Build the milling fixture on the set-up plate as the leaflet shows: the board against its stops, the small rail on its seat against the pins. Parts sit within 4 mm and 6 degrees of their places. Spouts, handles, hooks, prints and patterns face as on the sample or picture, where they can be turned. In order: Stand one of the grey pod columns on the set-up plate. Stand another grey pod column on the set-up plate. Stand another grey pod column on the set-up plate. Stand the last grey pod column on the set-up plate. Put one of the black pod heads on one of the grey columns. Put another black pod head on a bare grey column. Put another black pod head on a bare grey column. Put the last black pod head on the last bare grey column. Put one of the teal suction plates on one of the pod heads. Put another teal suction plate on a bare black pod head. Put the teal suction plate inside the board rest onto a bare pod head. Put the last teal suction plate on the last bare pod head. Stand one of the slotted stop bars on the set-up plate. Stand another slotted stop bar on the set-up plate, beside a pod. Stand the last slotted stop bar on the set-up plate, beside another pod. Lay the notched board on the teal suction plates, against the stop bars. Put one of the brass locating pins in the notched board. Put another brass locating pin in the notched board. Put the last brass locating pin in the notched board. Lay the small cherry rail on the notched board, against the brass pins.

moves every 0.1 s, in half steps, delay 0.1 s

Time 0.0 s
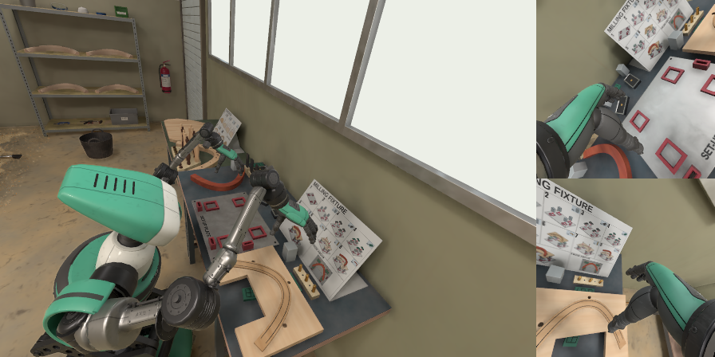C530 R532631392500600500600500500096t515488623i521606624m504606625r487607622l472604602e472628328 L468649510500600500400500499096t515512623i521394624m504394625r487393622l472396602e390664515

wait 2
Li501500500r500511501l500502501
Li502500500m501500500r500542494l502524507
Li502500500m502500500r502563467l506554496
Lr503550448l507560468
Ll505537455
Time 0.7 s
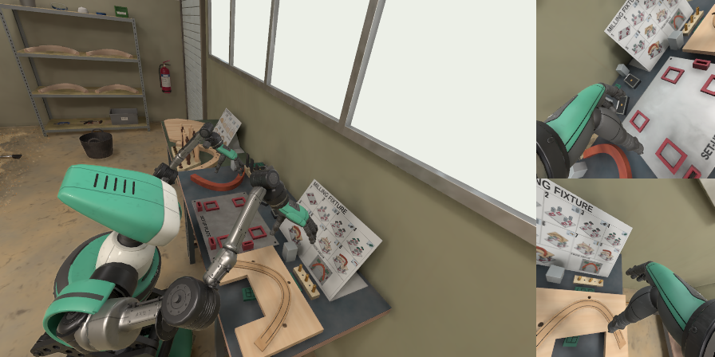C530 R532631392500600500600500500096t515488623i521606624m504606625r487607622l472604602e472628328 L468649510500600500400500499096t515512623i523395624m505394625r488439613l474425609e390664515

Ll501510465
Ll500500486
Lr500499495l500499494
hold
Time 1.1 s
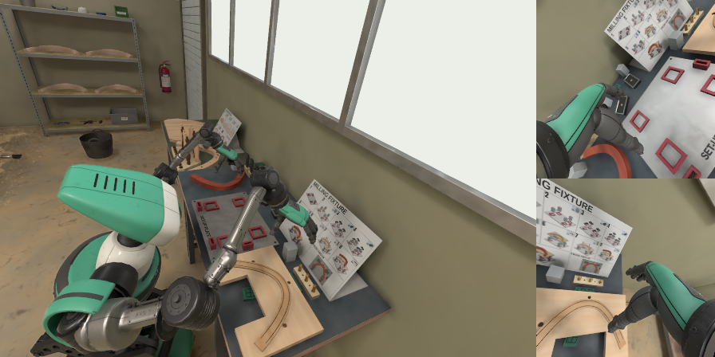C530 R532631392500600500600500500096t515488623i521606624m504606625r487607622l472604602e472628328 L468649510500600500400500499096t515512623i523394624m506394625r490461570l478462563e390664515

L502500499497498499500r500500498
L507500501496496497500r500500499
L513500499494494497500
L518500499491492496500e511508503
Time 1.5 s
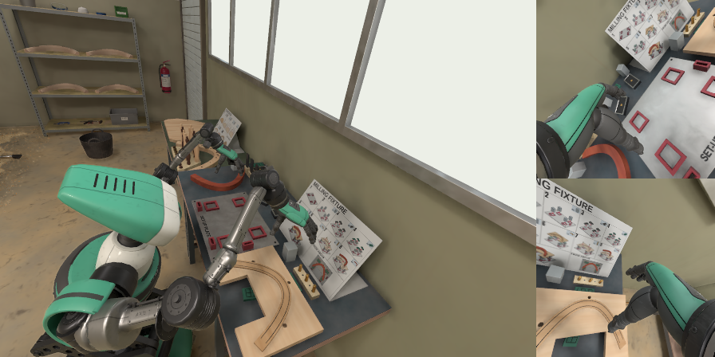C530 R532632392500600500600500500096t515488623i521606624m504606625r487607622l472604602e472628328 L468649510501600498400501498096t515512623i523394624m506394625r490460567l479461560e390664515

L524500498488488495500e518508504
L530498500485486494500e516512505
L532500500483486494500e516508505
L533498502482484492500e516508505
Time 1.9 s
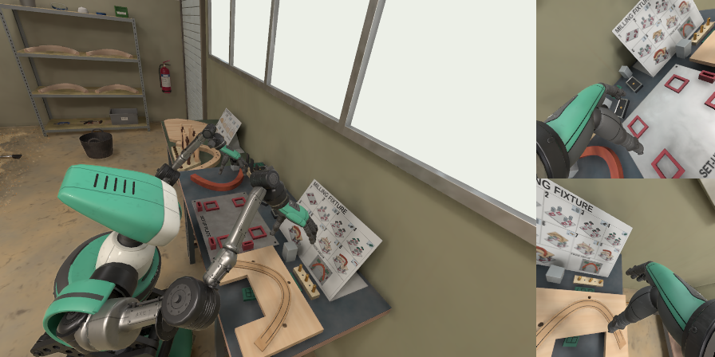C530 R532632392500600500600500500096t515488623i521606624m504606625r487607622l472604602e472628328 L473649509504599491401503490096t515512623i523394624m506394625r490460566l479461560e393666515

L535498506482482492500e515508503
Re501500502 L536498507483480494500e520510503
L535498510483482494500e521510500
L533496514484482493500e521508500
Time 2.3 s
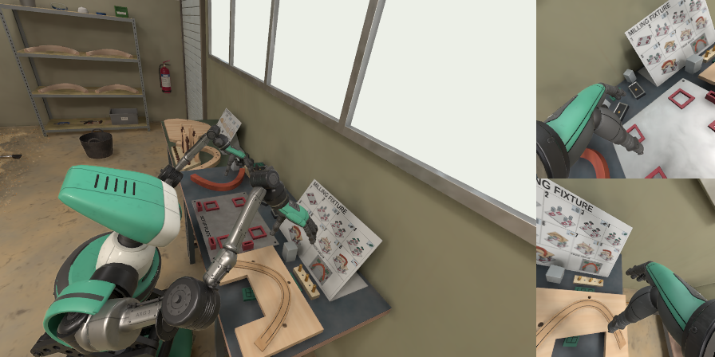C530 R532632392500600500600500500096t515488623i521606624m504606625r487607622l472604602e472628328 L480649510511597479403506478096t515512623i523394624m506394625r490460566l479461560e396667516

R497500499 L532500517485480494500e521510500
L534498520486478496500e523508501
L535498522486478496500e523504501
L535496522486478496500e525506500
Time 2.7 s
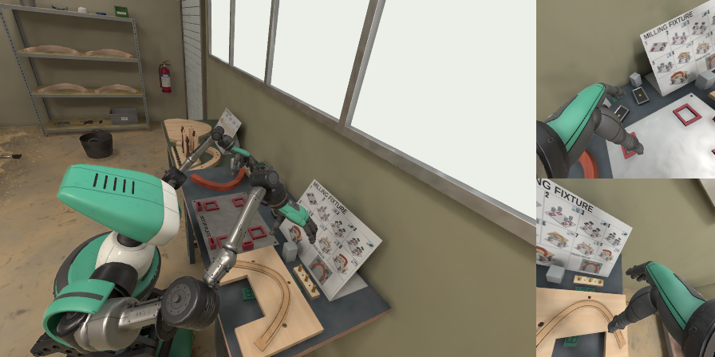C530 R532632392500600500600500500096t515488623i521606624m504606625r487607622l472604602e472628328 L488648513518594471407507464096t515512623i523394624m506394625r490460566l479461560e401669516

L535494522487478493500e525506500
L534492525487476493500e521502500
L535492526488476495500e521496500
L534494529489476497500e525494500
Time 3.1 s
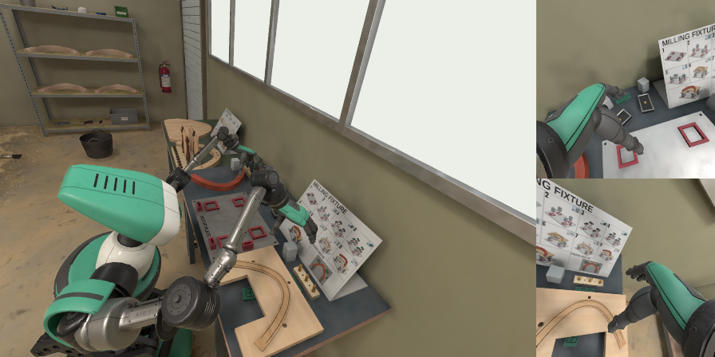C530 R532631392500600500600500500096t515488623i521606624m504606625r487607622l472604602e472628328 L495647517526590465414505450096t515512623i523394624m506394625r490460566l479461560e406669516

L533496530492478498500e527500499
L527500533495482498500e522500499
L526508534497486499500e520502498
L524518535499490503500e520504498
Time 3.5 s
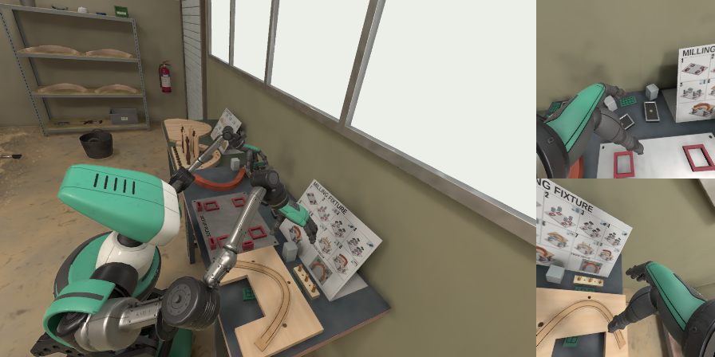C530 R532632392500600500600500500096t515488623i521606624m504606625r487607622l472604602e472628328 L502647523533587464422503437096t515512623i523394624m506394625r490460566l479461560e410668516

L523522533503492505500e521506497
L522530531505496509500e526506497
L523528529508500510500e523504496
L522528524508502510500e523502496
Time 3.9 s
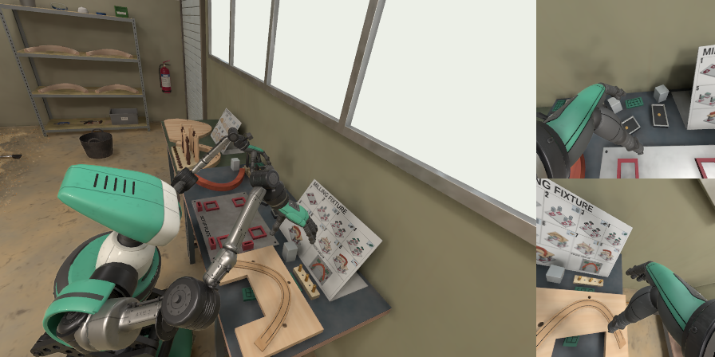C530 R532632392500600500600500500096t515488623i521606624m504606625r487607622l472604602e472628328 L507651530531589466426501433096t515512623i523394624m506394625r490460566l479461560e415669516

L522526522508502510500e526496497
L522524520509502511500e525496495
L521520518510502510500e525496495
L519514517513502511500e525492495
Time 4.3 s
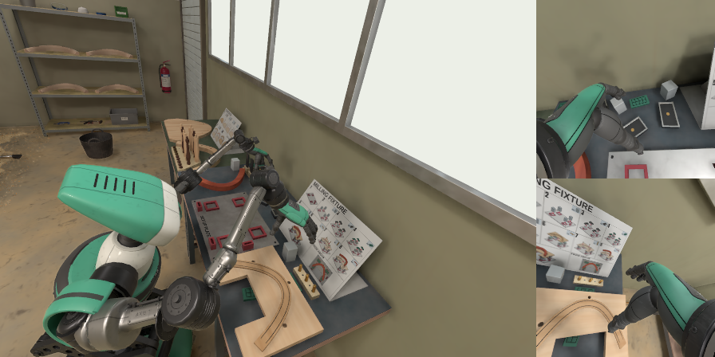C530 R532631392500600500600500500096t515488623i521606624m504606625r487607622l472604602e472628328 L511657535524592470425498434096t515512623i523394624m506394625r490460566l479461560e420668515

L517512518513502511500e525490495
L516506516512502509500e519484497
L513504516512502509500e519484497
L510500518512500509500e516484496
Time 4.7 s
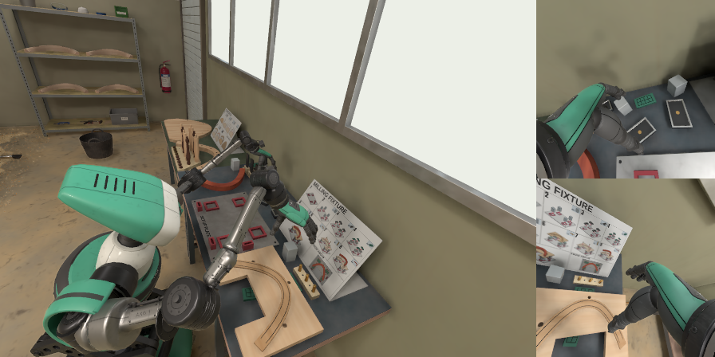C530 R532631392500600500600500500096t515488623i521606624m504606625r487607622l472604602e472628328 L515660539516596478424498436096t515512623i523394624m506394625r490460566l479461560e425666514

L508500518512500509500e514482497
L507496517514500508500e510482497
L502494517514500508500e510484497
L502492515511500508500e510484497
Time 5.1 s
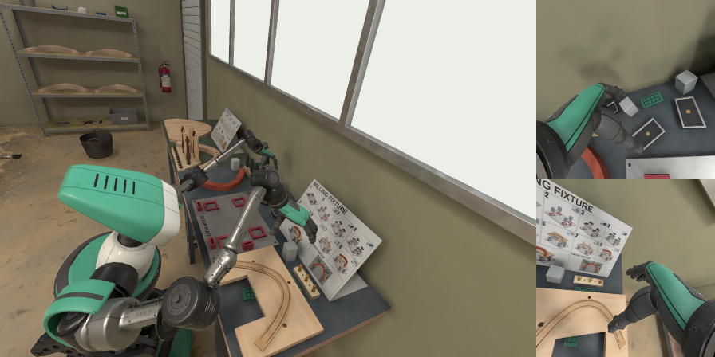C530 R532632392500600500600500500096t515488623i521606624m504606625r487607622l472604602e472628328 L516660542510599486423498436096t515512623i523394624m506394625r490460566l479461560e428663514

L500492516511500508500e510484497
L499490514511498508500e510486497
L497490515510498506500e508486498
L496492514507498505500e504490498
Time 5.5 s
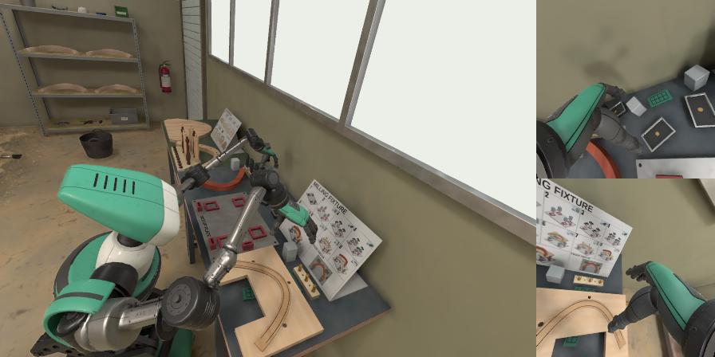C530 R532631392500600500600500500096t515488623i521606624m504606625r487607622l472604602e472628328 L516658546504600494424499435096t515512623i523394624m506394625r490460566l479461560e430660513

L497490511506500503500e502488499
L496492509506500503500e502492499
L497494506e500494500
L497496506502498504500e502492499
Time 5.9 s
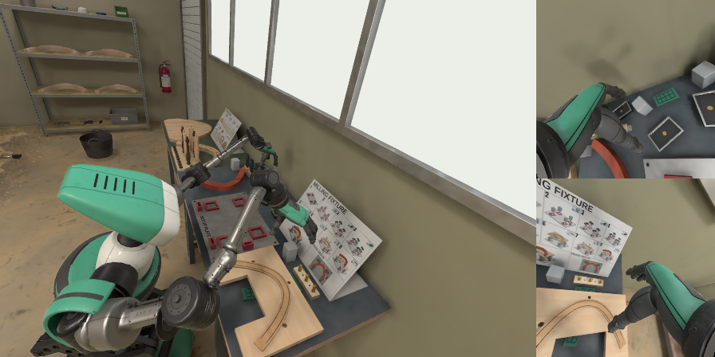C530 R532631392500600500600500500096t515488623i521606624m504606625r487607622l472604602e472628328 L515657549501600499424500435096t515512623i523394624m506394625r490460566l479461560e430658513

Le504496498
hold
hold
hold
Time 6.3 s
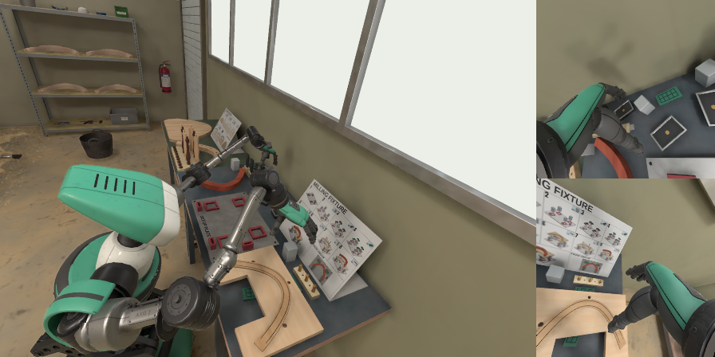C530 R532632392500600500600500500096t515488623i521606624m504606625r487607622l472604602e472628328 L515656549500600499425499434096t515512623i523394624m506394625r490460566l479461560e431657512

hold
L511516508502496499500t500497501i500506501m500503500
L522534520502490499500t500492501i500511501m500508500
L535556531500484500500t500488501i501514501m500512500
L544566538500482500500t500489500i501506500m500512500
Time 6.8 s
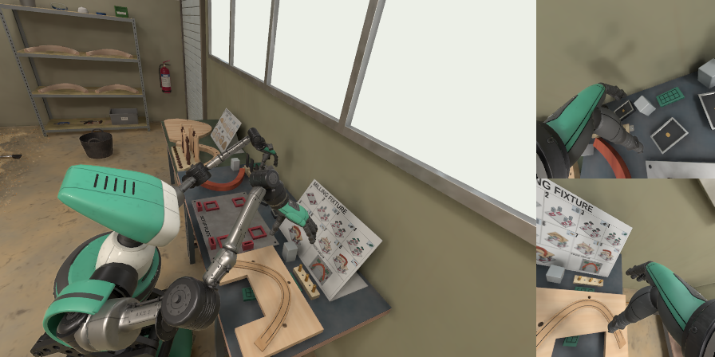C530 R532631392500600500600500500096t515488623i521606624m504606625r487607622l472604602e472628328 L517659551500600500427500432094t515509624i523401625m506397625r490460566l479461560e432657512

L547572540502480499500t500495500i500504500m500505500
L546570538502480499500t500495500i500502500m500505500
L539562533501482497500t500492501i500504500r500500499l500500499
L531552526501486497500t500498500i500501500m500502500r500499500l501500500
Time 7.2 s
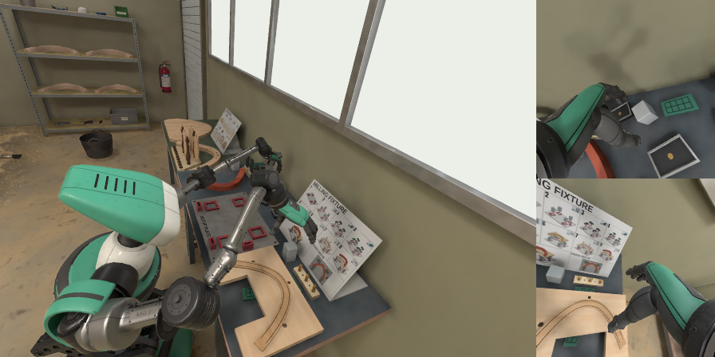C530 R532632392500600500600500500096t515488623i521606624m504606625r487607622l472604602e472628328 L526673559500600500436500423074t515498624i524409626m506408625r490460566l479461560e439660509

L518540515502492499500t500494500i500503500m500503500
L508526507502496499500t500502500i500499500m501500500
L501512502i500499500
Lt500503500m500499500
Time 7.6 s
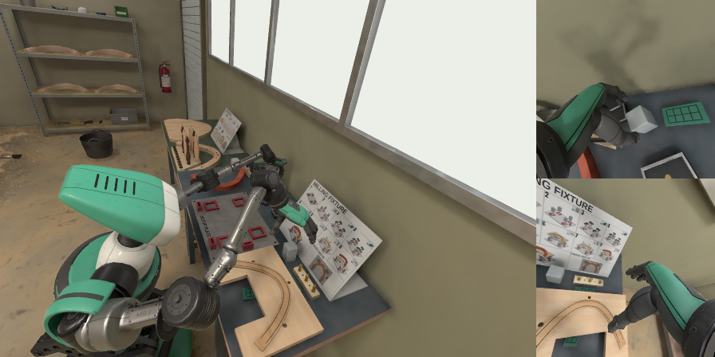C530 R532632392500600500600500500096t515488623i521606624m504606625r487607622l472604602e472628328 L531682562500600500441500419066t515493625i524412626m506412625r490459566l479461560e443661507

hold
Lr500501500
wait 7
L501510497498502501500t500497500i500504500m500505500
L504522495
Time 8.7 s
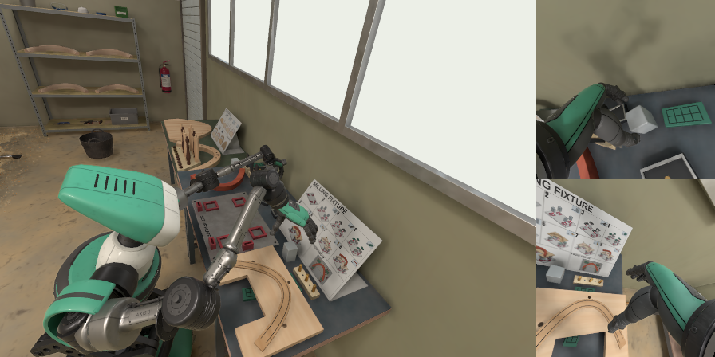C530 R532632392500600500600500500096t515488623i521606624m504606625r487607622l472604602e472628328 L531683562501600500442501419070t515495625i524411626m506411625r490460566l479461560e443662507

L504534495t500496500i500504500m500505500
L502538499500502500500t500497500i500504500m500505500
L498532501t500497500i500505500m500505500
L498524501500500500500t500497500m500505500
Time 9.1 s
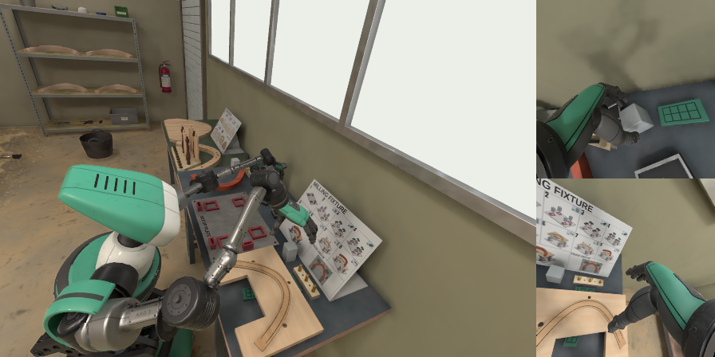C530 R532632392500600500600500500096t515488623i521606624m504606625r487607622l472604602e472628328 L531689562500600500440500420060t515492625i524416626m506417625r490460566l479461560e442664508

L499514498t500496500i500505500m500505500
Li500505500m500505500
L500500500t500496500i500505500m500505500
Lt500496500i500506500m501500500
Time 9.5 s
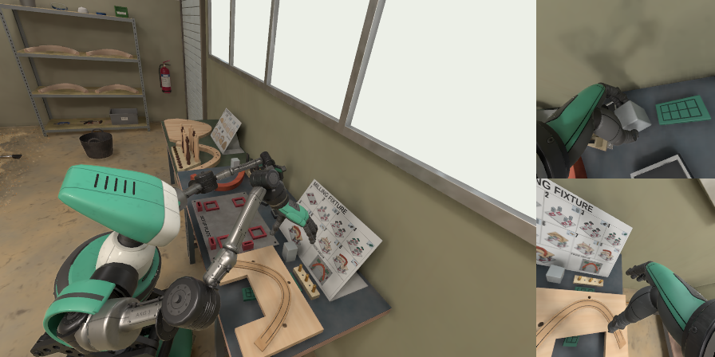C530 R532632392500600500600500500096t515488623i521606624m504606625r487607622l472604602e472628328 L531692562500600500440500420050t515488625i524422626m506423625r490460566l479461560e441665508

Lt500496500i500506500m500498500
Lt500495500i500501500m500498500
Lt500499500i500502500m500502500
Lt501491499i499506499m500506499r500499498l500500499
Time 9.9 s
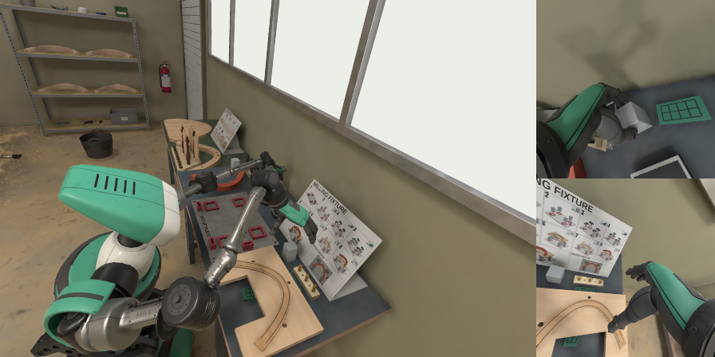C530 R532632392500600500600500500096t515488623i521606624m504606625r487607622l472604602e472628328 L531692562500600500440500420045t515484625i524426626m506423626r490460566l479461560e441665508

Lt501482497i499511498m500510498r500500497l500500497
Lt502477495i498513497m500511497
Lt502477495m500509497r500500497l501500497
Lt502475494i499514497m499511497r500500497
Lr500500497l500500498
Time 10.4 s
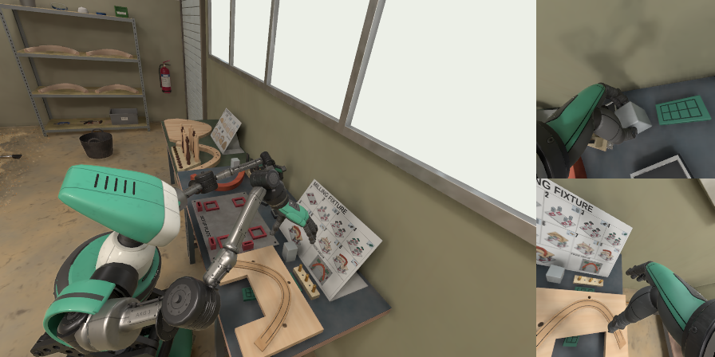C530 R532632392500600500600500500096t515488623i521606624m504606625r487607622l472604602e472628328 L531692562500600500440500420040t515483625i523427626m507427625r491460563l479461557e441665508

L498484501r500500497l500500498
L497460499
L486436487500504500500r500499497l500499498
L465424469500512500500e461480520
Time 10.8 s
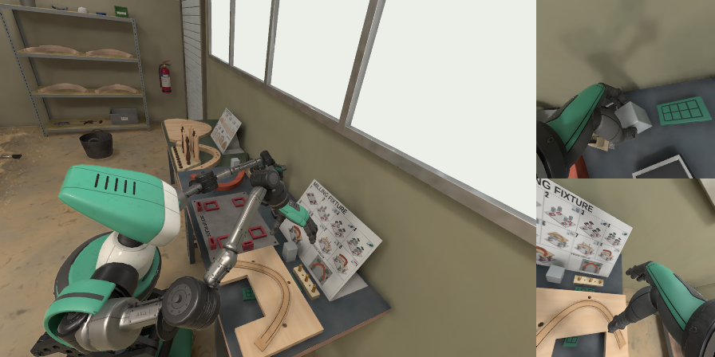C530 R532632393500600500600500500096t515488623i521606624m504606625r487607622l472604602e472628328 L531690562500600500441500420040t515482625i524427626m506427625r491460560l479461554e442664508

L438438454500518500500
L420468442500522500500r499499499l500499499
L411494435498526501500
L409502431498528501500
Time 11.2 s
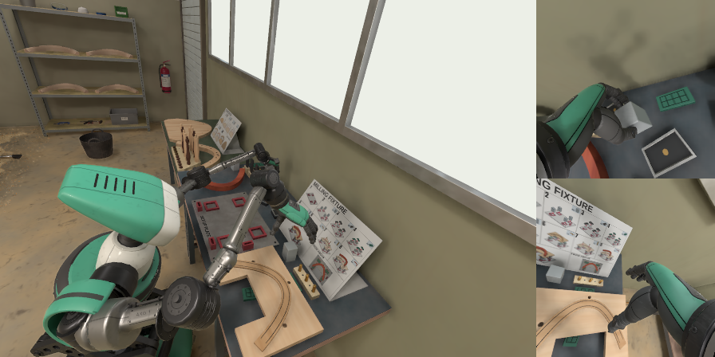C530 R532631392500600500600500500096t515488623i521606624m504606625r487607622l472604602e472628328 L521678554500600501433501426040t515482625i524427626m506427625r490459557l479459552e428662513

L410502429498528501500r500499499l500499499
L409502427498528501500
L407502428496528502500e382472490
L408502430496526502500e389480481
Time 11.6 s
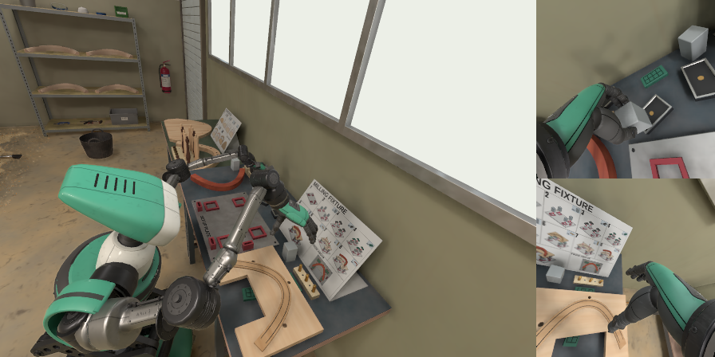C530 R532632392500600500600500500096t515488623i521606624m504606625r487607622l472604602e472628328 L504679541500600501420501440040t515482625i524427626m506427625r490458556l478458551e403657516

L415502433497524499500e402488476
L426506440498522501500
L444508456498518501500
L468516474
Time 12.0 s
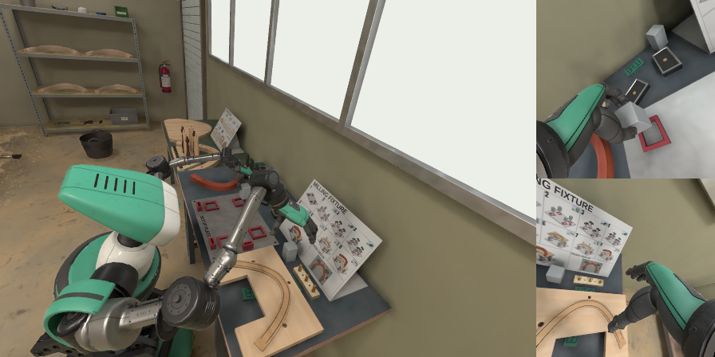C530 R532632392500600500600500500096t515488623i521606624m504606625r487607622l472604602e472628328 L487680528500600501411501454040t515482624i524427626m506427625r490458556l478458551e382654512

L485514490497504499500
L496508497
hold
hold
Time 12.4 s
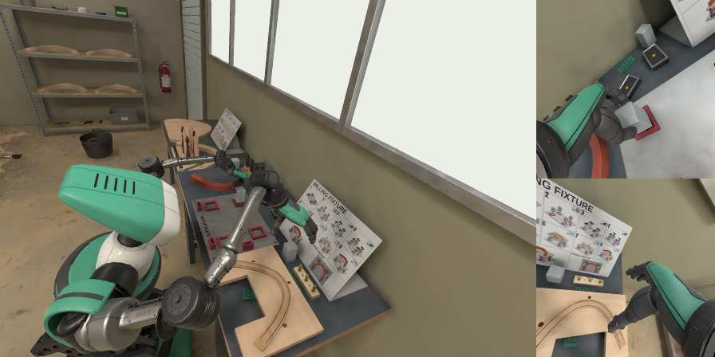C530 R532632393500600500600500500096t515488623i521606624m504606625r487607622l472604602e472628328 L482683524501600500409500458040t515482624i524427626m506427625r490458556l478458551e377654510

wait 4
L500500500501500502500
L501504502
L501506502503500501500
L500508500
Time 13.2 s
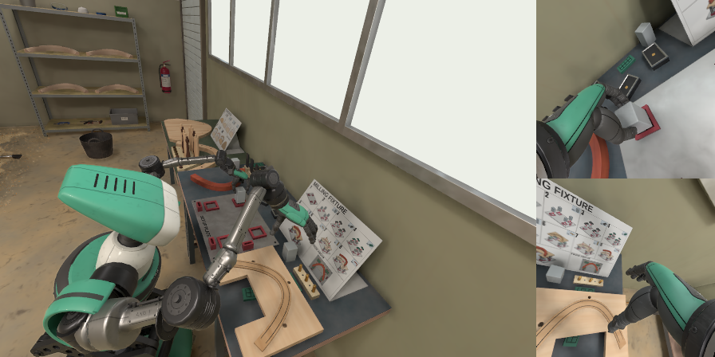C530 R532632392500600500600500500096t515488623i521606624m504606625r487607622l472604602e472628328 L483684525500600500409500458040t515482625i524427626m506427625r490458556l478458551e377653510

L499508498
L499510498
L500510500t503476495i498515497m500511497r500499499
L500510500
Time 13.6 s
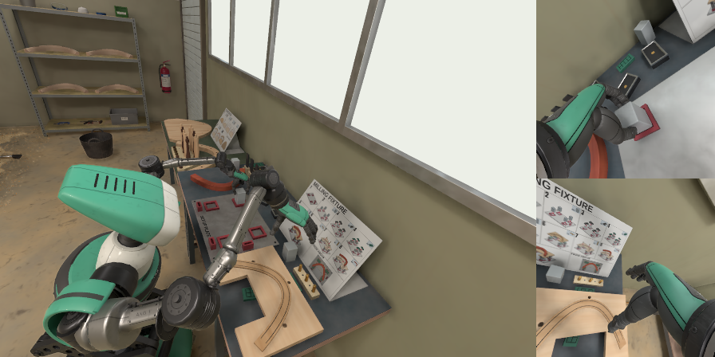C530 R532632392500600500600500500096t515488623i521606624m504606625r487607622l472604602e472628328 L483686525500600501409500459040t515482624i524427626m506427625r490458556l478458551e377653510

L498506501
hold
hold
hold
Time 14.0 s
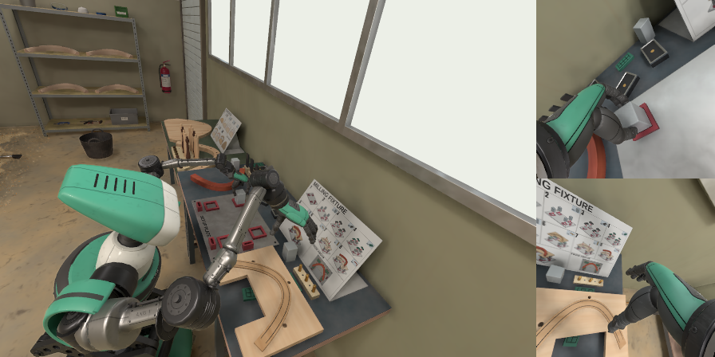C530 R532632392500600500600500500096t515488623i521606624m504606625r487607622l472604602e472628328 L483688525500600501409500458040t516483625i524427626m506427625r490457556l478458551e376653510

L500502500t502481496i498511498m500508498
Lt501493499i499504499m500503499
Lt500501500i500499500m500499500
Lt500501500i501499500m500499500
Lt500501500i500498500m500498500
L499496498t500502500i500498500m500498500
L499480498t500505500i500493500m500495500r500501501l500501501
L500460500t500509500i500489500m500490500r500501502l500500503
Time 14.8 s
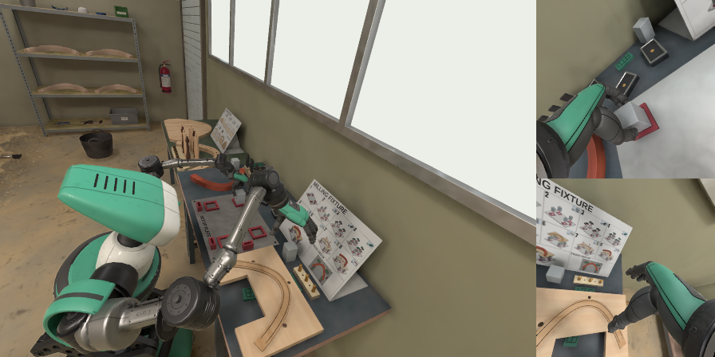C530 R532632392500600500600500500096t515488623i521606624m504606625r487607622l472604602e472628328 L483688525500600501409500458046t516486625i524425626m507425625r490457556l478458551e376653510

L500446500t500506500i500491500r500500505l500501504
L500442500t500502500r500501504l501503504
L500448500i500499500r500502507l501502505
L500460500r500501505
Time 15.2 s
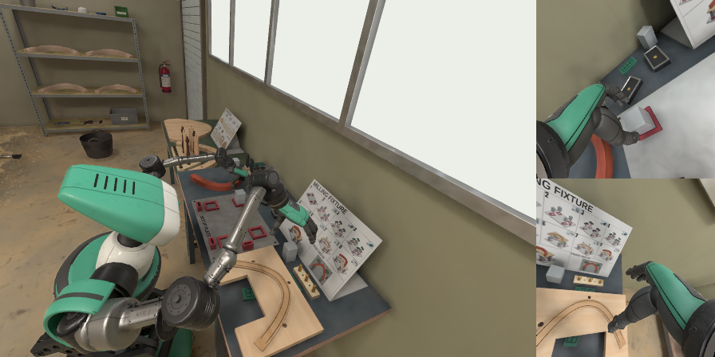C530 R532632392500600500600500500096t515488623i521606624m504606625r487607622l472604602e472628328 L483679525500600501409500458063t515493625i524414626m507415625r490458560l478460555e378653510

L500478500r500500504
Ll500500502
hold
hold
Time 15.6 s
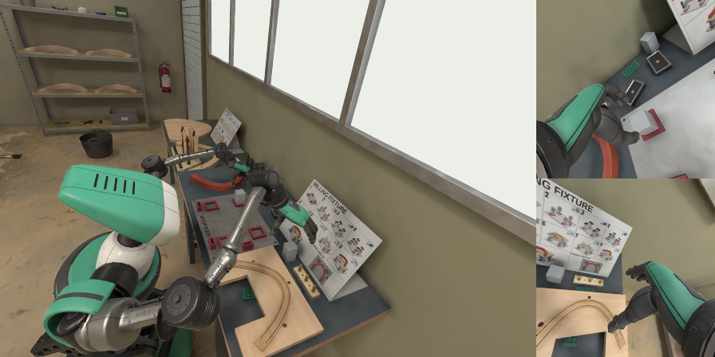C530 R532632392500600500600500500096t515488623i521606624m504606625r487607622l472604602e472628328 L483674525500600501409500459062t515492625i524414626m507415625r490459565l479461559e380653511

hold
R500498500 L499498498
R497486499e493484499 L497488499e497484499
R493468499499500498500e483462498 L496472500e490456499
R491448500501500497500e476440497 L494454501501498497500e485430497
R491440500e471432502 L495442498e486420499
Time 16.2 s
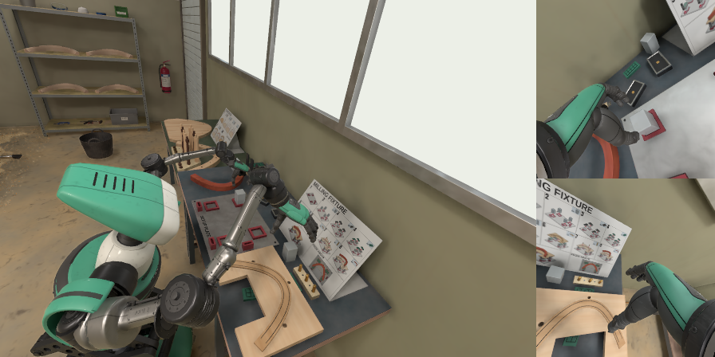C530 R532629392500600500600500500096t515488623i521606624m504606625r487607622l472604602e470625328 L483671525500600501409500459062t515492625i524414626m507415625r490459566l479461560e379650511

R496440500e473432508 L497438499e494424501
R502450499e477440508 L502448499e496434502
R504458500e482448505 L503458501e495442503
R502460499e482450505 L500460500e496442505
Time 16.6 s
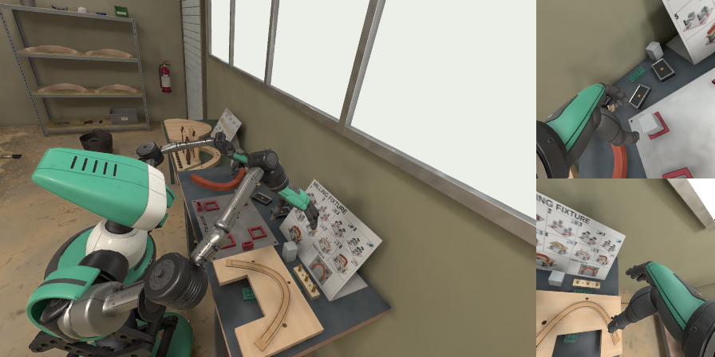C530 R530617392501600500600499500096t515488623i521606624m504606625r487607622l472604602e465611330 L482659525501600501409501458062t515492625i524414626m507415625r490459566l479461560e377635511

R500456500e482448505 L500456500e496442505
R500458500e482446508 L500454500e497440504
R504460500e482450510 L502458499e500444504
R504466500e486454508 L502464499501500502500e499444503
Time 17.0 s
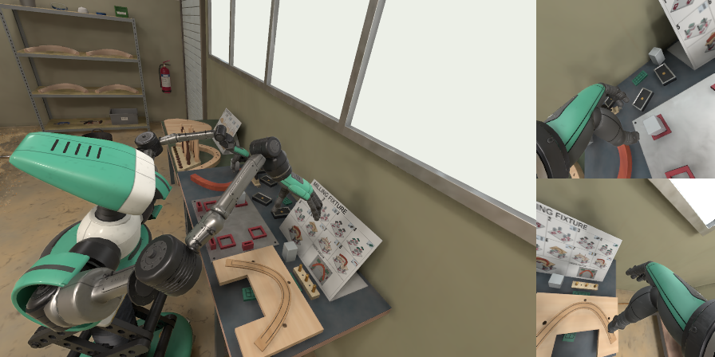C530 R531608392501600500600499500096t515488623i521606624m504606625r487607622l472604602e461601331 L482651525501600501409501458062t515492625i524414626m507415625r490459566l479461560e377623512

R506476499e489460504 L504474500e499446503
R504492500501500502500e494476501 Le500460500
R504502498 L502500499498500501500
hold
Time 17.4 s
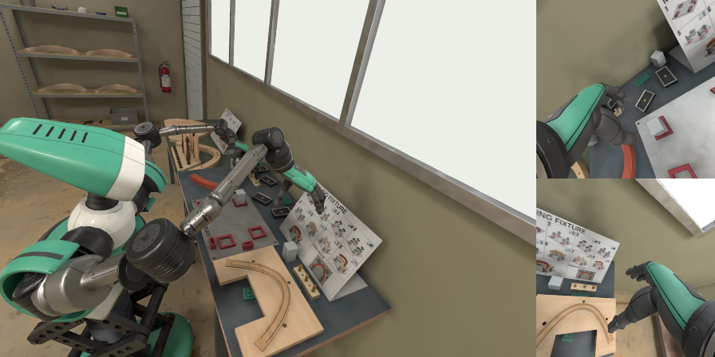C530 R532603392501600500600499500096t515488623i521606624m504606625r487607622l472604602e459593332 L483645525500600501409500458062t515492625i524414626m507415625r490459566l479461560e377613512

hold
hold
hold
B500502500
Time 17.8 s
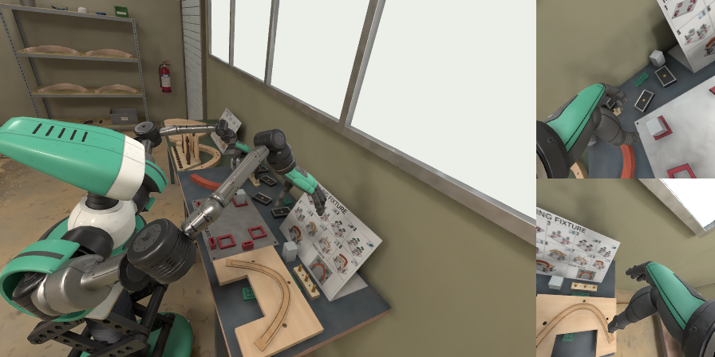C530 R532604392500600500600500500096t515488623i521606624m504606625r487607622l472604602e459593332 L483646525499600501409499458062t515492625i524414626m507415625r490459566l479461560e377613512

B500507501
B501516501
B501525502
B502535502
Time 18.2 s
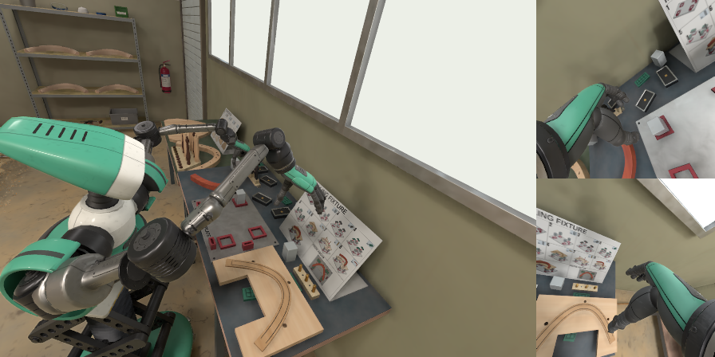C530 R532604394500600501600500500096t515488623i521606624m504606625r487607622l472604602e459593335 L483645526499600501409500458062t515492625i524414626m507415625r490459566l479461560e377613515

B502542503
B502549504
B502553505
B502557505
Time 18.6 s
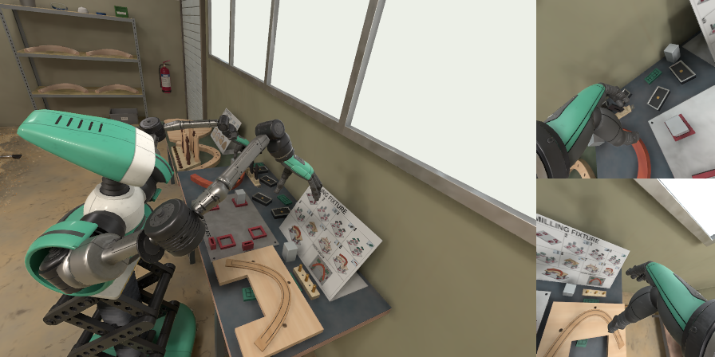C530 R533604412500600501600500501096t515488623i521606624m504606625r487607622l472604602e460593351 L482646544499600501410500457062t515492625i524414626m507415625r490459566l479461560e376613531

B503559504
B502559504
B503558504
B502556505
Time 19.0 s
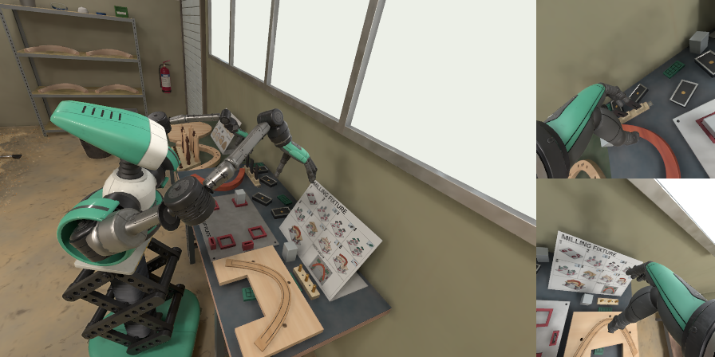C530 R533604438500600500600500502096t515488623i521606624m504606625r487607622l472604602e461593375 L481646569499600501410500456062t515492625i524414626m507415625r490459566l479461560e375613554

B502552504
B502546504
B502539503
R500498496500500500500 B502532502
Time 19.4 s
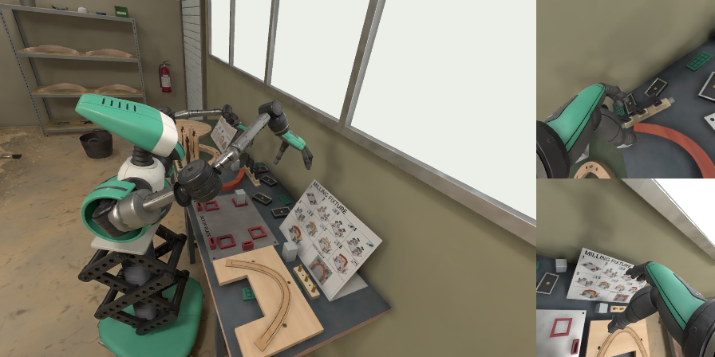C530 R533604461500600500600500503096t515488623i521606624m504606625r487607622l472604602e462593397 L479646592499600500411500455062t515492625i524414626m507415625r490459566l479461560e374613575

B501523501
R499498494 B501514501
hold
hold
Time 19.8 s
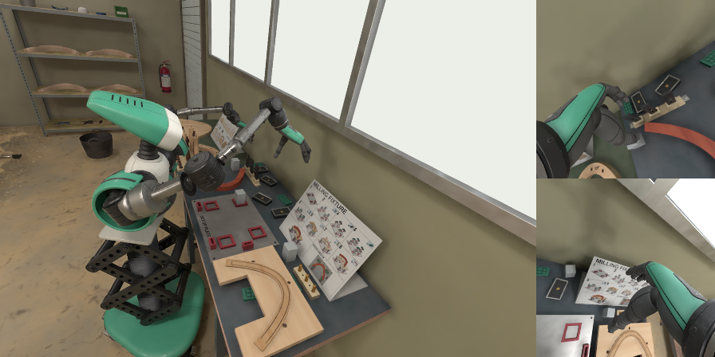C530 R533604472500600500600500504096t515488623i521606624m504606625r487607622l472604602e463593408 L479646602499600500411499454062t515492625i524414626m507415625r490459566l479461560e374613585

hold
hold
L499500503
hold
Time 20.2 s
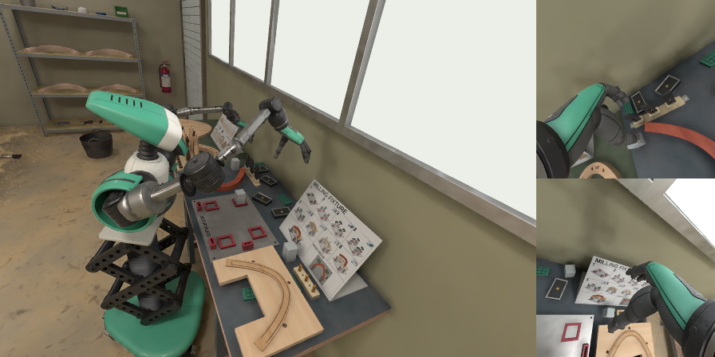C530 R533604471500600500600500504096t515488623i521606624m504606625r487607622l472604602e463593408 L479646601499600501411500454062t515492625i524414626m507415625r490459566l479461560e374613585

hold
hold
hold
hold
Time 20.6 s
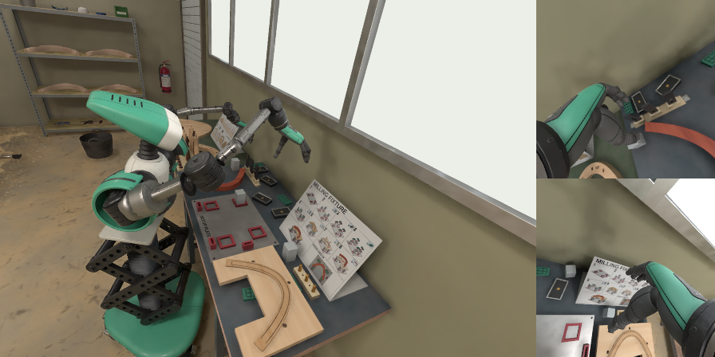C530 R533604472500600500600500504096t515488623i521606624m504606625r487607622l472604602e463593408 L479646602499600501411500454062t515492625i524414626m507415625r490459566l479461560e374613585

L519508480502508499500t500503500i500498500m500497500
L539516458504518498500t500504500i500497500m500496500
L560524435504528500500
L574528423506532499500
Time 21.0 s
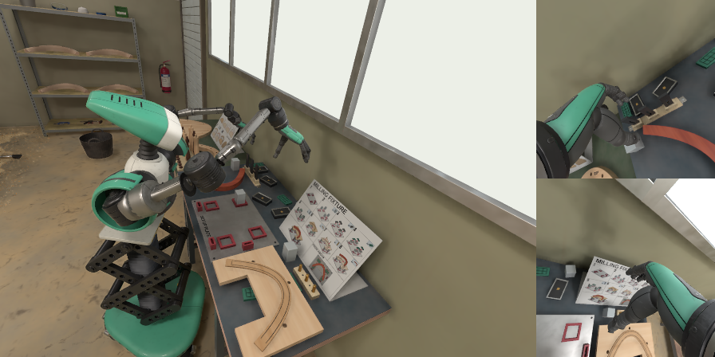C530 R533604472500600500600500504096t515488623i521606624m504606625r487607622l472604602e463593408 L482647598500600502409501459067t515494625i524412626m507412625r490459566l479461560e376614586

L580532417506534499500
L581532414508536498500
L579530415506536499500
L579532415506536499500
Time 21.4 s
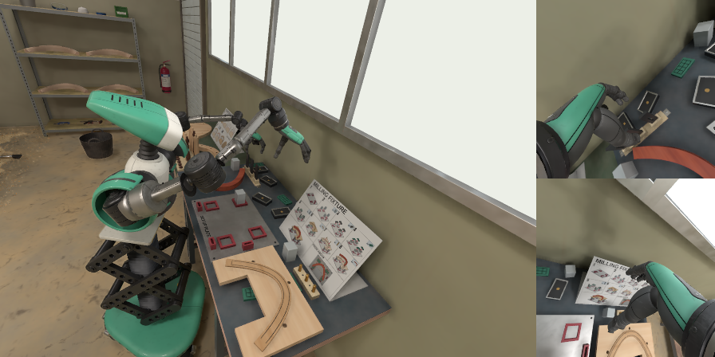C530 R533604472500600500600500504096t515488623i521606624m504606625r487607622l472604602e463593408 L498653583501600506402502481069t515496625i524411626m507411625r490459566l479461560e391623590

L580532417507536496500
L579530415507536496500
L579530415508536498500
L579530415506536499500e593546465
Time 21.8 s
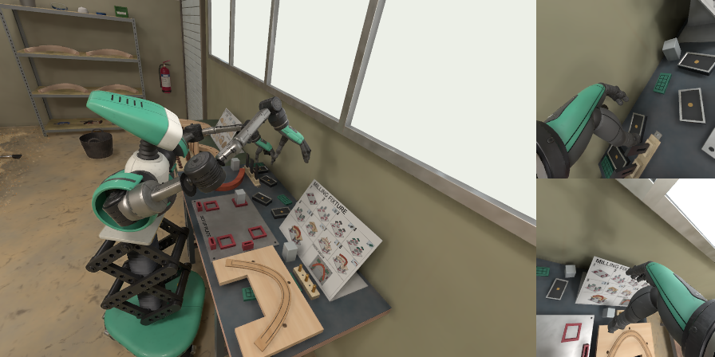C530 R533604472500600500600500504096t515488623i521606624m504606625r487607622l472604602e463593408 L514660566504599510400504507069t515496625i524411626m507411625r490459566l479461560e410638588

L580532417507536496500
L580530417507534496500
L577532416507534496500
L578530418505536497500
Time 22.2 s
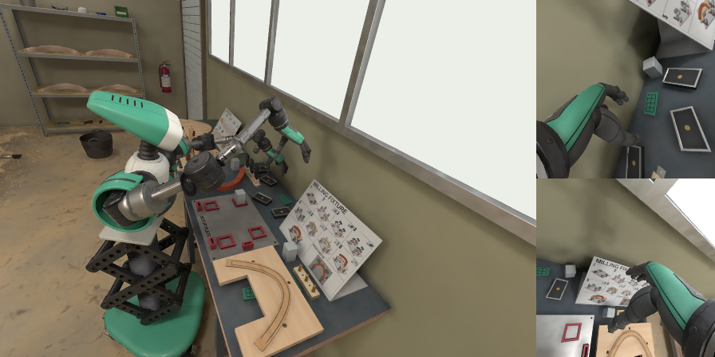C530 R533604472500600500600500504096t515488623i521606624m504606625r487607622l472604602e463593408 L530666549508599513405503531069t515496625i524411626m507411625r490459566l479461560e429646580

L578532418505536497500
L580532417508536498500
L578532418508534498500
L577530421507534496500
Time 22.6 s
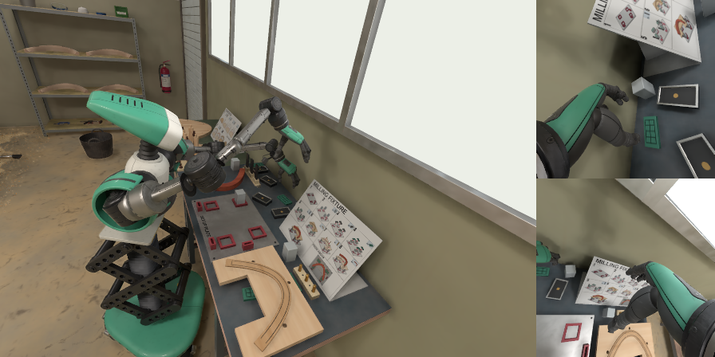C530 R533604472500600500600500504096t515488623i521606624m504606625r487607622l472604602e463593408 L546673532512598515416502554069t515496625i524411626m507411625r490459566l479461560e445650567

L570528429505530497500
L558526440505526497500
L536526462503516496500
L518526483501508497500
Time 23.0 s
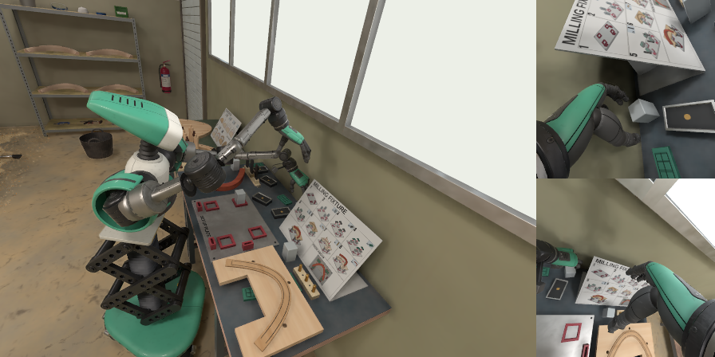C530 R533604471500600500600500504096t515488623i521606624m504606625r487607622l472604602e463593408 L560678517516597516429500571069t515496625i524411626m507411625r490459566l479461560e458648550

L504516500
L501506502
hold
L500500500
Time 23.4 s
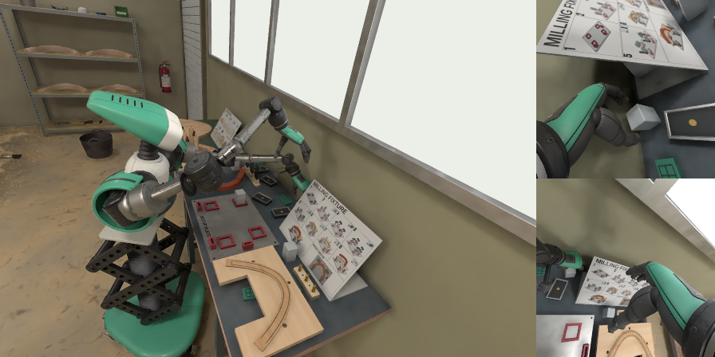C530 R533604472500600500600500504096t515488623i521606624m504606625r487607622l472604602e463593408 L562682515518597516432500573069t515496625i524411626m507411625r490459566l479461560e459649546

hold
hold
hold
L503510501t500496500i500503500m500505500
L506522499
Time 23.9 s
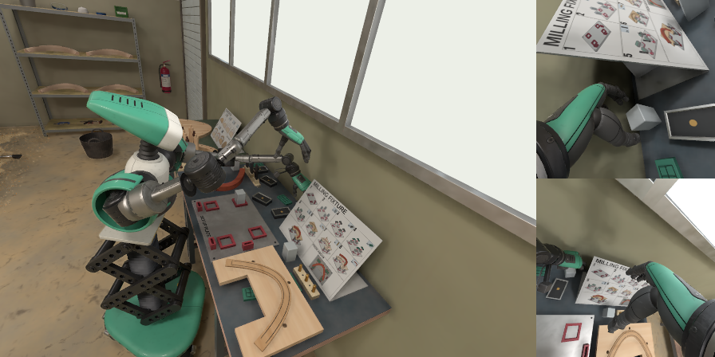C530 R533604472500600500600500504096t515488623i521606624m504606625r487607622l472604602e463593408 L562682515518597516432500573069t515496625i524411626m507411625r490459566l479461560e459649546

L505534497m500505500
L502536499t499497500i500503500m500505500
L501534502t499497500i500503500m500505500
L498526501t500497500i500503500m500505500
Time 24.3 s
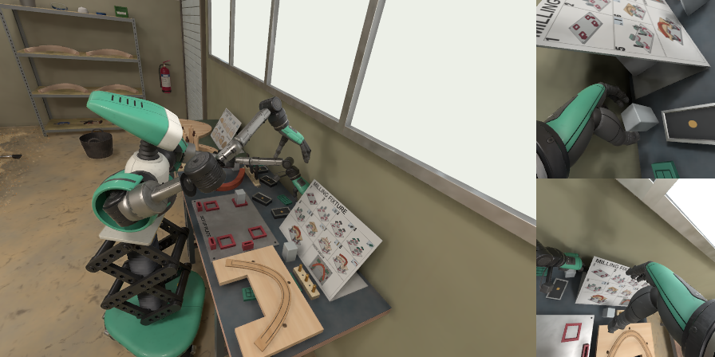C530 R533604471500600500600500504096t515488623i521606624m504606625r487607622l472604602e463593408 L563688515518597516432500573061t515492625i524415626m507417625r490459566l479461560e459651545

L498514501t500497500i500504500m500505500
Lt500497500m500505500
L500498500t500496500i500504500m500505500
Lt500496500i500505500m500500499
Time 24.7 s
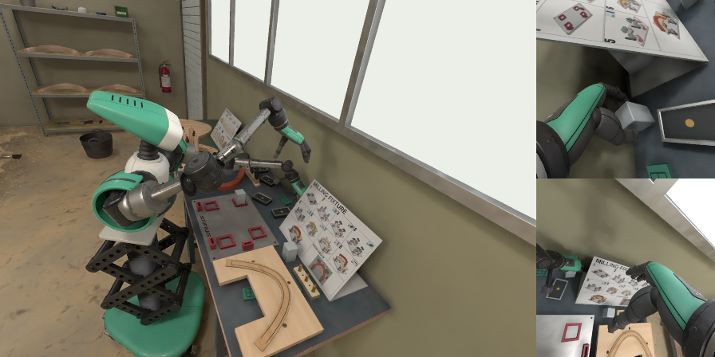C530 R533604472500600500600500504096t515488623i521606624m504606625r487607622l472604602e463593408 L563692515518597516432500573052t515488625i524419626m507423626r490459566l479461560e459652545

Lt500496500i500506500m500499500
Lt500496500i500506500m500498500
Lt500496499i500507499
Lt500499500i500503500m500501500
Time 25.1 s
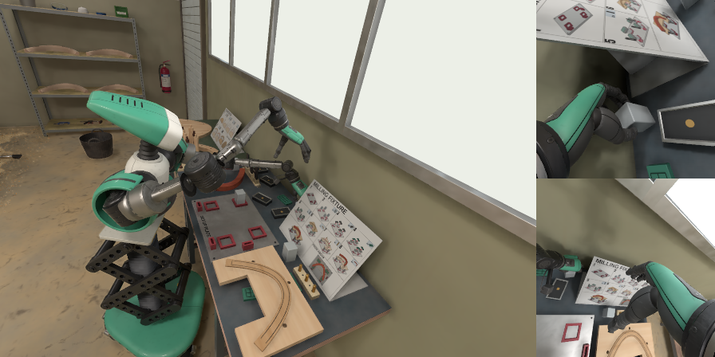C530 R533604472500600500600500504096t515488623i521606624m504606625r487607622l472604602e463593408 L563692515518597516432500573045t515484625i524425626m507423625r490459566l479461560e459652545

Lt501490499i499506499m500506499r500500499l500500499
Lt502479496i498511498m499510498r500500497l501500497
Lt502472493i498514496m499512496
Lr500500497l501499497
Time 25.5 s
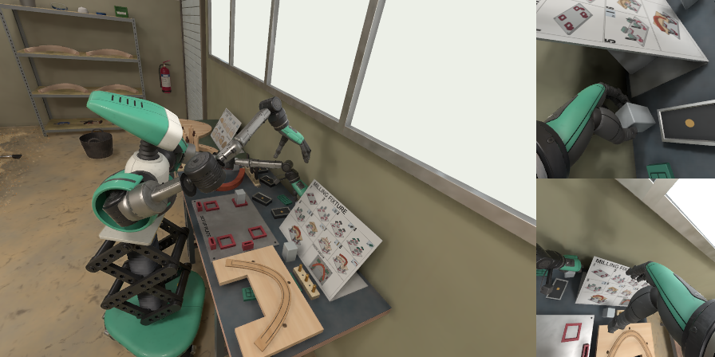C530 R533604472500600500600500504096t515488623i521606624m504606625r487607622l472604602e463593408 L563692515518597516432500573041t515482625i524426626m506426625r490459564l479461559e459652545

Lt502473493i499516496m500512496r500500497l501500497
Lm500512497l500500498
R498496508509500500500 Lr499500497l500500498
R497492520521502500500e498496488
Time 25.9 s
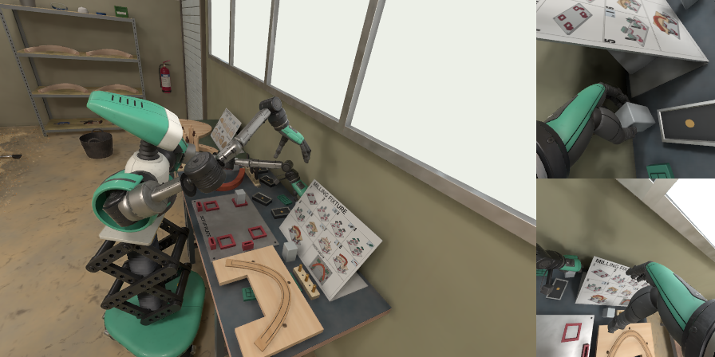C530 R533604472500600500600500504096t515488623i521606624m504606625r487607622l472604602e463593408 L563692515518597516432500573040t515481624i524426625m506426625r491460560l479461555e459652545

R493486533536504503500e495494478 Lr500499497l500499498
R487478543551506506500e491488466
R480468555568508511500e492490456
R473454558581512519500e488490449 Lr499499498l500499498
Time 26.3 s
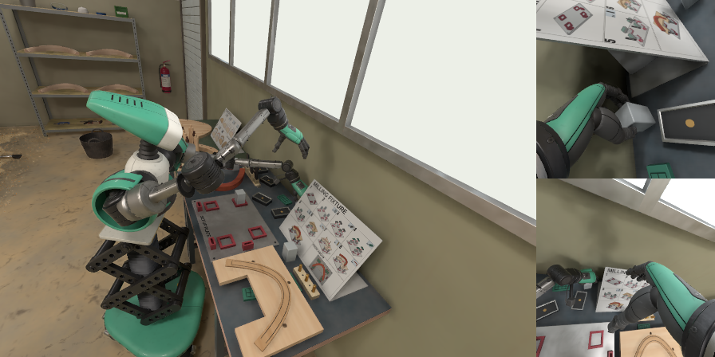C530 R532600480498596528600502501096t515488623i521606624m504606625r487607622l472604602e462592405 L563692515518597516432500573040t515481624i525426625m506426625r490459557l479459553e459652545

R466436558594516530500e485488444
R462420551604520543500e482490439
R460402538611522555500e479490436
R464392518615524567500e478494435
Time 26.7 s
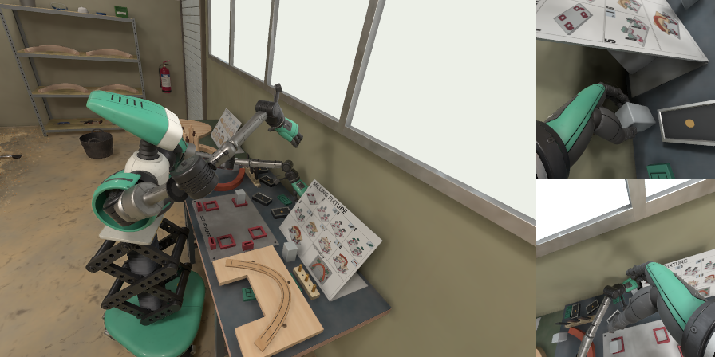C530 R525586493487557581597525498096t515488623i521606624m504606625r487607622l472604602e459590395 L563692515518597516432500573040t515481624i525426625m506426625r490458556l478459551e459652545

R475386491616526578500e477498433
R491386466613524584500e473498435
R504394445607520587500e472500440
R517412431599518584500e473502447
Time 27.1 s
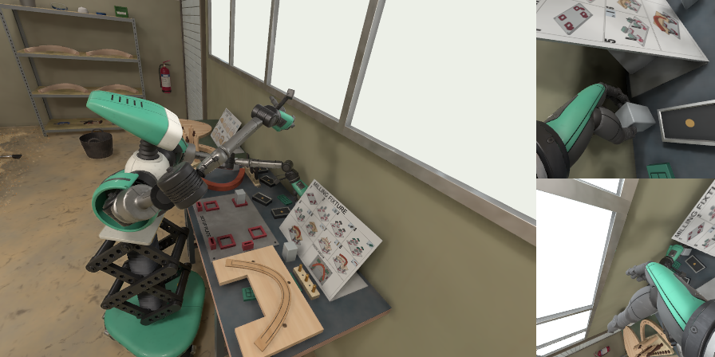C530 R521561492495477597572566520096t515488623i521606624m504606625r487607622l472604602e454588382 L563692515518597516432500573040t515481624i525426625m506426625r490458556l478459551e459652545

R525432422589516579500e476506452
R530450422579514568500e477504458
R528470432566510557500
R523482446549508544500
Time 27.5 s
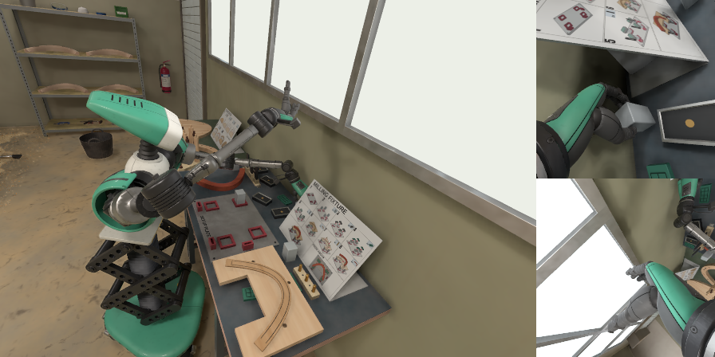C530 R528546475529431567539572557096t515488623i521606624m504606625r487607622l472604602e449589372 L563692515518597516432500573040t515481624i525426625m506426625r490458556l478459551e459652545

R516490464532504528500
R506494483516502512500
R502498495505500504500
hold
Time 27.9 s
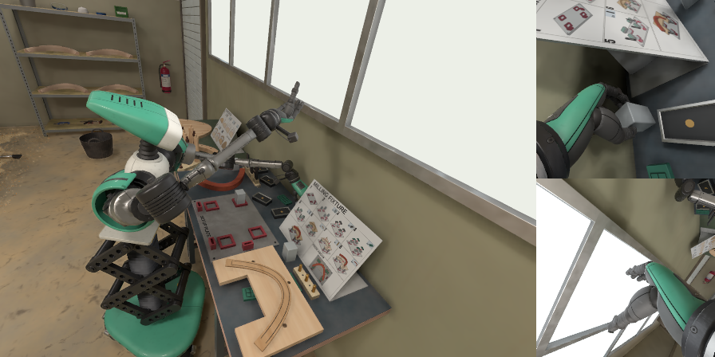C530 R531544468543426551528565570096t515488623i521606624m504606625r487607622l472604602e447590369 L563692515518597516432500573040t515481624i525426625m506426625r490458556l478459551e459652545

hold
Lt504473493i497516497r500499500
hold
hold
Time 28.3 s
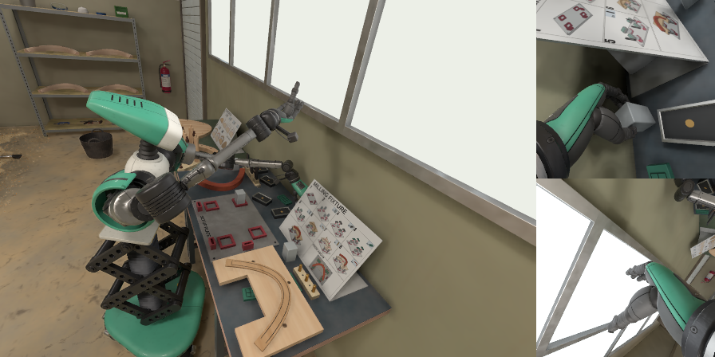C530 R531544468544426552528566570096t515488623i521606624m504606625r487607622l472604602e447590369 L563692515518597516432500573040t515481624i524426626m506426625r490458556l478459551e459652545

hold
R497498499
R496496497504500503500
R496488489514500508500
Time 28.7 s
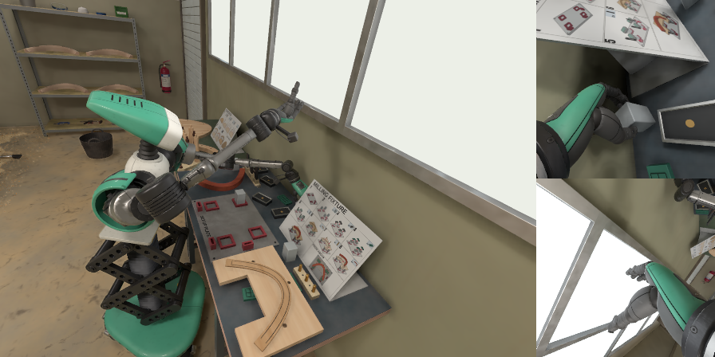C530 R531544468543426552528566570096t515488623i521606624m504606625r487607622l472604602e447590369 L563692515518597516432500573040t516481624i523426626m506426625r490457556l478459551e459652545

R495478478528500517500 Lt501473493
R494472464541500528500
R493470451553500537500
R495472434563502548500
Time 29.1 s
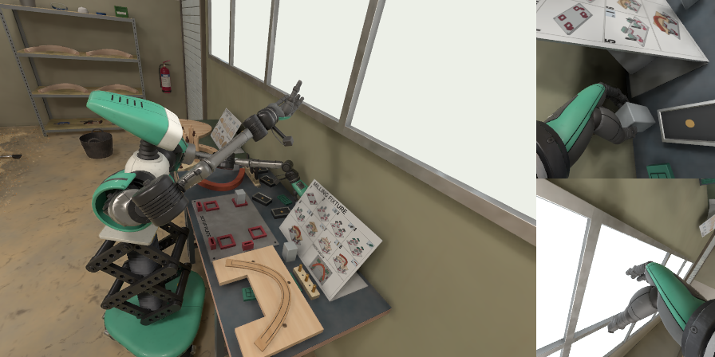C530 R531540462554424535520553583096t515488623i521606624m504606625r487607622l472604602e446590367 L563692515518597516432500573040t515481624i523426626m506426625r490457556l478459551e459652545

R500486422574502560500e474504469
R510512407583504571500e473512464
R523554393592508584500e473520460
R534604376602516597500e467522457
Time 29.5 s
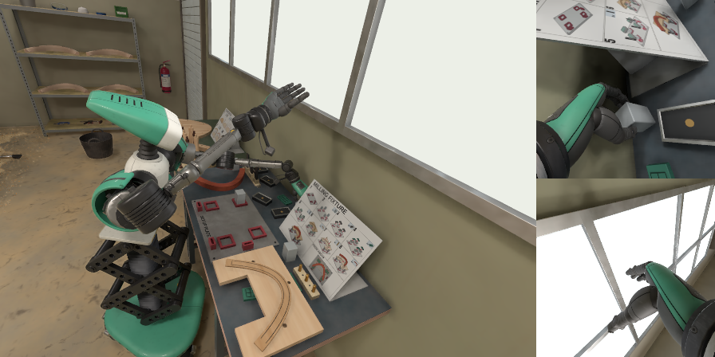C530 R533540444584446498508509599096t515488623i521606624m504606625r487607622l472604602e441591361 L563692515518597516432500573040t515481624i523426626m506426625r490457556l478459551e459652545

R536658366610524608500e465530453
R523702364615536612500e466534455
R498726373612546612500e464538456
R468730392604554605500e464536460
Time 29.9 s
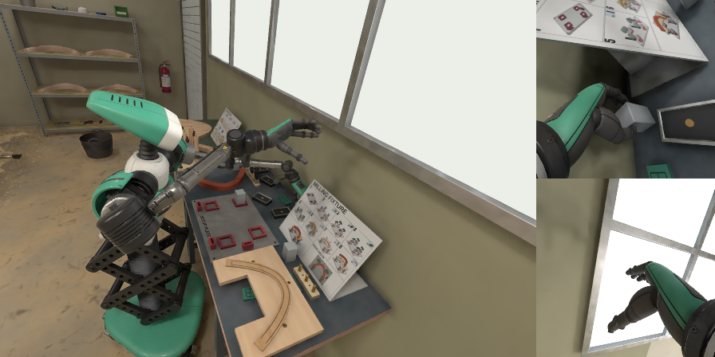C530 R539577417590530469542453578096t515488623i521606624m504606625r487607622l472604602e434597351 L563692515518597516432500573040t515481624i523426626m506426625r490457556l478459551e459652545

R438716413593558597500e467536466
R419692433579562589500e469534469
R409664452564558579500e476532477
R411632467548552567500e479526482
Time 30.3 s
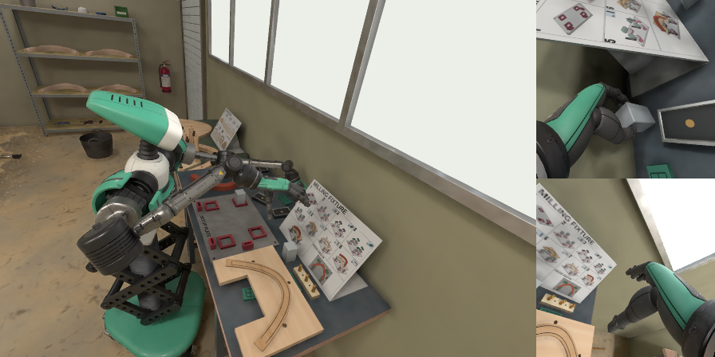C530 R524621401538591482592465521096t515488623i521606624m504606625r487607622l472604602e427605344 L563692515518597516432500573040t515481624i523426626m506426625r490457556l478459551e459652545

R420598480534544554500e483520486
R438566486522532540500e488514491
R461538492514520525500
R483516498
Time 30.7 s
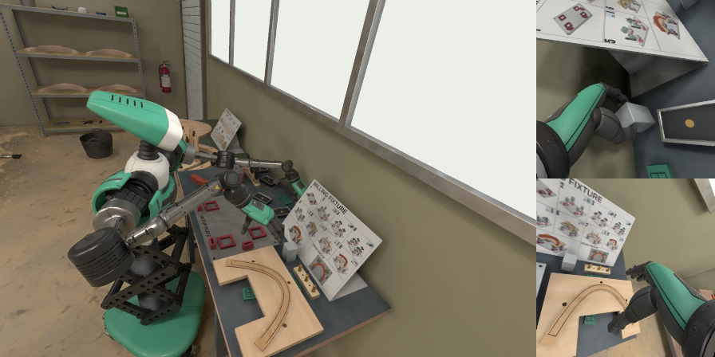C530 R508639397503600499599497490096t515488623i521606624m504606625r487607622l472604602e423610340 L563692515518597516432500573040t515481624i523426626m506426625r490457556l478459551e459652545

R496504500500502504500 Lt501473493i499516496m500512496
hold
hold
hold
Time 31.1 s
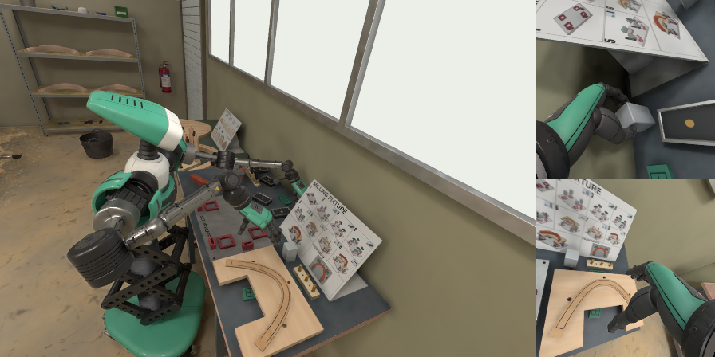C530 R506641397500600500599500487096t515488623i521606624m504606625r487607622l472604602e423610340 L563692515518597516432500573040t514482624i524427626m507426625r490457556l478459551e459652545

R502498499 L500470500
R504496498501500497500 L498440501
L497402499e508456510
R500498500 L494386497
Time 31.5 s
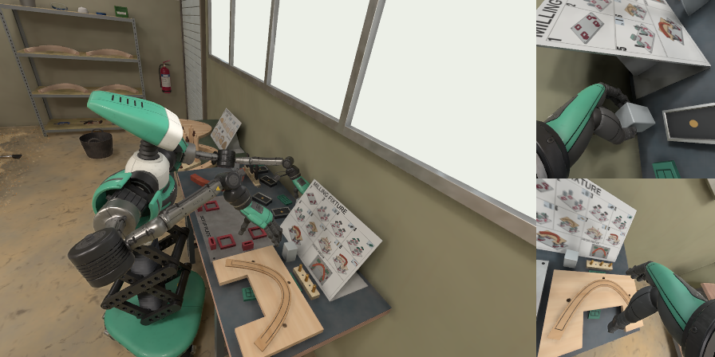C530 R507640397501600500599499487096t515488623i521606624m504606625r487607622l472604602e423610340 L563685515518597516432500573040t514482624i524427626m507426625r490457556l478459551e459650545

L493372495
L489376492
L485378490500502500500
L479380487
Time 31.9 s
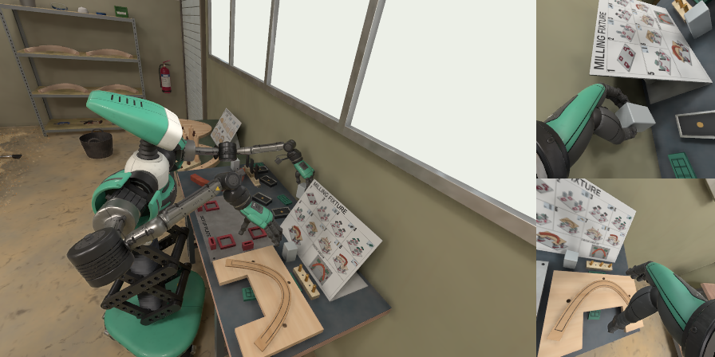C530 R507640397501600500599499487096t515488623i521606624m504606625r487607622l472604602e423610340 L562661514518597516432500573040t514482624i524427626m507426625r490457556l478459551e461640546

L467384482500502500500
L457390476500502500500
L439408465500504500500e494470517
L425428455e488486527
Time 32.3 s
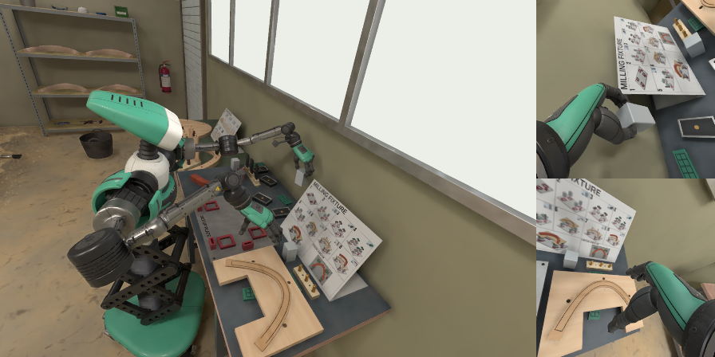C530 R507640397501600500599499487096t515488623i521606624m504606625r487607622l472604602e423610340 L555638510519597516433501574040t514482624i524427626m507426625r490457556l478459551e462631545

L408466446501504502500e483512535
L404500441499506503500e481528536
L402528438499508503500t503473493
L405542436498508501500
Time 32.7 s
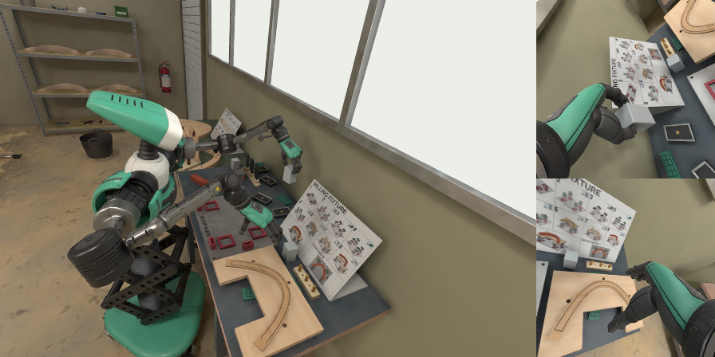C530 R507640397501600500599499487096t515488623i521606624m504606625r487607622l472604602e423610340 L537633500519597515436501577040t514482624i524427626m507426625r490457556l478459551e459632552

L409550434498508501500
L411554435499510503500
L414558436499510503500
L416560435499510503500
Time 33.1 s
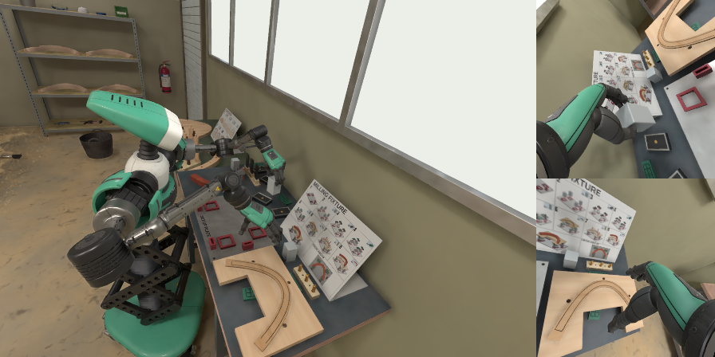C530 R507640397501600500599499487096t515488623i521606624m504606625r487607622l472604602e423610340 L519643487520597514440501580040t514482624i524427626m507426625r490457556l478459551e455640557

L418562434501510502500
L419560433500512500500
L420562434498512501500
L420562434498512501500e497528490
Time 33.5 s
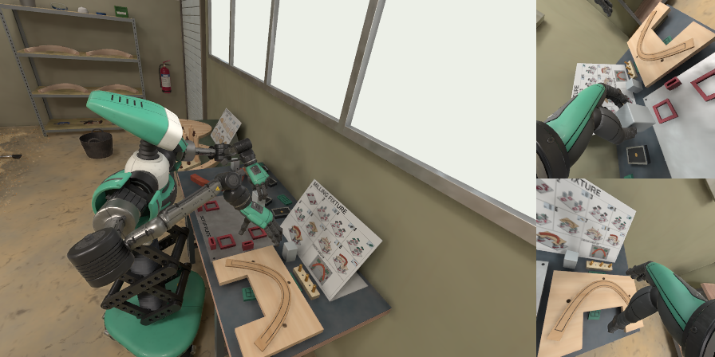C530 R507640397501600500599499487096t515488623i521606624m504606625r487607622l472604602e423610340 L503656474521597513446501584040t514482624i524427626m507426625r490457556l478459551e453647557

L419562435501510502500
L420560434500510500500
L420562434498512501500
L424560437498512501500t504473493m499512496
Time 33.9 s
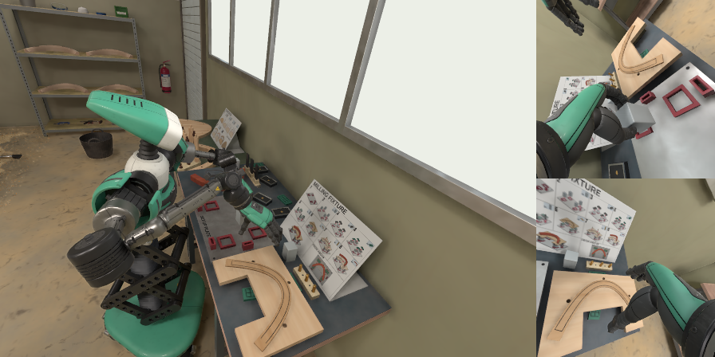C530 R507640397501600500599499487096t515488623i521606624m504606625r487607622l472604602e423610340 L488668461522597511452501588040t514482624i524427626m507426625r490457556l478459551e453654554

L431554445500510500500
L443548454500508500500
L463538470
L481530486
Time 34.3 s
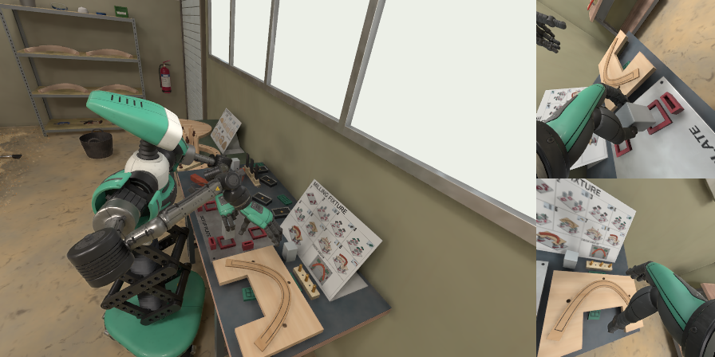C530 R507640397501600500599499487096t515488623i521606624m504606625r487607622l472604602e423610340 L475680450522597510458501591040t516482625i524426626m506426625r490457556l478459551e454660548

L494514497
hold
L500498500
hold
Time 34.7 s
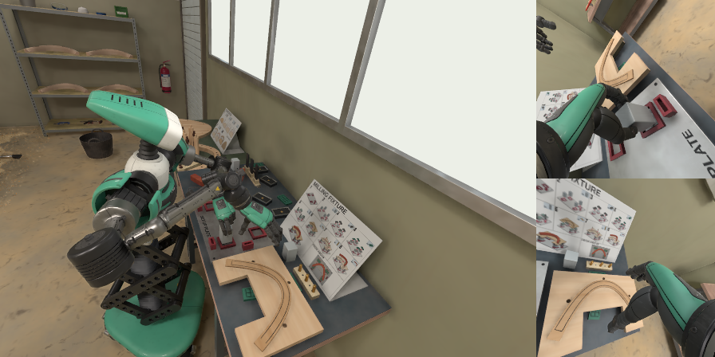C530 R507640397501600500599499487096t515488623i521606624m504606625r487607622l472604602e423610340 L473683449522597509459501591040t516482625i524426626m506427625r490457556l478459551e453663547

hold
Lt501473493
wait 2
L500500500502502499500
L503502501503504501500
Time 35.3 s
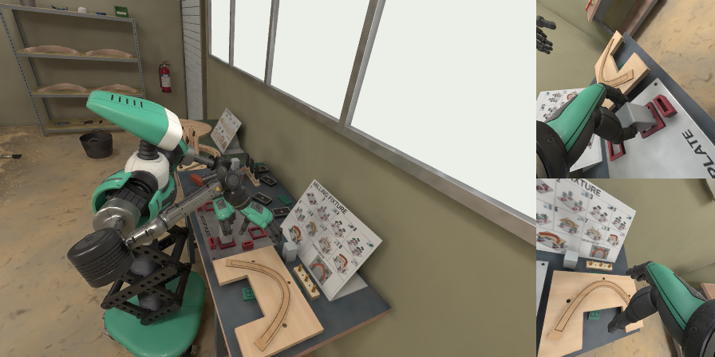C530 R507640397501600500599499487096t515488623i521606624m504606625r487607622l472604602e423610340 L474683449522597509459501591040t515482624i524427626m506426625r490457556l478459551e453663547

L503506501504504500500
L503506501
L500508500
L498508501
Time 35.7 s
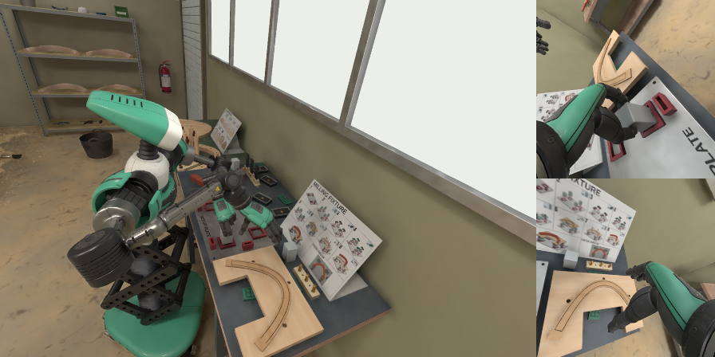C530 R507640397501600500599499487096t515488623i521606624m504606625r487607622l472604602e423610340 L474684449523597511461499592040t515482624i524427626m506426625r490457556l478459551e453663547

L498510501
L500510500
L500508500
L500506500
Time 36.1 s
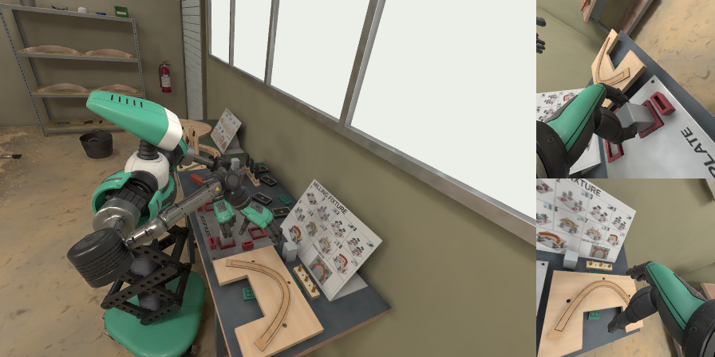C530 R507640397501600500599499487096t515488623i521606624m504606625r487607622l472604602e423610340 L474686449523597511461499592040t515482624i524426626m506426625r490457556l478459551e452664547

L498504501
L498502501
hold
L500500500
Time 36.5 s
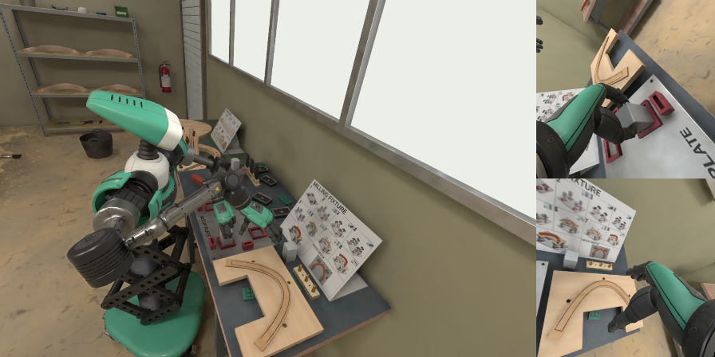C530 R507640397501600500599499487096t515488623i521606624m504606625r487607622l472604602e423610340 L474687449523597511461499592040t515482624i524426626m506426625r490457556l478459551e452664548

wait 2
Rr500499500
Ri501500500m501500500r500480501l501492504
Ri502500500m502500500r501448487l503463506
Ri502500500r502438457l507439486
Rr502460447l506448460 Lt500473493
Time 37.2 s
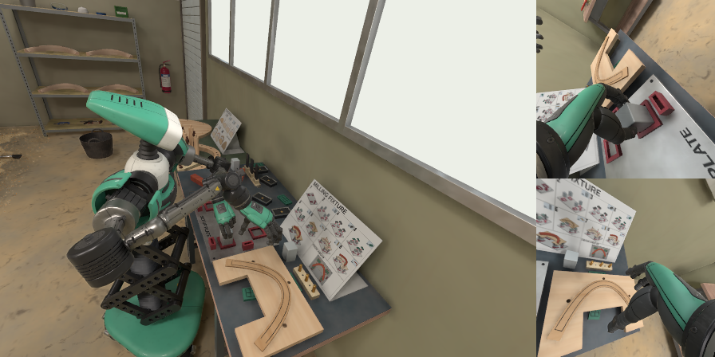C530 R507640397501600500599499487096t515488623i523605624m505606625r488566616l474578609e423610340 L474688449523597511460499592040t515482624i524427626m506427625r490457556l478459551e452664548

Rl504475456
Rr501499488
Rr500500498
R502502504t500502501i500494501m500497500r500500497l500501495 Lt500479496i499512498m500509498
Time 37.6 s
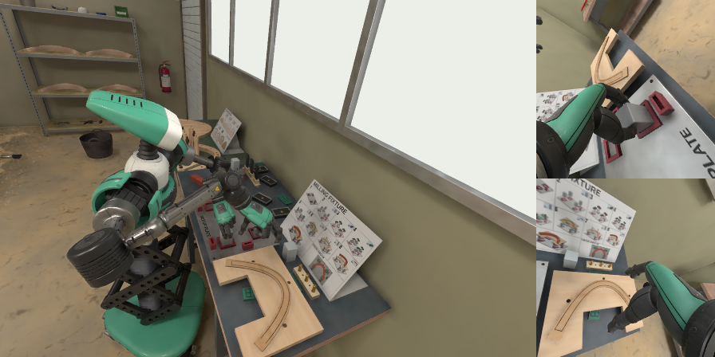C530 R507640397501600500599499487096t515488623i523606624m506606625r490540569l479538564e423610340 L474688449523597511460499592040t515482624i524427626m506427625r490457556l478459551e452664548

R513514516500494500500t500508501i500489501m500492500 L500502500t500493499i500504499m500503499
R528530530500490500500t500511501i501486501m500488500 Lt500501500i500499500m500499500
R542546547500484500500t500512501i501494500m500488500 L501504502501502502500t500501500i500499500m500499500
R554556560500482500500t500505500i500496500m500495500 L501502502t500501500i500498500m500498500
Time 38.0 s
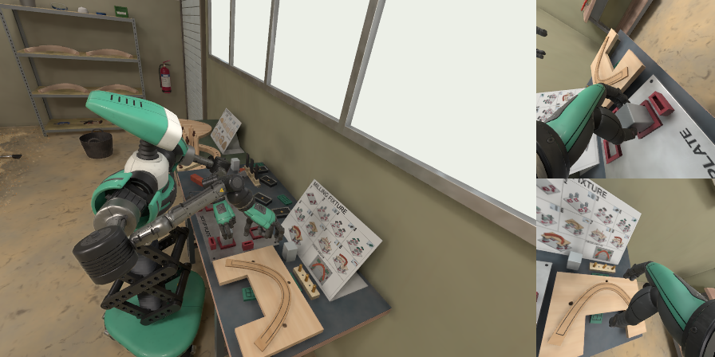C530 R511644401501600500600499492082t515497624i524592626m506596625r490540566l478539560e425609341 L474688449523597511460499592043t515484625i524425626m506425625r490457556l478459551e452664547

R557562567500480500500t500505500i500498500m500495500 Lt500502500i500498500m500498500
R557564567500478500500t500504500m500498500 L500496500t500505500i500494500m500494500r500501501l500501501
R557562567501478497500t500514500i500494500m500493499r500500498l501500498 L500484500t500509500i500490500m500490500r500503503l501502503
R557562567501478497500t500503500i500499500m500498500r500500499l501500500 L500470500t500506500i500492500m500493500r500502506l501502505
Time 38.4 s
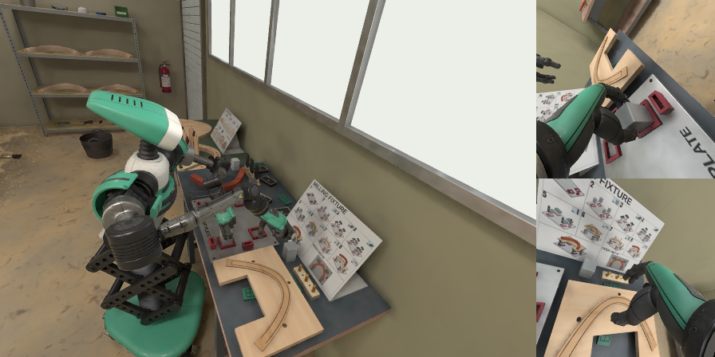C530 R522657414500600500600500507071t515504625i524590626m506590625r490540566l478539560e437606348 L474688449522597511461498592052t515487625i524421626m506421625r490458557l478459551e452664548

R557562567501480497500t500498500m501500500r500500501 L501452506500498500500r500501504
R557562567502480499500r500500501 L501444518498498501500r500500503
R557562567502480499500m500501500 L507448549497494504500r500500502l500500502
R556562565501480497500e559520561 L512460583497490506500r500500502
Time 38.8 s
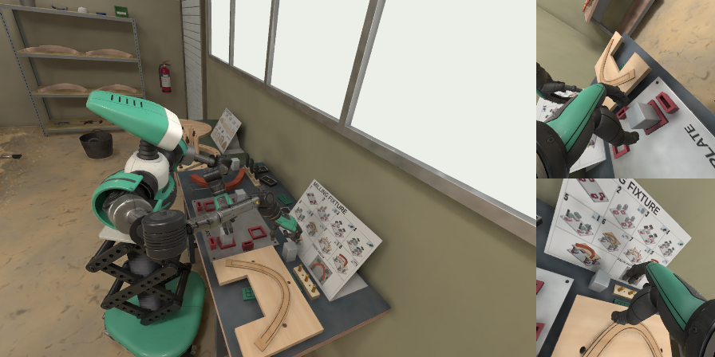C530 R533669427500600500598500521068t515505625i524589626m507589625r490540566l479539560e450608358 L474678451522597510460499592062t515492625i524414626m506415625r490460562l479461556e454661547

R550556557499482498500e550520557 L516466603495488507500r500500502l500500502
R540550547499484498500e540522547 L515468606495488507500r500500502e440474595
R524538528e525522529 L514468604495490507500r500500502l501500502
R513526511501496497500e512514514 L514468604495490507500r500500502
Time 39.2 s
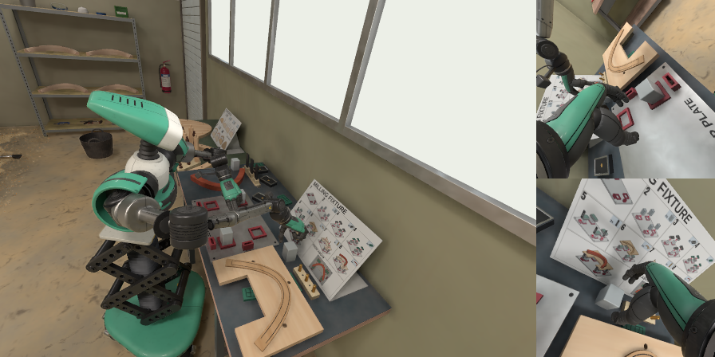C530 R543681438500600499595500533069t515505625i524589626m506589625r490540566l479539560e460612370 L477672471516598509453500588062t515492625i524414626m506415625r490460564l478461558e445657563

R503514501e505506504 L514468604495488507500
R500504500502500499500 L514468604497488506500
L515470606498488508500
L515468606496488509500
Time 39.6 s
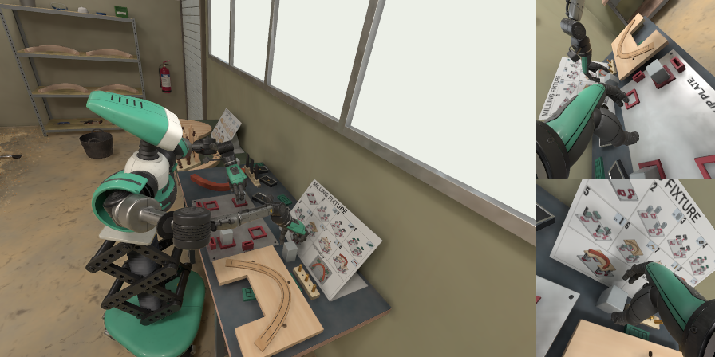C530 R543683438501600500594499533069t515505625i524589626m506589625r490540566l479539560e462614371 L480665492512599506447501585062t515492625i524414626m506415625r490460566l479461559e429650579

L517468605495488507500
L514468604495488507500
L514468604495488507500
L516468603495488507500
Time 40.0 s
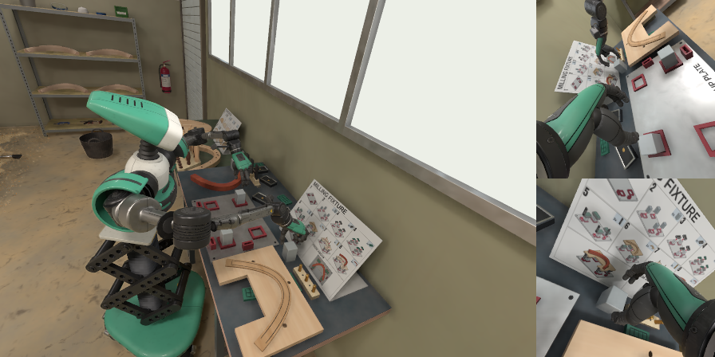C530 R544683438501600500594499533069t515505625i524589626m506589625r490540566l479539560e462614371 L482659513506600503440501580062t515492625i524414626m506415625r490460566l479461560e413640587

L514472595497490506500
L512476583497492506500
L508482564498492505500
L507486549498494505500
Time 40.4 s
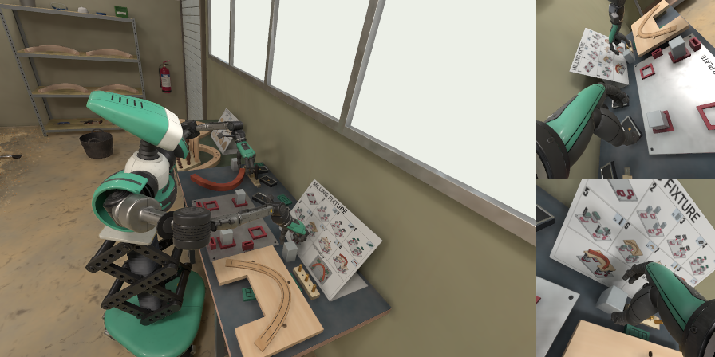C530 R544683438501600500594499533069t515505625i524589626m506589625r490540566l479539560e462614371 L485654531502600500435501576062t515492625i524414626m506415625r490460566l479461560e402631590

L504492528
hold
hold
hold
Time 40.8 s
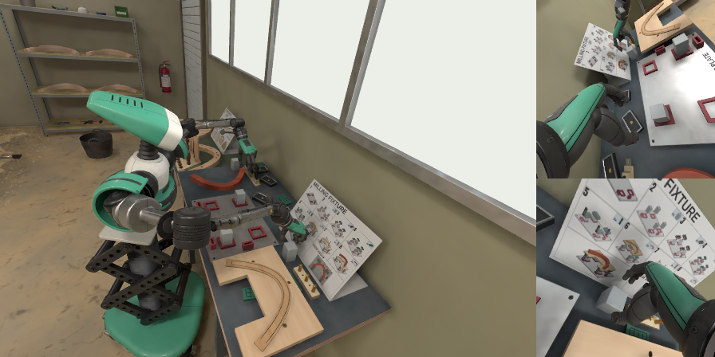C530 R544683438501600500594499533069t515505625i524589626m506589625r490540566l479539560e462614371 L486652536500600499433500574062t515492625i524414626m506415625r490460566l479461560e400630590

R499512498500498500500t500504500i500496500m500495500
R498524496498496501500
R500536496t500504500i500496500m500495500
R501538497t500504500i500496500m500495500
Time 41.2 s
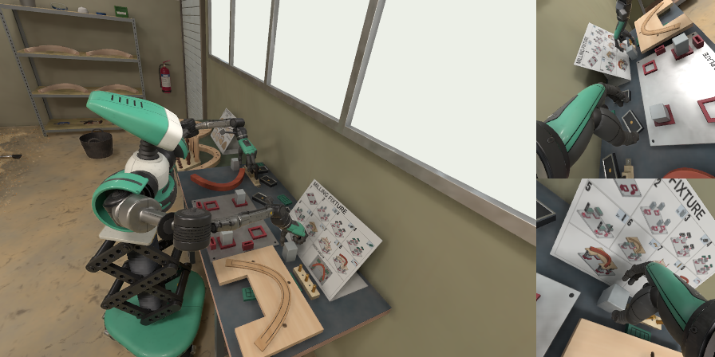C530 R543686438500600499594500535062t515508625i524585626m506585625r490540566l479539560e462615371 L486652536500600500433500574062t515492625i524414626m506415625r490460566l479461560e400630590

R500534500i500496500m500495500
R500526500t500504500i500496500m500495500
R500514500t500504500i500495500m500495500
Rt500504500i500495500m500495500
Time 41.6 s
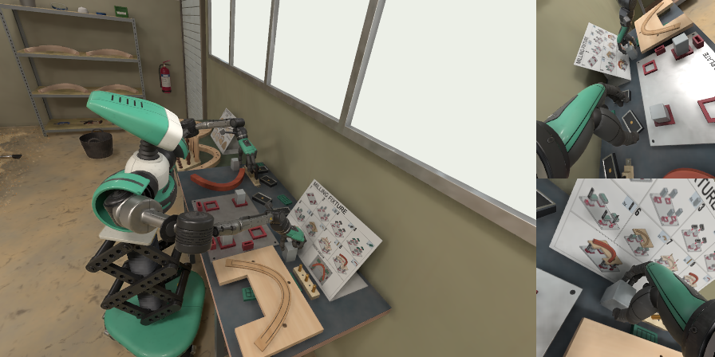C530 R544693438500600499594500535052t515512625i524581626m506579625r490540566l479539560e463618372 L486652536500600500433500574062t515492625i524414626m506415625r490460566l479461560e400630590

Rt500504500i500495500m500495500
Rt500504500i500494500m501500500
Rt500504500i500494500m500501500
Rt500501500i500499500m500499500
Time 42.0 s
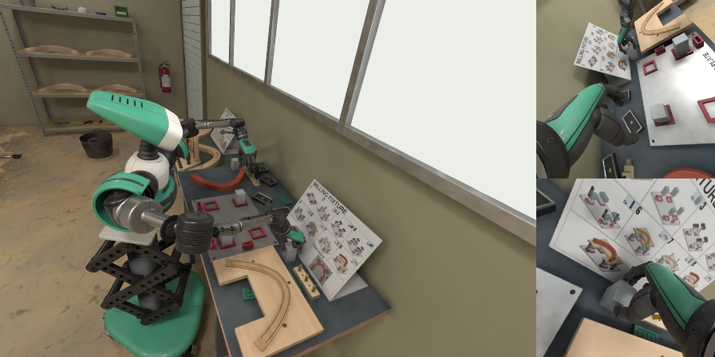C530 R544693438500600499594500535044t515516625i524575626m506576625r490540566l479539560e463618372 L486652536500600500433500574062t515492625i524414626m506415625r490460566l479461560e400630590

Rt500510499i499496499m500494499r500500499l500500499
Rt501518497i499491498m500490498r500500497l500500497
Rt502524495i499488498m500489497
Ri499489498r500500497l501500497
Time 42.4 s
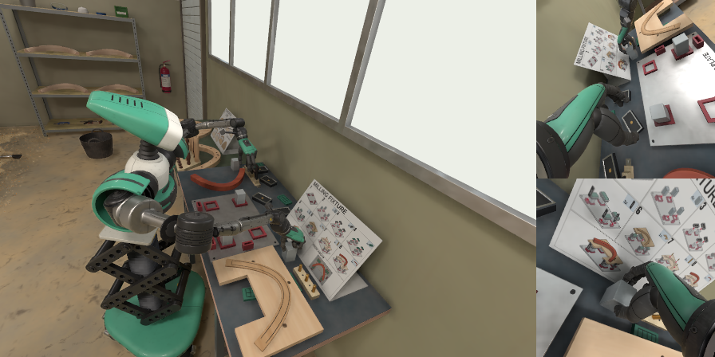C530 R544693438500600499594500535041t515518625i524574625m506574625r490540564l479539558e463618372 L486652536500600500433500574062t515492625i524414626m506415625r490460566l479461560e400630590

Rt502524494i499487497m499488496r500500497
Rl501501498
Rr500500497l500500498
hold
R500494500m500488497r500501497l500500498
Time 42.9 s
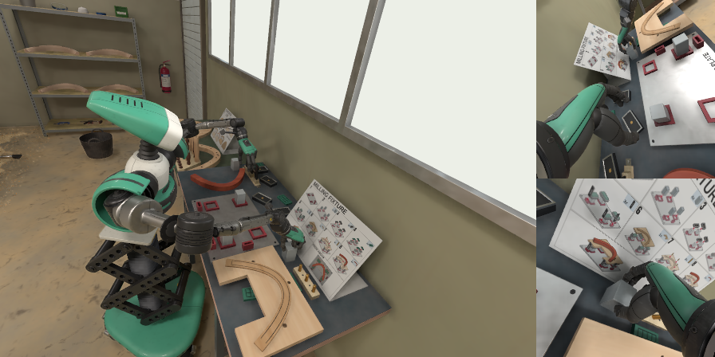C530 R544693438500600499594500535040t515518624i524573625m506573625r490540560l479540554e463618372 L486652536500600500433500574062t515492625i524414626m506415625r490460566l479461560e400630590

R498470501e494482497
R495442503500498500500e491470496
R479414516502490499500r500501498l500501498
R457408530500480500500
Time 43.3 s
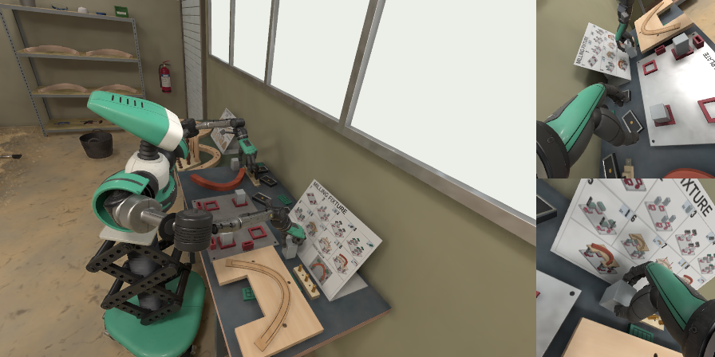C530 R543686438500600499593500536040t515518624i524573625m507573625r490541558l479540553e462615371 L486652536500600500433500574062t515492625i524414626m506415625r490460566l479461560e400630590

R437432547500470500500
R423464559500462500500r499502499l500501500
R416490563500460500500e491490491
R414500564500458500500
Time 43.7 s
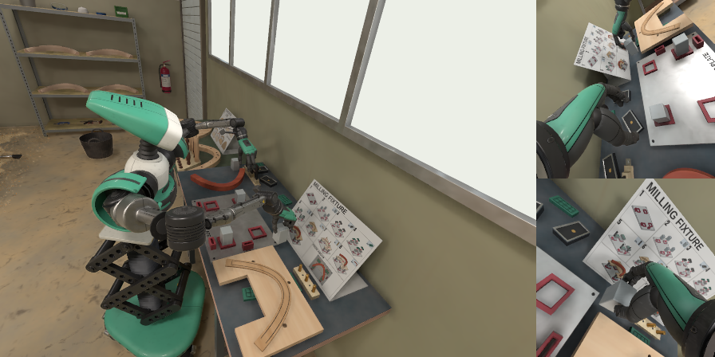C530 R530675448501600500584500555040t515518624i524573625m507573625r490542556l478541551e459611368 L486652536500600500433500574062t515492625i524414626m506415625r490460566l479461560e400630590

R414504564500458500500
R412504565501458502500
R414504564501458502500e507500512
R414504564501458502500
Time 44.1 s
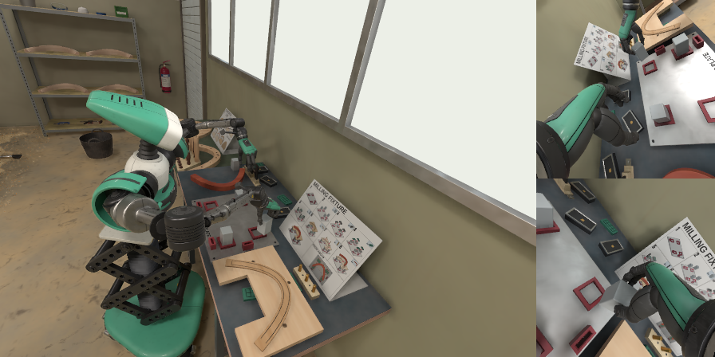C530 R513676461501600500565500576040t515518624i524573625m507573625r490543556l478542551e459611368 L486652536500600500433500574062t515492625i524414626m506415625r490460566l479461560e400630590

R415504565500460500500
R414504564500460500500
R414504564500458500500
R416504563501458502500t503524494e519504535
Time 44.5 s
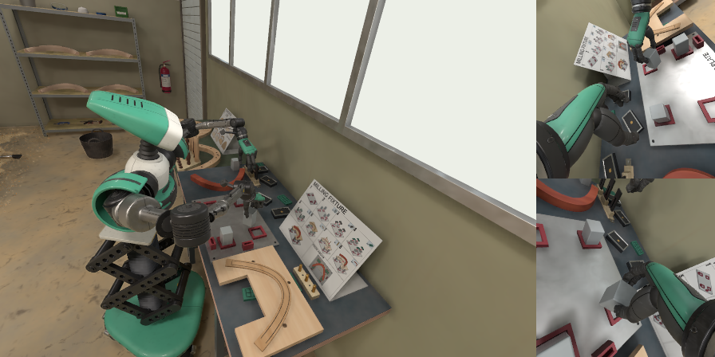C530 R496678473501600499540500592040t515518624i524573625m507573625r490543556l478542551e461611372 L486652536500600500433500574062t515492625i524414626m506415625r490460566l479461560e400630590

R416504563501458502500e521502541
R416504563500460500500
R414504564500460500500
R415502565500460500500
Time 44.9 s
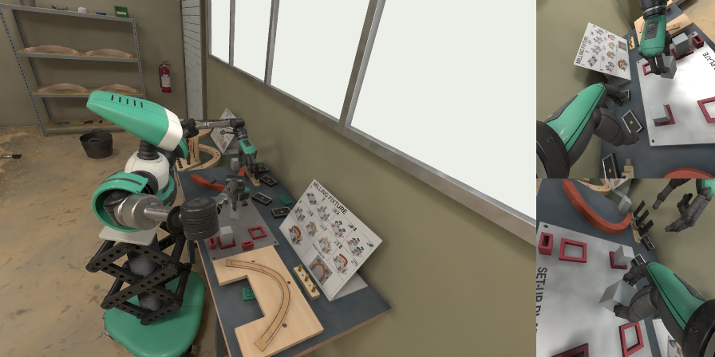C530 R479679486501600499513501599040t516518624i524573625m507573625r490543556l478542551e465612379 L486652536500600500433500574062t515492625i524414626m506415625r490460566l479461560e400630590

R414504564501458502500
R416504563501458502500e520512565
R416504563501458502500
R418502562500460500500
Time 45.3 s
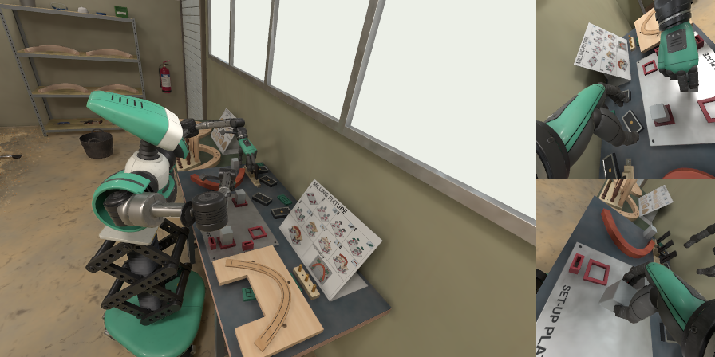C530 R462680499500600499483501599040t516518624i524573625m507573625r490543556l478542551e470615391 L486652536500600500433500574062t515492625i524414626m506415625r490460566l479461560e400630590

R422504557500464500500
R436506549502470499500
R457514530503480501500
R478518514501490502500
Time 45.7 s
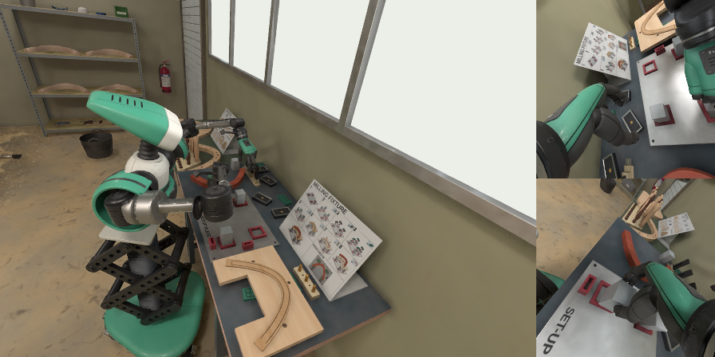C530 R448682510501600499460501592040t516518624i524573625m507573625r490543556l478542551e472618406 L486652536500600500433500574062t515492625i524414626m506415625r490460566l479461560e400630590

R493514504500496500500
hold
hold
hold
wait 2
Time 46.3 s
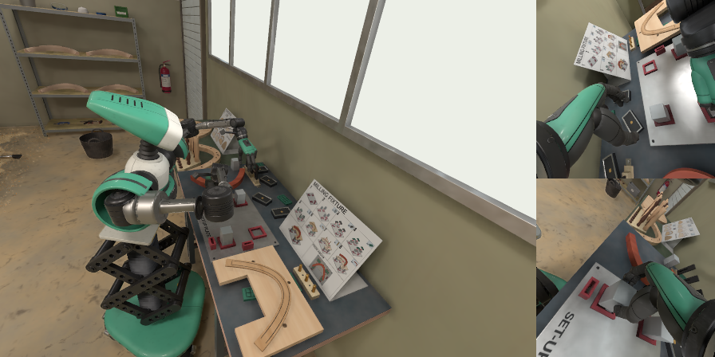C530 R446684511500600500458501591040t516518624i524573625m507573625r490543556l478542551e472621409 L486652536500600500433500574062t515492625i524414626m506415625r490460566l479461560e400630590

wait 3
R500500500
R503504501501498497500e499496503
R501508502e499496503
R500508500
R500510500
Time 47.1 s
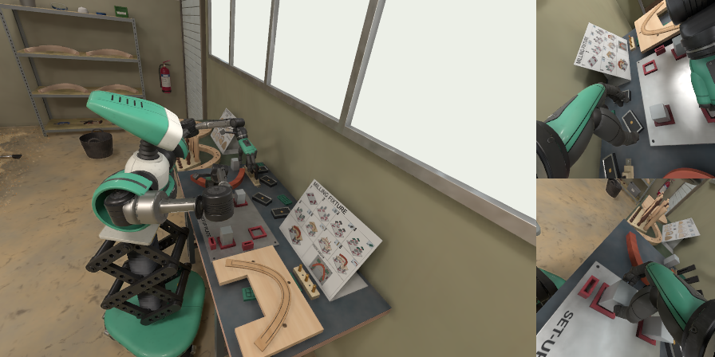C530 R447685511501600500457501590040t516518624i524573625m507573625r490543556l478542551e472621409 L486652536500600500433500574062t515492625i524414626m506415625r490460566l479461560e400630590

R500508500
R500508500
R499508498
R499508498
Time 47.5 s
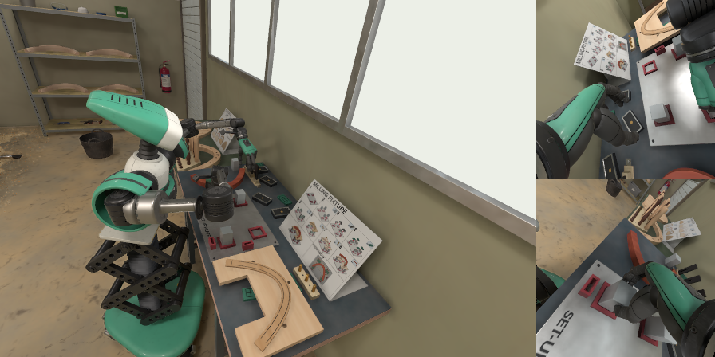C530 R447687511501600500457501590040t516518624i524573625m507573625r490543556l478542551e472622409 L486652536500600500433500574062t515492625i524414626m506415625r490460566l479461560e400630590

R499508498
Rt501524494
R500500500
hold
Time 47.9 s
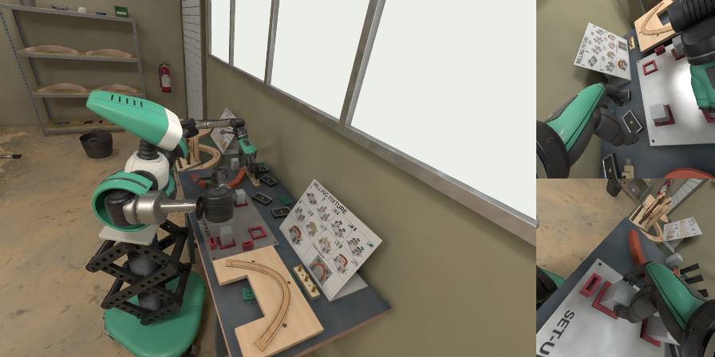C530 R446689511501600500457501590040t516518624i524573625m507573625r490543556l478542551e472623409 L486652536500600500433500574062t515492625i524414626m506415625r490460566l479461560e400630590

hold
R500502500t500512498i499494499m500494498 L494504522500490500500t500503500i500496500m500495501
Rt500501500i500500501m500499500 L488508548500478500500
Rt500499500i500501500m500501500 L481514577500468500500m500497500e413426491
Rt500499500i500502500m500502500 L479516590499462498500
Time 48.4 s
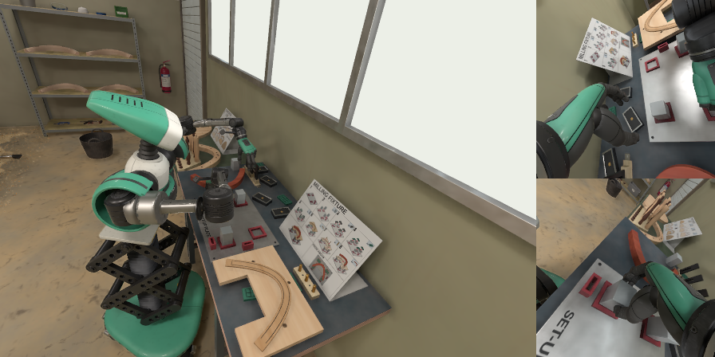C530 R446689511501600500457500590042t516517624i524574626m507573625r490543556l478542551e472623409 L485653540500600500428500570068t514494625i524411626m506412626r490460566l479461560e394624590

Rt500499500i500502499m500502500 L476518598499458498500
R500496500t500498500i500503500m500503500 L477518599502458499500
R500484500t500492500i500508500m500508500r500499504l501498502 L477518599503458501500
R499470498t499493500i500509500m500509500l500499502 L476518598501458502500
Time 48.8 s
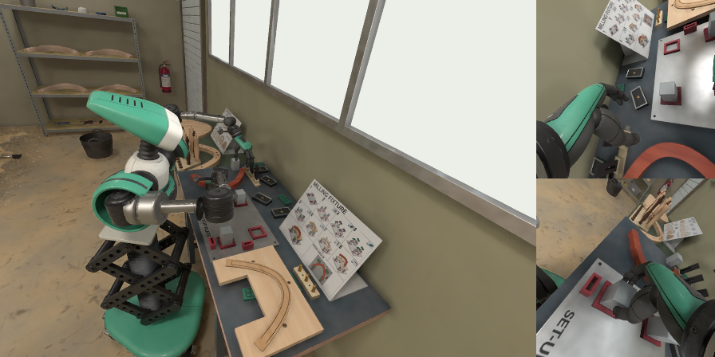C530 R447689511501600500457501590046t516515624i524576625m507576625r490543556l478542551e472623409 L480657559500600499412501548069t514495625i524411626m506411625r490460566l479461560e377611586

R505454493500504500500r500498507l501498505e497474486 L475518599500458500500
R511446483500510500500t499499500l500500504e494462473 L476518598500458500500
R525454463500522500500i499501500r500501503l500499502 L476516598502458499500
R537470443500534500500r500500502l500500502 L476518598503458501500
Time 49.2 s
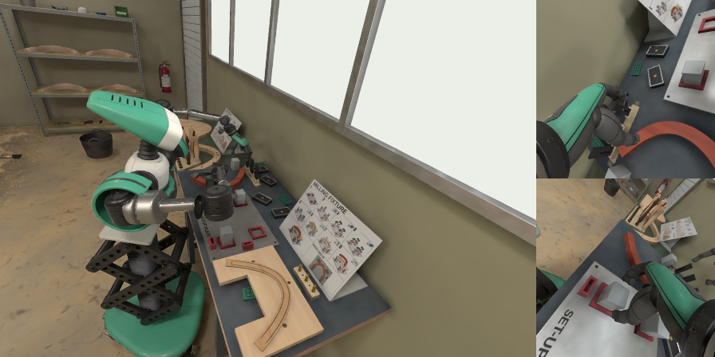C530 R448681510502600500460501592062t515508624i524585625m507585625r490541563l478540556e472618407 L476661579500600499402501520069t514495625i524411626m506411625r490460566l479461560e369606581

R547480433500540500500r500500502 L476518598503458501500
R547482433500540500500 L476518598500458500500
R546484434500538500500r500499501l501500502e474468428 L476518598500460500500
R546484434498540501500r500499501e469466428 L476518598500460500500
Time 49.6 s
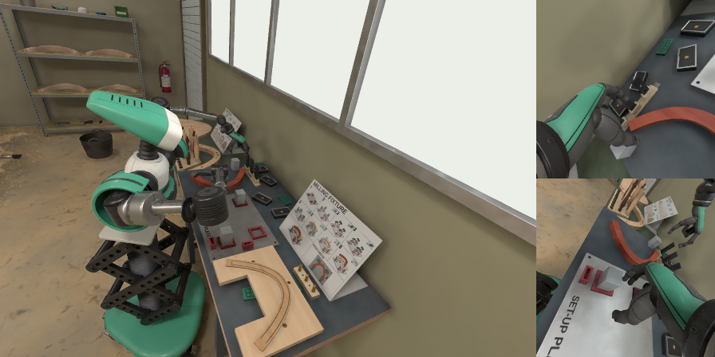C530 R456676498502600500484500599062t515508624i523586625m507585625r490541565l478540558e469611392 L471664598500600499400500491069t514495625i524411626m506411625r490460566l479461560e366602578

R546482434498540501500 L476524598503458501500
R546482434498540501500 L477530595503458501500
R543482433500538500500 L483548576503468501500
R540484432500538500500 L488562552500478500500
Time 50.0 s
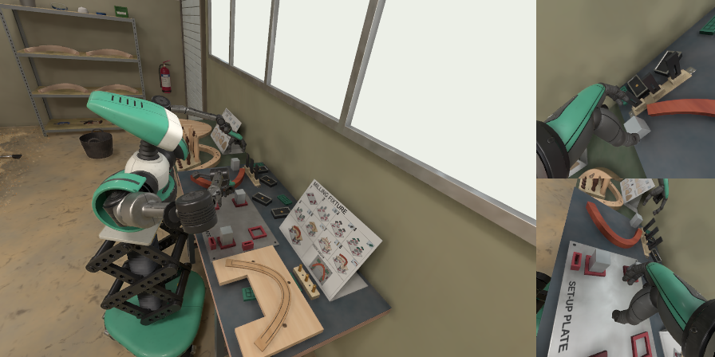C530 R465673484501600500511500599062t515508624i523586625m507585625r490540566l479539559e462606378 L466669618500600499407500463069t514495625i524411626m506411625r490460566l479461560e368600578

R539484430498540501500e458486441 L494566526500488500500
R538484429498540501500 L496552509
R535480428500540500500 L500530500
R533484427498540501500
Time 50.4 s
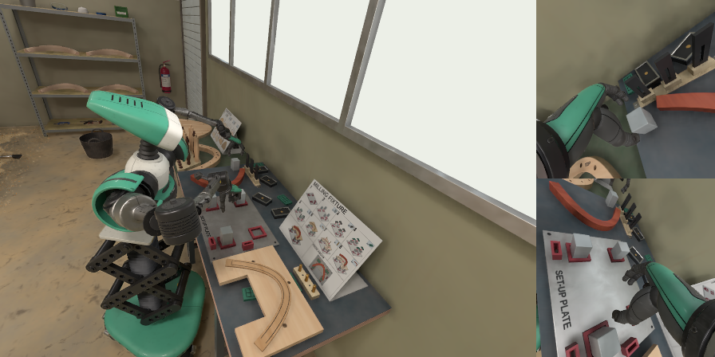C530 R473670471501600500538500592062t515508624i523586625m507585625r490540566l479540559e454604365 L465681625501600499412500453069t514495625i524411626m506411625r490460566l479461560e372602581

R532482425498540501500
R530482426498538501500e452502454
R527482425500538500500
R525482425499538498500
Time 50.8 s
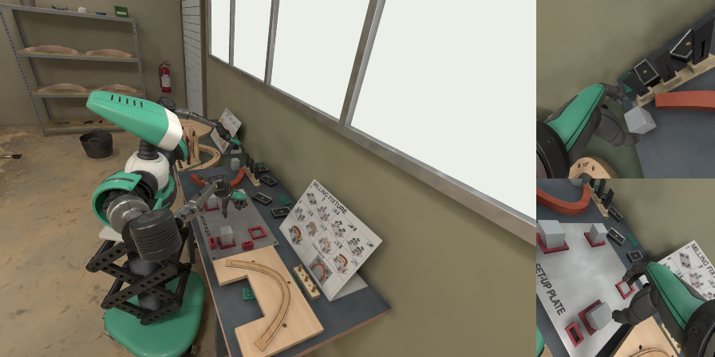C530 R480666456500600500562500578062t515508624i523586625m507585625r490540566l479540559e444606354 L465683625500600499411500453069t514495625i524411626m506411625r490460566l479461560e372602581

R524484423497540499500
R521482422498540501500
R521484422498540501500
R518482421500540500500
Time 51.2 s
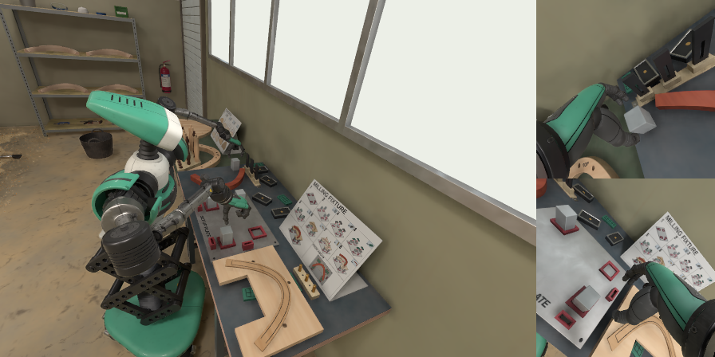C530 R485663440500600500581500559062t515508624i523586625m507585625r490540566l479540559e435610346 L465682625500600499411500454069t514495625i524411626m506411625r490460566l479461560e372602581

R515484421498540501500e451518470
R515482419498540501500
R514482417498538501500
R514482417500538500500
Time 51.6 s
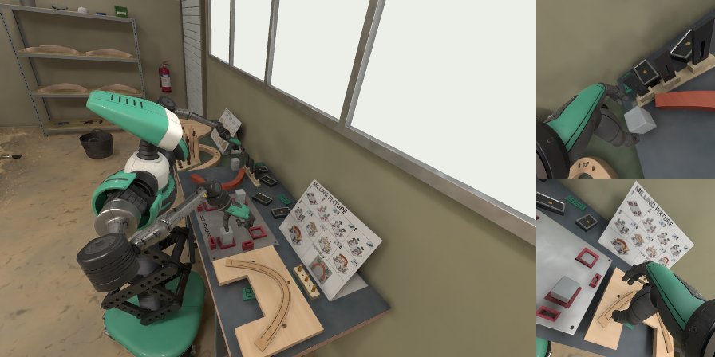C530 R488659424500600500594500534062t515508624i523586625m507585625r490540566l479540559e425614340 L465682625501600499411500454069t514495625i524411626m506411625r490460566l479461560e372602581

R512482418499540498500
R512484418497540499500
R511484425498536501500
R510486435498530501500
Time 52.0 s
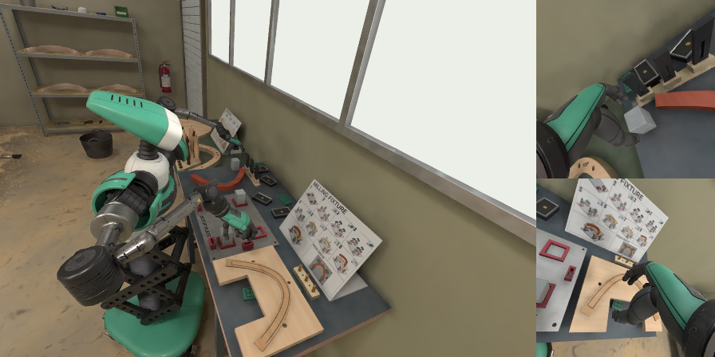C530 R490656408500600500600500507062t515508624i523586625m507585625r490540566l479540559e417621336 L465682625500600500411500454069t514495625i524411626m506411625r490460566l479461560e372602581

R509488450498524501500
R506492462498518501500
R503494480500510500500
R501498493
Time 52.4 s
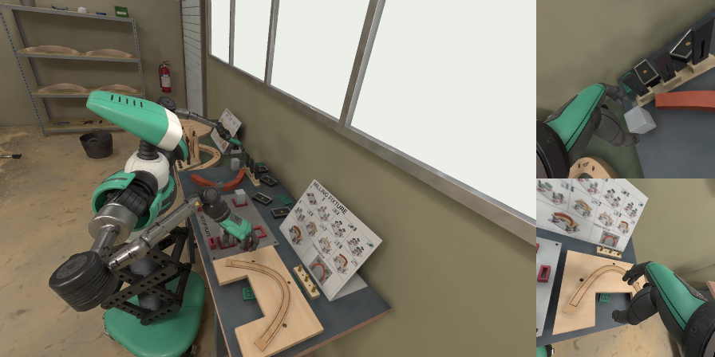C530 R492654397500600500599500489062t515508624i523586625m507585625r490540566l479540559e414624335 L465682625500600500411500454069t514495625i524411626m506411625r490460566l479461560e372602581

hold
hold
L500512500t501498500i500502500m500503500
L498526501502498499500t501496500i500504500m500505500
L498536501m500505500
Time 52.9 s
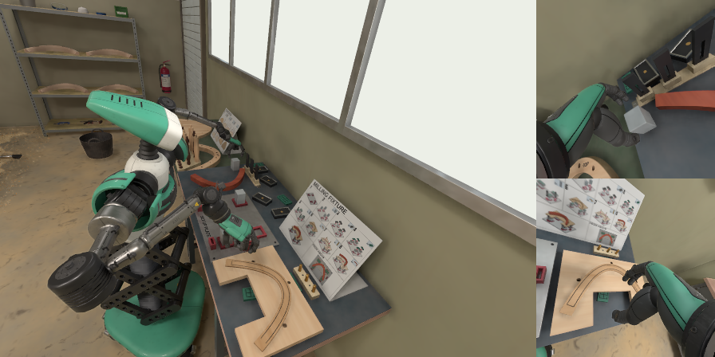C530 R492653396500600500599500488062t515508624i523586625m507585625r490540566l479540559e413624335 L465683625501600500411500453068t515495625i524411626m506412625r490460566l479461560e373602581

L500538500t500496500i500504500m500505500
L500532500t500496500i500504500m500505500
L500526500t500496500i500504500m500505500
L500514500t500496500i500505500m500505500
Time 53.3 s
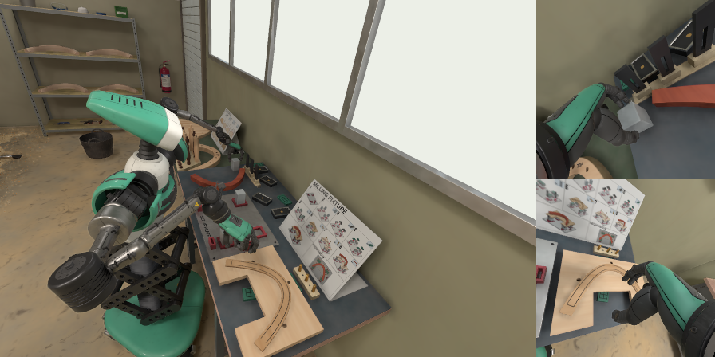C530 R492653396500600500599500488062t515508624i523586625m507585625r490540566l479540559e413624335 L465690625501600500412501453057t515490625i524416626m506418625r490460566l479461560e375603582

Lt500496500i500505500m500505500
Lt500496500i500505500m500505500
Lt500496500i500505500m500501500
Lt500496500i500506500m500499500
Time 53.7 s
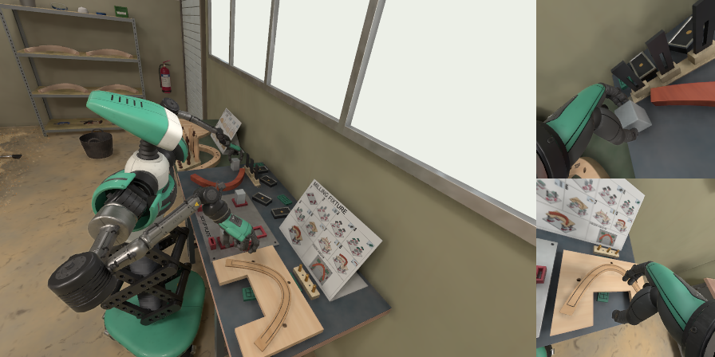C530 R492653396500600500599500488062t515508624i523586625m507585625r490540566l479540559e413624335 L465692625501600500412501453047t515485625i524422626m506424626r490460566l479461560e376604583

Lt500495500i500506500
Lt500495499i499503499m500504499
Lt501486497i499507498m500509498r500500498l500500498
Lt502478495i498511497m500512497r500500497
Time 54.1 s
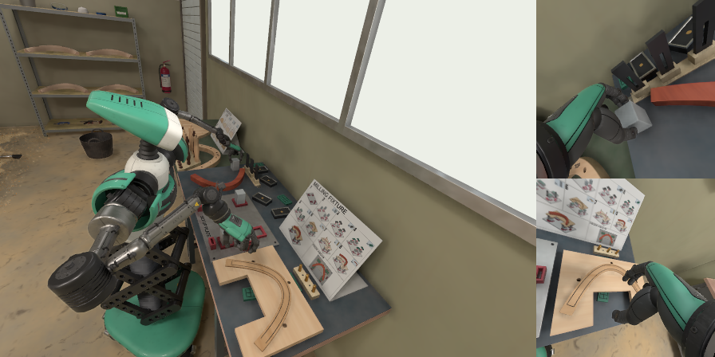C530 R492653396500600500599500488062t515508624i523586625m507585625r490540566l479540559e413624335 L465692625501600500412501453043t515483625i524425626m506424625r490460566l479461560e376604583

Lt502477495i499512498r500500497l501500497
Lt502476495i499513498m499511497r500500497
Lr500500497l501499497
Lr500500497
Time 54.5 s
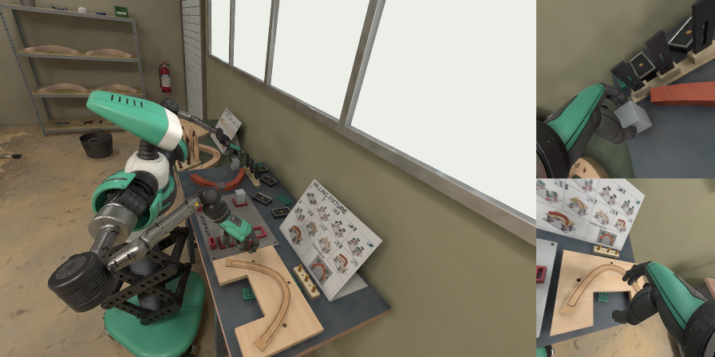C530 R492653396500600500599500488062t515508624i523586625m507585625r490540566l479540559e413624335 L465692625501600500412501453040t515482624i524426625m506426625r490460562l479461557e376604583

Lm500511497r500500497l500500498
Lr500499497l500500498e488518502
Le478534505
Le473542506
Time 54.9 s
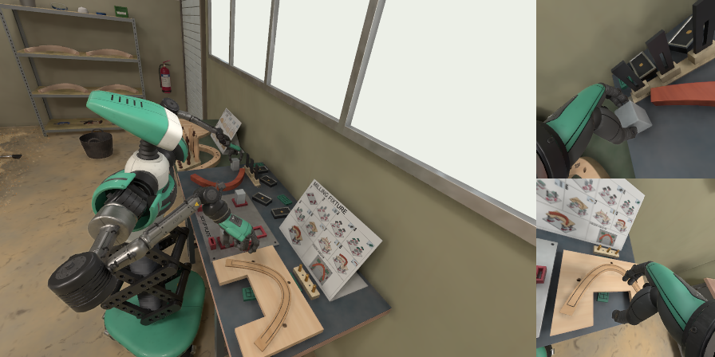C530 R492654396500600500599500488062t515508624i523586625m507585625r490540566l479540559e413625335 L465692625501600500412501453040t515482624i524426626m506426625r490460559l479460554e375605583

Lr500499498l500499498e476540506
L499500498e480538504
Le481540503
Lr499498499l500499499e483544502
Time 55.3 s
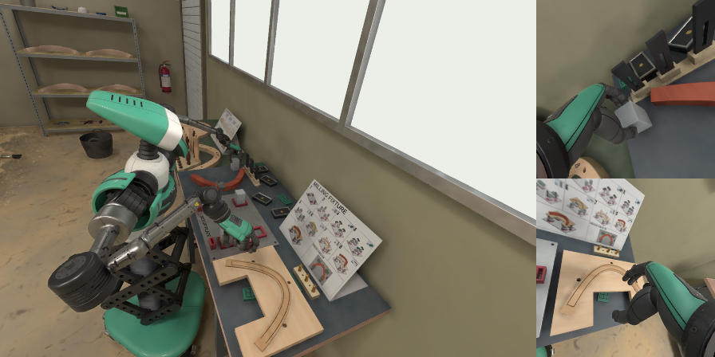C530 R492653396500600500599500488062t515508624i523586625m507585625r490540566l479540559e413624335 L465692625501600500412501453040t515482624i524426626m506426625r490459557l479459551e370613584

Le483544502
Le488544502
Le489542501
Le491546500
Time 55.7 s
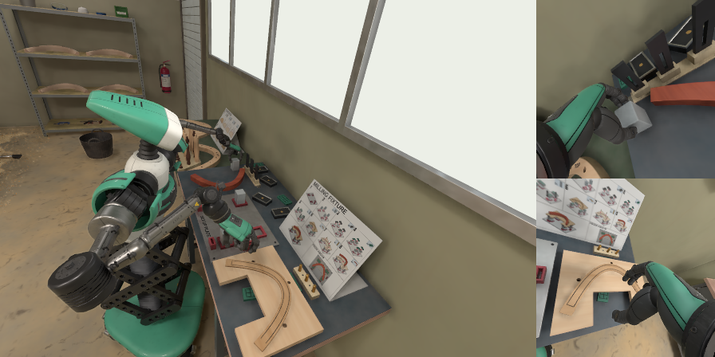C530 R492653396500600500599500488062t515508624i523586625m507585625r490540566l479540559e413624335 L465692625501600500412501453040t515482624i524426626m506426625r490457556l478458551e367621584

Le490542499
Le492544498
Le494546497
L502498499e499542498
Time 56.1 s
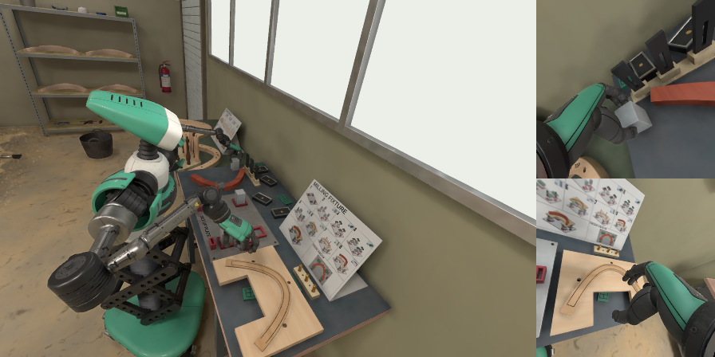C530 R492654396500600500599500488062t515508624i523586625m507585625r490540566l479540559e413624335 L465692625501600500412501453040t515482624i524426626m506426625r490457556l478458550e365630584

L502476499
L503448496
L507416487
L515398469500502500500
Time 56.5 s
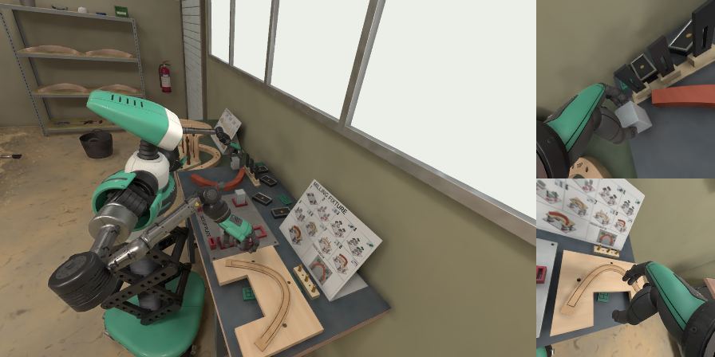C530 R492653396500600500599500488062t515508624i523586625m507585625r490540566l479540559e413624335 L465688625501600500412501453040t515482624i524426626m506426625r490457556l478458550e364635584

L528408443
L540434419
L547468403e526498511
L550488397e535500513
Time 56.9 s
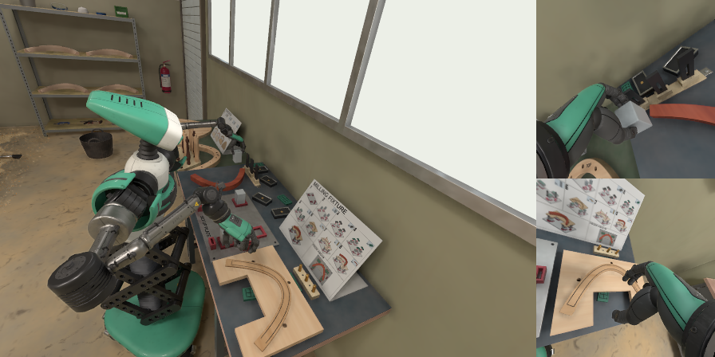C530 R492653396500600500599500488062t515508624i523586625m507585625r490540566l479540559e413624335 L470671615501600501412501453040t515482624i524426626m506426625r490457556l478458550e365633584

L552502396500502500500e540498514
L551504394e543492515
L548508393498502501500e553494517
L548508393498502501500
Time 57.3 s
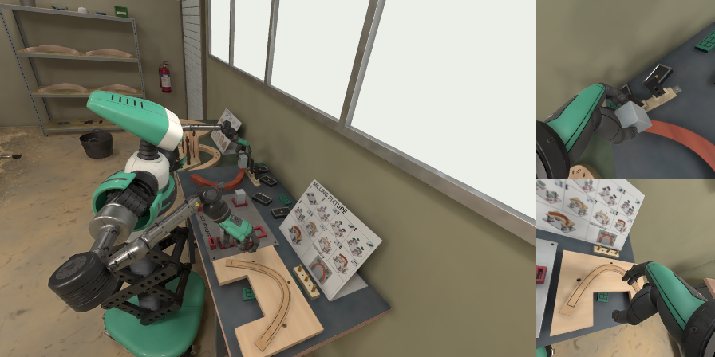C530 R492653396500600500599500488062t515508624i523586625m507585625r490540566l479540559e413625335 L480671594501600501411501454040t515482624i524426626m506426625r490457556l478458550e373632587

L551506394
L546508392500502500500
L543506392
L539506389499502498500
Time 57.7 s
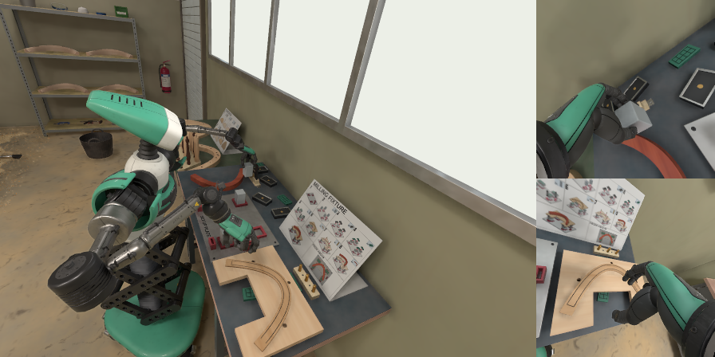C530 R492654396500600500599500488062t515508624i523586625m507585625r490540566l479540559e413624335 L490673573500600501411500455040t515482624i524426626m506426625r490457556l478458550e386631590

L537506388
L534504388500502500500
L529506388500502500500
L527506387
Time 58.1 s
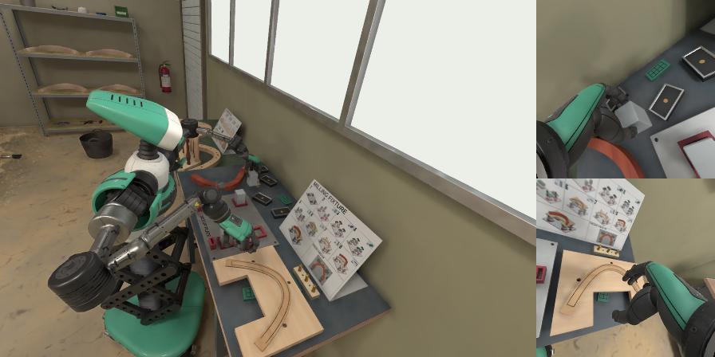C530 R492653396500600500599500488062t515508624i523586625m507585625r490540566l479540559e413624335 L497674551501600500410501456040t515482624i524426626m506426625r490457556l478458550e404630590

L523506384500502500500e602492469
L520506384e602490462
L517504386500502500500e601492451
L514506385e597498444
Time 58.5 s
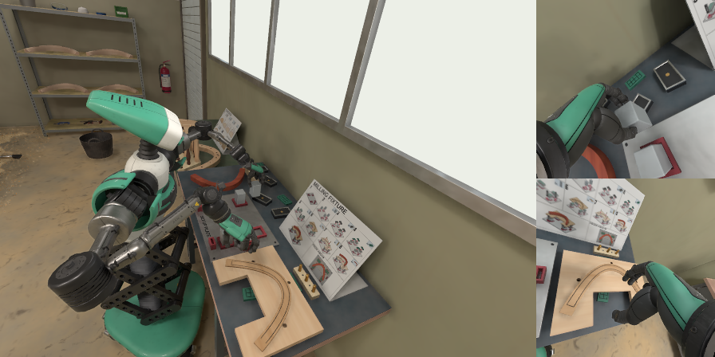C530 R492653396500600500599500488062t515508624i523586625m507585625r490540566l479540559e413624335 L502676528501600501410501457040t515482624i524426626m506426625r490457556l478458550e425629584

L511504384e594498434
L511506384500502500500e591492425
L511506384e583490422
L511506384e578492413
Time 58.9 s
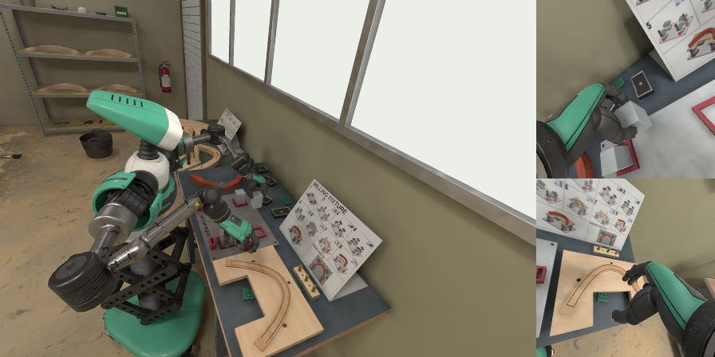C530 R492653396500600500599500488062t515508624i523586625m507585625r490540566l479540559e413624335 L505678505500600500410501457040t515482624i524426626m506426625r490457556l478458550e444628571

L511504384499502498500e569496409
L510506385t503476494e561504404
L508506395e550504408
L508508411e538506420
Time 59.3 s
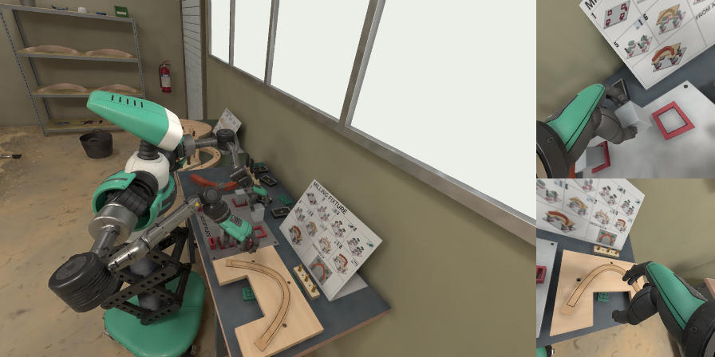C530 R492653396500600500599500488062t515508624i523586625m507585625r490540566l479540559e413624335 L507679481501600501409501458040t515482624i524426626m506426625r490457556l478458550e458627553

L505514443500502500500
L502518471
L501514493
hold
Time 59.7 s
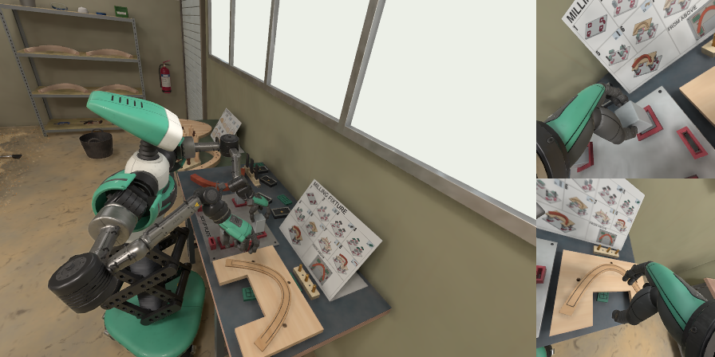C530 R492654395500600500599500488062t515508624i523586625m507585625r490540566l479540559e413625335 L508683468500600501409501459040t516482624i524426626m506426625r490457556l478458550e464629541

hold
hold
L497498499
hold
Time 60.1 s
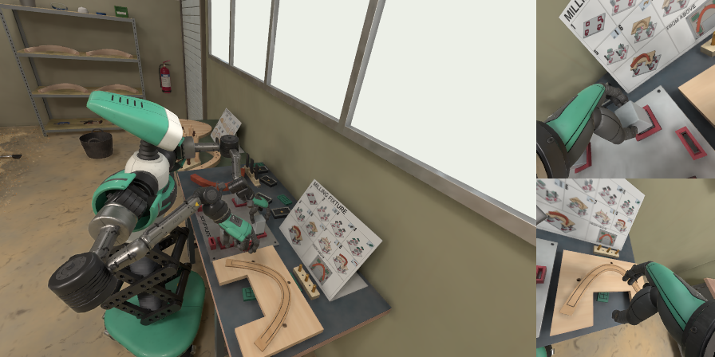C530 R492654396500600500599500488062t515508624i523586625m507585625r490540566l479540559e413625335 L509683468501600500409501459040t516482624i524426626m506426625r490457556l478458550e464629541

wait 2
L500498500
L498502501499500498500
L498508501
L498510501
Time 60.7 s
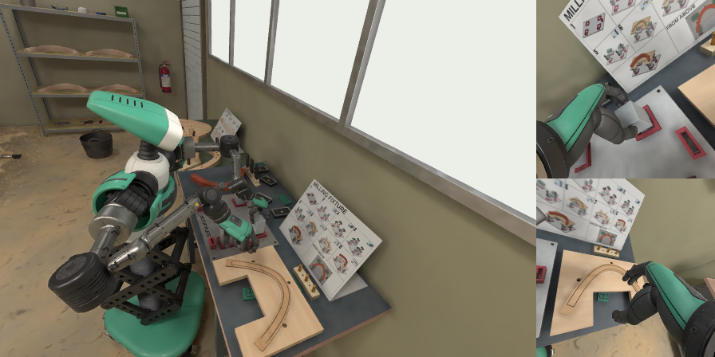C530 R492654396500600500599500488062t515508624i523586625m507585625r490540566l479540559e413625335 L508684468501600500409501459040t516482624i524426626m506426625r490457556l478458550e464630541

L500510500
L500510500
L498510501
L498510501
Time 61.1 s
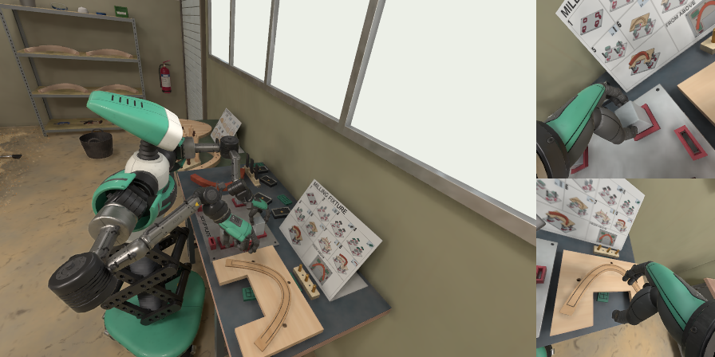C530 R492654396500600500599500488062t515508624i523586625m507585625r490540566l479540559e413625335 L508686468501600500409501459040t516482624i524426626m506426625r490457556l478458550e464631541

L498508501t501477495i498513497
hold
hold
L500502500t500487498i499507499m500506499
L500504500t500499500i500501500m500501500
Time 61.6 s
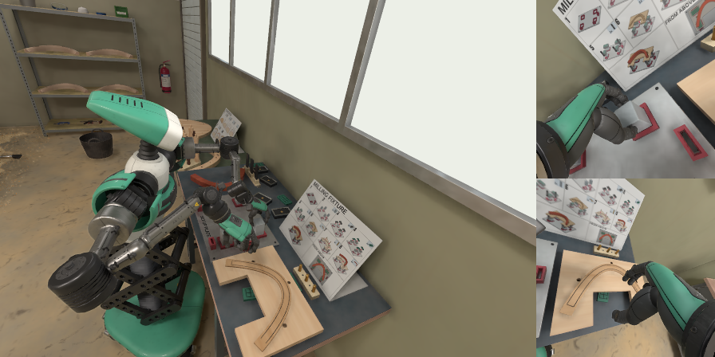C530 R492654396500600500599500488062t515508624i523586625m507585625r490540566l479540559e413625335 L508688468501600500409501459041t516482625i524426626m506426625r490457556l478458550e464632541

Lt500501500i500499500m500499500
Lt500501500i500498500m500498500
Lt500501500i500498500m500498500
L500496500t500502500i500497500m500497500
L500482500t500507500i500493500m500493500r500501502l500501501
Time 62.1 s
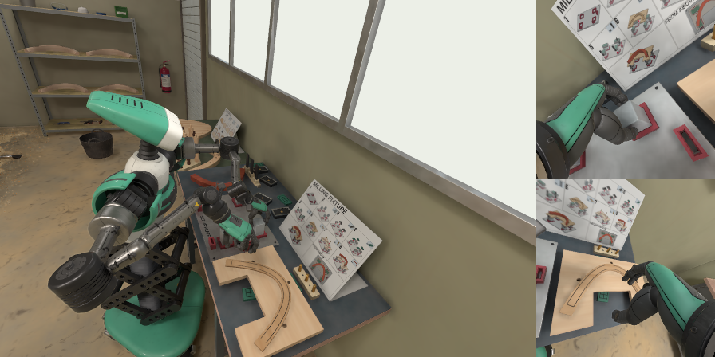C530 R492654396500600500599500488062t515508624i523586625m507585625r490540566l479540559e413625335 L508689468501600500409501459045t516484625i524424626m506424626r490457556l478458550e464632541

L500466500500502500500t500511500i500488500m500488500r500502506l501502505
L503452505500506500500t499515500i500485500m500485500r500501504l500501504e495474512
L508448514500514500500i500488500m500488500r500503504l500500504e490470524
L516460525500526500500r500502504l501501504
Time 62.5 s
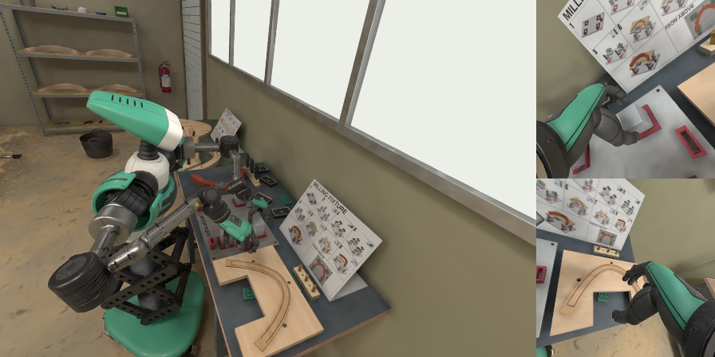C530 R492653396500600500599500488062t515508624i523586625m507585625r490540566l479540559e413625335 L508683468501600500408501461069t515495625i524411626m507412626r490459560l478460554e464630542

L520478532500534500500l501501504
L525486537500540500500
L528488537500540500500r500500502l500500502
L526490538500540500500r500499501
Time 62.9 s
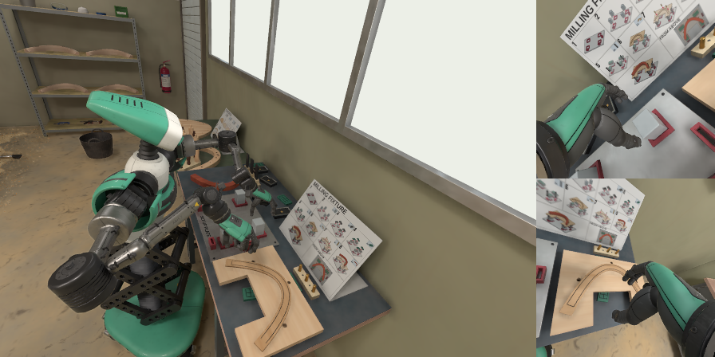C530 R492654396500600500599500488062t515508624i523586625m507585625r490540566l479540559e413625335 L512677474501600500402501481082t515502625i524405626m507405626r490461564l479461559e459627551

L525492537500540500500r500499501
L525492537500542500500
L526490538500542500500e469496540
L526488538498540501500
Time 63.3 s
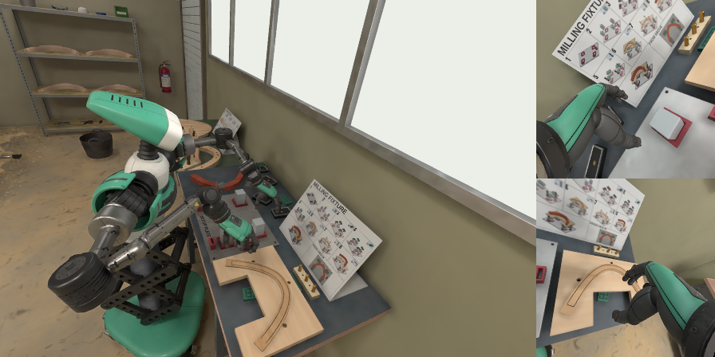C530 R492653396500600500599500488062t515508624i523586625m507585625r490540566l479540559e413625335 L518676481501600500400501510082t515502625i524405626m507405626r490460566l478461560e453628561

L526488538500540500500
L525492537500540500500
L527490536500540500500
L528492537500540500500
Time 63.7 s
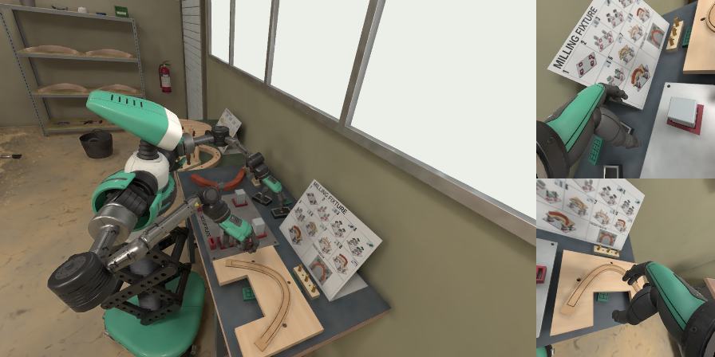C530 R492654396500600500599500488062t515508624i523586625m507585625r490540566l479540559e413624335 L523673489501600500407501537082t515502625i524405626m507405626r490460566l478461560e448628567

L526494538500542500500
L525496537500542500500
L525498537500540500500
L525502537500540500500
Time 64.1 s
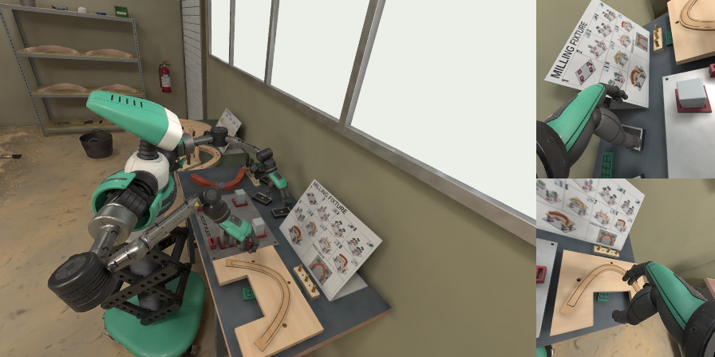C530 R492653396500600500599500488062t515508624i523586625m507585625r490540566l479540559e413624335 L528672496500600500421500562082t515502625i524405626m507405626r490460566l478461560e447629568

L526508538500542500500
L526514538502542499500
L526524538502542499500
L525540537502540499500
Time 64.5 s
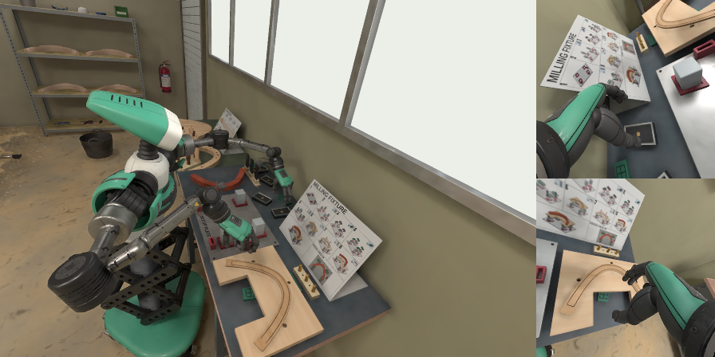C530 R492653396500600500599500488062t515508624i523586625m507585625r490540566l479540559e413624335 L533674504500600500441500581082t515502625i524405626m507405626r490460566l478461560e449633566

L524558535500538500500e524522469
L519574526500530500500
L511580517502520499500
L505570509502510499500
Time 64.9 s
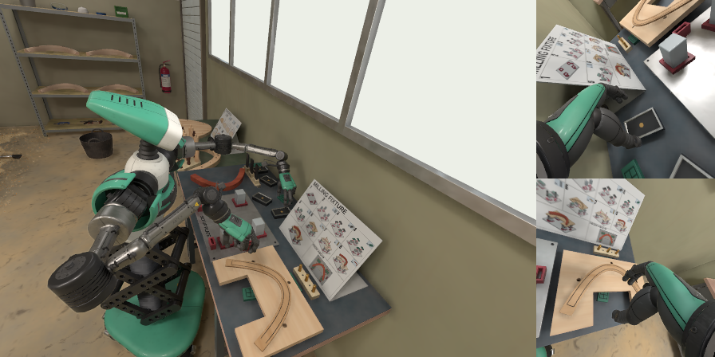C530 R492654396500600500599500488062t515508624i523586625m507585625r490540566l479540559e413624335 L538684510500600500464500593082t515502625i524405626m507405626r490460566l478461560e453637560

L502552504
L500530500
hold
hold
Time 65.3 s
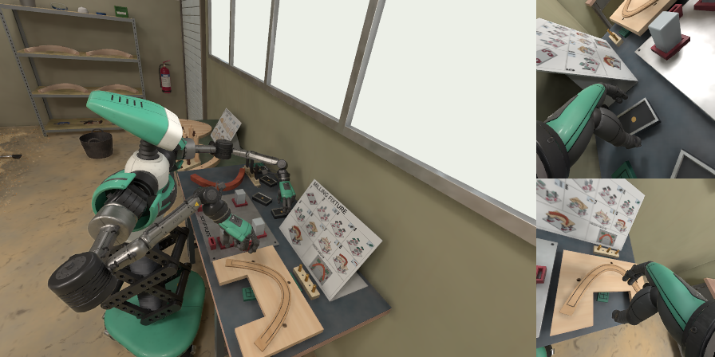C530 R492653396500600500599500488062t515508624i523586625m507585625r490540566l479540559e413624335 L539696511500600500468500595082t515502625i524405626m507405626r490460566l478461560e454643558

hold
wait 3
L502512504499500498500t500496500i500503500m500505500
L503526505
L502534504
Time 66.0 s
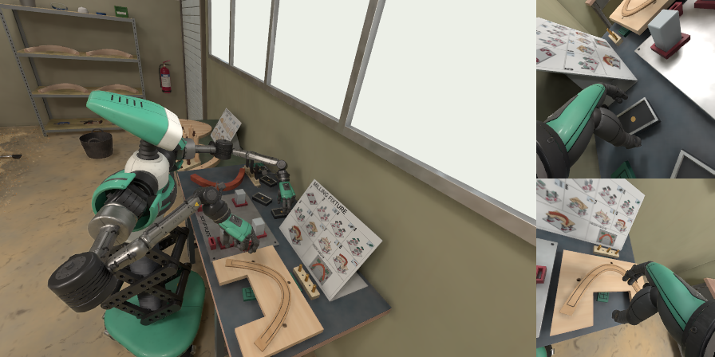C530 R492653396500600500599500488062t515508624i523586625m507585625r490540566l479540559e413624335 L539696511501600500468500595080t515501625i524405626m507406626r490460566l478461560e454643558

L503528501t500497500i500503500m500505500
L500518500t500497500m500505500
Lt500497500i500503500m500505500
Lt500497500i500503500m500505500
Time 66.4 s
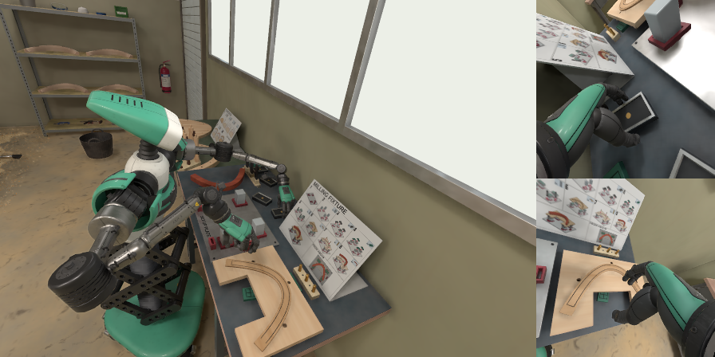C530 R492654396500600500599500488062t515508624i523586625m507585625r490540566l479540559e413624335 L539702512501600500468500595070t515496625i524409626m506413626r490460566l478461560e454646557

Lt500497500m500505500
Lt500497500i500503500m500505500
Lt500497500m500500499
Lt500497500i500503500
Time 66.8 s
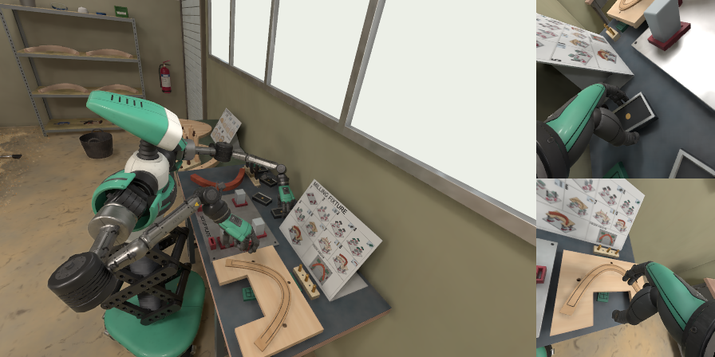C530 R492653396500600500599500488062t515508624i523586625m507585625r490540566l479540559e413624335 L539702512501600500468500595062t515493625i524413626m506418626r490460566l478461560e454646557

Lt500497500i500503500m500498500
Lt500496500i500503500
Lt500496500i500503500
Lt500501500i500504500
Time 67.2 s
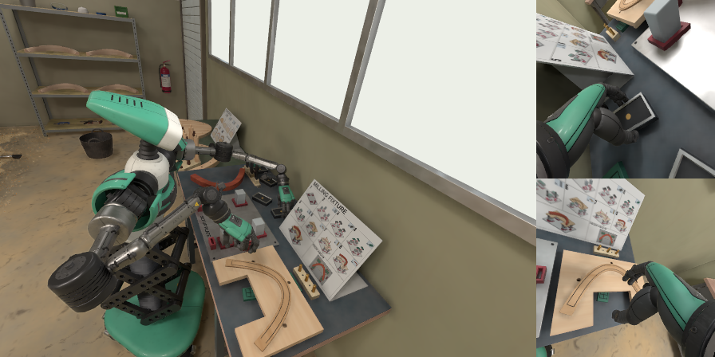C530 R492653396500600500599500488062t515508624i523586625m507585625r490540566l479540559e413624335 L539702512501600500468500595058t515489625i524417626m506416625r490460566l478461560e454646557

Li500504500
Lt500496500i500501500m500502500
Lt501487499i499504499m500506499r500500498l501500498
Lt501480497i499508499m500509498r500500497
Lt501480497i499510499m500509498r500500497l501500497
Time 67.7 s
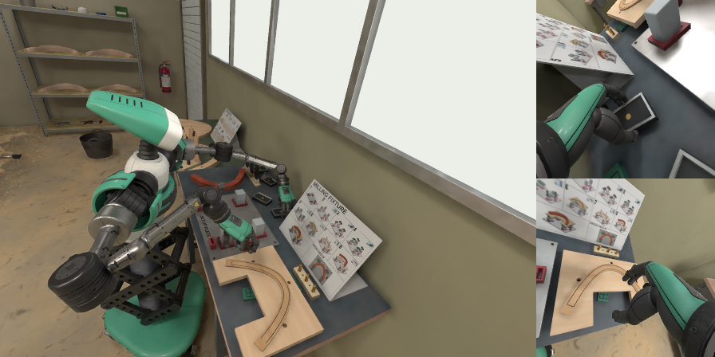C530 R492653396500600500599500488062t515508624i523586625m507585625r490540566l479540559e413624335 L539702512501600500468500595055t515488625i524418626m506418625r490460565l479461559e454646557

Lt501480497i499512499m500511498r500500497
Li499513499r500500497l501500497
Lr500500497
Lr500500497l500500498
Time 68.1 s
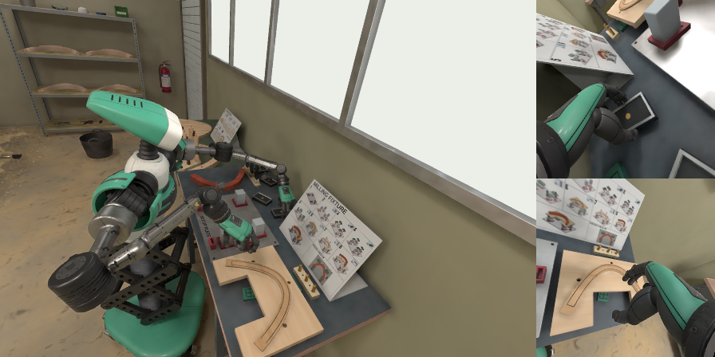C530 R492654396500600500599500488062t515508624i523586625m507585625r490540566l479540559e413624335 L539702512501600500468500595053t515487624i523419626m507419625r490460561l479461556e454646557

Lt501479497r500499497l500500498
hold
L500494500i499511498m499510498r500499498l500499498
L499472498
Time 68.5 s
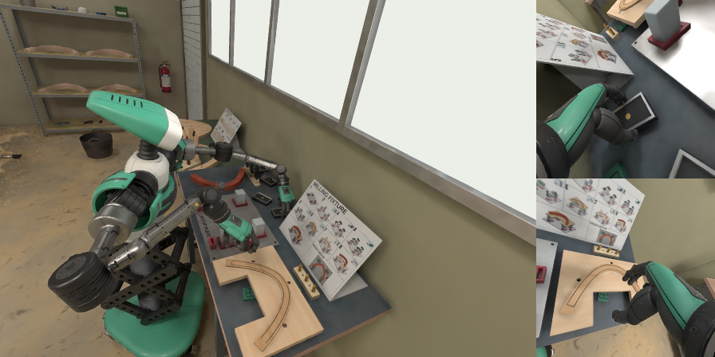C530 R492653396500600500599500488062t515508624i523586625m507585625r490540566l479540559e413624335 L539702512501600500468500595053t515487625i524419626m507419625r490460558l479461553e454646557

L498442496e500472512
L492410490r499499499l500499499e496458518
L481394483e491458521
L464396467498498501500e485460527
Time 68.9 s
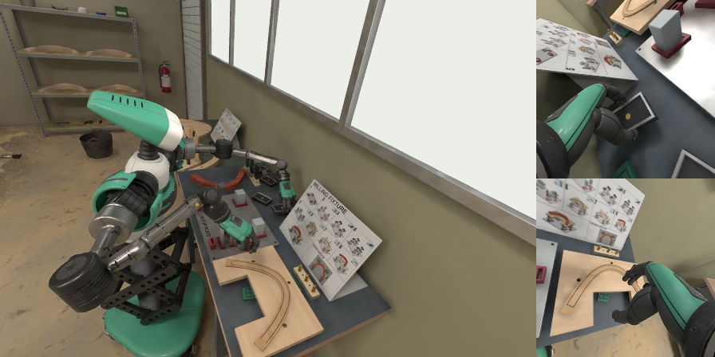C530 R492654396500600500599500488062t515508624i523586625m507585625r490540566l479540559e413625335 L539693511501600500468500595053t515487625i523419625m506419625r490459557l478459552e454641559

L448412451r500498499l500499499e480466529
L433442437500498500500e476474531
L424462425500498500500e477484529
L418482422500496500500e478490526
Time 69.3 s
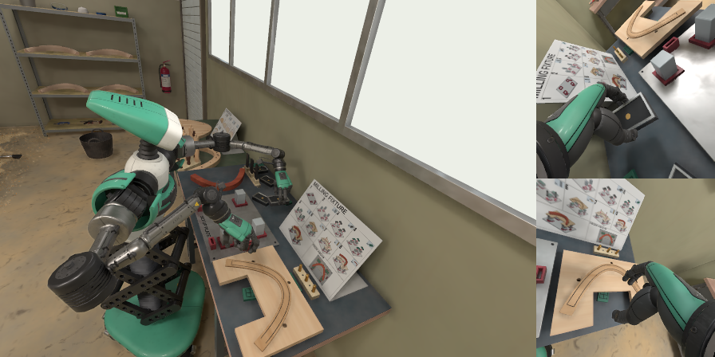C530 R492653396500600500599500488062t515508624i523586625m507585625r490540566l479540559e413624335 L529676502501600500467501594053t514487625i523419625m506419625r490457556l478458551e450634565

L417492420498496501500e485494518
L415496421498496501500e490492510
L414498419e498492501
L414500419499498503500e503492496
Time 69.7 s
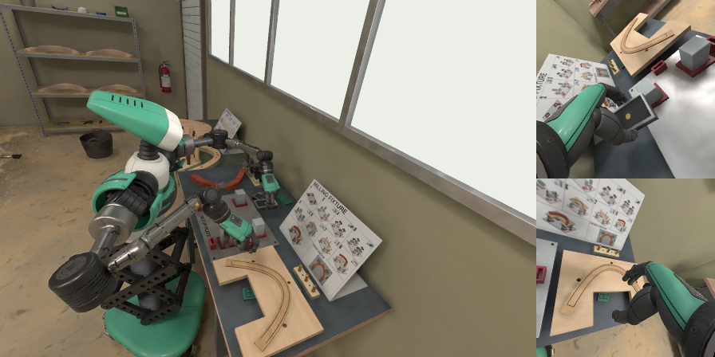C530 R492653396500600500599500488062t515508624i523586625m507585625r490540566l479540559e413625335 L513674487501600500464501593053t514487625i523419625m506419625r490457555l478458551e447633569

L416500418498496501500e509492491
L416498418500496500500e515490485
L416500418500496500500e521490479
L417498420e526490472
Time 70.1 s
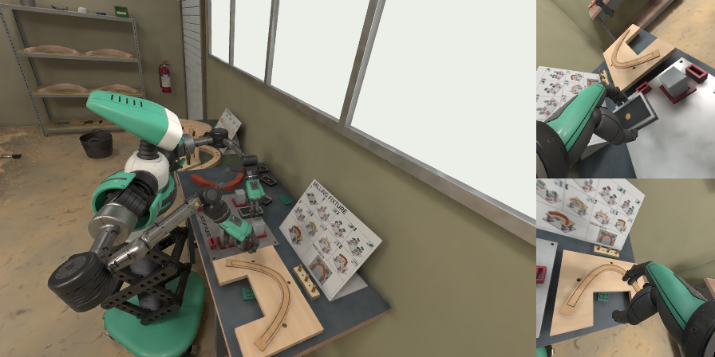C530 R492654396500600500599500488062t515508624i523586625m507585625r490540566l479540559e413624335 L496674471501600500462501592053t515487625i523419625m506419625r490457555l478458551e448631567

L418498422498496501500e527490467
L425500430
L437504439
L458512461
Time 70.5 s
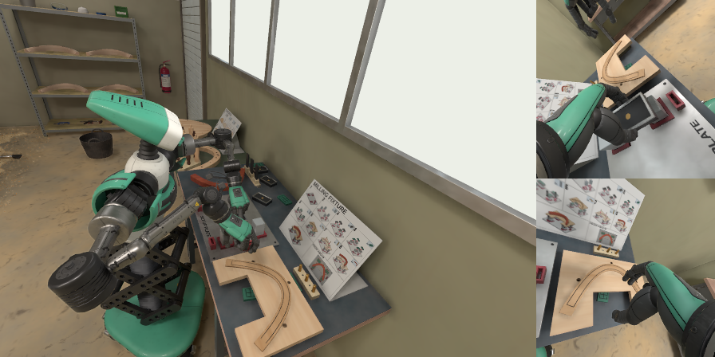C530 R492653396500600500599500488062t515508624i523586625m507585625r490540566l479540559e413624335 L480674455501600499460501592053t514487625i523419625m506419625r490457555l478458551e453629561

L480516481
L495512496500498500500
L497504499
hold
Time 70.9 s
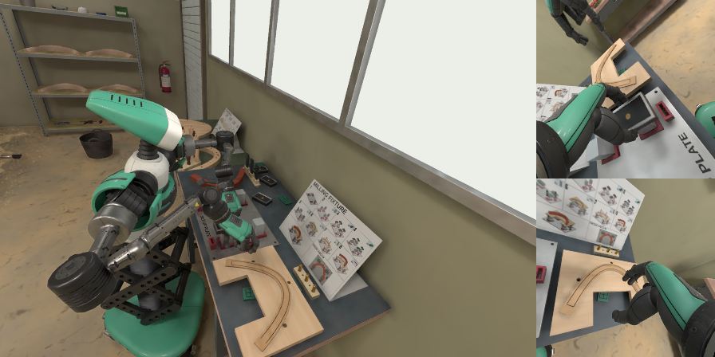C530 R492654396500600500599500488062t515508624i523586625m507585625r490540566l479540559e413624335 L475677450501600499459501591053t515487625i523419625m506419625r490457555l478458551e456630557

hold
L500498500
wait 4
L500502500502500499500
L500506500504502498500
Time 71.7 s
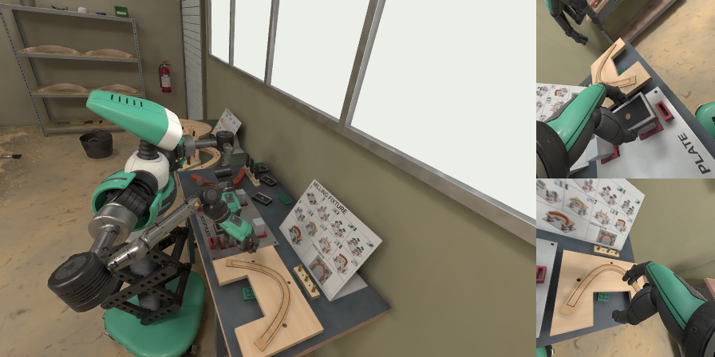C530 R492654396500600500599500488062t515508624i523586625m507585625r490540566l479540559e413624335 L475677450501600499459501591053t515487625i523419625m506419625r490457555l478458551e456630557

L499510498
L497510499503500501500
L498510501
L501508502
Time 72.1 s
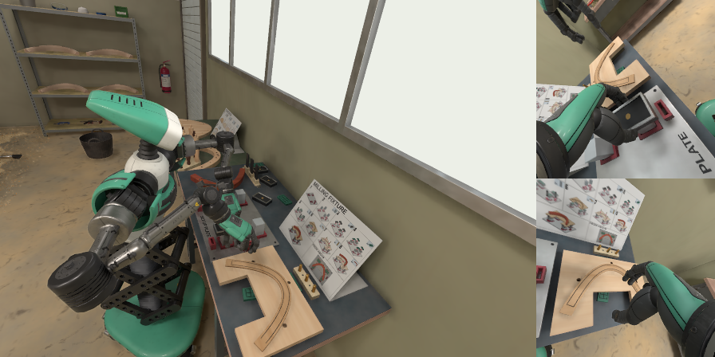C530 R492654396500600500599500488062t515508624i523586625m507585625r490540566l479540559e413624335 L474680449501600501460499592053t515487625i523419625m506419625r490457555l478458551e456631556

L501508502
L500508500
hold
hold
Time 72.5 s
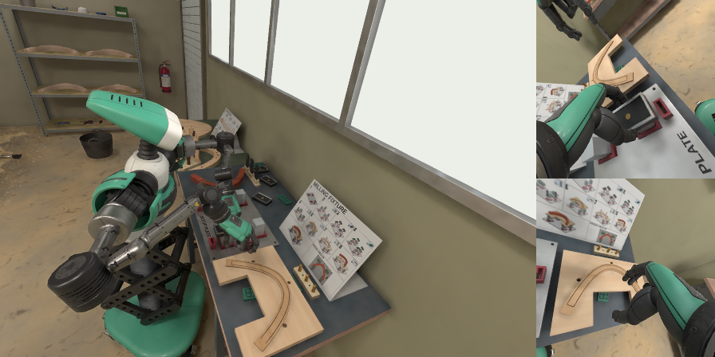C530 R492654396500600500599500488062t515508624i523586625m507585625r490540566l479540559e413624335 L475682450501600502459499591053t514487625i523419625m506419625r490457555l478458551e456632556

L498500501
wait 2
L500502500t500489499i500505500m500505499
L500504500t499500500i500501500m500501500
Lt500501500i500499500m500499500
Lt500501500i500498500m500498500
L500500500t500501500i500498500m500498500
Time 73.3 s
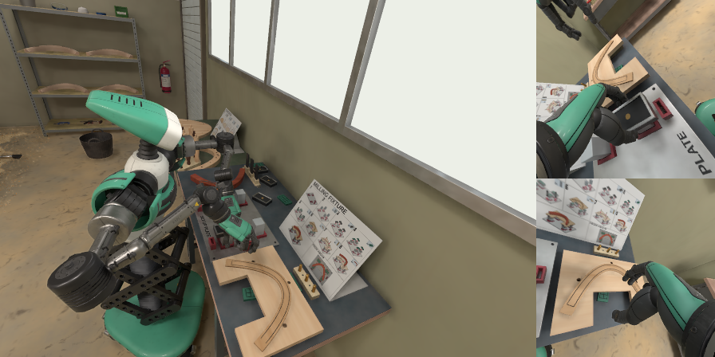C530 R492653396500600500599500488062t515508624i523586625m507585625r490540566l479540559e413624335 L475682449501600502459499591055t514489625i523418625m506418625r490457555l478458551e456632556

L500494500t500502500i500497500m500497500
L500470500t501509500i500492500m500492500r500502504l501502503
L500446500r500501503l500501503e500468500
L500438500m500495500r500502507l501502506
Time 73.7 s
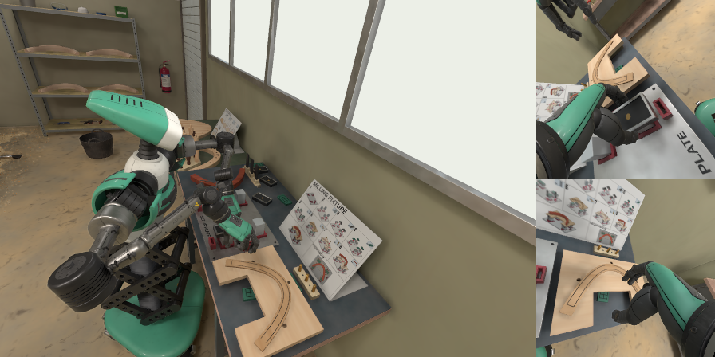C530 R492654396500600500599500488062t515508624i523586625m507585625r490540566l479540559e413624335 L475680450501600502459499591063t514492625i524414625m506414625r490457556l478459551e457631556

L500448500t500502500r500501504l500501503
L500470500
L500488500r500500502l500500502
hold
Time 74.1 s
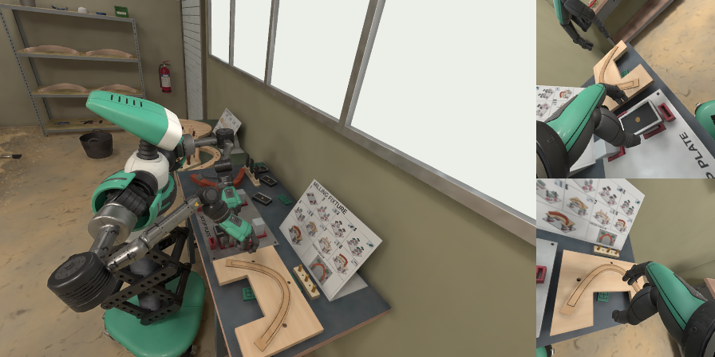C530 R492653396500600500599500488062t515508624i523586625m507585625r490540566l479540559e413624335 L475670450501600502459499591074t515498625i524409625m506409625r490459562l478460556e456626556

Lr500500502
Lr500500502l501500502
hold
Lr500500502
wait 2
B499503500
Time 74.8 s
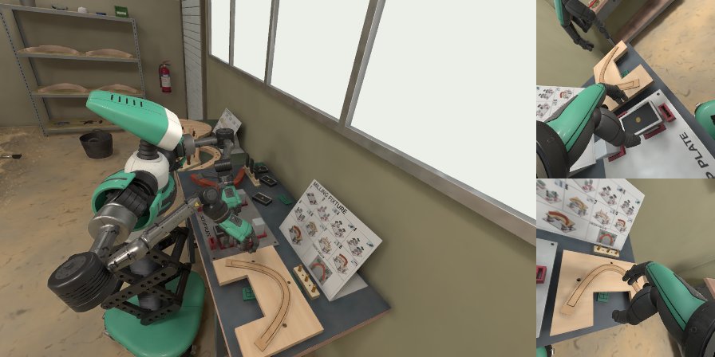C530 R492653396500600500599500488062t515508624i523586625m507585625r490540566l479540559e413624335 L475670449501600502459499591074t515498625i524409625m506409625r490459566l479461560e456626556

B496511500
L499500503 B491524500
L498498508499500498500 B486535500
B483543500
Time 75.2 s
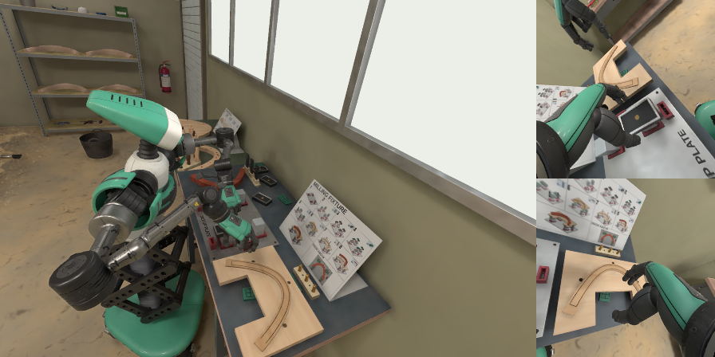C530 R491654398499600500599501488062t515508624i523586625m507585625r490540566l479540559e411624339 L473671452501600502460498591074t515498625i524409625m506409625r490459566l479461560e455626560

B483545500
B484543500
B486537500
L503502494 B489527500
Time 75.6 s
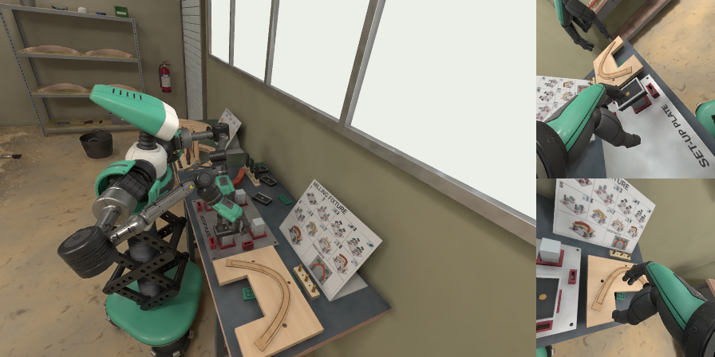C530 R483653417500600500599500488062t515508624i523586625m507585625r490540566l479540559e404624356 L465670471502600501459500591074t515498625i524409625m506409625r490459566l479461560e447626577

B494514500
hold
hold
hold
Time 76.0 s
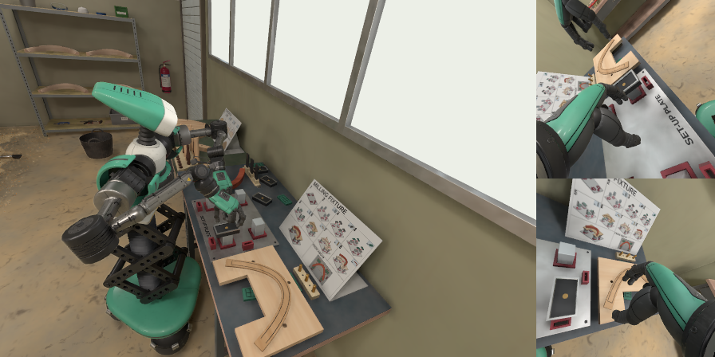C530 R479653425500600499599500488062t515508624i523586625m507585625r490540566l479540559e401624363 L462670479502600501459500591074t515498625i524409625m506409625r490459566l479461560e444626584

hold
hold
hold
hold
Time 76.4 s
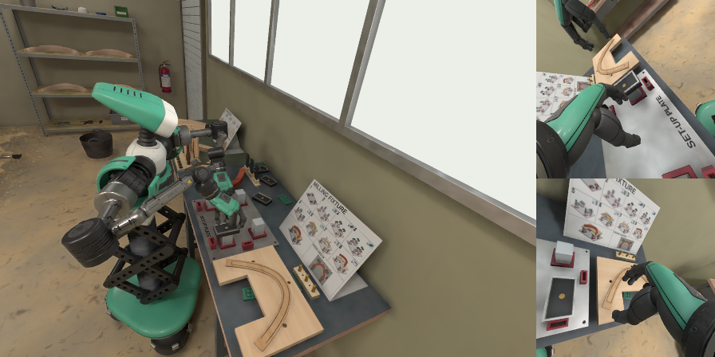C530 R480653424500600500599500488062t515508624i523586625m507585625r490540566l479540559e401624363 L462670478502600502459499591074t515498625i524409625m506409625r490459566l479461560e444626584

hold
hold
hold
R499488487 L504480516t500498499i500503500m500503500
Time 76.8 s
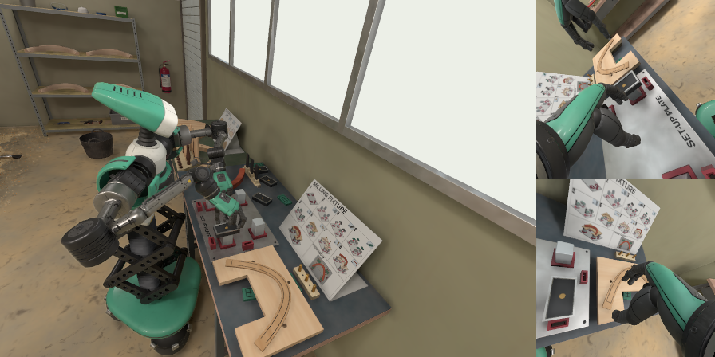C530 R480654424500600500599500488062t515508624i523586625m507585625r490540566l479540559e401624363 L462670477502600502459499591074t515498625i524409625m506409625r490459566l479461560e444626584

R501476470 L510464535t500497499
R502464451 L519468567501500497500t501500500i500502500m500501500
R502458442 L527488595502500495500t500498500m500501500
R501456444 L531500611502498495500
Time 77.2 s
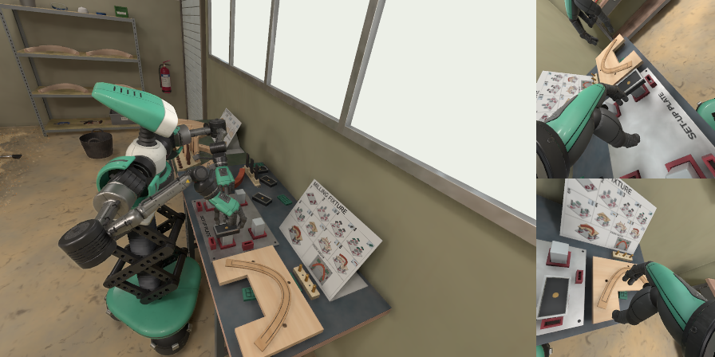C530 R480650418500600500599500488062t515508624i523586625m507585625r490540566l479540559e398626362 L464666484502600502460500591070t515496624i524412625m506411625r490459566l479461560e440625589

R501462452 L533502614503498496500e425508571
R501472461 L533502614503500496500e423506563
R501478470 L532500612503500496500e424508553
R502488483 L532500612503500496500e427508545
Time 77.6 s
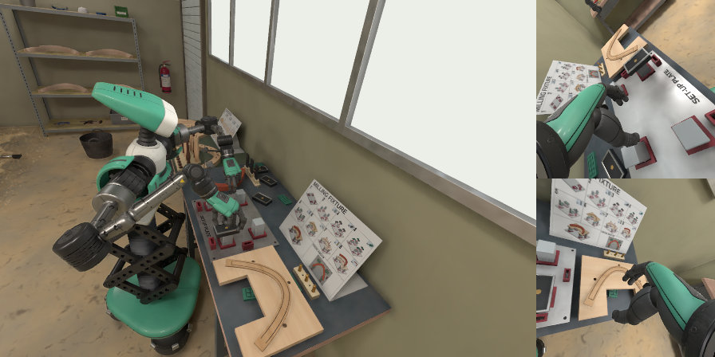C530 R480642408500600500599500488062t515508624i523586625m507585625r490540566l479540559e395629362 L471666507506600503459500591067t515494624i524412625m506412625r490459566l479461560e425627604

L532500612504500495500
L535502613504498495500
L534502611503498496500
L535502613503500496500
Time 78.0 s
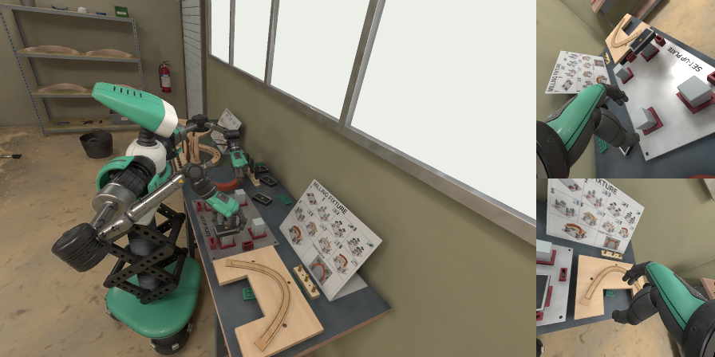C530 R481641406500600500599500488062t515508624i523586625m507585625r490540566l479540559e395629362 L478666529509599504459500591067t515494624i524412625m506412625r490459566l479461560e411629613

L533500614502500495500
L532500612502500495500
L532502612503498496500
L534502611504500495500
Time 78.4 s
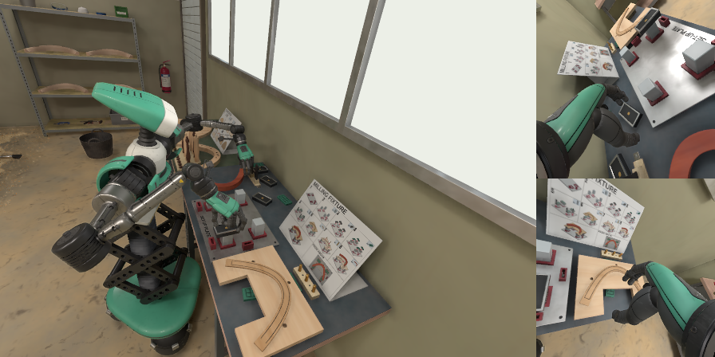C530 R481641406500600500599500488062t515508624i523586625m507585625r490540566l479540559e395629362 L485666552512599505458501591067t515494624i523412625m506412625r490459566l479461560e401630616

L534502611504500495500
L532500612503500494500
L533500614502498495500
L533500614502498495500e504494500
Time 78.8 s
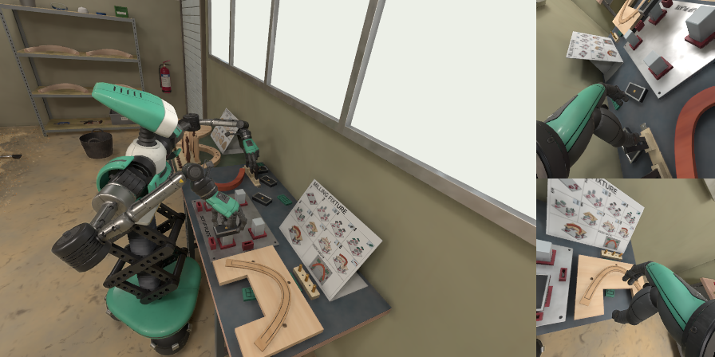C530 R481641406500600500599500488062t515508624i523586625m507585625r490540566l479540559e395629362 L492667575516599507458500591067t515494624i524412625m506412625r490459566l479461560e397630617

L534502611503500496500
L534502611504500495500
L533510610504498495500
L532522608
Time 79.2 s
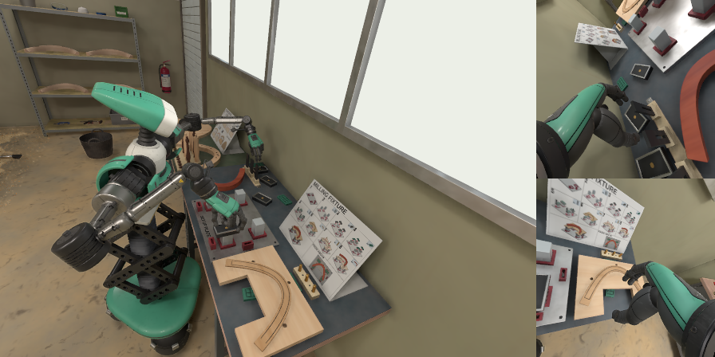C530 R481641406500600500599500488062t515508624i523586625m507585625r490540566l479540559e395628362 L498667597519598508458501591067t515494624i523412625m506412625r490459566l479461560e400630616

L529538603503500496500
L526564588503500496500
L520584569503498496500
L514592545
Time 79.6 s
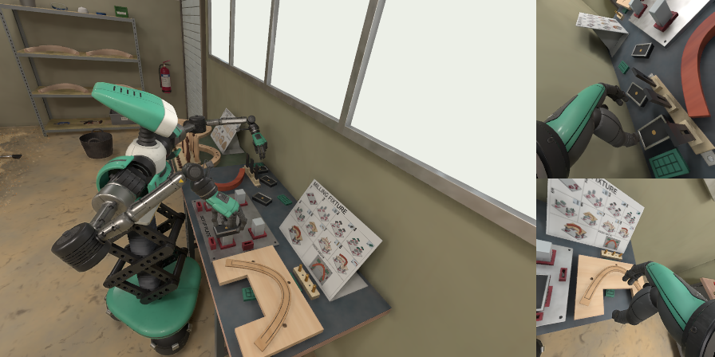C530 R481641406500600500599500488062t515508624i523586625m507585625r490540566l479540559e395629362 L505674618521597508457502590067t515494624i523412625m506412625r490459566l479461560e408632614

L506586524504500498500
L503570510e511516494
L501552502e505508497
L500528500
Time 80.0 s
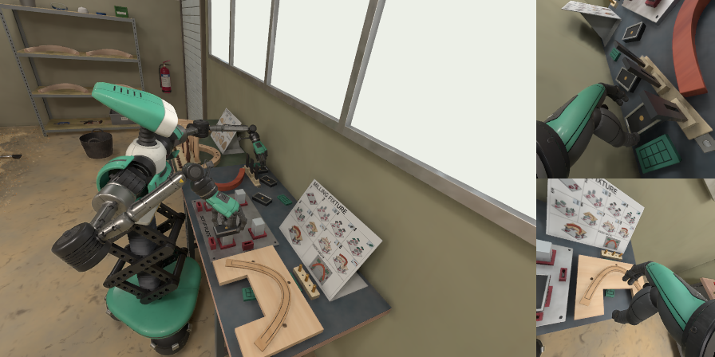C530 R481641406500600500599500488062t515508624i523586625m507585625r490540566l479540559e395629362 L507691624522597510457501590067t515494624i524412625m506412625r490459566l479461560e412637611

hold
hold
hold
hold
hold
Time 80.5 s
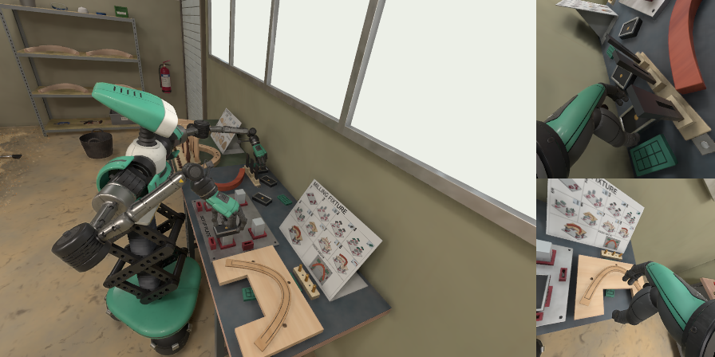C530 R481641406500600500599500488062t515508624i523586625m507585625r490540566l479540559e395629362 L507695624523597510457501590067t515494624i524412625m506412625r490459566l479461560e413638611

hold
L500510500
L497520499
L499528498
L500526500
L500524500
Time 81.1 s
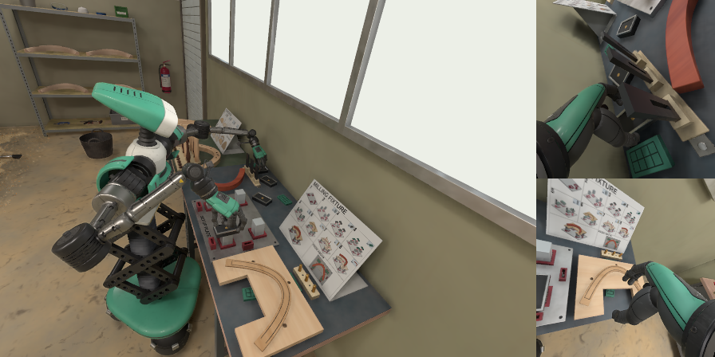C530 R481641406500600500599500488062t515508624i523586625m507585625r490540566l479540559e395629362 L506698624522597510457501590067t515494624i524412625m506412625r490459566l479461560e413639611

L499520498
hold
L500504500
hold
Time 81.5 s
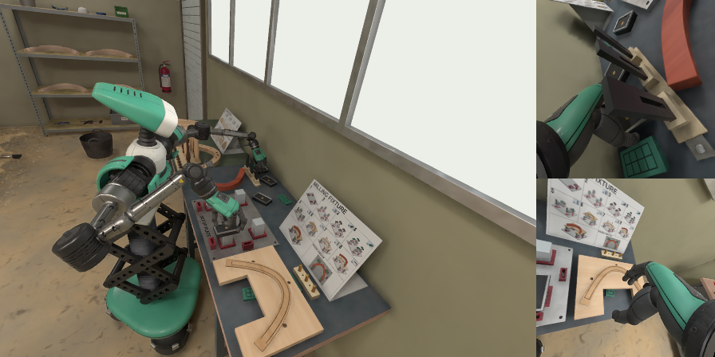C530 R481641406500600500599500488062t515508624i523586625m507585625r490540566l479540559e395629362 L506702624522597510457501590067t515494624i524412625m506412625r490459566l479461560e413640611

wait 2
Lt500494500i500506500m500505500
hold
Lt500495500i500506500m500505500
Lt500495500i500505500m500505500
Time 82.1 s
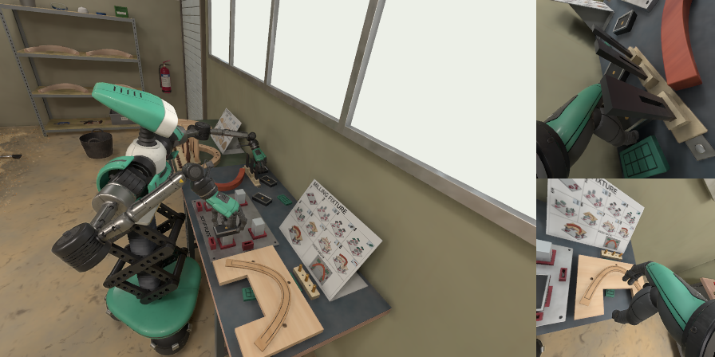C530 R481641406500600500599500488062t515508624i523586625m507585625r490540566l479540559e395629362 L507703624522597510457501590058t515489624i524416625m506416625r490459566l479461560e414640611

Li500500501m500505500
Lt500497500i500502500m500501500
Lt501488499i500506499m500504499r500500498l500500498
Lt501479497i499510499m500509498r500500497
Lt501477497i499511499m500511498r500500497l501500497
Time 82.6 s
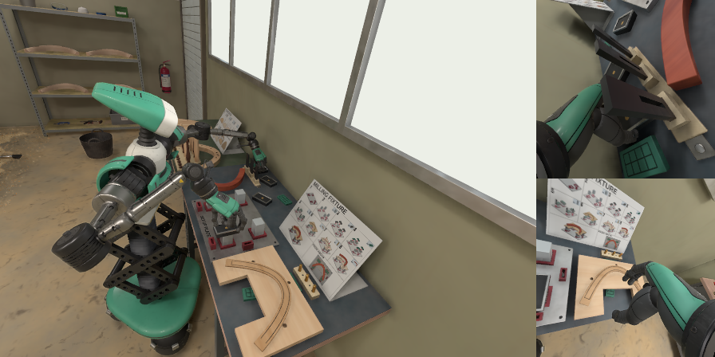C530 R481641406500600500599500488062t515508624i523586625m507585625r490540566l479540559e395629362 L506703624522597510457501590054t515487624i524419625m506418625r490459565l479461559e414640611

Lt501476496i499513499m500512498r500500497
Lr500500497l501499498
Lr500500497l500500498
Lr500500497l500500498
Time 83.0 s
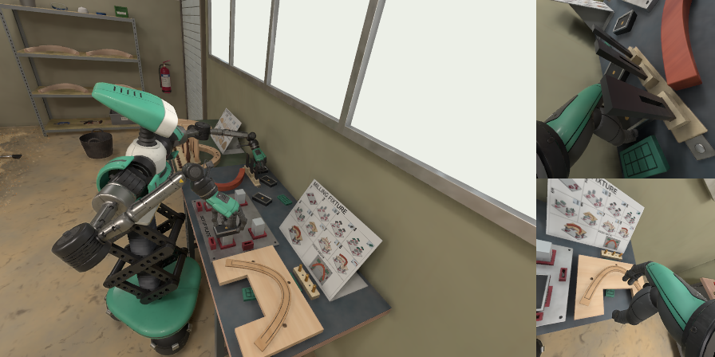C530 R481641406500600500599500488062t515508624i523586625m507585625r490540566l479540559e395629362 L506703624522597510457501590052t515487624i524419625m506419625r490459561l479460556e414640611

R496498500 L500494500
R478500498 L499470498t502476496r500499497l500499498
R460500497 L501440497
R443500495 L500406491500498500500
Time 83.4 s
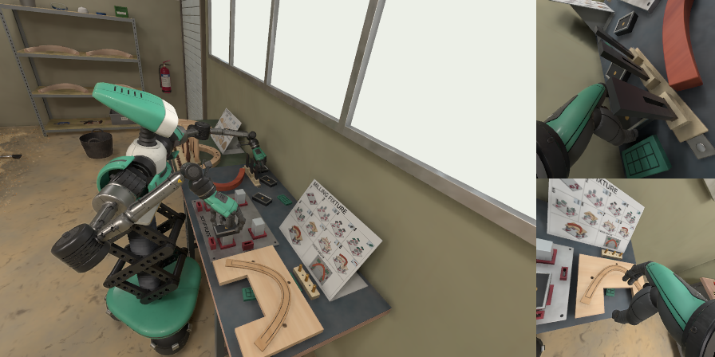C530 R478641406499600500599501488062t515508624i523586625m507585625r490540566l479540559e394630362 L507700624522597510457501590052t515487624i524419626m507419625r490459558l479460553e413640611

R438498495500502500500 L498384485500494500500r500499498l500499498
R445498496 L498378471500492500500
R460500497 L500384459498488501500
R478500498 L502398437498484501500e474470510
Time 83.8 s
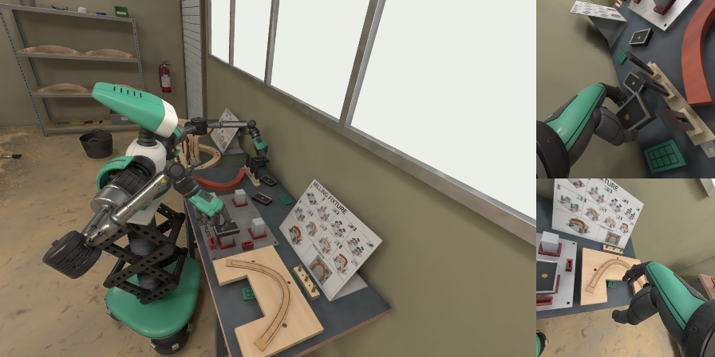C530 R467641406500600500599500487062t515508624i523586625m507585625r490540566l479540559e387636362 L506678620522597511453500589052t515487624i524419626m507419625r490458556l478458551e409634613

L503412418500478500500e469474510
L502430401500472500500e471480509
L501450390500470500500
L501470383497468499500
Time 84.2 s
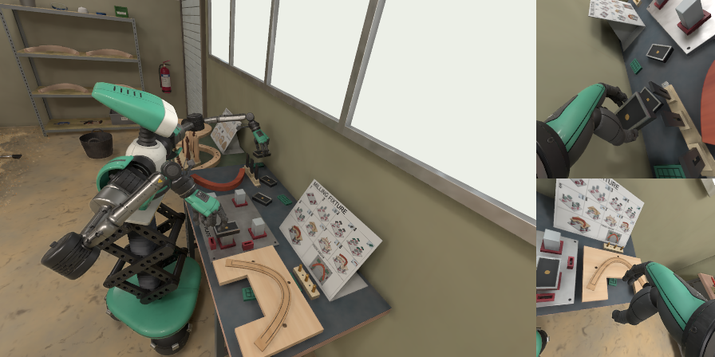C530 R466641405500600500599500487062t515508624i523586625m507585625r490540566l479540559e386637362 L507662604519597515439500580052t515487624i524419626m507419625r490458556l478458551e404629615

L501486378497466499500
L503498377497466499500
L502506375500466500500
L502512375498466501500
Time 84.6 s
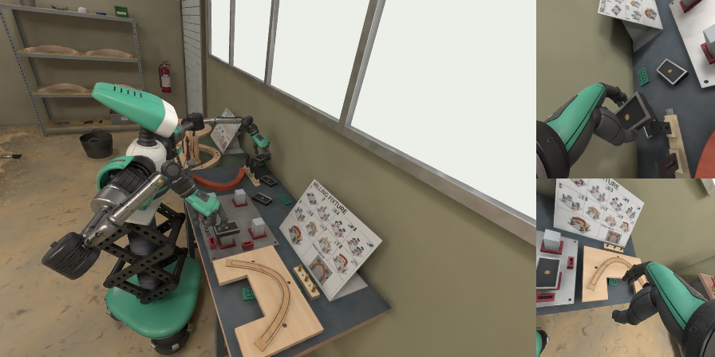C530 R466641405500600500599500487062t515508624i523586625m507585625r490540566l479540559e386637362 L507660580516597518423501564052t515487624i524419626m507419625r490458556l478458551e404628615

L501514378498464501500e552490478
L502514380498464501500e562490472
R500498500499500498500 L501512378499466498500e574486461
R499502498 L501518378500466500500
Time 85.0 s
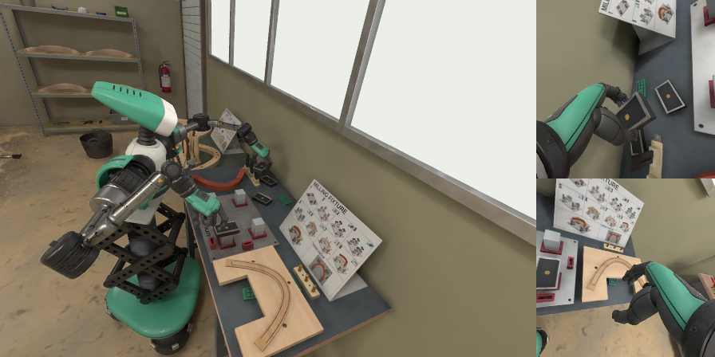C530 R466641405500600500599500487062t515508624i523586625m507585625r490540566l479540559e386637362 L507663556511597521410500544052t515487624i524419626m507419625r490458556l478458551e414627611

L504510379499466498500
L501514378500466500500
R498500501 L501514378500466500500e592490410
L501512378500464500500e589488396
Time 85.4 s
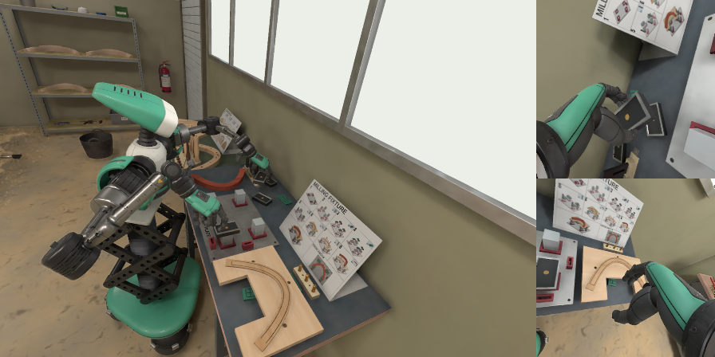C530 R466641405500600499599500487062t515508624i523586625m507585625r490540566l479540559e386638362 L508666531506597523402501522052t515487624i524419626m507419625r490458556l478458551e431626599

L504512379499464498500e579492387
L502514380499466498500e570498379
L502514380500466500500e559500371
L502514380500466500500e548502364
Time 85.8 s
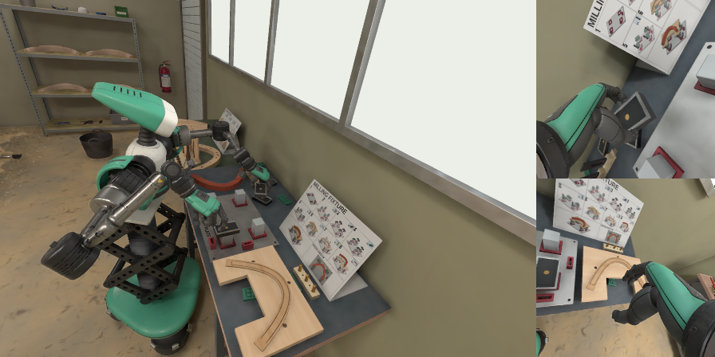C530 R466641405500600499599500487062t515508624i523586625m507585625r490540566l479540559e386637362 L508669507500597524400501497052t515487624i524419626m507419625r490458556l478458551e447624578

L501514378500466500500e535504357
L501514378499468498500e522510350
L502512380499468498500e505510348
L502512392499470498500e491510356
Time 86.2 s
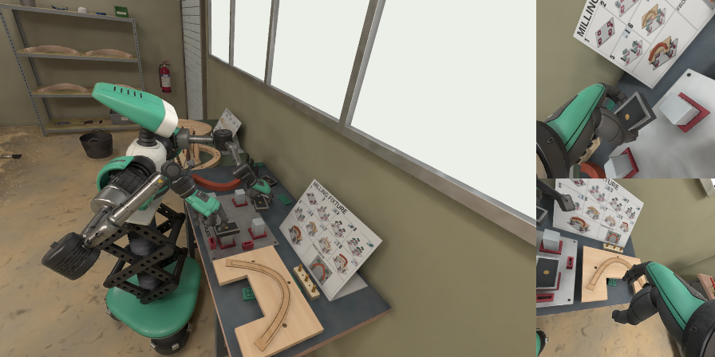C530 R466641405500600499599500487062t515508624i523586625m507585625r490540566l479540559e386638362 L508673483494597523403500474052t515487624i524419626m507419625r490458556l478458551e455625549

L501514410499476498500e483510374
L500518443499484498500
L501520472
L501514493500498500500
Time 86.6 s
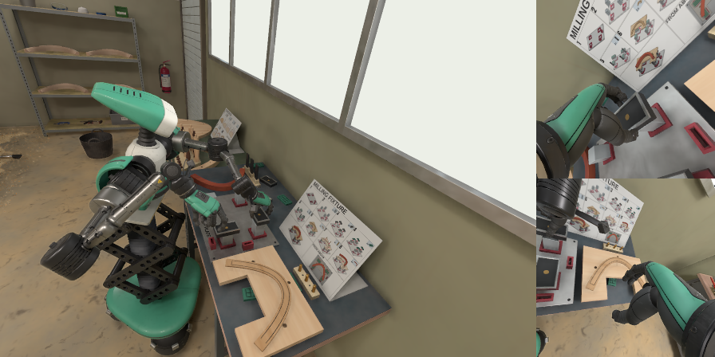C530 R466641405500600499599500487062t515508624i523586625m507585625r490540566l479540559e386637362 L508676467491597522409500459052t515487624i524419626m507419625r490458556l478458551e452628525

hold
hold
hold
hold
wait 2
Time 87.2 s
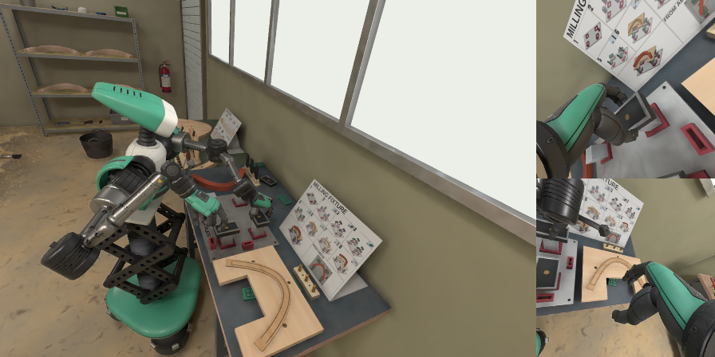C530 R466641405500600499599500487062t515508624i523586625m507585625r490540566l479540559e386637362 L508678467490597522409500459052t515487624i524419626m507419625r490458556l478458551e452629523

L498500501502500499500
L500504500503498501500
L500506500504498503500
L500508500
L498508501503500501500
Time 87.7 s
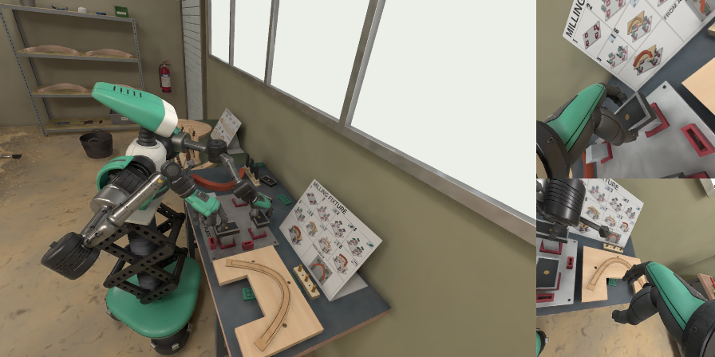C530 R466641405500600499599500487062t515508624i523586625m507585625r490540566l479540559e386637362 L509679467490597523409500458052t515487624i524419626m507419625r490458556l478458551e451629522

L498508501
L500508500
L499508498
L500506500
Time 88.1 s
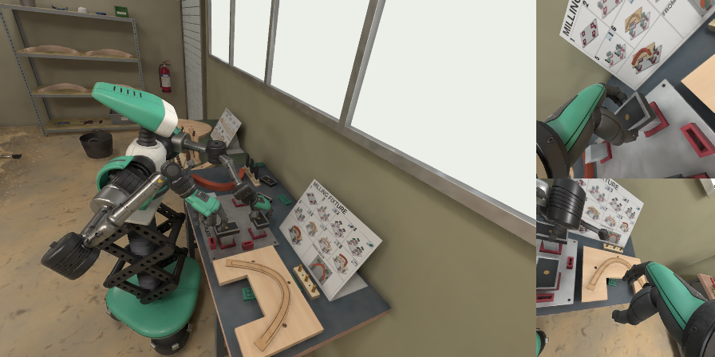C530 R466641405500600499599500487062t515508624i523586625m507585625r490540566l479540559e386637362 L508681467489596524409500458052t515487624i524419626m507419625r490458556l478458551e451630521

L498502501
hold
hold
hold
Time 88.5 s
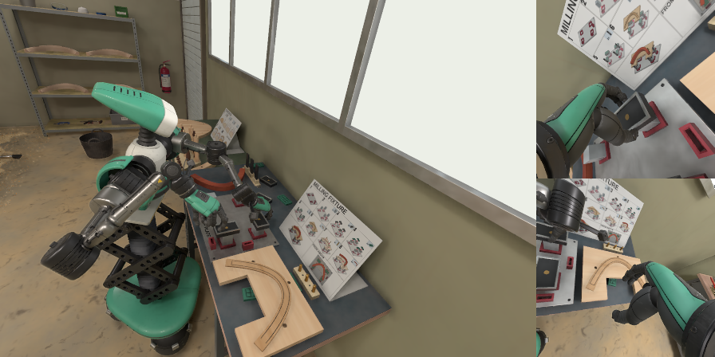C530 R466641405500600499599500487062t515508624i523586625m507585625r490540566l479540559e386637362 L508682467489596524409500458052t515487624i524419626m507419625r490458556l478458551e451631521

hold
L500502500t501488499i499506500m500506499
Lt501500500i500501500m500501500
Lt500501500i500499500m500499500
Lt500501500i500498500m500498500
Lt500501500i500498500m500498500
L500494500t500502500i500497500m500497500
L500470500t500508500i500492500m500492500r500500503l500501503
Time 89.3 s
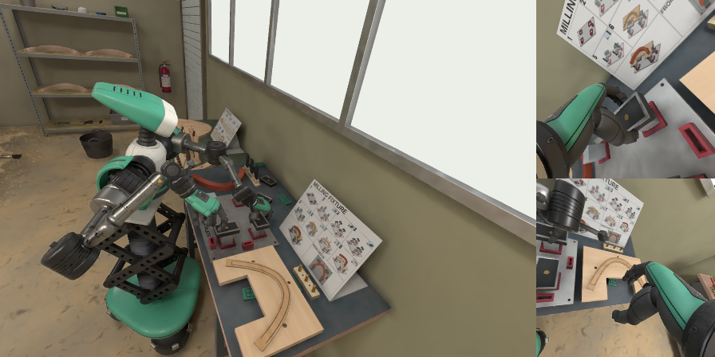C530 R466641405500600499599500487062t515508624i523586625m507585625r490540566l479540559e386637362 L508682467489596524409500458058t515490624i524417626m507417626r490458556l478458551e451631521

L501446506t500512500i500488500m500488500r500501503
L504442532497498499500i500491500r500502507l501502506
L506456565496494497500e519474572
L511482594495492496500r500500504l500500503e521486600
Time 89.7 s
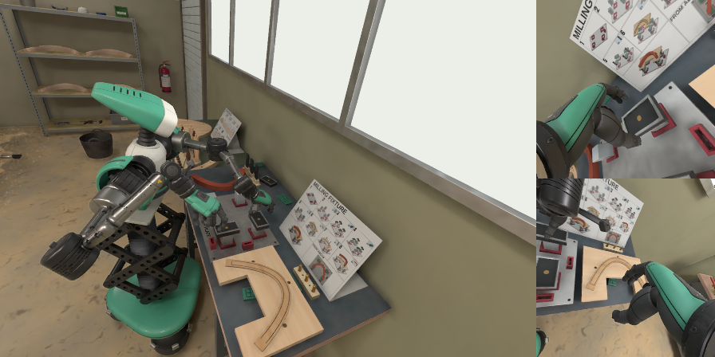C530 R466641405500600500599500487062t515508624i523586625m507585625r490540566l479540559e386637362 L509673470490597523409501458081t515501625i524405626m507405626r491460562l479460556e452628523

L515506610495490496500r500500502l500500502e515500610
L516520615494490497500r500500502l500500502e507512612
L514522616494490497500e499514610
L513522614494490497500e492512605
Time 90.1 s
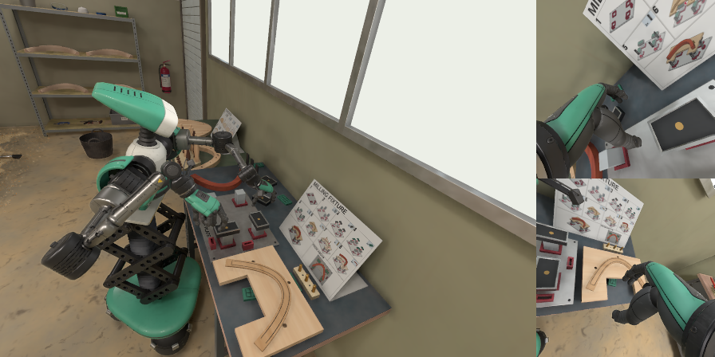C530 R466641405500600500599500487062t515508624i523586625m507585625r490540566l479540559e386638362 L512674492492598519412502452082t515502624i524405626m507404626r491460565l479461559e455627545

L514522616495490498500r500500501e484512600
L514522616495490498500e479512594
L516520615494490497500e472512591
L513522614495490496500e470512585
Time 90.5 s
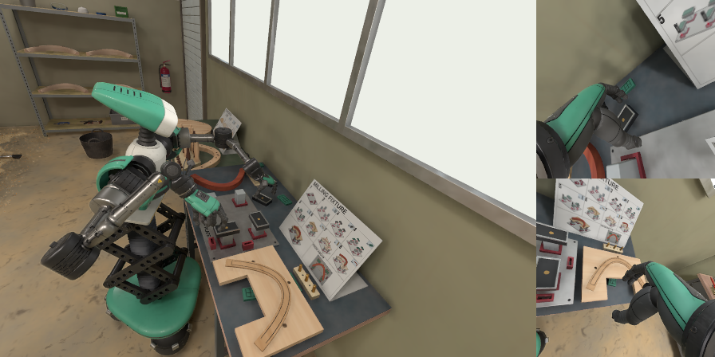C530 R466641405500600500599500487062t515508624i523586625m507585625r490540566l479540559e386637362 L515679515493599514416501446082t515502624i524405626m507404626r491460566l479461559e452629565

L513520614495490496500e465510581
L513522614494490497500e460510577
L516520615494490497500e458508569
L516522615494490497500e457508563
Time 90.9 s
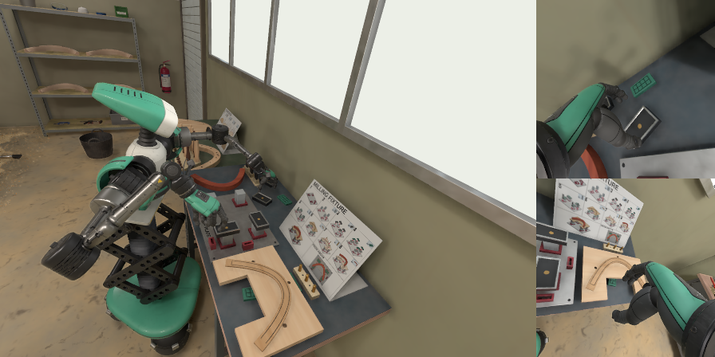C530 R466641405500600500599500487062t515508624i523586625m507585625r490540566l479540559e386638362 L518683537495599509420501440082t515502624i524405626m507404626r491460566l479461559e445631582

L513522614495490496500e457510558
L513522614494490494500e457510554
L515522613494490494500e457508547
L516520615494490497500
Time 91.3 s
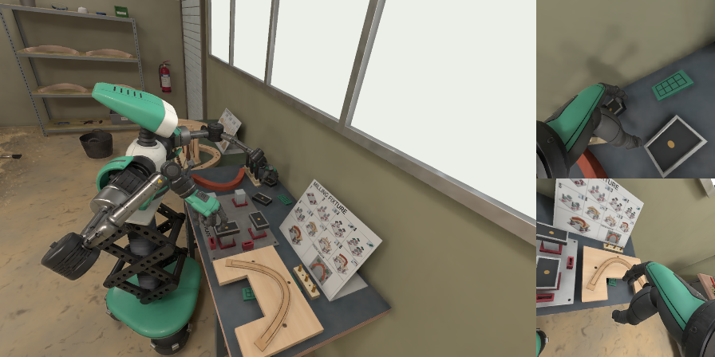C530 R466641405500600499599500487062t515508624i523586625m507585625r490540566l479540559e386638362 L521688560497600505424501435082t515502624i524405626m507404626r491460566l479461559e437633594

L512520612494490497500
L511522602495490496500
L511520585497492495500
L507522553498496496500
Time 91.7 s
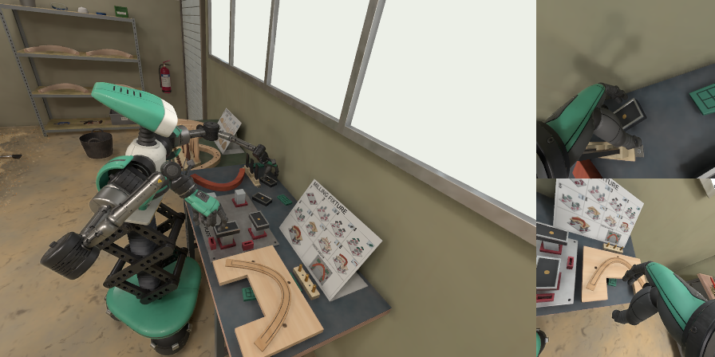C530 R466641405500600499599500487062t515508624i523586625m507585625r490540566l479540559e386637362 L523692581499600501429500430082t515502624i524405626m507404626r491460566l479461559e429635601

L503522526499498498500
L501516506
hold
hold
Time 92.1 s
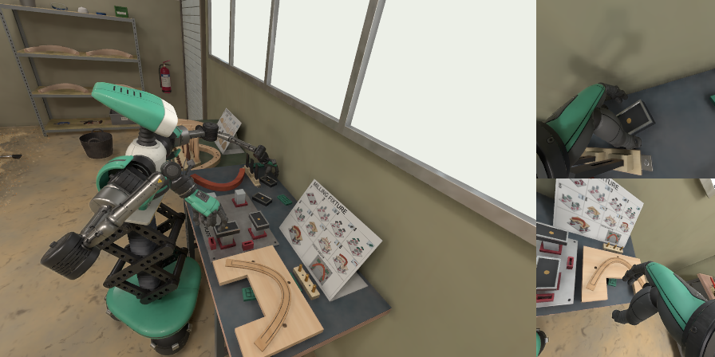C530 R466641405500600499599500487062t515508624i523586625m507585625r490540566l479540559e386637362 L524696587500600500430500429082t515502624i524405626m507404626r491460566l479461559e427637602

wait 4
L502514499t500495500i500503500m500505500
L502528499
L502536499t500495500i500503500m500505500e506506494
L500530500t500496500i500503500m500505500
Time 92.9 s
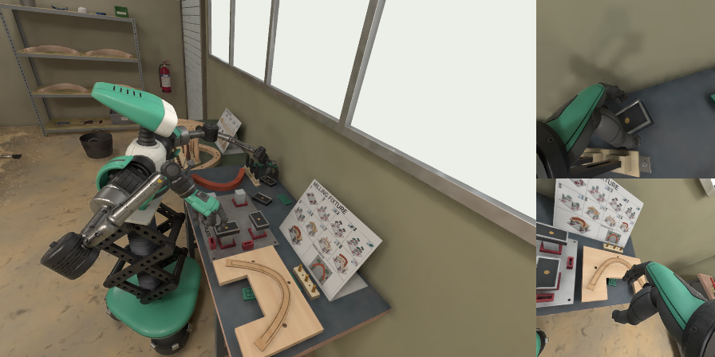C530 R466641405500600499599500487062t515508624i523586625m507585625r490540566l479540559e386637362 L525698587500600500430500429075t515498625i524407626m507408626r491460566l479461559e428638602

L500516500t499496500i500503500m500505500
Lt499496500i500503500m500505500
Lt500496500i500503500m500505500
Lt500496500i500503500m500505500
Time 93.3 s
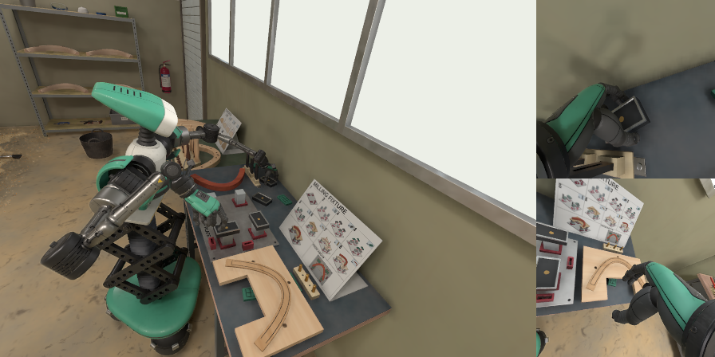C530 R466641405500600499599500487062t515508624i523586625m507585625r490540566l479540559e386637362 L525703586500600500430500429066t515494624i524411626m507414626r491460566l479461559e428638601

Lt500496500i500503500m500505500
Lt500496500i500503500m500500499
Lt500496500i500504500
Lt500501500i500504500m500498500
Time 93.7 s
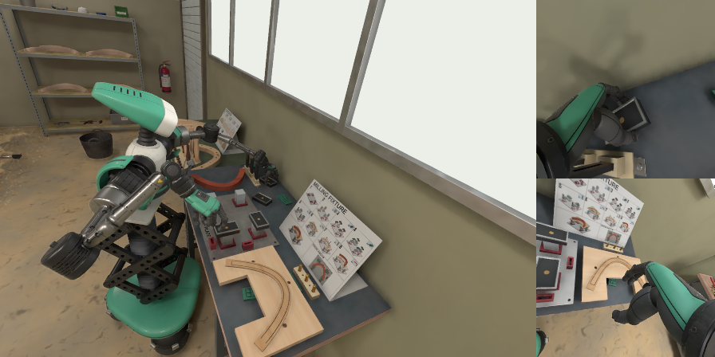C530 R466641405500600499599500487062t515508624i523586625m507585625r490540566l479540559e386637362 L525702587500600500430500429058t515489624i524414626m507418626r491460566l479461559e428638601

Li500504500
Li500500499
Lt501489499i499504499m500505499r499500499l500500499
Lt501476497i499510499m499511498r500500497l500500497
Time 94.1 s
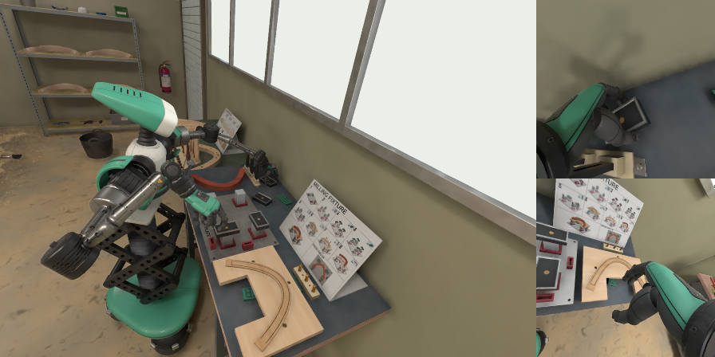C530 R466641405500600499599500487062t515508624i523586625m507585625r490540566l479540559e386637362 L525702587500600500430500429058t515490624i524418626m507416625r491460566l479461559e428638601

Lt502468494i499514499m499515497r500500497l501500497
Lt502471494i499515499r500500497
Lt502470493i499517498m500516497r500500497l501499498
L500484500r500500497l500500498
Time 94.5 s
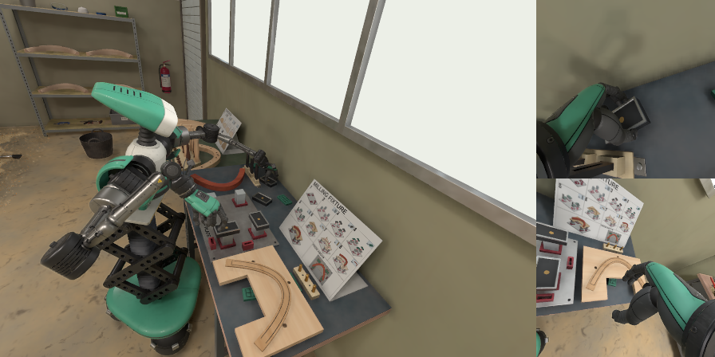C530 R466641405500600499599500487062t515508624i523586625m507585625r490540566l479540559e386637362 L525702587500600500430500429052t515486625i523418625m506418625r490460563l479460556e428638601

L500458500r500500497l500500498
L501424497r500500497l500500498
L499400494
L498384488m499516496r500499498l500499498e497460504
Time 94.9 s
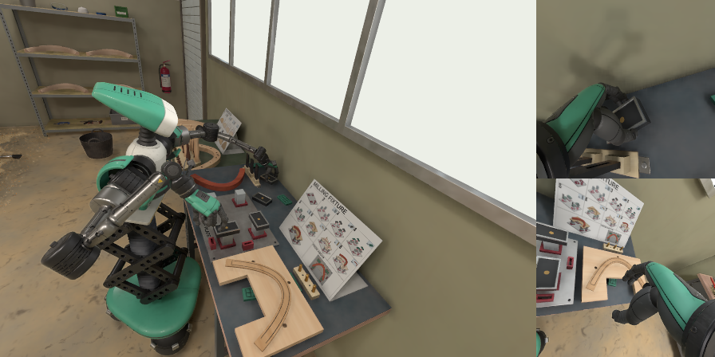C530 R466641405500600499599500487062t515508624i523586625m507585625r490540566l479540559e386637362 L525696587500600500430500429052t515486625i524419625m507419626r490460559l479460554e428636602

L495382482501504502500e501458502
L491392464501508502500e504462498
L485414440501512502500r499499499l500499499
L477444417500516500500
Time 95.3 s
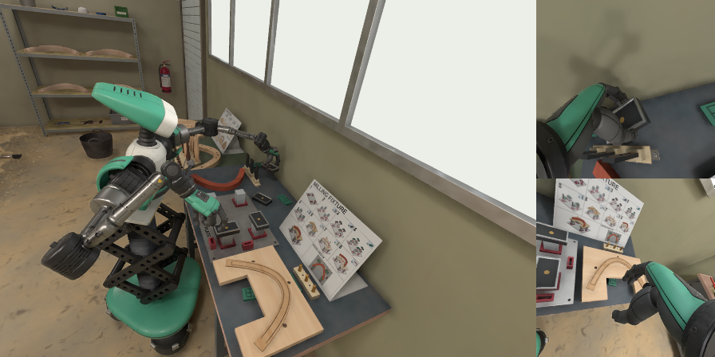C530 R466641405500600499599500487062t515508624i523586625m507585625r490540566l479540559e386638362 L524674583500600500428500430052t515486625i524419625m506419626r491459557l478459552e428629603

L465482403500518500500
L455508397500518500500r500498499
L446516398500518500500e506500494
L441516402498516501500e506500494
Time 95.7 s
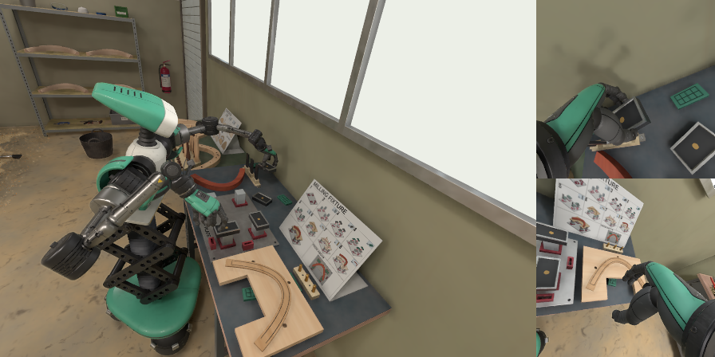C530 R466641405500600499599500487062t515508624i523586625m507585625r490540566l479540559e386638362 L517668565501600500421501439052t515486625i524419625m506419626r490458556l478458551e429628602

L434514406499514503500e508500493
L431512408499514503500e514504488
L429512409501514502500e516502487
L427512410500514500500e518502483
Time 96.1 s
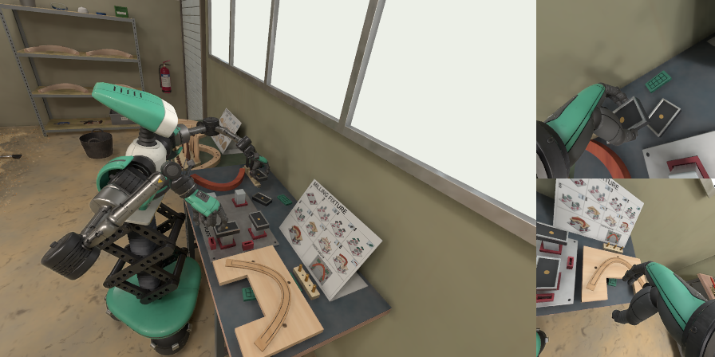C530 R466641405500600499599500487062t515508624i523586625m507585625r490540566l479540559e386638362 L505671546500600500415500448052t515486625i524419625m506419626r490457556l478458551e430628600

L426512411500512500500e524502478
L428510416498510501500e527502474
L437510427499510503500
L455514447499508503500
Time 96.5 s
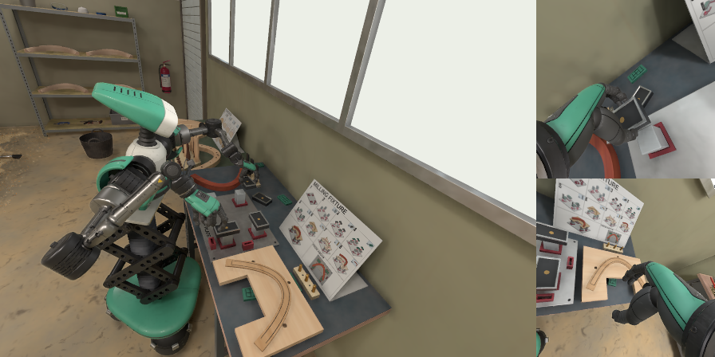C530 R466641405500600499599500487062t515508624i523586625m507585625r490540566l479540559e386638362 L490674528501600500411501455052t515486625i524419625m506419626r490457556l478458551e435629596

L472520470
L489518488
L496508497
hold
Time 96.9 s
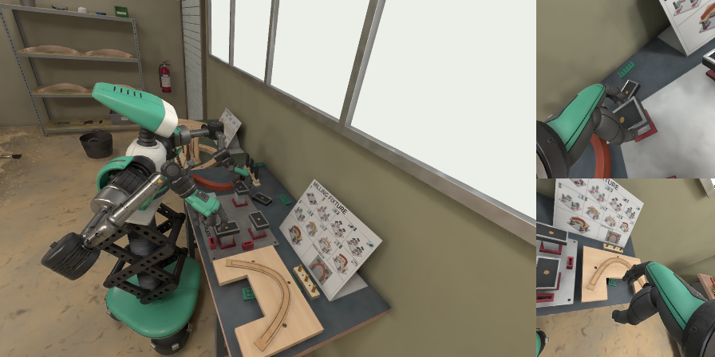C530 R466641405500600499599500487062t515508624i523586625m507585625r490540566l479540559e386638362 L484677520500600500409500458052t515486625i524419625m506419626r490457556l478458551e438630593

hold
hold
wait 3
L500500500504502500500
L500504500510502501500
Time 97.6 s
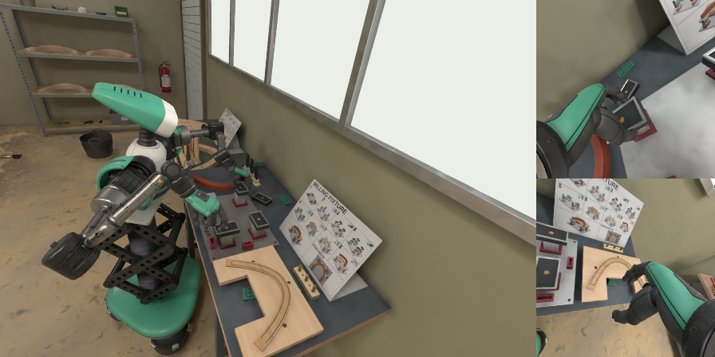C530 R466641405500600499599500487062t515508624i523586625m507585625r490540566l479540559e386638362 L484678520500600500409500458052t515486625i524419625m506419626r490457556l478458551e438630593

L500506500511500503500
L502508499508500502500
L500508500
L500510500
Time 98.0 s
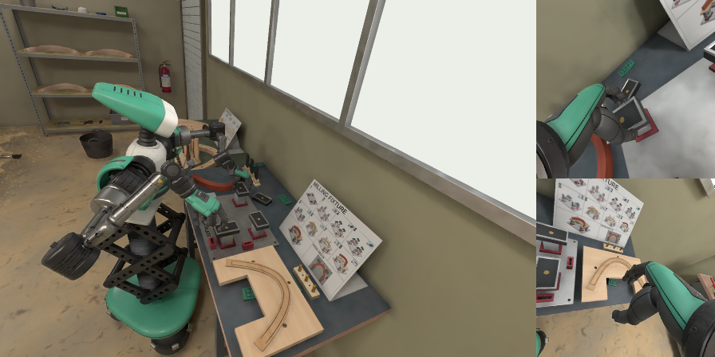C530 R466641405500600499599500487062t515508624i523586625m507585625r490540566l479540559e386638362 L484679520499600506409501459052t515486625i524419625m506419626r490457556l478458551e439630591

L498508501
L500508500
L500506500
Lt501470493m500516496
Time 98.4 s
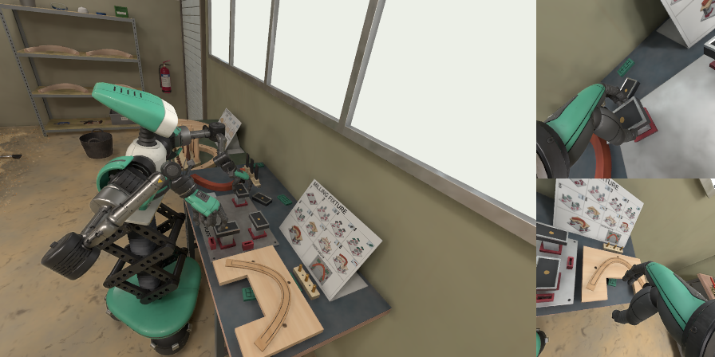C530 R466641405500600499599500487062t515508624i523586625m507585625r490540566l479540559e386638362 L484682521499600506409501459052t515486625i524419625m506419626r490457556l478458551e440631590

hold
hold
R509506525500494500500t500494500i500505500m500506500 L498502501t500484498i499509499m500508498
R517514552500488500500t500490500i500510500m500510500 Lt501500500i499500500m499500500
R527522581500480500500 Lt500501500i500499500m500499500
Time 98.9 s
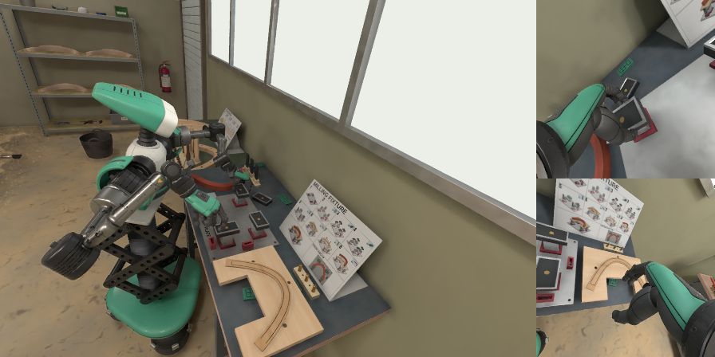C530 R466641407500600499599500488064t515507625i523587625m507586625r490540566l479540559e386637362 L484682521499600506409501459052t515486625i524419625m507418626r490457556l478458551e440632590

R534526598500478500500 L500502500t500501500i500499500m500499500
R538528607501476502500 Lt500502500i500498500m500498500
R537530608500476500500 L500498500t500502500i500498500m500498500
R537530608502474499500 L500486500t500509500i500492500m500492500r500501504l501502502
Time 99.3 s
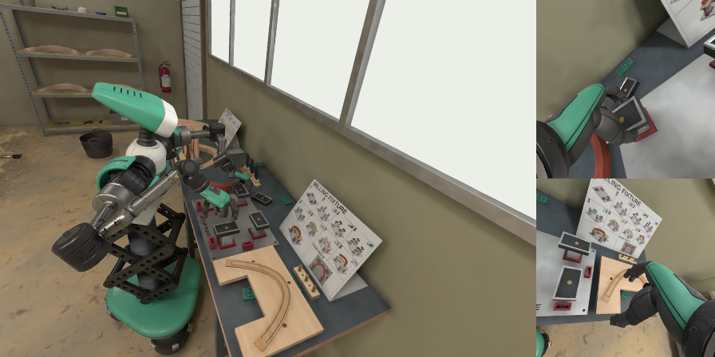C530 R472646425499600499600501502082t515498624i523595625m507595625r490540566l479540559e397627362 L484682521499600506409501459057t515488625i523416625m506416626r490457556l478458551e440632590

R537530608502474499500e578440530 L499470503t500510500i500491500m500492500l501502503
R538528607502476499500 L495454519t500507500i500495500m500495500r500502506l500502506
R538528607502476499500 L490444540497500499500r500500504e467472536
R537528608502476499500 L483444564i500501500r500499503l500501503
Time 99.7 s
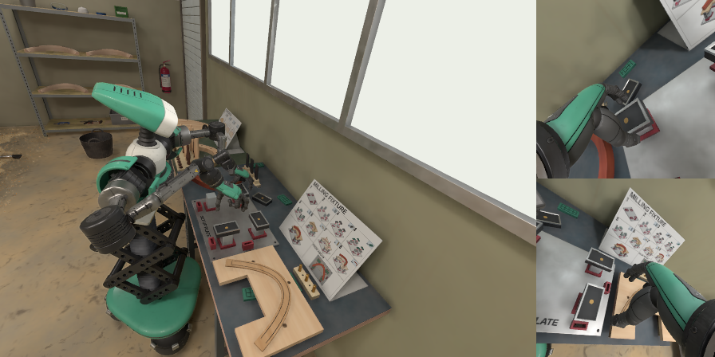C530 R480652446499600499598501520082t515498624i523595625m507595625r490540566l479540559e413615368 L484677522499600506409501459074t515498625i523408625m506408626r490459560l479460555e439630591

R537528608502474499500 L479446582497500499500r500500502l501500502
R537528608502474499500e581472567 L475450591497500499500
R538528607502476499500e577476574 L476452593495500498500r500501501l500500502
R538528607502476499500e573482578 L476452593r500501501l500500501
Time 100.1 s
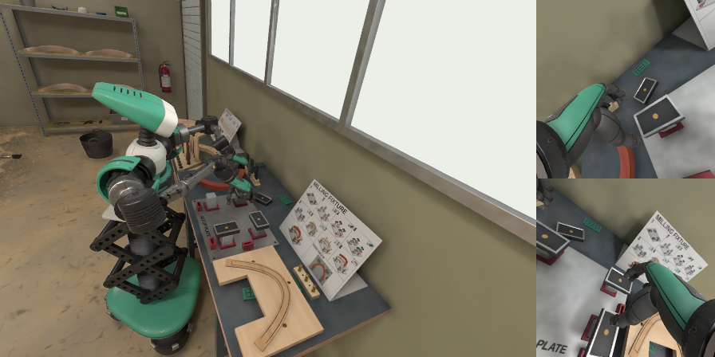C530 R487658467499600499593501537082t515498624i523595625m507595625r490540566l479540559e430607380 L480666537499600504409501459075t515498625i523408625m506408626r490459564l479461558e425626604

R538528607502476499500 L477452590496500500500r500501501
R538528607502476499500 L478456583r500501501
R540528606501476497500 L481460572497500499500r500500501
R540528606501474497500e554514589 L486470558
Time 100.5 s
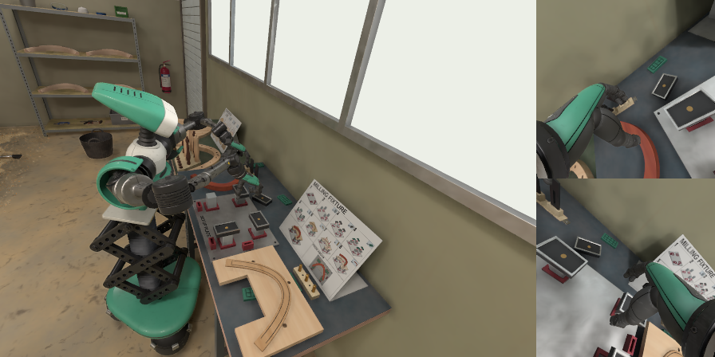C530 R495664489498600499586502551082t515498624i523595625m507595625r490540566l479540559e444606396 L475657554500600501409500459075t515498625i523409625m506408626r490460565l479461559e406626614

R540528606502474499500e549520592 L491478542
R541528607504476498500e541522594 L495488523
R541530607504476498500 L498494508498498501500
R540530606501476497500
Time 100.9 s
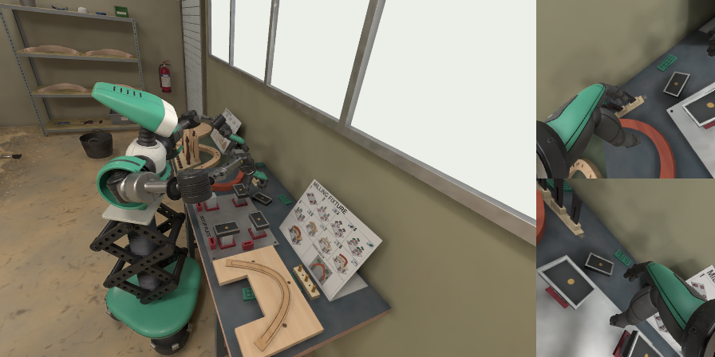C530 R502670510498600499575502566082t515498624i523595625m507595625r490540566l479540559e455609415 L473652564501600500409501459075t515498625i523409625m506408626r490460566l479461559e396626617

R539532604502476499500 L500498500500500500500
R537548596502478499500 L500500500
R532564583504480498500
R523576558501486497500e501554572
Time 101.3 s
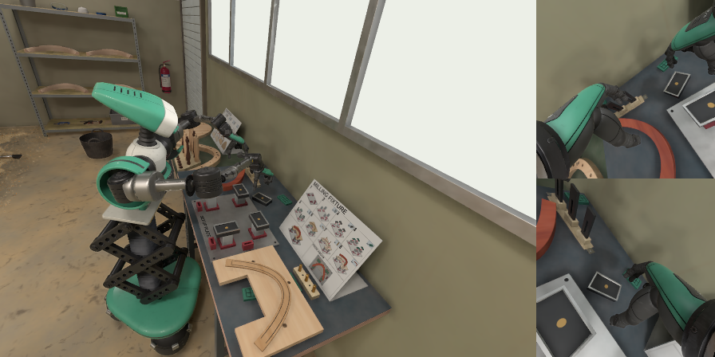C530 R510678531498600499564502577082t515498624i523595625m507595625r490540566l479540559e460619435 L473652564500600500409500459075t515498625i523409625m506408626r490460566l479461559e396626617

R516578532
R509568513501498497500
R504554503
R504528498
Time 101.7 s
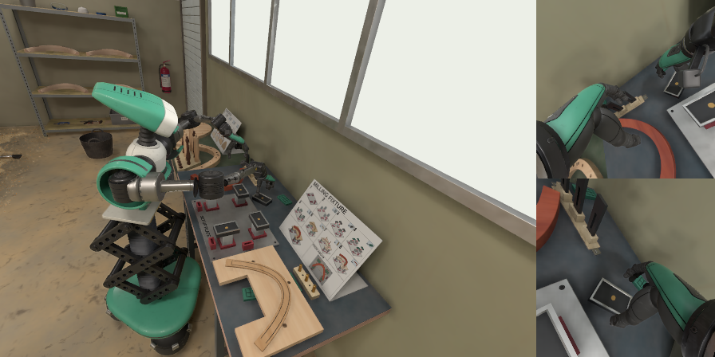C530 R512693539499600499558502581082t515498624i523595625m507595625r490540566l479540559e459629446 L473652564500600500409500459075t515498625i523409625m506408626r490460566l479461559e396626617

R502510499
hold
hold
hold
hold
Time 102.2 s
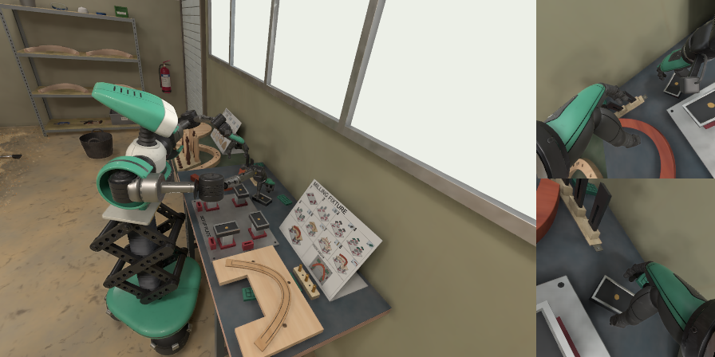C530 R513697539499600499558501581082t515498624i523595625m507595625r490540566l479540559e459631447 L473652564500600500409500459075t515498625i523409625m506408626r490460566l479461559e396626617

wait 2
R497514499t500502500i500497500m500497500
R497530499501500497500t500505500i500495500m500495500
R497538499i500495500
R499530498t500504500i500495500m500495500
R500518500t500504500i500495500m500495500
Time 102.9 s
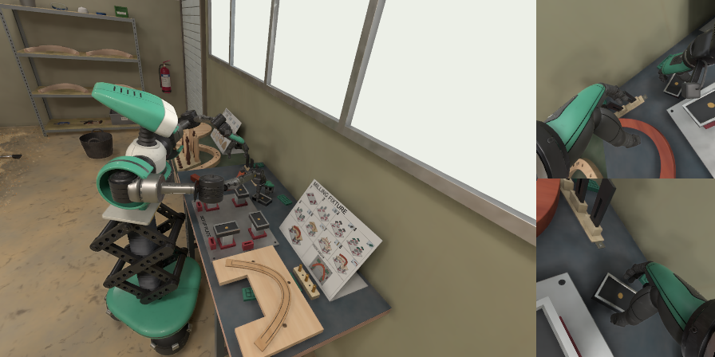C530 R513701539501600500558500581073t515502625i523591625m507591625r490540566l479540559e459634447 L473652564500600500409500459075t515498625i523409625m506408626r490460566l479461559e396626617

Rt500504500i500495500m500495500
Rt500504500i500495500m500495500
Rt500504500i500495500m500495500
Rt500504500i500495500m500495500
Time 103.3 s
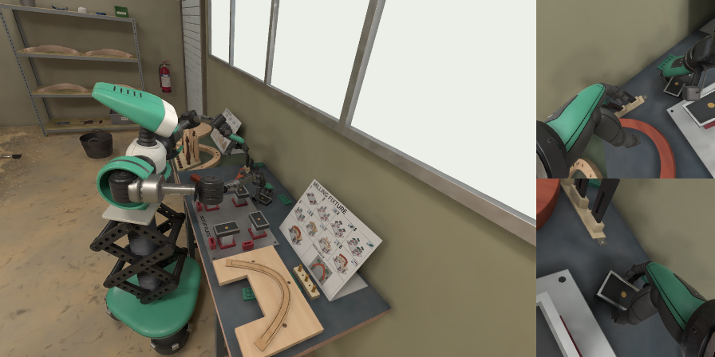C530 R513704539501600500558500581063t515507625i523585625m507585625r490540566l479540559e459635447 L473652564500600500409500459075t515498625i523409625m506408626r490460566l479461559e396626617

Rt500504500i500495500m500498500
R499498498t500504500i500495500m500501500
Rt500503500i500499500m500498500
Rt501511500i500496500m499494499r500500498l500500498
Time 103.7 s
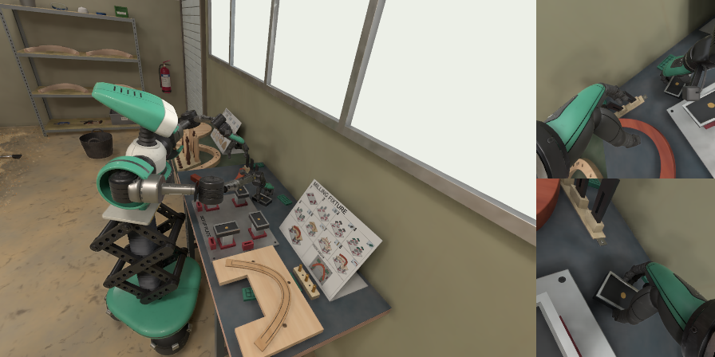C530 R513704539501600500558500581056t515510624i523580625m507582625r490540566l479540559e459635447 L473652564500600500409500459075t515498625i523409625m506408626r490460566l479461559e396626617

Rt501518498i499491499m499490498r500500497
Rt501520497i499490499m500490498r500500497l501500497
Rt501521497i499488499m500489498r500500497
Rr500500497l501501498
Rr500500497l500500498
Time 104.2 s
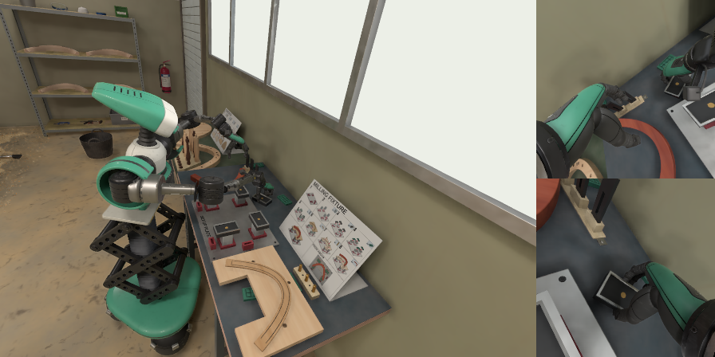C530 R513704539501600500558500581052t515512625i523580626m506580625r490540563l479540556e459635447 L473652564500600500409500459075t515498625i523409625m506408626r490460566l479461559e396626617

Rr500500497l500500498
R500484500
R500460500r500501497l500501498e502474495
R495428498500498500500e502456487
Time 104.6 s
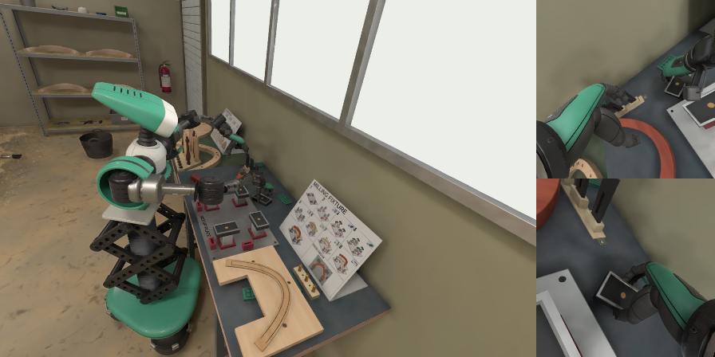C530 R513703539501600500558500581052t515512625i523579626m506579625r490540559l479540554e459635447 L473652564500600500409500459075t515498625i523409625m506408626r490460566l479461559e396626617

R488402495500496500500e503448480
R477390492500490500500i499489498r500501499l500501498e501446470
R464392485500484500500e501450461
R449406478500476500500e499456448
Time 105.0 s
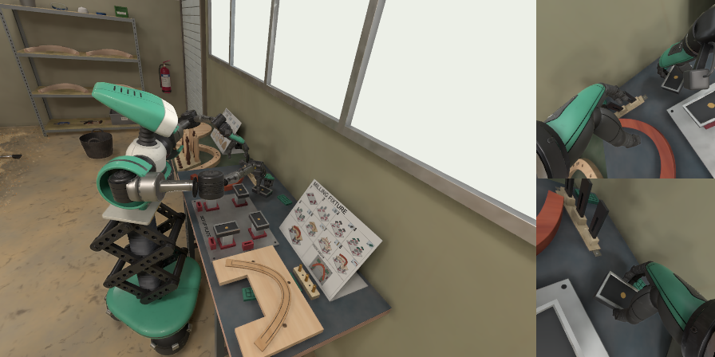C530 R511686538501600500556500583052t515512625i523579626m506579625r490541557l478541552e460625443 L473652564500600500409500459075t515498625i523409625m506408626r490460566l479461559e396626617

R433418471500470500500r500501499e498464442
R420440467500464500500e495480434
R415458462500462500500e495488437
R415476462499460503500e494502439
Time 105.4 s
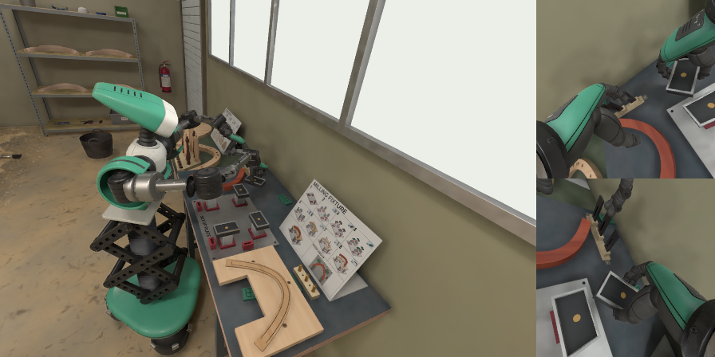C530 R499670533501600500539499592052t515512625i523579625m506579625r490542556l478542551e459618431 L473652564500600500409500459075t515498625i523409625m506408626r490460566l479461559e396626617

R413488463499460503500e493506447
R413500463499460503500e493514451
R413504463498460501500e493514454
R413508463498460501500e493516458
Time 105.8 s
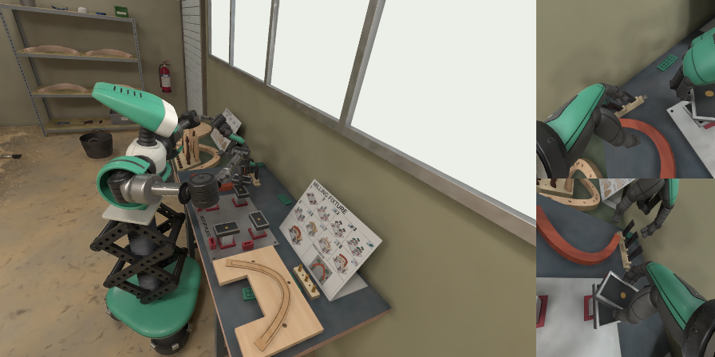C530 R482667526501600500513499599052t515512625i523579625m506579625r490542556l478542551e458618420 L473652564500600500409500459075t515498625i523409625m506408626r490460566l479461559e396626617

R413508463498462501500e492518461
R413508463501462502500e490518462
R413508463501460502500e491516466
R413510463498460501500
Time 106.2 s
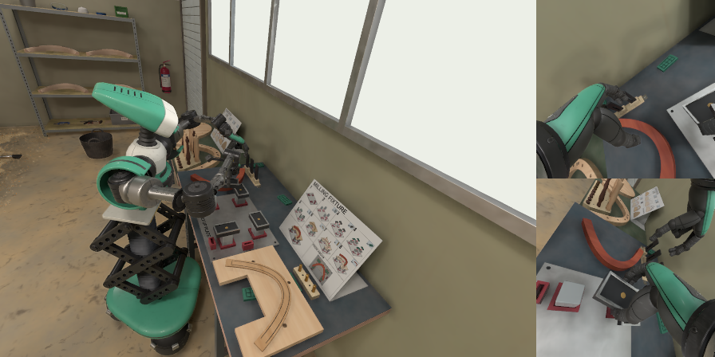C530 R465669519501600500486500599052t515512625i523579625m506579625r490542556l478542551e456621412 L473652564500600500409500459075t515498625i523409625m506408626r490460566l479461559e396626617

R416514464498462501500
R432522472498468501500
R456534483501480502500
R480538493
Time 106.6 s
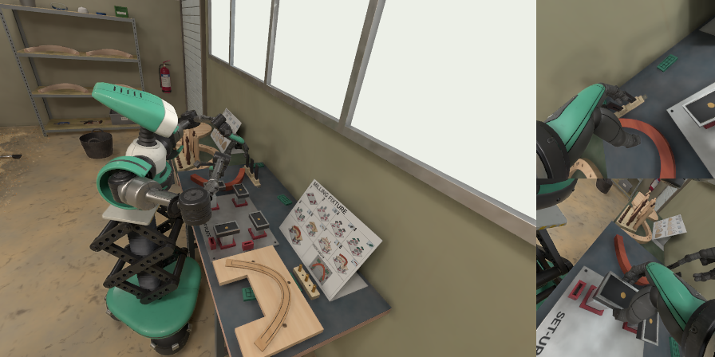C530 R449672512501600500462500592052t515512625i523579625m506579625r490542556l478542551e455625407 L473652564500600500409500459075t515498625i523409625m506408626r490460566l479461559e396626617

R492534498499498503500
R500520500
R500508500
hold
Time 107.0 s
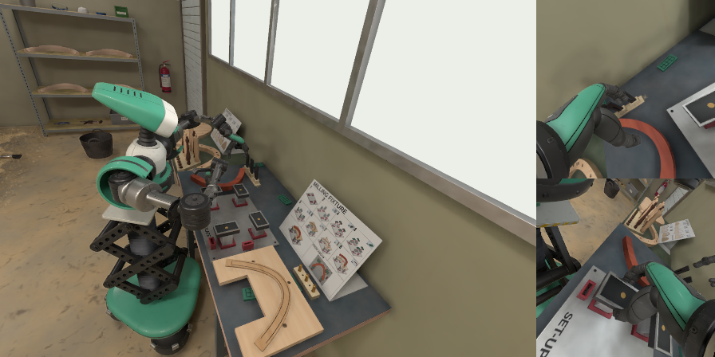C530 R446678511500600500458500591052t515512625i523579625m506579625r490542556l478542551e455629406 L473652564500600500409500459075t515498625i523409625m506408626r490460566l479461559e396626617

hold
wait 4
R500500500t500521497r499501500
R498504501501498497500
R498508501e500496500
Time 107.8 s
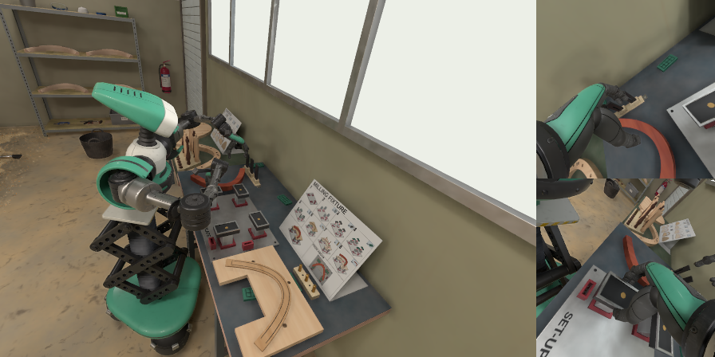C530 R446679511500600500458500591052t515512625i523579625m506579625r490542556l478542551e455629406 L473652564500600500409500459075t515498625i523409625m506408626r490460566l479461559e396626617

R498510501501498497500
R500508500
R498510501
R500508500
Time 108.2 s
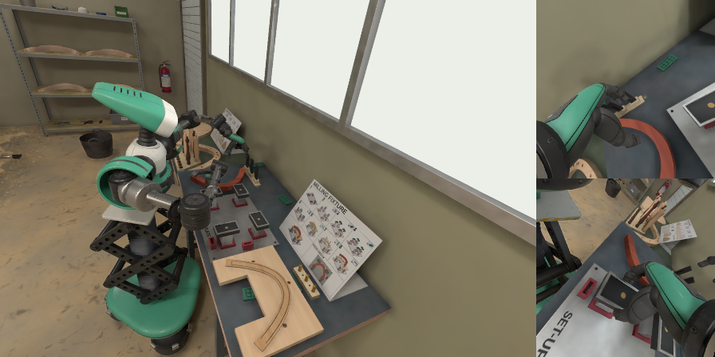C530 R446681511502600501457500590052t514512625i523579625m506580626r490543556l478542551e455629406 L473652564500600500409500459075t515498625i523409625m506408626r490460566l479461559e396626617

R500508500
R500506500
hold
hold
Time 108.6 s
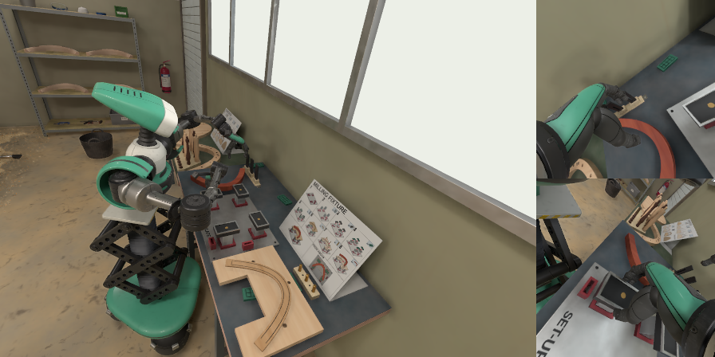C530 R446683511502600501457500590052t514512625i523579625m506579626r490543556l478542551e455630406 L473652564500600500409500459075t515498625i523409625m506408626r490460566l479461559e396626617

R500502500t501516498i500492499m500492498 L521512493500498500500t500499500i500502500m500502500
Rt500505500i500497500m500497500 L548528487500496500500t500497500
Rt500499500i500501500m500501500 L573544480500496500500t501487500i500506500m500506499r500500498l500500498
Rt500499500i500502500m500502500 L587554475500494500500t500501500i501500500m500500499r500500501l501500500e574504477
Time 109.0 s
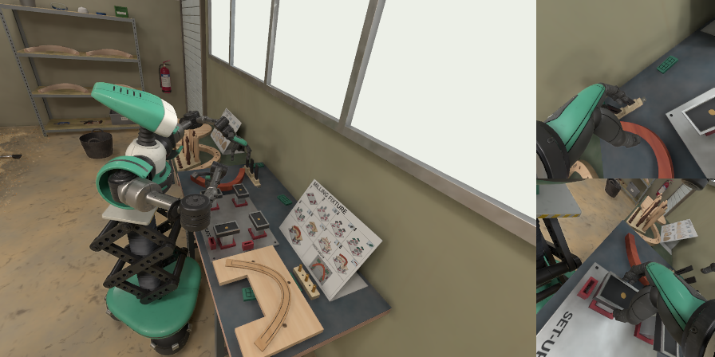C530 R446683511502600501457500590054t514510625i524580625m506580626r490543556l478542551e455630406 L479656562500600500409500458071t515496625i523410625m506410626r490460566l479461559e400626616

Rt500499500i500502500m500502500 L595558473499494498500t500502500i500499500m500499500r500500501l500500501e582504466
R499496498t500498500i500502500m500502500 L597556474501494497500i500498500m500498500
R499482498t500495500i500506500m500506500r500499501l500499501 L597556474501494497500
R500470496500502500500t500492500i500509500m500509500r500498504 L596558472499492498500
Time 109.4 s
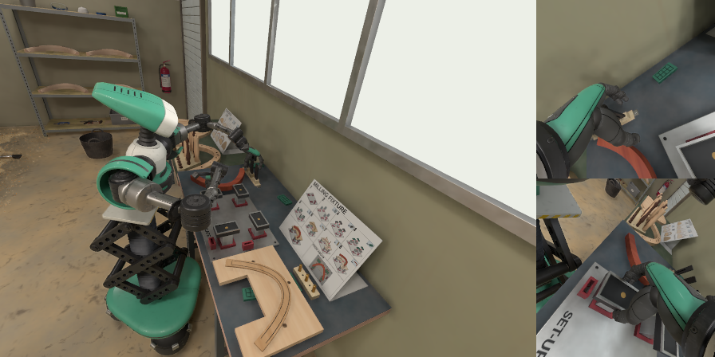C530 R446683511502600500457500590059t514508625i524582625m507583626r490543556l478542551e455630406 L498667557500600500411500454070t515496625i524411625m506410625r490460566l478461560e416627610

R505460481500512500500t500494500r500499503l501498505 L596558472499492498500
R513458461500522500500t501497500r500499507l501499504 L596558472501494497500e571516442
R516466443500532500500l501498504 L596558472501494497500e566516438
R521476434500538500500r500499505l501499503 L596554472501494497500e563518433
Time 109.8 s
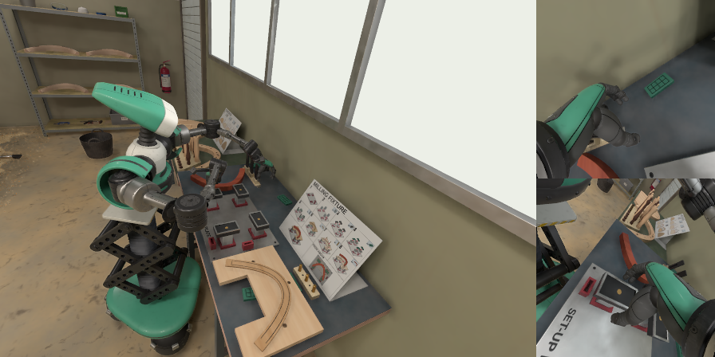C530 R448675506502600500467500594074t515502625i524591625m507591626r490541562l478540555e453627402 L517679551500600500413500450070t515496625i524411625m506410625r490460566l478461560e431631600

R520484429501542502500r500500502 L597556474499494498500e561522425
R523486430499542503500r500500502l500500502 L596556475499494498500
R523484430498540501500e439486431 L586552478501494497500
R523484430498540501500 L569546480501494497500
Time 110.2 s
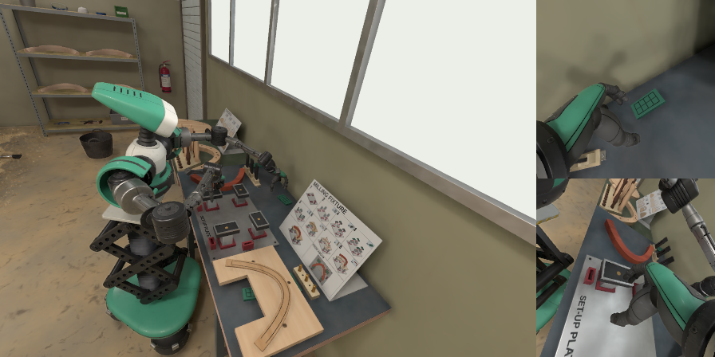C530 R452672492501600500495500600074t515502625i524591625m507591626r490540566l479538558e442624387 L536690546499600499416499446070t515496625i524411625m506410625r490460566l478461560e443635585

R521484431500540500500l500501501 L543538487
R520486429500542500500 L522528495
R520484429500542500500 L506514499
R521484431498540501500 L501504502
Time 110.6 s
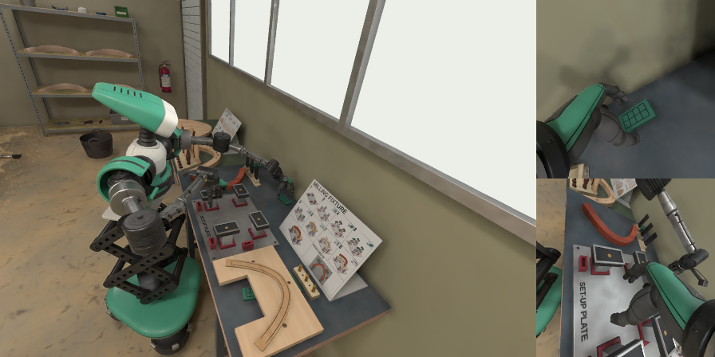C530 R457669478501600500523499597074t515502625i524591625m507591626r490540566l478539559e429624375 L544698544500600500417500444070t515496625i524411625m506410625r490460566l478461560e449639574

R524484432498540501500
R523484430498540501500
R523484430500542500500
R522484428500540500500
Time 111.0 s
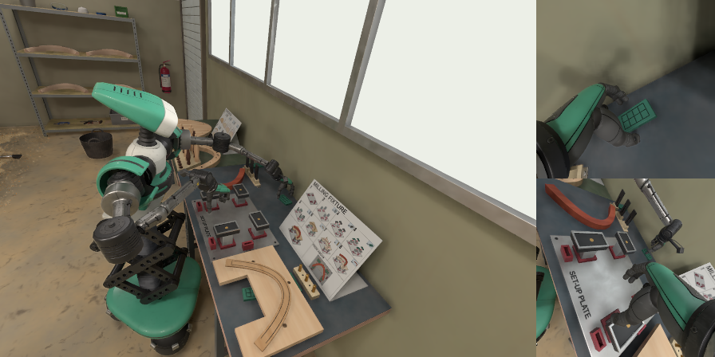C530 R462666464501600500550500587074t515502625i524591625m507591626r490540566l478539560e415625367 L544698544500600500417500445070t515496625i524411625m506410625r490460566l478461560e449640573

R523484430498540501500
R523484430498540501500
R523486430498542501500
R523486430500542500500
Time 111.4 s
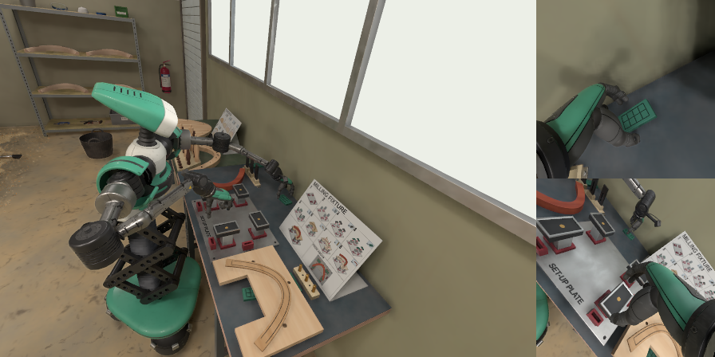C530 R466663450500600500572500569074t515502625i524591625m507591626r490540566l478539560e404627363 L544698544500600500417500445070t515496625i524411625m506410625r490460566l478461560e449639573

R521484431500542500500
R521484431498540501500
R523484430498540501500
R523484430500540500500
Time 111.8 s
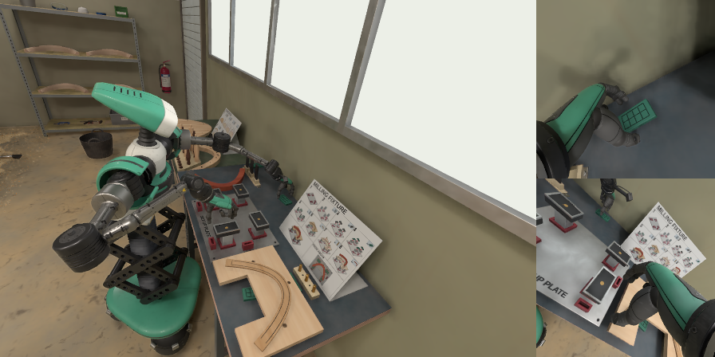C530 R471660436500600500589500546074t515502625i524591625m507591626r490540566l478539560e395629362 L544698544500600500417500445070t515496625i524411625m506410625r490460566l478461560e449639574

R523484430500542500500
R523484430500542500500
R523484430498540501500
R521484431498540501500
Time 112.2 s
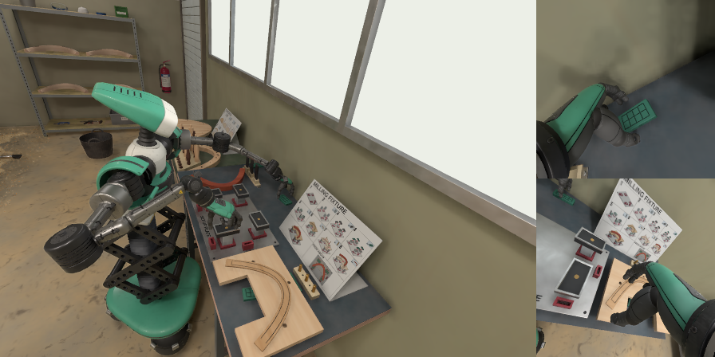C530 R475657422500600500598500519074t515502625i524591625m507591626r490540566l478539560e390629361 L544698544500600500417500445070t515496625i524411625m506410625r490460566l478461560e449639574

R520486437500538500500
R517488445500532500500
R514490456498526501500e504504498
R510492469498518501500e506504499
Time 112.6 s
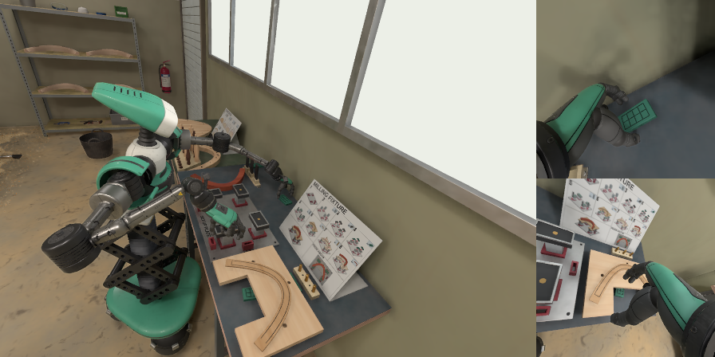C530 R479654409499600501600501494074t515502625i524591625m507591626r490540566l478539560e389629361 L544698544500600500417500445070t515496625i524411625m506410625r490460566l478461560e449639574

R506496483499510498500e504504498 L500500500
R502496495499504498500
hold
hold
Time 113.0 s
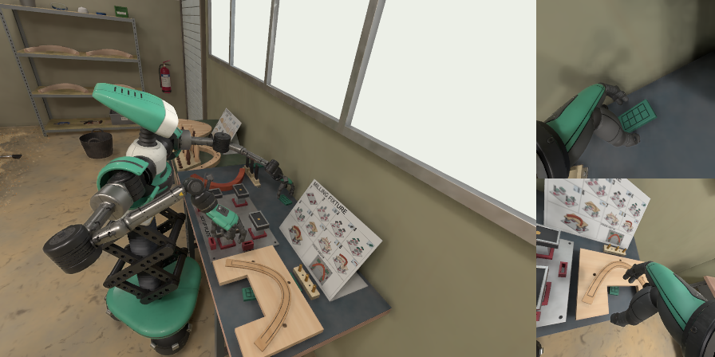C530 R481653406500600500599500487074t515502625i524591625m507591626r490540566l478539560e389630361 L544698544500600500417500445070t515496625i524411625m506410625r490460566l478461560e449640574

hold
L504514500t500497500i500505500m500505500
L506524499
L504530500m500505500
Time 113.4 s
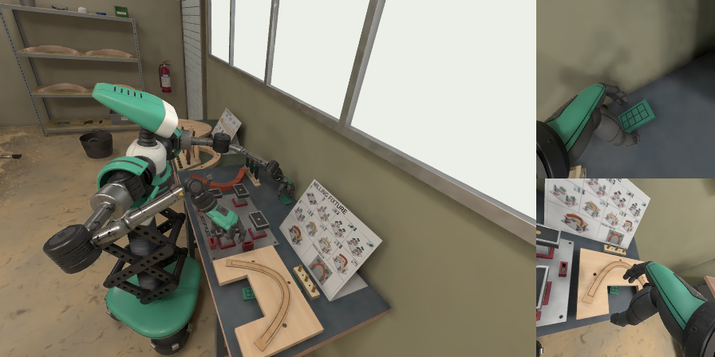C530 R480653406500600500599500487074t515502625i524591625m507591626r490540566l478539560e389630361 L545699544500600499417500445066t515494625i524413626m506413625r490460566l478461560e449640573

L502526499t500497500i500505500m500505500
L500518500m500505500
Lt500497500i500505500m500505500
Lt500497500i500505500m500505500
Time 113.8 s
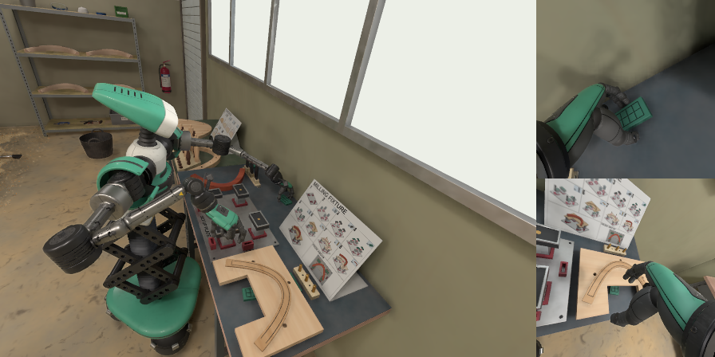C530 R480653406500600500599500487074t515502625i524591625m507591626r490540566l478539560e389630361 L545704544500600500417500445057t515491625i524419626m506419625r490460566l478461560e449643571

Lt500497500i500505500m500505500
Lt500496500i500505500m500505500
Lt500496500i500505500m500505500
Lt500496500i500505500m500505500
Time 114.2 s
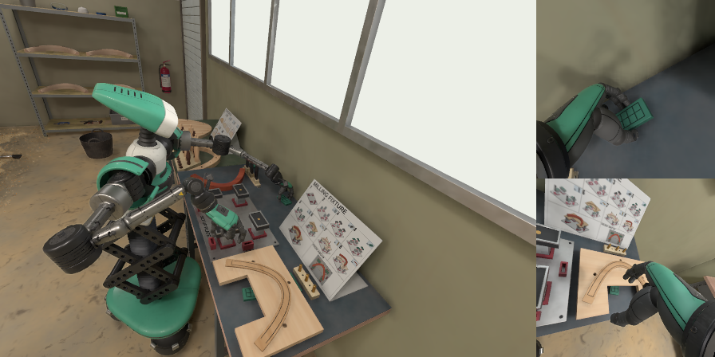C530 R480653406500600500599500487074t515502625i524591625m507591626r490540566l478539560e389630361 L545704544500600500417500445047t515487625i524425626m506425625r490460566l478461560e449643572

Lt500495500i500506500m500505500
Lt500497500i500501500m500501500
Lt500491499i500503499m500502499r500500498l501500499
Lt501485497i499505498m500504498r500500497l501500497
Lt501484497i499507498m500506498
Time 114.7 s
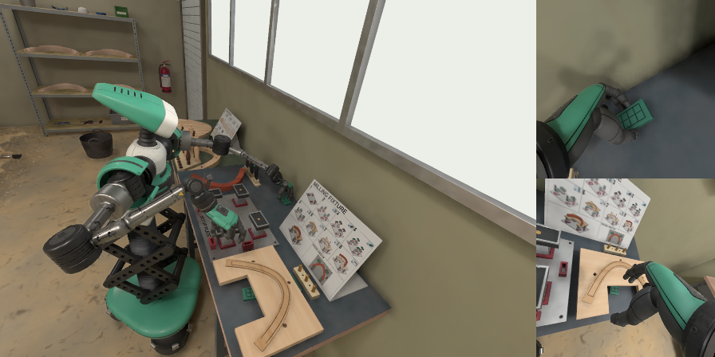C530 R480653406500600500599500487074t515502625i524591625m507591626r490540566l478539560e389630361 L545704544500600500417500445043t515486625i524428626m506428625r490460566l479461560e449643572

Lt501484498i499509499m499509498r500500497l501500497
Lt501485498r500500497
Lr500500497l501500498
L500484500m500507498r500500497l500500498
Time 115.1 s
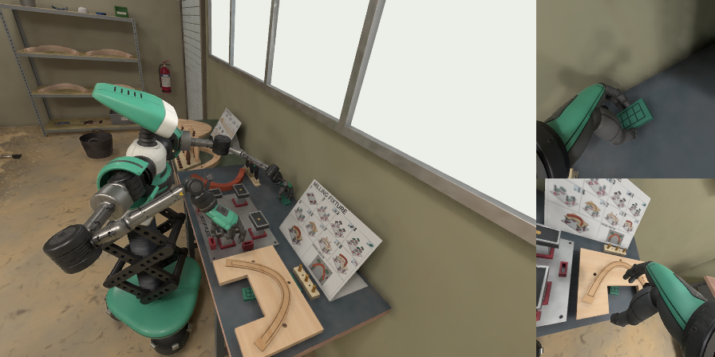C530 R480653406500600500599500487074t515502625i524591625m507591626r490540566l478539560e389630361 L545704544500600500417500445041t515485624i524428626m506429625r490460562l479461556e449643572

L499460498e500476504
L493434488i499508498r500499497l500500498
L483418466500502500500
L469424440500504500500
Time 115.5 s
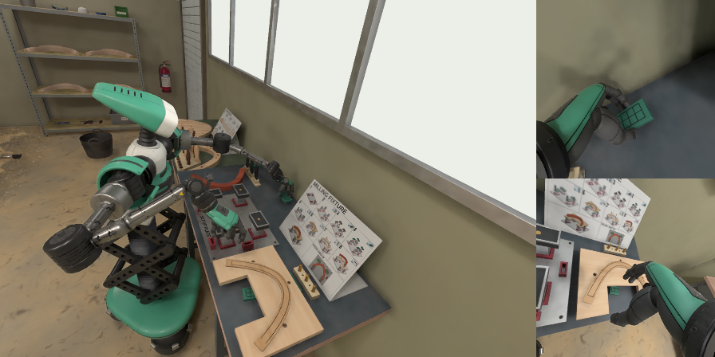C530 R481653406500600500599500487074t515502625i524591625m507591626r490540566l478539560e389630361 L545697543501600500417500444041t515485624i524428626m506429625r491460559l479461554e449639572

L462442418500506500500r499499498l500499499
L455462406498506501500e507482484
L454468400498506501500e511482474
L452470401501506502500r500498499l500499499e512484468
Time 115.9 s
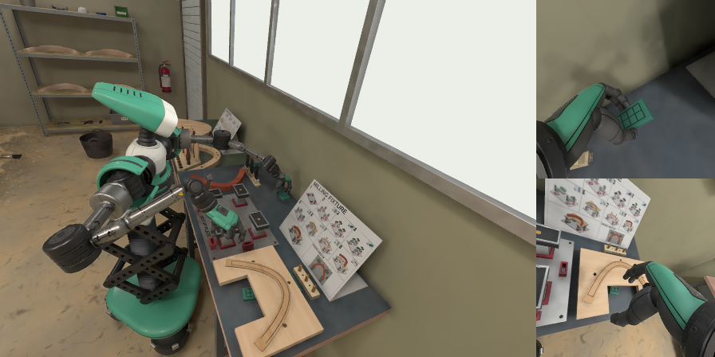C530 R480653406500600500599500487074t515502625i524591625m507591626r490540566l478539560e389630361 L538685528501600499415500447041t515485624i523429626m506429625r490458557l479460552e450634572

L452470401501506502500e513488461
L453472403500506500500e513488458
L454468404500506500500e512486455
L451472404500506500500e511488450
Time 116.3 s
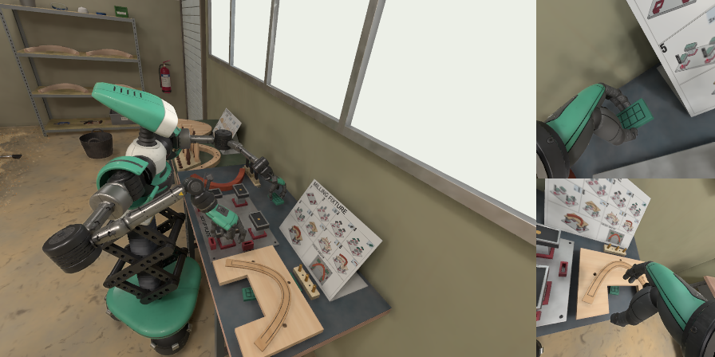C530 R480653406500600500599500487074t515502625i524591625m507591626r490540566l478539560e389630361 L528679509501600499413500451041t515485624i523429626m506429625r490457556l478459551e453631565

L453468403498506501500e510486444
L452470401498506501500e508486441
L453470403501506502500e507486434
L453472403500506500500e505486431
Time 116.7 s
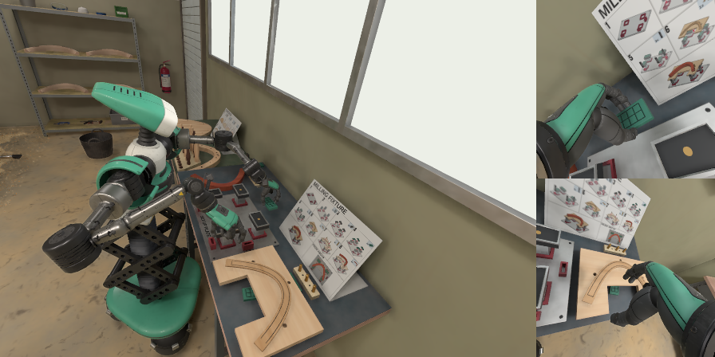C530 R480653406500600500599500487074t515502625i524591625m507591626r490540566l478539560e389629361 L519673489501600499411500454041t515485624i523429626m506429625r490457556l478459551e455629554

L454472404500506500500e500486429
L461488421e497494440
L475514450500504500500e498506463
L488534479
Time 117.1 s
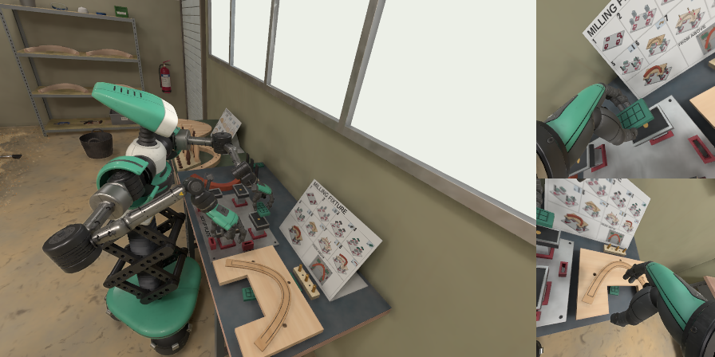C530 R481653406500600500599500487074t515502625i524591625m507591626r490540566l478539560e389629361 L510668470501600499409500458041t515485624i523429626m506429625r490457556l478459551e455626540

L497532495
L500520500
L501510502
hold
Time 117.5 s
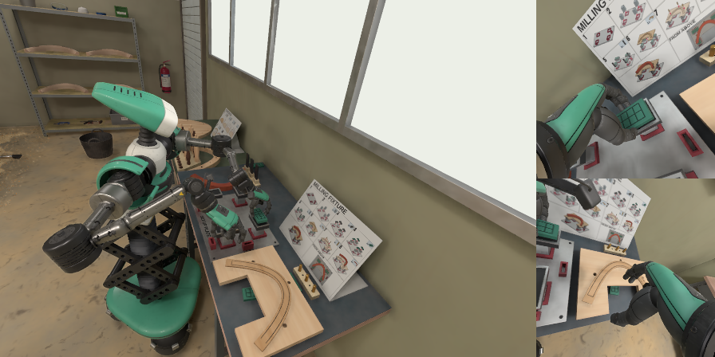C530 R481653406500600500599500487074t515502625i524591625m507591626r490540566l478539560e389630361 L508675468500600499409500459041t515485624i523429626m506429625r490457556l478459551e455629538

hold
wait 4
L500500500
L501504502
L502508504502502499500
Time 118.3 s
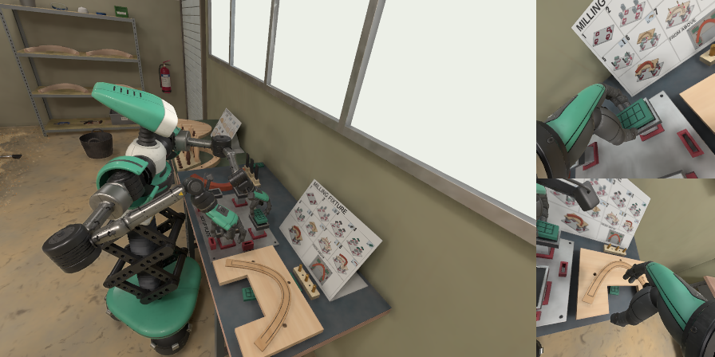C530 R480653406500600500599500487074t515502625i524591625m507591626r490540566l478539560e389630361 L509675468501600499409500459041t515485624i523429626m506429625r490457556l478459551e455629538

L500510504
L498510501
L500510500
L500506500
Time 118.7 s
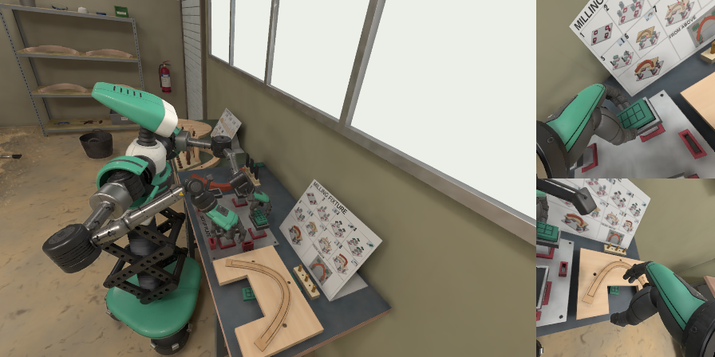C530 R480653406500600500599500487074t515502625i524591625m507591626r490540566l478539560e389630361 L509677468501600500409501459041t515485624i523429626m506429625r490457556l478459551e455630539

L500502500
hold
hold
hold
L500502500t500492499i500504499m500504499
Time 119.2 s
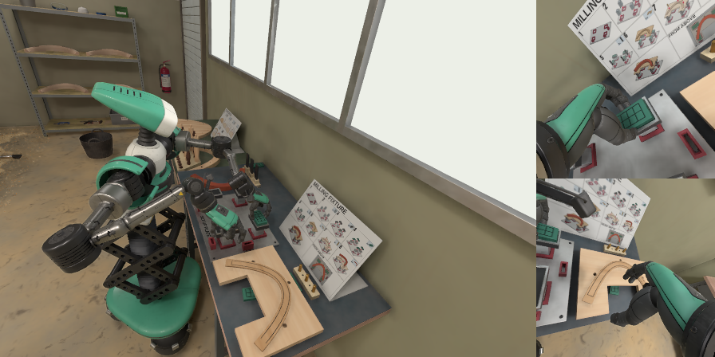C530 R480653406500600500599500487074t515502625i524591625m507591626r490540566l478539560e389630361 L509678468501600500409501460041t515485624i523429626m506429625r490457556l478459551e455631539

Lt500499500i500500501m500501500
Lt500501500i500499500m500499500
Lt500501500i500498500m500498500
Lt500501500i500497499m500497500
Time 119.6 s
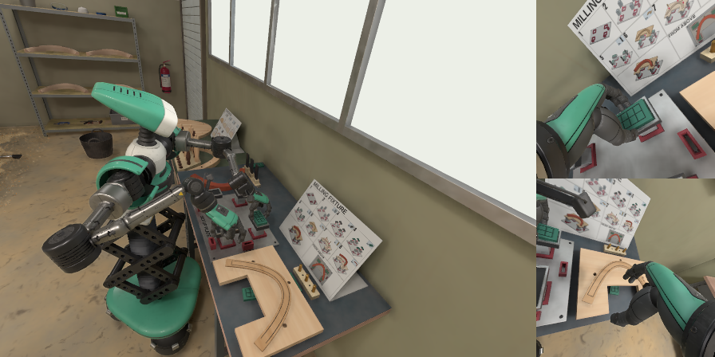C530 R480653406500600500599500487074t515502625i524591625m507591626r490540566l478539560e389630361 L509678468501600500409501460044t515487625i523428626m506428625r490457556l478459551e455631539

L501496502t500502500i500497500m500496501
L501472502t500507500i500490500m500487501r500502504l500500502
L500446509500498500500t500512500i500485500m500480500r500501503l500501503
L495442541499488498500t500508500m500487500r500502507l501502506
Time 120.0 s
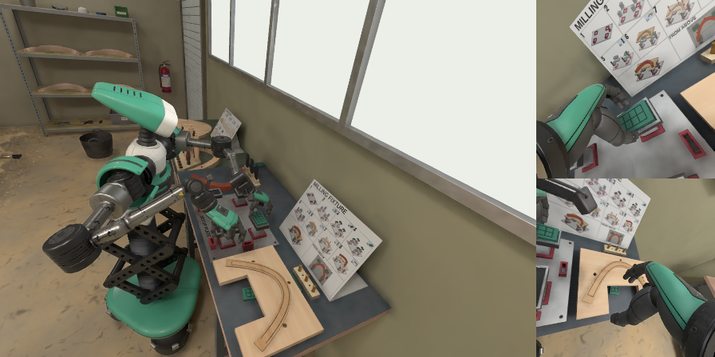C530 R480653406500600500599500487074t515502625i524591625m507591626r490540566l478539560e389630361 L509675468501600500409501459057t515492625i524420626m506419626r490458558l478459552e455630539

L493456579499480498500t500502500m500495500r500500504e502478561
L494476609498472496500r500500504l500500504e500488582
L492490618498470496500r500500502l500500502e493482591
L492500621498468496500r500500502l500500502e487482592
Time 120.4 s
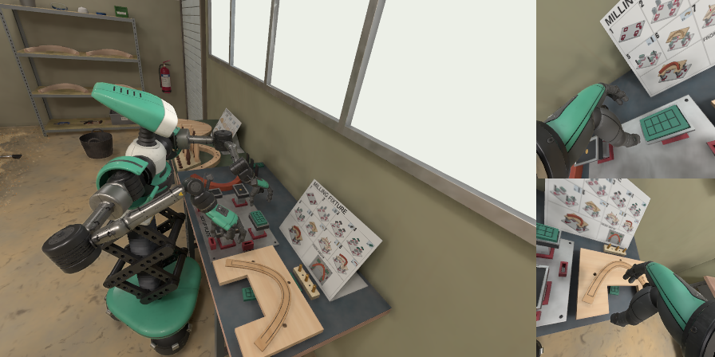C530 R480653406500600500599500487074t515502625i524591625m507591626r490540566l478539560e389630361 L508667484503600499415502447071t515496625i524410625m506410626r490459563l478461558e455626549

L492498621500468496500e479470590
L490500622499468498500r500501501e474472585
L490498622499468498500r500501501e469470581
L492500621499468498500e464472579
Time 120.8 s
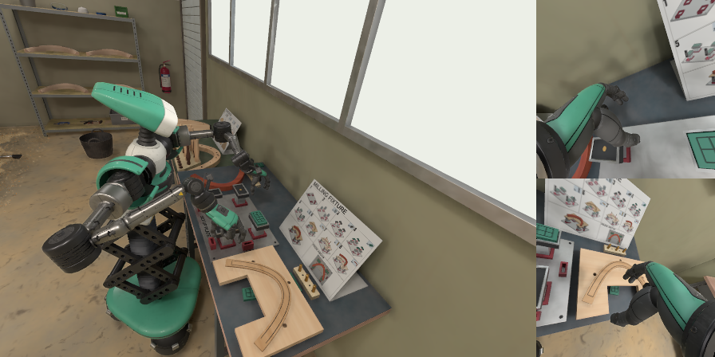C530 R480653406500600500599500487074t515502625i524591625m507591626r490540566l478539560e389630361 L506667508506600499429504430071t515496625i524410625m506410626r490459565l478461559e451621567

L493500620498468496500e463484573
L493498620498468496500e460498572
L491500619499468498500e458506569
L491500619501468497500e454506566
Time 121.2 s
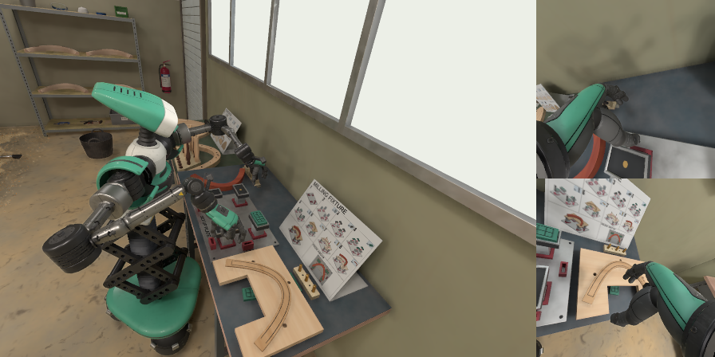C530 R480653406500600500599500487074t515502625i524591625m507591626r490540566l478539560e389630361 L505667532509600499446504416071t515496625i524410625m506410626r490460566l478461559e444618583

L491498619500468496500e453506560
L492498621500470496500e451508557
L492498618498470496500e449508553
L492500618498468496500e452506545
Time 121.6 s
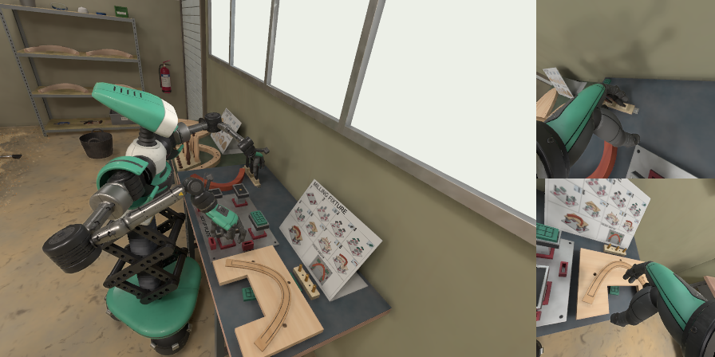C530 R480653406500600500599500487074t515502625i524591625m507591626r490540566l478539560e389630361 L503667557512599500466504406071t515496625i524410625m506410626r490460566l478461559e434620596

Re502502499 L492498618500468496500
L491498619500468496500
L491500619500470496500
L493498620498468496500e458506528
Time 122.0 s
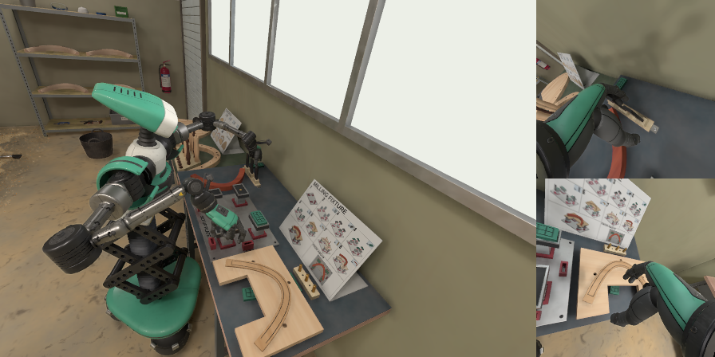C530 R480653406499600500599501487074t515502625i524591625m507591626r490540566l478539560e389630361 L502667580515599502487504401071t515496625i524410625m506410626r490460566l478461559e424622604

L492500618498468496500e464504522
L492498618500468496500e467500518
L492500618500470496500
L492498618500470496500
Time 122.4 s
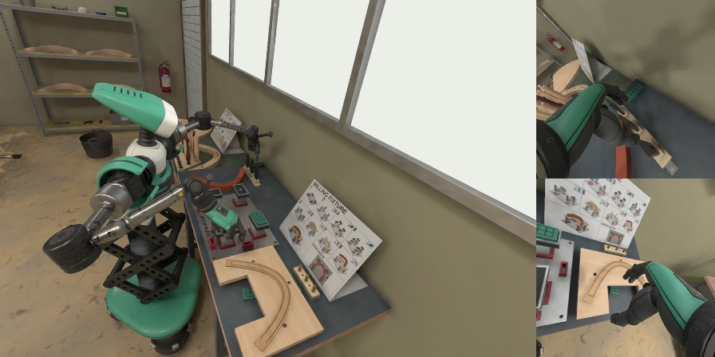C530 R480653406500600500599500487074t515502625i524591625m507591626r490540566l478539560e389630361 L500667605517599504509502400071t515496625i524410625m506410626r490460566l478461559e417623609

L491506617500468496500
R500500500 L491518617500468496500
L492534610500472496500
L492560593500476496500
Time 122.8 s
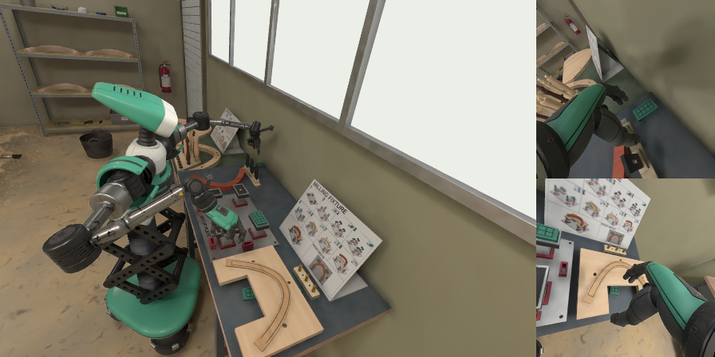C530 R480653406500600500599500487074t515502625i524591625m507591626r490540566l478539560e389630361 L499669628518598506530501405071t515496625i524410625m506410626r490460566l478461559e413625611

L495582574501480497500
L497592548501488497500
L500588525500494500500
L500572509500498500500
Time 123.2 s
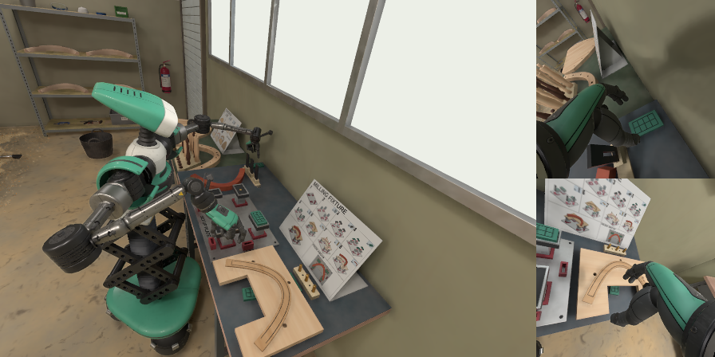C530 R480653406500600500599500487074t515502625i524591625m507591626r490540566l478539560e389630361 L498685642519598508541500409071t515496625i524410625m506410626r490460566l478461559e414629611

L500554500
L499530498
hold
hold
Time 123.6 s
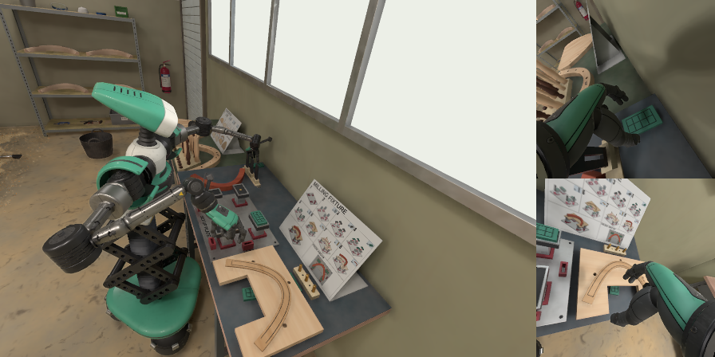C530 R480653406500600500599500487074t515502625i524591625m507591626r490540566l478539560e389630361 L498695642519598508542500409071t515496625i524410625m506410626r490460566l478461559e415633610

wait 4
L505510497t500496500i500505500m500505500
L510522497e514500492
L513532495i500505500m500505500
L511532496t500497500i500505500m500505500
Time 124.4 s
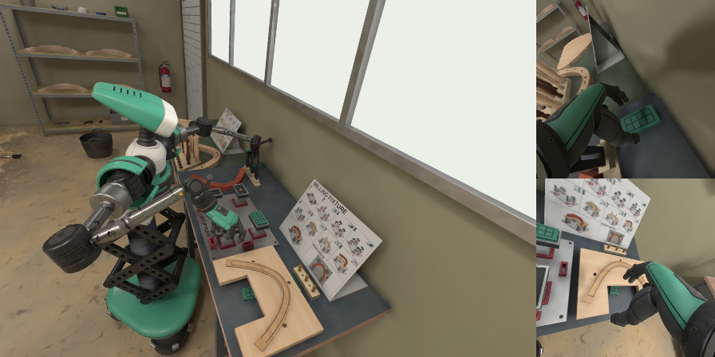C530 R480653406500600500599500487074t515502625i524591625m507591626r490540566l478539560e389630361 L499697642519598508542500409064t515494625i524414625m506414626r490460566l478461559e417633610

L505532497t500497500i500505500m500505500
L502524499t500497500i500505500m500505500
L498514501t500496500i500505500m500506500
Lt500496500i500505500m500506500
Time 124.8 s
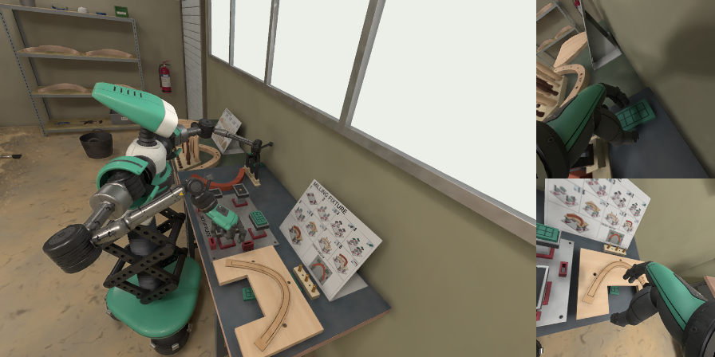C530 R480653406500600500599500487074t515502625i524591625m507591626r490540566l478539560e389630361 L501703641518598508542500409055t515490625i524420625m506420626r490460566l478461559e419635608

Lt500496500i500505500m500506500
Lt500496500i500505500m500506500
Lt500496500i500505500m500506500
Lt500500499i500505500m500501500
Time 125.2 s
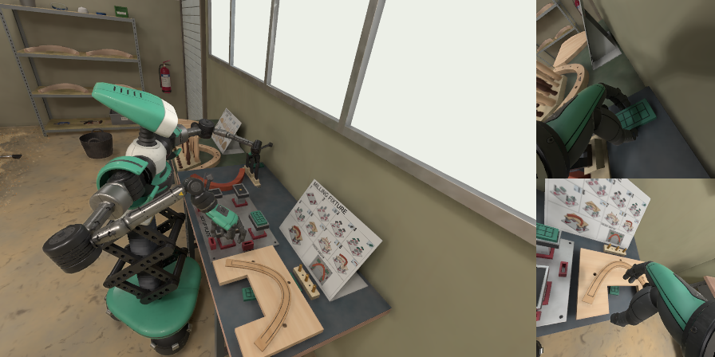C530 R480653406500600500599500487074t515502625i524591625m507591626r490540566l478539560e389630361 L501704641519598508542500409044t515486625i524426625m506427626r490460566l478461559e419635608

Lt500496500i500501500m500502499
Lt501489499i500503499m500505498r500500498l501500498
Lt501482498i499505499m500507498r500500497
Lt501483497i499507498m500508497l501500497
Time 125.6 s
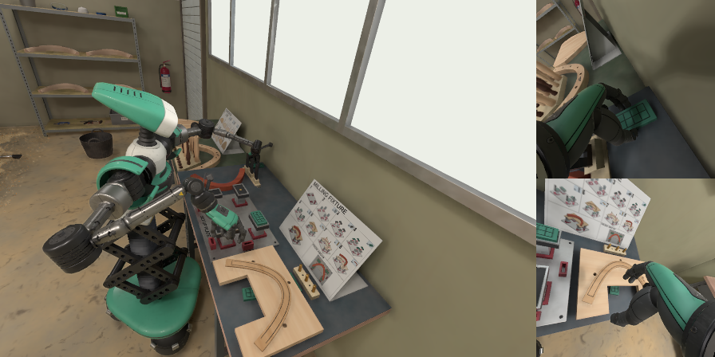C530 R480653406500600500599500487074t515502625i524591625m507591626r490540566l478539560e389630361 L501704641519598508542500409042t515486625i524428626m506428626r490460565l479461559e419635608

Lt501482497i499509498m500510497r500500497
Lr500500497l501500497
Lr500500497
L500484500r500500497l500500498
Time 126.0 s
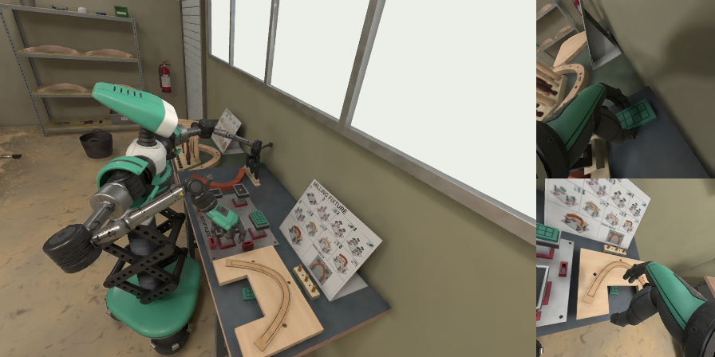C530 R480653406500600500599500487074t515502625i524591625m507591626r490540566l478539560e389630361 L501704641519598508542500409041t515485624i524428625m507429625r490460561l479461555e419635608

L500458500l500500498
L499426498r500499497
L497400499
L493386499l500499499
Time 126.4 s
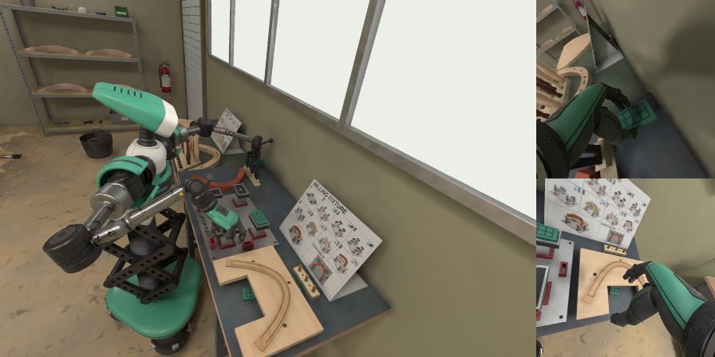C530 R481653406500600500599500487074t515502625i524591625m507591626r490540566l478539560e389630361 L501694641519598508542500409041t515485624i524428625m507429625r491459558l479461553e418633609

L488382500e484462509
L486384499r499499499l500499499
L481386499
L474394498
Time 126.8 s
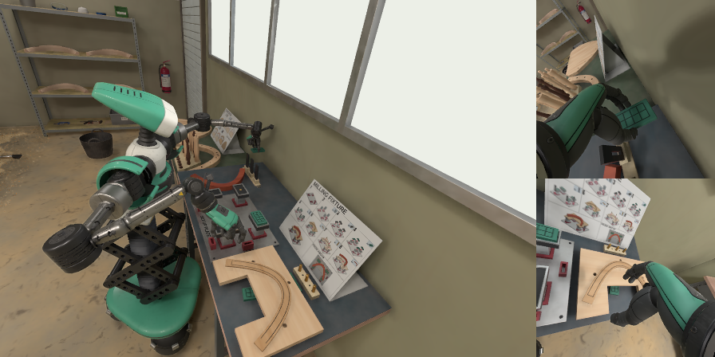C530 R480653406500600500599500487074t515502625i524591625m507591626r490540566l478539560e389630361 L498670641519598508542500409041t515485624i524428625m507429625r490458556l479460552e414626611

L470404499r500498499l500499499
L470422499502498499500
L474442498
L481464499500500500500
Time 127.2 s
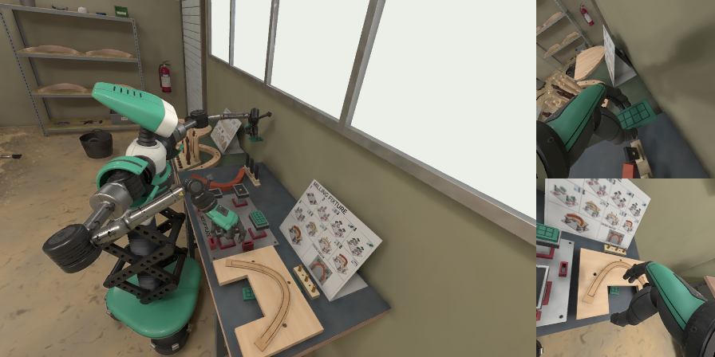C530 R480653406500600500599500487074t515502625i524591625m507591626r490540566l478539560e389630361 L492653641519598509542500409041t515485624i524428625m507429625r490457556l478459551e410623612

L491484500
hold
hold
hold
B500500501
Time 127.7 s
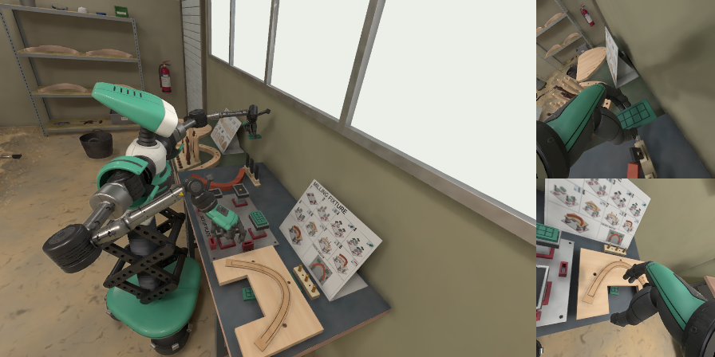C530 R480653406500600500599500487074t515502625i524591625m507591626r490540566l478539560e389630361 L491650641519598509542500409041t515485624i524428625m507429625r490457556l478459551e409622613

B499500509
B496499524
B493499542
B491498557
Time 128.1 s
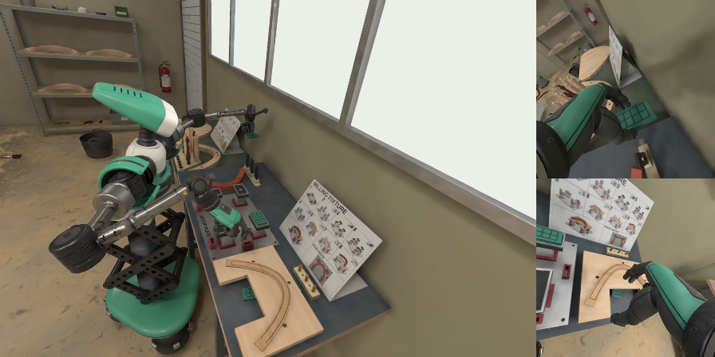C530 R483654410499600500600501492074t515502625i524591625m507591626r490540566l478539560e392630362 L484650645518598509546500411041t515485624i524428625m507429625r490457556l478459551e405622614

B490498567
B490497573
B490497573
B490497567
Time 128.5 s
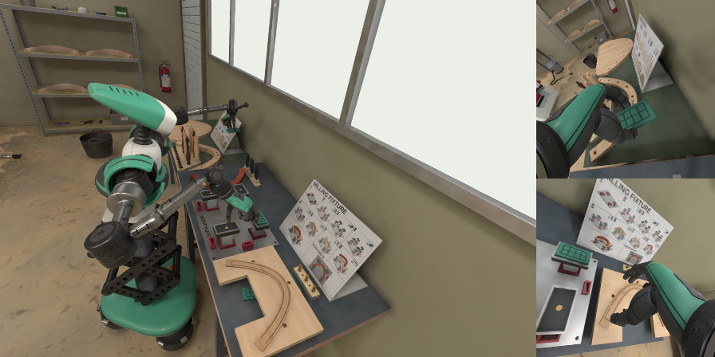C530 R492653432500600500599500510074t515502625i524591625m507591626r490540566l478539560e410630366 L448650663517598513561500421041t515485624i524428625m507429625r490457556l478459551e379622617

B491498557
B493499543
B496499526
hold
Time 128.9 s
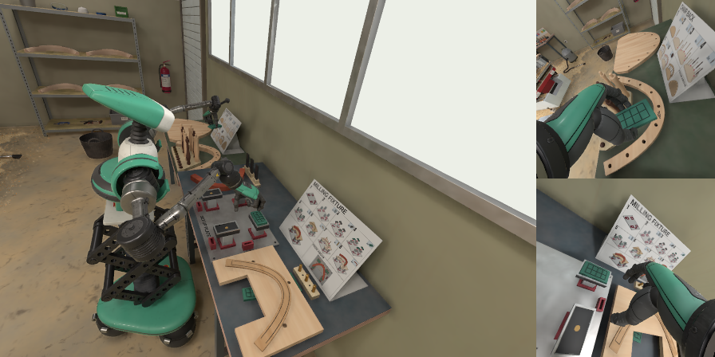C530 R495653449500600500597500525074t515502625i524591625m507591626r490540566l478539560e427630373 L418650671515598515572500431041t515485624i524428625m507429625r490457556l478459551e354622615

hold
hold
hold
hold
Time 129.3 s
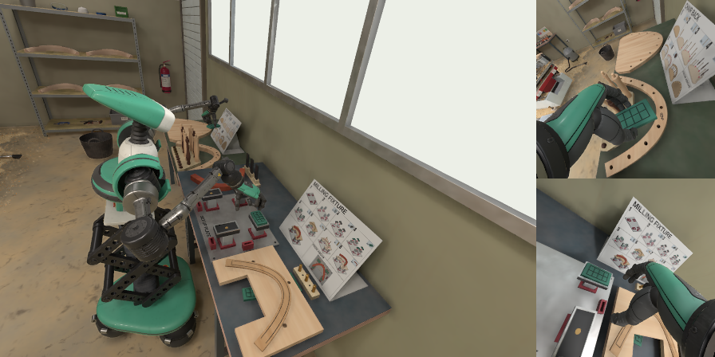C530 R496654450500600500597501525074t515502625i524591625m507591626r490540566l478539560e428630374 L418650671514598515573500431041t515485624i524428625m507429625r490457556l478459551e352622615

L509502475500510500500
L523506446500520500500
L537512418500532500500
L543514403500538500500
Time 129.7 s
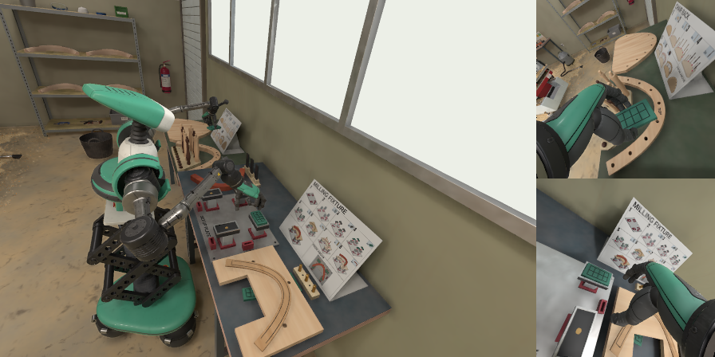C530 R496653450500600500597500525074t515502625i524591625m507591626r490540566l478539560e428630374 L420651665516598514566500425041t515485624i524428625m507429625r490457556l478459551e350623615

L547516394500542500500
L547514391498542501500
L547514391498542501500e498498501
L547516391498542501500e507492501
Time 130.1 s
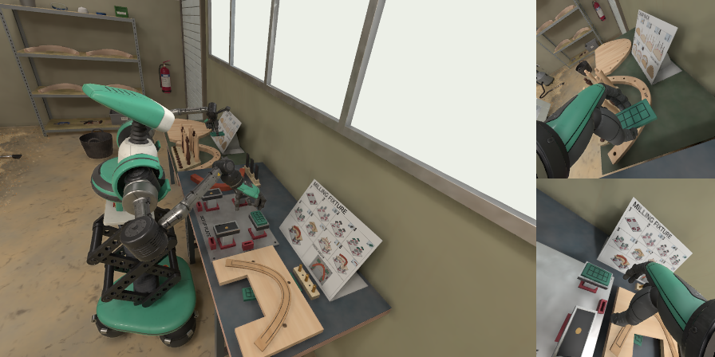C530 R496653450500600500597500525074t515502625i524591625m507591626r490540566l478539560e428630374 L430654644519598509543501410041t515485624i524428625m507429625r490457556l478459551e348624615

L548516393497542499500
L548516393497542499500
L548514393497542499500
L547514394500542500500
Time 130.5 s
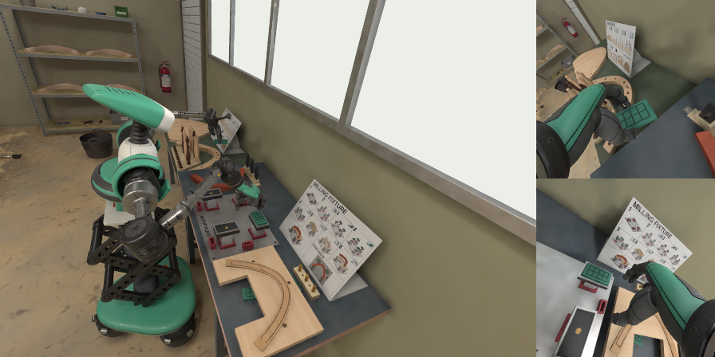C530 R496653450500600500597500525074t515502625i524591625m507591626r490540566l478539560e428630374 L440657622520598503515500401041t515485624i524428625m507429625r490457556l478459551e350623615

L547514394500542500500
L547516394500542500500e542492497
L548516393497544499500e549492493
L548514393498544501500e549490493
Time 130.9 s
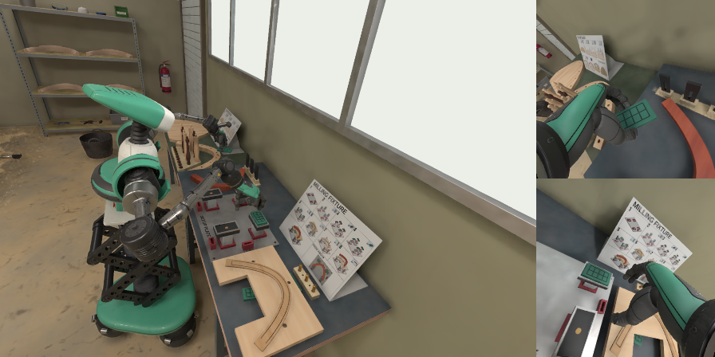C530 R496653450500600500597500525074t515502625i524591625m507591626r490540566l478539560e428630374 L449661600520598498486501401041t515485624i524428625m507429625r490457556l478459551e358623615

L548514393498542501500
L548514393499542498500
L547518394499542498500
L549516395499542498500e565498480
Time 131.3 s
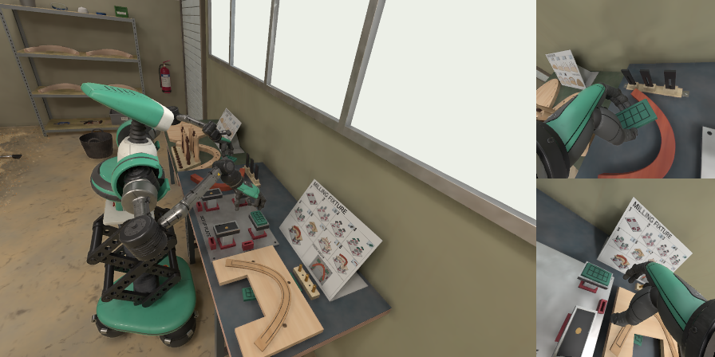C530 R496653450500600500597500525074t515502625i524591625m507591626r490540566l478539560e428629374 L459664579518598491457500410041t515485624i524428625m507429625r490457556l478459551e370622612

L549514395500542500500e567496477
L549514395500542500500e569496471
L548512393497542499500e567502468
L547516394497542499500e565502464
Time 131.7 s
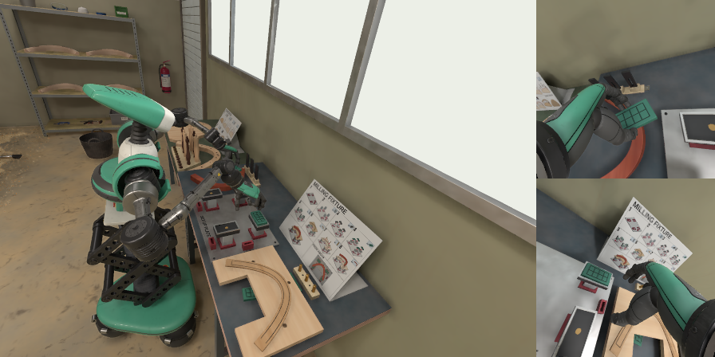C530 R496653450500600500597500525074t515502625i524591625m507591626r490540566l478539560e428630374 L469667557515598487433500426041t515485624i524428625m507429625r490457556l478459551e383621608

L547516394499542498500e566506459
L548516396500540500500e566506454
L543516405500536500500e558508456
L538516420499532498500e546510463
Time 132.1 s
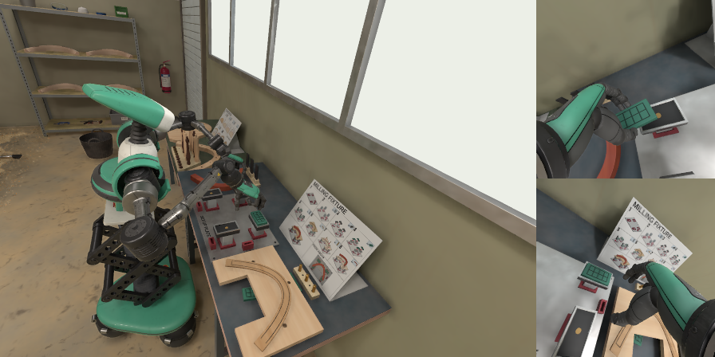C530 R496653450500600500597500525074t515502625i524591625m507591626r490540566l478539560e428630374 L478670536510598483415499447041t515485624i524428625m507429625r490457556l478459551e397622600

L525518450499522498500e529512475
L512520477499510498500e511512491
L504514495
hold
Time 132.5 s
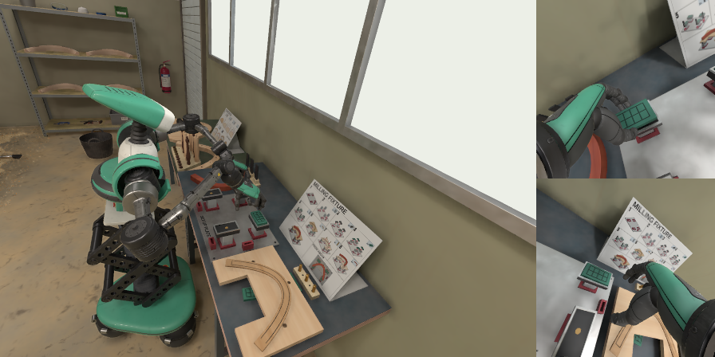C530 R496653450500600500597500526074t515502625i524591625m507591626r490540566l478539560e428630374 L482674526508598482409500459041t515485624i524428625m507429625r490457556l478459551e404624594

hold
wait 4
L498500501500502500500
L499504503499504498500
L500508504499504498500
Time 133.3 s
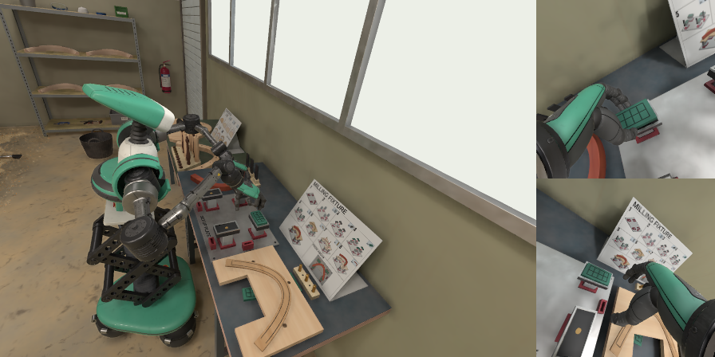C530 R496653450500600500597500525074t515502625i524591625m507591626r490540566l478539560e428630374 L482675526508598481409500459041t515485624i524428625m507429625r490457556l478459551e404625594

L499510503
L498510501500502500500
L500510500
L500506500
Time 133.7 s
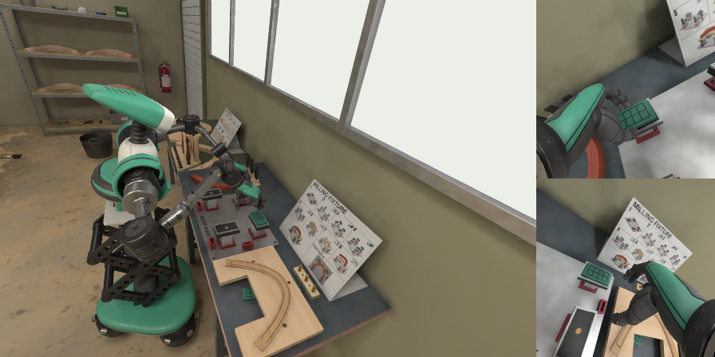C530 R496653450500600500597500525074t515502625i524591625m507591626r490540566l478539560e428630374 L482677527509598481408500461041t515485624i524428625m507429625r490457556l478459551e403626595

Lt502482497m499509498
hold
hold
hold
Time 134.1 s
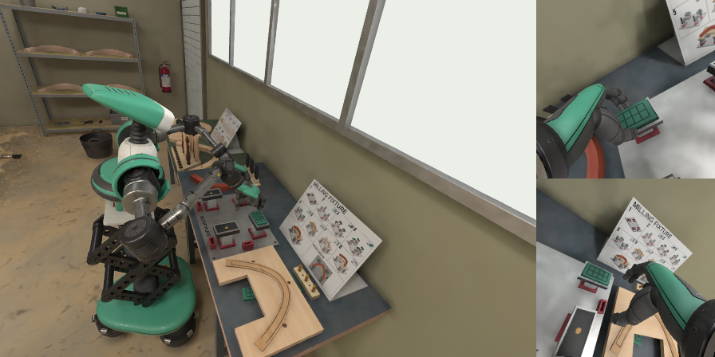C530 R496653450500600500597500525074t515502625i524591625m507591626r490540566l478539560e428630374 L482677527509598481408501461041t516485624i524429625m506429625r490457556l478459551e403626595

Rt502502500i500502500
Rt525516500i501514497m500508500r500499503
Rt550541490i502531489m499522500r499503524l500499510
Rt552565472i502536483m499545490r496537551l494515537
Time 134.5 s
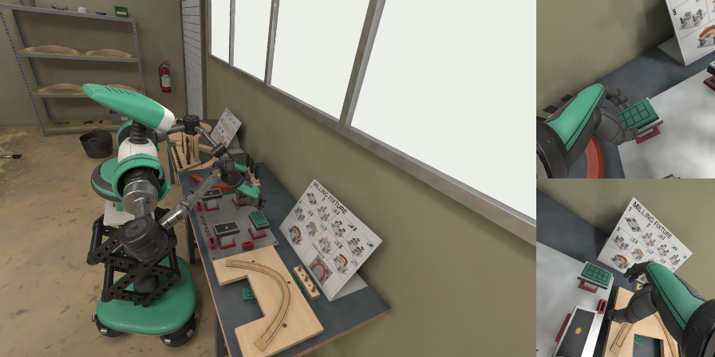C530 R496653450500600500597500525072t531510625i524600624m507596626r490539569l478539560e428630374 L482677527509598481408501461041t516485624i524429625m506429625r490457556l478459551e403626595

Rt524576456i502535476m498549479r493590537l485556541
Rt490565458i501520484m498535479r494595506l478578515
Rt481538474i501512489r497561483l484562491
Rt491512491i500504496m500505495l496521490
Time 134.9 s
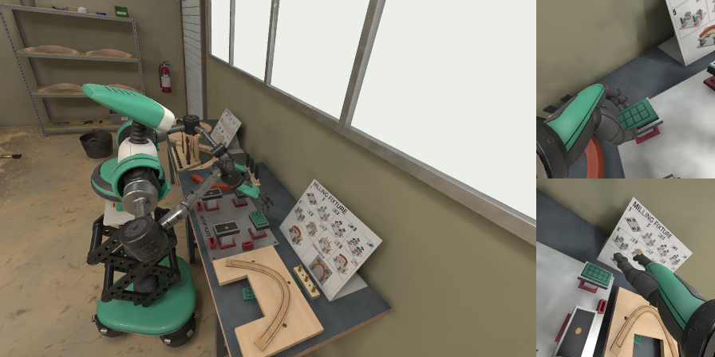C530 R496653450500600500597500525033t567596577i527640600m504650606r483631610l460604600e428630374 L482677527509598481408501461041t516485624i524429625m506429625r490457556l478459551e403626595

Rt494499505i501496505m500483512r500498501l501504496
Rt494490513i502487512m500430521r502457518l503485508
Rt486484517i502475519m501395488r506410499l511445507 Lt500482497i500508499m499508498
Rt478480514i502479515m501416449r507411459l517425478
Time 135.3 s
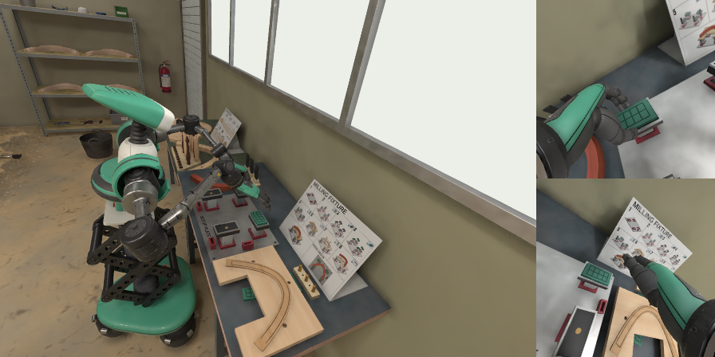C530 R496653450500600500597500525006t555596584i528633607m504603626r485610619l461605598e428630374 L482677527509598481408501461041t516485624i524429625m506429625r490457556l478459551e403626595

Rt481488507i501487508m501461442r504448439l514445456
Rt488494502i500492504r502487461l509480457
Rt496497500i499493503m500500490l503499480
Rt498497502m500501497r500501494
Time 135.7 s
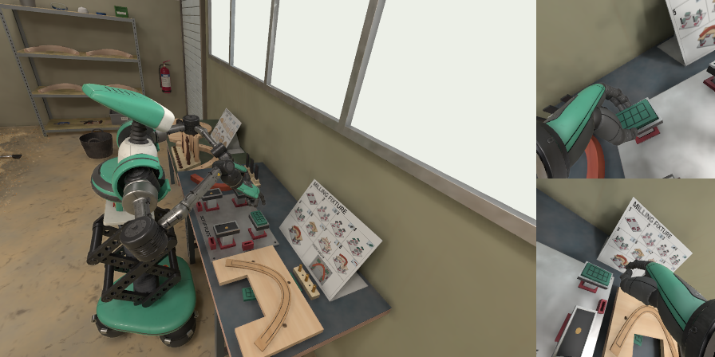C530 R496653450500600500597500525000t533581594i529613620m505540566r491537563l478537558e428630374 L482677527509598481408501461041t515485624i524429626m506429625r490457556l478459551e403626595

R500504491500498500500t500497502l500500498 L501504502t500489499i499505499m500505499
R498516471503494496500t500498500m500500499l500500499 Lt500498500i500501500m500501500
R497532445505490493500 L498506501t500501500i500499500m500499500
R496544422506486490500 Lt500501500i500498500m500498500
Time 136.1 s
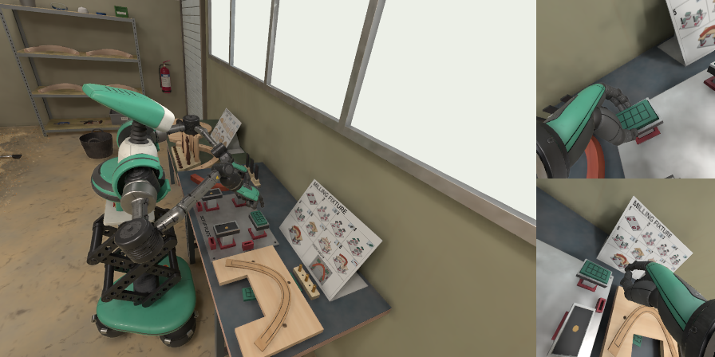C530 R496655446501600501596499528000t533578595i529610621m505540564r490538558l478537555e425631373 L482677527509598481408501461043t515487625i524429626m506430625r490457556l478459551e403626595

R494552407507484487500 Lt500501500i500497500m500497501
R494556403507482487500e381534488 L500502500t500502500i500497500m500496501
R495556400507482487500e394536499 L501496502t500506500i500490500m500488501r500502502l500501501
R496556402507482487500 L501482502t500507500i500489500m500482501r500501504l500501503
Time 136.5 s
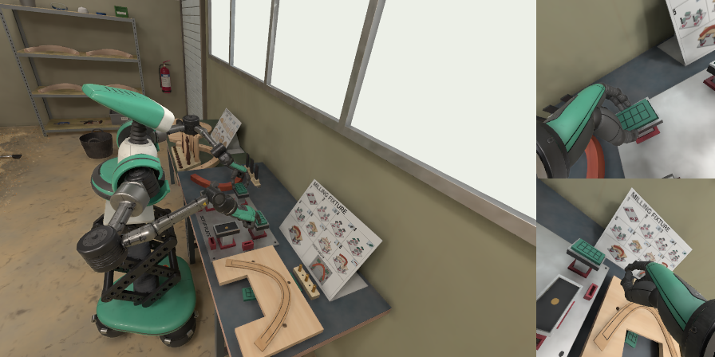C530 R495666428509599506592490539000t532578594i529610621m505540564r490538558l478537555e403636368 L482677527509598481408501461048t515489625i524425626m506427625r490457556l478459551e403626595

R496556402507482484500 L494468515t500504500m500484500r500502507l501502507
R495556400506482485500e439534513 L475460546503500501500t500499500m500496500
R495554400507482487500e456544515 L458460578506500503500m500502500r500500504l500500503
R493556401507482487500e470548516 L448462595506500503500r500500502l500500502
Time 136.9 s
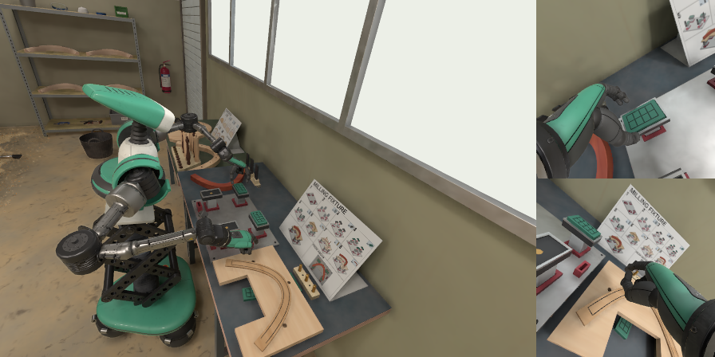C530 R494677408517598513585479549000t532578594i529610621m505540564r490538558l478537555e386643370 L479671533508598482408501461064t515493625i524415626m506412626r490459563l479461557e400624598

R494558403507482487500e486552517 L445470599507500505500m500502500r500500502
R495558400504480486500 L446472601507500505500
R496558402504480486500 L446472601509500504500r500501502l501500501e406494541
R497560408505482488500 L446470601509500504500e406490532
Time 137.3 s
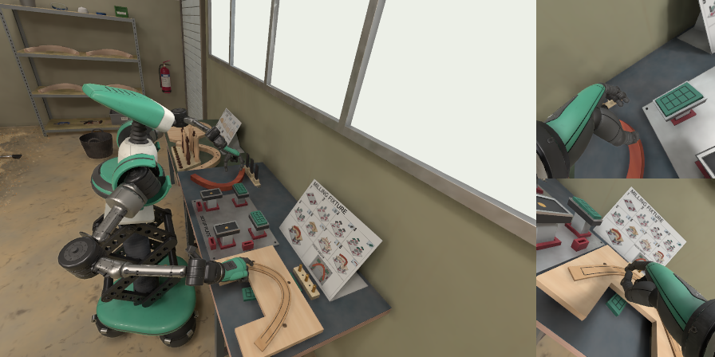C530 R493689389523595520576469558000t532578594i529610621m505540564r490538558l478537555e383653373 L468665553506599487408500461062t515492625i524415626m506414626r490459565l478461559e383622608

R498558426504486491500 L446472601507500505500
R497554454502492495500 L446472601507500505500
R497548479 L444474602507500505500
R499536494499500498500 L444472602509500504500
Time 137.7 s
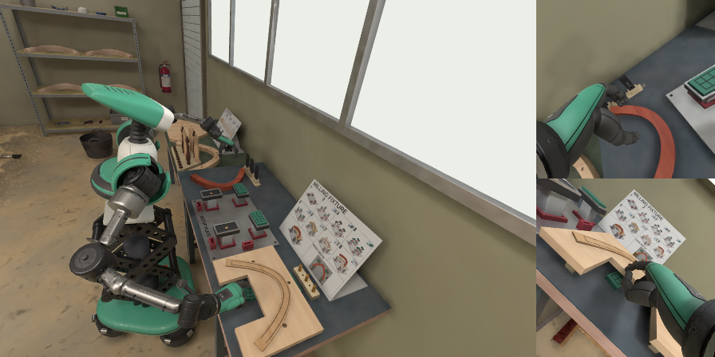C530 R493700376527593526569463563000t532578594i529610621m505540564r490538558l478537555e388659375 L457660573503600493408500461062t515492625i524415626m506414626r490460566l479461559e363621614

R500522500 L448472600508500502500
R500512500 L453476588506500503500
L461478574506500503500
L470484558
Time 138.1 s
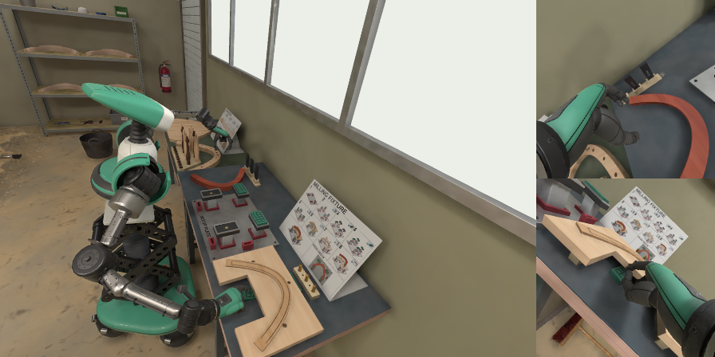C530 R493704376527593525568463563000t532578594i529610621m505540564r490538558l478537555e388661376 L447654592502600497408500461062t515492625i524415626m506414626r490460566l479461559e347624615

L479488541504500503500
hold
L497498506
hold
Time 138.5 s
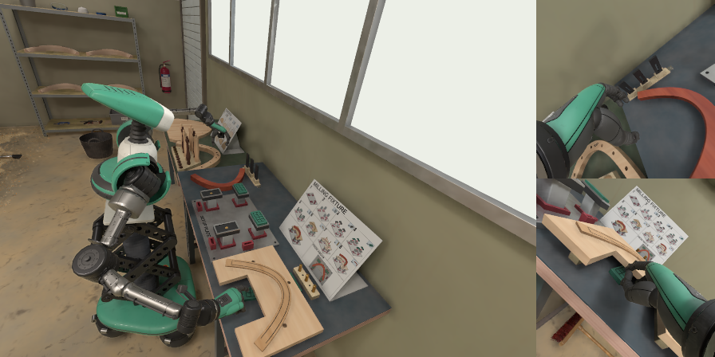C530 R493704376527593525568463563000t532578594i529610621m505540564r490538558l478537555e388661376 L443653599500600499408500461062t515492625i524415626m506414626r490460566l479461559e341625614

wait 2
R503510501501498502500
R507520501501496502500
R507524501
R504522500
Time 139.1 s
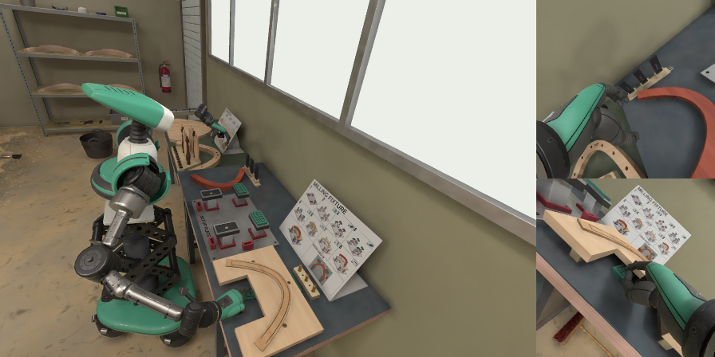C530 R494707376526593526568463564000t532578594i529610621m505540564r490538558l478537555e390661376 L443653599500600499408500461062t515492625i524415626m506414626r490460566l479461559e341625614

R500518500
R500512500
R498508501
R497506499
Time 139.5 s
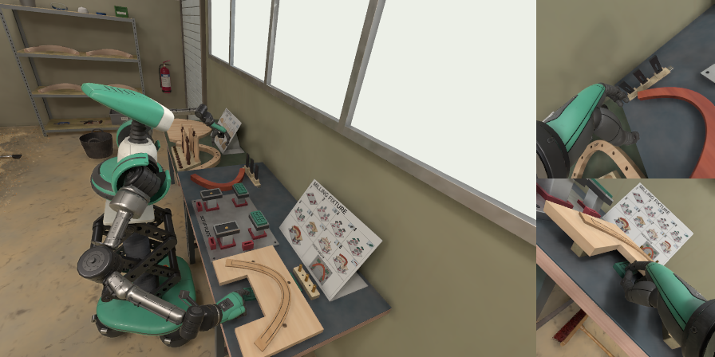C530 R494710376526593526567463564000t532578594i529611621m505540564r490538558l478537555e391663376 L443653599500600499408500461062t515492625i524415626m506414626r490460566l479461559e341625614

R494504494
R491502489
R486502483i501496502
R481502478
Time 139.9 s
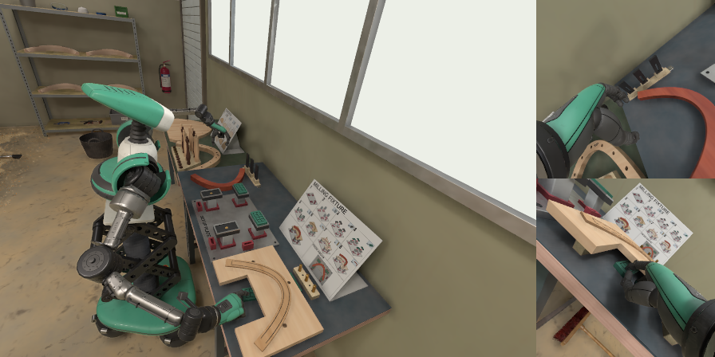C530 R493710375526593526567463564000t532578594i529613620m505540564r490538558l478537555e390663376 L443653599500600499408500461062t515492625i524415626m506414626r490460566l479461559e341625614

R476502472i500495502
R471502468
R470502466i499495502
R470502466i499494502
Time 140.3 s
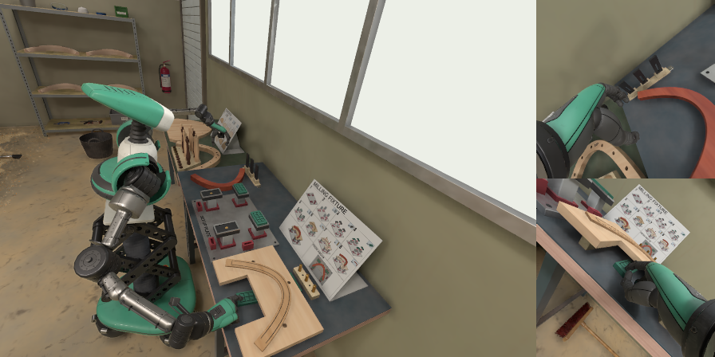C530 R488710370527593526567462564000t532578594i530613620m505540564r490538558l478537555e389663376 L443653599500600499408500461062t515492625i524415626m506414626r490460566l479461559e341625614

R470502466
R469502465i499493502
R469502465
R470504466i499493502
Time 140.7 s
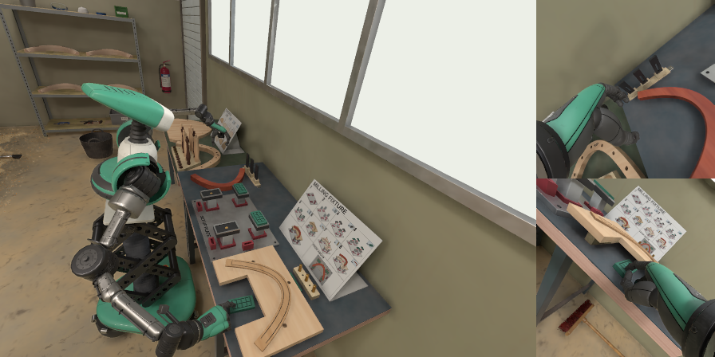C530 R482710363527593527567462564000t532578594i529611621m505540564r490538558l478537555e387662376 L443653599500600499408500461062t515492625i524415626m506414626r490460566l479461559e341625614

R476504472
R481502478i499494503
R491490487496498502500i499493503
R497478495496494502500
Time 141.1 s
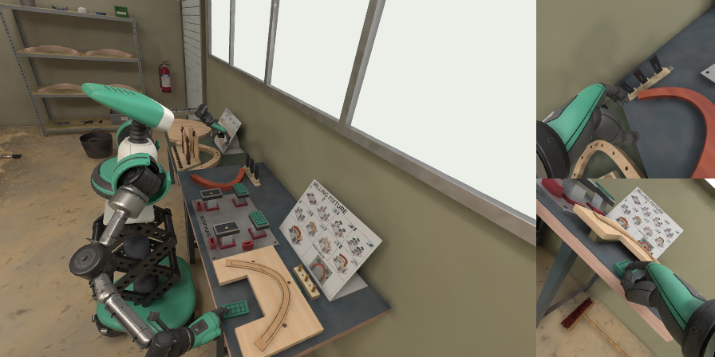C530 R478710358527593527567462564000t532578594i529610621m505540564r490538558l478537555e386662376 L443653599500600499408500461062t515492625i524415626m506414626r490460566l479461559e341625614

R506472506492482502500
R509476513489470504500i500502499
R512482518485462506500i501505498
R512486518485462506500i501505498
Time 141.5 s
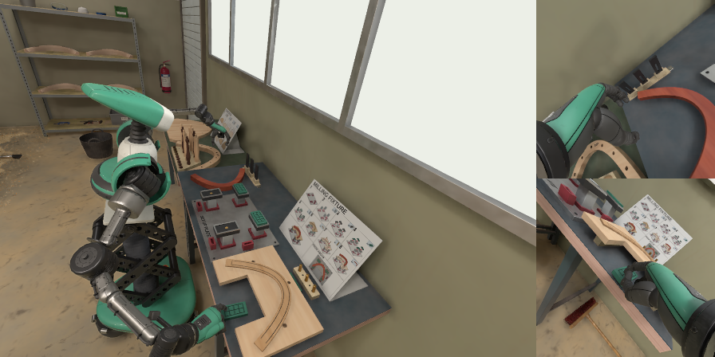C530 R479705359521595524558468575000t532578594i528605623m505540564r490538558l478537555e389658374 L443653599500600500408500461062t515492625i524415626m506414626r490460566l479461559e341625614

R514486517487462505500
R513486516486462503500
R511486517486460503500i500501500
R511486519487460505500
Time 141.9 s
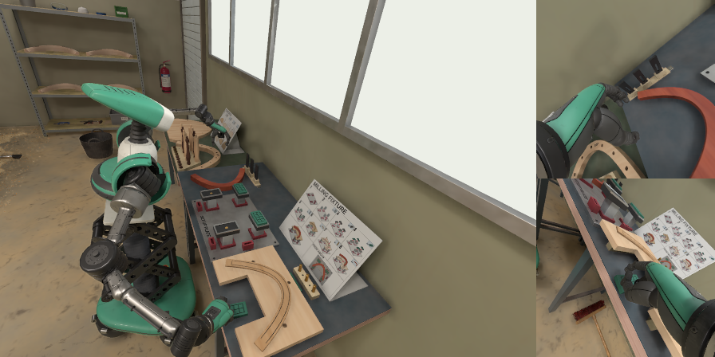C530 R481703362513597519537477590000t532578594i529609621m505540564r490538558l478537555e398653372 L443653599500600500408500461062t515492625i524415626m506414626r490460566l479461559e341625614

R512486518487462505500
R512486518485462506500
R511488517484462504500
R512488518486462503500
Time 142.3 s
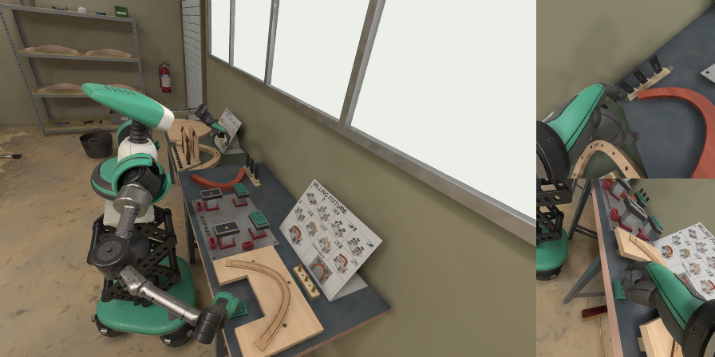C530 R483700366505599512511488599000t532578594i529610622m505540564r490538558l478537555e407648370 L443653599500600500408500461062t515492625i524415626m506414626r490460566l479461559e341625614

R512488518486462503500
R510486518487462505500
R509488516489468504500e534490504
R507492512490474503500e521492505
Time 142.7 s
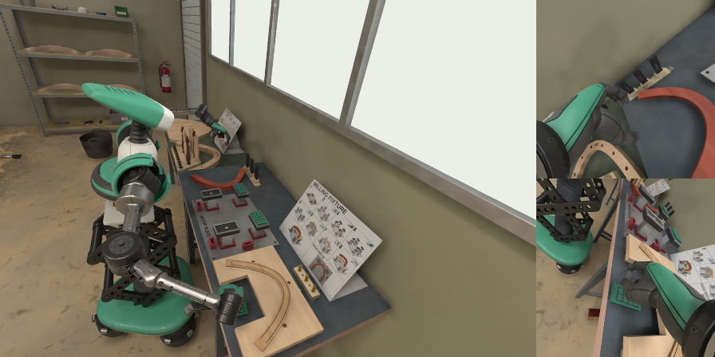C530 R485698369500600503485497599000t532578594i529610622m505540564r490538558l478537555e414642371 L443653599500600500408500461062t515492625i524415626m506414626r490460566l479461559e341625614

hold
R501496502498494501500
R500498500
hold
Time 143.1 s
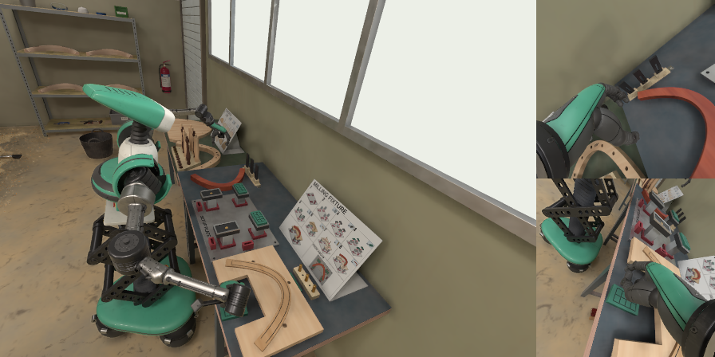C530 R486697370499600500476500597000t532578594i529610622m505540564r490538558l478537555e417641371 L444653599500600500408500461062t515492625i524415626m506414626r490460566l479461559e341625614

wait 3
R500500500
hold
hold
Rt500498503m500500501
Rt499485516i498499501m500498512r500500501
Rt494456530i497497502m500510541r500500502l501500501
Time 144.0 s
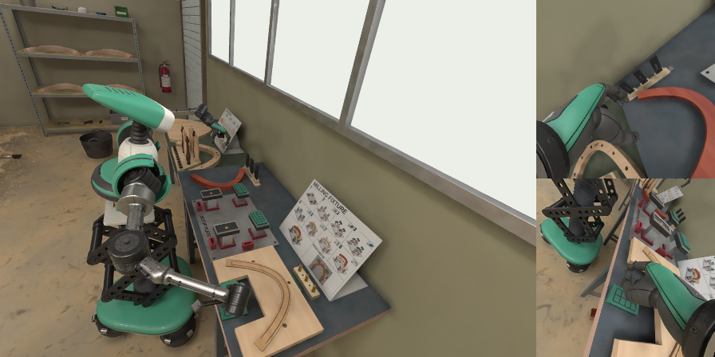C530 R486697370499600500477500597000t532577596i529610622m505540565r490538558l478537555e418641371 L443653599500600499408500461062t515492625i524415626m506414626r490460566l479461559e341625614

Rt489430527i496496502m500541556r500501505
Rt487434514i497497502m501565545r500502506l501501503
Rt488451500m501555519
Rt492475496r500501503
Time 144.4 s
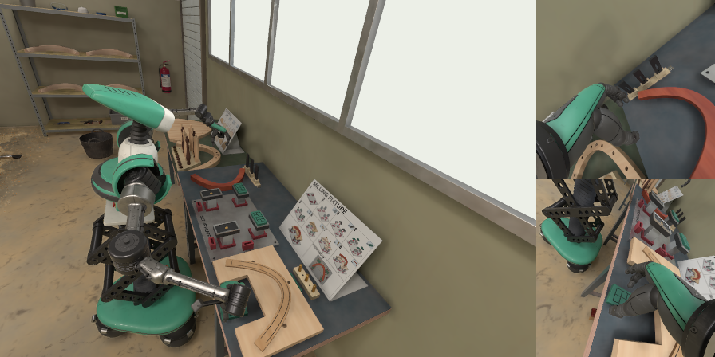C530 R486697370499600500477500597078t521505627i524607624m506589626r491539564l479538557e418641371 L443653599500600500408500461062t515492625i524415626m506414626r490460566l479461559e341625614

Rt496489497m500510499l500500501
Rl500501501
R503490501t500508501i500495501m500494500l500501502
R506474503500498500500t500511501i500489501m500488500
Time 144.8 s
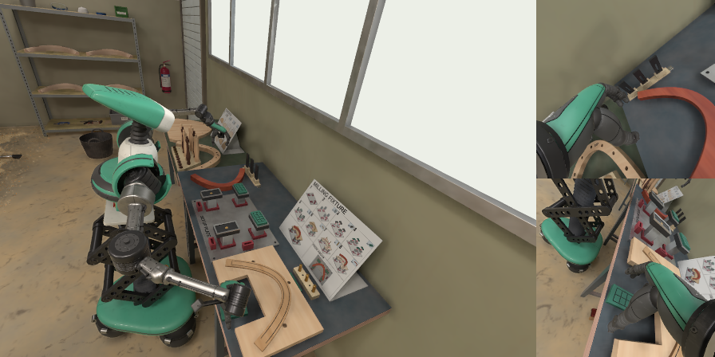C530 R486697370499600500477500597096t515489623i524606624m506606625r491540566l479539559e418641371 L443653599500600500408500461062t515492625i524415626m506414626r490460566l479461559e341625614

R517472511500492500500t500511501i500486501m500488500
R531488519500488500500t500502500i500494500m501500500
R533510518500488500500t500507500i500498500m500498500r499501499l500500499
R522526511t500501500i500499500m500497500r499500500l501500500
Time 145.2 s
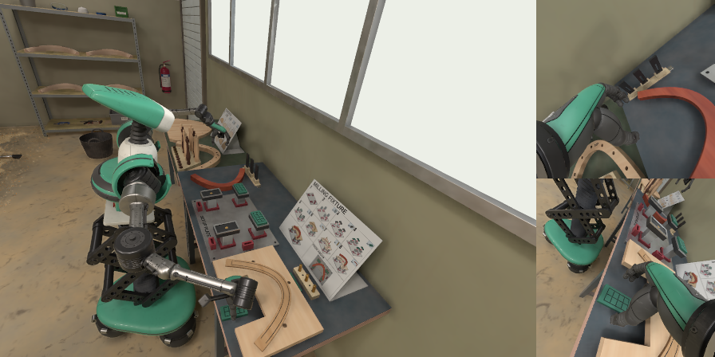C530 R490693373499600500471500596080t515499625i524593626m506596626r491540566l479539560e422639372 L443653599500600500408500461062t515492625i524415626m506414626r490460566l479461559e341625614

R506530503t500504500i500496500
R500524500502498499500m500495500
R499514498t500508500m500497500r500500499l500500499
R500506500500500500500t500501500r500501500l499500500
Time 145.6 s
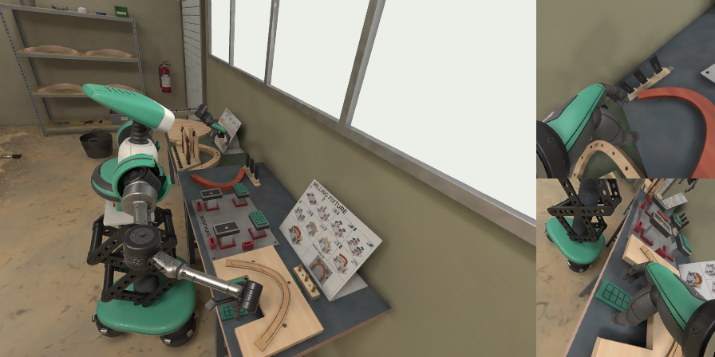C530 R492699373499600500469499595071t515504625i524589626m506591625r490540566l479539560e426637373 L443653599500600500408500461062t515492625i524415626m506414626r490460566l479461559e341625614

Rt500504500i500497500m500497500l500500499
Rt500497500i499500500m500499500r500500501l501500500
Ri500501500l501500500
Rm500501500
hold
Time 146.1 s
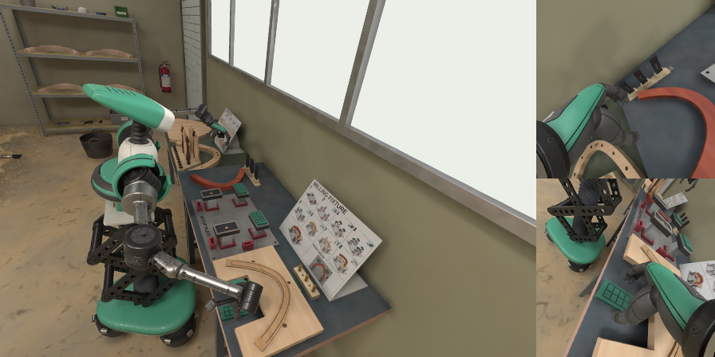C530 R492699373499600500469500595068t515505625i524589626m506589625r490540566l479539559e426637373 L443653599500600500408500461062t515492625i524415626m506414626r490460566l479461559e341625614

hold
R500510500t500501500i500498500m500497500
R499522498t500504500i500496500m500495500e505490502
R499528498498502501500i500496500m500495500e510488501
R500524500t500504500i500495500m500495500
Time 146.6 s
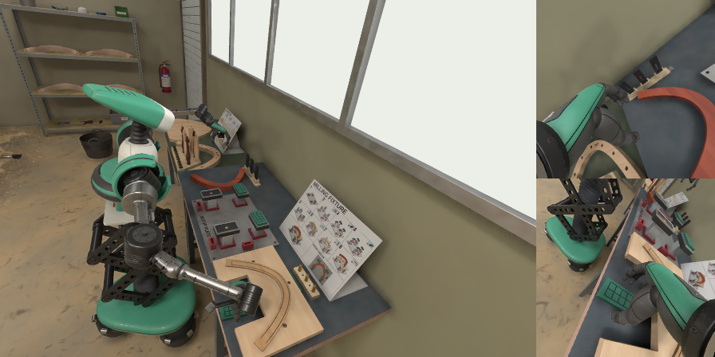C530 R492702373499600500469500595064t515507625i524586626m506585625r490540566l479539559e427636374 L443653599500600500408500461062t515492625i524415626m506414626r490460566l479461559e341625614

R500514500t500503500i500495500m500495500
Rt500503500i500495500m500495500
Rt500504500i500495500m500495500
Rt500504500i500495500m500495500
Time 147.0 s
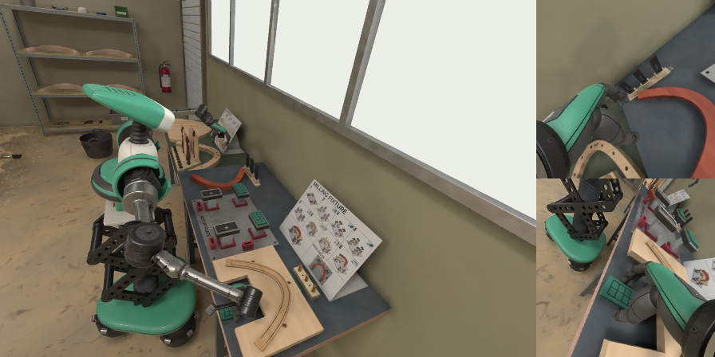C530 R492704373499600499470500595054t515510625i524580626m506579626r490540566l479539559e428635374 L443653599500600499408500461062t515492625i524415626m506414626r490460566l479461559e341625614

Rt500504500i500495500m500495500
Rt500504500i500495500m500495500
Rt500504500i500494500m500494500
Rt499500500i500494500m500497500
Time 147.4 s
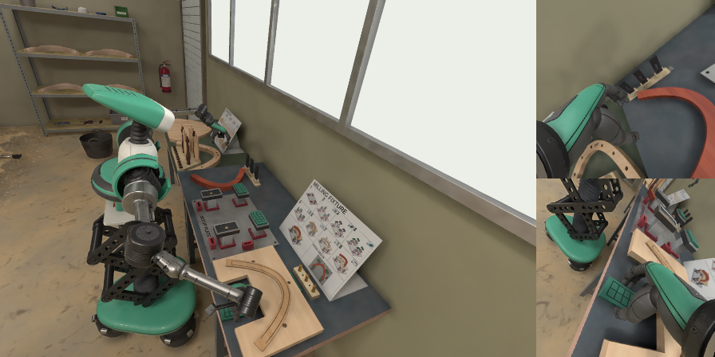C530 R492704373499600499470500595044t515515625i524574626m506574626r490540566l479539559e428635374 L443653599500600499408500461062t515492625i524415626m506414626r490460566l479461559e341625614

Rt500503499i500499499
Rt500510498i499498499m500497498r500500498l500500499
Rt501516498i499496499m500495498r500500497l500500497
Rt501516498i499493499m500493498r500500497l501500497
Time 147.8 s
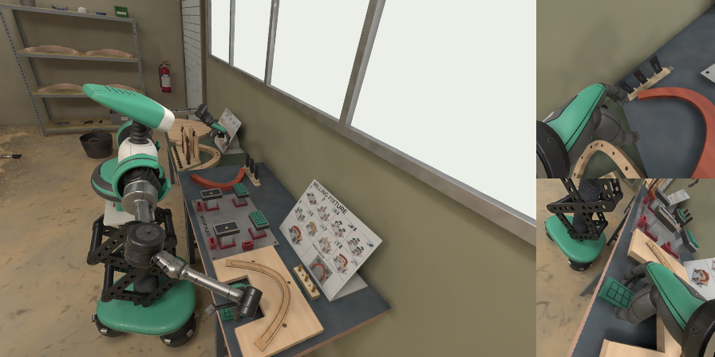C530 R492704373499600499470500595042t515516624i524573625m506573625r490540565l479539559e428635374 L443653599500600500408500461062t515492625i524415626m506414626r490460566l479461559e341625614

Ri499492499m500492498r500500497
Rm500491498r500500497l501501498
Rr500500497l501500498
R499484503t501515498r500500497l500500498
R499458503r500501497l500500498
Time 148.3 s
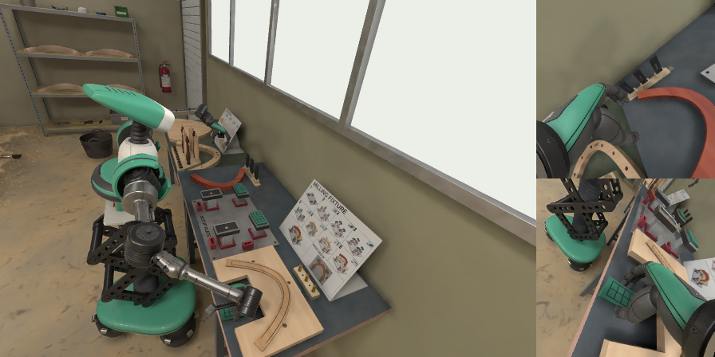C530 R492704373499600499470500595041t515516624i523573625m506572626r490540561l479540555e428635374 L443653599500600500408500461062t515492625i524415626m506414626r490460566l479461559e341625614

R495432516500498500500
R488416541r500501498l500501498
R482422571500496500500
R477440595500496500500
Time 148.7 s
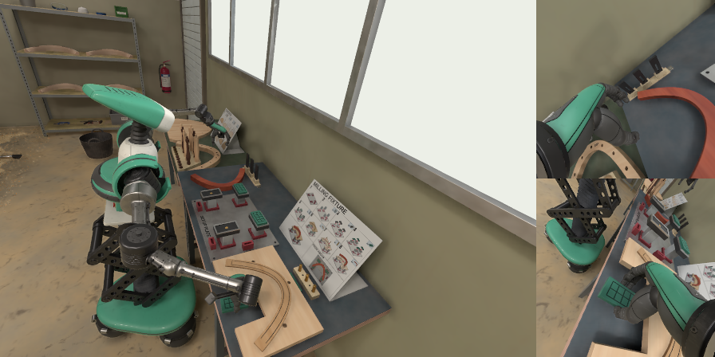C530 R491693377499600500469500595041t515516624i523572625m506572626r490541558l479540553e423636372 L444653599500600500408500461062t515492625i524415626m506414626r490460566l479461559e341625614

R475458608501494502500r500501499l500501499
R473466613e477516496
R473468613503496501500
R473466613503494501500r499501499
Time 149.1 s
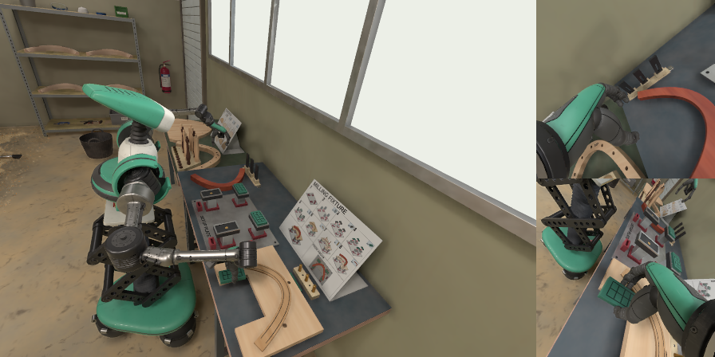C530 R486683397499600499466501594041t515516624i523572625m506572626r490542557l478541551e417638371 L443653599500600500408500461062t515492625i524415626m506414626r490460566l479461559e341625614

R473466613
R474466615503494501500
R474468615503494501500
R474468615503494501500
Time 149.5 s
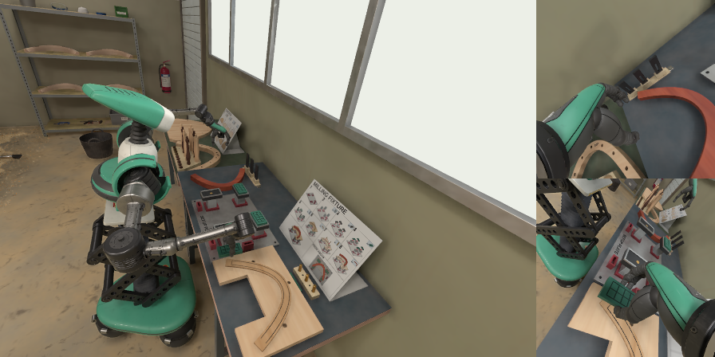C530 R481676419499600499463501593041t515516624i523572625m506572626r490542556l478541551e417638371 L443653599500600500408500461062t515492625i524415626m506414626r490460566l479461559e341625614

R473468613501496502500
R473468613501496502500
R477484595503496501500
R486512565
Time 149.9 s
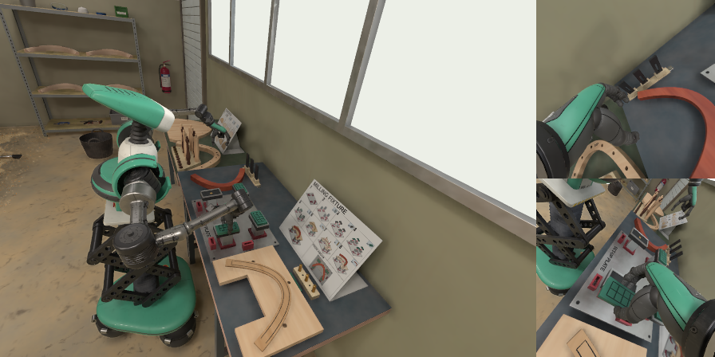C530 R476670441499600499460501591041t515516624i523572625m506572626r490542556l478541551e424634372 L443653599500600500408500461062t515492625i524415626m506414626r490460566l479461559e341625614

R492532532
R497534511
R501524502
hold
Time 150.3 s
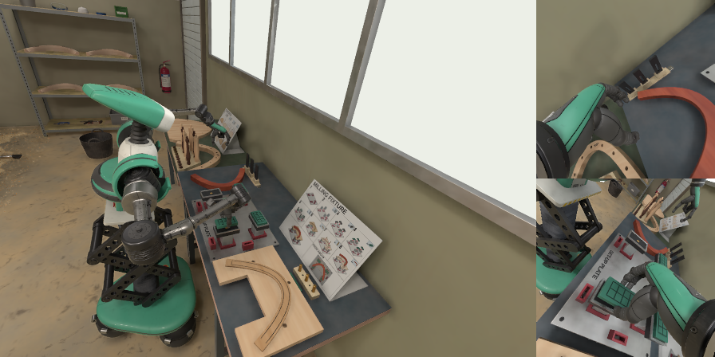C530 R474674450499600500458500591041t515516624i523572625m506572626r490542556l478541551e427633374 L443653599500600500408500461062t515492625i524415626m506414626r490460566l479461559e341625614

hold
hold
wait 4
R498502501500498500500
R498506501500496500500
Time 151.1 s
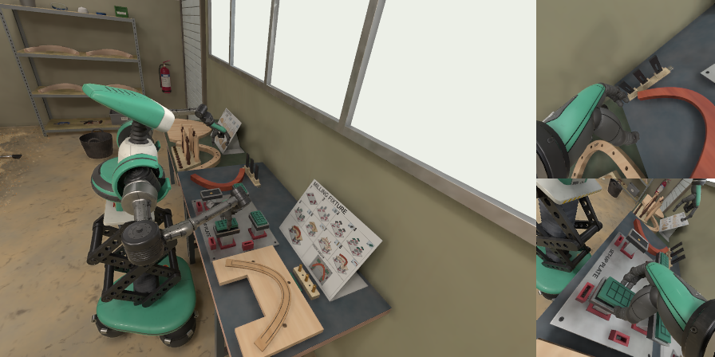C530 R474676450499600500459499591041t515516624i523572625m506572626r490542556l478541551e427633374 L443653599500600499408500461062t515492625i524415626m506414626r490460566l479461559e341625614

R500510500500496500500
R500510500
R500510500500498500500
R500510500
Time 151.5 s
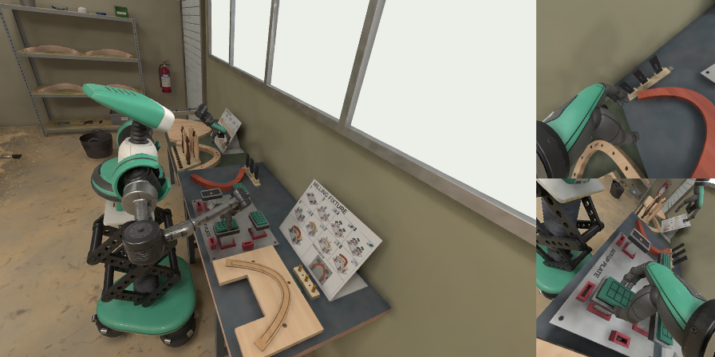C530 R474677450499600500457499590041t515516624i523572625m506572626r490542556l478541551e427633374 L443653599500600499408500461062t515492625i524415626m506414626r490460566l479461559e341625614

R500508500
hold
hold
hold
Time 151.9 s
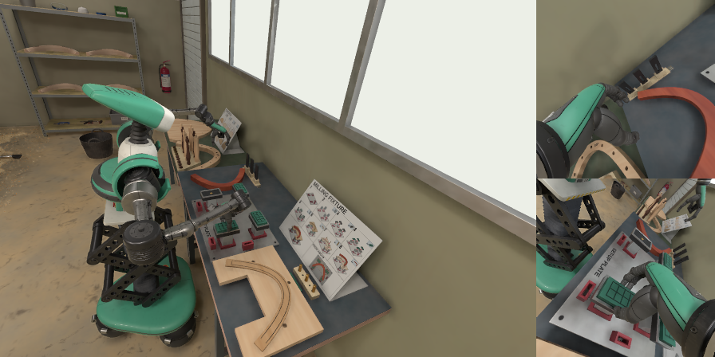C530 R474679450499600500456499590041t515515624i523572625m506571625r490542556l478541551e427633374 L443653599500600500408500461062t515492625i524415626m506414626r490460566l479461559e341625614

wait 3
R500502500t501509499i500496499m500496499
R500504500t500501500i500499500m500499500
Rt500499500i500501500m500501500
Rt500499500i500502500m500502500
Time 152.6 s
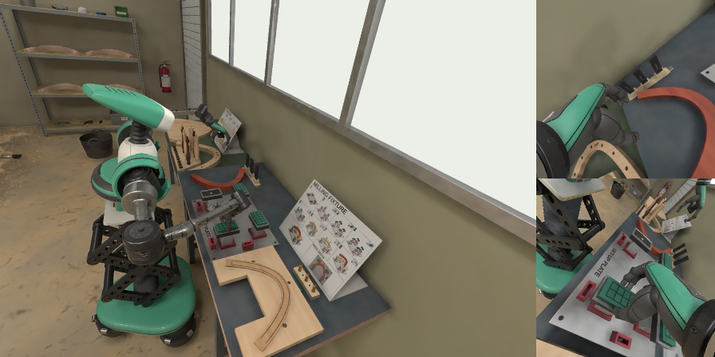C530 R474679450499600500456499590043t516514625i523572625m506571625r490542556l478541551e427633374 L443653599500600499408500461062t515492625i524415626m506414626r490460566l479461559e341625614

R500502500t500499500i500503500m500503501
R500496500t500498500i500503500m500504501
R500472500t500493500i500509500m500513501r500498502l500499502e501504502
R504450498498504501500t500489500i500514500m500520500r500498506l501498505e504504503 Le499494498
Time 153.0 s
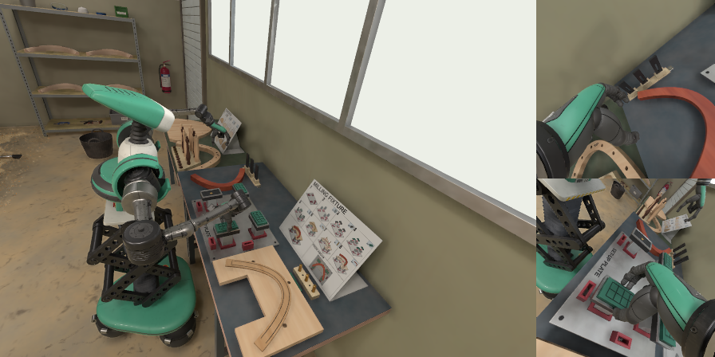C530 R474679450499600500456499590048t516511625i523576625m506574625r490542556l478541551e427633374 L443653599500600500408500461062t515492625i524415626m506414626r490460566l479461559e341625614

R514448492498516501500t500493500i500512500m500514500l500499504
R527462483500530500500t500498500m500506500
R533484477500540500500r500500502l500500502
R535496476500542500500m500499500r500500502
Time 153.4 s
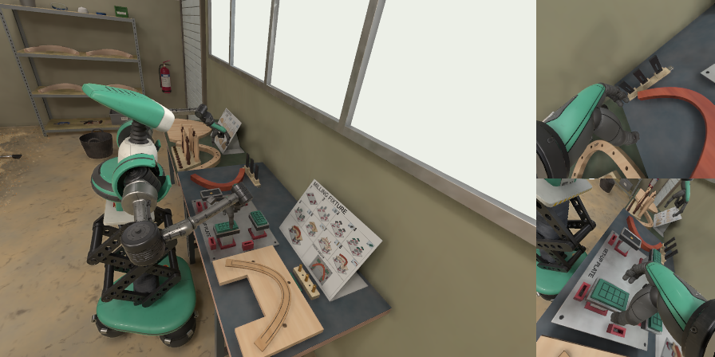C530 R477670448498600500469500595071t515504625i524589626m506590626r490540562l478540556e427634374 L443653599500600499408500461062t515492625i524415626m506414626r490460566l479461559e341624614

R535504476500542500500
R535506476500540500500r500500502l501500502
R536506478499540498500r500500502
R534506479497540499500r500500502
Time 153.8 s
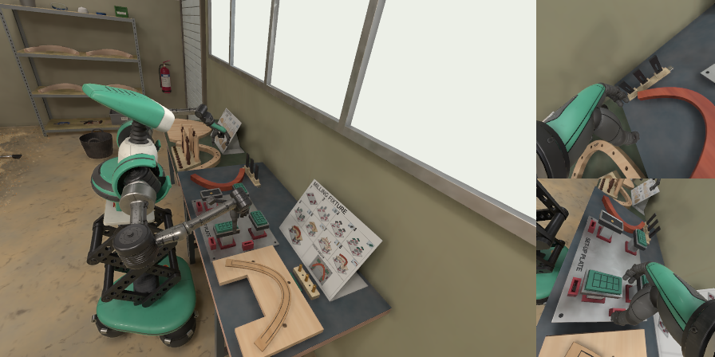C530 R484670444498600500497500600070t515504625i524589626m506590626r490540564l478539558e423636372 L443653599500600499408500461062t515492625i524415626m506414626r490460566l479461559e341624614

R534506479499542498500l500500501
R535506476500542500500
R535504476500540500500e487512498
R535504476500540500500
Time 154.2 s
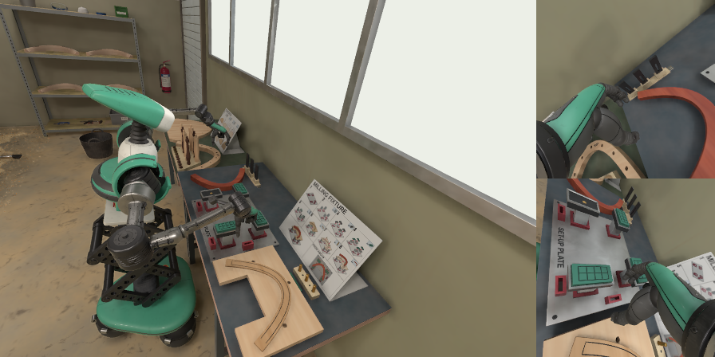C530 R492672439498600500526500597070t515504625i524589626m506590626r490540566l478539559e419636371 L443653599500600500408500461062t515492625i524415626m506414626r490460566l479461559e341624614

R534506479499540498500
R534506479499542498500
R534506479499540498500
R535506476500540500500
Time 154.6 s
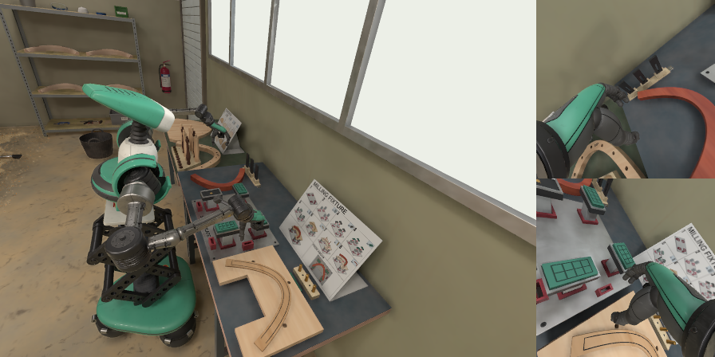C530 R499673435499600500552501585070t515504625i524589626m506590626r490540566l478539559e418638371 L443653599500600500408500461062t515492625i524415626m506414626r490460566l479461559e341625614

R535506476500540500500
R534504479500542500500
R534504479499542498500
R534504479497540499500
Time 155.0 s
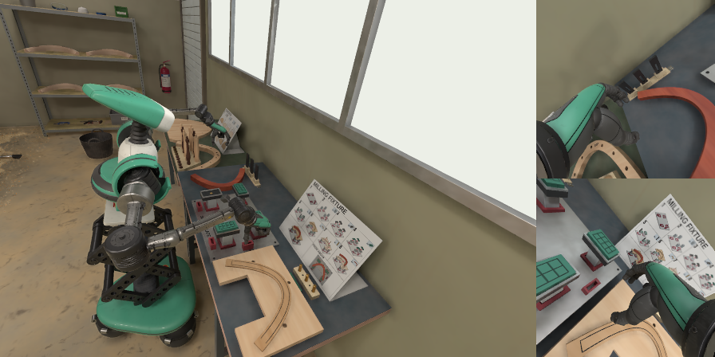C530 R506674430498600500574501567070t515504625i524589626m506590626r490540566l478539559e417637371 L443653599500600500408500461062t515492625i524415626m506414626r490460566l479461559e341625614

R536506478498540501500
R534506479500538500500
R522504486499526498500
R506500494499510498500
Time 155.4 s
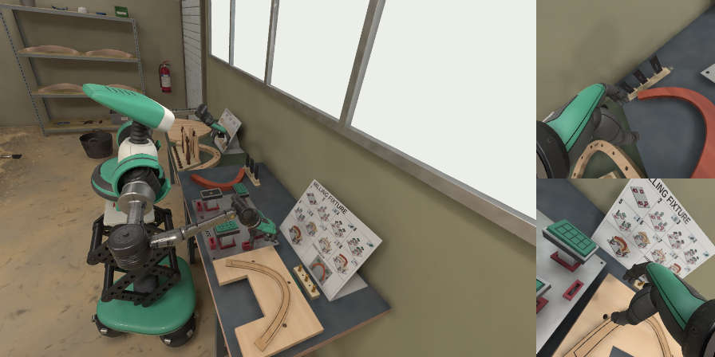C530 R512676426498600500589501545070t515504625i524589625m506590626r490540566l478539559e419635371 L443653599500600500408500461062t515492625i524415626m506414626r490460566l479461559e341624614

hold
hold
R500500500
R507502496500508500500
R520504487500524500500
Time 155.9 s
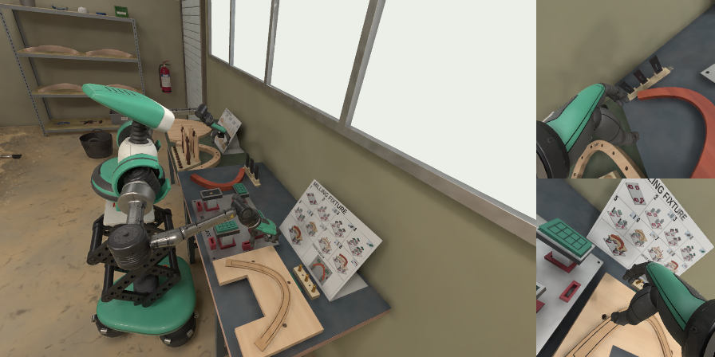C530 R513675425499600500590501544070t515504625i524589625m506590626r490540566l478539559e419635371 L443653599500600500408500461062t515492625i524415626m506414626r490460566l479461559e341624614

R531504481500536500500e518500508
R536506478500540500500
R536506478500542500500
R536506478500542500500
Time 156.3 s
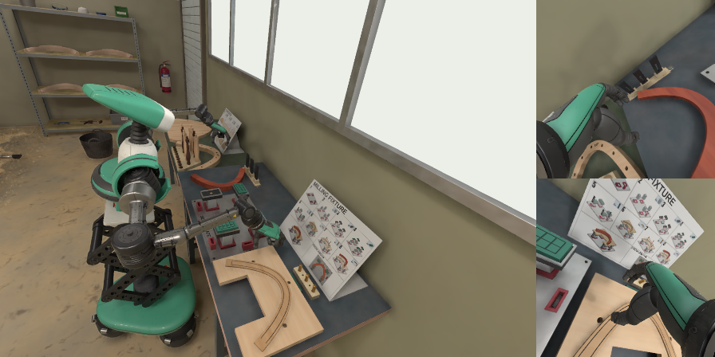C530 R518676422499600500597501524070t515504625i524589625m506590626r490540566l478539559e422635372 L443653599500600500408500461062t515492625i524415626m506414626r490460566l479461559e341625614

R535506476498542501500
R533506477498540501500
R534506479499540498500
R536506478499540498500
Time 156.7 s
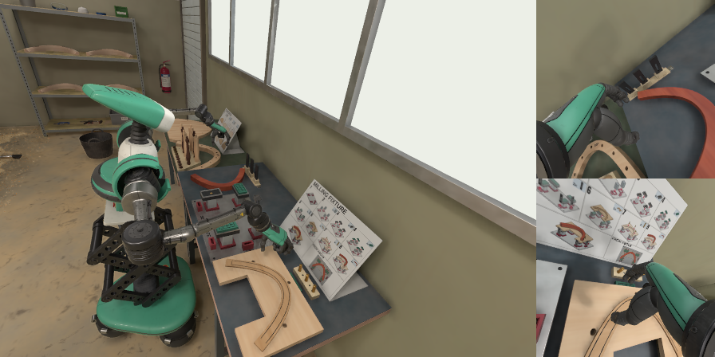C530 R525678418498600500600502495070t515504625i524589625m506590626r490540566l478539559e428633374 L443653599500600500408500461062t515492625i524415626m506414626r490460566l479461559e341625614

R536506478500540500500
R536504478498542501500
R534506479498542501500
R534506479497540499500
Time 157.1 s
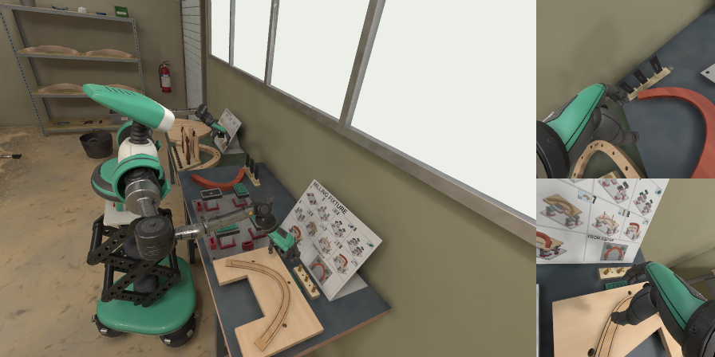C530 R532679413499600500595502467070t515504625i524589625m506590626r490540566l478539559e435631377 L443653599500600500408500461062t515492625i524415626m506414626r490460566l479461559e341625614

R533506477499540498500
R533506477500540500500
R536506478500540500500
R536506478500540500500e545486537
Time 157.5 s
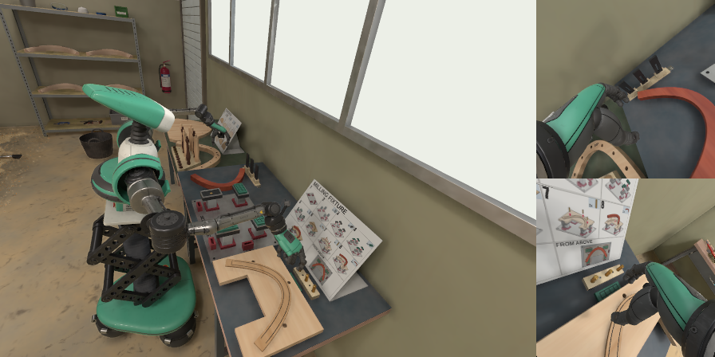C530 R539680409499600500582501442070t515504625i524589625m506590626r490540566l478539559e443629383 L443653599500600500408500461062t515492625i524415626m506414626r490460566l479461559e341625614

R534508479498542501500e543484540
R534510479497542499500e546484546
R529522482498536501500e537496541
R524532485500526500500
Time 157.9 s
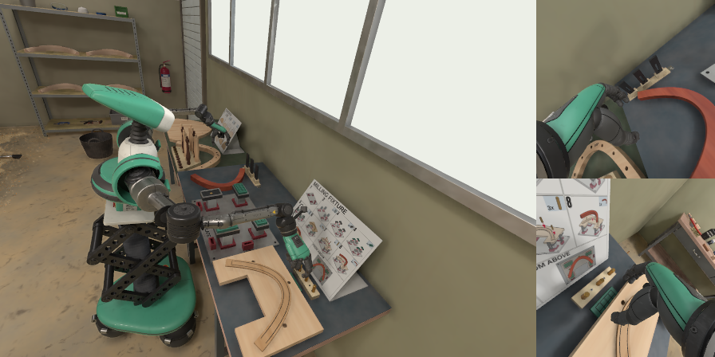C530 R546682404499600500562501421070t515504625i524589625m506590626r490540566l478539559e452626391 L443653599500600500408500461062t515492625i524415626m506414626r490460566l479461559e341624614

R513540491500516500500
R504534495
R499522498
hold
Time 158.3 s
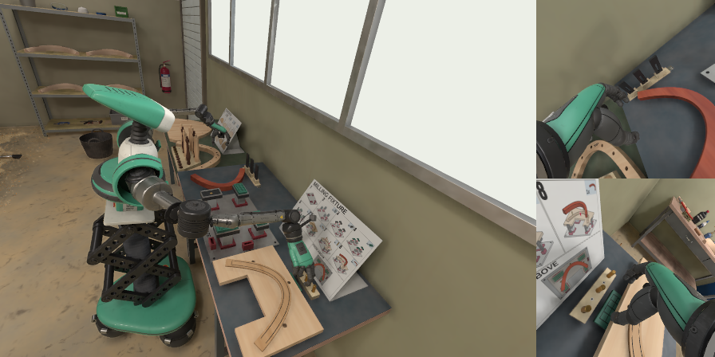C530 R549689402499600500551501414070t515504625i524589625m506590626r490540566l478539559e456627396 L444653599500600500408500461062t515492625i524415626m506414626r490460566l479461559e341625614

hold
hold
hold
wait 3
R498514501499500498500
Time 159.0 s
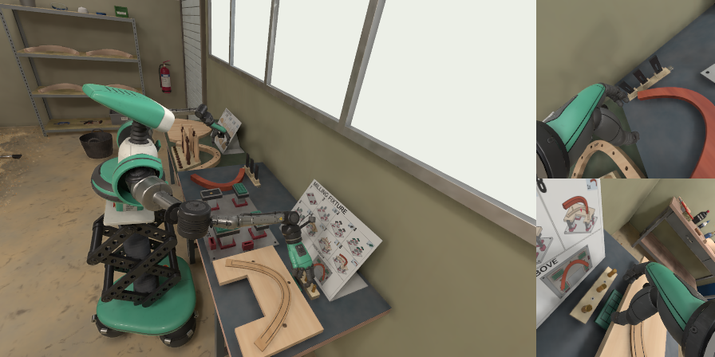C530 R549690402499600500551500414070t515504625i524589625m506590626r490540566l478539559e456628396 L443653599500600500408500461062t515492625i524415626m506414626r490460566l479461559e341625614

R496526502498500496500
R493536499
R488532495
R478520489
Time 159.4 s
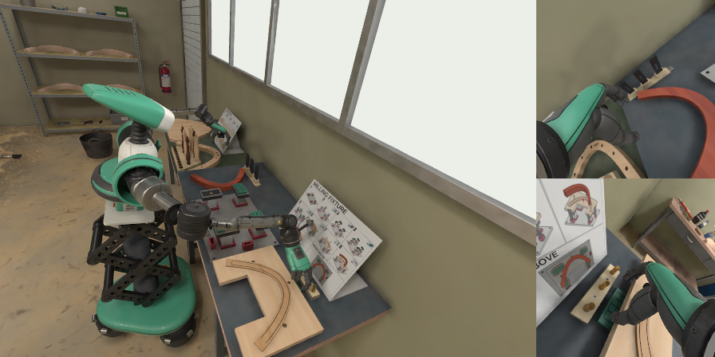C530 R548695402500600499551499414070t515504625i524589625m506590626r490540566l478539559e456629395 L443653599500600500408500461062t515492625i524415626m506414626r490460566l479461559e341625614

R469506485
R464500484t499500500
R460500481t496499500
R465500483t495499499
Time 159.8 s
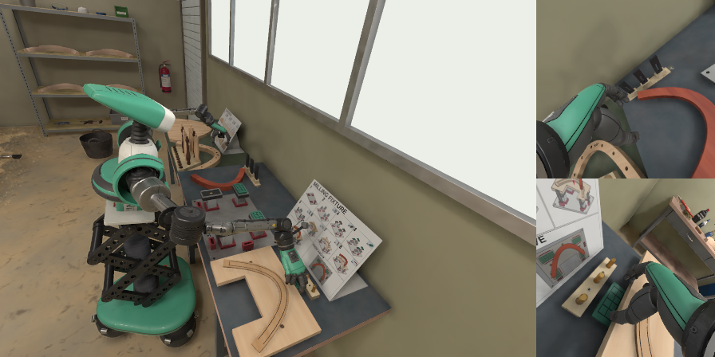C530 R543697400501600499552499414069t519505625i524589625m507590626r490540566l478539559e452630391 L444653599500600499408500461062t515492625i524415626m506414626r490460566l479461559e341625614

R472500486t494499499
R489496492t496502500i500498500m499498500
R504492500t497507500i500496500m499495499r500500498l501500498
R516476505t498506500i500497500m499496499r500500497
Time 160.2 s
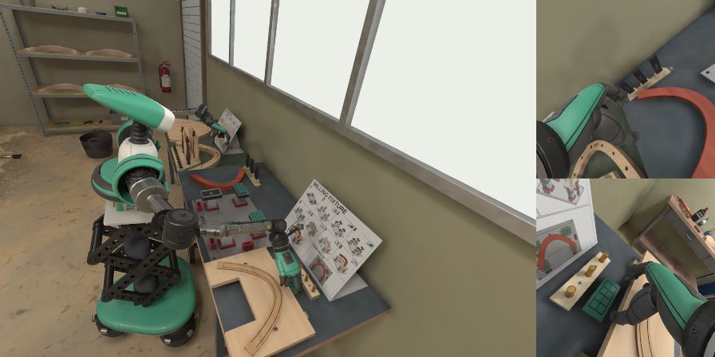C530 R539697398501600499551499414068t517505625i523588625m507589625r490540566l478539559e448630387 L444653599500600499408500461062t515492625i524415626m506414626r490460566l479461559e341625614

R519462510t499503500i500499500m500499500l501500497
R519456510t499495500i500503500m500503501r500500502l500500502
R514464508r500500502l500500502
R509478504m500502500r500500502
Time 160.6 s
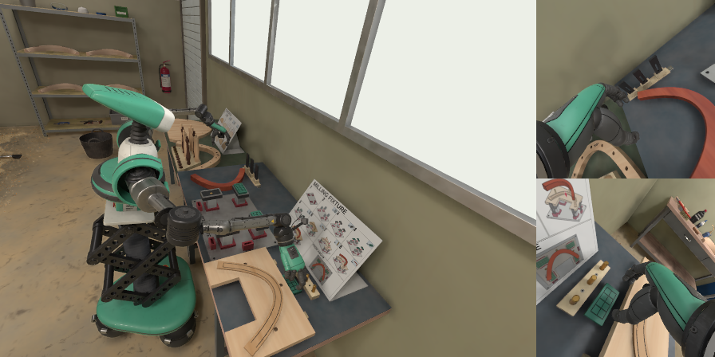C530 R543690400500600499551499414065t515507625i523588626m507588625r490540565l479539558e450629389 L443653599500600500408500461062t515492625i524415626m506414626r490460566l479461559e341625614

Rt500498500l500500501
hold
hold
R500506504496502505500t500494500i500506500m500506500e511494512
R503514510494506510500t500489500i500509500m500511500e524492528
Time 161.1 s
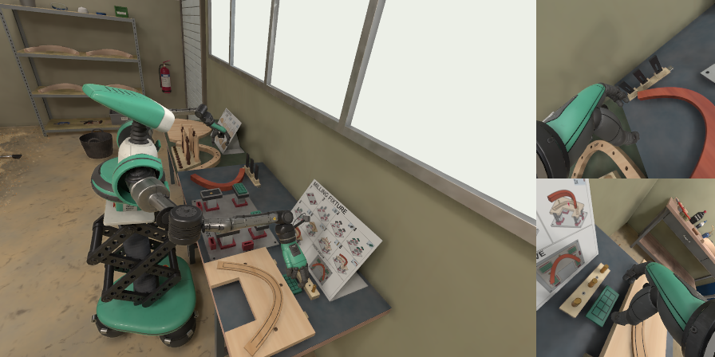C530 R544688400500600499551499414070t515504625i524589626m507589625r490540566l478539560e451629390 L443653599500600500408500461062t515492625i524415626m506414626r490460566l479461559e341625614

R507522517491510516500t500487499i500511500m500513500
R506528519491512521500
R506532519490512519500i500504500
R504532516491510516500i500503500
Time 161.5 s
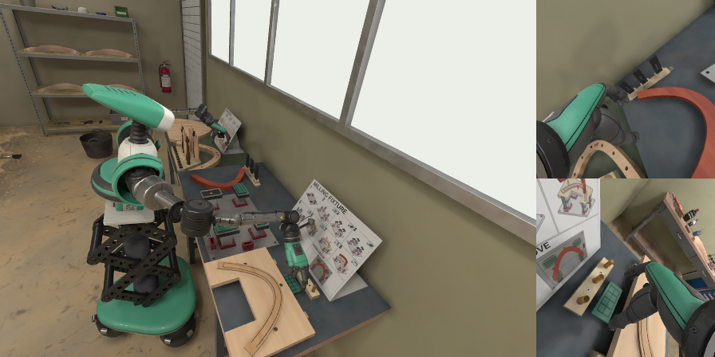C530 R544693403488599494545500411096t515491624i524601626m507603625r490540566l478539560e458628398 L443653599500600500408500461062t515492625i524415626m506414626r490460566l479461559e341624614

R500528509494506510500
R500520504496502505500
R500512500498502501500
hold
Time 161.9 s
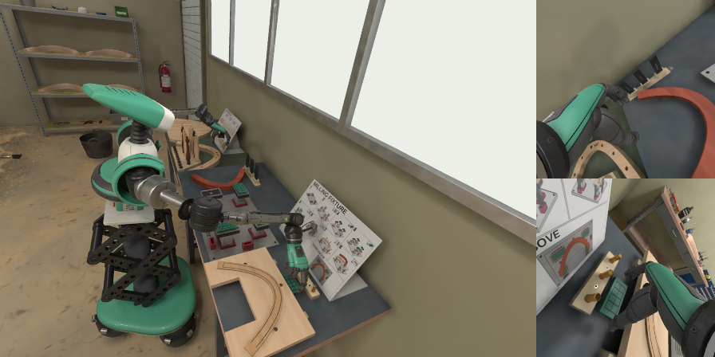C530 R545698405482598490542498409096t515490624i524602625m507603625r490540566l478539560e463630406 L443653599500600500408500461062t515492625i524415626m506414626r490460566l479461559e341624614

hold
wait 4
R500512500
R502524499
R500530500501500502500
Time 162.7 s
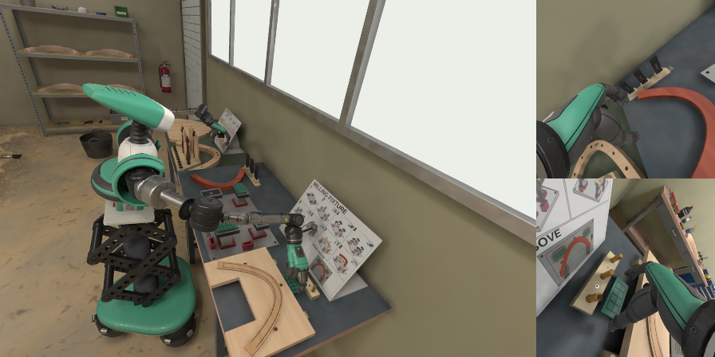C530 R545699405482598490541499409096t515490624i524602625m507603625r490540566l478539560e463631407 L443653599500600500408500461062t515492625i524415626m506414626r490460566l479461559e341624614

R500524500
R500514500
hold
hold
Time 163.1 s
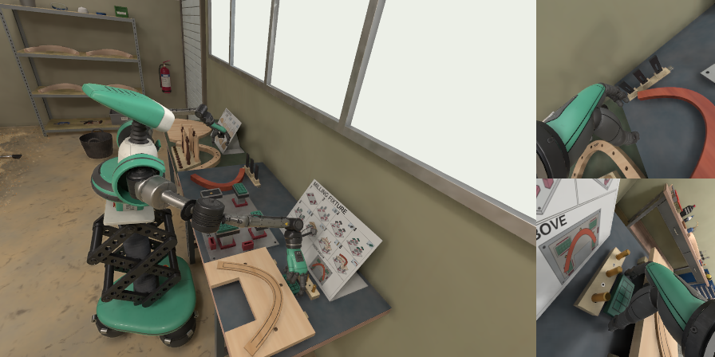C530 R545704404481598491541499409096t515490624i524602625m507603625r490540566l478539560e464633408 L444653599500600500408500461062t515492625i524415626m506414626r490460566l479461559e341624614

hold
Rt500507501i500497500m500495500
Ri500497500
Rt500506500m500495500
Rt500499500i500506498m500495500
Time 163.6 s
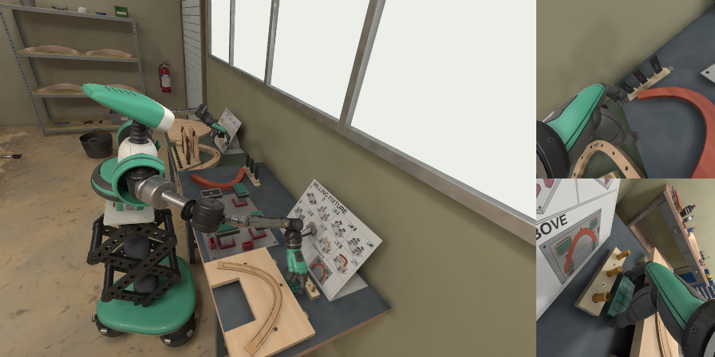C530 R545704404481598491541499409088t515495624i523597627m507599625r490540566l478539560e464633408 L443653599500600500408500461062t515492625i524415626m506414626r490460566l479461559e341624614

Rm500495500
Rm500495500
Rt500502501m500499500
Rt500509502i500501500m500498500r500500499l501500499
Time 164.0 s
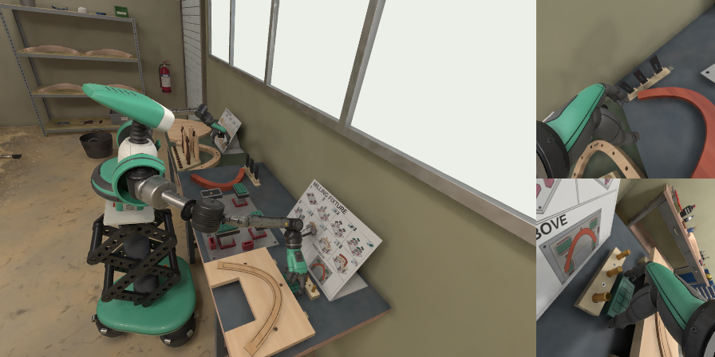C530 R545704404481598491541499409089t515493624i523600626m507594625r490540566l478539560e464633408 L443653599500600500408500461062t515492625i524415626m506414626r490460566l479461559e341624614

Rt500515502i500498501m500495500r500500497l501500497
Rt500517502i500496501m500492500
Rt500514501m500490500r500500497l501500497
Rm500489500r500500497
Rl501501498
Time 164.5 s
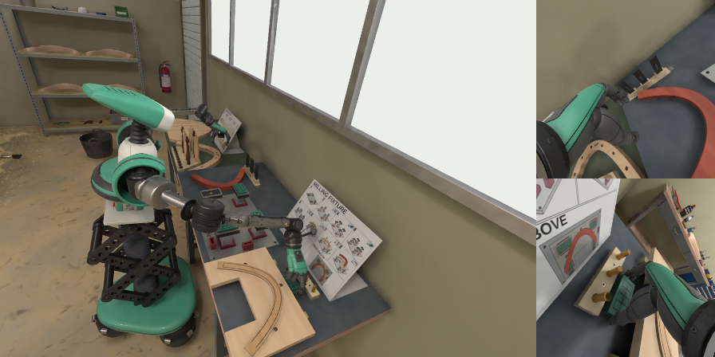C530 R545704404481598491541499409084t515498625i523598627m507596625r490540562l479539556e464633408 L443653599500600500408500461062t515492625i524415626m506414626r490460566l479461559e341624614

Rr500500497l500500498
Rl500500498
R500496500r500501497l500500498
R500480500
R500458500
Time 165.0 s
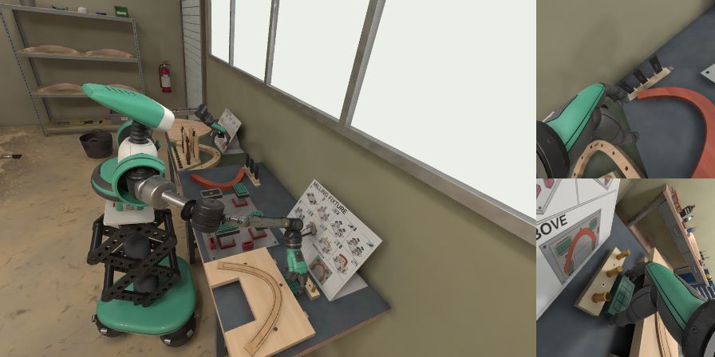C530 R545703404481598490541499409084t515498625i523598627m507596625r490540558l479540553e464633408 L443653599500600500408500461062t515492625i524415626m506414626r490460566l479461559e341624614

R500434500r500501499l500501499
R498420501e491464487
R497420499
R499428498t499512501r500501499l500501499
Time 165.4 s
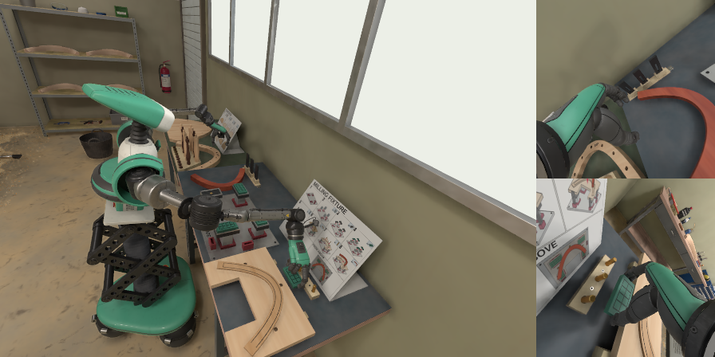C530 R545690405482598491541499409084t515498625i523598627m507596625r490541557l478541552e463629406 L443653599500600500408500461062t515492625i524415626m506414626r490460566l479461559e341624614

R500444500500500500500
R500460500
R500478500
hold
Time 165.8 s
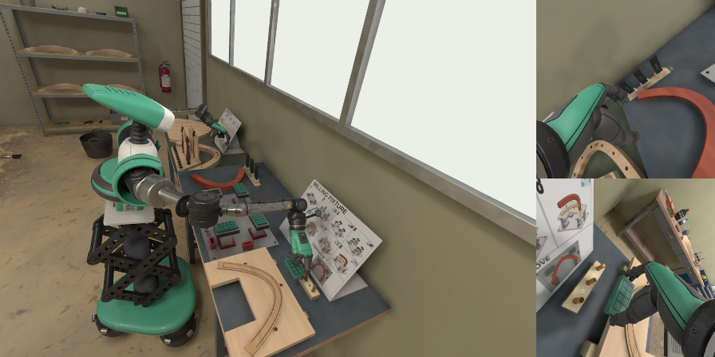C530 R545680404482598491541499409084t515498625i523598627m507596625r490542556l478542551e462624405 L443653599500600500408500461062t515492625i524415626m506414626r490460566l479461559e341625614

R500498500
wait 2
B498498496
B493494484
B485488467
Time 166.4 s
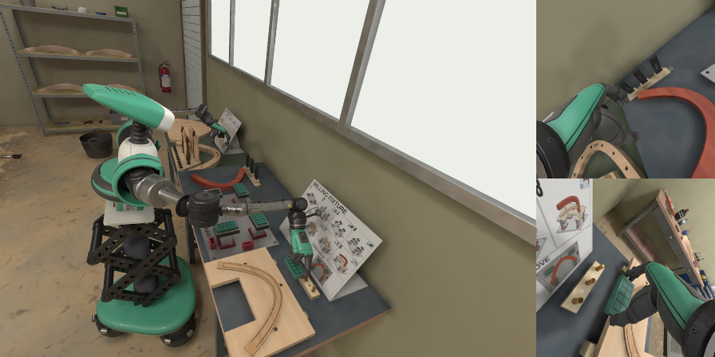C530 R545680404481598491541499409084t515498625i523598627m507596625r490542556l478542551e462624404 L444653599500600499408500462062t515492625i524415626m506414626r490460566l479461559e341625614

B476483450
B469478438
B465476430
B464475427
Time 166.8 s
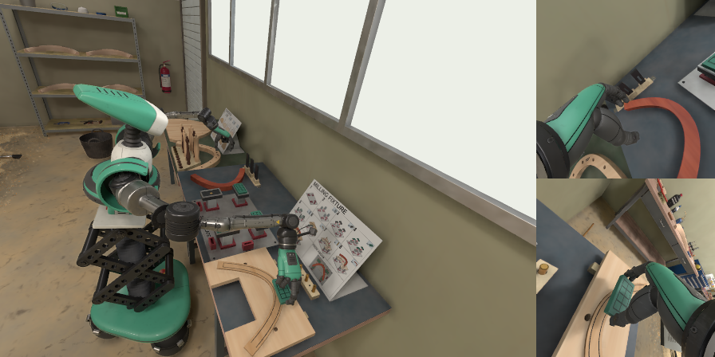C530 R529680374480598493529499404084t515498625i523598627m507596625r490542556l478542551e446624384 L452653580500600499404500473062t515492625i524415626m506414626r490460566l479461559e352625607

B466477429
B470479437
B476483450
B484488465
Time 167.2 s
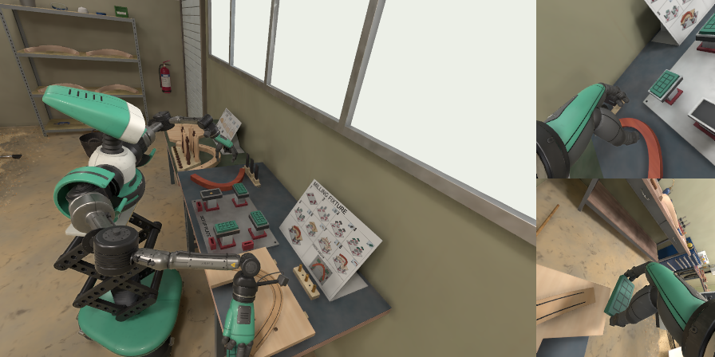C530 R494680329480598497510499401084t515498625i523598627m507596625r490542556l478542551e415624356 L459652546500600500400500492062t515492625i524415626m506414626r490460566l479461559e366625593

B493494483
hold
hold
hold
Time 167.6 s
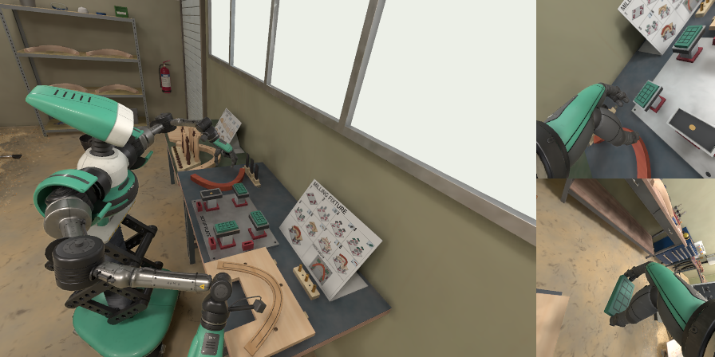C530 R481680316480598499504500400084t515498625i523598627m507596625r490542556l478542551e405624348 L460652535500600500400500499062t515492625i524415626m506414626r490460566l479461559e371624587

hold
hold
hold
hold
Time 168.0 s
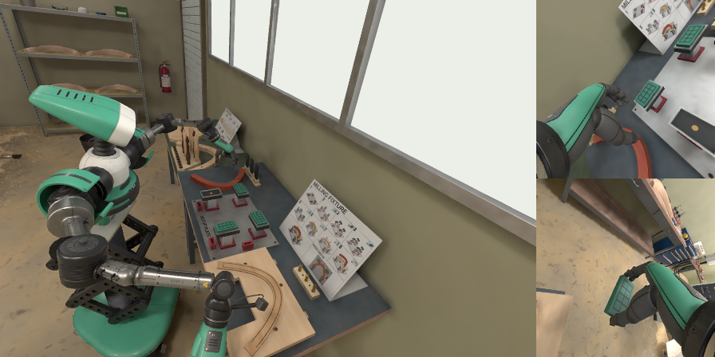C530 R482680317479598498504499400084t515498625i523598627m507596625r490542556l478542551e405624348 L460652535500600500400500499062t515492625i524415626m506414626r490460566l479461559e371625587

hold
R495496528500492500500 L500488516
R488492557500484500500 L499476530
R482488588500476500500 L497462548
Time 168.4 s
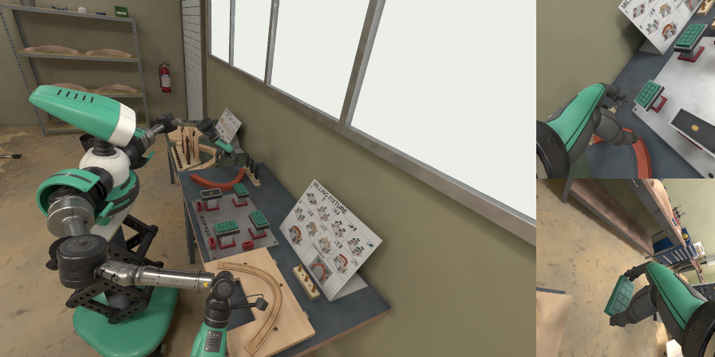C530 R482680318479598498506499400084t515498625i523598627m507596625r490542556l478542551e404624347 L461652536500600500400500499062t515492625i524415626m506414626r490460566l479461559e370625588

R478486606500470500500 L495458557
R478488617500466500500 L497458557
R478488617500466500500e486490492 L499462551
R480488616501466502500 L499470539
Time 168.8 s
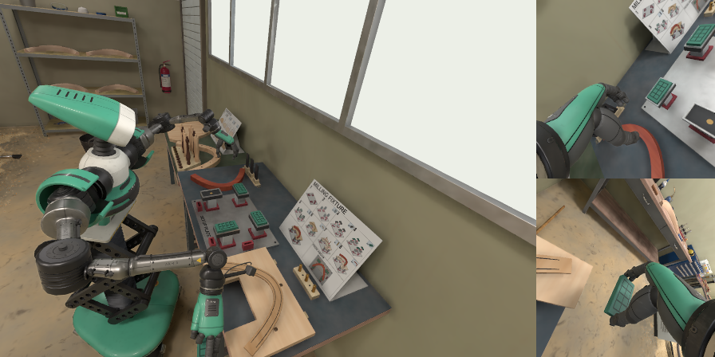C530 R478678338481598493525498403084t515498625i523598627m507596625r490542556l478542551e398624343 L460644546500600499400500499062t515492625i524415626m506414626r490460566l479461559e367625588

R480488616501468502500 L498478529
R478490617501468502500 L500490516502500499500
R478490617501466502500 L499496507
R478488617501466502500e518486513
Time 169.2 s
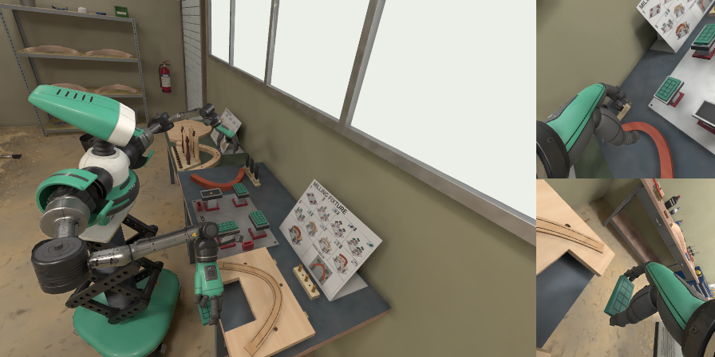C530 R474676361482598489546498411084t515498625i523598627m507596625r490542556l478542551e398622343 L460640553500600500400500499062t515492625i524415626m506414626r490460566l479461559e365624588

R478488617501466502500e528484521
R478488617501466502500e532482526
R477488616501468502500e533482527
R479488615501468502500
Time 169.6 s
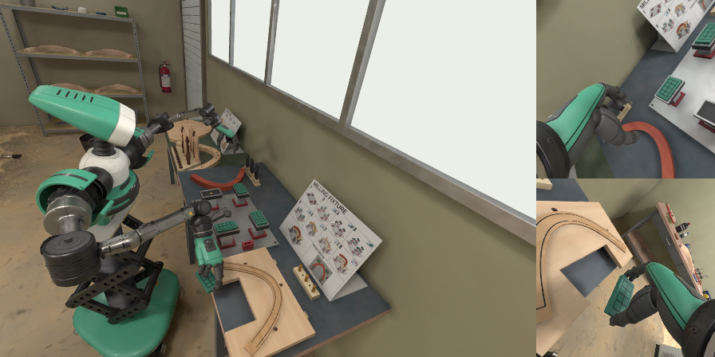C530 R470674384485598485566498425084t515498625i523598627m507596625r490542556l478542551e402620347 L460640553501600500400501499062t515492625i524415626m506414626r490460566l479461559e365625588

R479488615501468502500
R477490616500466500500
R477488616500466500500e544480551
R477488616500466500500
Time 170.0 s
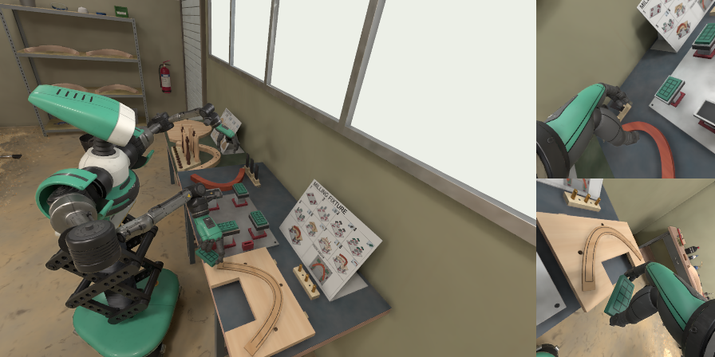C530 R465672407488598481581499441084t515498625i523598627m507596625r490542556l478542551e411617355 L460640553500600500400500499062t515492625i524415626m506414626r490460566l479461559e365624588

R479488615501468502500
R478490613503468501500
R478488613503466501500e537482567
R477488616500466500500
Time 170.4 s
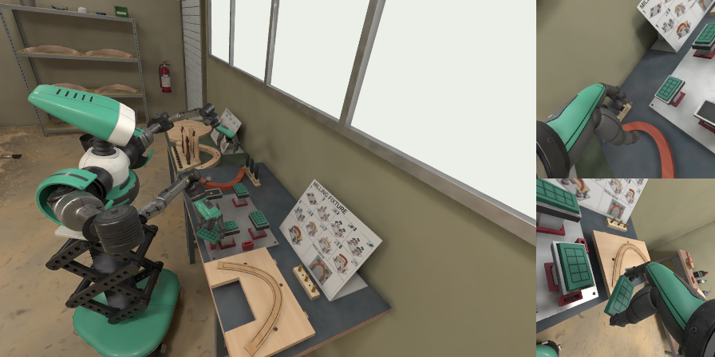C530 R461669430492597479592499461084t515498625i523598627m507596625r490542556l478542551e420614367 L460640553500600500400500499062t515492625i524415626m506414626r490460566l479461559e365624588

R477488616500466500500
R477488616500468500500
R478488613503466501500e522488577
R478488613503466501500
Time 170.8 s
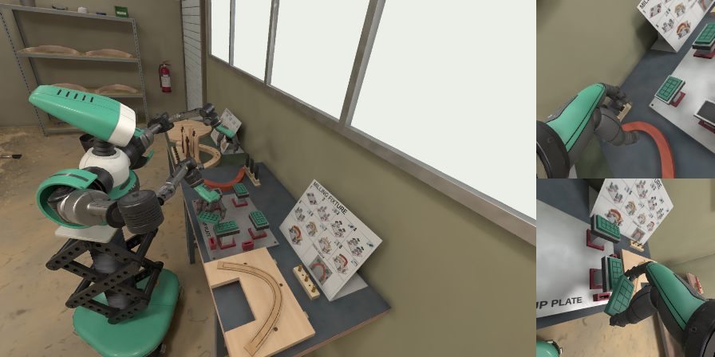C530 R457667453497597477599499484084t515498625i523598627m507596625r490542556l478542551e427611382 L460640553500600500400500499062t515492625i524415626m506414626r490460566l479461559e365625588

R478488613502466499500
R479488615500468500500
R479488615500468500500e505494584
R479488615502466499500e500494582
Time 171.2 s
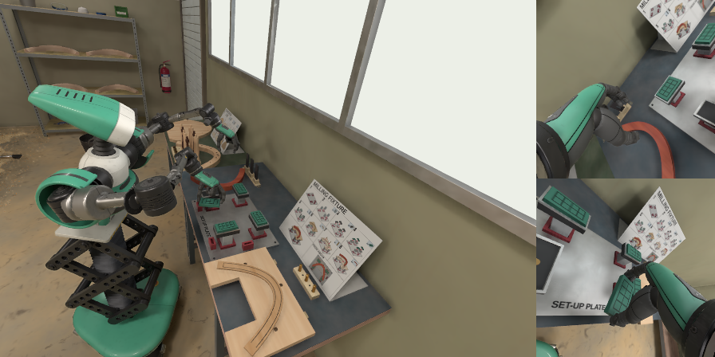C530 R453665476502597477600500507084t515498625i523598627m507596625r490542556l478542551e430610399 L460640553500600500400500499062t515492625i524415626m506414626r490460566l479461559e365624588

R478490613502466499500e495498583
R478492613502466499500e493504582
R478498608502468499500e489506579
R483526585502474499500e495526557
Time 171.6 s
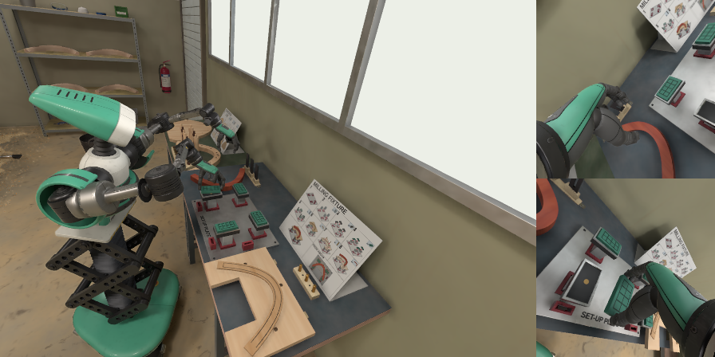C530 R448663499507597478595500530084t515498625i523598627m507596625r490542556l478542551e429609416 L460640553501600500400501499062t515492625i524415626m506414626r490460566l479461559e365624588

R491548558502482499500e503552539
R498558529e509566520
R500550509e508558507
R502528499e505536502
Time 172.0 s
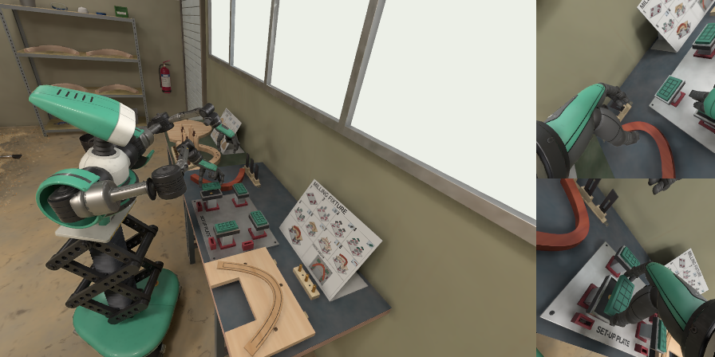C530 R446671513510597479591500542084t515498625i523598627m507596625r490542556l478542551e429618426 L460640553501600500400501499062t515492625i524415626m506414626r490460566l479461559e365625588

hold
R499502498
hold
hold
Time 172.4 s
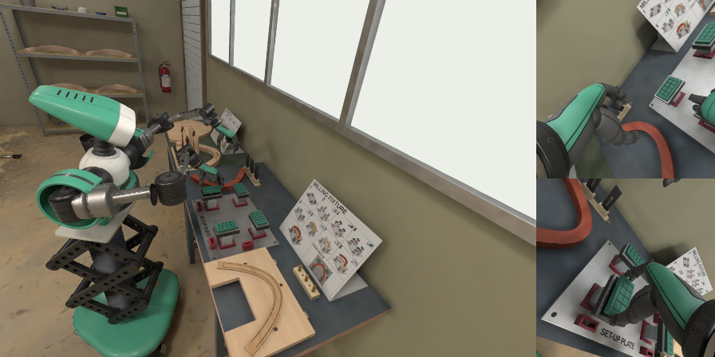C530 R446675513510597480591499542084t515498625i523598627m507596625r490542556l478542551e430622426 L460640553501600500400501499062t515492625i524415626m506414626r490460566l479461559e365625588

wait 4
R499502498500498500500
R499506498499496498500
R499510498
R499510498e502518499
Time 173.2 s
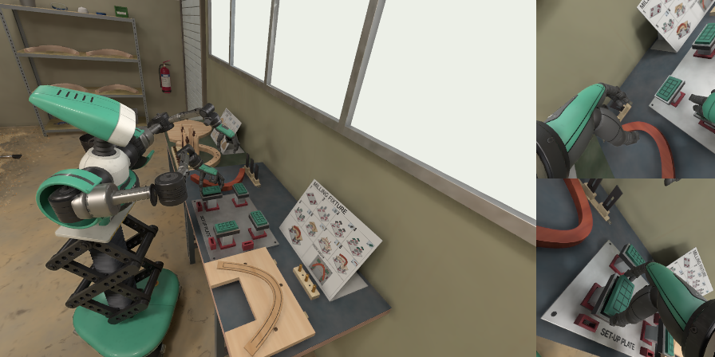C530 R446676512511597480590499543084t515498625i523598627m507596625r490542556l478542551e430622426 L460640553500600500400500499062t515492625i524415626m506414626r490460566l479461559e365625588

R499510498500498500500e503524496
R500510500e502526499
R500506500
hold
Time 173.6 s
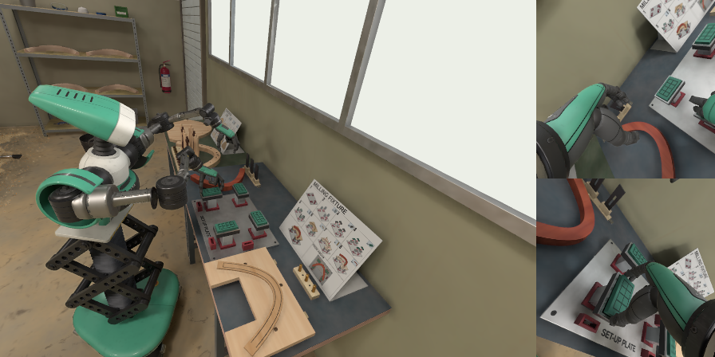C530 R446678512511597480589499545084t515498625i523598627m507596625r490542556l478542551e430626425 L460640553501600500400501499062t515492625i524415626m506414626r490460566l479461559e365624588

hold
R500502500t499509501m500492500r499501500 L518510515500494500500t500499500i500502500m500503500
Rt500503500i500499500m500497500r500501500 L538522532500490500500t500493500i500507500m500509500
Rt500499500i500501500m500501500r500499500 L558538548500484500500t500489500i500511500m500512500
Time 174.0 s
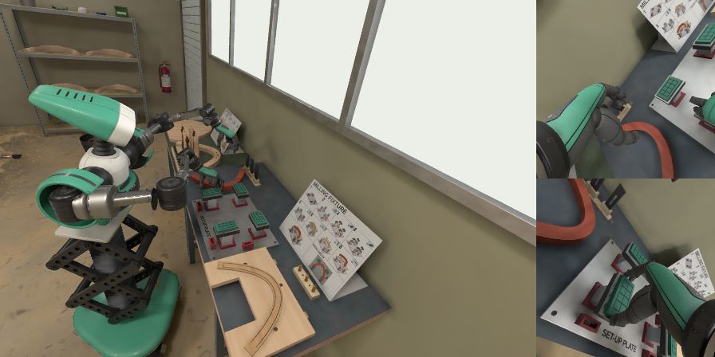C530 R446678512511597480589499545084t515498625i523598627m507596625r490542556l478542551e430627425 L461640554501600500400501497061t515492625i524415626m506415626r490460566l479461559e365624588

Rt500499500r500499500 L572546556500480500500t500490500i500512500m500511500
Rt500499500i500502499m500502500 L578550562500478500500t500491500i500506500m500506500
R499496498t500498500m500503500 L579550564499478498500t500497500i500504500m500503500
R499482498t500498500m500503500 L577550565501476497500t500496500
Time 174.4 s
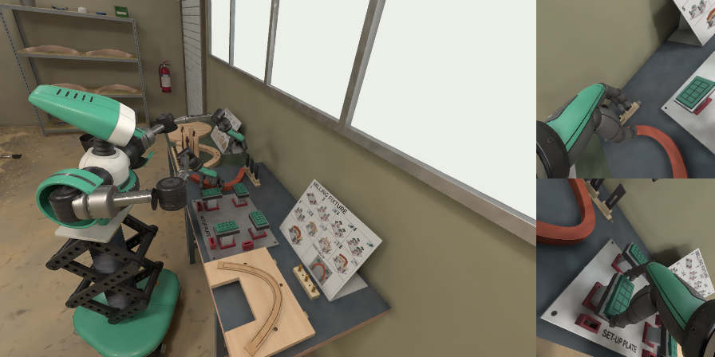C530 R446679512511597480589499545088t515495625i523599626m507597625r490542556l478542551e430627425 L474649564500600499401499485037t515480625i524428626m506428626r490460566l479461559e372625587

R500468491500502500500t500497500i500502500m500504500r500500501l500499501 L577550565501476497500t500497499i499504499m500503499e550496484
R501462461503506501500t500498500i500503500m500504500r500498503 L579548564502478499500t500498500i500501500m500501500
R505464422504512503500t500498500r500499506l501498505 L576546563502478499500
R507470393505514502500t500498500l501499503 L568546554502480499500i500499500m500499500
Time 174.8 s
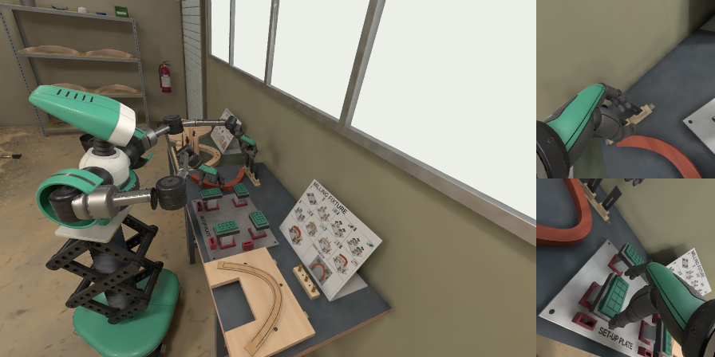C530 R446674510511597480590499543095t515492624i523602625m507602626r490541558l478541552e431625423 L490659578500600499405499470030t516476624i524431625m506431625r490460566l479461559e383624583

R509476383505516502500r500500503l501498504e508492395 L556540544503482496500
R507480380505518502500r500500502l501499503e501492385 L536534528
R505478381505518502500i501502499r500500502e492494386 L515526515501494497500
R505478381505518502500r500500502l500500502e483500386 L505514504
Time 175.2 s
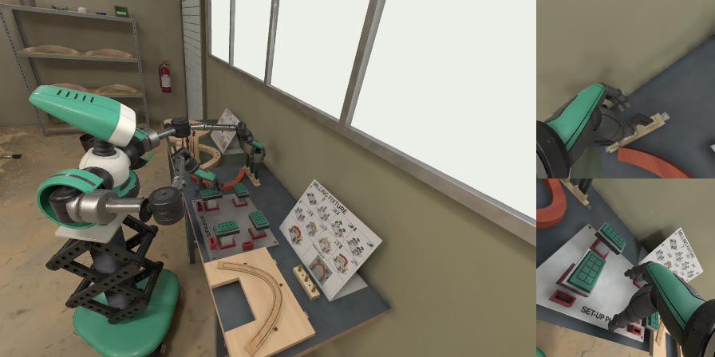C530 R448669488508598484594498533096t515490624i523601626m507603625r490540563l479539557e433624402 L501668586500600499409500459032t515477625i524430625m506430625r490460566l479461559e393626578

R505480381505518502500r500500502e474502387
R507482380505516502500i500504499r500500502l500500501e463500383
R507482380506516503500l500500501
R507480380506518503500
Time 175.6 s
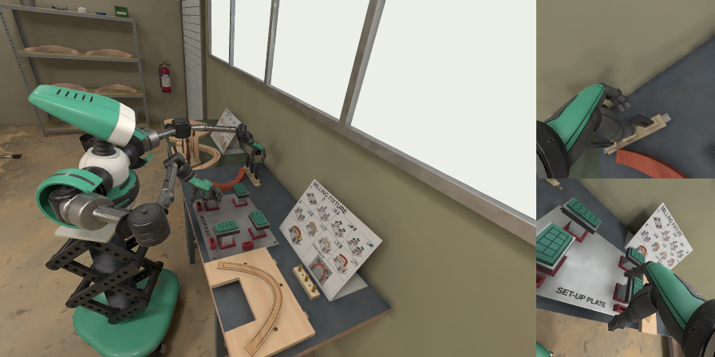C530 R448665465506599488597497522096t515490624i524600626m507603625r490540565l479539559e428624379 L502670587501600499409500458032t515477625i524430625m506430625r490460566l479461559e394626578

R505480381504518503500
R506480382504518503500
R506480382505516502500
R508480382505516502500e402500410
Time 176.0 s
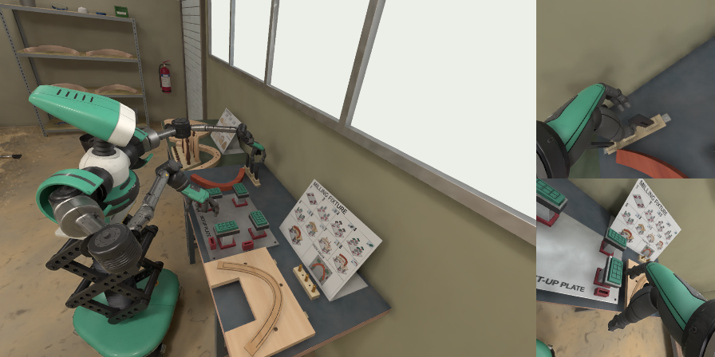C530 R450661441503600491599498510096t515490624i524603625m507603625r490540566l479539559e415626357 L502670587501600499409501458032t515477625i524430625m506430625r490460566l479461559e394626578

R508480382505518502500e396498420
R506478382505518502500
R505480385505516502500
R505482394505514502500
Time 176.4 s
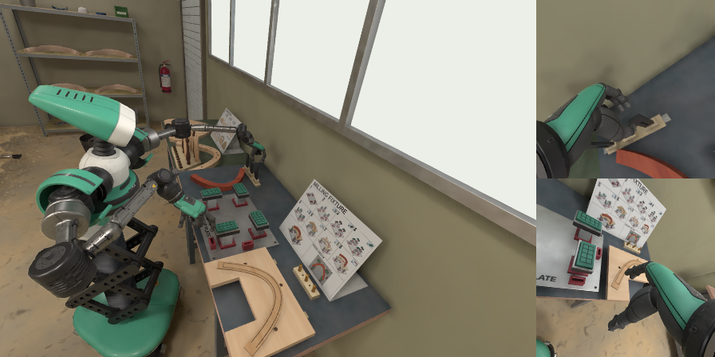C530 R451657417502600496600498499096t515490624i524603625m507603625r490540566l479539559e395626341 L502669587501600499409501458032t515477625i524430625m506430625r490460566l479461559e393626578

R505484406505514502500
R503486427503512501500
R502490446503508501500
R502494471500504500500
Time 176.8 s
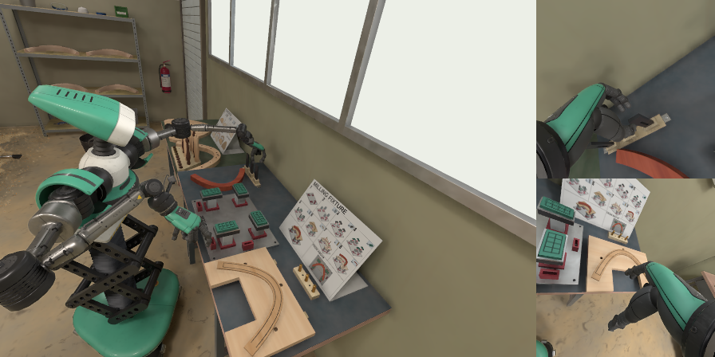C530 R452654398500600500599500489096t515490624i524603625m507603625r490540566l479539559e377627334 L502670587501600499409501458032t515477625i524430625m506430625r490460566l479461559e394626578

hold
hold
hold
L499514498501502502500t500493500i500505500m500505500
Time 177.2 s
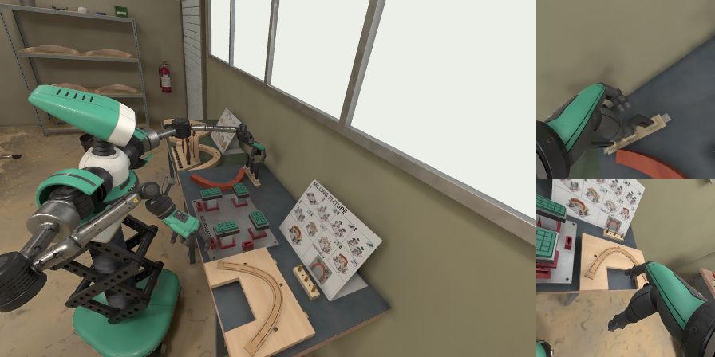C530 R452653395500600500599500487096t515490624i524603625m507603625r490540566l479539559e374627334 L502670587501600499409501458032t515477625i524430625m506430625r490460566l479461559e394626578

L499530498
L499536498t499494499i500505500m500505500
R500500500 L498530501t499495499i500505500m500505500
L498518501t500495500i500505500m500505500
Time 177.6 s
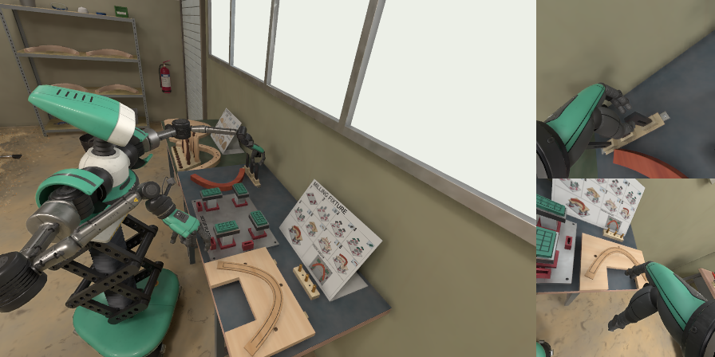C530 R452653395500600500599500487096t515490624i524603625m507603625r490540566l479539559e375627334 L502674587500600500409500459020t515470625i524435625m506435625r490460566l479461559e394628578

L498506501502500499500t500497500i500505500m500505500
Lt500497500i500505500m500505500
Lt500496500i500505500m500505500
Lt500496500i500505500m500505500
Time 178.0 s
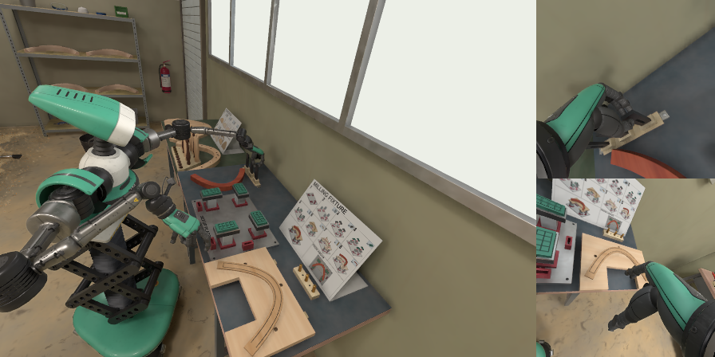C530 R452653395500600500599500487096t515490624i524603625m507603625r490540566l479539559e375627334 L501677587500600501409501459010t515466624i524441626m506441625r490460566l479461559e393629578

Lt500496500i500506500m500505500
Lt500496499i500502499m500502499
Lt501489496i499504498m500504497r500500498l500500498
Lt502482493i498506497m500506496r500500497
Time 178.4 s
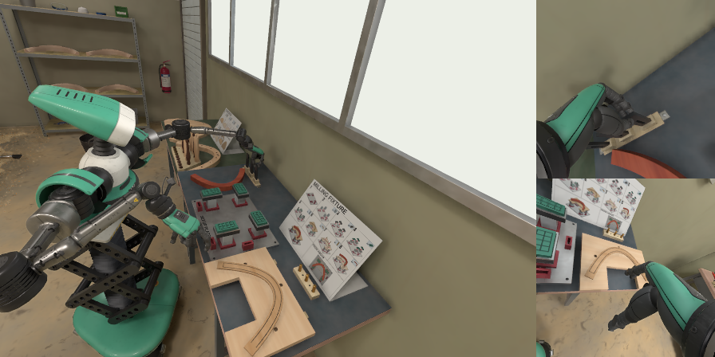C530 R452653395500600500599500487096t515490624i524603625m507603625r490540566l479539559e375627334 L501676587500600501409501459005t515465625i524445626m506445626r490460566l479461559e393628578

Li498508497m499507496l501500497
Lt502483494i498509497m499509496r500500497
Lr500500497l501500497
Lr500500497
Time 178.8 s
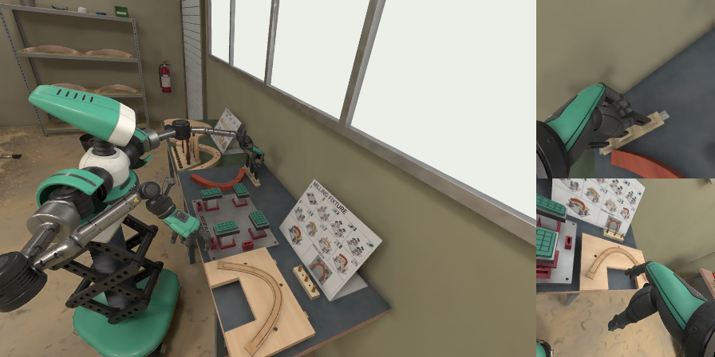C530 R452653395500600500599500487096t515490624i524603625m507603625r490540566l479539559e375627334 L501677587500600501409501459003t515462624i524444626m506444625r490460563l479461556e393629578

Lr500500497l500500498
Lr500500497l500500498
L500484500
L500456500
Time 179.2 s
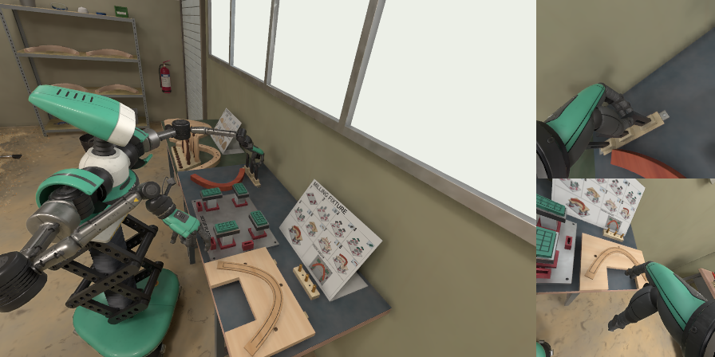C530 R452653395500600500599500487096t515490624i524603625m507603625r490540566l479539559e375627334 L501677587500600501409501459003t515463624i524445626m506445625r491460559l479461553e393629578

L501422493500502500500r499499499l500499499
L499396482500506500500
L498402455500514500500e506468494
L498428419500524500500i498509496r500499499l500499499e504476495
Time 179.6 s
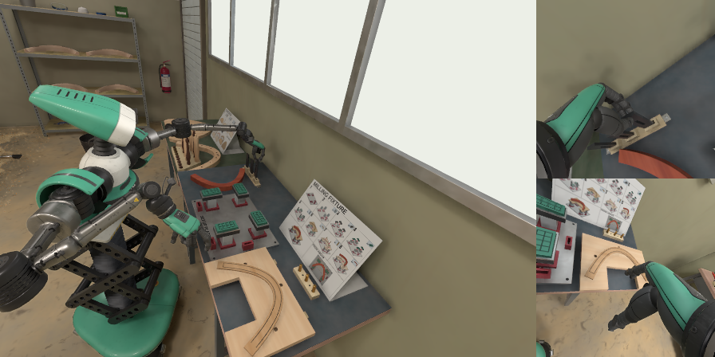C530 R452653395500600500599500487096t515490624i524603625m507603625r490540566l479539559e375627334 L502664586500600501408501461003t515463624i524445626m506445625r490460558l479460552e394625578

L497458392500534500500e501486497
L498472380500538500500e504492495
L498480380498538501500r500499499l500499499e513492491
L497484378498538501500e520492487
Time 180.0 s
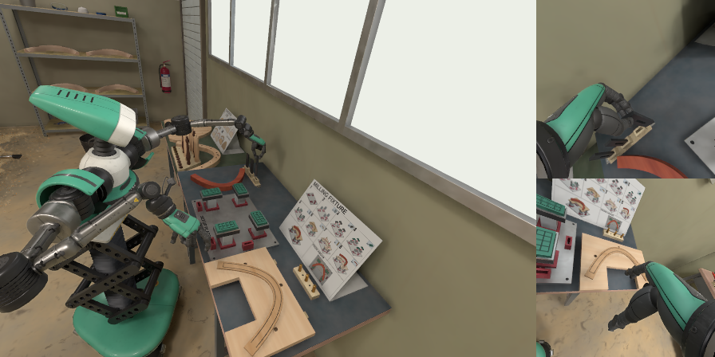C530 R452653395500600500599500487096t515490624i524603625m507603625r490540566l479539559e375627334 L501653567501600501402501480003t515463624i524445625m506445625r490459557l478459551e394622577

L497482378498538501500e521492484
L497482378500538500500e523490480
L497482378500538500500
L497482378500538500500
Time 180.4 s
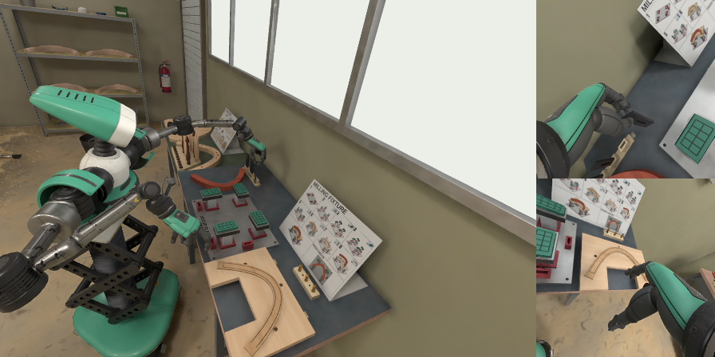C530 R453653395500600500599500487096t515490624i524603625m507603625r490540566l479539559e375627334 L501650543501600501400500506003t515463624i524445625m506445625r490458556l478458551e398620574

L497484378498538501500
L499482379498538501500
L498482380500538500500e540490457
L498482380500538500500e538488454
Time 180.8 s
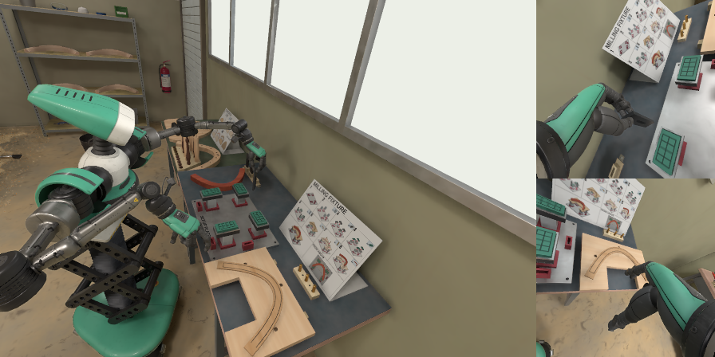C530 R452653395500600500599500487096t515490624i524603625m507603625r490540566l479539559e374627334 L500647518500600500405500532003t515463624i524445625m506445625r490458556l478458551e406619567

L497480378500538500500e542488445
L497480378500538500500e545492436
L497480378499538498500e541492434
L495484379497538499500e542492427
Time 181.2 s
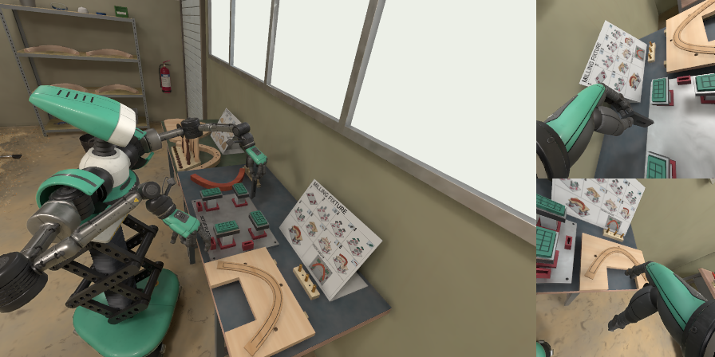C530 R452653395500600500599499487096t515490624i524603625m507603625r490540566l479539559e375627334 L500644494500600501417500556003t515463624i524445625m506445625r490458556l478458551e415617556

L498484380500538500500
L498480380500538500500
L498488380500538500500
L496500381499538498500
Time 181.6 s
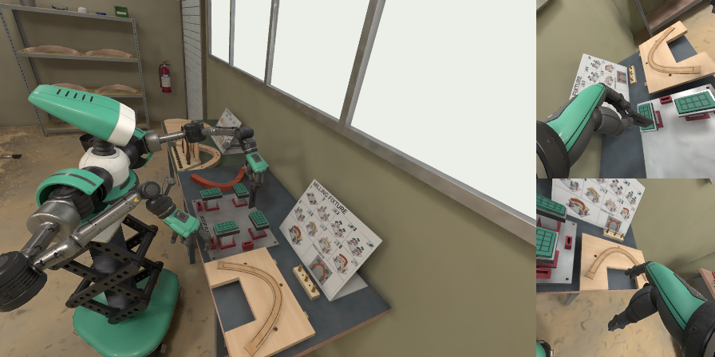C530 R452653395500600500599500487096t515490624i524603625m507603625r490540566l479539559e375627334 L499641470500600501435499576003t515463624i524445625m506445625r490458556l478458551e422616540

L497524392499534498500
L498558410500528500500e510524428
L498586439500518500500e509536458
L499592469499510498500e507542492
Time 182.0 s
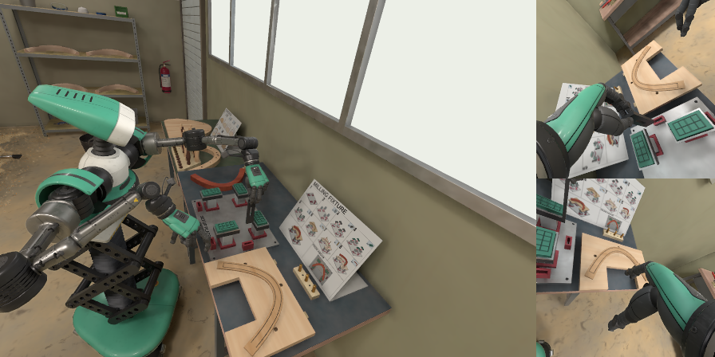C530 R452653395500600500599499487096t515490624i524603625m507603625r490540566l479539559e375627334 L499646448500600501455499589003t515463624i524445625m506445625r490458556l478458551e427618521

L500580491
L498564501
L498540501
hold
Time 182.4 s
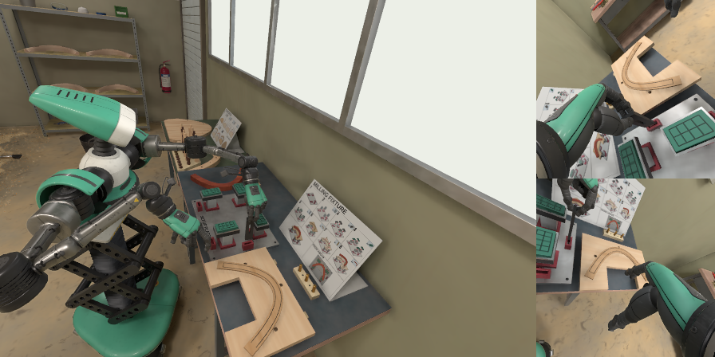C530 R452653395500600500599500487096t515490624i524603625m507603625r490540566l479539559e375627334 L499662444501600500459500591003t515463624i524445625m506445625r490458556l478458551e428626520

L500504500
hold
hold
hold
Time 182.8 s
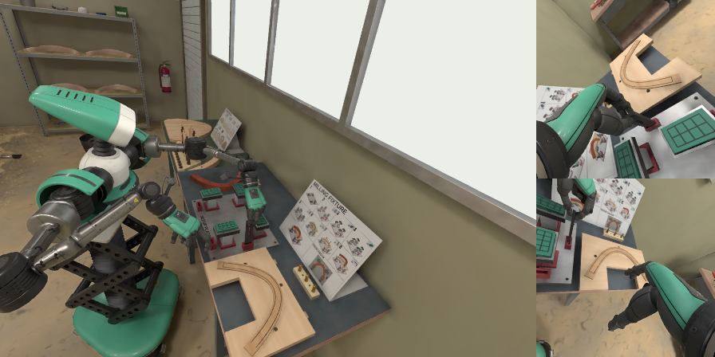C530 R452653395500600500599500487096t515490624i524603625m507603625r490540566l479539559e375627334 L499665443501600500459500591003t515463624i524445625m506445625r490458556l478458551e428627521

hold
hold
hold
hold
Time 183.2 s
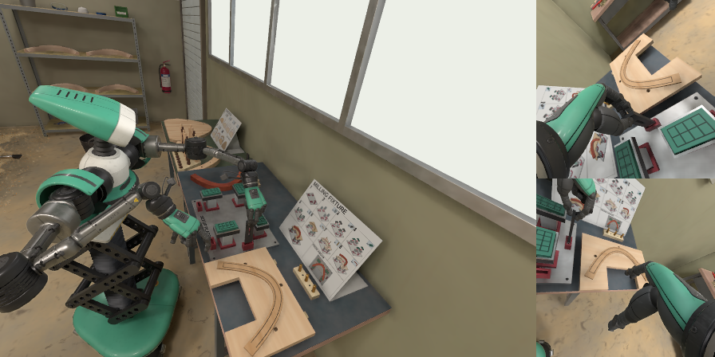C530 R452653395500600500599500487096t515490624i524603625m507603625r490540566l479539559e375627334 L499665443501600500459500591003t515463624i524445625m506445625r490458556l478458551e428627521

hold
hold
L498496501
hold
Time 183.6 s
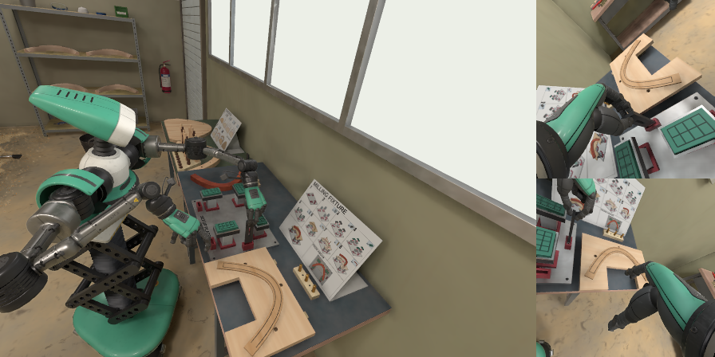C530 R452653395500600500599500487096t515490624i524603625m507603625r490540566l479539559e375627334 L499665444501600500459500591003t515463624i524445625m506445625r490458556l478458551e428627521

hold
hold
hold
L497502499
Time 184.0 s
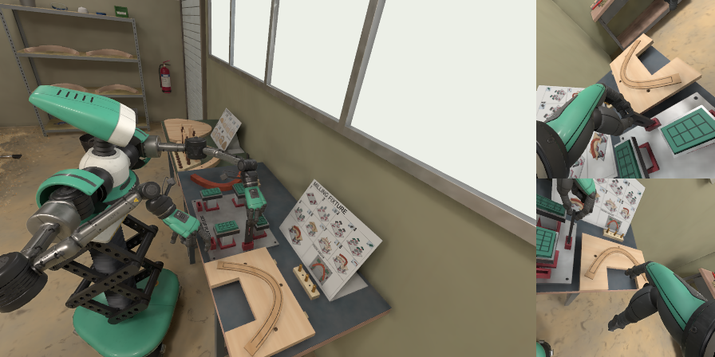C530 R452653395500600500599500487096t515490624i524603625m507603625r490540566l479539559e375627334 L499665444501600500459500591003t515463624i524445625m506445625r490458556l478458551e428627521

L496506500498498501500
L496510502
L498510501
L498510501
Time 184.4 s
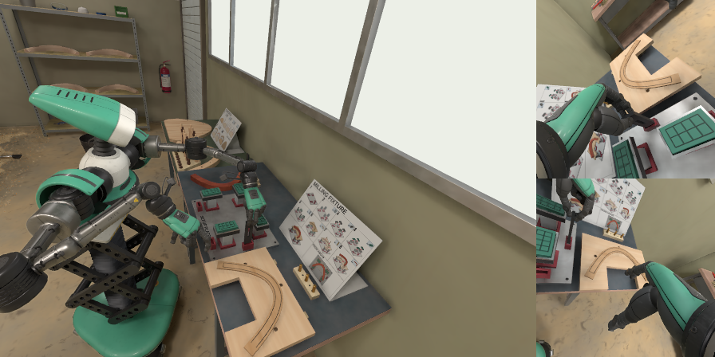C530 R452653395500600500599500487096t515490624i524603625m507603625r490540566l479539559e375627334 L498666444501600500458501591003t515463624i524445625m506445625r490458556l478458551e428628522

L498510501
L500510500
L500510500
L500510500
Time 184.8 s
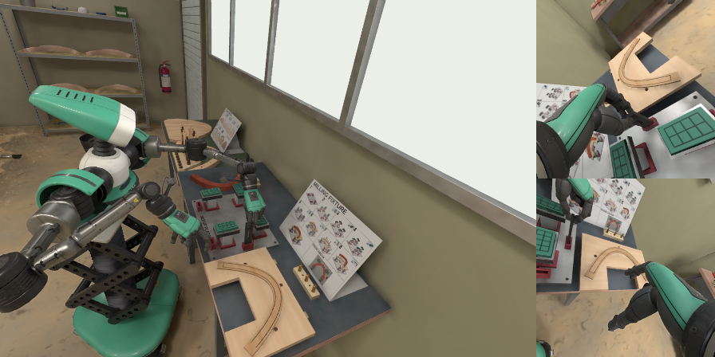C530 R452653395500600500599500487096t515490624i524603625m507603625r490540566l479539559e375627334 L498669444500600500458501591003t515463624i524445625m506445625r490458556l478458551e428629522

L498510501
L498510501
L498510501
L500510500
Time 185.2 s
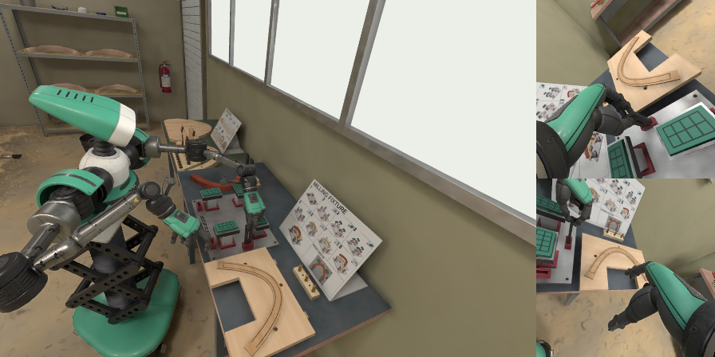C530 R452653395500600500599500487096t515490624i524603625m507603625r490540566l479539559e375627334 L498671444501600500458501591003t515463624i524445625m506445625r490458556l478458551e428631522

L499510498
L499510498
L498508501
L498504501
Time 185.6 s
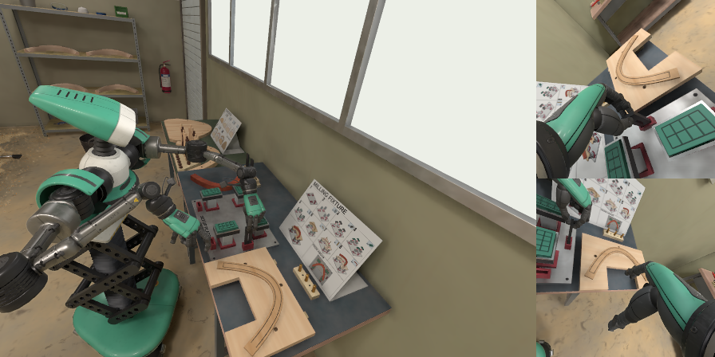C530 R452653395500600500599500487096t515490624i524603625m507603625r490540566l479539559e375627334 L498674444501600500458501591003t515463624i524445625m506445625r490458556l478458551e428632522

hold
hold
R501500477 L500502500t501491497i499504499m500504498r500499500
R502498453 Lt501500500i500501500m500501500r500500499
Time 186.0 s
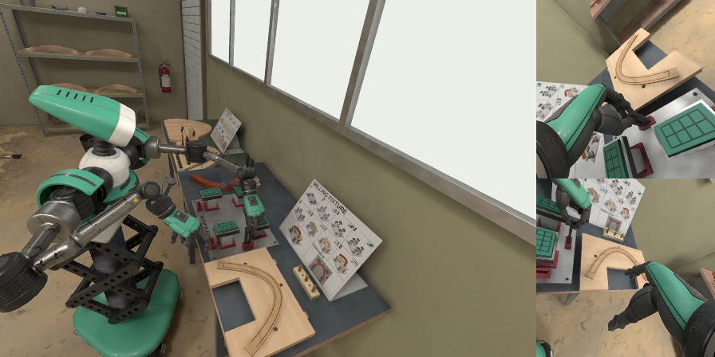C530 R452653395500600500599500487096t515490624i524603625m507603625r490540566l479539559e375627334 L498674444501600499458501591003t515463624i524445625m506445625r490458556l478458551e428632523

R502498433 Lt500501500i500499500m500499500r500501500
R502498430 Lt500501500i500498500m500498500r500501500
R503500439 Lt500501500i500497500m500497500
R504498454 L500496500t500502500i500497500m500497500r500499500
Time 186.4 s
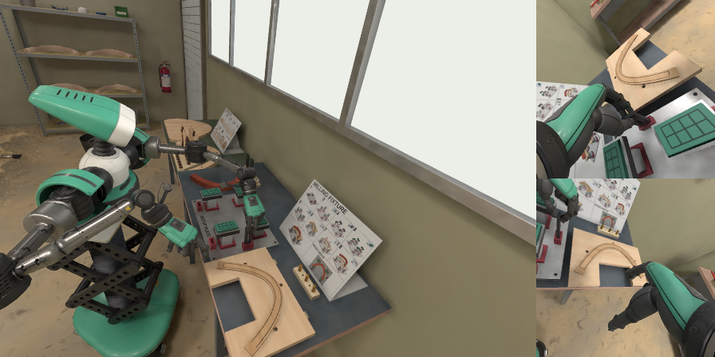C530 R453653384500600500599500487096t515490624i524603625m507603625r490540566l479539559e365628333 L498674444501600500458501591007t515465625i524443626m506443626r490459556l478458550e428633522

R502498474 L500484500t500508500i500492500m500492500r500500503l501502502
L498468505499498498500t500511500i500489500m500488500r500501503l501502505
L497462531499492498500r500501507l500501504e497476536
L496466564500482500500i500495500m500495500l500501503e490474565
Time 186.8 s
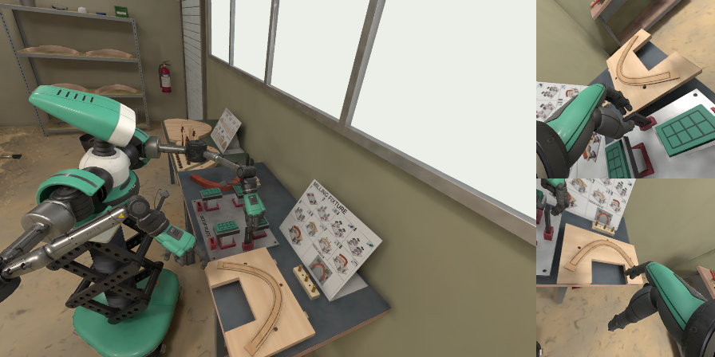C530 R453653377500600500599500487096t515490624i524603625m507603625r490540566l479539559e361628332 L498672444501600499458501591022t515472625i524435626m507435625r490459558l479460553e428631523

L498480595501474502500r500500503l500501504
L496492612500470500500r500500502l501501504
L495498619500468500500r500500502l500500503
L495498619500466500500e460492593
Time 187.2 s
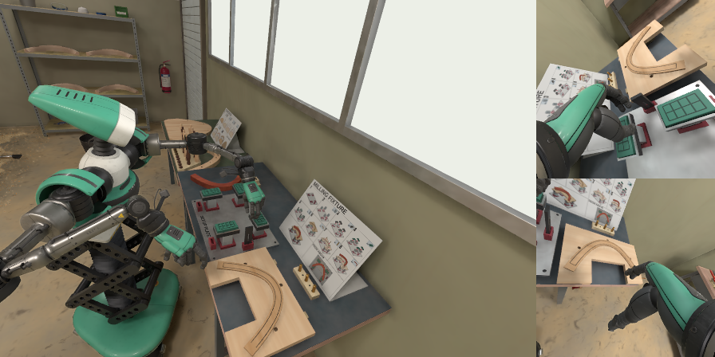C530 R453653377500600500599500487096t515490624i524603625m507603625r490540566l479539559e361628332 L498667460501600500444501583031t515476625i524430626m507430625r491459563l479461558e424628539

L495498619501466502500r500500502l500500501e457490583
L495498619501466502500e452492579
L495500619499468503500e454498569
L497500618499468503500e451498564
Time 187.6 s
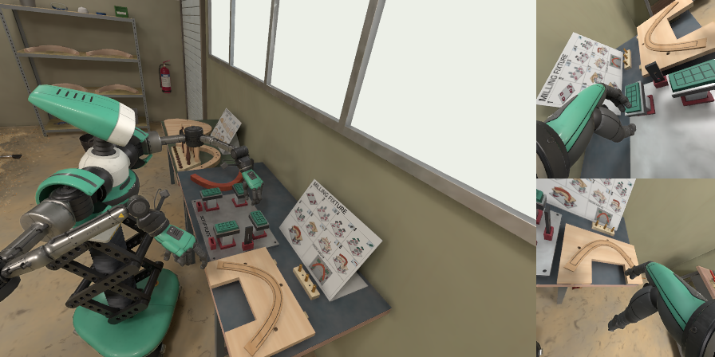C530 R453653377500600500599500487096t515490624i524603625m507603625r490540566l479539559e361628332 L497667484502600500426501568031t515477625i524430626m507430625r491460566l479461560e416627557

L497498618500468500500e450496558
L495500619502466499500
L495498619500466500500
L495500619501468502500
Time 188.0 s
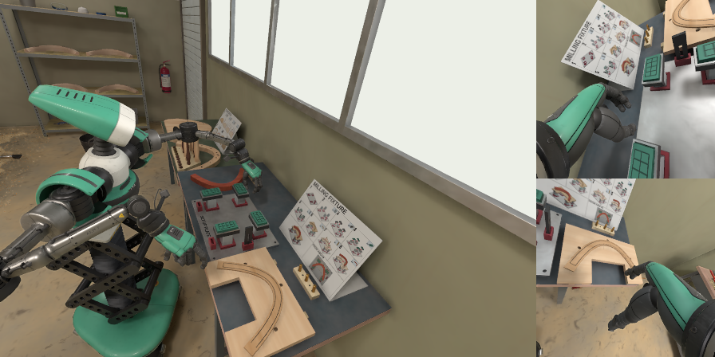C530 R453653377500600500599500487096t515490624i524603625m507603625r490540566l479539559e361627332 L496667508502600500413502549031t515477625i524430626m507430625r491460566l479461560e405627569

L497500618501468502500
L497498618501468502500e454494532
L495498619500466500500
L495498619500466500500
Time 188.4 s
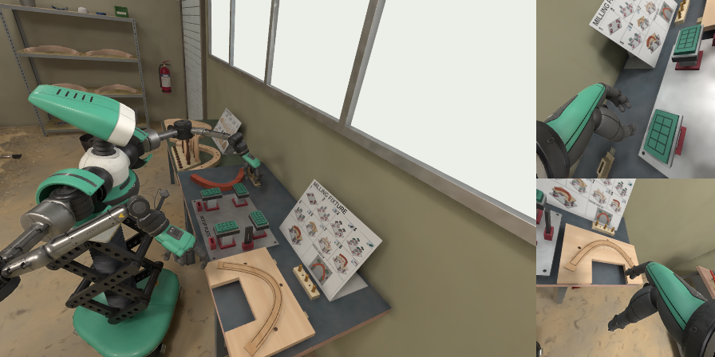C530 R453653377500600500599500487096t515490624i524603625m507603625r490540566l479539559e361627332 L495667532501600500404501528031t515477625i524430626m507430625r491460566l479461560e396627577

L495500619501466502500
L495500619501468502500
L497500618502468499500
L497500618502468499500
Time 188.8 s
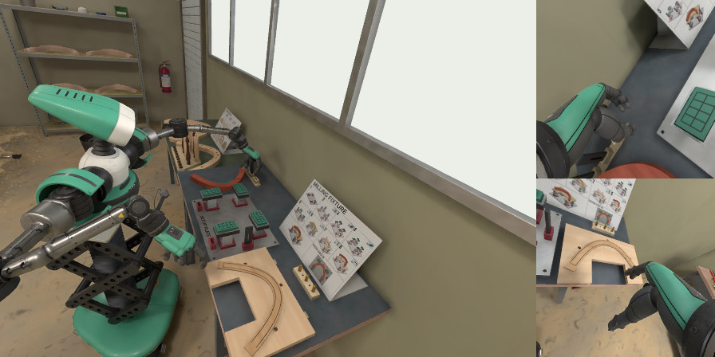C530 R453653377500600500599500487096t515490624i524603625m507603625r490540566l479539559e361627332 L494667556500600499400500505031t515477625i524430626m507430625r491460566l479461560e389627581

L495498619500466500500
L495498619501466502500e487494505
L495498619503466501500e496492502
L498498616502468499500e504496500
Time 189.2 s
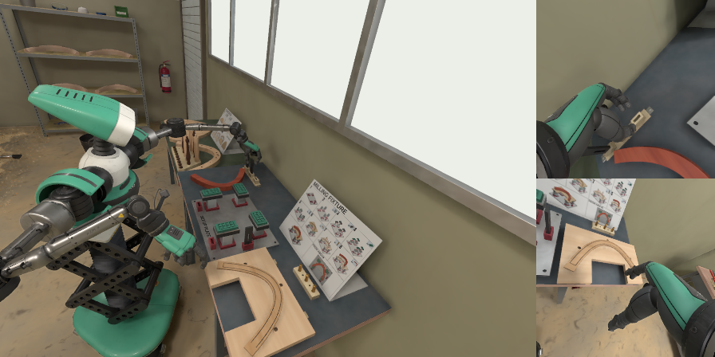C530 R453653377500600500599500487096t515490624i524603625m507603625r490540566l479539559e361628332 L494667580500600499402500482031t515477625i524430626m507430625r491460566l479461560e385627583

L496500605500470500500e505498497
L497504589500476500500
L498510558502484499500
L499518530502492499500
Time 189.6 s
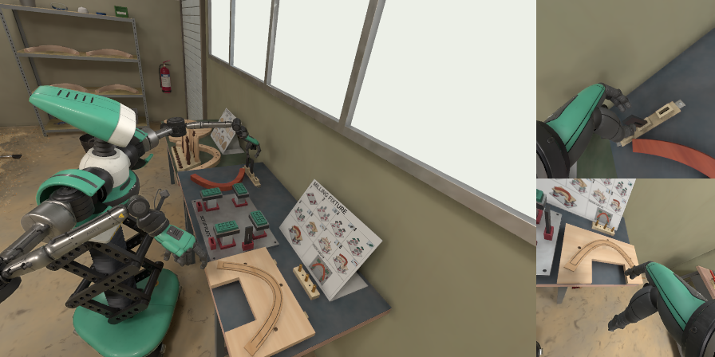C530 R453653377500600500599500487096t515490624i524603625m507603625r490540566l479539559e361628332 L493667601500600499407500462031t515477625i524430626m507430625r491460566l479461560e386627582

hold
hold
hold
L500500500
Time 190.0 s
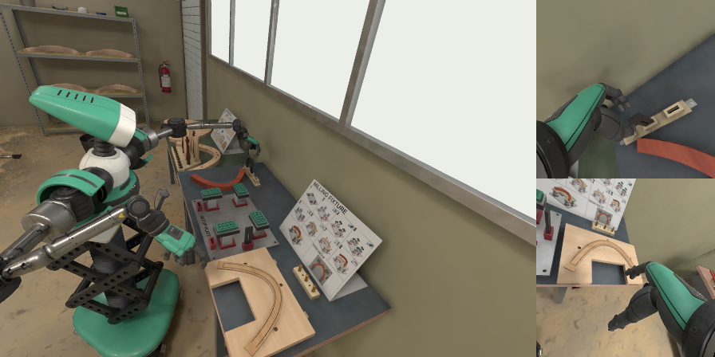C530 R453653377500600500599500487096t515490624i524603625m507603625r490540566l479539559e361628332 L493670605500600500409500459031t515477625i524430626m507430625r491460566l479461560e386628582

L500500500
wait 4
L502500499
hold
hold
hold
L501514497t500494500i500506500m500505500
L501528497
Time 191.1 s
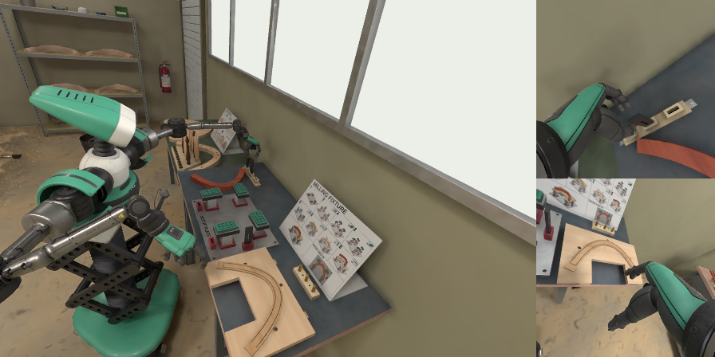C530 R453653377500600500599500487096t515490624i524603625m507603625r490540566l479539559e361628332 L493670605500600500409500459031t515477625i524430626m507430625r491460566l479461560e387628582

L502536499t500495500i500506500m500506500
L500530500t500495500i500506500m500506500
L500518500t500496500i500506500m500506500
Lt500495500i500506500m500506500
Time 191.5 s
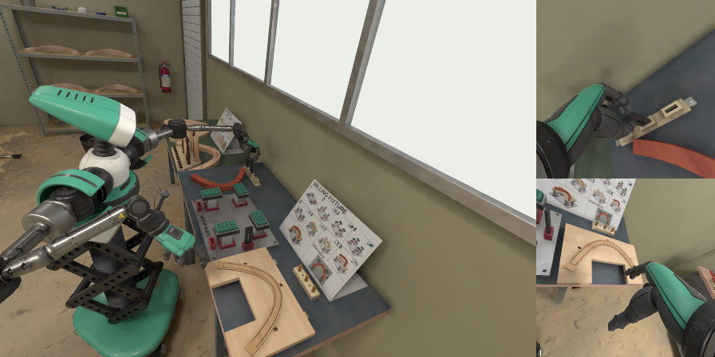C530 R453653377500600500599500487096t515490624i524603625m507603625r490540566l479539559e361628332 L493676605500600500409500459018t515470625i524438626m507437626r491460566l479461560e387629582

Lt500495500i500507500m500506500
Lt500495500i500507500m500506500
Lt500495500i500506500m500506500
Lt500497499i499503499m500502499
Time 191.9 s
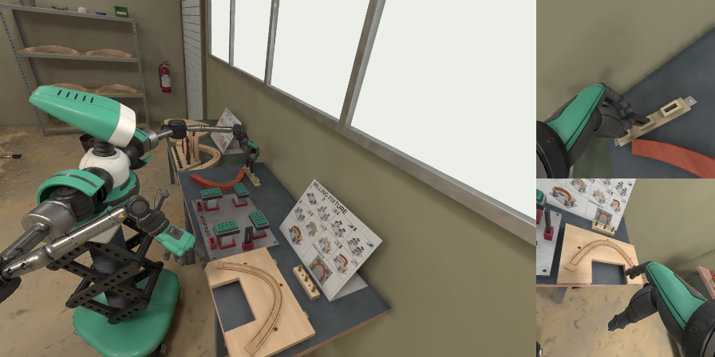C530 R453653377500600500599500487096t515490624i524603625m507603625r490540566l479539559e361628332 L493677605500600500409500459006t515465625i524445626m507444626r491460566l479461560e387630582

Lt501490497i498505498m499503498r500500499l500500499
Lt502483494i498508496m499506496r500500497l501500497
Lt502479492i498508496m499507496
Li498507496r499500497l501499497
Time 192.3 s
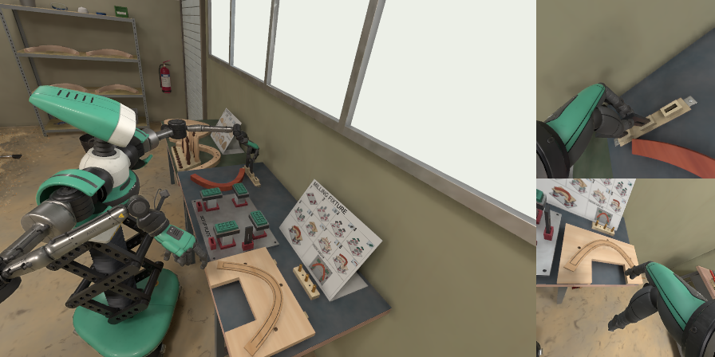C530 R453653377500600500599500487096t515490624i524603625m507603625r490540566l479539559e361628332 L493677605500600500409500459003t515466625i524448626m506446625r491460565l479461558e387630582

Lt502481493m500505497r499500497l501500497
Li498508496m500506497r500500497l500500498
Li498510496r500500497l500500498
hold
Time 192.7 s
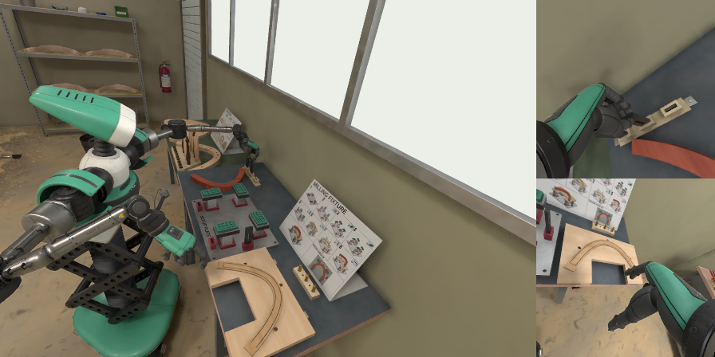C530 R453653377500600500599500487096t515490624i524603625m507603625r490540566l479539559e361628332 L493677605500600500409500459003t515464624i524446626m506445625r490460561l479461555e387630582

Lr500499497l500499498
R500490500 L500484500
R500474500 L500456500
R500460500 L501422497r500499498l500499499
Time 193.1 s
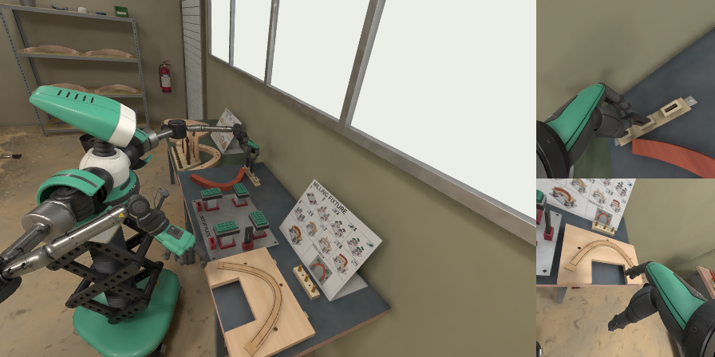C530 R453652377500600500599500487096t515490624i524603625m507603625r490540566l479539559e362628332 L493675605500600500409500459003t515464624i524446626m506445625r490459558l479460552e387630582

R497452499 L501396490
R497452499 L505392468
R500460500502500499500 L512406439r499499499l500499499e517464489
R502474499 L518432412
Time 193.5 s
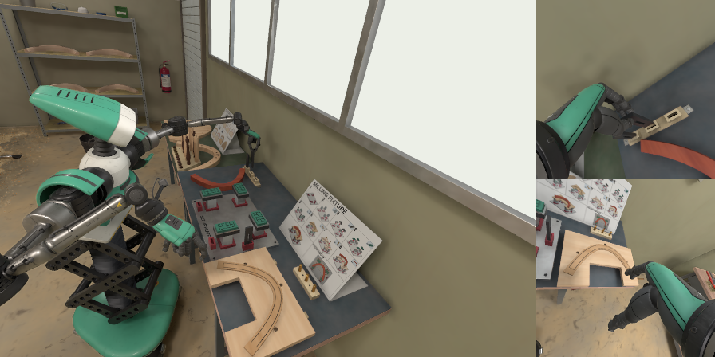C530 R453643378500600500599500487096t515490624i524603625m507603625r490540566l479539559e365627332 L494656601501600500409501459003t515464624i524446626m507445625r490458556l478459551e388625581

L521458397
L522478387
L522484383
L519486382
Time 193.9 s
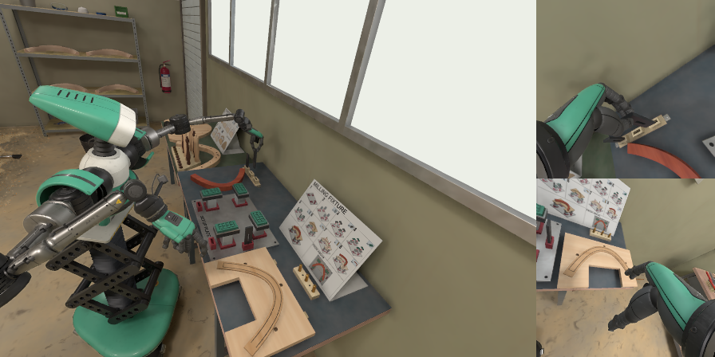C530 R454640378501600500599499487096t515490624i524603625m507603625r490540566l479539559e366627333 L498649580501600500409501459003t515464624i524446626m507445625r490457556l478458551e392621578

L516486384e532484475
L512488381e533484473
L508486382e530480472
L500488381
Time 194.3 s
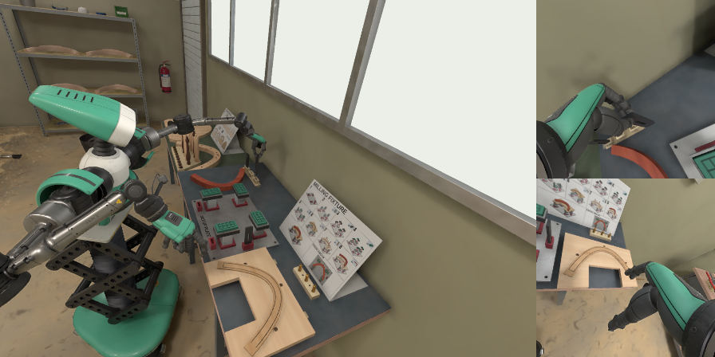C530 R454640378501600500599499487096t515490624i524603625m507603625r490540566l479539559e366627333 L501646557500600500409501459003t515464624i524446626m507445625r490457556l478458551e398618574

L494486382
L487486381
L479486384
L473488385e527482467
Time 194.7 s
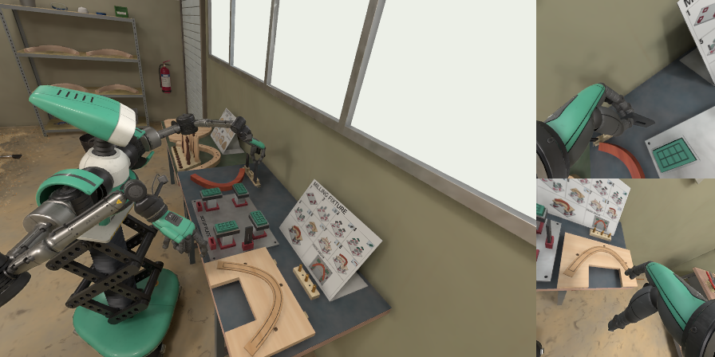C530 R454641377501600500599499487096t515490624i524603625m507603625r490540566l479539559e366627333 L500644533500600500409501459003t515464624i524446626m507445625r490457556l478458551e405616568

L468488388e525480466
L463488388e525480463
L457488389t503482494e525484463
L452490392e524486461
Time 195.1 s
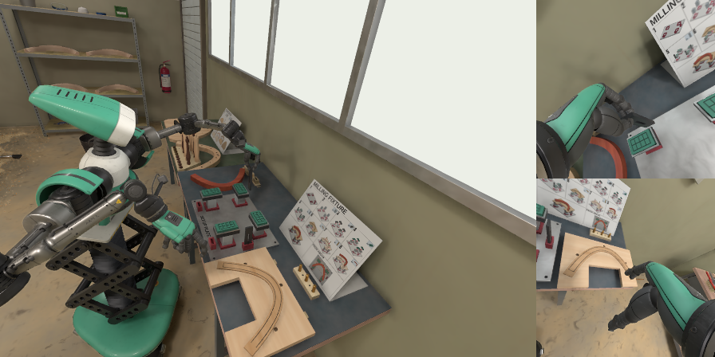C530 R453641377501600500599499487096t515490624i524603625m507603625r490540566l479539559e366627333 L493642511501600500409501459003t515464624i524446626m507445625r490457556l478458551e410612561

L450490393e524484457
R498498501 L448490394e525480450
L447490392e525480445
L448490394e524482441
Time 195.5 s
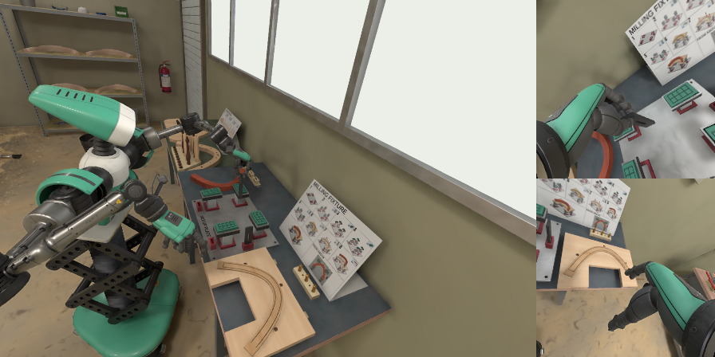C530 R453641378501600500599499487096t515490624i524603625m507603625r490540566l479539559e366627333 L483641489501600500409501459003t515463624i524446626m507445625r490457556l478458551e415609552

L448488394e524480432
L448488394e523482426
L448492394e515472421
L448498394497500499500e507464421
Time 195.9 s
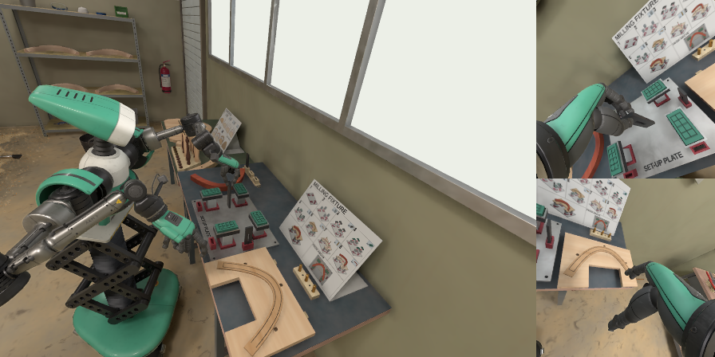C530 R453641378501600500599499487096t515490624i524603625m507603625r490540566l479539559e366627333 L473639468500600500409501459003t515463625i524446626m507445625r490457556l478458551e420605539

L449512396e504470420
L456536408e503480423
L464566426500500500500e505496435
L476586452e511518457
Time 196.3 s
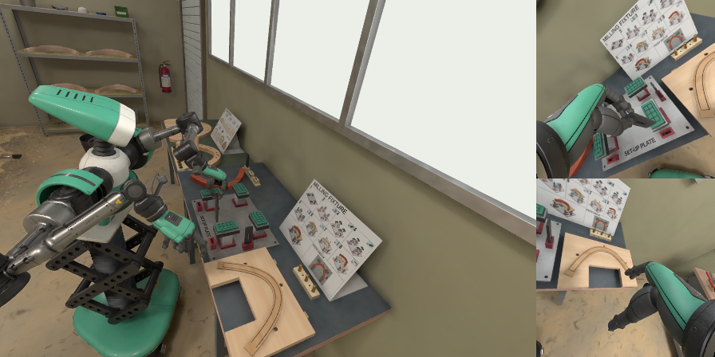C530 R453640377501600500599499487096t515490624i524603625m507603625r490540566l479539559e366627333 L463644448501600500409501459003t515463624i524446626m507445625r490457556l478458551e421600523

L486592475e514532481
L496580493
L498562501
L498540501
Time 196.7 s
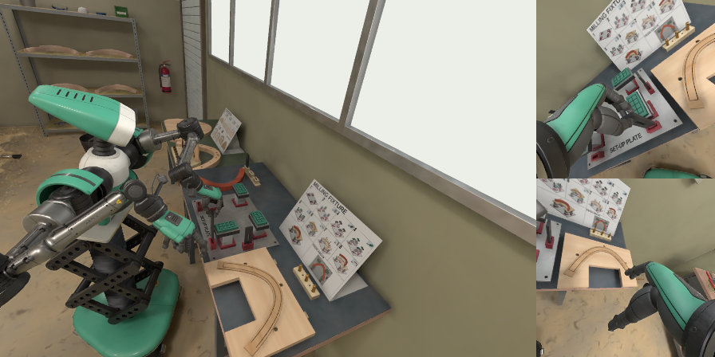C530 R454640378501600500599499487096t515490624i524603625m507603625r490540566l479539559e366627333 L461661443501600500409501459003t515463625i524446626m507445625r490457556l478458551e423604517

hold
hold
hold
hold
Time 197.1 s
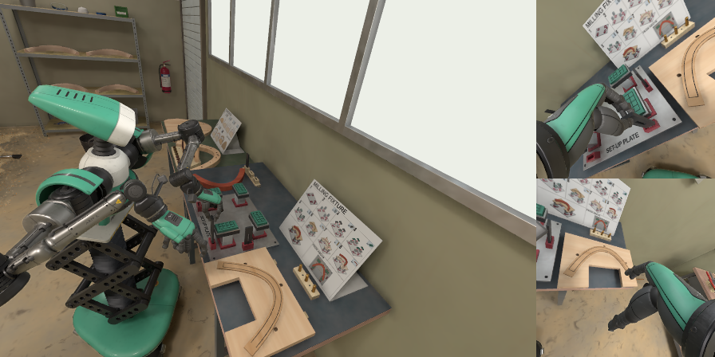C530 R453641378501600501599499487096t515490624i524603625m507603625r490540566l479539559e366627333 L461665443501600500409501459003t515463625i524446626m507445625r490457556l478458551e424607517

hold
hold
hold
hold
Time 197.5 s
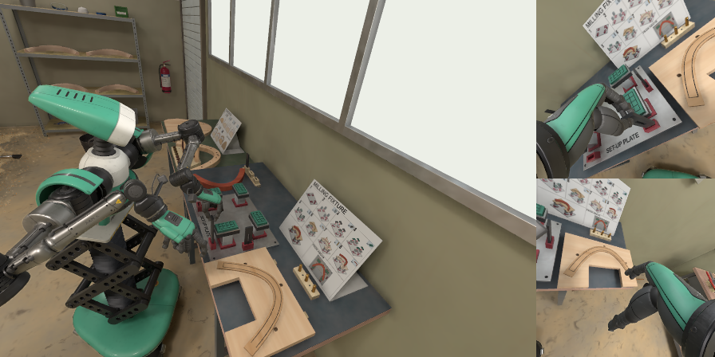C530 R453641378501600501599499487096t515490624i524603625m507603625r490540566l479539559e366627333 L461665443501600500409501459003t515463625i524446626m507445625r490457556l478458551e424607517

hold
L497500499503496501500
L499506498508490502500
L498510496510488501500t504482493i497511495
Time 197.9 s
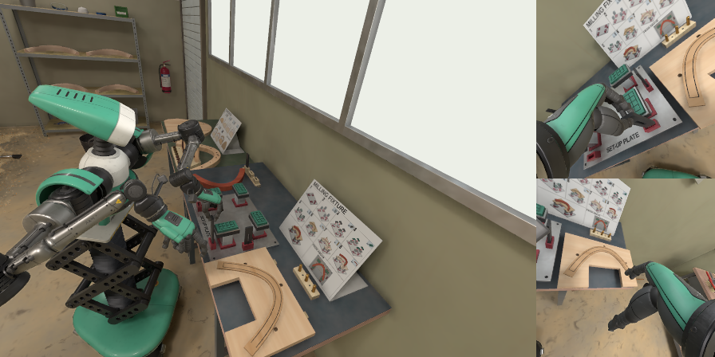C530 R453640378501600500599499487096t515490624i524603625m507603625r490540566l479539559e366627333 L461665443501600501410501457003t515463625i524446626m507445625r490457556l478458551e424607517

L498510496507492501500
L497510499
L499510503
L499512503
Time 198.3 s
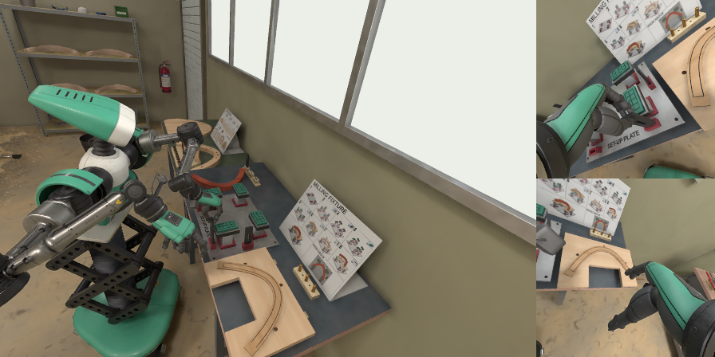C530 R453641377501600501599499487096t515490624i524603625m507603625r490540566l479539559e366627333 L461667443500600505412502453003t515463624i524446626m507445625r490457556l478458551e424608512

L500516500
L501498497
hold
hold
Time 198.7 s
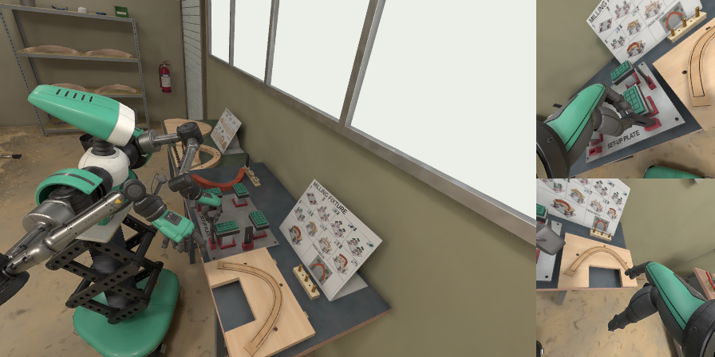C530 R453641378501600500599499487096t515490624i524603625m507603625r490540566l479539559e366627333 L461667443500600505412502453003t515464624i524447625m507445625r490457556l478458551e424608512

hold
hold
hold
L500496500
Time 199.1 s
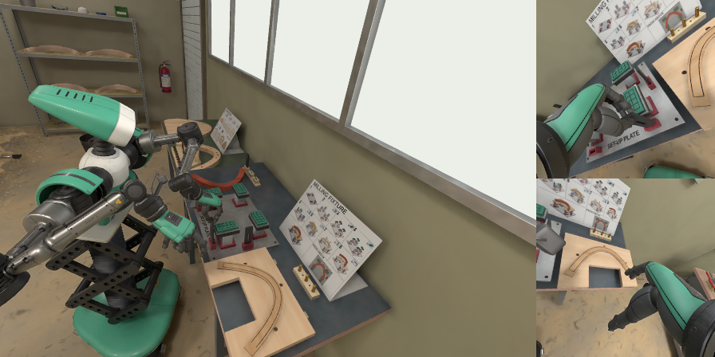C530 R453640378501600500599499487096t515490624i524603625m507603625r490540566l479539559e366627333 L461667443500600505412502453003t515464624i524447625m507445625r490457556l478458551e425608512

L500492500
L500490500
L498490501
hold
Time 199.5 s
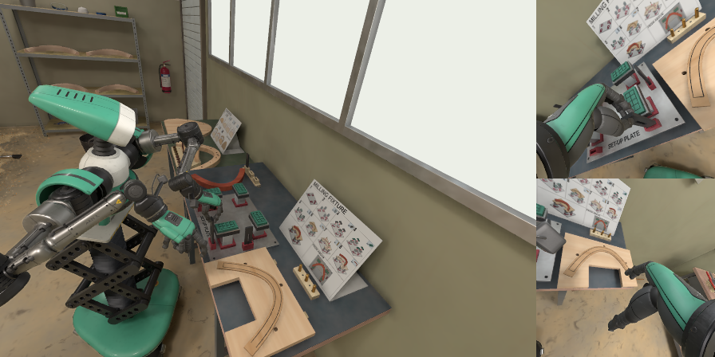C530 R453641378501600501599499487096t515490624i524603625m507603625r490540566l479539559e366627333 L461666443500600505412502453003t515464624i524447625m507445625r490457556l478458551e424608512

hold
L500498500
hold
hold
hold
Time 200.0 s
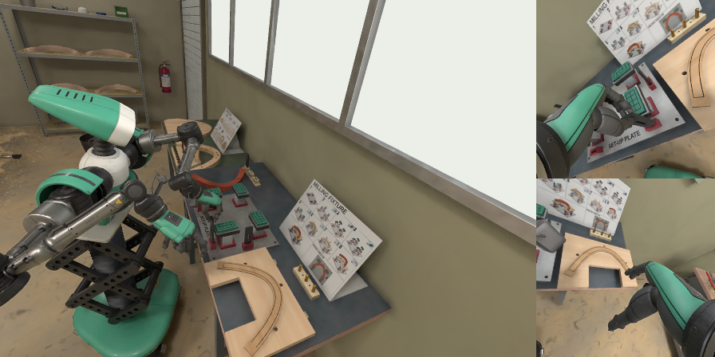C530 R453641378501600501599499487096t515490624i524603625m507603625r490540566l479539559e366627333 L461666443500600505412502453003t515464624i524447625m507445625r490457556l478458551e424608512

hold
hold
hold
L498498501
hold
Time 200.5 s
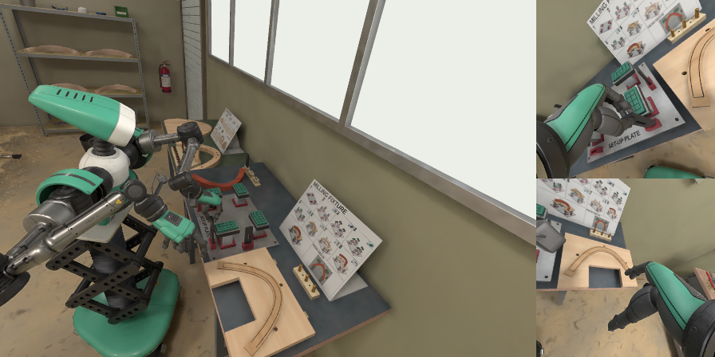C530 R453641378501600501599499487096t515490624i524603625m507603625r490540566l479539559e366627333 L461666443500600505412502453003t515464624i524447625m507445625r490457556l478458551e424608512

hold
hold
L501500502503498501500
L501504502506498499500
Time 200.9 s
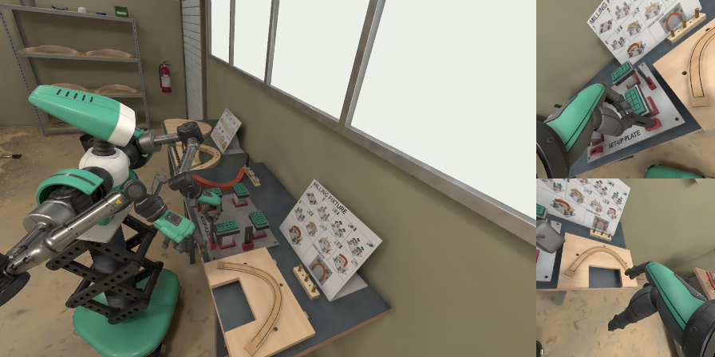C530 R453640378501600501599499487096t515490624i524603625m507603625r490540566l479539559e366627333 L460666443500600505412502453003t515464624i524447625m507445625r490457556l478458551e424608513

L500508500506500499500
L500510500504500500500
L500510500i497510497
L498510501
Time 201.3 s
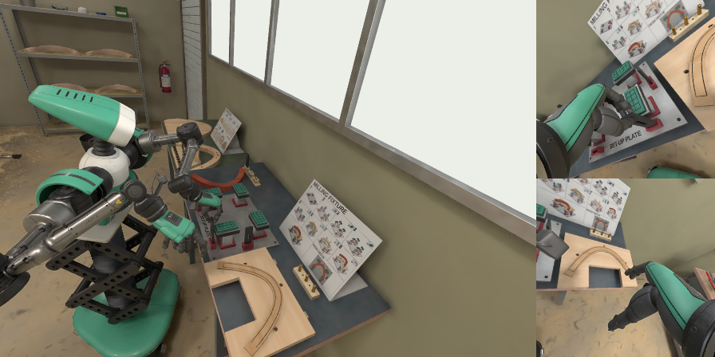C530 R453641377501600501599499487096t515490624i524603625m507603625r490540566l479539559e366627333 L461667443500600509412504453003t515464624i524447625m507445625r490457556l478458551e424608511

L498510501
L498510501
L500508500
L500508500
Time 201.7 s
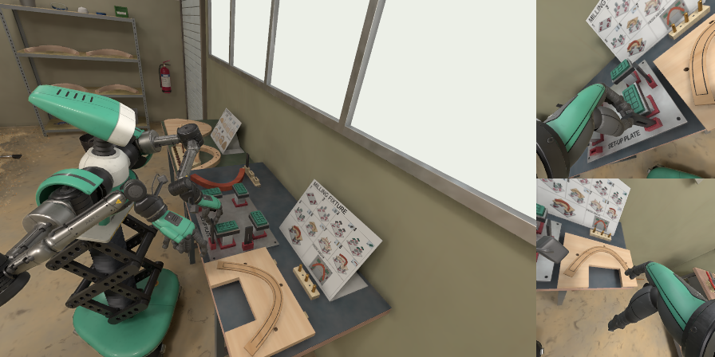C530 R453641378501600501599499487096t515490624i524603625m507603625r490540566l479539559e366627333 L461670443500600509412504453003t515464624i524446626m507445625r490457556l478458551e425609511

L500510500
L498510501
L498510501
L498510501
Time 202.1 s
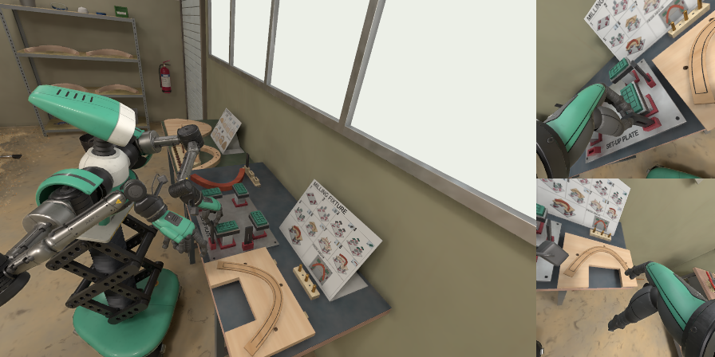C530 R453641378501600501599499487096t515490624i524603625m507603625r490540566l479539559e366627333 L461672443500600509412504453003t515464624i524446626m507445625r490457556l478458551e425610510

L498510501
L500510500
L500506500
hold
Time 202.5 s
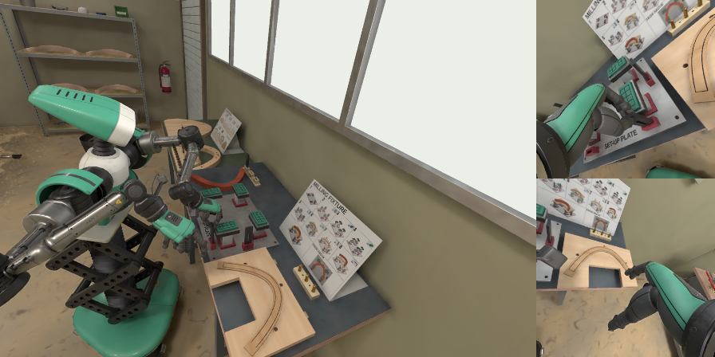C530 R453641378501600501599499487096t515490624i524603625m507603625r490540566l479539559e366627333 L461674443500600509412504453003t515464624i524446626m507445625r490457556l478458551e425612510

L498502501
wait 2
L498504501t501491497i499505498m500504498
Lt499500500i500501500m500501500
Lt500501500i500499500m500499500
Lt500501500i500498500m500498500
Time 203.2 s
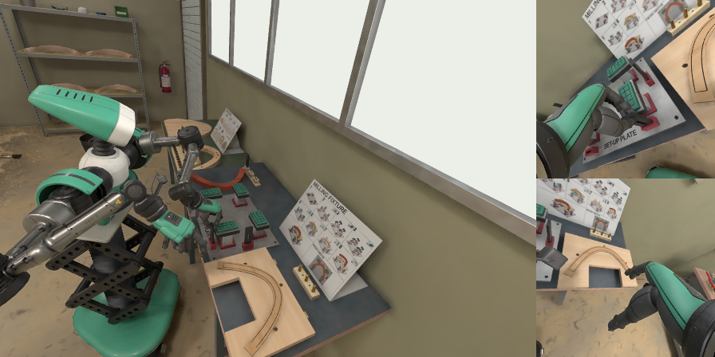C530 R453640378501600501599499487096t515490624i524603625m507603625r490540566l479539559e366627333 L461675443500600509412504452005t515465625i524446627m507445626r490457556l478458551e425612510

Lt500501500i500497500m500497500
L500496500t500502500i500497500m500497500
L500484500t500508500i499487500m500492500r500500503l501501503
L500470504t500512500i499487500m500488500r500501503l500501503e495480507
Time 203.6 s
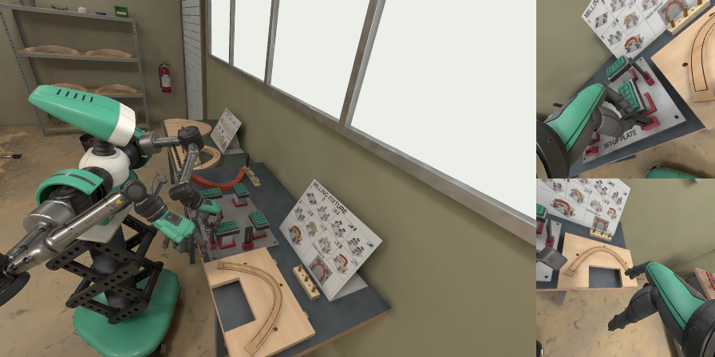C530 R453641378501600501599499487096t515490624i524603625m507603625r490540566l479539559e366627333 L461675443500600509412504453010t515467625i524442626m507441625r490457556l478458551e425612510

L503464530t500509500i500489499r500502507l501502506
L509466561t500504500r500501504l500501503
L512478592498502501500l500500503
L513492610r500500502l500500502e486490611
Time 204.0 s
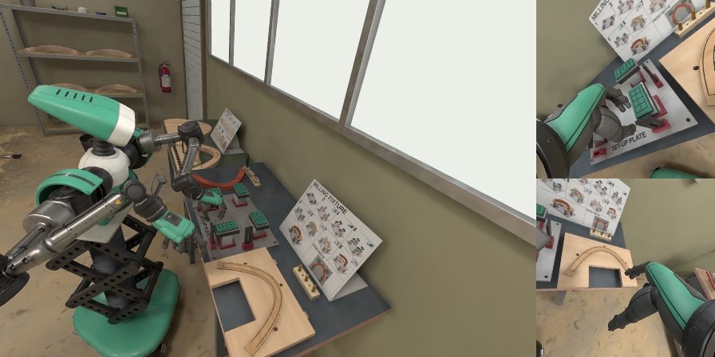C530 R453641377501600501599499487096t515490624i524603625m507603625r490540566l479539559e366627333 L462668451500600509412504453032t515477625i524430626m507430625r490459562l478460556e425608516

L515500618498502501500e478492613
L515500618i500501500r500500502e470496608
L514498616498500501500r500500502l501500501e463502607
L514500616e457508604
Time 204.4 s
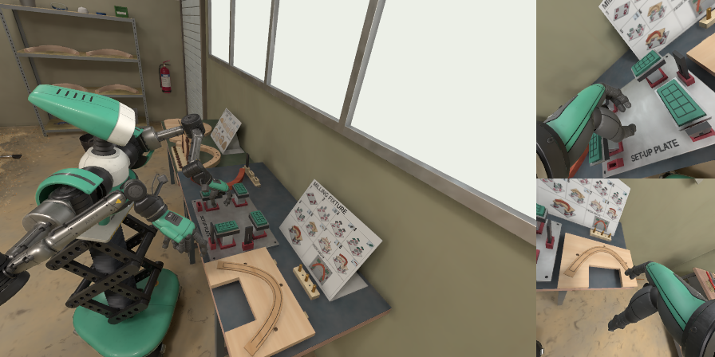C530 R453641378501600501599499487096t515490624i524603625m507603625r490540566l479539559e366626333 L465668474500600507411503454032t515477625i524430626m507430626r490459564l478460558e421607538

L514498616497502499500e448508600
L514500616r500501501l500501501e444514593
L516496615e440516586
L514500616500500500500e436520579
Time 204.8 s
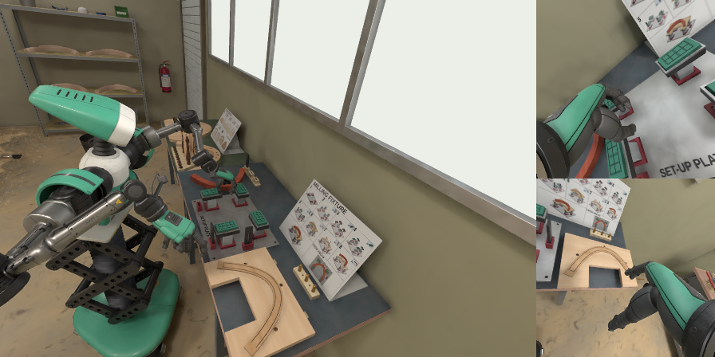C530 R453640378501600501599499487096t515490624i524603625m507603625r490540566l479539559e366627333 L468668497500600505411503455032t515477625i524430625m507430626r490460566l478461559e411609558

L514502616e432518572
L515500618498502501500l501500500
L517496617
L516498615
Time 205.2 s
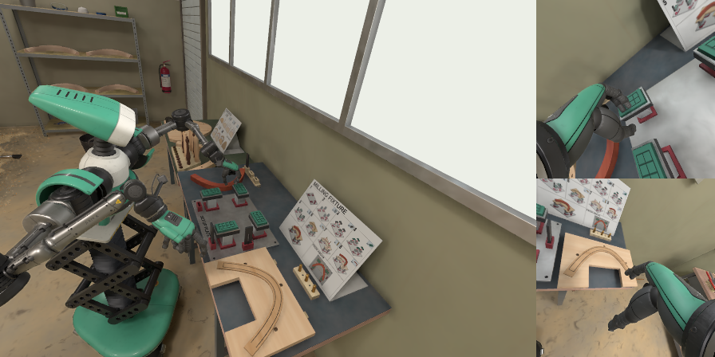C530 R453640378501600501599499487096t515490624i524603625m507603625r490540566l479539559e366627333 L471668520500600504410502456032t515477625i524430625m507430626r490460566l479461560e397613573

L514500616499502498500
L514500616e435524536
L514500616e442518527
L516498615500500500500e453516522
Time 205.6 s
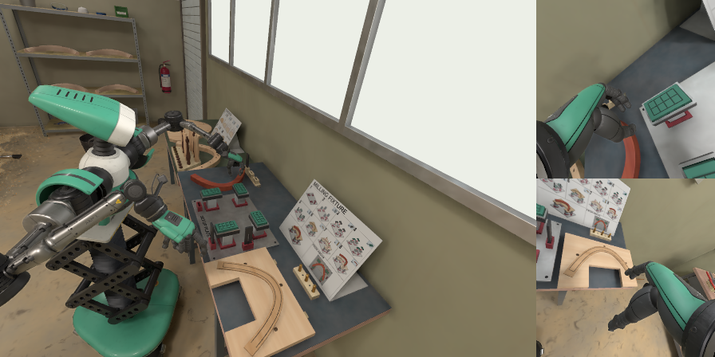C530 R453640378501600501599499487096t515490624i524603625m507603625r490540566l479539559e366627333 L474668544500600504410502457032t515477625i524430625m507430626r490460566l479461560e384619582

L516500615e457518517
L517500617498502501500
L515500618
L515498618
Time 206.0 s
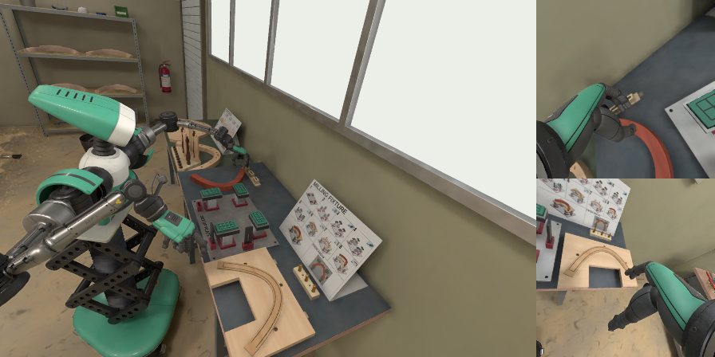C530 R453640378501600501599499487096t515490624i524603625m507603625r490540566l479539559e366627333 L477668567500600503409501457032t515477625i524430625m507430626r490460566l479461560e375622586

L514498616499500498500
L516498615
L514500616499502498500
L516498615
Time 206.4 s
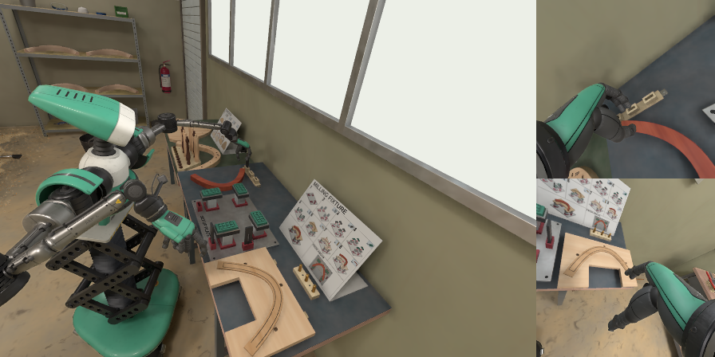C530 R453640378501600501599499487096t515490624i524603625m507603625r490540566l479539559e366627333 L480667590500600501409500458032t515477625i524430625m507430626r490460566l479461560e372624587

L514500616e520490496
L515498613499500498500
L514498604
L512504587500502500500
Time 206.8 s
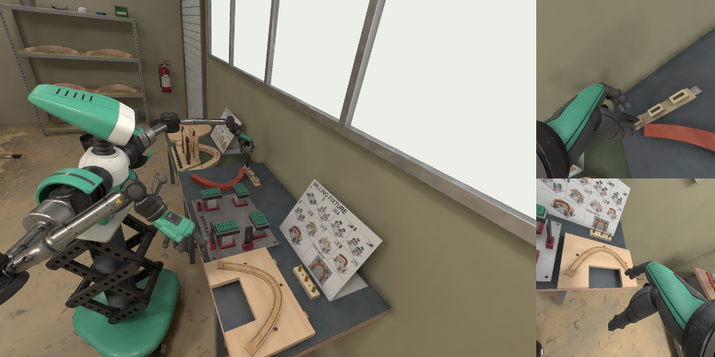C530 R453640378501600501599499487096t515490624i524603625m507603625r490540566l479539559e366626333 L483667613500600500409500459032t515477625i524430625m507430626r490460566l479461560e376623586

L508512555
L504518528
L502514508
hold
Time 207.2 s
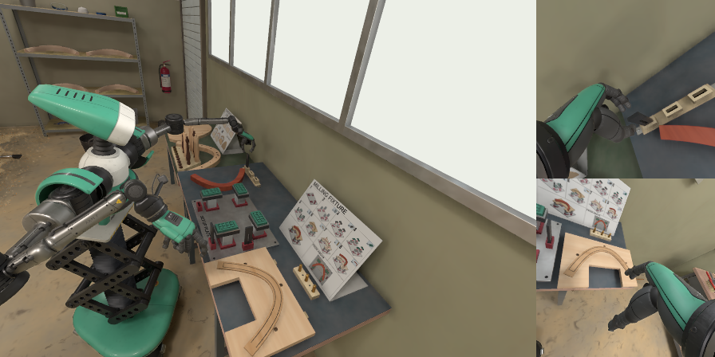C530 R453641378501600500599499487096t515490624i524603625m507603625r490540566l479539559e366626333 L484670623500600500409500460032t515477625i524430625m507430626r490460566l479461560e383623583

hold
hold
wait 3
L500512500t500494500i500505500m499506500
L503526501499498498500
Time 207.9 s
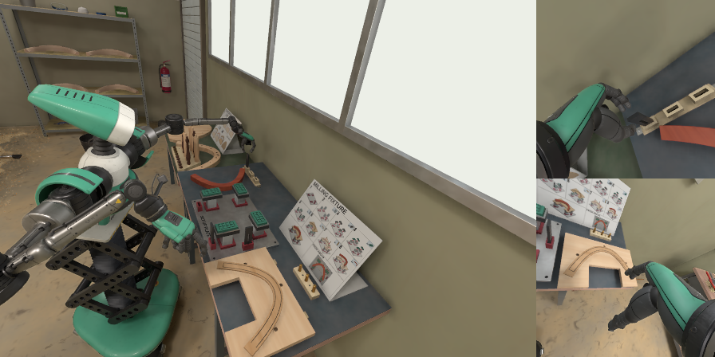C530 R453640378501600500599499487096t515490624i524603625m507603625r490540566l479539559e366626333 L484671623500600500409500459032t515477625i524430626m507430626r490460566l479461560e383624583

L503532501t500494500i500506500m500506500
L502526499t500495500i500506500m500506500
L499514498t500495500i500506500m500506500
Lt500495500i500506500m500506500
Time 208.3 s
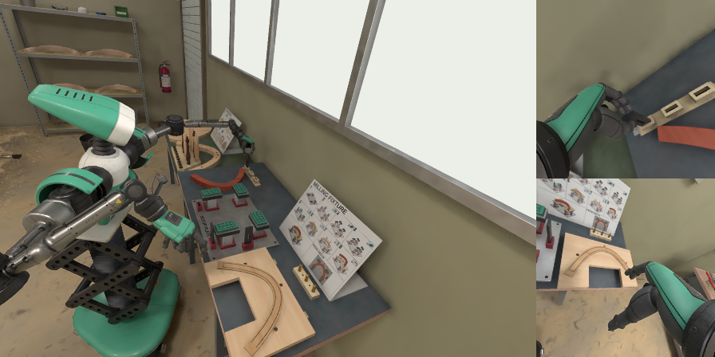C530 R453640378501600500599499487096t515490624i524603625m507603625r490540566l479539559e366626333 L485676623501600500409501459016t515469625i524438626m506439626r490460566l479461560e383625583

L500500500t500495500i500506500m500506500
Lt500495500i500506500m500506500
Lt500494500i500506500m500506500
Lt500495499i499502499m500502499
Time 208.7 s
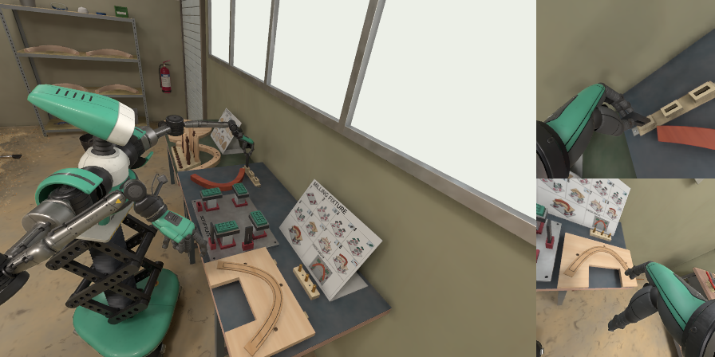C530 R453640378501600500599499487096t515490624i524603625m507603625r490540566l479539559e366626333 L485676623501600500409501459005t515465625i524445626m506445626r490460566l479461560e383625583

Lt501488496i498504498m500504497r500499498l500499498
Lt502482492i498507496m499507495r500500497l501500497
Lt502482492i498509496m499509495r500500497l501500497
Lt502482493i498510496m499510495r500500497l501500497
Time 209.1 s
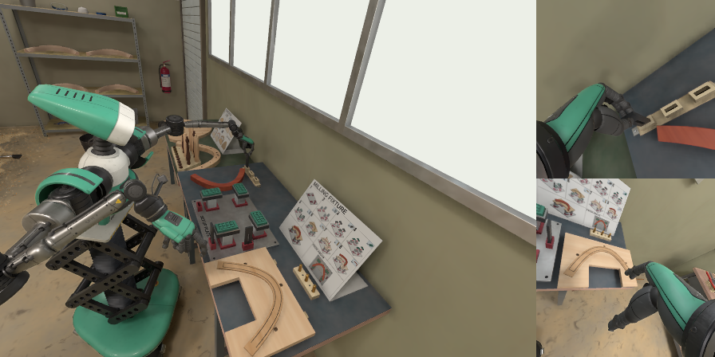C530 R453640378501600500599499487096t515490624i524603625m507603625r490540566l479539559e366626333 L485677623501600500409501459003t515463624i524445625m506445625r490460564l479461558e383625583

Lr500500497
Li498509497r500500497l500500498
Lr500500497l500500498
hold
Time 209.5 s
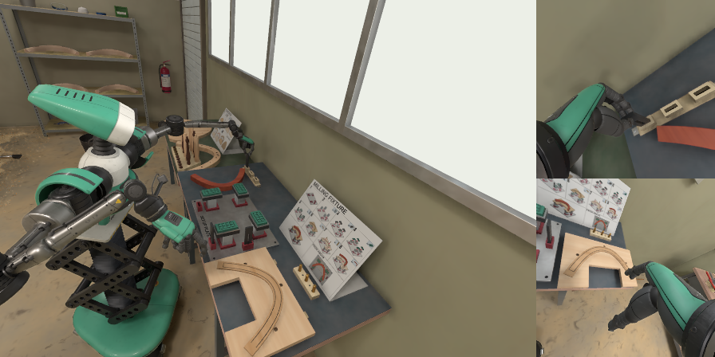C530 R453640378501600500599499487096t515490624i524603625m507603625r490540566l479539559e366626333 L485677623501600500409501459003t515463624i524446625m506446625r490460560l479461555e383625583

Lr500499497l500499498
L498488501
L498468501
L500446500r500499499l500499499
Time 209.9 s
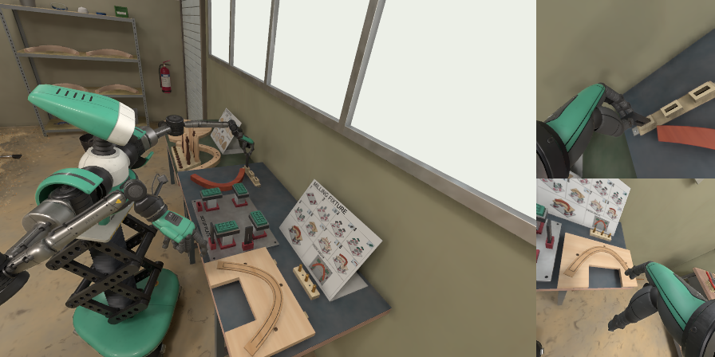C530 R453640378501600500599499487096t515490624i524603625m507603625r490540566l479539559e366626333 L485676623501600500409501459003t515464624i524446626m506446625r490459557l478460552e383625583

L499434498
L501436497
L500448500m499509496r500499499l500499499e505478497
L500466500
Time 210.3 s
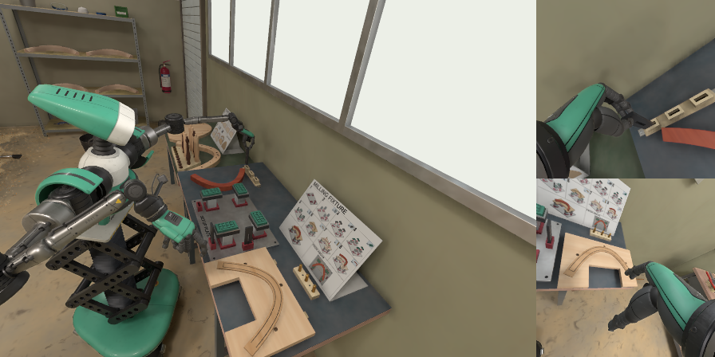C530 R453640378501600500599499487096t515490624i524603625m507603625r490540566l479539559e366626333 L485664623501600500409501459003t515463624i524446626m506446625r490459557l478459551e383623583

L500482500
hold
hold
hold
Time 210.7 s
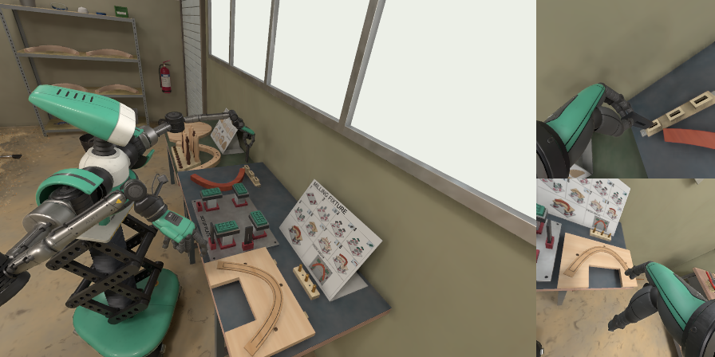C530 R453640378501600500599499487096t515490624i524603625m507603625r490540566l479539559e366627333 L485661623501600500409501459003t515463624i524446626m505446626r490458556l478458551e384620583

B500498502
B500492510
B500483521
B501473532
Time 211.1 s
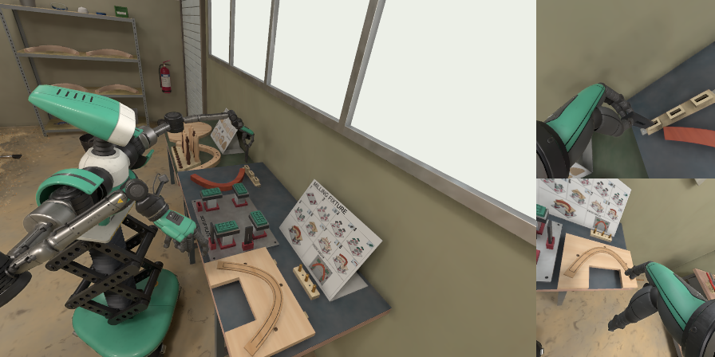C530 R455640378501600500599499489096t515490624i524603625m507603625r490540566l479539559e367627332 L482662624501600500410501457003t515463624i524446626m505446626r490458556l478458551e383620582

B501464542
B502456552
B503449561
B504443568
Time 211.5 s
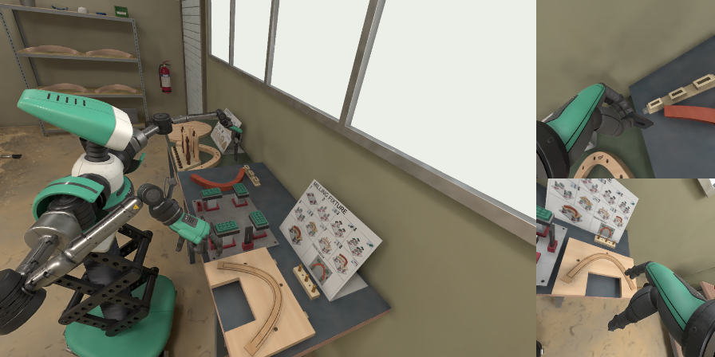C530 R466640377501600500600499501096t515490624i524603625m507603625r490540566l479539559e382627322 L462661625501600500416501446003t515463624i524446626m505446626r490458556l478458551e371620572

B504439574
B504436578
B505433580
B505433581
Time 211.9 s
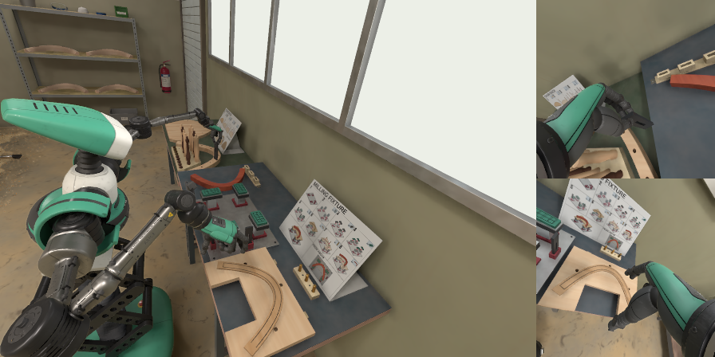C530 R484640380501600501598499522096t515490624i524603625m507603625r490540566l479539559e413627309 L430661621501600500428501430003t515463624i524446626m505446626r490458556l478458551e351621552

B505434580
B504437577
B504440572
B503445566
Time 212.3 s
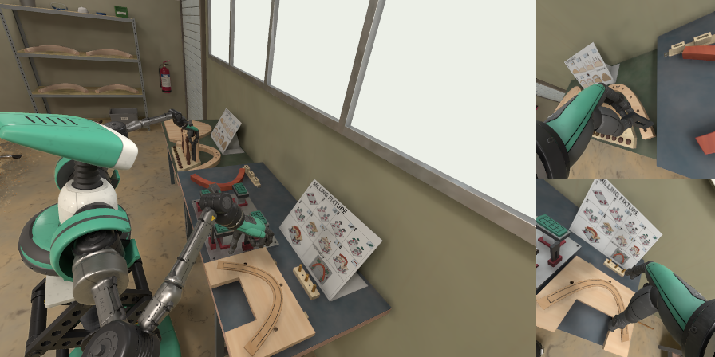C530 R502641386500600501590499543096t515490624i524603625m507603625r490540566l479539559e449627302 L397661610501600501445501416003t515463624i524446626m505446626r490458556l478458551e335621525

B502451559
B501458550
B501467540
B501476529
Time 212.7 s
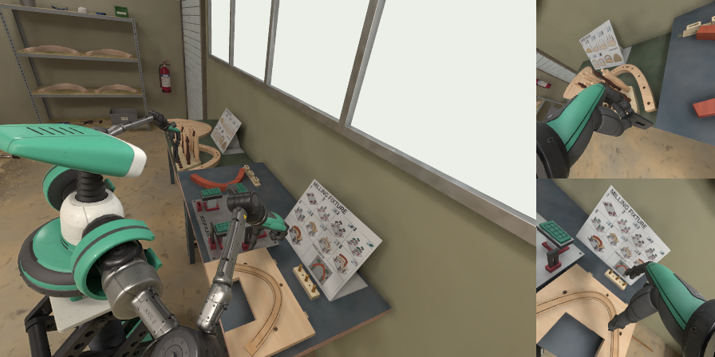C530 R514641393500600501583499556096t515490624i524603625m507603625r490540566l479539559e476627302 L375661597501600501459501409003t515463624i524446626m505446626r490458556l478458551e326621502

B501486518
hold
hold
hold
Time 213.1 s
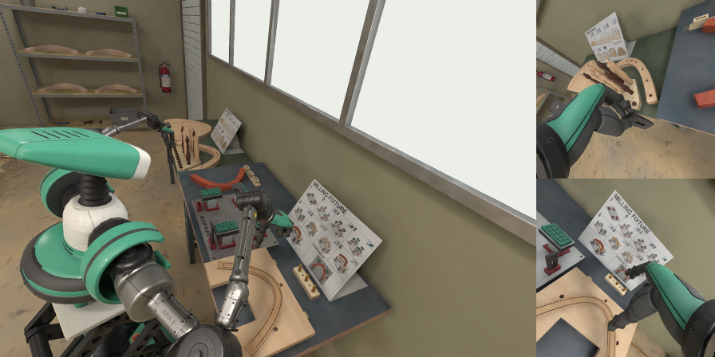C530 R518641396500600501580500560096t515490624i524603625m507603625r490540566l479539559e486627303 L369661594501600501463501407003t515463624i524446626m505446626r490458556l478458551e325621495

hold
hold
hold
hold
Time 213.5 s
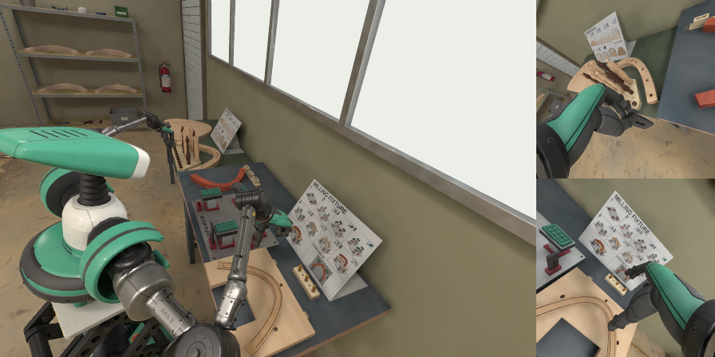C530 R517640396500600501580499560096t515490624i524603625m507603625r490540566l479539559e486627303 L369661594501600501463501407003t515463624i524446626m505446626r490458556l478458551e325621495

hold
L515494478500506500500
L533488452500512500500
L551480426500518500500
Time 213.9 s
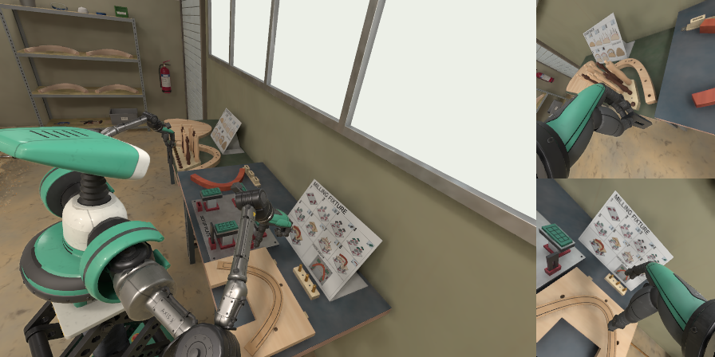C530 R517640396500600501580499560096t515490624i524603625m507603625r490540566l479539559e486627303 L371661592501600501461501408003t515463624i524445626m505446626r490458556l478458551e324621494

L559478412500520500500
L566478404499522498500i498510496r499499500
L568478403499524498500
L568478403497524499500
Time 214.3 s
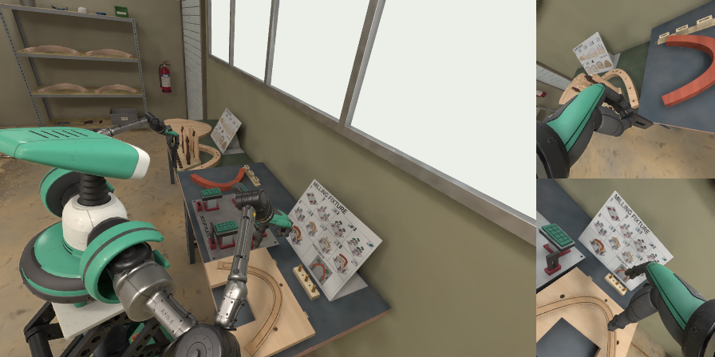C530 R517640396500600501580499560096t515490624i524603625m507603625r490540566l479539559e486627303 L383657575501600501449502414003t515463624i524446626m505446626r490457556l478458551e315622491

L568478403497524499500
L568478403497524499500e494494494
L569478405499524498500e497492495
L569476405500524500500e503490501
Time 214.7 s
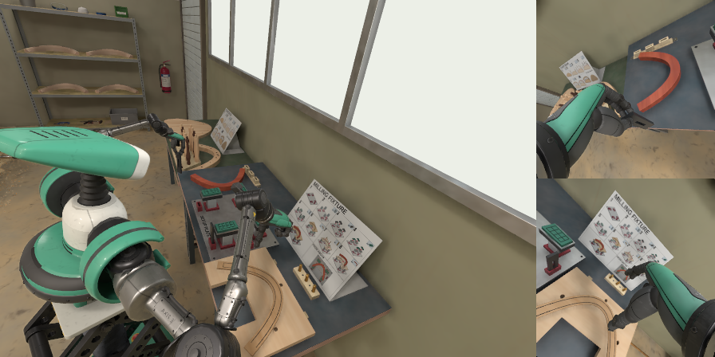C530 R517640396500600501580499560096t515490624i524603625m507603625r490540566l479539559e486626303 L396653556501600501435501424003t515463624i524446626m505446626r490457556l478458551e312623489

L568478403498524501500e509490504
L569476405497524499500e512486505
L567478406497524499500e518484508
L566480404499524498500e520480507
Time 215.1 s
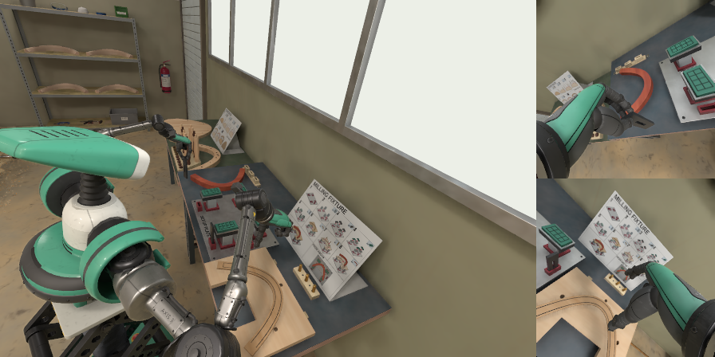C530 R517640396500600501580499560096t515490624i524603625m507603625r490540566l479539559e486626303 L410649537502600500424501435003t515463624i524446626m505446626r490457556l478458551e313620489

L568478403500524500500e526478511
L567480406500524500500
L565488407497524499500
L560516414499522498500
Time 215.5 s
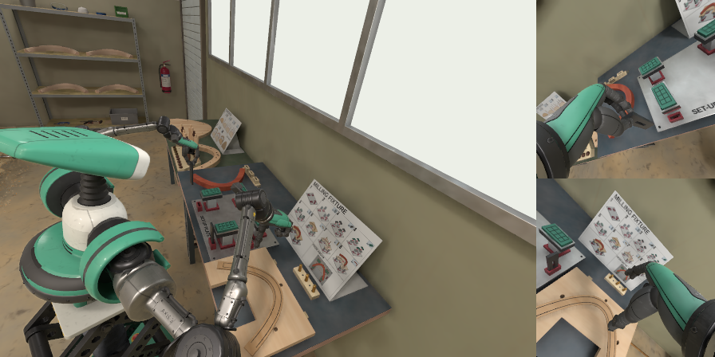C530 R517640396500600501580499560096t515490624i524603625m507603625r490540566l479539559e486627303 L423645517501600500414501449003t515463624i524446626m505446626r490457556l478458551e318616491

L551546426499518498500
L531572453
L515578478500506500500e505512504
L502570495500502500500
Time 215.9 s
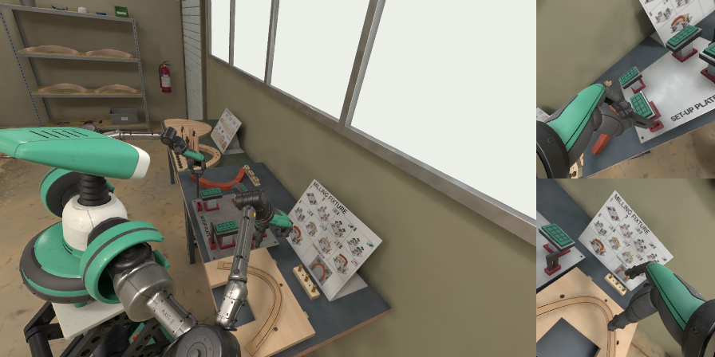C530 R517641396500600501580499560096t515490624i524603625m507603625r490540566l479539559e486627303 L432656505502600500409501458003t515463624i524446626m505446626r490457556l478458551e324616494

L499550498
L498528501
L500510500
Lt502483494i497510496m500510495
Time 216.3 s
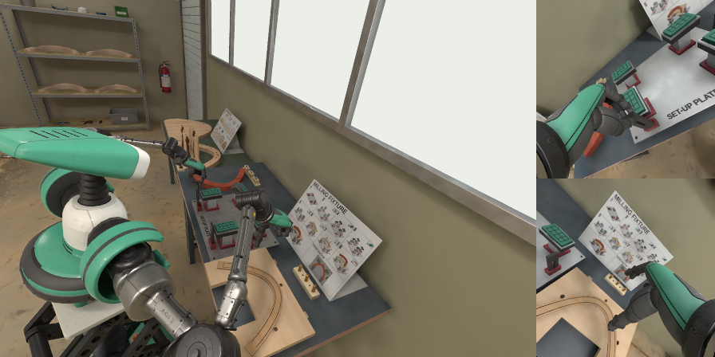C530 R517640396500600501580499560096t515490624i524603625m507603625r490540566l479539559e486627303 L432665505502600500409502459003t515463624i524446626m505446626r490457556l478458551e324618494

hold
hold
hold
hold
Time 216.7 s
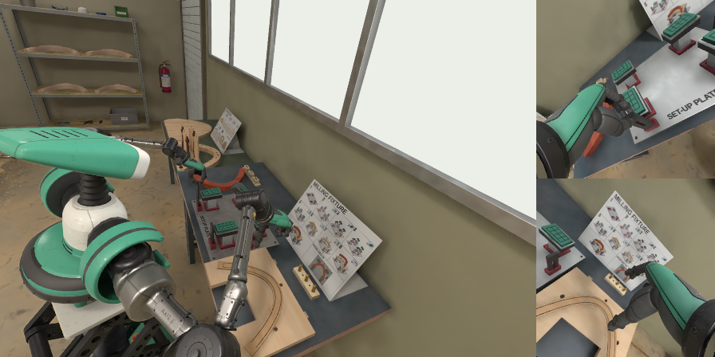C530 R517640396500600501580499560096t515490624i524603625m507603625r490540566l479539559e486627303 L432665505502600500409502459003t515464624i524446625m506446626r490457556l478458551e323619494

hold
hold
L500500500
L502502499503502496500
L504506500504502495500
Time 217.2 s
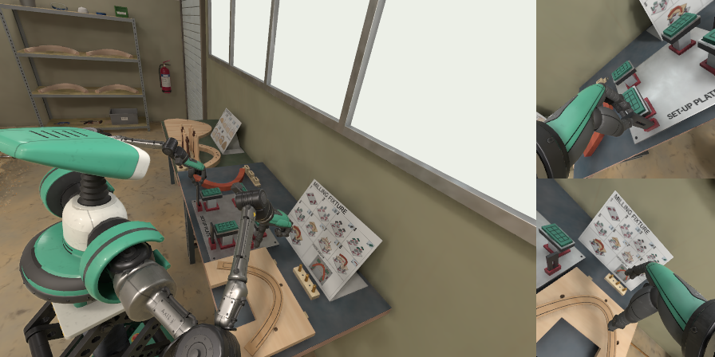C530 R517640396500600501580499560096t515490624i524603625m507603625r490540566l479539559e486627303 L432665505502600500409502459003t515464624i523446625m506446626r490457556l478458551e323619494

L502510499
L502510499
L500510500
L500510500
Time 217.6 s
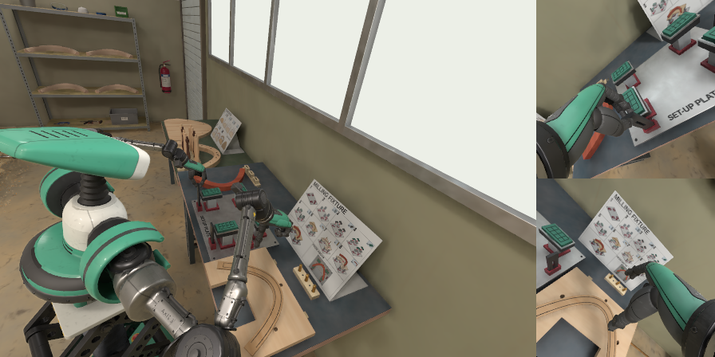C530 R517640396500600501580499560096t515490624i524603625m507603625r490540566l479539559e486627303 L433667505504600502409504460003t515464624i523446625m506446626r490457556l478458551e323620494

L500510500
L499510498
L499510498
L499510498
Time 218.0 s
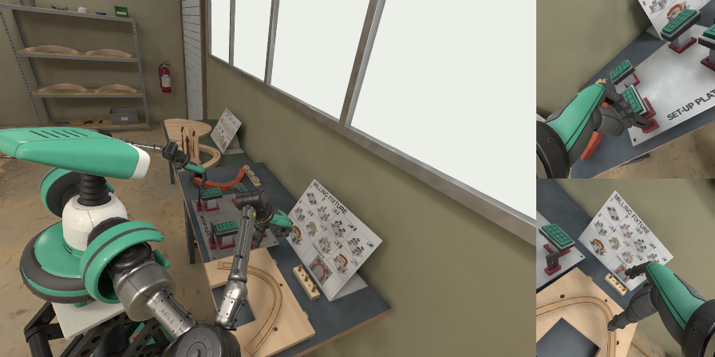C530 R517640396500600501580499560096t515490624i524603625m507603625r490540566l479539559e486627303 L433669505504600502409504460003t515464624i523446625m506446626r490457556l478458551e323620494

L500510500
L500510500
L500510500
L500508500
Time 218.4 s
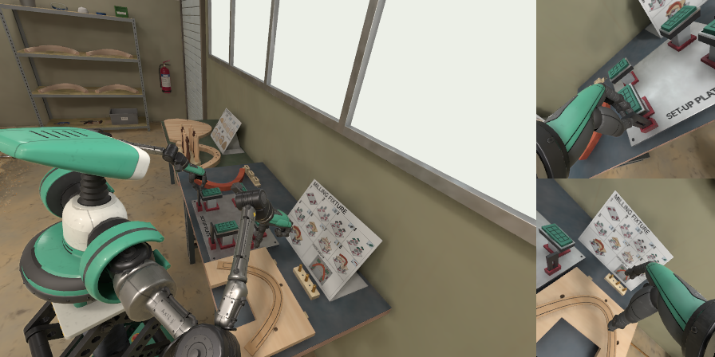C530 R517640396500600501580499560096t515490624i524603625m507603625r490540566l479539559e486627303 L433672505504600502409504460003t515464624i523446625m506446626r490457556l478458551e323621494

L499508498
L499506498
hold
L500500500
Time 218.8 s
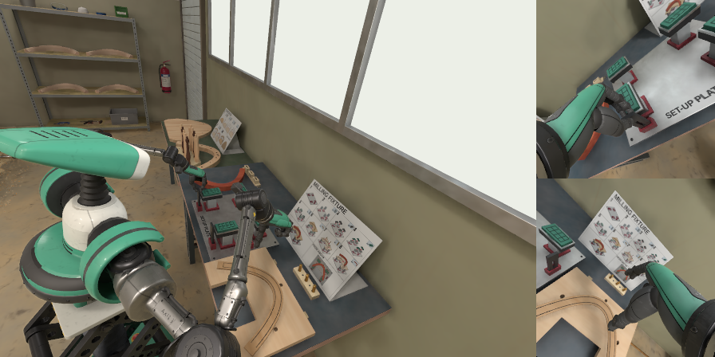C530 R517640396500600501580499560096t515490624i524603625m507603625r490540566l479539559e486627303 L433674505504600502409504460003t515464624i523446625m506446626r490457556l478458551e323621494

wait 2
L500500500t501491498i499505499m500505498
L500502500t501500500i500500501m500501500
Lt500501500i500499500m500499500
Lt500501500i500497500m500498500
Lt500501499i500498499m500497499
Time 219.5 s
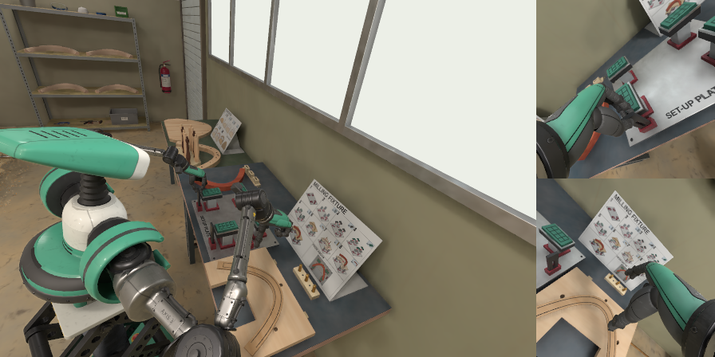C530 R517640396500600501580499560096t515490624i524603625m507603625r490540566l479539559e486627303 L433674505504600502409504460005t515466625i524445626m506445626r490457556l478458551e323622494

L500496500t500502499i500497499m500497499
L499482498t500508500i500491500m500491500r500501504l501501503
L500468500i500491500m500491500l500501503
L500464500t500504500r500502507l501502506
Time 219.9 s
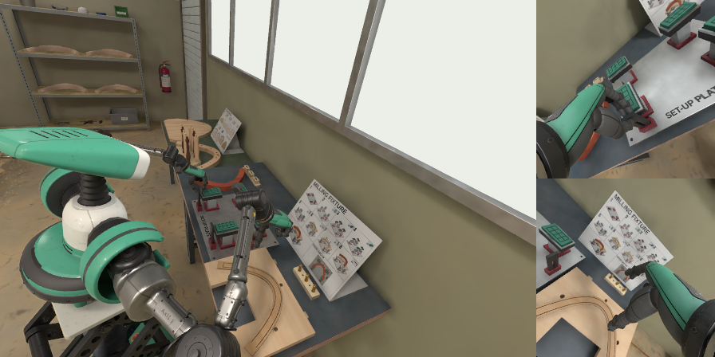C530 R517641396500600501580499560096t515490624i524603625m507603625r490540566l479539559e486627303 L433673505504600502409504460013t515469624i524440625m506440625r490458557l478458551e323621494

L498468501l500501503
L500480500i500499500r500499503l500500503
L500490500r500500502l500500502e500490496
Lr500500502
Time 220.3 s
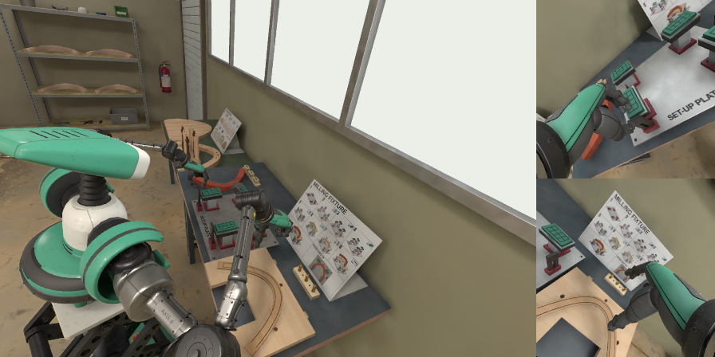C530 R517640396500600501580499560096t515490624i524603625m507603625r490540566l479539559e486627303 L433667505504600502409504460024t515473624i524434625m506434625r490459563l478460557e323620494

hold
Lr500501501l501500501
hold
hold
Lt500504501i500494501m500498500r500500501
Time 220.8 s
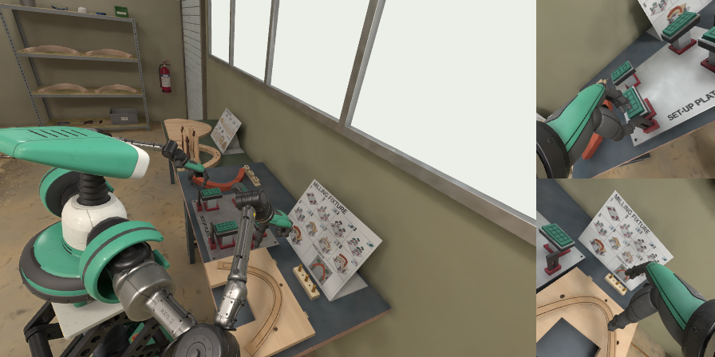C530 R517641396500600501580499560096t515490624i524603625m507603625r490540566l479539559e486626303 L433667505504600502409504460024t515473624i524434625m506434625r490460566l479460559e323619494

Lt500516502i500483502m500488502r500501514l501502505
Lt500528501i499471501m499474502r499489539l501501525
Lt501531499i497471499m498469501r496454553l497478546
Lt501524497r498437539l491444540
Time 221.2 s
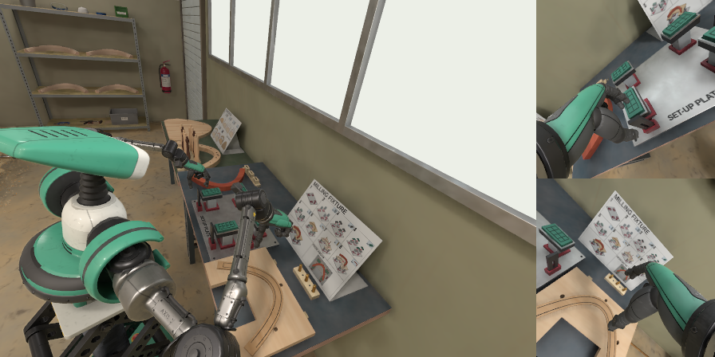C530 R517640396500600501580499560096t515490624i524603625m507603625r490540566l479539559e486626303 L433667505504600502409504460066t515494626i523410628m506415628r489457596l480463577e323619494

Lt500513497i499489497m498485498r499447514l492442518
Lm499492498r501478500l495460496
Li500497499r500491498l500484493
Ll501492496
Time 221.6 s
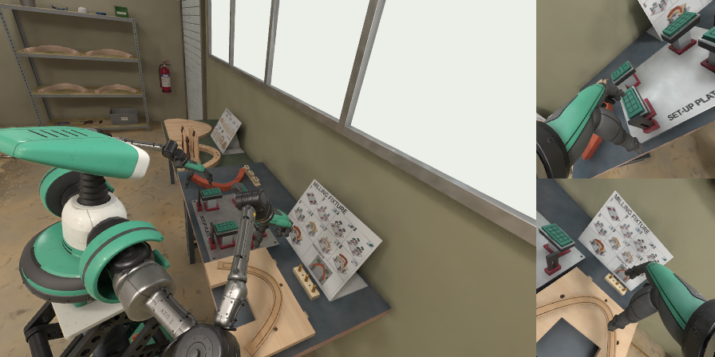C530 R517640396500600501580499560096t515490624i524603625m507603625r490540566l479539559e486626303 L433667505504600502409504460096t515512623i521395624m504395626r488397623l471401605e323619494

hold
Rt500499500i499501500m499501500r500498509l501499503
Rt500498500i498502500m498502500r498507535l501499521
Ri498502499m498503500r496537552l498519544
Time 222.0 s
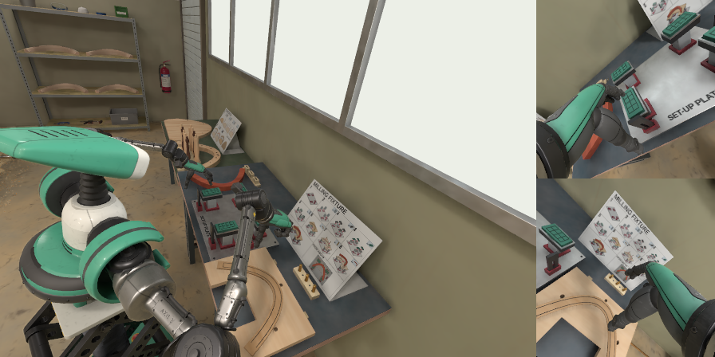C530 R517640396500600501580499560096t515489624i523603625m506604626r490538572l479537562e486626303 L433667505504600502409504460096t515512623i521394624m504394625r487394622l472397603e323619494

Rt500498499r495562542l492553542
Rt500499500m499501500r498550520l492564519
Rr502532502l496542499
Rr502514498l500518494
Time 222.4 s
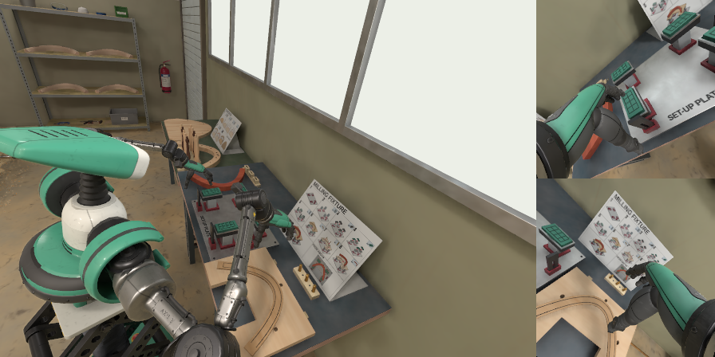C530 R517640396500600501580499560096t515488623i521605624m504606626r486596623l472594607e486626303 L433667505504600502409504460096t515512623i521394624m504394625r487394622l472396603e323619494

Rl500507496
Rl500504498
hold
hold
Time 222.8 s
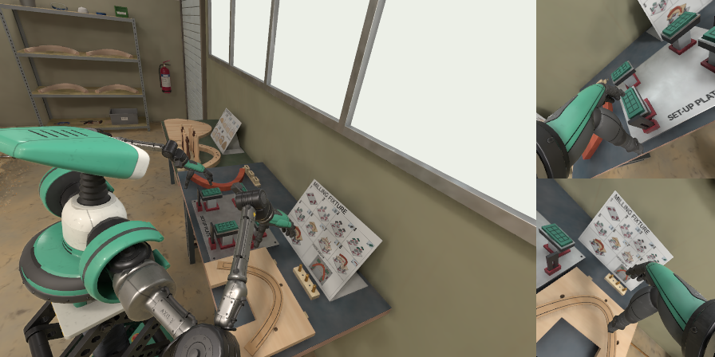C530 R517640396500600501580499560096t515488623i521605624m504606626r488607621l472603603e486626303 L433667505504600502409504460096t515512623i521394624m504394625r487394622l472396603e323619494

R505506493502508504500 L510498485496492500500
R510514485502518508500 L521496468492482502500
R516522475504530511500 L532494450488472502500
R520524471505536513500 L538492440486468503500
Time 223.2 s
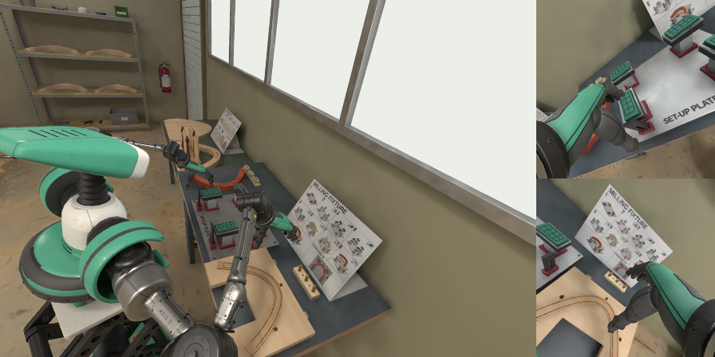C530 R518642394497600502584502554096t515488623i521605624m504606626r488607621l472604602e485626302 L435667501503600498412502452096t515512623i521394624m504394625r487394622l472396603e326618495

R523526467506538515500 L542492436482464505500e572468510
R521528468507538517500 L542492436482464505500e575464507
R521530468507538517500 L542492436482464505500
R522528470504538516500 L541490434484464504500
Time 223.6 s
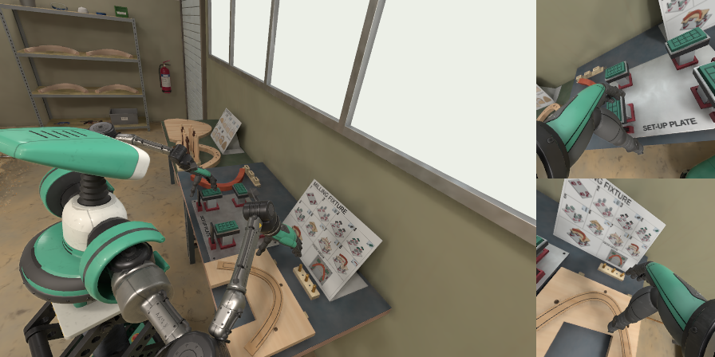C530 R522648388488599509595509530096t515488623i521605624m504606626r488607621l472604602e482627299 L444666487502599487426493433096t515512623i521394624m504394625r487394622l472396603e339612497

R521526468504538516500 L541490434484464504500
R521526468506538515500 L541492434481464503500
R519528469506538515500 L542492436481464503500e577478487
R519530469504538516500 L540494437482464505500e579478481
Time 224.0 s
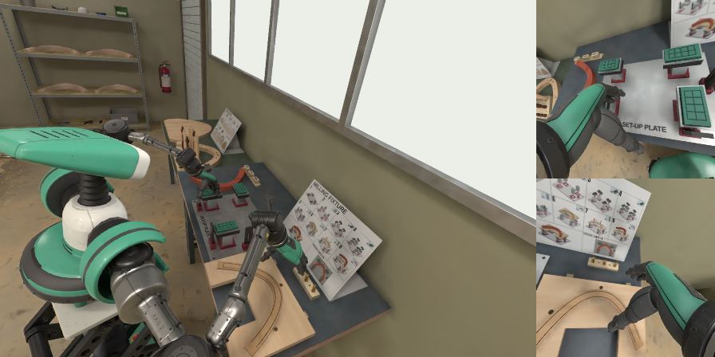C530 R526653382480597517598519505096t515488623i521605624m504606626r488607621l472604602e480627297 L452664474504597476446482418096t515512623i521394624m504394625r487394622l472396603e354608496

R521528468504538516500 L540492437484464504500e574476477
R521528468506538515500 L539494435484464504500
R519528469506538515500 L541492434483464502500
R518528467506538515500 L539492435481464503500
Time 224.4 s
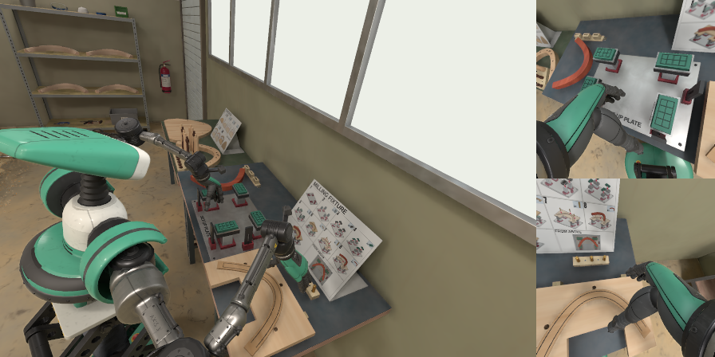C530 R530659376476593526593530480096t515488623i521605624m504606626r488607621l472604602e478627295 L460662460508594466468471410096t515512623i521394624m504394625r487394622l472396603e369603492

R518526467506538515500 L539492435482464505500
R519528469506538515500 L539494435482464505500
R519528469504538516500 L541494434484464504500e561492462
R520528466504538516500 L539494435483464502500
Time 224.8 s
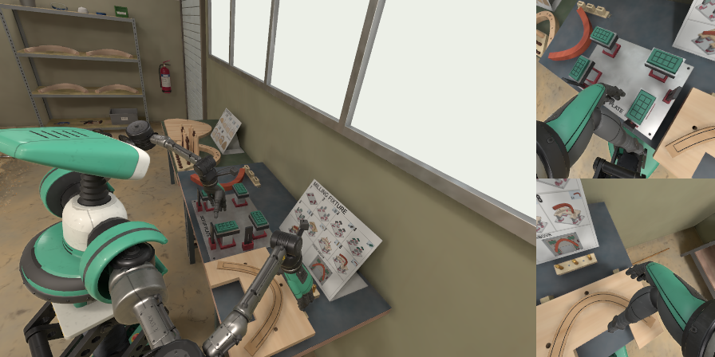C530 R534665370474589537581541458096t515488623i521605624m504606626r488607621l472604602e476627294 L468661447515589458493459409096t515512623i521394624m504394625r487394622l472396603e383603486

R518528467506538515500 L539492435483464502500
R518530467506538515500e495504496 L538496433481464503500
R519528469506536515500e500506500 L539500435481464503500
R519526469506536515500e500506500 L539512435481464503500
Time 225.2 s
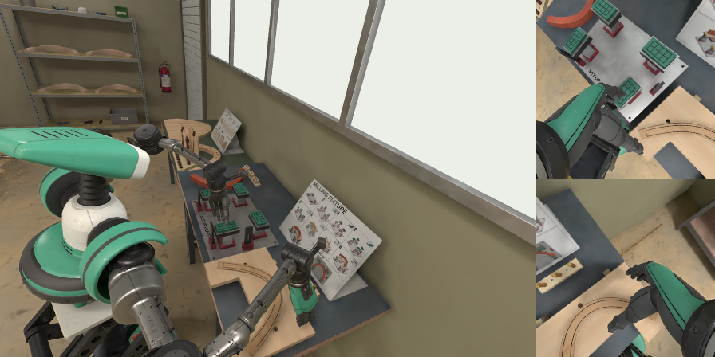C530 R538671364476585547562551440096t515488623i521605624m504606626r488607621l472604602e476627293 L477660433524585452516448416096t515512623i521394624m504394625r487394622l472396603e394603478

R517528468504538516500 L538534436484466504500
R517528468504538516500 L535556439486468503500e551554467
R516528471505534513500 L526572456489476501500e541576484
R514528476504530511500 L515578473493486499500e524576498
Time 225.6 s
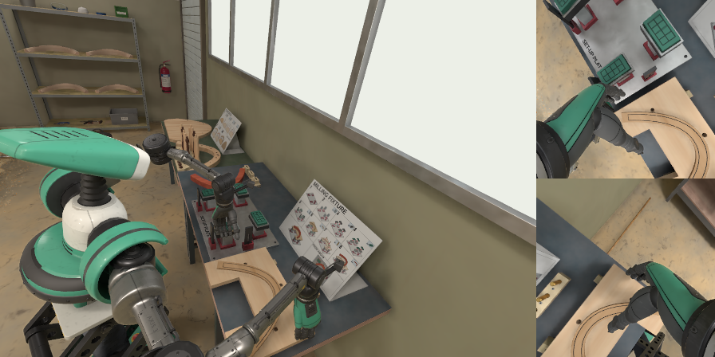C530 R542676358480581556539559429096t515488623i521605624m504606626r488607621l472604602e476627293 L485668420533580450536440428096t515512623i521394624m504394625r487394622l472396603e405608470

R509526484502520508500 L504568491496494500500e510564506
R504526491500512504500 L499554498e504554507
R501516497501504502500 L498530501e504532503
L500510500e502510499
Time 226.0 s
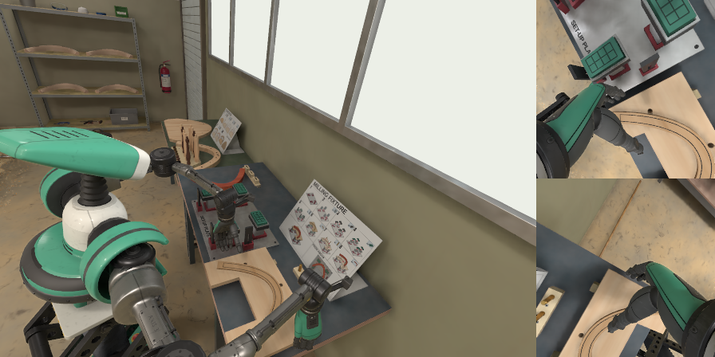C530 R544682355484579559527561426096t515488623i521605624m504606626r488607621l472604602e476627293 L486680418535579449540439432096t515512623i521394624m504394625r487394622l472396603e408622470

R500500500500500500500 Le500502500
hold
hold
hold
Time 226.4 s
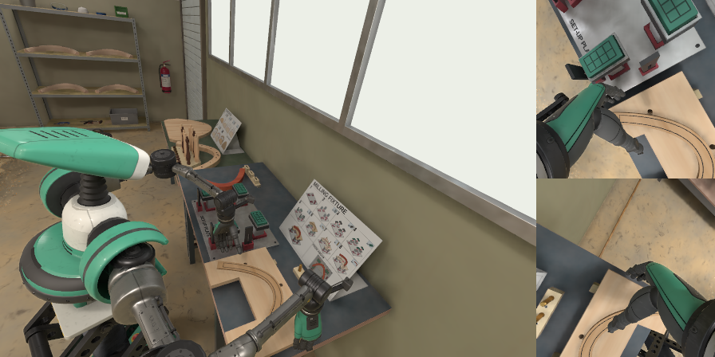C530 R544682355484579560527562426096t515488623i521605624m504606626r488607621l472604602e476627293 L486681418535579449539439431096t515512623i521394624m504394625r487394622l472396603e408624470

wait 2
R497500499 L499500498
R498510501 L499510498
R501520502 L499520498499500498500
R501532502 L500532500e501528502
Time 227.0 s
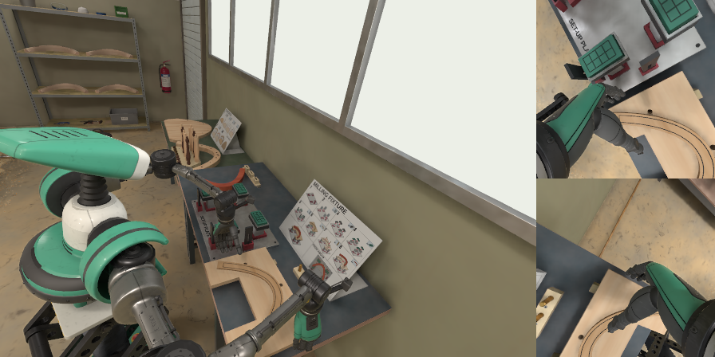C530 R544683355484579560527562426096t515488623i521605624m504606626r488607621l472604602e476627293 L486682418535579449539439432096t515512623i521394624m504394625r487394622l472396603e409624470

R501536502 L502536499e501540502
R497530506 L502530492e504534495
R493520513 L504518486
R491508516 L509506484
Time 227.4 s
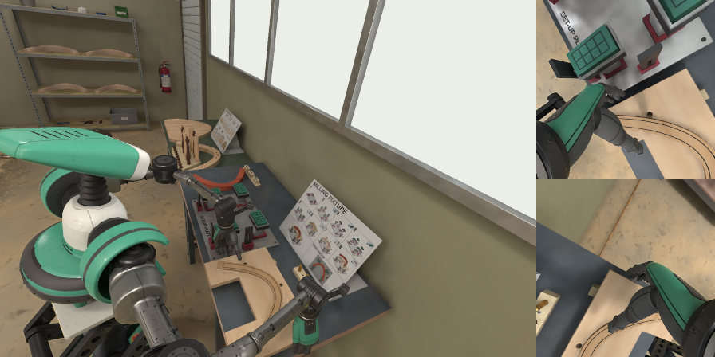C530 R544689356484579560527562426096t515488623i521605624m504606626r488607621l472604602e476628294 L486688417535578449539438432096t515512623i521394624m504394625r487394622l472396603e409630470

R488504516 L511502483
R486500517 L513500482
R484500520501500502500 L514500481
R483500523i499498501m499495501r499496501 L513500479m500505501r501504501
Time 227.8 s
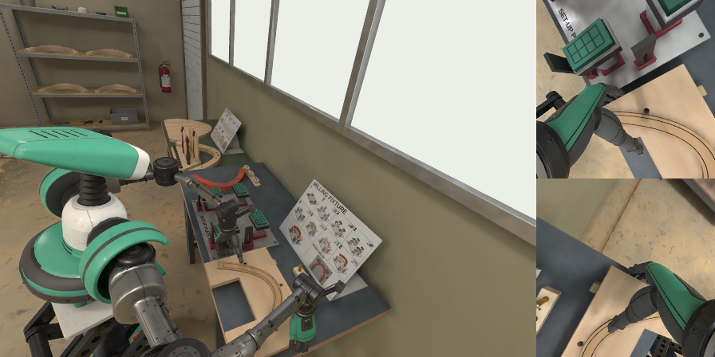C530 R542690358484579559527561425096t515488623i522608623m505611624r488611620l472604602e477627294 L488689415535579450540439431096t515512623i521392623m504389624r487389620l472396603e411631467

R483502523i498496502m498492502r498494502 L513500479i500504502m501507502r501506502
Ri498493503m498489503r498491503 L512500480i501506502m501510503r501509503
Ri497490503m498486503r497489504 Li501509503m501513504r502511504
R489502517506502506500i497489504m497484503r497488505 Li501510504m501515504r502513504
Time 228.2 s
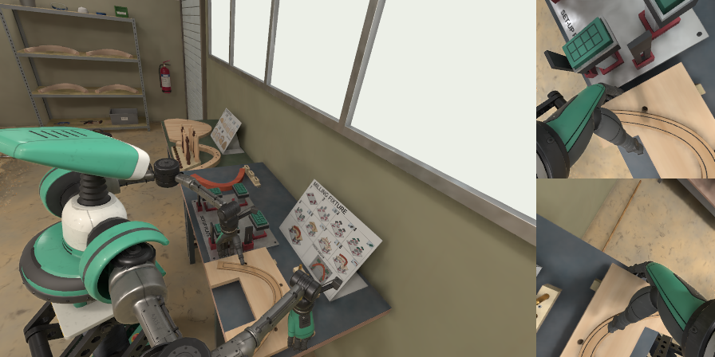C530 R541690359485580557528559424096t515488623i523612622m506615623r489614619l472604602e477627294 L489689414534581452541441430096t515512623i521389622m503385623r487386619l472396603e413631465

Ri497488504m497482503r497486505 Li501510504m501516504r502514504
Ri497488504m497481504r497485505 Li501511504m501517504r502515504
R487496518i497487505m497480504r497484505 L510492481i501512504m502519504r502516505
R486482519i497487504m497480503r497484504 L510480481i501512504m502520504r502517505
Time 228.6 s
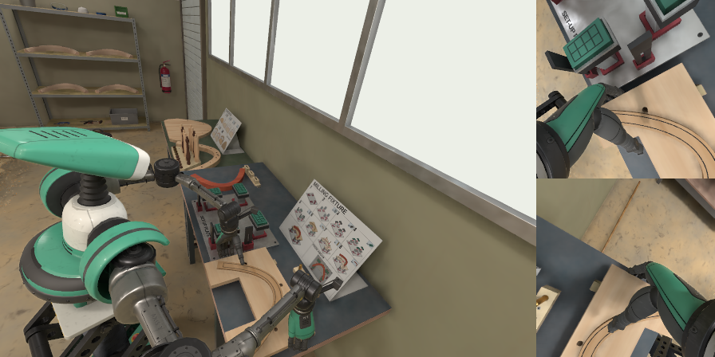C530 R541690359485581557528559424096t515488623i522609623m505612624r488612620l472604602e477627294 L489689414533581452541442430096t515512623i521390622m503387624r487387619l472396603e413630465

R487462521i497487504m498480503r497483504 L510460481i500513504m502521503r502518505
R485440522i497486504m498478503r498482504 L507438480i500515505m501523504r502520505
R484426520i497485504m498478503r498482504 L506424478i500515505m501524503r502521505
R484418520m498477503r498481504 L508414477i500516505m501525503r502522505e500464496
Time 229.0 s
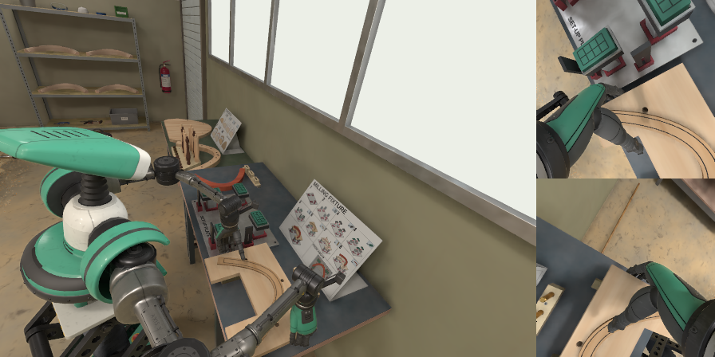C530 R541682359485581557528559424096t515488623i521609623m504611624r488611620l472604602e477627294 L489681415533581452541442430096t515512623i521390623m504387624r487387620l472396603e412628465

R485414522i498485505m498476503r498481504 L510410476i500516505m501526503r501523505e500450491
R485412522r498481504 L511406478m501526503e498436488
R481420536i498484505m498475503r498480504 L508416489i500516505m501527503r502523504e488432495
R473436558m498474502 L499434510m501527502r502523504e479446512
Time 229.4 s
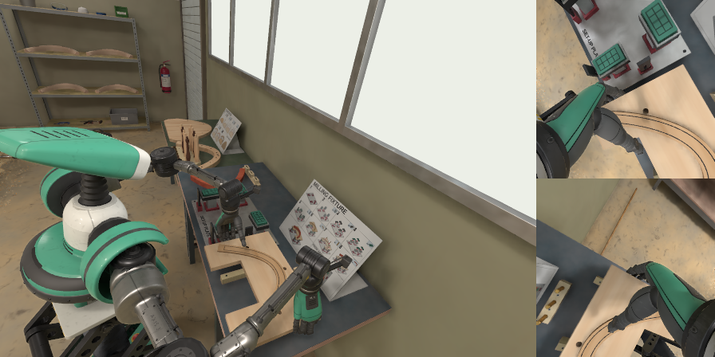C530 R542666358485581557528558424096t515488623i521608623m504611624r488610621l472604602e477627294 L489665415533582453541442430096t515512623i521393624m504390625r487390621l472396603e412618464

R466460587i498483504r498479504 L494458538r502523504
R461478606m498473502 L488476557i499515504m501527501r502523504
R455496616r498480504 L484492566r502524504
R454498619m498474501r498480504 L485496568m501528501
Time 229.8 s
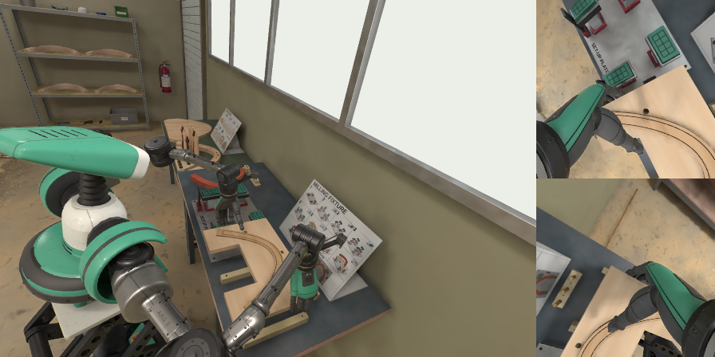C530 R538659370486581556528558423096t515488623i521605624m504608625r488607621l472604602e483627300 L485658428533582453541443429096t515512623i521394624m504391625r487391621l472396603e406610469

R454498619 L487496567i500515504r502524504
R454498619i497487503 L486496565m502528501e456508545
R454498619r498482503 L485496563m502529501r502525504e456504540
R454498619i497488503 L486496565
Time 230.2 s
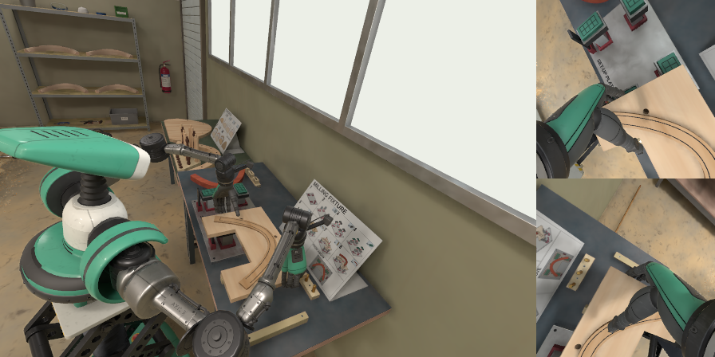C530 R533659389486582556528558423096t515488623i521604625m504607625r488606622l472604602e491628309 L480658446533582453542443429096t515512623i521394624m504391625r487391621l472396603e397612480

R453498617e538498573 L486494565i500515504m502530501r502525504
R453498617i497489503e534496575 L487494567r502525504
R453496617e531496577 L487494564491502491500i500515504r502525504
R453498617 L487498564m501530501
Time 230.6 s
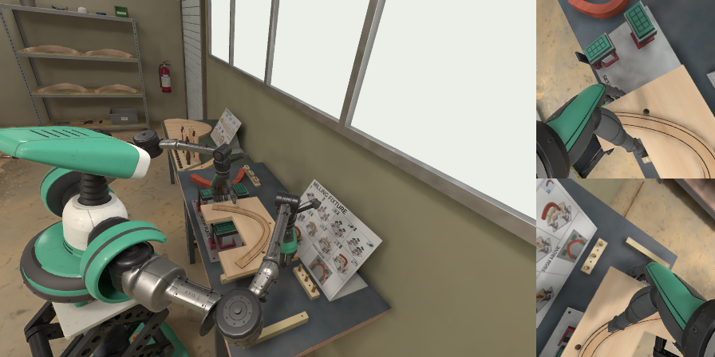C530 R528659407486582556529557423096t515488623i521604625m504607625r488606622l472604602e498628322 L474658465533582452542442430096t515512623i521395624m504392625r487392621l472396603e387612487

R453494617i497489503r498483503 L488496566r502525503
R451494618m498475501 L488496566
R450494617 L487496564m501530500
R452496616i497490503 L489496563
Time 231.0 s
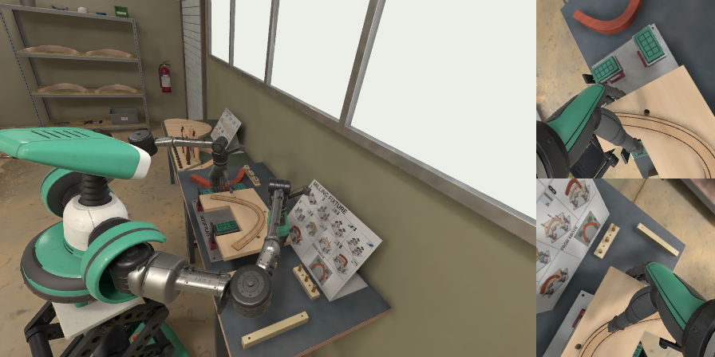C530 R523659426485582556529557423096t515488623i521605625m504607625r488607622l472604602e503628338 L469658483533582452542442430096t515512623i521396625m504393625r487394622l472396603e380615492

R452496616511504508500 L489496563i500512503e478504510
R452494616 L492496564r502523503
R450494617 L492494564i500511503
R450496617m498474501r497483503 L491496562r502522503
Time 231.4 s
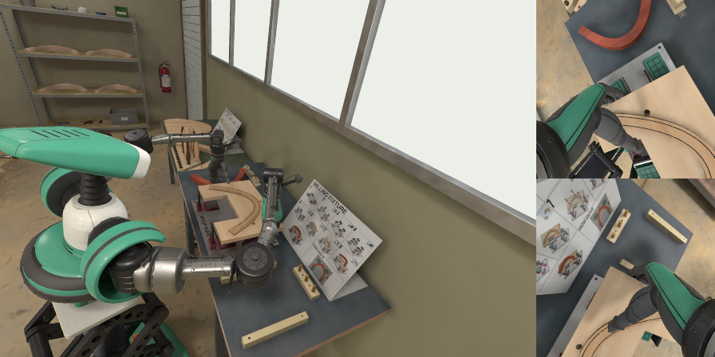C530 R518659444485582556528557423096t515488623i521605625m504607625r488607622l472604602e504627355 L463658502533581452542442430096t515512623i521396625m504394625r487395622l472396603e374615494

R452494611i498491502 L493494557i500510503m502528501
R455492600 L497494548
R459496580e482492563 L504498528r502521504
R466502555i498492502 L510504506i500509502
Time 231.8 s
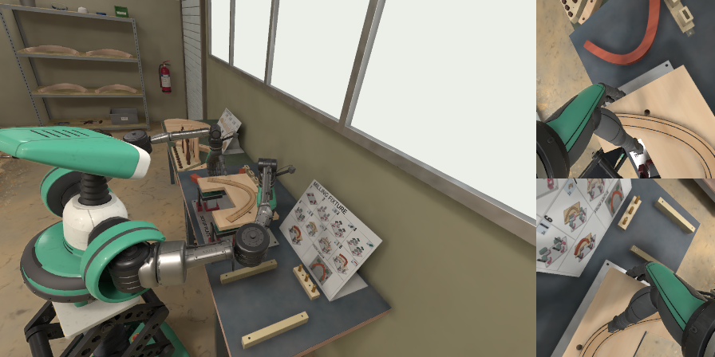C530 R513660461485582555528557423096t515488623i521604625m504607625r487606622l472604602e501626372 L458658518533581452542442430096t515512623i521396625m504394625r488395622l472396603e373617495

R472502536 L517504486
R476498527i498493502 L520500475i500508502m501527500r502521503
Li500506502m501526500r502520503
Ri498493501 Lr502519503
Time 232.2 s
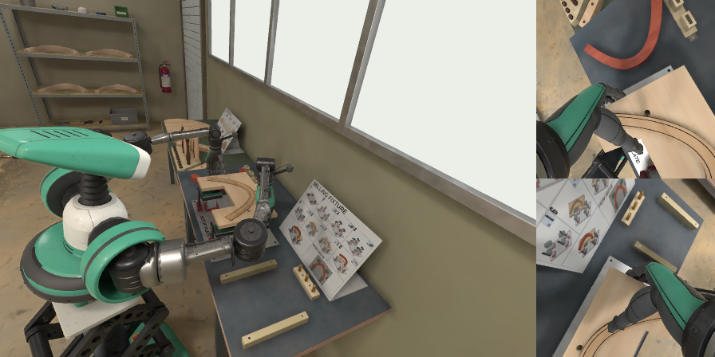C530 R512661464486582556528557423096t515488623i521604625m504607625r487606622l472604602e499626376 L457660522533581452542442430096t515512623i521397625m504395626r488395622l472396603e373618495

Li500505501
Ri499494501m499474501 Lm501526500r502518503
Ri499495501 Lm501526500
Ri499496501r498484504 Li499504501m501525500
Ri498497500 Lr502518502
Ri498498500 Lr502517502
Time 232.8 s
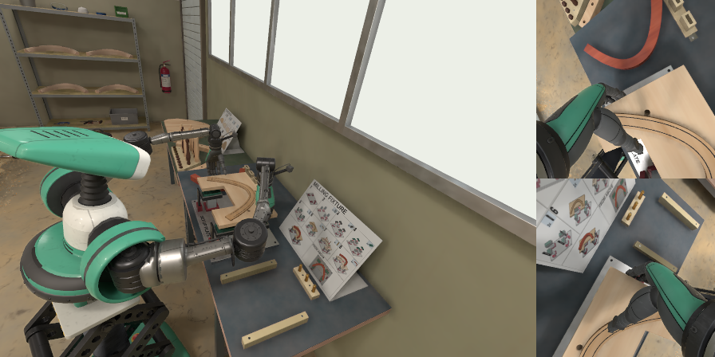C530 R512661464486582556528558423096t515488623i521604625m504607625r487607622l472604602e499626376 L457660522533581452542442430096t515512623i521397625m504395625r488395622l472396603e373618495

Li500503501m501525501
Ri499499500r498483503
Li500503501m501525501r502517503
R475496516510504506500i499500500 L520496471492504490500
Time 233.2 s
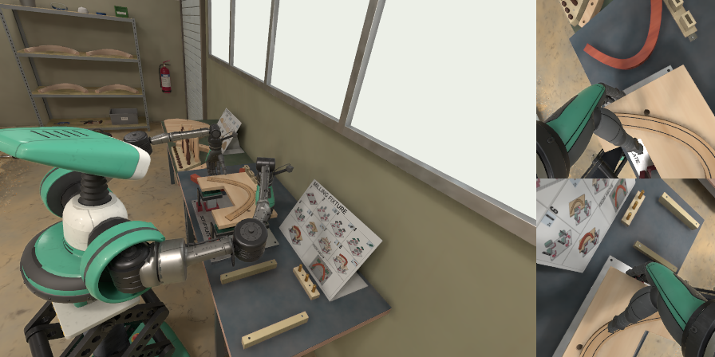C530 R512661464486582556528558423096t515488623i521605624m504607625r487607622l472604602e499626376 L457660521533581452542442430096t515512623i521396625m504394625r488394622l472396603e373618495

R470498512511506503500i499500499 L521502468493508488500i500503501r502517503
R469504510513506502500i499501499m498473501 L521510468495508487500
R473510513 L519514469i500503500
R475516516510504506500 L520516471
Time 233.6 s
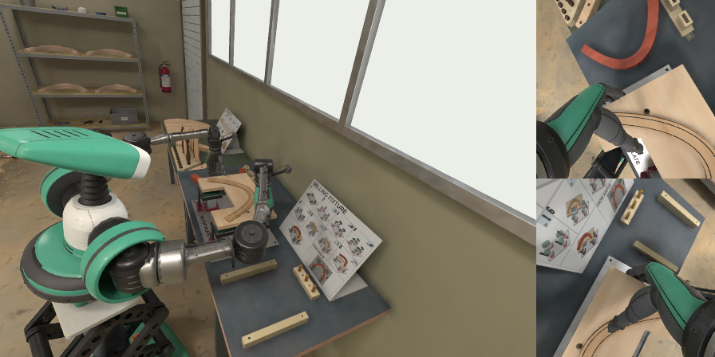C530 R511662463488581557528558424096t515488623i521606624m504608625r488608621l472604602e500627374 L458661521533581452539442429096t515512623i521395624m504393625r488393622l472396603e371619496

R478516519i499501499m498472501r498482503 L520518471m501526501e500504500
R478514519 L519516469i500502500e500504500
R479508516i499502499 L517508465i500501500r502517503
R475504514m498471501 L517506465
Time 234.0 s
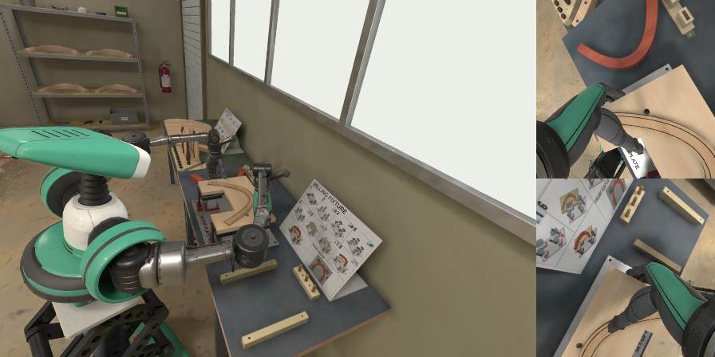C530 R511667463489581557528558424096t515488623i521606624m504608625r488608621l472604602e501629373 L458666521534581452538442428096t515512623i521395624m504393625r488393621l472396603e370619496

R476502515i499502498m498471500 L518504467i500500499
R477502517i499503498 L519504469
R479504521r497481503 L519504469i501499499
R479502521m498470500 L519502471m501527500
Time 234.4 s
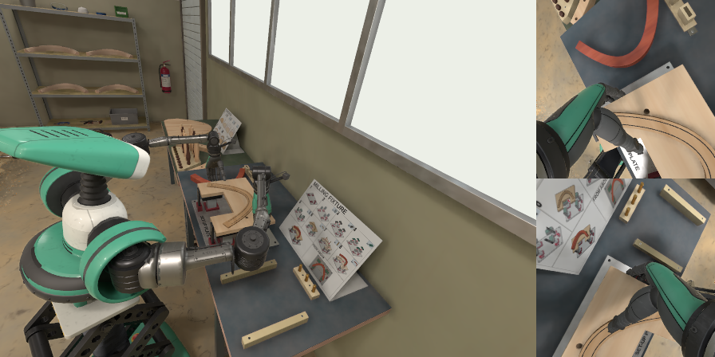C530 R510669462489581557528558424096t515488623i520606624m504608625r488608621l472604602e501630372 L458668520534581452538442428096t515512623i521395624m504393625r488393621l472396603e370620497

L519502471i501498499
Ri501504498
Li500497498m501527501
hold
R479498521i501502500r497483504 Li500497498
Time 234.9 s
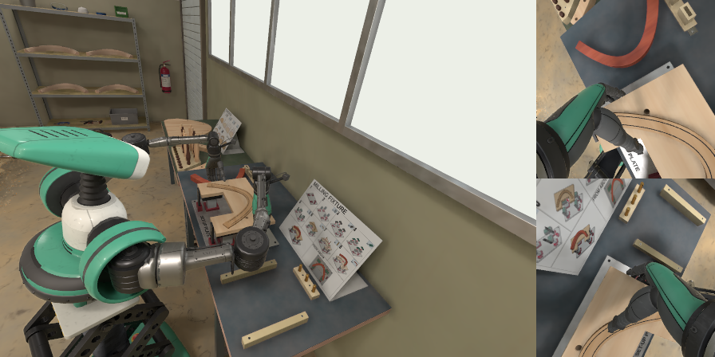C530 R510669462489581557528558423096t515488623i520606624m504606625r488606621l472604602e501630372 L457668520534581452538442428096t515512623i521394624m504393625r488393621l472396603e370621497

R484498513i501500500 L514500481
R489498504m498472501 L509500491i500496498
R494498497i500499501r497484503 L504500500
R496496493 L500500504i500498499r501514503
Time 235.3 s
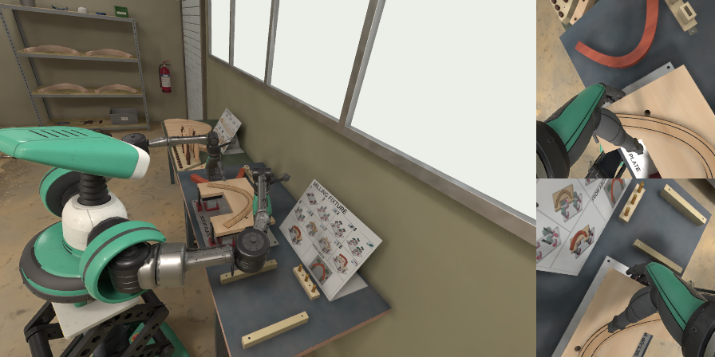C530 R511669461488581558528559424096t515488623i521607624m504602626r487602623l472604602e501630370 L457668521534581451537441428096t515512623i521394624m504397625r488397622l472396603e369621497

R499492489m498479500r498490502 L498496508i500499500m500521501r501511502
R500486488m499483500r499494501 L496488509i500499500m500517501r501507502
R501470490m499488500 L498470508m500512500
R501454493m500492500 L499454503m500508500r500498500
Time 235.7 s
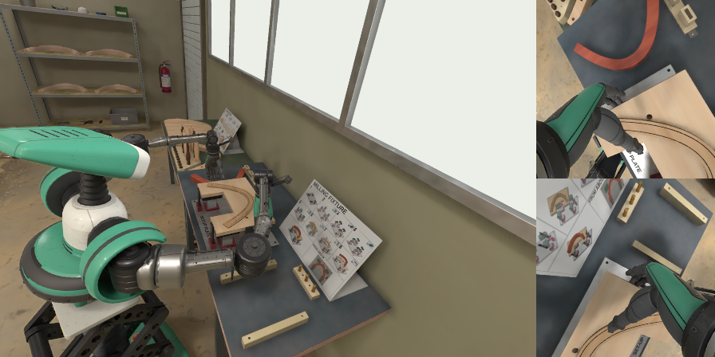C530 R511668458487579560526561425094t515488623i521604625m502590627r485593625l472604602e502631366 L456667524535579450536439429096t515512623i521394624m504409627r489407625l472396603e369622497

R501444497m500498500r501507499 L500446500m500502500r499490498
R499448498m501510500r501509499 L500448500m500490500r499488497
R500466500m502517499r502509498 L500464500m500483499r499490497
R500484500m502517498r501508498 Lm500484498
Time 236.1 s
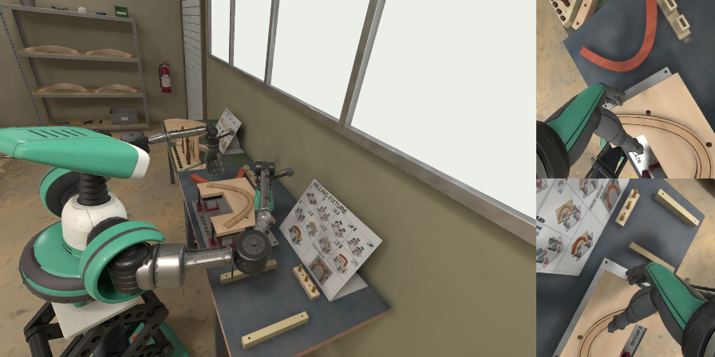C530 R511659457487578561525562426095t515488623i521604625m502592627r486600624l472604602e502628367 L456658524536578449536438430096t515512623i521394624m504407627r488397623l472396603e370618496

hold
Rm500505499
Lm500498500
Rm500501500
hold
R500492500 L500492500
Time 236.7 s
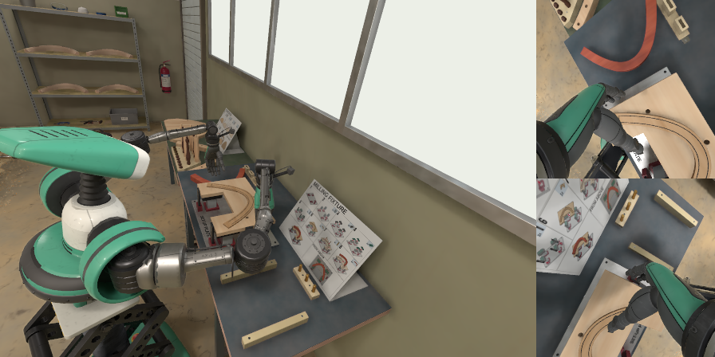C530 R512658457487578561525562426096t515488623i521604625m504606625r487607622l472605602e502627367 L456657524536578449535438430096t515512623i521394624m504393626r488393621l472396603e370618496

R500482500 L500482500
R499474498 L500474500
R499474498e499482503 L497474499
R499482498 L497482499e501486497
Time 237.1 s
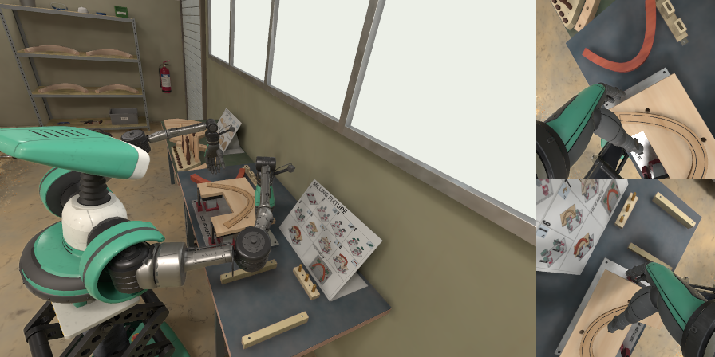C530 R512654457487578561525562426096t515488623i521604625m504606625r487607622l472605602e502626368 L456653524536578449535438430096t515512623i521394624m504393626r488393621l472396603e371617496

R500492500 L500492500
hold
hold
hold
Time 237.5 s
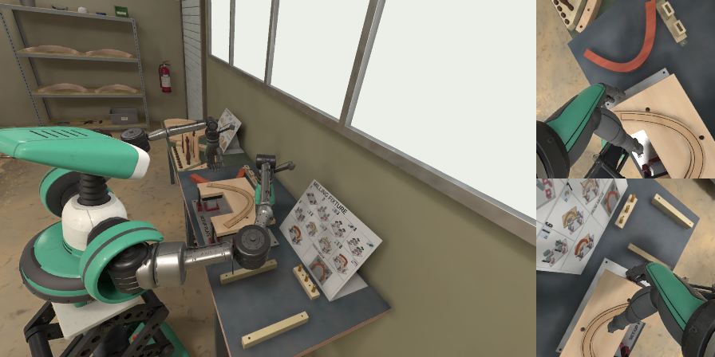C530 R512653457487578561525562426096t515488623i521604625m504606625r487607622l472605602e502624368 L456652524536578449535438430096t515512623i521394624m504393626r488393621l472396603e371615495

B500501499
L499498498 B504507491
B510517476
B518530458
B524541444
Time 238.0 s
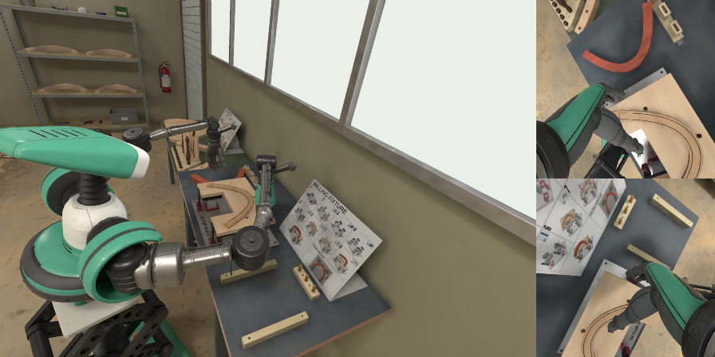C530 R513652456489578562523562425096t515488623i521604625m504606625r487607622l472605602e500624367 L459651524535578448534438429096t515512623i521394624m504393626r488393621l472396603e373615498

B529549434
B532553428
B533553427
B531549431
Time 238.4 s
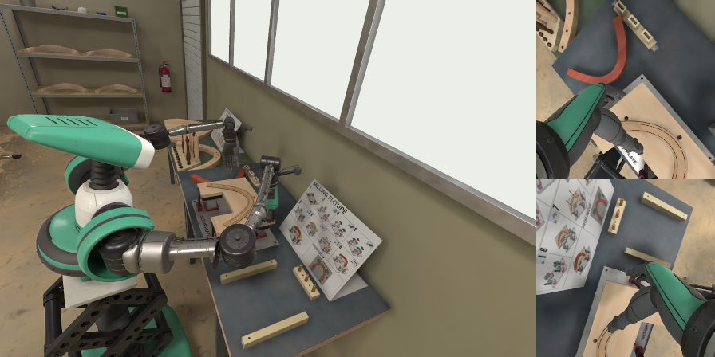C530 R519653454499578562510562422096t515488623i521604625m504606625r487607622l472605602e491624367 L477652530525578443521438424096t515512623i521394624m504393626r488393621l472396603e389615518

B526542441
B519532454
B512520471
hold
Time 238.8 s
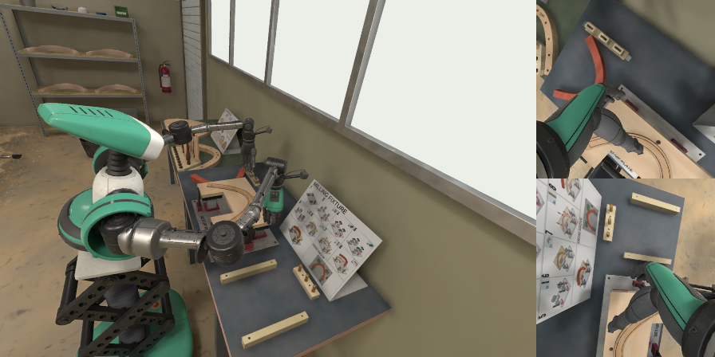C530 R525653450510579561497562421096t515488623i521604625m504606625r487607622l472605602e483624369 L497652532515578439508438422096t515512623i521394624m504393626r488393621l472396603e407615535

hold
hold
hold
hold
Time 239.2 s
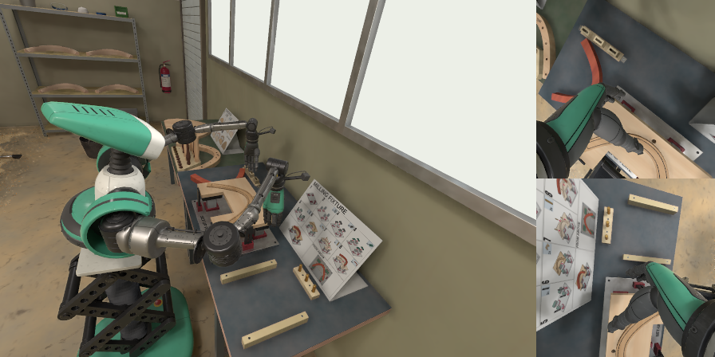C530 R526653448511578561495562422096t515488623i521604625m504606625r487607622l472605602e482624369 L499652530514578439506438422096t515512623i521394624m504393626r488393621l472396603e410615536

hold
hold
R499498498
hold
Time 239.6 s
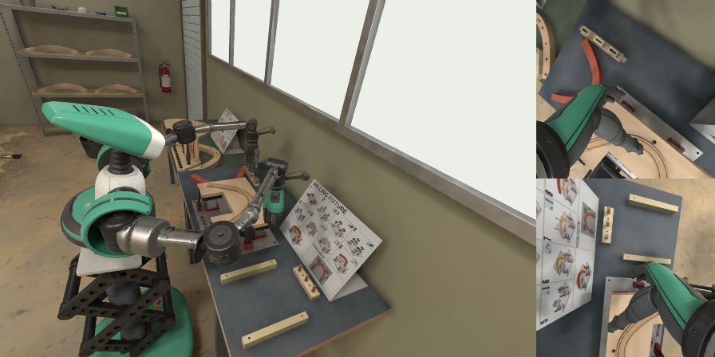C530 R526653448511578561495562422096t515488623i521604625m504606625r487607622l472605602e482624369 L499652531514578439506438422096t515512623i521394624m504393626r488393621l472396603e410615537

hold
hold
hold
Ri501502500m501500500r500489501l500497502
Ri502502500r501455492l502476507
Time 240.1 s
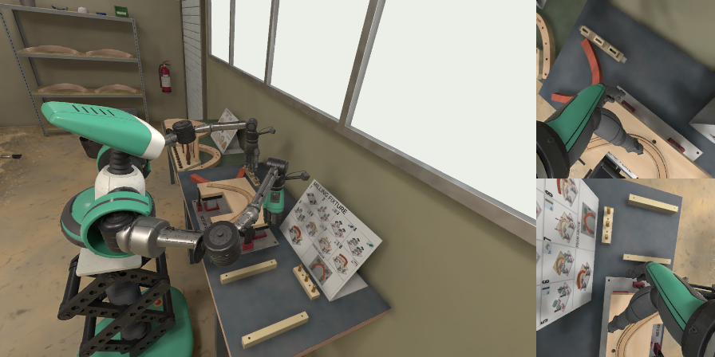C530 R526653448511578561495562422096t515488623i521604625m504606625r487606622l472604602e482624369 L499652531514578439506438422096t515512623i521394624m504393626r488393621l472396603e410615537

Rm502500500r502436464l506444494
Rr503452446l507440465
Ri501500500r501481456l504464454
Rl501492467
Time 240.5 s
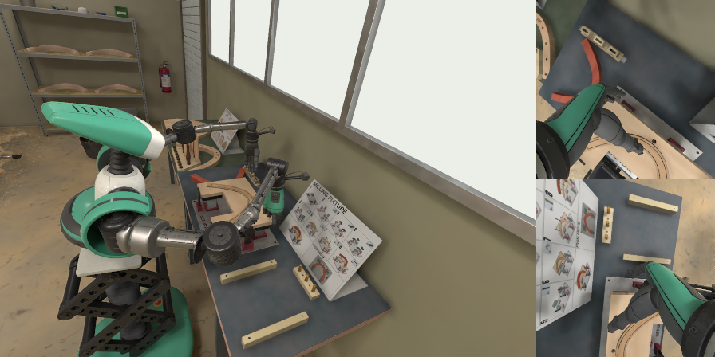C530 R525653448511578561495562422096t515488623i523604625m506606625r489540578l478540583e482624369 L499652531514578439506438422096t515512623i521394624m504393626r488393621l472396603e410615537

Rr500500495l500502488
Rt500501500i500499500m500499500r501501498l501501495
R503502496499494498500t500506501i500493501m500493500 L487496501504504500500
R507508492495486496500t500511501i500489500m500488500r500500499 L470490503513508499500
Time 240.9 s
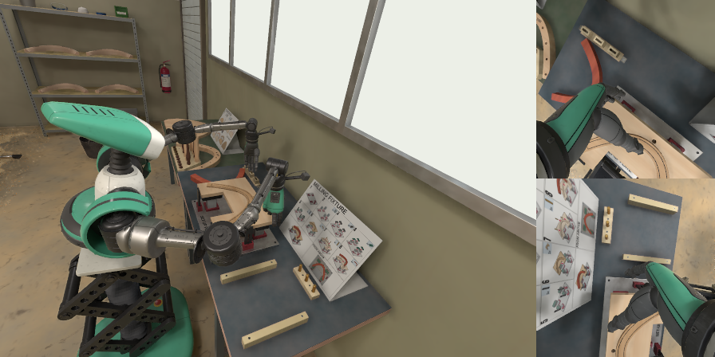C530 R526653448511578561495562422096t515489623i523602626m506605625r490540567l479539561e482624369 L499652531514578439506438422096t515512623i521394624m504393626r488393621l472396603e410615537

R513514486493474492500t500515501m500488500l500500499 L449482507523512501500
R516516484491466489500t500513500i500496498m500488500 L433476507530516501500
R517518481491464487500t500512500i500494499m500488500 L427474508533518502500
R517520481491464487500t500513500i500489500m500488500 L424476508533518502500
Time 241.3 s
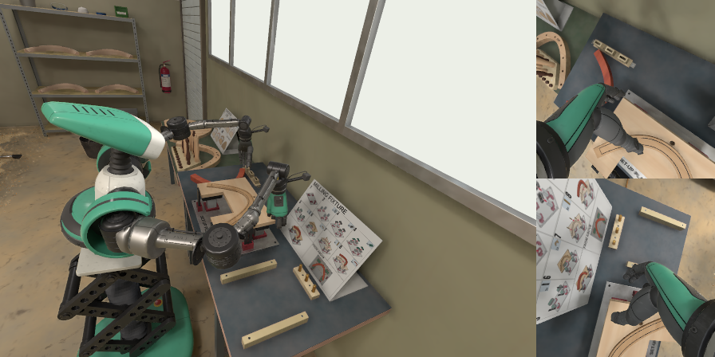C530 R528656445504581559514558420070t515505624i523591625m506590625r490540566l479539560e482625367 L489649533509587452499452412096t515512623i521394624m504393626r488393621l472396603e402613542

R519520480491462487500t500513500i500488500m500488500 L424476508533518502500
R520520482491462487500t500510500i500488500m500489500 L424476508533518502500e436482521
R520520482491462487500t500502500i500495500m500495500 L426476507533520502500
R518520483490464490500t500502500i500495500m500496500 L426478507533520502500
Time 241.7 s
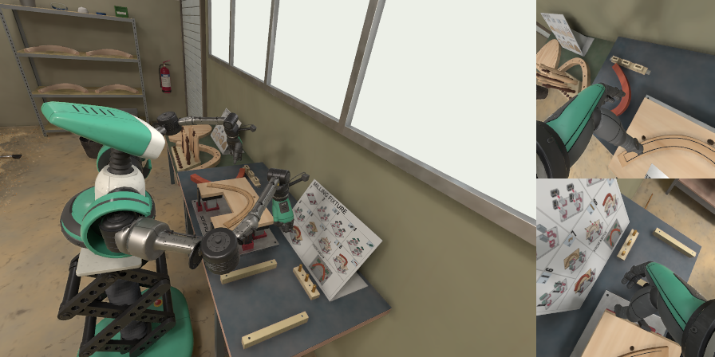C530 R532660442496584553539550423041t515519624i523576625m506575625r490540566l479539560e481626364 L473644536504596473488474404096t515512623i521394624m504393626r488393621l472396603e389610547

R517520481490464490500t500501500i500499500m500499500 L430480506530518501500
R517520481491464487500t500499500 L438480507528516501500
R519520480491462487500t500502500i500499500m500499500e495502478 L448484506522512502500
R518518483491462487500t500508499i500496500m500496499r500500499l500500499e494498481 L461488503517510502500
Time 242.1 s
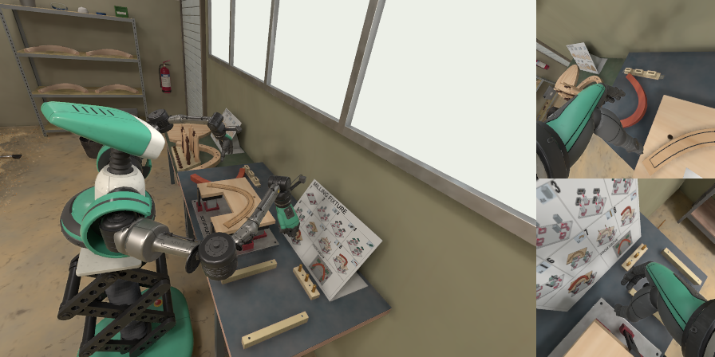C530 R535665438490588546561541433039t515519625i523574625m506573625r490540566l479539560e481627361 L460640538502600494476495403096t515512623i521394624m504393626r488393621l472396603e378609550

R518518483491462487500t500501500i500499500m501500500r500501500l501500500 L476494502510506501500
R518520483491464487500t500499500i500499500m500501500
R517522481491464489500r500500501
R518520483491462489500
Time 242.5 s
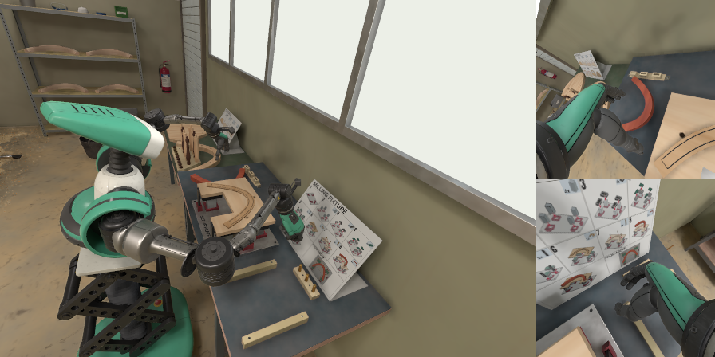C530 R539669434487592536580531449035t515522624i523572625m506572625r490541566l479539560e479628357 L456639538501600500473501404096t515512623i521394624m504393626r488393621l472396603e373609551

R517520481491462487500
R517520481491464487500
R515518482491464487500
R518520483491462487500
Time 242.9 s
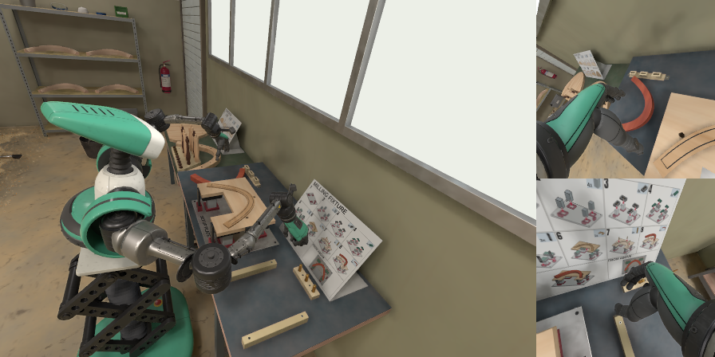C530 R542673430486595527593522470036t515521624i523572625m506573625r490540566l479539560e478629353 L456639538501600500473500404096t515512623i521394624m504393626r488393621l472396603e373609551

R516522484489462488500
R517522481490464490500
R515520482491464489500
R517520481491462487500e491500480
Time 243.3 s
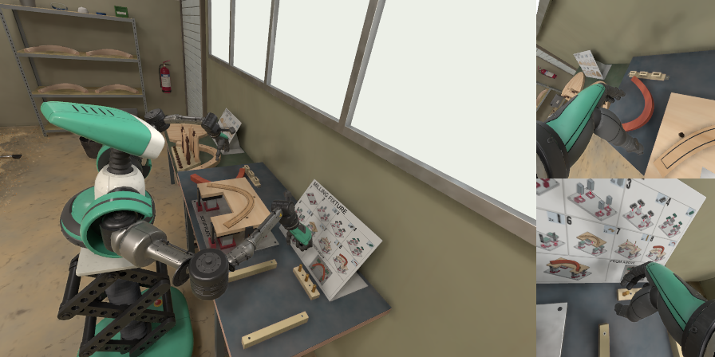C530 R546677426488598516599513495036t515521624i523572625m506573625r490540566l479539560e477631350 L456639538501600500473500404096t515512623i521394624m504393626r488393621l472396603e373609551

R515520482491462487500
R515518482491464487500
R517518481491464489500
R515520482491462489500
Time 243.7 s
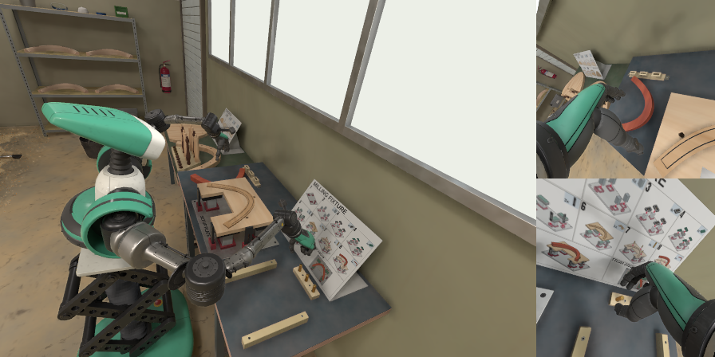C530 R549682422493600507598505520036t515521624i523572625m506573625r490540566l479539560e475632347 L456639538501600500473500404096t515512623i521394624m504393626r488393621l472396603e373610551

R514522483491464489500
R512522484491470489500
R509524488495478491500
R505526493497486495500
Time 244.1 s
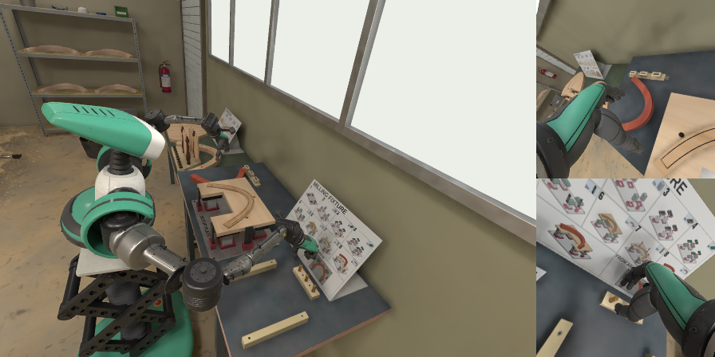C530 R552686419500600500591500542036t515521624i523572625m506573625r490540566l479539560e474634344 L456639538501600500473500404096t515512623i521394624m504393626r488393621l472396603e373610551

R503520496499492498500
hold
hold
hold
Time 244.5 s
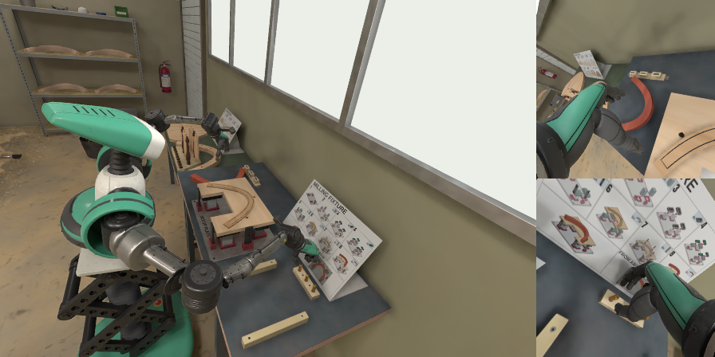C530 R553689418501600499589500547036t515521624i523572625m506573625r490540566l479539560e473635344 L456639538501600500473500404096t515512623i521394624m504393626r488393621l472396603e373610551

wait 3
R500508500t500504500i500496500m500496500
R498518501501500502500t500505500i500495500m500495500
R498526501t500505500i500495500m500495500
R500528500t500504500i500495500m500495500
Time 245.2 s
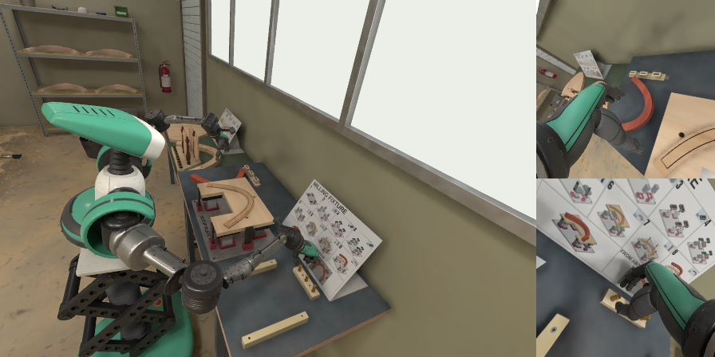C530 R553692418500600500589500546028t515525624i523568625m506569625r490540566l479539560e473635344 L456639538501600500473500404096t515512623i521394624m504393626r488393621l472396603e373610551

R500524500t500504500i500495500m500495500
R500520500t500504500i500495500m500495500
R500510500t500504500i500495500m500495500
Rt500504500i500495500m500495500
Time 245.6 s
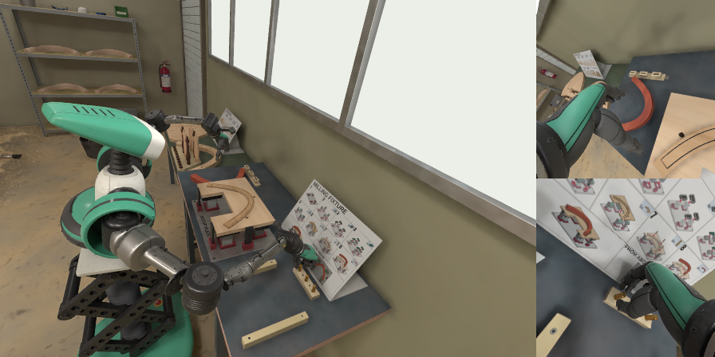C530 R553696418500600500589500546017t515530624i523562626m506562625r490540566l479539560e474637345 L456639538501600500473500404096t515512623i521394624m504393626r488393621l472396603e373610551

Rt500504500i500494500m500495500
Rt500504500i500494500m500495500
Rt499505500i500494500m500495500
Rt500503500m500495500
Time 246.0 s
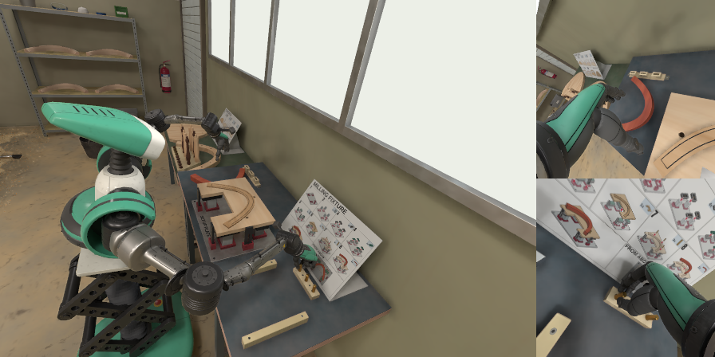C530 R553697418500600500589500546007t515534625i524556626m506556625r490540566l479539560e474637345 L456639538501600500473500404096t515512623i521394624m504393626r488393621l472396603e373610551

Rt500500499i500499499m500495500
Rt501506498i499496498m500498498r500500499l500500499
Rt501511497i499495498m500498498r500500497l500500498
Rm500499498l500500497
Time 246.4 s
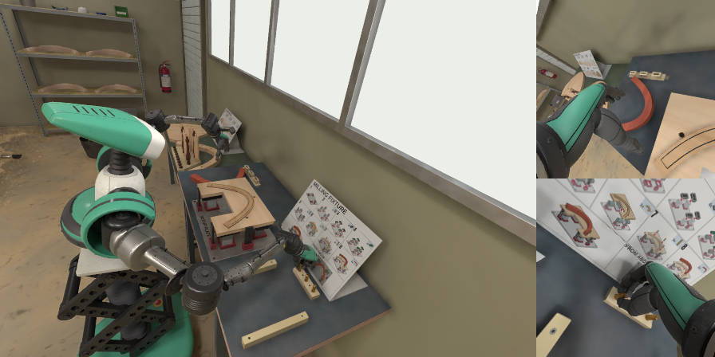C530 R553697418500600500589500546004t515534624i524554625m506554625r490540566l479539559e474637345 L456639538501600500473500404096t515512623i521394624m504393626r488393621l472396603e373610551

Rt501508498r500500497
Rm500496498r500500497l501500497
Rr500500497
hold
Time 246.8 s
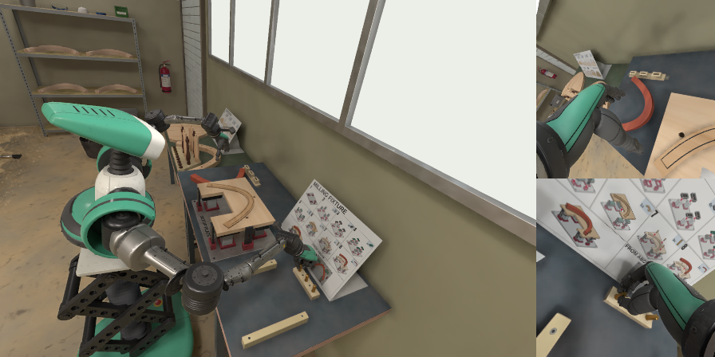C530 R553697418500600500589500546003t515536624i524554626m506555625r490540562l479539556e474637345 L456639538501600500473500404096t515512623i521394624m504393626r488393621l472396603e373610551

Rt501508498r500500497l500500498
R498484501i498494498l500500498 L494498510
R498458501l500500498 L485498531501500502500
R496424502t501509497r500501498l500501498e500472496 L475498550
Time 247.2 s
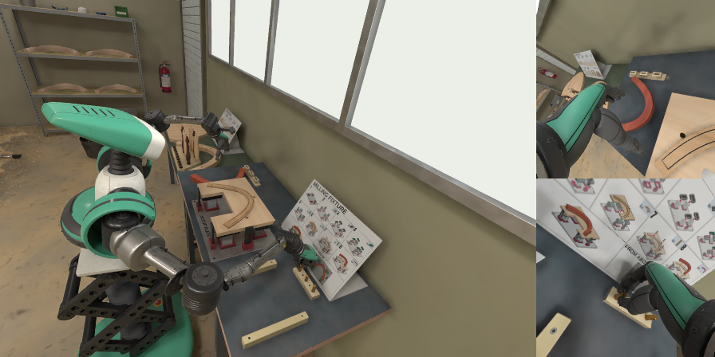C530 R553695418500600500589500546003t515536625i524554626m506555625r490540559l479539553e474637345 L455639540501600500473500404096t515512623i521394624m504393626r488393621l472396603e373610551

R494400506e501464497 L469500563
R488388516e501464502 L469500560
R480390529m500495498r499501499l500501499e506468511 L475500550
R470402549 L486498533
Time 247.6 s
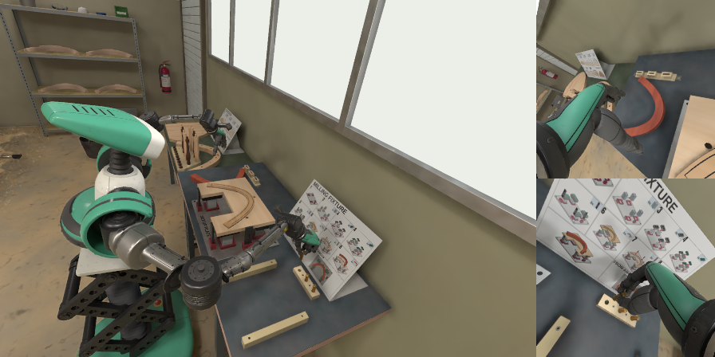C530 R551675420500600500589500546003t515536624i524554626m506555625r490541557l479540552e474631344 L450639551500600500473500404096t515512623i521394624m504393626r488393621l472396603e365613553

R459420566t501510497r500502499l500501499
R450440583
R443460591500502500500
R439478596e521484550
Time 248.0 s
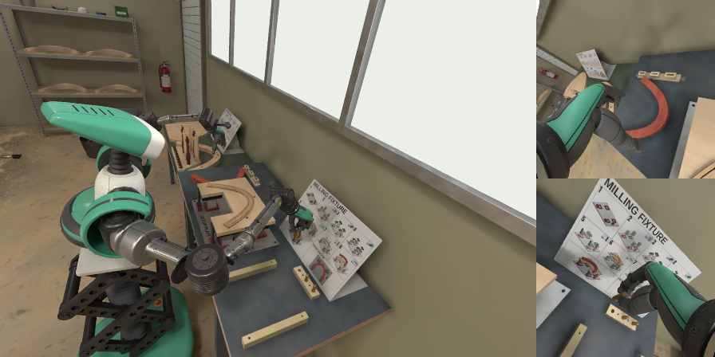C530 R543661434500600500589500546003t515536624i524554626m506554625r490542556l478542551e476626349 L449639554500600500473500404096t515512623i521394624m504393626r488393621l472396603e362615553

R436490599500502500500e520482557
R436498599
R436498599501502502500
R437502597
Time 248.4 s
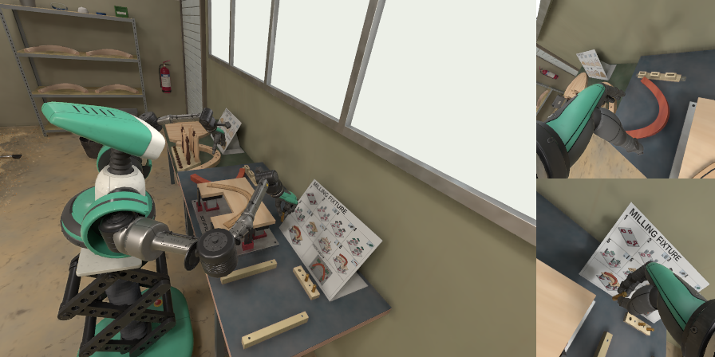C530 R530659454501600500589500545003t515536624i524554626m506554625r490542556l478542551e480623360 L449639554500600500473500404096t515512623i521394624m504393626r488393621l472396603e362615553

R436500599e511488578
R436500599500502500500
R436498599 L498500501
R436500599
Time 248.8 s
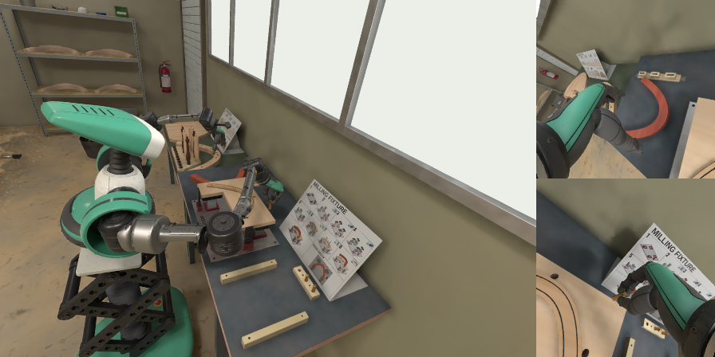C530 R518659474500600500590500544003t515536624i524554626m506554625r490542556l478542551e483621376 L449639554500600501473500404096t515512623i521394624m504393626r488393621l472396603e362614553

R438498598502502499500e492490593
R441500592e487486587
R447502582
R460508561
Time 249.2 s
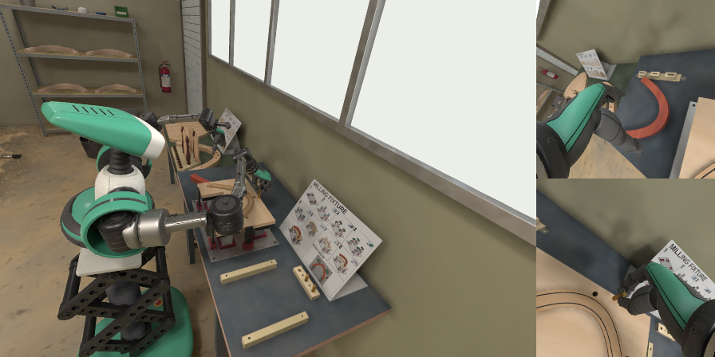C530 R505659493500600500591500542003t515536624i524554626m506554625r490542556l478542551e481620394 L448640554500600500473500404096t515512623i521394624m504393626r488393621l472396603e362615553

R476516536
R492518514
hold
hold
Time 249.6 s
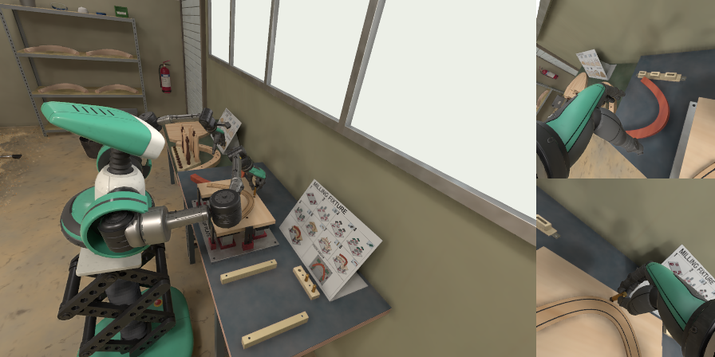C530 R501662500501600500591500542003t515536624i524554626m506554625r490542556l478542551e479620403 L448639554500600500473500404096t515512623i521394624m504393626r488393621l472396603e362615553

hold
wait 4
R499502498
R497506499501502497500
R497510499
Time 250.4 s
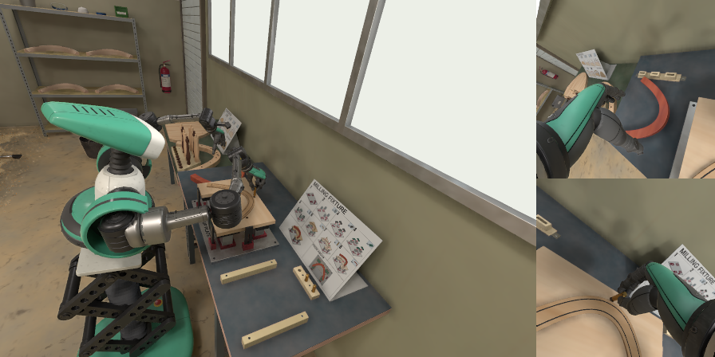C530 R501662499501600500590499543003t515536624i524554626m506554625r490542556l478542551e479621402 L448639554500600500473500404096t515512623i521394624m504393626r488393621l472396603e362615553

R497510499501500497500t502510497m499494497r499501500
R499510498
R499510498
R500510500
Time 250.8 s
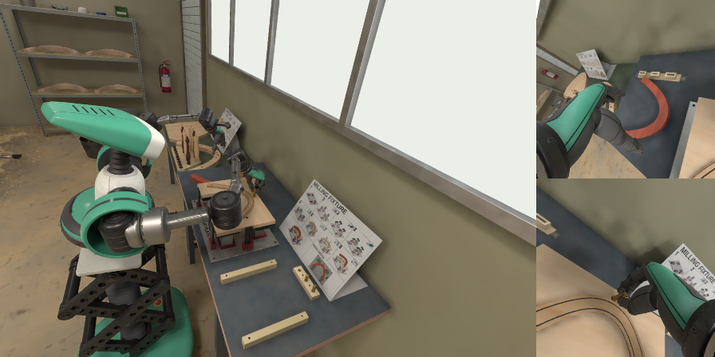C530 R501664499502600501591498542003t515536624i524554626m506554625r490543556l478542551e480622402 L448639554500600500473500404096t515512623i521394624m504393626r488393621l472396603e362615553

R500510500
R500514500
R499516498m500496498
R500518500
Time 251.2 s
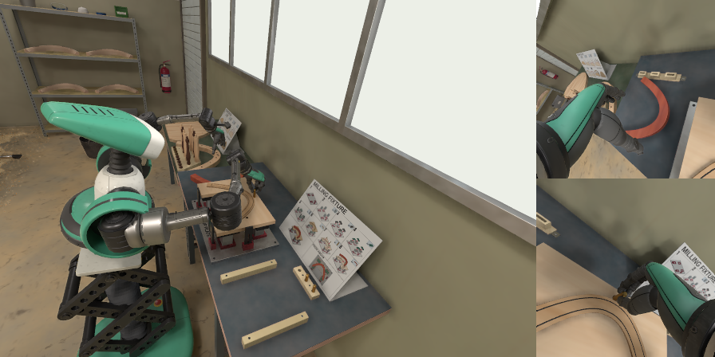C530 R501666499502600501591497542002t516536624i524554626m506553625r490543556l478542550e480622402 L448639554500600500473500404096t515512623i521394624m504393626r488393621l472396603e362615553

R499518498
R499520498
R502520499
R502518499
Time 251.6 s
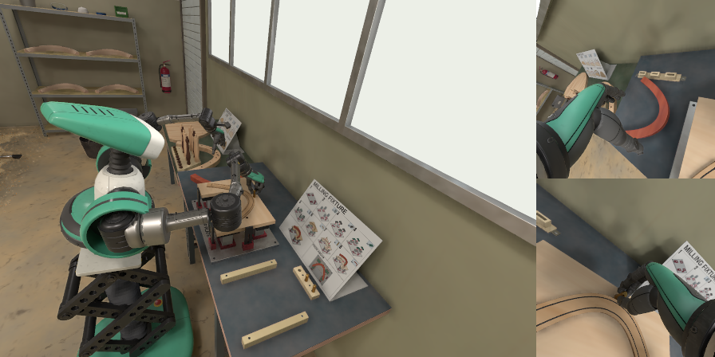C530 R501667499503600501591497542002t516536624i524554626m506553624r490543556l478542550e480623402 L448639554500600500473500404096t515512623i521394624m504393626r488393621l472396603e362615553

hold
hold
Rt500510496m500498499
hold
Rt500512496i498493497m500497499
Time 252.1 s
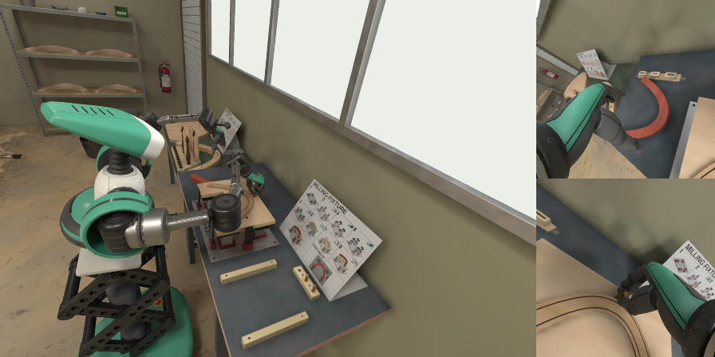C530 R501668499503600501591497542002t516536624i524554626m506553624r490543556l478542550e480624402 L448639554500600500473500404096t515512623i521394624m504393626r488393621l472396603e362615553

R500510500t500514495i498491496m500496498
Rm500495498
R499512498t500514495
R499514498
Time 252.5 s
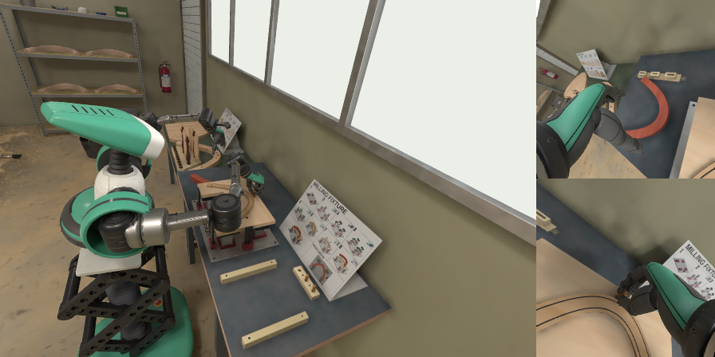C530 R501669499503600501591497542001t516537624i524554625m506553624r490543556l478542550e480624402 L448639554500600500473500404096t515512623i521394624m504393626r488393621l472396603e362615553

hold
R500514500
R500514500
R500516500
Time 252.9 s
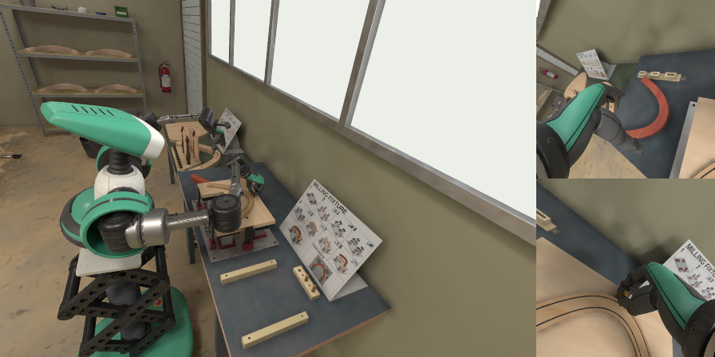C530 R501669499503600501591497542001t516537623i524553625m506553624r490543556l478542550e480624402 L448639554500600500473500404096t515512623i521394624m504393626r488393621l472396603e362615553

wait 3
Rt500507498i499496499m500497499
R500516500t500501500i500500501m500499500
Rt500499500i500501500m500501500
R500510500t500498500i500501499m500502500
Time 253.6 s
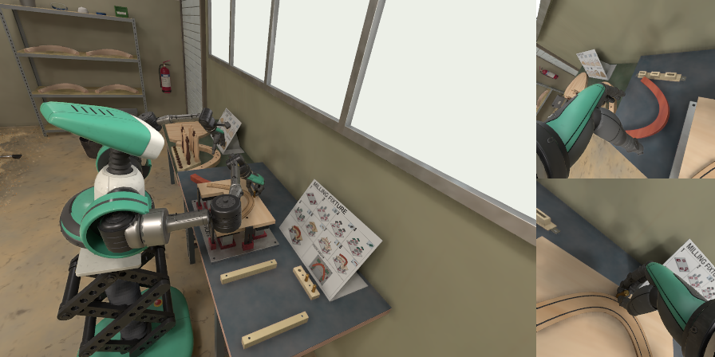C530 R501670499503600501591497542002t516537624i525554626m506553624r490543556l478542550e480625402 L448639554500600500473500404096t515512623i521394624m504393626r488393621l472396603e362615553

Rt500498500i500502499m500503500
R500500500t500497500i500503499m500503500
R500478500t500488501i499511500m500512501r500498503l500499503
R503452496t500480501i500516500m500516500r500499503e498472496
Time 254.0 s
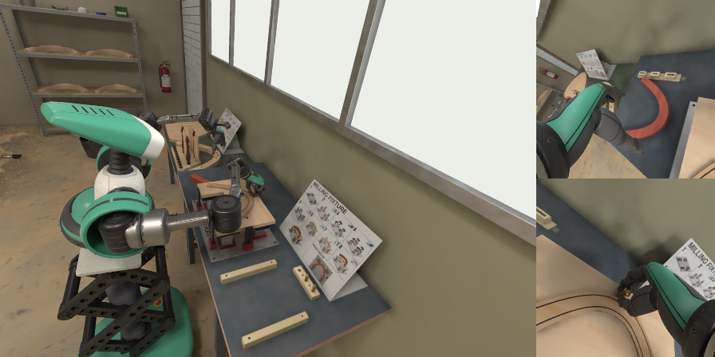C530 R501671499502600501591498542006t515536623i525557625m506556624r490543556l478542550e480625402 L448639554500600500473500404096t515512623i521394624m504393626r488393621l472396603e362615553

R514436476t500487500i499514500m501514500r500498506l501498506
R528442452t500496500i499507500m501507500r500500504l501499503
R543474426i499501500r500500502
R554504411r500500502l500500502
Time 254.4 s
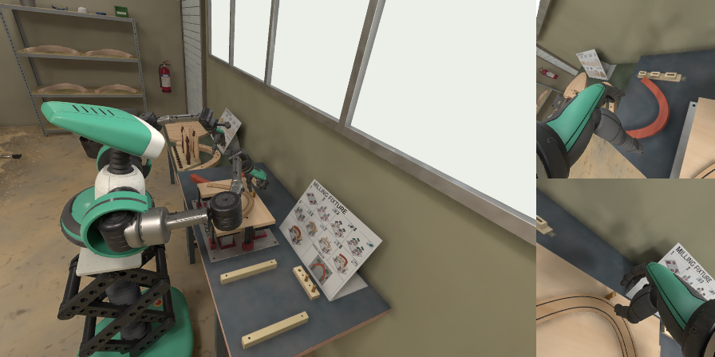C530 R503660495502600501591498542038t515520624i524573625m506572624r490541562l478540556e481620398 L448639554500600500473500404096t515512623i521394624m504393626r488393621l472396603e362615553

R559524404l500500503e512514406
R559524404r500500502l500500502e505510406
R558524402r500500502l501500502
R558522402
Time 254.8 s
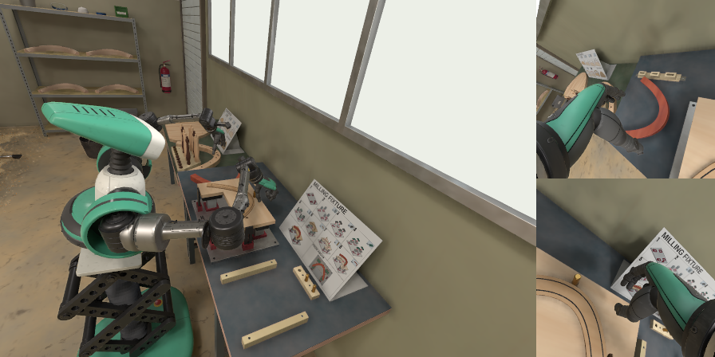C530 R514663477502600501591498542036t515521624i523572625m507573625r490541564l478539558e483622380 L449640554500600500473500404096t515512623i521394624m504393626r488393621l472396603e362615553

R558524402498502501500r500499501
R559524404r500499501
R559524404e482512426
R558524402e478508428
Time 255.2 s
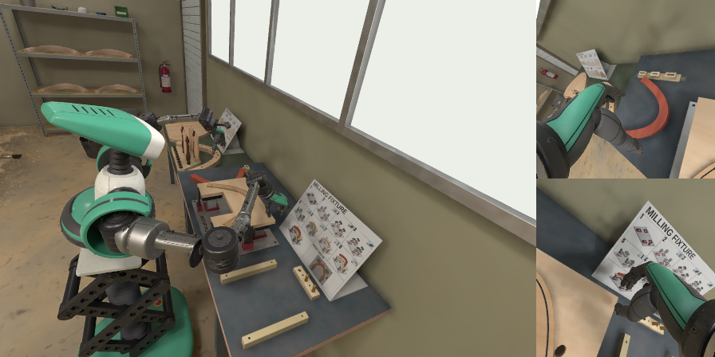C530 R526668457502600501591498542036t515521624i523572625m507573625r490541566l479539560e481626363 L448639554500600500473500404096t515512623i521394624m504393626r488393621l472396603e362615553

R558522402e478508439
R559524404e476510445
R559524404
R558526402498500501500
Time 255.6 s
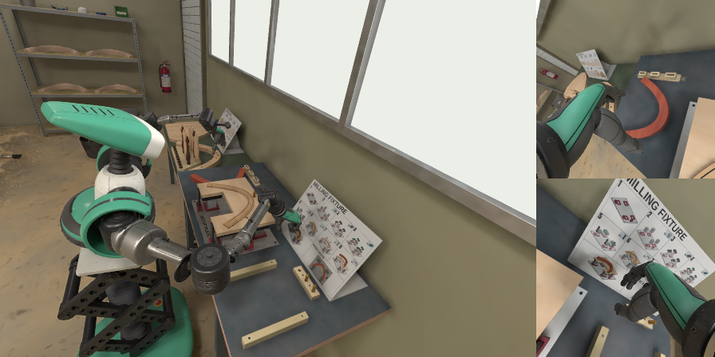C530 R538672438501600500591499542036t515521624i523572625m507573625r490540566l479539560e477628350 L448639554500600500473500404096t515512623i521394624m504393626r488393621l472396603e362614553

R558524402
R559522404
R559524404
R559522404
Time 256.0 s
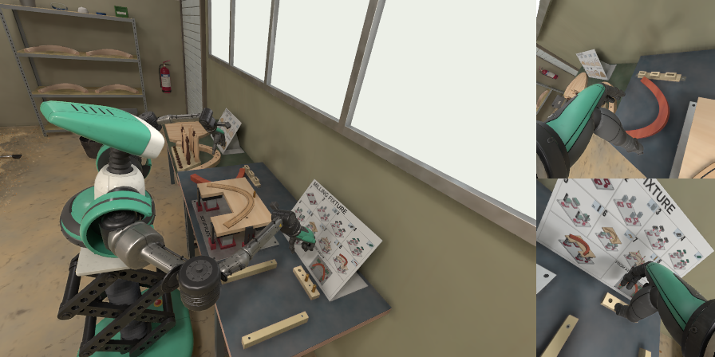C530 R549678418501600500591500542036t515521624i523572625m507573625r490540566l479539560e472630342 L448639554500600500473500404096t515512623i521394624m504393626r488393621l472396603e362614553

R555526405
R551530415e494504489
R535540439
R519542469
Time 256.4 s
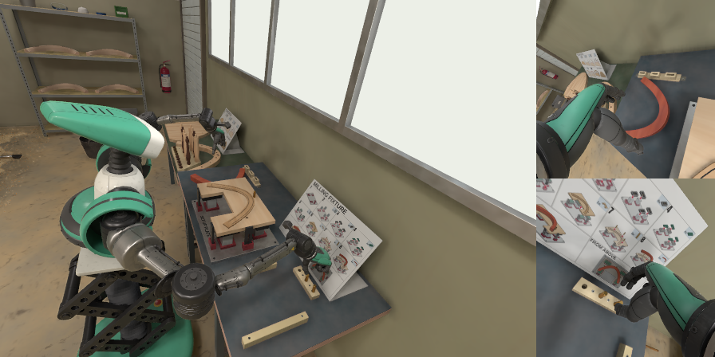C530 R560683400500600500591500542036t515521624i523572625m507573625r490540566l479539560e470632339 L448639554500600500473500404096t515512623i521394624m504393626r488393621l472396603e362614553

R506536490
R501528497
R498514501
hold
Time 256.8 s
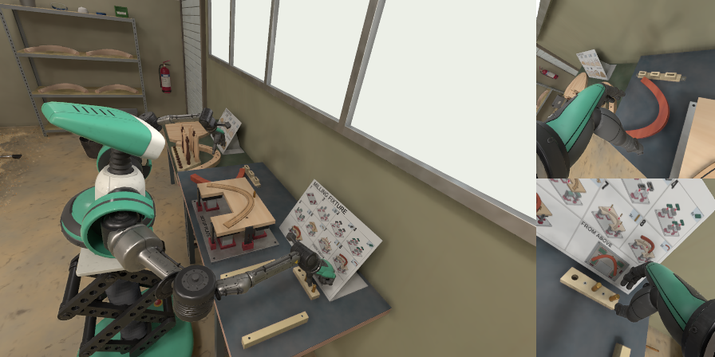C530 R563690395500600500591500542036t515521624i523572625m507573625r490540566l479539560e470634339 L448639554500600500473500404096t515512623i521394624m504393626r488393621l472396603e362615553

hold
R500500500
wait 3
R500512500t500504500i500496500m500496500
R502524499499500503500
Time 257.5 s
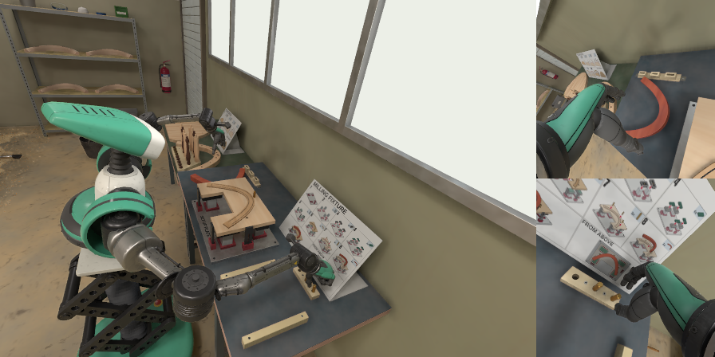C530 R563691395501600500591500542036t515521624i523572625m507573625r490540566l479539560e470634339 L448639554500600500473500404096t515512623i521394624m504393626r488393621l472396603e362615553

R502530499t499504500i500496500m500496500
R500522500t499503500i500496500m500496500
R499514498t500503500i500496500
Rt500503500i500496500m500496500
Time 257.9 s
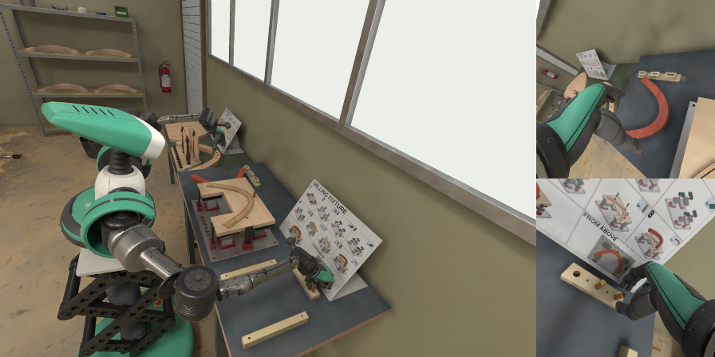C530 R563696395499600499591501542026t515526624i523567625m507568625r490540566l479539560e471636340 L448639554500600500473500404096t515512623i521394624m504393626r488393621l472396603e362615553

Rt500504500i500496500m500496500
Rt500504500i500496500m500496500
Rt500504500i500496500m500496500
Rt500504500i500495500m500496500
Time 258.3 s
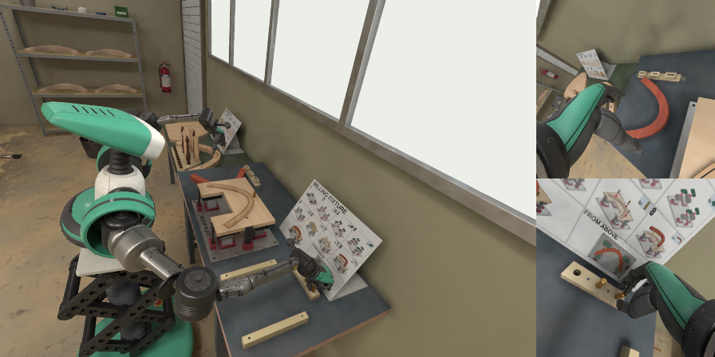C530 R563697395499600499591501542017t515530624i523562625m507563625r490540566l479539560e471636340 L448639554500600500473500404096t515512623i521394624m504393626r488393621l472396603e362615553

Rt500504500i500495500m500496500
Rt500504500i500495500m500496500
Rt500504500i500495500m500496500
Rt500499500i500499500m500496501
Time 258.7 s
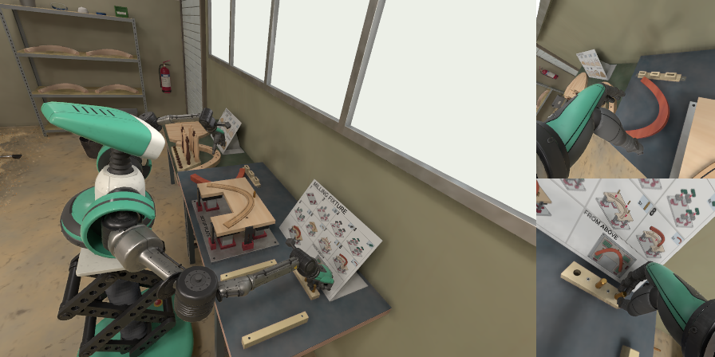C530 R563697395499600499591501542008t515534624i524557626m507558625r490540566l479539560e471636340 L448639554500600500473500404096t515512623i521394624m504393626r488393621l472396603e362615553

Rm500496501
Ri500501499
Rt501507499i500496499m500499499
Rt501512497i499494499m500499498r500500497l500500497
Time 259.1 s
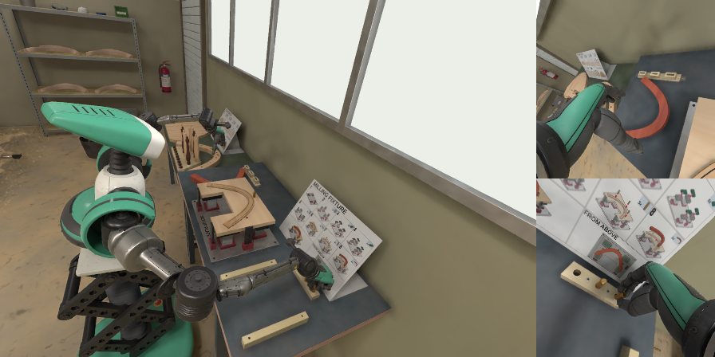C530 R563697395499600499591501542007t515533625i524556625m507554626r490540566l479539560e471636340 L448639554500600500473500404096t515512623i521394624m504393626r488393621l472396603e362615553

Rt500509498i499495499
Ri499494498m499497498r500500497
Rt501507498r500500497l501501498
R500486500l501501498
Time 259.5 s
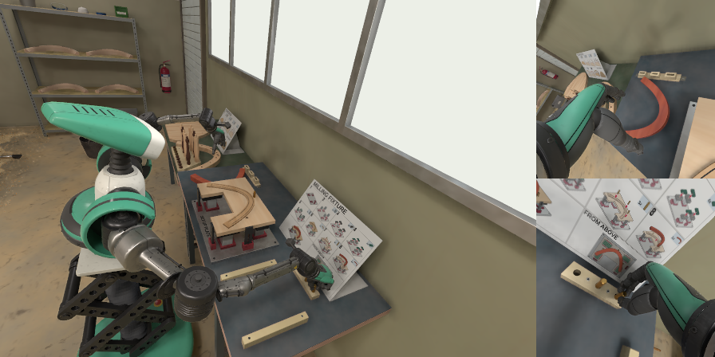C530 R563697395499600499591501542004t514536624i524555626m506555625r490540563l479539557e471636340 L448639554500600500473500404096t515512623i521394624m504393626r488393621l472396603e362615553

R500460500t502508498i498495498r500500497l501501498
R491434509t502509498i498494498r500501497l500500498
R474422523l500500498
R452426545t502509497r500501497l500500498e489474483
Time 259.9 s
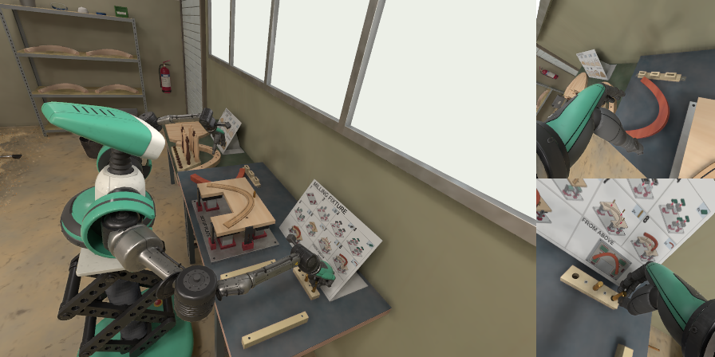C530 R563690396499600499591501542002t514536624i524555626m506553624r490540560l479540554e470634339 L449639554500600500473500404096t515512623i521394624m504393626r488393621l472396603e362615553

R435444561t503509497i498492497m500497499l500501498e491478487
R425460571t503510497r500501498e492484490
R423466575l500501499
R422468573r500501499
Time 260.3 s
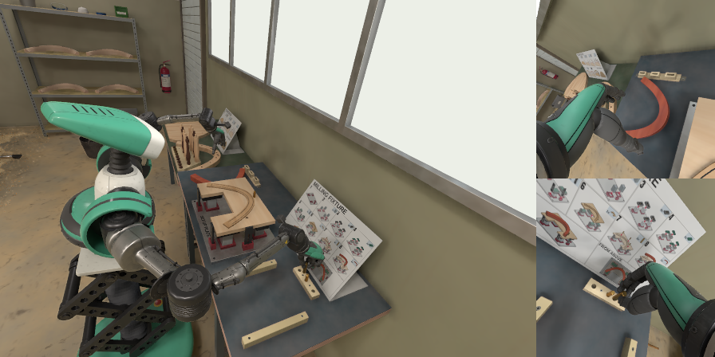C530 R551678407500600499591500542002t514537624i525555626m506553625r490542557l478541552e469630336 L448639554500600500473500404096t515512623i521394624m504393626r488393621l472396603e362615553

R422466573
R420464574
R420464574
R422466573e517480527
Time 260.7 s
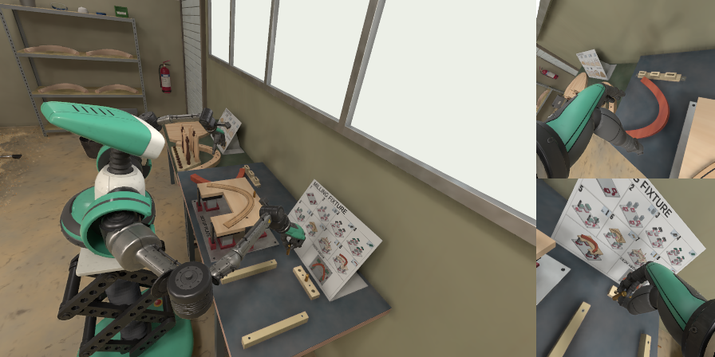C530 R536672421500600499591500542002t514537624i525554626m506553625r490542556l478542551e469629338 L448639554500600500473500404096t515512623i521394624m504393626r488393621l472396603e362615553

R422466573i497491497r499501500
R422466573
R422468573
R423466575
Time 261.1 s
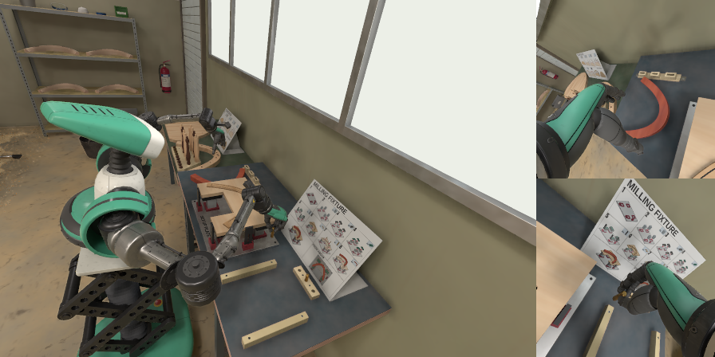C530 R520665436500600499591500542002t514537624i524554626m506553625r490543556l478542551e473625344 L448639554500600500473500404096t515512623i521394624m504393626r488393621l472396603e362614553

R423464575
R422468573e524474564
R423470572e521468566
R434486559e516478558
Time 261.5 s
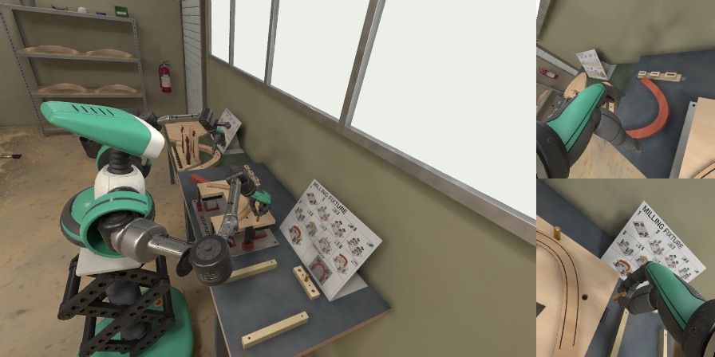C530 R504658451500600499591500542002t514537624i524554626m506553625r490543556l478542551e478622355 L448639554500600500473500404096t515512623i521394624m504393626r488393621l472396603e362615553

R460512538
R482530517i498490496m500499500
R495532503
R497522499
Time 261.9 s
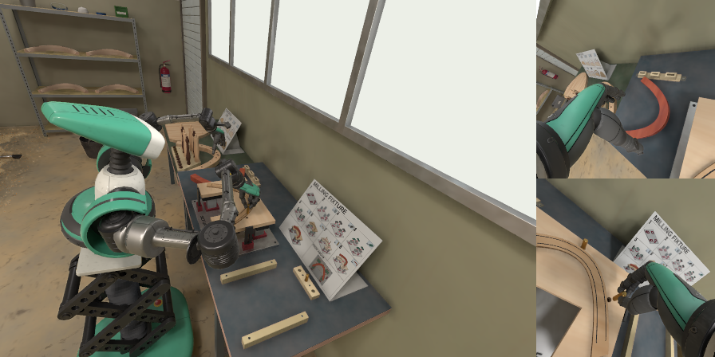C530 R495659460500600499591500542002t514537624i524554626m506553625r490543556l478542551e481620364 L448639554500600500473500404096t515512623i521394624m504393626r488393621l472396603e362615553

R500510500
hold
hold
hold
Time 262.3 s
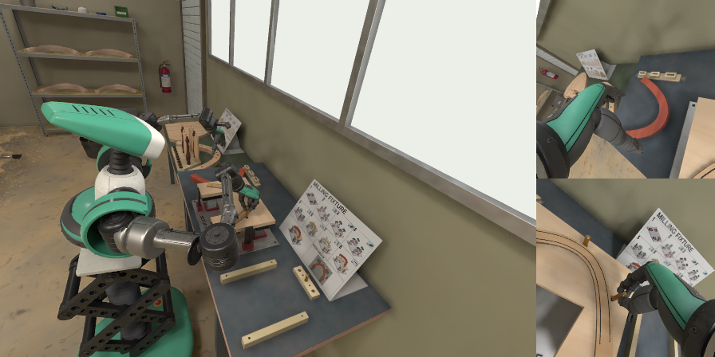C530 R495662460500600499591500542002t514537624i525554626m506553625r490543556l478542551e481621364 L448639554500600500473500404096t515512623i521394624m504393626r488393621l472396603e362615553

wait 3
R499500498502500499500
R498504496506500494500
R498508496508500493500
R498510496
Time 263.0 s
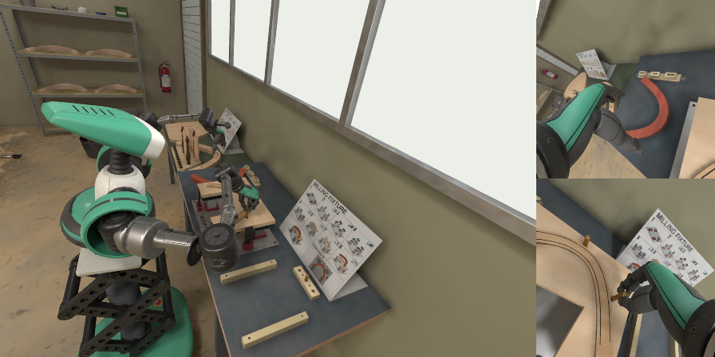C530 R495662460501600501591498542002t514537624i525554626m506553625r490543556l478542551e481622363 L448639554500600500473500404096t515512623i521394624m504393626r488393621l472396603e362615553

R499510498
R500510500
R500510500
R500510500
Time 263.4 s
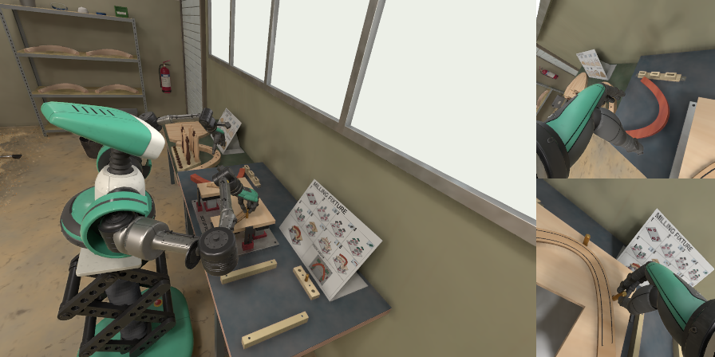C530 R495665459503600503591496542002t514537624i525554626m506553625r490543556l478542551e481623362 L448639554500600500473500404096t515512623i521394624m504393626r488393621l472396603e362615553

R499512498t504510497
R500514500
R500516500
R500518500
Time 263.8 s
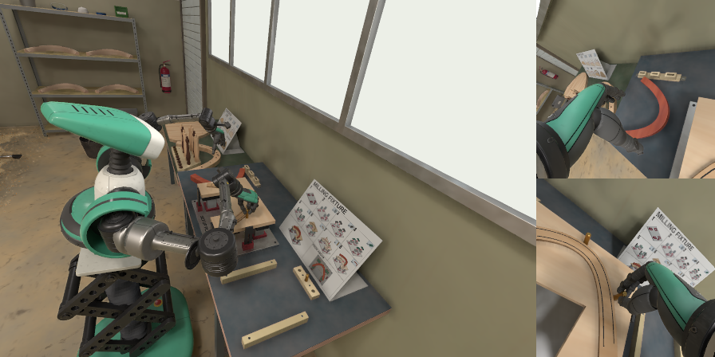C530 R495666459503600503591495542002t514537624i525553626m506553625r490543556l478542551e481624361 L448639554500600500473500404096t515512623i521394624m504393626r488393621l472396603e362615553

R499518498
R499518498
R500516500
hold
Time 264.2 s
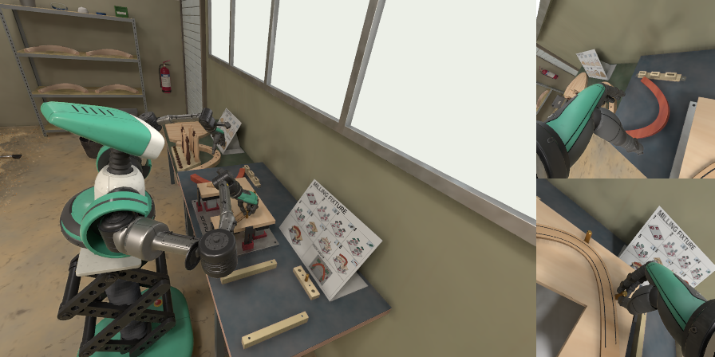C530 R495668459503600504591495542001t514537624i525553626m506553625r490543556l478542551e481625361 L448639554500600500473500404096t515512623i521394624m504393626r488393621l472396603e362615553

R502510499500500500500
hold
hold
R499510498t503507498i498494498 L493500520
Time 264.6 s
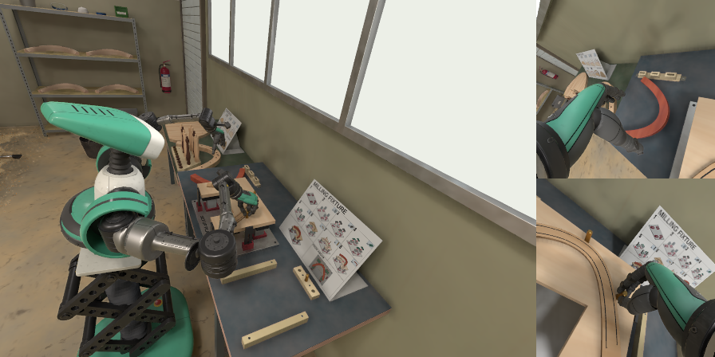C530 R495668460504600504591495542001t514537624i524553626m506553625r490543556l478542551e481625361 L448639554500600500473500404096t515512623i521394624m504393626r488393621l472396603e362615553

Rt501503499i499498499m500499500 L483500544
Rt500499500i500501500m500501500 L472500561
R500508500t500499500i500501500m500502500 L471500564
Rt500498500i500501500m500502500 L475500555
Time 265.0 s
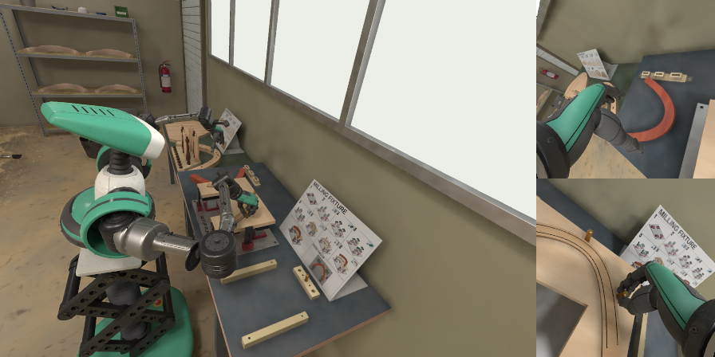C530 R495669459504600504591495542003t515536624i525554626m506554625r490543556l478542551e481625361 L445639561500600500473500404096t515512623i521394624m504393626r488393621l472396603e358617553

R499498498t500498500i500502500m500503500 L479500541
R499484498t500494500i501509500m500507500r500499501l500499501 L489500522
R503472496t500490500i499514499m500514500r500500503l500500503
R517466486t501487500i499515499m500515500r500499504l501498505 L500498500
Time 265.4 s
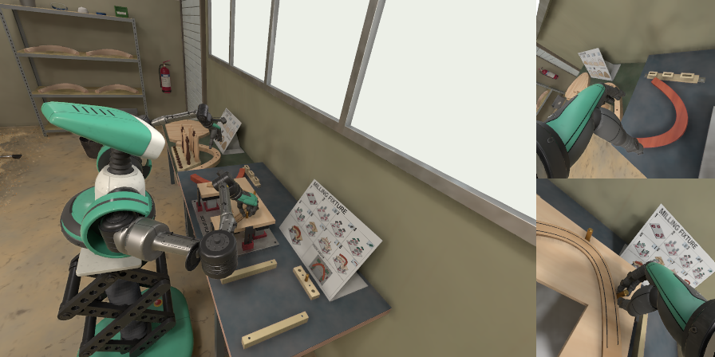C530 R495669459503600504591495542010t514532624i525558626m506558625r490543556l478542551e481625361 L441640570500600500473500404096t515512623i521394624m504393626r488393621l472396603e353620553

R535470472t501492500r501497504l501499503
R558488452498500501500i499504500r500498505l501498504e484496450
R574512439r500499505e479506441
R583526431e475510438
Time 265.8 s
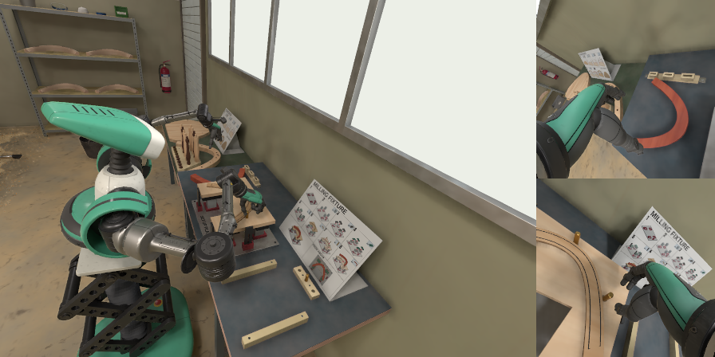C530 R501664454503600503591496542036t515521624i524573625m506573625r490540562l479540556e479624356 L441639570500600500473500404096t515512623i521394624m504393626r488393621l472396603e353620553

R585528430498500501500l500500502
R585526430498502501500r500500501
R584528428
R584528428498502501500
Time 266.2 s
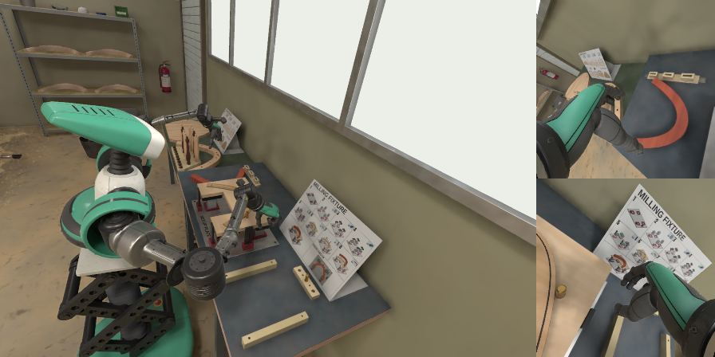C530 R518669440502600502591497542036t515521624i523573625m506573625r490540565l478539559e474626345 L441639570500600500473500404096t515512623i521394624m504393626r488393621l472396603e353620553

R585526430
R585526430
R585526430500500500500
R584526428498502501500e497504495
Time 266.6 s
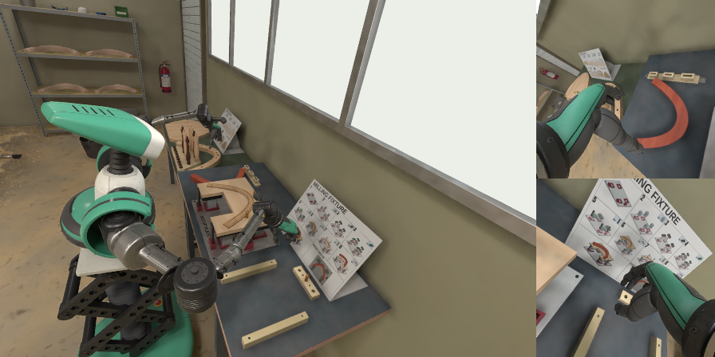C530 R535675426501600501591499541036t515521624i523573625m506573625r490540566l478539560e471629340 L441639570500600500473500404096t515512623i521394624m504393626r488393621l472396603e353620553

R583526431e500502500
R581530435e503504505
R572534440
R549540457497500499500
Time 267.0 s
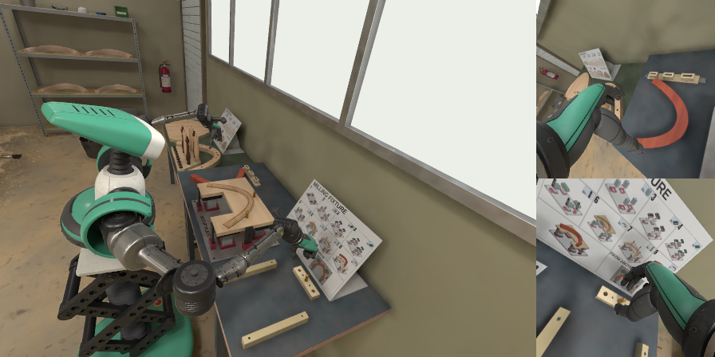C530 R551680412500600500591500540036t515521624i523573625m506573625r490540566l478539560e471630340 L441639570500600500473500404096t515512623i521394624m504393626r488393621l472396603e353620553

R524544478
R509538495
R502528499
R498514501
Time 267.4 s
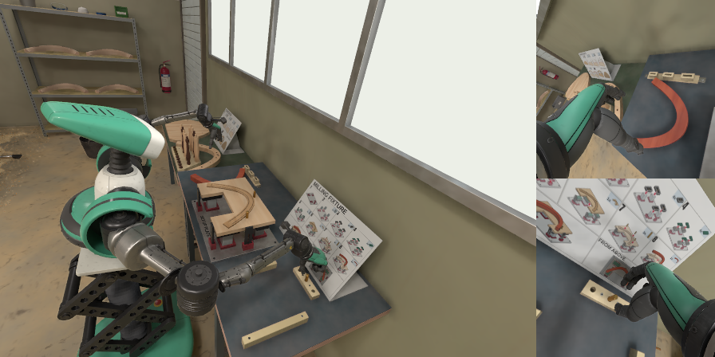C530 R558689406500600499591501541036t515521624i523573625m506573625r490540566l478539560e472633341 L441639570500600500473500404096t515512623i521394624m504393626r488393621l472396603e353619553

hold
hold
hold
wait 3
R500512500503502501500t500505500i500496500m501496500
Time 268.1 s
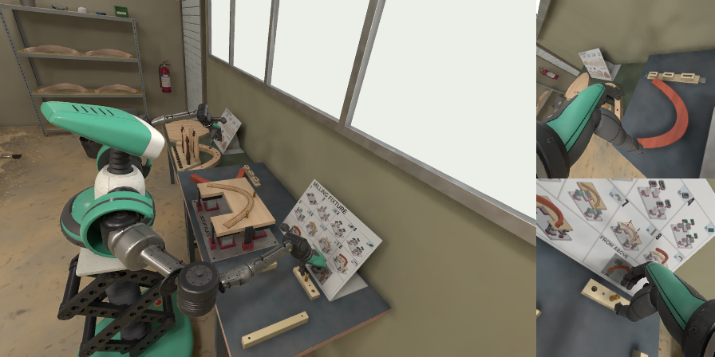C530 R558690407500600499591500541036t515521624i523573625m506573625r490540566l478539560e472633341 L441639570500600500473500404096t515512623i521394624m504393626r488393621l472396603e353619553

R500526500
R500534500t500505500i500496500m500496500
R498528501t500504500i500496500m500495500
R498516501t500504500i500496500
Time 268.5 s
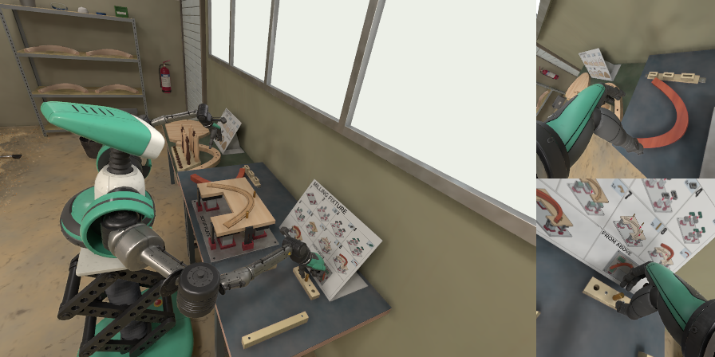C530 R558695407500600500592500540027t515526624i523568625m506568625r490540566l478539560e472635342 L441639570500600500473500404096t515512623i521394624m504393626r488393621l472396603e353619553

Rt500504500i500496500m500495500
Rt500504500i500496500m500495500
Rt500504500i500496500m500495500
Rt499504500i500496500m500495500
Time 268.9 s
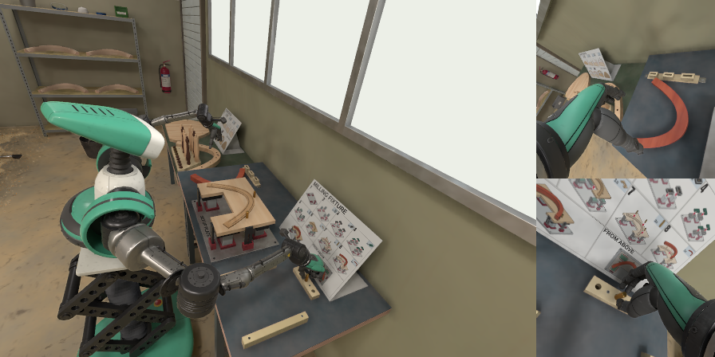C530 R558697407500600500592500540016t516531624i523563625m506562625r490540566l478539560e472635342 L441639570500600500473500404096t515512623i521394624m504393626r488393621l472396603e353619553

Rt499505500i500496500m500495500
Rt500505500i500496500m500495500
Rt500505500i500496500m500495500
Rt500500499i500495500m500500499
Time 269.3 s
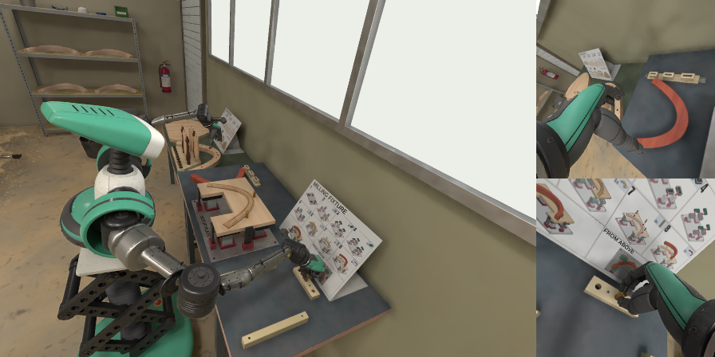C530 R558697407500600500592500540006t515536625i523558625m506557626r490540566l478539560e472635342 L441639570500600500473500404096t515512623i521394624m504393626r488393621l472396603e353619553

Rt500500499i500497500m500501499
Rt500507498i500499499m500497499
Rt501512497i499499499m500495499r500500497l501500497
Rt501509498
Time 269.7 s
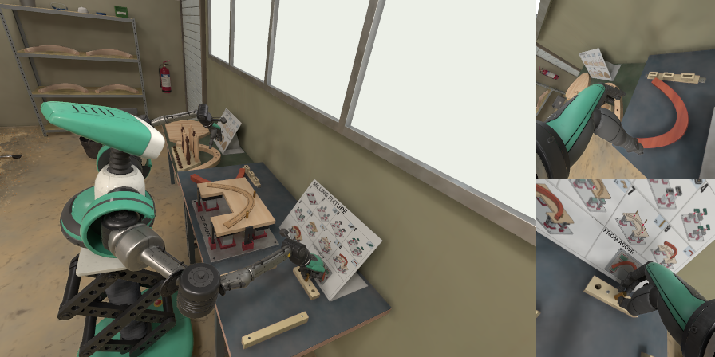C530 R558697407500600500592500540005t515536624i524557625m507556625r490540566l478539559e472635342 L441639570500600500473500404096t515512623i521394624m504393626r488393621l472396603e353619553

Rt501508498i499496499m499495498r500500497
Rr500500497l501500498
Rl501501498
Rr500500497l500501498
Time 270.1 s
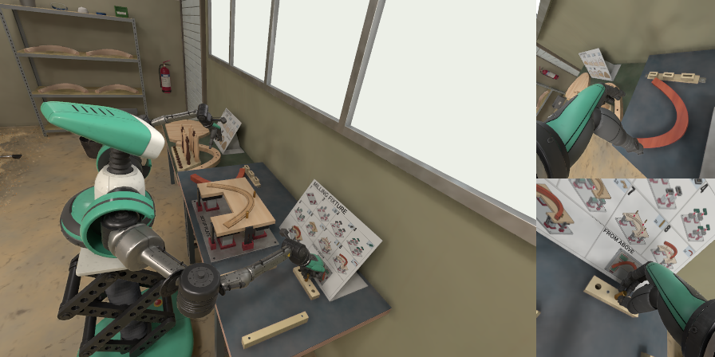C530 R558697407500600500592500540003t515538624i523557626m506555625r490540562l479539556e472635342 L441639570500600500473500404096t515512623i521394624m504393626r488393621l472396603e353619553

R500486500r500501497l500500498 L493500513
R500460500 L484500536499500498500
R498426501i499496498r500501498l500501498 L471500559
R494400506 L465500572
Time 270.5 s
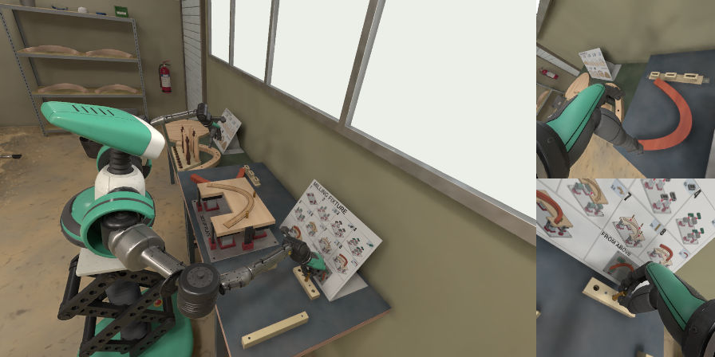C530 R558692407500600500592500540003t515538624i524557626m506555625r490541559l479540553e472635341 L439639574500600500473500404096t515512623i521394624m504393626r488393621l472396603e352620553

R485390518e502464499 L465500569
R473394533r500501499l500501499 L474500556
R459410550t501509497i499495498 L484500536
R447428566t501510497m500495497 L494498517
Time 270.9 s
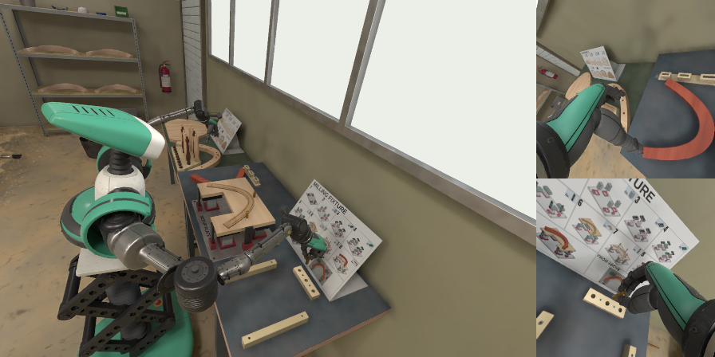C530 R554671411500600500592500540003t515538624i523557625m506555625r490542557l478541552e472629341 L433640587501600500472500404096t515512623i521394624m504393626r488393621l472396603e347623552

R438450578i499494498m500494497r499501499
R433468585501498502500l500500499
R429482590m500495498e515482531
R428490588
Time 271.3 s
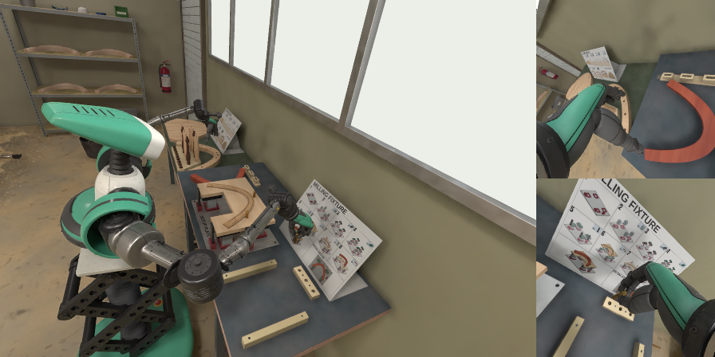C530 R542662427500600501592500540002t515538624i524557625m506554625r490542556l478542551e474626344 L433639588501600500473500404096t515512623i521394624m504393626r488393621l472396603e347624552

R427490591
R426496589 L497502499
R427492591
R429492590e520486557
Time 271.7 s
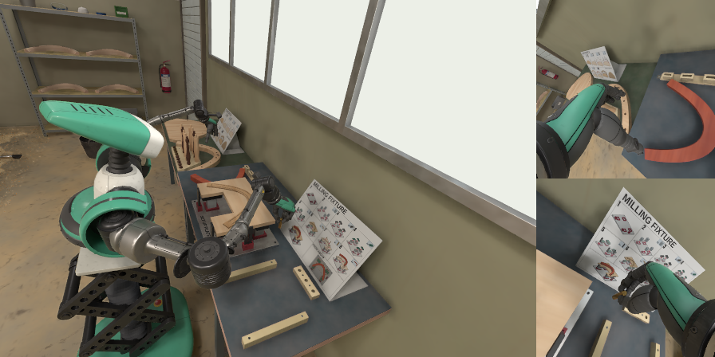C530 R527660445500600501592500540002t515538624i524557625m506554625r490543556l478542551e477623352 L433640588501600500473500404096t515512623i521394624m504393626r488393621l472396603e346623552

R429492590500498500500e520482569
R428492588e516480571
R429488590t500506498i499496499m500497499
R428492588t500508497i499495498m500497498
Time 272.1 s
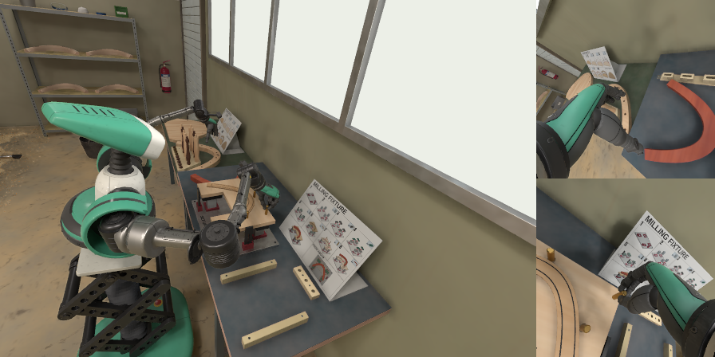C530 R513659463500600501591500541002t515538624i524557625m506554625r490543556l478542551e481620365 L433639588501600500473500404096t515512623i521394624m504393626r488393621l472396603e347623552

R427492591t500506498
R427492591l501500501
R427492591t500507498i499496499m500497499e494486592
R428492588e487482592
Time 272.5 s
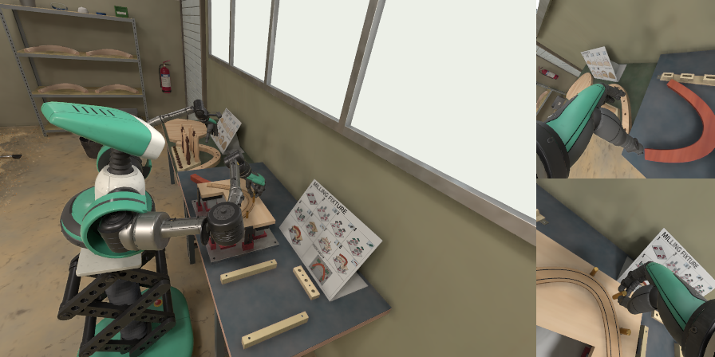C530 R499657481500600500591500541003t515538624i524557625m506554624r490543556l478542551e482618382 L433640588501600500473500404096t515512623i521394624m504393626r488393621l472396603e347623552

R428490588500498500500e481482593
R428490588e474488594
R428492588e468494595
R429490590e459490596
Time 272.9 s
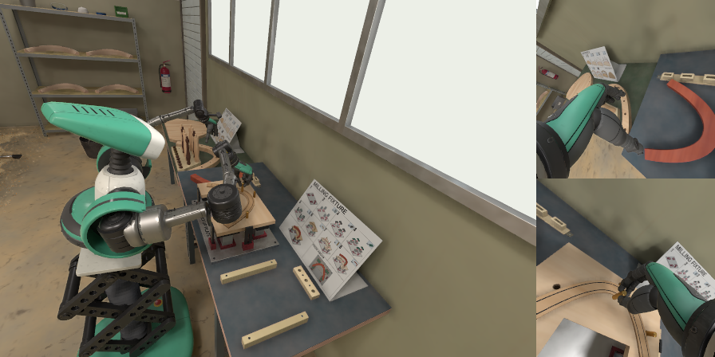C530 R484656499500600500591500542003t515538624i524557625m506554625r490543556l478542551e479615401 L433640588501600500473500404096t515512623i521394624m504393626r488393621l472396603e347623552

R428494588e453490592
R429496587
R443508570t500508498i499495498m500496498
R462526544t500509497
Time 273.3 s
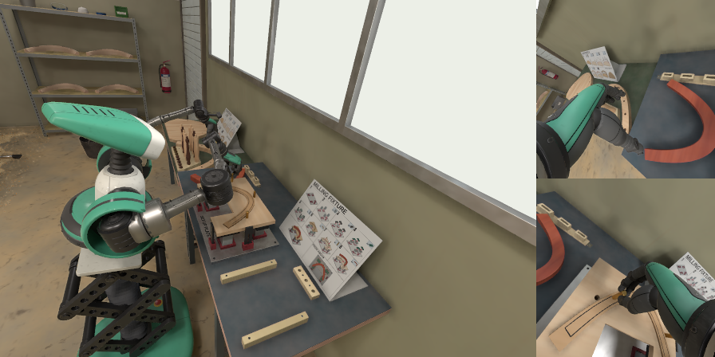C530 R470655517500600500591500542003t515538624i524557625m506554625r490543556l478542551e469613420 L433640588501600500473500404096t515512623i521394624m504393626r488393621l472396603e347624552

R485538518t500510497i499494498m499495497
R497534504t500507498i499496499m500496498
R500522500t500506498
hold
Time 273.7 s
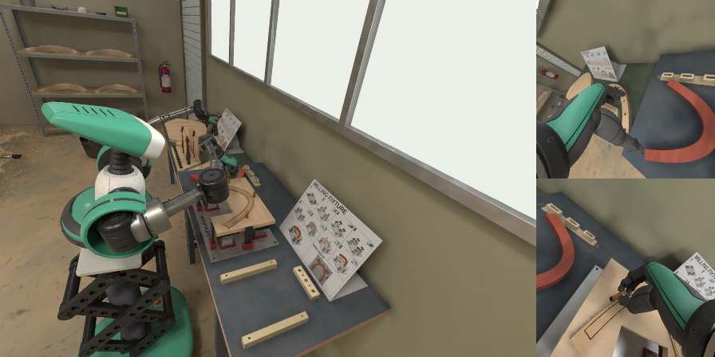C530 R467661520500600500591500542002t515538624i524557625m506554624r490543556l478542551e466616426 L433640588501600500473500404096t515512623i521394624m504393626r488393621l472396603e347624552

hold
hold
hold
hold
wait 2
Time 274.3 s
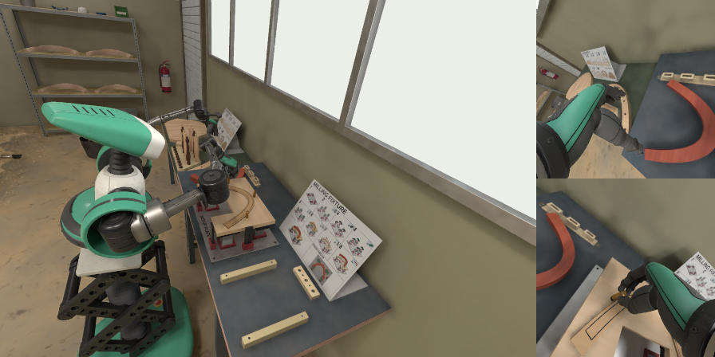C530 R467662521500600501591499542003t515537624i524557625m507554625r490543556l478542551e466617426 L433640588501600500473500404096t515512623i521394624m504393626r488393621l472396603e347624552

R501500497
R500504496499500498500
R500508496
R499510498
R499510498
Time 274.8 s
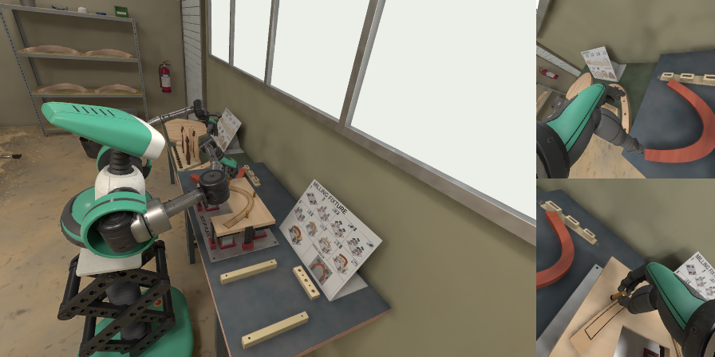C530 R467663520501600500591499542003t515537624i524557625m507554625r490543556l478542551e466617426 L433640588501600500473500404096t515512623i521394624m504393626r488393621l472396603e347624552

R499510498
R500510500
R500510500
R500512500
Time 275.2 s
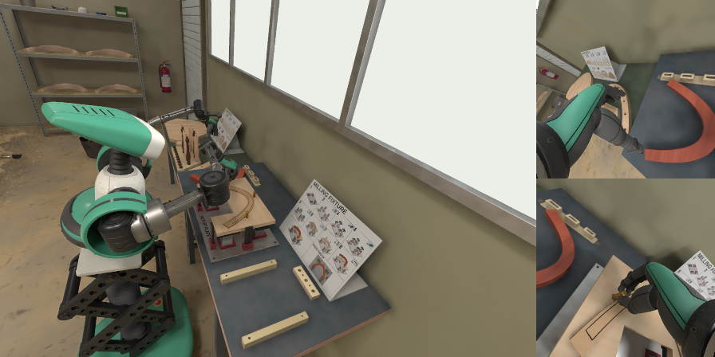C530 R467665520501600500591499542003t515538624i524557625m507554624r490543556l478542551e466618426 L433639588501600500473500404096t515512623i521394624m504393626r488393621l472396603e347624552

R499516498t501508498i498495498
R500518500t501510497i498494498m499497499
R500516500499500498500
R500516500l500500499e498498501
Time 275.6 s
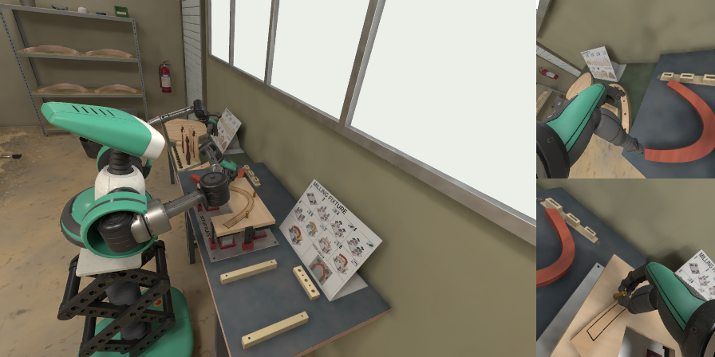C530 R467667520501600501591498542002t515538624i523557625m506553624r490543556l478542551e467619426 L433640588501600500473500404096t515512623i521394624m504393626r488393621l472396603e347624552

R499518498
R502516499i499493497
hold
hold
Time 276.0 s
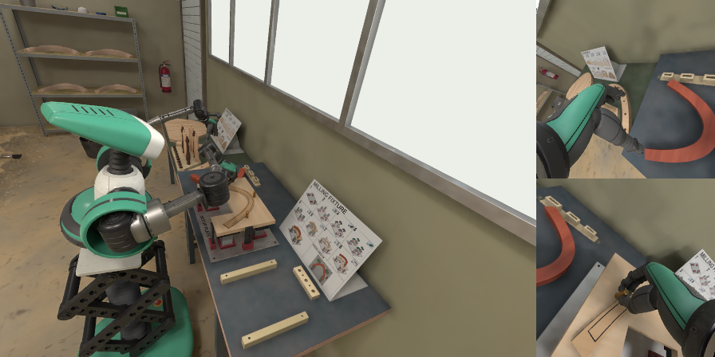C530 R467669520502600501591498542001t514538624i524557625m506551623r490543556l478542551e466619426 L433639588501600500473500404096t515512623i521394624m504393626r488393621l472396603e347623552

hold
R499508498t503511496i498492497
Rt503514495i498490496m500498499
R500510500
R502512499
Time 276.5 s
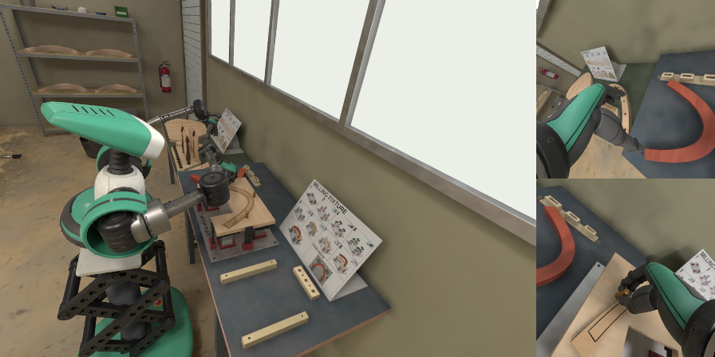C530 R467669520502600501591498542000t514539624i524558625m506551623r490543556l478542551e467619426 L433639588501600500473500404096t515512623i521394624m504393626r488393621l472396603e347623552

R502512499t504513496
R501514497
R500514500
R500514500i497488496m500499500
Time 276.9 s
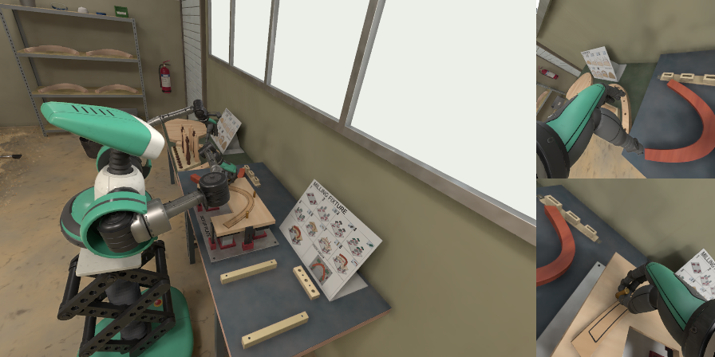C530 R467670520502600501591498542000t514540624i524558625m506550623r490543556l478542551e467620426 L433639588501600500473500404096t515512623i521394624m504393626r488393621l472396603e347623552

hold
hold
hold
Li501500500r500508501l500501500
Li502500500m501500500r500538497l502520507
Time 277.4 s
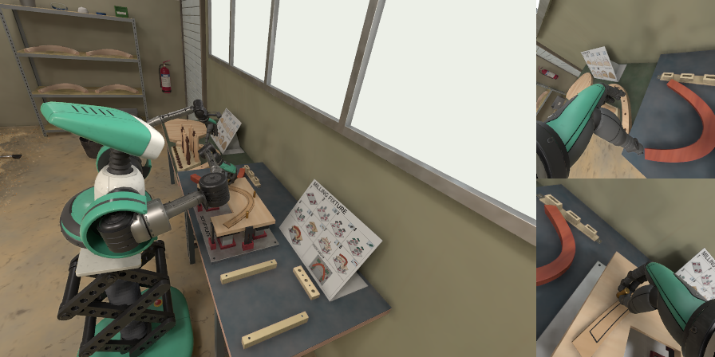C530 R466670520502600501591498542000t514540624i524558625m506550623r490543556l478542551e467620426 L433639588501600500473500404096t515512623i521394624m504393626r488394621l472397603e347623552

Lr501562471l505550498
Rt506512496 Lm502500500r502553452l506559470
Li501498499r501525453l504539450
Lr500504474l501511461
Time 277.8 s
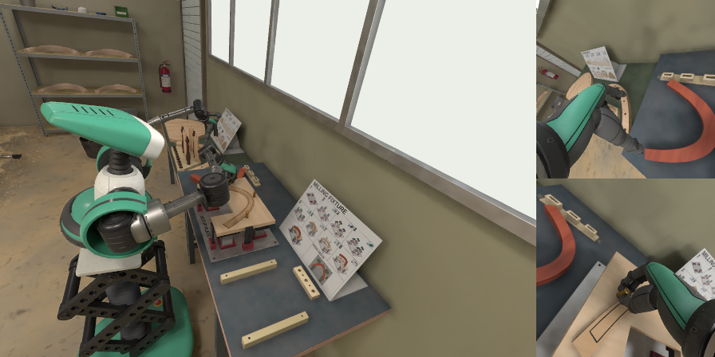C530 R466670520502600501591498542000t514540624i524558625m506550623r490543556l478542551e467620426 L433639588501600500473500404096t515512623i523396625m506393626r489459584l478459588e347623552

Lr501500491l500498484
Lr501499497l500499496
Lr501500498l501500498
Rm501500500 Lt500497501i500498500m500501500
R502510499t503506498i498494498m501500500 L504504500500506500500t500489502i500504500m500506500
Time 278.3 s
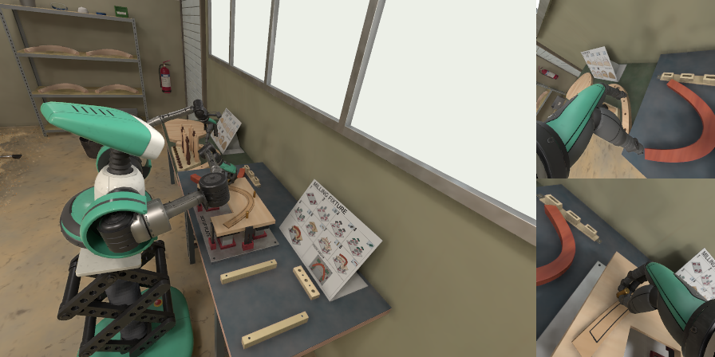C530 R466670520502600501591498542000t514540624i524558625m506550623r490543556l478542551e467620426 L433639588501600500473500404096t515512623i523398626m506393626r490460567l479461561e347623552

R502512499t500499500i500501500m499500500 L511512494500516500500t500484501i500510500m500512500
Rm500501500 L515524490500526500500i500511500m500511500
Rt500498500i500501500m500502500 L520530487500536500500t500491500i500510500m500511500
Rt500497500i500501499m500503500 L522534486500540500500i500504500m500512500
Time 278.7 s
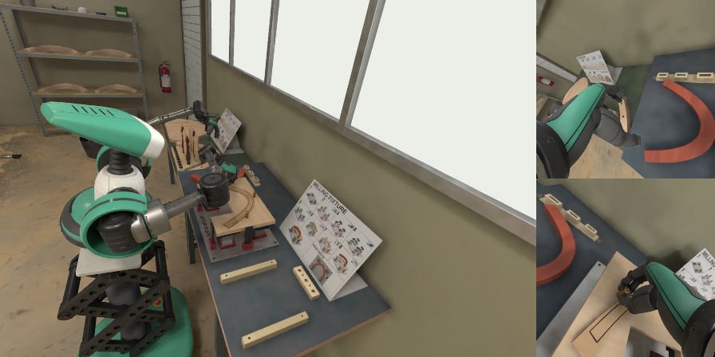C530 R466670520502600501591498542001t514539624i525560626m506550623r490543556l478542551e467620426 L434642587501600500464500407076t515497625i523408626m506404626r490460566l479461560e346624552

R502508499t500495501i500503500m500505501 L524534485500542500500t500495500i500504500m500505500
R502498499t500487501i500509500m500514502r500499504l500499501 L524536485499542498500i500503500m500505500
R502484499t501482501i499511500m500517502l501498505 L524534485499542498500t500501500i500499500m500501500
R502464495t501482501i499506500r501497505l501499504 L521534484500542500500t500496500i500501500m500504500r500500499l500500499
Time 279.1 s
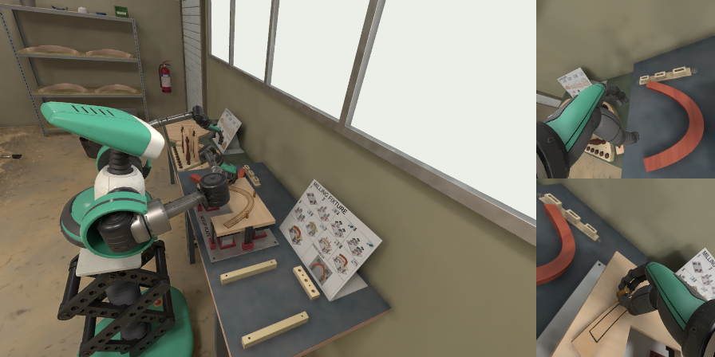C530 R467670520502600500591498542009t514537623i525564625m506557624r490542557l478541551e467620426 L439648584500600500439500421063t515491625i523414626m506413626r490460566l479461560e343626551

R505446488t501494500i499500500m500505501r500499505l501499506 L520532482500542500500t500499500i500502500m500501500r499500500
R514450460500502500500t500501500r500499505 L520534482500542500500t500496500i500502500m500502500
R530470426500504500500t500504500r500501503l500499504e540478432 L523534483501542497500t500501500i501501500m500499500
R543486401501504502500r500500502l500500502 L523534483501542497500
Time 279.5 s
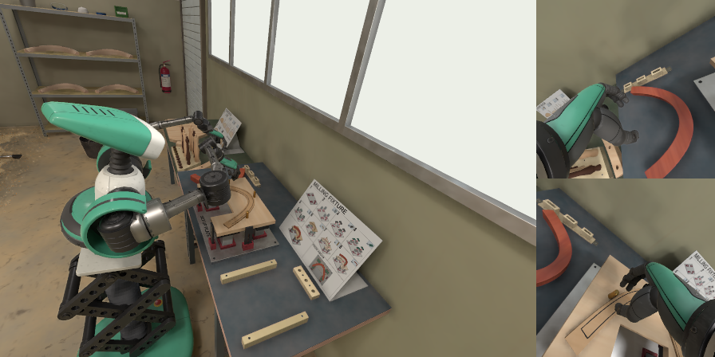C530 R468662517502600500591498541031t515522624i524569625m506569625r490540564l479539558e468617423 L443655581500600500418500442059t515489625i523415626m506416626r490460566l479461559e342628551

R547492391499504503500 L523532483500542500500
R547494391498504501500 L523534483500542500500
R546494392498506501500e532496397 L523534483500540500500
R544494393498506501500 L521534484499540498500
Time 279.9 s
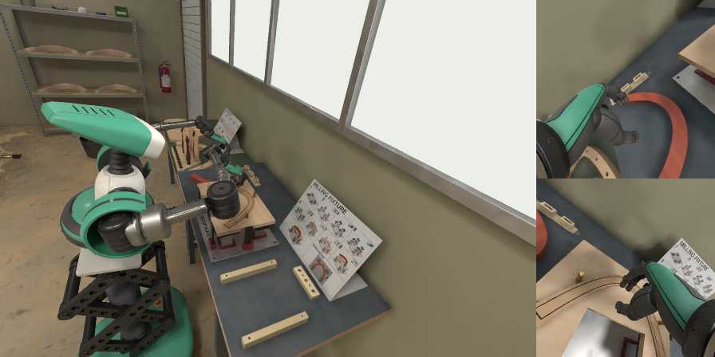C530 R477660497501600501592498539028t515525624i524568625m506569625r490540566l478539560e478615404 L448662577500600500405500469060t515490625i524415626m506415626r490460566l479461559e343628551

R546492392498506501500 L521532484500542500500e520494507
R546494392498504501500 L521534484500542500500e524492507
R546494392498504501500 L523532483500542500500e529492507
R544494393498504501500 L521536484500542500500e530494509
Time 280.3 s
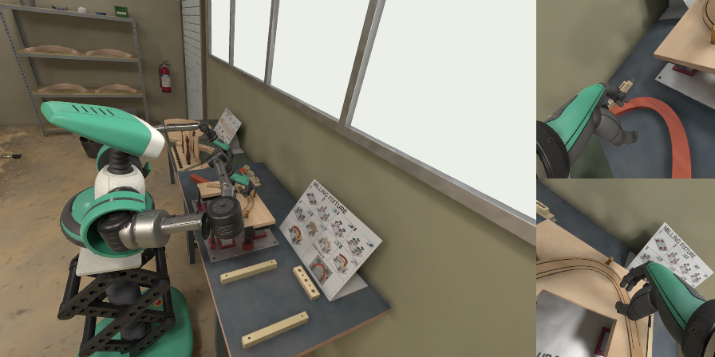C530 R486658475501600501594499535028t515525624i524568625m506569625r490540566l478539560e482615382 L452669574500600500400500497060t515490625i524415626m506415626r490460566l479461559e347627552

R545492395498506501500 L521534484500542500500
R545492395498506501500 L521534484502542499500
R545492395500506500500 L523534483500542500500
R547492394500506500500 L521534484500542500500
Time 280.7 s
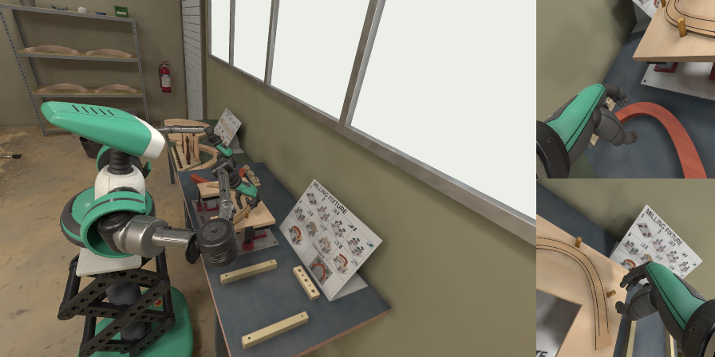C530 R495657454501600500595499532028t515525624i524568625m506569625r490540566l478539560e479618360 L456676571500600500403500526060t515490625i524415626m506415626r490460566l479461559e354626554

R547492394e455508406 L521532484500542500500
R545492395498504501500 L521534484500542500500
R545492395498506501500 L523534483500542500500
R542494402 L521534484499540498500e554506498
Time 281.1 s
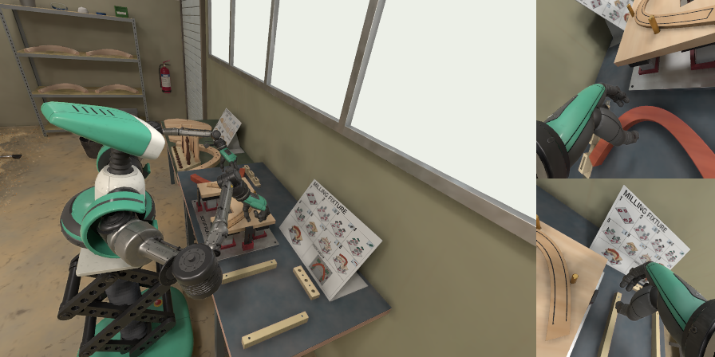C530 R504656433500600500596499529028t515525624i524568625m506569625r490540566l478539560e471620341 L461683568500600500415500553060t515490625i524415626m506415626r490460566l479461559e364627554

R537494411500504500500 L517532486501536497500e551502497
R531494428499504498500 L513530491502526499500e539506497
R524494444 L508530493500516500500
R515498464498502501500 L502526499
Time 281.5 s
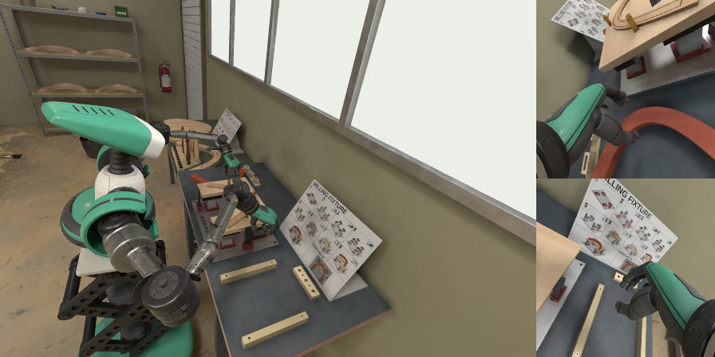C530 R512654415500600500597500526028t515525624i524568625m506569625r490540566l478539560e461623328 L465689565501600500430501572060t515490625i524415626m506415626r490460566l479461559e374628554

L501510502500502500500
hold
hold
hold
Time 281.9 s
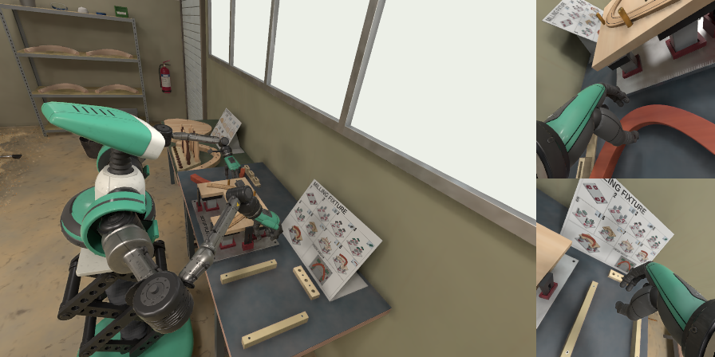C530 R514654411500600500597500525028t515525624i524568625m506569625r490540566l478539560e459624326 L465693565500600500433501574060t515490625i524415626m506415626r490460566l479461559e376629554

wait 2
L500512500t500497500i500503500m500504500
L500524500t500496500i500504500m500505500
L500532500t500496500i500504500m500505500
L500532500t500496500i500505500m500505500
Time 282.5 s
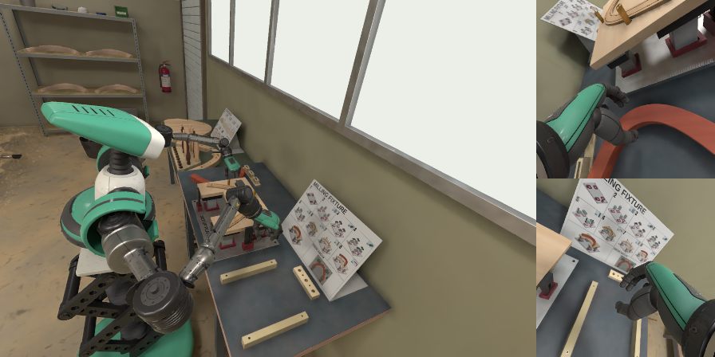C530 R513654411500600500597500525028t515525624i524568625m506569625r490540566l478539560e459624326 L465695564500600500433500574055t515488625i524418626m506418626r490460566l479461559e376630554

L500530500t500496500i500505500m500506500
L499526498t500496500i500506500m500506500
Lt500496500i500506500m500506500
Lt500496500i500506500m500506500
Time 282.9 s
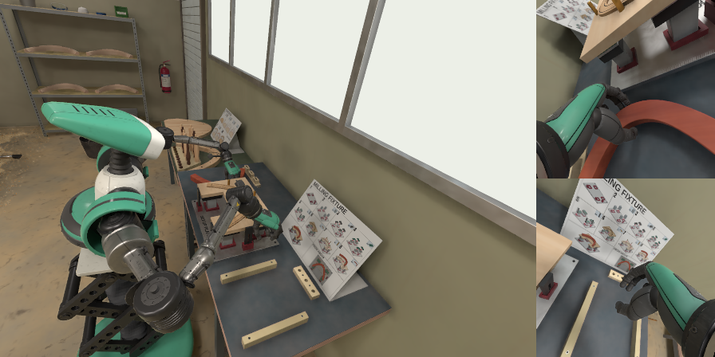C530 R514654411500600500597500525028t515525624i524568625m506569625r490540566l478539560e459624326 L465701565500600500433501574044t515484625i524424626m506425626r490460566l479461559e377633553

Lt500496500i500506500m500506500
L498500501t500495500i500506500m500501500
Lt500495500i500507500
Lt500495499i499504499m500504499
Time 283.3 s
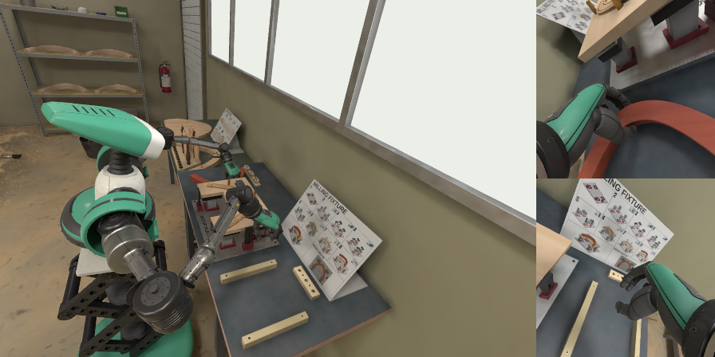C530 R514654411500600500597500525028t515525624i524568625m506569625r490540566l478539560e459624326 L465702564501600500433501574034t515480625i524431626m506430626r490460566l479461559e377633553

Lt501484496i498509497m500510497r500499498l500499498
Lt502473492i498514496m499515495r501500497l501500497
Lt503470490i498515495m499515494l501500497
Lt503469490i498516495m499515494r500500497l501499498
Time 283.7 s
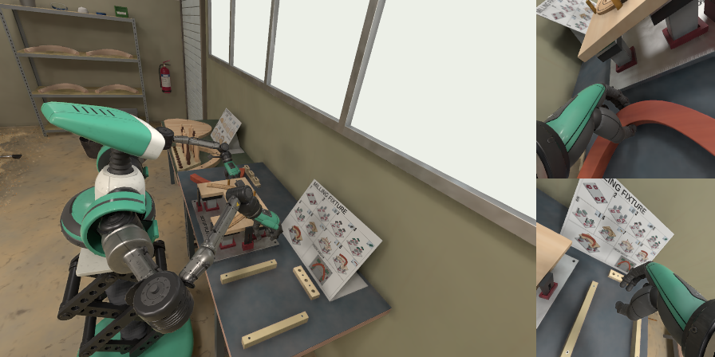C530 R514654411500600500597500525028t515525624i524568625m506569625r490540566l478539560e459624326 L465702565500600500433501574031t515478624i524432626m506432626r490460564l479461558e377633553

Lr500500497l500500498
Lr500500497l500500498
Li498516495r500500497l500500498
L502484499504500503500
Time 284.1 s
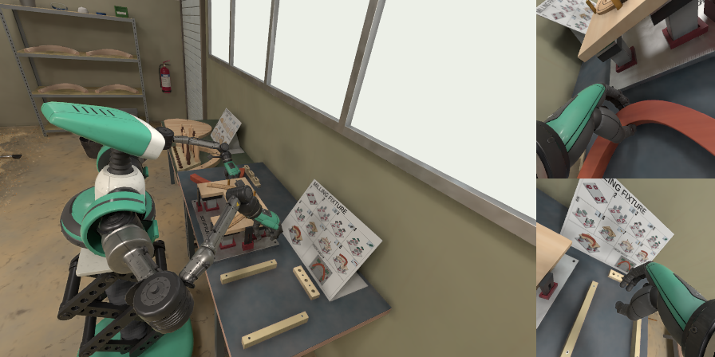C530 R514654411500600500597500525028t515525624i524568625m506569625r490540566l478539560e459624326 L465702565500600500433501574030t515477624i524433625m506432625r490460561l479461555e377633553

L503458496507498505500r500499497l500499498
L503426494508496507500e492466502
L504398491505494504500e489456501
L506382483501488502500r499499499l500499499
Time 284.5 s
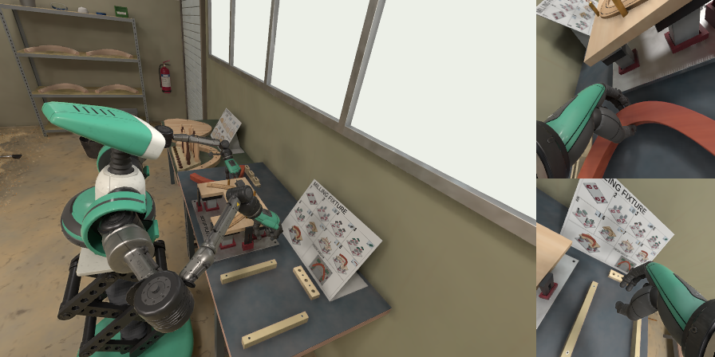C530 R514654411500600500597500525028t515525624i524568625m506569625r490540566l478539560e459624326 L465695564498600503432496573030t515478625i524433625m506433625r491459558l479460552e376630554

L511380474501482502500
L514390463501474502500
L520402453501468502500m500513496r500498499
L521416447501462502500e486468499
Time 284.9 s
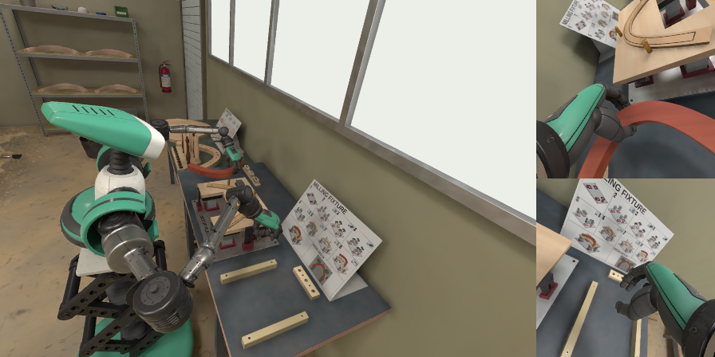C530 R513654411500600500597500525028t515525624i524568625m506569625r490540566l478539560e459624326 L467673559497600503424495565030t515478625i524433625m506433625r490459557l478459551e372622554

L524432444501460502500e493470495
L521446443498460501500e493470495
L521460443498460501500
L522464444501460502500
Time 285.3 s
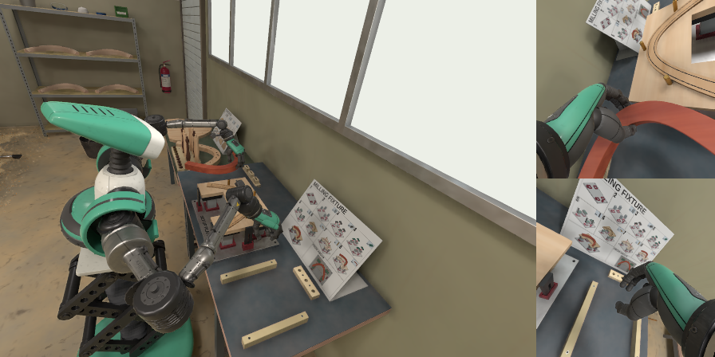C530 R513654411500600500597500525028t515525624i524568625m506569625r490540566l478539560e459624326 L471659549496600502410495542030t516478625i524433625m506433625r490457556l478459551e370617553

L521472443501460502500
L521476443499460503500
L521480443499460503500
L521484443499458503500
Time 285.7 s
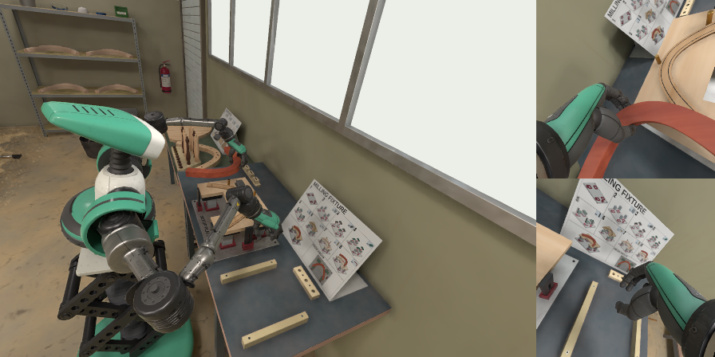C530 R514654411500600500597500525028t515525624i524568625m506569625r490540566l478539560e459624326 L476653538495600501401495516030t516478625i524433625m506433625r490457556l478459551e371612552

L521486443501458502500e528462485
L521490443501460502500
L521490443500460500500
L522492444498460501500t502468489
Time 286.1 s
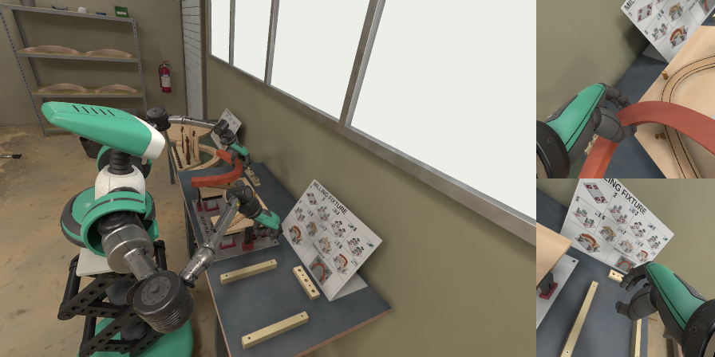C530 R514654411500600500597500525028t515525624i524568625m506569625r490540566l478539560e459624326 L480651526495600500401495488030t516478625i524433625m506433625r490457556l478459551e377606549

L522494444498458501500
L521494443499458503500
L521494443499460503500e556460460
L521494443499460503500
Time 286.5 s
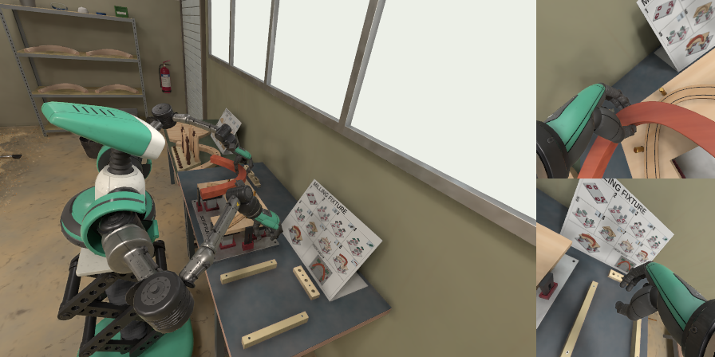C530 R514654411500600500597500525028t515525624i524568625m506569625r490540566l478539560e459624326 L484650515496600498408495461030t515478625i524433625m506433625r490457556l478459551e386600544

L521498443498460501500
L519510451498464501500
L514526467498476501500
L506536483498486501500
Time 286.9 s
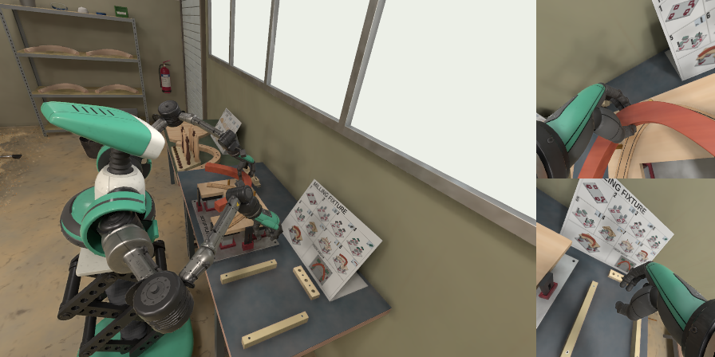C530 R514654411500600500597500525028t515525624i524568625m506569625r490540566l478539560e459624326 L489651504496600497422495438030t515478625i524433625m506433625r490457556l478459551e398594535

L499532494
L497518499
L498506501
hold
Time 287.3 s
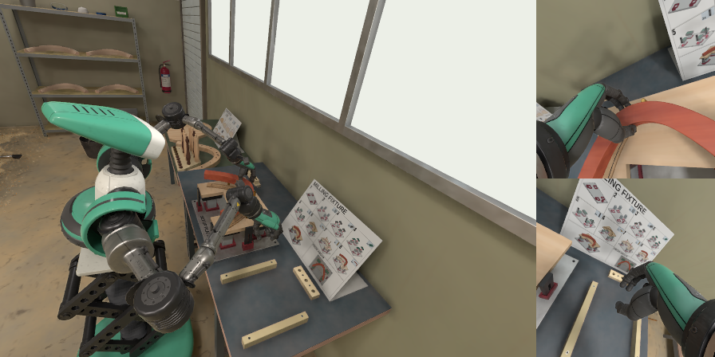C530 R514654411500600500597500525028t515525624i524568625m506569625r490540566l478539560e459624326 L490657502496600496426495433030t515478625i524433625m506433625r490457556l478459551e401595534

hold
hold
hold
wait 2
L500504500496498500500e499496498
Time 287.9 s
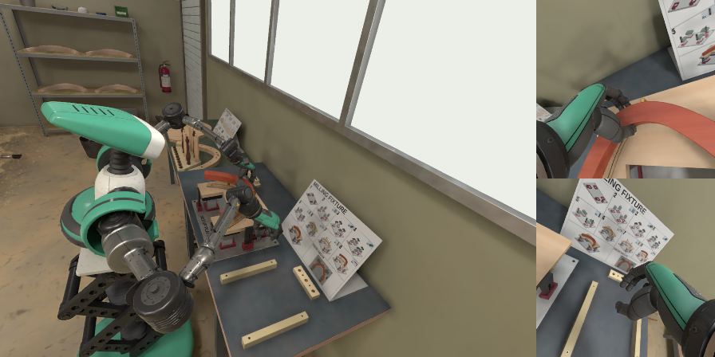C530 R514654411500600500597500525028t515525624i524568625m506569625r490540566l478539560e459624326 L490658502496600496426495433030t515478625i524433625m506433625r490457556l478459551e401595534

L501510502
L501516502496498500500
L501520502
L502524504498498501500
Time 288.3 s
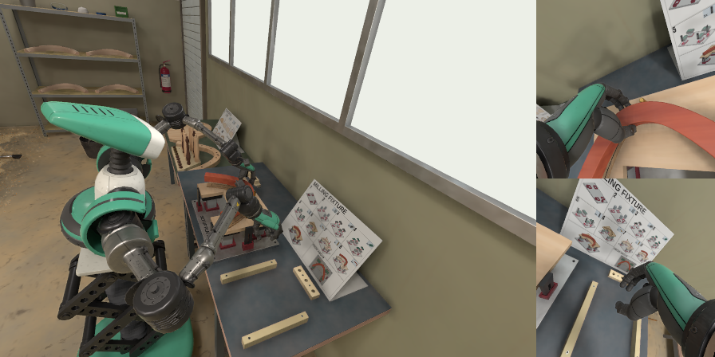C530 R514654411500600500597500525028t515525624i524568625m506569625r490540566l478539560e459624326 L490660502497600494426494433030t515478625i524433625m506433625r490457556l478459551e402595534

L504522503
L505516502
L505512502
L506506503
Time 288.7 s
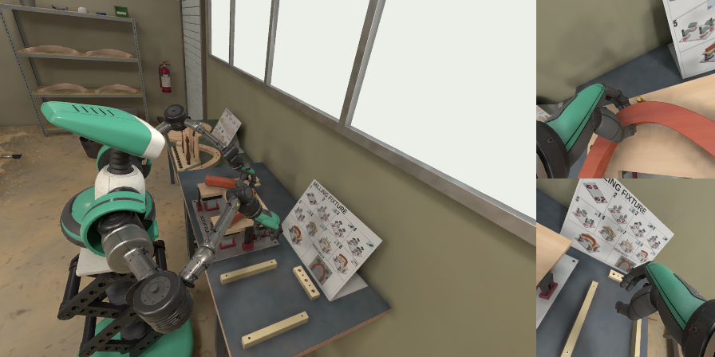C530 R514654411500600500597500525028t515525624i524568625m506569625r490540566l478539560e459624326 L491665502497600494427494432030t515478625i524433625m506433625r490457556l478459551e403597534

L506504503
L504504503
L502506499
hold
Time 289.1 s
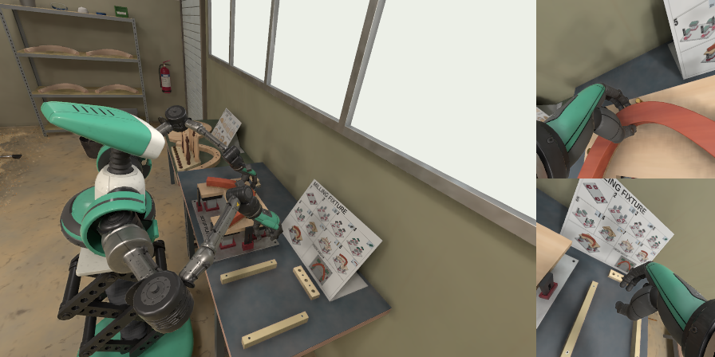C530 R514654411500600500597500525028t515525624i524568625m506569625r490540566l478539560e459624326 L492667503497600494427494432030t515478625i524433625m506433625r490457556l478459551e404598534

L499500498
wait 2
Rt500494500i500506500m500506500 L498504501500500500500t501483496i499507498m500507498
Rt500488500i500512500m500512500 Lt500501500i500501500m500501500
Rt500484500i500516500m500516500 Li500499500m500499500
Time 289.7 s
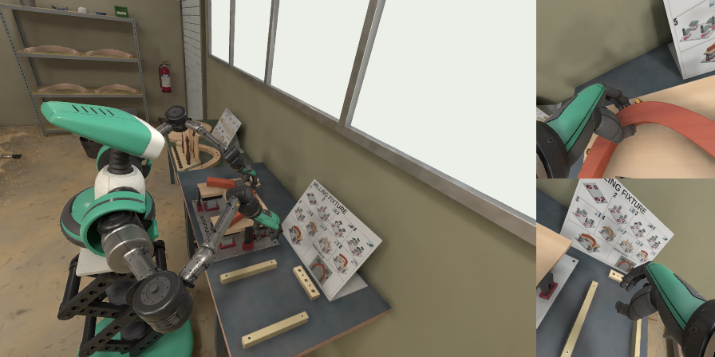C530 R514654411500600500597500525031t515524624i524570625m506570625r490540566l478539560e459624326 L492667503497600494427494432030t515479625i524433625m506433625r490457556l478459551e404598534

Rt500482500i500517500m500517500 Lt500501500i500498500m500498500
Rt500485500i500515500m500514500 Lt500501500i500498500m500498500
Ri500509500 L499500498t500502500i500497500m500498500
Lt500506499i500492500m500492500r500502503l500501502
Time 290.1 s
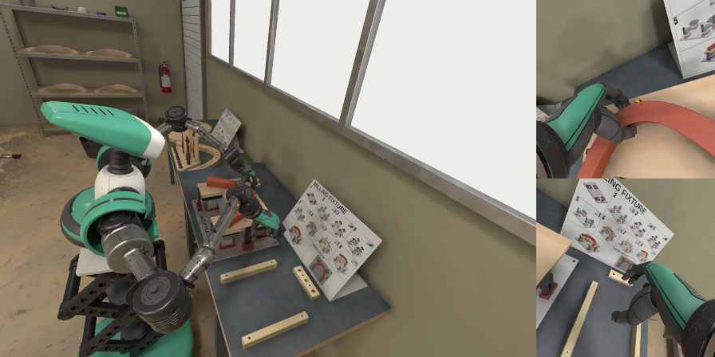C530 R514654411500600500597500525072t515503624i524591626m506590626r490540566l478539560e459624326 L492667503497600494427494432035t515481625i524431625m507430625r490457556l478459551e404599534

L500494500t500509500i500487500m500487500r500503504l501502505
L500484500t500513500i500484500m500484500r500500505l500501504
L500472500t500515500i500483500m500483500r500501503
L497458499r500500502l500500502
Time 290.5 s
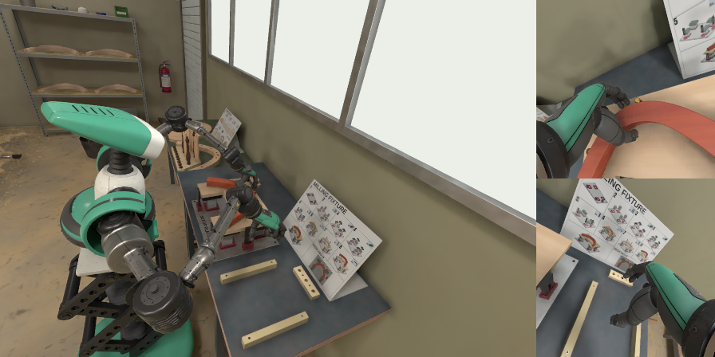C530 R514654411500600500597500525080t515499624i524594626m506594625r490540566l478539560e459624326 L492666503497600494427494432058t515490625i524417626m507417626r490459560l478460555e404598534

L495446498r500500502e486478496
L478436489r500500502e476470497
L460428481r500500502l500500502e466468501
L445424475r500500502e459470504
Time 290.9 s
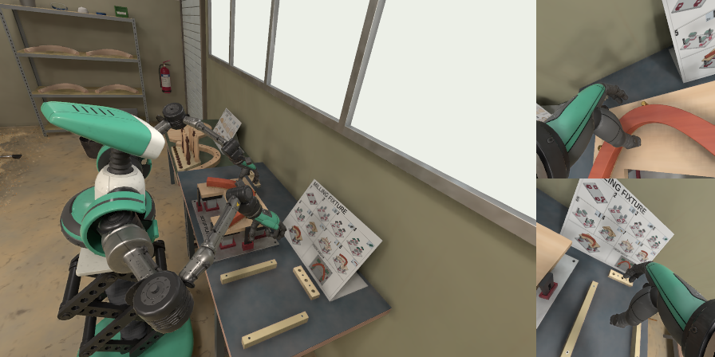C530 R514654411500600500597500525080t515499624i524594626m506594625r490540566l478539560e459624326 L491657502497600494427494432080t515501624i524406625m507406626r490459563l478460557e401594534

L443424475r500500502e459470504
L448432476l501500501e463474502
L453440478e468476500
L464456484l501501501
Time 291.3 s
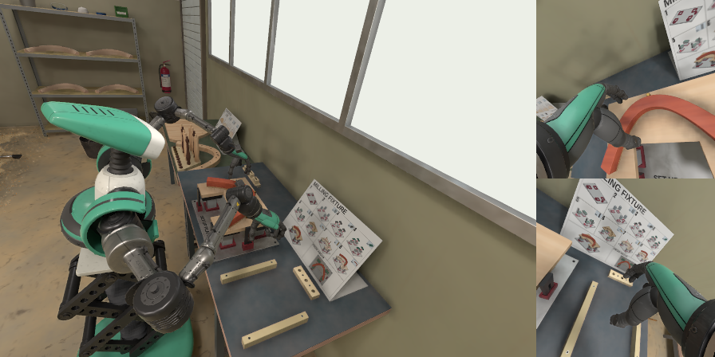C530 R513654411500600500597500525080t515499624i524594626m506594625r490540566l478539560e459624326 L480642497498600494427495432080t515501624i524406625m507406625r490459565l478460559e393588534

L473464488
L484482493
hold
L500498500
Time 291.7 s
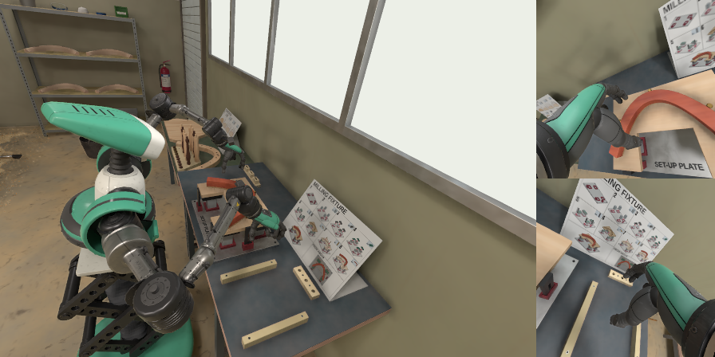C530 R513654411500600500597500525080t515499624i524594626m506594625r490540566l478539560e459624326 L474635495497600494427494432080t515501624i524406625m507406625r490459566l479461560e389586534

hold
hold
hold
hold
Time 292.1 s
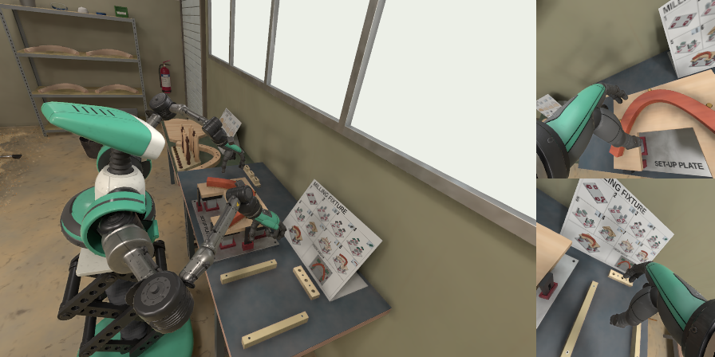C530 R514654411500600500597500525080t515499624i524594626m506594625r490540566l478539560e459624326 L474635495497600494427494432080t515501624i524406625m507406625r490459566l479461560e389586534

hold
hold
hold
hold
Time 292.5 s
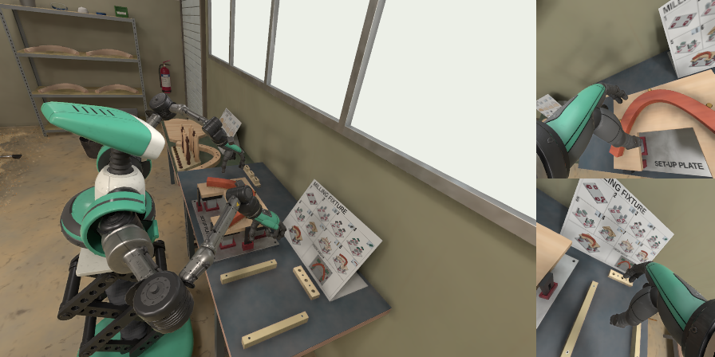C530 R514654411500600500597500525080t515499624i524594626m506594625r490540566l478539560e459624326 L474635495497600494427494432080t515501624i524406625m507406625r490459566l479461560e389586534

hold
hold
hold
hold
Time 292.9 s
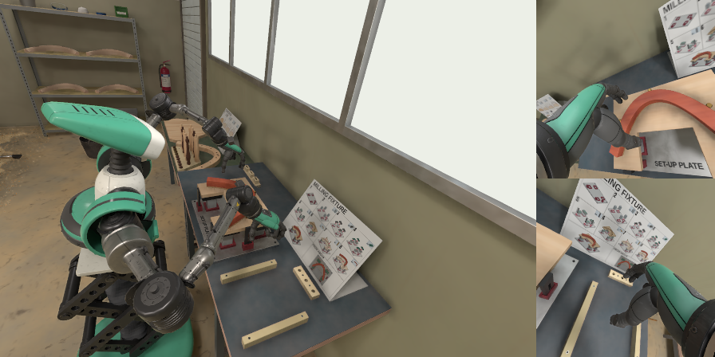C530 R514654411500600500597500525080t515499624i524594626m506594625r490540566l478539560e459624326 L474635495497600494427494432080t515501624i524406625m507406625r490459566l479461560e389586534

done
